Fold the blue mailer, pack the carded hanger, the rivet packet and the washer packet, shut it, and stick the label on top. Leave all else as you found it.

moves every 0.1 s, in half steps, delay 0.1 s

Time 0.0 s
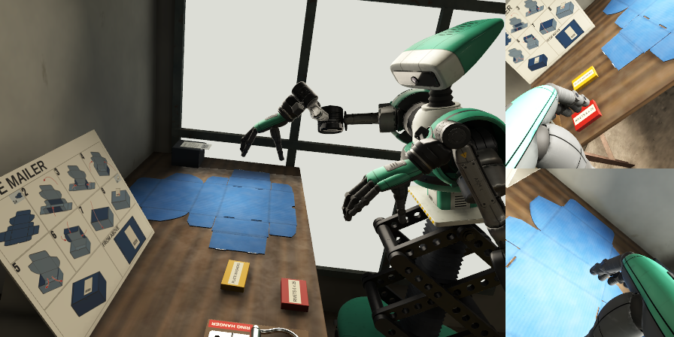C519 R518587533501600500400501509096t515488623i521606624m504606625r487607622l472604602e581568601 L576584434499600500600501491096t515512623i521394624m504394625r487393622l472396602e653600419

hold
R502492500e503504495 L502492500
R502474500500500502500e510502484 L502478500e495486503
R502456500e517490475 L502460500500500502500e495472505
R502444499e520480470 L504448499e495458503
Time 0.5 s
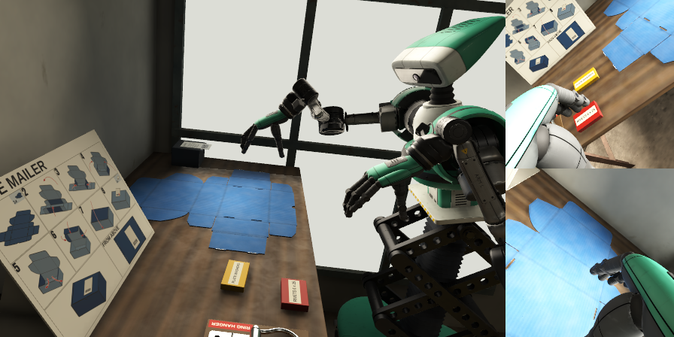C519 R518583533500600500400500509096t515488623i521606624m504606625r487607622l472604602e582569600 L576580434499600500600501491096t515512623i521394624m504394625r487393622l472396602e652599419

R504442499e520474468 L504442501e495450497
R502450500e521472474 L500448500e496452499
R498458500e520470478 L498456500e502454500
R498464501e520472478 L498462501e505458503
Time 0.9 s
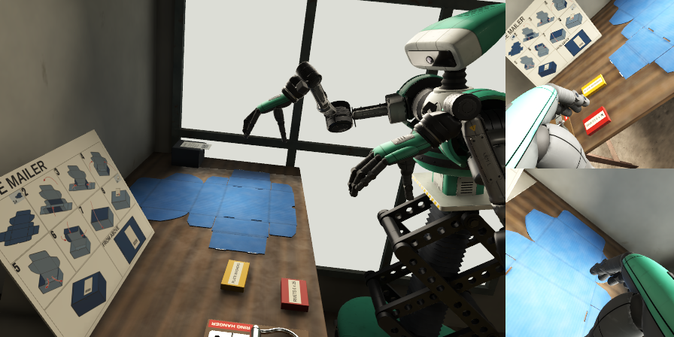C519 R519571533500600500400500509096t515488623i521606624m504606625r487607622l472604602e586563594 L577569434499600500600501491096t515512623i521394624m504394625r487393622l472396602e651589419

R498466500e520474476 L498464501e505460505
R500478500e522480477 L500472500e510466511
R500494500500500498500e518498478 L500488500500500498500e506484508
Re508508485
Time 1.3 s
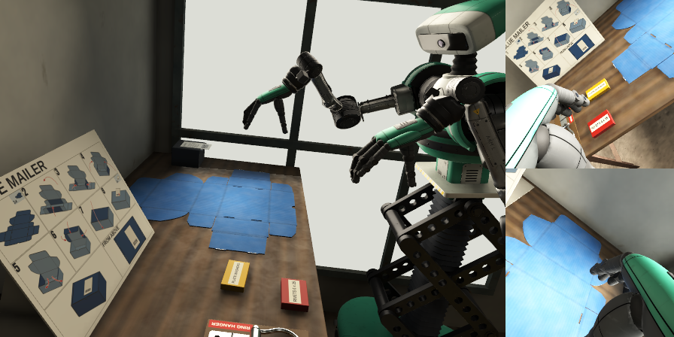C519 R518565533500600500400500508096t515488623i521606624m504606625r487607622l472604602e590557589 L576562434499600500600501491096t515512623i521394624m504394625r487393622l472396602e652580420

hold
hold
R500496500
L502498500
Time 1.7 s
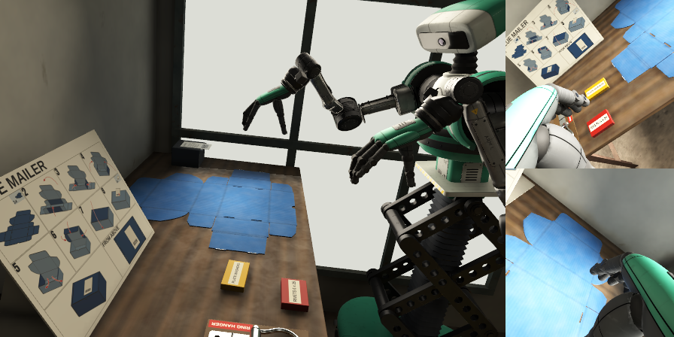C519 R518566533501600500400501509096t515488623i521606624m504606625r487607622l472604602e591559587 L576563434500600500600500491096t515512623i521394624m504394625r487393622l472396602e652580420

R504498501
R505504503496496499500
R508512510492490498500e513528505
R512520519489484495500e523544508
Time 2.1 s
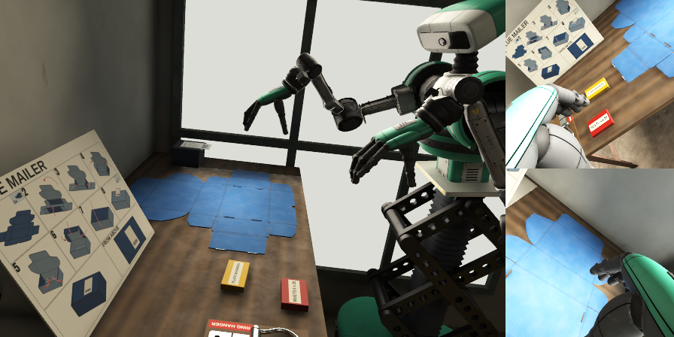C519 R519567533501600498400501506096t515488623i521606624m504606625r487607622l472604602e592559588 L576563434500600500600500491096t515512623i521394624m504394625r487393622l472396602e652580420

R515526529484480496500e530556512
R518530542482480498500e541564518
R520534559483480502500e551572519
R522538578484482506500e563576520
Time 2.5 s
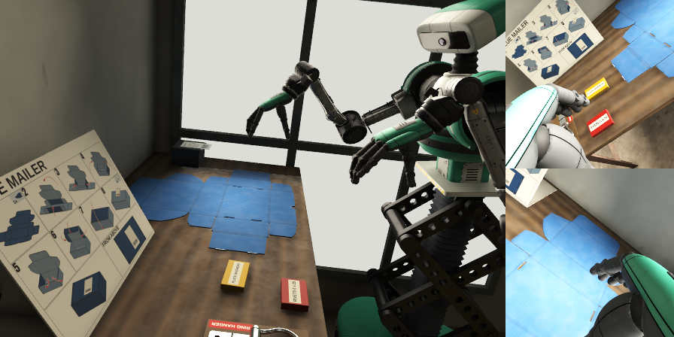C519 R522573540504599487400503492096t515488623i521606624m504606625r487607622l472604602e598571590 L576563434500600500600500491096t515512623i521394624m504394625r487393622l472396602e652580420

R527546598485486509500e575576523
R531548613491490512500e583572523
R539548625499496514500e589564522
R547548632504500516500e592556521
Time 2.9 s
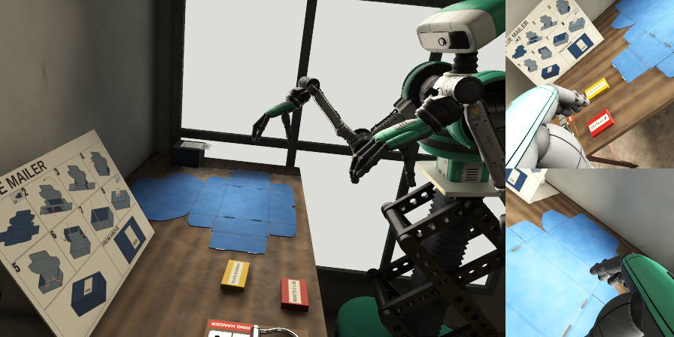C519 R528582561498598479402494482096t515488623i521606624m504606625r487607622l472604602e614587595 L576563434500600500600500491096t515512623i521394624m504394625r487393622l472396602e652580420

R554544631511500515500e592546521
R556540621516502512500e586536518
R556530607518504511500e577524515
R549522591516504508500e564518514
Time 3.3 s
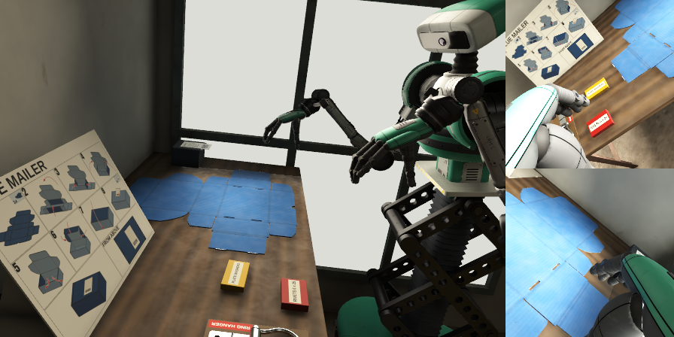C519 R538590585488598485403485482096t515488623i521606624m504606625r487607622l472604602e633597599 L576563434500600500600500491096t515512623i521394624m504394625r487393622l472396602e652580420

R542516570516502504500e547512510
R528510544512500503500e531506508
R513504522e516502504
R504500507502500499500
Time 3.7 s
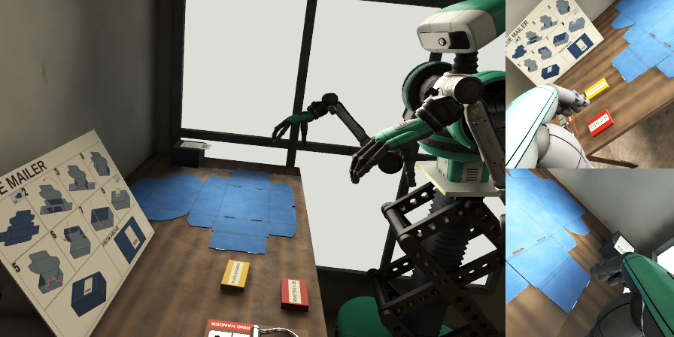C519 R547594601482598496403482482096t515488623i521606624m504606625r487607622l472604602e645600602 L576562434500600500600500491096t515512623i521394624m504394625r487393622l472396602e652580420

hold
hold
L470520536500502500500e511476480
L441540572500504500500e500462467
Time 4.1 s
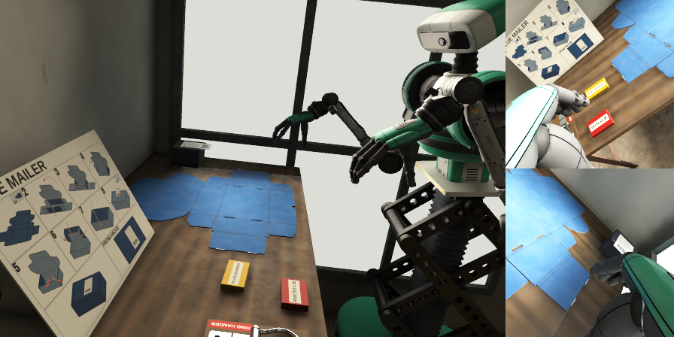C519 R547594602483599497403483482096t515488623i521606624m504606625r487607622l472604602e645600602 L576563435500600500600500491096t515512623i521394624m504394625r487393622l472396602e652580420

L428550589499506498500e476458465
L426550591500506500500
L425550593500506500500
L428550591502506500500e424468489
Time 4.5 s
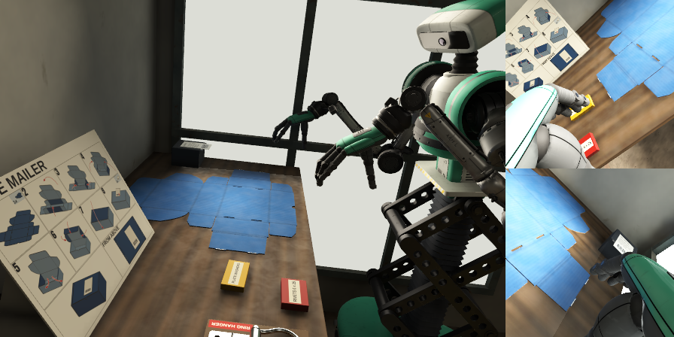C519 R547594602483599497403483482096t515488623i521606624m504606625r487607622l472604602e645600602 L561574453502600499599498487096t515512623i521394624m504394625r487393622l472396602e647570413

L428550591502506500500e413490511
L425550593502506500500e406518536
L425548593500506500500e409538558
L427548593500506502500
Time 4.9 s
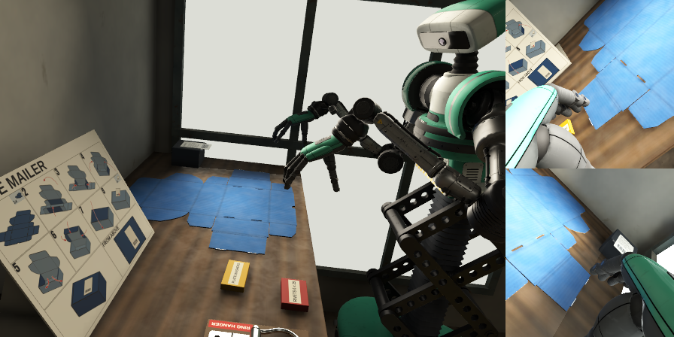C519 R547594602483599497403483482096t515488623i521606624m504606625r487607622l472604602e645600602 L547583469504600499598496483096t515512623i521394624m504394625r487393622l472396602e629567414

L427548593500506502500
L429550594502506500500
L427550593502506500500
L427550593500506500500
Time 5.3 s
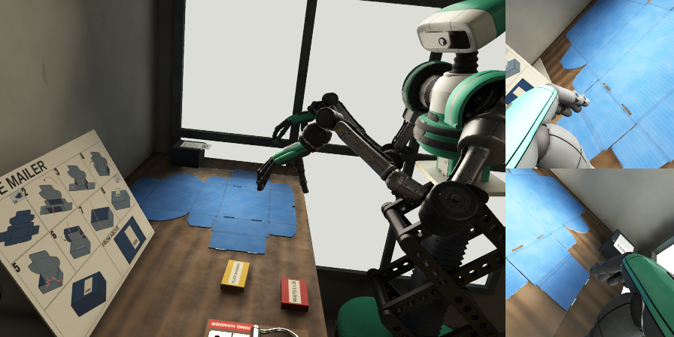C519 R547594602483599497403483482096t515488623i521606624m504606625r487607622l472604602e645600602 L530596490506600499597494479096t515512623i521394624m504394625r487393622l472396602e612575430

L427550593500506500500
L433546586500506502500
L457528555
hold
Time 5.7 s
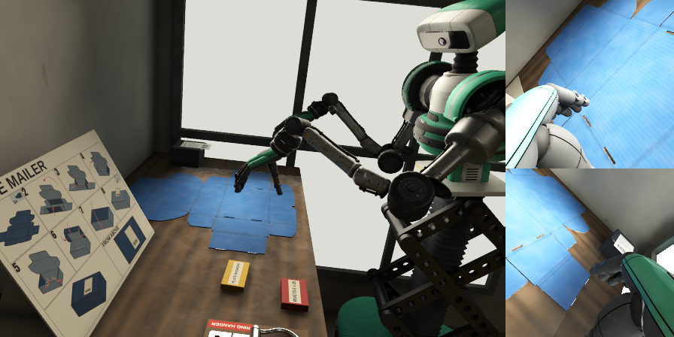C519 R547594602483599497403483482096t515488623i521606624m504606625r487607622l472604602e645600602 L517605506507600498597493475096t515512623i521394624m504394625r487393622l472396602e600578449

hold
hold
L500498502
hold
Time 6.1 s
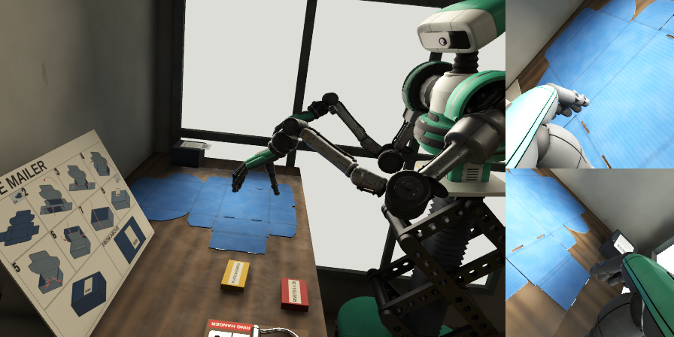C519 R547594602483599497403483482096t515488623i521606624m504606625r487607622l472604602e645600602 L515606509506600498597494475096t515512623i521394624m504394625r487393622l472396602e599578451

B502503500
B507514501
B513528503
B519540505
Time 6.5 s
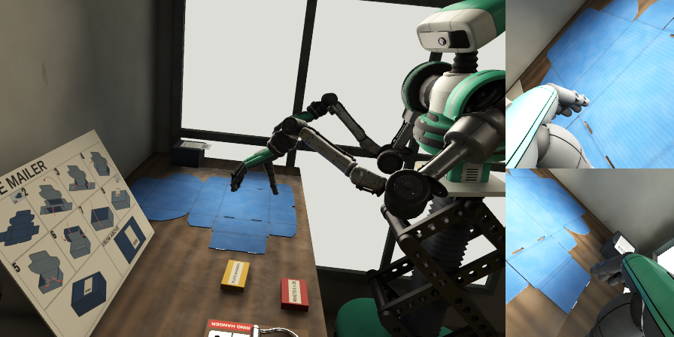C519 R545594599483598496403482482096t515488623i521606624m504606625r487607622l472604602e643600600 L513606506505600497597494475096t515512623i521394624m504394625r487393622l472396602e598578449

B523547505
B524550505
B522547505
B519539504
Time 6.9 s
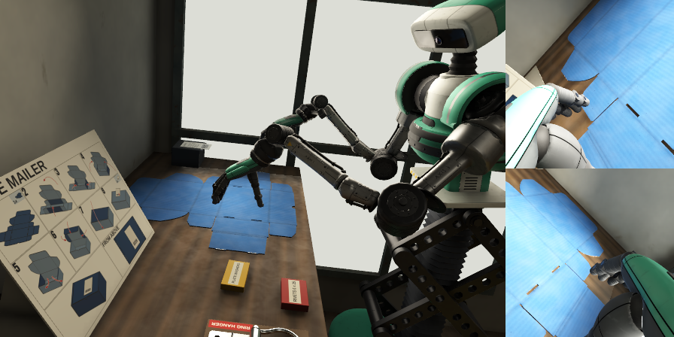C519 R533594579483599496403483480096t515488623i521606624m504606625r487607622l472604602e632600581 L503607486506600498597494476096t515512623i521394624m504394625r487393622l472396602e588578430

B513527503
B506513501
hold
hold
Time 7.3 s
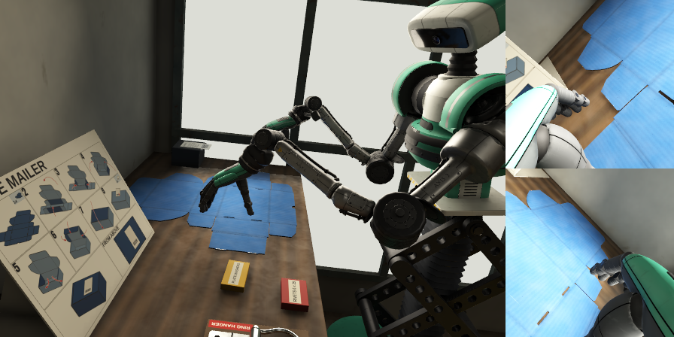C519 R526594566484599497404483479096t515488623i521606624m504606625r487607622l472604602e625600570 L497607473506600498597494477096t515512623i521394624m504394625r487393622l472396602e582578418

hold
hold
hold
hold
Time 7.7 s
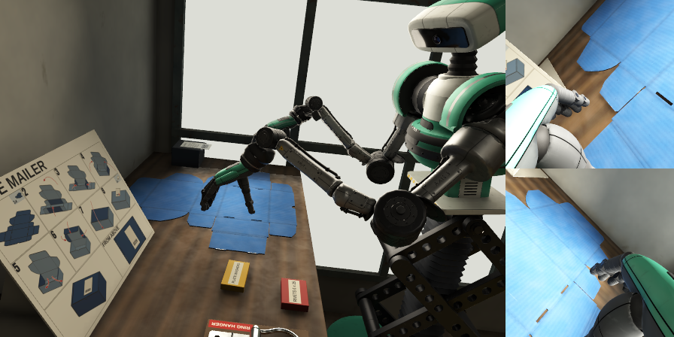C519 R527594567483599496404483480096t515488623i521606624m504606625r487607622l472604602e625600570 L497606474506600498597494477096t515512623i521394624m504394625r487393622l472396602e582578418

hold
R471526534502504492500 L504528501
R436552564502506482500 L502554499
R420564579503506478500 L500546500
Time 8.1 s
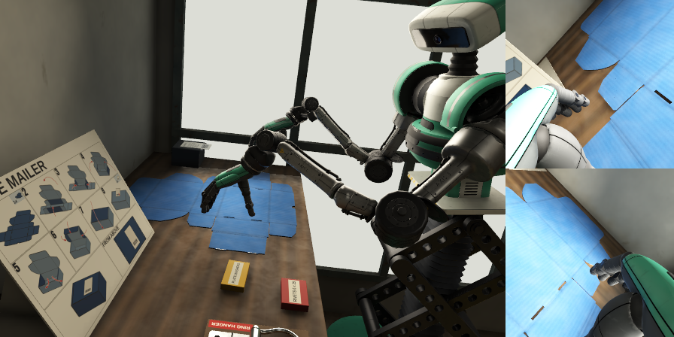C519 R523598572487599497403487481096t515488623i521606624m504606625r487607622l472604602e623599571 L498610474505600498597494477096t515512623i521394624m504394625r487393622l472396602e583578418

R422564581505508479500
R424562582505508481500 L502500500
R431558578504508483500
R457536549505506489500
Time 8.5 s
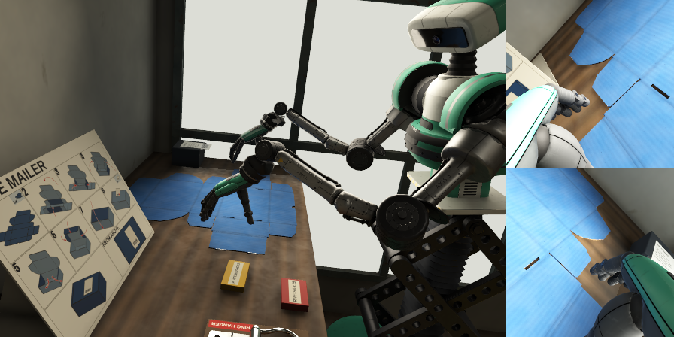C519 R507612589504600500401504486096t515488623i521606624m504606625r487607622l472604602e608591577 L497614474505600498597494477096t515512623i521394624m504394625r487393622l472396602e584580418

R483512518
R498498501501500502500
hold
hold
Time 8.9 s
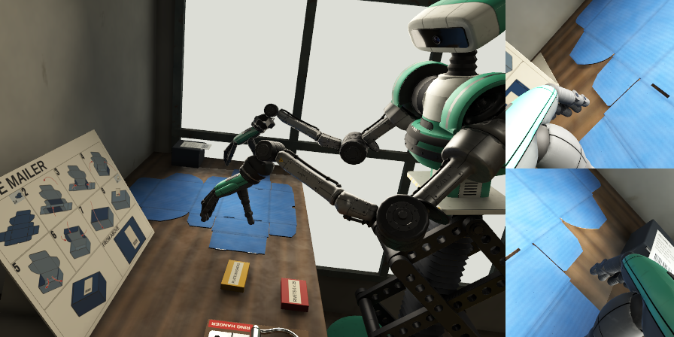C519 R503614593507600501401507488096t515488623i521606624m504606625r487607622l472604602e602587579 L498614474505600498597494477096t515512623i521394624m504394625r487393622l472396602e585580418

hold
hold
hold
R498500500
hold
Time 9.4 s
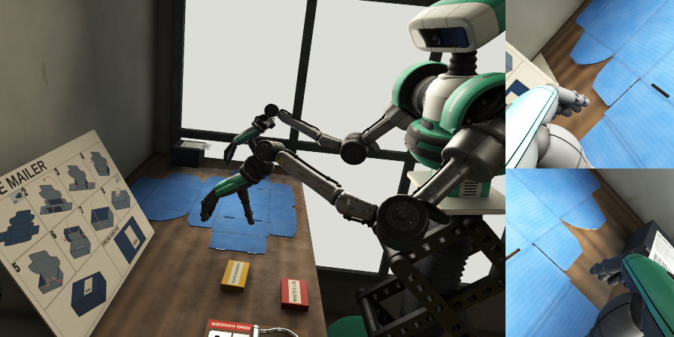C519 R503615593507600501401507488096t515488623i521606624m504606625r487607622l472604602e602587579 L497614474505600498597494477096t515512623i521394624m504394625r487393622l472396602e585580418

hold
hold
R500516498 L497518495500498498500
R500534498 L496538491
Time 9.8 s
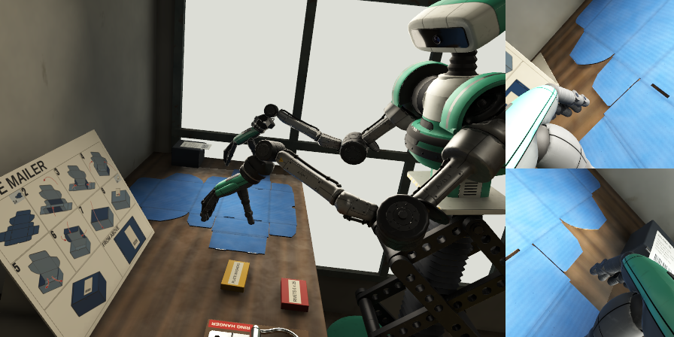C519 R503615593507600501401507488096t515488623i521606624m504606625r487607622l472604602e602587579 L497614474505600498597494477096t515512623i521394624m504394625r487393622l472396602e585580418

R500542498 L498546491
R500534500500500500500 L499538498
R500520498 L500522500
hold
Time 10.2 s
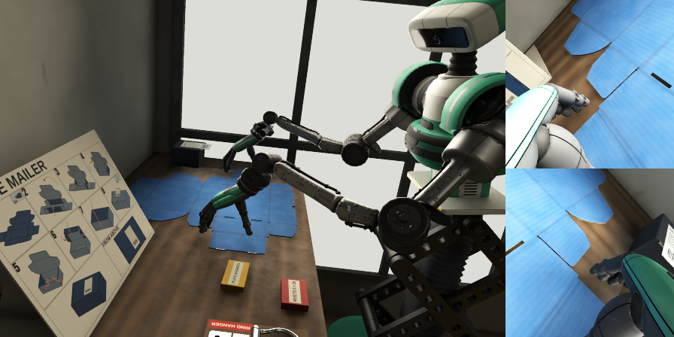C519 R503622593507600501401507488096t515488623i521606624m504606625r487607622l472604602e603588578 L497622472507600498597493478096t515512623i521394624m504394625r487393622l472396602e586582419

hold
hold
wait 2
L500498498
hold
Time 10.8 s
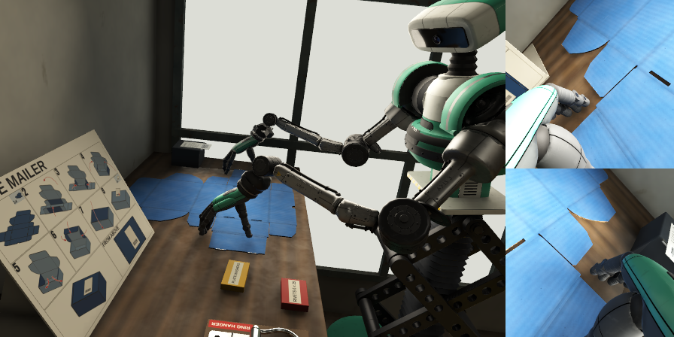C519 R503623593507600501401507488096t515488623i521606624m504606625r487607622l472604602e603588578 L497623472506600498597493478096t515512623i521394624m504394625r487393622l472396602e586582419

hold
L500500500
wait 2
R502502500 L502500500
L502502500
R504502501 L502504499
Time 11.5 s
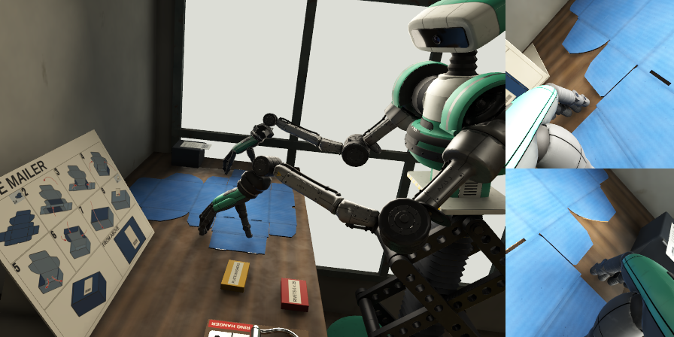C519 R503623593507600501401507488096t515488623i521606624m504606625r487607622l472604602e603588578 L497623472506600498597493478096t515512623i521394624m504394625r487393622l472396602e586582418

R504502499 L504504499
R508504494 L511502499
R509502488 L515500498
R512502484 L519502499
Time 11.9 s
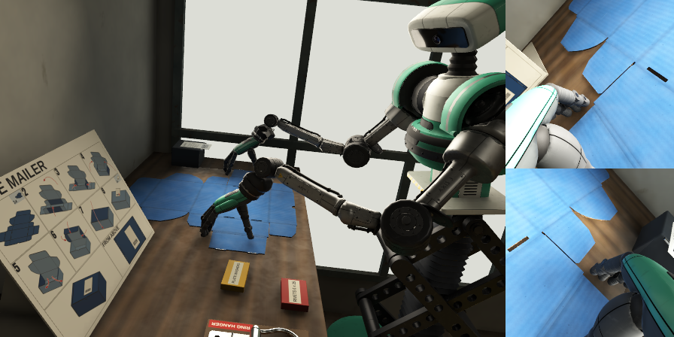C519 R504624592507600501401507488096t515488623i521606624m504607625r487607622l472604602e604589578 L499624472506600498597494478096t515512623i521394624m504393625r487393622l472396602e587582418

R512502484 L521502497
R512502484 L536504488
R515502483 L551502478
R532502479 L559502471
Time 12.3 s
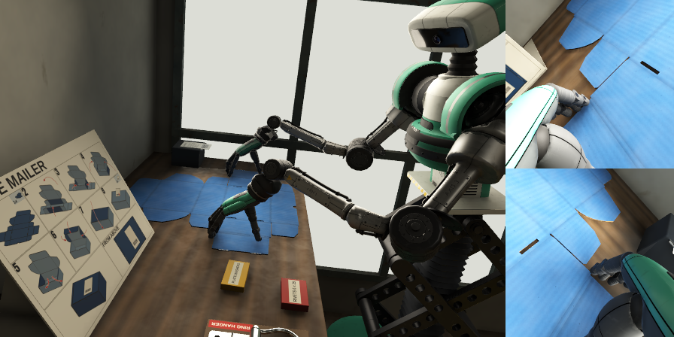C519 R506624589506600501401506488096t515488623i521606624m504607625r487607622l472604602e607591577 L503624471506600498597494478096t515512623i521394624m504393625r487393622l472396602e591584415

R550502475m501498501 L561500470
R560500474 L561500472m500502501
R562500474 L561500472m500503501
R560500474m500497500 L559500471
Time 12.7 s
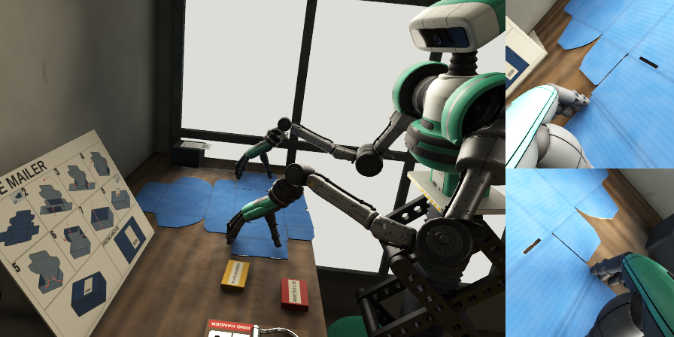C519 R517624584506600501401506488096t515488623i521606624m504607625r487607622l472604602e616595575 L517624465505600498597494477096t515512623i521394624m504392625r487393622l472396602e600585405

R561500472 L559500471
R561500472 L559500471m500503500
R558500473 L561500472
R560500474 L561500472
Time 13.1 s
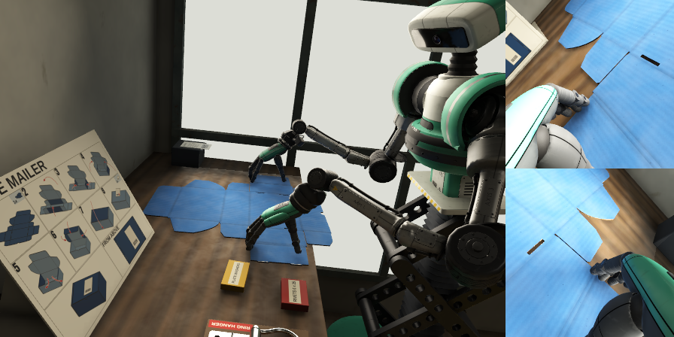C519 R530624578506600501401506488096t515488623i521606624m504606625r487607622l472604602e628599573 L530624459505600498597494477096t515512623i521394624m504394625r487393622l472396602e610582396

R560500474 L556500475
R560500474 L535500484
R554500474
R533500484m501499501
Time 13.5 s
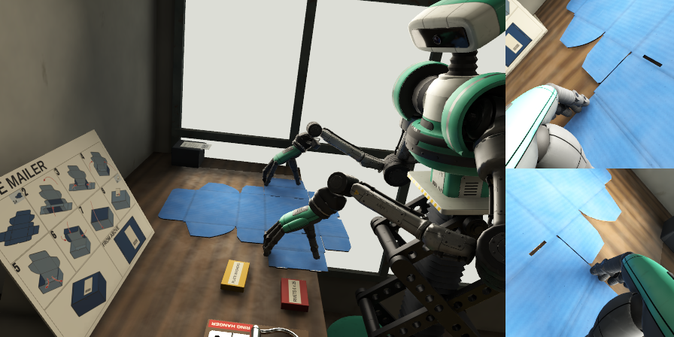C519 R542624572506600501401506488096t515488623i521606624m504606625r487607622l472604602e640601571 L539624455506600498597494477096t515512623i521394624m504395625r487393622l472396602e619578388

L498500500
hold
Rm501500500 Lm500500501
R500498502 L500496500m499499501
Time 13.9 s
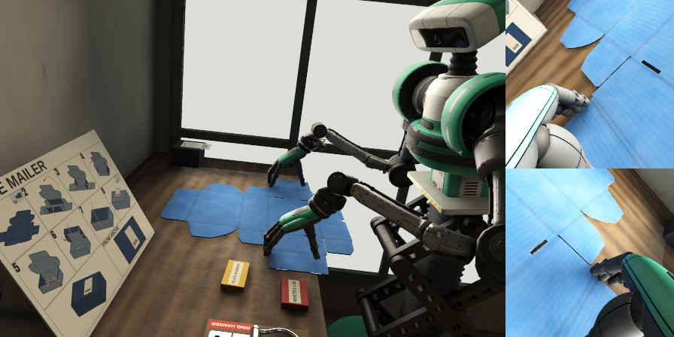C519 R545623571506600501401507488096t515488623i521606624m504605626r487607622l472604602e644601570 L539624455506600498597493477096t515512623i521394624m504395625r487393622l472396602e619578388

R496480509 L496480501
R491460518 L489460503m500499500
R486448521m500501500 L485448502
R487450519 L487450503
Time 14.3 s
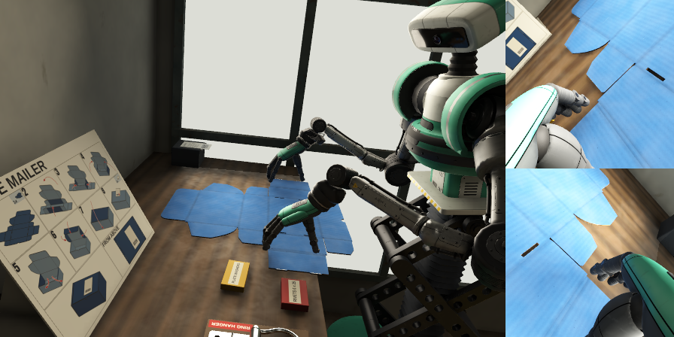C519 R544618573507600501401507487096t515488623i521606624m505606626r487607622l472604602e642601572 L538618455506600498597493477096t515512623i521394624m504394626r487393622l472396602e617577388

R492468515 L491468502
hold
hold
hold
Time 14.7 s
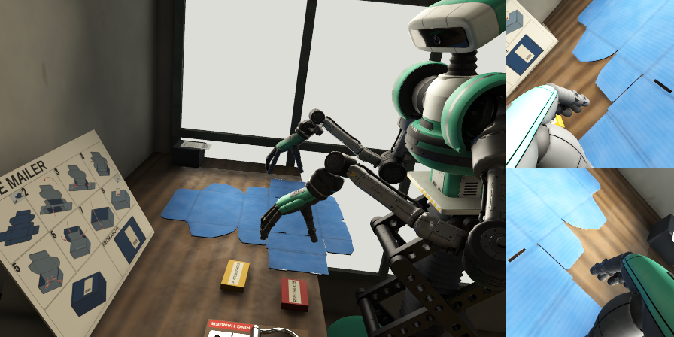C519 R542613576507600501401507487096t515488623i521606624m505606626r487607622l472604602e637600574 L536613455506600498597493477096t515512623i521394624m504394626r487393622l472396602e614577389

Rt505503501i500502499
Rt534524502i501509496m499508499r500503499
Rt557554489i503526485m500519495r499512496l498504497
Rt554580469i505535476m500533487r497525488l494507495
Rt517589453i505529477m500537480r496528483l491513489
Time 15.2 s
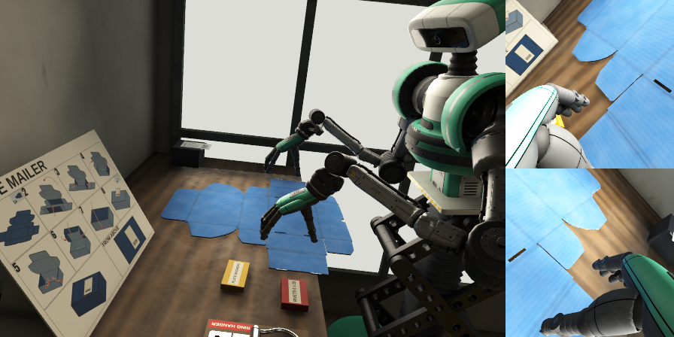C519 R542613576507600501401507487085t561521621i523621617m504619623r487614619l471605602e637600574 L536613455506600498597493477096t515512623i521394624m504394626r487393622l472396602e614577389

Rt487567461i503516484m500524485l490516486
Ri501505494m500511491r498510492l493511489
Rt484514492i501503496m500505494r499508492l496506493
Rt492505498m500504496r499506493l499503496
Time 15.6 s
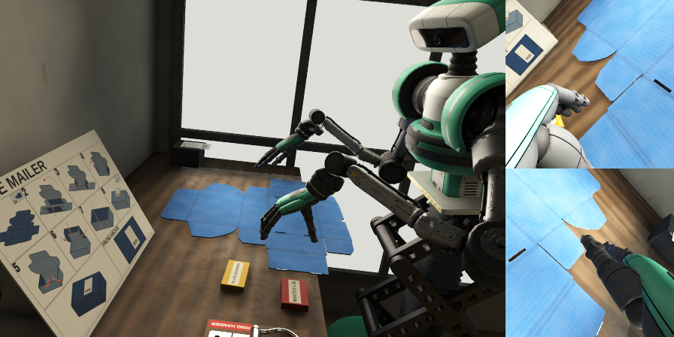C519 R542613576507600501401507487030t562600576i526641600m504650606r483639603l461618591e637600574 L536613455506600498597493477096t515512623i521394624m504394626r487393622l472396602e614577389

Rl500502498 Lt505497501i500498499m500499499
Rt498501500i500503496l499505494 Lt533476502i501491496m500491498r500497499
Rl499504495 Lt557446489i503474485m500481495r499488496l498496497
Lt554420469i505465476m500462484r497475488l494493495
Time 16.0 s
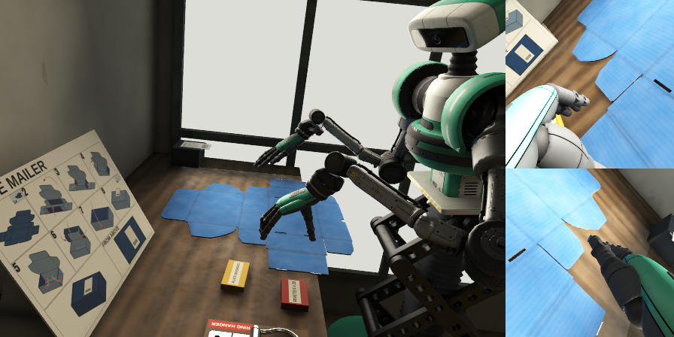C519 R542613576507600501401507487029t556604575i527641601m504654602r483644597l461620589e637600574 L536613455506600498597493477096t524507625i521393624m504392625r487393621l472396602e614577389

Rr500500501 Lt517411453i505471477m500463480r496472484l491487489
Lt487433461i503484484m501474482r497480486l490484486
Li501495494r498490491l493489489
Lt489488493r499496496
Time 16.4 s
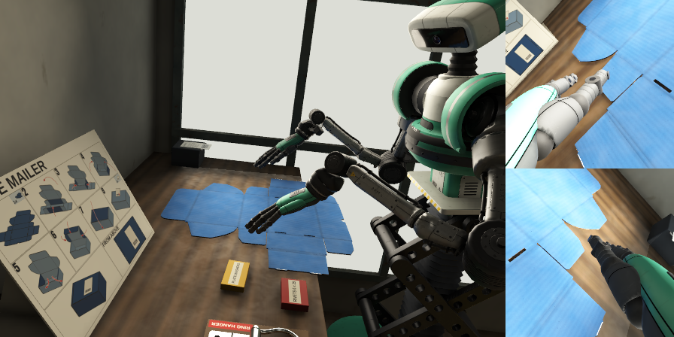C519 R542613576507600501401507487029t556604575i526641600m504654602r482645598l461621588e637600574 L536613455506600498597493477036t567405579i526359600m504349604r484362605l463383592e614577389

Lt496499501i499516510m500509507r500502501l499499498
Rr500500499 Lt502502502i498540512m500534517r501520511l501507504
Lt504504503i497552506m500552511r503544512l504525509
Lt503503502i498541495m500549501r503551501l506542503
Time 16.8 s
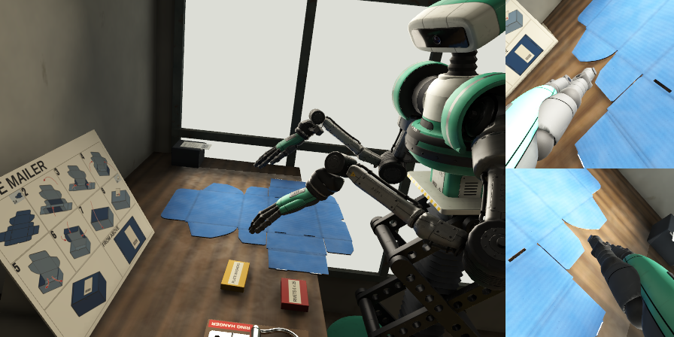C519 R542613576507600501401507487029t556604575i526641600m504654602r483644598l461621588e637600574 L536613455506600498597493477007t561400578i525387614m505369616r484372610l462386594e614577389

Rr500501500 Lm500535493r502540492l506539495
Lt501502501
Li500503498m500508498l501508495
Li500502498m500503499l500503498
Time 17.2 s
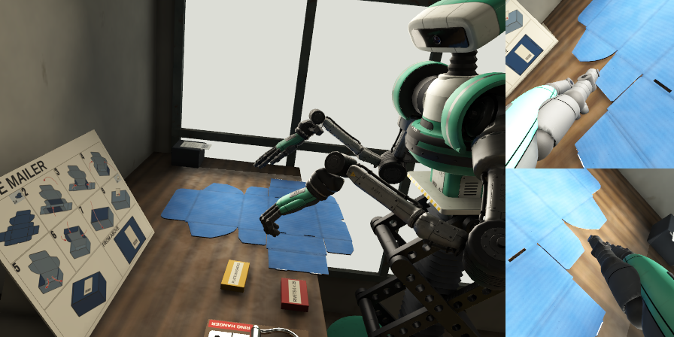C519 R542613576507600501401507487029t556604575i526641600m504654602r482645597l461621588e637600574 L536613455506600498597493477000t563403580i523417607m505414612r486421606l468430592e614577389

Lt524529510
Lt526535512
Lt523537510
Lt512539509
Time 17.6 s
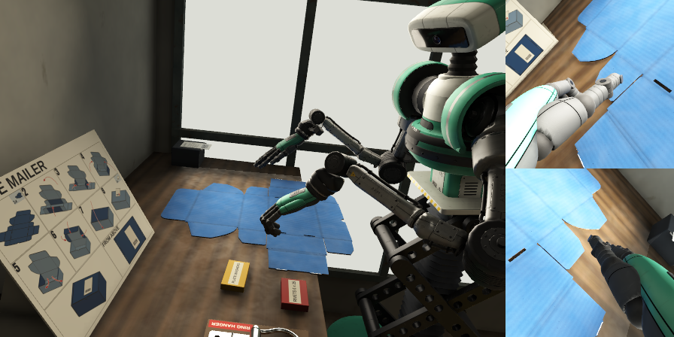C519 R542613576507600501401507487029t556604575i526641600m504654602r482645598l461621588e637600574 L536613455506600498597493477000t585430589i523419605m505416611r486421606l468432591e614577389

Lt507542507
Lt507544501
Lt504542496
Lt500540493
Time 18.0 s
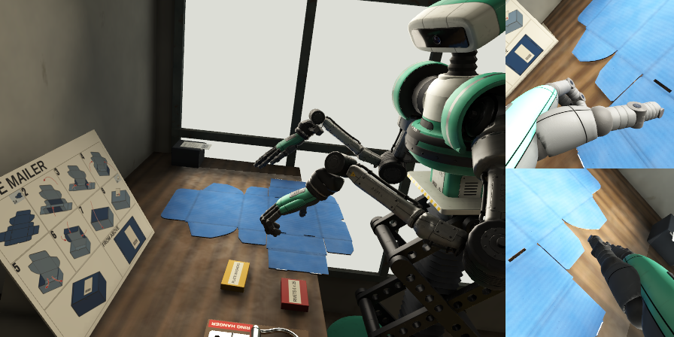C519 R542613576507600501401507487029t556604575i526641600m504654602r482645598l461621588e637600574 L536613455506600498597493477046t596478596i523419605m505416611r486421606l468432591e614577389

Lt496538490
Lt494529493
Lt493517498
Lt492508503
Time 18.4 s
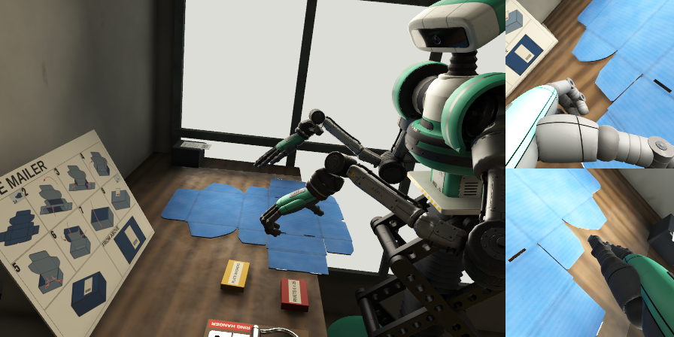C519 R542613576507600501401507487029t556604575i526641600m504654602r482645598l461621588e637600574 L536613455506600498597493477089t593521587i523419605m505416611r486421606l467432591e614577389

Lt489505507
R509508480496492507500 L475498508
R526526445491476520500 L430498524505496497500
R541538420488466530500 L397496534507494496500
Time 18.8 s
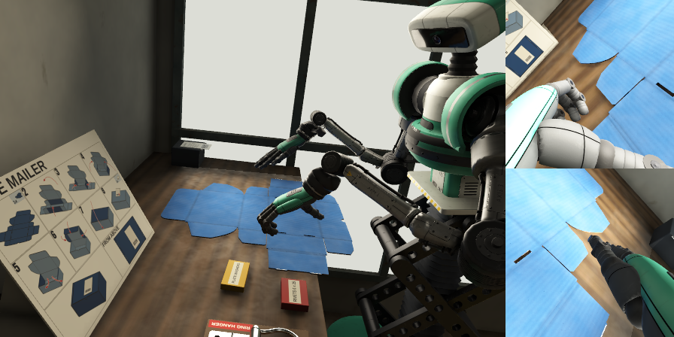C519 R544614572503600499402503483029t556604575i526641600m504654602r482645598l461621588e639600574 L532613457507600498597493477095t581528594i523419605m505416611r486421606l468432591e612578390

R546542415487462534500e614484488 L387496540507494496500
R547542413487462534500e607474500 L387496540507496498500
R545544412485462533500 L387496540509496498500
R539544417486466530500 L387496538509494498500
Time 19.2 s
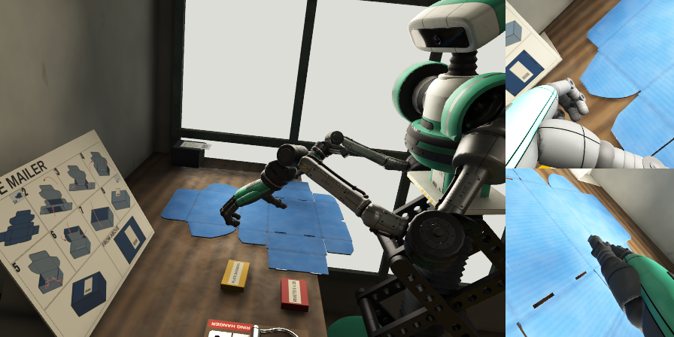C519 R552623554481597488412478457029t556604575i526641600m504654602r482645598l461621588e661598570 L509612465511599504598490481095t581528594i523419605m505416611r486421606l468432591e595581405

R531544427487470526500 L387496538509494498500
R520546437489476518500 L393504541506494500500
R512548445493482513500 L406514545506494500500
R507546448494486509500e496504491 L420524548507494498500
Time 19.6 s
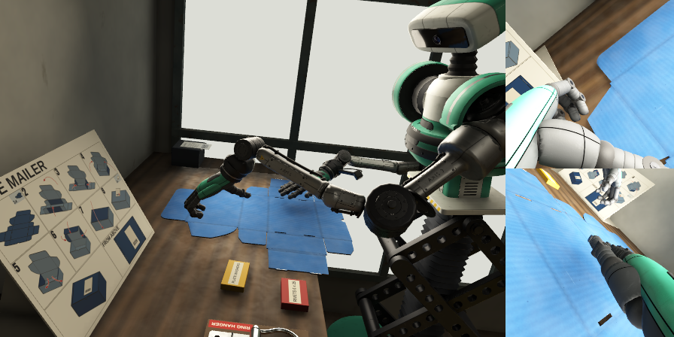C519 R557631540469592477426461445029t556604575i526641600m504654602r482645598l461621588e671593571 L488612472513599510598488484095t581528594i523419605m505416611r486421606l468432591e579576423

R506544450494488507500e492506490 L433534551505496495500
R503534462495490505500e491506494 L454532542
R502518482 L480518522502498500500
hold
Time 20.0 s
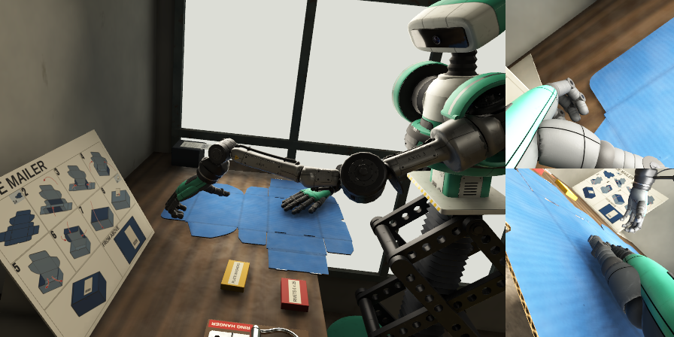C519 R558640529467589470434455440029t556604575i526641600m504654602r482645598l461621588e670594569 L474619482517598514598485486095t581528594i523419605m505416611r486421606l468432591e569566440

hold
hold
hold
R500500502500500502500
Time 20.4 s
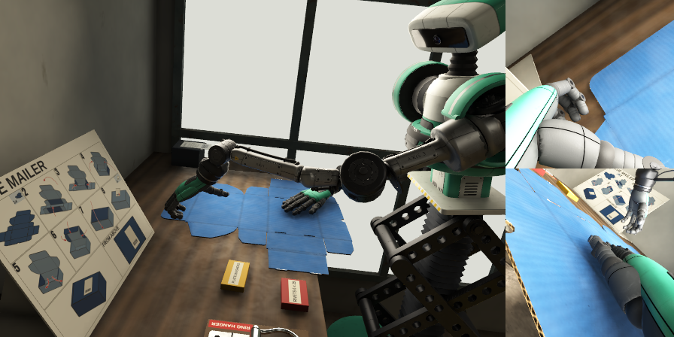C519 R559640529467589469434455440029t556604575i526641600m504654602r482645598l461621588e670595569 L474619482516598515598486487095t581528594i523419605m505416611r486421606l468432591e569566441

R498504501500500508500
R496508499500500515500
R494510499501500519500
R494508500501500519500
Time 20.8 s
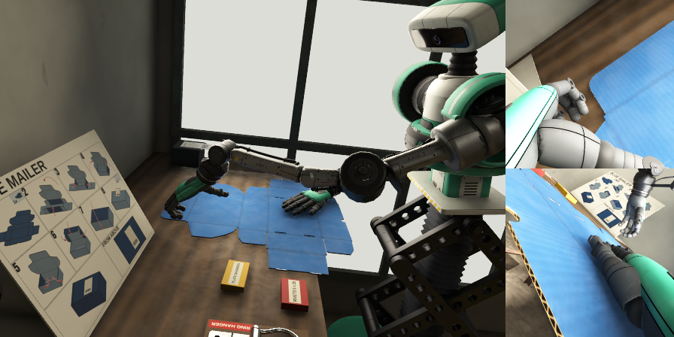C519 R558641529461587470438450440029t556604575i526641600m504654602r482645598l461621588e670594569 L474619482516598515598486487095t581528594i523419605m505416611r486421606l468432591e569566441

R494510500501500519500
R494508500501500519500
Rt500500499
Ri501502497
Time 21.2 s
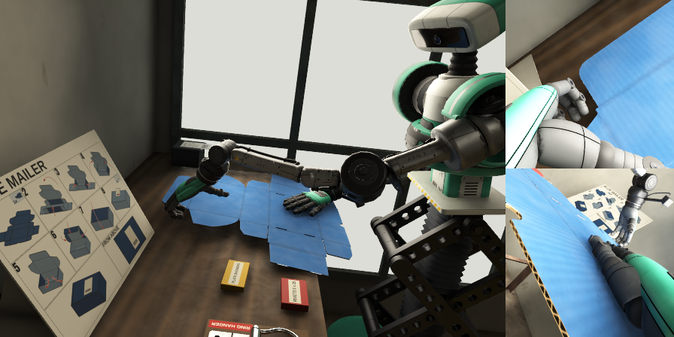C519 R556642529449581470445443439029t555604575i526642599m504654602r482645598l461621588e671594568 L474619482516598515598486487095t581528594i523419605m505416611r486421606l468432591e569566441

Ri501502497
R500504500t501500500i501502496
Rt502499500i500502496
Ri500502496
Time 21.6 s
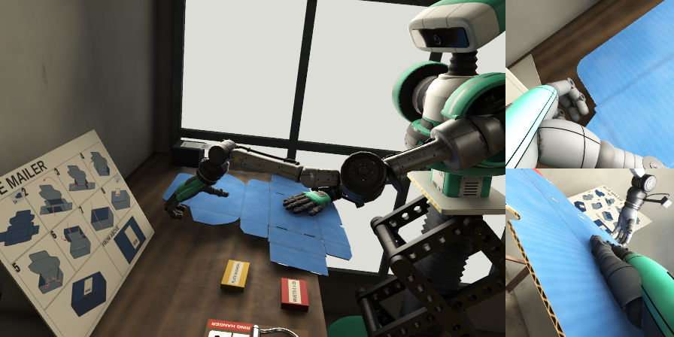C519 R556642529449581470445443439029t555604574i527642599m504654602r482645598l461621588e671594568 L474619482516598515598486487095t581528594i523419605m505416611r486421606l468432591e569566441

Rt500500501i500502495 L500500500
Rt501499501 L506510500
Rt501499501i500501496 L517520498500498500500
Rt500500501i500500501l499502497 L527516499
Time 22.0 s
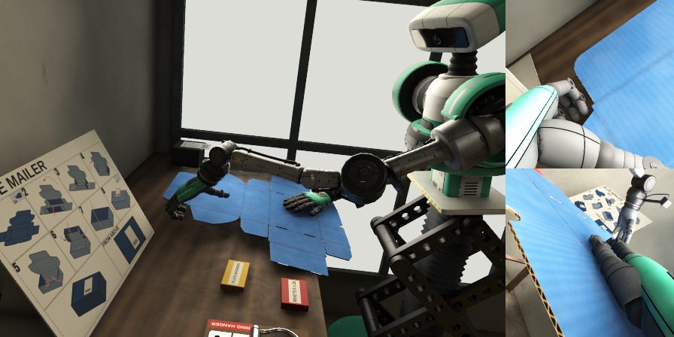C519 R556642529449581470445443439030t555604574i527644595m504654602r482645598l461621588e671594568 L475620482516598515598486487095t581528594i523419605m505416611r486421606l468432591e569567441

Rt500500501i500500502l499502496 L532506498
Ri500499503l499503496 L533500498
Rt500500501l500503495 L530498497502500500500
Rt501499500l501500500 L521484497501502504500
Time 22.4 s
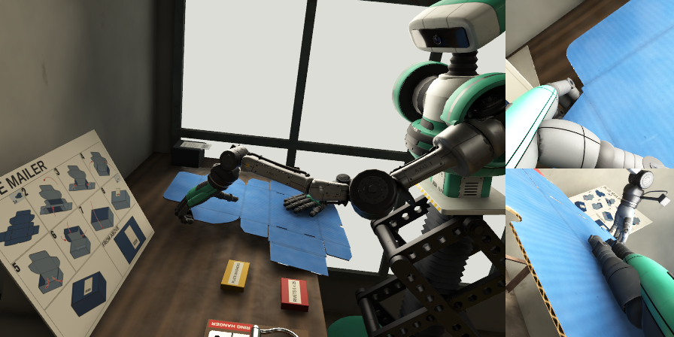C519 R556642529449581470445443439030t556604575i527644596m504654602r482645598l460622587e671594567 L482621482515598515598486487095t581528594i523419605m505416611r486421606l468432591e574573435

Rt502499500 L511468497501504511500
R500502500501500496500t499500500l500501499 L511460499501504511500
R502500500502500490500t499500500 L515458498501504511500
R504500499503500486500i500500499l499502497 L517456498501504511500
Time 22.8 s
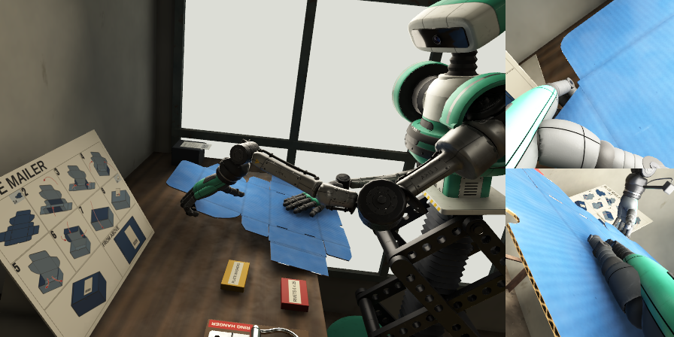C519 R556642529450582471444444439030t556604574i527644597m504654602r482645597l461622587e671594568 L484615482509598516599493485095t581528594i523419605m505416611r486421606l468432591e577577430

R504498499501500486500t499500500i500500499m500499501r500501499l499501498 L515458500502504509500
R504498499502500484500t500501500i500499501m500499501l499501498 L510474500501504504500
R504500501504500484500l499501497 L504490501
R504502499504500484500r500499501l499501497
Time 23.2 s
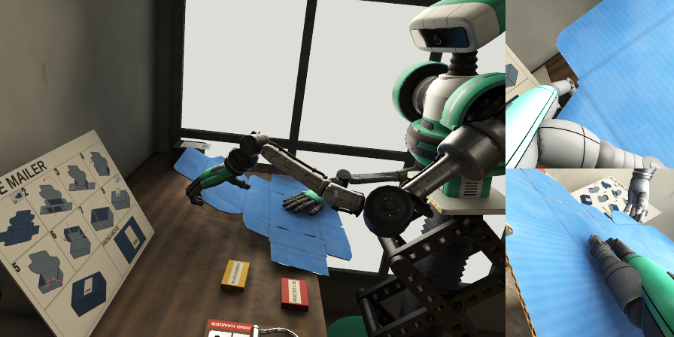C519 R557641529458586472439450438031t556604574i527644596m504655600r482647596l460623586e671594570 L487608481504599516598499483095t581528594i523419605m505416611r486421606l468432591e580578426

R504502499504500484500m500498502r500498502l499501497
R504502499504500483500r500498501l499501497
R504502499504500483500r500499501l499502496
R506502500504500483500m501497503r500497503l499502495
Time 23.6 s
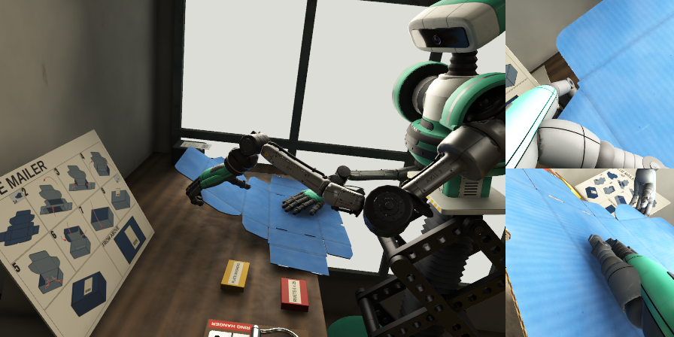C519 R558641529466590473435457438031t556604574i527644596m504655600r482647595l460623586e670594570 L487608481504599516598498483095t581528594i523419605m505416611r486421606l468432591e579578426

R506504501504500483500i500499502m501496504r500497503l499503494
Rr500496504l499503494
Rm501497504r500497503l499504493
Rm500496504r500497504l500501498
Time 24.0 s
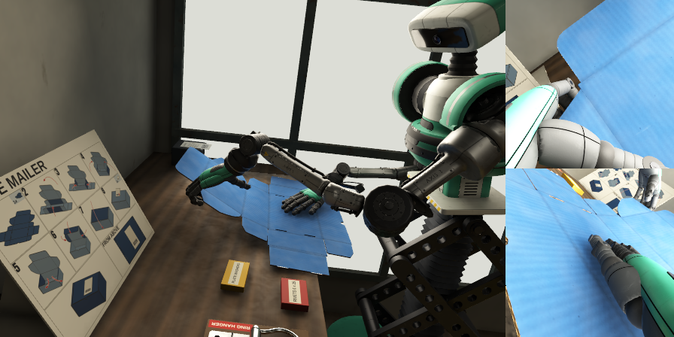C519 R559640529472592474432462437031t556604574i527645596m504655599r482647595l459625583e669595570 L487608481505599516598498482095t581528594i523419605m505416611r486421606l468432591e579578426

Rr500496504l501500500
Rm501496505 L502492499501502502500
Rm501493508r500496505l500501499 L519468497500508506500e509500473
Rr500495506 L539444493499514512500e517500457
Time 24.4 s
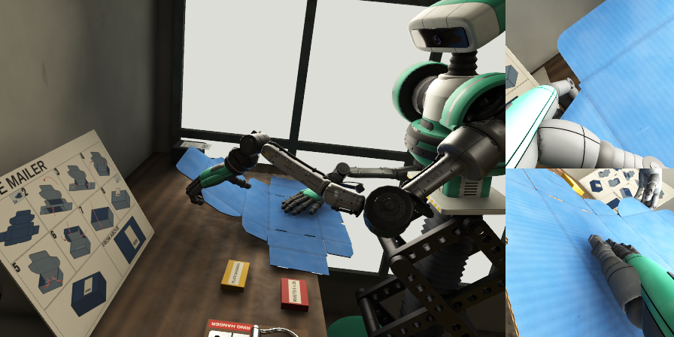C519 R559640529472592474432462437031t556604574i527644596m504655599r482646595l460624585e669595570 L487607481504599517598499481095t581528594i523419605m505416611r486421606l468432591e580578425

Ri500498501m500495506r500495507 L553434493500518515500i500501500
Ri500498501m500495506 L558436492500520515500
Ri500499500m500495506r500495506 L562440493501522513500
Ri500499499m500495506 L566446492503524513500
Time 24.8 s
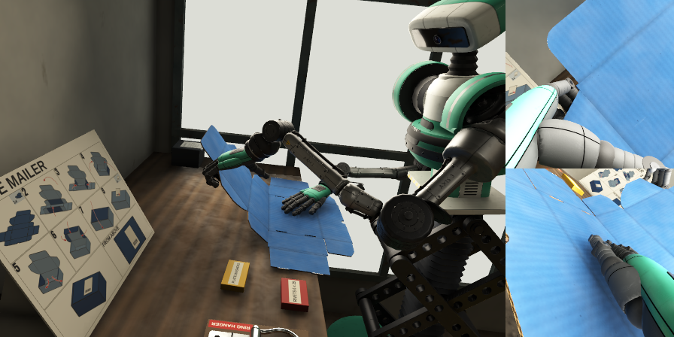C519 R559640529472592474432462437029t556604574i527643598m504654601r482645597l460625583e669595570 L497595480496599516595509470096t581528594i523418605m505416611r486421606l468432591e584578416

Ri500500499r500496504 L571454489502528515500
Ri500500498 L576460486504534516500
Ri500501496 L580468487504538516500
Ri500502495 L582478487506538516500
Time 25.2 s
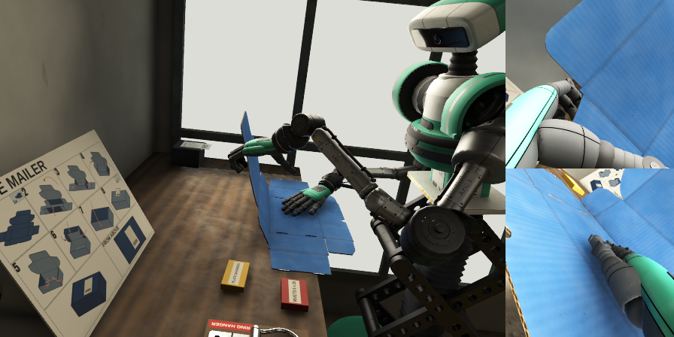C519 R559640529472592474432462437028t556604574i527642599m505653603r483643599l460625583e669595570 L511585478488597520586520452095t581528594i523419605m505416611r486421606l468432591e593579404

Ri500503495r500498502 L583490488506540516500
Ri500501499 L583498488506540516500
Ri500498503m500496504r499498502 L583506490507540514500
Ri500498503r499498502 L583516490507540514500
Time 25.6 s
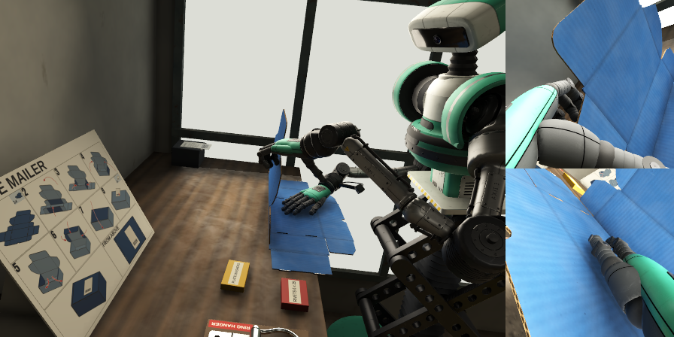C519 R559640529472593474432462437030t556604574i527645594m505653602r483644599l460625583e669595570 L531582476482594528562533429095t581528594i523419605m505416611r486421606l468432591e607576391

Rm500496504 L581526491507538512500
Rr499499502 L578534493508536510500
Rr499499501 L571540495508534508500
Rm499496504 L567546496507532504500
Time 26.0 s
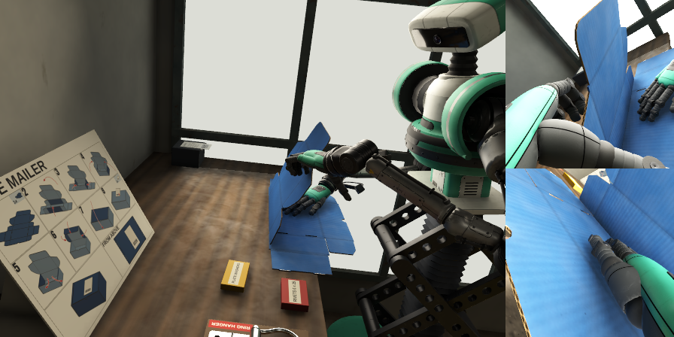C519 R559640529472593475432462437029t556604574i527644596m505653602r482645598l460625583e669595570 L548587475482591538537542417095t581528594i523419605m505416611r486421606l468432591e623571382

L559548496506528501500
Rm499497504 L552550497506526501500
Rm499497504 L546552497506524500500
Rr500500499 L542548498504522499500
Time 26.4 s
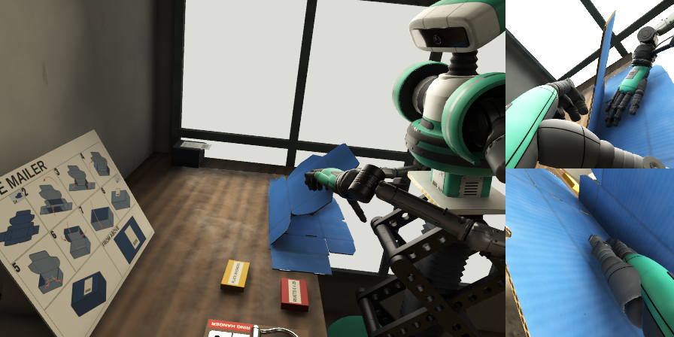C519 R559640529472593475432462437029t556604574i527643596m505653602r482644599l460625583e669595570 L561597475489588546520547414095t581528594i523419605m505416611r486421606l468432591e634571381

Rm499497503r500500499 L525530500502514500500
Rm499498502r500500499
Rr500500498 L500502500
Rm499497503r500500498
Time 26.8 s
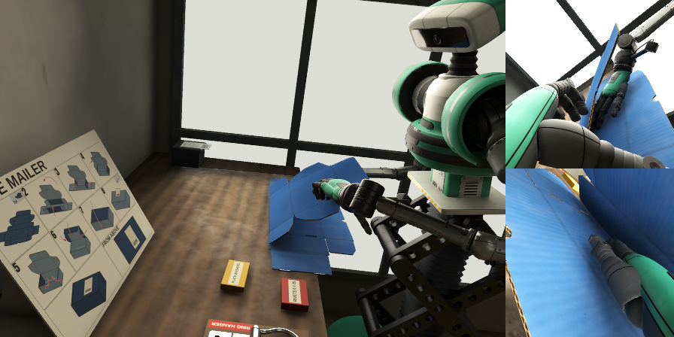C519 R559640529472593475432462437029t556604574i527643596m505653602r482644599l460625583e669595570 L565603475492587548513549414095t581528594i523419605m505416611r486421606l468432591e637573383

Rm499497503r500501496 L494494500498498500500
Rr500502495 L466464504496484499500
Rr500502495 L436432507492468498500
Ri500499501r500501498 L413420509490460498500
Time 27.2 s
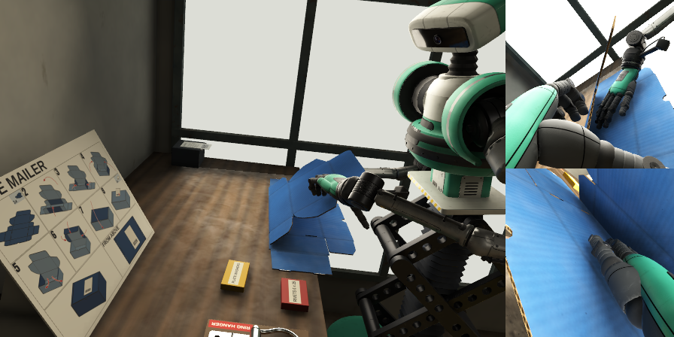C519 R559641529472593475432462437030t556604574i527644596m504654601r482645596l460625583e669595570 L560598475490588546520547414095t581528594i523420605m505416611r486421606l468432591e635572382

Rr500500501 L401426510489456493500e417494502
Rr500500502 L390440510489450487500e407514526
Ri499499502r500499503 L384456512490444483500e399528549
L379474515491442479500e395534566
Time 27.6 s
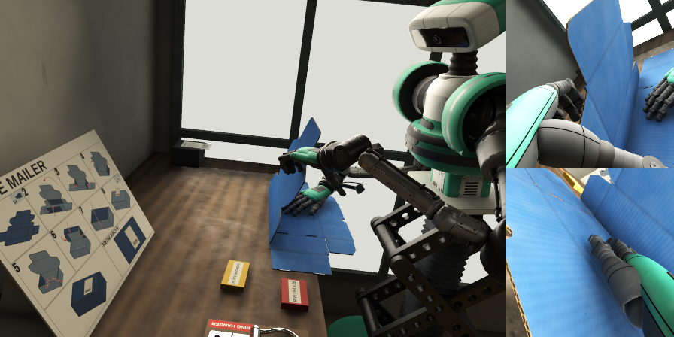C519 R559641529472593475432463437030t556604574i527644596m504654601r482646595l460625583e669595569 L539584476483593533550537422095t581528594i523420605m505416611r486421606l468432591e618571383

Rm499496505 L376492516491442477500e393530580
L379508515491444477500
R499498504i500499501 L386518511491448479500
R500468516503496495500 L400510497494458484500
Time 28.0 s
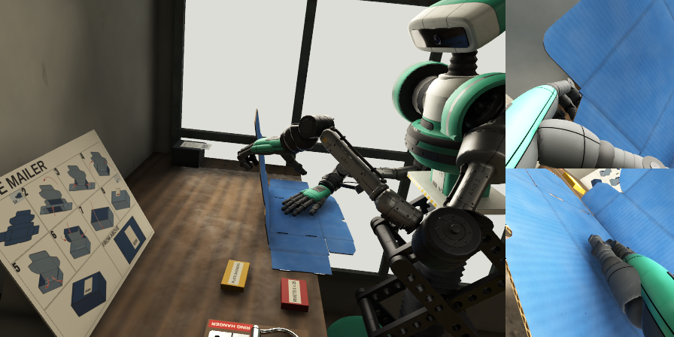C519 R559641529472593475432462437030t556604574i527644597m504654602r482645597l460625583e669595570 L517583478488597523579523444095t581528594i523420605m505416611r486421606l468432591e596577399

R496434532503492495500m499497503 L417494479497472489500
R480412538505486495500i500500499m500500499 L450466452498492500500
R464406536508482494500i500501499m501503497 L489446429500510508500
R444404533510476492500m501503497e393508558 L534442416501528519500
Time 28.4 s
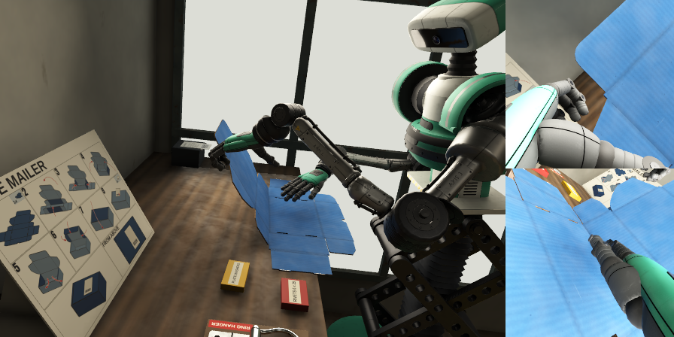C519 R557627536477594476436467431028t556604574i526643598m504651605r482645597l460625583e666594576 L500580471492598518590515459095t581528594i523420605m505416611r486421606l468432591e585574407

R430402534513474491500 L569452412502540525500
R421402534513472491500m500500499 L588456413501546529500
R419402533513470491500 L586458421501544527500e602478423
R419402535513470491500 L553472452500530516500e564486458
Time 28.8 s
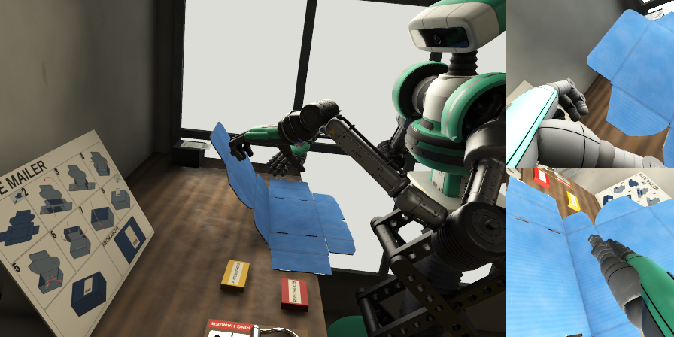C519 R542606543487597481449477417029t556604574i526644597m504653603r482645597l460625583e639594589 L514569453479595522571531436095t581528594i523420605m505416611r486421606l468432591e601569389

R424408532513474491500 L519492482
R450440520507484496500
R482478508 L500502502500500498500
hold
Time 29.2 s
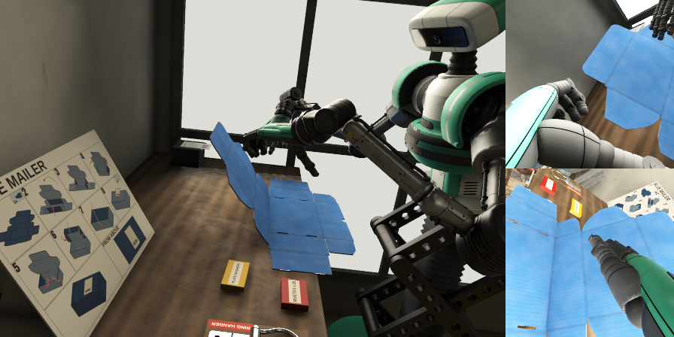C519 R530592549495599487462486409029t556604574i526644597m504653602r482645597l460625583e612584593 L518567449477594524563534430095t581528594i523420605m505416611r486421606l468432591e609567384

hold
R500498500
L498502500
Rt503498501i500498502
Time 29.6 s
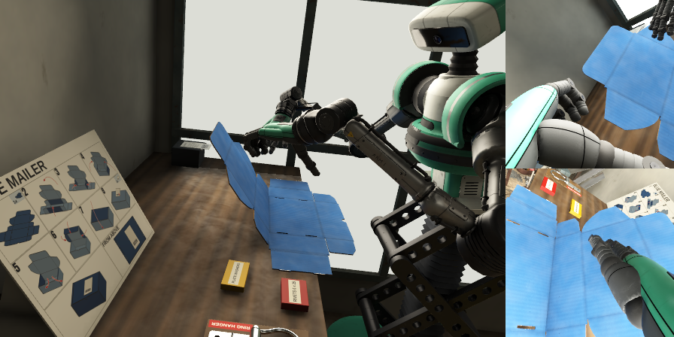C519 R530591549494599487462485409029t556604574i526644597m504653602r482645597l460625583e612584593 L518567450477594525563534430095t581528594i523420605m505416611r486421606l468432591e609567384

Rt518481512i498490511m500494507r501498503
Rt521452530i497482517m500482515r502490510l502497504
Rt500424544i496473521m500467520r503481516l506490511
Rt457409540i496473517m500464517r504472518l508487514
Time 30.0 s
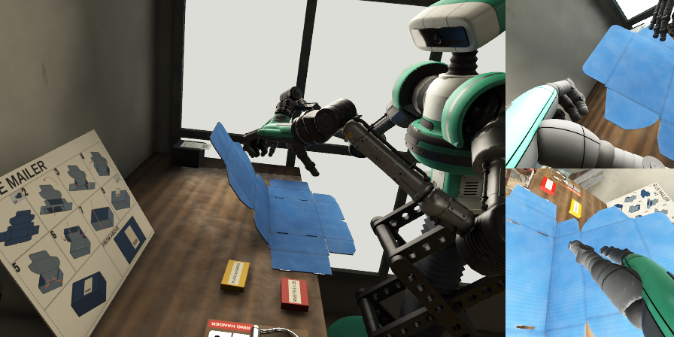C519 R530591549494599487462485409046t575576593i524631610m504641613r483639604l461623585e612584593 L518567449477594525563534430095t581528594i523420605m505416611r486421606l468432591e609567384

Rt442428522i497479511m500474509r503478513l509486513
Rt457456505i499489505m500485503r502483508
Rt482480497r501489504
Rt491492498l502496503
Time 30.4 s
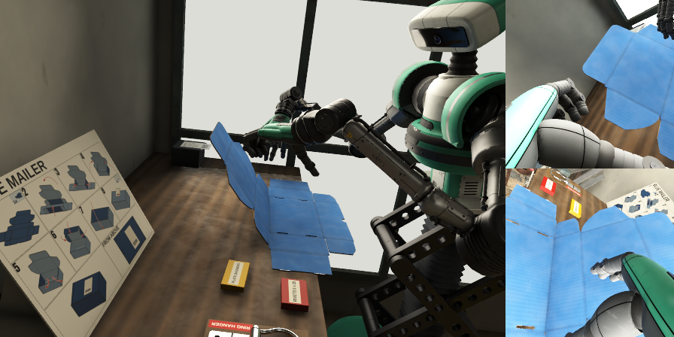C519 R530591549494599487462485409096t522492625i521606624m504608625r487612620l470608600e612584593 L518567449477594525563534430095t581528594i523420605m505416611r486421606l468432591e609567384

Lt498500501i500499502l499500500
Lt486499511i499494511m500497503r500499502
Lt466495522i499481518m500491509r501493508l501495506
Lt449488525i499474515m499485512r501483514l503484513
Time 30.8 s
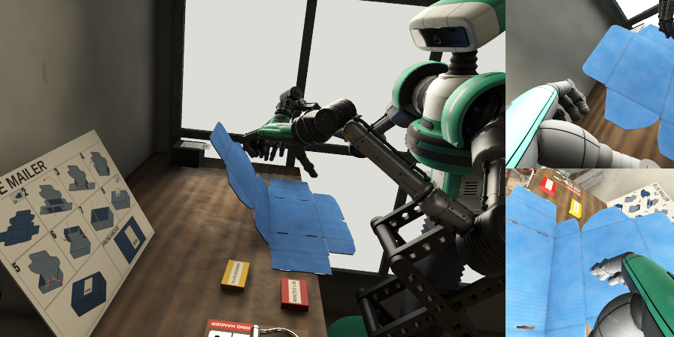C519 R530591549494599487462485409096t515488623i521606624m504607625r487607622l472605602e612584593 L518567449477594525563534430096t573527601i523415612m505414613r486420607l467432591e609567384

Lt452487517i499479506m499485509r501479512l502472512
Lt470490508i499495502r501483507l501470504
Li499502501m500494502l502482499
Lt493498501m500496501r500496501l504495499
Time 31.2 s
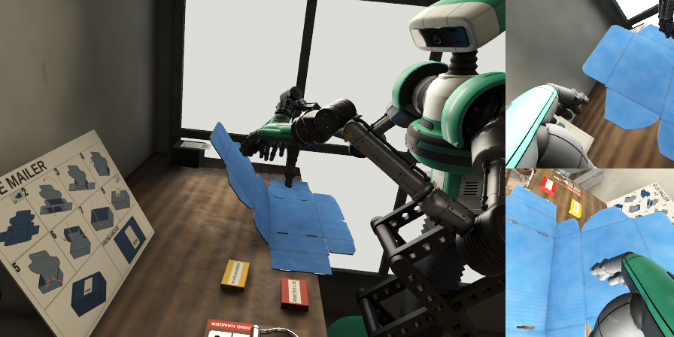C519 R530591549494599487462485409096t515488623i521606624m504607625r487607622l472605602e612584593 L518567449477594525563534430096t520514623i521393624m504398624r488397621l469399604e609567384

Lm500497501r500497500l503499499
hold
B497501500
B486501501
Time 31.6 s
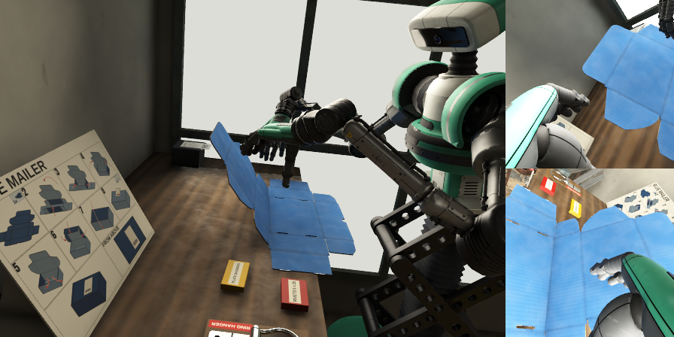C519 R530591549494599487462485409096t515488623i521606624m504607625r487607622l472605602e612584593 L518567449477594525563534430096t515513623i521394624m504394625r488394621l473399604e609567384

B470501502
B456500503
B449501503
B448501503
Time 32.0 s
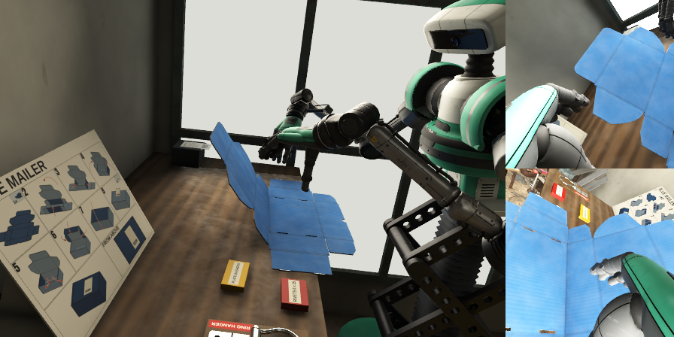C519 R540592547495599486462486408096t515488623i521606624m504607625r487607622l472605602e622584592 L528568448477594525564533431096t515513623i521394624m504394625r488394621l473399604e620567383

B453501502
B464500502
B480500501
R493504502500500498500
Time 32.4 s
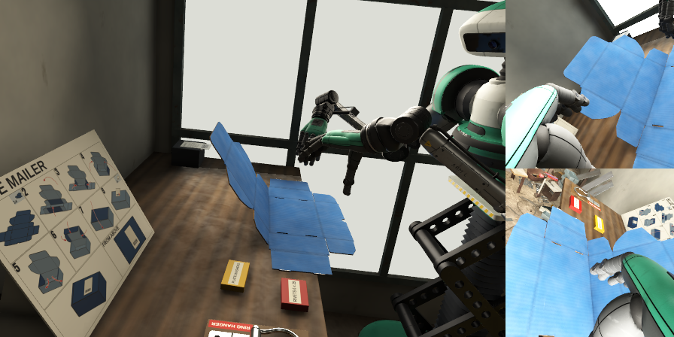C519 R562591545494599487463485408096t515488623i521606624m504607625r487607622l472605602e641584590 L551566445476594524564534431096t515513623i521394624m504394625r488394621l473399604e641567381

hold
hold
hold
hold
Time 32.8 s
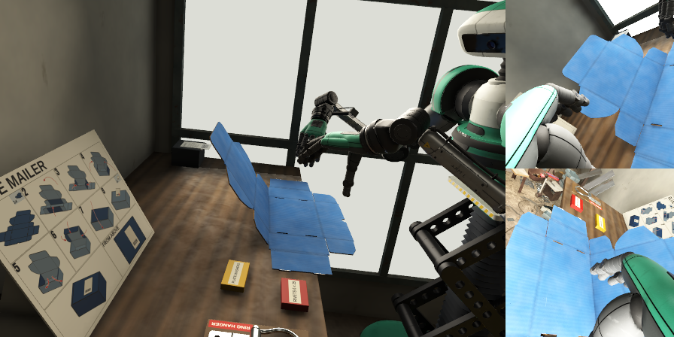C519 R561592545495599487463486408096t515488623i521606624m504607625r487607622l472605602e642584590 L550567445477594524564534431096t515513623i521394624m504394625r488394621l473399604e642567381

hold
hold
hold
hold
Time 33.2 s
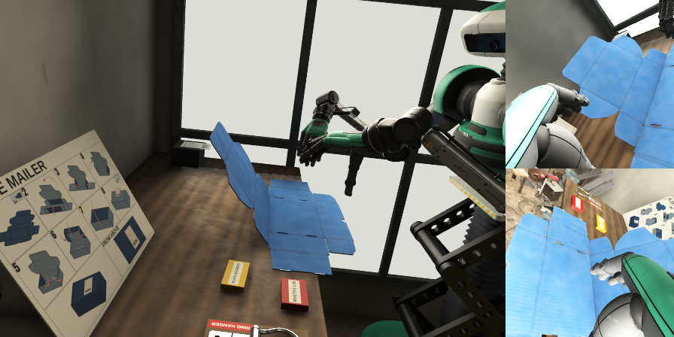C519 R561591545495599487463486408096t515488623i521606624m504607625r487607622l472605602e642584590 L551567445476594524564534431096t515513623i521394624m504394625r488394621l473399604e642567381

hold
hold
hold
hold
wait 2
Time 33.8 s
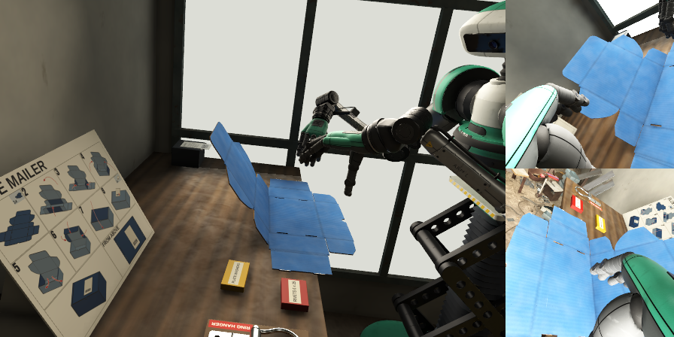C519 R561591545495599487463486408096t515488623i521606624m504607625r487607622l472605602e642584590 L551567445476594524564534431096t515513623i521394624m504394625r488394621l473399604e642567381

hold
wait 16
R471526476504490499500 L469534507503488486500
R442554450509482498500 L438570515505478470500
R427568438511478497500 L421588519507474465500
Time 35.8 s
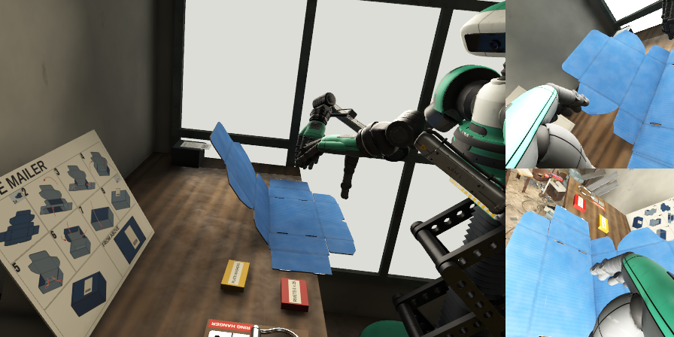C519 R558595542496599488467488406096t515488623i521606624m504607625r487607622l472605602e640583589 L547572446481595525570530435096t515513623i521394624m504394625r488394621l473399604e641568382

R428566441511478497500 L421588519507472465500
R441562448511480499500 L425588518506472467500
R455560458508484500500 L429584519506472468500
R472558470506488501500 L436582523505476470500
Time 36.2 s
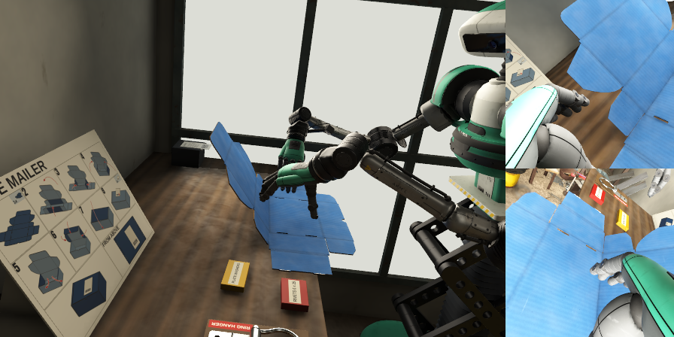C519 R544609531501600496481496402096t515488623i521606624m504607625r487607622l472605602e625580578 L531591450502596528587512452096t515513623i521394624m504394625r488394621l473399604e627572393

R486558482504492501500 L446580528504480476500
R493558488504494501500 L465574534501488486500
R496552491504494501500 L482566541501494496500
R500532494 L491560543
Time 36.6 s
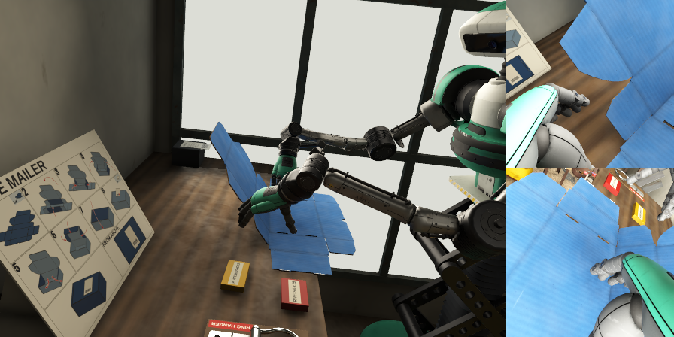C519 R541622527501600499488499401096t515488623i521606624m504607625r487607622l472605602e621579571 L522607456514594531593499462096t515513623i521394624m504394625r488394621l473399604e618574406

L494556540
L496536526
R500500500m500499500 L500514510
hold
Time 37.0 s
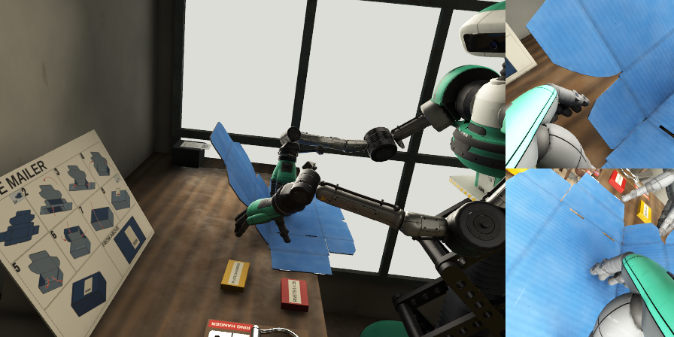C519 R541624527501600500489500401096t515488623i521606624m504607625r487607622l472605602e621579570 L521617462513594532593500463096t515513623i521394624m504394625r488394621l473399604e617577412

Rm499499500
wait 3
R502500500 L501500502
Rm500499501
hold
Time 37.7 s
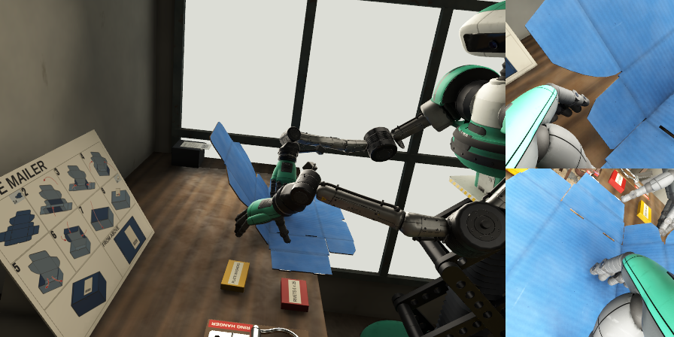C519 R541624526501600500489500401096t515488623i521606624m504607625r487607622l472605602e621579570 L521617463512594532593500463096t515513623i521394624m504394625r488394621l473399604e617577412

L500498500
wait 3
R501506502
R501512502m501499500
R502516500
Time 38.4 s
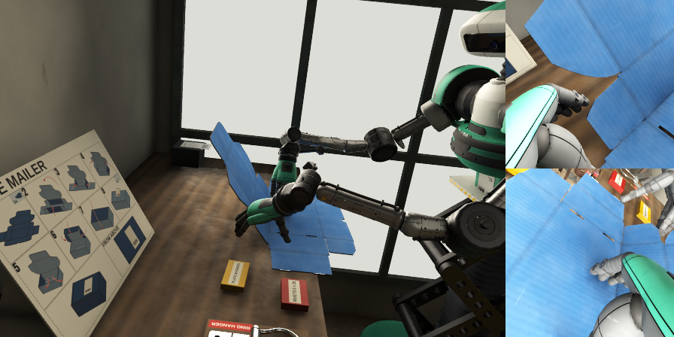C519 R541624527500600499488499401096t515488623i521606624m504607625r487607622l472605602e621579570 L521617463512594532593500463096t515513623i521394624m504394625r488394621l473399604e617577412

R500520500m501498500
R502526500
R502530500m500498501
R502532500m500498502
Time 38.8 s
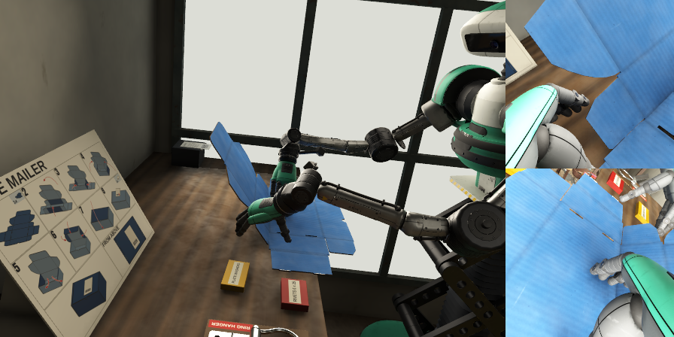C519 R541625526499600498488497401096t515486622i521606624m505607624r487607622l472605602e621579570 L521617463512594532593500463096t515513623i521394624m504394625r488394621l473399604e617577412

R503534503t500502501
R503534503t499503501m500499503
Rt499504501
Rm499499503
Rt499505501m499499503
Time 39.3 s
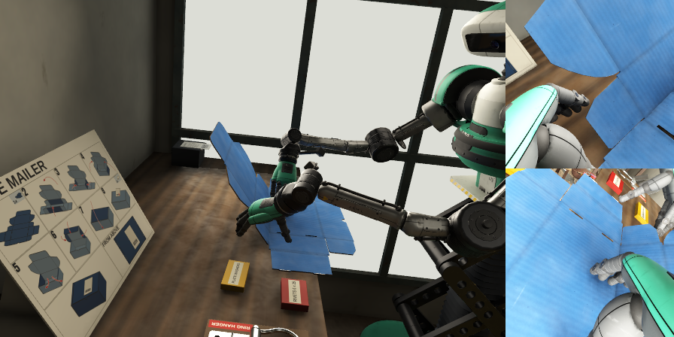C519 R541625526498600497488497401096t516486622i521606624m505606624r487607622l472605602e621579570 L522617463512594532593500463096t515513623i521394624m504394625r488394621l473399604e617577412

R503536503
R503538503m499499503 L500502500
Rt499506501 L520504501
Rt499506502 L541504500
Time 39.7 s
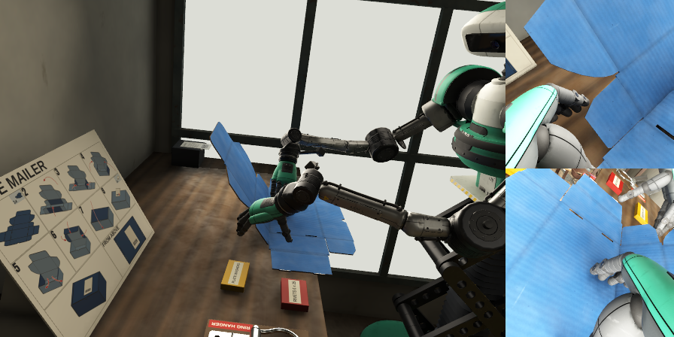C519 R541625526498600497488497401096t516486622i521606624m505606625r487607622l472605602e621580570 L522616463512594532593501463096t515513623i521394624m504394625r488394621l473399604e617577412

R502540500t499507502m498499503 L553502501
L555500503
Rt498507501 L553496511499500498500i501502501
Rt498506501m498499502 L549490517
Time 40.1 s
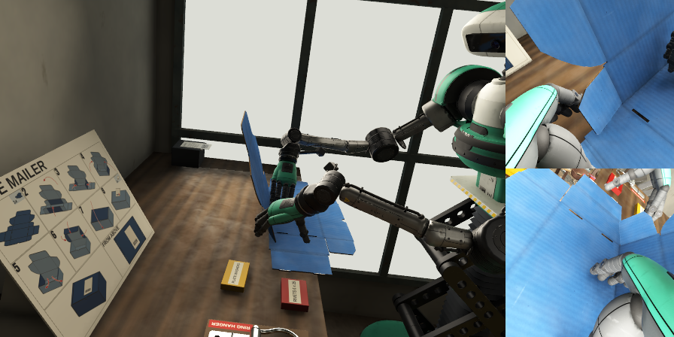C519 R541625526498600496488496401096t516486622i521606624m505606626r487607622l472605602e621579570 L535616463511594532593501464096t515513623i520393624m504394625r488394621l473399604e626581405

L545488528496500499500i501502501
L538490538491500502500
L529494549484498504500
Rm497498501 L521496557478494507500
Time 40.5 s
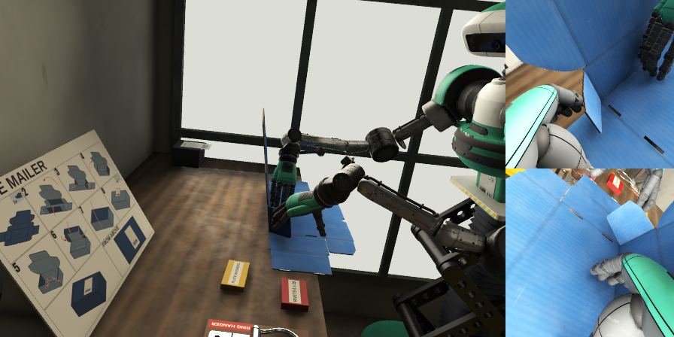C519 R541625527498600497489496401096t516487622i521606624m505607626r487607622l472605602e621579570 L545613470510596527593500464096t515512623i521395624m504394625r488394621l473399604e631582402

L507500564471494509500
Rt497506501 L494502566467494510500
L484508564462494511500
L477514560460494513500
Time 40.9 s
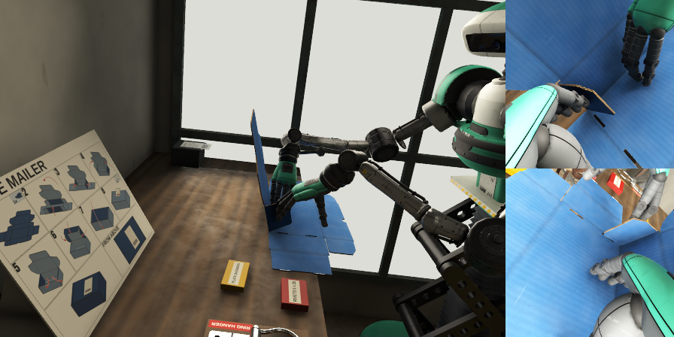C519 R541625527498600497489497401096t515487622i521606624m504607625r487607622l472605602e621579570 L547613480503600509595500469096t515512623i520395625m504394625r488394621l473399604e626584410

L470520552462496511500i502499500
L467522541468498511500
L475516525480500505500
Li501498499
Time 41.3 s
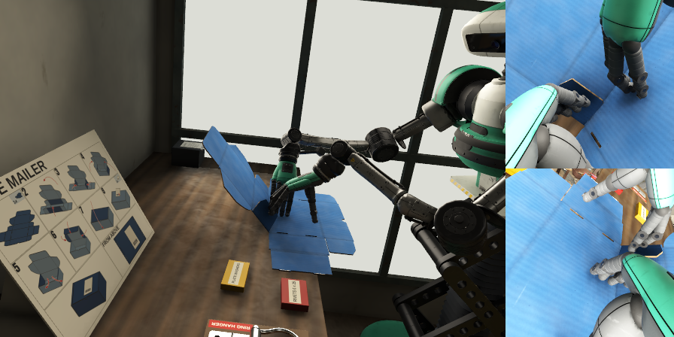C519 R541625527498600497489497401096t515487622i521606624m504607625r487607622l472605602e621579570 L541616491494598481596500472096t515513623i522396625m504394625r488394621l473399604e617583424

Rm498497503 Li500498499
Li500497499
hold
Li500495498
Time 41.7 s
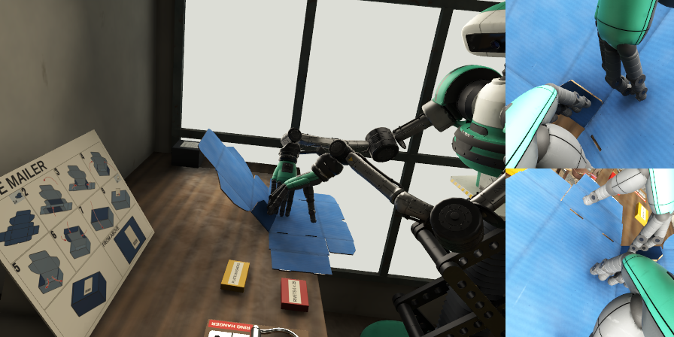C519 R541625527498600497489497401096t515487622i521606624m504607625r487607622l472605602e621579570 L541616491494598480596500472096t515513623i522396625m504394625r488394621l473399604e616583426

L492506500
Rm497496503 L490508500500500500500i499497499
L488510499
hold
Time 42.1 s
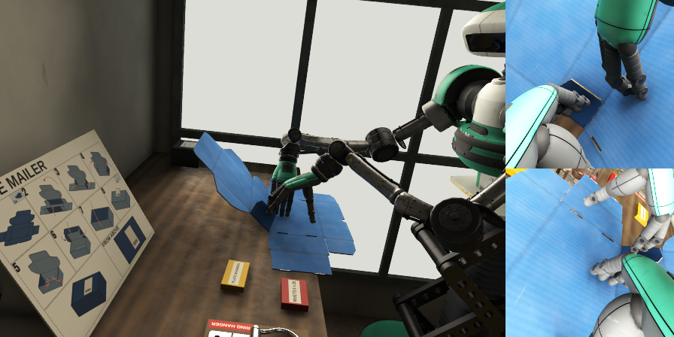C519 R541625527498600497489497401096t515487622i521606624m504607625r487607622l472605602e621579570 L541617491494598480596500472096t515513623i521394624m504394625r488394621l473399604e616583426

Rm498496502
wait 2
Li501500500
Li500501500
hold
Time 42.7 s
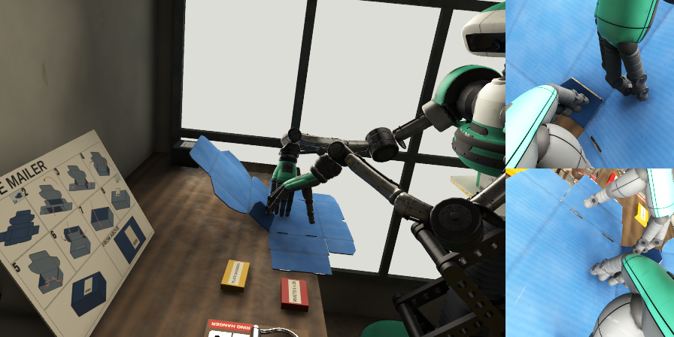C519 R541625527498600497489497401096t515487622i521606624m504607625r487607622l472605602e621579570 L540617491494598480596500472096t515513623i521392623m504394625r488394621l473399604e616583427

hold
Rt497506501
Li500501501
Rm498495502 Li500502501
Li501501501
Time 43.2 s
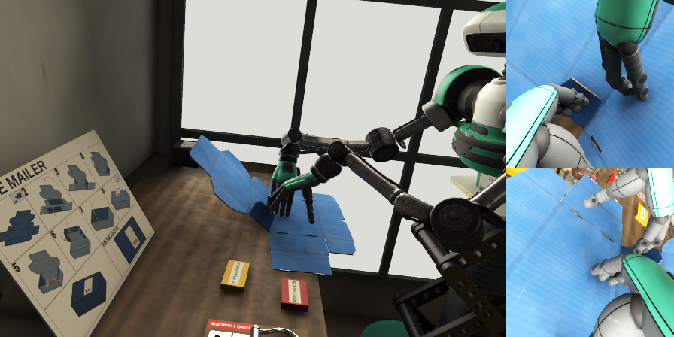C519 R541625527498600497489497401096t515487622i521606624m504607625r487607622l472605602e621579570 L540617491494598480596500472096t515513623i521394624m504394625r488394621l473399604e616583427

hold
hold
hold
hold
Li500498499
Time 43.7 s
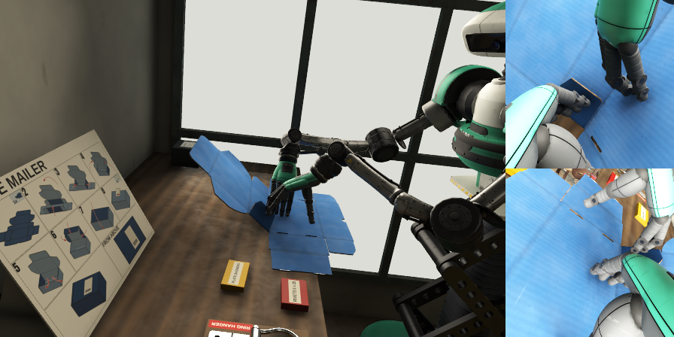C519 R541625526498600497489497401096t515487622i521606624m504607625r487607622l472605602e621579570 L540617491494598480596500472096t515513623i521396625m504394625r488394621l473399604e616583427

hold
hold
Li500496498
L505502495504500499500i500495498
L536492478517504498500i500494498
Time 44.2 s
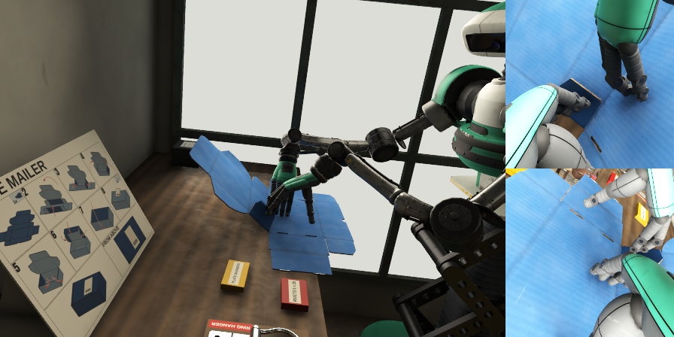C519 R541625526498600497489497401096t515487622i521606624m504607625r487607622l472605602e621579570 L540617491494598480596500472096t515513623i521398625m504394625r488394621l473399604e616583427

Rt496506501 L565484456527510499500
L573480440530520505500
L570482433528528513500i501500500
Rm498495503 L569490431524534518500i500502501e599458360
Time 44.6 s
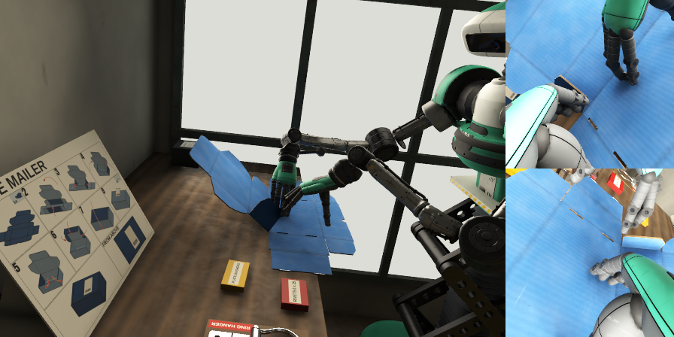C519 R541625526498600497489497401096t515487622i521606624m504607625r487607622l472605602e621579570 L550614486492599493594505467096t515513623i521393624m504394625r488394621l473399604e628585410

L570500435523538522500
L572514442525540525500
L577526449525542525500
L577532455524542527500
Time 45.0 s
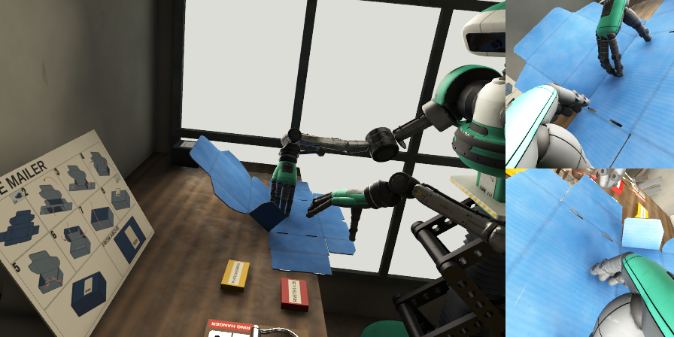C519 R541625526498600497489497401096t515487622i521606624m504607625r487607622l472605602e621579570 L568612472476595518578530445096t515513623i521394624m504394625r488393621l473399604e649573383

L578536468525540525500
L582544494524534520500
L583548521521528516500
L586552544520524511500
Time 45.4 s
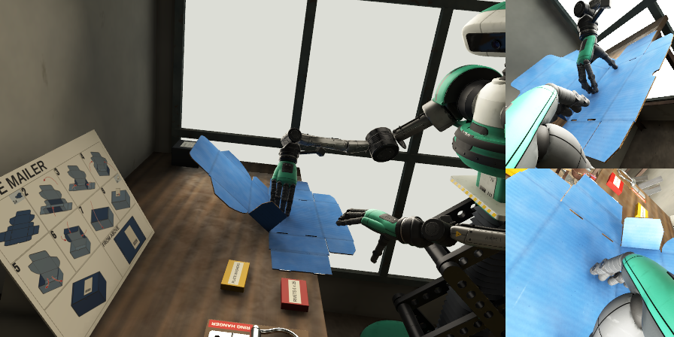C519 R541625526498600497489497401096t515487622i521606624m504607625r487607622l472605602e621579570 L585618467467585541553553434096t515513623i521395624m504394625r488393621l473399604e662558372

L579556557518520509500
L563564555513516507500
L539570549507512504500
Rt497506500 L514576541504506501500
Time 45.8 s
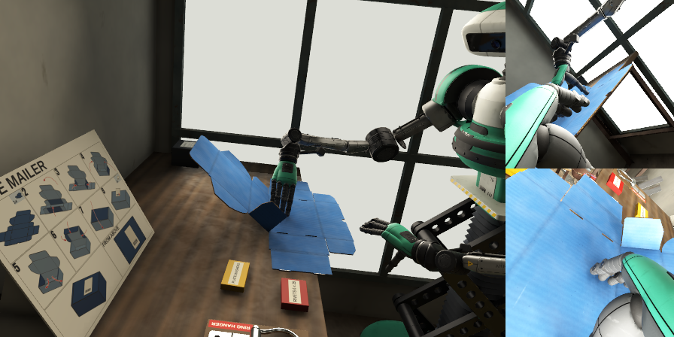C519 R541625526498600497489497401096t515487622i521606624m504607625r487607622l472605602e621579570 L601628476467577555539564434096t515513623i521395624m504394625r488393621l473399604e668567376

L497584536
Rm498495503 L492586533
L484576531
Rt495506501m498494503 L464544522
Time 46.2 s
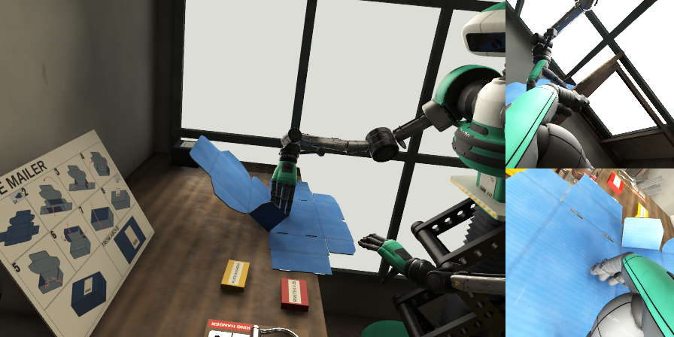C519 R541625527498600497489497401096t515487622i521606624m504607625r487607622l472605602e621579570 L605646486468574559535567435096t515513623i521395624m504394625r488393621l473399604e667580386

Rt497506501 L441514514
L432500510
Rt497506501 L440492510
L467472508500498498500
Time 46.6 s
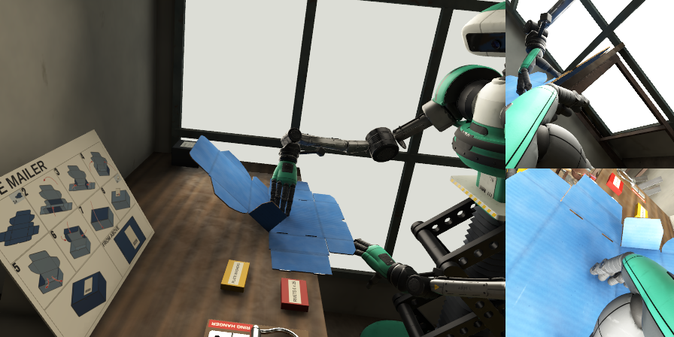C519 R541625526498600497489497401096t515487622i521606624m504607625r487607622l472605602e621579570 L597652489468574558535567434096t515513623i521395624m504394625r488393621l473399604e660585392

Rt497506501 L492450508502496500500
L504442507502496500500
L502438509502496500500
L496438509500492500500
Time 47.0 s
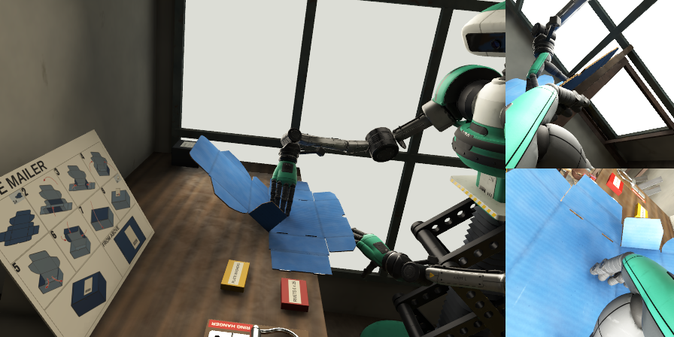C519 R541625526498600497489497401096t515487622i521606624m504607625r487607622l472605602e621579570 L592643491467574558537567436096t515513623i521395624m504394625r488395622l473399604e659583390

L489438510498484500500r499497499
L481440512497478497500r499496499
Rm498494502 L472444514493474494500r498495499
Rt498506501 L461448515491470494500l499495497
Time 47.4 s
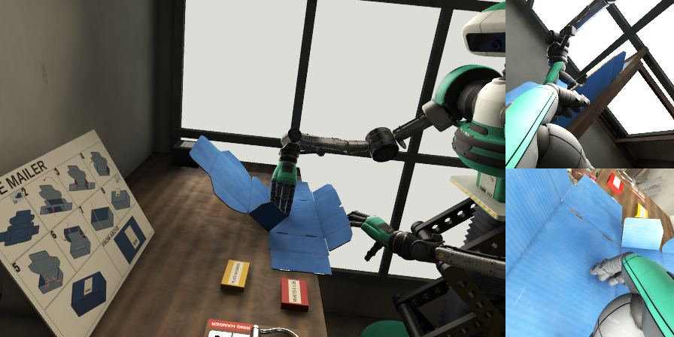C519 R541625526498600497489497401096t515487622i521606624m504607625r487607622l472605602e621579570 L592631493463575555542566438096t515513623i521395624m504394625r488396622l473399604e667583389

L453456513490466491500r499497499l498493496
L445466513488466489500l497492496
L439480514487468486500l497492496
L437496513485474484500
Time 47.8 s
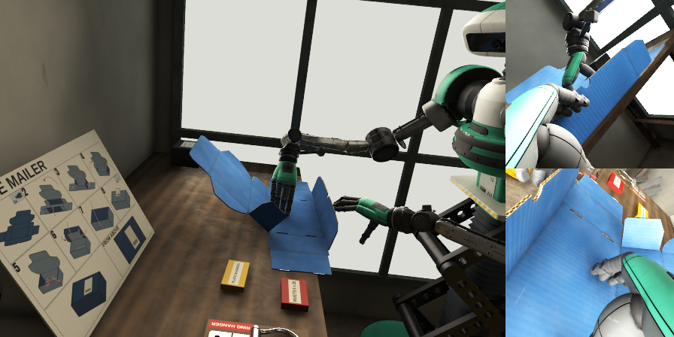C519 R541625526498600497489497401096t515487622i521606624m504607625r487607622l472605602e621579570 L583620496456581539561558447096t515513623i521395624m504394625r488394622l473399604e675592403

L438510509486480482500r498495499l499498499
L445522507488486483500l500501500
L455528505491492485500r497495499l500501501
L472522503496496491500
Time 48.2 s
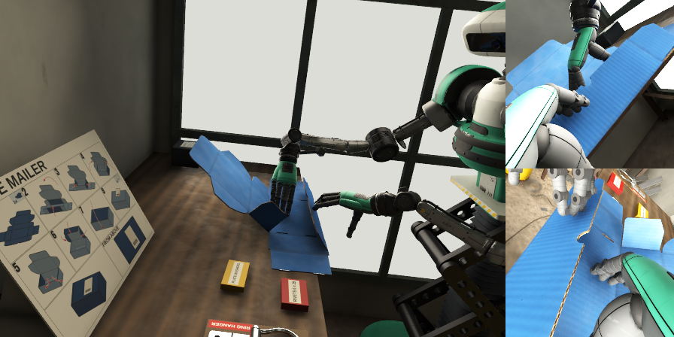C519 R541625526498600497489497401096t515487622i521606624m504607625r487607622l472605602e621579570 L572621498461589524575546452096t515513623i521395624m504394625r489394622l471394601e669599417

Lr497496498l501501501
Lr496495498l500501500
Rm500493503
hold
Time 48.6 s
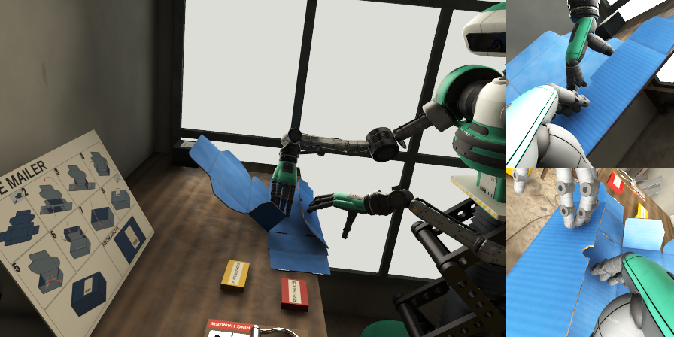C519 R541625526498600497489497401096t514487622i521606624m503607625r487607622l472605602e621579570 L570622498463590522577543453096t515512623i521395624m504394625r489393621l472396602e667600419

hold
Rm501493503 Lr496496499
hold
Lr495496499
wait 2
Rm501493503 Lr495495500
hold
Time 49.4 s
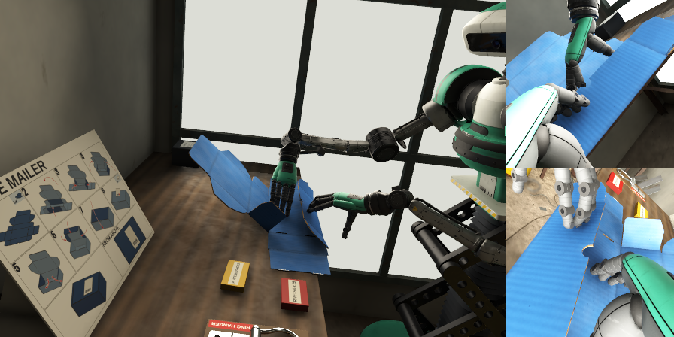C519 R541625526498600497488497401096t515487622i521606624m503607625r487607622l472605602e621579570 L570622498463590522577543453096t515513623i521395624m504394625r488393621l472399604e667600419

hold
hold
Lr496495498
Rm501492503
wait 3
L519496480499508496500
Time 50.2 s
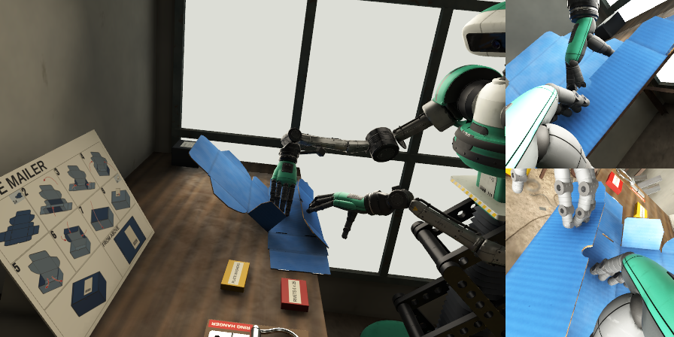C519 R541625526498600497488497401096t515487622i521606624m504607625r487607622l472605602e621579570 L570622498463590522577543453096t515513623i521395624m504394625r487393622l472399604e667600419

L550482459499518498500
Rm501492502 L563484439500528498500
L559496428500532498500r499501500
L551510420500530498500r500502500
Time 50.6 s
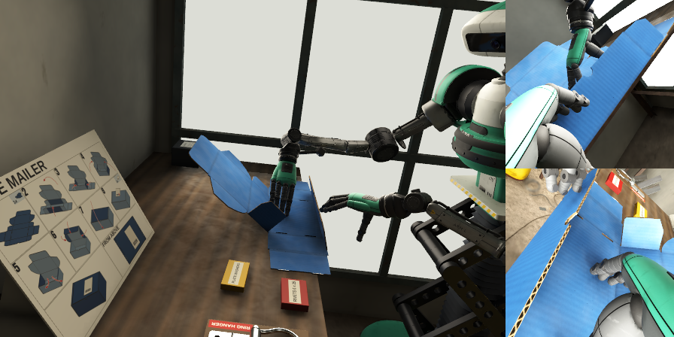C519 R541625526498600497488497401096t515487622i521606624m504607625r487607622l472605602e621579570 L580618489466590527569544442096t515513623i521395624m504394625r484389620l472399604e670594404

R504540501 L545520421499522496500r500502500
Rm500492503 L528528422496512493500r503503501
L508532426494504490500
L491536428494496490500r503502501
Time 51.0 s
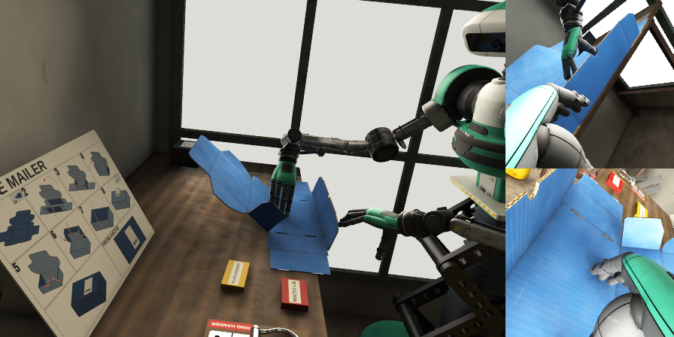C519 R541625526498600497488497401096t515486622i521606624m504607625r487607622l472605602e621579570 L588622473471591529562541433096t515512623i521395624m504394625r485392621l472399604e670573381

L477532434492492490500
L463510458490490489500
L451482482488490489500
L447470497489490487500
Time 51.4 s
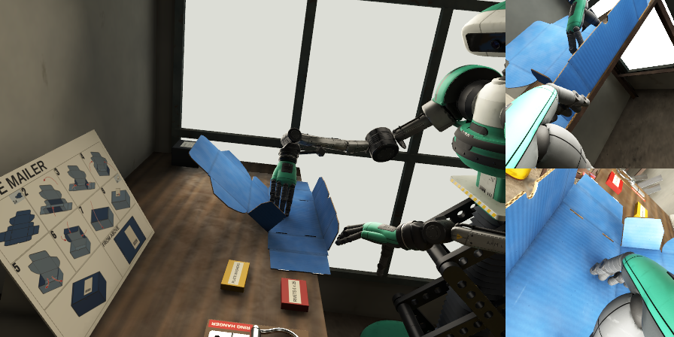C519 R541625526498600497488497401096t515486622i521606624m504607625r487607622l472605602e621579570 L584625461476594522568533435096t515512623i521395624m504394625r487393622l472399604e667565375

L446470503489490487500
L447476515490490489500
L451480529492490492500
L458484543494492492500
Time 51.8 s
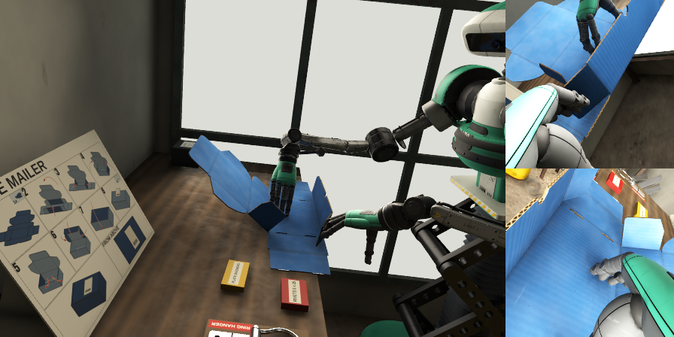C519 R541625526498600497488497401096t515486622i521606624m504607625r487607622l472605602e621579570 L574619462482598513575522438096t515512623i521395624m504396626r488393622l472399604e659570378

Rm500491504 L465490551496496493500m500497499
L477494558495498495500
L491500560494500492500m500499500
L506504559492500490500i501497499
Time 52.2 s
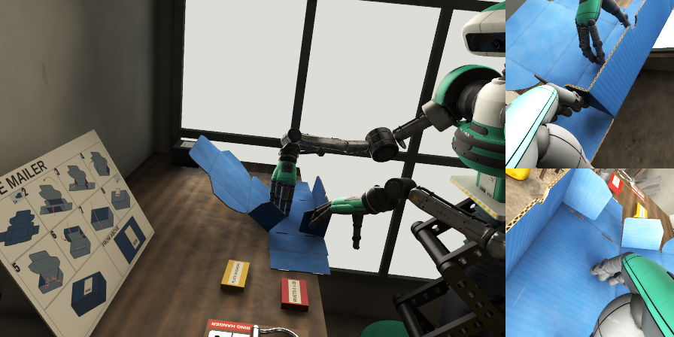C519 R541625526498600497488496401096t515487622i521606624m504606626r487607622l472605602e621579570 L569617473487599509579516440096t515513623i520397625m504393625r488393622l472399604e649581389

L517506556491500487500i502496499
L526508546491500487500m500501500
L527512534492500490500
Rm500492502 L516510518496502493500
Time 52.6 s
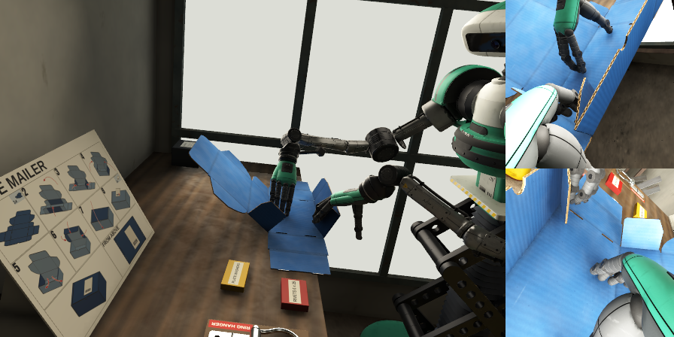C519 R541625526498600497488496401096t515487622i521606624m504606626r487607622l472605602e621579570 L573618482494600503580507440096t515513623i521393624m504393625r488393622l472399604e644587399

hold
hold
L496504501i501501500
Li501502501
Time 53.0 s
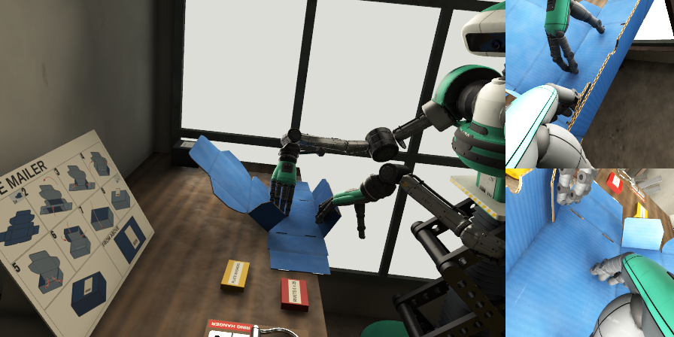C519 R541625526498600497488497401096t515487622i521606624m504606625r487607622l472605602e621579570 L575619484497600501579503439096t515513623i521392623m504394625r488393622l472399604e643588401

Rm499492503
L498502501
Li500502501
hold
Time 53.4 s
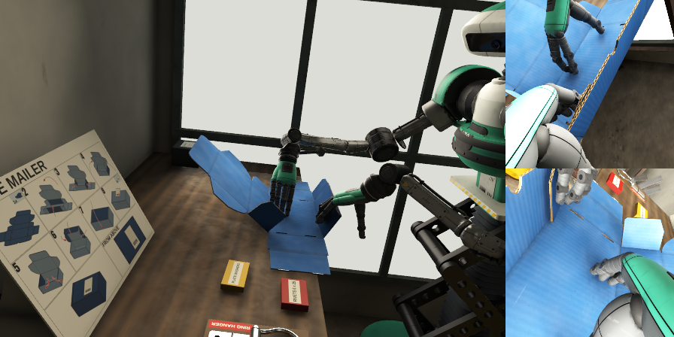C519 R541625526498600497488497401096t515487622i521606624m504607625r487607622l472605602e621579570 L576618485497600502579503439096t515513623i522393624m504394625r488393622l472399604e643588401

Li500502501
hold
hold
hold
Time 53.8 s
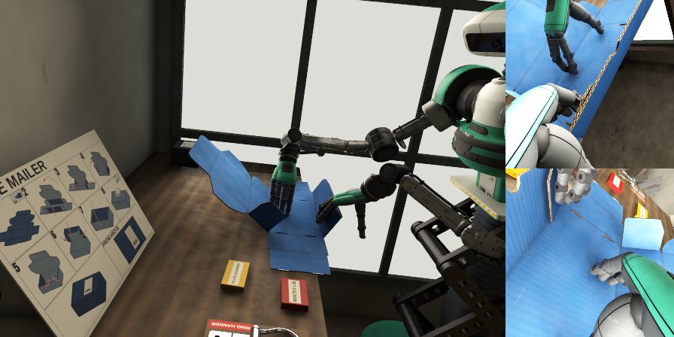C519 R541625526498600497488497401096t515487622i521606624m504607625r487607622l472605602e621579570 L576618485497600502579503439096t515513623i521395624m504394625r488393622l472399604e643588401

Rm500492503 Le509512513
Le529532534
Le543542552
Le548542562
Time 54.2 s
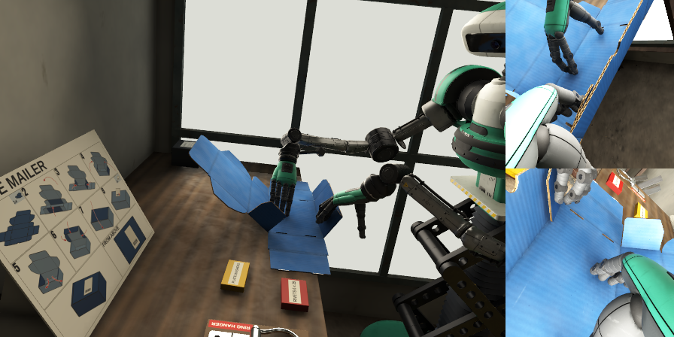C519 R541625526498600497488497401096t515487622i521606624m504607625r487607622l472605602e621579570 L576618485497600502579503439096t515513623i521395625m504394625r488393622l472399604e646591404

Le549538568
Li500499500e548534572
L494504499498498500500e545530577
Le537520567
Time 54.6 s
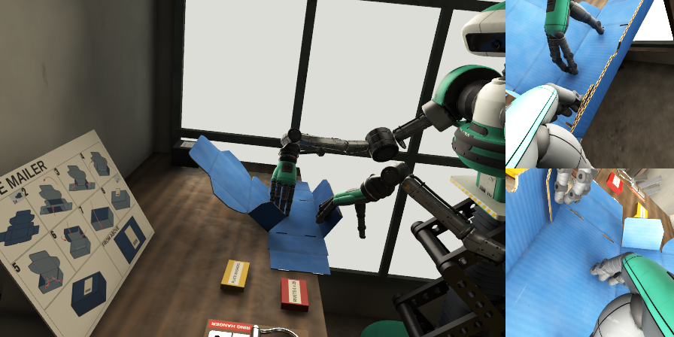C519 R541625526498600497488497401096t515487622i521606624m504607625r487607622l472605602e621579570 L576618485497600502579504439096t515513623i521395624m504394625r488393622l472399604e656599418

Rm500491502
hold
hold
hold
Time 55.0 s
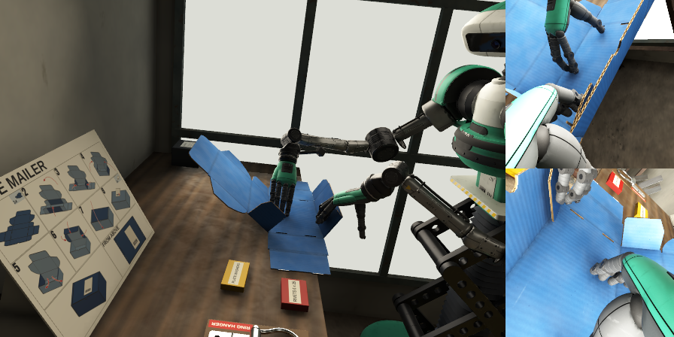C519 R541625526498600497488497401096t515487622i521606624m504606625r487607622l472605602e621579570 L576618485497600501580503439096t515513623i521394624m504394625r488393622l472399604e661602427

hold
Rm500491503
L482500481505500505500
L459498449515500516500i500501500
Rm500491504 L454498420521504524500e538490448
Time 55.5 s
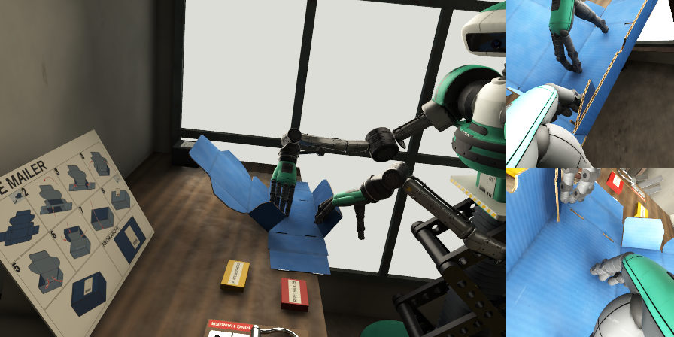C519 R541625526498600497488497401096t515487622i521606624m504607625r487607622l472605602e621579570 L574618482493600504579508440096t515513623i521394624m504394625r488393622l472399604e661601425

L468502405522506526500
L495510404524510527500
Rm500491503 L523522407524516527500
L545534412526520527500e594448431
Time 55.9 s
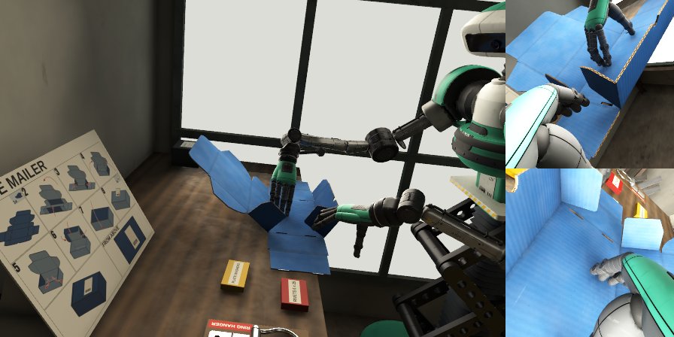C519 R541625526498600497488497401096t515487622i521606624m504606626r487607622l472605602e621580570 L570618464475594522572533438096t515513623i521395624m504394625r488393622l472399604e672597412

L559542420527522525500e593462476
L563548429525522523500e578480511
L549558444524520520500e546498532
L533570461521516516500
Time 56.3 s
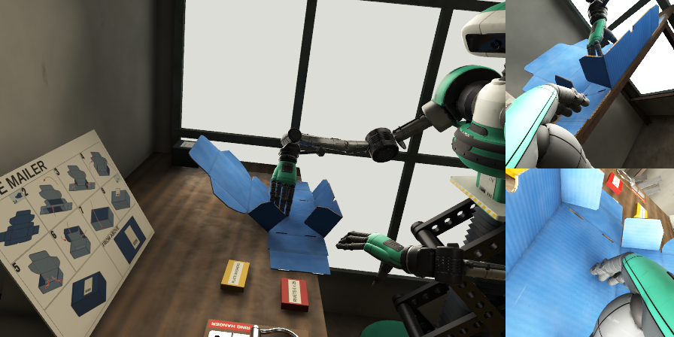C519 R541625526498600497488497401096t515487622i521606624m504606625r487607622l472605602e621580570 L582626448464583542554556437096t515513623i521395624m504394625r488393622l472399604e691589404

L514580479516510510500
L498586491511506507500
L492588498509504506500
L487582501507504504500
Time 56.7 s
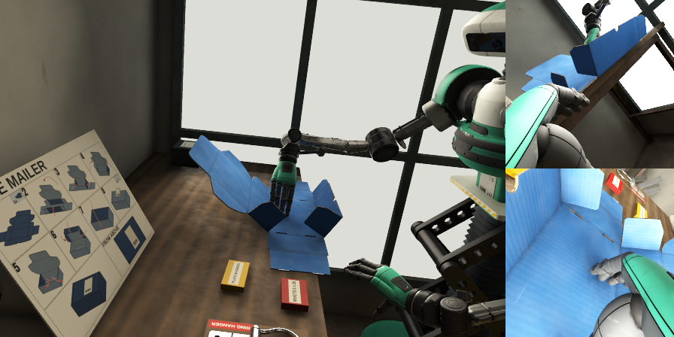C519 R541625526498600497488497401096t515487622i521606624m504606625r487607622l472605602e621579570 L585642444460574553544567440096t515513623i521395624m504394625r488393622l472399604e690593412

L470552503504504501500
L452518502
Rm501492502 L444502500
L447496499
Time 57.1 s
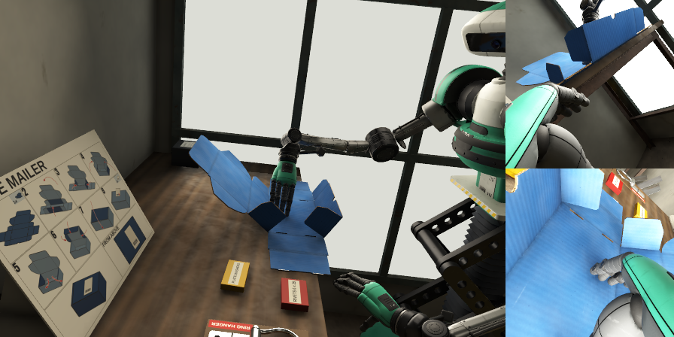C519 R541625526498600497488497401096t515487622i521606624m504606625r487607622l472605602e621579570 L578650444459572556542569441096t515513623i521395624m504394625r488393622l472399604e679598416

L463474493
Rm500492503 L481446485500500500500
L492432482e518486468
L494430482500502498500
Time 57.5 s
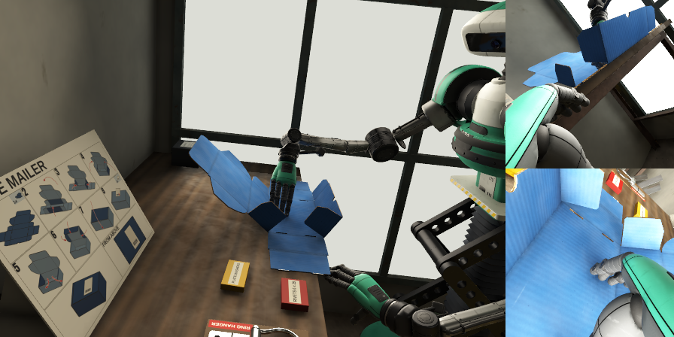C519 R541625526498600497488497401096t515487622i521606624m504607625r487607622l472605602e621579570 L572642442459572556542569441096t515513623i521395624m504394625r488393622l472399604e675597414

L493430488499506498500
L491430494497510497500
L491430504493516496500
L493430513491520494500
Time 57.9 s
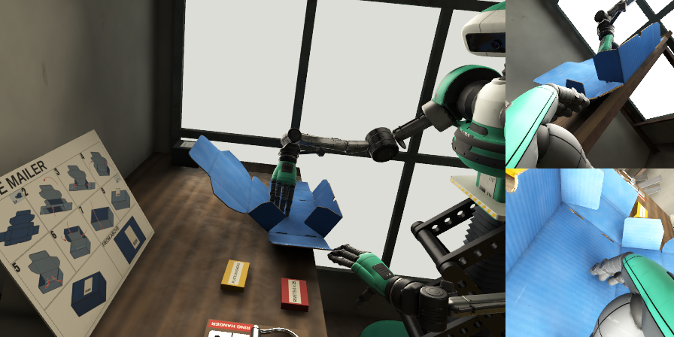C519 R541625526498600497488497401096t515487622i521606624m504607625r487607622l472605602e621579570 L572627440463574556539567437096t515513623i521395624m504394625r488394622l472399604e677594406

L490432522489522493500
L488434530489522493500r500498499
L489438536489524493500
L490442541489524495500r499498499
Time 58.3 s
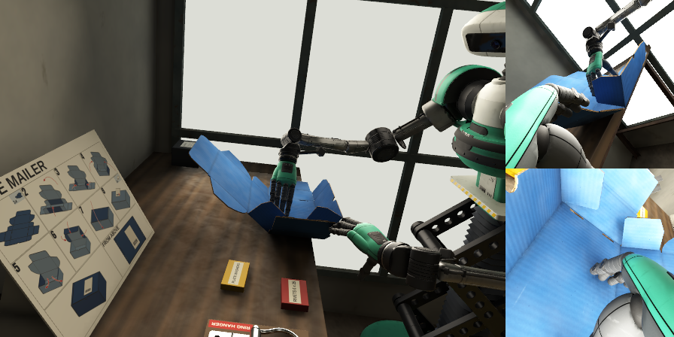C519 R541625526498600497488497401096t515487622i521606624m504607625r487607622l472605602e621579570 L572614444474579555532561428096t515513623i521395624m504394625r488394622l472399604e671589397

L488446548489524495500r499498499
L488452555489522495500
L490462557492518498500r500497499
L492474558494512499500
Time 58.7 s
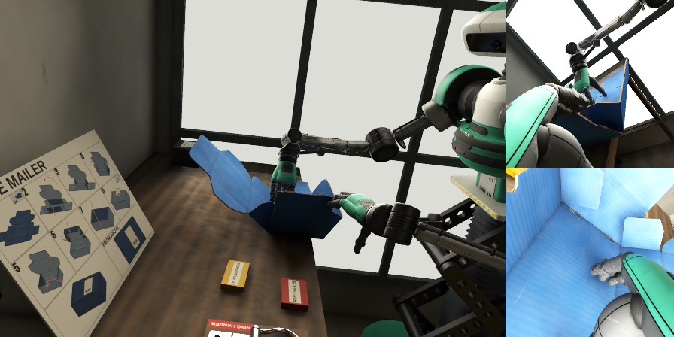C519 R541625526498600497488497401096t515487622i521606624m504607625r487607622l472605602e621579570 L571601455487585551520553417096t515513623i521395624m504394625r487394621l472399604e659586392

L494482558496510499500
L493484554496508499500
L494492533
L495498513r501499500e493496496
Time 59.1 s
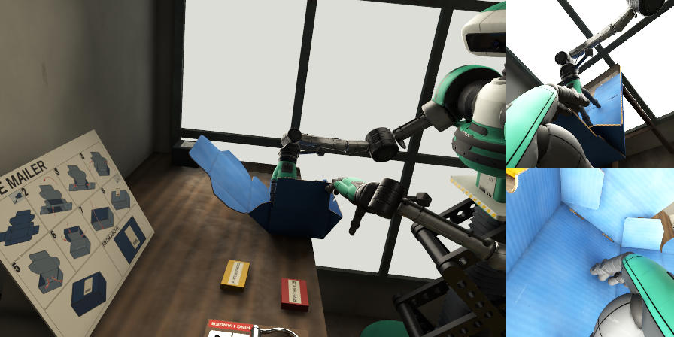C519 R541625526498600497488497401096t515487622i521606624m504607625r487607622l472605602e621579570 L570597467491587549514549414096t515513623i521395624m504394625r487393621l472398604e651585394

Le500496494
hold
hold
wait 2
L492502500
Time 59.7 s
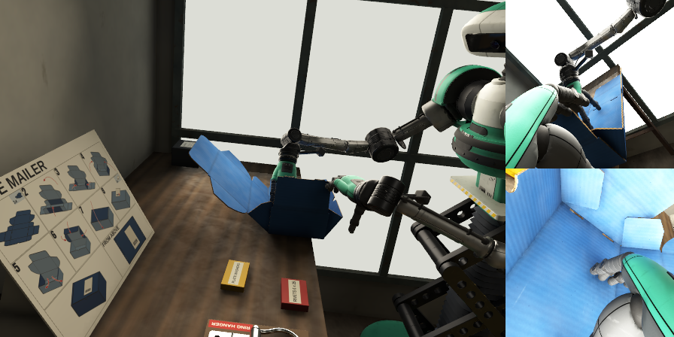C519 R541625526498600497488497401096t515487622i521606624m504607625r487607622l472605602e621579570 L570597467491587549514550414096t515513623i521395624m504394625r488392621l472398604e650585394

Lr500500501
hold
Rm500491504
hold
hold
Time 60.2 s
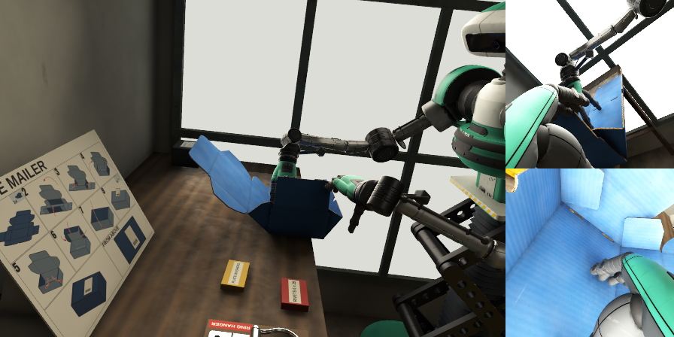C519 R541625526498600497488497401096t515487622i521606624m504607625r487607622l472605602e621579570 L570596467491587549514550415096t515513623i521395624m504394625r488393622l472398604e650585394

Lr499500499
hold
Rm500492502
hold
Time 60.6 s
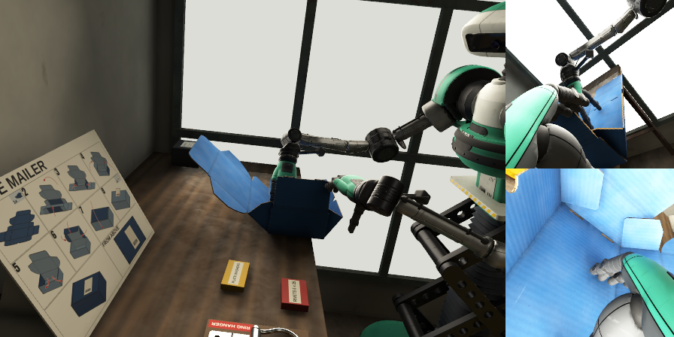C519 R541625526498600496488496401096t515487622i521606624m504606626r487607622l472605602e621580570 L570596467491587549514550415096t515513623i521395624m504394625r487393622l472398604e650585394

hold
hold
hold
hold
hold
hold
hold
Lr500499500
hold
hold
hold
hold
hold
Rm500492502
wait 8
Rm500491503
hold
hold
hold
hold
L496508458497492497500t500497501i500507501m500503500r500502500l500503502
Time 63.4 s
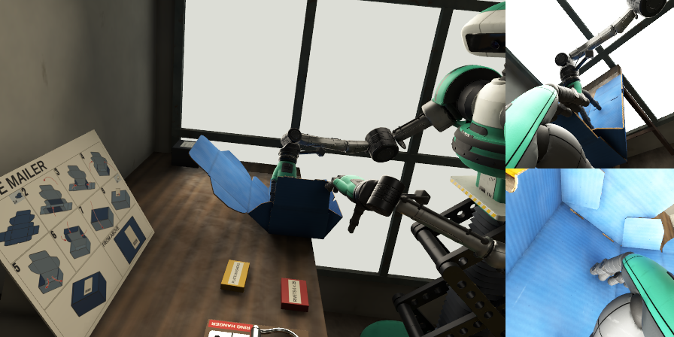C519 R541625526498600497488497401096t515487622i521606624m504607625r487607622l472605602e621579570 L570597467491587549514550415096t515513623i521395624m504394625r487393622l472398604e650585394

Rm500491504 L498516417493484496500t500492501i500513501m500509500r500508500l500508504
L502526402492476498500t500489501i500516501m500513500r500512500l500510505
L509532405490472498500t500489500i500513500m500512500r500511500l500510504
L526524412482472491500t500488500i500513500m500512500r500511500l500510502
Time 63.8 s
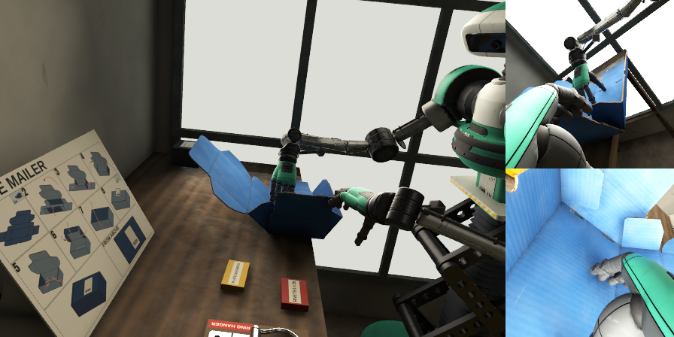C519 R541625526498600497488497401096t515487622i521606624m504606625r487607622l472605602e621579570 L571600451486589544526546415081t515503624i521409625m504404625r487403622l472407608e658582389

L535510426474474487500t500487500i500513500m500512500r500512500l500512501
L517484480475472485500t500486500i500511500m500512500r500512500l500512500
L491464537477470486500t500488500i500505500m500512500r500512500l500504500
L468450577481468487500t500499500m500501500r500510500l500503500
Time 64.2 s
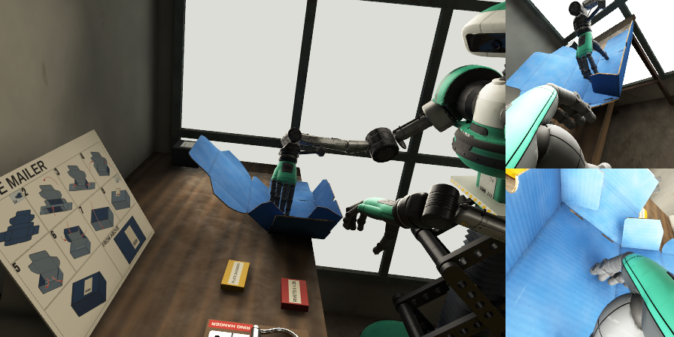C519 R541625526498600497488496401096t515487622i521606624m504606626r487607622l472605602e621580570 L577599441486595526547530417051t515488624i521424625m504419625r487417622l472422609e670575382

Rm500492502 L458444595484468488500t501490499i500507499m500502499e402498506
L454440602486466488500t500498500i500501500m500503500r500502500e381536548
L453440604488466491500t500496500r500501500e366544574
L463458608488462491500t500499500i500499500m500500501e373534586
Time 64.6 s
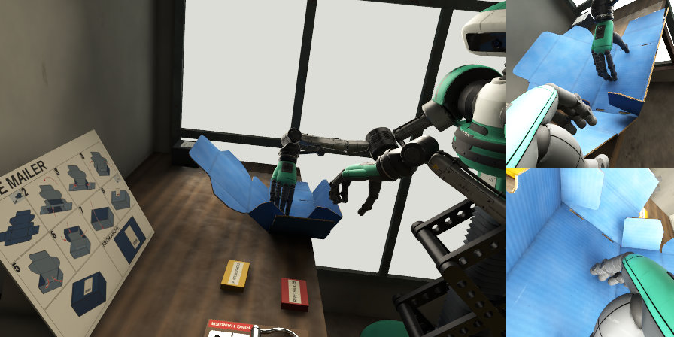C519 R541625526498600497488497401096t515487622i521606624m504606625r487607622l472605602e621579570 L569587460490599512567515428040t515481624i521428625m504424625r487425622l472423609e651574383

L474482611490458491500t501483497i500508499m500502499e391530598
L494512614494452492500t500499500i500501500m500501500
L511540614498446493500i500498501
L519552614499444496500i500495501
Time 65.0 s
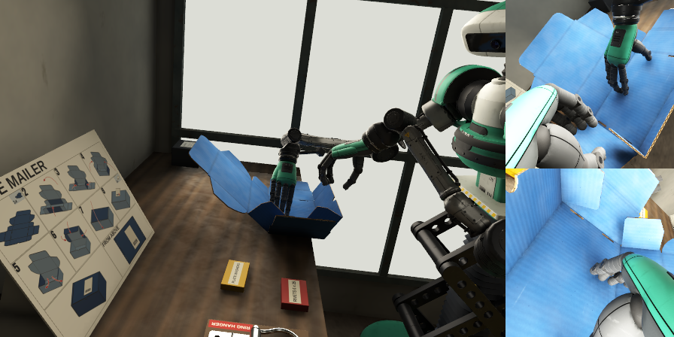C519 R541625526498600497488497401096t515487622i521606624m504606625r487607622l472605602e621579570 L567586482495600503588506452031t516474623i521430625m504426625r487425622l472423609e628581403

L522556611499444498500
L517562587499456498500
L509566556499474498500
L502568525499488498500
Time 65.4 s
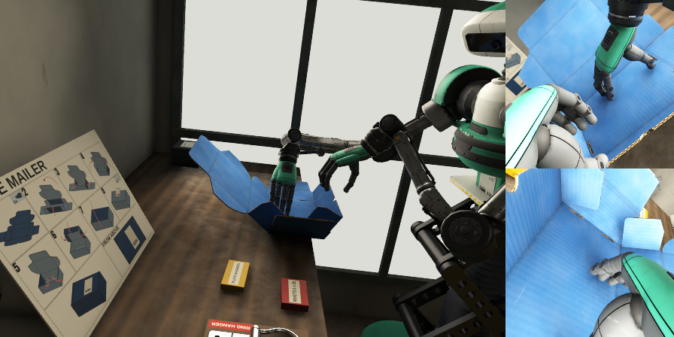C519 R541625526498600497488497401096t515487622i521606624m504607625r487607622l472605602e621579570 L571598502496600500599504486039t515480624i521426626m504426625r487425622l472423609e624588426

L498570508
L496570501
L494568500
L496546501
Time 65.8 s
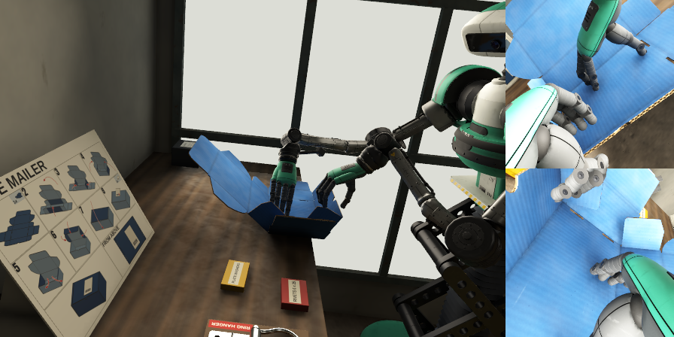C519 R541625526498600497488497401096t515487622i521606624m504606625r487607622l472605602e621579570 L572610504496600500599504489039t515480624i521426626m504426625r487425622l472423609e628592427

L496520501
Rm500492503
L494504500
hold
Lt500498500i500503500m500503500r500503500l500502500
L487500501t500495500i500506500m500505500r500505500l500504500
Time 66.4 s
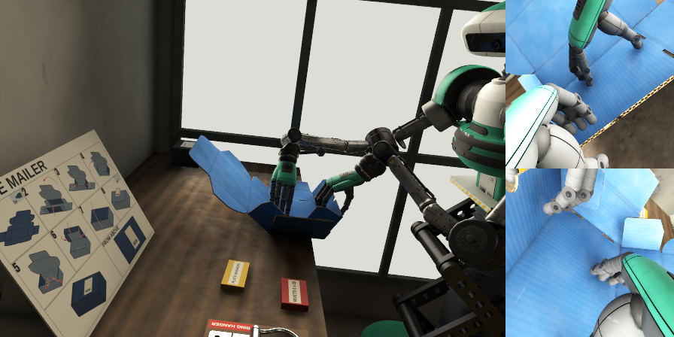C519 R541625526498600497488497401096t515487622i521606624m504606625r487607622l472605602e621579570 L572616504496600500599504489039t515480624i521426626m504426625r487426622l472423609e630592426

L479496501r500505500
L473494501t500496500i500506500m500505500r500505500l500504500
L473494501500502498500t500497500i500506500m500505500r500505500l500505500
L475496502t500497500i500506500m500505500r500505500
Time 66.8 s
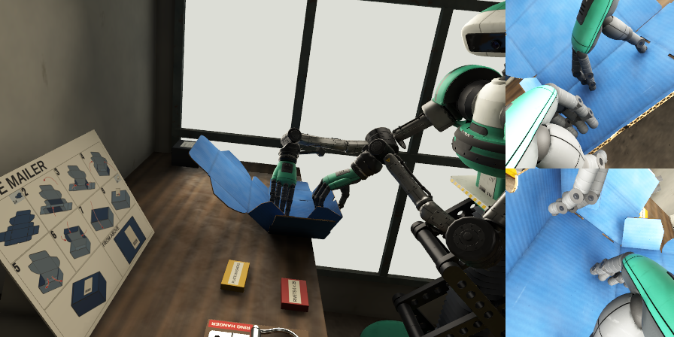C519 R541625526498600497488497401096t515487622i521606624m504606625r487607622l472605602e621579570 L569614504496600500599504489028t515475624i521433626m504432625r487432622l473428609e629592427

L475496500t500497500i500506500m500505500r500505500l500505500e484490500
L482498499t500501500i500506500m500505500r500505500l500505500e488492499
Lt500502500i500506500m500505500r500505500l500505500
Li500506500m500505500r500506500l500506500
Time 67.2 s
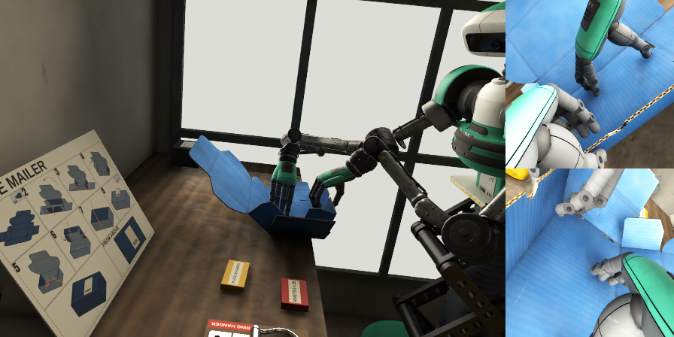C519 R541625526498600497488497401096t515487622i521606624m504606625r487607622l472605602e621579570 L565613504497600500599503488020t515474624i521441626m504438625r487438622l472434609e626590427

Li500506500m500505500r500506500l500506500
Li500506499m500505500r500506500l500506500
Rm501492503 Lm500505500r500506500l500506500
Lm500505500r500505500l500506500
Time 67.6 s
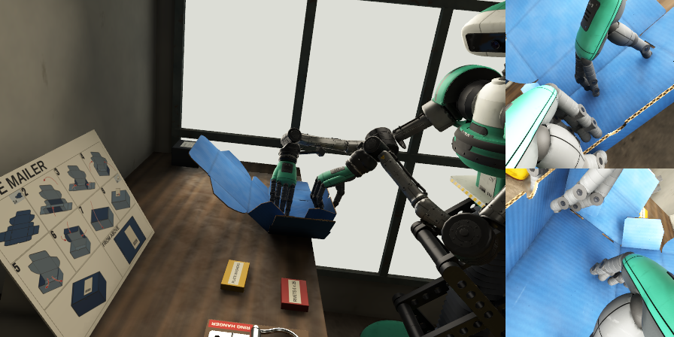C519 R541625526498600497488497401096t515487622i521606624m504607625r487607622l472605602e621579570 L565613504497600500599503488015t515476624i521448625m504444625r487445622l472441610e626590427

Lt500497500m500501500l500505500
Lt501486497i499505498m500502498
Lt500496500i500501500m500502500
Lt500494499m500501500r500502500l500502500
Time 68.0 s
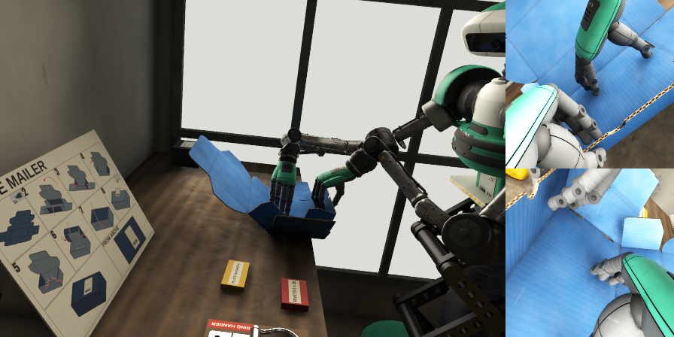C519 R541625526498600497488497401096t515487622i521606624m504607625r487607622l472605602e621579570 L565613504497600500599503488005t515470623i521451624m504448624r487449622l472447610e626590427

Lt502482494i500507497m500504498r500504500l500504500
Rm500491503 Lt504465485i498517492m501509495r500500499l500500499
Lt505462480i498520489m501511494r500502499l500503499
Lt504466482i497522488m501508496
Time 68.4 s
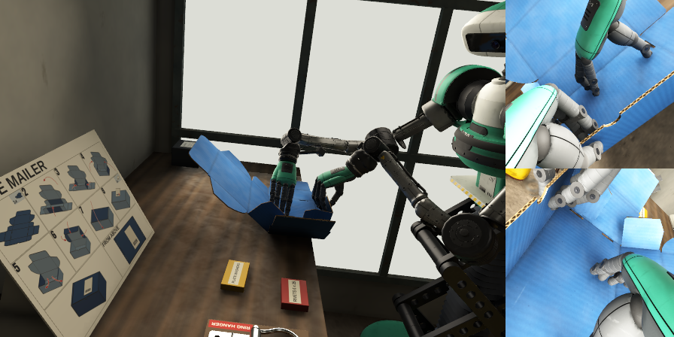C519 R541625526498600497488497401096t515487622i521606624m504606625r487607622l472605602e621579570 L565613504497600500599503488000t516463622i522451625m504451623r487451621l473449609e626590427

Lt504466482i497525487m501510495
Lm501511495r501505497
Lr502506497
Lt505465481r501505498
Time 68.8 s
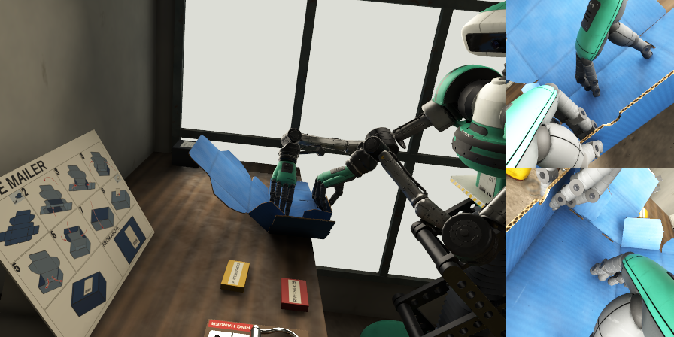C519 R541625526498600497488497401096t515487622i521606624m504606625r487607622l472605602e621579570 L565613504496600500599504488000t516463623i521451625m504452624r487453621l472451609e626590427

Lr501503499
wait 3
R504516501
R504492501
R502470500m501492502
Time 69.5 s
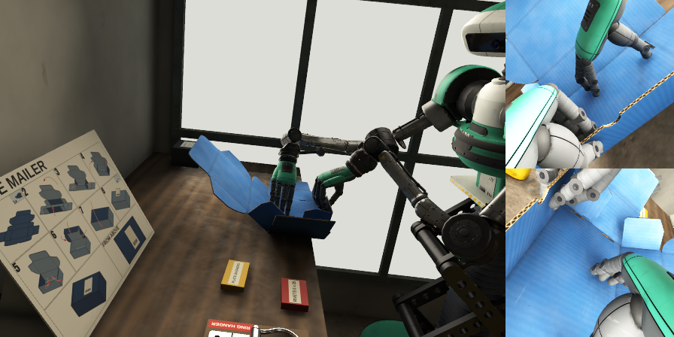C519 R541625526499600497488497401096t514489622i521606624m503606626r487607622l472605602e621579570 L565613504496600500599504488000t516464623i521452625m503452624r488453621l472451609e626590427

R497450495505504497500t501497501 L497504495498500500500
R478438472500522494500t502496500m500505498 L489504470
R459440449497540487500m500507498 L477504443
R448442435496550484500m500507498 L469506426500502500500
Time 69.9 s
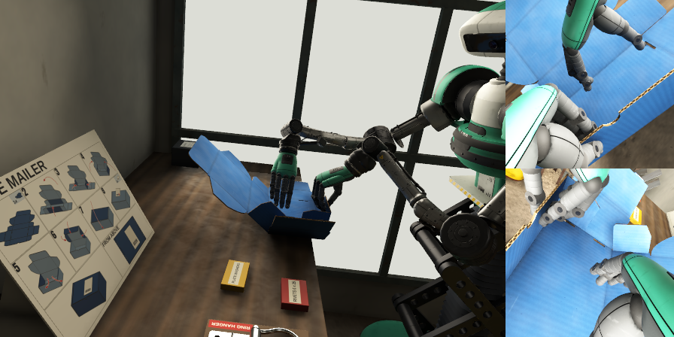C519 R540616524502600499482499402096t514489623i521606624m504599627r487607622l472605602e619578570 L564613502497600500599503487000t516464623i521452625m503452624r488453621l472451609e626590426

R449446442496552484500 L468506424
R454456478493552488500 L470506424
R461470523490552489500e495490513 L471506427
R472488569488552489500 L471506427498502500500
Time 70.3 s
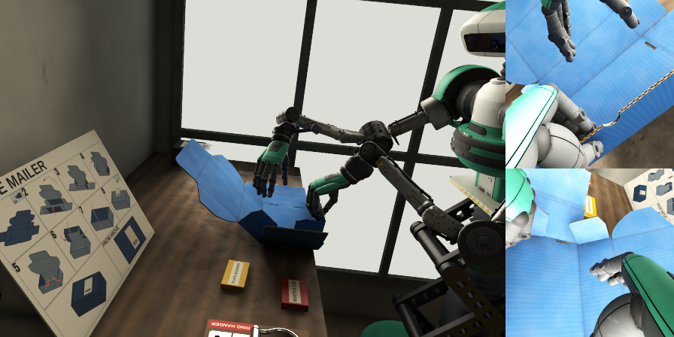C519 R530604514512599493447500415096t515488623i521606624m504606626r487607622l472605602e613572562 L558613487496600500599504486000t516464623i521452625m503452624r488453621l472451609e628588415

R477496599486552490500 L472508431
R480502613486552490500 L483512454
R480504611488550491500 L493516480
R477508599488546491500 L500518492t504465481i498524486m502510494r500502499
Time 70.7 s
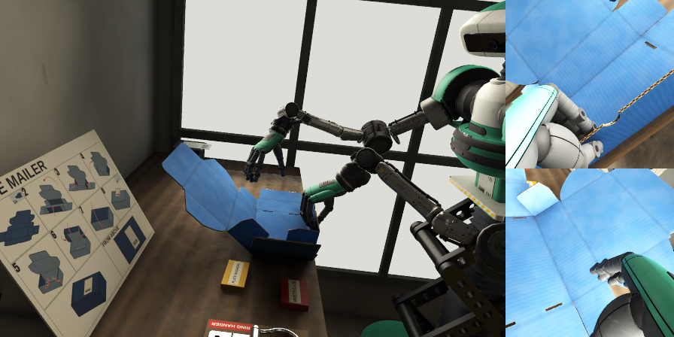C519 R524602532514597478419498441096t515488623i521606624m504606625r487607622l472605602e616574571 L553613475496600500599504485000t516464623i521452625m503453624r488453621l472451609e631585406

R471516581490542491500 Le501498494
R463536540495530495500
R458550504499516498500
R470538488500506498500 L498516493m499509495
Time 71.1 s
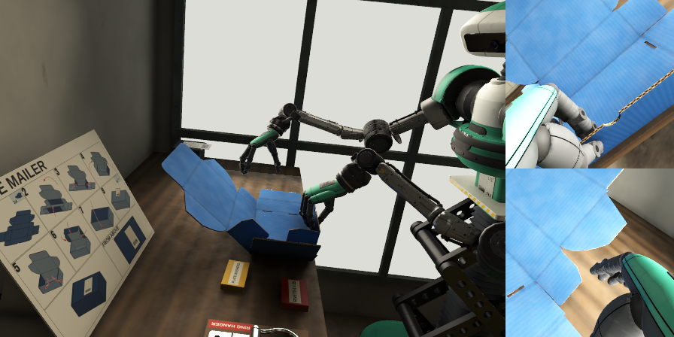C519 R519606548511594467405500468096t515488623i521606624m504606625r487607622l472605602e618573575 L553613475496600500599504485000t516464623i521452625m506453624r488454621l472451609e631585405

R487514493502502500500
hold
hold
hold
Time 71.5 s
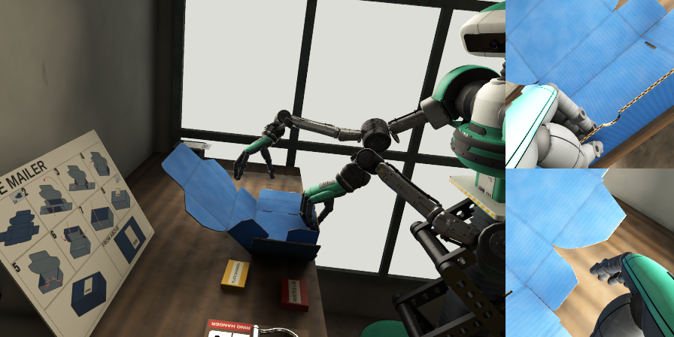C519 R515610547510594467404500471096t515488623i521606624m504606625r487607622l472605602e616572572 L553613475496600500599504485000t516464623i521452625m502453624r488454621l472451609e630585406

Lt503465481m503510494
R497502497
R495504497
hold
R497502497
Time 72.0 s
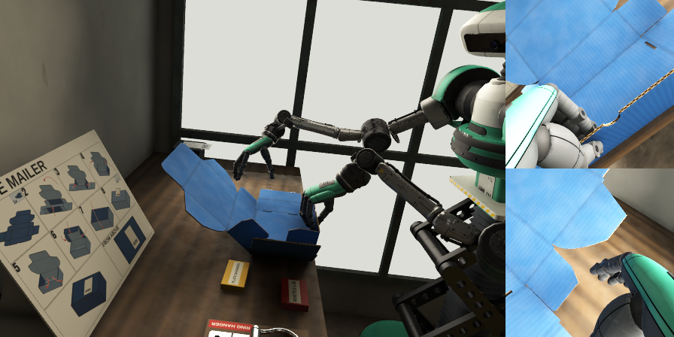C519 R515610547510594467404500471096t515488623i521606624m504606625r487607622l472605602e615572572 L553613475496600500599504485000t516464623i521452625m503453624r488454621l472451609e630585405

hold
hold
hold
Lr500501500
hold
hold
hold
hold
hold
hold
hold
hold
hold
hold
Lt502465482r501502499
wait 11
Li497524486m502511493r500501500
R499504496
R497524481
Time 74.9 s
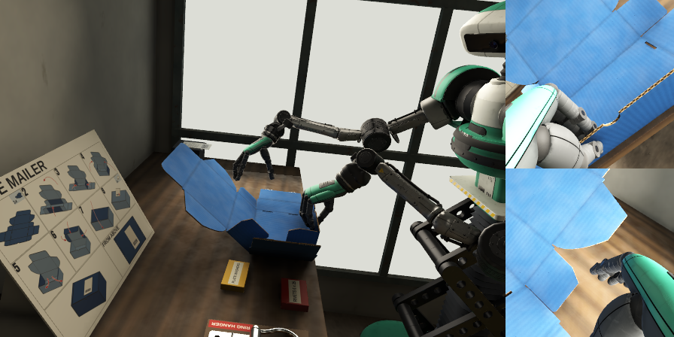C519 R515611547510594467404500471096t515488623i521606624m504606625r487607622l472605602e615572572 L553613475496600500599504485000t515464623i521452625m503453624r488453621l472451609e630585406

R497548464 Lm501510494r500502499
R517548465
R543528478
R555508487500498500500
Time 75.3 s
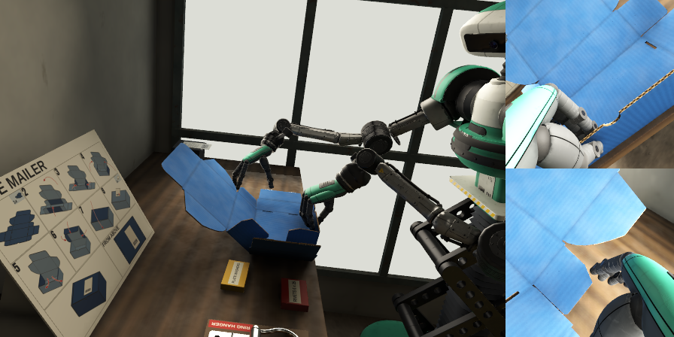C519 R516618541510594467404500471096t515488623i521606624m504606625r487607622l472605602e617575569 L553613475496600500599504485000t516464623i521452625m503453623r487453621l472451609e630585406

R558496482499494498500
R556490473499490496500i502495503 L500516500500500498500m502511493
R550488463501486496500i503492503
R536478455508490502500
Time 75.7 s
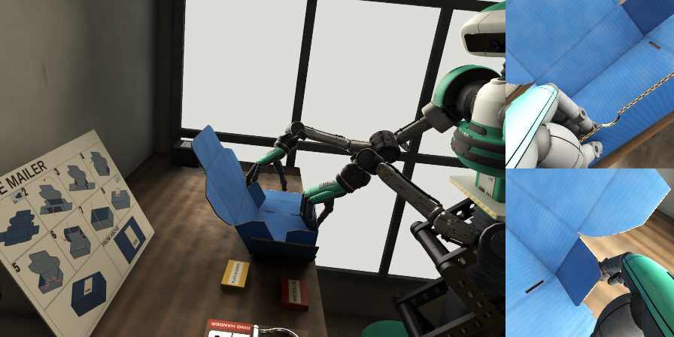C519 R527617538511594467405500469096t515488623i520608623m504606625r487607622l472605602e627583574 L553613474496600500599504486000t515464623i521452625m503453624r487453622l472451609e631584405

R528482447516492504500i502498501 Lm501510494
R515488440523494508500
R503496433530496512500
R491508428536496513500i502497501 Lt503465482m502511493
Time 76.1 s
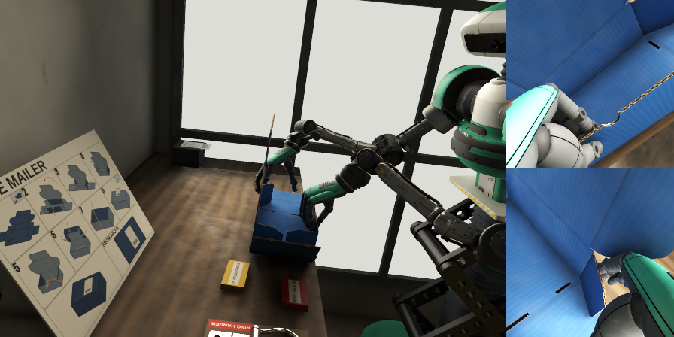C519 R533613529509597478407500464096t515488623i520607624m504606625r487607622l472605602e629585573 L552613474496600500599504486000t515464623i521452625m503453623r487453621l472451609e631584405

R483516428542496515500
R477522436540492514500i505495502m501502499 Lt506463480i497522488m502507496r501504498
R472526454534490513500i505498501
R479520478520492509500i503501500
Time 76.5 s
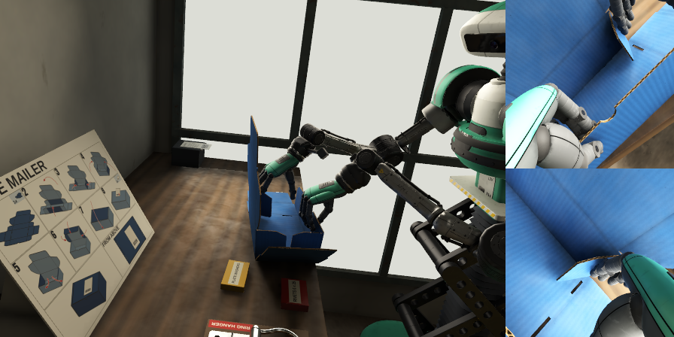C519 R530616516499600505407501463096t515488623i521603625m504606625r487607622l472605602e624584565 L552613473496600500599504486000t516464623i521451625m505454623r488456620l472451609e631584405

hold
Ri502502499
R498502501500500500500i501502499 Lt504464480m499508495
hold
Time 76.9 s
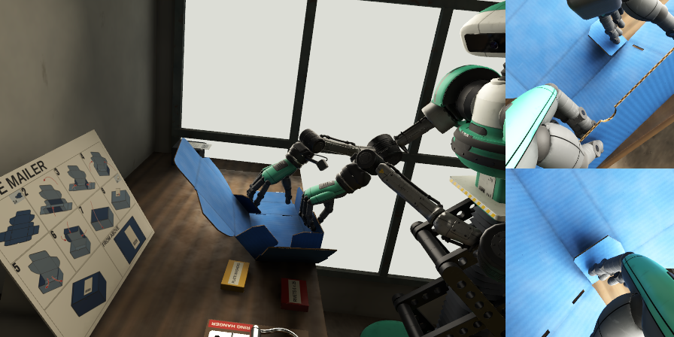C519 R528618514494599513408500460096t515488623i523603625m504607625r487607622l472605602e622583562 L552613473496600500599504486000t516463623i521451625m506453623r488456620l472451609e631584405

Ri499502499
Ri499501499
Ri499500500 Lt503464481m498510495
Ri499497501
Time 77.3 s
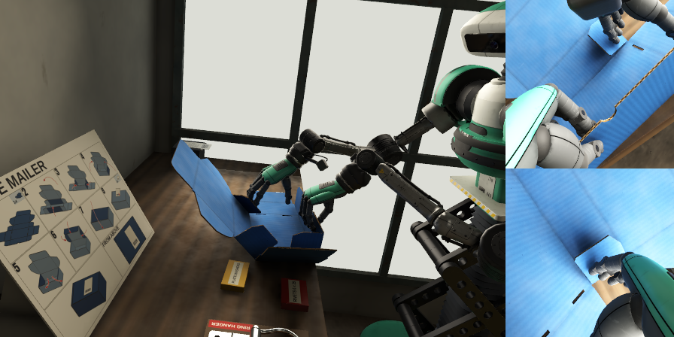C519 R527618514494599514408500460096t515488623i523604624m504607625r487607622l472605602e622583562 L552613473496600500599504486000t516463623i521451625m507453623r488456620l472451609e631584405

Ri499497501
Ri499496501 Lm501507495
Ri499496501
Ri499496501
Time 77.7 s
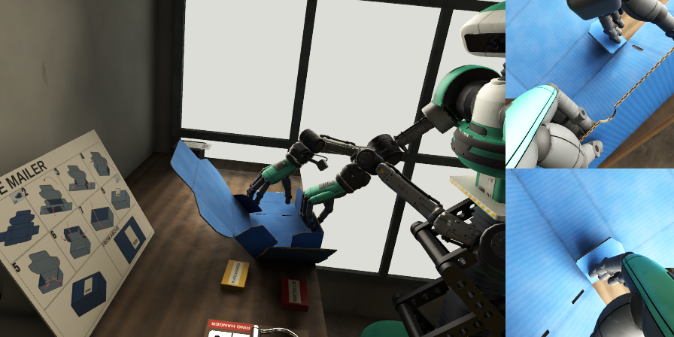C519 R527618514494599513408500460096t515488623i521600625m504607625r487607622l472605602e622583562 L552613474496600500599504486000t516463623i521451625m503454624r488456620l472451609e631584405

Ri500496501
hold
hold
hold
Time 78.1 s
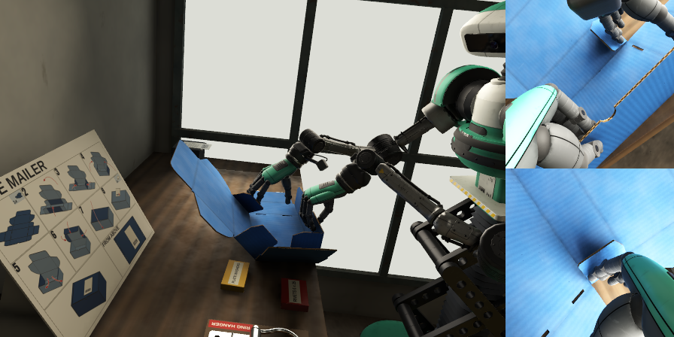C519 R527618514494599514408500460096t515488623i520595627m504607625r487607622l472605602e622583562 L552613474496600500599504486000t516463623i521451625m503454623r488456620l472451609e631584405

hold
Ri501501500
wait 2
Ri501502499
Ri501503499
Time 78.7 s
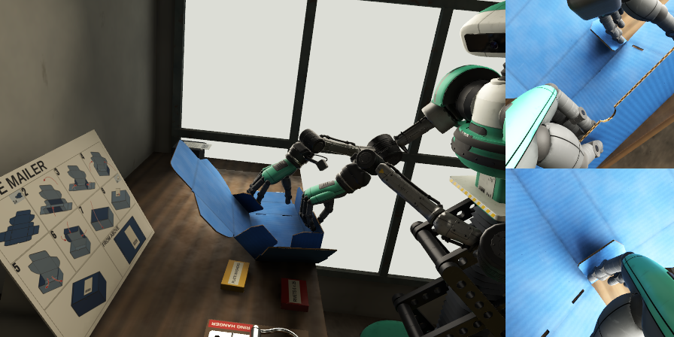C519 R527618514494599514408500460096t515488623i520595627m504607625r487607622l472605602e622583562 L552613474496600500599504486000t516463623i521451625m503454623r488456620l472451609e631584405

Ri501502500 Lt502465481i497524487m502508495r501501500
Ri501501500
R500498500498496500500
R515478500487482495500i500502499
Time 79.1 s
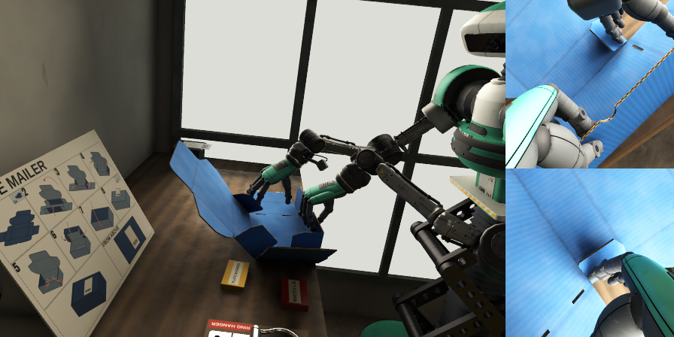C519 R528618514494599513408500460096t515488623i521595627m504607625r487607622l472605602e622583562 L552613473496600500599504486000t516463623i521451625m508453623r489456620l472451609e631584405

R530458503475468492500i500503499
R533444525476468498500
R531444549480476505500i500501500
R533450566485482511500i500505499
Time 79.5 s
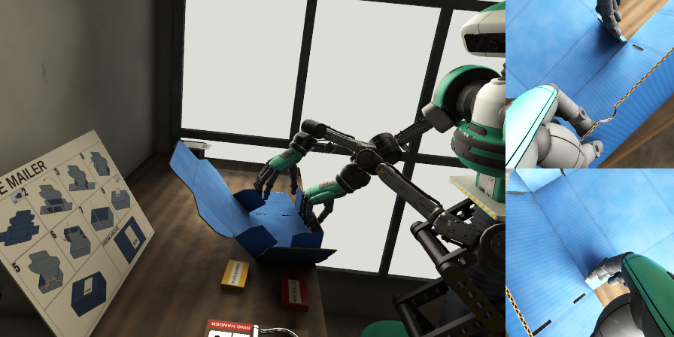C519 R533609516494600498418495443096t515488623i521598626m504607625r487607622l472605602e625583569 L552613473496600500599504486000t516463623i521451625m507453623r489456620l472451609e631584405

R542460572487484511500i500507499 Lm498510494
R562480575487486511500i500507499
R584500577486486513500
R596512578486486513500 Lt503465481m501508495r500502499
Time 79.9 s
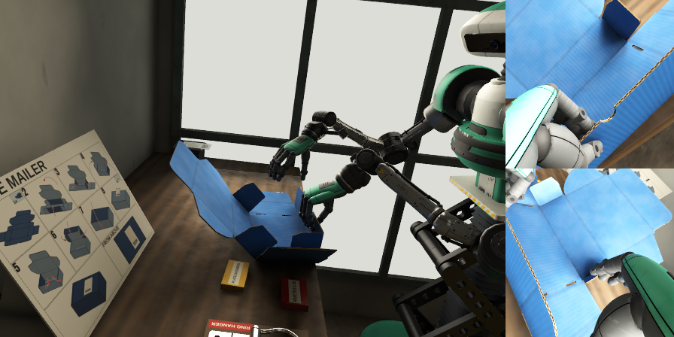C519 R542602529487599489425483436096t515488623i521605624m504607625r487607622l472605602e637585584 L552613474496600500599504486000t516463623i521451625m504453623r489456621l472451609e631584405

R595514573486488513500
R583522556487488511500
R567534535490490508500 Lm502507496
R544552505
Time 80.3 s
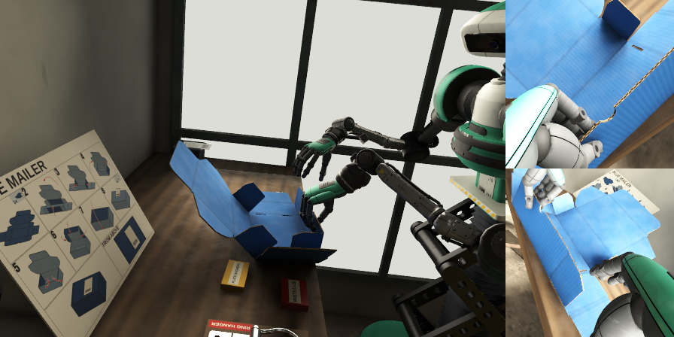C519 R563605543477595477434467432096t515488623i521604625m504607625r487607622l472605602e663585597 L552613474496600500599504486000t515463623i521451625m503454623r488456621l472451609e631584405

R526566480498498501500
R515572465
R508566467
R482540481503504495500
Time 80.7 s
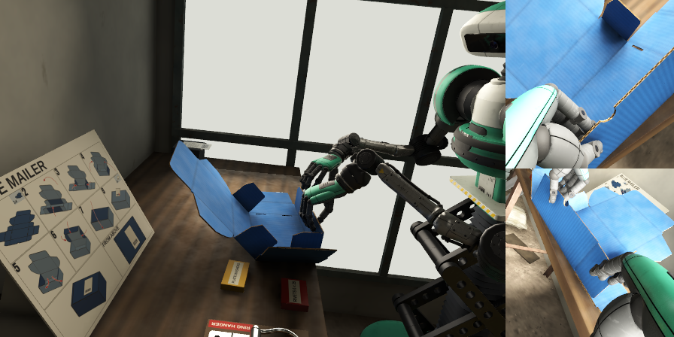C519 R569618539476594474436465432096t515488623i521604625m504607625r487607622l472605602e672587596 L552613474496600500599504486000t515463623i521451625m503454623r488456621l472451609e631584405

R453512497506508491500
R435496504509508490500
R435496502511508490500
R441500489511510490500
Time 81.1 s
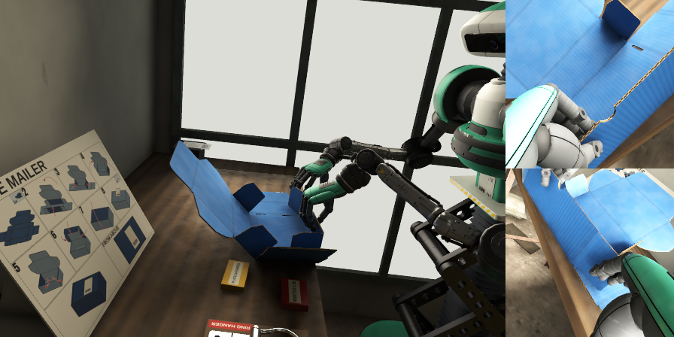C519 R559621538481596480431472433096t515488623i521604625m504607625r488606622l472605602e664589592 L552613474496600500599504486000t515463623i521451625m503454623r488456621l472451609e631584405

R449506473508512492500
R459506459506510493500m499500500 Lt502465482m502508496
R470506449506506493500
R482504442508502494500
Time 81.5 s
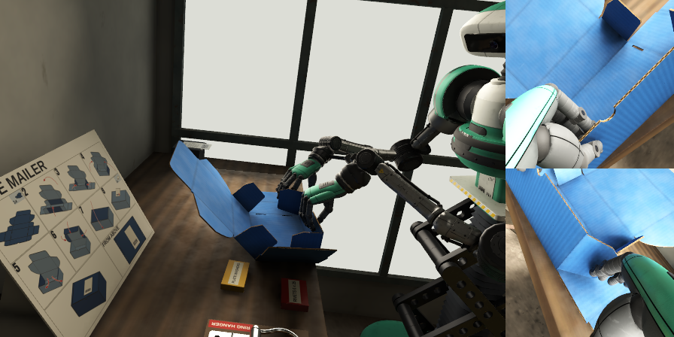C519 R550622532486598487425481437096t515488623i521603625m504606625r487607622l472605602e652591585 L552613474496600500599504486000t515463623i521451625m503454623r488456621l472451609e631584405

R495502439508500494500i501504499
R511498441509500490500
R522494446509500488500i501504498
R532492456509500488500i501503499
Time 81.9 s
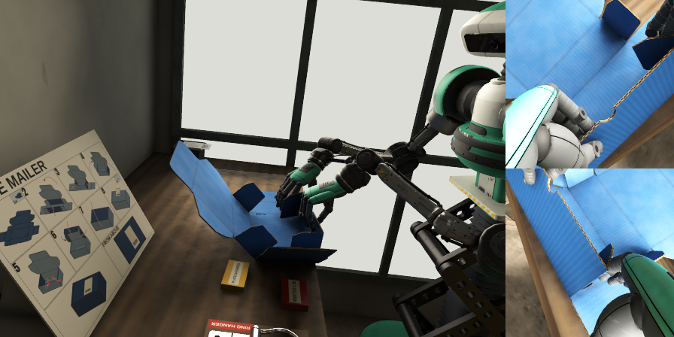C519 R550622521491599492424488437096t515488623i521605624m504606625r487607622l472605602e645592578 L552613474496600500599504486000t515463623i521451625m503454624r488456621l472451609e631584405

R535492466509500490500
R523496481
Lt505463480i497522488
Ri501498500
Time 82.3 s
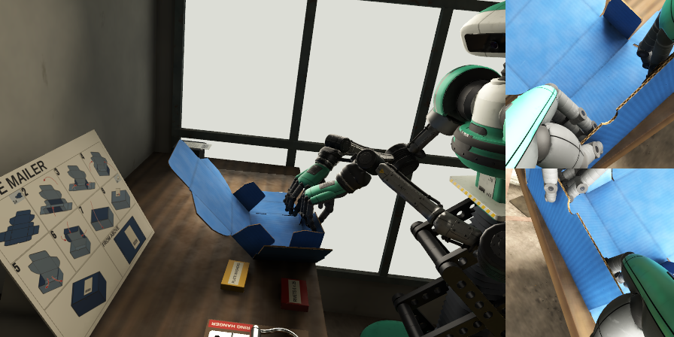C519 R556620514498600498423497437096t515488623i521609623m504606625r487607622l472605602e644593575 L553613474496600500599504486000t515464623i521451625m503454623r488457620l472451609e631585405

Ri501498501
Ri501498501
R494498507 L500516502
R477484533495496505500i500497501
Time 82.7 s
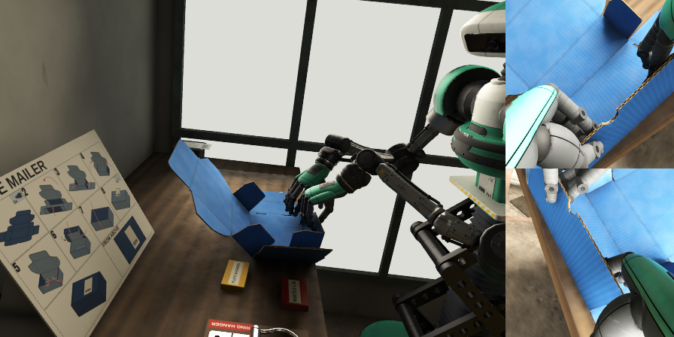C519 R556620514498600498423497436096t515488623i522608624m504606625r487607622l472605602e644593575 L553613474496600500599504486000t516464623i521452625m503454623r488457620l472451609e631585405

R461472564486496505500
R462466585479500493500
R467466589475502477500i499501500
R468464579473508468500
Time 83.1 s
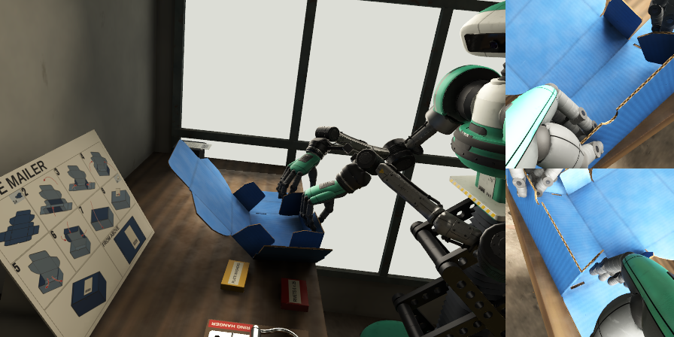C519 R550614527500599487423492436096t515488623i522605624m504606625r487607622l472605602e642590580 L553613474496600500599504486000t516464623i521451625m503454623r488457620l472451609e631585405

R465466563472514464500
R461470542474522463500
R452472525479530462500
R451472516481532460500
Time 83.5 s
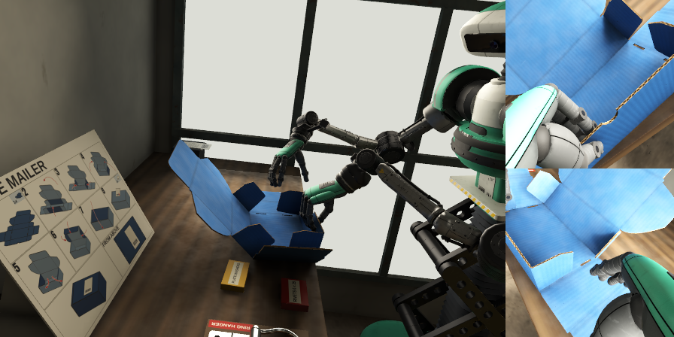C519 R544607538522591466415501447096t515488623i521604625m504606625r487607622l472605602e633584582 L553613474496600500599504486000t516464623i521451625m503454623r488457620l472451609e631585405

R451474516481532460500
R451474516481532460500
R451474516481532460500
R450476518481534460500
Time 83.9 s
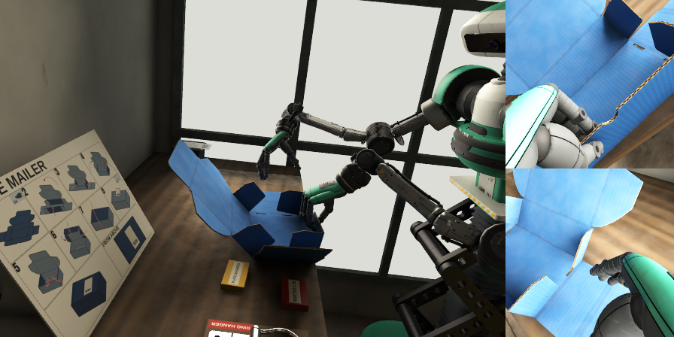C519 R534600541537576447408522467096t515488623i521604625m504606625r487607622l472605602e621576577 L553613474496600500599504486000t516464623i521451625m503454623r488457620l472451609e631585405

R456480518484530465500
R473488510491518479500
hold
hold
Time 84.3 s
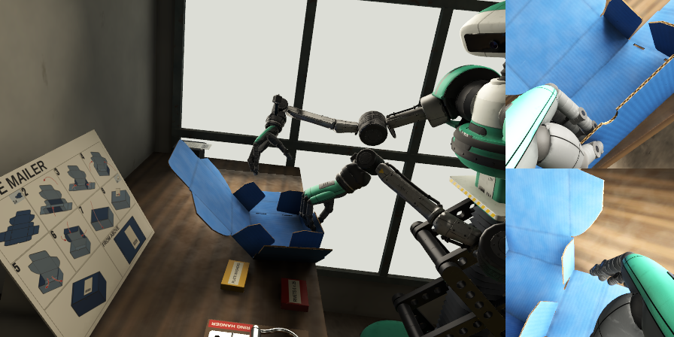C519 R527596543541562433410538479096t515488623i521604625m504606625r487607622l472605602e612566574 L552613474496600500599504486000t516464623i521451625m503454623r488457620l472451609e631584405

hold
hold
R498502501
R499502504
hold
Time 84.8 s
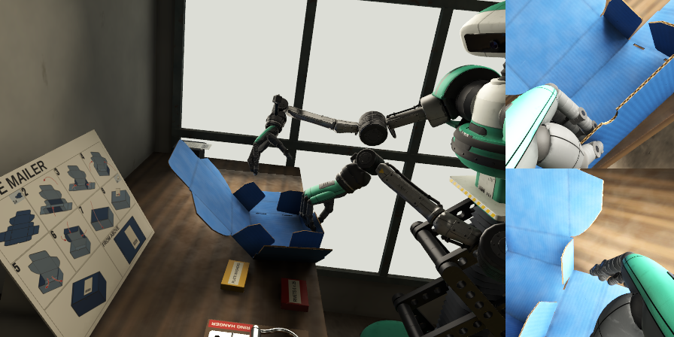C519 R527596543541562433410538479096t515488623i521604625m504606625r487607622l472605602e612567574 L552613474496600500599504486000t516464623i521451625m503454623r488457620l472451609e631584405

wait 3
Rt500498500i500503499m500501500
Rt500492497i500510495m500505497r500502499
Rt498485493i500518490m500514492r500510495l499505497
Rt500482488i500521485m500518488r500514491l499509493
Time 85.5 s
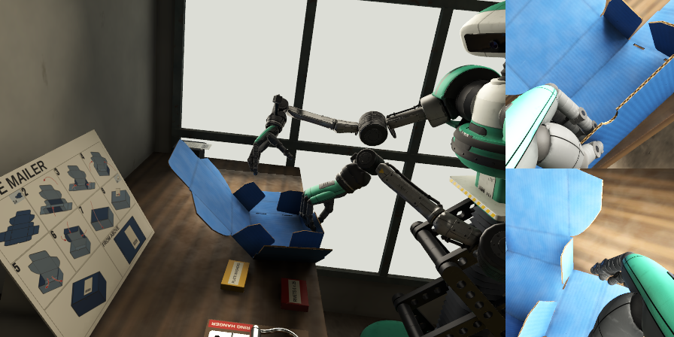C519 R527596543541562433410538479096t515483621i521609623m503609624r487608621l472605602e613567574 L552613474496600500599504486000t516464623i521451625m503454623r488457620l472451609e631584405

Rt502484487m501518487r500520485l498516486 Lt503463480i497522488m502507495r501502498
Rt503489490i500511490
Rt501495494i500505494m500506494r500510492
Rt498498498
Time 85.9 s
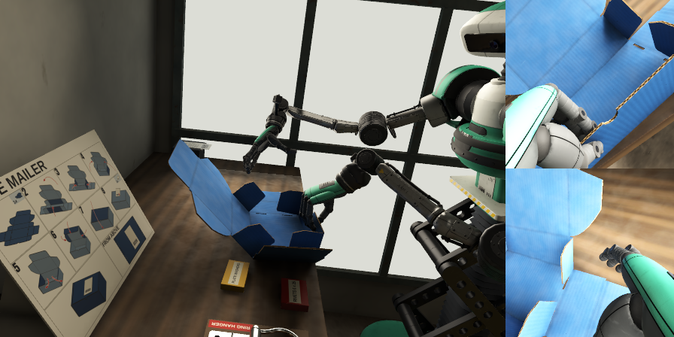C519 R527596543541562433410538479096t517464608i521629609m504629610r487628607l471619591e613567574 L553613474496600500599504486000t516464623i521451625m505454623r489456620l472451609e631585405

Rt498500500i500498501m500500501r500500501l499504496 Lr500501499
R487512493494512492500t499505504i500495504m500496504r500495505l501498502
R472524479485528486500t500505504r500494505l501497503
R465534468480538481500t500504504i500495504m500494504r500493505
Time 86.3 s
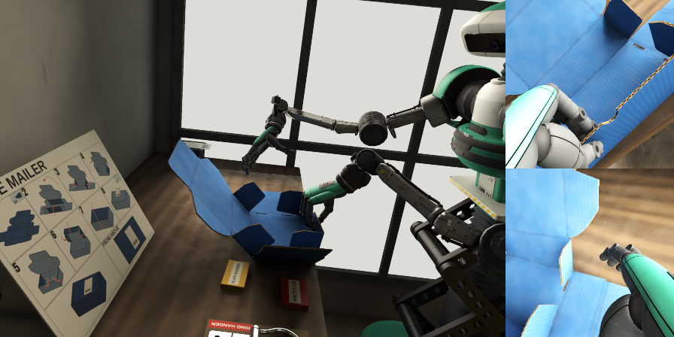C519 R526597542539558429410540484096t515466608i521626610m504628611r487628608l471620589e612567574 L553613474496600500599504486000t516464623i521451625m505454623r489456620l472451609e631584405

R463538466478542480500t500503503i500496503m500495504r500495504
R461538466476544480500t500503503i500496504m500495504
R461536466476544480500t500503502r500498501
R467532461480538481500t500503502
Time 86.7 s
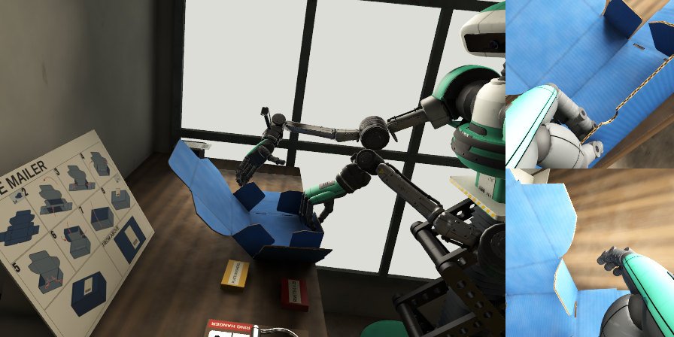C519 R518604534522540411415552503096t515471613i521622614m504622616r487622613l471618592e612569568 L553613474496600500599504486000t516464623i521451625m505454623r489456619l472451609e631585405

R474528454487530486500i500498501m500499501
R480520448492518492500t500509505i500494503m500496502
R486516443497508497500t501500500i500499500m500499500
R492508440t500499499m500501499
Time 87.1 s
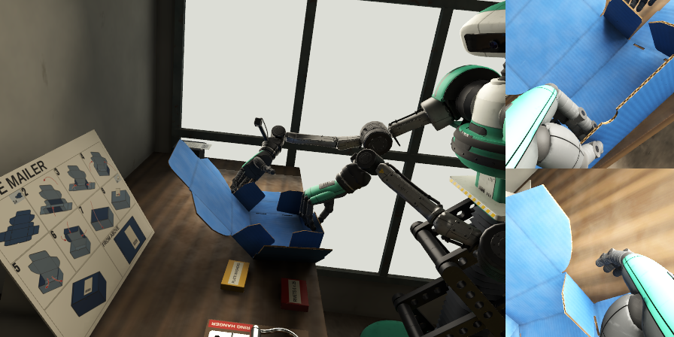C519 R512609523508530405421560513096t515476616i520617617m504619617r487621613l471618592e613572562 L553613474496600500599504486000t516464623i521451625m505454623r489456619l472451609e631585405

R498504442m500502499
R502500443
R504500443
R512498460494498507500
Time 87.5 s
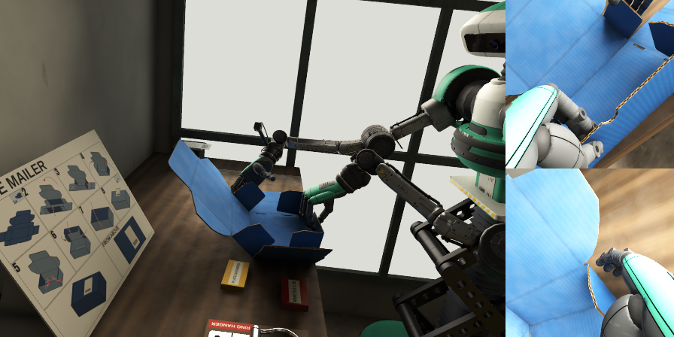C519 R512609511508531405421560513096t515474614i521619615m504620616r487621613l471618592e613574557 L552613474496600500599504486000t516464623i521451625m505454623r489456619l472451609e631585405

R524494487487496517500
R531492508482496524500 Lr500501500
R534494511479494528500i501500501e549544518
R534500513478494530500e543534525 L498516501
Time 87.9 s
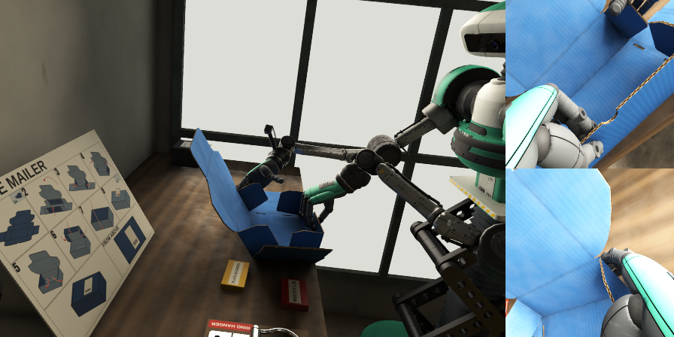C519 R518607508506523403414550506096t515474614i520620615m504620616r487621613l471618592e620582556 L552613474496600500599504486000t516464623i521451625m505454623r488456620l472451609e631585405

R534506513478494530500i501499501e539528526 L494516500
R531510510480494530500e532522518 L489516501
R527514507485494533500i500498501e526520504 L487516501
R519512505491496527500 L491516502
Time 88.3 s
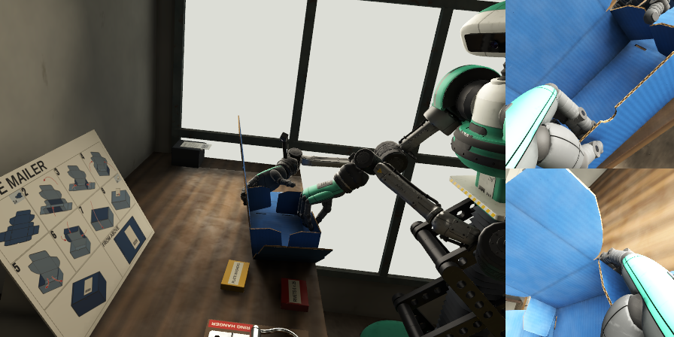C519 R525608510507511401404529496096t515474614i521621615m504620616r487622612l471618592e628588561 L551613474496600500599504486000t516464623i521451625m505453623r488456620l472451609e630584406

Rr500499501
Ri500498500 L498516501t505464480r500502499
hold
Rr500498501
R498508500500500502500
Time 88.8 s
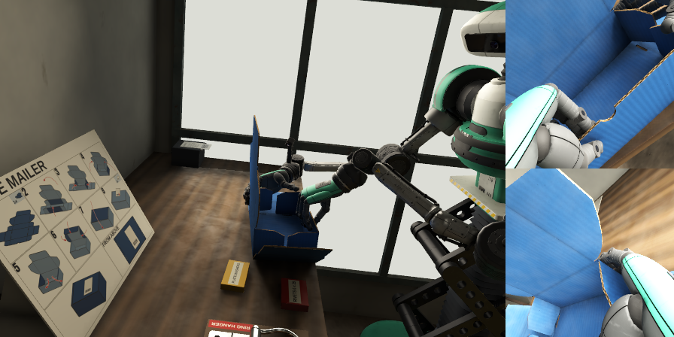C519 R527609511507509401402521495096t515474614i521619615m504620616r487622612l471618592e630590560 L550613474496600500599504486000t516463623i521451625m505453623r488456620l472451609e629584406

R499514498499500506500r501497501
R499518498498500508500i500500501
R499518498500500508500r500498501
R501520496500500508500t498500500i500500501
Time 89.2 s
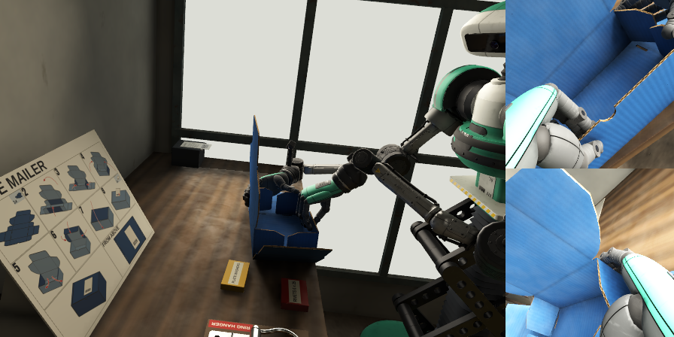C519 R527610510507508401402517494096t517473614i521619615m504620616r488621613l471618592e630590559 L550613474496600500599504486000t516463623i521451625m505453623r488456620l472451609e629584406

R501518494500500508500i499500500
R501514494500500506500t492501500r500501500
Rt489501501
Rt488501500
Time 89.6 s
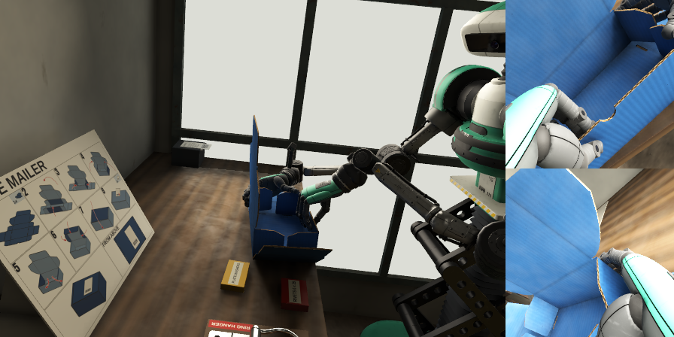C519 R527611510507508401401512494096t524473614i521621615m504620616r488621613l471618592e630590558 L550613474496600500599504486000t516463623i521451625m505453623r488456620l472451609e629584406

Rt486501500
Rt485502501i500499501
Rt483502501
Rt481503500i500498501
Rt480503500
Rt479503500 Lt503465482i498522489m500508496r501503499
R503514497t479504500 Lt501482493i499511495m500504498r500501499
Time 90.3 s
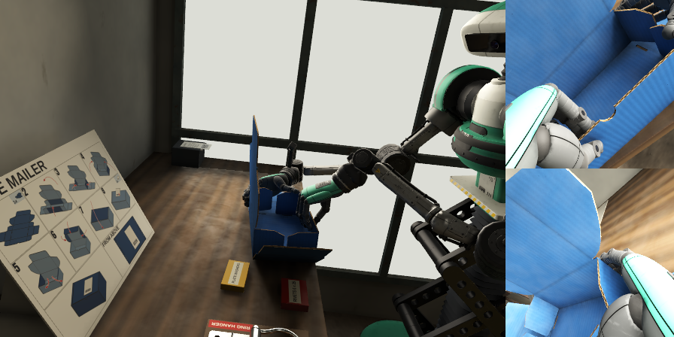C519 R527611510507508401401513494096t521472614i521620615m504620616r488621613l471618592e629589558 L550613474496600500599504486000t516463623i521451625m505453623r488456620l472451609e629584406

Rt478504500 Lt500501500i500501500m501500500r500500499
R501512494t478504500 Li500499500m502499500r500499500l500499500
Rt478504499 Lt500501500i500498500m500498500r500498500l500498500
Rt478504499i501498500 Lt500501500i500495501m500498500r500497501l500497500
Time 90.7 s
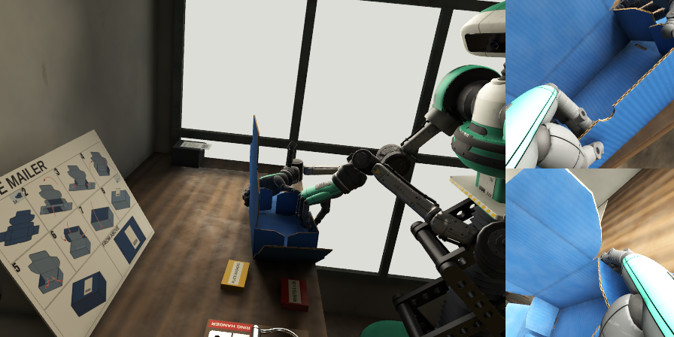C519 R527610510507508401401514494096t519473614i520620615m504620616r488621613l471618592e630590558 L550614474497600500599503486000t516466623i521450626m505452624r488455620l472451609e630584406

R505512497t478505499 Lt500502500i500494501m500496500r500496500l500496500
Lt500508500i501483499m500486501r500489501l499487501
R503512497t479504499i501500501 Lt499514501i501476497m500485501r499480501l499483501
Lt499515501i500481497m500482501r500476501l500480501
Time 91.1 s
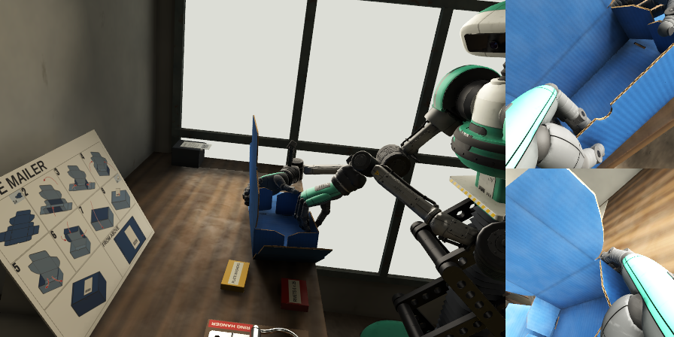C519 R527610510507508401401514494096t516475615i521619615m504620616r488621613l471618592e630590559 L550615474497600500599503486007t516469623i521446627m505447624r488450620l472445609e630585406

R505512497t480502498 Lt499509501i499487500m500486501l501488500
R505512497t481502499 Lt500502501i499496502l501491499
Lt500499500r500497500
R503512497i500498501 Lt500498500
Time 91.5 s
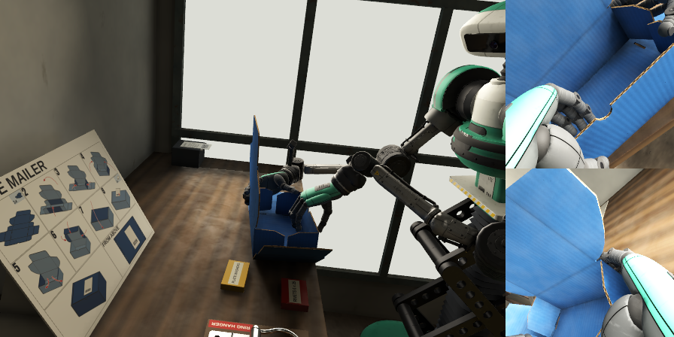C519 R527609510507509401401514494096t514475615i521621615m504620616r488621613l471618592e630590559 L550615474497600500599503486041t515482625i521425625m505428625r488427621l473426610e630585406

R505510497
Rt484503499
Rt485503499
Rt486503499 L500488500
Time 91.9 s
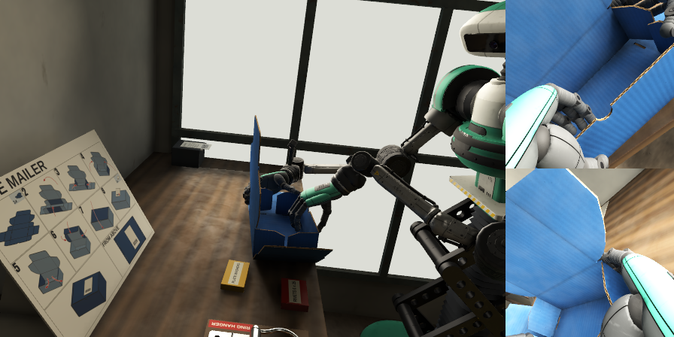C519 R527609510507509401401514494096t512473615i521620615m504620616r488621613l471618592e631590559 L550615474497600500599503486039t515481625i521426626m505427625r487426621l473423609e630584406

Rt487503499 L500466500
R503510497 L498450500
Rt487502499 L498446500
L500448500
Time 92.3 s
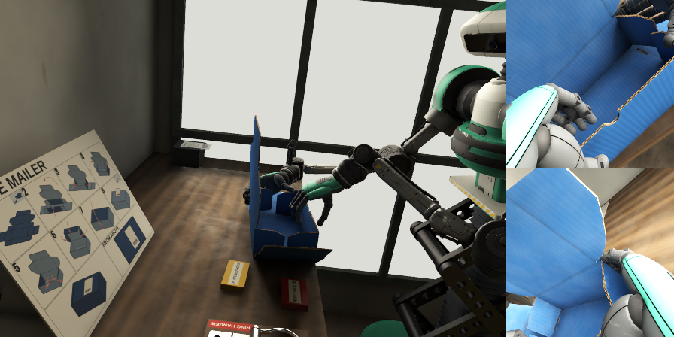C519 R527609510507509401401513494096t513474615i521620615m504620616r488621613l471618592e631590559 L550609474496600500599503486039t515480625i521426626m505427625r487426621l473423609e628583406

R504510499t488502500 L499448498
Rt489502500 L510452469501512502500
L527460426502530507500
Rt489502499 L541472395505542512500
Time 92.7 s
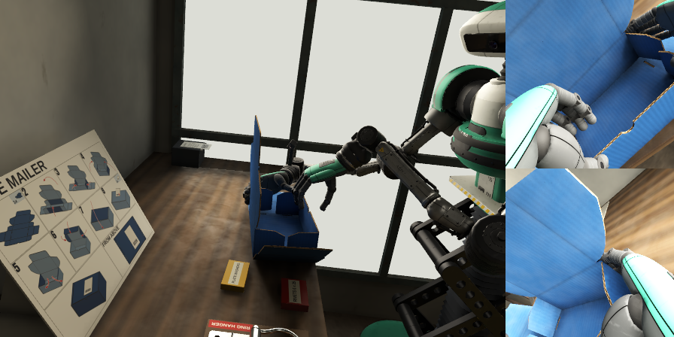C519 R527609510507508401401513494096t513474615i521620615m504620616r488621613l471618592e631590559 L551598472496600500598504483039t515480625i521426626m505427625r487426621l473423609e626581404

L549482388507548514500e612416359
Rt490501499i499499500 L543492412507540514500
L529498443506528510500
R502510499t490501500 L519506464507518506500
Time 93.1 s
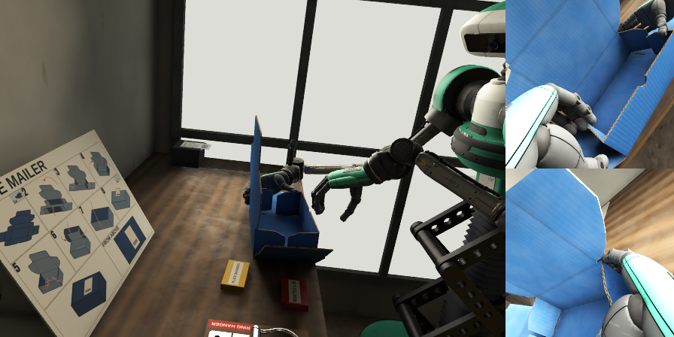C519 R527609510507509401401513494096t513474614i521620615m504620616r488621613l471618592e631590559 L560593451487599507588515454039t515480625i521426626m505427625r487426621l473423609e646566379

Rt491501500 L516508469505514505500
R502510499 L517508467505514505500
Rt491501500 L517506465505514505500e532424473
L517506467505516505500e530438481
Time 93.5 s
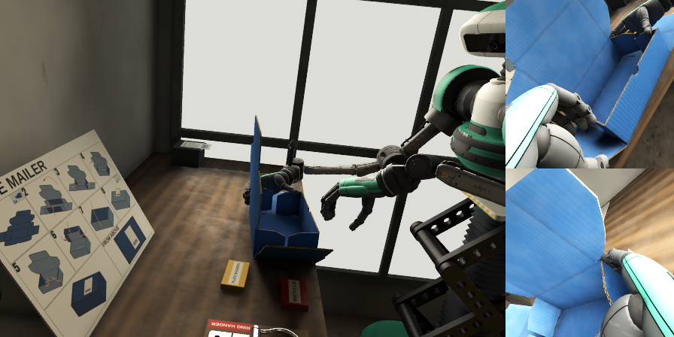C519 R527609510507508401401513494096t514474615i521619615m504620616r488621613l471618592e631590559 L564594444483598512581521445039t515480625i521426626m505427625r487426621l473423609e656552370

L516512463508518508500e547490493
R502510499 L517518449510520511500e568546509
R502510499t490500499i500500501 L518520436511520513500
L517524432515522516500e572594541
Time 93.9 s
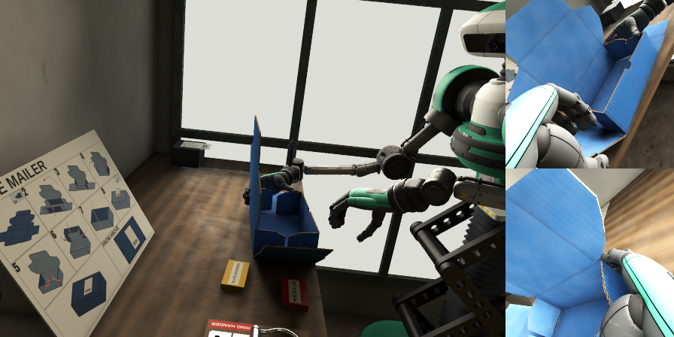C519 R527609510507508401401512494096t515474615i521619615m504620616r488621613l471618592e631591558 L567596437479596520571530436039t515480625i521426626m505427625r487426621l473423609e666549369

L512536420519524521500e559612560
Ri500499501 L506546411527526525500
R502510499t490501500 L498552411530526528500
Ri500498501 L485550420530524528500
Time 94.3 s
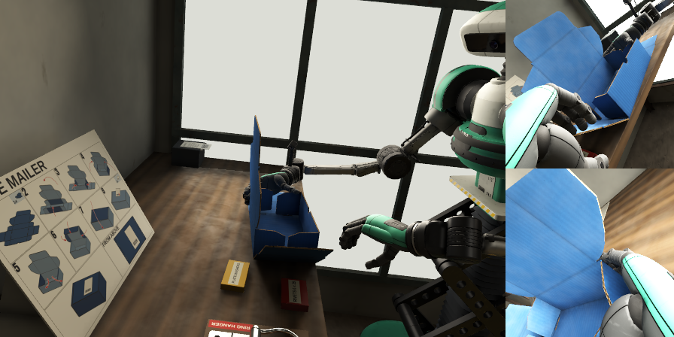C519 R527609510507508401401512494096t515473615i521621615m504620616r488621613l471618592e631590558 L569601422470589534557545432039t515480625i521426626m505427625r487426621l473423609e678570380

Rt490502500 L458542452527520525500
R502510499 L434530485524516520500
Ri500498500 L420522505520512517500
L422518507518510517500
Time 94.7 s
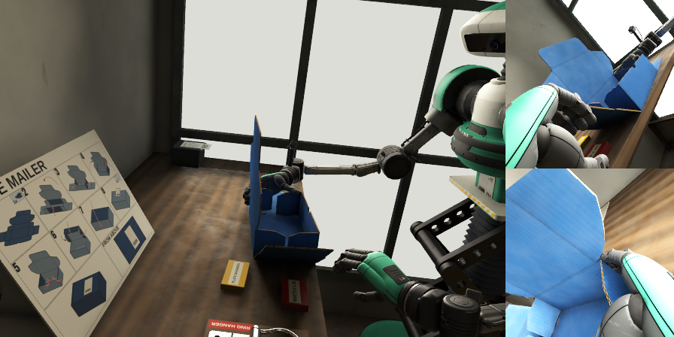C519 R527609510507509401401512494096t515473615i521620616m504620616r488621613l471618592e631590558 L564610409461573556536569437039t515480625i521426626m505427625r487426621l473423609e664582388

L447512505512506511500
Rt488502499 L479504503
L498502500500500500500
hold
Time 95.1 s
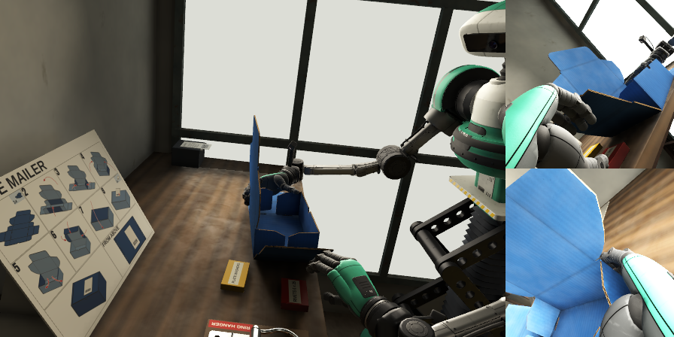C519 R527610510507508401401513494096t517473614i521619615m504620616r488621613l471618592e631590558 L550612410458561567525579443039t515480625i521426626m505427625r487426621l473423609e648584394

hold
R502512500 L498500501
hold
Rt489501500 L500498500
R504510501 L504496501
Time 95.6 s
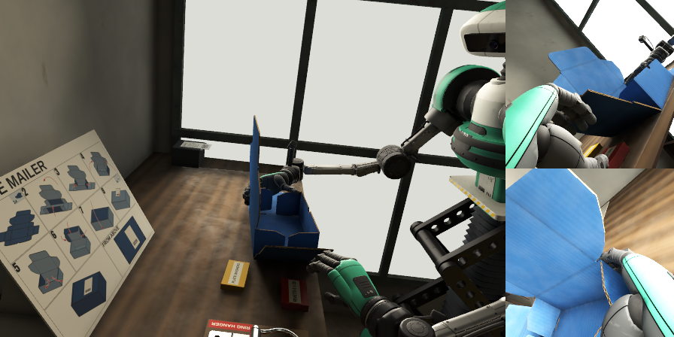C519 R527609510507508401401513494096t515474614i521620615m504620616r488621613l471618592e631590558 L551612410457561567525579443039t515480625i521426626m505427625r487426621l473423609e648584394

Ri500500501
hold
hold
hold
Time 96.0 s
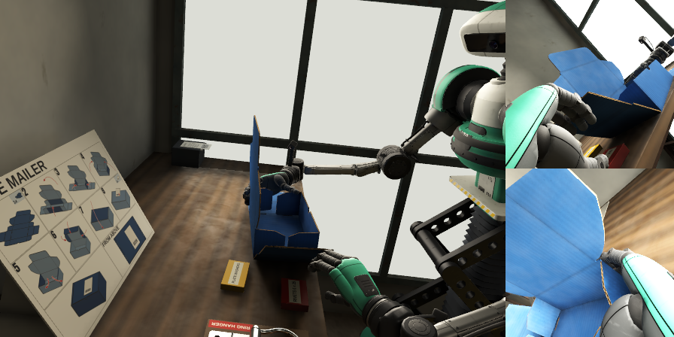C519 R527609510507508401401513494096t515474615i521621615m504620616r488621613l471618592e631590558 L551612410457561567525579443039t515480625i521426626m505427625r487426621l473423609e649584393

Ri500498501 L488486516498502501500
L478470532495504503500
L473464541495506505500
Ri500498501 L475464541495506505500
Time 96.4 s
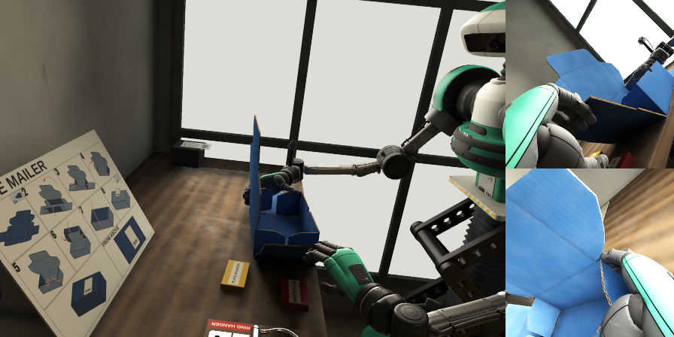C519 R527609510507508401401513494096t515474615i521620615m504620616r488621613l471618592e631590558 L548608414458562566522578441039t515480625i521426626m505427625r487426621l473423609e648584394

L477466542493508504500e483490496
Ri500498501 L477466544488512505500
L480466547484514506500
Rt488501499 L482468549482516508500m499499500
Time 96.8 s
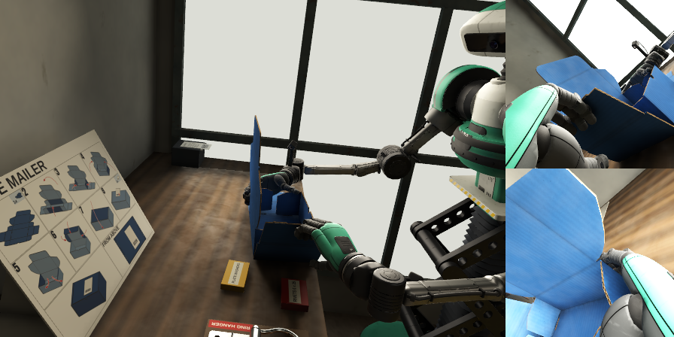C519 R527609510507508401401513494096t515474615i521620615m504620616r488621613l471618592e631590558 L544602422460565565516575436039t515480625i521426626m505427625r487426621l473423609e644582393

L482470549481518510500
L482472549481518510500
L481480553479516509500
L480488555479514511500
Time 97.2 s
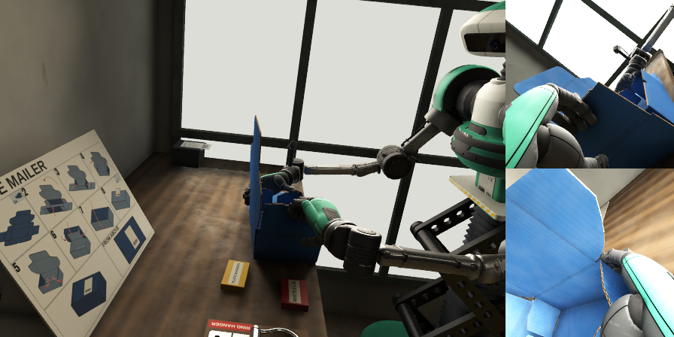C519 R527610510507508401401513494096t516473614i521620616m504620616r488621613l471618592e631590558 L540596432464571560503566425039t515480625i521426626m504426625r487426621l473423609e637579394

L480492557478514513500
Ri499498500 L480496557476512515500
Rt487502499 L480506555473504516500
L482516549472498520500
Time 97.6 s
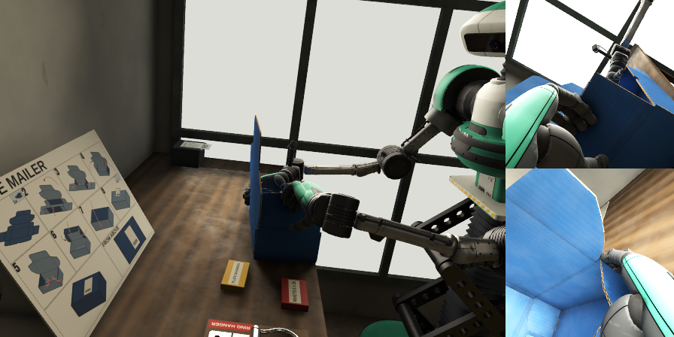C519 R527610510507508401401513494096t516473614i521619615m504620616r488621613l471618592e631590558 L535594445462578550489549414039t515480625i521426625m504426625r487426621l473423609e630577397

L486524532475494518500
L488528516477492517500e513502491
Ri501500500 L489530503480490515500i501498500
Rt489501499 L490532500482490514500i501498500
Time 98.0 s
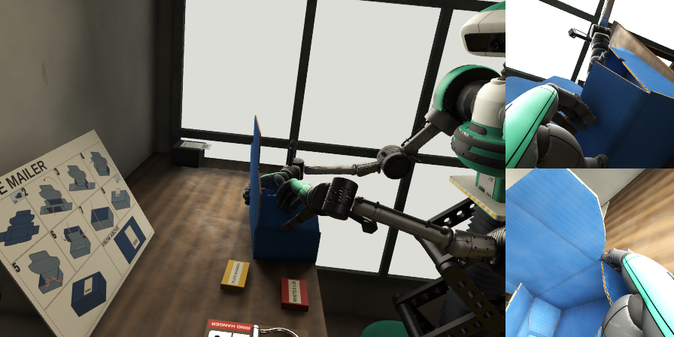C519 R527609510507508401401513494096t514474615i520619615m504620616r488621613l471618592e631590558 L532599450450580533487531406039t515480625i520427625m504426625r487426621l473423609e630578397

L492534500485490509500
Rt489500499i501500501 L495536503488492505500
L497534505489492503500
L498538510487490503500i500502500
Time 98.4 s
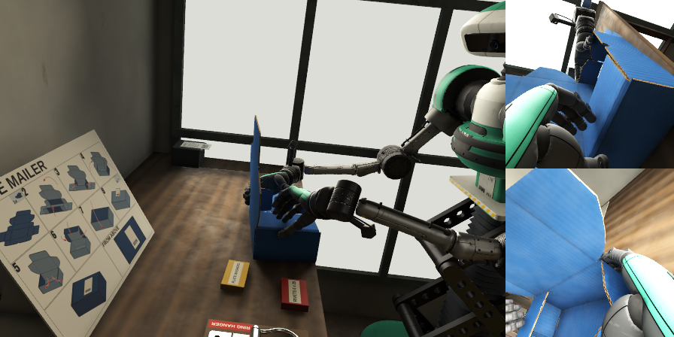C519 R527609510507508401401513494096t514474614i521620615m504620616r488621613l471618592e631590558 L531604450443579522492521403041t515480625i521424625m504426625r487426621l473423609e633579396

L499540514483488502500
Rt489501500 L499538512483488504500i501503500
R502510499 L498534508483488504500
L499532506483488502500
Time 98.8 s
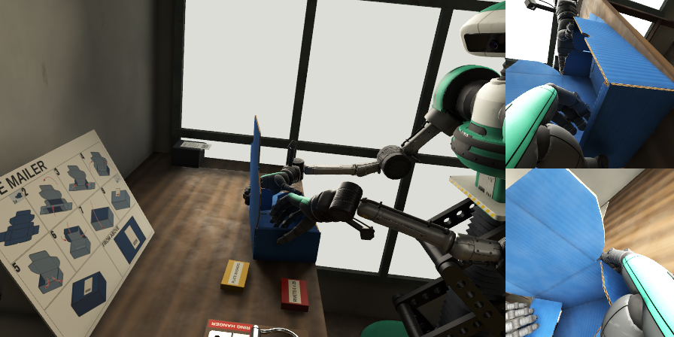C519 R527609510507508401401513495096t515473614i522620615m504620616r488621613l471618592e631590559 L530611452439579509499510401040t515480625i521424625m504426625r487426621l473423609e634580396

Ri499498501 L499530504485488500500i501503500
Rt489502500 L500528502487490501500i500503500
L500518500492494500500i500503500
Li500503500
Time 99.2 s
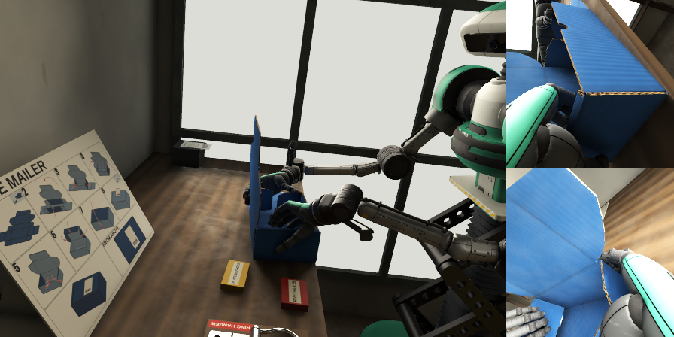C519 R527609510507508401401513495096t515473615i521620615m504620616r488621613l471618592e631590558 L530617453438579496506500400040t515480625i521426625m504426625r487426621l473423609e635581397

hold
hold
Rt488502499 L499502496502502500500t500495500i500501500m500505500r500505500l500506500
L498504491504504501500i499500500
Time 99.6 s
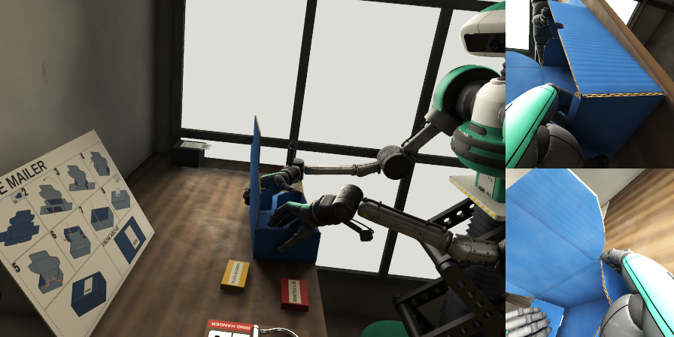C519 R527609510507508401401513495096t515473615i521620615m504620616r488621613l471618592e631590558 L531617453439579496507500400039t515480625i521426625m504426625r487426621l473423609e635581397

L499506489504504501500t500495500m500505500l500506500
L500506490504504499500t500495500i500501500m500505500r500505500l500505500
L500506490504504499500t500495500m501500500l500505500
Ri500498501 L498506491504504501500r500504500l500505500
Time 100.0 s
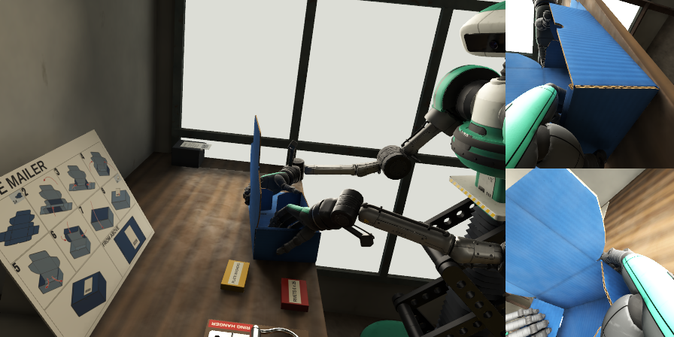C519 R527609510507508401401513495096t515473614i521620615m504620616r488621613l471618592e631590558 L531618451438579500504503400031t515474625i521426626m503430626r487432621l473431609e636581396

L500504494504502501500t500495500r500505500l500505500
Lt500496500r500499500l500504500
Lt500496500m500501500r500499500l500504500
Lt500496500l500504500
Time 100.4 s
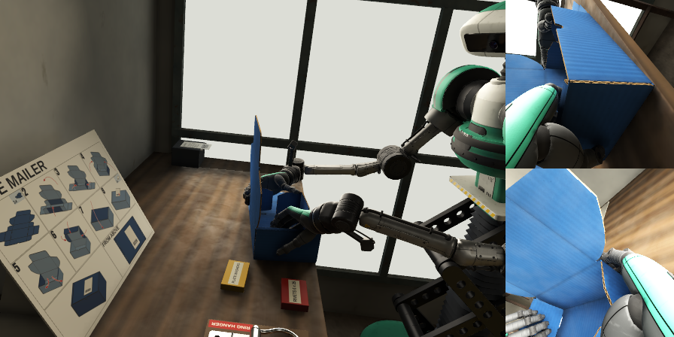C519 R527609510507508401401513495096t515473614i521620615m504620616r488621613l471618592e631590558 L531618450438578503502505400026t515468625i521426626m504429626r487433622l473437609e636581396

Lt500496500l500504500
Lt500496500r500501500l500499500
Lt500496500l500499500
Lt500493498i500505499m500503499l500493500
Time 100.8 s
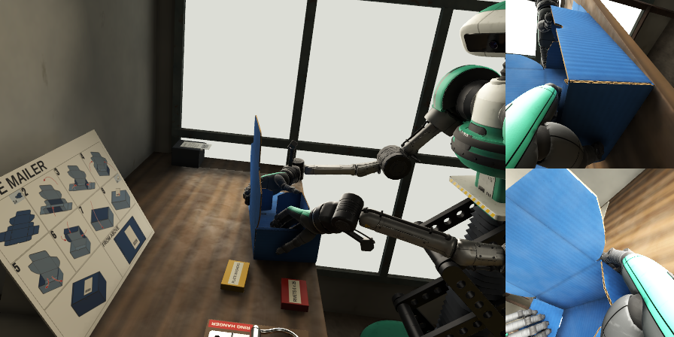C519 R527609510507508401401513494096t515473614i521620615m504620616r488621613l471618592e631590558 L531618450438578503502505400022t515465625i521426626m504429626r487433622l472438609e636581396

L498502500t502478490i499514497m500508497r501504499
Rt489501500 Lt505465481i499522494m500512496r501506498
Lt505464479i499520494m500511496r501507498
R502510500t490501500 Lt505467481m500508498r500506498l500503500
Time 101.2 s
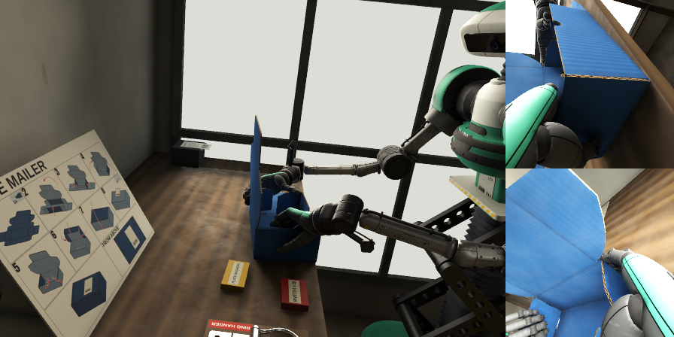C519 R527609509507508401401513494096t515473614i521620615m504620616r488621613l471618592e631590558 L531619449438579502503505400004t516456622i520438623m504437623r488436621l472432609e636581396

Lr500506498l500503500
Lt505468481i500512496m500507498
Rt489502500 Ll500503500
Lt505467480l500502500
Ll500501500
Ll500499500
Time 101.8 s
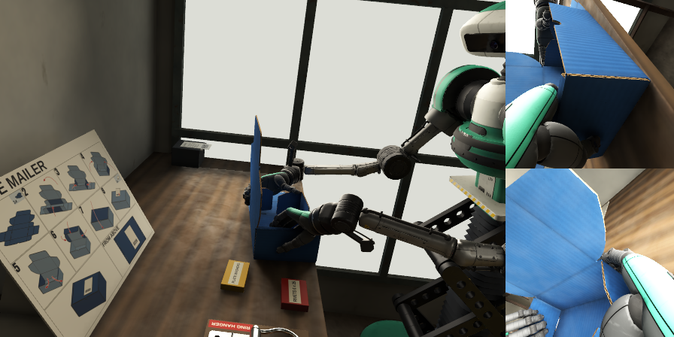C519 R527610510507508401401513495096t516473614i521620615m504620616r488621613l471618592e631590558 L531619449438579502503504400004t515456622i521438623m504437624r488437621l472436609e636581396

Rt488502500 Li501508500m500509501r500508501
Li500516493m501515492r501516493l500499500
hold
Lr501514491
Li499514494r501512493
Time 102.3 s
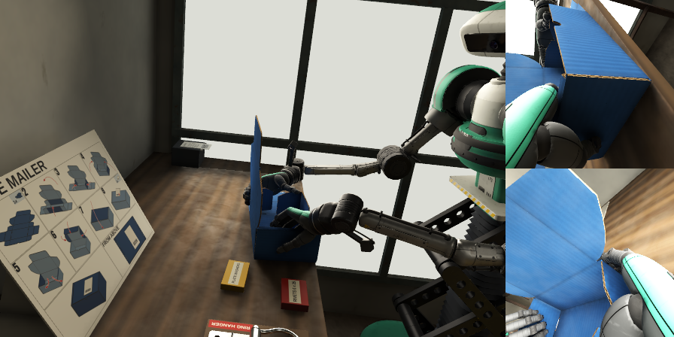C519 R527610510507508401401513494096t516473614i521620615m504620616r488621613l471618592e631590558 L531619449438579502502504400003t516458623i522440623m505440624r487440621l472435609e636581396

hold
Rt487502500
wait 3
R500496502500500490500e500498516
R500484502501498480500
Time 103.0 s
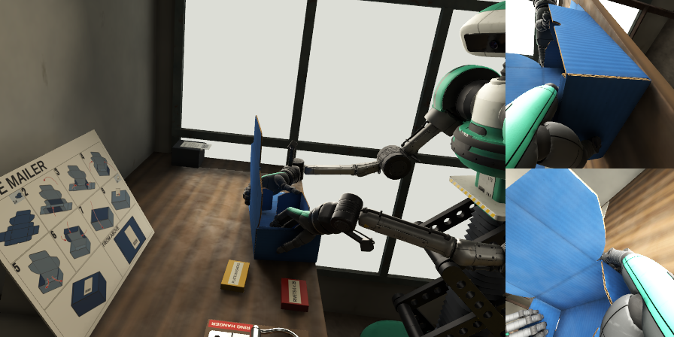C519 R527609510507508401401514494096t514473615i521620615m504620616r488621613l471618592e631590558 L531619449438579502502504400003t516458623i522440623m505440623r487440620l472435609e636581396

R500484502500500485500e498494526
R500492500499500496500t500501500e499496514
Rt509499500e499500504
R500498500t511499500i499500500r499500500
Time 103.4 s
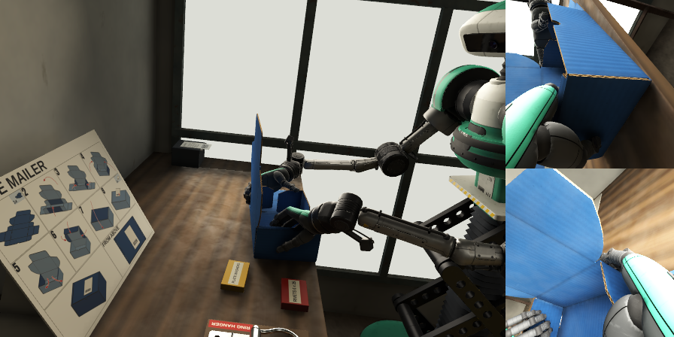C519 R527607510508508401403523494096t505475614i521619616m504620616r488621613l471618592e631589563 L531619450438579502502504400003t516457623i522439623m505439623r487440620l472435609e636581396

hold
Ri500501499
hold
R502498500
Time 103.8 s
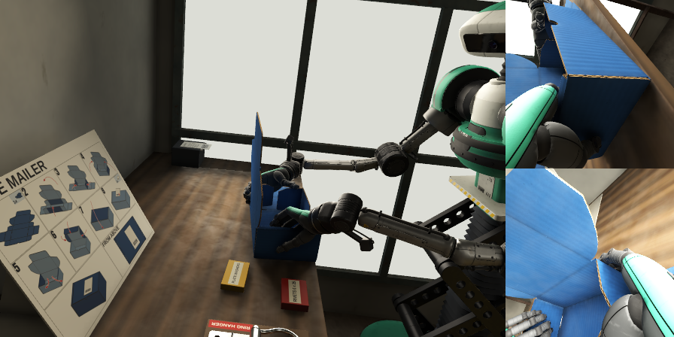C519 R527607510508508401403523494096t514474615i521619615m504620616r487621613l471618592e631590563 L531619450438579502502505400003t516457623i522439623m505440623r487440619l472435609e636581396

R502496500
R502498500
hold
Rr500499500
hold
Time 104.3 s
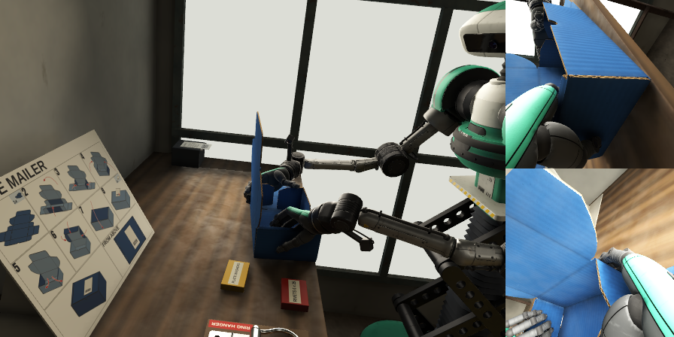C519 R527607510508508401403523494096t515474615i521620615m504620616r487621613l471618592e631590563 L531619450438579502502505400003t516457623i522439623m505440623r487440619l472435609e636581396

L500502500t502478490i499509497m500508496r501508496
L500508500
L500512500
L500518500t502478489
L500522500
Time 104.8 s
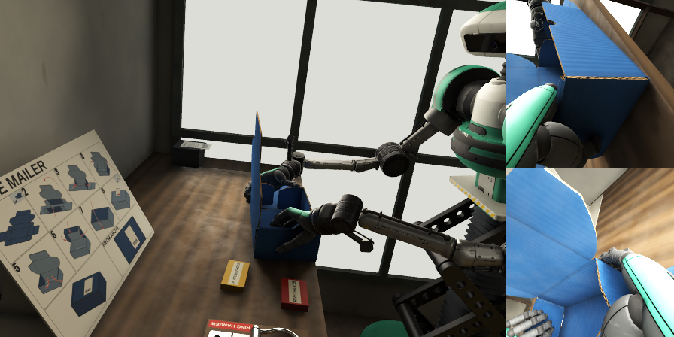C519 R527606510508508401403523494096t515474615i521620615m504620616r487621612l471618592e631590563 L531619450438578503502505400004t516458623i521439623m505439623r486440619l472435609e636581396

L500528500t502484494i500507498
L500532500
Rr501499501 L500536500
L500538498
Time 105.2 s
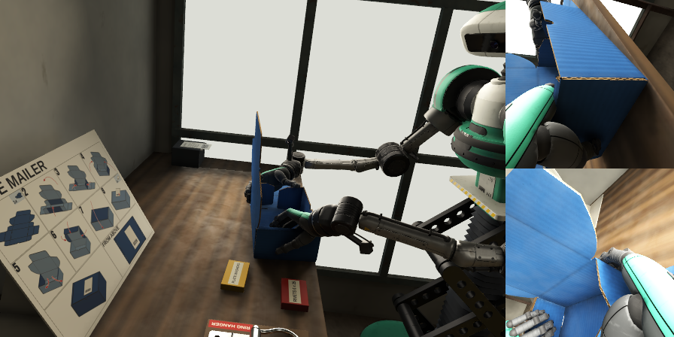C519 R528606510508508401403522494096t515474615i521620615m504620616r487622612l471618592e631590563 L530620450437578503503506400004t514460623i521440623m504441622r486441618l472435609e636582397

Rr500498501 L501538496
L501540496
L501542496
Rr500497501 L501542496i500506498
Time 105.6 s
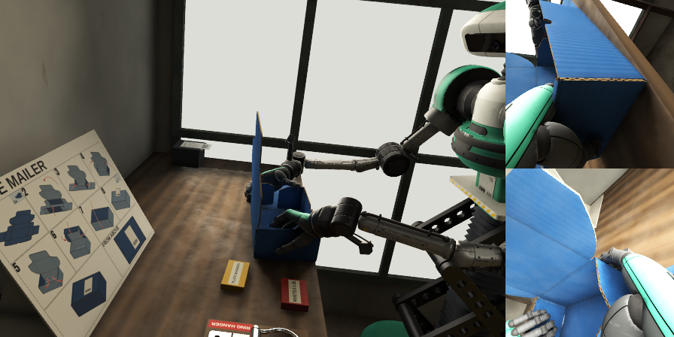C519 R528606510508508401403522494096t515474614i521620615m504620616r488622612l471618592e631590563 L531621451438578503503506400004t513460624i521441623m504441622r486442618l472435609e636582397

hold
L501544496
Rt501499500
hold
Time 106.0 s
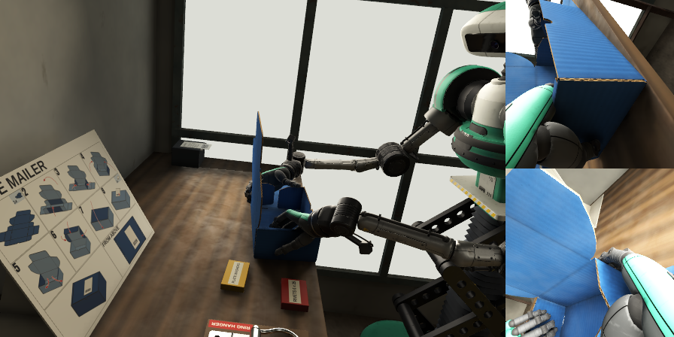C519 R528606510508508401403522494096t515474614i521620615m504620616r488621612l471618592e631590563 L531621451438579503503506400004t513460624i522441623m505441622r486442618l472435609e636582397

Rr499498502
L499544496
hold
hold
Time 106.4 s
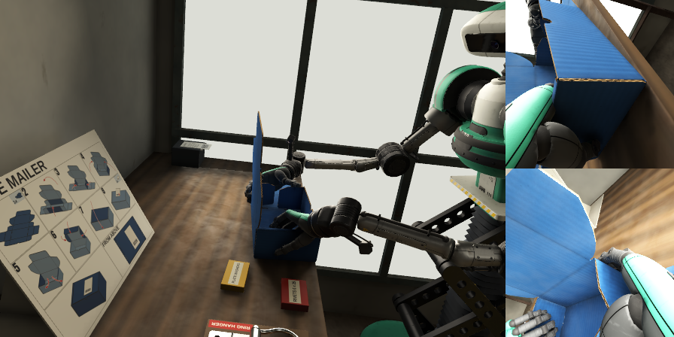C519 R528606510508508401403522494096t516473614i521620615m504620616r488621613l471618592e631590563 L531621451439579503503506400004t513460624i522441623m505441622r486442618l472435609e636582397

Rr499497501
hold
L501542496
hold
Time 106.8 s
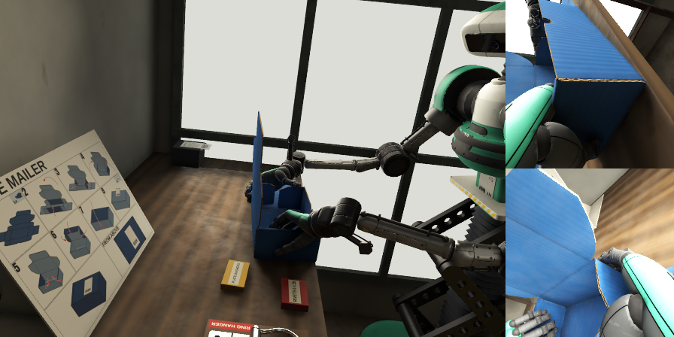C519 R528606510508508401403522494096t516473614i521620615m504620616r488621613l471618592e631590563 L531621451439579503503506400004t513460624i522441623m505441622r486442618l472435609e636582397

Rt499503502i500499502m500498502r500499501l501498502 L501542496498502501500t503495499i499496502m500495503r501494503l500503500
Rt499509505i500493505m500492505r500499500l501493506 L500536494491502502500t505480492i499504500m500499502r501496503
R496502499501500496500t500512507i500488508m500488508r500499500l500489509 L500528494485502502500t507466481i499513495m500504499r501499502
R496500499502500484500m500488507l500489508 L500520494483502504500t508462477i499518493m500508497
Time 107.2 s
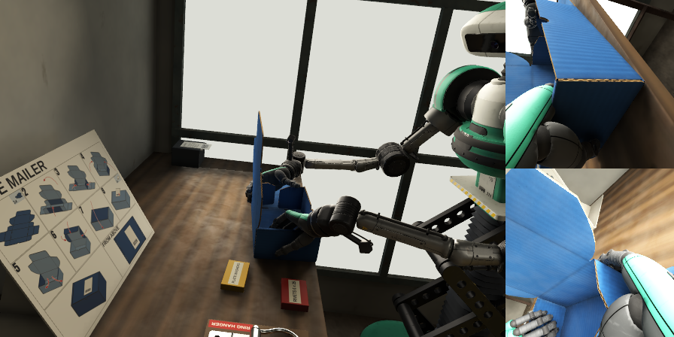C519 R528606510508508401403522494096t515476616i521619617m504618618r488620613l472615594e631590563 L531621450440580501503504400006t513460624i521439624m505438624r487438620l472437609e635582397

R500496500501500471500t500506504i500501499m500502499r500501500l500490507e496488526 L500514494483502504500i499519492m500509497r501504499l500501500
R500496523500498477500t500504502m500506496l500490506 Lm500509497
R497496553t500507503l500489507
R494500573500500498500t500512502l500492504 L500512498
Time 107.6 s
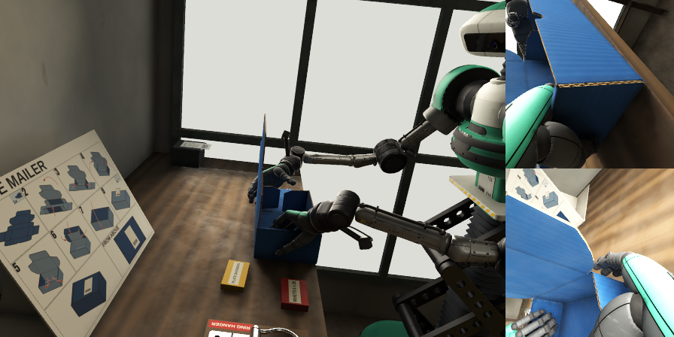C519 R527606514509508401407536494096t515486622i521615619m504615620r488621613l472603603e630588568 L531621449439579494502494400003t513457623i521438624m504438624r488439621l473438609e634580397

R493502577
R495500571501498502500 L496508501498504501500
R500498564504494507500t499500500l500498501 L491504504498510501500
R510492550514488520500t500497500l501493503 L485502511500516502500
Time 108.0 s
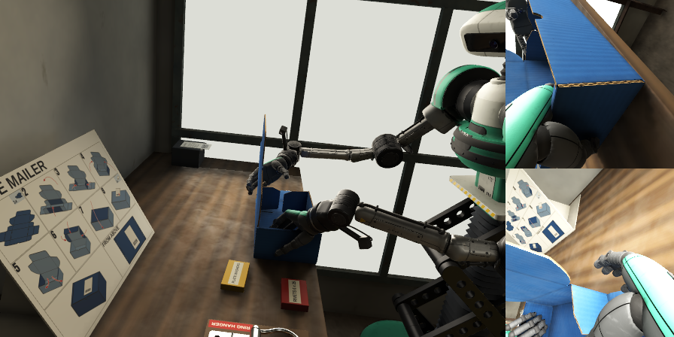C519 R527605530510509401406535494096t515498624i521616618m504617620r488621613l472597606e629585573 L530621450439579494501493400003t513457623i521439624m504439624r488439621l473439609e634580397

R519490538521482530500l501488503 L482504516501518502500
R526484529524478537500t500499500l500484502 L489508512502512500500
R531484526525478539500t500501500l500486501 L497512505
R533484523527476542500l500495500 L500512502
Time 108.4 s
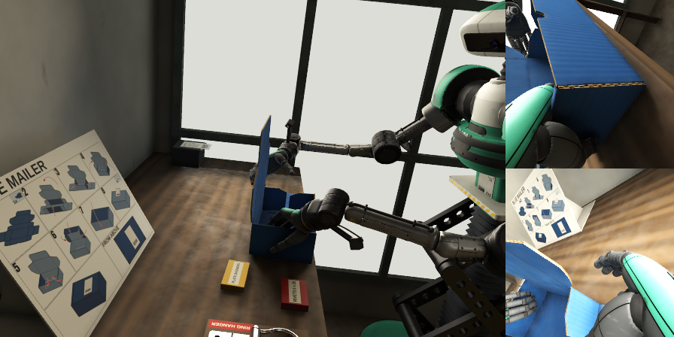C519 R530604537518524404403518487096t515495624i521616618m504617620r488621613l473584609e629583578 L527621452439579499492493401003t513457623i521439624m504438624r488438621l473439609e630580399

R533486523529476542500l500497500
R532486522527476540500
R531484524527476540500t500502500
R533484525527476540500t500507500
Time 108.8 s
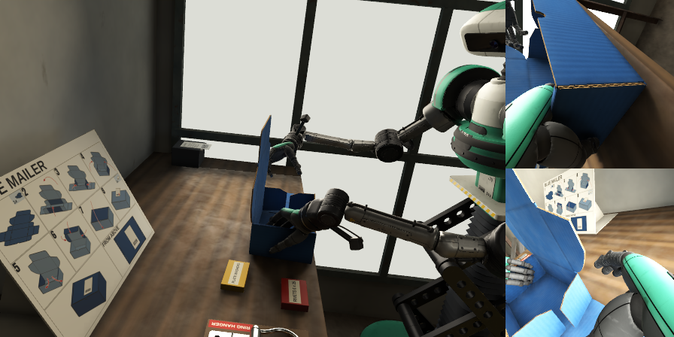C519 R539601543522551417406489469096t515496624i521616618m504617620r488621613l473577609e633583583 L527622452439579500492493401003t513457623i521439624m504439624r488438621l473439609e630580400

R533486523527476542500t500512500
R533486523527476542500t500511500 Lt508464478i499517494r500504499
R534486521527476540500t500511500
R534486521525476539500t500511500e527494532
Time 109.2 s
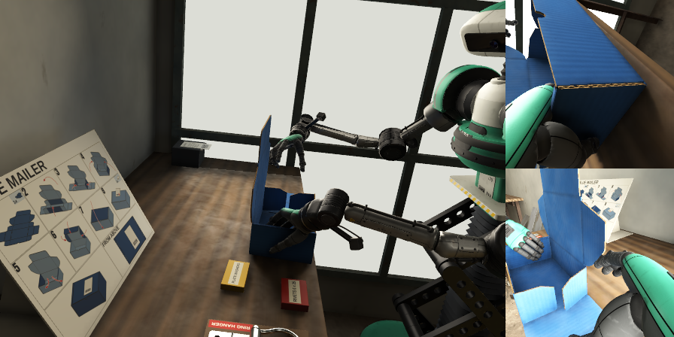C519 R546598549515573433419470449094t515508625i521616618m504617620r488621613l473577609e638582588 L527622452439579500492493401003t513457623i521439624m504439624r488438621l473439609e630580400

R532486520524476537500t500507499i500495502m500496501r500499501l499524495
R519492513515484522500t501523496i500484506m500489504r500497501l499528493
Rt500504500i500495503m500495503r500494504l500495500
Ri500494504m500493505r500490506l501482503
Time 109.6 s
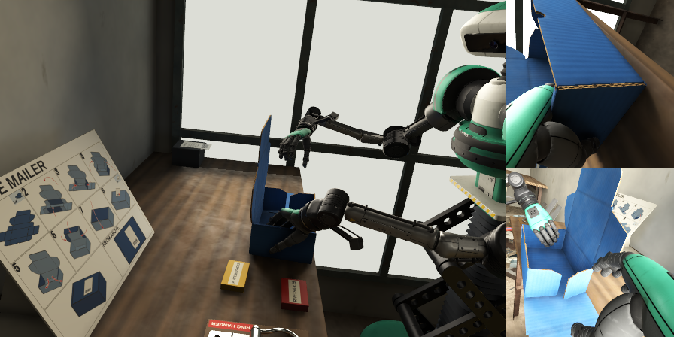C519 R551596553506584446435463434069t516525623i521607622m504610622r488619614l472600605e643581594 L528621452439579500492493401003t513457623i521439624m504439624r488439621l473439609e630580400

R498502500i500496503m500491503r500489507l501499500
Ri500491503m500489502r500488505l500509499
Ri500490501m500489500r500488502l500504500
Ri500490500m500488500r500489500l500490502
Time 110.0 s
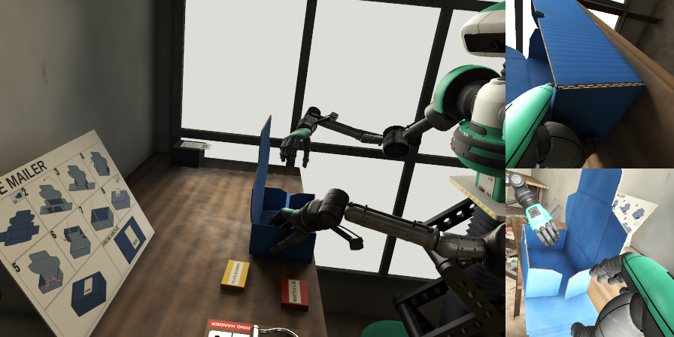C519 R551596553507584446435463434065t515520624i521601626m504600625r488605622l472593607e643581594 L528622452439579500492493401003t513457623i521439624m504439624r488439621l473439609e630580400

R496504499i500489500m500488500r500488500l500485501
Ri500487500m500488500r500488500l500494500
Ri500487500m500488500r500487500l500496500
Ri500488500m500488500r500488500l500498500
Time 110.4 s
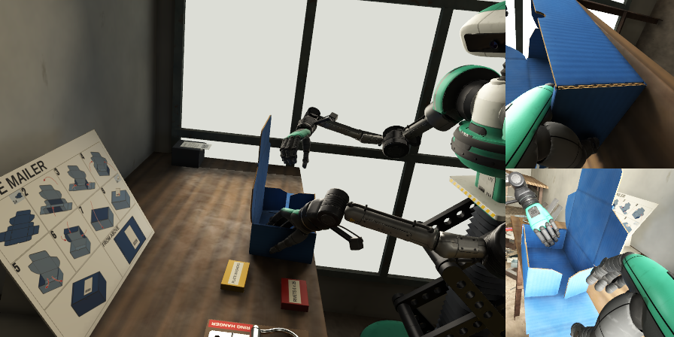C519 R551597553507584446434463434051t515519624i521586625m504585625r488590622l472580609e643581594 L528622452439579500492493401003t513457623i521439624m504439624r488439621l473439609e630580400

Rt500506499i500497500m500498500r500491500l500501500
Rt502524494i500489499m500496499r500493500l500501500
Rt500499500i500496500m500497500r500497500l500499500
R521506499499504512500t500506499i500492499m500494499r500496500l500497500
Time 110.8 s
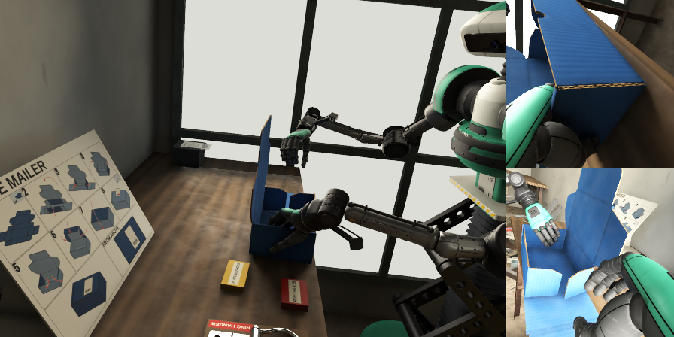C519 R551597553507584446434463434029t516532622i521575625m504578625r488578621l473580609e643581594 L528622452439579500492493401003t513457623i521439624m504439624r488439621l473439609e630580400

R563512497499512531500t499486503i500501501m500498501 L500514502
R598518496497516547500m500499500 L500514500502502500500
R611518495495518552500 L500514498508502500500
R604524495493518552500i500501500 L499514498513500499500
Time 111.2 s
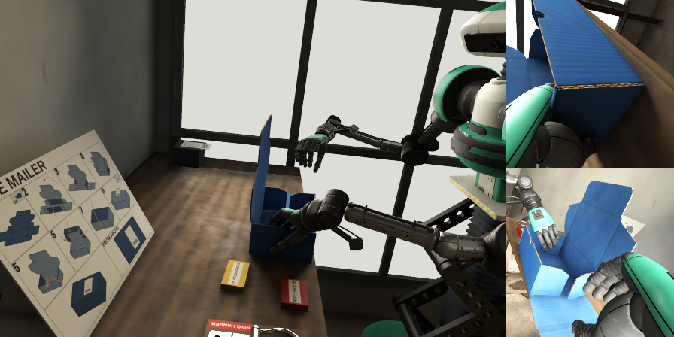C519 R565599552481581445440446440037t515522624i521574626m504574625r488576622l473577609e662587594 L527622452439579501491494401003t513457623i521439624m504439624r488438621l473439609e630580400

R591532498492516549500 L499514496517500498500
R569548503482512545500 L500514494517500498500t509463477l500502499
R537568509469506540500 L499514496519500499500
R498564510467504531500 L499514496519500499500
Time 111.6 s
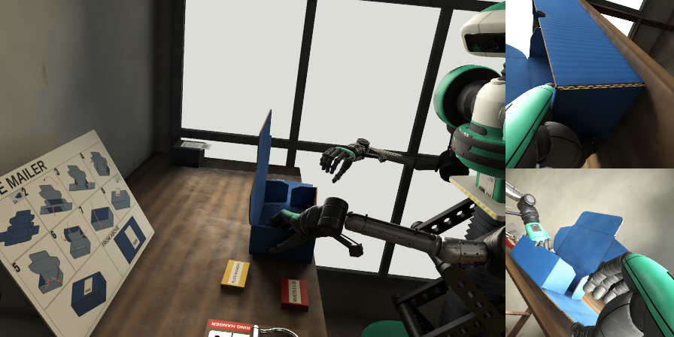C519 R580604552452567443455426451039t515520625i521574626m504574625r488575622l473577609e692594577 L527622451440580509491504400003t513457623i521439624m504438624r488438621l472439609e630581400

R460536504481502518500 L499514496519500499500
R435510502492500506500 L499514496517502498500
R429498505498500501500 L499514496517500498500
R431496505498502501500 L500514498515500500500
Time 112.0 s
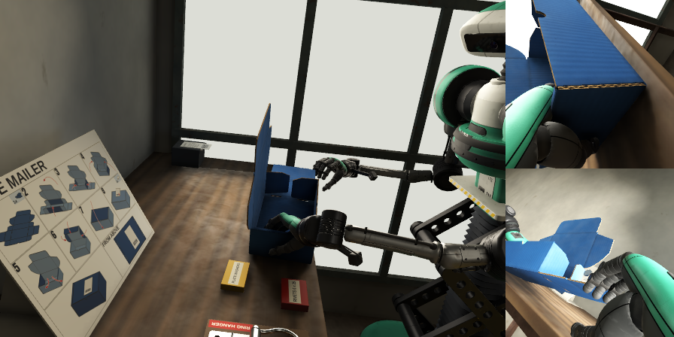C519 R572612553442549435467413464039t515520625i521574626m504574625r488575622l473577609e684599568 L527622450442579520491519402003t513457623i521439624m504439624r488438621l472439609e631582401

R431498505
R443500504500502502500 L500512502504500501500
R468500502
R492500500
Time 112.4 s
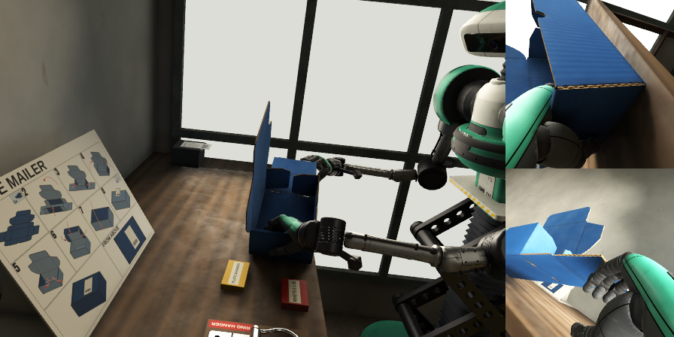C519 R559611554441547435468412466039t515520625i521574626m504574625r488575622l473577609e671600569 L527622450442578525492524403003t513457623i521439624m504439624r488438621l472439609e631583402

hold
hold
R493492496
R485482492 L501512504500500502500
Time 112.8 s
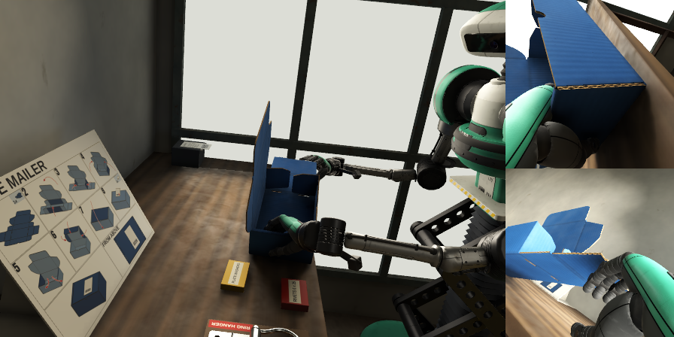C519 R559611554440547435468412466039t515520625i521574626m504574625r488575622l473577609e670600569 L527622450442578525492524403003t513457623i521439624m504439624r488438621l472439609e631583402

R486476490507496498500 L501512504493500502500
R488474491511490497500 L502512507487500503500
R489472493515488498500 L502512509483500504500
R488474491515486498500 L502512509483500504500
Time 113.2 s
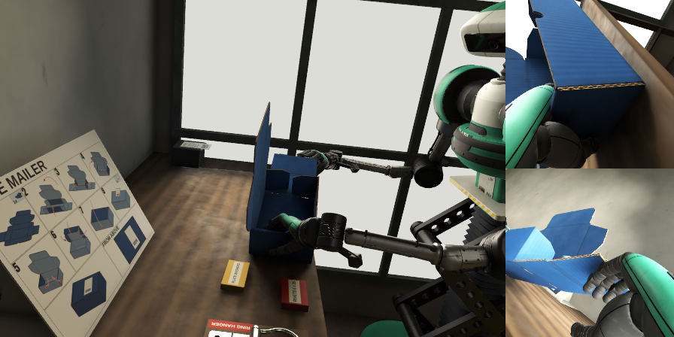C519 R557606552444551435468414460039t515520625i521574626m504574625r488575622l473577609e668600572 L527622450441578520491518402003t513457623i521439624m504439624r488439621l472440609e631583402

R487484484515486498500 L502512509483500504500
R485494476516484500500m500501501 L500512508483500504500
R484498473516484502500 L502512509481500501500
R485498476514486501500 L502512509481500501500
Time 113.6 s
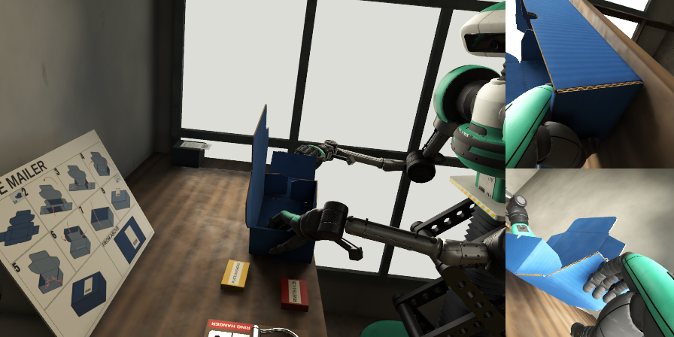C519 R555603549450558436472419448039t515520625i521574626m504574625r488575622l473577609e663597577 L527622451439579512491508401003t513457623i521439624m504439624r488439621l473440608e631581400

R489500485510490500500 L502514509481500501500
R495500495 L500514506481500501500
L501512504479500501500
Rm499502500 L500512500477500502500
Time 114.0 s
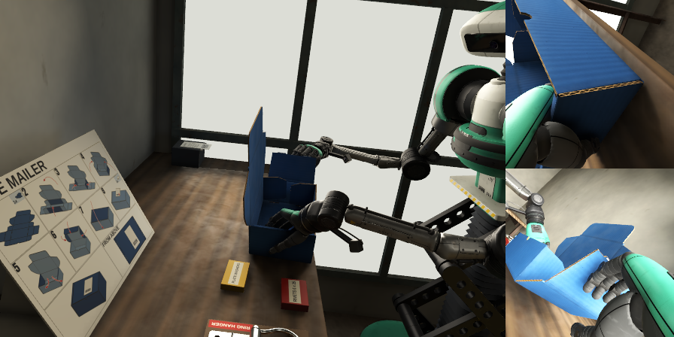C519 R553603546454562437477423441039t515520625i521574626m504573626r488575622l473577609e659596579 L527622452438578500491493401003t513457623i520438625m504439624r488440621l473440608e630580400

L499512498475500502500
L500512494475498502500i500519493r500502500
Rm500502500 L500512492473496501500
L499512489475498502500
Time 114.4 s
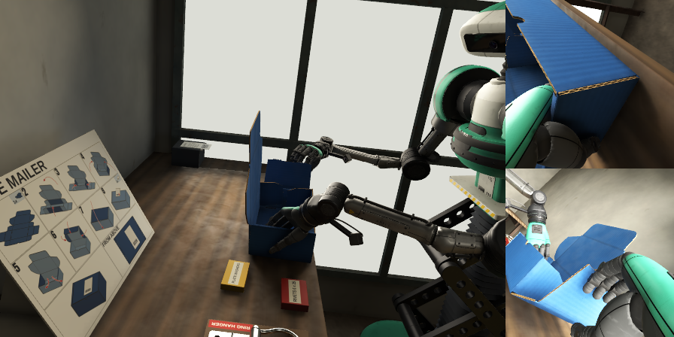C519 R553603546454562437477423441039t515520625i521573626m503574626r488575622l473577609e659596579 L527621452436577491490481402004t514457623i521437625m504439624r488441621l473440608e628579399

Ri500502500 L500512492481498501500
Rm501499500
Ri501503500 L500512494i499521492r500502499
hold
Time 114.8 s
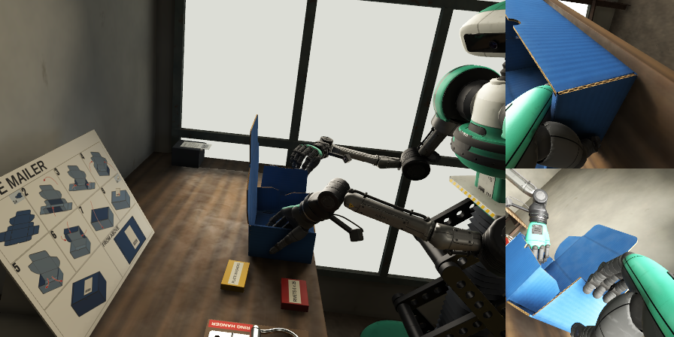C519 R553603546454562437477423441039t515520625i521573625m504575626r488575622l473577609e659596579 L527621451435574484491471405004t515457623i521437625m504439624r488442621l473440608e627578399

R500498502t500504500i501498500m500497500r500497500l500497500
R507484520501504496500t500509500i500492500m500491500r500492500l500492500
R515470539504506491500t500513500i500489501m500487500r500488500l500488500
R512462536506512485500t500512500i500489501m500487500r500488500l500488500e526484537
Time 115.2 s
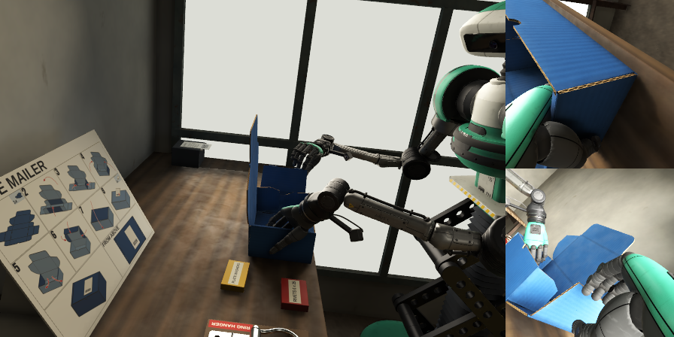C519 R554601549455564438474424441028t515525625i521567625m504569626r488570622l473572609e660596580 L527621451435574484491471405004t515457623i522437625m504439624r488442620l473440608e627578399

R498462516505518481500t500506498i500498499m500498499l500493500e520484534
R478464482505528470500t502519493i499489496m500494497r500495500l500495500 Lt505464478r500501500
R460466453505538464500t500501499i500497499m500499499r500497500
R449472440503540464500t501511497i500491498m500494499
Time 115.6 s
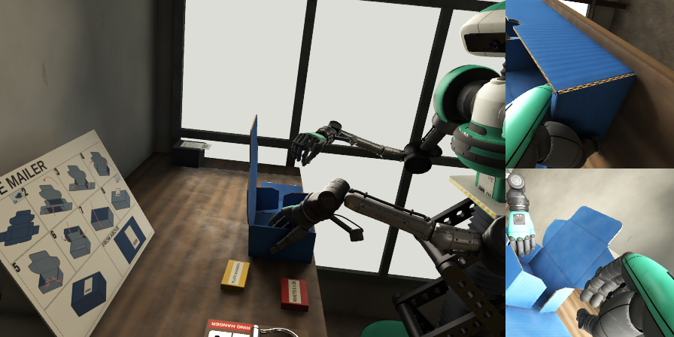C519 R553594550458574448452433443003t516541621i521557624m504560624r488560622l473562609e663592587 L527621450435574484491471405004t515457623i522437625m504439624r488442621l473440608e627578399

R443482440502538466500t502518492i499487496m500493498
R434504444503534470500t504530483i499482492m500491496
R428524449502528476500t499491504i500504502m500502502
R424538450501526478500t499487505i500505502e431512439
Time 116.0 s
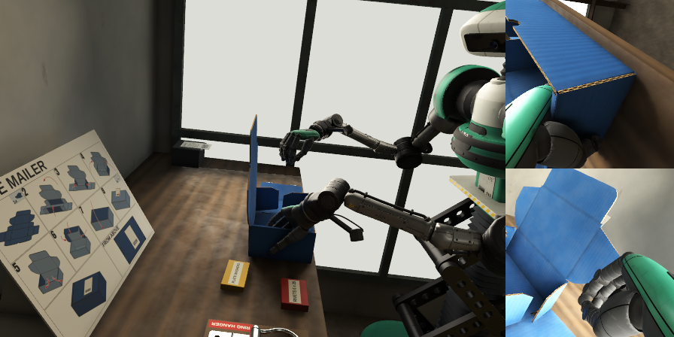C519 R541593539466585460424450458000t515550618i524553624m504553622r488559622l473561609e654589589 L527621450435574483491471405004t515457623i522437625m504439624r488442621l473440608e627578399

R428542451501524478500 Lt504464478
R444548459501520482500
R464552472501514486500t500498501i499500500
R483558485500510490500t501500500
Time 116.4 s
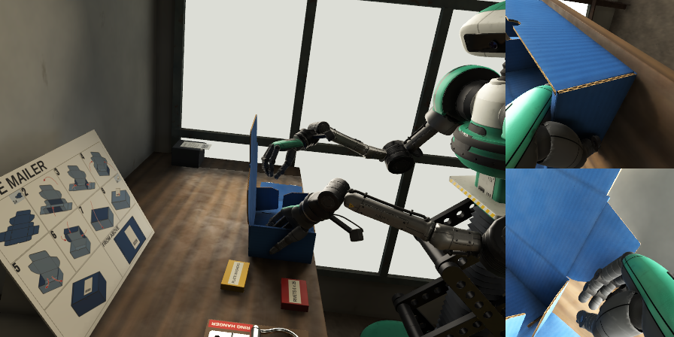C519 R528602530473589464412462471008t514535624i522559626m504558625r488559622l473561609e641591577 L527621450435574484491471405004t515457623i522437625m504439624r488442621l473440608e627578399

R498558493500508490500
R507538487502516484500
R512512476502526476500
R514496470502532474500
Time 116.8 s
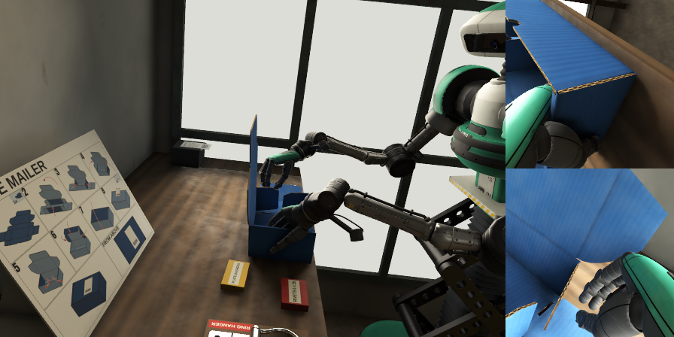C519 R528612528479592467406471480008t515536624i521558626m504558625r488559622l473561609e640592572 L527621450435574483491471405004t515457623i522437625m504439624r488442621l473440608e627578399

R513494472503532472500 Lt503464478
R509496473503532472500e473492475
R504496474501532473500e465482493
R500496475501534473500e458474502
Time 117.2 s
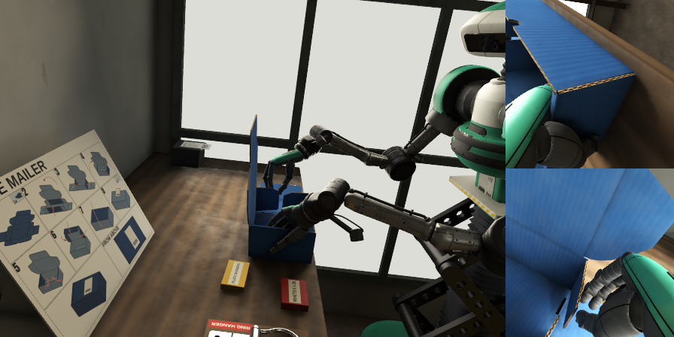C519 R531611522491596472400491502008t515535624i521558626m504558625r488559622l473561609e637593564 L527621450435574483491471405004t515457623i522437625m504439624r488442621l473440608e627578399

R500498475500534475500e456472501
R500498475497532487500e471480501
R500500475496530499500i500500499e488492499
R501502473497530514500e508508492
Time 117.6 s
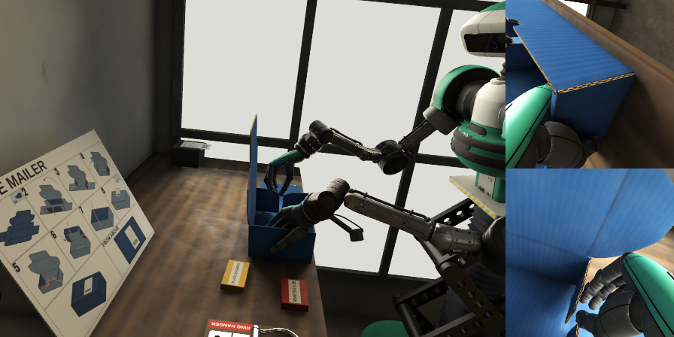C519 R532610517496596472404504527008t515535624i521558626m504558625r488559622l473561609e629588564 L527621450435574483491471405004t515457623i522437625m504439624r488442621l473440608e627578399

R499504473498528524500e516512494
R497506472500522531500e518512502
R496506476504516534500e518512501 Lt502464478
R493508478509510537500e522514495
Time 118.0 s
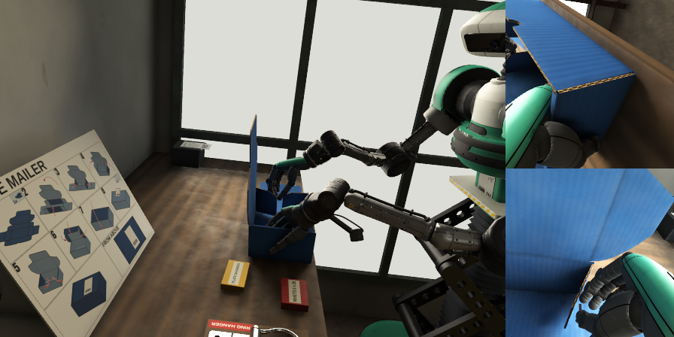C519 R531611513477594474410490543008t515535624i521558625m504558625r488559622l473561609e631590564 L527621450435574483491471405004t515457623i522437625m504439624r488442621l473440608e627578399

R491508479513504538500i501500501
R490508481515500539500
R490510481515500537500
R486508482516502533500
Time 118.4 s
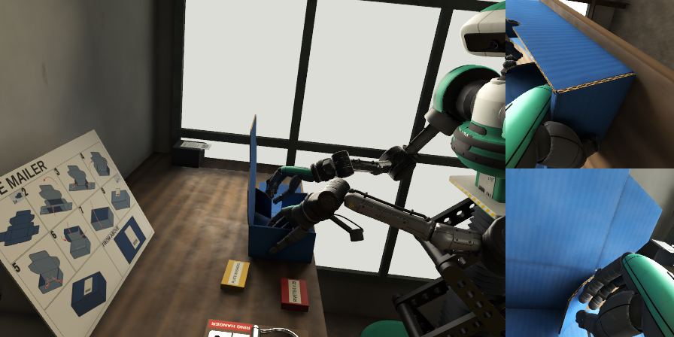C519 R529612509451585483419462544007t515535624i521558625m504558625r488559622l473561609e636592563 L527621450435574483491471405004t515457623i522437625m504439624r488442621l473440608e627578399

R480508483518502527500
R477508484519504523500i500501500
R477508486517504521500
R486504490511502513500
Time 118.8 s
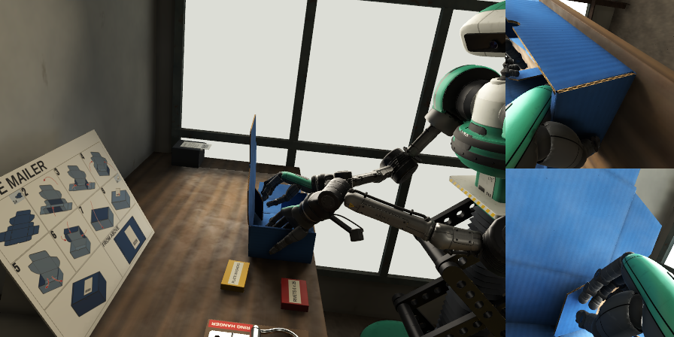C519 R524613505432573496431439539007t515535624i522557625m504558625r488559622l473561609e636593558 L527621450435574483492471405004t515457623i522437625m504439624r488442621l473440608e627578399

R493502496i499502500
L501512496
Lt501464477i498522491m501508497
hold
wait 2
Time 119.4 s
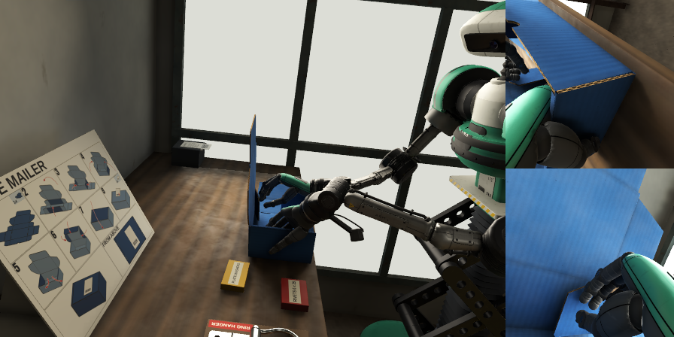C519 R522613505429571498434435537008t515535624i520558625m504558625r488559622l473561609e634593556 L527621450435574483491471405004t514457623i519437624m504439624r488442621l473440608e627578399

Re508506492
Ri501501501e522514477
Re529518466
Re523514473
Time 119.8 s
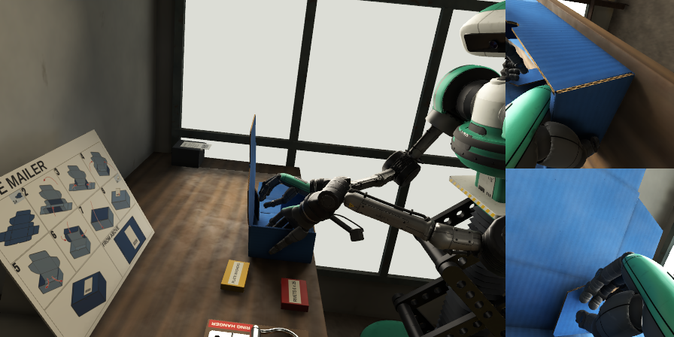C519 R522613505429571498434435537008t515535624i521558625m504558625r488559622l473561609e636594554 L527621450436575483491470405004t513457623i519437624m504439624r488442621l473440608e627578399

R500500500
hold
hold
hold
R510476509495496486500t500495500i500506500m500505500r500505500l500505500e499498520
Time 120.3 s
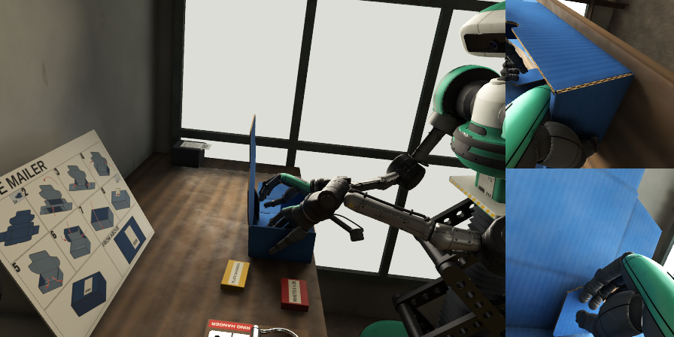C519 R523613505429571498434435537008t515535624i521558626m504558625r488559622l473561609e639596551 L527621450436575483491470405004t513457623i519437624m504439624r488442621l473440608e627578399

R521450516491492471500t500490500i500513500m500511500r500510500l500509500e500498533
R524434520495482464500t500485500i499520499m500515500r500515500l500510500e492492541
R523434522501474465500t500488500m500512500r500511500l500511500e482486549
R523442533505464470500i500506500r500507500l500508500
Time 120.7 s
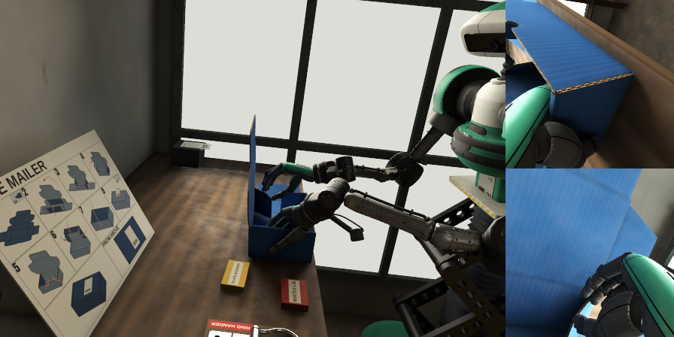C519 R527605507442581491422448535027t515527624i521570626m504567625r488568622l473568609e639595556 L527621450436574483491470405004t513457623i519437624m504439624r488442621l473440608e627578399

R529458542506456475500i500499500
R535474556507450479500l500502500
R539486566506446483500i500498500l500501500
R542494570506444485500
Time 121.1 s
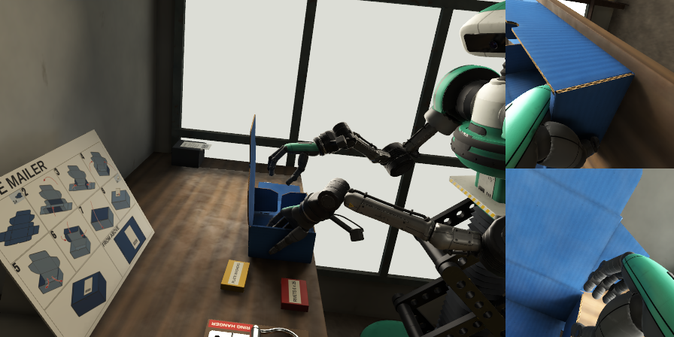C519 R534596515463591481407463507040t515520624i521576625m504574625r488575622l473576609e637590573 L527621450436575483491470405004t513457623i519437624m504439624r488442621l473440608e627578399

R542494570504444484500
R542494570504446484500
R540492570504446484500 Lt501464477
R540494570503446488500
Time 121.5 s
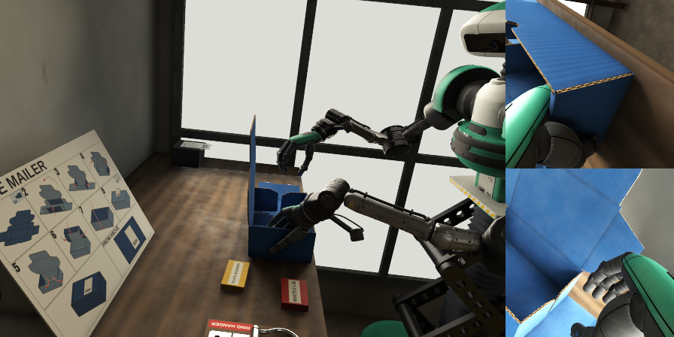C519 R543595528479594474408472472040t515519624i521575625m504574625r488575622l473577609e642579596 L527621450436575483491470405004t513457623i519437624m504439624r488442621l473440608e627578399

R545498569501450494500
R555508561494462509500
R563518551486474523500 Lt501464478r500500501
R568526542481482534500
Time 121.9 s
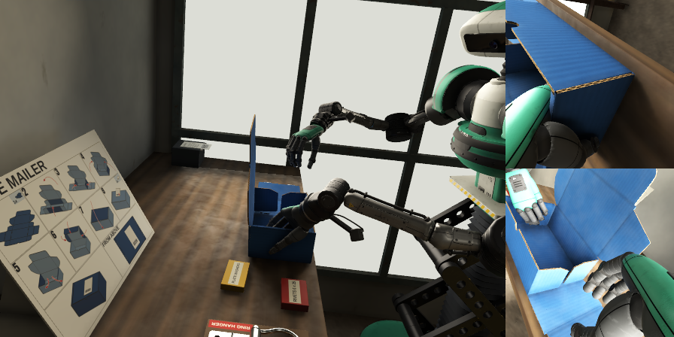C519 R554594543493595470425475439040t515519624i521575625m504574625r488575622l473577609e650570607 L527621450436575483491470405004t513457623i519437624m504439624r488442621l473440608e627578399

R567528537480488540500e620512507
R567532537477492544500e625546472 Lt501464477r499498501
R570536540474494545500
R553530534482496532500 Lt501464478m500508497r500500499
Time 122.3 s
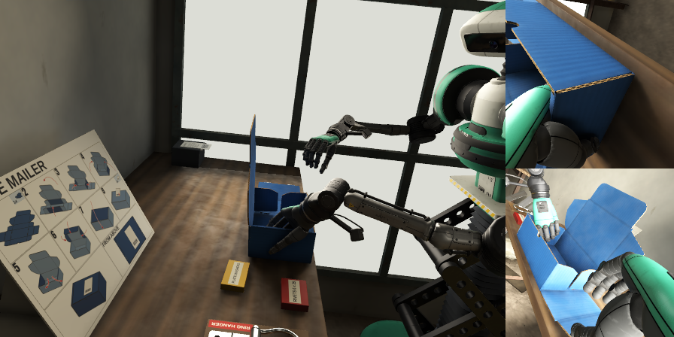C519 R568599550471584455443446437040t515519624i521575625m504574625r488575622l473577609e674573609 L527621450436575483491470405004t513457623i519437624m504439624r487442622l473440608e627578399

R522516518492500515500
hold
Lt501464478r501504499
hold
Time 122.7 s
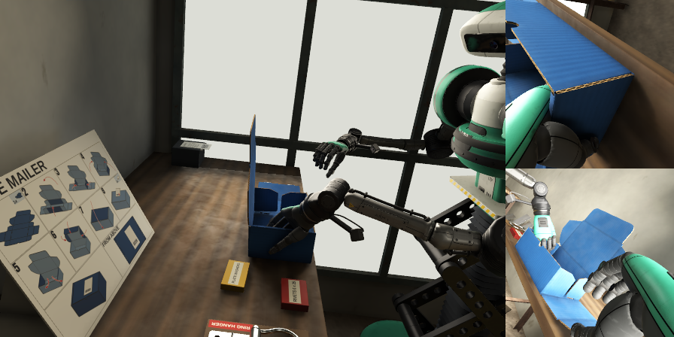C519 R575602554459574447454433442040t515519624i521575625m504574625r488575622l473577609e686581600 L527621450436575482492470405004t512457623i519437624m504439624r487441621l473440608e627578399

R498508501497498503500 L498510500502500500500
R495516503492498506500 L498510501513500499500r500501500
R495522503487498509500 L499512504519500499500
R493522504485498511500 L501512504519500499500
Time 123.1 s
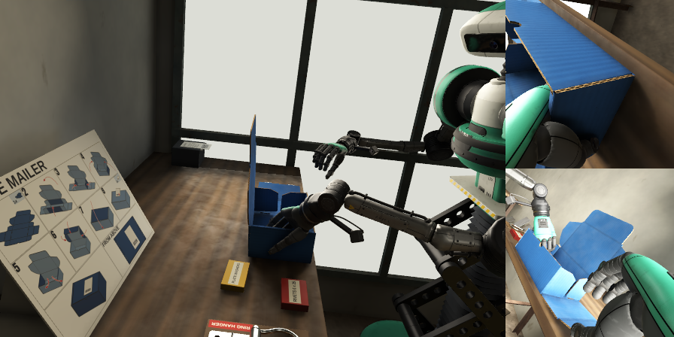C519 R574603554458572445456431443040t515519624i521575625m504574625r488575622l473577609e686583598 L527622450436576486491475404004t512457623i519438624m504440624r488443621l473440608e628578399

R493522504485498511500 L501512504521500499500i502520493
R493520504487500509500 L501512504521500499500
R493522502487500509500 L501512502521502499500i501517493r500505498
R493522502487498511500 L500512498519502499500t504463477i498514494r501507497
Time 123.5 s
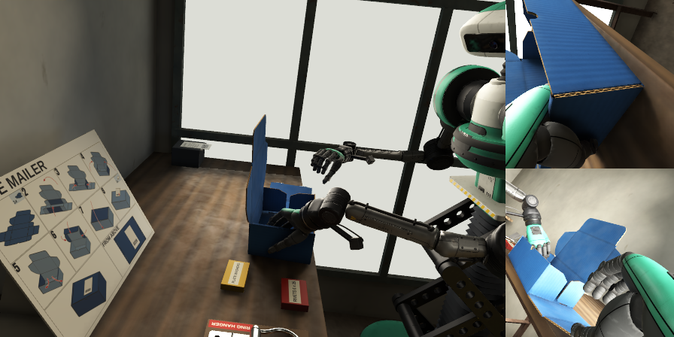C519 R573607555453562437462422451040t515519624i521575625m504574625r488575622l473577609e684589591 L527622452437577497492490401003t510458623i522440624m504439624r487439622l473440608e630580399

R493522502487498509500 L499512496519502499500i498513495r501508497
R493520502487498509500 L500512494520502501500
R496514501490500508500 L501510494520502501500
R496508501495500503500 L501510494520500501500t506463477l499501500e510508500
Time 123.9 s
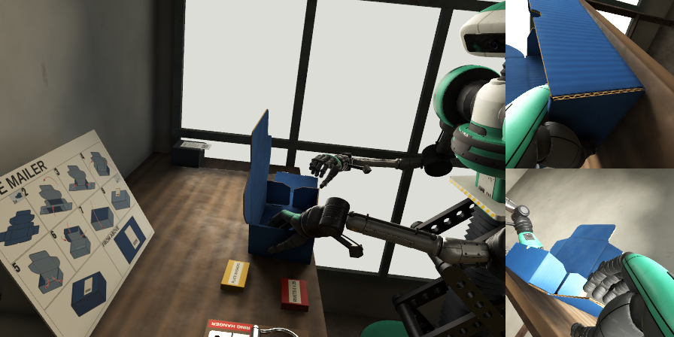C519 R572611555450554432468416457040t515519624i521575625m504574625r488575622l473577609e680593585 L527622451438578507492502400003t510458623i522440624m504439624r487439622l472439609e631581400

R478500499e480500505 L501510494520500503500
R451498498500500500500e455500505 L501510494520500503500
R435498498498502501500e438502499 L501510496516502504500
R430498499498502501500
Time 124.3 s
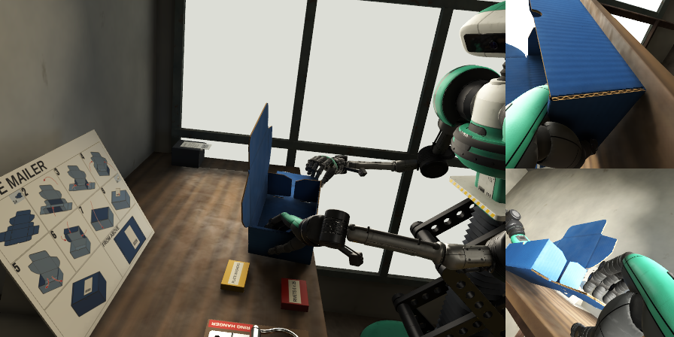C519 R567612555449549430470413461040t515519624i521575625m504575625r488575622l473577609e675594584 L527622451439577518493517402003t510458623i523440624m504439624r487439622l472439609e632582400

R430498499498502501500 Lt507463477l500501500
R431496497 L501510502503500505500
R451498498500502502500
R480498499
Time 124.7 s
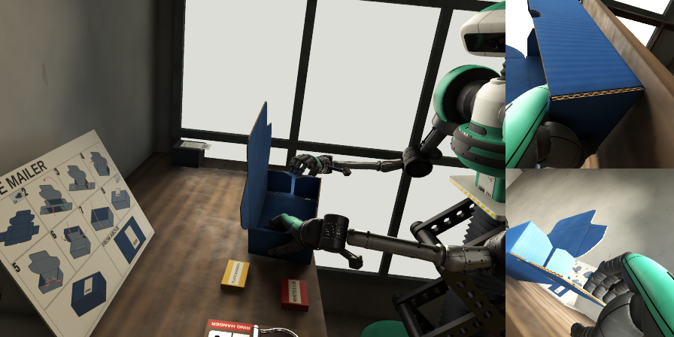C519 R552611555448547429471412463040t515519624i521575625m504575625r488575622l473577609e660594582 L527622450439577520492520402003t511458623i523440624m504439624r488439622l472439609e632582400

hold
R500500500 Lt508462477i498514495
hold
R495494497
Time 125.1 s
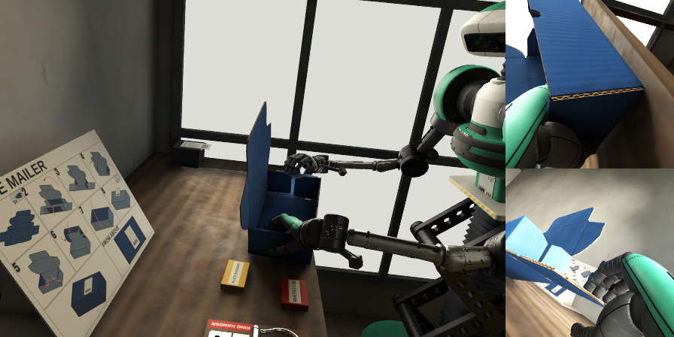C519 R549611555447547430472412463040t515519624i521575625m504575625r488575622l473577609e658594582 L527622450439577520493520402003t511458623i523440624m504439624r488439622l472439609e632582400

R490488491
R486480488504496499500 L503510505497502505500
R488474491511492497500m500499499 L502510507490502506500
R490470491515488498500 L502510507484500506500
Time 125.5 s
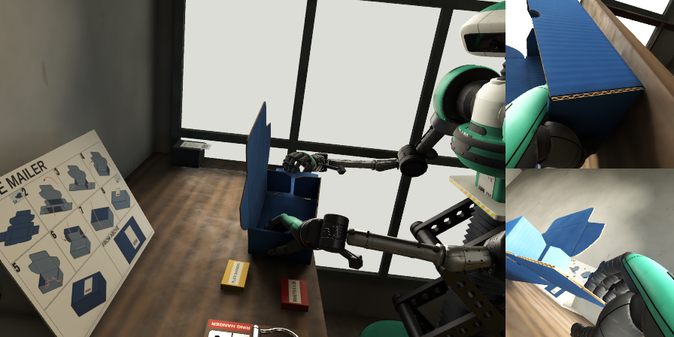C519 R548609553448548430472412462040t515519624i521575625m504575625r488575622l473577609e657594582 L527622450439577519492518402004t511458623i523440625m504439624r488439622l472439609e632582400

R490472491515488498500 L502510509482500506500t509462476i498514494r500508497
R489482485516486500500m500501501 L502510509483500504500
R489490479516484502500 L502512507483500504500
R488496474516484504500 L502512507483502504500
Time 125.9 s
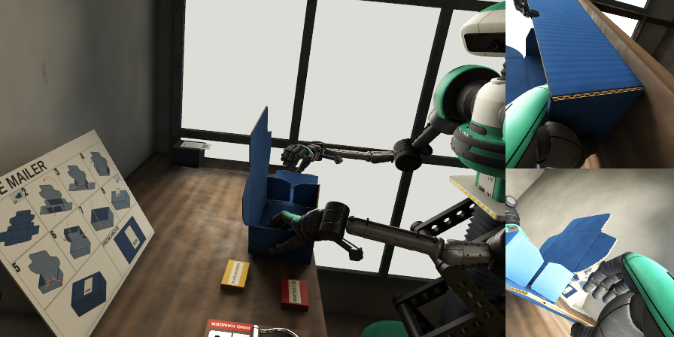C519 R546604551454556431475418449040t515519624i521575625m504574625r488575622l473577609e652590586 L527622451438578509492505400004t511458623i522440624m504439624r487439622l472440609e631580399

R488498474514484503500 L502512507483500504500
R490498481510490502500 L501512504481500503500
L500512500479500503500
R499500498 L501512496477500500500
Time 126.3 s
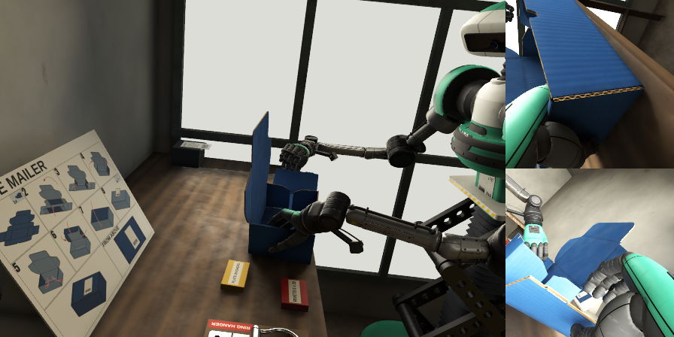C519 R544603546460562432482422439041t515519624i521575625m504575626r488575622l473577609e646588587 L527622452437577499491492401004t511457623i522439624m504439624r487439622l472440609e630579398

R498500500500500500500 L500512494475498500500t510463477i498516494l501499500
L500512492475498500500
Rt500502500 L499512489475498500500
L498512491482498499500i500519493l500501500
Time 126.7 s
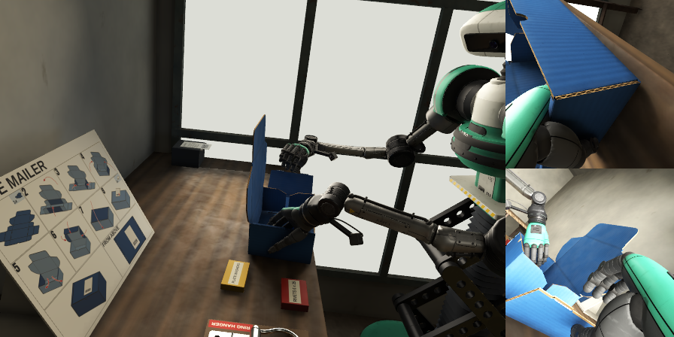C519 R544603547460562433483423439042t515518624i521575625m504575626r488575622l473577609e646588587 L527622452436576490491479403004t512457623i521437624m504438624r487440621l472440609e628577398

hold
Li500521492m501509496r501503499
L501512494494498499500
hold
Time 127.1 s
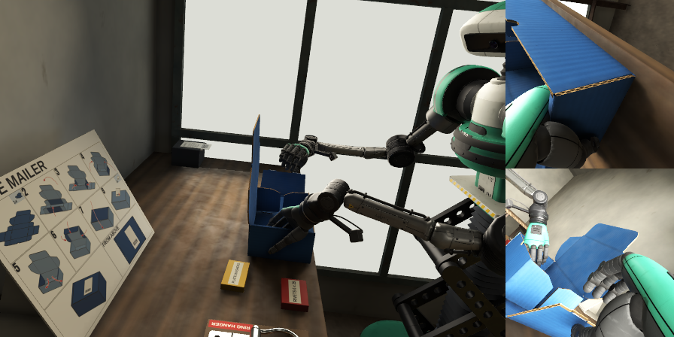C519 R544603546460562433483423439041t514519625i521575625m504575626r488575622l473577609e646588587 L527621451435574484491471405004t513457623i521436625m504439624r487442621l473440609e627577399

Rt501502499
hold
R500500498
R501498496t501502500
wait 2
R506504518498502500500e511496513
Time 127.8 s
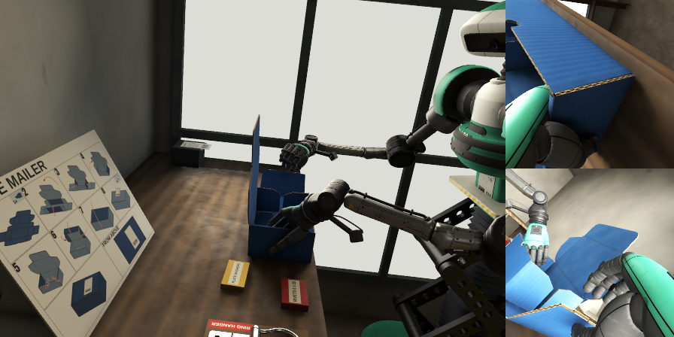C519 R544603546460562433483423439040t515519624i521575625m504575626r488575622l473577609e646588587 L527621451435574484491471405004t513457623i521436625m504439624r487442621l473440609e627577398

R513508538499506498500
R518510550497508497500 L501514496503498497500
R518508550496508499500 L500514500513498497500
R517510548496508499500 L502514500517498496500
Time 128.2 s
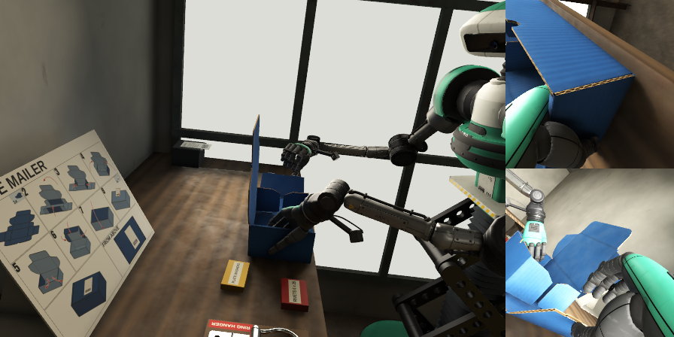C519 R546604551459562433480422440040t515520624i521575625m504575626r488575622l473577609e650587590 L527621451435574484491472405004t513457623i521436625m504439624r487442621l473440609e627577398

R516514543497508497500t500499500 L503516503519500497500i499519493m500508497
R514524534492508498500 L503516505519500497500
R514532528490508498500 L502516507521500497500t509462476i499517494r500505498
R513538522490508500500 L501516502521502497500
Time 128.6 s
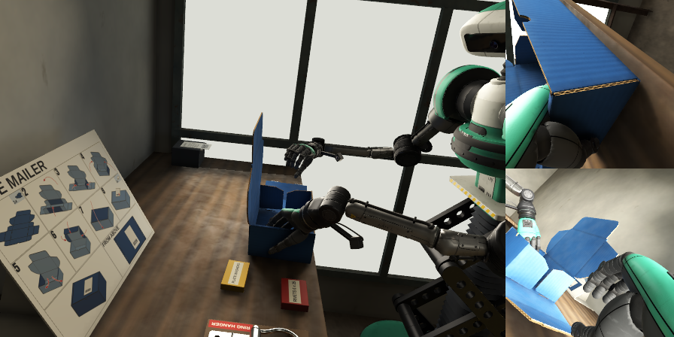C519 R550607562455559433476420445040t515520624i521575625m504575626r488575622l473577609e654588591 L527622451436577495492487401004t513457623i522438624m504439624r487441621l473440609e629578398

R512536519490508500500 L501516496519502497500
R505524512494506499500 L501516496519502497500
R501510504 L501514496519502499500
L500514498519502499500
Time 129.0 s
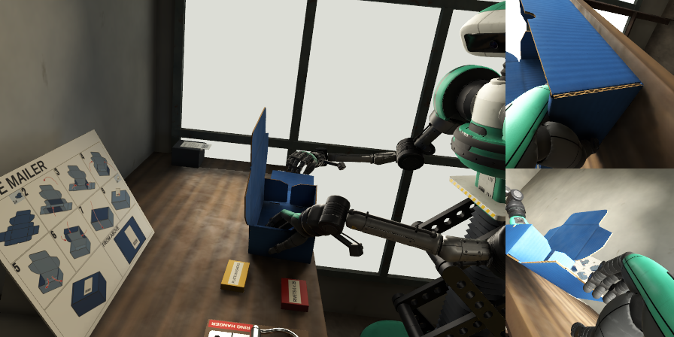C519 R553614566452555432472417452040t515520624i521575625m504575626r488575622l473577609e657590589 L527622451438578506492502400004t512457623i522439624m504439624r487440621l473440609e631580399

R497500495500500500500 L502514499521500499500
R493502478498500500500 L502514499521500499500
R492504459498502501500 L501512496519500499500
R490504448498502501500
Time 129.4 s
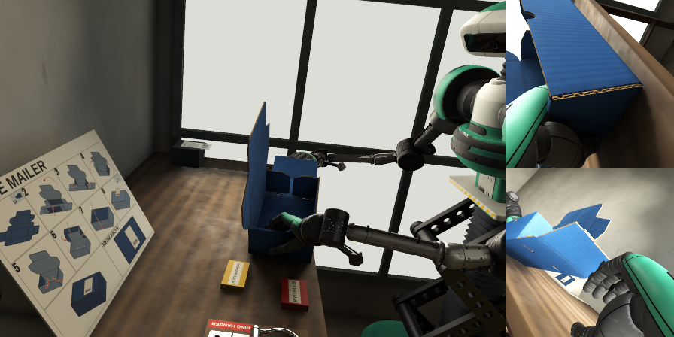C519 R552614564451555432472416453040t515520624i521575625m504575626r488575622l473577609e657591588 L527622451439577517492515402004t512457623i522439624m504439624r487440622l473440609e632582400

R491504446498502501500e504510483 L501512502506500501500
R490506448496502501500
R490506448
R490506448496502499500
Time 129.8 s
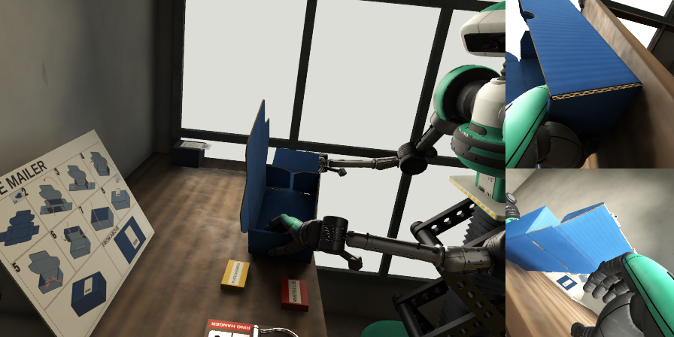C519 R550615553450553432472415455040t515520624i521575625m504575626r488575622l473577609e657593584 L527622450439576522492521403004t512457623i522439624m504439624r487440622l473440609e632582401

R489504452498504501500
R493504469498502501500
hold
Lt511462476r501508497
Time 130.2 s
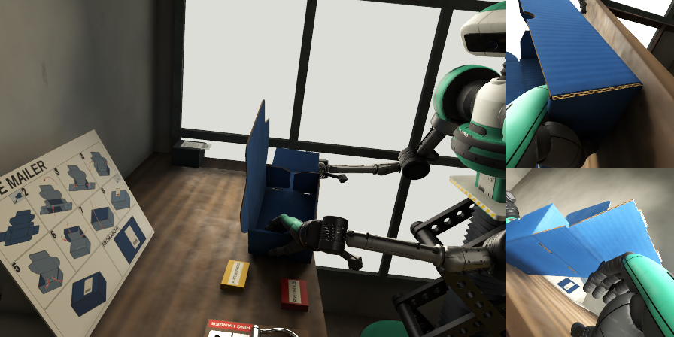C519 R549616544449551431472414457040t515520624i521575625m504575626r488575622l473577609e657596579 L527622450439576521492521403004t512457623i522439624m504439624r487440622l473440609e632582401

R500500500
L503510503500500502500
L503512505491500502500
L502512507485500502500
L502512509483500504500
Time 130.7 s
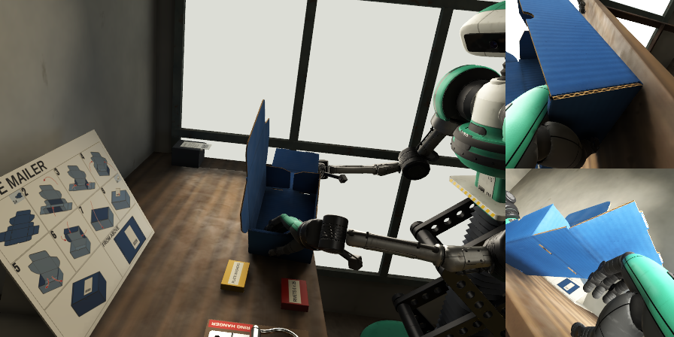C519 R549616543449551431472414457040t515520624i521575625m504575626r488575622l473577609e657596579 L527622451439577520492518402004t513457623i522438624m504439624r487440621l473440609e632582400

L502512509481500503500e497490489
R494502490502496500500 L502514509481500501500
R490502481501492502500 L502514507481500501500
R489502477501490502500 L502514507481500501500
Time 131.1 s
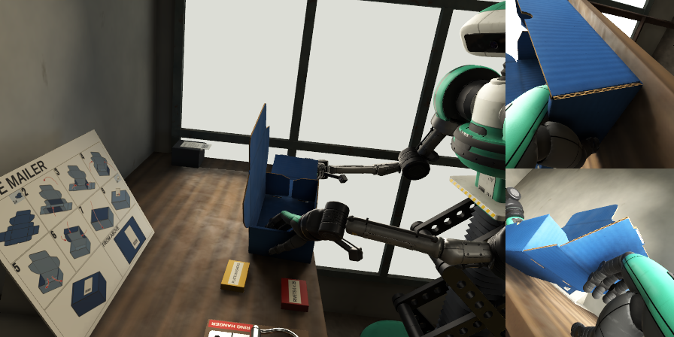C519 R549616543449551431473414457040t515520624i521575625m504574626r488575622l473577609e657596578 L527622451438578510491505401004t513457623i522438624m504439624r487440621l473440609e631579398

R487502476503490503500 L502514507479500501500
R488502474503490503500m500500499 L501514502477498500500
R488502472503488505500 L500514498477498500500
R486500472506486508500 L500514494477498500500
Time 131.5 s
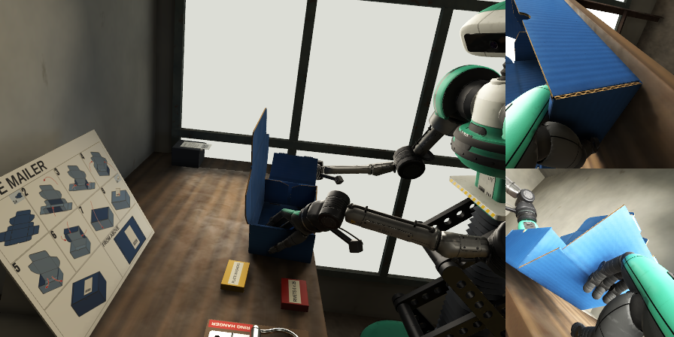C519 R547616539452551428477414454039t515520624i521574625m504574625r488575622l473577609e651595577 L527622452437577501491493401004t513457623i522438624m504439624r487440621l473440609e629578398

R482498473508482508500 L498514491475498500500
R480496472510480511500m500502500 L499514489473498499500
R481494470510480511500m500502501 L499514487475498500500t511463476i498519493
R481494470512480511500 L500516490484498500500
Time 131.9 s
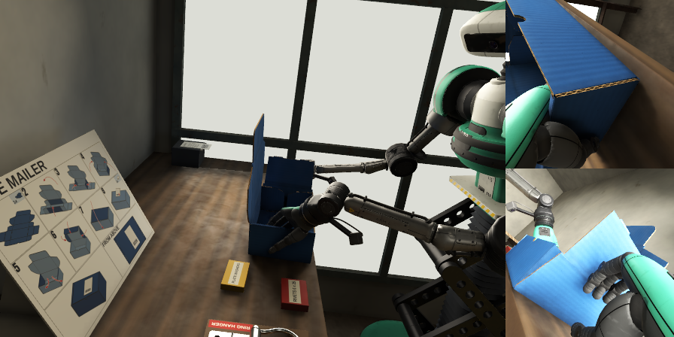C519 R544616532459551425490415448039t515520624i521573625m504574624r488575622l473577609e642592575 L527622451435575488491476403004t513457623i522437625m504439624r487441621l473440609e627576398

R482494473512480511500m500500501
R482492475513482514500 Lr501504499
R481492479515484514500i501502501
R480492481515484514500i501503501 L501516494494498499500
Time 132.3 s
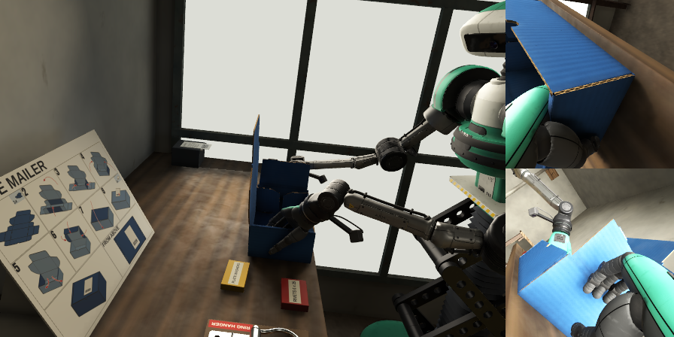C519 R541614527465554424506420441039t515520624i521573625m504575626r488575622l473577609e632587573 L527622451435574484491471405004t514457623i521436625m504439624r487443621l473440609e627576398

R482492483513486514500 Lt509463476r501502499
R488494489508492508500
R495498495
Ri499504500 L501516496
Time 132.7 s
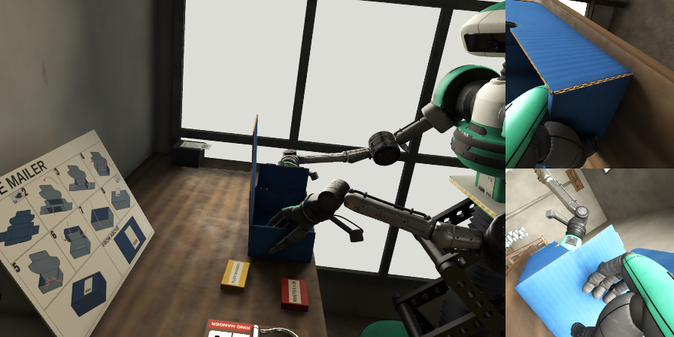C519 R538613524467557425519426435039t515520624i522572626m504574626r488575622l473577609e625582571 L527622450435574483492471405004t514457623i521436625m504439624r488443621l473440609e627576398

Ri499505500 Lr500503498
R497500497502500500500
R493488496508500502500
R489474495513498505500i500505501
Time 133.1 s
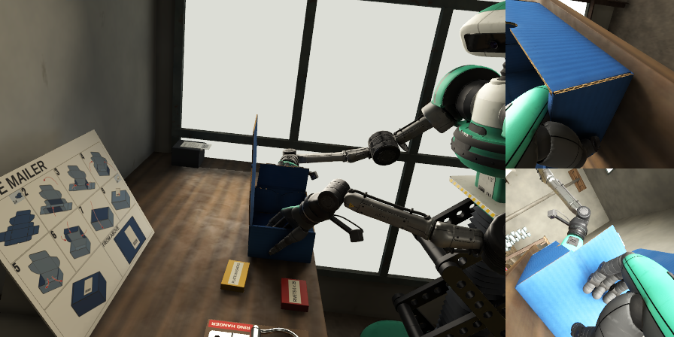C519 R537613524467558426519427434039t515520624i521573625m504574625r488575622l473577609e624582571 L527622450435574483492470405004t514457623i521436625m504439624r488443620l473440609e627576398

R487468495515498508500i500506501m500501500
R485466494515498508500e496488517
R485468494516500508500
R485470492516500508500i500507501
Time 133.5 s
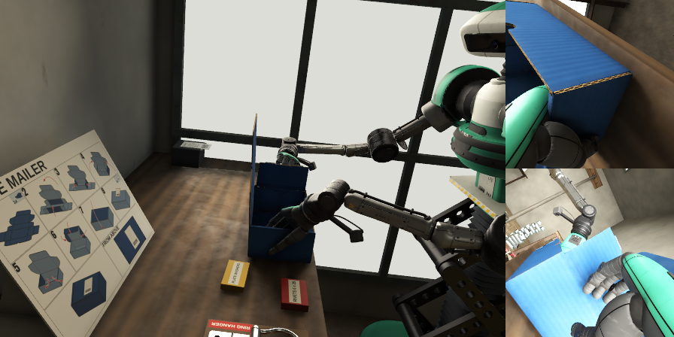C519 R535606523465564432524436427039t515520624i521573625m504575625r488575622l473577609e624581574 L527622450435574483492471405004t514457623i521436625m504439624r488443620l473440609e627576398

R487480484521506507500
R487488476524510510500
R489496470526514511500
R489502470528516511500
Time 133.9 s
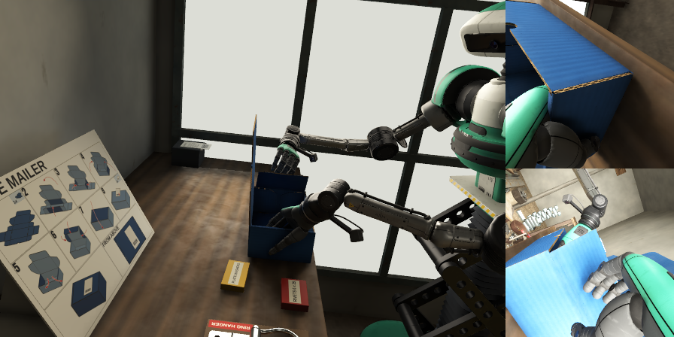C519 R532603521457572445525451417040t515520624i521575626m504575625r488575622l473577609e625580577 L527622450435574482492470405004t514457623i521436625m504439624r488443620l473440609e626576398

R492514475531520510500i500503500 Lt508463476r500501500
R495524480533522508500
R496530483532522506500
R496534484527520507500i501500500
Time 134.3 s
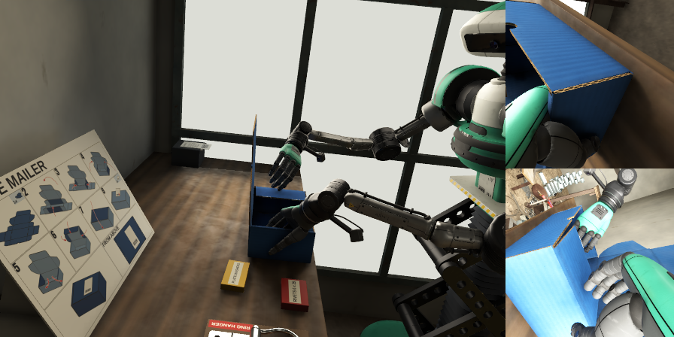C519 R531605517446578469515473405042t515520624i521578626m504575625r488575622l473577609e628581580 L527622450435574482492470405004t514457623i521436625m504439624r488443620l473440609e626576398

R498536485523516506500i501498500
R500534485519514505500
R499534487517512504500i501496500
R498534491517512504500i501495500
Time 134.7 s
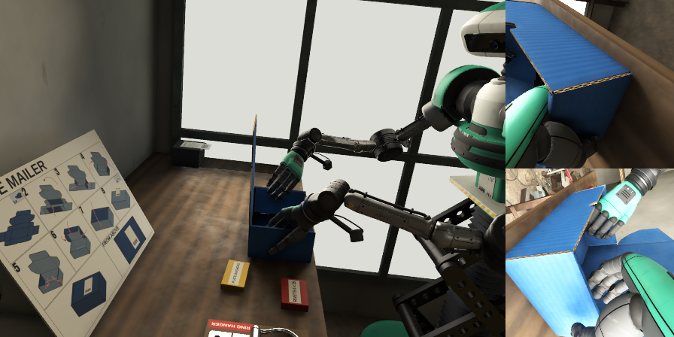C519 R530612514440579488504488401042t515520624i521579626m504575625r488575622l473577609e629582580 L527622450435574482492470405004t514457623i521436625m504439624r488443620l473440609e626576398

R497534495516512502500i501495500
R498532500515510500500i500495499 Lt507463476i499521492
R498520500510506500500i500495499
hold
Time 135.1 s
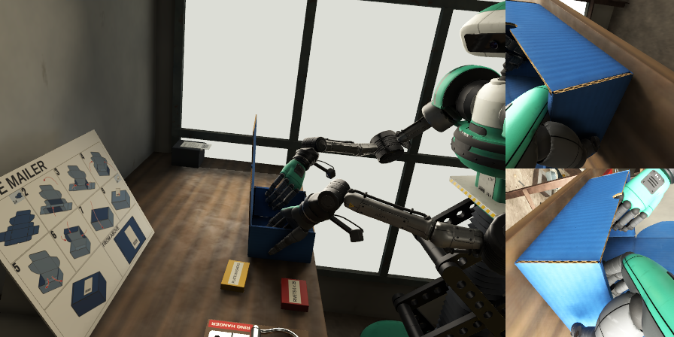C519 R530618514439579501497499400040t515520624i521575625m504575625r488575622l473577609e630583579 L527622450435574482492470405004t514457623i520436625m504439624r488443620l473440609e626576398

hold
hold
R497504505498498500500t500504500i500501500m500495500r500495500l500496500
R496506507496496499500
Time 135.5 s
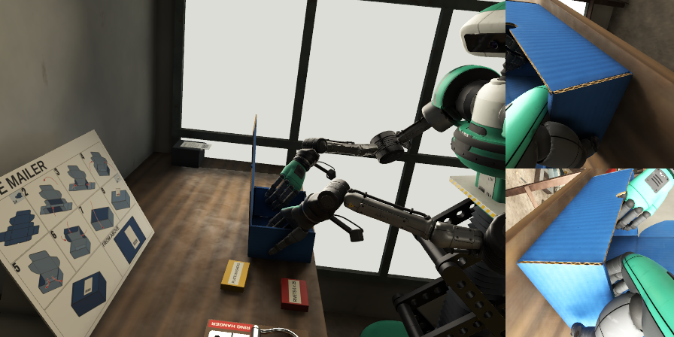C519 R530618514438579502496500400040t515520624i521574625m504575625r488575622l473577609e630583578 L527622450435574482492470405004t514457623i519437625m504439624r488443620l473440609e626576398

R496506509494496499500m500495500r500495500l500496500
R495506511496496499500t500503500i500501500m500499499r500495500l500495500
R495506511496496499500t500503500m500500499r500495500
R496506509496494499500t500503500r500495500l500495500
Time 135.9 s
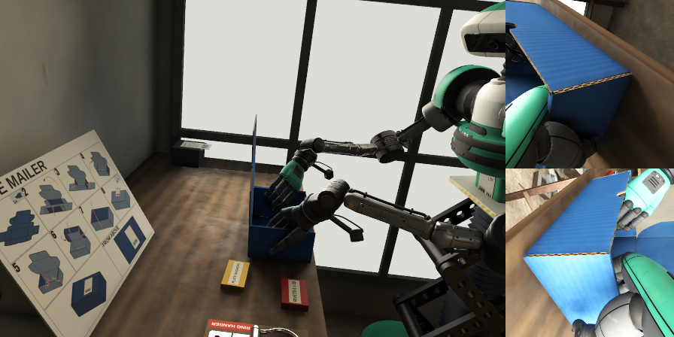C519 R530619515439579497500496400035t515524624i521576625m504572625r488568622l473571609e630583579 L527622450435574482492470405004t514457623i519436625m504439624r488443620l473440609e626576398

R496504507t500503500r500500499l500495500
Rt500503500m500500501r500500499l500495500
Rt499503500m500500501l500495500
Rt499503500i500501500m500499500r500499500l500495500 Lt506463476i501521492r500501500
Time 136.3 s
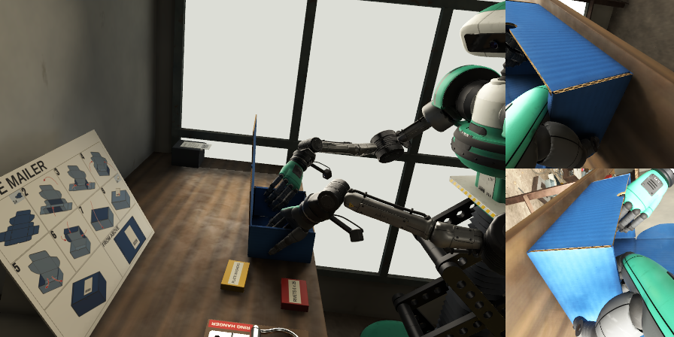C519 R530619516439579494502495400033t516528624i521577625m504573626r487569621l473565609e630583580 L527622450435574482492470405004t514457623i519436625m504439624r488443620l473440609e626576398

Rt500503500m500499499r500500501l500495500
Rt500503500r500499500l500500499
Rt500503500r500499500l500500499
Rt500503500r500500499
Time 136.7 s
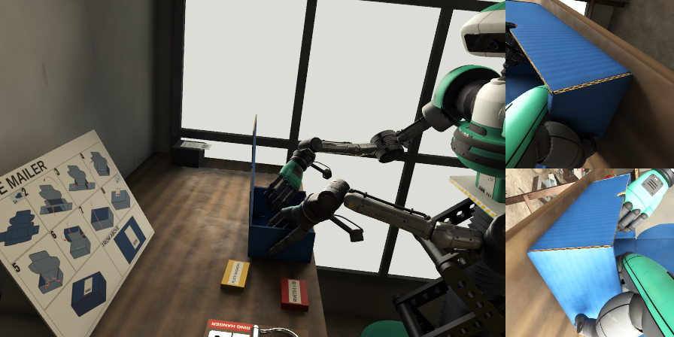C519 R530619516439579495502495400030t515531624i521578625m504574625r487569622l472563609e630583580 L527622450435574482492470405004t514457623i521436625m504439624r487443620l473440609e626576398

Rt500503500m500499500
Rt500503500l500500501
Rm500499500
Rt500503500
Rm500499500r500500501l500499499
Rt500502500r501500500
Rt500503500
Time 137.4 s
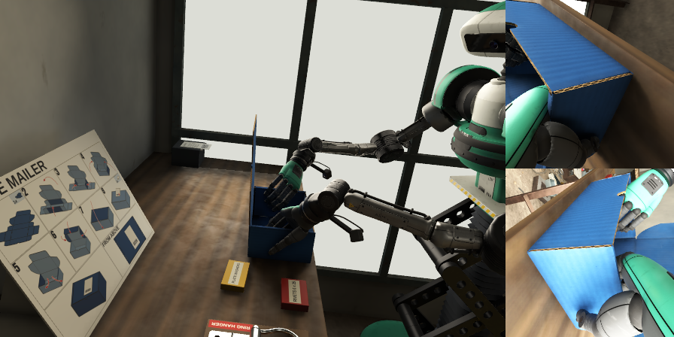C519 R530619516439579495502495400025t515537624i521578625m504574626r487570622l472564609e630583580 L527622450435574482492470405004t514457623i521436625m504439624r487443620l473440609e626576398

hold
Rt500505498i500496500m500497499r500499500l500509500
Rt502520491i499488499m500493498r500497499
Rt504533481i499480496m501488496r500495499
Rt505536478i500492500m500491500r499491500
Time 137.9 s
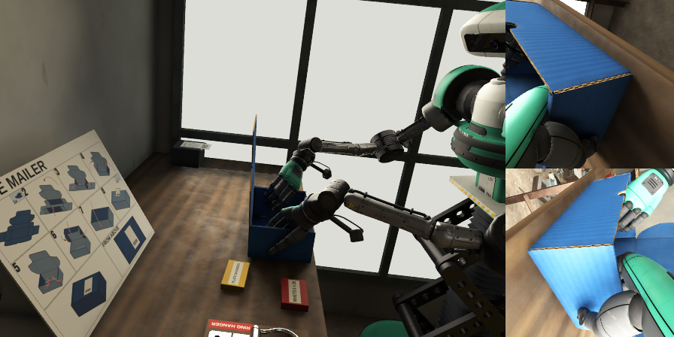C519 R530619516439579495502495400020t515540623i521576625m504573625r488570621l472572609e630583580 L527622450435574482492470405004t514457623i521436625m504439624r487443620l473440609e626576398

Rt505535479i502492501m500492502r499491501
Rr499491500
Rt505533480i501490500m500490500r500490499
hold
R497502497500502500500
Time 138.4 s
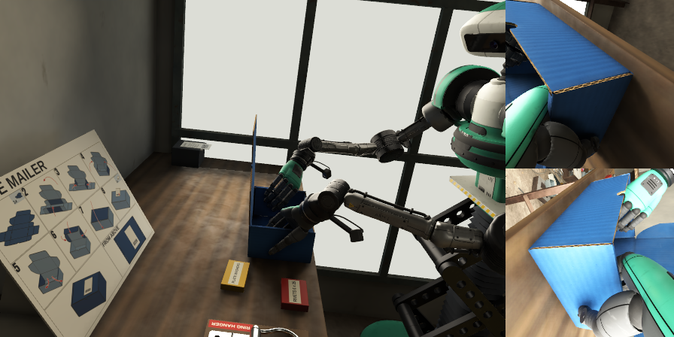C519 R530619517439579494502494400018t516541623i522576627m503573629r486569624l472573609e630583580 L527622450435574482492470405004t514457623i521436625m504439624r487443620l473440609e626576398

Lr500500501
Rt504533480
hold
Lt505463476r500497501
hold
Lt504463477r500499500
Lr500503499
hold
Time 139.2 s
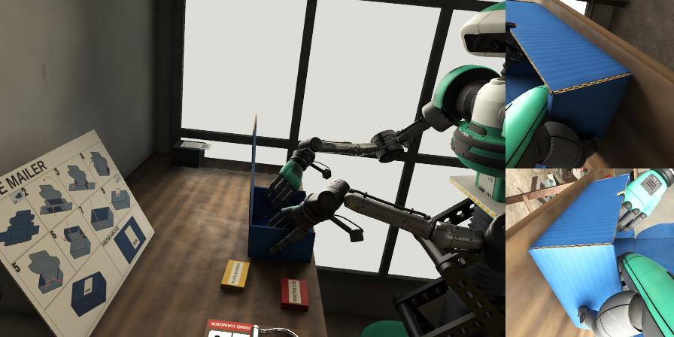C519 R530619517438579494502494400018t516541623i522576627m503573629r486569624l472573609e630583580 L527622450435574482492470405004t513457623i521436625m504439624r487441622l473440609e626576398

hold
Lr500499500
hold
hold
Lr500502499
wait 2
Rt501511496i498488498m501489496r502492497l500496500
Rt502516493i498480495m501484494r502490497l500491500
Rt504531483i498472492m501481493r502489496l500491500
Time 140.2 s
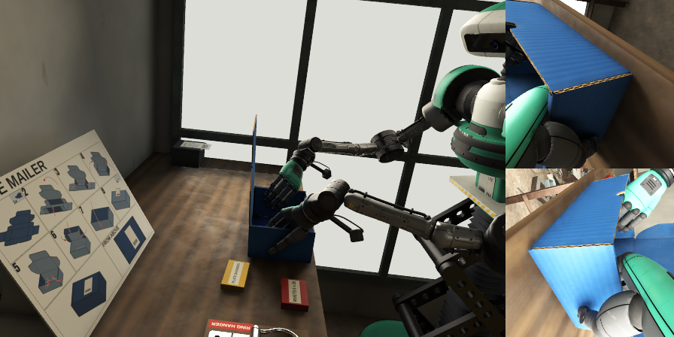C519 R530619516438579494502494400019t516540623i522575627m503572628r487568623l472571609e630583580 L527622450435574482492470405004t513457623i521436625m504439624r487442621l473440609e626576398

Rt505539476i499473491m501482493r501492497
Ri499476492m501485494
Ri499481494
R500500494t505533479i499489496m500493497r500495499l501497500
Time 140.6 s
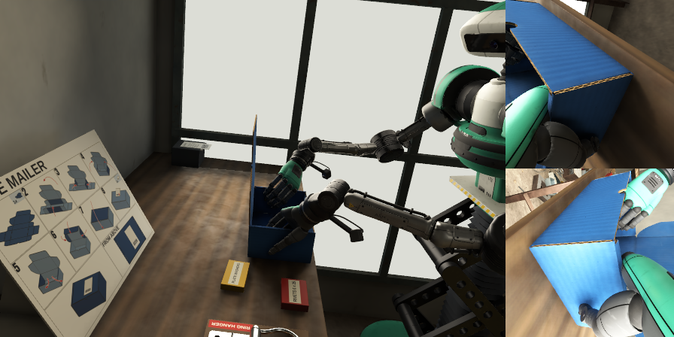C519 R529619517439579495502495400003t516544622i521562624m504562625r488563621l472564609e630583580 L527622450435574482492470405004t513457623i521437625m504439624r487443621l473440609e626576398

hold
Ri500488496m500493498
Rl500496499
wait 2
Ri499485495m501484492r502484493
Ri499484494
Rt505534478
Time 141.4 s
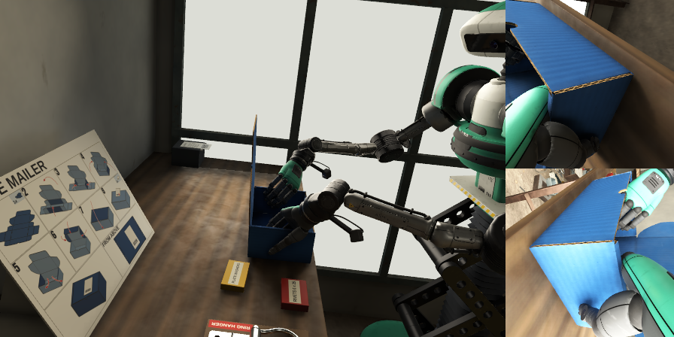C519 R530619517439579495502495400003t516543622i521562624m504562625r487561621l472562609e630583580 L527622450435574482492470405004t513457623i521436625m504439624r487443621l473440609e627576398

Rm500486493r501487494l501498500
Rm500487493
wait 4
R499504496t503523489i500491497m501492496r501492497
R499510496
R499514496
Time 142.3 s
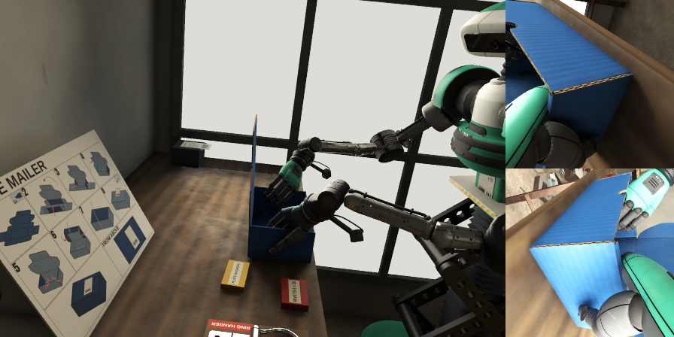C519 R530619517439579495502495400004t516542623i521561624m503561624r487561621l473562609e630583580 L527622450435574482492470405004t513457623i521436625m504439624r487443621l473440609e627576398

R499520498
R499526498
R499532498t502515494
R499536498 Lt504463476r501500500
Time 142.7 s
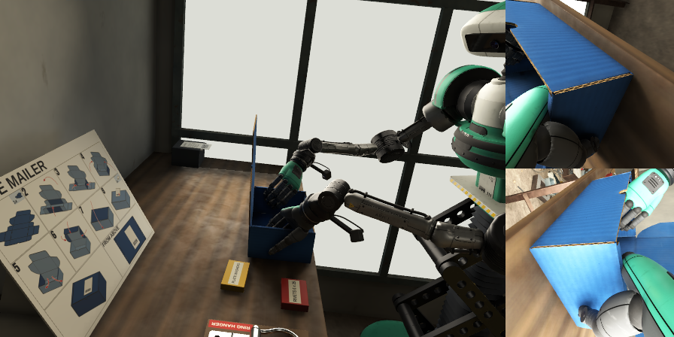C519 R530620516438578495502494400004t515542623i521561624m503561624r487561621l473562609e630583579 L527622450435574482492470405004t513457623i521436625m504439624r487442621l473440609e626576398

R499540498
R500540500
R500540502m501494497
R500542502t503515495i500493498m501493497r501493497 Lr500502500
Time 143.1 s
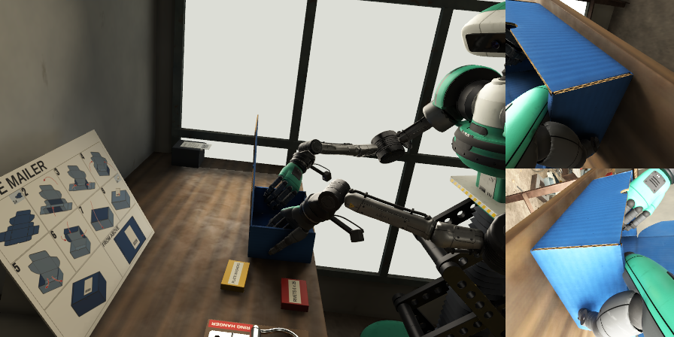C519 R530621516438579495501494400004t514539624i521558623m503558623r487558620l473560609e630583579 L527622450435574482492470405004t513457623i521436625m504439624r488442621l473440609e626576398

R500542502i500492497
R500544502m500493496
R499544504m500493496r501493497 Lr499498500
hold
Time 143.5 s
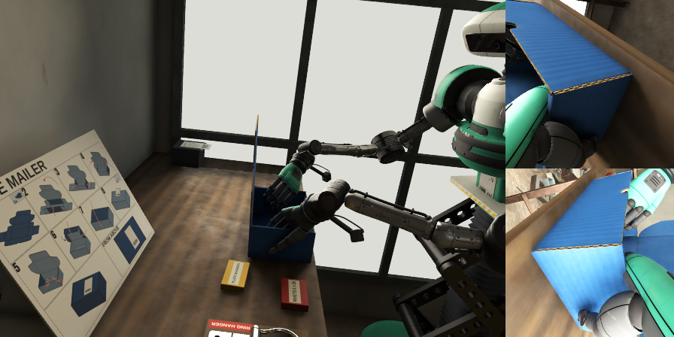C519 R530621516439579494501493400005t513538624i522557623m504557622r488557620l473560609e630583578 L527622450435574482492470405004t513457623i521436625m504439624r488443621l473440609e626576398

R499544504
Lm501507497r501504499
R499546506
hold
Lm500508497r500499500
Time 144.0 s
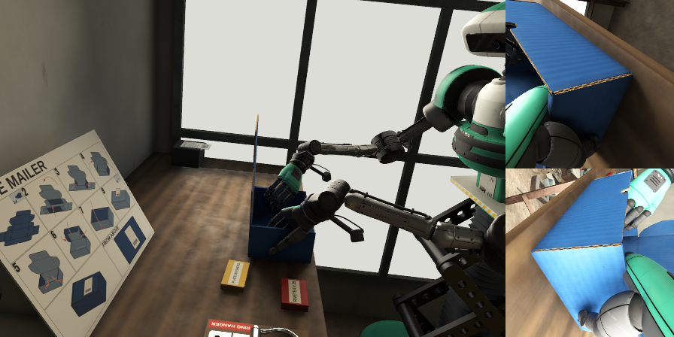C519 R529621515439579494501493400005t513537624i522557622m503557622r488557619l473560609e630583578 L527622450435574482492470405004t513457623i521436625m504439624r488443621l473440609e626576398

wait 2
R499540506t502509498i500497499m500497499r500497499 L499514504511502497500t501480491i500511497m501504499
R499532506t500501500i500499500m500499500r500499500 L500514506523502498500t501500500i500501500m501500500r500501500
R499526504t500499500i500501500m500501500r500501500l500501500 L500514510530502497500t500501500i500499500m500499500r500499500l500499500
R499520504t500499500i500502500m500502500r500502500l500502500 L500512510529502499500t500499499i500496500m500497500l500498500
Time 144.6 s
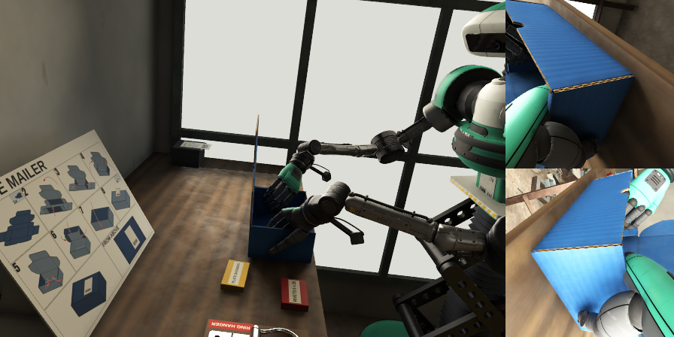C519 R530621515440580494501494400006t513536625i522557623m503557622r488557619l473560609e630583578 L527622450436576488493479403006t513460624i521438624m505440624r488442621l473440609e628577397

R499512506t500498500i500502500m500503500r500503500l500503500 L499510506520502501500t501497498i500495500m500496500r500497500l500497500
R499506504t500498500i500503500m500503500r500503500l500504500 L500504500510504500500t501495498i500496500m500496500r500497500l500496500
Rt501488499i500511501m500510501r500509501l500510500 L501476496509502496500t502505499i500492501m500492501r500491500l500491500
R499502504t502484499i500518502m500516502r500512501l500512501 L503442495510498492500t502507499i500494501r500491500l500492500
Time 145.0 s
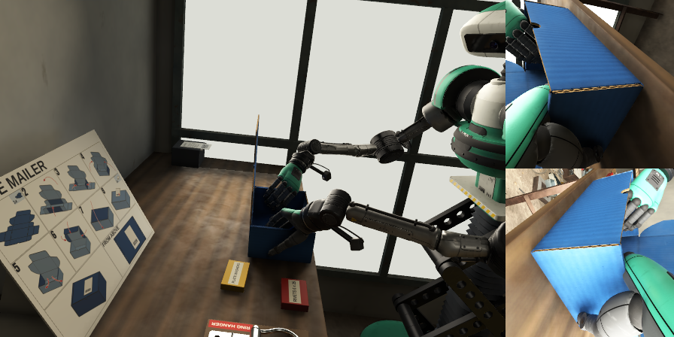C519 R530621516440580495501495400011t513534625i522560623m503560622r488560620l473563609e630583579 L527622452437578498493492401018t512468625i521433625m505436624r488439621l473437609e629578397

R503476503500500498500t502486500i499515502m501513503r500513501l500512500 L505418495513496489500t502510499i500497500m500496501l500494500
R506446501500502494500i499508501r500509501 L508418494512494486500t501506500i500501500m500500501
R506426500500504492500i499500500 L510424486512488486500t501502500i500503500
R508424502500506490500i500499500 L514434477512480486500t500500501
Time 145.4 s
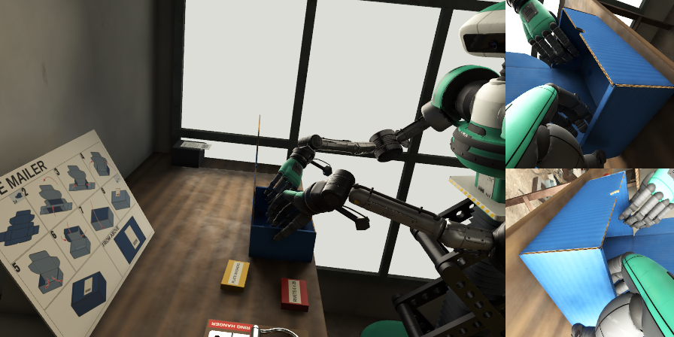C519 R530617516441581495501495400041t514519624i522576625m503575625r488573621l473576610e629582580 L528610451442582502495499400031t515475624i521428625m504430625r488431621l473429609e628574394

R515430508499506489500 L523456456514468485500i500502500
R524438520495506488500 L530474439515456483500
R543458544489508487500 L534482430515448483500
R561474569485512486500 L534484430515446483500
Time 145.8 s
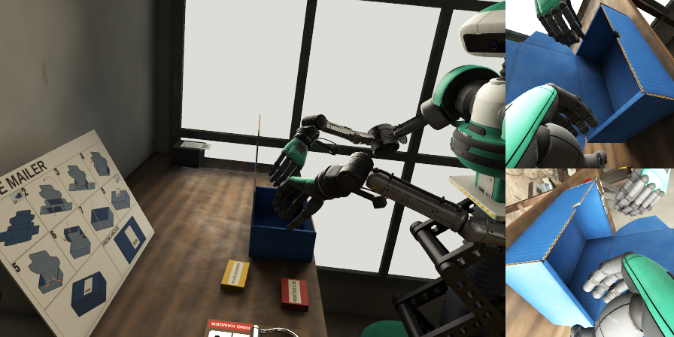C519 R533601518448585497495494400043t515518625i521576625m504576625r488576621l473578609e627578584 L534597443452588499519510402030t515476624i521431625m504431625r488430621l473429609e634570387

R572486584481514485500 L534484430515446483500
R575488587479514484500 L530486429515446483500
R575490587481514485500 L516498430515448483500e539464469
R569490579483514485500 L497512431515448483500
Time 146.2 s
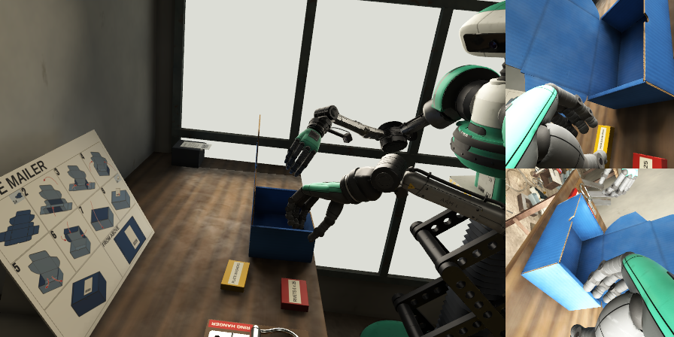C519 R548596534456589490485482403043t515518625i521576625m504576625r488576621l473578609e642577598 L541594427465593493557515419029t515476625i521431625m504431625r488430621l473429609e646563377

R543494550488508489500 L476524430515446481500
L462532431515446481500
R500504502 L455536431515446483500
L453538433515446483500
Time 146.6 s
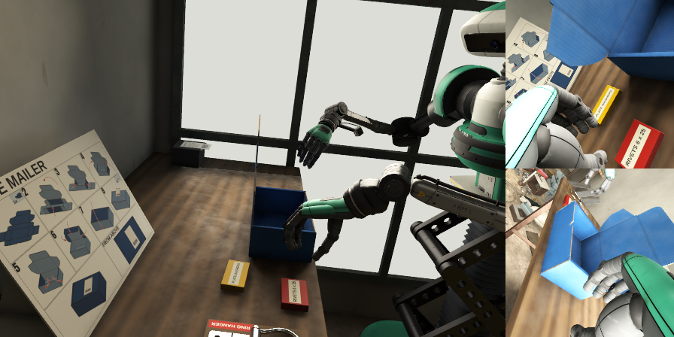C519 R558594545461591485477475406043t515518625i521576625m504576625r488576621l473578609e654574606 L538598413480598493585514449029t515476625i521431625m504431625r488430621l473429609e647562376

L457536433515448483500
L460532438512452484500
L475522461506468491500
hold
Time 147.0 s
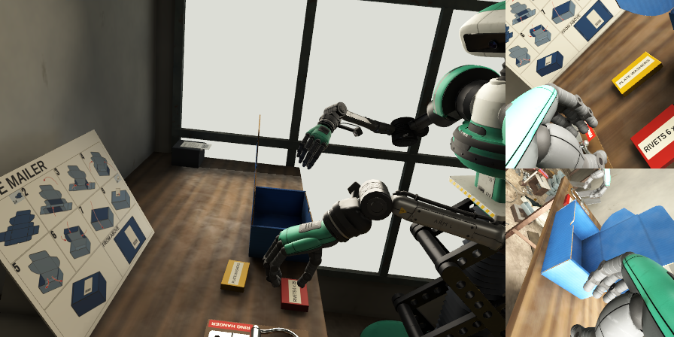C519 R557595545461591485477475406043t515518625i521576625m504576625r488576621l473578609e654574606 L531604400492600499598508481029t515476625i521431625m504431625r488430621l473429609e639566381

hold
hold
hold
hold
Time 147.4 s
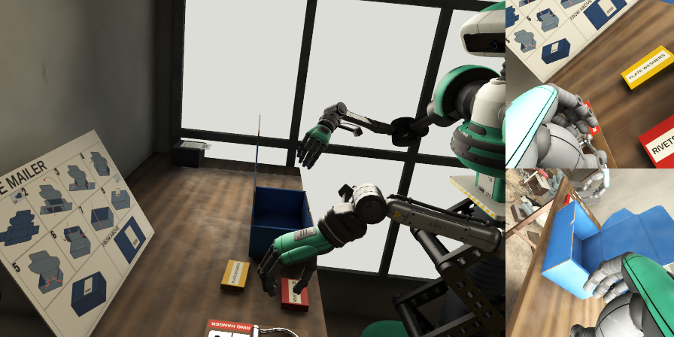C519 R557595545462591485477475406043t515518625i521576625m504576625r488576621l473578609e654574606 L529606397494600500599506491029t515476625i521431625m504431625r488430621l473429609e638567382

hold
R501500502 L500500498
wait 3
Lt500501500i500498501m500501499
Lt500508501i499489502m500509494r500505498l500501500
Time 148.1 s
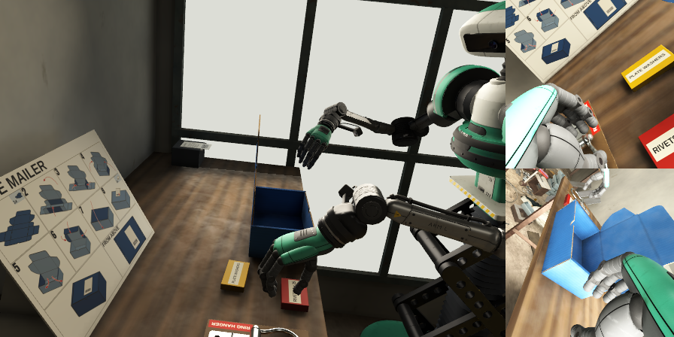C519 R558595545462591485477475406043t515518625i521576625m504576625r488576621l473578609e654574606 L529606396494600500599506490029t515476625i521431625m504431625r488430621l473429609e638567382

Lt500521502i497476502m501522477r501518486l502513496
Lt500531499i495469498m501523462r502529466l506529480
Lt500529497i495475496m503514462r502523456l506530462
Lm502504476r501510461l504517460
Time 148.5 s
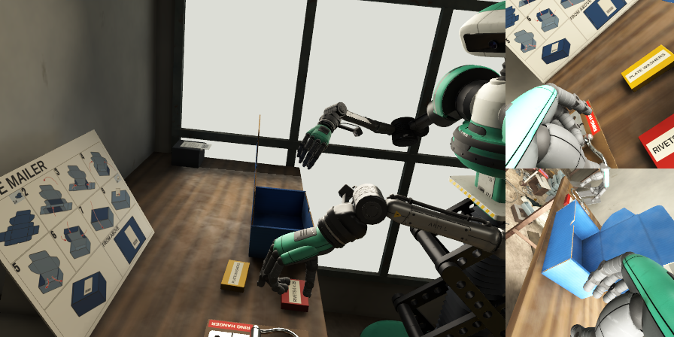C519 R558595545462591485477475406043t515518625i521576625m504576625r488576621l473578609e654574606 L529606396494600500599506490055t515499626i517403626m506455595r489455597l477451597e638567382

Lm500500488r501501478
Lm500501493l500500490
Lr500500498
Lr500500499l500500498 B502502501
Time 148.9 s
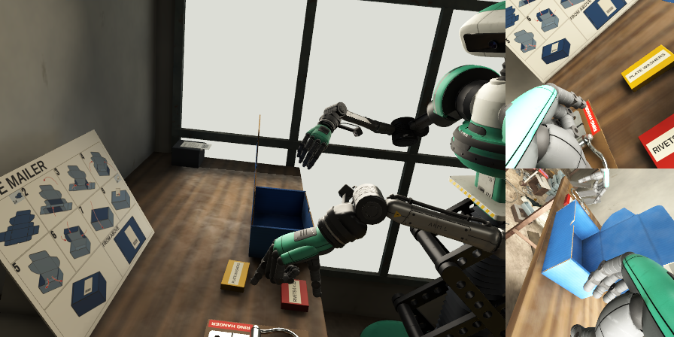C519 R558595545462591485477475406043t515518625i521576625m504576625r488576621l473578609e654574606 L529606396494600500599506490072t515512623i515395624m506456576r490460567l479461564e638567382

B509509502
Ll500500498 B519518504
Ll500500498 B527524506
B528526507
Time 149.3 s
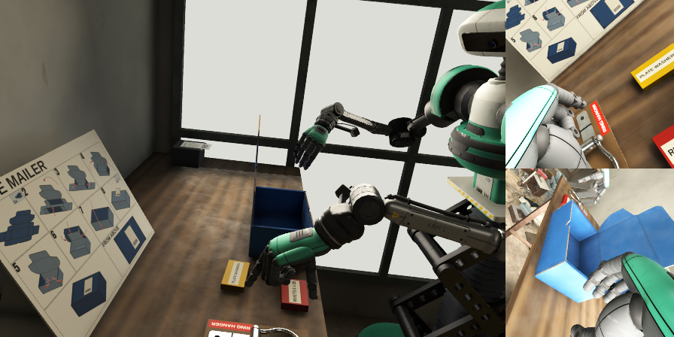C519 R554594542461591485478475406043t515518625i521576625m504576625r488576621l473578609e649574602 L526605393494600499599506491072t515512623i515395624m506457574r490460566l479461562e635567379

Ll500500498 B525523506
B517515504
L509490506500500500500
hold
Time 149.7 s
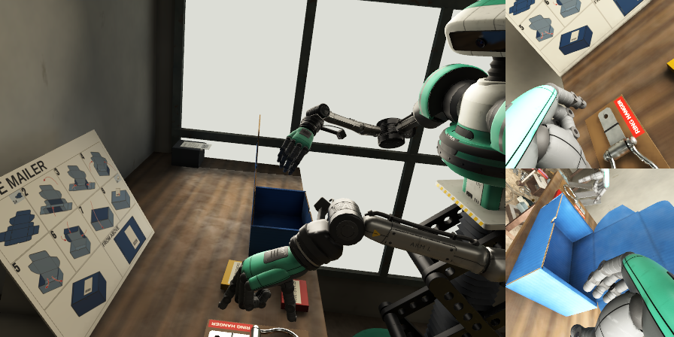C519 R541595529462591485479476405043t515518625i521576625m504576625r488576621l473578609e637574593 L515607379495600500600505493072t515512623i515395624m506457574r490460566l478461560e626567369

hold
hold
hold
L497530497t500491501i500503501
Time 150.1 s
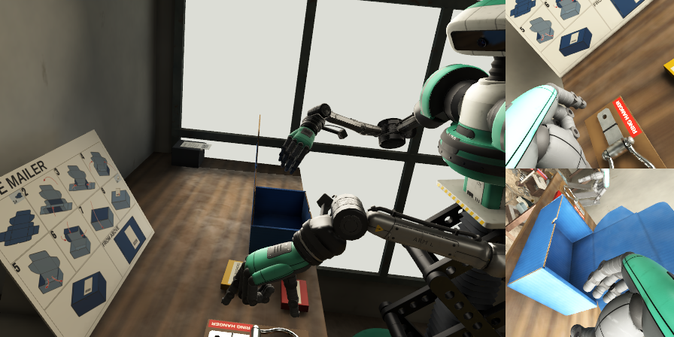C519 R542595530462591484480475405043t515518625i521576625m504576625r488576621l473578609e637574593 L516606381495600500600505493072t515512623i515395624m506457574r490460566l478461560e626567369

L499550498t500486502i500509502
L500540500t500485500i500511502
Lt500488494i500512500
L500502500t500488487i500510494
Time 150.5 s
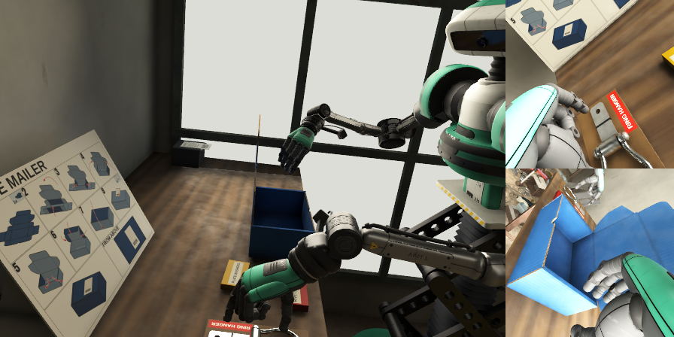C519 R542595530462591484480475405043t515518625i521576625m504576625r488576621l473578609e637574593 L516614380495600500600505493052t515498624i515405626m506457574r490460566l478461560e626569370

Lt501489484i500510490
Lt501491487i501511483
Li501510487
Lt500497498i500503493
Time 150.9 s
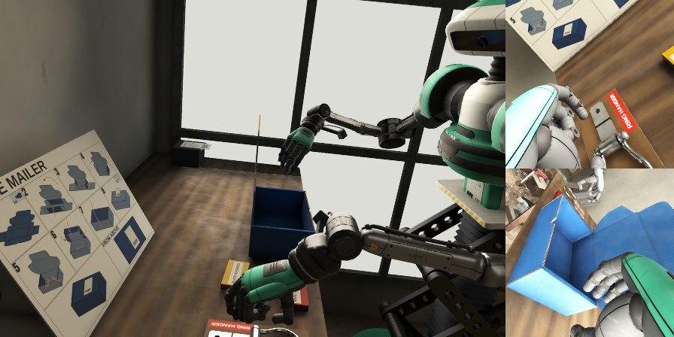C519 R542595530462591484480475405043t515518625i521576625m504576625r488576621l473578609e637574593 L516614380495600500600505493033t516485609i515418615m506457574r490460566l478461560e626569371

Lt500497500i500503498
Lt500497500i500501499
Lt501493499i501506498m500500498r500500498l501499499
Lt500499500i500501500m500499500r499500500l501500500
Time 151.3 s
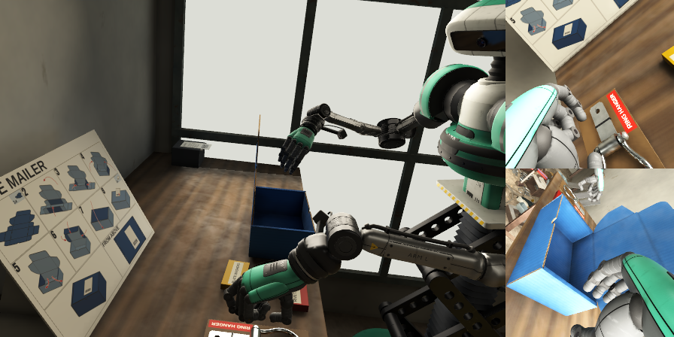C519 R542595530462591484480475405043t515518625i521576625m504576625r488576621l473578609e637574593 L516614380495600500600505493025t516480607i516424607m506457574r490460566l478461559e626569371

Lt500496499i501506499m500500499r500500499l500500499
Lt500503500i500499501m500500501r500500501l500500501
hold
hold
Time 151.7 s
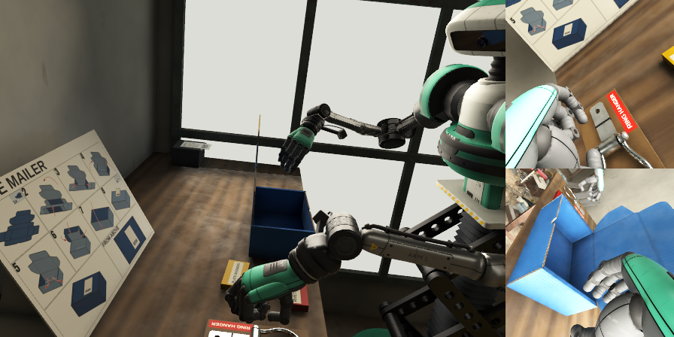C519 R542595530462591484480475405043t515518625i521576625m504576625r488576621l473578609e637574593 L516614380495600500600505493021t516478606i517428607m506457574r490460566l479461559e626569371

hold
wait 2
L500504500
L504526501500498500500
L507544504
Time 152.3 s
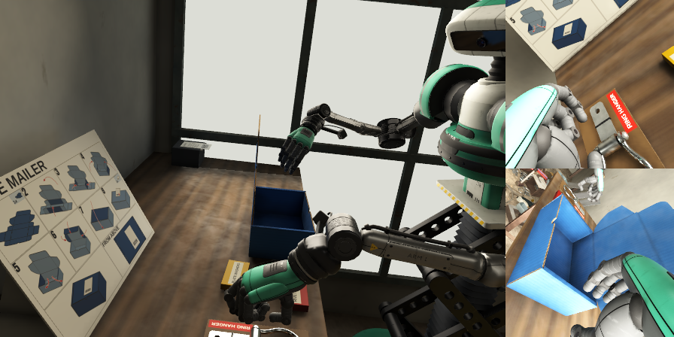C519 R542595530462591484480475405043t515518625i521576625m504576625r488576621l473578609e637574593 L516615380495600500600505493024t517480606i517426608m506457574r490460566l479461560e626569371

L505546503
L501536502
L500520500
hold
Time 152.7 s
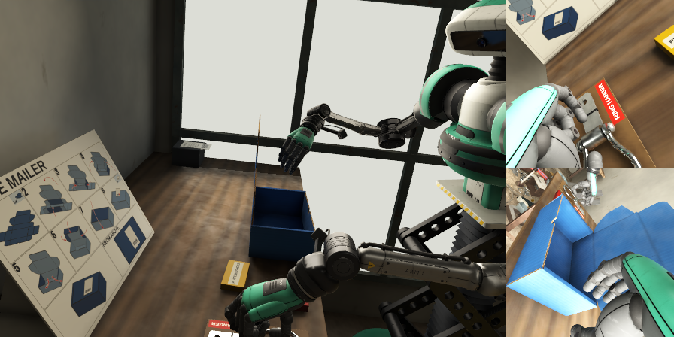C519 R542595530462591484480475405043t515518625i521576625m504576625r488576621l473578609e637574593 L517624381495600500600505494024t517480606i517426608m506457574r490460566l479461560e627572372

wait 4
L500498502
hold
hold
hold
L500502500
L500506500
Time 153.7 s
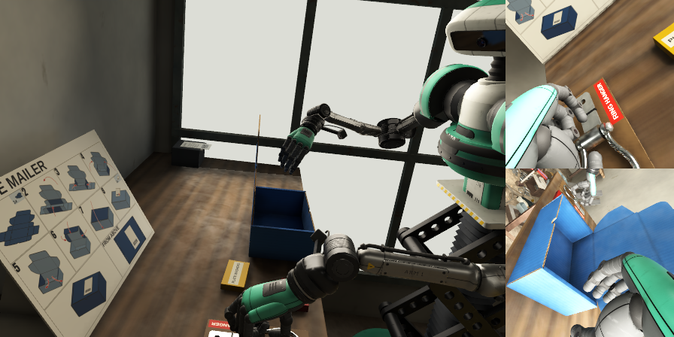C519 R542595530462591484480475405043t515518625i521576625m504576625r488576621l473578609e637574593 L517624381495600500600505494024t517480606i517426608m506457574r490460566l479461560e627572373

L500508500
L500510500
L500510500
L500512498
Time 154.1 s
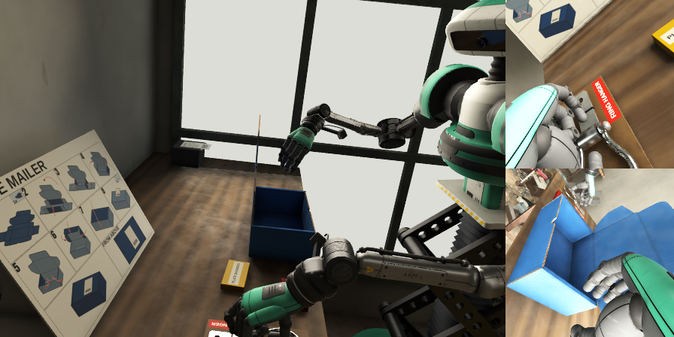C519 R542595530462591484480475405043t515518625i521576625m504576625r488576621l473578609e637574593 L516625381495600500600505494024t517480606i517426608m506457574r490460566l479461560e627573373

L500510498
L502510500
L502510500
L502514500
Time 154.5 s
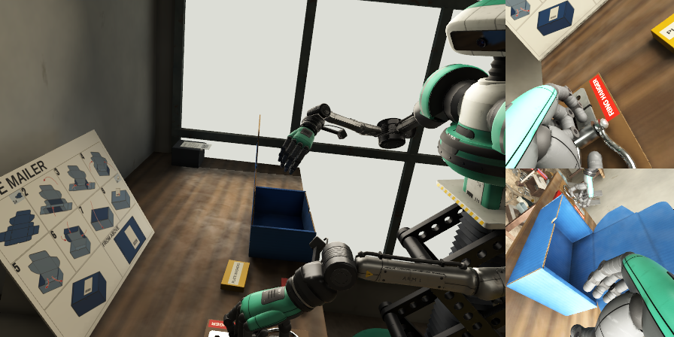C519 R542595530462591484480475405043t515518625i521576625m504576625r488576621l473578609e637574593 L516627381495600500600505494024t517480606i517426608m506457573r490460566l479461560e627574374

L502498500
L502498500m500500502
hold
hold
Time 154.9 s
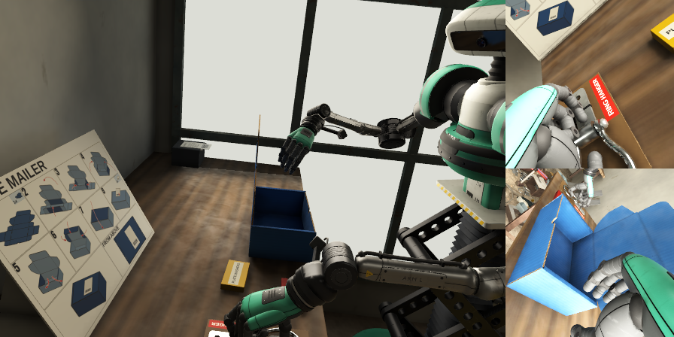C519 R542595530462591484480475405043t515518625i521576625m504576625r488576621l473578609e637574593 L517627381495600500600505494024t517480606i517426608m506457574r490460566l479461560e627574373

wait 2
Lt500496500i500505500
hold
Li500505500
Lt501497500i501505500
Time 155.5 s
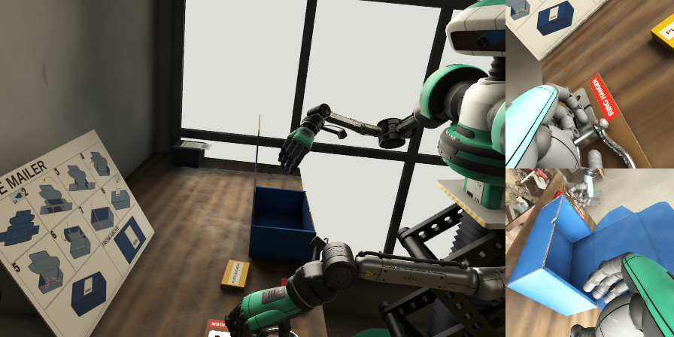C519 R542595530462591484480475405043t515518625i521576625m504576625r488576621l473578609e637574593 L517627381495600500600505494020t517478606i517429608m506457574r490460566l479461560e627574373

Li501505500
Lt501498500i501505500
Lt500497500i500503500
Lt500497500i499500500
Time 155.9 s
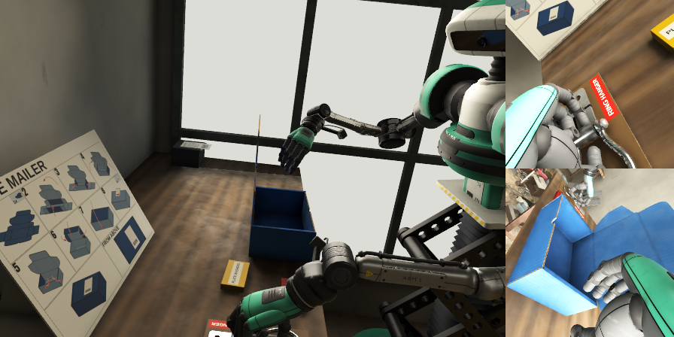C519 R542595530462591484480475405043t515518625i521576625m504576625r488576621l473578609e637574593 L517627381495600500600505494014t518475606i518434608m506457574r490460566l479461560e627574373

Lt500496500
L502500500t500496500
Lt500496500
Lt500497500i500500499
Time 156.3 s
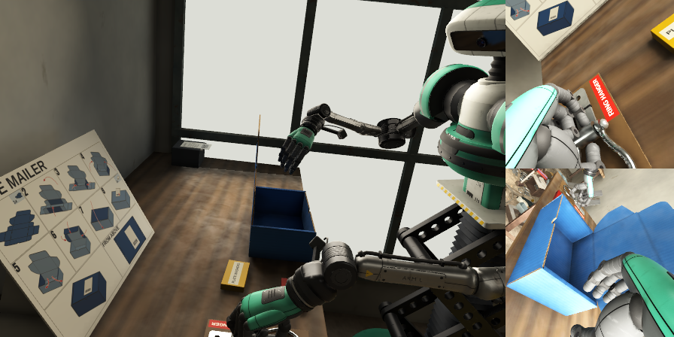C519 R542595530462591484480475405043t515518625i521576625m504576625r488576621l473578609e637574593 L517627381495600500600505494010t518471606i517434608m506457574r490460566l479461560e627574373

Lt500498500
Lt500498500
Lt500499500
Lt500498498i501506498m500500499r500500499l500500499
Lt501492495i502511495m500500497r500500497l500500497
Lt502487493i503515493l501500497
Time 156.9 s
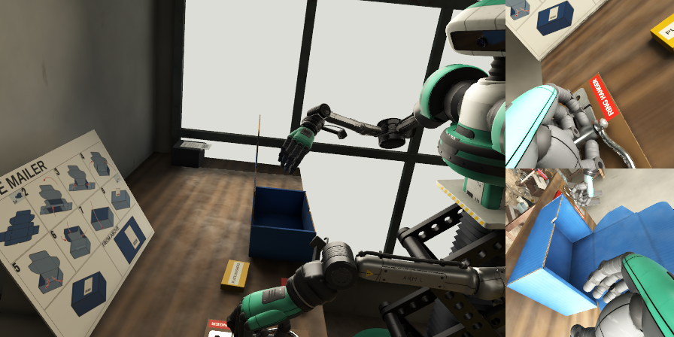C519 R542595530462591484480475405043t515518625i521576625m504576625r488576621l473578609e637574593 L517627381495600500600505494007t518467606i518435607m506457574r490460566l479461559e627574373

Lm500500497r500500497
Lt501486494m500500497r500500497l501499497
Lt501486493m500500497
Li502514494m500500497r500500497
Lm500500497r500500497l500500498
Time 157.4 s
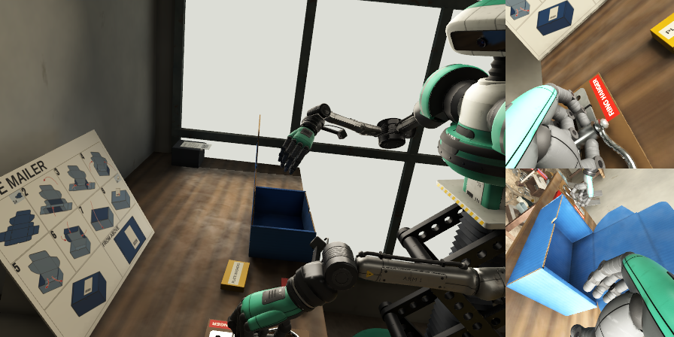C519 R542595530462591484480475405043t515518625i521576625m504576625r488576621l473578609e637574593 L517627381495600500600505494005t518467606i518436607m506456569r490460561l479460555e627574373

L500494500
L500482500i502514493m500500497r500499497l500500498
L500460500
L501436502
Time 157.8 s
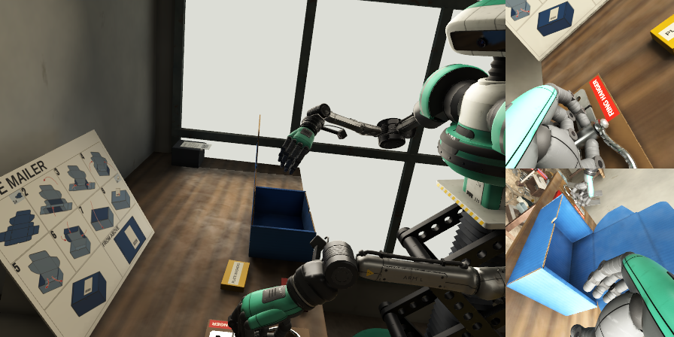C519 R542595530462591484480475405043t515518625i521576625m504576625r488576621l473578609e637574593 L517626381495600500600505493005t518467606i518436608m506456566r490460558l479460553e627573373

L515424514500504502500m500499498r499499499l500499499
L535426534500512500500
L552434554500522500500
L565438568500528500500m500499499r500498499l500499499
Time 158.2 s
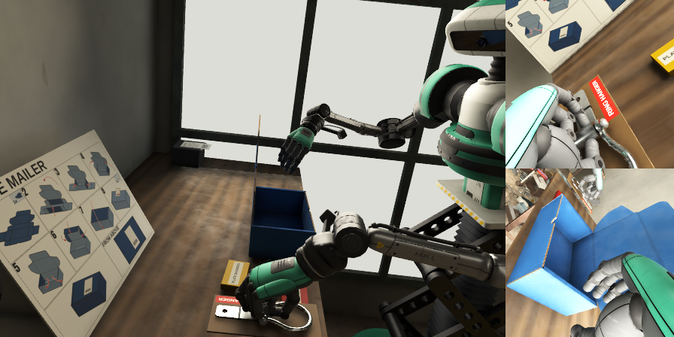C519 R541595530462591484480475405043t515518625i521576625m504576625r488576621l473578609e637574593 L520612384494600500599506490006t518466606i518436608m506456563r490459557l478459552e630569368

L574442576500530498500
L575444579500530498500
L575444579500530498500
L575444579500530498500
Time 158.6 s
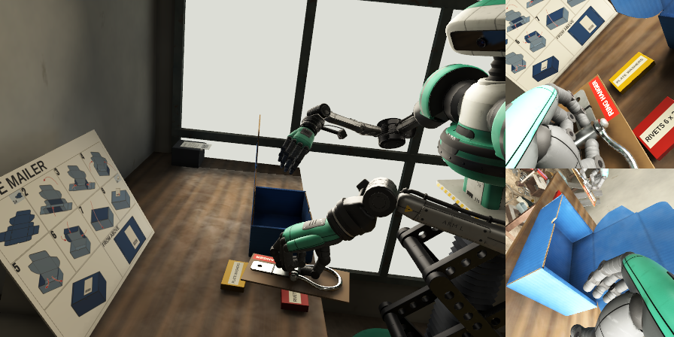C519 R542595530462591484480475405043t515518625i521576625m504576625r488576621l473578609e637574593 L534600400494600500595506470006t518466606i518436608m506455562r490457556l478458551e638561362

L561454584502534499500
L539468590502538499500
L510486599500544498500
L485504610500550498500
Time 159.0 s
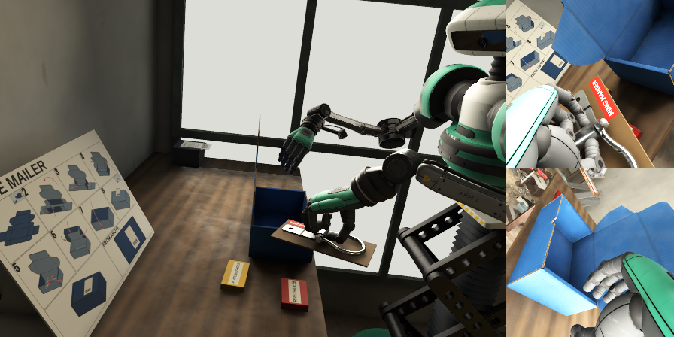C519 R542595530462591484480475405043t515518625i521576625m504576625r488576621l473578609e637574593 L547591418495600502585505448006t518466606i518436608m506455562r490457556l478458551e640557359

L473512617502552500500
L470514618502554500500
L470514618500554500500
L470514618500552500500
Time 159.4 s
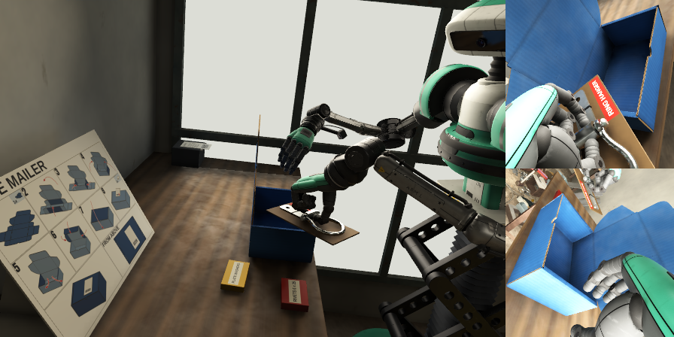C519 R541595530462591484480475405043t515518625i521576625m504576625r488576621l473578609e637574593 L543593438496600503564505423006t518466606i518436608m506455562r490457556l478458551e622569372

L471516616501552502500
L469516614501552502500
L469516614502552500500
L471516616500552500500
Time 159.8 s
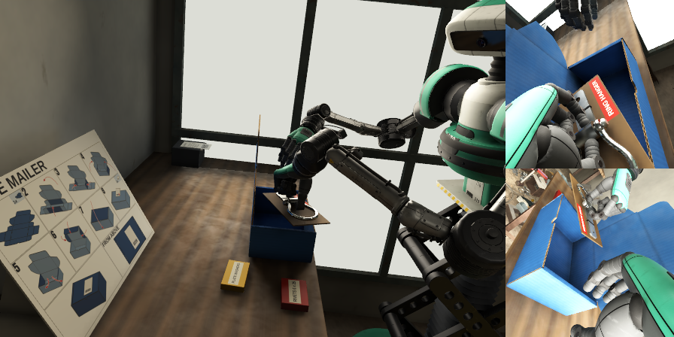C519 R542595530462591484480475405043t515518625i521576625m504576625r488576621l473578609e637574593 L537597463498600504530504405006t518466606i518436608m506455562r490457556l478458551e604573392

L479512592500540500500
L491504545501518502500
hold
hold
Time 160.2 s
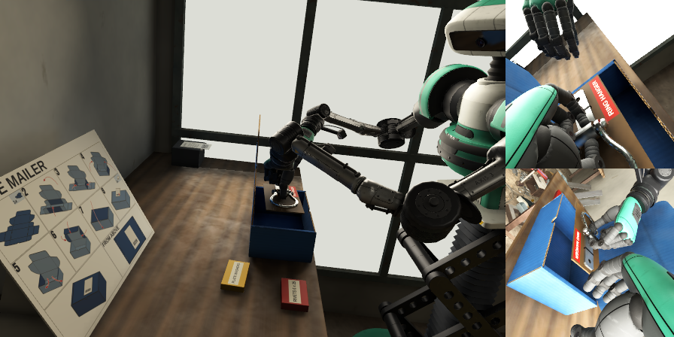C519 R541595530462591484480475405043t515518625i521576625m504576625r488576621l473578609e637574593 L531600484500600504497504400006t518466606i518436608m506455562r490457556l478458551e593570410

hold
L500498500500500500500
L498502501
L495524505500498500500
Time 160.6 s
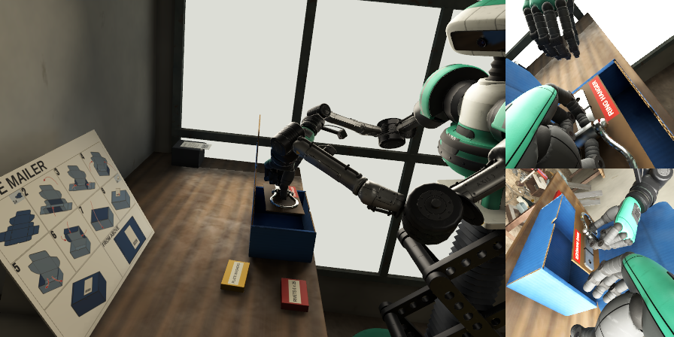C519 R542595530462591484480475405043t515518625i521576625m504576625r488576621l473578609e637574593 L531600484499600505498505400006t518466606i518436608m506455562r490457556l478458551e593570410

L490548508502496499500
L492568506
L497572503
L500566502
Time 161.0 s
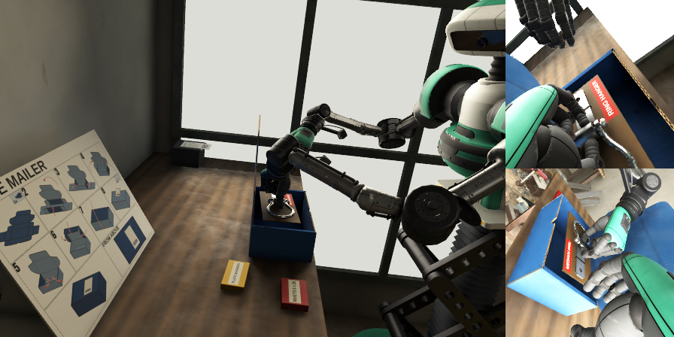C519 R542595530462591484480475405043t515518625i521576625m504576625r488576621l473578609e637574593 L529610485500600505499505400006t518466606i518436608m506455562r490457556l478458551e594572412

L502554500
L502544499
L500534500
L500520500
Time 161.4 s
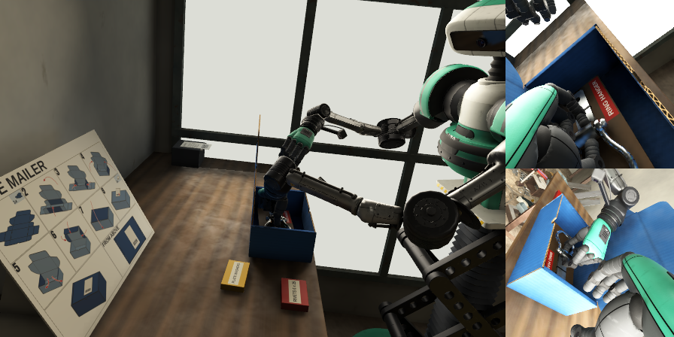C519 R542595530462591484480475405043t515518625i521576625m504576625r488576621l473578609e637574593 L529622485500600506500506400006t518466606i518436608m506455562r490457556l478458551e596576414

hold
hold
hold
hold
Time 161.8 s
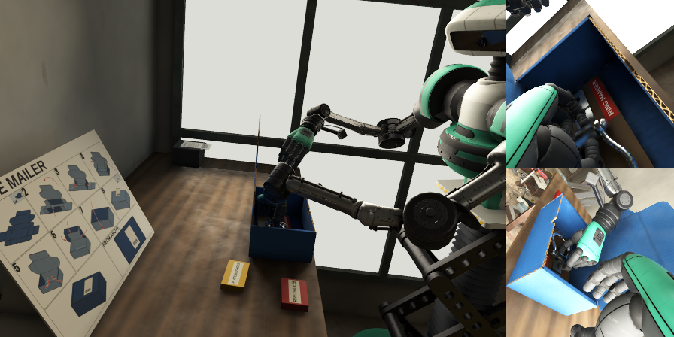C519 R542595530462591484480475405043t515518625i521576625m504576625r488576621l473578609e637574593 L529625485500600505500505400006t518466606i518436608m506455562r490457556l478458551e596576415

hold
L500502500
L500506500
L502508500
L502506500
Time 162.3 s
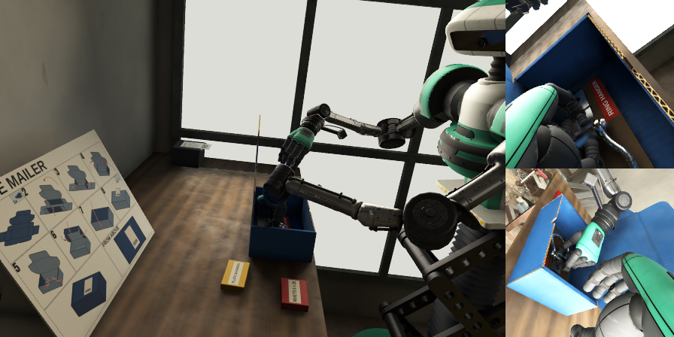C519 R542595530462591484480475405043t515518625i521576625m504576625r488576621l473578609e637574593 L529626485500600505500505400006t518466606i518436608m506455562r490457556l478458551e597576415

L500508498
L500508498
L500498500
hold
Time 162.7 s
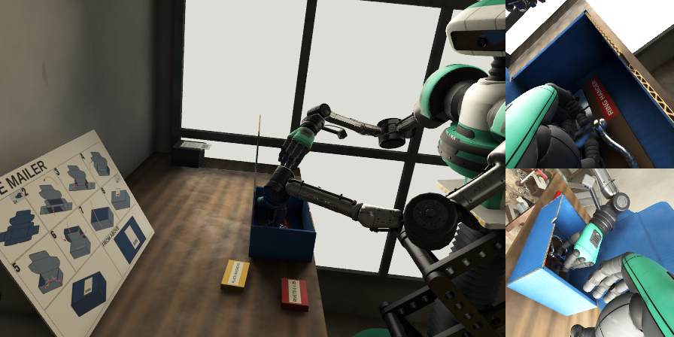C519 R542595530462591484480475405043t515518625i521576625m504576625r488576621l473578609e637574593 L529627485499600506500506400006t518467606i518436607m506455562r490457556l478458551e597577416

L500498500
hold
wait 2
Lt500489494i503512493
Lt500495498i501506498
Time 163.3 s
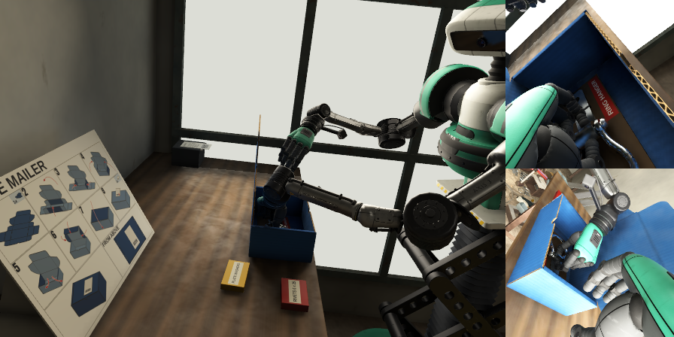C519 R542595530462591484480475405043t515518625i521576625m504576625r488576621l473578609e637574593 L529627485500600506500506400006t519467606i518436608m506455562r490457556l478458551e597577416

Lt500501500i500500501
Li499499500
Lt500502500i500498499
Lt500502500i500498499
Lt499505500i499496500m500500501
Lt499510501i499491500m500501505r500500503l500501501
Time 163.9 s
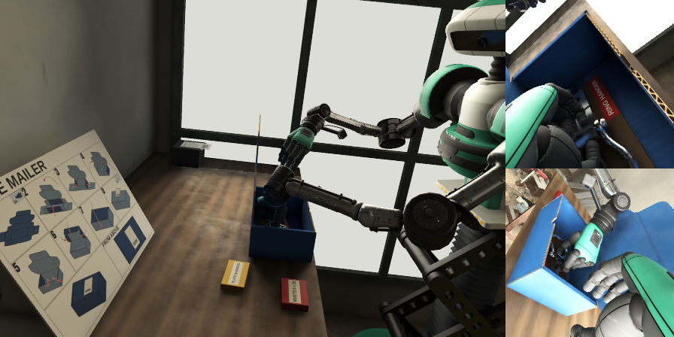C519 R542595530462591484480475405043t515518625i521576625m504576625r488576621l473578609e637574593 L529627485499600505500505400010t519469606i518434607m506455562r490457556l478458551e597577415

Lt498510502i499493500m500501506r500501504l501502505
Lt499507500m500500506r500502507l500502504
Lt499503499m500500506l501502506
Lm500501505r500500503
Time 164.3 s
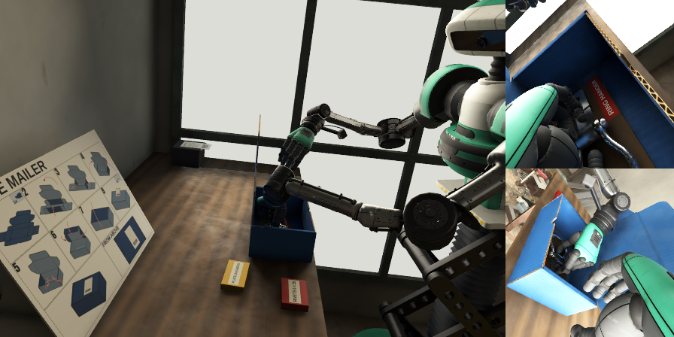C519 R542595530462591484480475405043t515518625i521576625m504576625r488576621l473578609e637574593 L529627485500600505500505400023t517479608i516426608m506456567r490458559l478460554e597577415

Lm500501504r500500502l501500504
Lr500500502l500500502
hold
Lr500501501
Lr500501501
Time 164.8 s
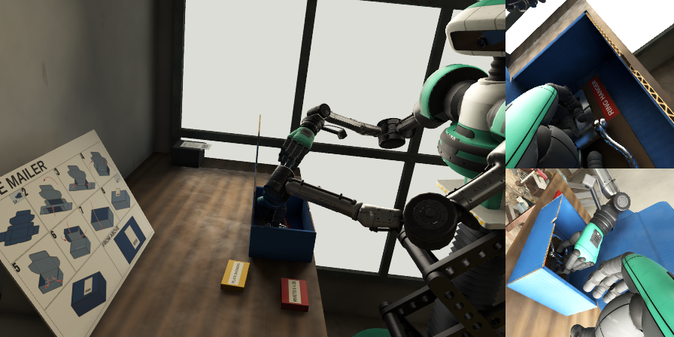C519 R542595530462591484480475405043t515518625i521576625m504576625r488576621l473578609e637574593 L529627485500600505500505400024t517480606i516426608m506456574r490459565l478461559e597577415

L500484500
L500464498
L500434498
L502412499
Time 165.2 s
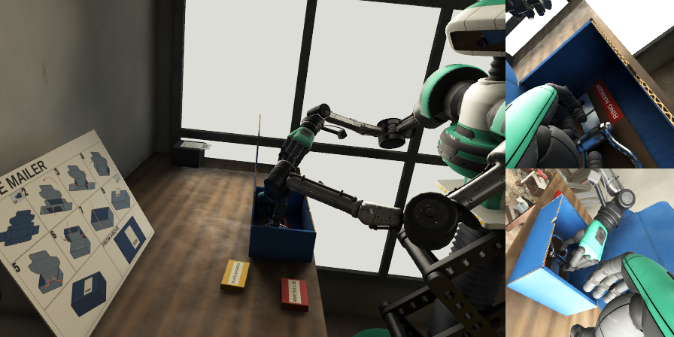C519 R542595530462591484480475405043t515518625i521576625m504576625r488576621l473578609e637574593 L529624485500600505500505400024t517480606i516426608m506456574r490460566l478461559e596576415

L504400493498498500500
L507404489498496500500
L506436491
L503474495
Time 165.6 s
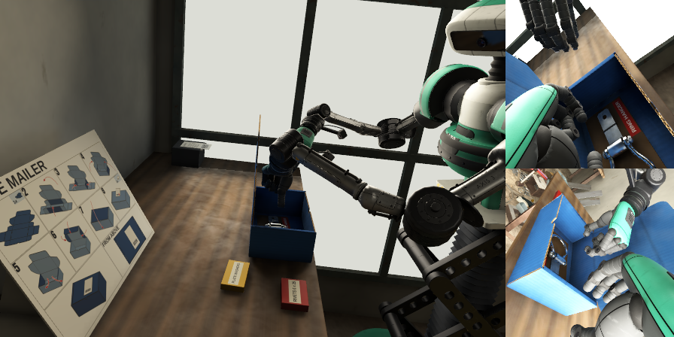C519 R542595530462591484480475405043t515518625i521576625m504576625r488576621l473578609e637574593 L530604484499600505501505400024t517480606i516426608m506456574r490460566l478461559e594572411

hold
hold
hold
hold
Li500499501
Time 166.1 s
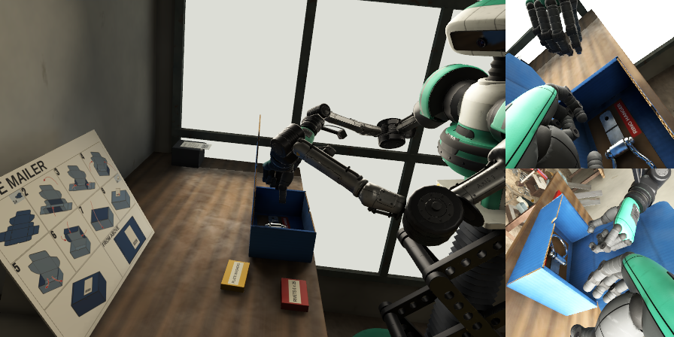C519 R542595530462591484480475405043t515518625i521576625m504576625r488576621l473578609e637574593 L530601483499600505501505400024t517480606i516426608m506456574r490460566l478461559e594571410

Lt501503506i500494508m499500508r500501503l501500501
Lt503513515i501483516m499494527r500503518l502504509
Lt500524517i502474515m498469546r498482546l500495534
Lt499527510i504479508m499446541r496447552l495465547
Lt499519503i502489501m502448525r497433535l490437534
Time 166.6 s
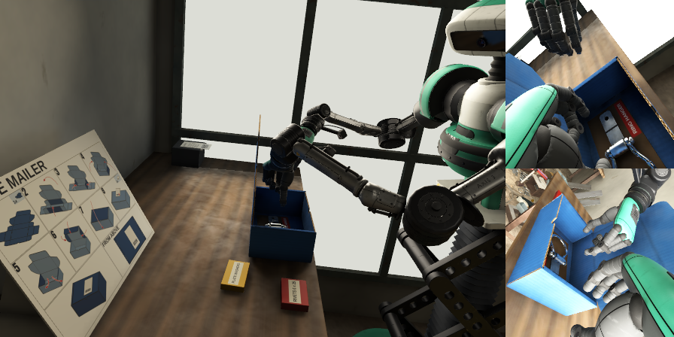C519 R542595530462591484480475405043t515518625i521576625m504576625r488576621l473578609e637574593 L530601483499600505501505400049t519492621i518405623m505452601r490462587l480465572e594571410

Lt498508499i502496500m499464506r499450511l492440510
Lt498504499m499483500r501480499l497465494
Lr501493499l501488495
Lt499501500l501496498
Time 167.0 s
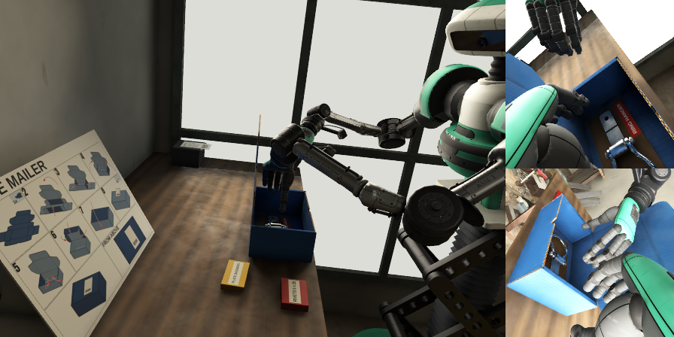C519 R542595530462591484480475405043t515518625i521576625m504576625r488576621l473578609e637574593 L530601483499600505501505400096t516511623i521394624m505397626r487397622l471400604e594571410

L507492487500490500500t500493501i500504501m500505500r500503500l501503501
L524472454498468500500t500490501i500510501m500512500r500511500l500507504
L539458425498450500500t500487501i500511500m500512500l500507504
L547452411499444498500m500505500r500504500
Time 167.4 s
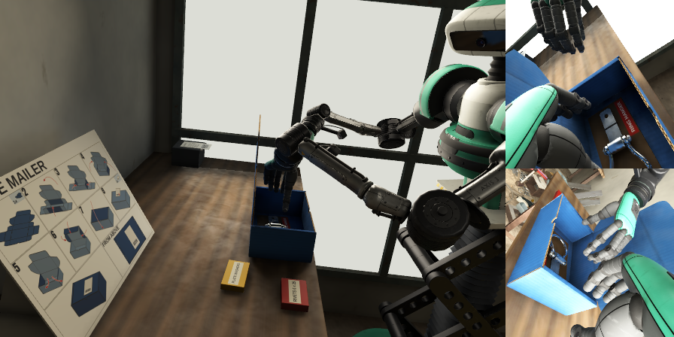C519 R541595530462591484480475405043t515518625i521576625m504576625r488576621l473578609e637574593 L532599480499600504511504401092t515508624i521401626m504399625r488399622l472400604e597572405

L550454409499442498500i500500499m500504500r500504500
L547454411499442498500t500505500i500499500m500501500l500502501
L540466413499442498500t500498500i500505501m500505500
L524488411499440498500t500501499i500502500m500501500
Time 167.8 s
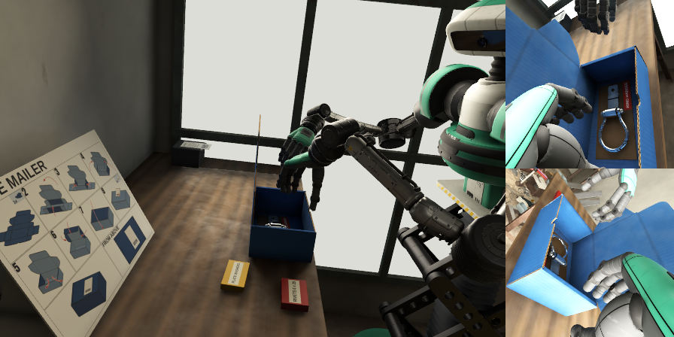C519 R542595530462591484480475405043t515518625i521576625m504576625r488576621l473578609e637574593 L543588461498600503551504414077t515499625i521407625m504407625r488406622l472406607e610573385

L506518411499440498500t500501499m500501500e560482443
L485548412499442496500t500503498e554488458
L471566412499442498500t500500499
L466572413497440497500t500490501i500505500m500503500
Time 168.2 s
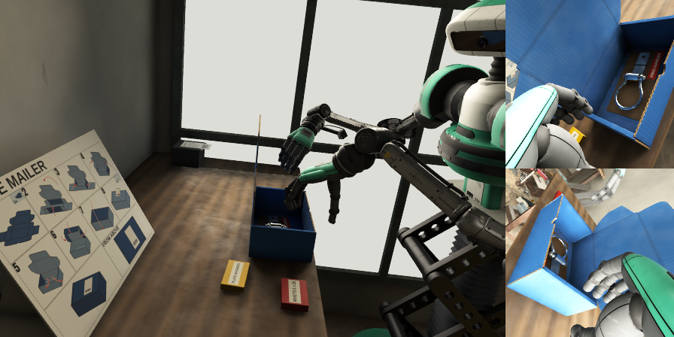C519 R542595530462591484480475405043t515518625i521576625m504576625r488576621l473578609e637574593 L545591442498600502583502444078t515501625i521409625m504408625r488407622l472406608e623570372

L466574413497440497500t500499500i500499500m500499500
L468574414498442500500t500499500m500499500
L473564425498450500500t500503499i500497500
L486536457498472500500
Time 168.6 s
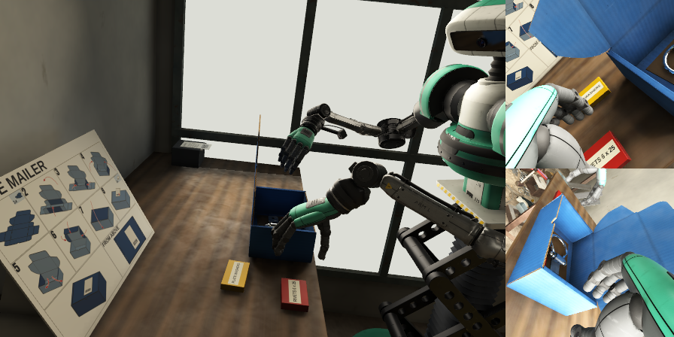C519 R542595530462591484480475405043t515518625i521576625m504576625r488576621l473578609e637574593 L538606424499600501599501483074t515497625i521409625m504408625r488407622l472406608e631572370

hold
hold
L500500502
L500510500
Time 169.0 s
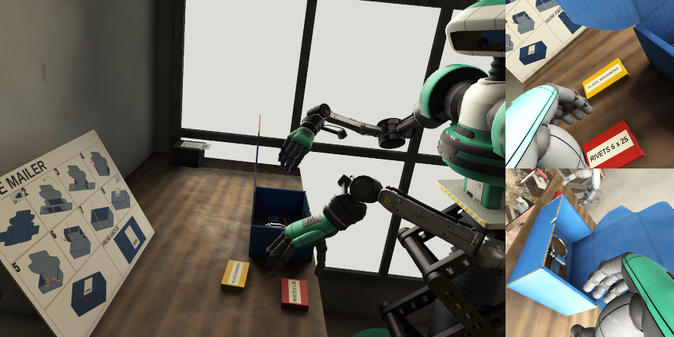C519 R542595530462591484480475405043t515518625i521576625m504576625r488576621l473578609e637574593 L536611418500600500600500496075t515498624i521408625m504408625r488407622l472406608e632573371

L502532500
L506546501498502500500
L504546501
L502538500
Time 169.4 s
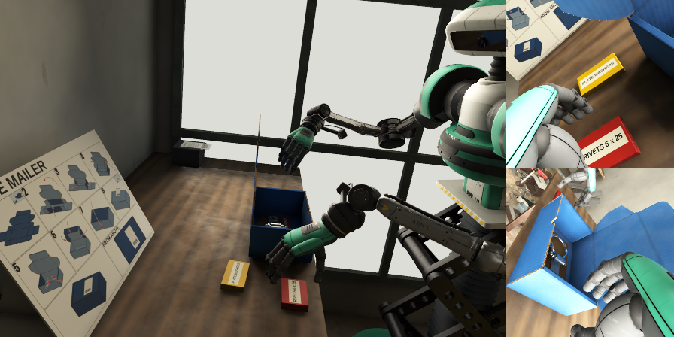C519 R542595530462591484480475405043t515518625i521576625m504576625r488576621l473578609e637574593 L537617418500600499600500495075t515498624i521408625m504408625r488407622l472406608e633574372

L500536500
L500530500
L500516500
hold
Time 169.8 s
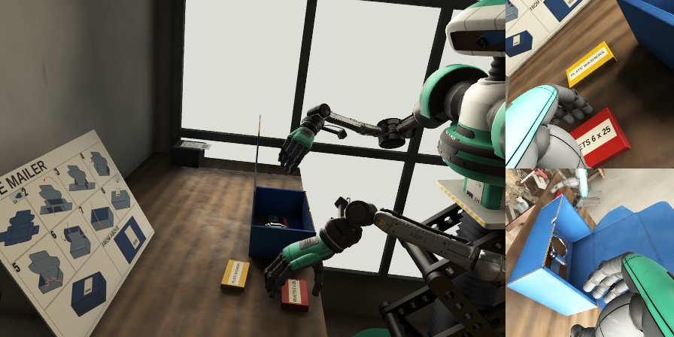C519 R542595530462591484480475405043t515518625i521576625m504576625r488576621l473578609e637574593 L537624418500600499600500495075t515498624i521408625m504408625r488407622l472406608e634576373

hold
Lt500494500i500504500m500505500r500503500l501504501
Li500505500r500504500
Lt500494500l500504501
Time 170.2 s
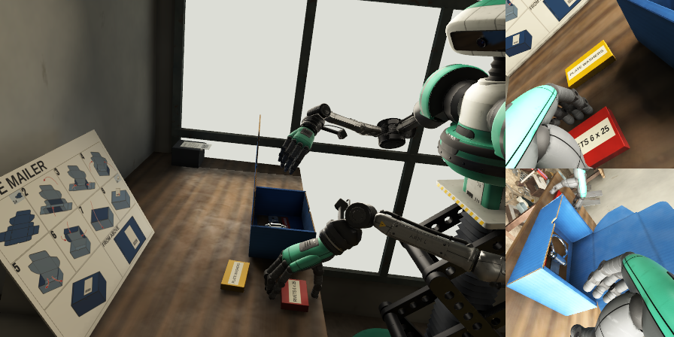C519 R542595530462591484480475405043t515518625i521576625m504576625r488576621l473578609e637574593 L537625418499600499600500495074t515498624i521409625m504408625r488408622l472407608e634577373

Lt500494500i500505500m500505500r500504500l500507501
Lt500495500i500505500m500505500r500504500
Lt500495500m500505500r500504500l500506500
Lt500496500i500505500m500505500r500504500l500504500
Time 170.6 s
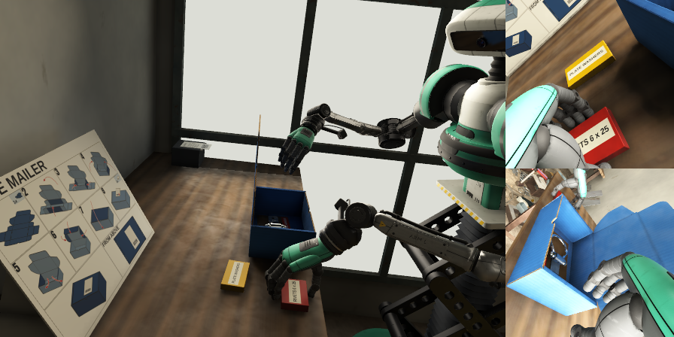C519 R542595530462591484480475405043t515518625i521576625m504576625r488576621l473578609e637574593 L537625418499600499600500494060t515490624i521415625m504415625r488413622l473415609e634577373

Lt500496500i500505500m500505500r500505500l500504500
Lt500501500i500505500m500505500r500505500l500505500
Li500505500m500505500r500505500
Li500505500m500499500r500505500l500504500
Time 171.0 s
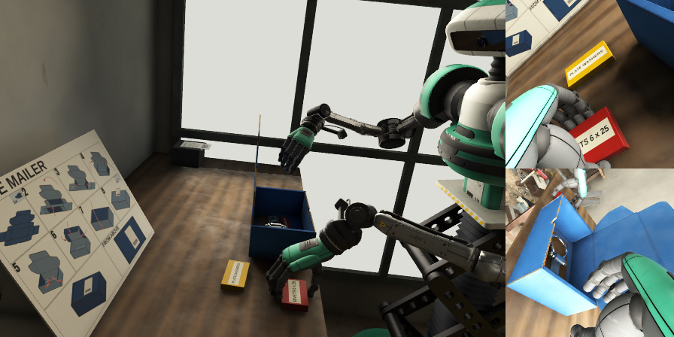C519 R542595530462591484480475405043t515518625i521576625m504576625r488576621l473578609e637574593 L537625418499600499600501494054t515488624i521419625m504420625r488419622l473422609e634577373

Li500505500r500505500l500505500
Li500505500m500498500r500502500
Lt500496500i500501500m500502500l500499500
Lt500487499i500505499m500504499r500502499
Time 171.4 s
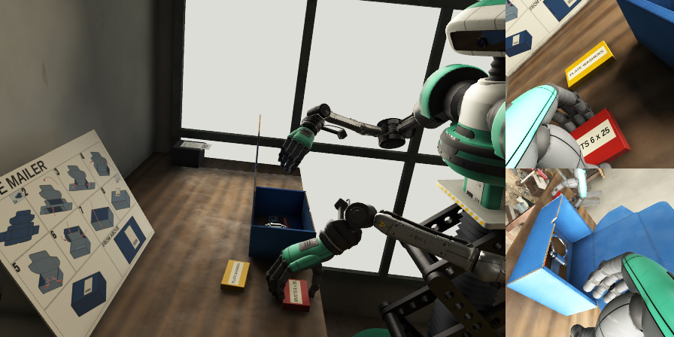C519 R542595530462591484480475405043t515518625i521576625m504576625r488576621l473578609e637574593 L537625418499600499600501494055t515490624i521422626m504419625r488423622l473427609e634577373

Lt501478498i500509499m500506499r500503499
Lt501477497i500511498m500506499
Lt501477496i500513498m500507499l500501500
Li500514498l500502500
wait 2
L500490500
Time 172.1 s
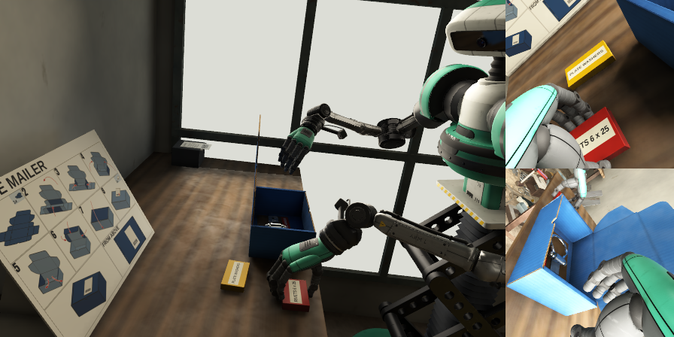C519 R542595530462591484480475405043t515518625i521576625m504576625r488576621l473578609e637574593 L537625418500600499600500494050t516486624i521422625m504422625r488422622l472426609e634577373

L502474500
L500444502500502500500
L502424507500506500500
L512424526500522500500
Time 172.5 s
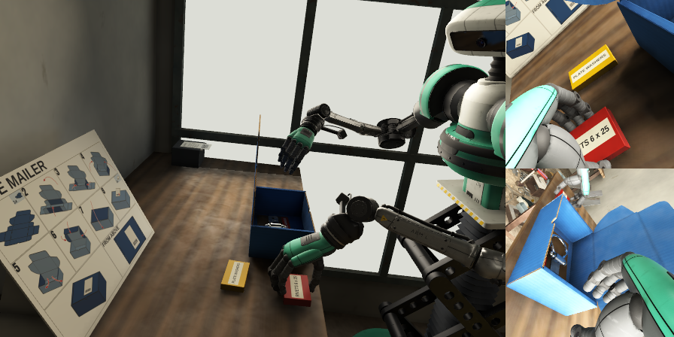C519 R541595530462591484480475405043t515518625i521576625m504576625r488576621l473578609e637574593 L537620419500600499600500494050t516487624i521422625m504422625r488422622l472426609e634575372

L524436545500540500500
L530446559500552500500
L534450568500558500500
L536452571500562498500t499478496
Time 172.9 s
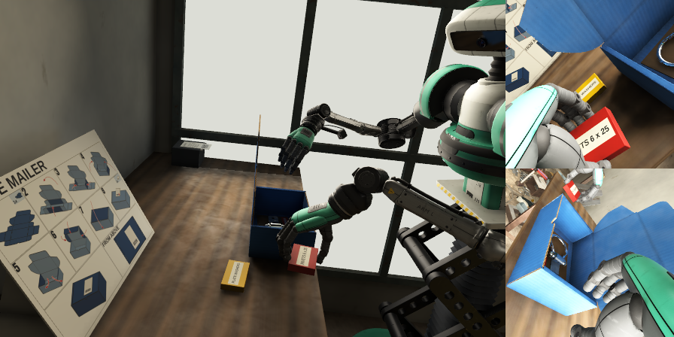C519 R542595530462591484480475405043t515518625i521576625m504576625r488576621l473578609e637574593 L541606427499600499595500470050t516486624i521422625m504422625r488422622l472426609e631570369

L533454572500562498500
L521462573500562500500
L504474573500562500500
L481488574502562499500
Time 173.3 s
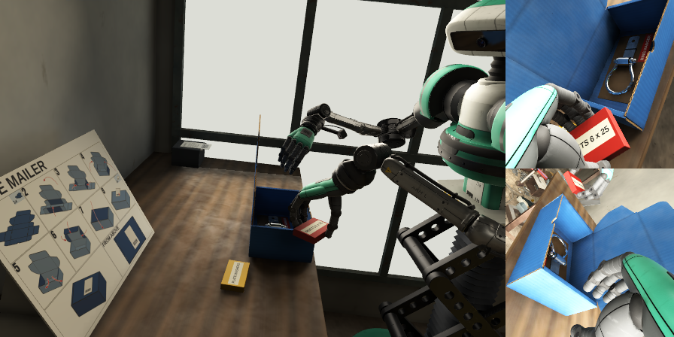C519 R542595530462591484480475405043t515518625i521576625m504576625r488576621l473578609e637574593 L547597442499600498573499431050t515487624i521422625m504422625r488422622l472426609e625569371

L463500573502562499500
L454506575500562498500
L454508575500560500500
L454506575502560500500
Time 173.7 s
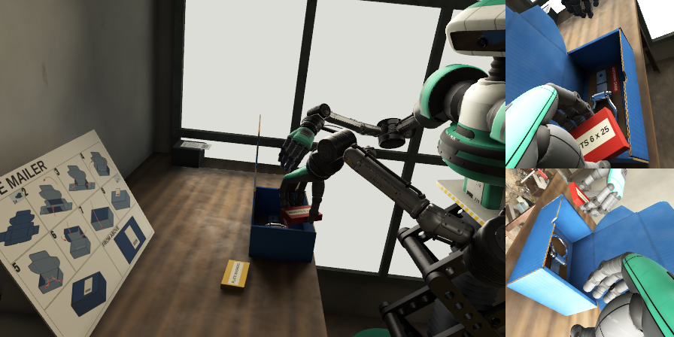C519 R542595530462591484480475405043t515518625i521576625m504576625r488576621l473578609e637574593 L541596457500600499535499406050t515487624i521422625m504422625r488422622l472426609e609572385

L458506568502556500500
L475502543500536502500
L492500516
L500498500
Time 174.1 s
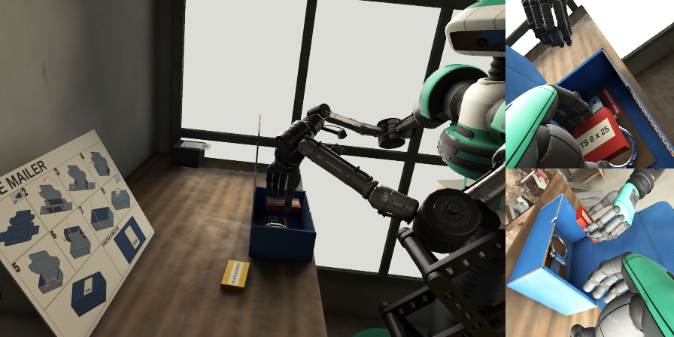C519 R541595530462591484480475405043t515518625i521576625m504576625r488576621l473578609e637574593 L533598470501600499500499400050t515487624i521422625m504422625r488422622l472426609e595569402

hold
hold
hold
hold
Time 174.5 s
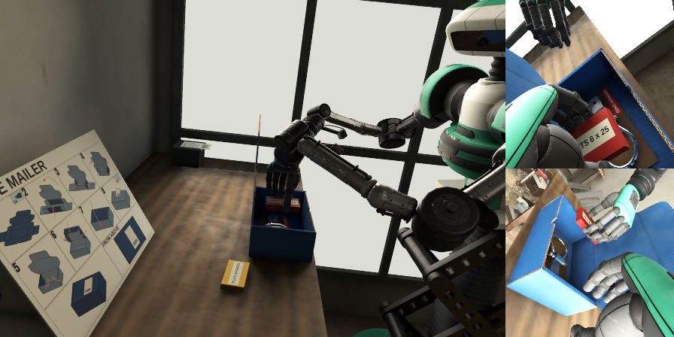C519 R542595530462591484480475405043t515518625i521576625m504576625r488576621l473578609e637574593 L533598471500600499498499400050t515487624i521422625m504422625r488422622l472426609e595569402

L499500498
hold
L500498500
hold
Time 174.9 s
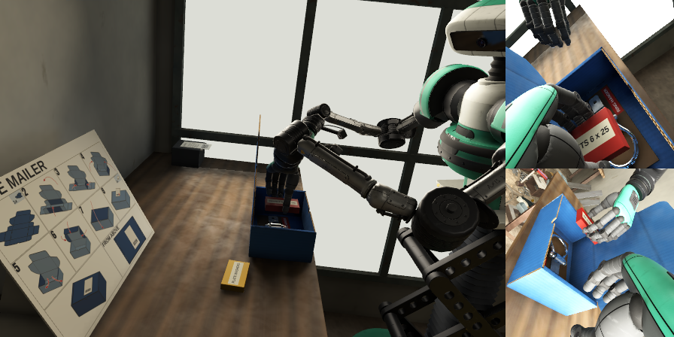C519 R542595530462591484480475405043t515518625i521576625m504576625r488576621l473578609e637574593 L532598471500600499498499400050t515487624i521422625m504422625r488422622l472426609e595569402

hold
L502532500502500500500
L500566500502498500500
L500582498
L500570500
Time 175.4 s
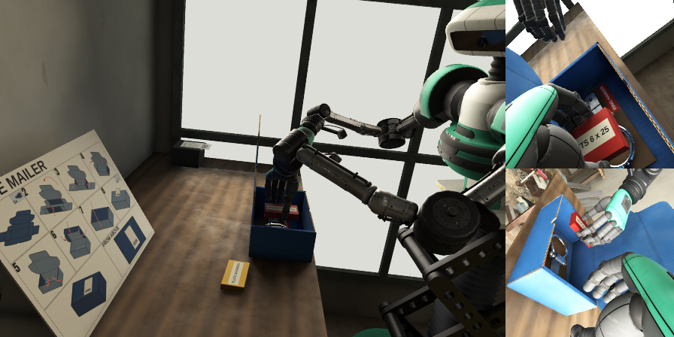C519 R542595530462591484480475405043t515518625i521576625m504576625r488576621l473578609e637574593 L532605471500600499499499400050t515487624i521422625m504422625r488422622l472426609e597571402

L502556500
L502542500
L502522500
hold
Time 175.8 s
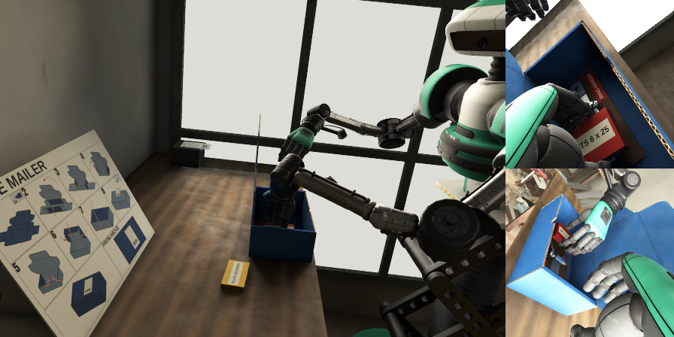C519 R542595530462591484480475405043t515518625i521576625m504576625r488576621l473578609e637574593 L532618471500600499499499400050t515487624i521422625m504422625r488422622l472426609e599575403

L500498500
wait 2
L500502500
L500506500
L502510499
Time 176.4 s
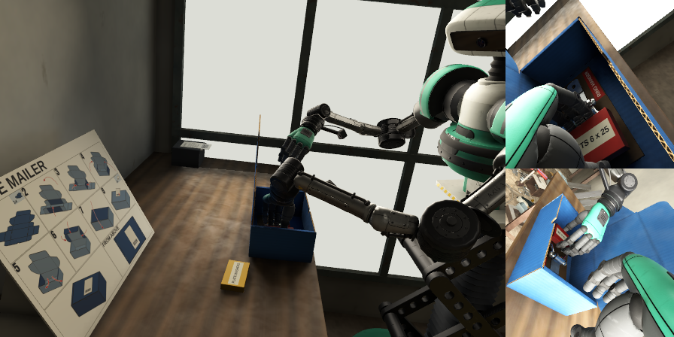C519 R542595530462591484480475405043t515518625i521576625m504576625r488576621l473578609e637574593 L532619471500600499499499400050t515487624i521422625m504422625r488422622l472426609e599575404

L502508499
L500498500
hold
L500498500
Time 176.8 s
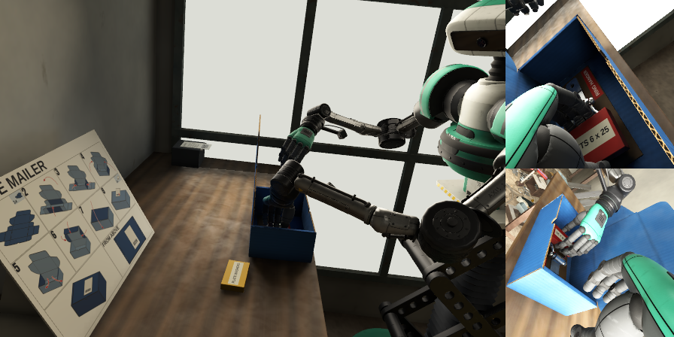C519 R542595530462591484480475405043t515518625i521576625m504576625r488576621l473578609e637574593 L532620471499600500499500400050t515487624i521422625m504422625r488422622l472426609e599576404

hold
hold
hold
R549500500 Lt501483498i499510499m500505499r500503500
R589500498 Lt500494500i500503500m500502500r500501500
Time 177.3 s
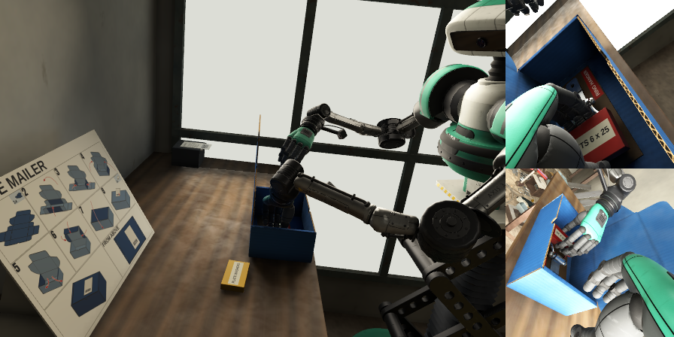C519 R542595530462591484479475405043t515518625i521576625m504576625r488576621l473578609e637574593 L532620471500600499499499400050t515487624i521422625m504422625r488422622l472426609e599576404

R573498498 L502498499500500500500t500501500i500499500m500499500r500499500l500499500
R528498497 Lt500501500i500499500r500498500l500498500
Lt500501500i500498500m500498500r500498500l500497500
L498498500t500502500i500498500m500497500r500497500l500497500
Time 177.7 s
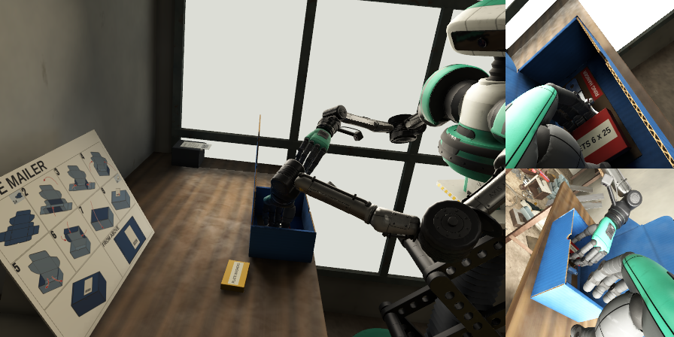C519 R554595529462591484480475405043t515518625i521576625m504576625r488576621l473578609e648569598 L533620470500600500499500400054t515489624i521421626m504421625r487421622l472425609e600576404

L500480500t500505500i500494500m500494500r500493500l500493500
L502458500t500508500i500491500m500491500r500490500l501488500
R502498500 L502428500t500506500i500492500
L503410495t500503500l501494499
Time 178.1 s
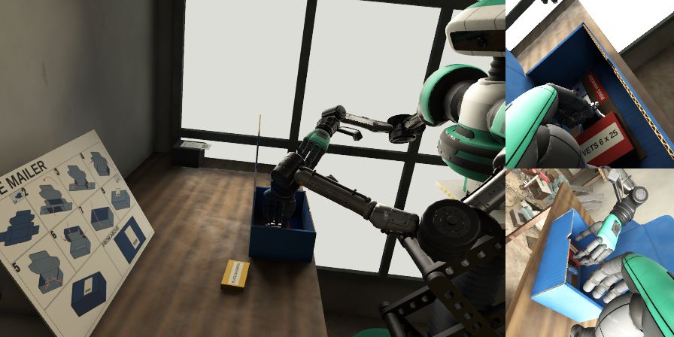C519 R554595529462591484480475405043t515518625i521576625m504576625r488576621l473578609e647570598 L532614471500600500499500400067t515495625i521413626m504413625r487412622l472413610e599575403

L517410480500494498500m500498500l500496499
L538426462500486498500
L563446438500480498500
L580462419500474498500
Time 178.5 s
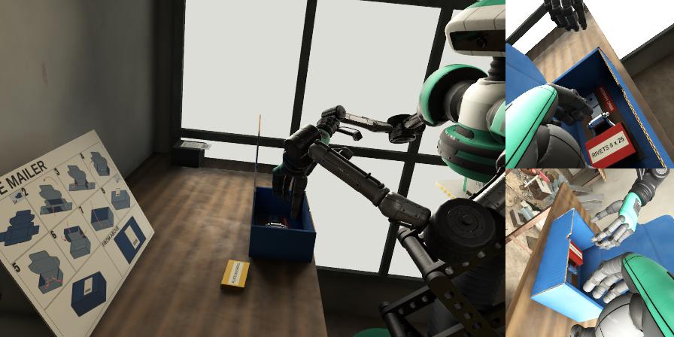C519 R554595529462591484480475405043t515518625i521576625m504576625r488576621l473578609e648570598 L536598467500600500504500400071t515497625i521410626m504410625r487410622l473410609e600571396

L586472410500470498500
L580478411500468498500
L548490417500460498500
L511504422499452498500e570462435
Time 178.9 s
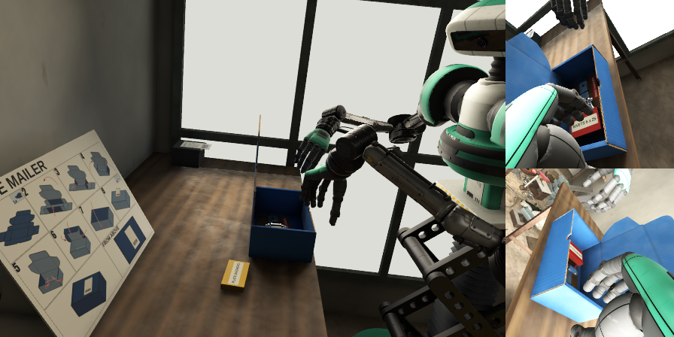C519 R554595529462591484480475405043t515518625i521576625m504576625r488576621l473578609e648570598 L555591447499600501528501404071t515497625i521410626m504410625r487410622l473409609e618570375

L477516426499446498500
L458522428500442498500
L452524428500440498500
L452524430498440500500
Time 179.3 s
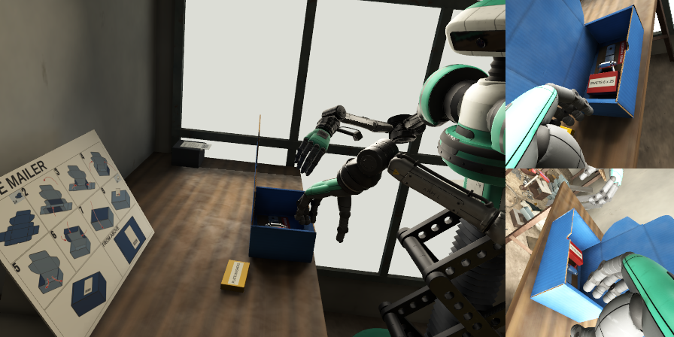C519 R554595529462591484480475405043t515518625i521576625m504576625r488576621l473578609e648570598 L550594431500600501564500423071t515497625i521410626m504410625r487410622l473409609e630563365

L449524433498440501500
L445526441500442502500
L431530470500450500500
L415534503498458500500
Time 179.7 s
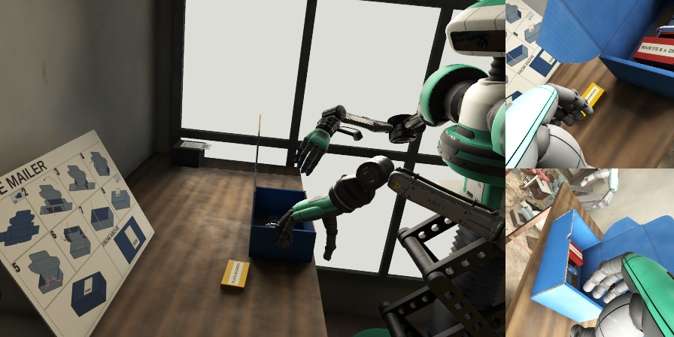C519 R554595529462591484480475405043t515518625i521576625m504576625r488576621l473578609e648570598 L538600418500600501590500456071t515497625i521410626m504410625r487410622l473409609e632563364

L399536534498466501500
L390538551498470501500
L388538560498472501500
L395534558500474502500
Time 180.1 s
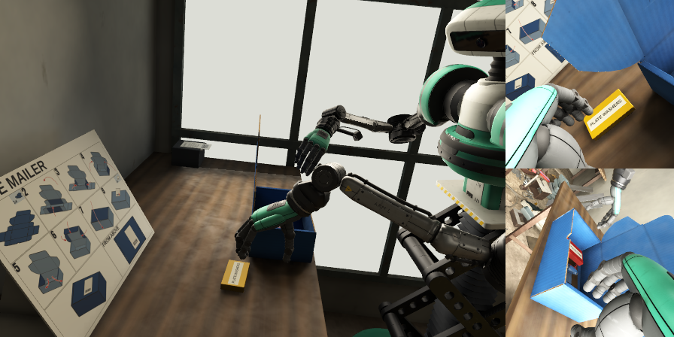C519 R554595529462591484480475405043t515518625i521576625m504576625r488576621l473578609e647570598 L517608425501600501598499480071t515497625i521410626m504410625r487410622l473409609e617573379

L434522539500484502500
hold
hold
L502498500
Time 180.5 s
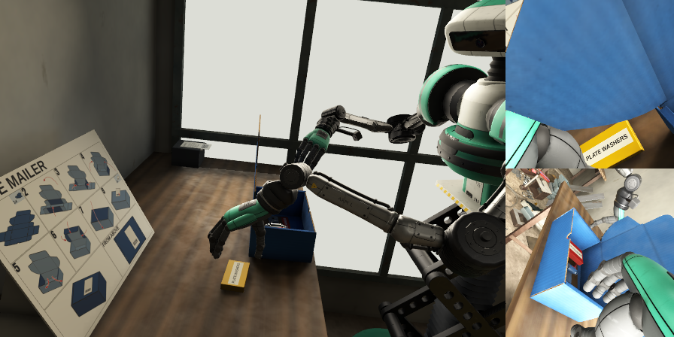C519 R554595529462591484480475405043t515518625i521576625m504576625r488576621l473578609e647570598 L506612431501600501599499490071t515497625i521410626m504410625r487410622l473409609e606575392

L500504502i500499500
L500524502t500495500i500502500m500501500
L500544500t500499500i500501500
L502546499t500495500i500502500m500502500
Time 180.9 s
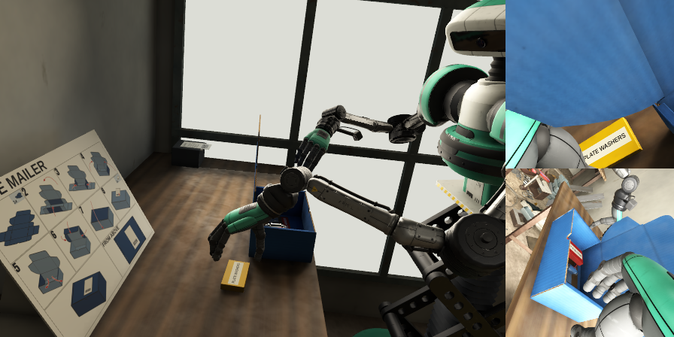C519 R554595529462591484480475405043t515518625i521576625m504576625r488576621l473578609e648570598 L506615431501600500599500489069t515495625i521411626m504411625r487410622l473409609e606576392

L502538499t500502500i500499500m501500500
L500536500m500499500
L500532500m500499500
L500520500t500501500
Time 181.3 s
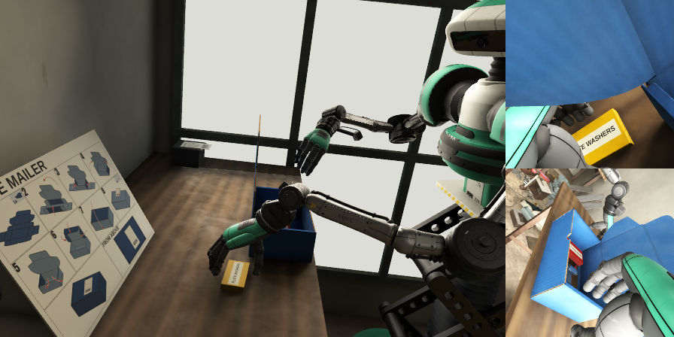C519 R554595529462591484480475405043t515518625i521576625m504576625r488576621l473578609e648570598 L506623431500600501599500489069t515495625i521411626m504411625r487410622l473409609e607578394

hold
L502502500498502500500
hold
L500502500500500500500
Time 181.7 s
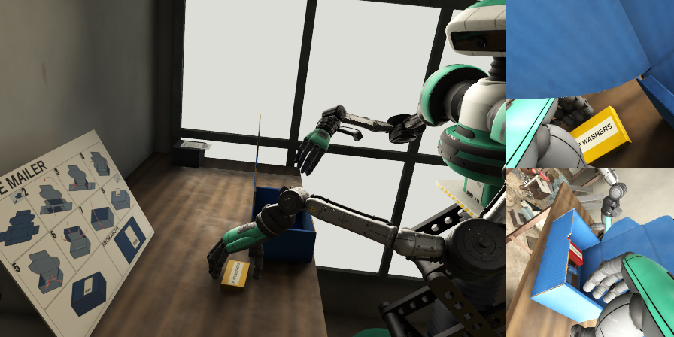C519 R554595529462591484480475405043t515518625i521576625m504576625r488576621l473578609e647570598 L506625430500600500599500488070t515496625i521410626m504411625r487410622l473409609e608579394

hold
Lt500498500i500502500m500503501r500503500l500503501
Lt500496500i500504500m500505501r500505500l500505501
Li500504500m500505500l500505500
Lt500496500i500504500m500505500r500505500l499502500
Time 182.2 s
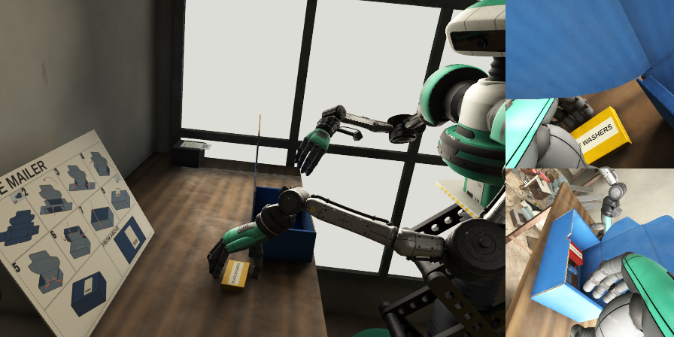C519 R554595529462591484480475405043t515518625i521576625m504576625r488576621l473578609e648570598 L506625431499600500599501489066t515493625i521413626m504412626r487413622l473414610e608579394

Lt500496500i500504500m500505500r500505500l499498499
Li500504500m500505500r500505500l499497498
Lt500496500i500504500m500505500r500505500l499492498
Lt500496500i500505500m500505500r500505500
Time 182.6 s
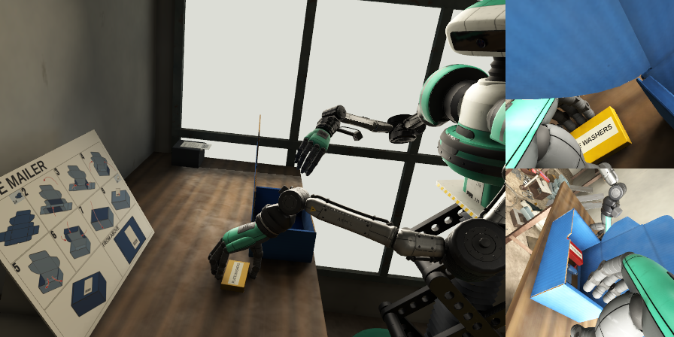C519 R554595529462591484480475405043t515518625i521576625m504576625r488576621l473578609e648570598 L506625431499600500599501489057t515490625i521417626m504417625r488419622l473418611e608579394

Lt500496500m500505500r500505500
Lt500496500i500505500m500505500r500501500
Lt500496500i500505500m500505500
Lt500496500i500505500m500505500
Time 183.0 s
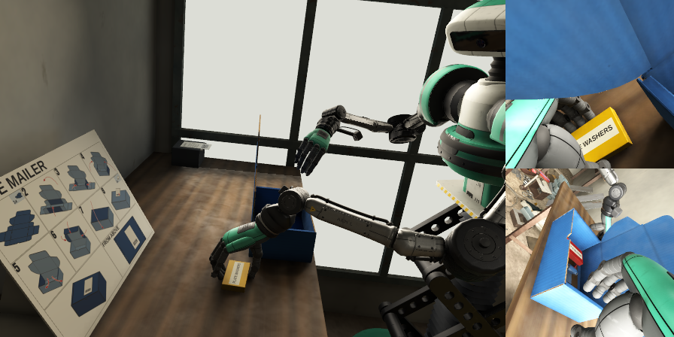C519 R554595529462591484480475405043t515518625i521576625m504576625r488576621l473578609e648570598 L506625431500600500599500489050t515486625i521421626m504423625r487423622l472410609e608579394

Lt500501500i500506500m501500500r500499500
Lt500500499i500501500m500501500r500501500
Lt500491499i500504499m500503499
Lt501482498i500508499m500505499r500502500
Lt501477496i500512498m500507498r500503499l500501500
Lr500503499
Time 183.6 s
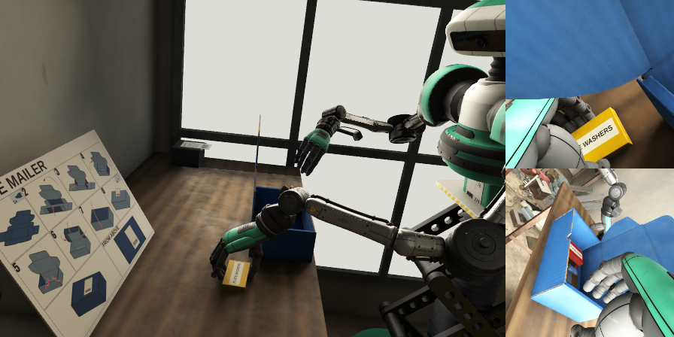C519 R554595529462591484480475405043t515518625i521576625m504576625r488576621l473578609e647570598 L506625431499600500599501489046t515485624i521424625m504424625r487423622l472410609e608579394

Lt501478496i500513498m500508499
Lt501479496l500501500
Ll500502501
L502500500
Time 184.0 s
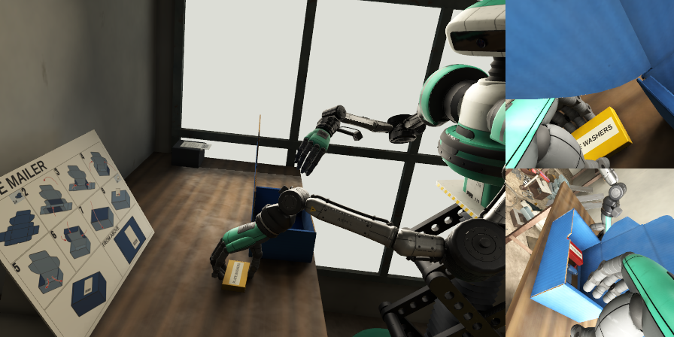C519 R554595529462591484480475405043t515518625i521576625m504576625r488576621l473578609e647570598 L506625431499600500599501489045t515484624i521424626m504424625r487424621l472412609e608579394

L502490500
L502476500m500508498l500499500
L500446498
L510426494500502500500
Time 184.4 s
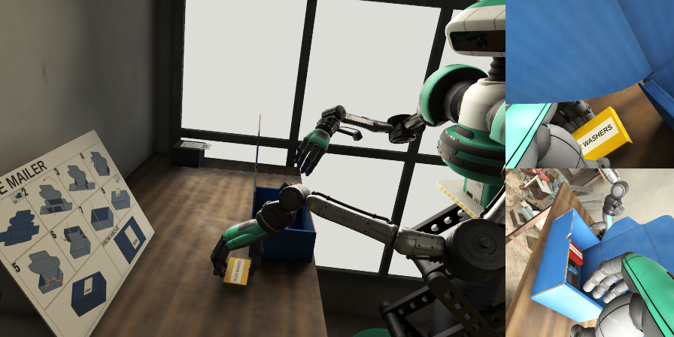C519 R554595529462591484480475405043t515518625i521576625m504576625r488576621l473578609e647570598 L506622431500600500599500489045t516484624i521424626m504424626r487424621l472412610e608578394

L537426483500510500500
L569440472500518500500
L594450462500524500500
L605456458500528498500e579464408
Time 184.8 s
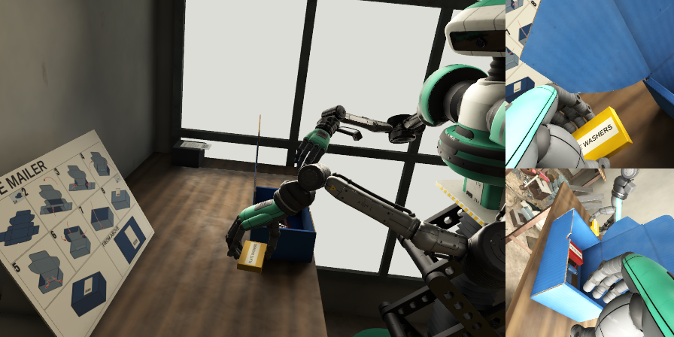C519 R554595529462591484480475405043t515518625i521576625m504576625r488576621l473578609e647570598 L513609428500600500598500482045t516484624i521424626m503424626r487424621l472412610e612575385

L608460465500532498500
L603462485500536498500
L586466528500544498500
L567470570500552498500
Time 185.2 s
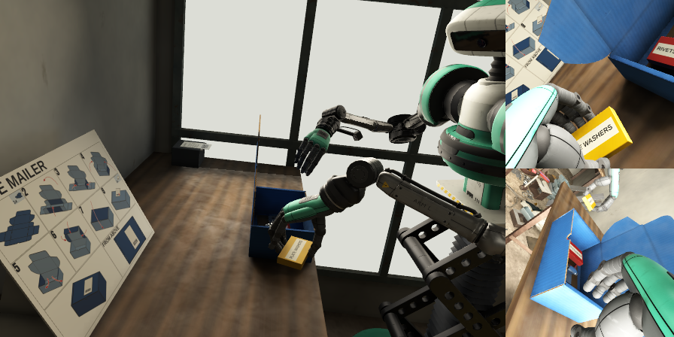C519 R554595529462591484480475405043t515518625i521576625m504576625r488576621l473578609e648570598 L538600422499600500590501457045t516484624i521424626m503424626r487424621l472412610e628567368

L556474599500556498500
L550474612500558498500
L549474616500560498500
L549474616500560500500
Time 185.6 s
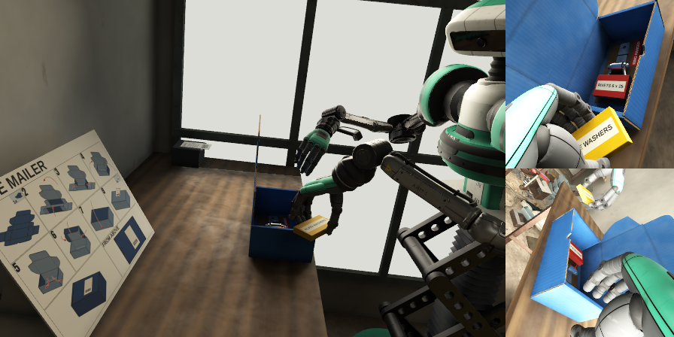C519 R554595529462591484480475405043t515518625i521576625m504576625r488576621l473578609e648570598 L549595443500600500566500425045t516484624i521424626m503424626r487424621l472412610e626567369

L544476614500558500500
L529480613502554500500
L494494606502546499500
L459508599500536498500
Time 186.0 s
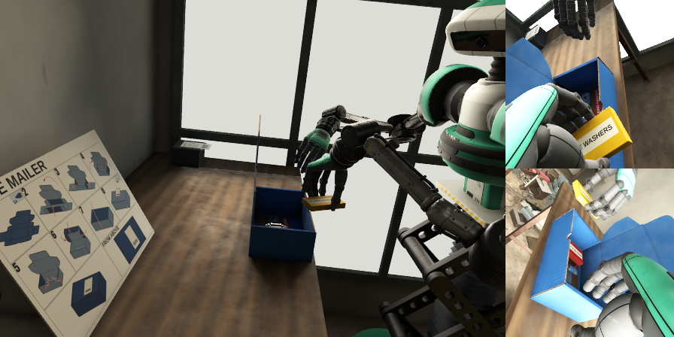C519 R554595529462591484480475405043t515518625i521576625m504576625r488576621l473578609e647570598 L556591467500600500530500405045t516484624i521424626m503424626r487424621l472412610e613572381

L433518595500530500500t499478496m501508498l500498499
L421524594502528500500
L417524593502528500500
L423522586501524502500
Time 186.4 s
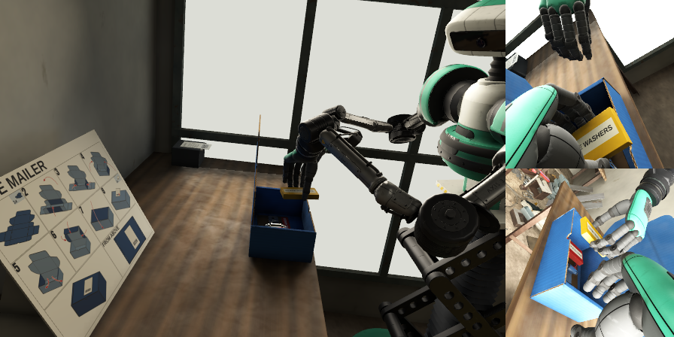C519 R554595529462591484480475405043t515518625i521576625m504576625r488576621l473578609e647570598 L544595484501600499510499401045t515484624i521424626m504424626r487424621l473413610e597572403

L451514554501514502500
L483506518
L496498499
hold
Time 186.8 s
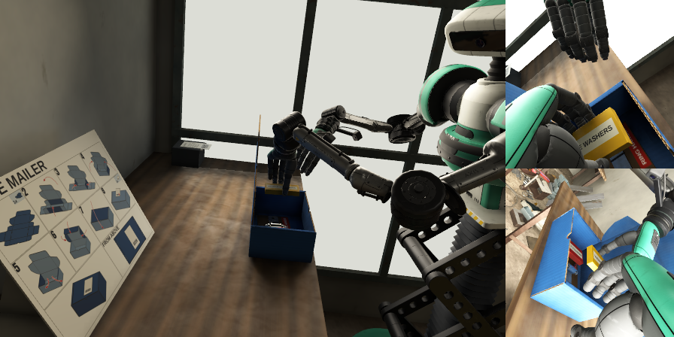C519 R554595530462591484480475405043t515518625i521576625m504576625r488576621l473578609e647570598 L534598496501600499498499400045t515484624i521425626m504424626r487424621l473414610e589567418

hold
L498534501t501478496
L495566503502498500500
L495578503
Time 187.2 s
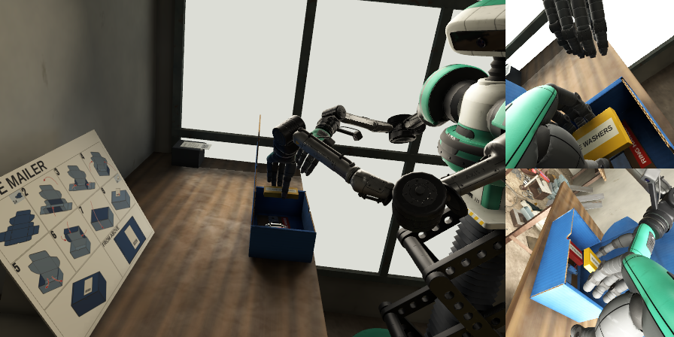C519 R554595529462591484480475405043t515518625i521576625m504576625r488576621l473578609e648570598 L533603496501600500499500400045t515484625i521425626m504424626r487424621l473414610e590568418

L498568501
L502558500
L502542500
L502522500
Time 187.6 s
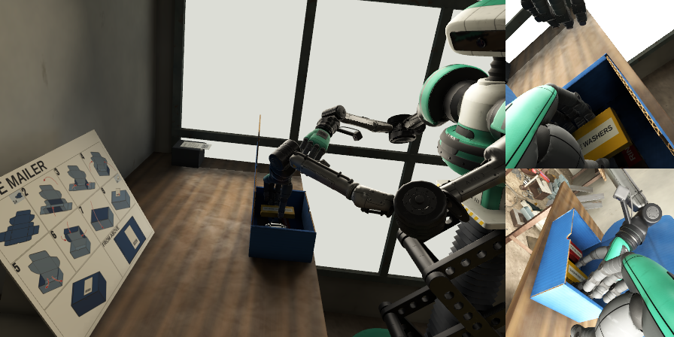C519 R554595529462591484480475405043t515518625i521576625m504576625r488576621l473578609e648570598 L533617496501600500499501400045t515484625i521425626m504424626r487424621l473414610e593573420

L500506500
hold
hold
Lt502478496i499512498r501502500
hold
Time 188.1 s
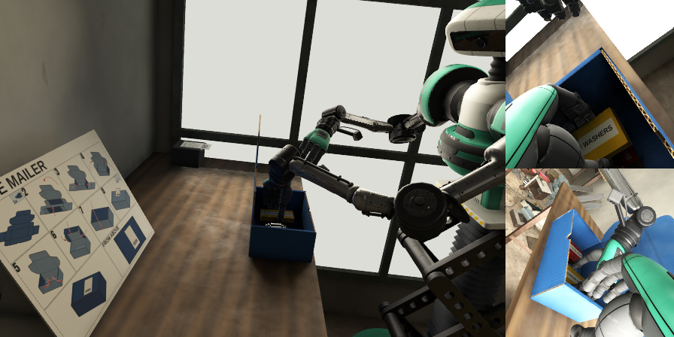C519 R554595529462591484480475405043t515518625i521576625m504576625r488576621l473578609e648570598 L533619496500600501499501400045t515484625i521425626m504424626r487424621l473413610e594574420

L502496499
hold
hold
hold
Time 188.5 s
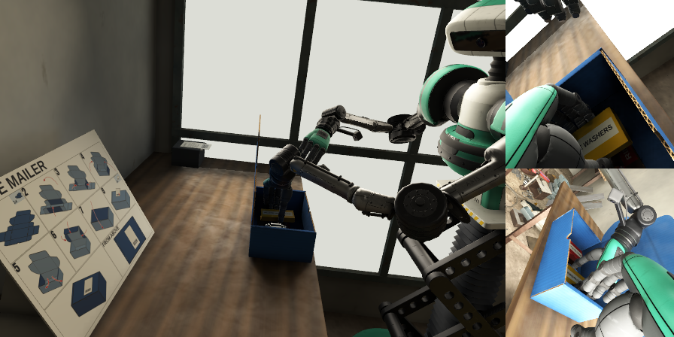C519 R554595529462591484480475405043t515518625i521576625m504576625r488576621l473578609e648570598 L533619496500600501499501400045t516484625i521424626m504424626r488424621l473413610e594574420

L500500500
L500504500
L502506500
L502508500
L500508500
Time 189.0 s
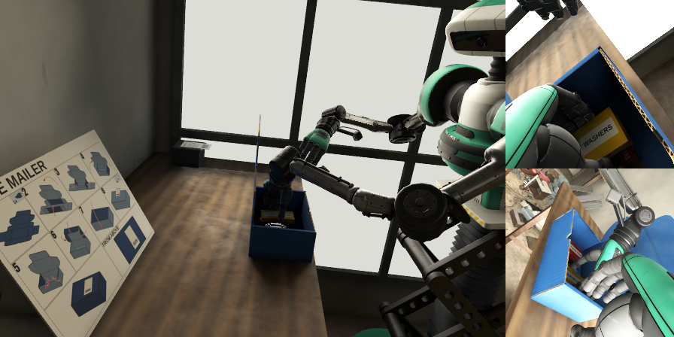C519 R554595529462591484480475405043t515518625i521576625m504576625r488576621l473578609e648570598 L533620496500600501499501400045t516484625i521424626m504424626r488424621l473413610e594574420

L500498500
hold
hold
hold
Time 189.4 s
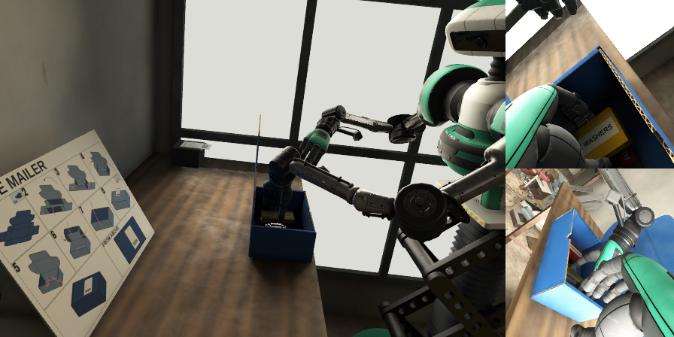C519 R554595529462591484480475405043t515518625i521576625m504576625r488576621l473578609e648570598 L533620497500600500499500400044t516484625i521424626m504424626r488424621l473413610e594574420

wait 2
R485464471495522495500 L500498498t499480496i500511498
R469428443492544490500 Lt500491499i500505499m500503499r500501500l500499500
R465412427491552487500e424524466 Lt500501500i500499500m500499500r500499500
R463412427488554489500e410532447
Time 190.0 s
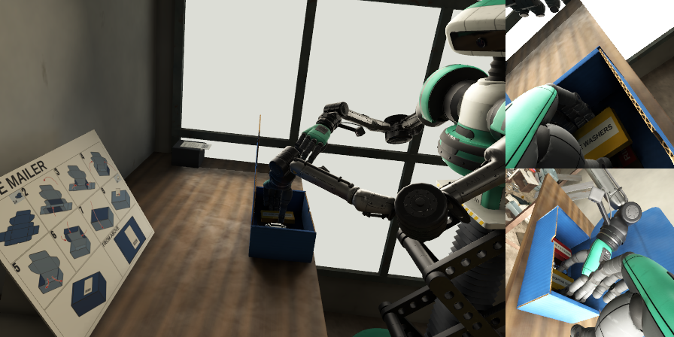C519 R551588524463592488465474410043t515518625i521576625m504575625r488576621l473578609e642570597 L533620497500600500500500400045t516484625i521424626m504424626r488424621l473413610e594574420

R462410429488556489500e396528430 Lt500502500i500499500m500499500r500498500l500498499
R462408431488556489500 L500496498t500503500i500499500m500498500r500497500l500498499
R462410429488554489500 L500482498t500505500i500496500m500496500r500496500l500496499
R462412429488554489500 L500460500t499511500i500491500m500491500r500491500l500491497
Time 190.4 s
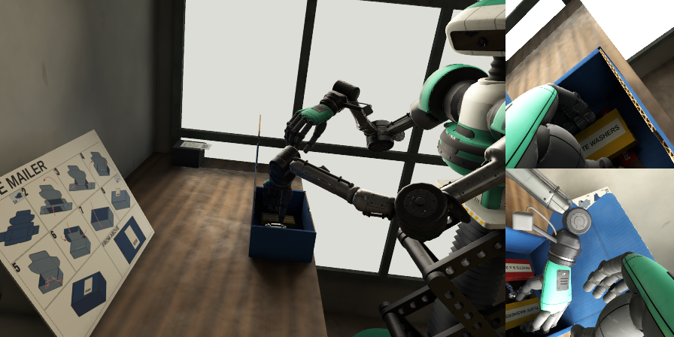C519 R543570509468595494430473434043t515518625i521576625m504575625r488576621l473578609e621575583 L533619496500600500499500400048t516485625i521422626m504422626r488422622l473411609e594574420

R462412431488554489500 L500428500t499508500m500492500
R459414434490552489500 L503408497500498500500t499505500l500495498
R445426449492546490500 L517414484500488498500l500499500
R433442465494538492500 L529434474503480495500l499501500
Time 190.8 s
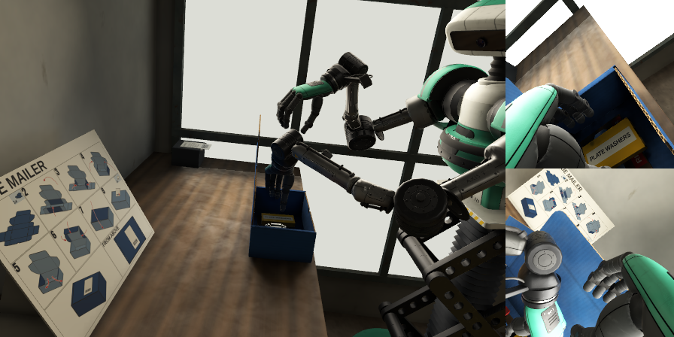C519 R535552495475597497408476468043t515518625i521576625m504575625r488576621l473578609e597568561 L533606496500600501500501400066t515494625i521413626m504413626r488413622l473404606e592571418

R453468482497522497500 L523466481503484495500t500499500l500502501
R483488494 L510488494l500503501
Lr499499500l500504502
hold
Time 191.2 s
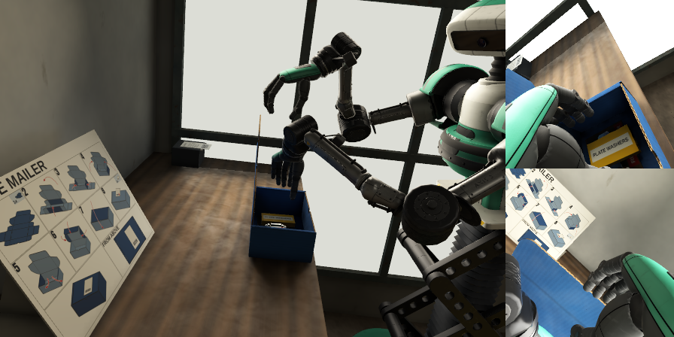C519 R526544490479598499403479486043t515518625i521576625m504575625r488576621l473578609e589559550 L537597493502600503510503401066t515494625i521413626m504413626r488413622l472404607e593571412

L500498500l500503501
Ll500503501
hold
L500500498
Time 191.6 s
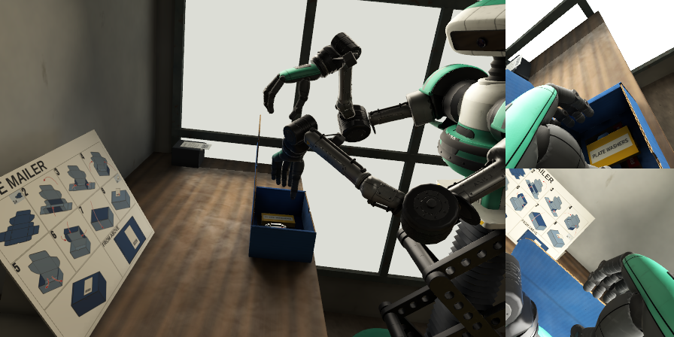C519 R525544490478598498404478485043t515518625i521576625m504575625r488576621l473578609e589559551 L537597493502600503510502401066t515494625i521413626m504413626r487412621l472410609e593571412

hold
L500500500
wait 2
Rt500499500i500502501 L500498500
Rt500493501i500509502m500505501r500502501l499501500
Rt500482501i500518502m500515502r500510502l499506500
Rt500475499i500525499m500524501r500517501l499513499
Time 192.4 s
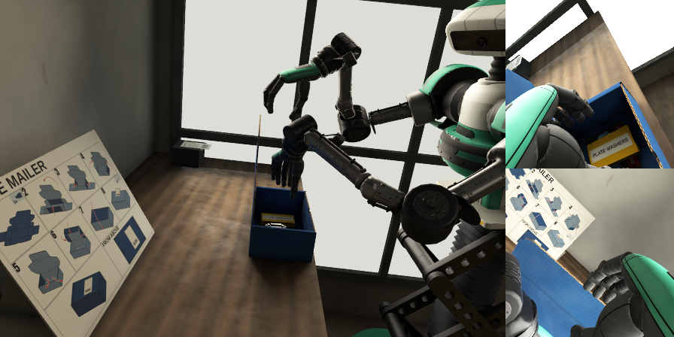C519 R525544491478598498404478485046t515516625i521579626m504576626r488576622l473578609e589559551 L537597493502600503510502401066t515494625i521413626m504413626r487412621l472410609e593571412

Rt501477497i500518498m500524499r500524500l500522495
Ri500512497m500517498r500521498l500520493
Rr500514498
Rl500505497
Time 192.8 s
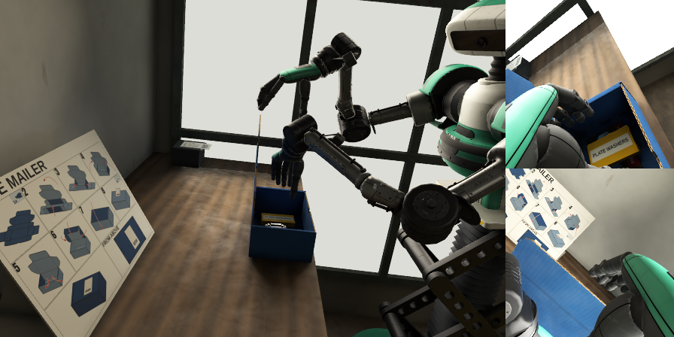C519 R525544491478598498404478485096t515490623i521603625m504603626r487601623l472599605e589559551 L537597493502600503510502401066t515494625i521413626m504413626r487412621l472410609e593571412

hold
hold
hold
R450490502499508498500t500511502i500495501m500495500r500494500l500495503e484466498 L528492472506478493500t500496500i500504500m500505500r500505500l500505500
R410480504497516495500t500517502i500490501m500490500r500489500l500490505e472434495 L548486442512454486500
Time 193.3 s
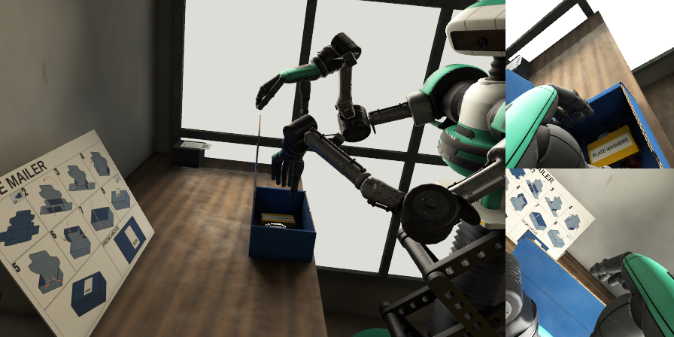C519 R525544491478598498404478485096t515488623i521606624m504606625r487607621l472602604e589559551 L537597493502600503510502401066t515494625i521413626m504413626r487412621l472410609e593571412

R429482503t500517501i500488501m500488500r500487500l500489505e481446495 L535480410515444483500t500496500i500504500m500505500r500505500l500505500
Rt500512500i500488500m500488500r500487500l500489503e494480499 L508472393517444482500t500496500i500504500m500503500r500503500l500502500
R498496500t499511500i500488500m500488500r500487500l500488501 L492470385515444481500t500499500i500501500
Rt499513500i500489500m500488500r500487500l500489500 L482470382515444481500t500492499i500504499m500503499
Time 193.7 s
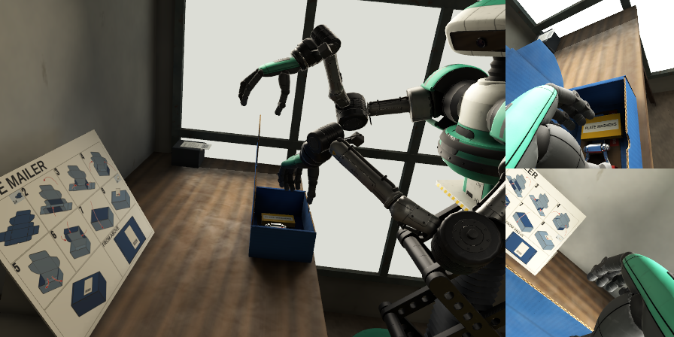C519 R513541491481598499402481492072t516506624i521593626m504594625r487593621l472589609e585550550 L544593477510598515545509411056t515489625i521418626m504418626r487418622l472416609e606577394

Rt500507500i500488500m500488500r500488500l500495500 L479470379515446481500t500499500i500501500m500501500
Rt500504500i500489500m500488500r500494500l500496500 L477470377515446481500t500492499i500505499m500503499
Rt500502500i500495500m500495500r500495500 L479470379513446483500t500502500i500499500m500499500
R500500500t500503500i500496500m500495500r500496500 L478470383513446483500e547470446
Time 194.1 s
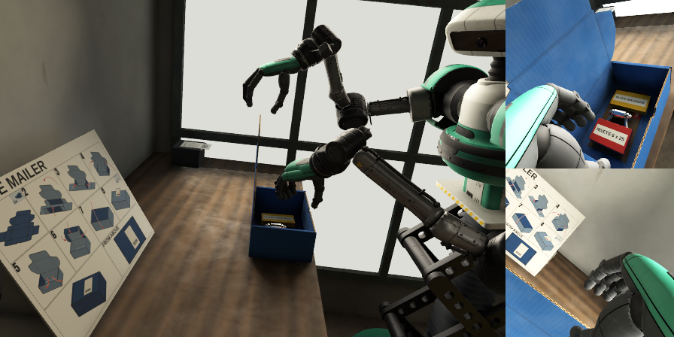C519 R513541491480598499402480492047t515516624i521578626m504579625r487578621l473579609e585550550 L540586452513594532578510438049t515485624i521421625m504421625r487419622l472417609e618574379

Rt500499500i500499500m500499500r500497500 L465474394513444483500
Rt500504499i500495499m500497499 L445476408515444483500
Rt500502500i500499500m500499500 L422482425515446483500
Rt500506500i500497500m500499500 L412486441513450483500
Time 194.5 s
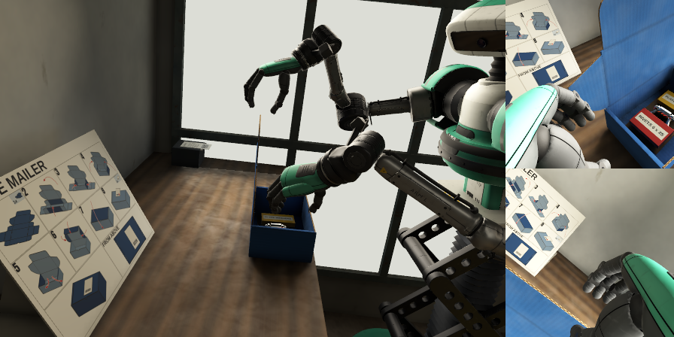C519 R513541491480598499402480492042t515517624i521574626m504575625r488575621l473577609e585550550 L534581432509589544595505470051t515486624i521420625m504420625r487419622l472417609e624569371

Rt500500501i500502500 L440492468507468489500
Rt500499500
L500500502500498500500
hold
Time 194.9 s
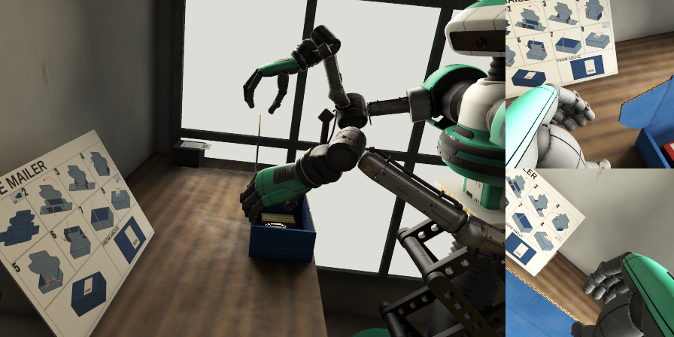C519 R512542491480598499402480492038t515521625i521573625m504574625r488575621l473577609e585550550 L520578421503585553600497499052t515486624i521420625m504420625r487419622l472417609e618568374

hold
hold
L499502504
R498498500
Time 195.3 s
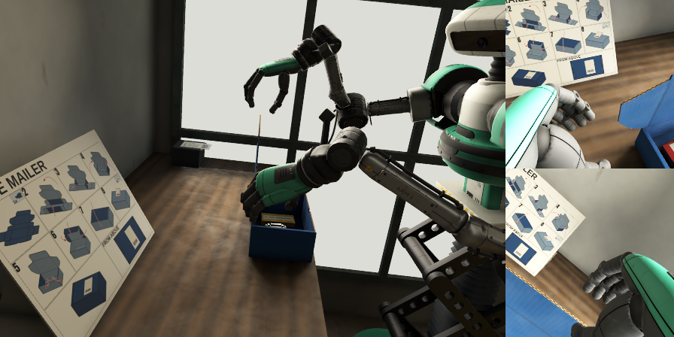C519 R513541491480598499402480492040t515520624i521574625m504574625r488575621l473577609e585550550 L520578422503585553600497499052t515486624i521420625m504420625r487419622l472417609e619568374

hold
R500498500
hold
hold
R502516500500502502500t500504500i500496500m500496500r500496500l500496500 L502496499
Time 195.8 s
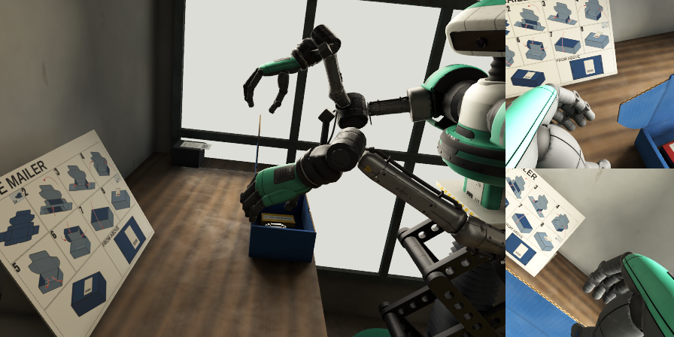C519 R512541491480598499402480492040t515520624i521574625m504574625r488575621l473577609e585550550 L520578422503585553600497499052t515486624i521420625m504420625r487419622l472417609e618568374

R504534501499502504500 L505494497
R504542501501500504500t500501500i499500500m501500500r500496500l500496500
R502542500501500504500t500506499i500498500m500499500
R501542502499500506500t500501500
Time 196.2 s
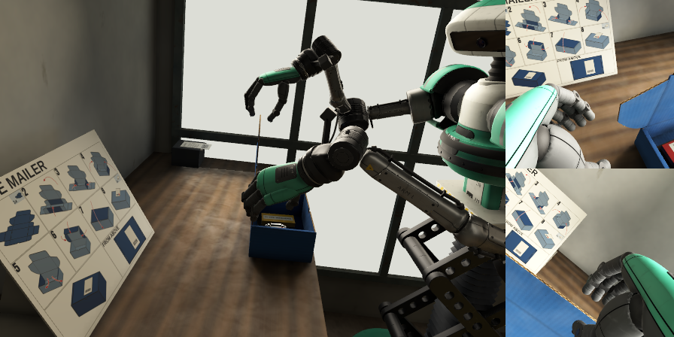C519 R513547491478598499403478493033t515523624i521571625m504571625r488571621l472573609e587554551 L520577422503585553600497499052t515486624i521420625m504420625r487419622l472417609e619568374

R502538500499500506500t501506499i500497500m500498500
R502524500t501511498i500494499m500496499
Rt500498500i500500501m500499500
Ri500501500m500501500
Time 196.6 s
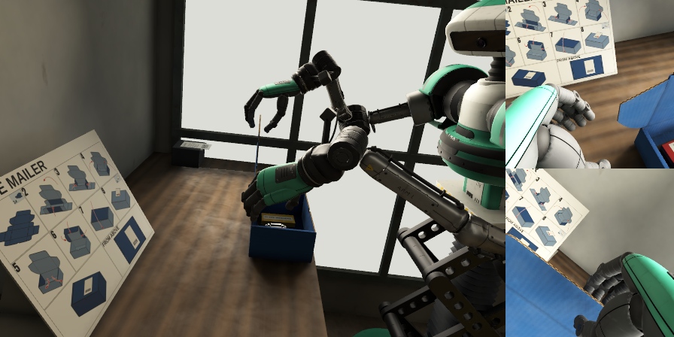C519 R513555491475597498404475493022t516531623i521567625m504568625r488570621l472572609e590559554 L520578422503585553600497499052t515486624i521420625m504420625r487419622l472417609e619568374

hold
Rt500497501
Ri500501500
hold
L502498500
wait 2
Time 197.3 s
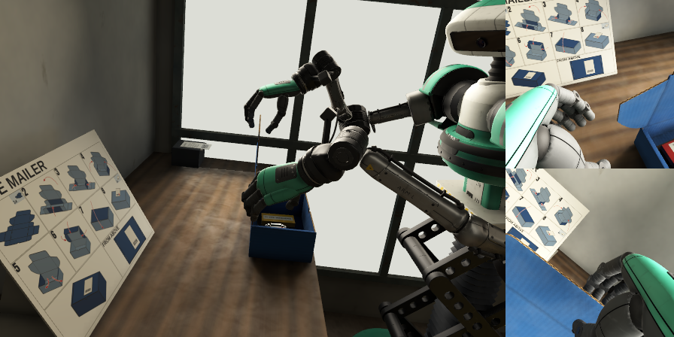C519 R513555491475597498403475493031t515524625i521570625m504570625r488570621l472572609e590559554 L520577422503585553600497499052t515486624i521420625m504420625r487419622l472417609e619568374

hold
Rt500505500i500496500m500495500r500495500l500495500
hold
Rt500505500i500496500r500495500l500495500
Rt500505500i500496500m500495500r500495500l500495500
Rt500504500i500496500r500495500l500495500
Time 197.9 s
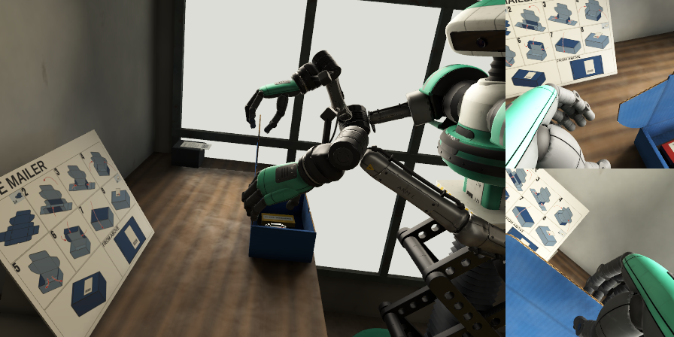C519 R513555491475597498404475493024t515528625i521566625m504566625r488566621l472568609e590559554 L520577422503585553600497499052t515486624i521420625m504420625r487419622l472417609e619568374

Rt500504500i500496500m500495500r500495500l500494500
Rt500505500i500496500m500495500r500495500l500494500
Rt500505500i500496500m500495500r500495500l500494500
Rt500505500i500496500m500495500r500495500l500494500
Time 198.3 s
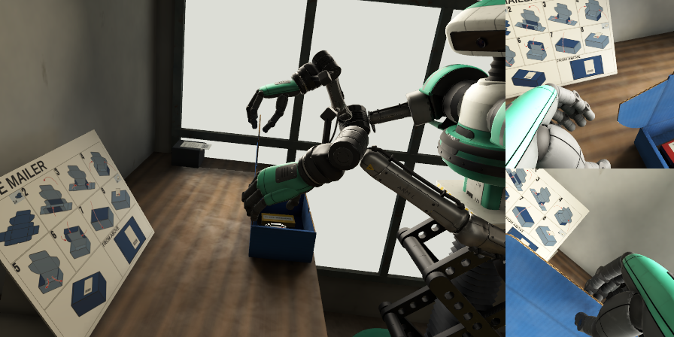C519 R513555491475597498404475493013t515533625i521561625m504560625r488560622l472561609e590559554 L520577422503585553600497499052t515486624i521420625m504420625r487419622l472417609e619568374

Rt500505500i500496500m500495500r500495500l500494500
Rt500505500i500496500m500495500r500495500
Rt500505500i500495500m500495500r500496500
Rt500500499i500495500
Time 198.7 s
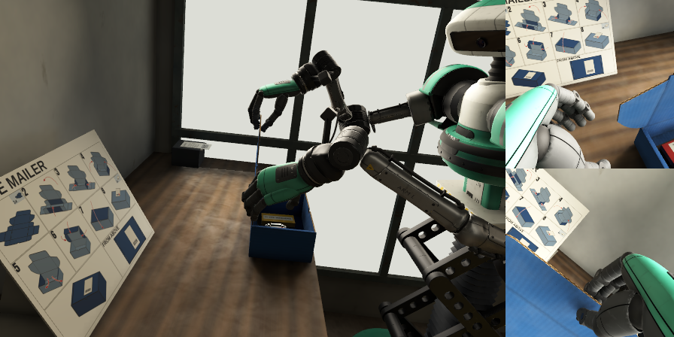C519 R513555491475597498404475493003t515538625i521557625m504555625r488554622l472555610e590559554 L520577422503585553600497499052t515486624i521420625m504420625r487419622l472417609e619568374

Ri500495500m500500499r500500499
Rt500508497i500498499m500498499r500499499l501499500
Rt501515496i499497498m500498499r500499499l501499499
Rt501520494i499495497m500496498l501498499
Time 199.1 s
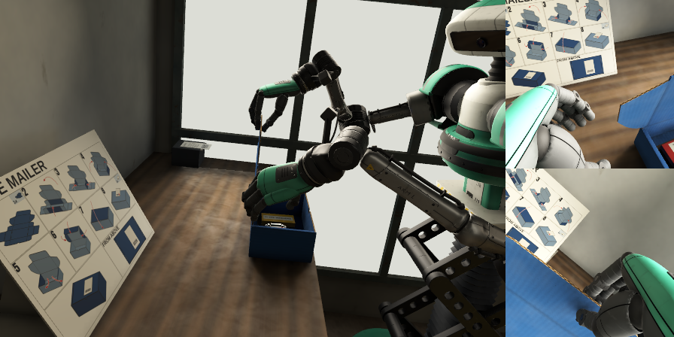C519 R513555491475597498403475493001t515537625i521553626m504553625r487552621l472553610e590559554 L520577422503585553600497499052t515486624i521420625m504420625r487419622l472417609e619568374

Rt501517494
Ri500493497m500495497l500499500
Rr501498499
R508502500499500512500l501498499
R527506501498500532500t501515495
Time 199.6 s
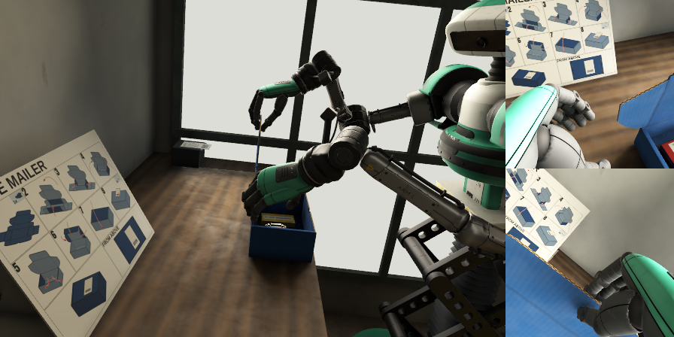C519 R513555491475597498403475493000t515540624i521554625m504553625r487553621l472554610e590559554 L520577422503585553600497499052t515486624i521420625m504420625r487419622l472417609e619568374

R541512502497502547500e545548552
R543518502496502550500e552550554
R537526501496500550500e556550549
R529536501496500550500e560550542
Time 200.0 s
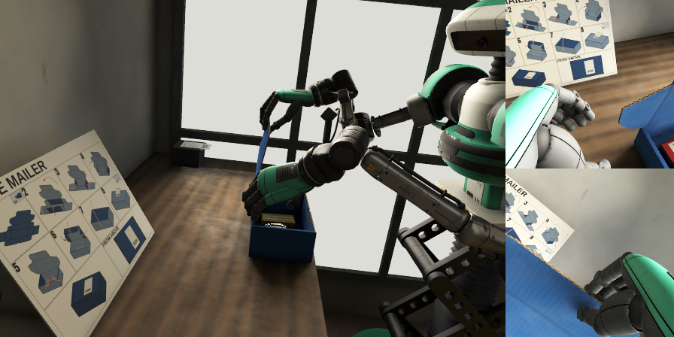C519 R518555491452588497413452494000t515540625i521554625m503553625r488553621l472554609e597567563 L521577422503585553600497499052t515486624i521420625m504420625r487419622l472417609e619568374

R520546501496502550500e562550534
R514556501496502550500t501515494m501495498r500498499l501497499e564548524
R506566501496502549500e560546515 L496502499
R501568502496502549500e552542505
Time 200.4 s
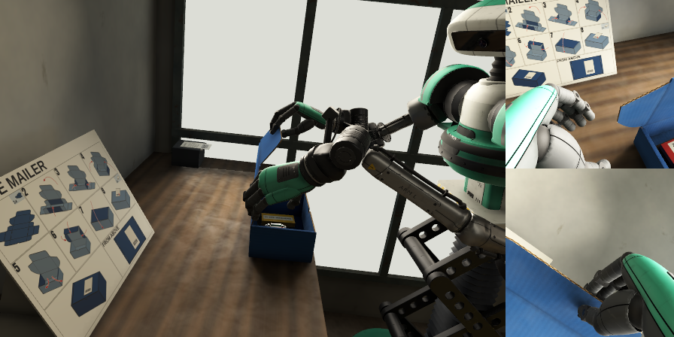C519 R524560491420559495441420495000t515542624i521556626m503555626r488554622l472555609e609577570 L521577422503585553600497499052t515486624i521420625m504420625r487419622l472417609e619568374

R498568501496500550500r500498499l499500500e540536496
R491570502496500550500e525528484
R485568502496500549500e505518472
R481566501496500549500e487512462
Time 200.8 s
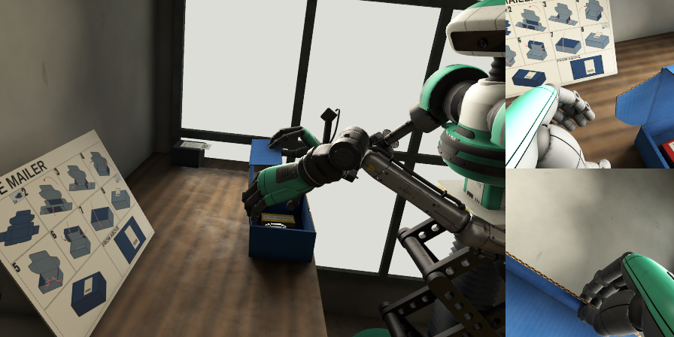C519 R523571491404526494474404498000t515541624i521555625m504555626r487554622l472554609e618584570 L521577421503585553600497499052t515486624i521420625m504420625r487419622l472417609e619568373

R484552500497498536500e485508463
R490532500498498516500
hold
hold
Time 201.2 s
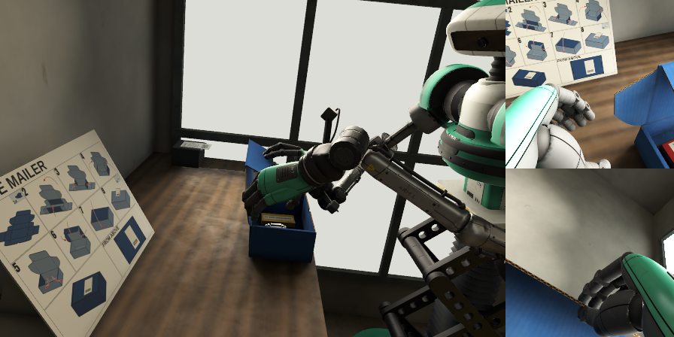C519 R521577491400499493501400499001t515541624i522556626m504558627r487556622l472554609e615586563 L521577421503585553600497499052t515486624i521420625m504420625r487419622l472417609e619568374

hold
R512496501500500477500
R527478501500500459500 L492500500
R535468501502500453500 L466504504509500498500
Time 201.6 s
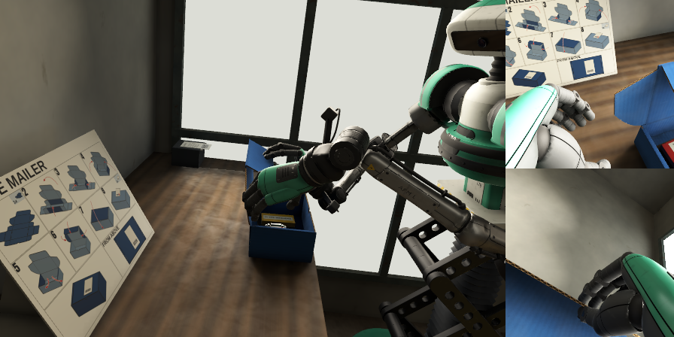C519 R521577491400503494497400499001t515541624i522556626m504558627r487557622l472554609e616586564 L521577421503585553600497499052t515486624i521420625m504420625r487419622l472417609e619568374

R533468500502498457500i499492497m500489495l501499500 L438508507519500497500
R520482501501498471500 L425514512522500495500
L426516514522498495500
L431516520519498499500
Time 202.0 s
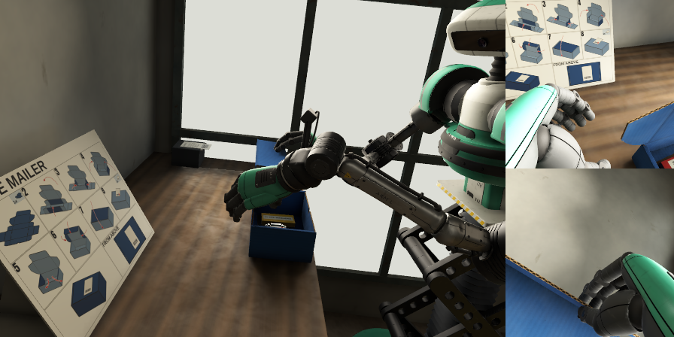C519 R528571491405529494471404498000t515541624i521556625m503556626r487555622l473553609e622586570 L510579423505578562600494498052t515486624i521420625m504420625r487419622l472417609e611569380

L440514524516498500500
L459514539514498501500
L477514552513498505500
L489514561511498507500
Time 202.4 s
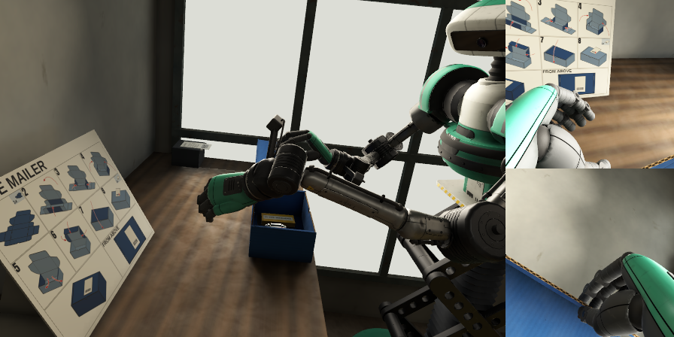C519 R528571491405530494470405498000t515541624i521556625m503556626r487555622l473553609e622586570 L498582429506569572600493498052t515486624i521420625m504420625r487419622l472417609e601568390

L499512560511498505500
L518508535509498504500
L535502507507498504500
L547500493507500504500
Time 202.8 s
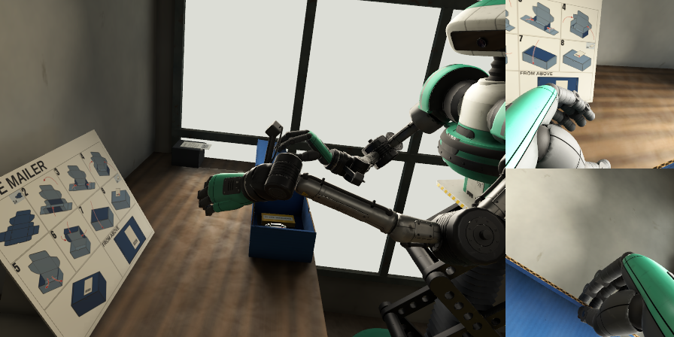C519 R528571491405530493470405498000t515541624i521556625m503556626r487555622l473553609e622586570 L498584440503564577600497499052t515486624i521420625m504420625r487419622l472417609e603573394

L548498498508500502500
L546498507510500502500t499502500
L541498517514500503500
L537500526514502503500
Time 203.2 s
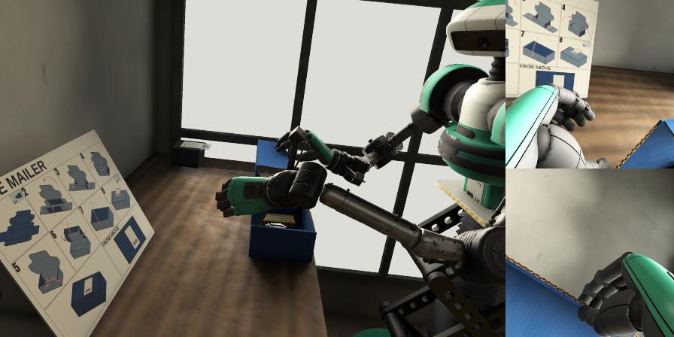C519 R528571491405530494470405498000t515541624i521556625m503556626r487555622l473553609e622586570 L508583440500560580600500499050t515484624i521420625m504420625r487419622l472417609e612579389

L533500533512502503500t500504500
L525500539512502503500t500505501
L517502546512500503500t501506501
L507504547509500504500t501506501
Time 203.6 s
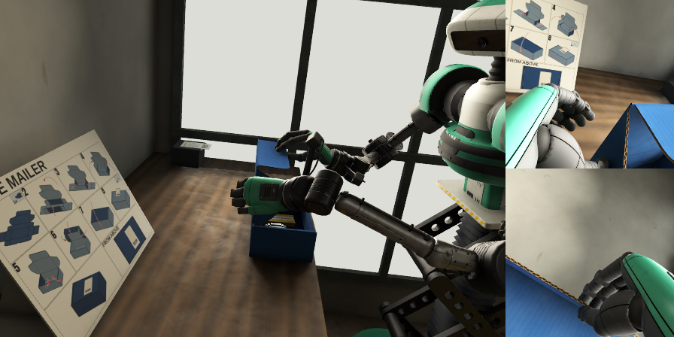C519 R528571491405530494470405498000t515541624i521556625m503556626r487555622l473553609e622586570 L514583446500552585600503499049t514484624i521420625m504420625r487419622l472417609e619584390

Rt503515495 L500508548507500504500t502505500
L493508546
L489508543502500500500
L488506540t502500500
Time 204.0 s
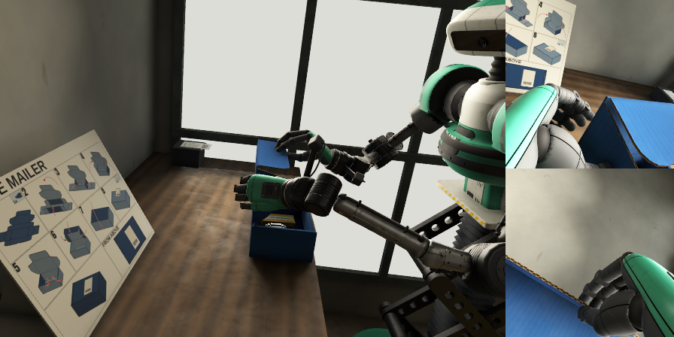C519 R528571491405530494470405498000t515541624i521556625m503556626r487555622l473553609e622586570 L515584455499548588600505499055t514489625i521420625m504420625r487419622l472417609e619587394

L489506536t502499500
L492502525t502497500
hold
Lt501496500
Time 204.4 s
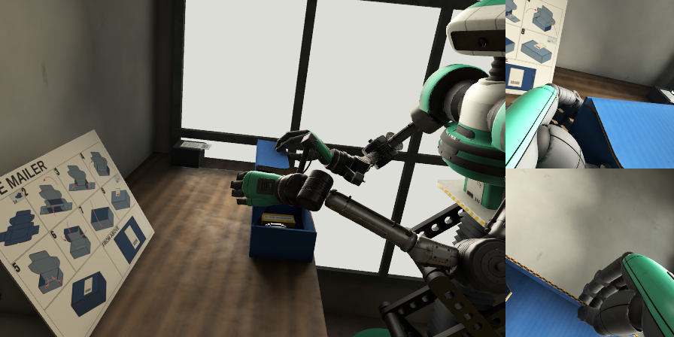C519 R528571491405530493470405498000t515541624i521556625m503556626r487555622l473553609e622586570 L513585463499547588600506498056t515491624i521420625m504420625r487419622l472417609e616587398

Lt501496500
Lt501499500i500503500m500503500r500503500l500503500
Lt500499500i500505500m500505500r500505500l500505500
Lt500499500m500505500r500505500
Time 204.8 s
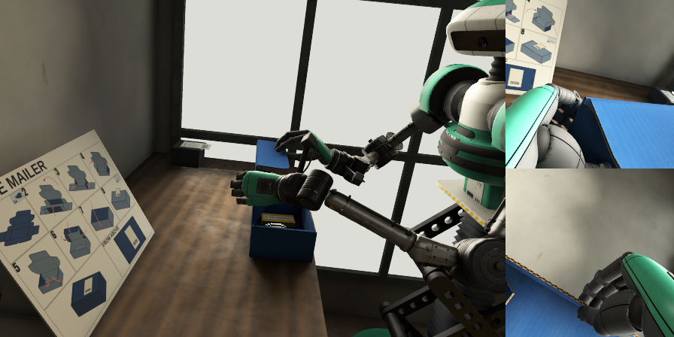C519 R528571491405530493470405498000t515541624i521556625m503556626r487555622l473553609e622586570 L513585463499547588600506499055t515489624i521420625m504420625r487419622l472417609e617587398

Lt500499500i500505500m500505500r500505500l500505500
Li500504500m500505500r500505500l500505500
Li500504500m500505500r500505500l500505500
Lt500499500i500504500m500505500r500505500l500505500
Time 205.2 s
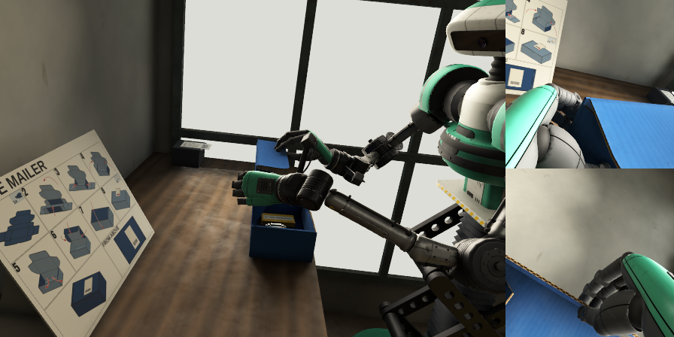C519 R528571491405530493470405498000t515541624i521556625m503556626r487555622l473553609e622586570 L513585463498547588600506499048t515490624i521426625m504427625r487426622l472424609e617587398

Li500504500m500505500r500505500l500505500
Li500504500m500505500r500505500l500505500
Li500504500m500505500r500505500l500505500
Rm502489495r501498499 Li500504500m500505500r500505500l500505500
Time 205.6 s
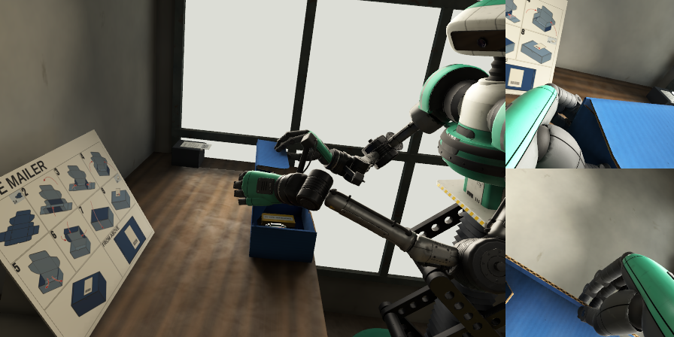C519 R528571491405530493470405498000t515541624i521556625m503556626r487555622l473553609e622586570 L513585463498547588600506499043t514490624i521431625m504433625r487432622l472430609e617587398

Li500504500m500505500r500505500l500505500
Li500504500m500505500r500505500l500506500
Li500504500m500505500r500505500l500506500
Li500504500m500505500r500505500l501506500
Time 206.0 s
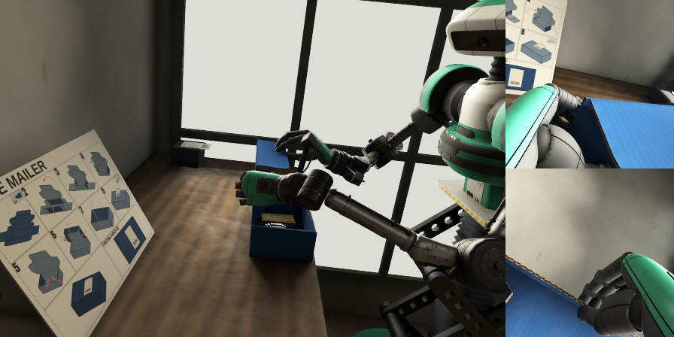C519 R528571491405530494470405498000t516541624i521556625m504556626r488556622l473553609e622586570 L513585463498547588600506499038t514490624i521436625m504439625r487438622l472437609e616587398

Li500504500m500505500r500505500l501506500
Li500504500m500501500r500505500l500506500
Li500504500r500505500l500505500
Li500505500r500501500
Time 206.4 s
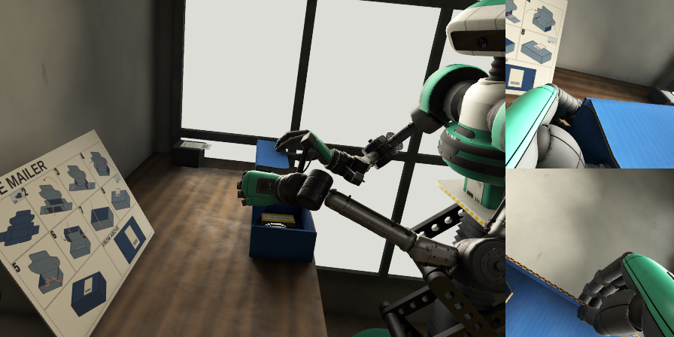C519 R528571491405530494470405498000t516541624i521556625m504556626r488556622l473553609e622586570 L513585463498547588600506499034t514490624i521441625m504443626r487444622l472444609e616587398

Lt501492500i501500500m500502499r501502499l501501500
Lt502475497i500507497m500506498r501504498
Lt503460491i499515493m500510496r501505498
Lt504456485i498522489m501513494r501507497l500502499
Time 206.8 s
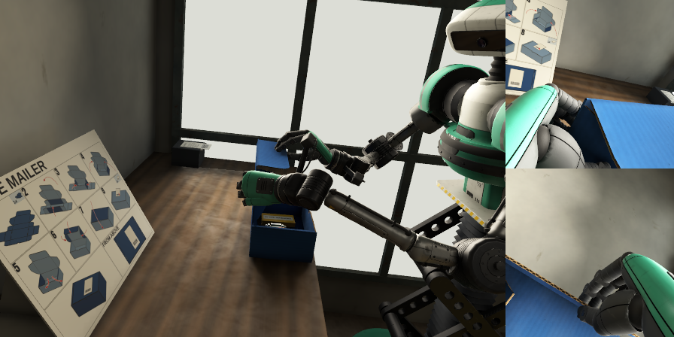C519 R528571491405530494470405498000t516541624i521556625m504556626r488556622l473553609e622586570 L513585463498547588600506499027t515485624i521443625m504443625r487445622l473446610e616587398

Lt503470488m501512494r501507497l500501499
Lt503474488i498525488m501516492r500502499l500502499
Lt502473488i496526488m501517492
hold
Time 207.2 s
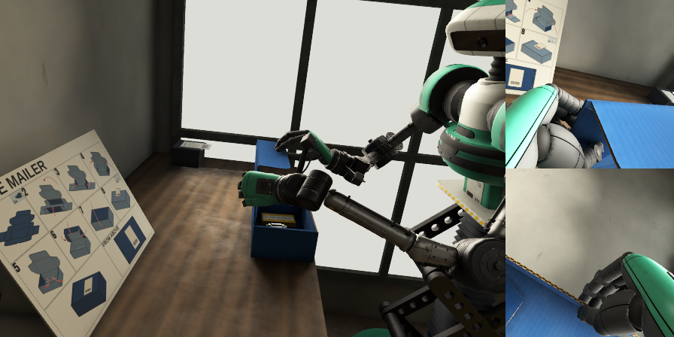C519 R528571491405530494470405498000t515541624i521556625m504556626r488556622l473553609e622586570 L512585463498547588600506499002t517465621i523447624m505448624r488449620l473447609e616587398

Lt502471487i497526487m501516492r500502499
Rt502511496i500495498m500492496r500499500
Rt500503499i500499500m500498499
Rt500499500i500501500m500501500r500501500l500501500 L503502503
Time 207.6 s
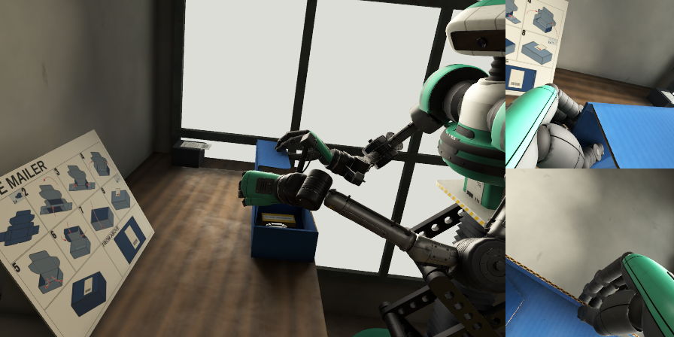C519 R528571491405530494470405498000t515541624i521556625m504556626r488556622l473553609e622586570 L512585463498547588600506499002t516467622i521449625m504450625r488450620l473448608e616587398

Rt500499500i500501500m500502500r500501500l500502500
Rt500498500i500502500m500502500r500502500l500503500
R498502500500500498500t500498500i500503500m500502500r500503500l500503500
Rt500493500i500506500m500506500r500505499l500507500
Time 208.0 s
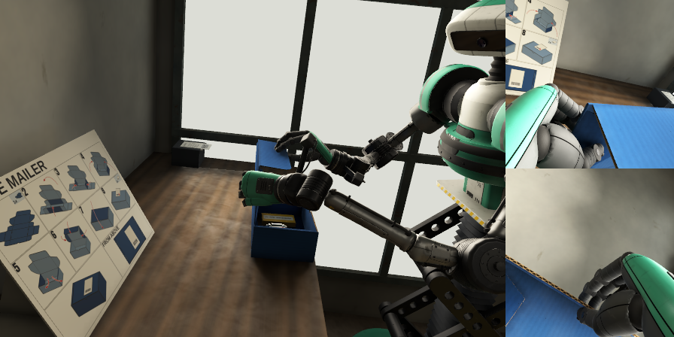C519 R528572491405531494469405498005t515539625i521558626m504559626r488557622l473555609e622586570 L512585463498547588600506499002t516467622i521450625m504451625r488450620l473448608e616587398

R498500501t500488500i499512499m500511499r500510499l499512500
Rt500484500i499519499m500516499r500513500l499515500
Rt500482500i499524498m500516498r500518500l498518500
Rt500485500i500514500m500513500r501515500l500516500
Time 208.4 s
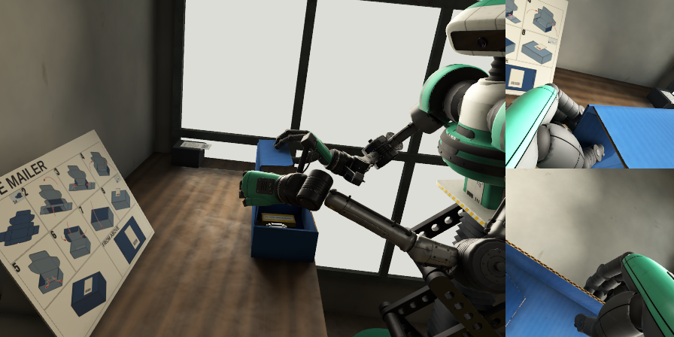C519 R528572491405531494469405498027t515528625i521570625m504570625r488567621l472567609e622586570 L513585463498547588600506499002t516468623i521451625m504451625r488450620l473448608e617587398

Ri500503500m500506500r501515499 Lt502469486i498524486m501515491
Ri501496501m500501501r500507500
Rm500499500r499500500
Rr499495500
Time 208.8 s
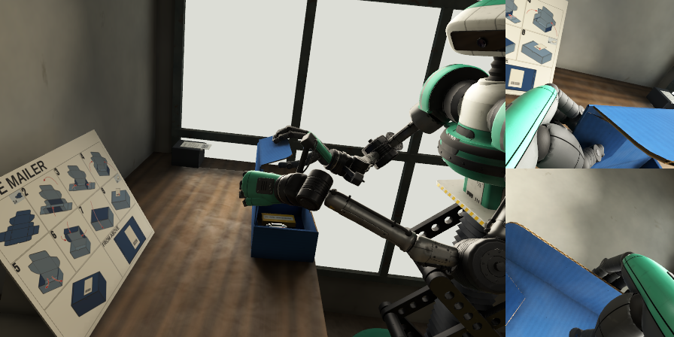C519 R528572491405531494469405498053t515514625i521582625m504582625r488586621l472582609e622586570 L513585463498547588600506499002t515468623i520451625m504451625r488450620l473448608e617587398

Ri500499500m500499500
R500500506500502500500r500498500 Lt501470486r501501500
R504496532499506496500i499499500e505492520
R508494558500512492500i499498500e514486534
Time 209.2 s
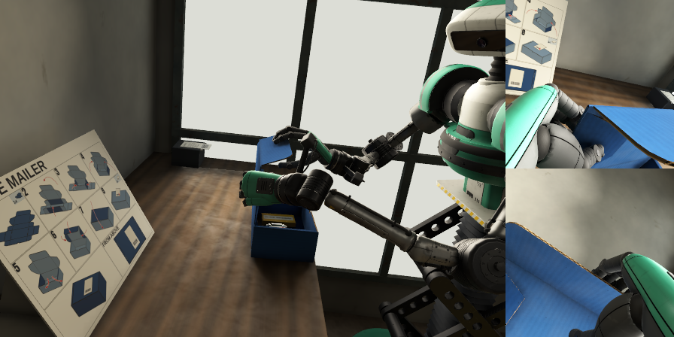C519 R528572491405531494469405498053t515513625i521581625m504581625r487581621l473583609e622586570 L513585463498547588600506499002t515468623i520451625m505451625r488450620l473448608e617587398

R509492570500516490500i500499500e519486538 L500510502
R507490572501518488500e519486532 L500518502
R502488575499524479500e511488523 L501524502500500500500
R497484578500530469500e499490512 L501532502
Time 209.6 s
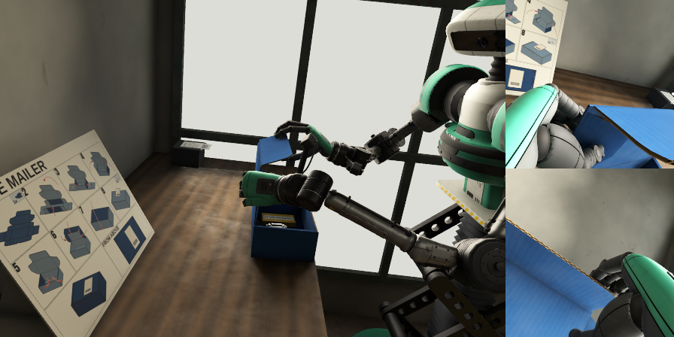C519 R530570505408538504462408501053t515513625i521580625m504580625r487581621l473583609e625583578 L513585463498547588600506499002t516468623i520451625m505452625r489451620l473448608e617587398

R495482579500534461500e487492503 L499538504
R489480578499534456500e476490496 L499542504t503466484i499520489m500511494r500501500
R478482573493524453500e471484499
R467482566486512451500e468476502
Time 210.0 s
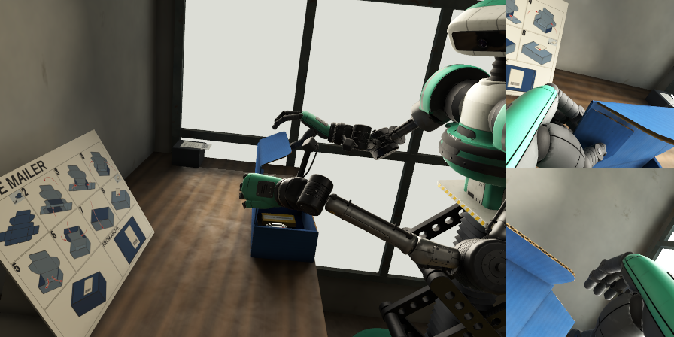C519 R530567523424560523441420513052t515513625i521580625m504580625r487581621l473583609e624581580 L513586462497546589600508499001t520468622i520451625m505451625r489451620l473448608e617588399

R462482563480502450500e466470506
R458480560476498449500
R455484555473494450500
R451490546470492455500
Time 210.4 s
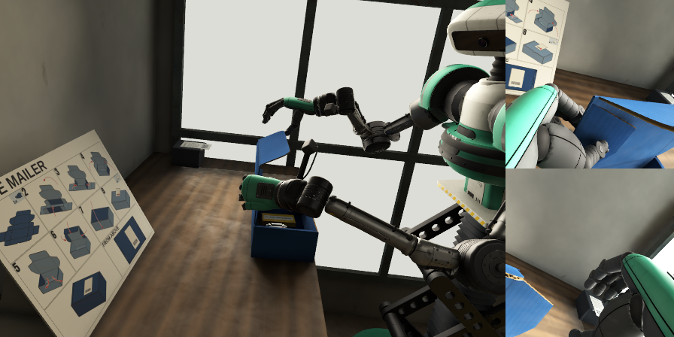C519 R524564536452586516417449525052t515513625i521580625m504580625r487581621l473583609e617575581 L513587462497546589600508499001t522466622i520450625m508450626r489451620l473448608e617588399

R447506530463486466500
R442520516457480475500
R440528510452478480500
R439530505451480483500
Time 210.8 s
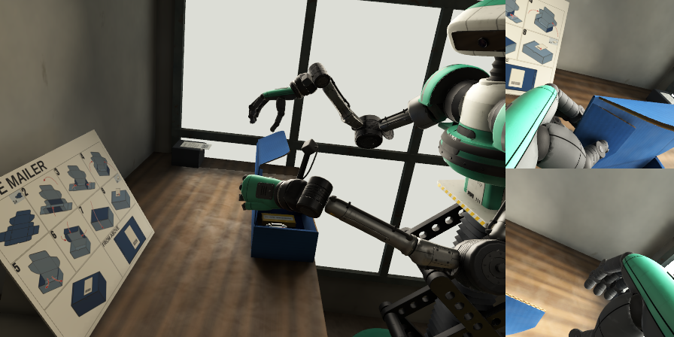C519 R515565542477597488405480524052t515513625i521580625m504580625r487581621l473583609e610571578 L513587462497546589600508499001t522466622i520450625m508450626r489451620l473448608e617588399

R437532505451480483500
R440536501452480484500
R450538494456482487500
R461544484461486492500
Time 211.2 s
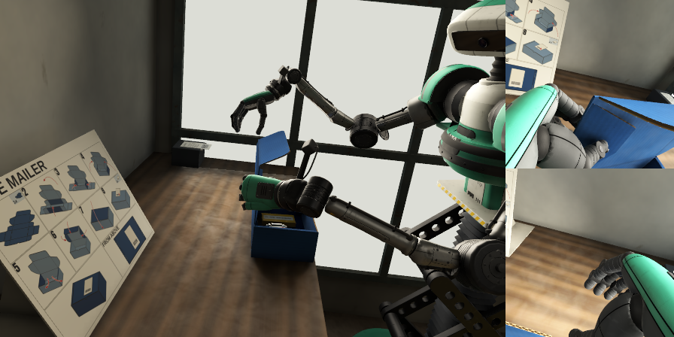C519 R505570541492590456401498514052t515513625i521580625m504580625r487581621l473583609e604569572 L513587462497546589600508499001t522466622i520450625m508450626r489451620l473448608e617588399

R474548471466492498500
R487552462471496501500
R492552459474498504500
R497546464476498504500
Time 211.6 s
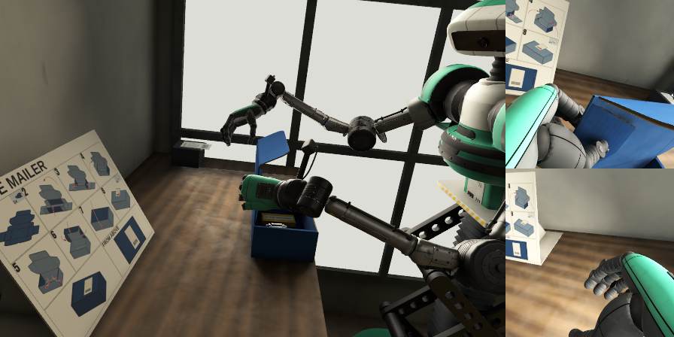C519 R499579535502572431400505503052t515513625i521580625m504580625r487581621l473583609e602571566 L512587462497546589600508499001t523466622i520450625m508450626r489451620l473448608e617588399

R517528482483498502500
R535510499489500501500
R544502507493502502500
R543502502491500504500
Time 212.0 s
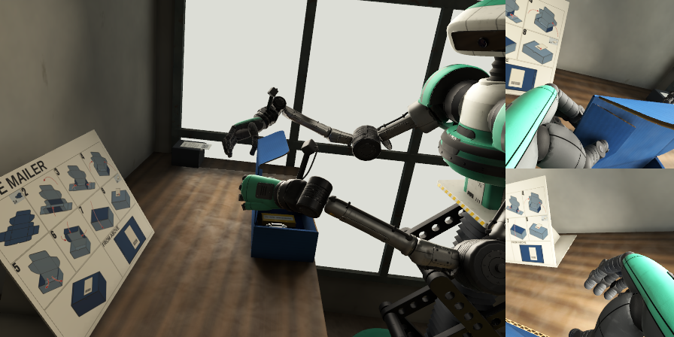C519 R501584529501563423400503501052t515513625i521580625m504580625r487581621l473583609e607578564 L512587462497546589600508499001t523466622i520450625m508450626r489451620l473448608e617588399

R541502492489498503500t500499499
R537502483487498503500
R534502471487500503500
R527502466487500503500t500495500
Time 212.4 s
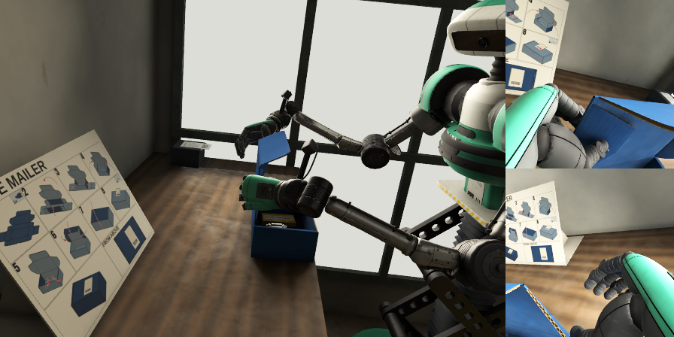C519 R511584529499558419400500502049t515516624i521580625m504580625r487581621l473583609e616585565 L513587462497546589600508499001t523466622i520450625m508450626r489451620l473448608e617588399

R518504459489498503500
R509504455489498503500t501495501
R502508453491500504500t502495501
R493512453493500502500
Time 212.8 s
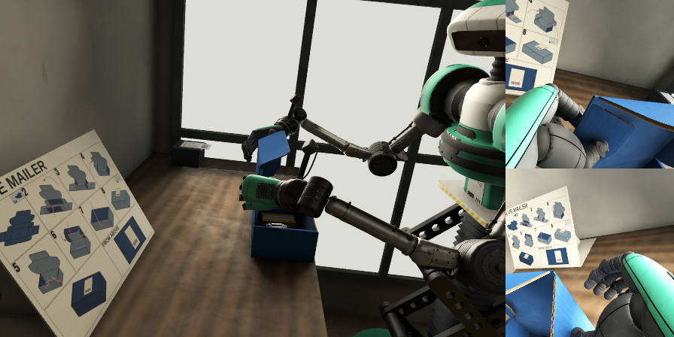C519 R517583520497550414400497501051t514514624i521580625m504580625r487581621l473583609e622590562 L513587462497546589600508499001t523466622i520450625m508450626r489451620l473448608e617588399

R488512456
R484510459498500501500t502499500
R483508463
R484506467t501501500
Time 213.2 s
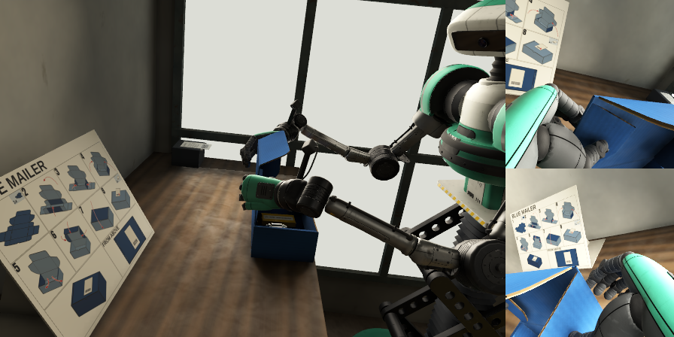C519 R516585510497547412400495501055t515510624i521580625m504580625r487581621l473583609e621592557 L513587462497546589600508499001t523466622i520450625m508450626r489451620l473448608e617588399

R488504481t501502500
R494504492t501503500
hold
Rt501504500
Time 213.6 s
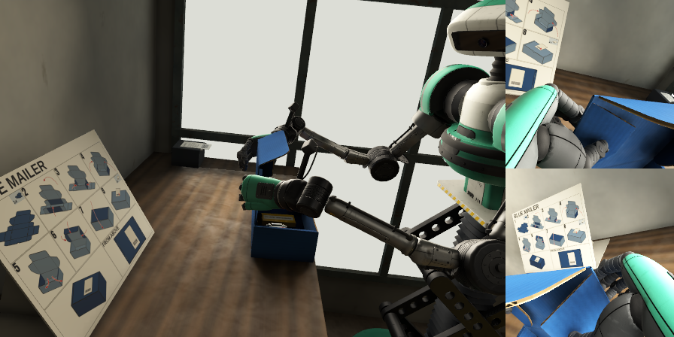C519 R514585506497547412400495501055t515510624i521580625m504580625r487581621l473583609e620592555 L512587462497546589600508499001t523466622i520450625m508450626r489451620l473448608e617588399

Rt500501500i500497500m500496500r500497500l500497500
Ri500495500m500495500r500495500l500495500
Ri500495500m500495500l500495500
Ri500495500m500495500r500495500l500495500
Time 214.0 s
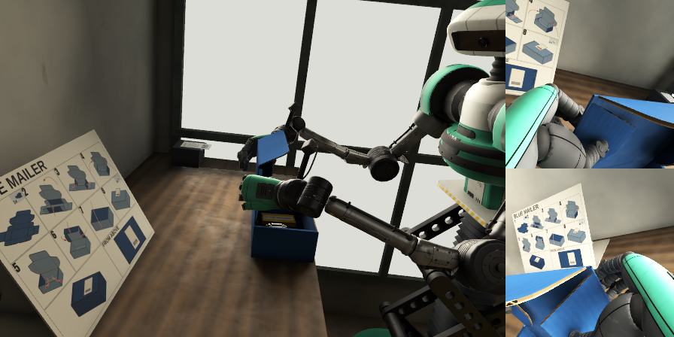C519 R514585506497547412400495501052t515511624i521578625m504577625r487579621l473580609e620592555 L512587462497546589600508499001t523466622i520449625m508450626r489451620l473448608e617588399

Ri500495500m500495500r500495500l500495500
Ri500495500m500495500l500495500
Ri500495500m500495500r500495500l500495500
Ri500495500m500495500r500496500l500495500
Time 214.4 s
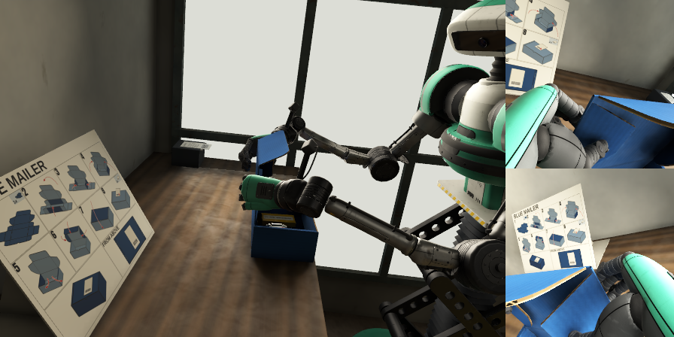C519 R514585506497547412400495501046t515511624i521571625m504571625r487573621l473574609e620592555 L512587462497546589600508499001t523466622i520449625m508450626r489451620l473448608e617588399

Ri500495500m500495500r500496500l500495500
Ri500495500m500495500r500496500l500495500
Ri500495500m500495500r500496500l500495500
Ri500495500m500495500r500496500l500495500
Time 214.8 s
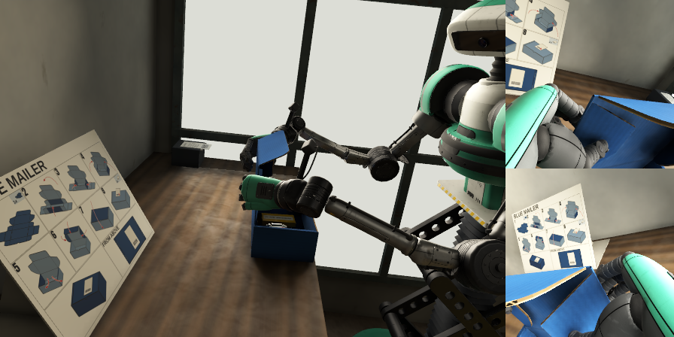C519 R514585506497547412400495501040t515511624i521565625m504565625r487568621l473568609e620592555 L512587462497546589600508499001t523466622i520449625m508450626r489451620l473448608e617588399

Ri500495500m500495500r500496500l500495500
Ri500495500m500495500r500496500l500495500
Ri500495500m500494500r500496500l500495500
Ri500495500m500494500r500496500l500495500
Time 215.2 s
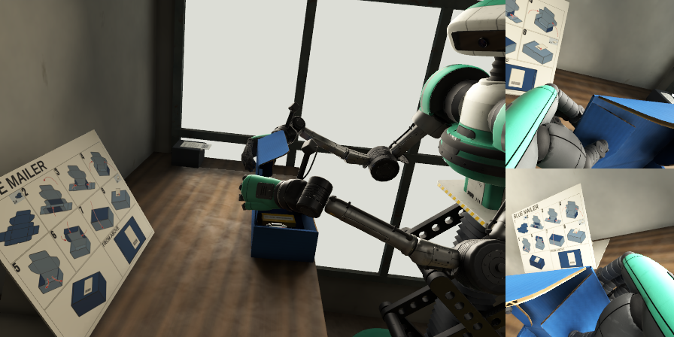C519 R514585506497547412400495501034t515511624i521559625m504559626r487563621l473561609e620592555 L512587462497546589600508499001t523466622i520449625m508450626r489451620l473448608e617588399

Ri500494500m500494500r500496500l500495500
Rt500514499i500495498m500497498r500493500l500494500
Rt502532494i499488494m500494496r500491500
Rt504545487i498481490m501491494
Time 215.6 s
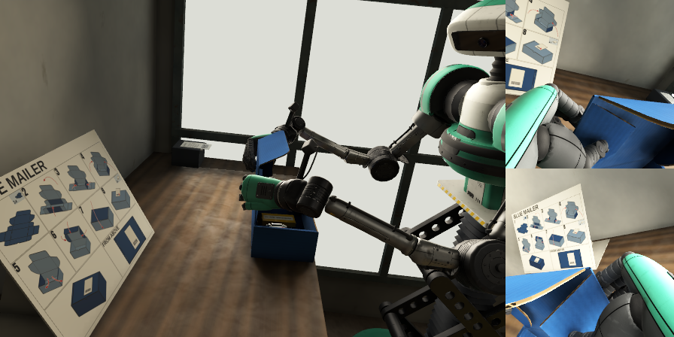C519 R514585506496547412400495501029t515511624i521555626m504554626r487557621l473555609e620592555 L513587462497546589600508499001t523466622i520450625m508450626r489451620l473448608e617588399

Rt504538486i498478488m501488493
Rt503527489i497475489m501484493r501493497l500498500
Ri495474488m501483493r501493496l500496500
Rt503527488i496472488m501482493r502493496
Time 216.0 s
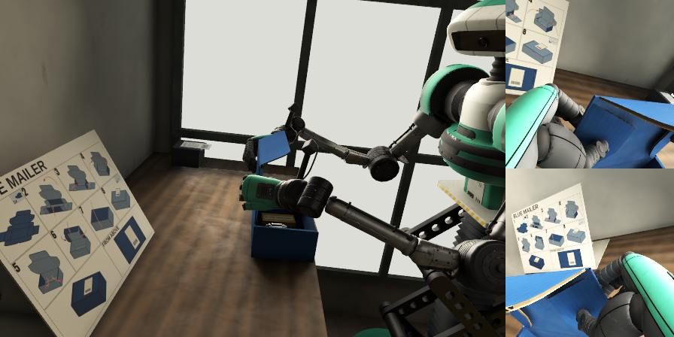C519 R514586506496547412400495502002t516535621i522552624m505552624r487552622l473552609e620592555 L513587462497546589600508499001t523466622i520450625m508450626r489451620l473448608e618588398

Ri497473486
R496502501t503530486i497473485m502484490l499500500
Rt503530486r500497499l500500499
R498504500500500500500 L498530508
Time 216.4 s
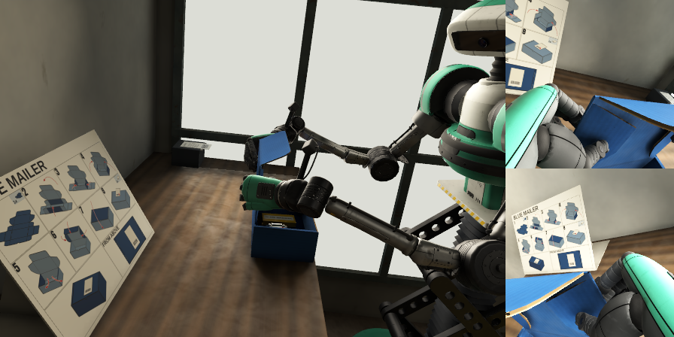C519 R513585506496547412400495502001t516532623i521549625m504548626r489549620l472549609e619591555 L513587462497546589600508499001t523466622i520450625m508450626r489451620l473448608e618588398

hold
R496502501
R496502501
hold
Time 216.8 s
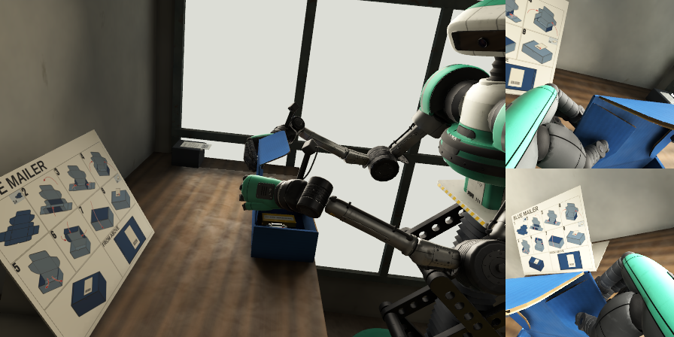C519 R513585506496547412400494502001t516532623i521549625m505548625r488548620l473549608e619591555 L513587462497546589600508499001t523466622i520450625m508450626r489451620l473448608e617588399

hold
R496502501
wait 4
Rt501517495i498487494m500492496r500499499 L500520506t498483494i499511495m497507496
Rt501500500i500499500m500499500r500499500 L500508506t501500500i500501500m500501500r500501500
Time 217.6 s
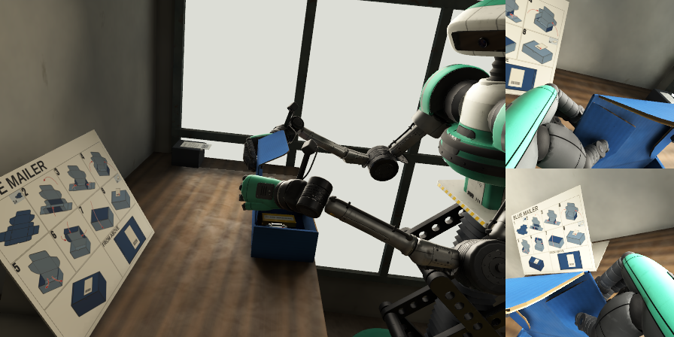C519 R513585506496547412400494502002t516532623i521549625m505548625r488548620l472549608e619591555 L513587462497546589600508499001t523466622i520450625m508450626r489451620l473448608e617588399

Rt500499500i500501500m500501500r500501500l500501500 L500498506t500501500i500499500m501499500r500499500l500499500
Rt499499499i497502500m500502500r500502500l500502500 L500490506t500502500i501499500m501499500r500498500l500498500
Rt499500499i499503500m500503499r500504500l500503500 L500488506i500498499m501498499r500497500l500497500
R502502500t499499499i499503500m501504500r500504500l500504500 L503492503t500502500i500497500m501497500r500496500l500496500
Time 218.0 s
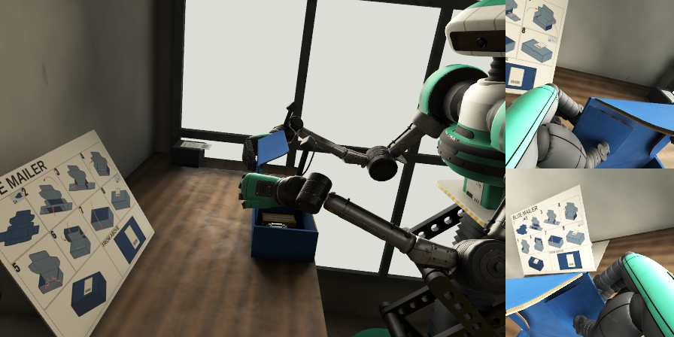C519 R512585506496547412400495502007t516528623i522550625m504549625r488549620l473550608e619591555 L512586463498547588600506499007t523469622i520447625m508448626r488449620l473447608e617588398

R510502502t499494500i499513500m501513500r500512501l498511500 L507496498t496508501i500486499m500490500r500488501l499487501
R514504503500498498500t499488501i500518500m500515500r500516501l499518501 L510500494500498500500t493515501i500479499m500484500r500484501l499483501
R513504505t499482501i500518500m499518500r500520501l500517501 L512500493t492520501m498485499r499480501l499485501
R511502507500498500500t499484501i500514500m499515500l500514501 L512502493t493517500i500487501m497490499l500489500
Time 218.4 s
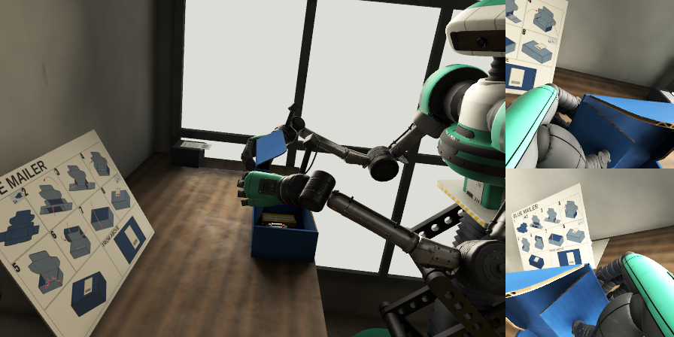C519 R514586507497547412400495501024t515522623i521561625m505560625r488560621l471561609e620592555 L514585463498547588600506499025t519477623i521437624m508437627r488439621l472436609e618588397

R511502507500498500500t499488500r500509501l501510500 L510502492500498500500t495512500m498494499l500492500
R510502509500498500500 L510502492i500498501
R507502520t500498500r500502500 L512502493500498500500t501497501m498498500r500499500
R505500530t500502500 L512500493t503493501i500501500
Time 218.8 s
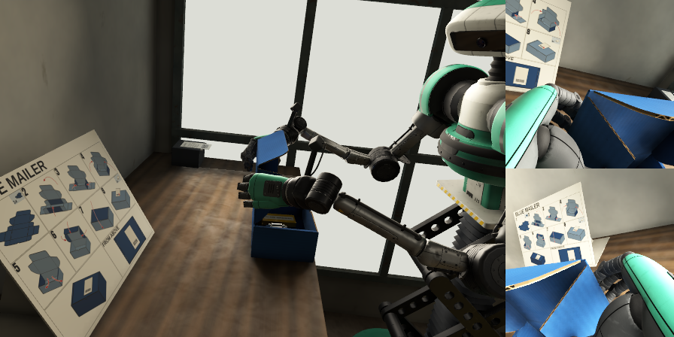C519 R516586508498547412400495500055t514505624i521575625m504575625r488574622l472577610e622592557 L516585461497547588600506501055t512495624i521424625m506426625r487425622l472423610e620588396

R505500536t501506501 L508500484t503492501
R505500536t501507500 L505500470t502495500
R503494544510500494500t501506500 L505502464t501497500
R501488554519500488500t500505500 L505500462499500498500t500494500
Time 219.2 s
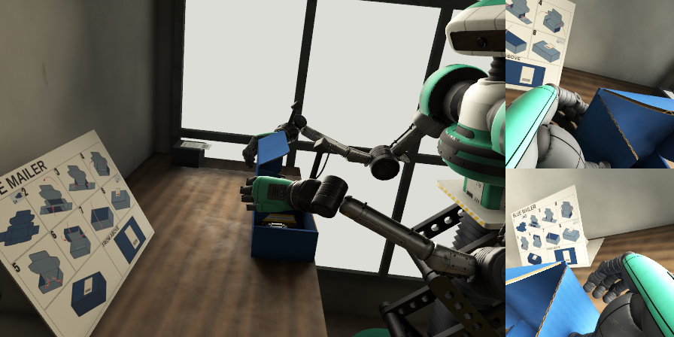C519 R518586516498547412400496500050t515510624i521575625m504575625r488575621l473577609e623592560 L518585456496547588600506501047t515487625i521425625m504425625r488424622l472422610e623588394

R500484558526500488500t500505500 L503494455491500494500t501486498i500507499m500503499
R504484559530498489500t500505500 L501484447482500489500t502475495i500513498m500507498r500506500l500506500
R513484557539498491500t500505500 L500472442472500487500t500499500i500499500m500499500r500499500l500500499
R519486554549498494500 L501462447466500487500t499508502r500499500l500499500
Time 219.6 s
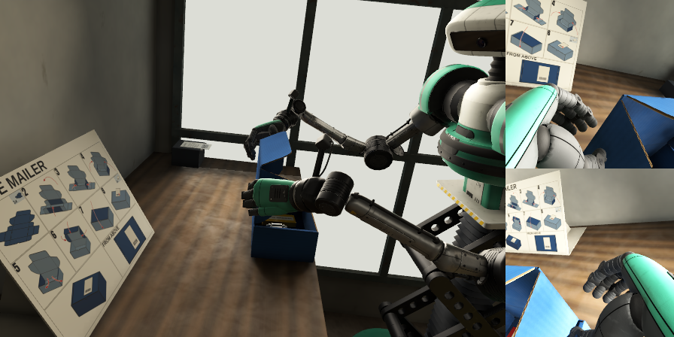C519 R518583529503564423400504499044t515516624i521575625m504575625r488575621l473577609e620586568 L519584446499555584600501501023t516469622i521433624m504429624r488427622l472425610e623585388

R527490550554498497500 L503440464457502489500t499513502
R536492546555498502500 L502420482448502493500
R546498538554498505500 L501408511443502498500
R556504531553498509500 L501408535442502502500
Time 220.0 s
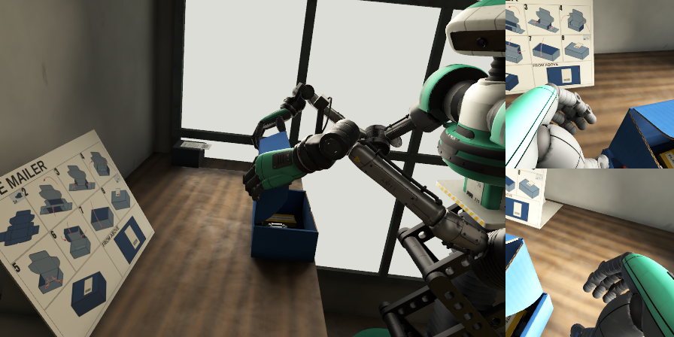C519 R525582541504589454400505500042t515518624i521575625m504575625r488575621l473577609e620579579 L519571439504579561600494502041t515481624i521425625m504425625r488425622l472422610e614573381

R561508528555498512500 L502416558445502505500
R558508525551498511500 L501430570451502506500
R536504513532498506500 L499454586462502505500
R513502505 L496476598470502505500
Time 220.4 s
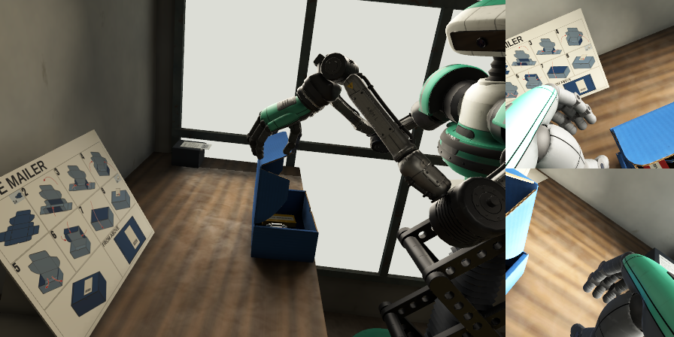C519 R537584547497599489400497500042t515518624i521575625m504575625r488575621l473577609e629576588 L519555450502596528600498502042t515482624i521425625m504425625r488425622l472422610e597558388

L495488604472502503500
L496490598474502504500
L500492564485500502500
hold
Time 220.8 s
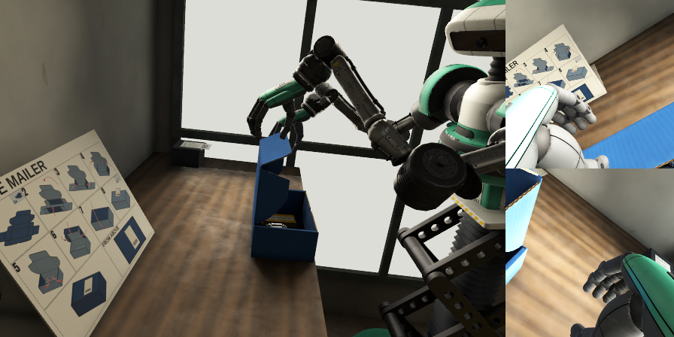C519 R537585548497600491400497499042t515518624i521575625m504575625r488575621l473577609e630575589 L518553470500600509600500501042t515482624i521425625m504425625r488425622l472422610e585550405

hold
L499500496
hold
R500500500t500497501i500505501m500502501r500499500 L500500502
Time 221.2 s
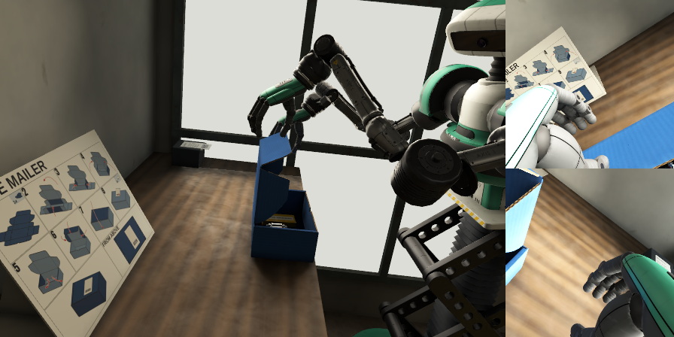C519 R537584548497600491400497499042t515518624i521575625m504575625r488575621l473577609e630575589 L518553470500600508600500502042t515482624i521425625m504425625r488425622l472422610e584549407

Rt500488502i501515502m500510502r500488495l501494499
Rt500477501i502521501m501521502r501468475l504477491
Rt500474498i502525498m502526500r502466455l507462471
Rt500481497i502517497m502521498r501480457l504469456
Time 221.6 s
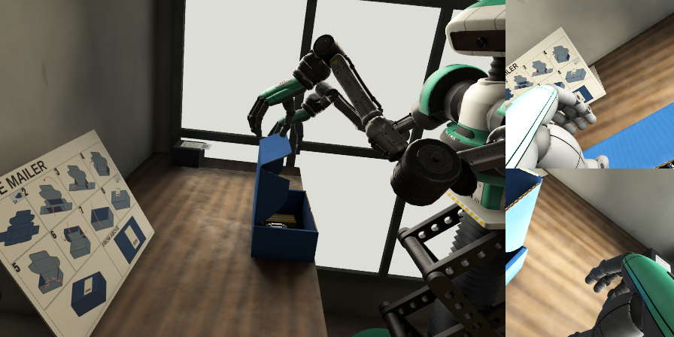C519 R537584548497600491400497499075t515502626i522593627m505590627r489552607l475562605e630575589 L518553471500600508600500502042t515482624i521425625m504425625r488425622l472422610e584549407

Rr500496472l503485463
Rr500500490l500498481
Rr501500498
Rt500502501i500497501m500497500r501500496l500501496 L501502502
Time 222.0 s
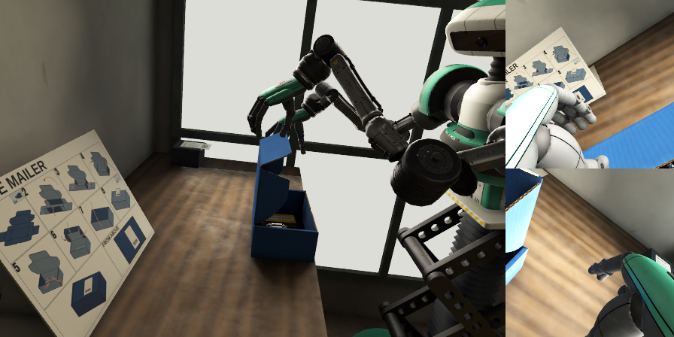C519 R537584548497600491400497499096t515488623i524605625m506606625r489540570l479538563e630575589 L518553471500600508600500502042t515482624i521425625m504425625r488425622l472422610e584549407

Rt500508501i500491501m500491500 L499510518496502501500
Rt500512501i500488500m500488500 L497520538492502500500
Rt500513501i500490500m500488500 L494524548488502499500
Ri500491499m500488500 L497526547489500501500
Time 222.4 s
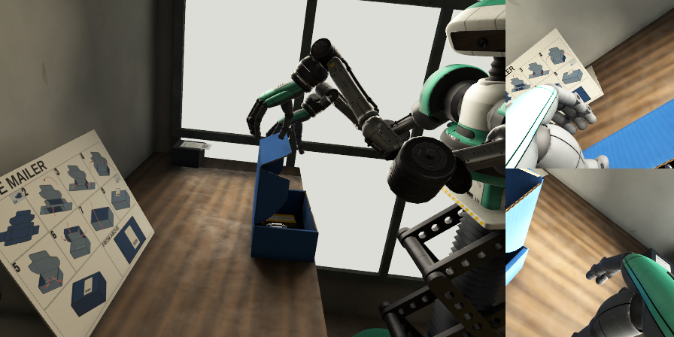C519 R537584548497600491400497499084t515496624i524594626m506596625r490540566l479539560e630575589 L517556476500600505600500501042t515482624i521425625m504425625r488425622l472422610e583549410

Ri500488500m500488500 L505532528493500504500
Rt500503498i500489500m500488500 L512540509498500508500
Rt500507499i500488500m500488500 L515546500500500508500
Rt500510500i500488500m500488500 L515546498502500509500
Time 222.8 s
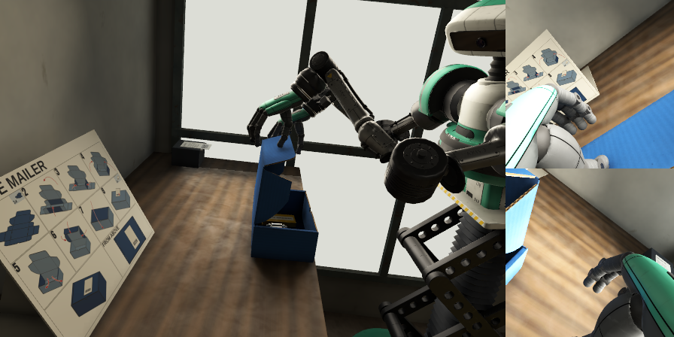C519 R537584548497600491400497499061t515505625i524581625m506581625r490540566l479539560e630575589 L518563481496600500600504500041t515481624i521425625m504425625r488425622l472422610e583551414

Rt500511500i500495500m500495500 L515546500500500508500e514526477
Rt500511500i500495500m500495500 L515544500500500508500t499500501e514522477
Rt500510500i500497500 L527534499500500510500
Rt500503499i500495499m500496499 L540526498500500515500
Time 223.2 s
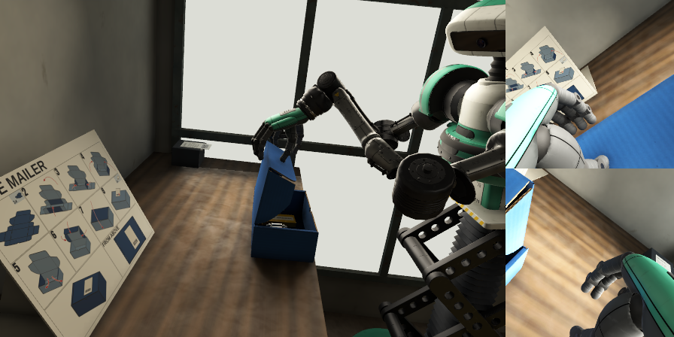C519 R537584548497600491400497499040t515518625i524572625m506572625r490540566l479539560e630576589 L522572481490600500600510500042t515482624i521425625m504425625r488425622l472422610e586557410

Rt501516496i499490497m500490497r500500498l500500498 L546524499500500516500
Rt500503500i500501500m500499500r499500500l501500500 L544528499500500516500
Rt501509499i500497500m500497500r500500499l500500499 L542532498499500518500
Rt499495502i501505502m500505502r500500501l500500501 L539536500501500521500m500501500
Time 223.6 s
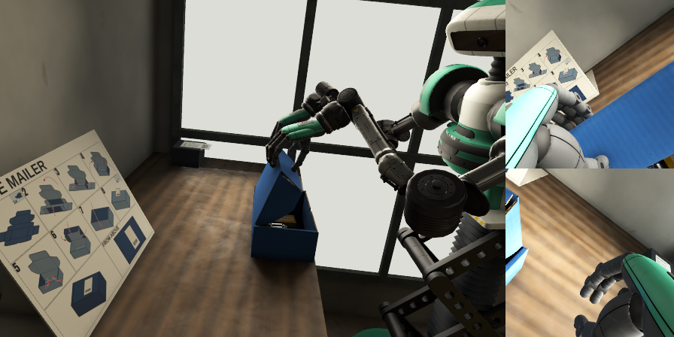C519 R537584548497600491400497499021t516529623i523565624m506565623r490540565l479539559e630575589 L529576481480598500598520500042t515481625i521425625m504424625r488424622l472422610e590562405

L535540499501500521500
L529544499501500521500i501501500
L523542500499500520500t501499500
L517540498499498518500
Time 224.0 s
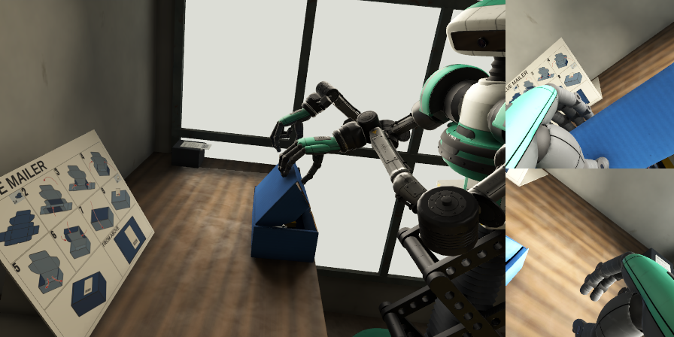C519 R537584548497600491400497499031t515524624i524569626m506570625r490540566l478539560e630575589 L538584481463593501593537500044t514484625i521425625m504425625r488424622l472422610e595568400

L513538499499498518500e516512485
L509536498499500518500t501496499i499500500
L509532498499500518500t502495499
L511532499500500516500t502495499
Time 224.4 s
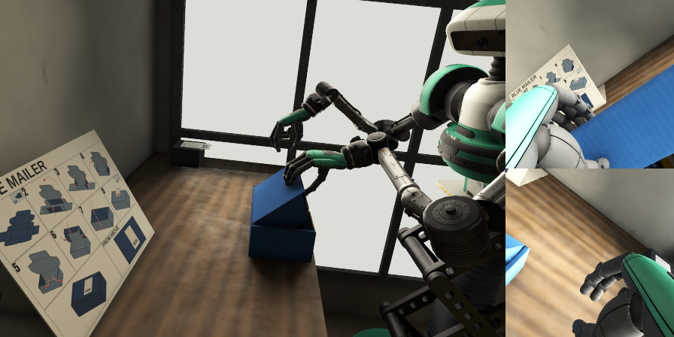C519 R537584548497600491400497499031t515524624i524570626m506570625r490540566l478539560e630575589 L540590481451587500587549500045t515484624i521425625m504424625r488424622l472422610e599571397

L513530499500500516500t501494500
L515528500501498513500
L517520498500498500500
L521510499500500485500t502494499
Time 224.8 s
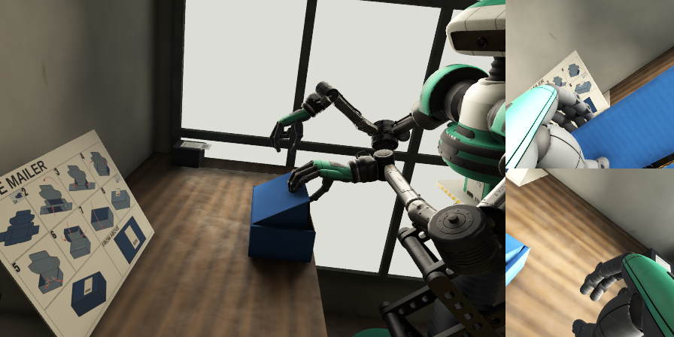C519 R537584548497600491400497499031t515524624i524570626m506570625r490540566l478539560e630575589 L543595481443582500582557501045t515483625i521424625m504423626r487424622l472422610e602574396

L523502500500500477500t501494499
L525500500501500471500i500503500m501504499
L527506501500500469500t499502500e493496504
L523510500500500469500t499504501i500503500m500505499
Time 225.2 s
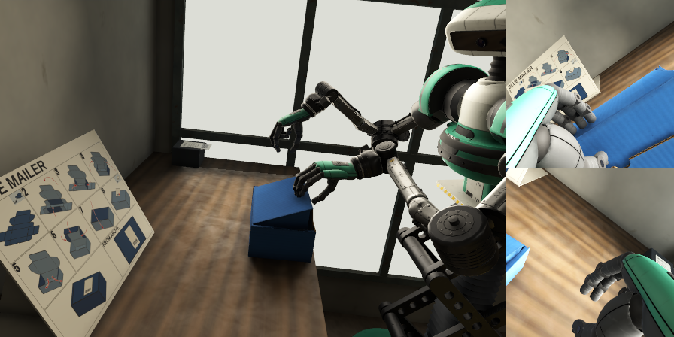C519 R537585548497600491400497499031t515524624i524570626m506570625r490540566l478539560e630575589 L549596481458591500591542501039t516477624i521424625m504423626r487424622l472422610e603575396

L516514500500502469500
L515520500500502469500
L510522500499500473500i500499500
L506524500500500477500
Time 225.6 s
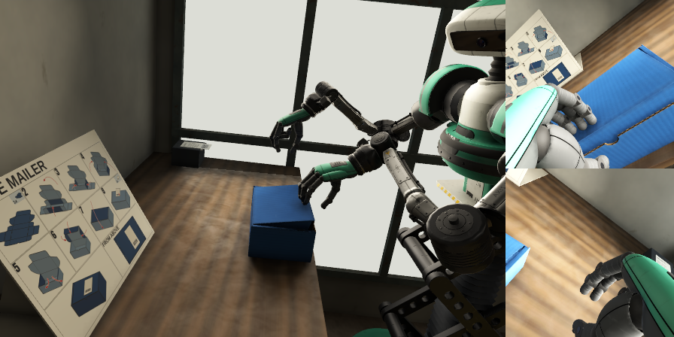C519 R537584548497600491400497499031t515524624i524570626m506570625r490540566l478539560e630575589 L553600481476597500597524500041t515482625i521426625m504425625r487424622l472422610e602575397

L502524499501500482500
L500524498499500487500
L500514500500500494500
Lm500499500
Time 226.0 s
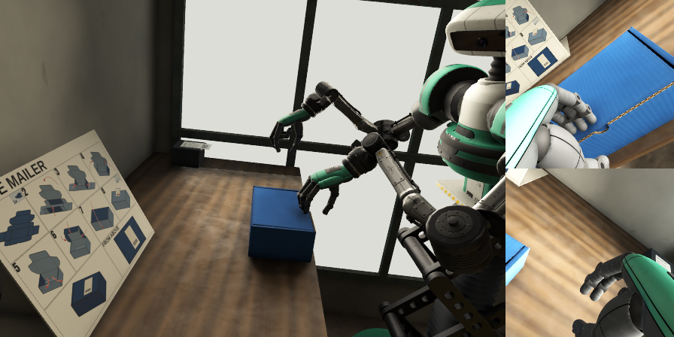C519 R537584548497600491400497499031t515524624i524570626m506570625r490540566l478539560e630575589 L554605480490600500600510500041t515482625i521425626m504427625r487424622l472422610e602576398

Lm500498501
hold
hold
Re496524476 Lm500498500
Re492546451 L500500500
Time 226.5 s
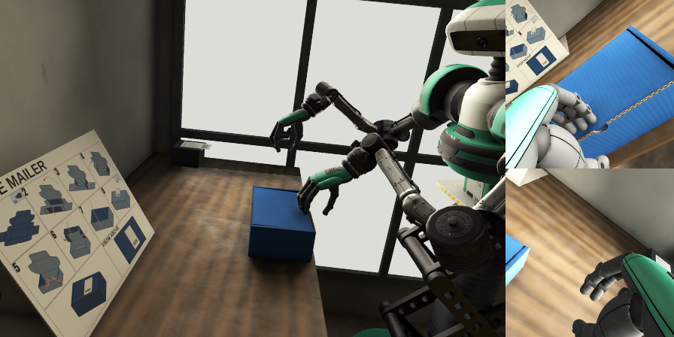C519 R537584548497600491400497499031t515524624i524570626m506570625r490540566l478539560e630575589 L554605480491600500600509500041t515482625i521425626m504426625r488424622l472422610e602576398

R500500500e491552436
Re490546434
Re488542431
Re487538429
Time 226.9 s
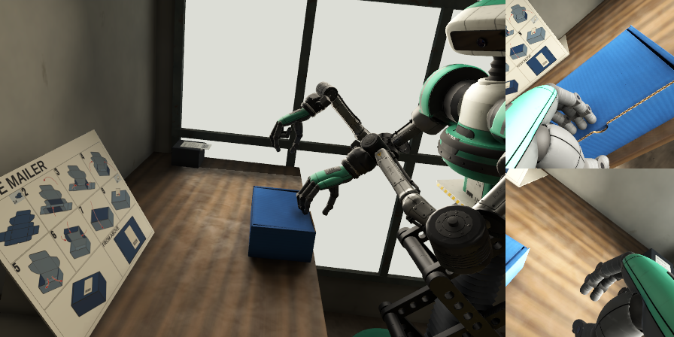C519 R537584548497599490400497499031t515524624i524570626m506570625r490540566l478539560e628585577 L554605480491600500600509500042t515482625i521425626m504425625r487424622l472422610e602576398

Re486532426
R500500500e485526428
Re489514452
Li501500500
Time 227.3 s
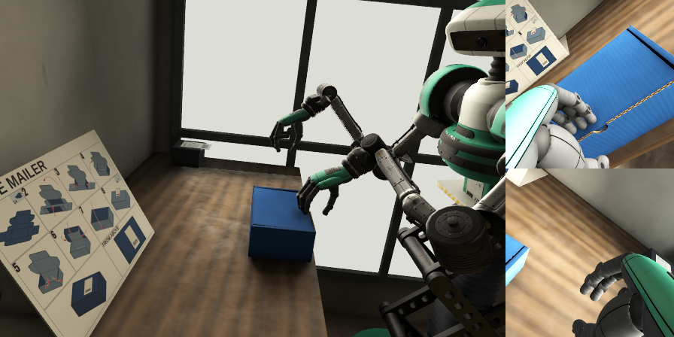C519 R537584548497599490400497499031t515524624i524570626m506570625r490540566l478539560e625592561 L554605480491600500600509500042t515482625i521425625m504424625r487424622l472422610e602576398

hold
hold
R486510546503502521500 L500484500
R471522592505504545500 L500466500i499500500
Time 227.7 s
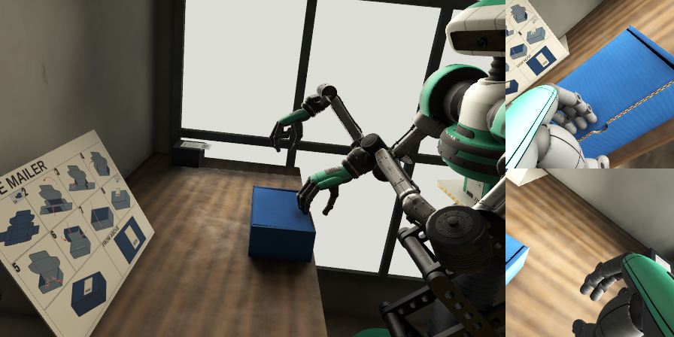C519 R536584548495599491400495499031t515524624i524570626m506570625r490540566l478539560e625593559 L554605480491600500600509500042t515482625i522425626m504424625r488424622l472422610e602576398

R467528615505504555500 L502456500
R466528617504504557500 L502454500e482484506
R465528615506504557500 L500438500e475478508
R465530613506504557500 L500424500e474474514
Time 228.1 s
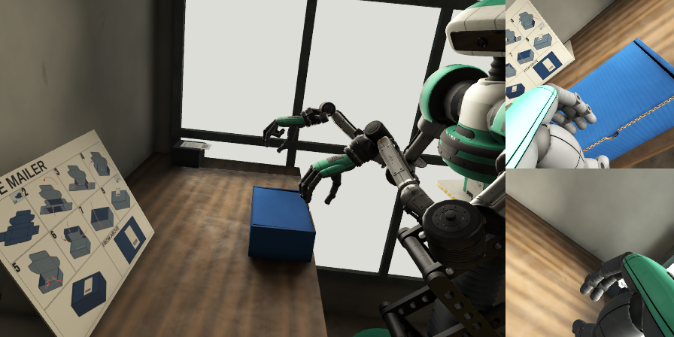C519 R529589569463593494407463500031t515524624i524570626m506570625r490540566l478539560e640597562 L554597480490600500600510500042t515482625i521425625m504424625r487424622l472422610e600574399

R467528607505506555500 L500446500
R470526602504506550500e515492522 L500480500
R472526596503506546500e488496507
R473526592504506542500e460500488
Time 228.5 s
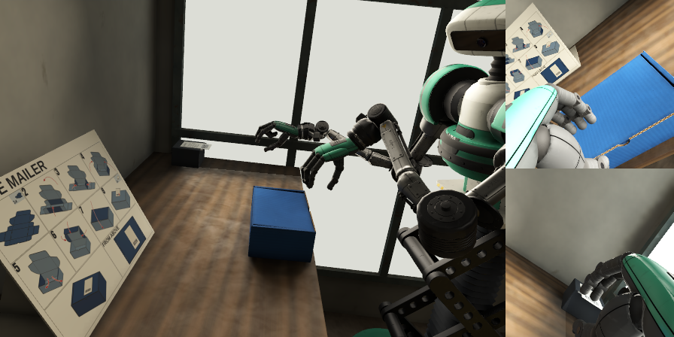C519 R520595594428570498430428500031t515524624i524570626m506570625r490540566l478539560e647597565 L554587481491600500600509500042t515482625i521425625m504424625r487424622l472422610e596570401

R472524586505506538500e433498473
R482514555503504528500e442496475
hold
R500498502
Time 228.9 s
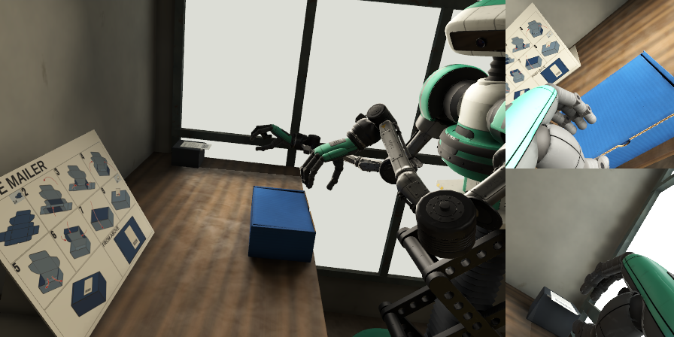C519 R514598608414551501449414501031t515524624i524570626m506570625r490540566l478539560e636596562 L554587481491600500600509500042t515482625i521425625m504424625r487424622l472422610e596570401

hold
hold
B503500500
B509500499
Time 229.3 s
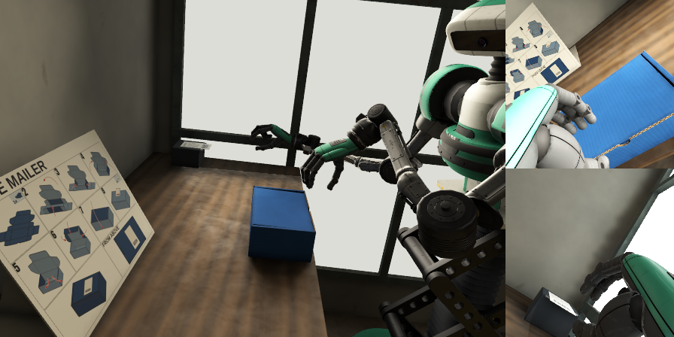C519 R514598608414551502449414501031t515524624i524570626m506570625r490540566l478539560e635596562 L554587480491600500600509500042t515482625i521425625m504424625r488424622l472422610e596570401

B517499498
R496504499500500500500 B524499497
R496504501 B530499497
B534498496
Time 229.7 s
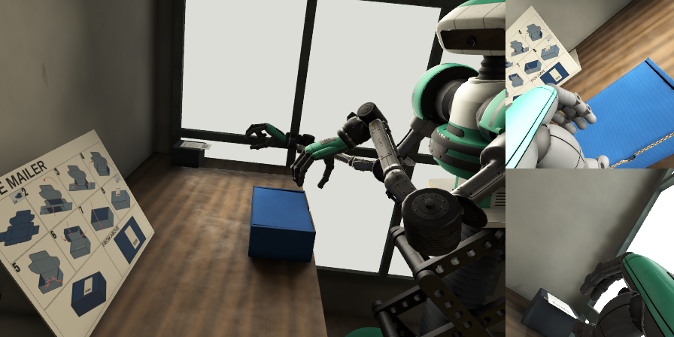C519 R507598610414551502449414501031t515524624i524570626m506570625r490540566l478539560e629596562 L546587482491600500600509499042t515482625i521425625m504424625r488424622l472422610e590570402

B537498495
B539498495
B539498496
B536498496
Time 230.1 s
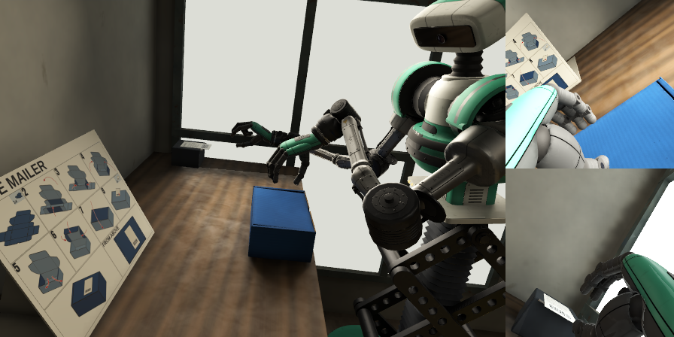C519 R493598613414551503449414502031t515524624i524570626m506570625r490540566l478539560e615596563 L530587485491600500600509498042t515482625i521425625m504424625r487424622l472422610e573570404

B532499496
L504496499 B527499497
B520499498
B513500499
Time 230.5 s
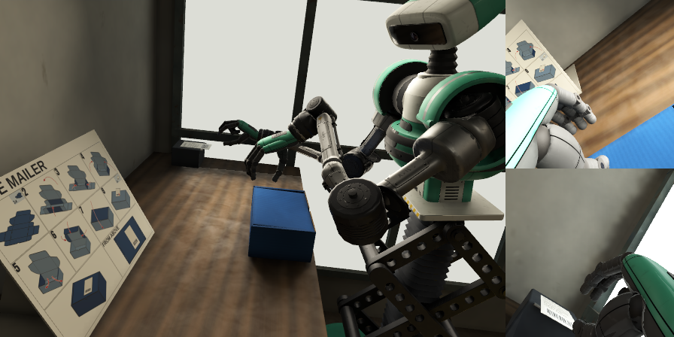C519 R481598616414551504449414502031t515524624i524570626m506570625r490540566l478539560e602596565 L517587487491600500600509497042t515482625i521425625m504424625r487424622l472422610e559570406

hold
L504498499
hold
hold
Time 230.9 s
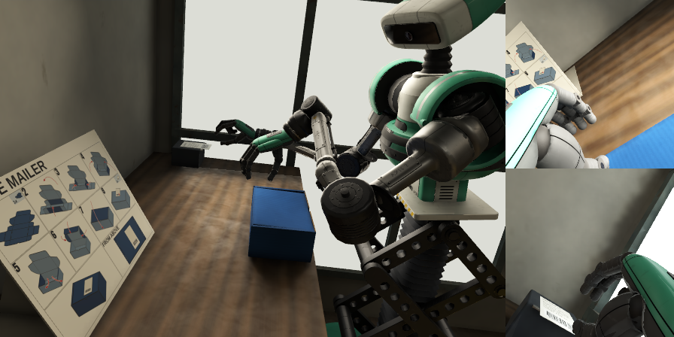C519 R480598616414551504449414502031t515524624i524570626m506570625r490540566l478539560e599596565 L515587487491600500600509497042t515482625i521425625m504424625r487424622l472422610e555570406

hold
hold
hold
hold
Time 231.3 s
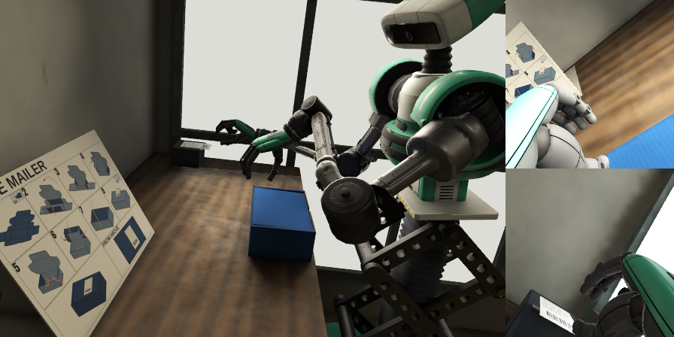C519 R479598616414551504449414502031t515524624i524570626m506570625r490540566l478539560e599596565 L515587487491600500600509497042t515482625i521425625m504424625r487424622l472422610e555570406

R502528500
R500552500
R500542498
hold
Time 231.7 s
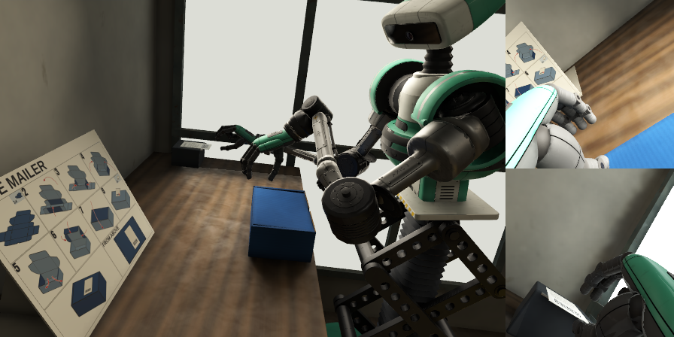C519 R480605616414551504449414503031t515524624i524570626m506570625r490540566l478539560e598596564 L515587487491600500600509497042t515482625i521425625m504424625r488424622l472422610e555570406

hold
hold
hold
R482506499
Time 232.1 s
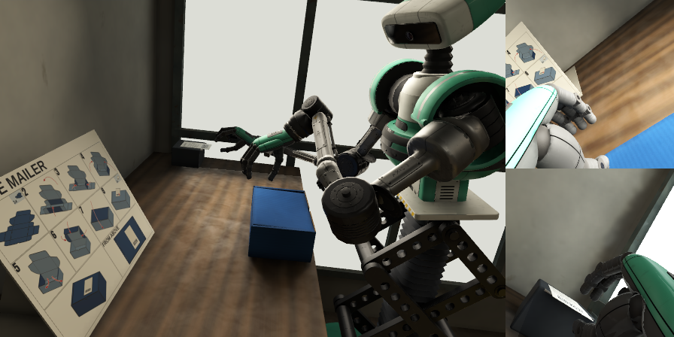C519 R480605616414551504449414502031t515524624i524570626m506570625r490540566l478539560e597596563 L515587487491600500600509497042t515482625i521425625m504424625r487424622l472422610e555570406

R465512499500500502500
R461510500
R465506501
R467502502
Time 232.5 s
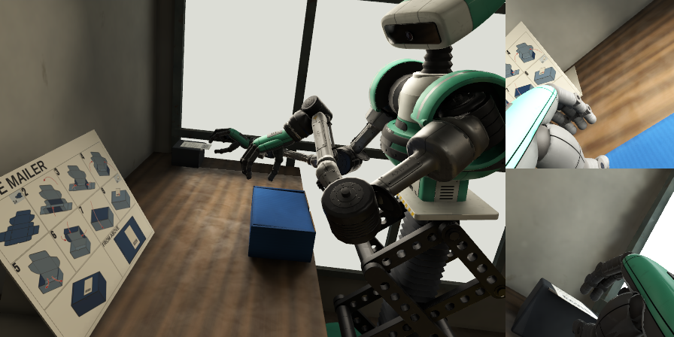C519 R473608616413550504450413503031t515524624i524570626m506570625r490540566l478539560e591594563 L515587487491600500600509497042t515482625i521425625m504424625r487424622l472422610e555570406

R471502501
R484500500
hold
hold
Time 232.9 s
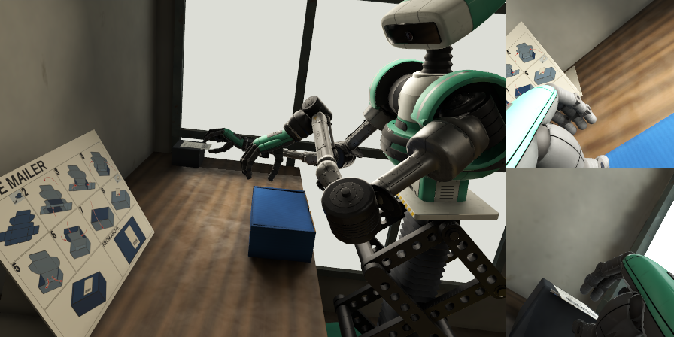C519 R468608616413550504450413503031t515524624i524570626m506570625r490540566l478539560e585591565 L515587487491600500600509497042t515482625i521425625m504424625r487424622l472422610e555570406

hold
R500500500t500504500i500496500m500497500
Rt500506500i500494500m500495500
Rt500506500i500494500m500495500
Rt500505500i500494500m500495500
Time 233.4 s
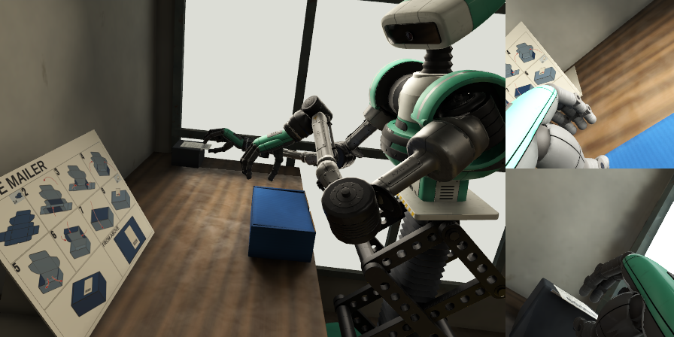C519 R468608616413550504450413503026t515527625i524567626m506568625r490540566l478539560e585591565 L515587487491600500600509497042t515482625i521425625m504424625r487424622l472422610e555570406

Rt500504500i500494500m500495500
Rt500504500i500494500m500495500
Rt500505500i500493500m500495500
Rt500505500i500493500m500495500
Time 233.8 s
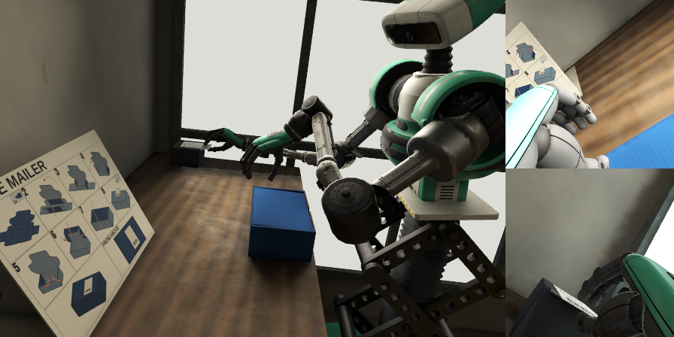C519 R468608616413550504450413503012t515533625i524558626m506561625r490540566l478539560e585591565 L515587487491600500600509497042t515482625i521425625m504424625r487424622l472422610e555570406

Rt500505500i500493500m500495500
Rt500505500m500495500
Rt500505500i499497499m500495500
Rt500502499i499495498m500499499
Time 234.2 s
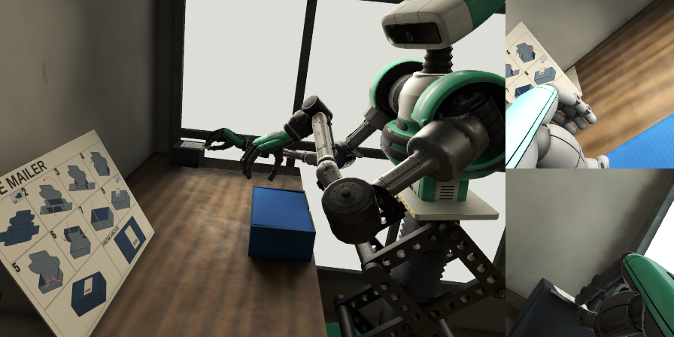C519 R468608616413550504450413503002t515537625i525553627m506555626r490540566l478539560e585591565 L515587487491600500600509497042t515482625i521425625m504424625r487424622l472422610e555570406

Rt500508497i498492497m500498498r500500499l501500499
Rt501514494i497490496m500495496r500500497l501500497
R500500500t502518493i496489496m500493497
Ri496488496r500500497
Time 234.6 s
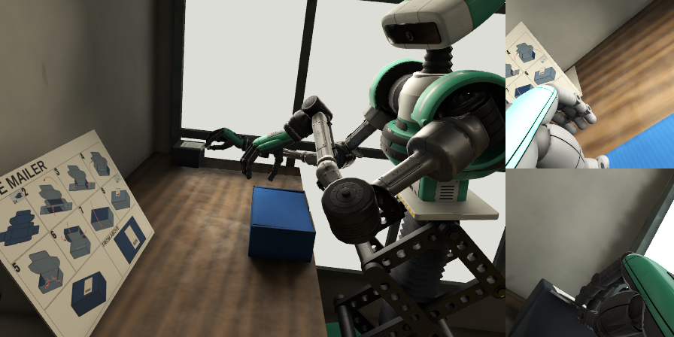C519 R468608616413550504450413503000t515539624i525552626m506553624r490540565l479539559e585591565 L515587487491600500600509497042t515482625i521425625m504424625r487424622l472422610e555570406

Rr500500497l501500497
Rt502515494
Rr500500497
Rm499495497r500500497l500500498
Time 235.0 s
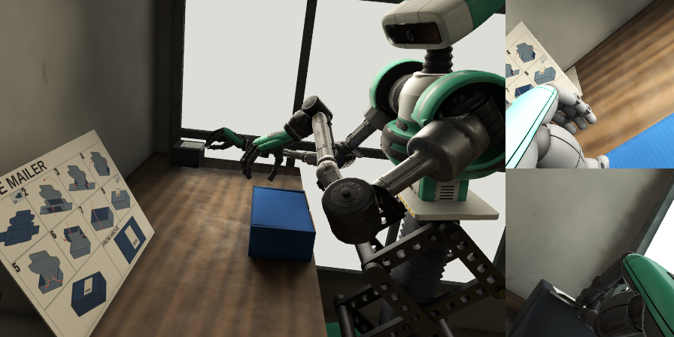C519 R468607616413549504451413503000t515540624i524551626m507552624r490540561l479539555e585591565 L515587487491600500600509497042t515482625i521425625m504424625r487424622l472422610e555570406

Rl500500498
hold
R500502500r500501498l500501499
R500498500
R500492500
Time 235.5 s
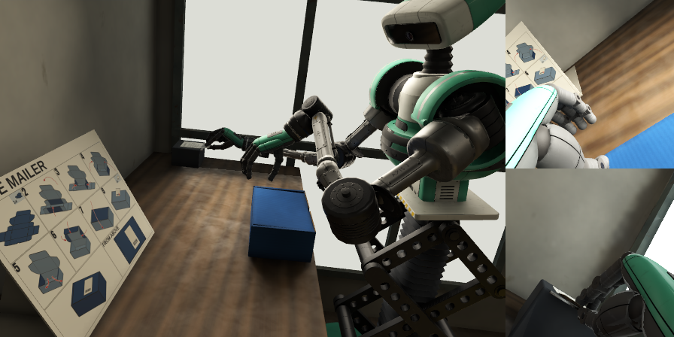C519 R468607616413549504451413503000t515540624i524551626m506552624r490540558l479539553e585591565 L515587487491600500600509497042t515482625i521425625m504424625r487424622l472422610e555570406

R502488500r499501499l500501499
R502482500
R498472501
R494464500i498492497r500502499l500501499
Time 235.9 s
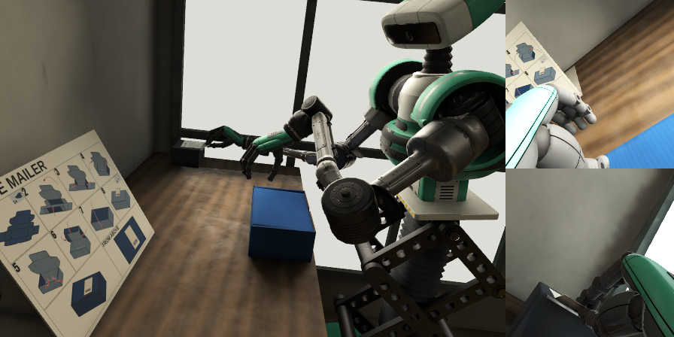C519 R468605616413550504450413503000t514540624i523550625m506552624r490541557l478541552e586591565 L515587487491600500600509497042t515482625i521425625m504424625r487424622l472422610e555570406

R492458500
R494458500
R494454500
R496450501500500502500
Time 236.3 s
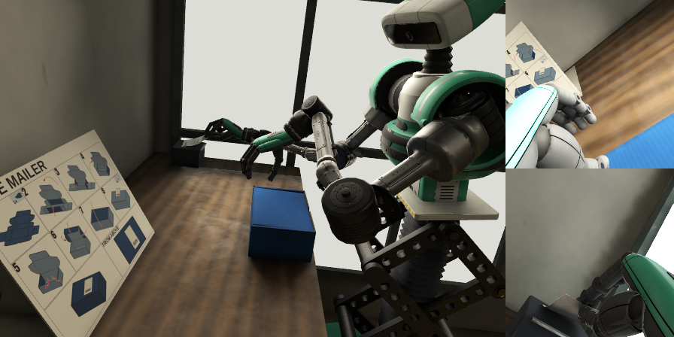C519 R467597616414550504450413503000t514540623i523549625m506552624r490543556l478542551e587591566 L515587487491600500600509497042t515482625i521425625m504424625r487424622l472422610e555570406

R498446501501500504500
R498444500501500504500e508496517
R496444499501500504500
R498448500499500504500m499493497
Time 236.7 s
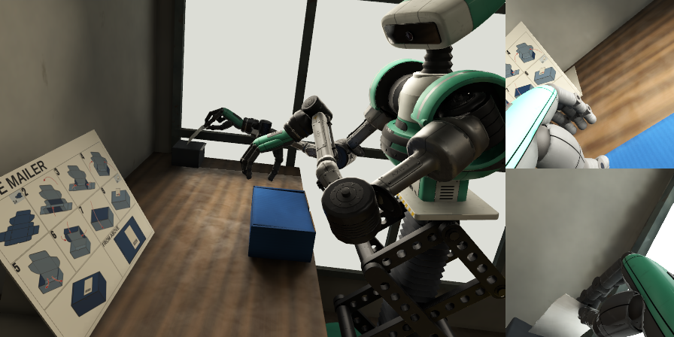C519 R466586616413548505452413502000t514540623i523549625m506552624r490543556l478542551e588590569 L515587487491600500600509497042t515482625i521425625m504424625r488424622l472422610e555570406

R500468500
R500488500
hold
hold
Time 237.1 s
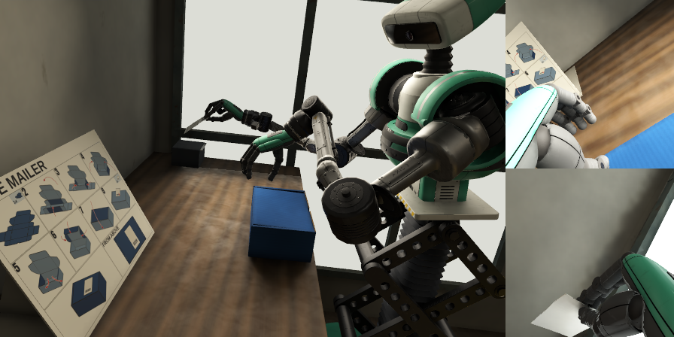C519 R465579616412547504453412503000t514540624i523549625m505552624r490543556l478542551e588589571 L515587487491600500600509497042t515482625i521425625m504424625r487424622l472422610e555570406

hold
B493500500
B480500500
B466500500
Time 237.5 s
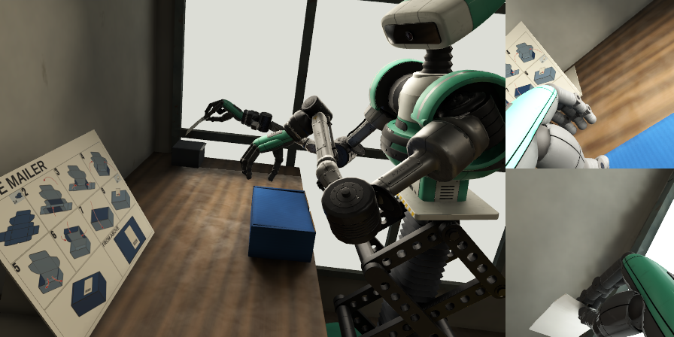C519 R466580616412547504453412503000t514540624i523549625m505552624r490543556l478542551e589589571 L516587487491600500600509497042t515482625i521425625m504424625r487424622l472422610e556570406

R513488499501500502500 B455501500
B445501499
B440501499
B438501500
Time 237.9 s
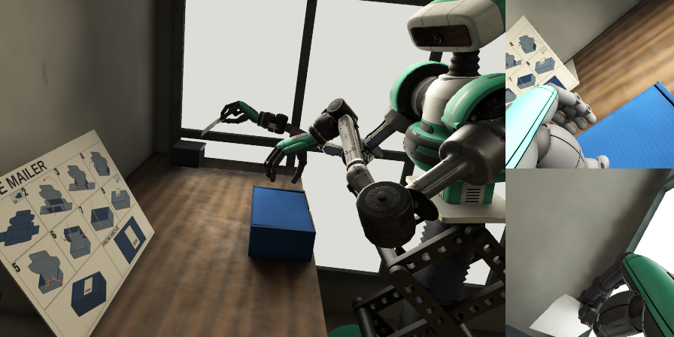C519 R484579615412547505453412502000t514540624i523549625m505552624r490543556l478542551e607589570 L534587486491600500600509497042t515482625i521425625m504424625r487424622l472422610e574570405

B440501500
B444500500
Ri499493497m500493496 B453500500
B464501500
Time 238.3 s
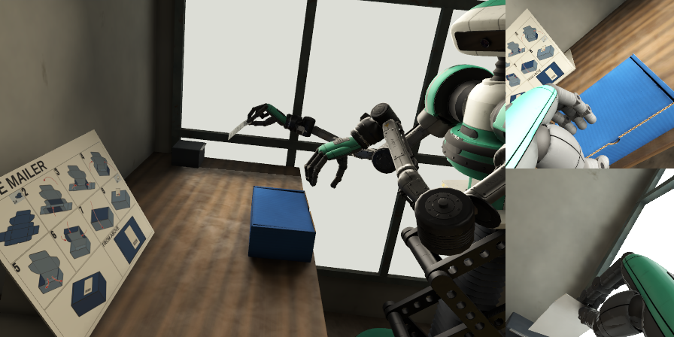C519 R510579614412547505454411502000t514540624i523549625m505552624r490543556l478542551e632589568 L560586484490600501599510497042t515482625i521425625m504424625r488424622l472422610e599570403

B478501499
Ri498496498
hold
hold
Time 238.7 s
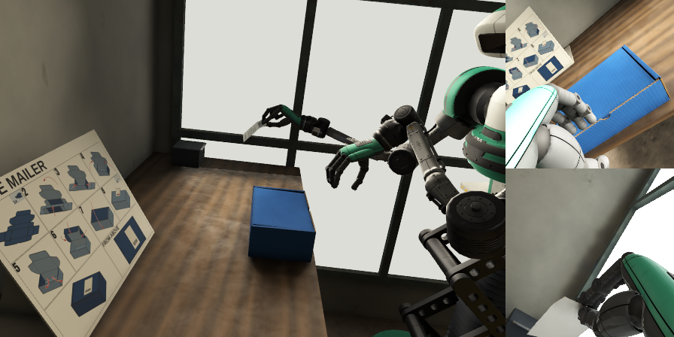C519 R521578613412546505454411502000t514539624i524548625m506552624r490543556l478542551e643589567 L571586483490600501599510497042t515482625i521425625m504424625r487424622l472422610e610570403

hold
hold
hold
hold
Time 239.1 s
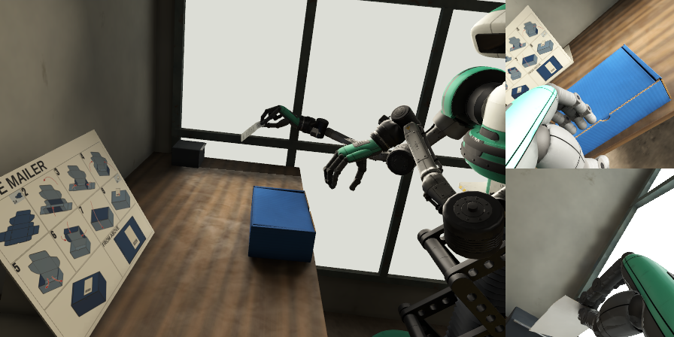C519 R520579613412547505453412502000t514539624i523548625m506552624r490543556l478542551e643589567 L570587483491600500600509497042t515482625i521425625m504424625r487424622l472422610e609570403

hold
hold
hold
hold
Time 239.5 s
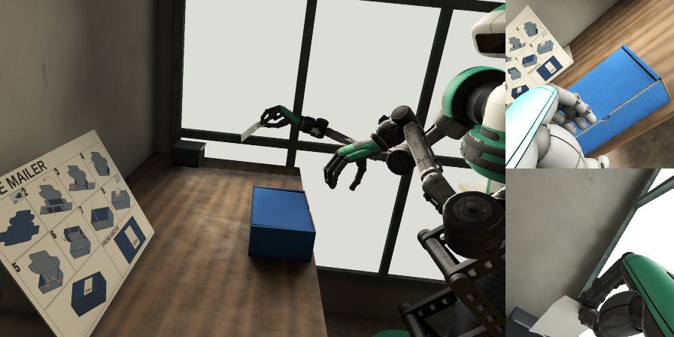C519 R520579613412547505453412502000t514539624i523548625m506552624r490543556l478542551e643589567 L570587483491600500600509497042t515482625i521425625m504424625r488424622l472422610e609570403

Re509498513
Re519494530
Re525490539
Re525486539
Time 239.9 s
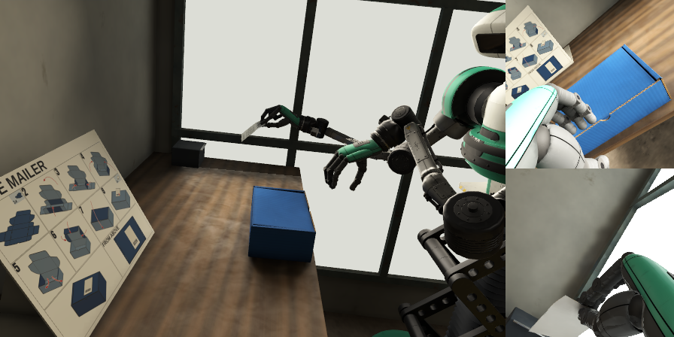C519 R520579613412547505453412502000t514539624i523548625m506552624r490543556l478542551e644589570 L570587483491600501600509497042t515482625i521425625m504424625r487424622l472422610e609570403

Re522484536
R504496476i499497499m500493496 L490502481499510498500t500505500i500495500m500496500r500495500l500495500
R511492431 L469510443496532493500m500495500
R515486390e557506519 L453514410492550490500
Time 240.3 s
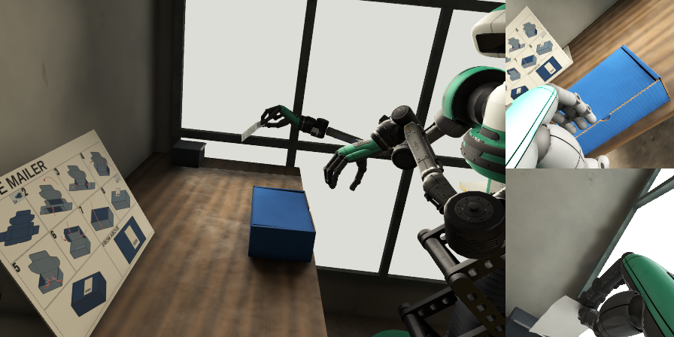C519 R520579612412547505453412503000t514540624i523548625m506552624r490543556l478542551e650586577 L569587482491600500599509494043t515482625i521424626m504424625r488424622l472421610e610570401

R517478376501498502500e558480548 L446512394493558488500
R519478375e544452571 L446510396495560488500
R518486379500498502500e525446564 L445510400495558488500
R518488381e505460538 L436510410495556488500
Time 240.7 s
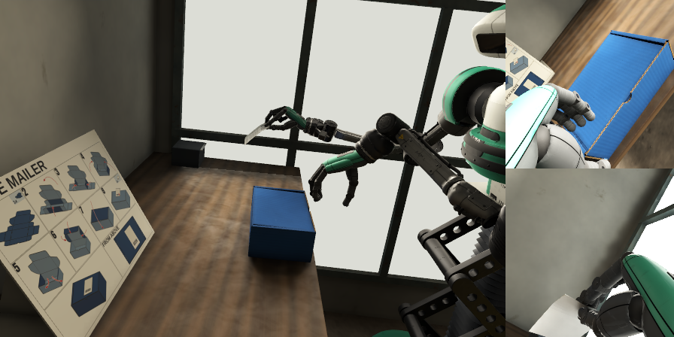C519 R524575587411546505454411502000t514540624i524549625m507552624r490543556l478542551e661582586 L559590462499600497590499456051t515486625i521420625m504419625r487420622l472418610e619562380

R518486381t503515495m499492495e492482515 L419508422494556490500
R518486381500498500500 L404506439494554490500
R517490385500496500500 L395504459494550490500
R516494388 L403502476496542493500
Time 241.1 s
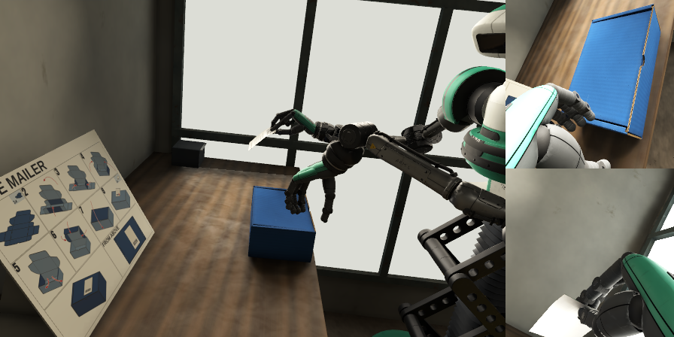C519 R528573562411546504454411502000t515540624i524550625m507552624r490543556l478542551e660578591 L543592445505599491565490425052t515486625i521420625m504419625r487420622l472418610e618556378

R516504387 L443502488497526497500
R517510383500498502500e479546443 L483500496
R520516379
R520520379500498502500
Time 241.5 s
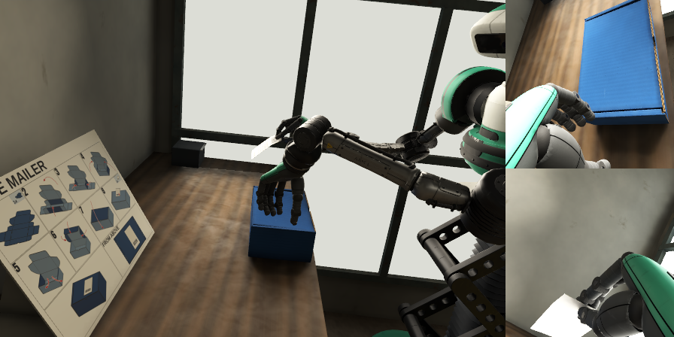C519 R531574537411545503455411501000t515540624i524550626m507552624r490543556l478542551e655584583 L530592441507599488548486413052t515486625i521420625m504419625r487419622l472418610e608554388

R518520381
R516522380
R518522381500498500500
R518522379
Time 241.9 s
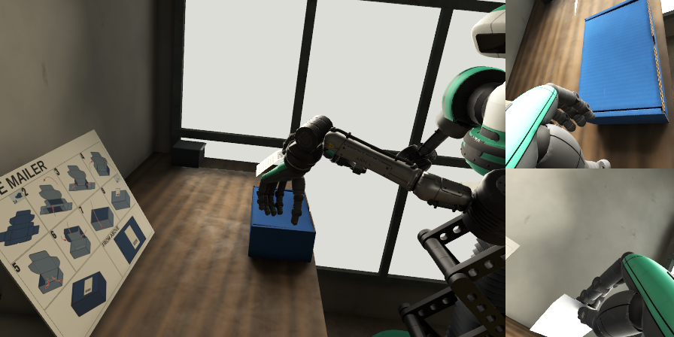C519 R535578512411545502455411501000t515540624i524550626m507552624r490543556l478542551e651593567 L530592441507599488548486414052t515486625i521420625m504419625r487419622l472418610e609554388

R518522379500498502500
R516518395
R511510441500498500500
R504502483
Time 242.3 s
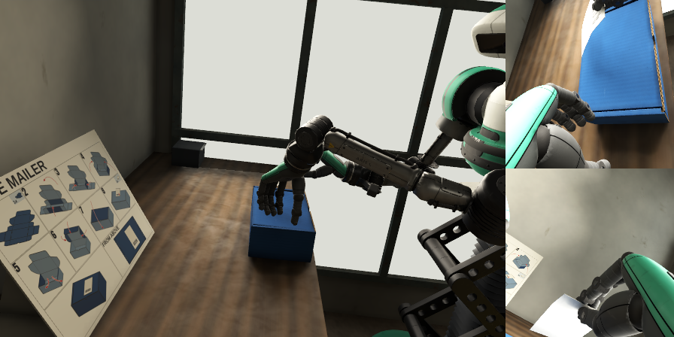C519 R539583487410544502456410501000t515540624i524550626m507552624r490543556l478542551e648598550 L530592441507599488548486414052t515486625i521420625m504419625r487419622l472418610e609554388

R500502500
hold
hold
R502510500
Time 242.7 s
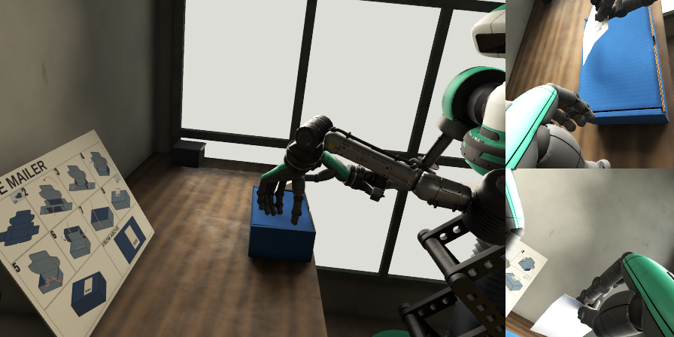C519 R539583485410544501456410501000t515540624i524550626m507552624r490543556l478542551e648598548 L530592441507599488548486414052t515486625i521420625m504419625r487419622l472418610e609555388

R502520500500500502500
R502528500
R502528500501500502500
R504528501501500502500
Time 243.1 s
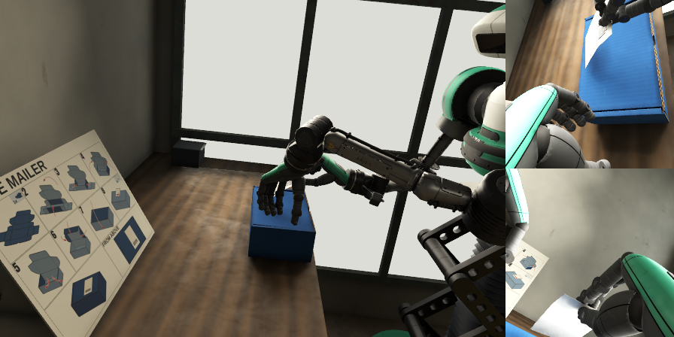C519 R539587484410543501457410501000t515540624i524550626m507552624r490543556l478542551e649598549 L530592441507599488548486414052t515486625i521420625m504419625r487419622l472418610e609555387

R508524500499500504500 L500500506
R512524501499500504500 L502502533
R515524500500500506500 L504504565
R514526501500500506500 L504504581
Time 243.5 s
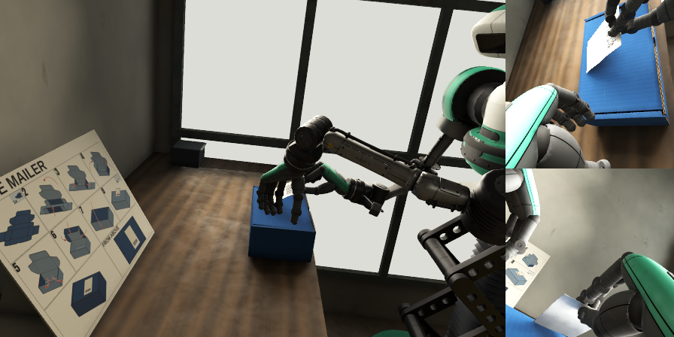C519 R541593484409541501459409501000t515540624i524550626m507552624r490543556l478542551e650598549 L530592444507599488548486414052t515486625i521420625m504419625r487419622l472418610e608555389

R512526501500500506500m498493496 L504506583500498500500
R513524499500500506500 L504506581
R513524499 L505506580
R511524499499500504500t504515494m500494497 L505504580
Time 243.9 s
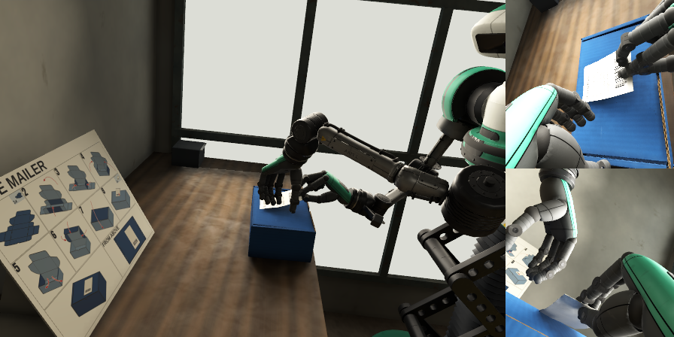C519 R544598485407537501463407500000t515540624i524550626m505552624r490543556l478542551e651599550 L531594461507599488549486414052t515486625i521420625m504419625r487419622l472418610e604556398

R508522500499500504500 L504504575501500502500
R504512499 L504502550
hold
hold
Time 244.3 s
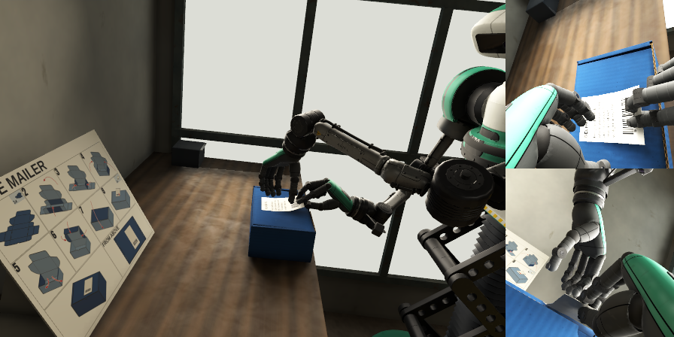C519 R545602485406534501466406500000t515540624i524550626m505552624r490543556l478542551e652599550 L531595476506599488549486414052t515486625i521420625m504419625r487419622l472418610e601557407

hold
hold
hold
R500498502t501507497i499497499m500497498 L500510502
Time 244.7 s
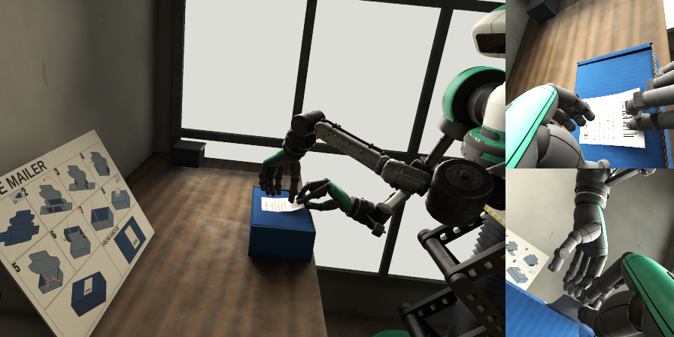C519 R545602484406535501465406500000t515540624i524550626m505552624r490543556l478542551e652599550 L531595476506599488549487414052t515486625i521420625m504419625r487419622l472418610e601557407

R500496500t500499500i500501500m500499500 L499518504
R500494500m500501500 L500522506e499502504
R500492500t500499500i500502500m500502500 L500522508
Rt500499500i501506502m500503500 L500522508
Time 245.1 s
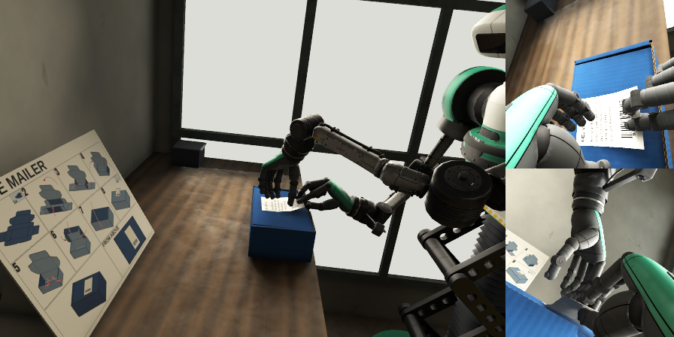C519 R545602484406535501465406500000t514538624i523549625m505552624r490543556l478542551e652599550 L531598477506599488549487414052t515486625i521420625m504419625r487419622l472418610e601558407

R500496500t501498500i501506501m500503500 L500520506
R500496500t501494500i501513501m500506501r500499504l500499503 L500512502
Rt501493500i500512500
Rt501493500i500506499m501504501r500498507l501498506
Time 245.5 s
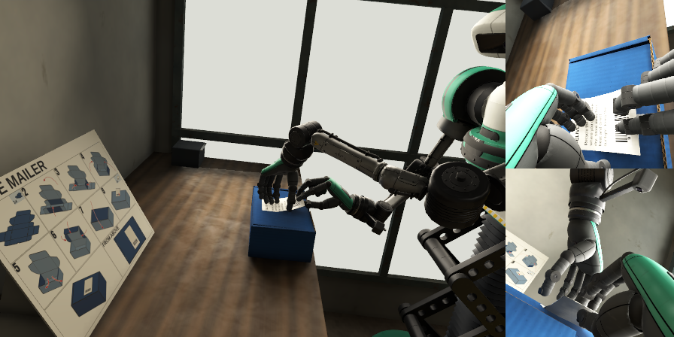C519 R545601485406535501465406501005t515536624i524554626m505556624r490543557l478542551e652599550 L531602478506599488549487414052t515486625i521420625m504419625r487419622l472418610e601559408

Rt500495500l500499504
Rr500500503l500500503
Rr500500502l500500502
Rr500500502
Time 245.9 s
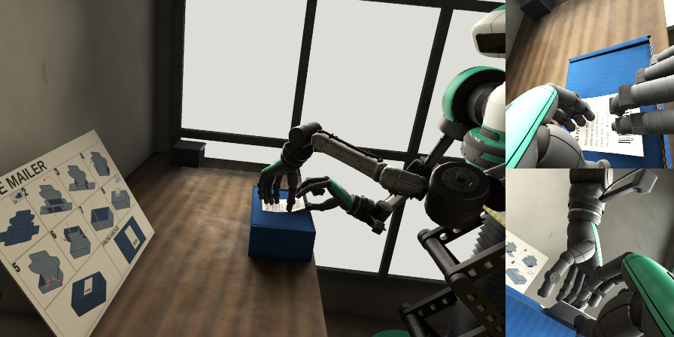C519 R545600484406535501465406501017t515529624i524561625m506560625r490541563l478540557e652599550 L531602478506599488549487414052t515486625i521420625m504419625r487419622l472418610e601559408

Rt500501501 L500502500
Rr500500502l501500501 L500508500
Rt500502500 L501512502
Rt500502500 L502516500
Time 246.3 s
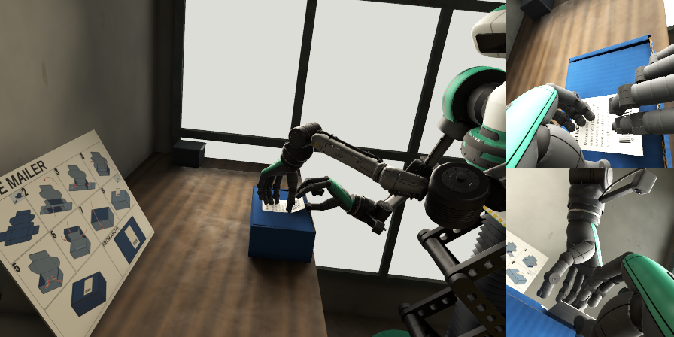C519 R545600484406535501465406500017t515529625i524561625m506560625r490541565l478540558e652599550 L531602478506599489549487414051t515486625i521420625m504419625r487419622l472418610e601559408

Rl500499501 L502520500
Rt500504499 L502526499
L503530497i501496501
Rt500505499 L503534497i501495501m500497501
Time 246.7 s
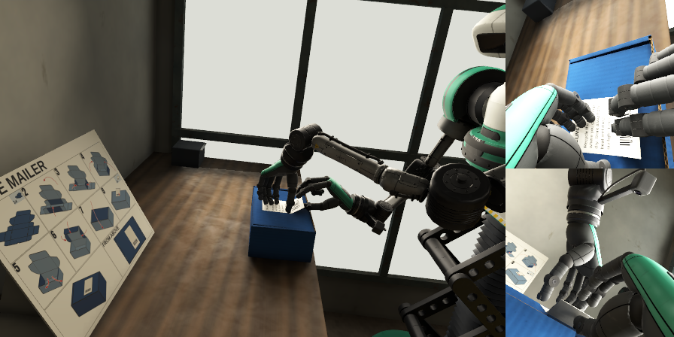C519 R545600484406534501466406500017t515528625i524561625m506560625r490541566l479539559e652599550 L531603479505599490549489414049t515486625i520423625m504422624r487419622l472418610e601560408

Li501494501
Rt499505499 L503534495i501493501m500495502
L503534495493500494500i501492501
Li502491502m500494502
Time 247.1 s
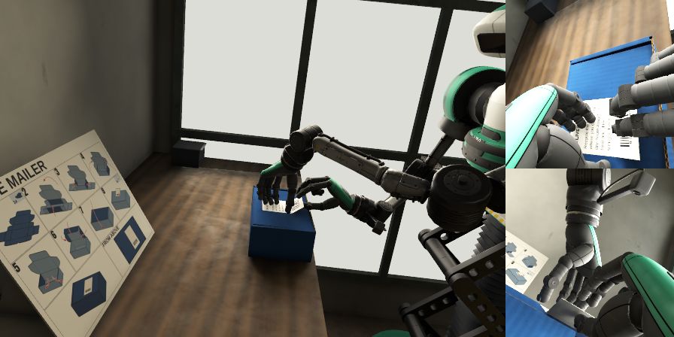C519 R545600484406534501466406500015t515530625i524561625m506560625r490541566l478539560e652599550 L530603479504600491549491414048t515487625i521424624m504423624r487419622l472418610e602560408

Rt500504499 Li502490502
R502498500 L503536495i502489501m500493502
R510496500 L503540497i501488501m500493502
R518494501 Lm500492502
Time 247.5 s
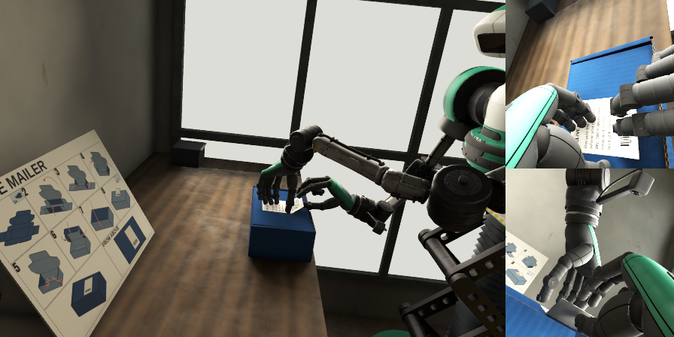C519 R546600484406534501466406500015t515531625i524561625m506560625r490541566l478539560e652599550 L530603479504600492549491414049t515487625i521424625m504422625r487419622l472418610e602560408

R522492501t500506498 Li501487501m499491502
R529490499500500498500t500509497e516502512 Li501485501
R535488499499500496500t500510497 Li501485501m499490503
R542482496499500489500t500511497 Li500485501
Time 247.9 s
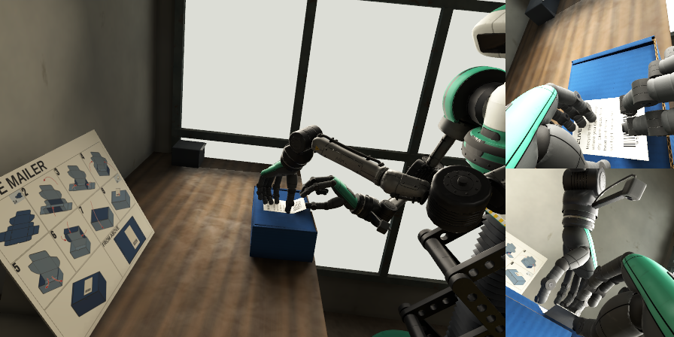C519 R549600485406535502465406500019t515526626i524561625m506560625r490541566l478539560e654599552 L530603479504600492549491413049t515487625i522423625m504422624r487419622l472418610e602561408

R555478495499500481500t500512496 Li499485501m499490503
R560482492499498473500t501510497
R537508499499500463500t500499501 Li498486500
R516530496499500454500e525506484
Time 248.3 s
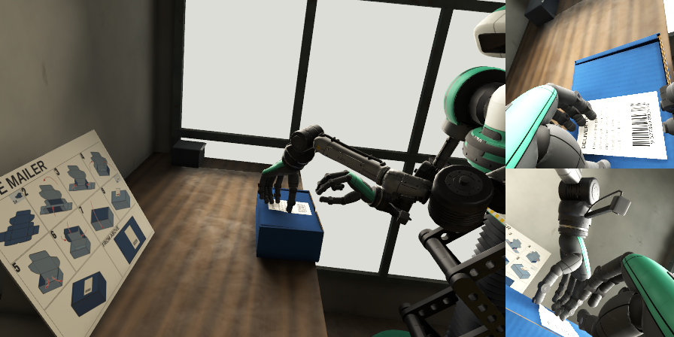C519 R560596484411545501455411501009t515537622i524561625m506560625r490541566l478539560e663600553 L531603479504600492549492413053t515487625i523419626m504418625r487419622l472418610e602561408

R506544493499500446500e510506476 Li497488499
R504552491500500444500 Lm499494502
R504556491500500442500
R502546492500500452500
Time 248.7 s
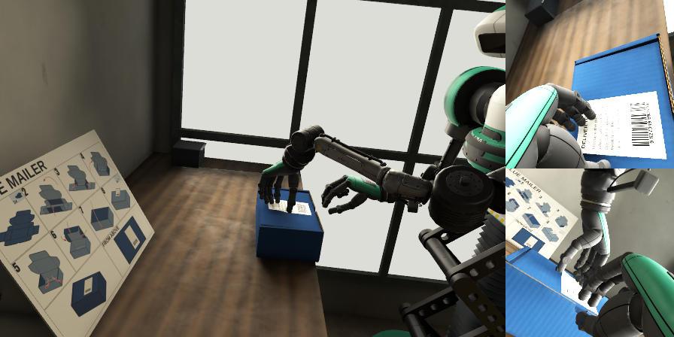C519 R565605483433574501426433501012t515534624i524561625m506560625r490541566l478539560e667602549 L531603479504600493548492413053t515487625i522419626m504419625r487419622l472418610e602561408

R497524495501500473500 Li497489500
hold
Li498490500
Lm500494503
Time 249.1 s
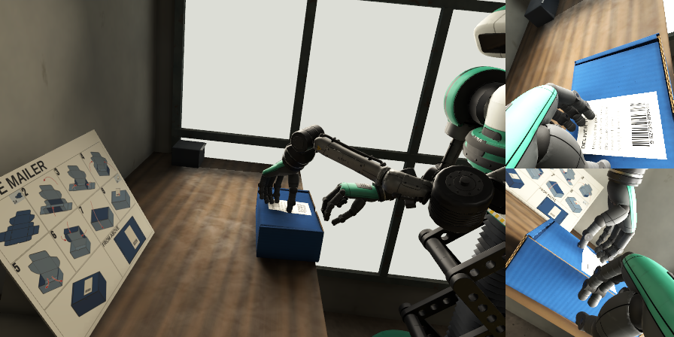C519 R567611481450587501413450501012t515534624i524561625m506560625r490541566l478539560e665602545 L531603479503600493548492413053t515487625i521418625m504419625r487419622l472418610e602561408

L496542491
Li498491500
R489506501
R487506501
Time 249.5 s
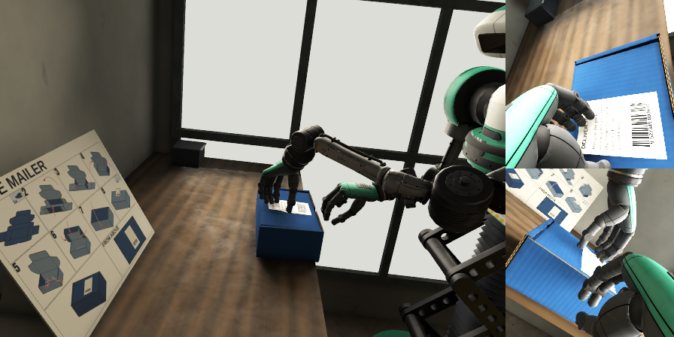C519 R567611481450587501413450501012t515534624i524561625m506560625r490541566l478539560e665602545 L531603479503600493548492413053t515487625i521418625m504419625r487419622l472418610e602561408

Li498492500
Lm500493502
R494504500
Li499493500
Rt501500500i500501500
Rt517505500i501511502m500507503r500499501 Li499494500
Rt540523490i503545498m500527506r499501520l500499507
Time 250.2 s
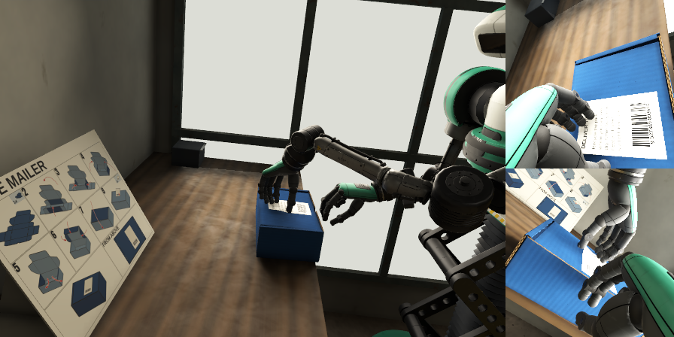C519 R566611481450587501413450501012t515534624i524561625m506560625r490541566l478539560e664602544 L531603479503600493549492413053t515487625i521418625m504419625r487419622l472418610e602561408

Rt548541475i503567484m499567496r495531550l496510532
Rt533553460i502566472m498578480r492584543l486548543 Li499495501m500494503
Rt505551458i502554471m498565473r493601510l481580520
Rt491534470i500521484m498536479r496575482l482570497 Li500500501m501498503
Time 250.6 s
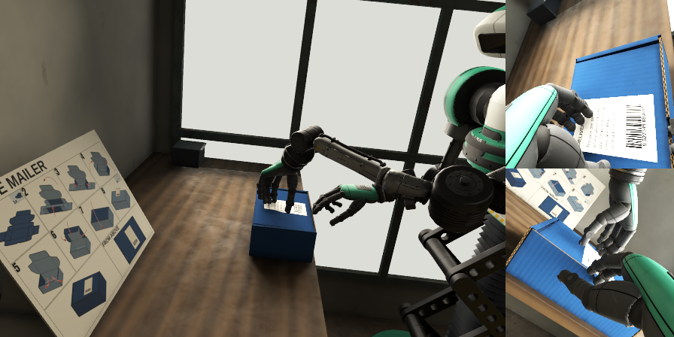C519 R567612481450587501413450501031t566570603i527620617m506612629r486569616l475549592e665602545 L530603479503600493549492413057t515487625i519414625m503416625r487419622l472418610e602561408

Rt489516486i499506493m499510491r500531480l492539483 Li501500500m501498502
Rt492505498i499502497m500506494r500508492l500512489 L506542493i501500500
R498502501499500496500i500503497l502506494 L506536493t500505500i501495500m501492502r500494500l500494500
R505502503498498483500i500503497r500501499 L506512493t500510500i502489500m501485502r500489500l501492499
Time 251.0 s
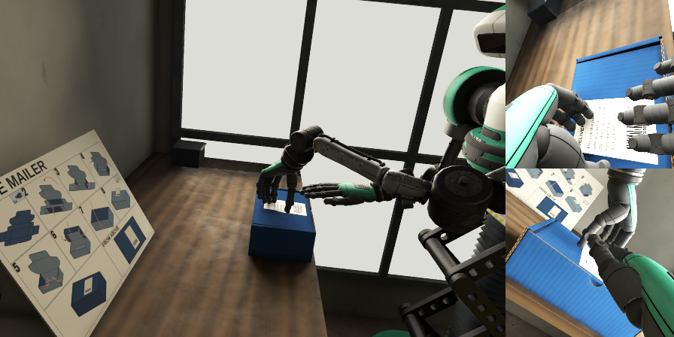C519 R565612482450587501413450501028t558603574i526641600m504651605r482644599l458619589e664602545 L530603479503600493550492413055t515487625i520416625m504418625r487419622l472418610e602561408

R511500507500498469500t499500500i500503496 L506484491i502488499m502484501
R516498508501496463500t501500500i500502498 L504460491i501492499m502485500l500496498
R519502505501496465500t501500500 L502442484i500501500m501494499
R514522501499498479500 L505442456i500504501m499505499
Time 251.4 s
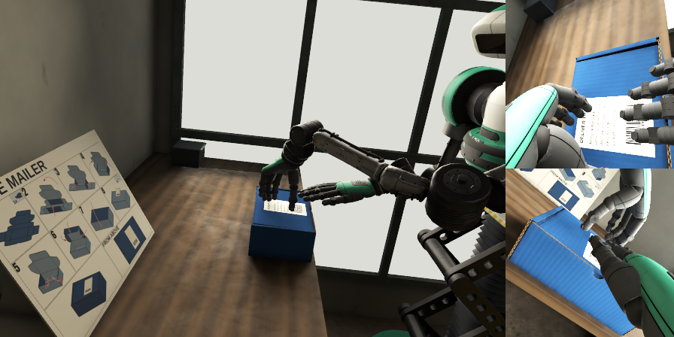C519 R568612483467594500406467500030t555604574i526643598m505654602r482645597l460623585e662602543 L531599477506599489549488414077t515496625i521405625m505403627r487409622l473412609e601559407

R506544501t499500500 L508450428m499508500
R502556500500500498500i500499501 L507456407i500502500m499507500
R500552498 L507460399
R500538500i500500499m500497504 L508462395e527480435
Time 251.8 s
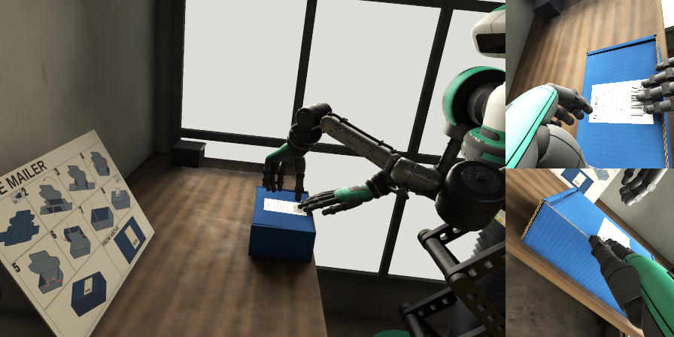C519 R570619483475597500403475499032t555604574i527645595m505656598r482646596l460623585e663602543 L532588464506599489549487414073t515497625i521409626m504408626r487409622l473411609e603555398

R502524500i501498502m500494507l500499501 L505468404e525480442
R500498500i501496505m500493509 L501482440m500500499
R500474500i501496505m500492510l500498503 L497496479
R500454502i500496505r501495506
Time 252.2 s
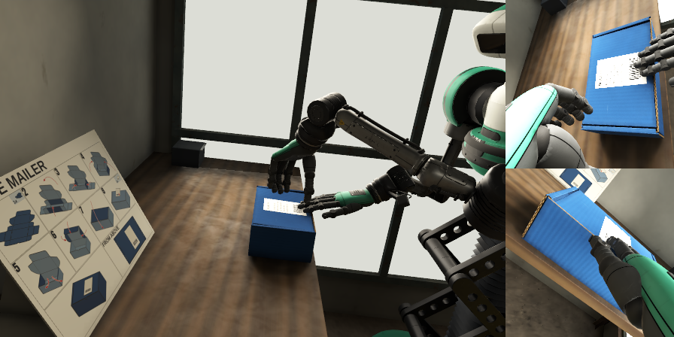C519 R570620483472596500404472499034t555604574i527647593m504658596r482648593l460624584e664602543 L534581446506599489549487414073t515497625i521409625m504409626r487409622l473411609e608552387

R491448502i500498503m501495506
R457468499i500500501m501500500r500500501l500500499
R433498497m500502498r500501499
R451528500m500502497l500500499
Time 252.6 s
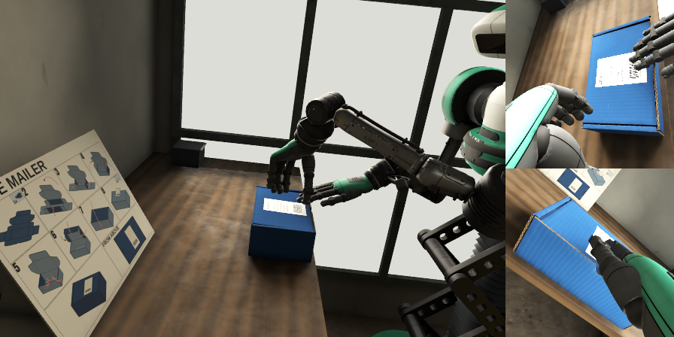C519 R567612483476597500403476499028t555604574i527643597m505651605r483644599l460622586e658602540 L534580446506599489549487414073t515497625i521409625m504409625r487409622l473411609e608552387

R484546500
R504554501
R506550500
R504542501i499497503m500498503
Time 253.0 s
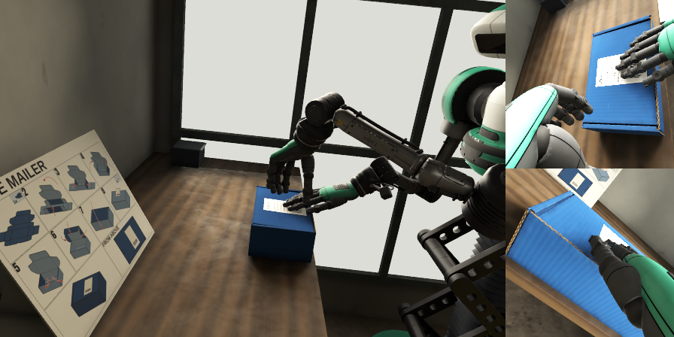C519 R560618483475597500403475499032t555604574i527645596m505656598r482646596l460622585e656601540 L534581445507599489549487414073t515497625i521409625m504409625r487409622l473411609e608552387

R504526501i499497504m500495507
R501500502m500493509r500496505l500501500
R501474502i500495506m500492511r500495506
R502454500i500495505r500495506l500500501
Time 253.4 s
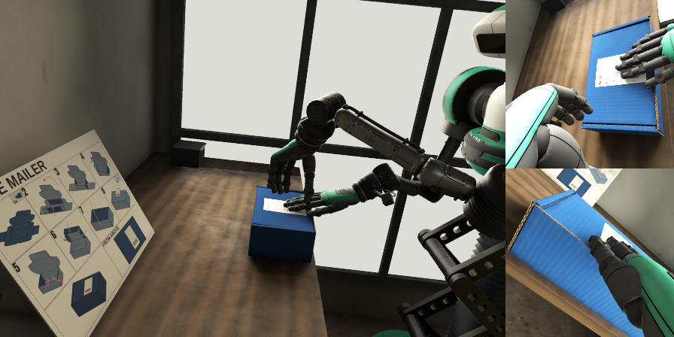C519 R560620483472596500404472499034t555604574i527647593m504658596r482649593l460623584e657601541 L534581445507599489549487414073t515497625i521409625m504409625r487409622l473411609e608552387

R494448500m500495506l500499500
R459468500i500500499m500501499r500500501l500501499 L502498500
R432498499i500501499m500503496r500501499e454486476
R449528499m500502497l500501499
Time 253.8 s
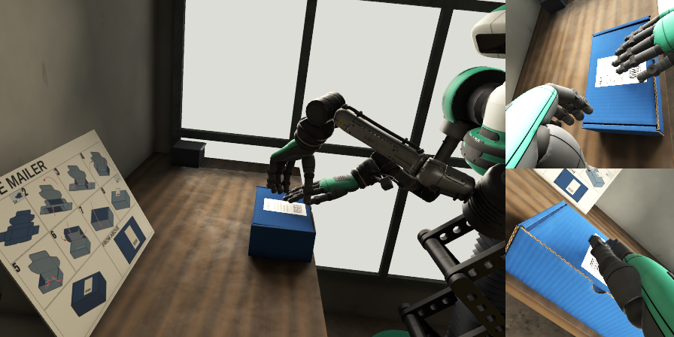C519 R557611483476597500403476499028t555604574i527642598m504651605r482644598l460623586e651600538 L534580446506599489549487414073t515497625i521409625m504409625r487409622l473411609e608552387

R484546500i500501500r500501498l499501499
R504554501m500499500r500502497
R508554502m500501499r500502497
R505546503i500500499r500501499
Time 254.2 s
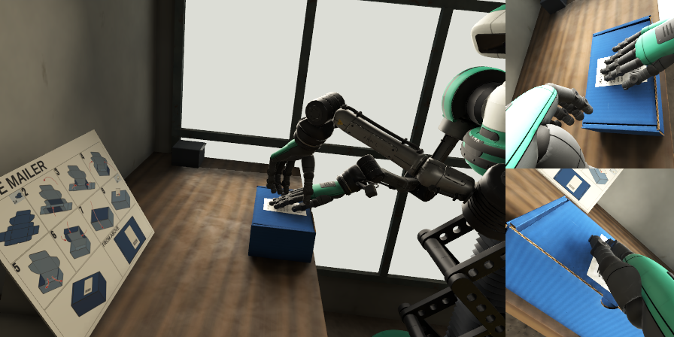C519 R551618483474597500403474499031t555604574i527644596m504655601r482645598l460624584e649599537 L534580445506599489549487414073t515497625i521409625m504409625r487409622l473411609e608552387

R503530503i500499500m500497503r500499501
R501494502i500497503m500497504
R504460501i500495506m500496505r499498502
R506436500i500496505m500496504r499498502
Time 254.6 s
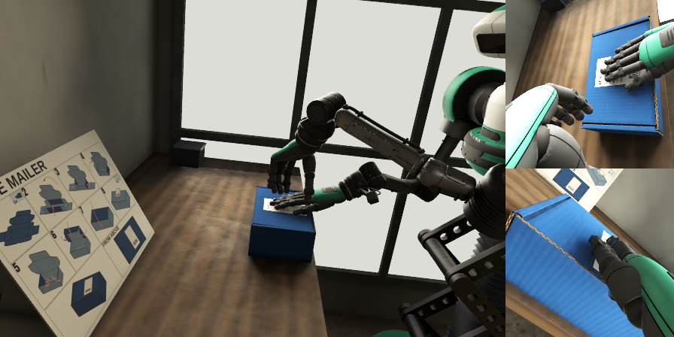C519 R551619483472596500404472499033t555604574i527646593m505657597r483647595l460624584e650600538 L534581445507599489549487414073t515497625i521409625m504409625r487409622l473411609e608552387

R516422500i500499502m500500499r499501498
R542428498m500501498r500502497
R563434497m500503496
R573440496
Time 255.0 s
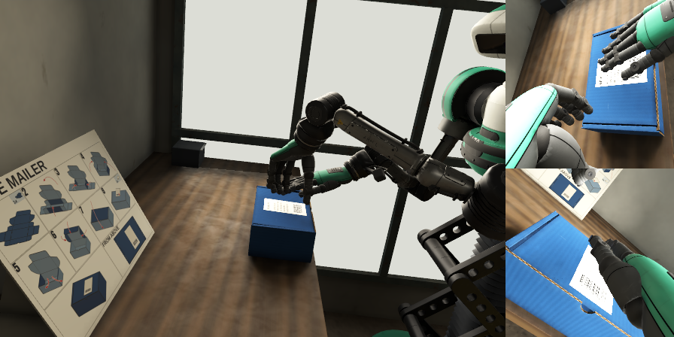C519 R554607483475597500403475499029t555604574i527643597m505651605r482643600l460624584e648599536 L534581446507599489549487414073t515497625i521409625m504409625r487409622l473411609e608552387

R576440494
R576440494
R569446495
R544468499
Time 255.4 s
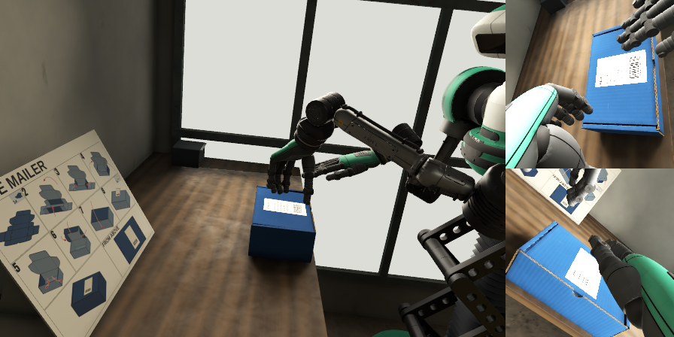C519 R571592481475597499403475499029t555604574i527643597m505651605r482643600l460624584e651600535 L534581446507599489549487414073t515497625i521409625m504409625r487409622l473411609e608552387

hold
hold
hold
hold
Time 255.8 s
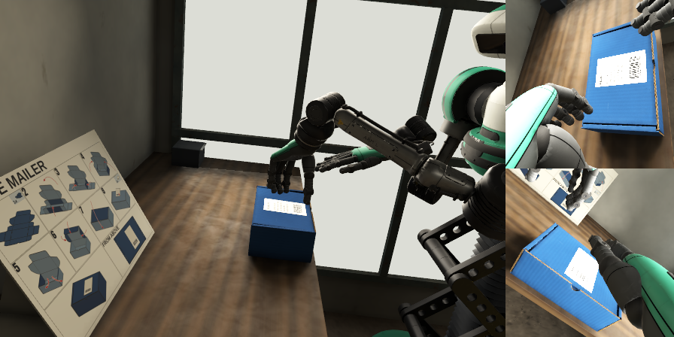C519 R576588481476597500403476499029t555604574i527643597m505651605r482643600l460624584e652600534 L534581446507599489549487414073t515497625i521409625m504409625r487409622l473411609e608552387

hold
R502498499
R506498500
R506496500
hold
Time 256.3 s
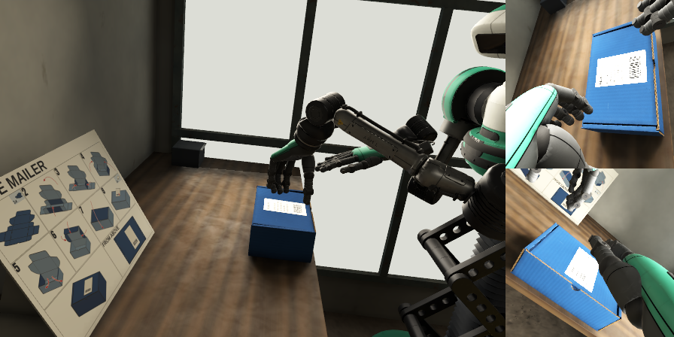C519 R577588481476597500403476499029t555604574i527643597m505651605r482643600l460624584e652600534 L534581446507599489549487414073t515497625i521409625m504409625r487409622l473411609e608552387

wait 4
R502500500
hold
hold
hold
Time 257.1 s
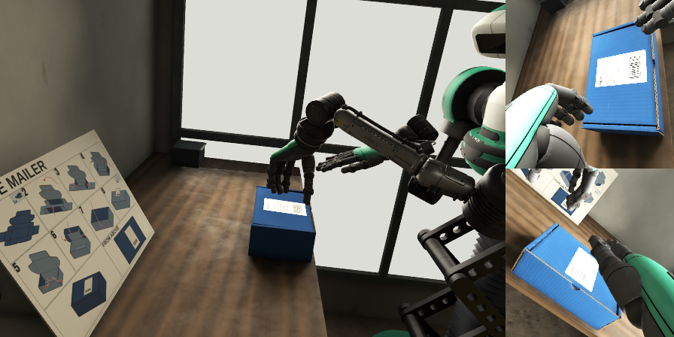C519 R577587481476597500403476499029t555604574i527643597m505651605r482643600l460624584e652600534 L534581446507599489549487414073t515497625i521409625m504409625r487409622l473411609e608552387

hold
hold
hold
hold
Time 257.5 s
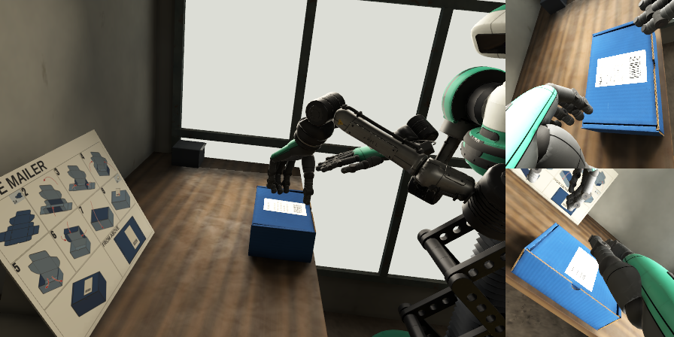C519 R577587481476597500403476499029t555604574i527643597m505651605r482643600l460624584e652600534 L534581446507599489549487414073t515497625i521409625m504409625r487409622l473411609e608552387

hold
hold
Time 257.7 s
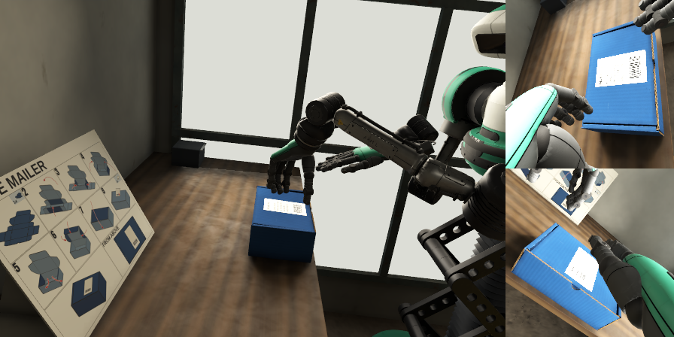C519 R577587481476597500403476499029t555604574i527643597m505651605r482643600l460624584e652600534 L534581446507599489549487414073t515497625i521409625m504409625r487409622l473411609e608552387

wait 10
Rr500503496
done
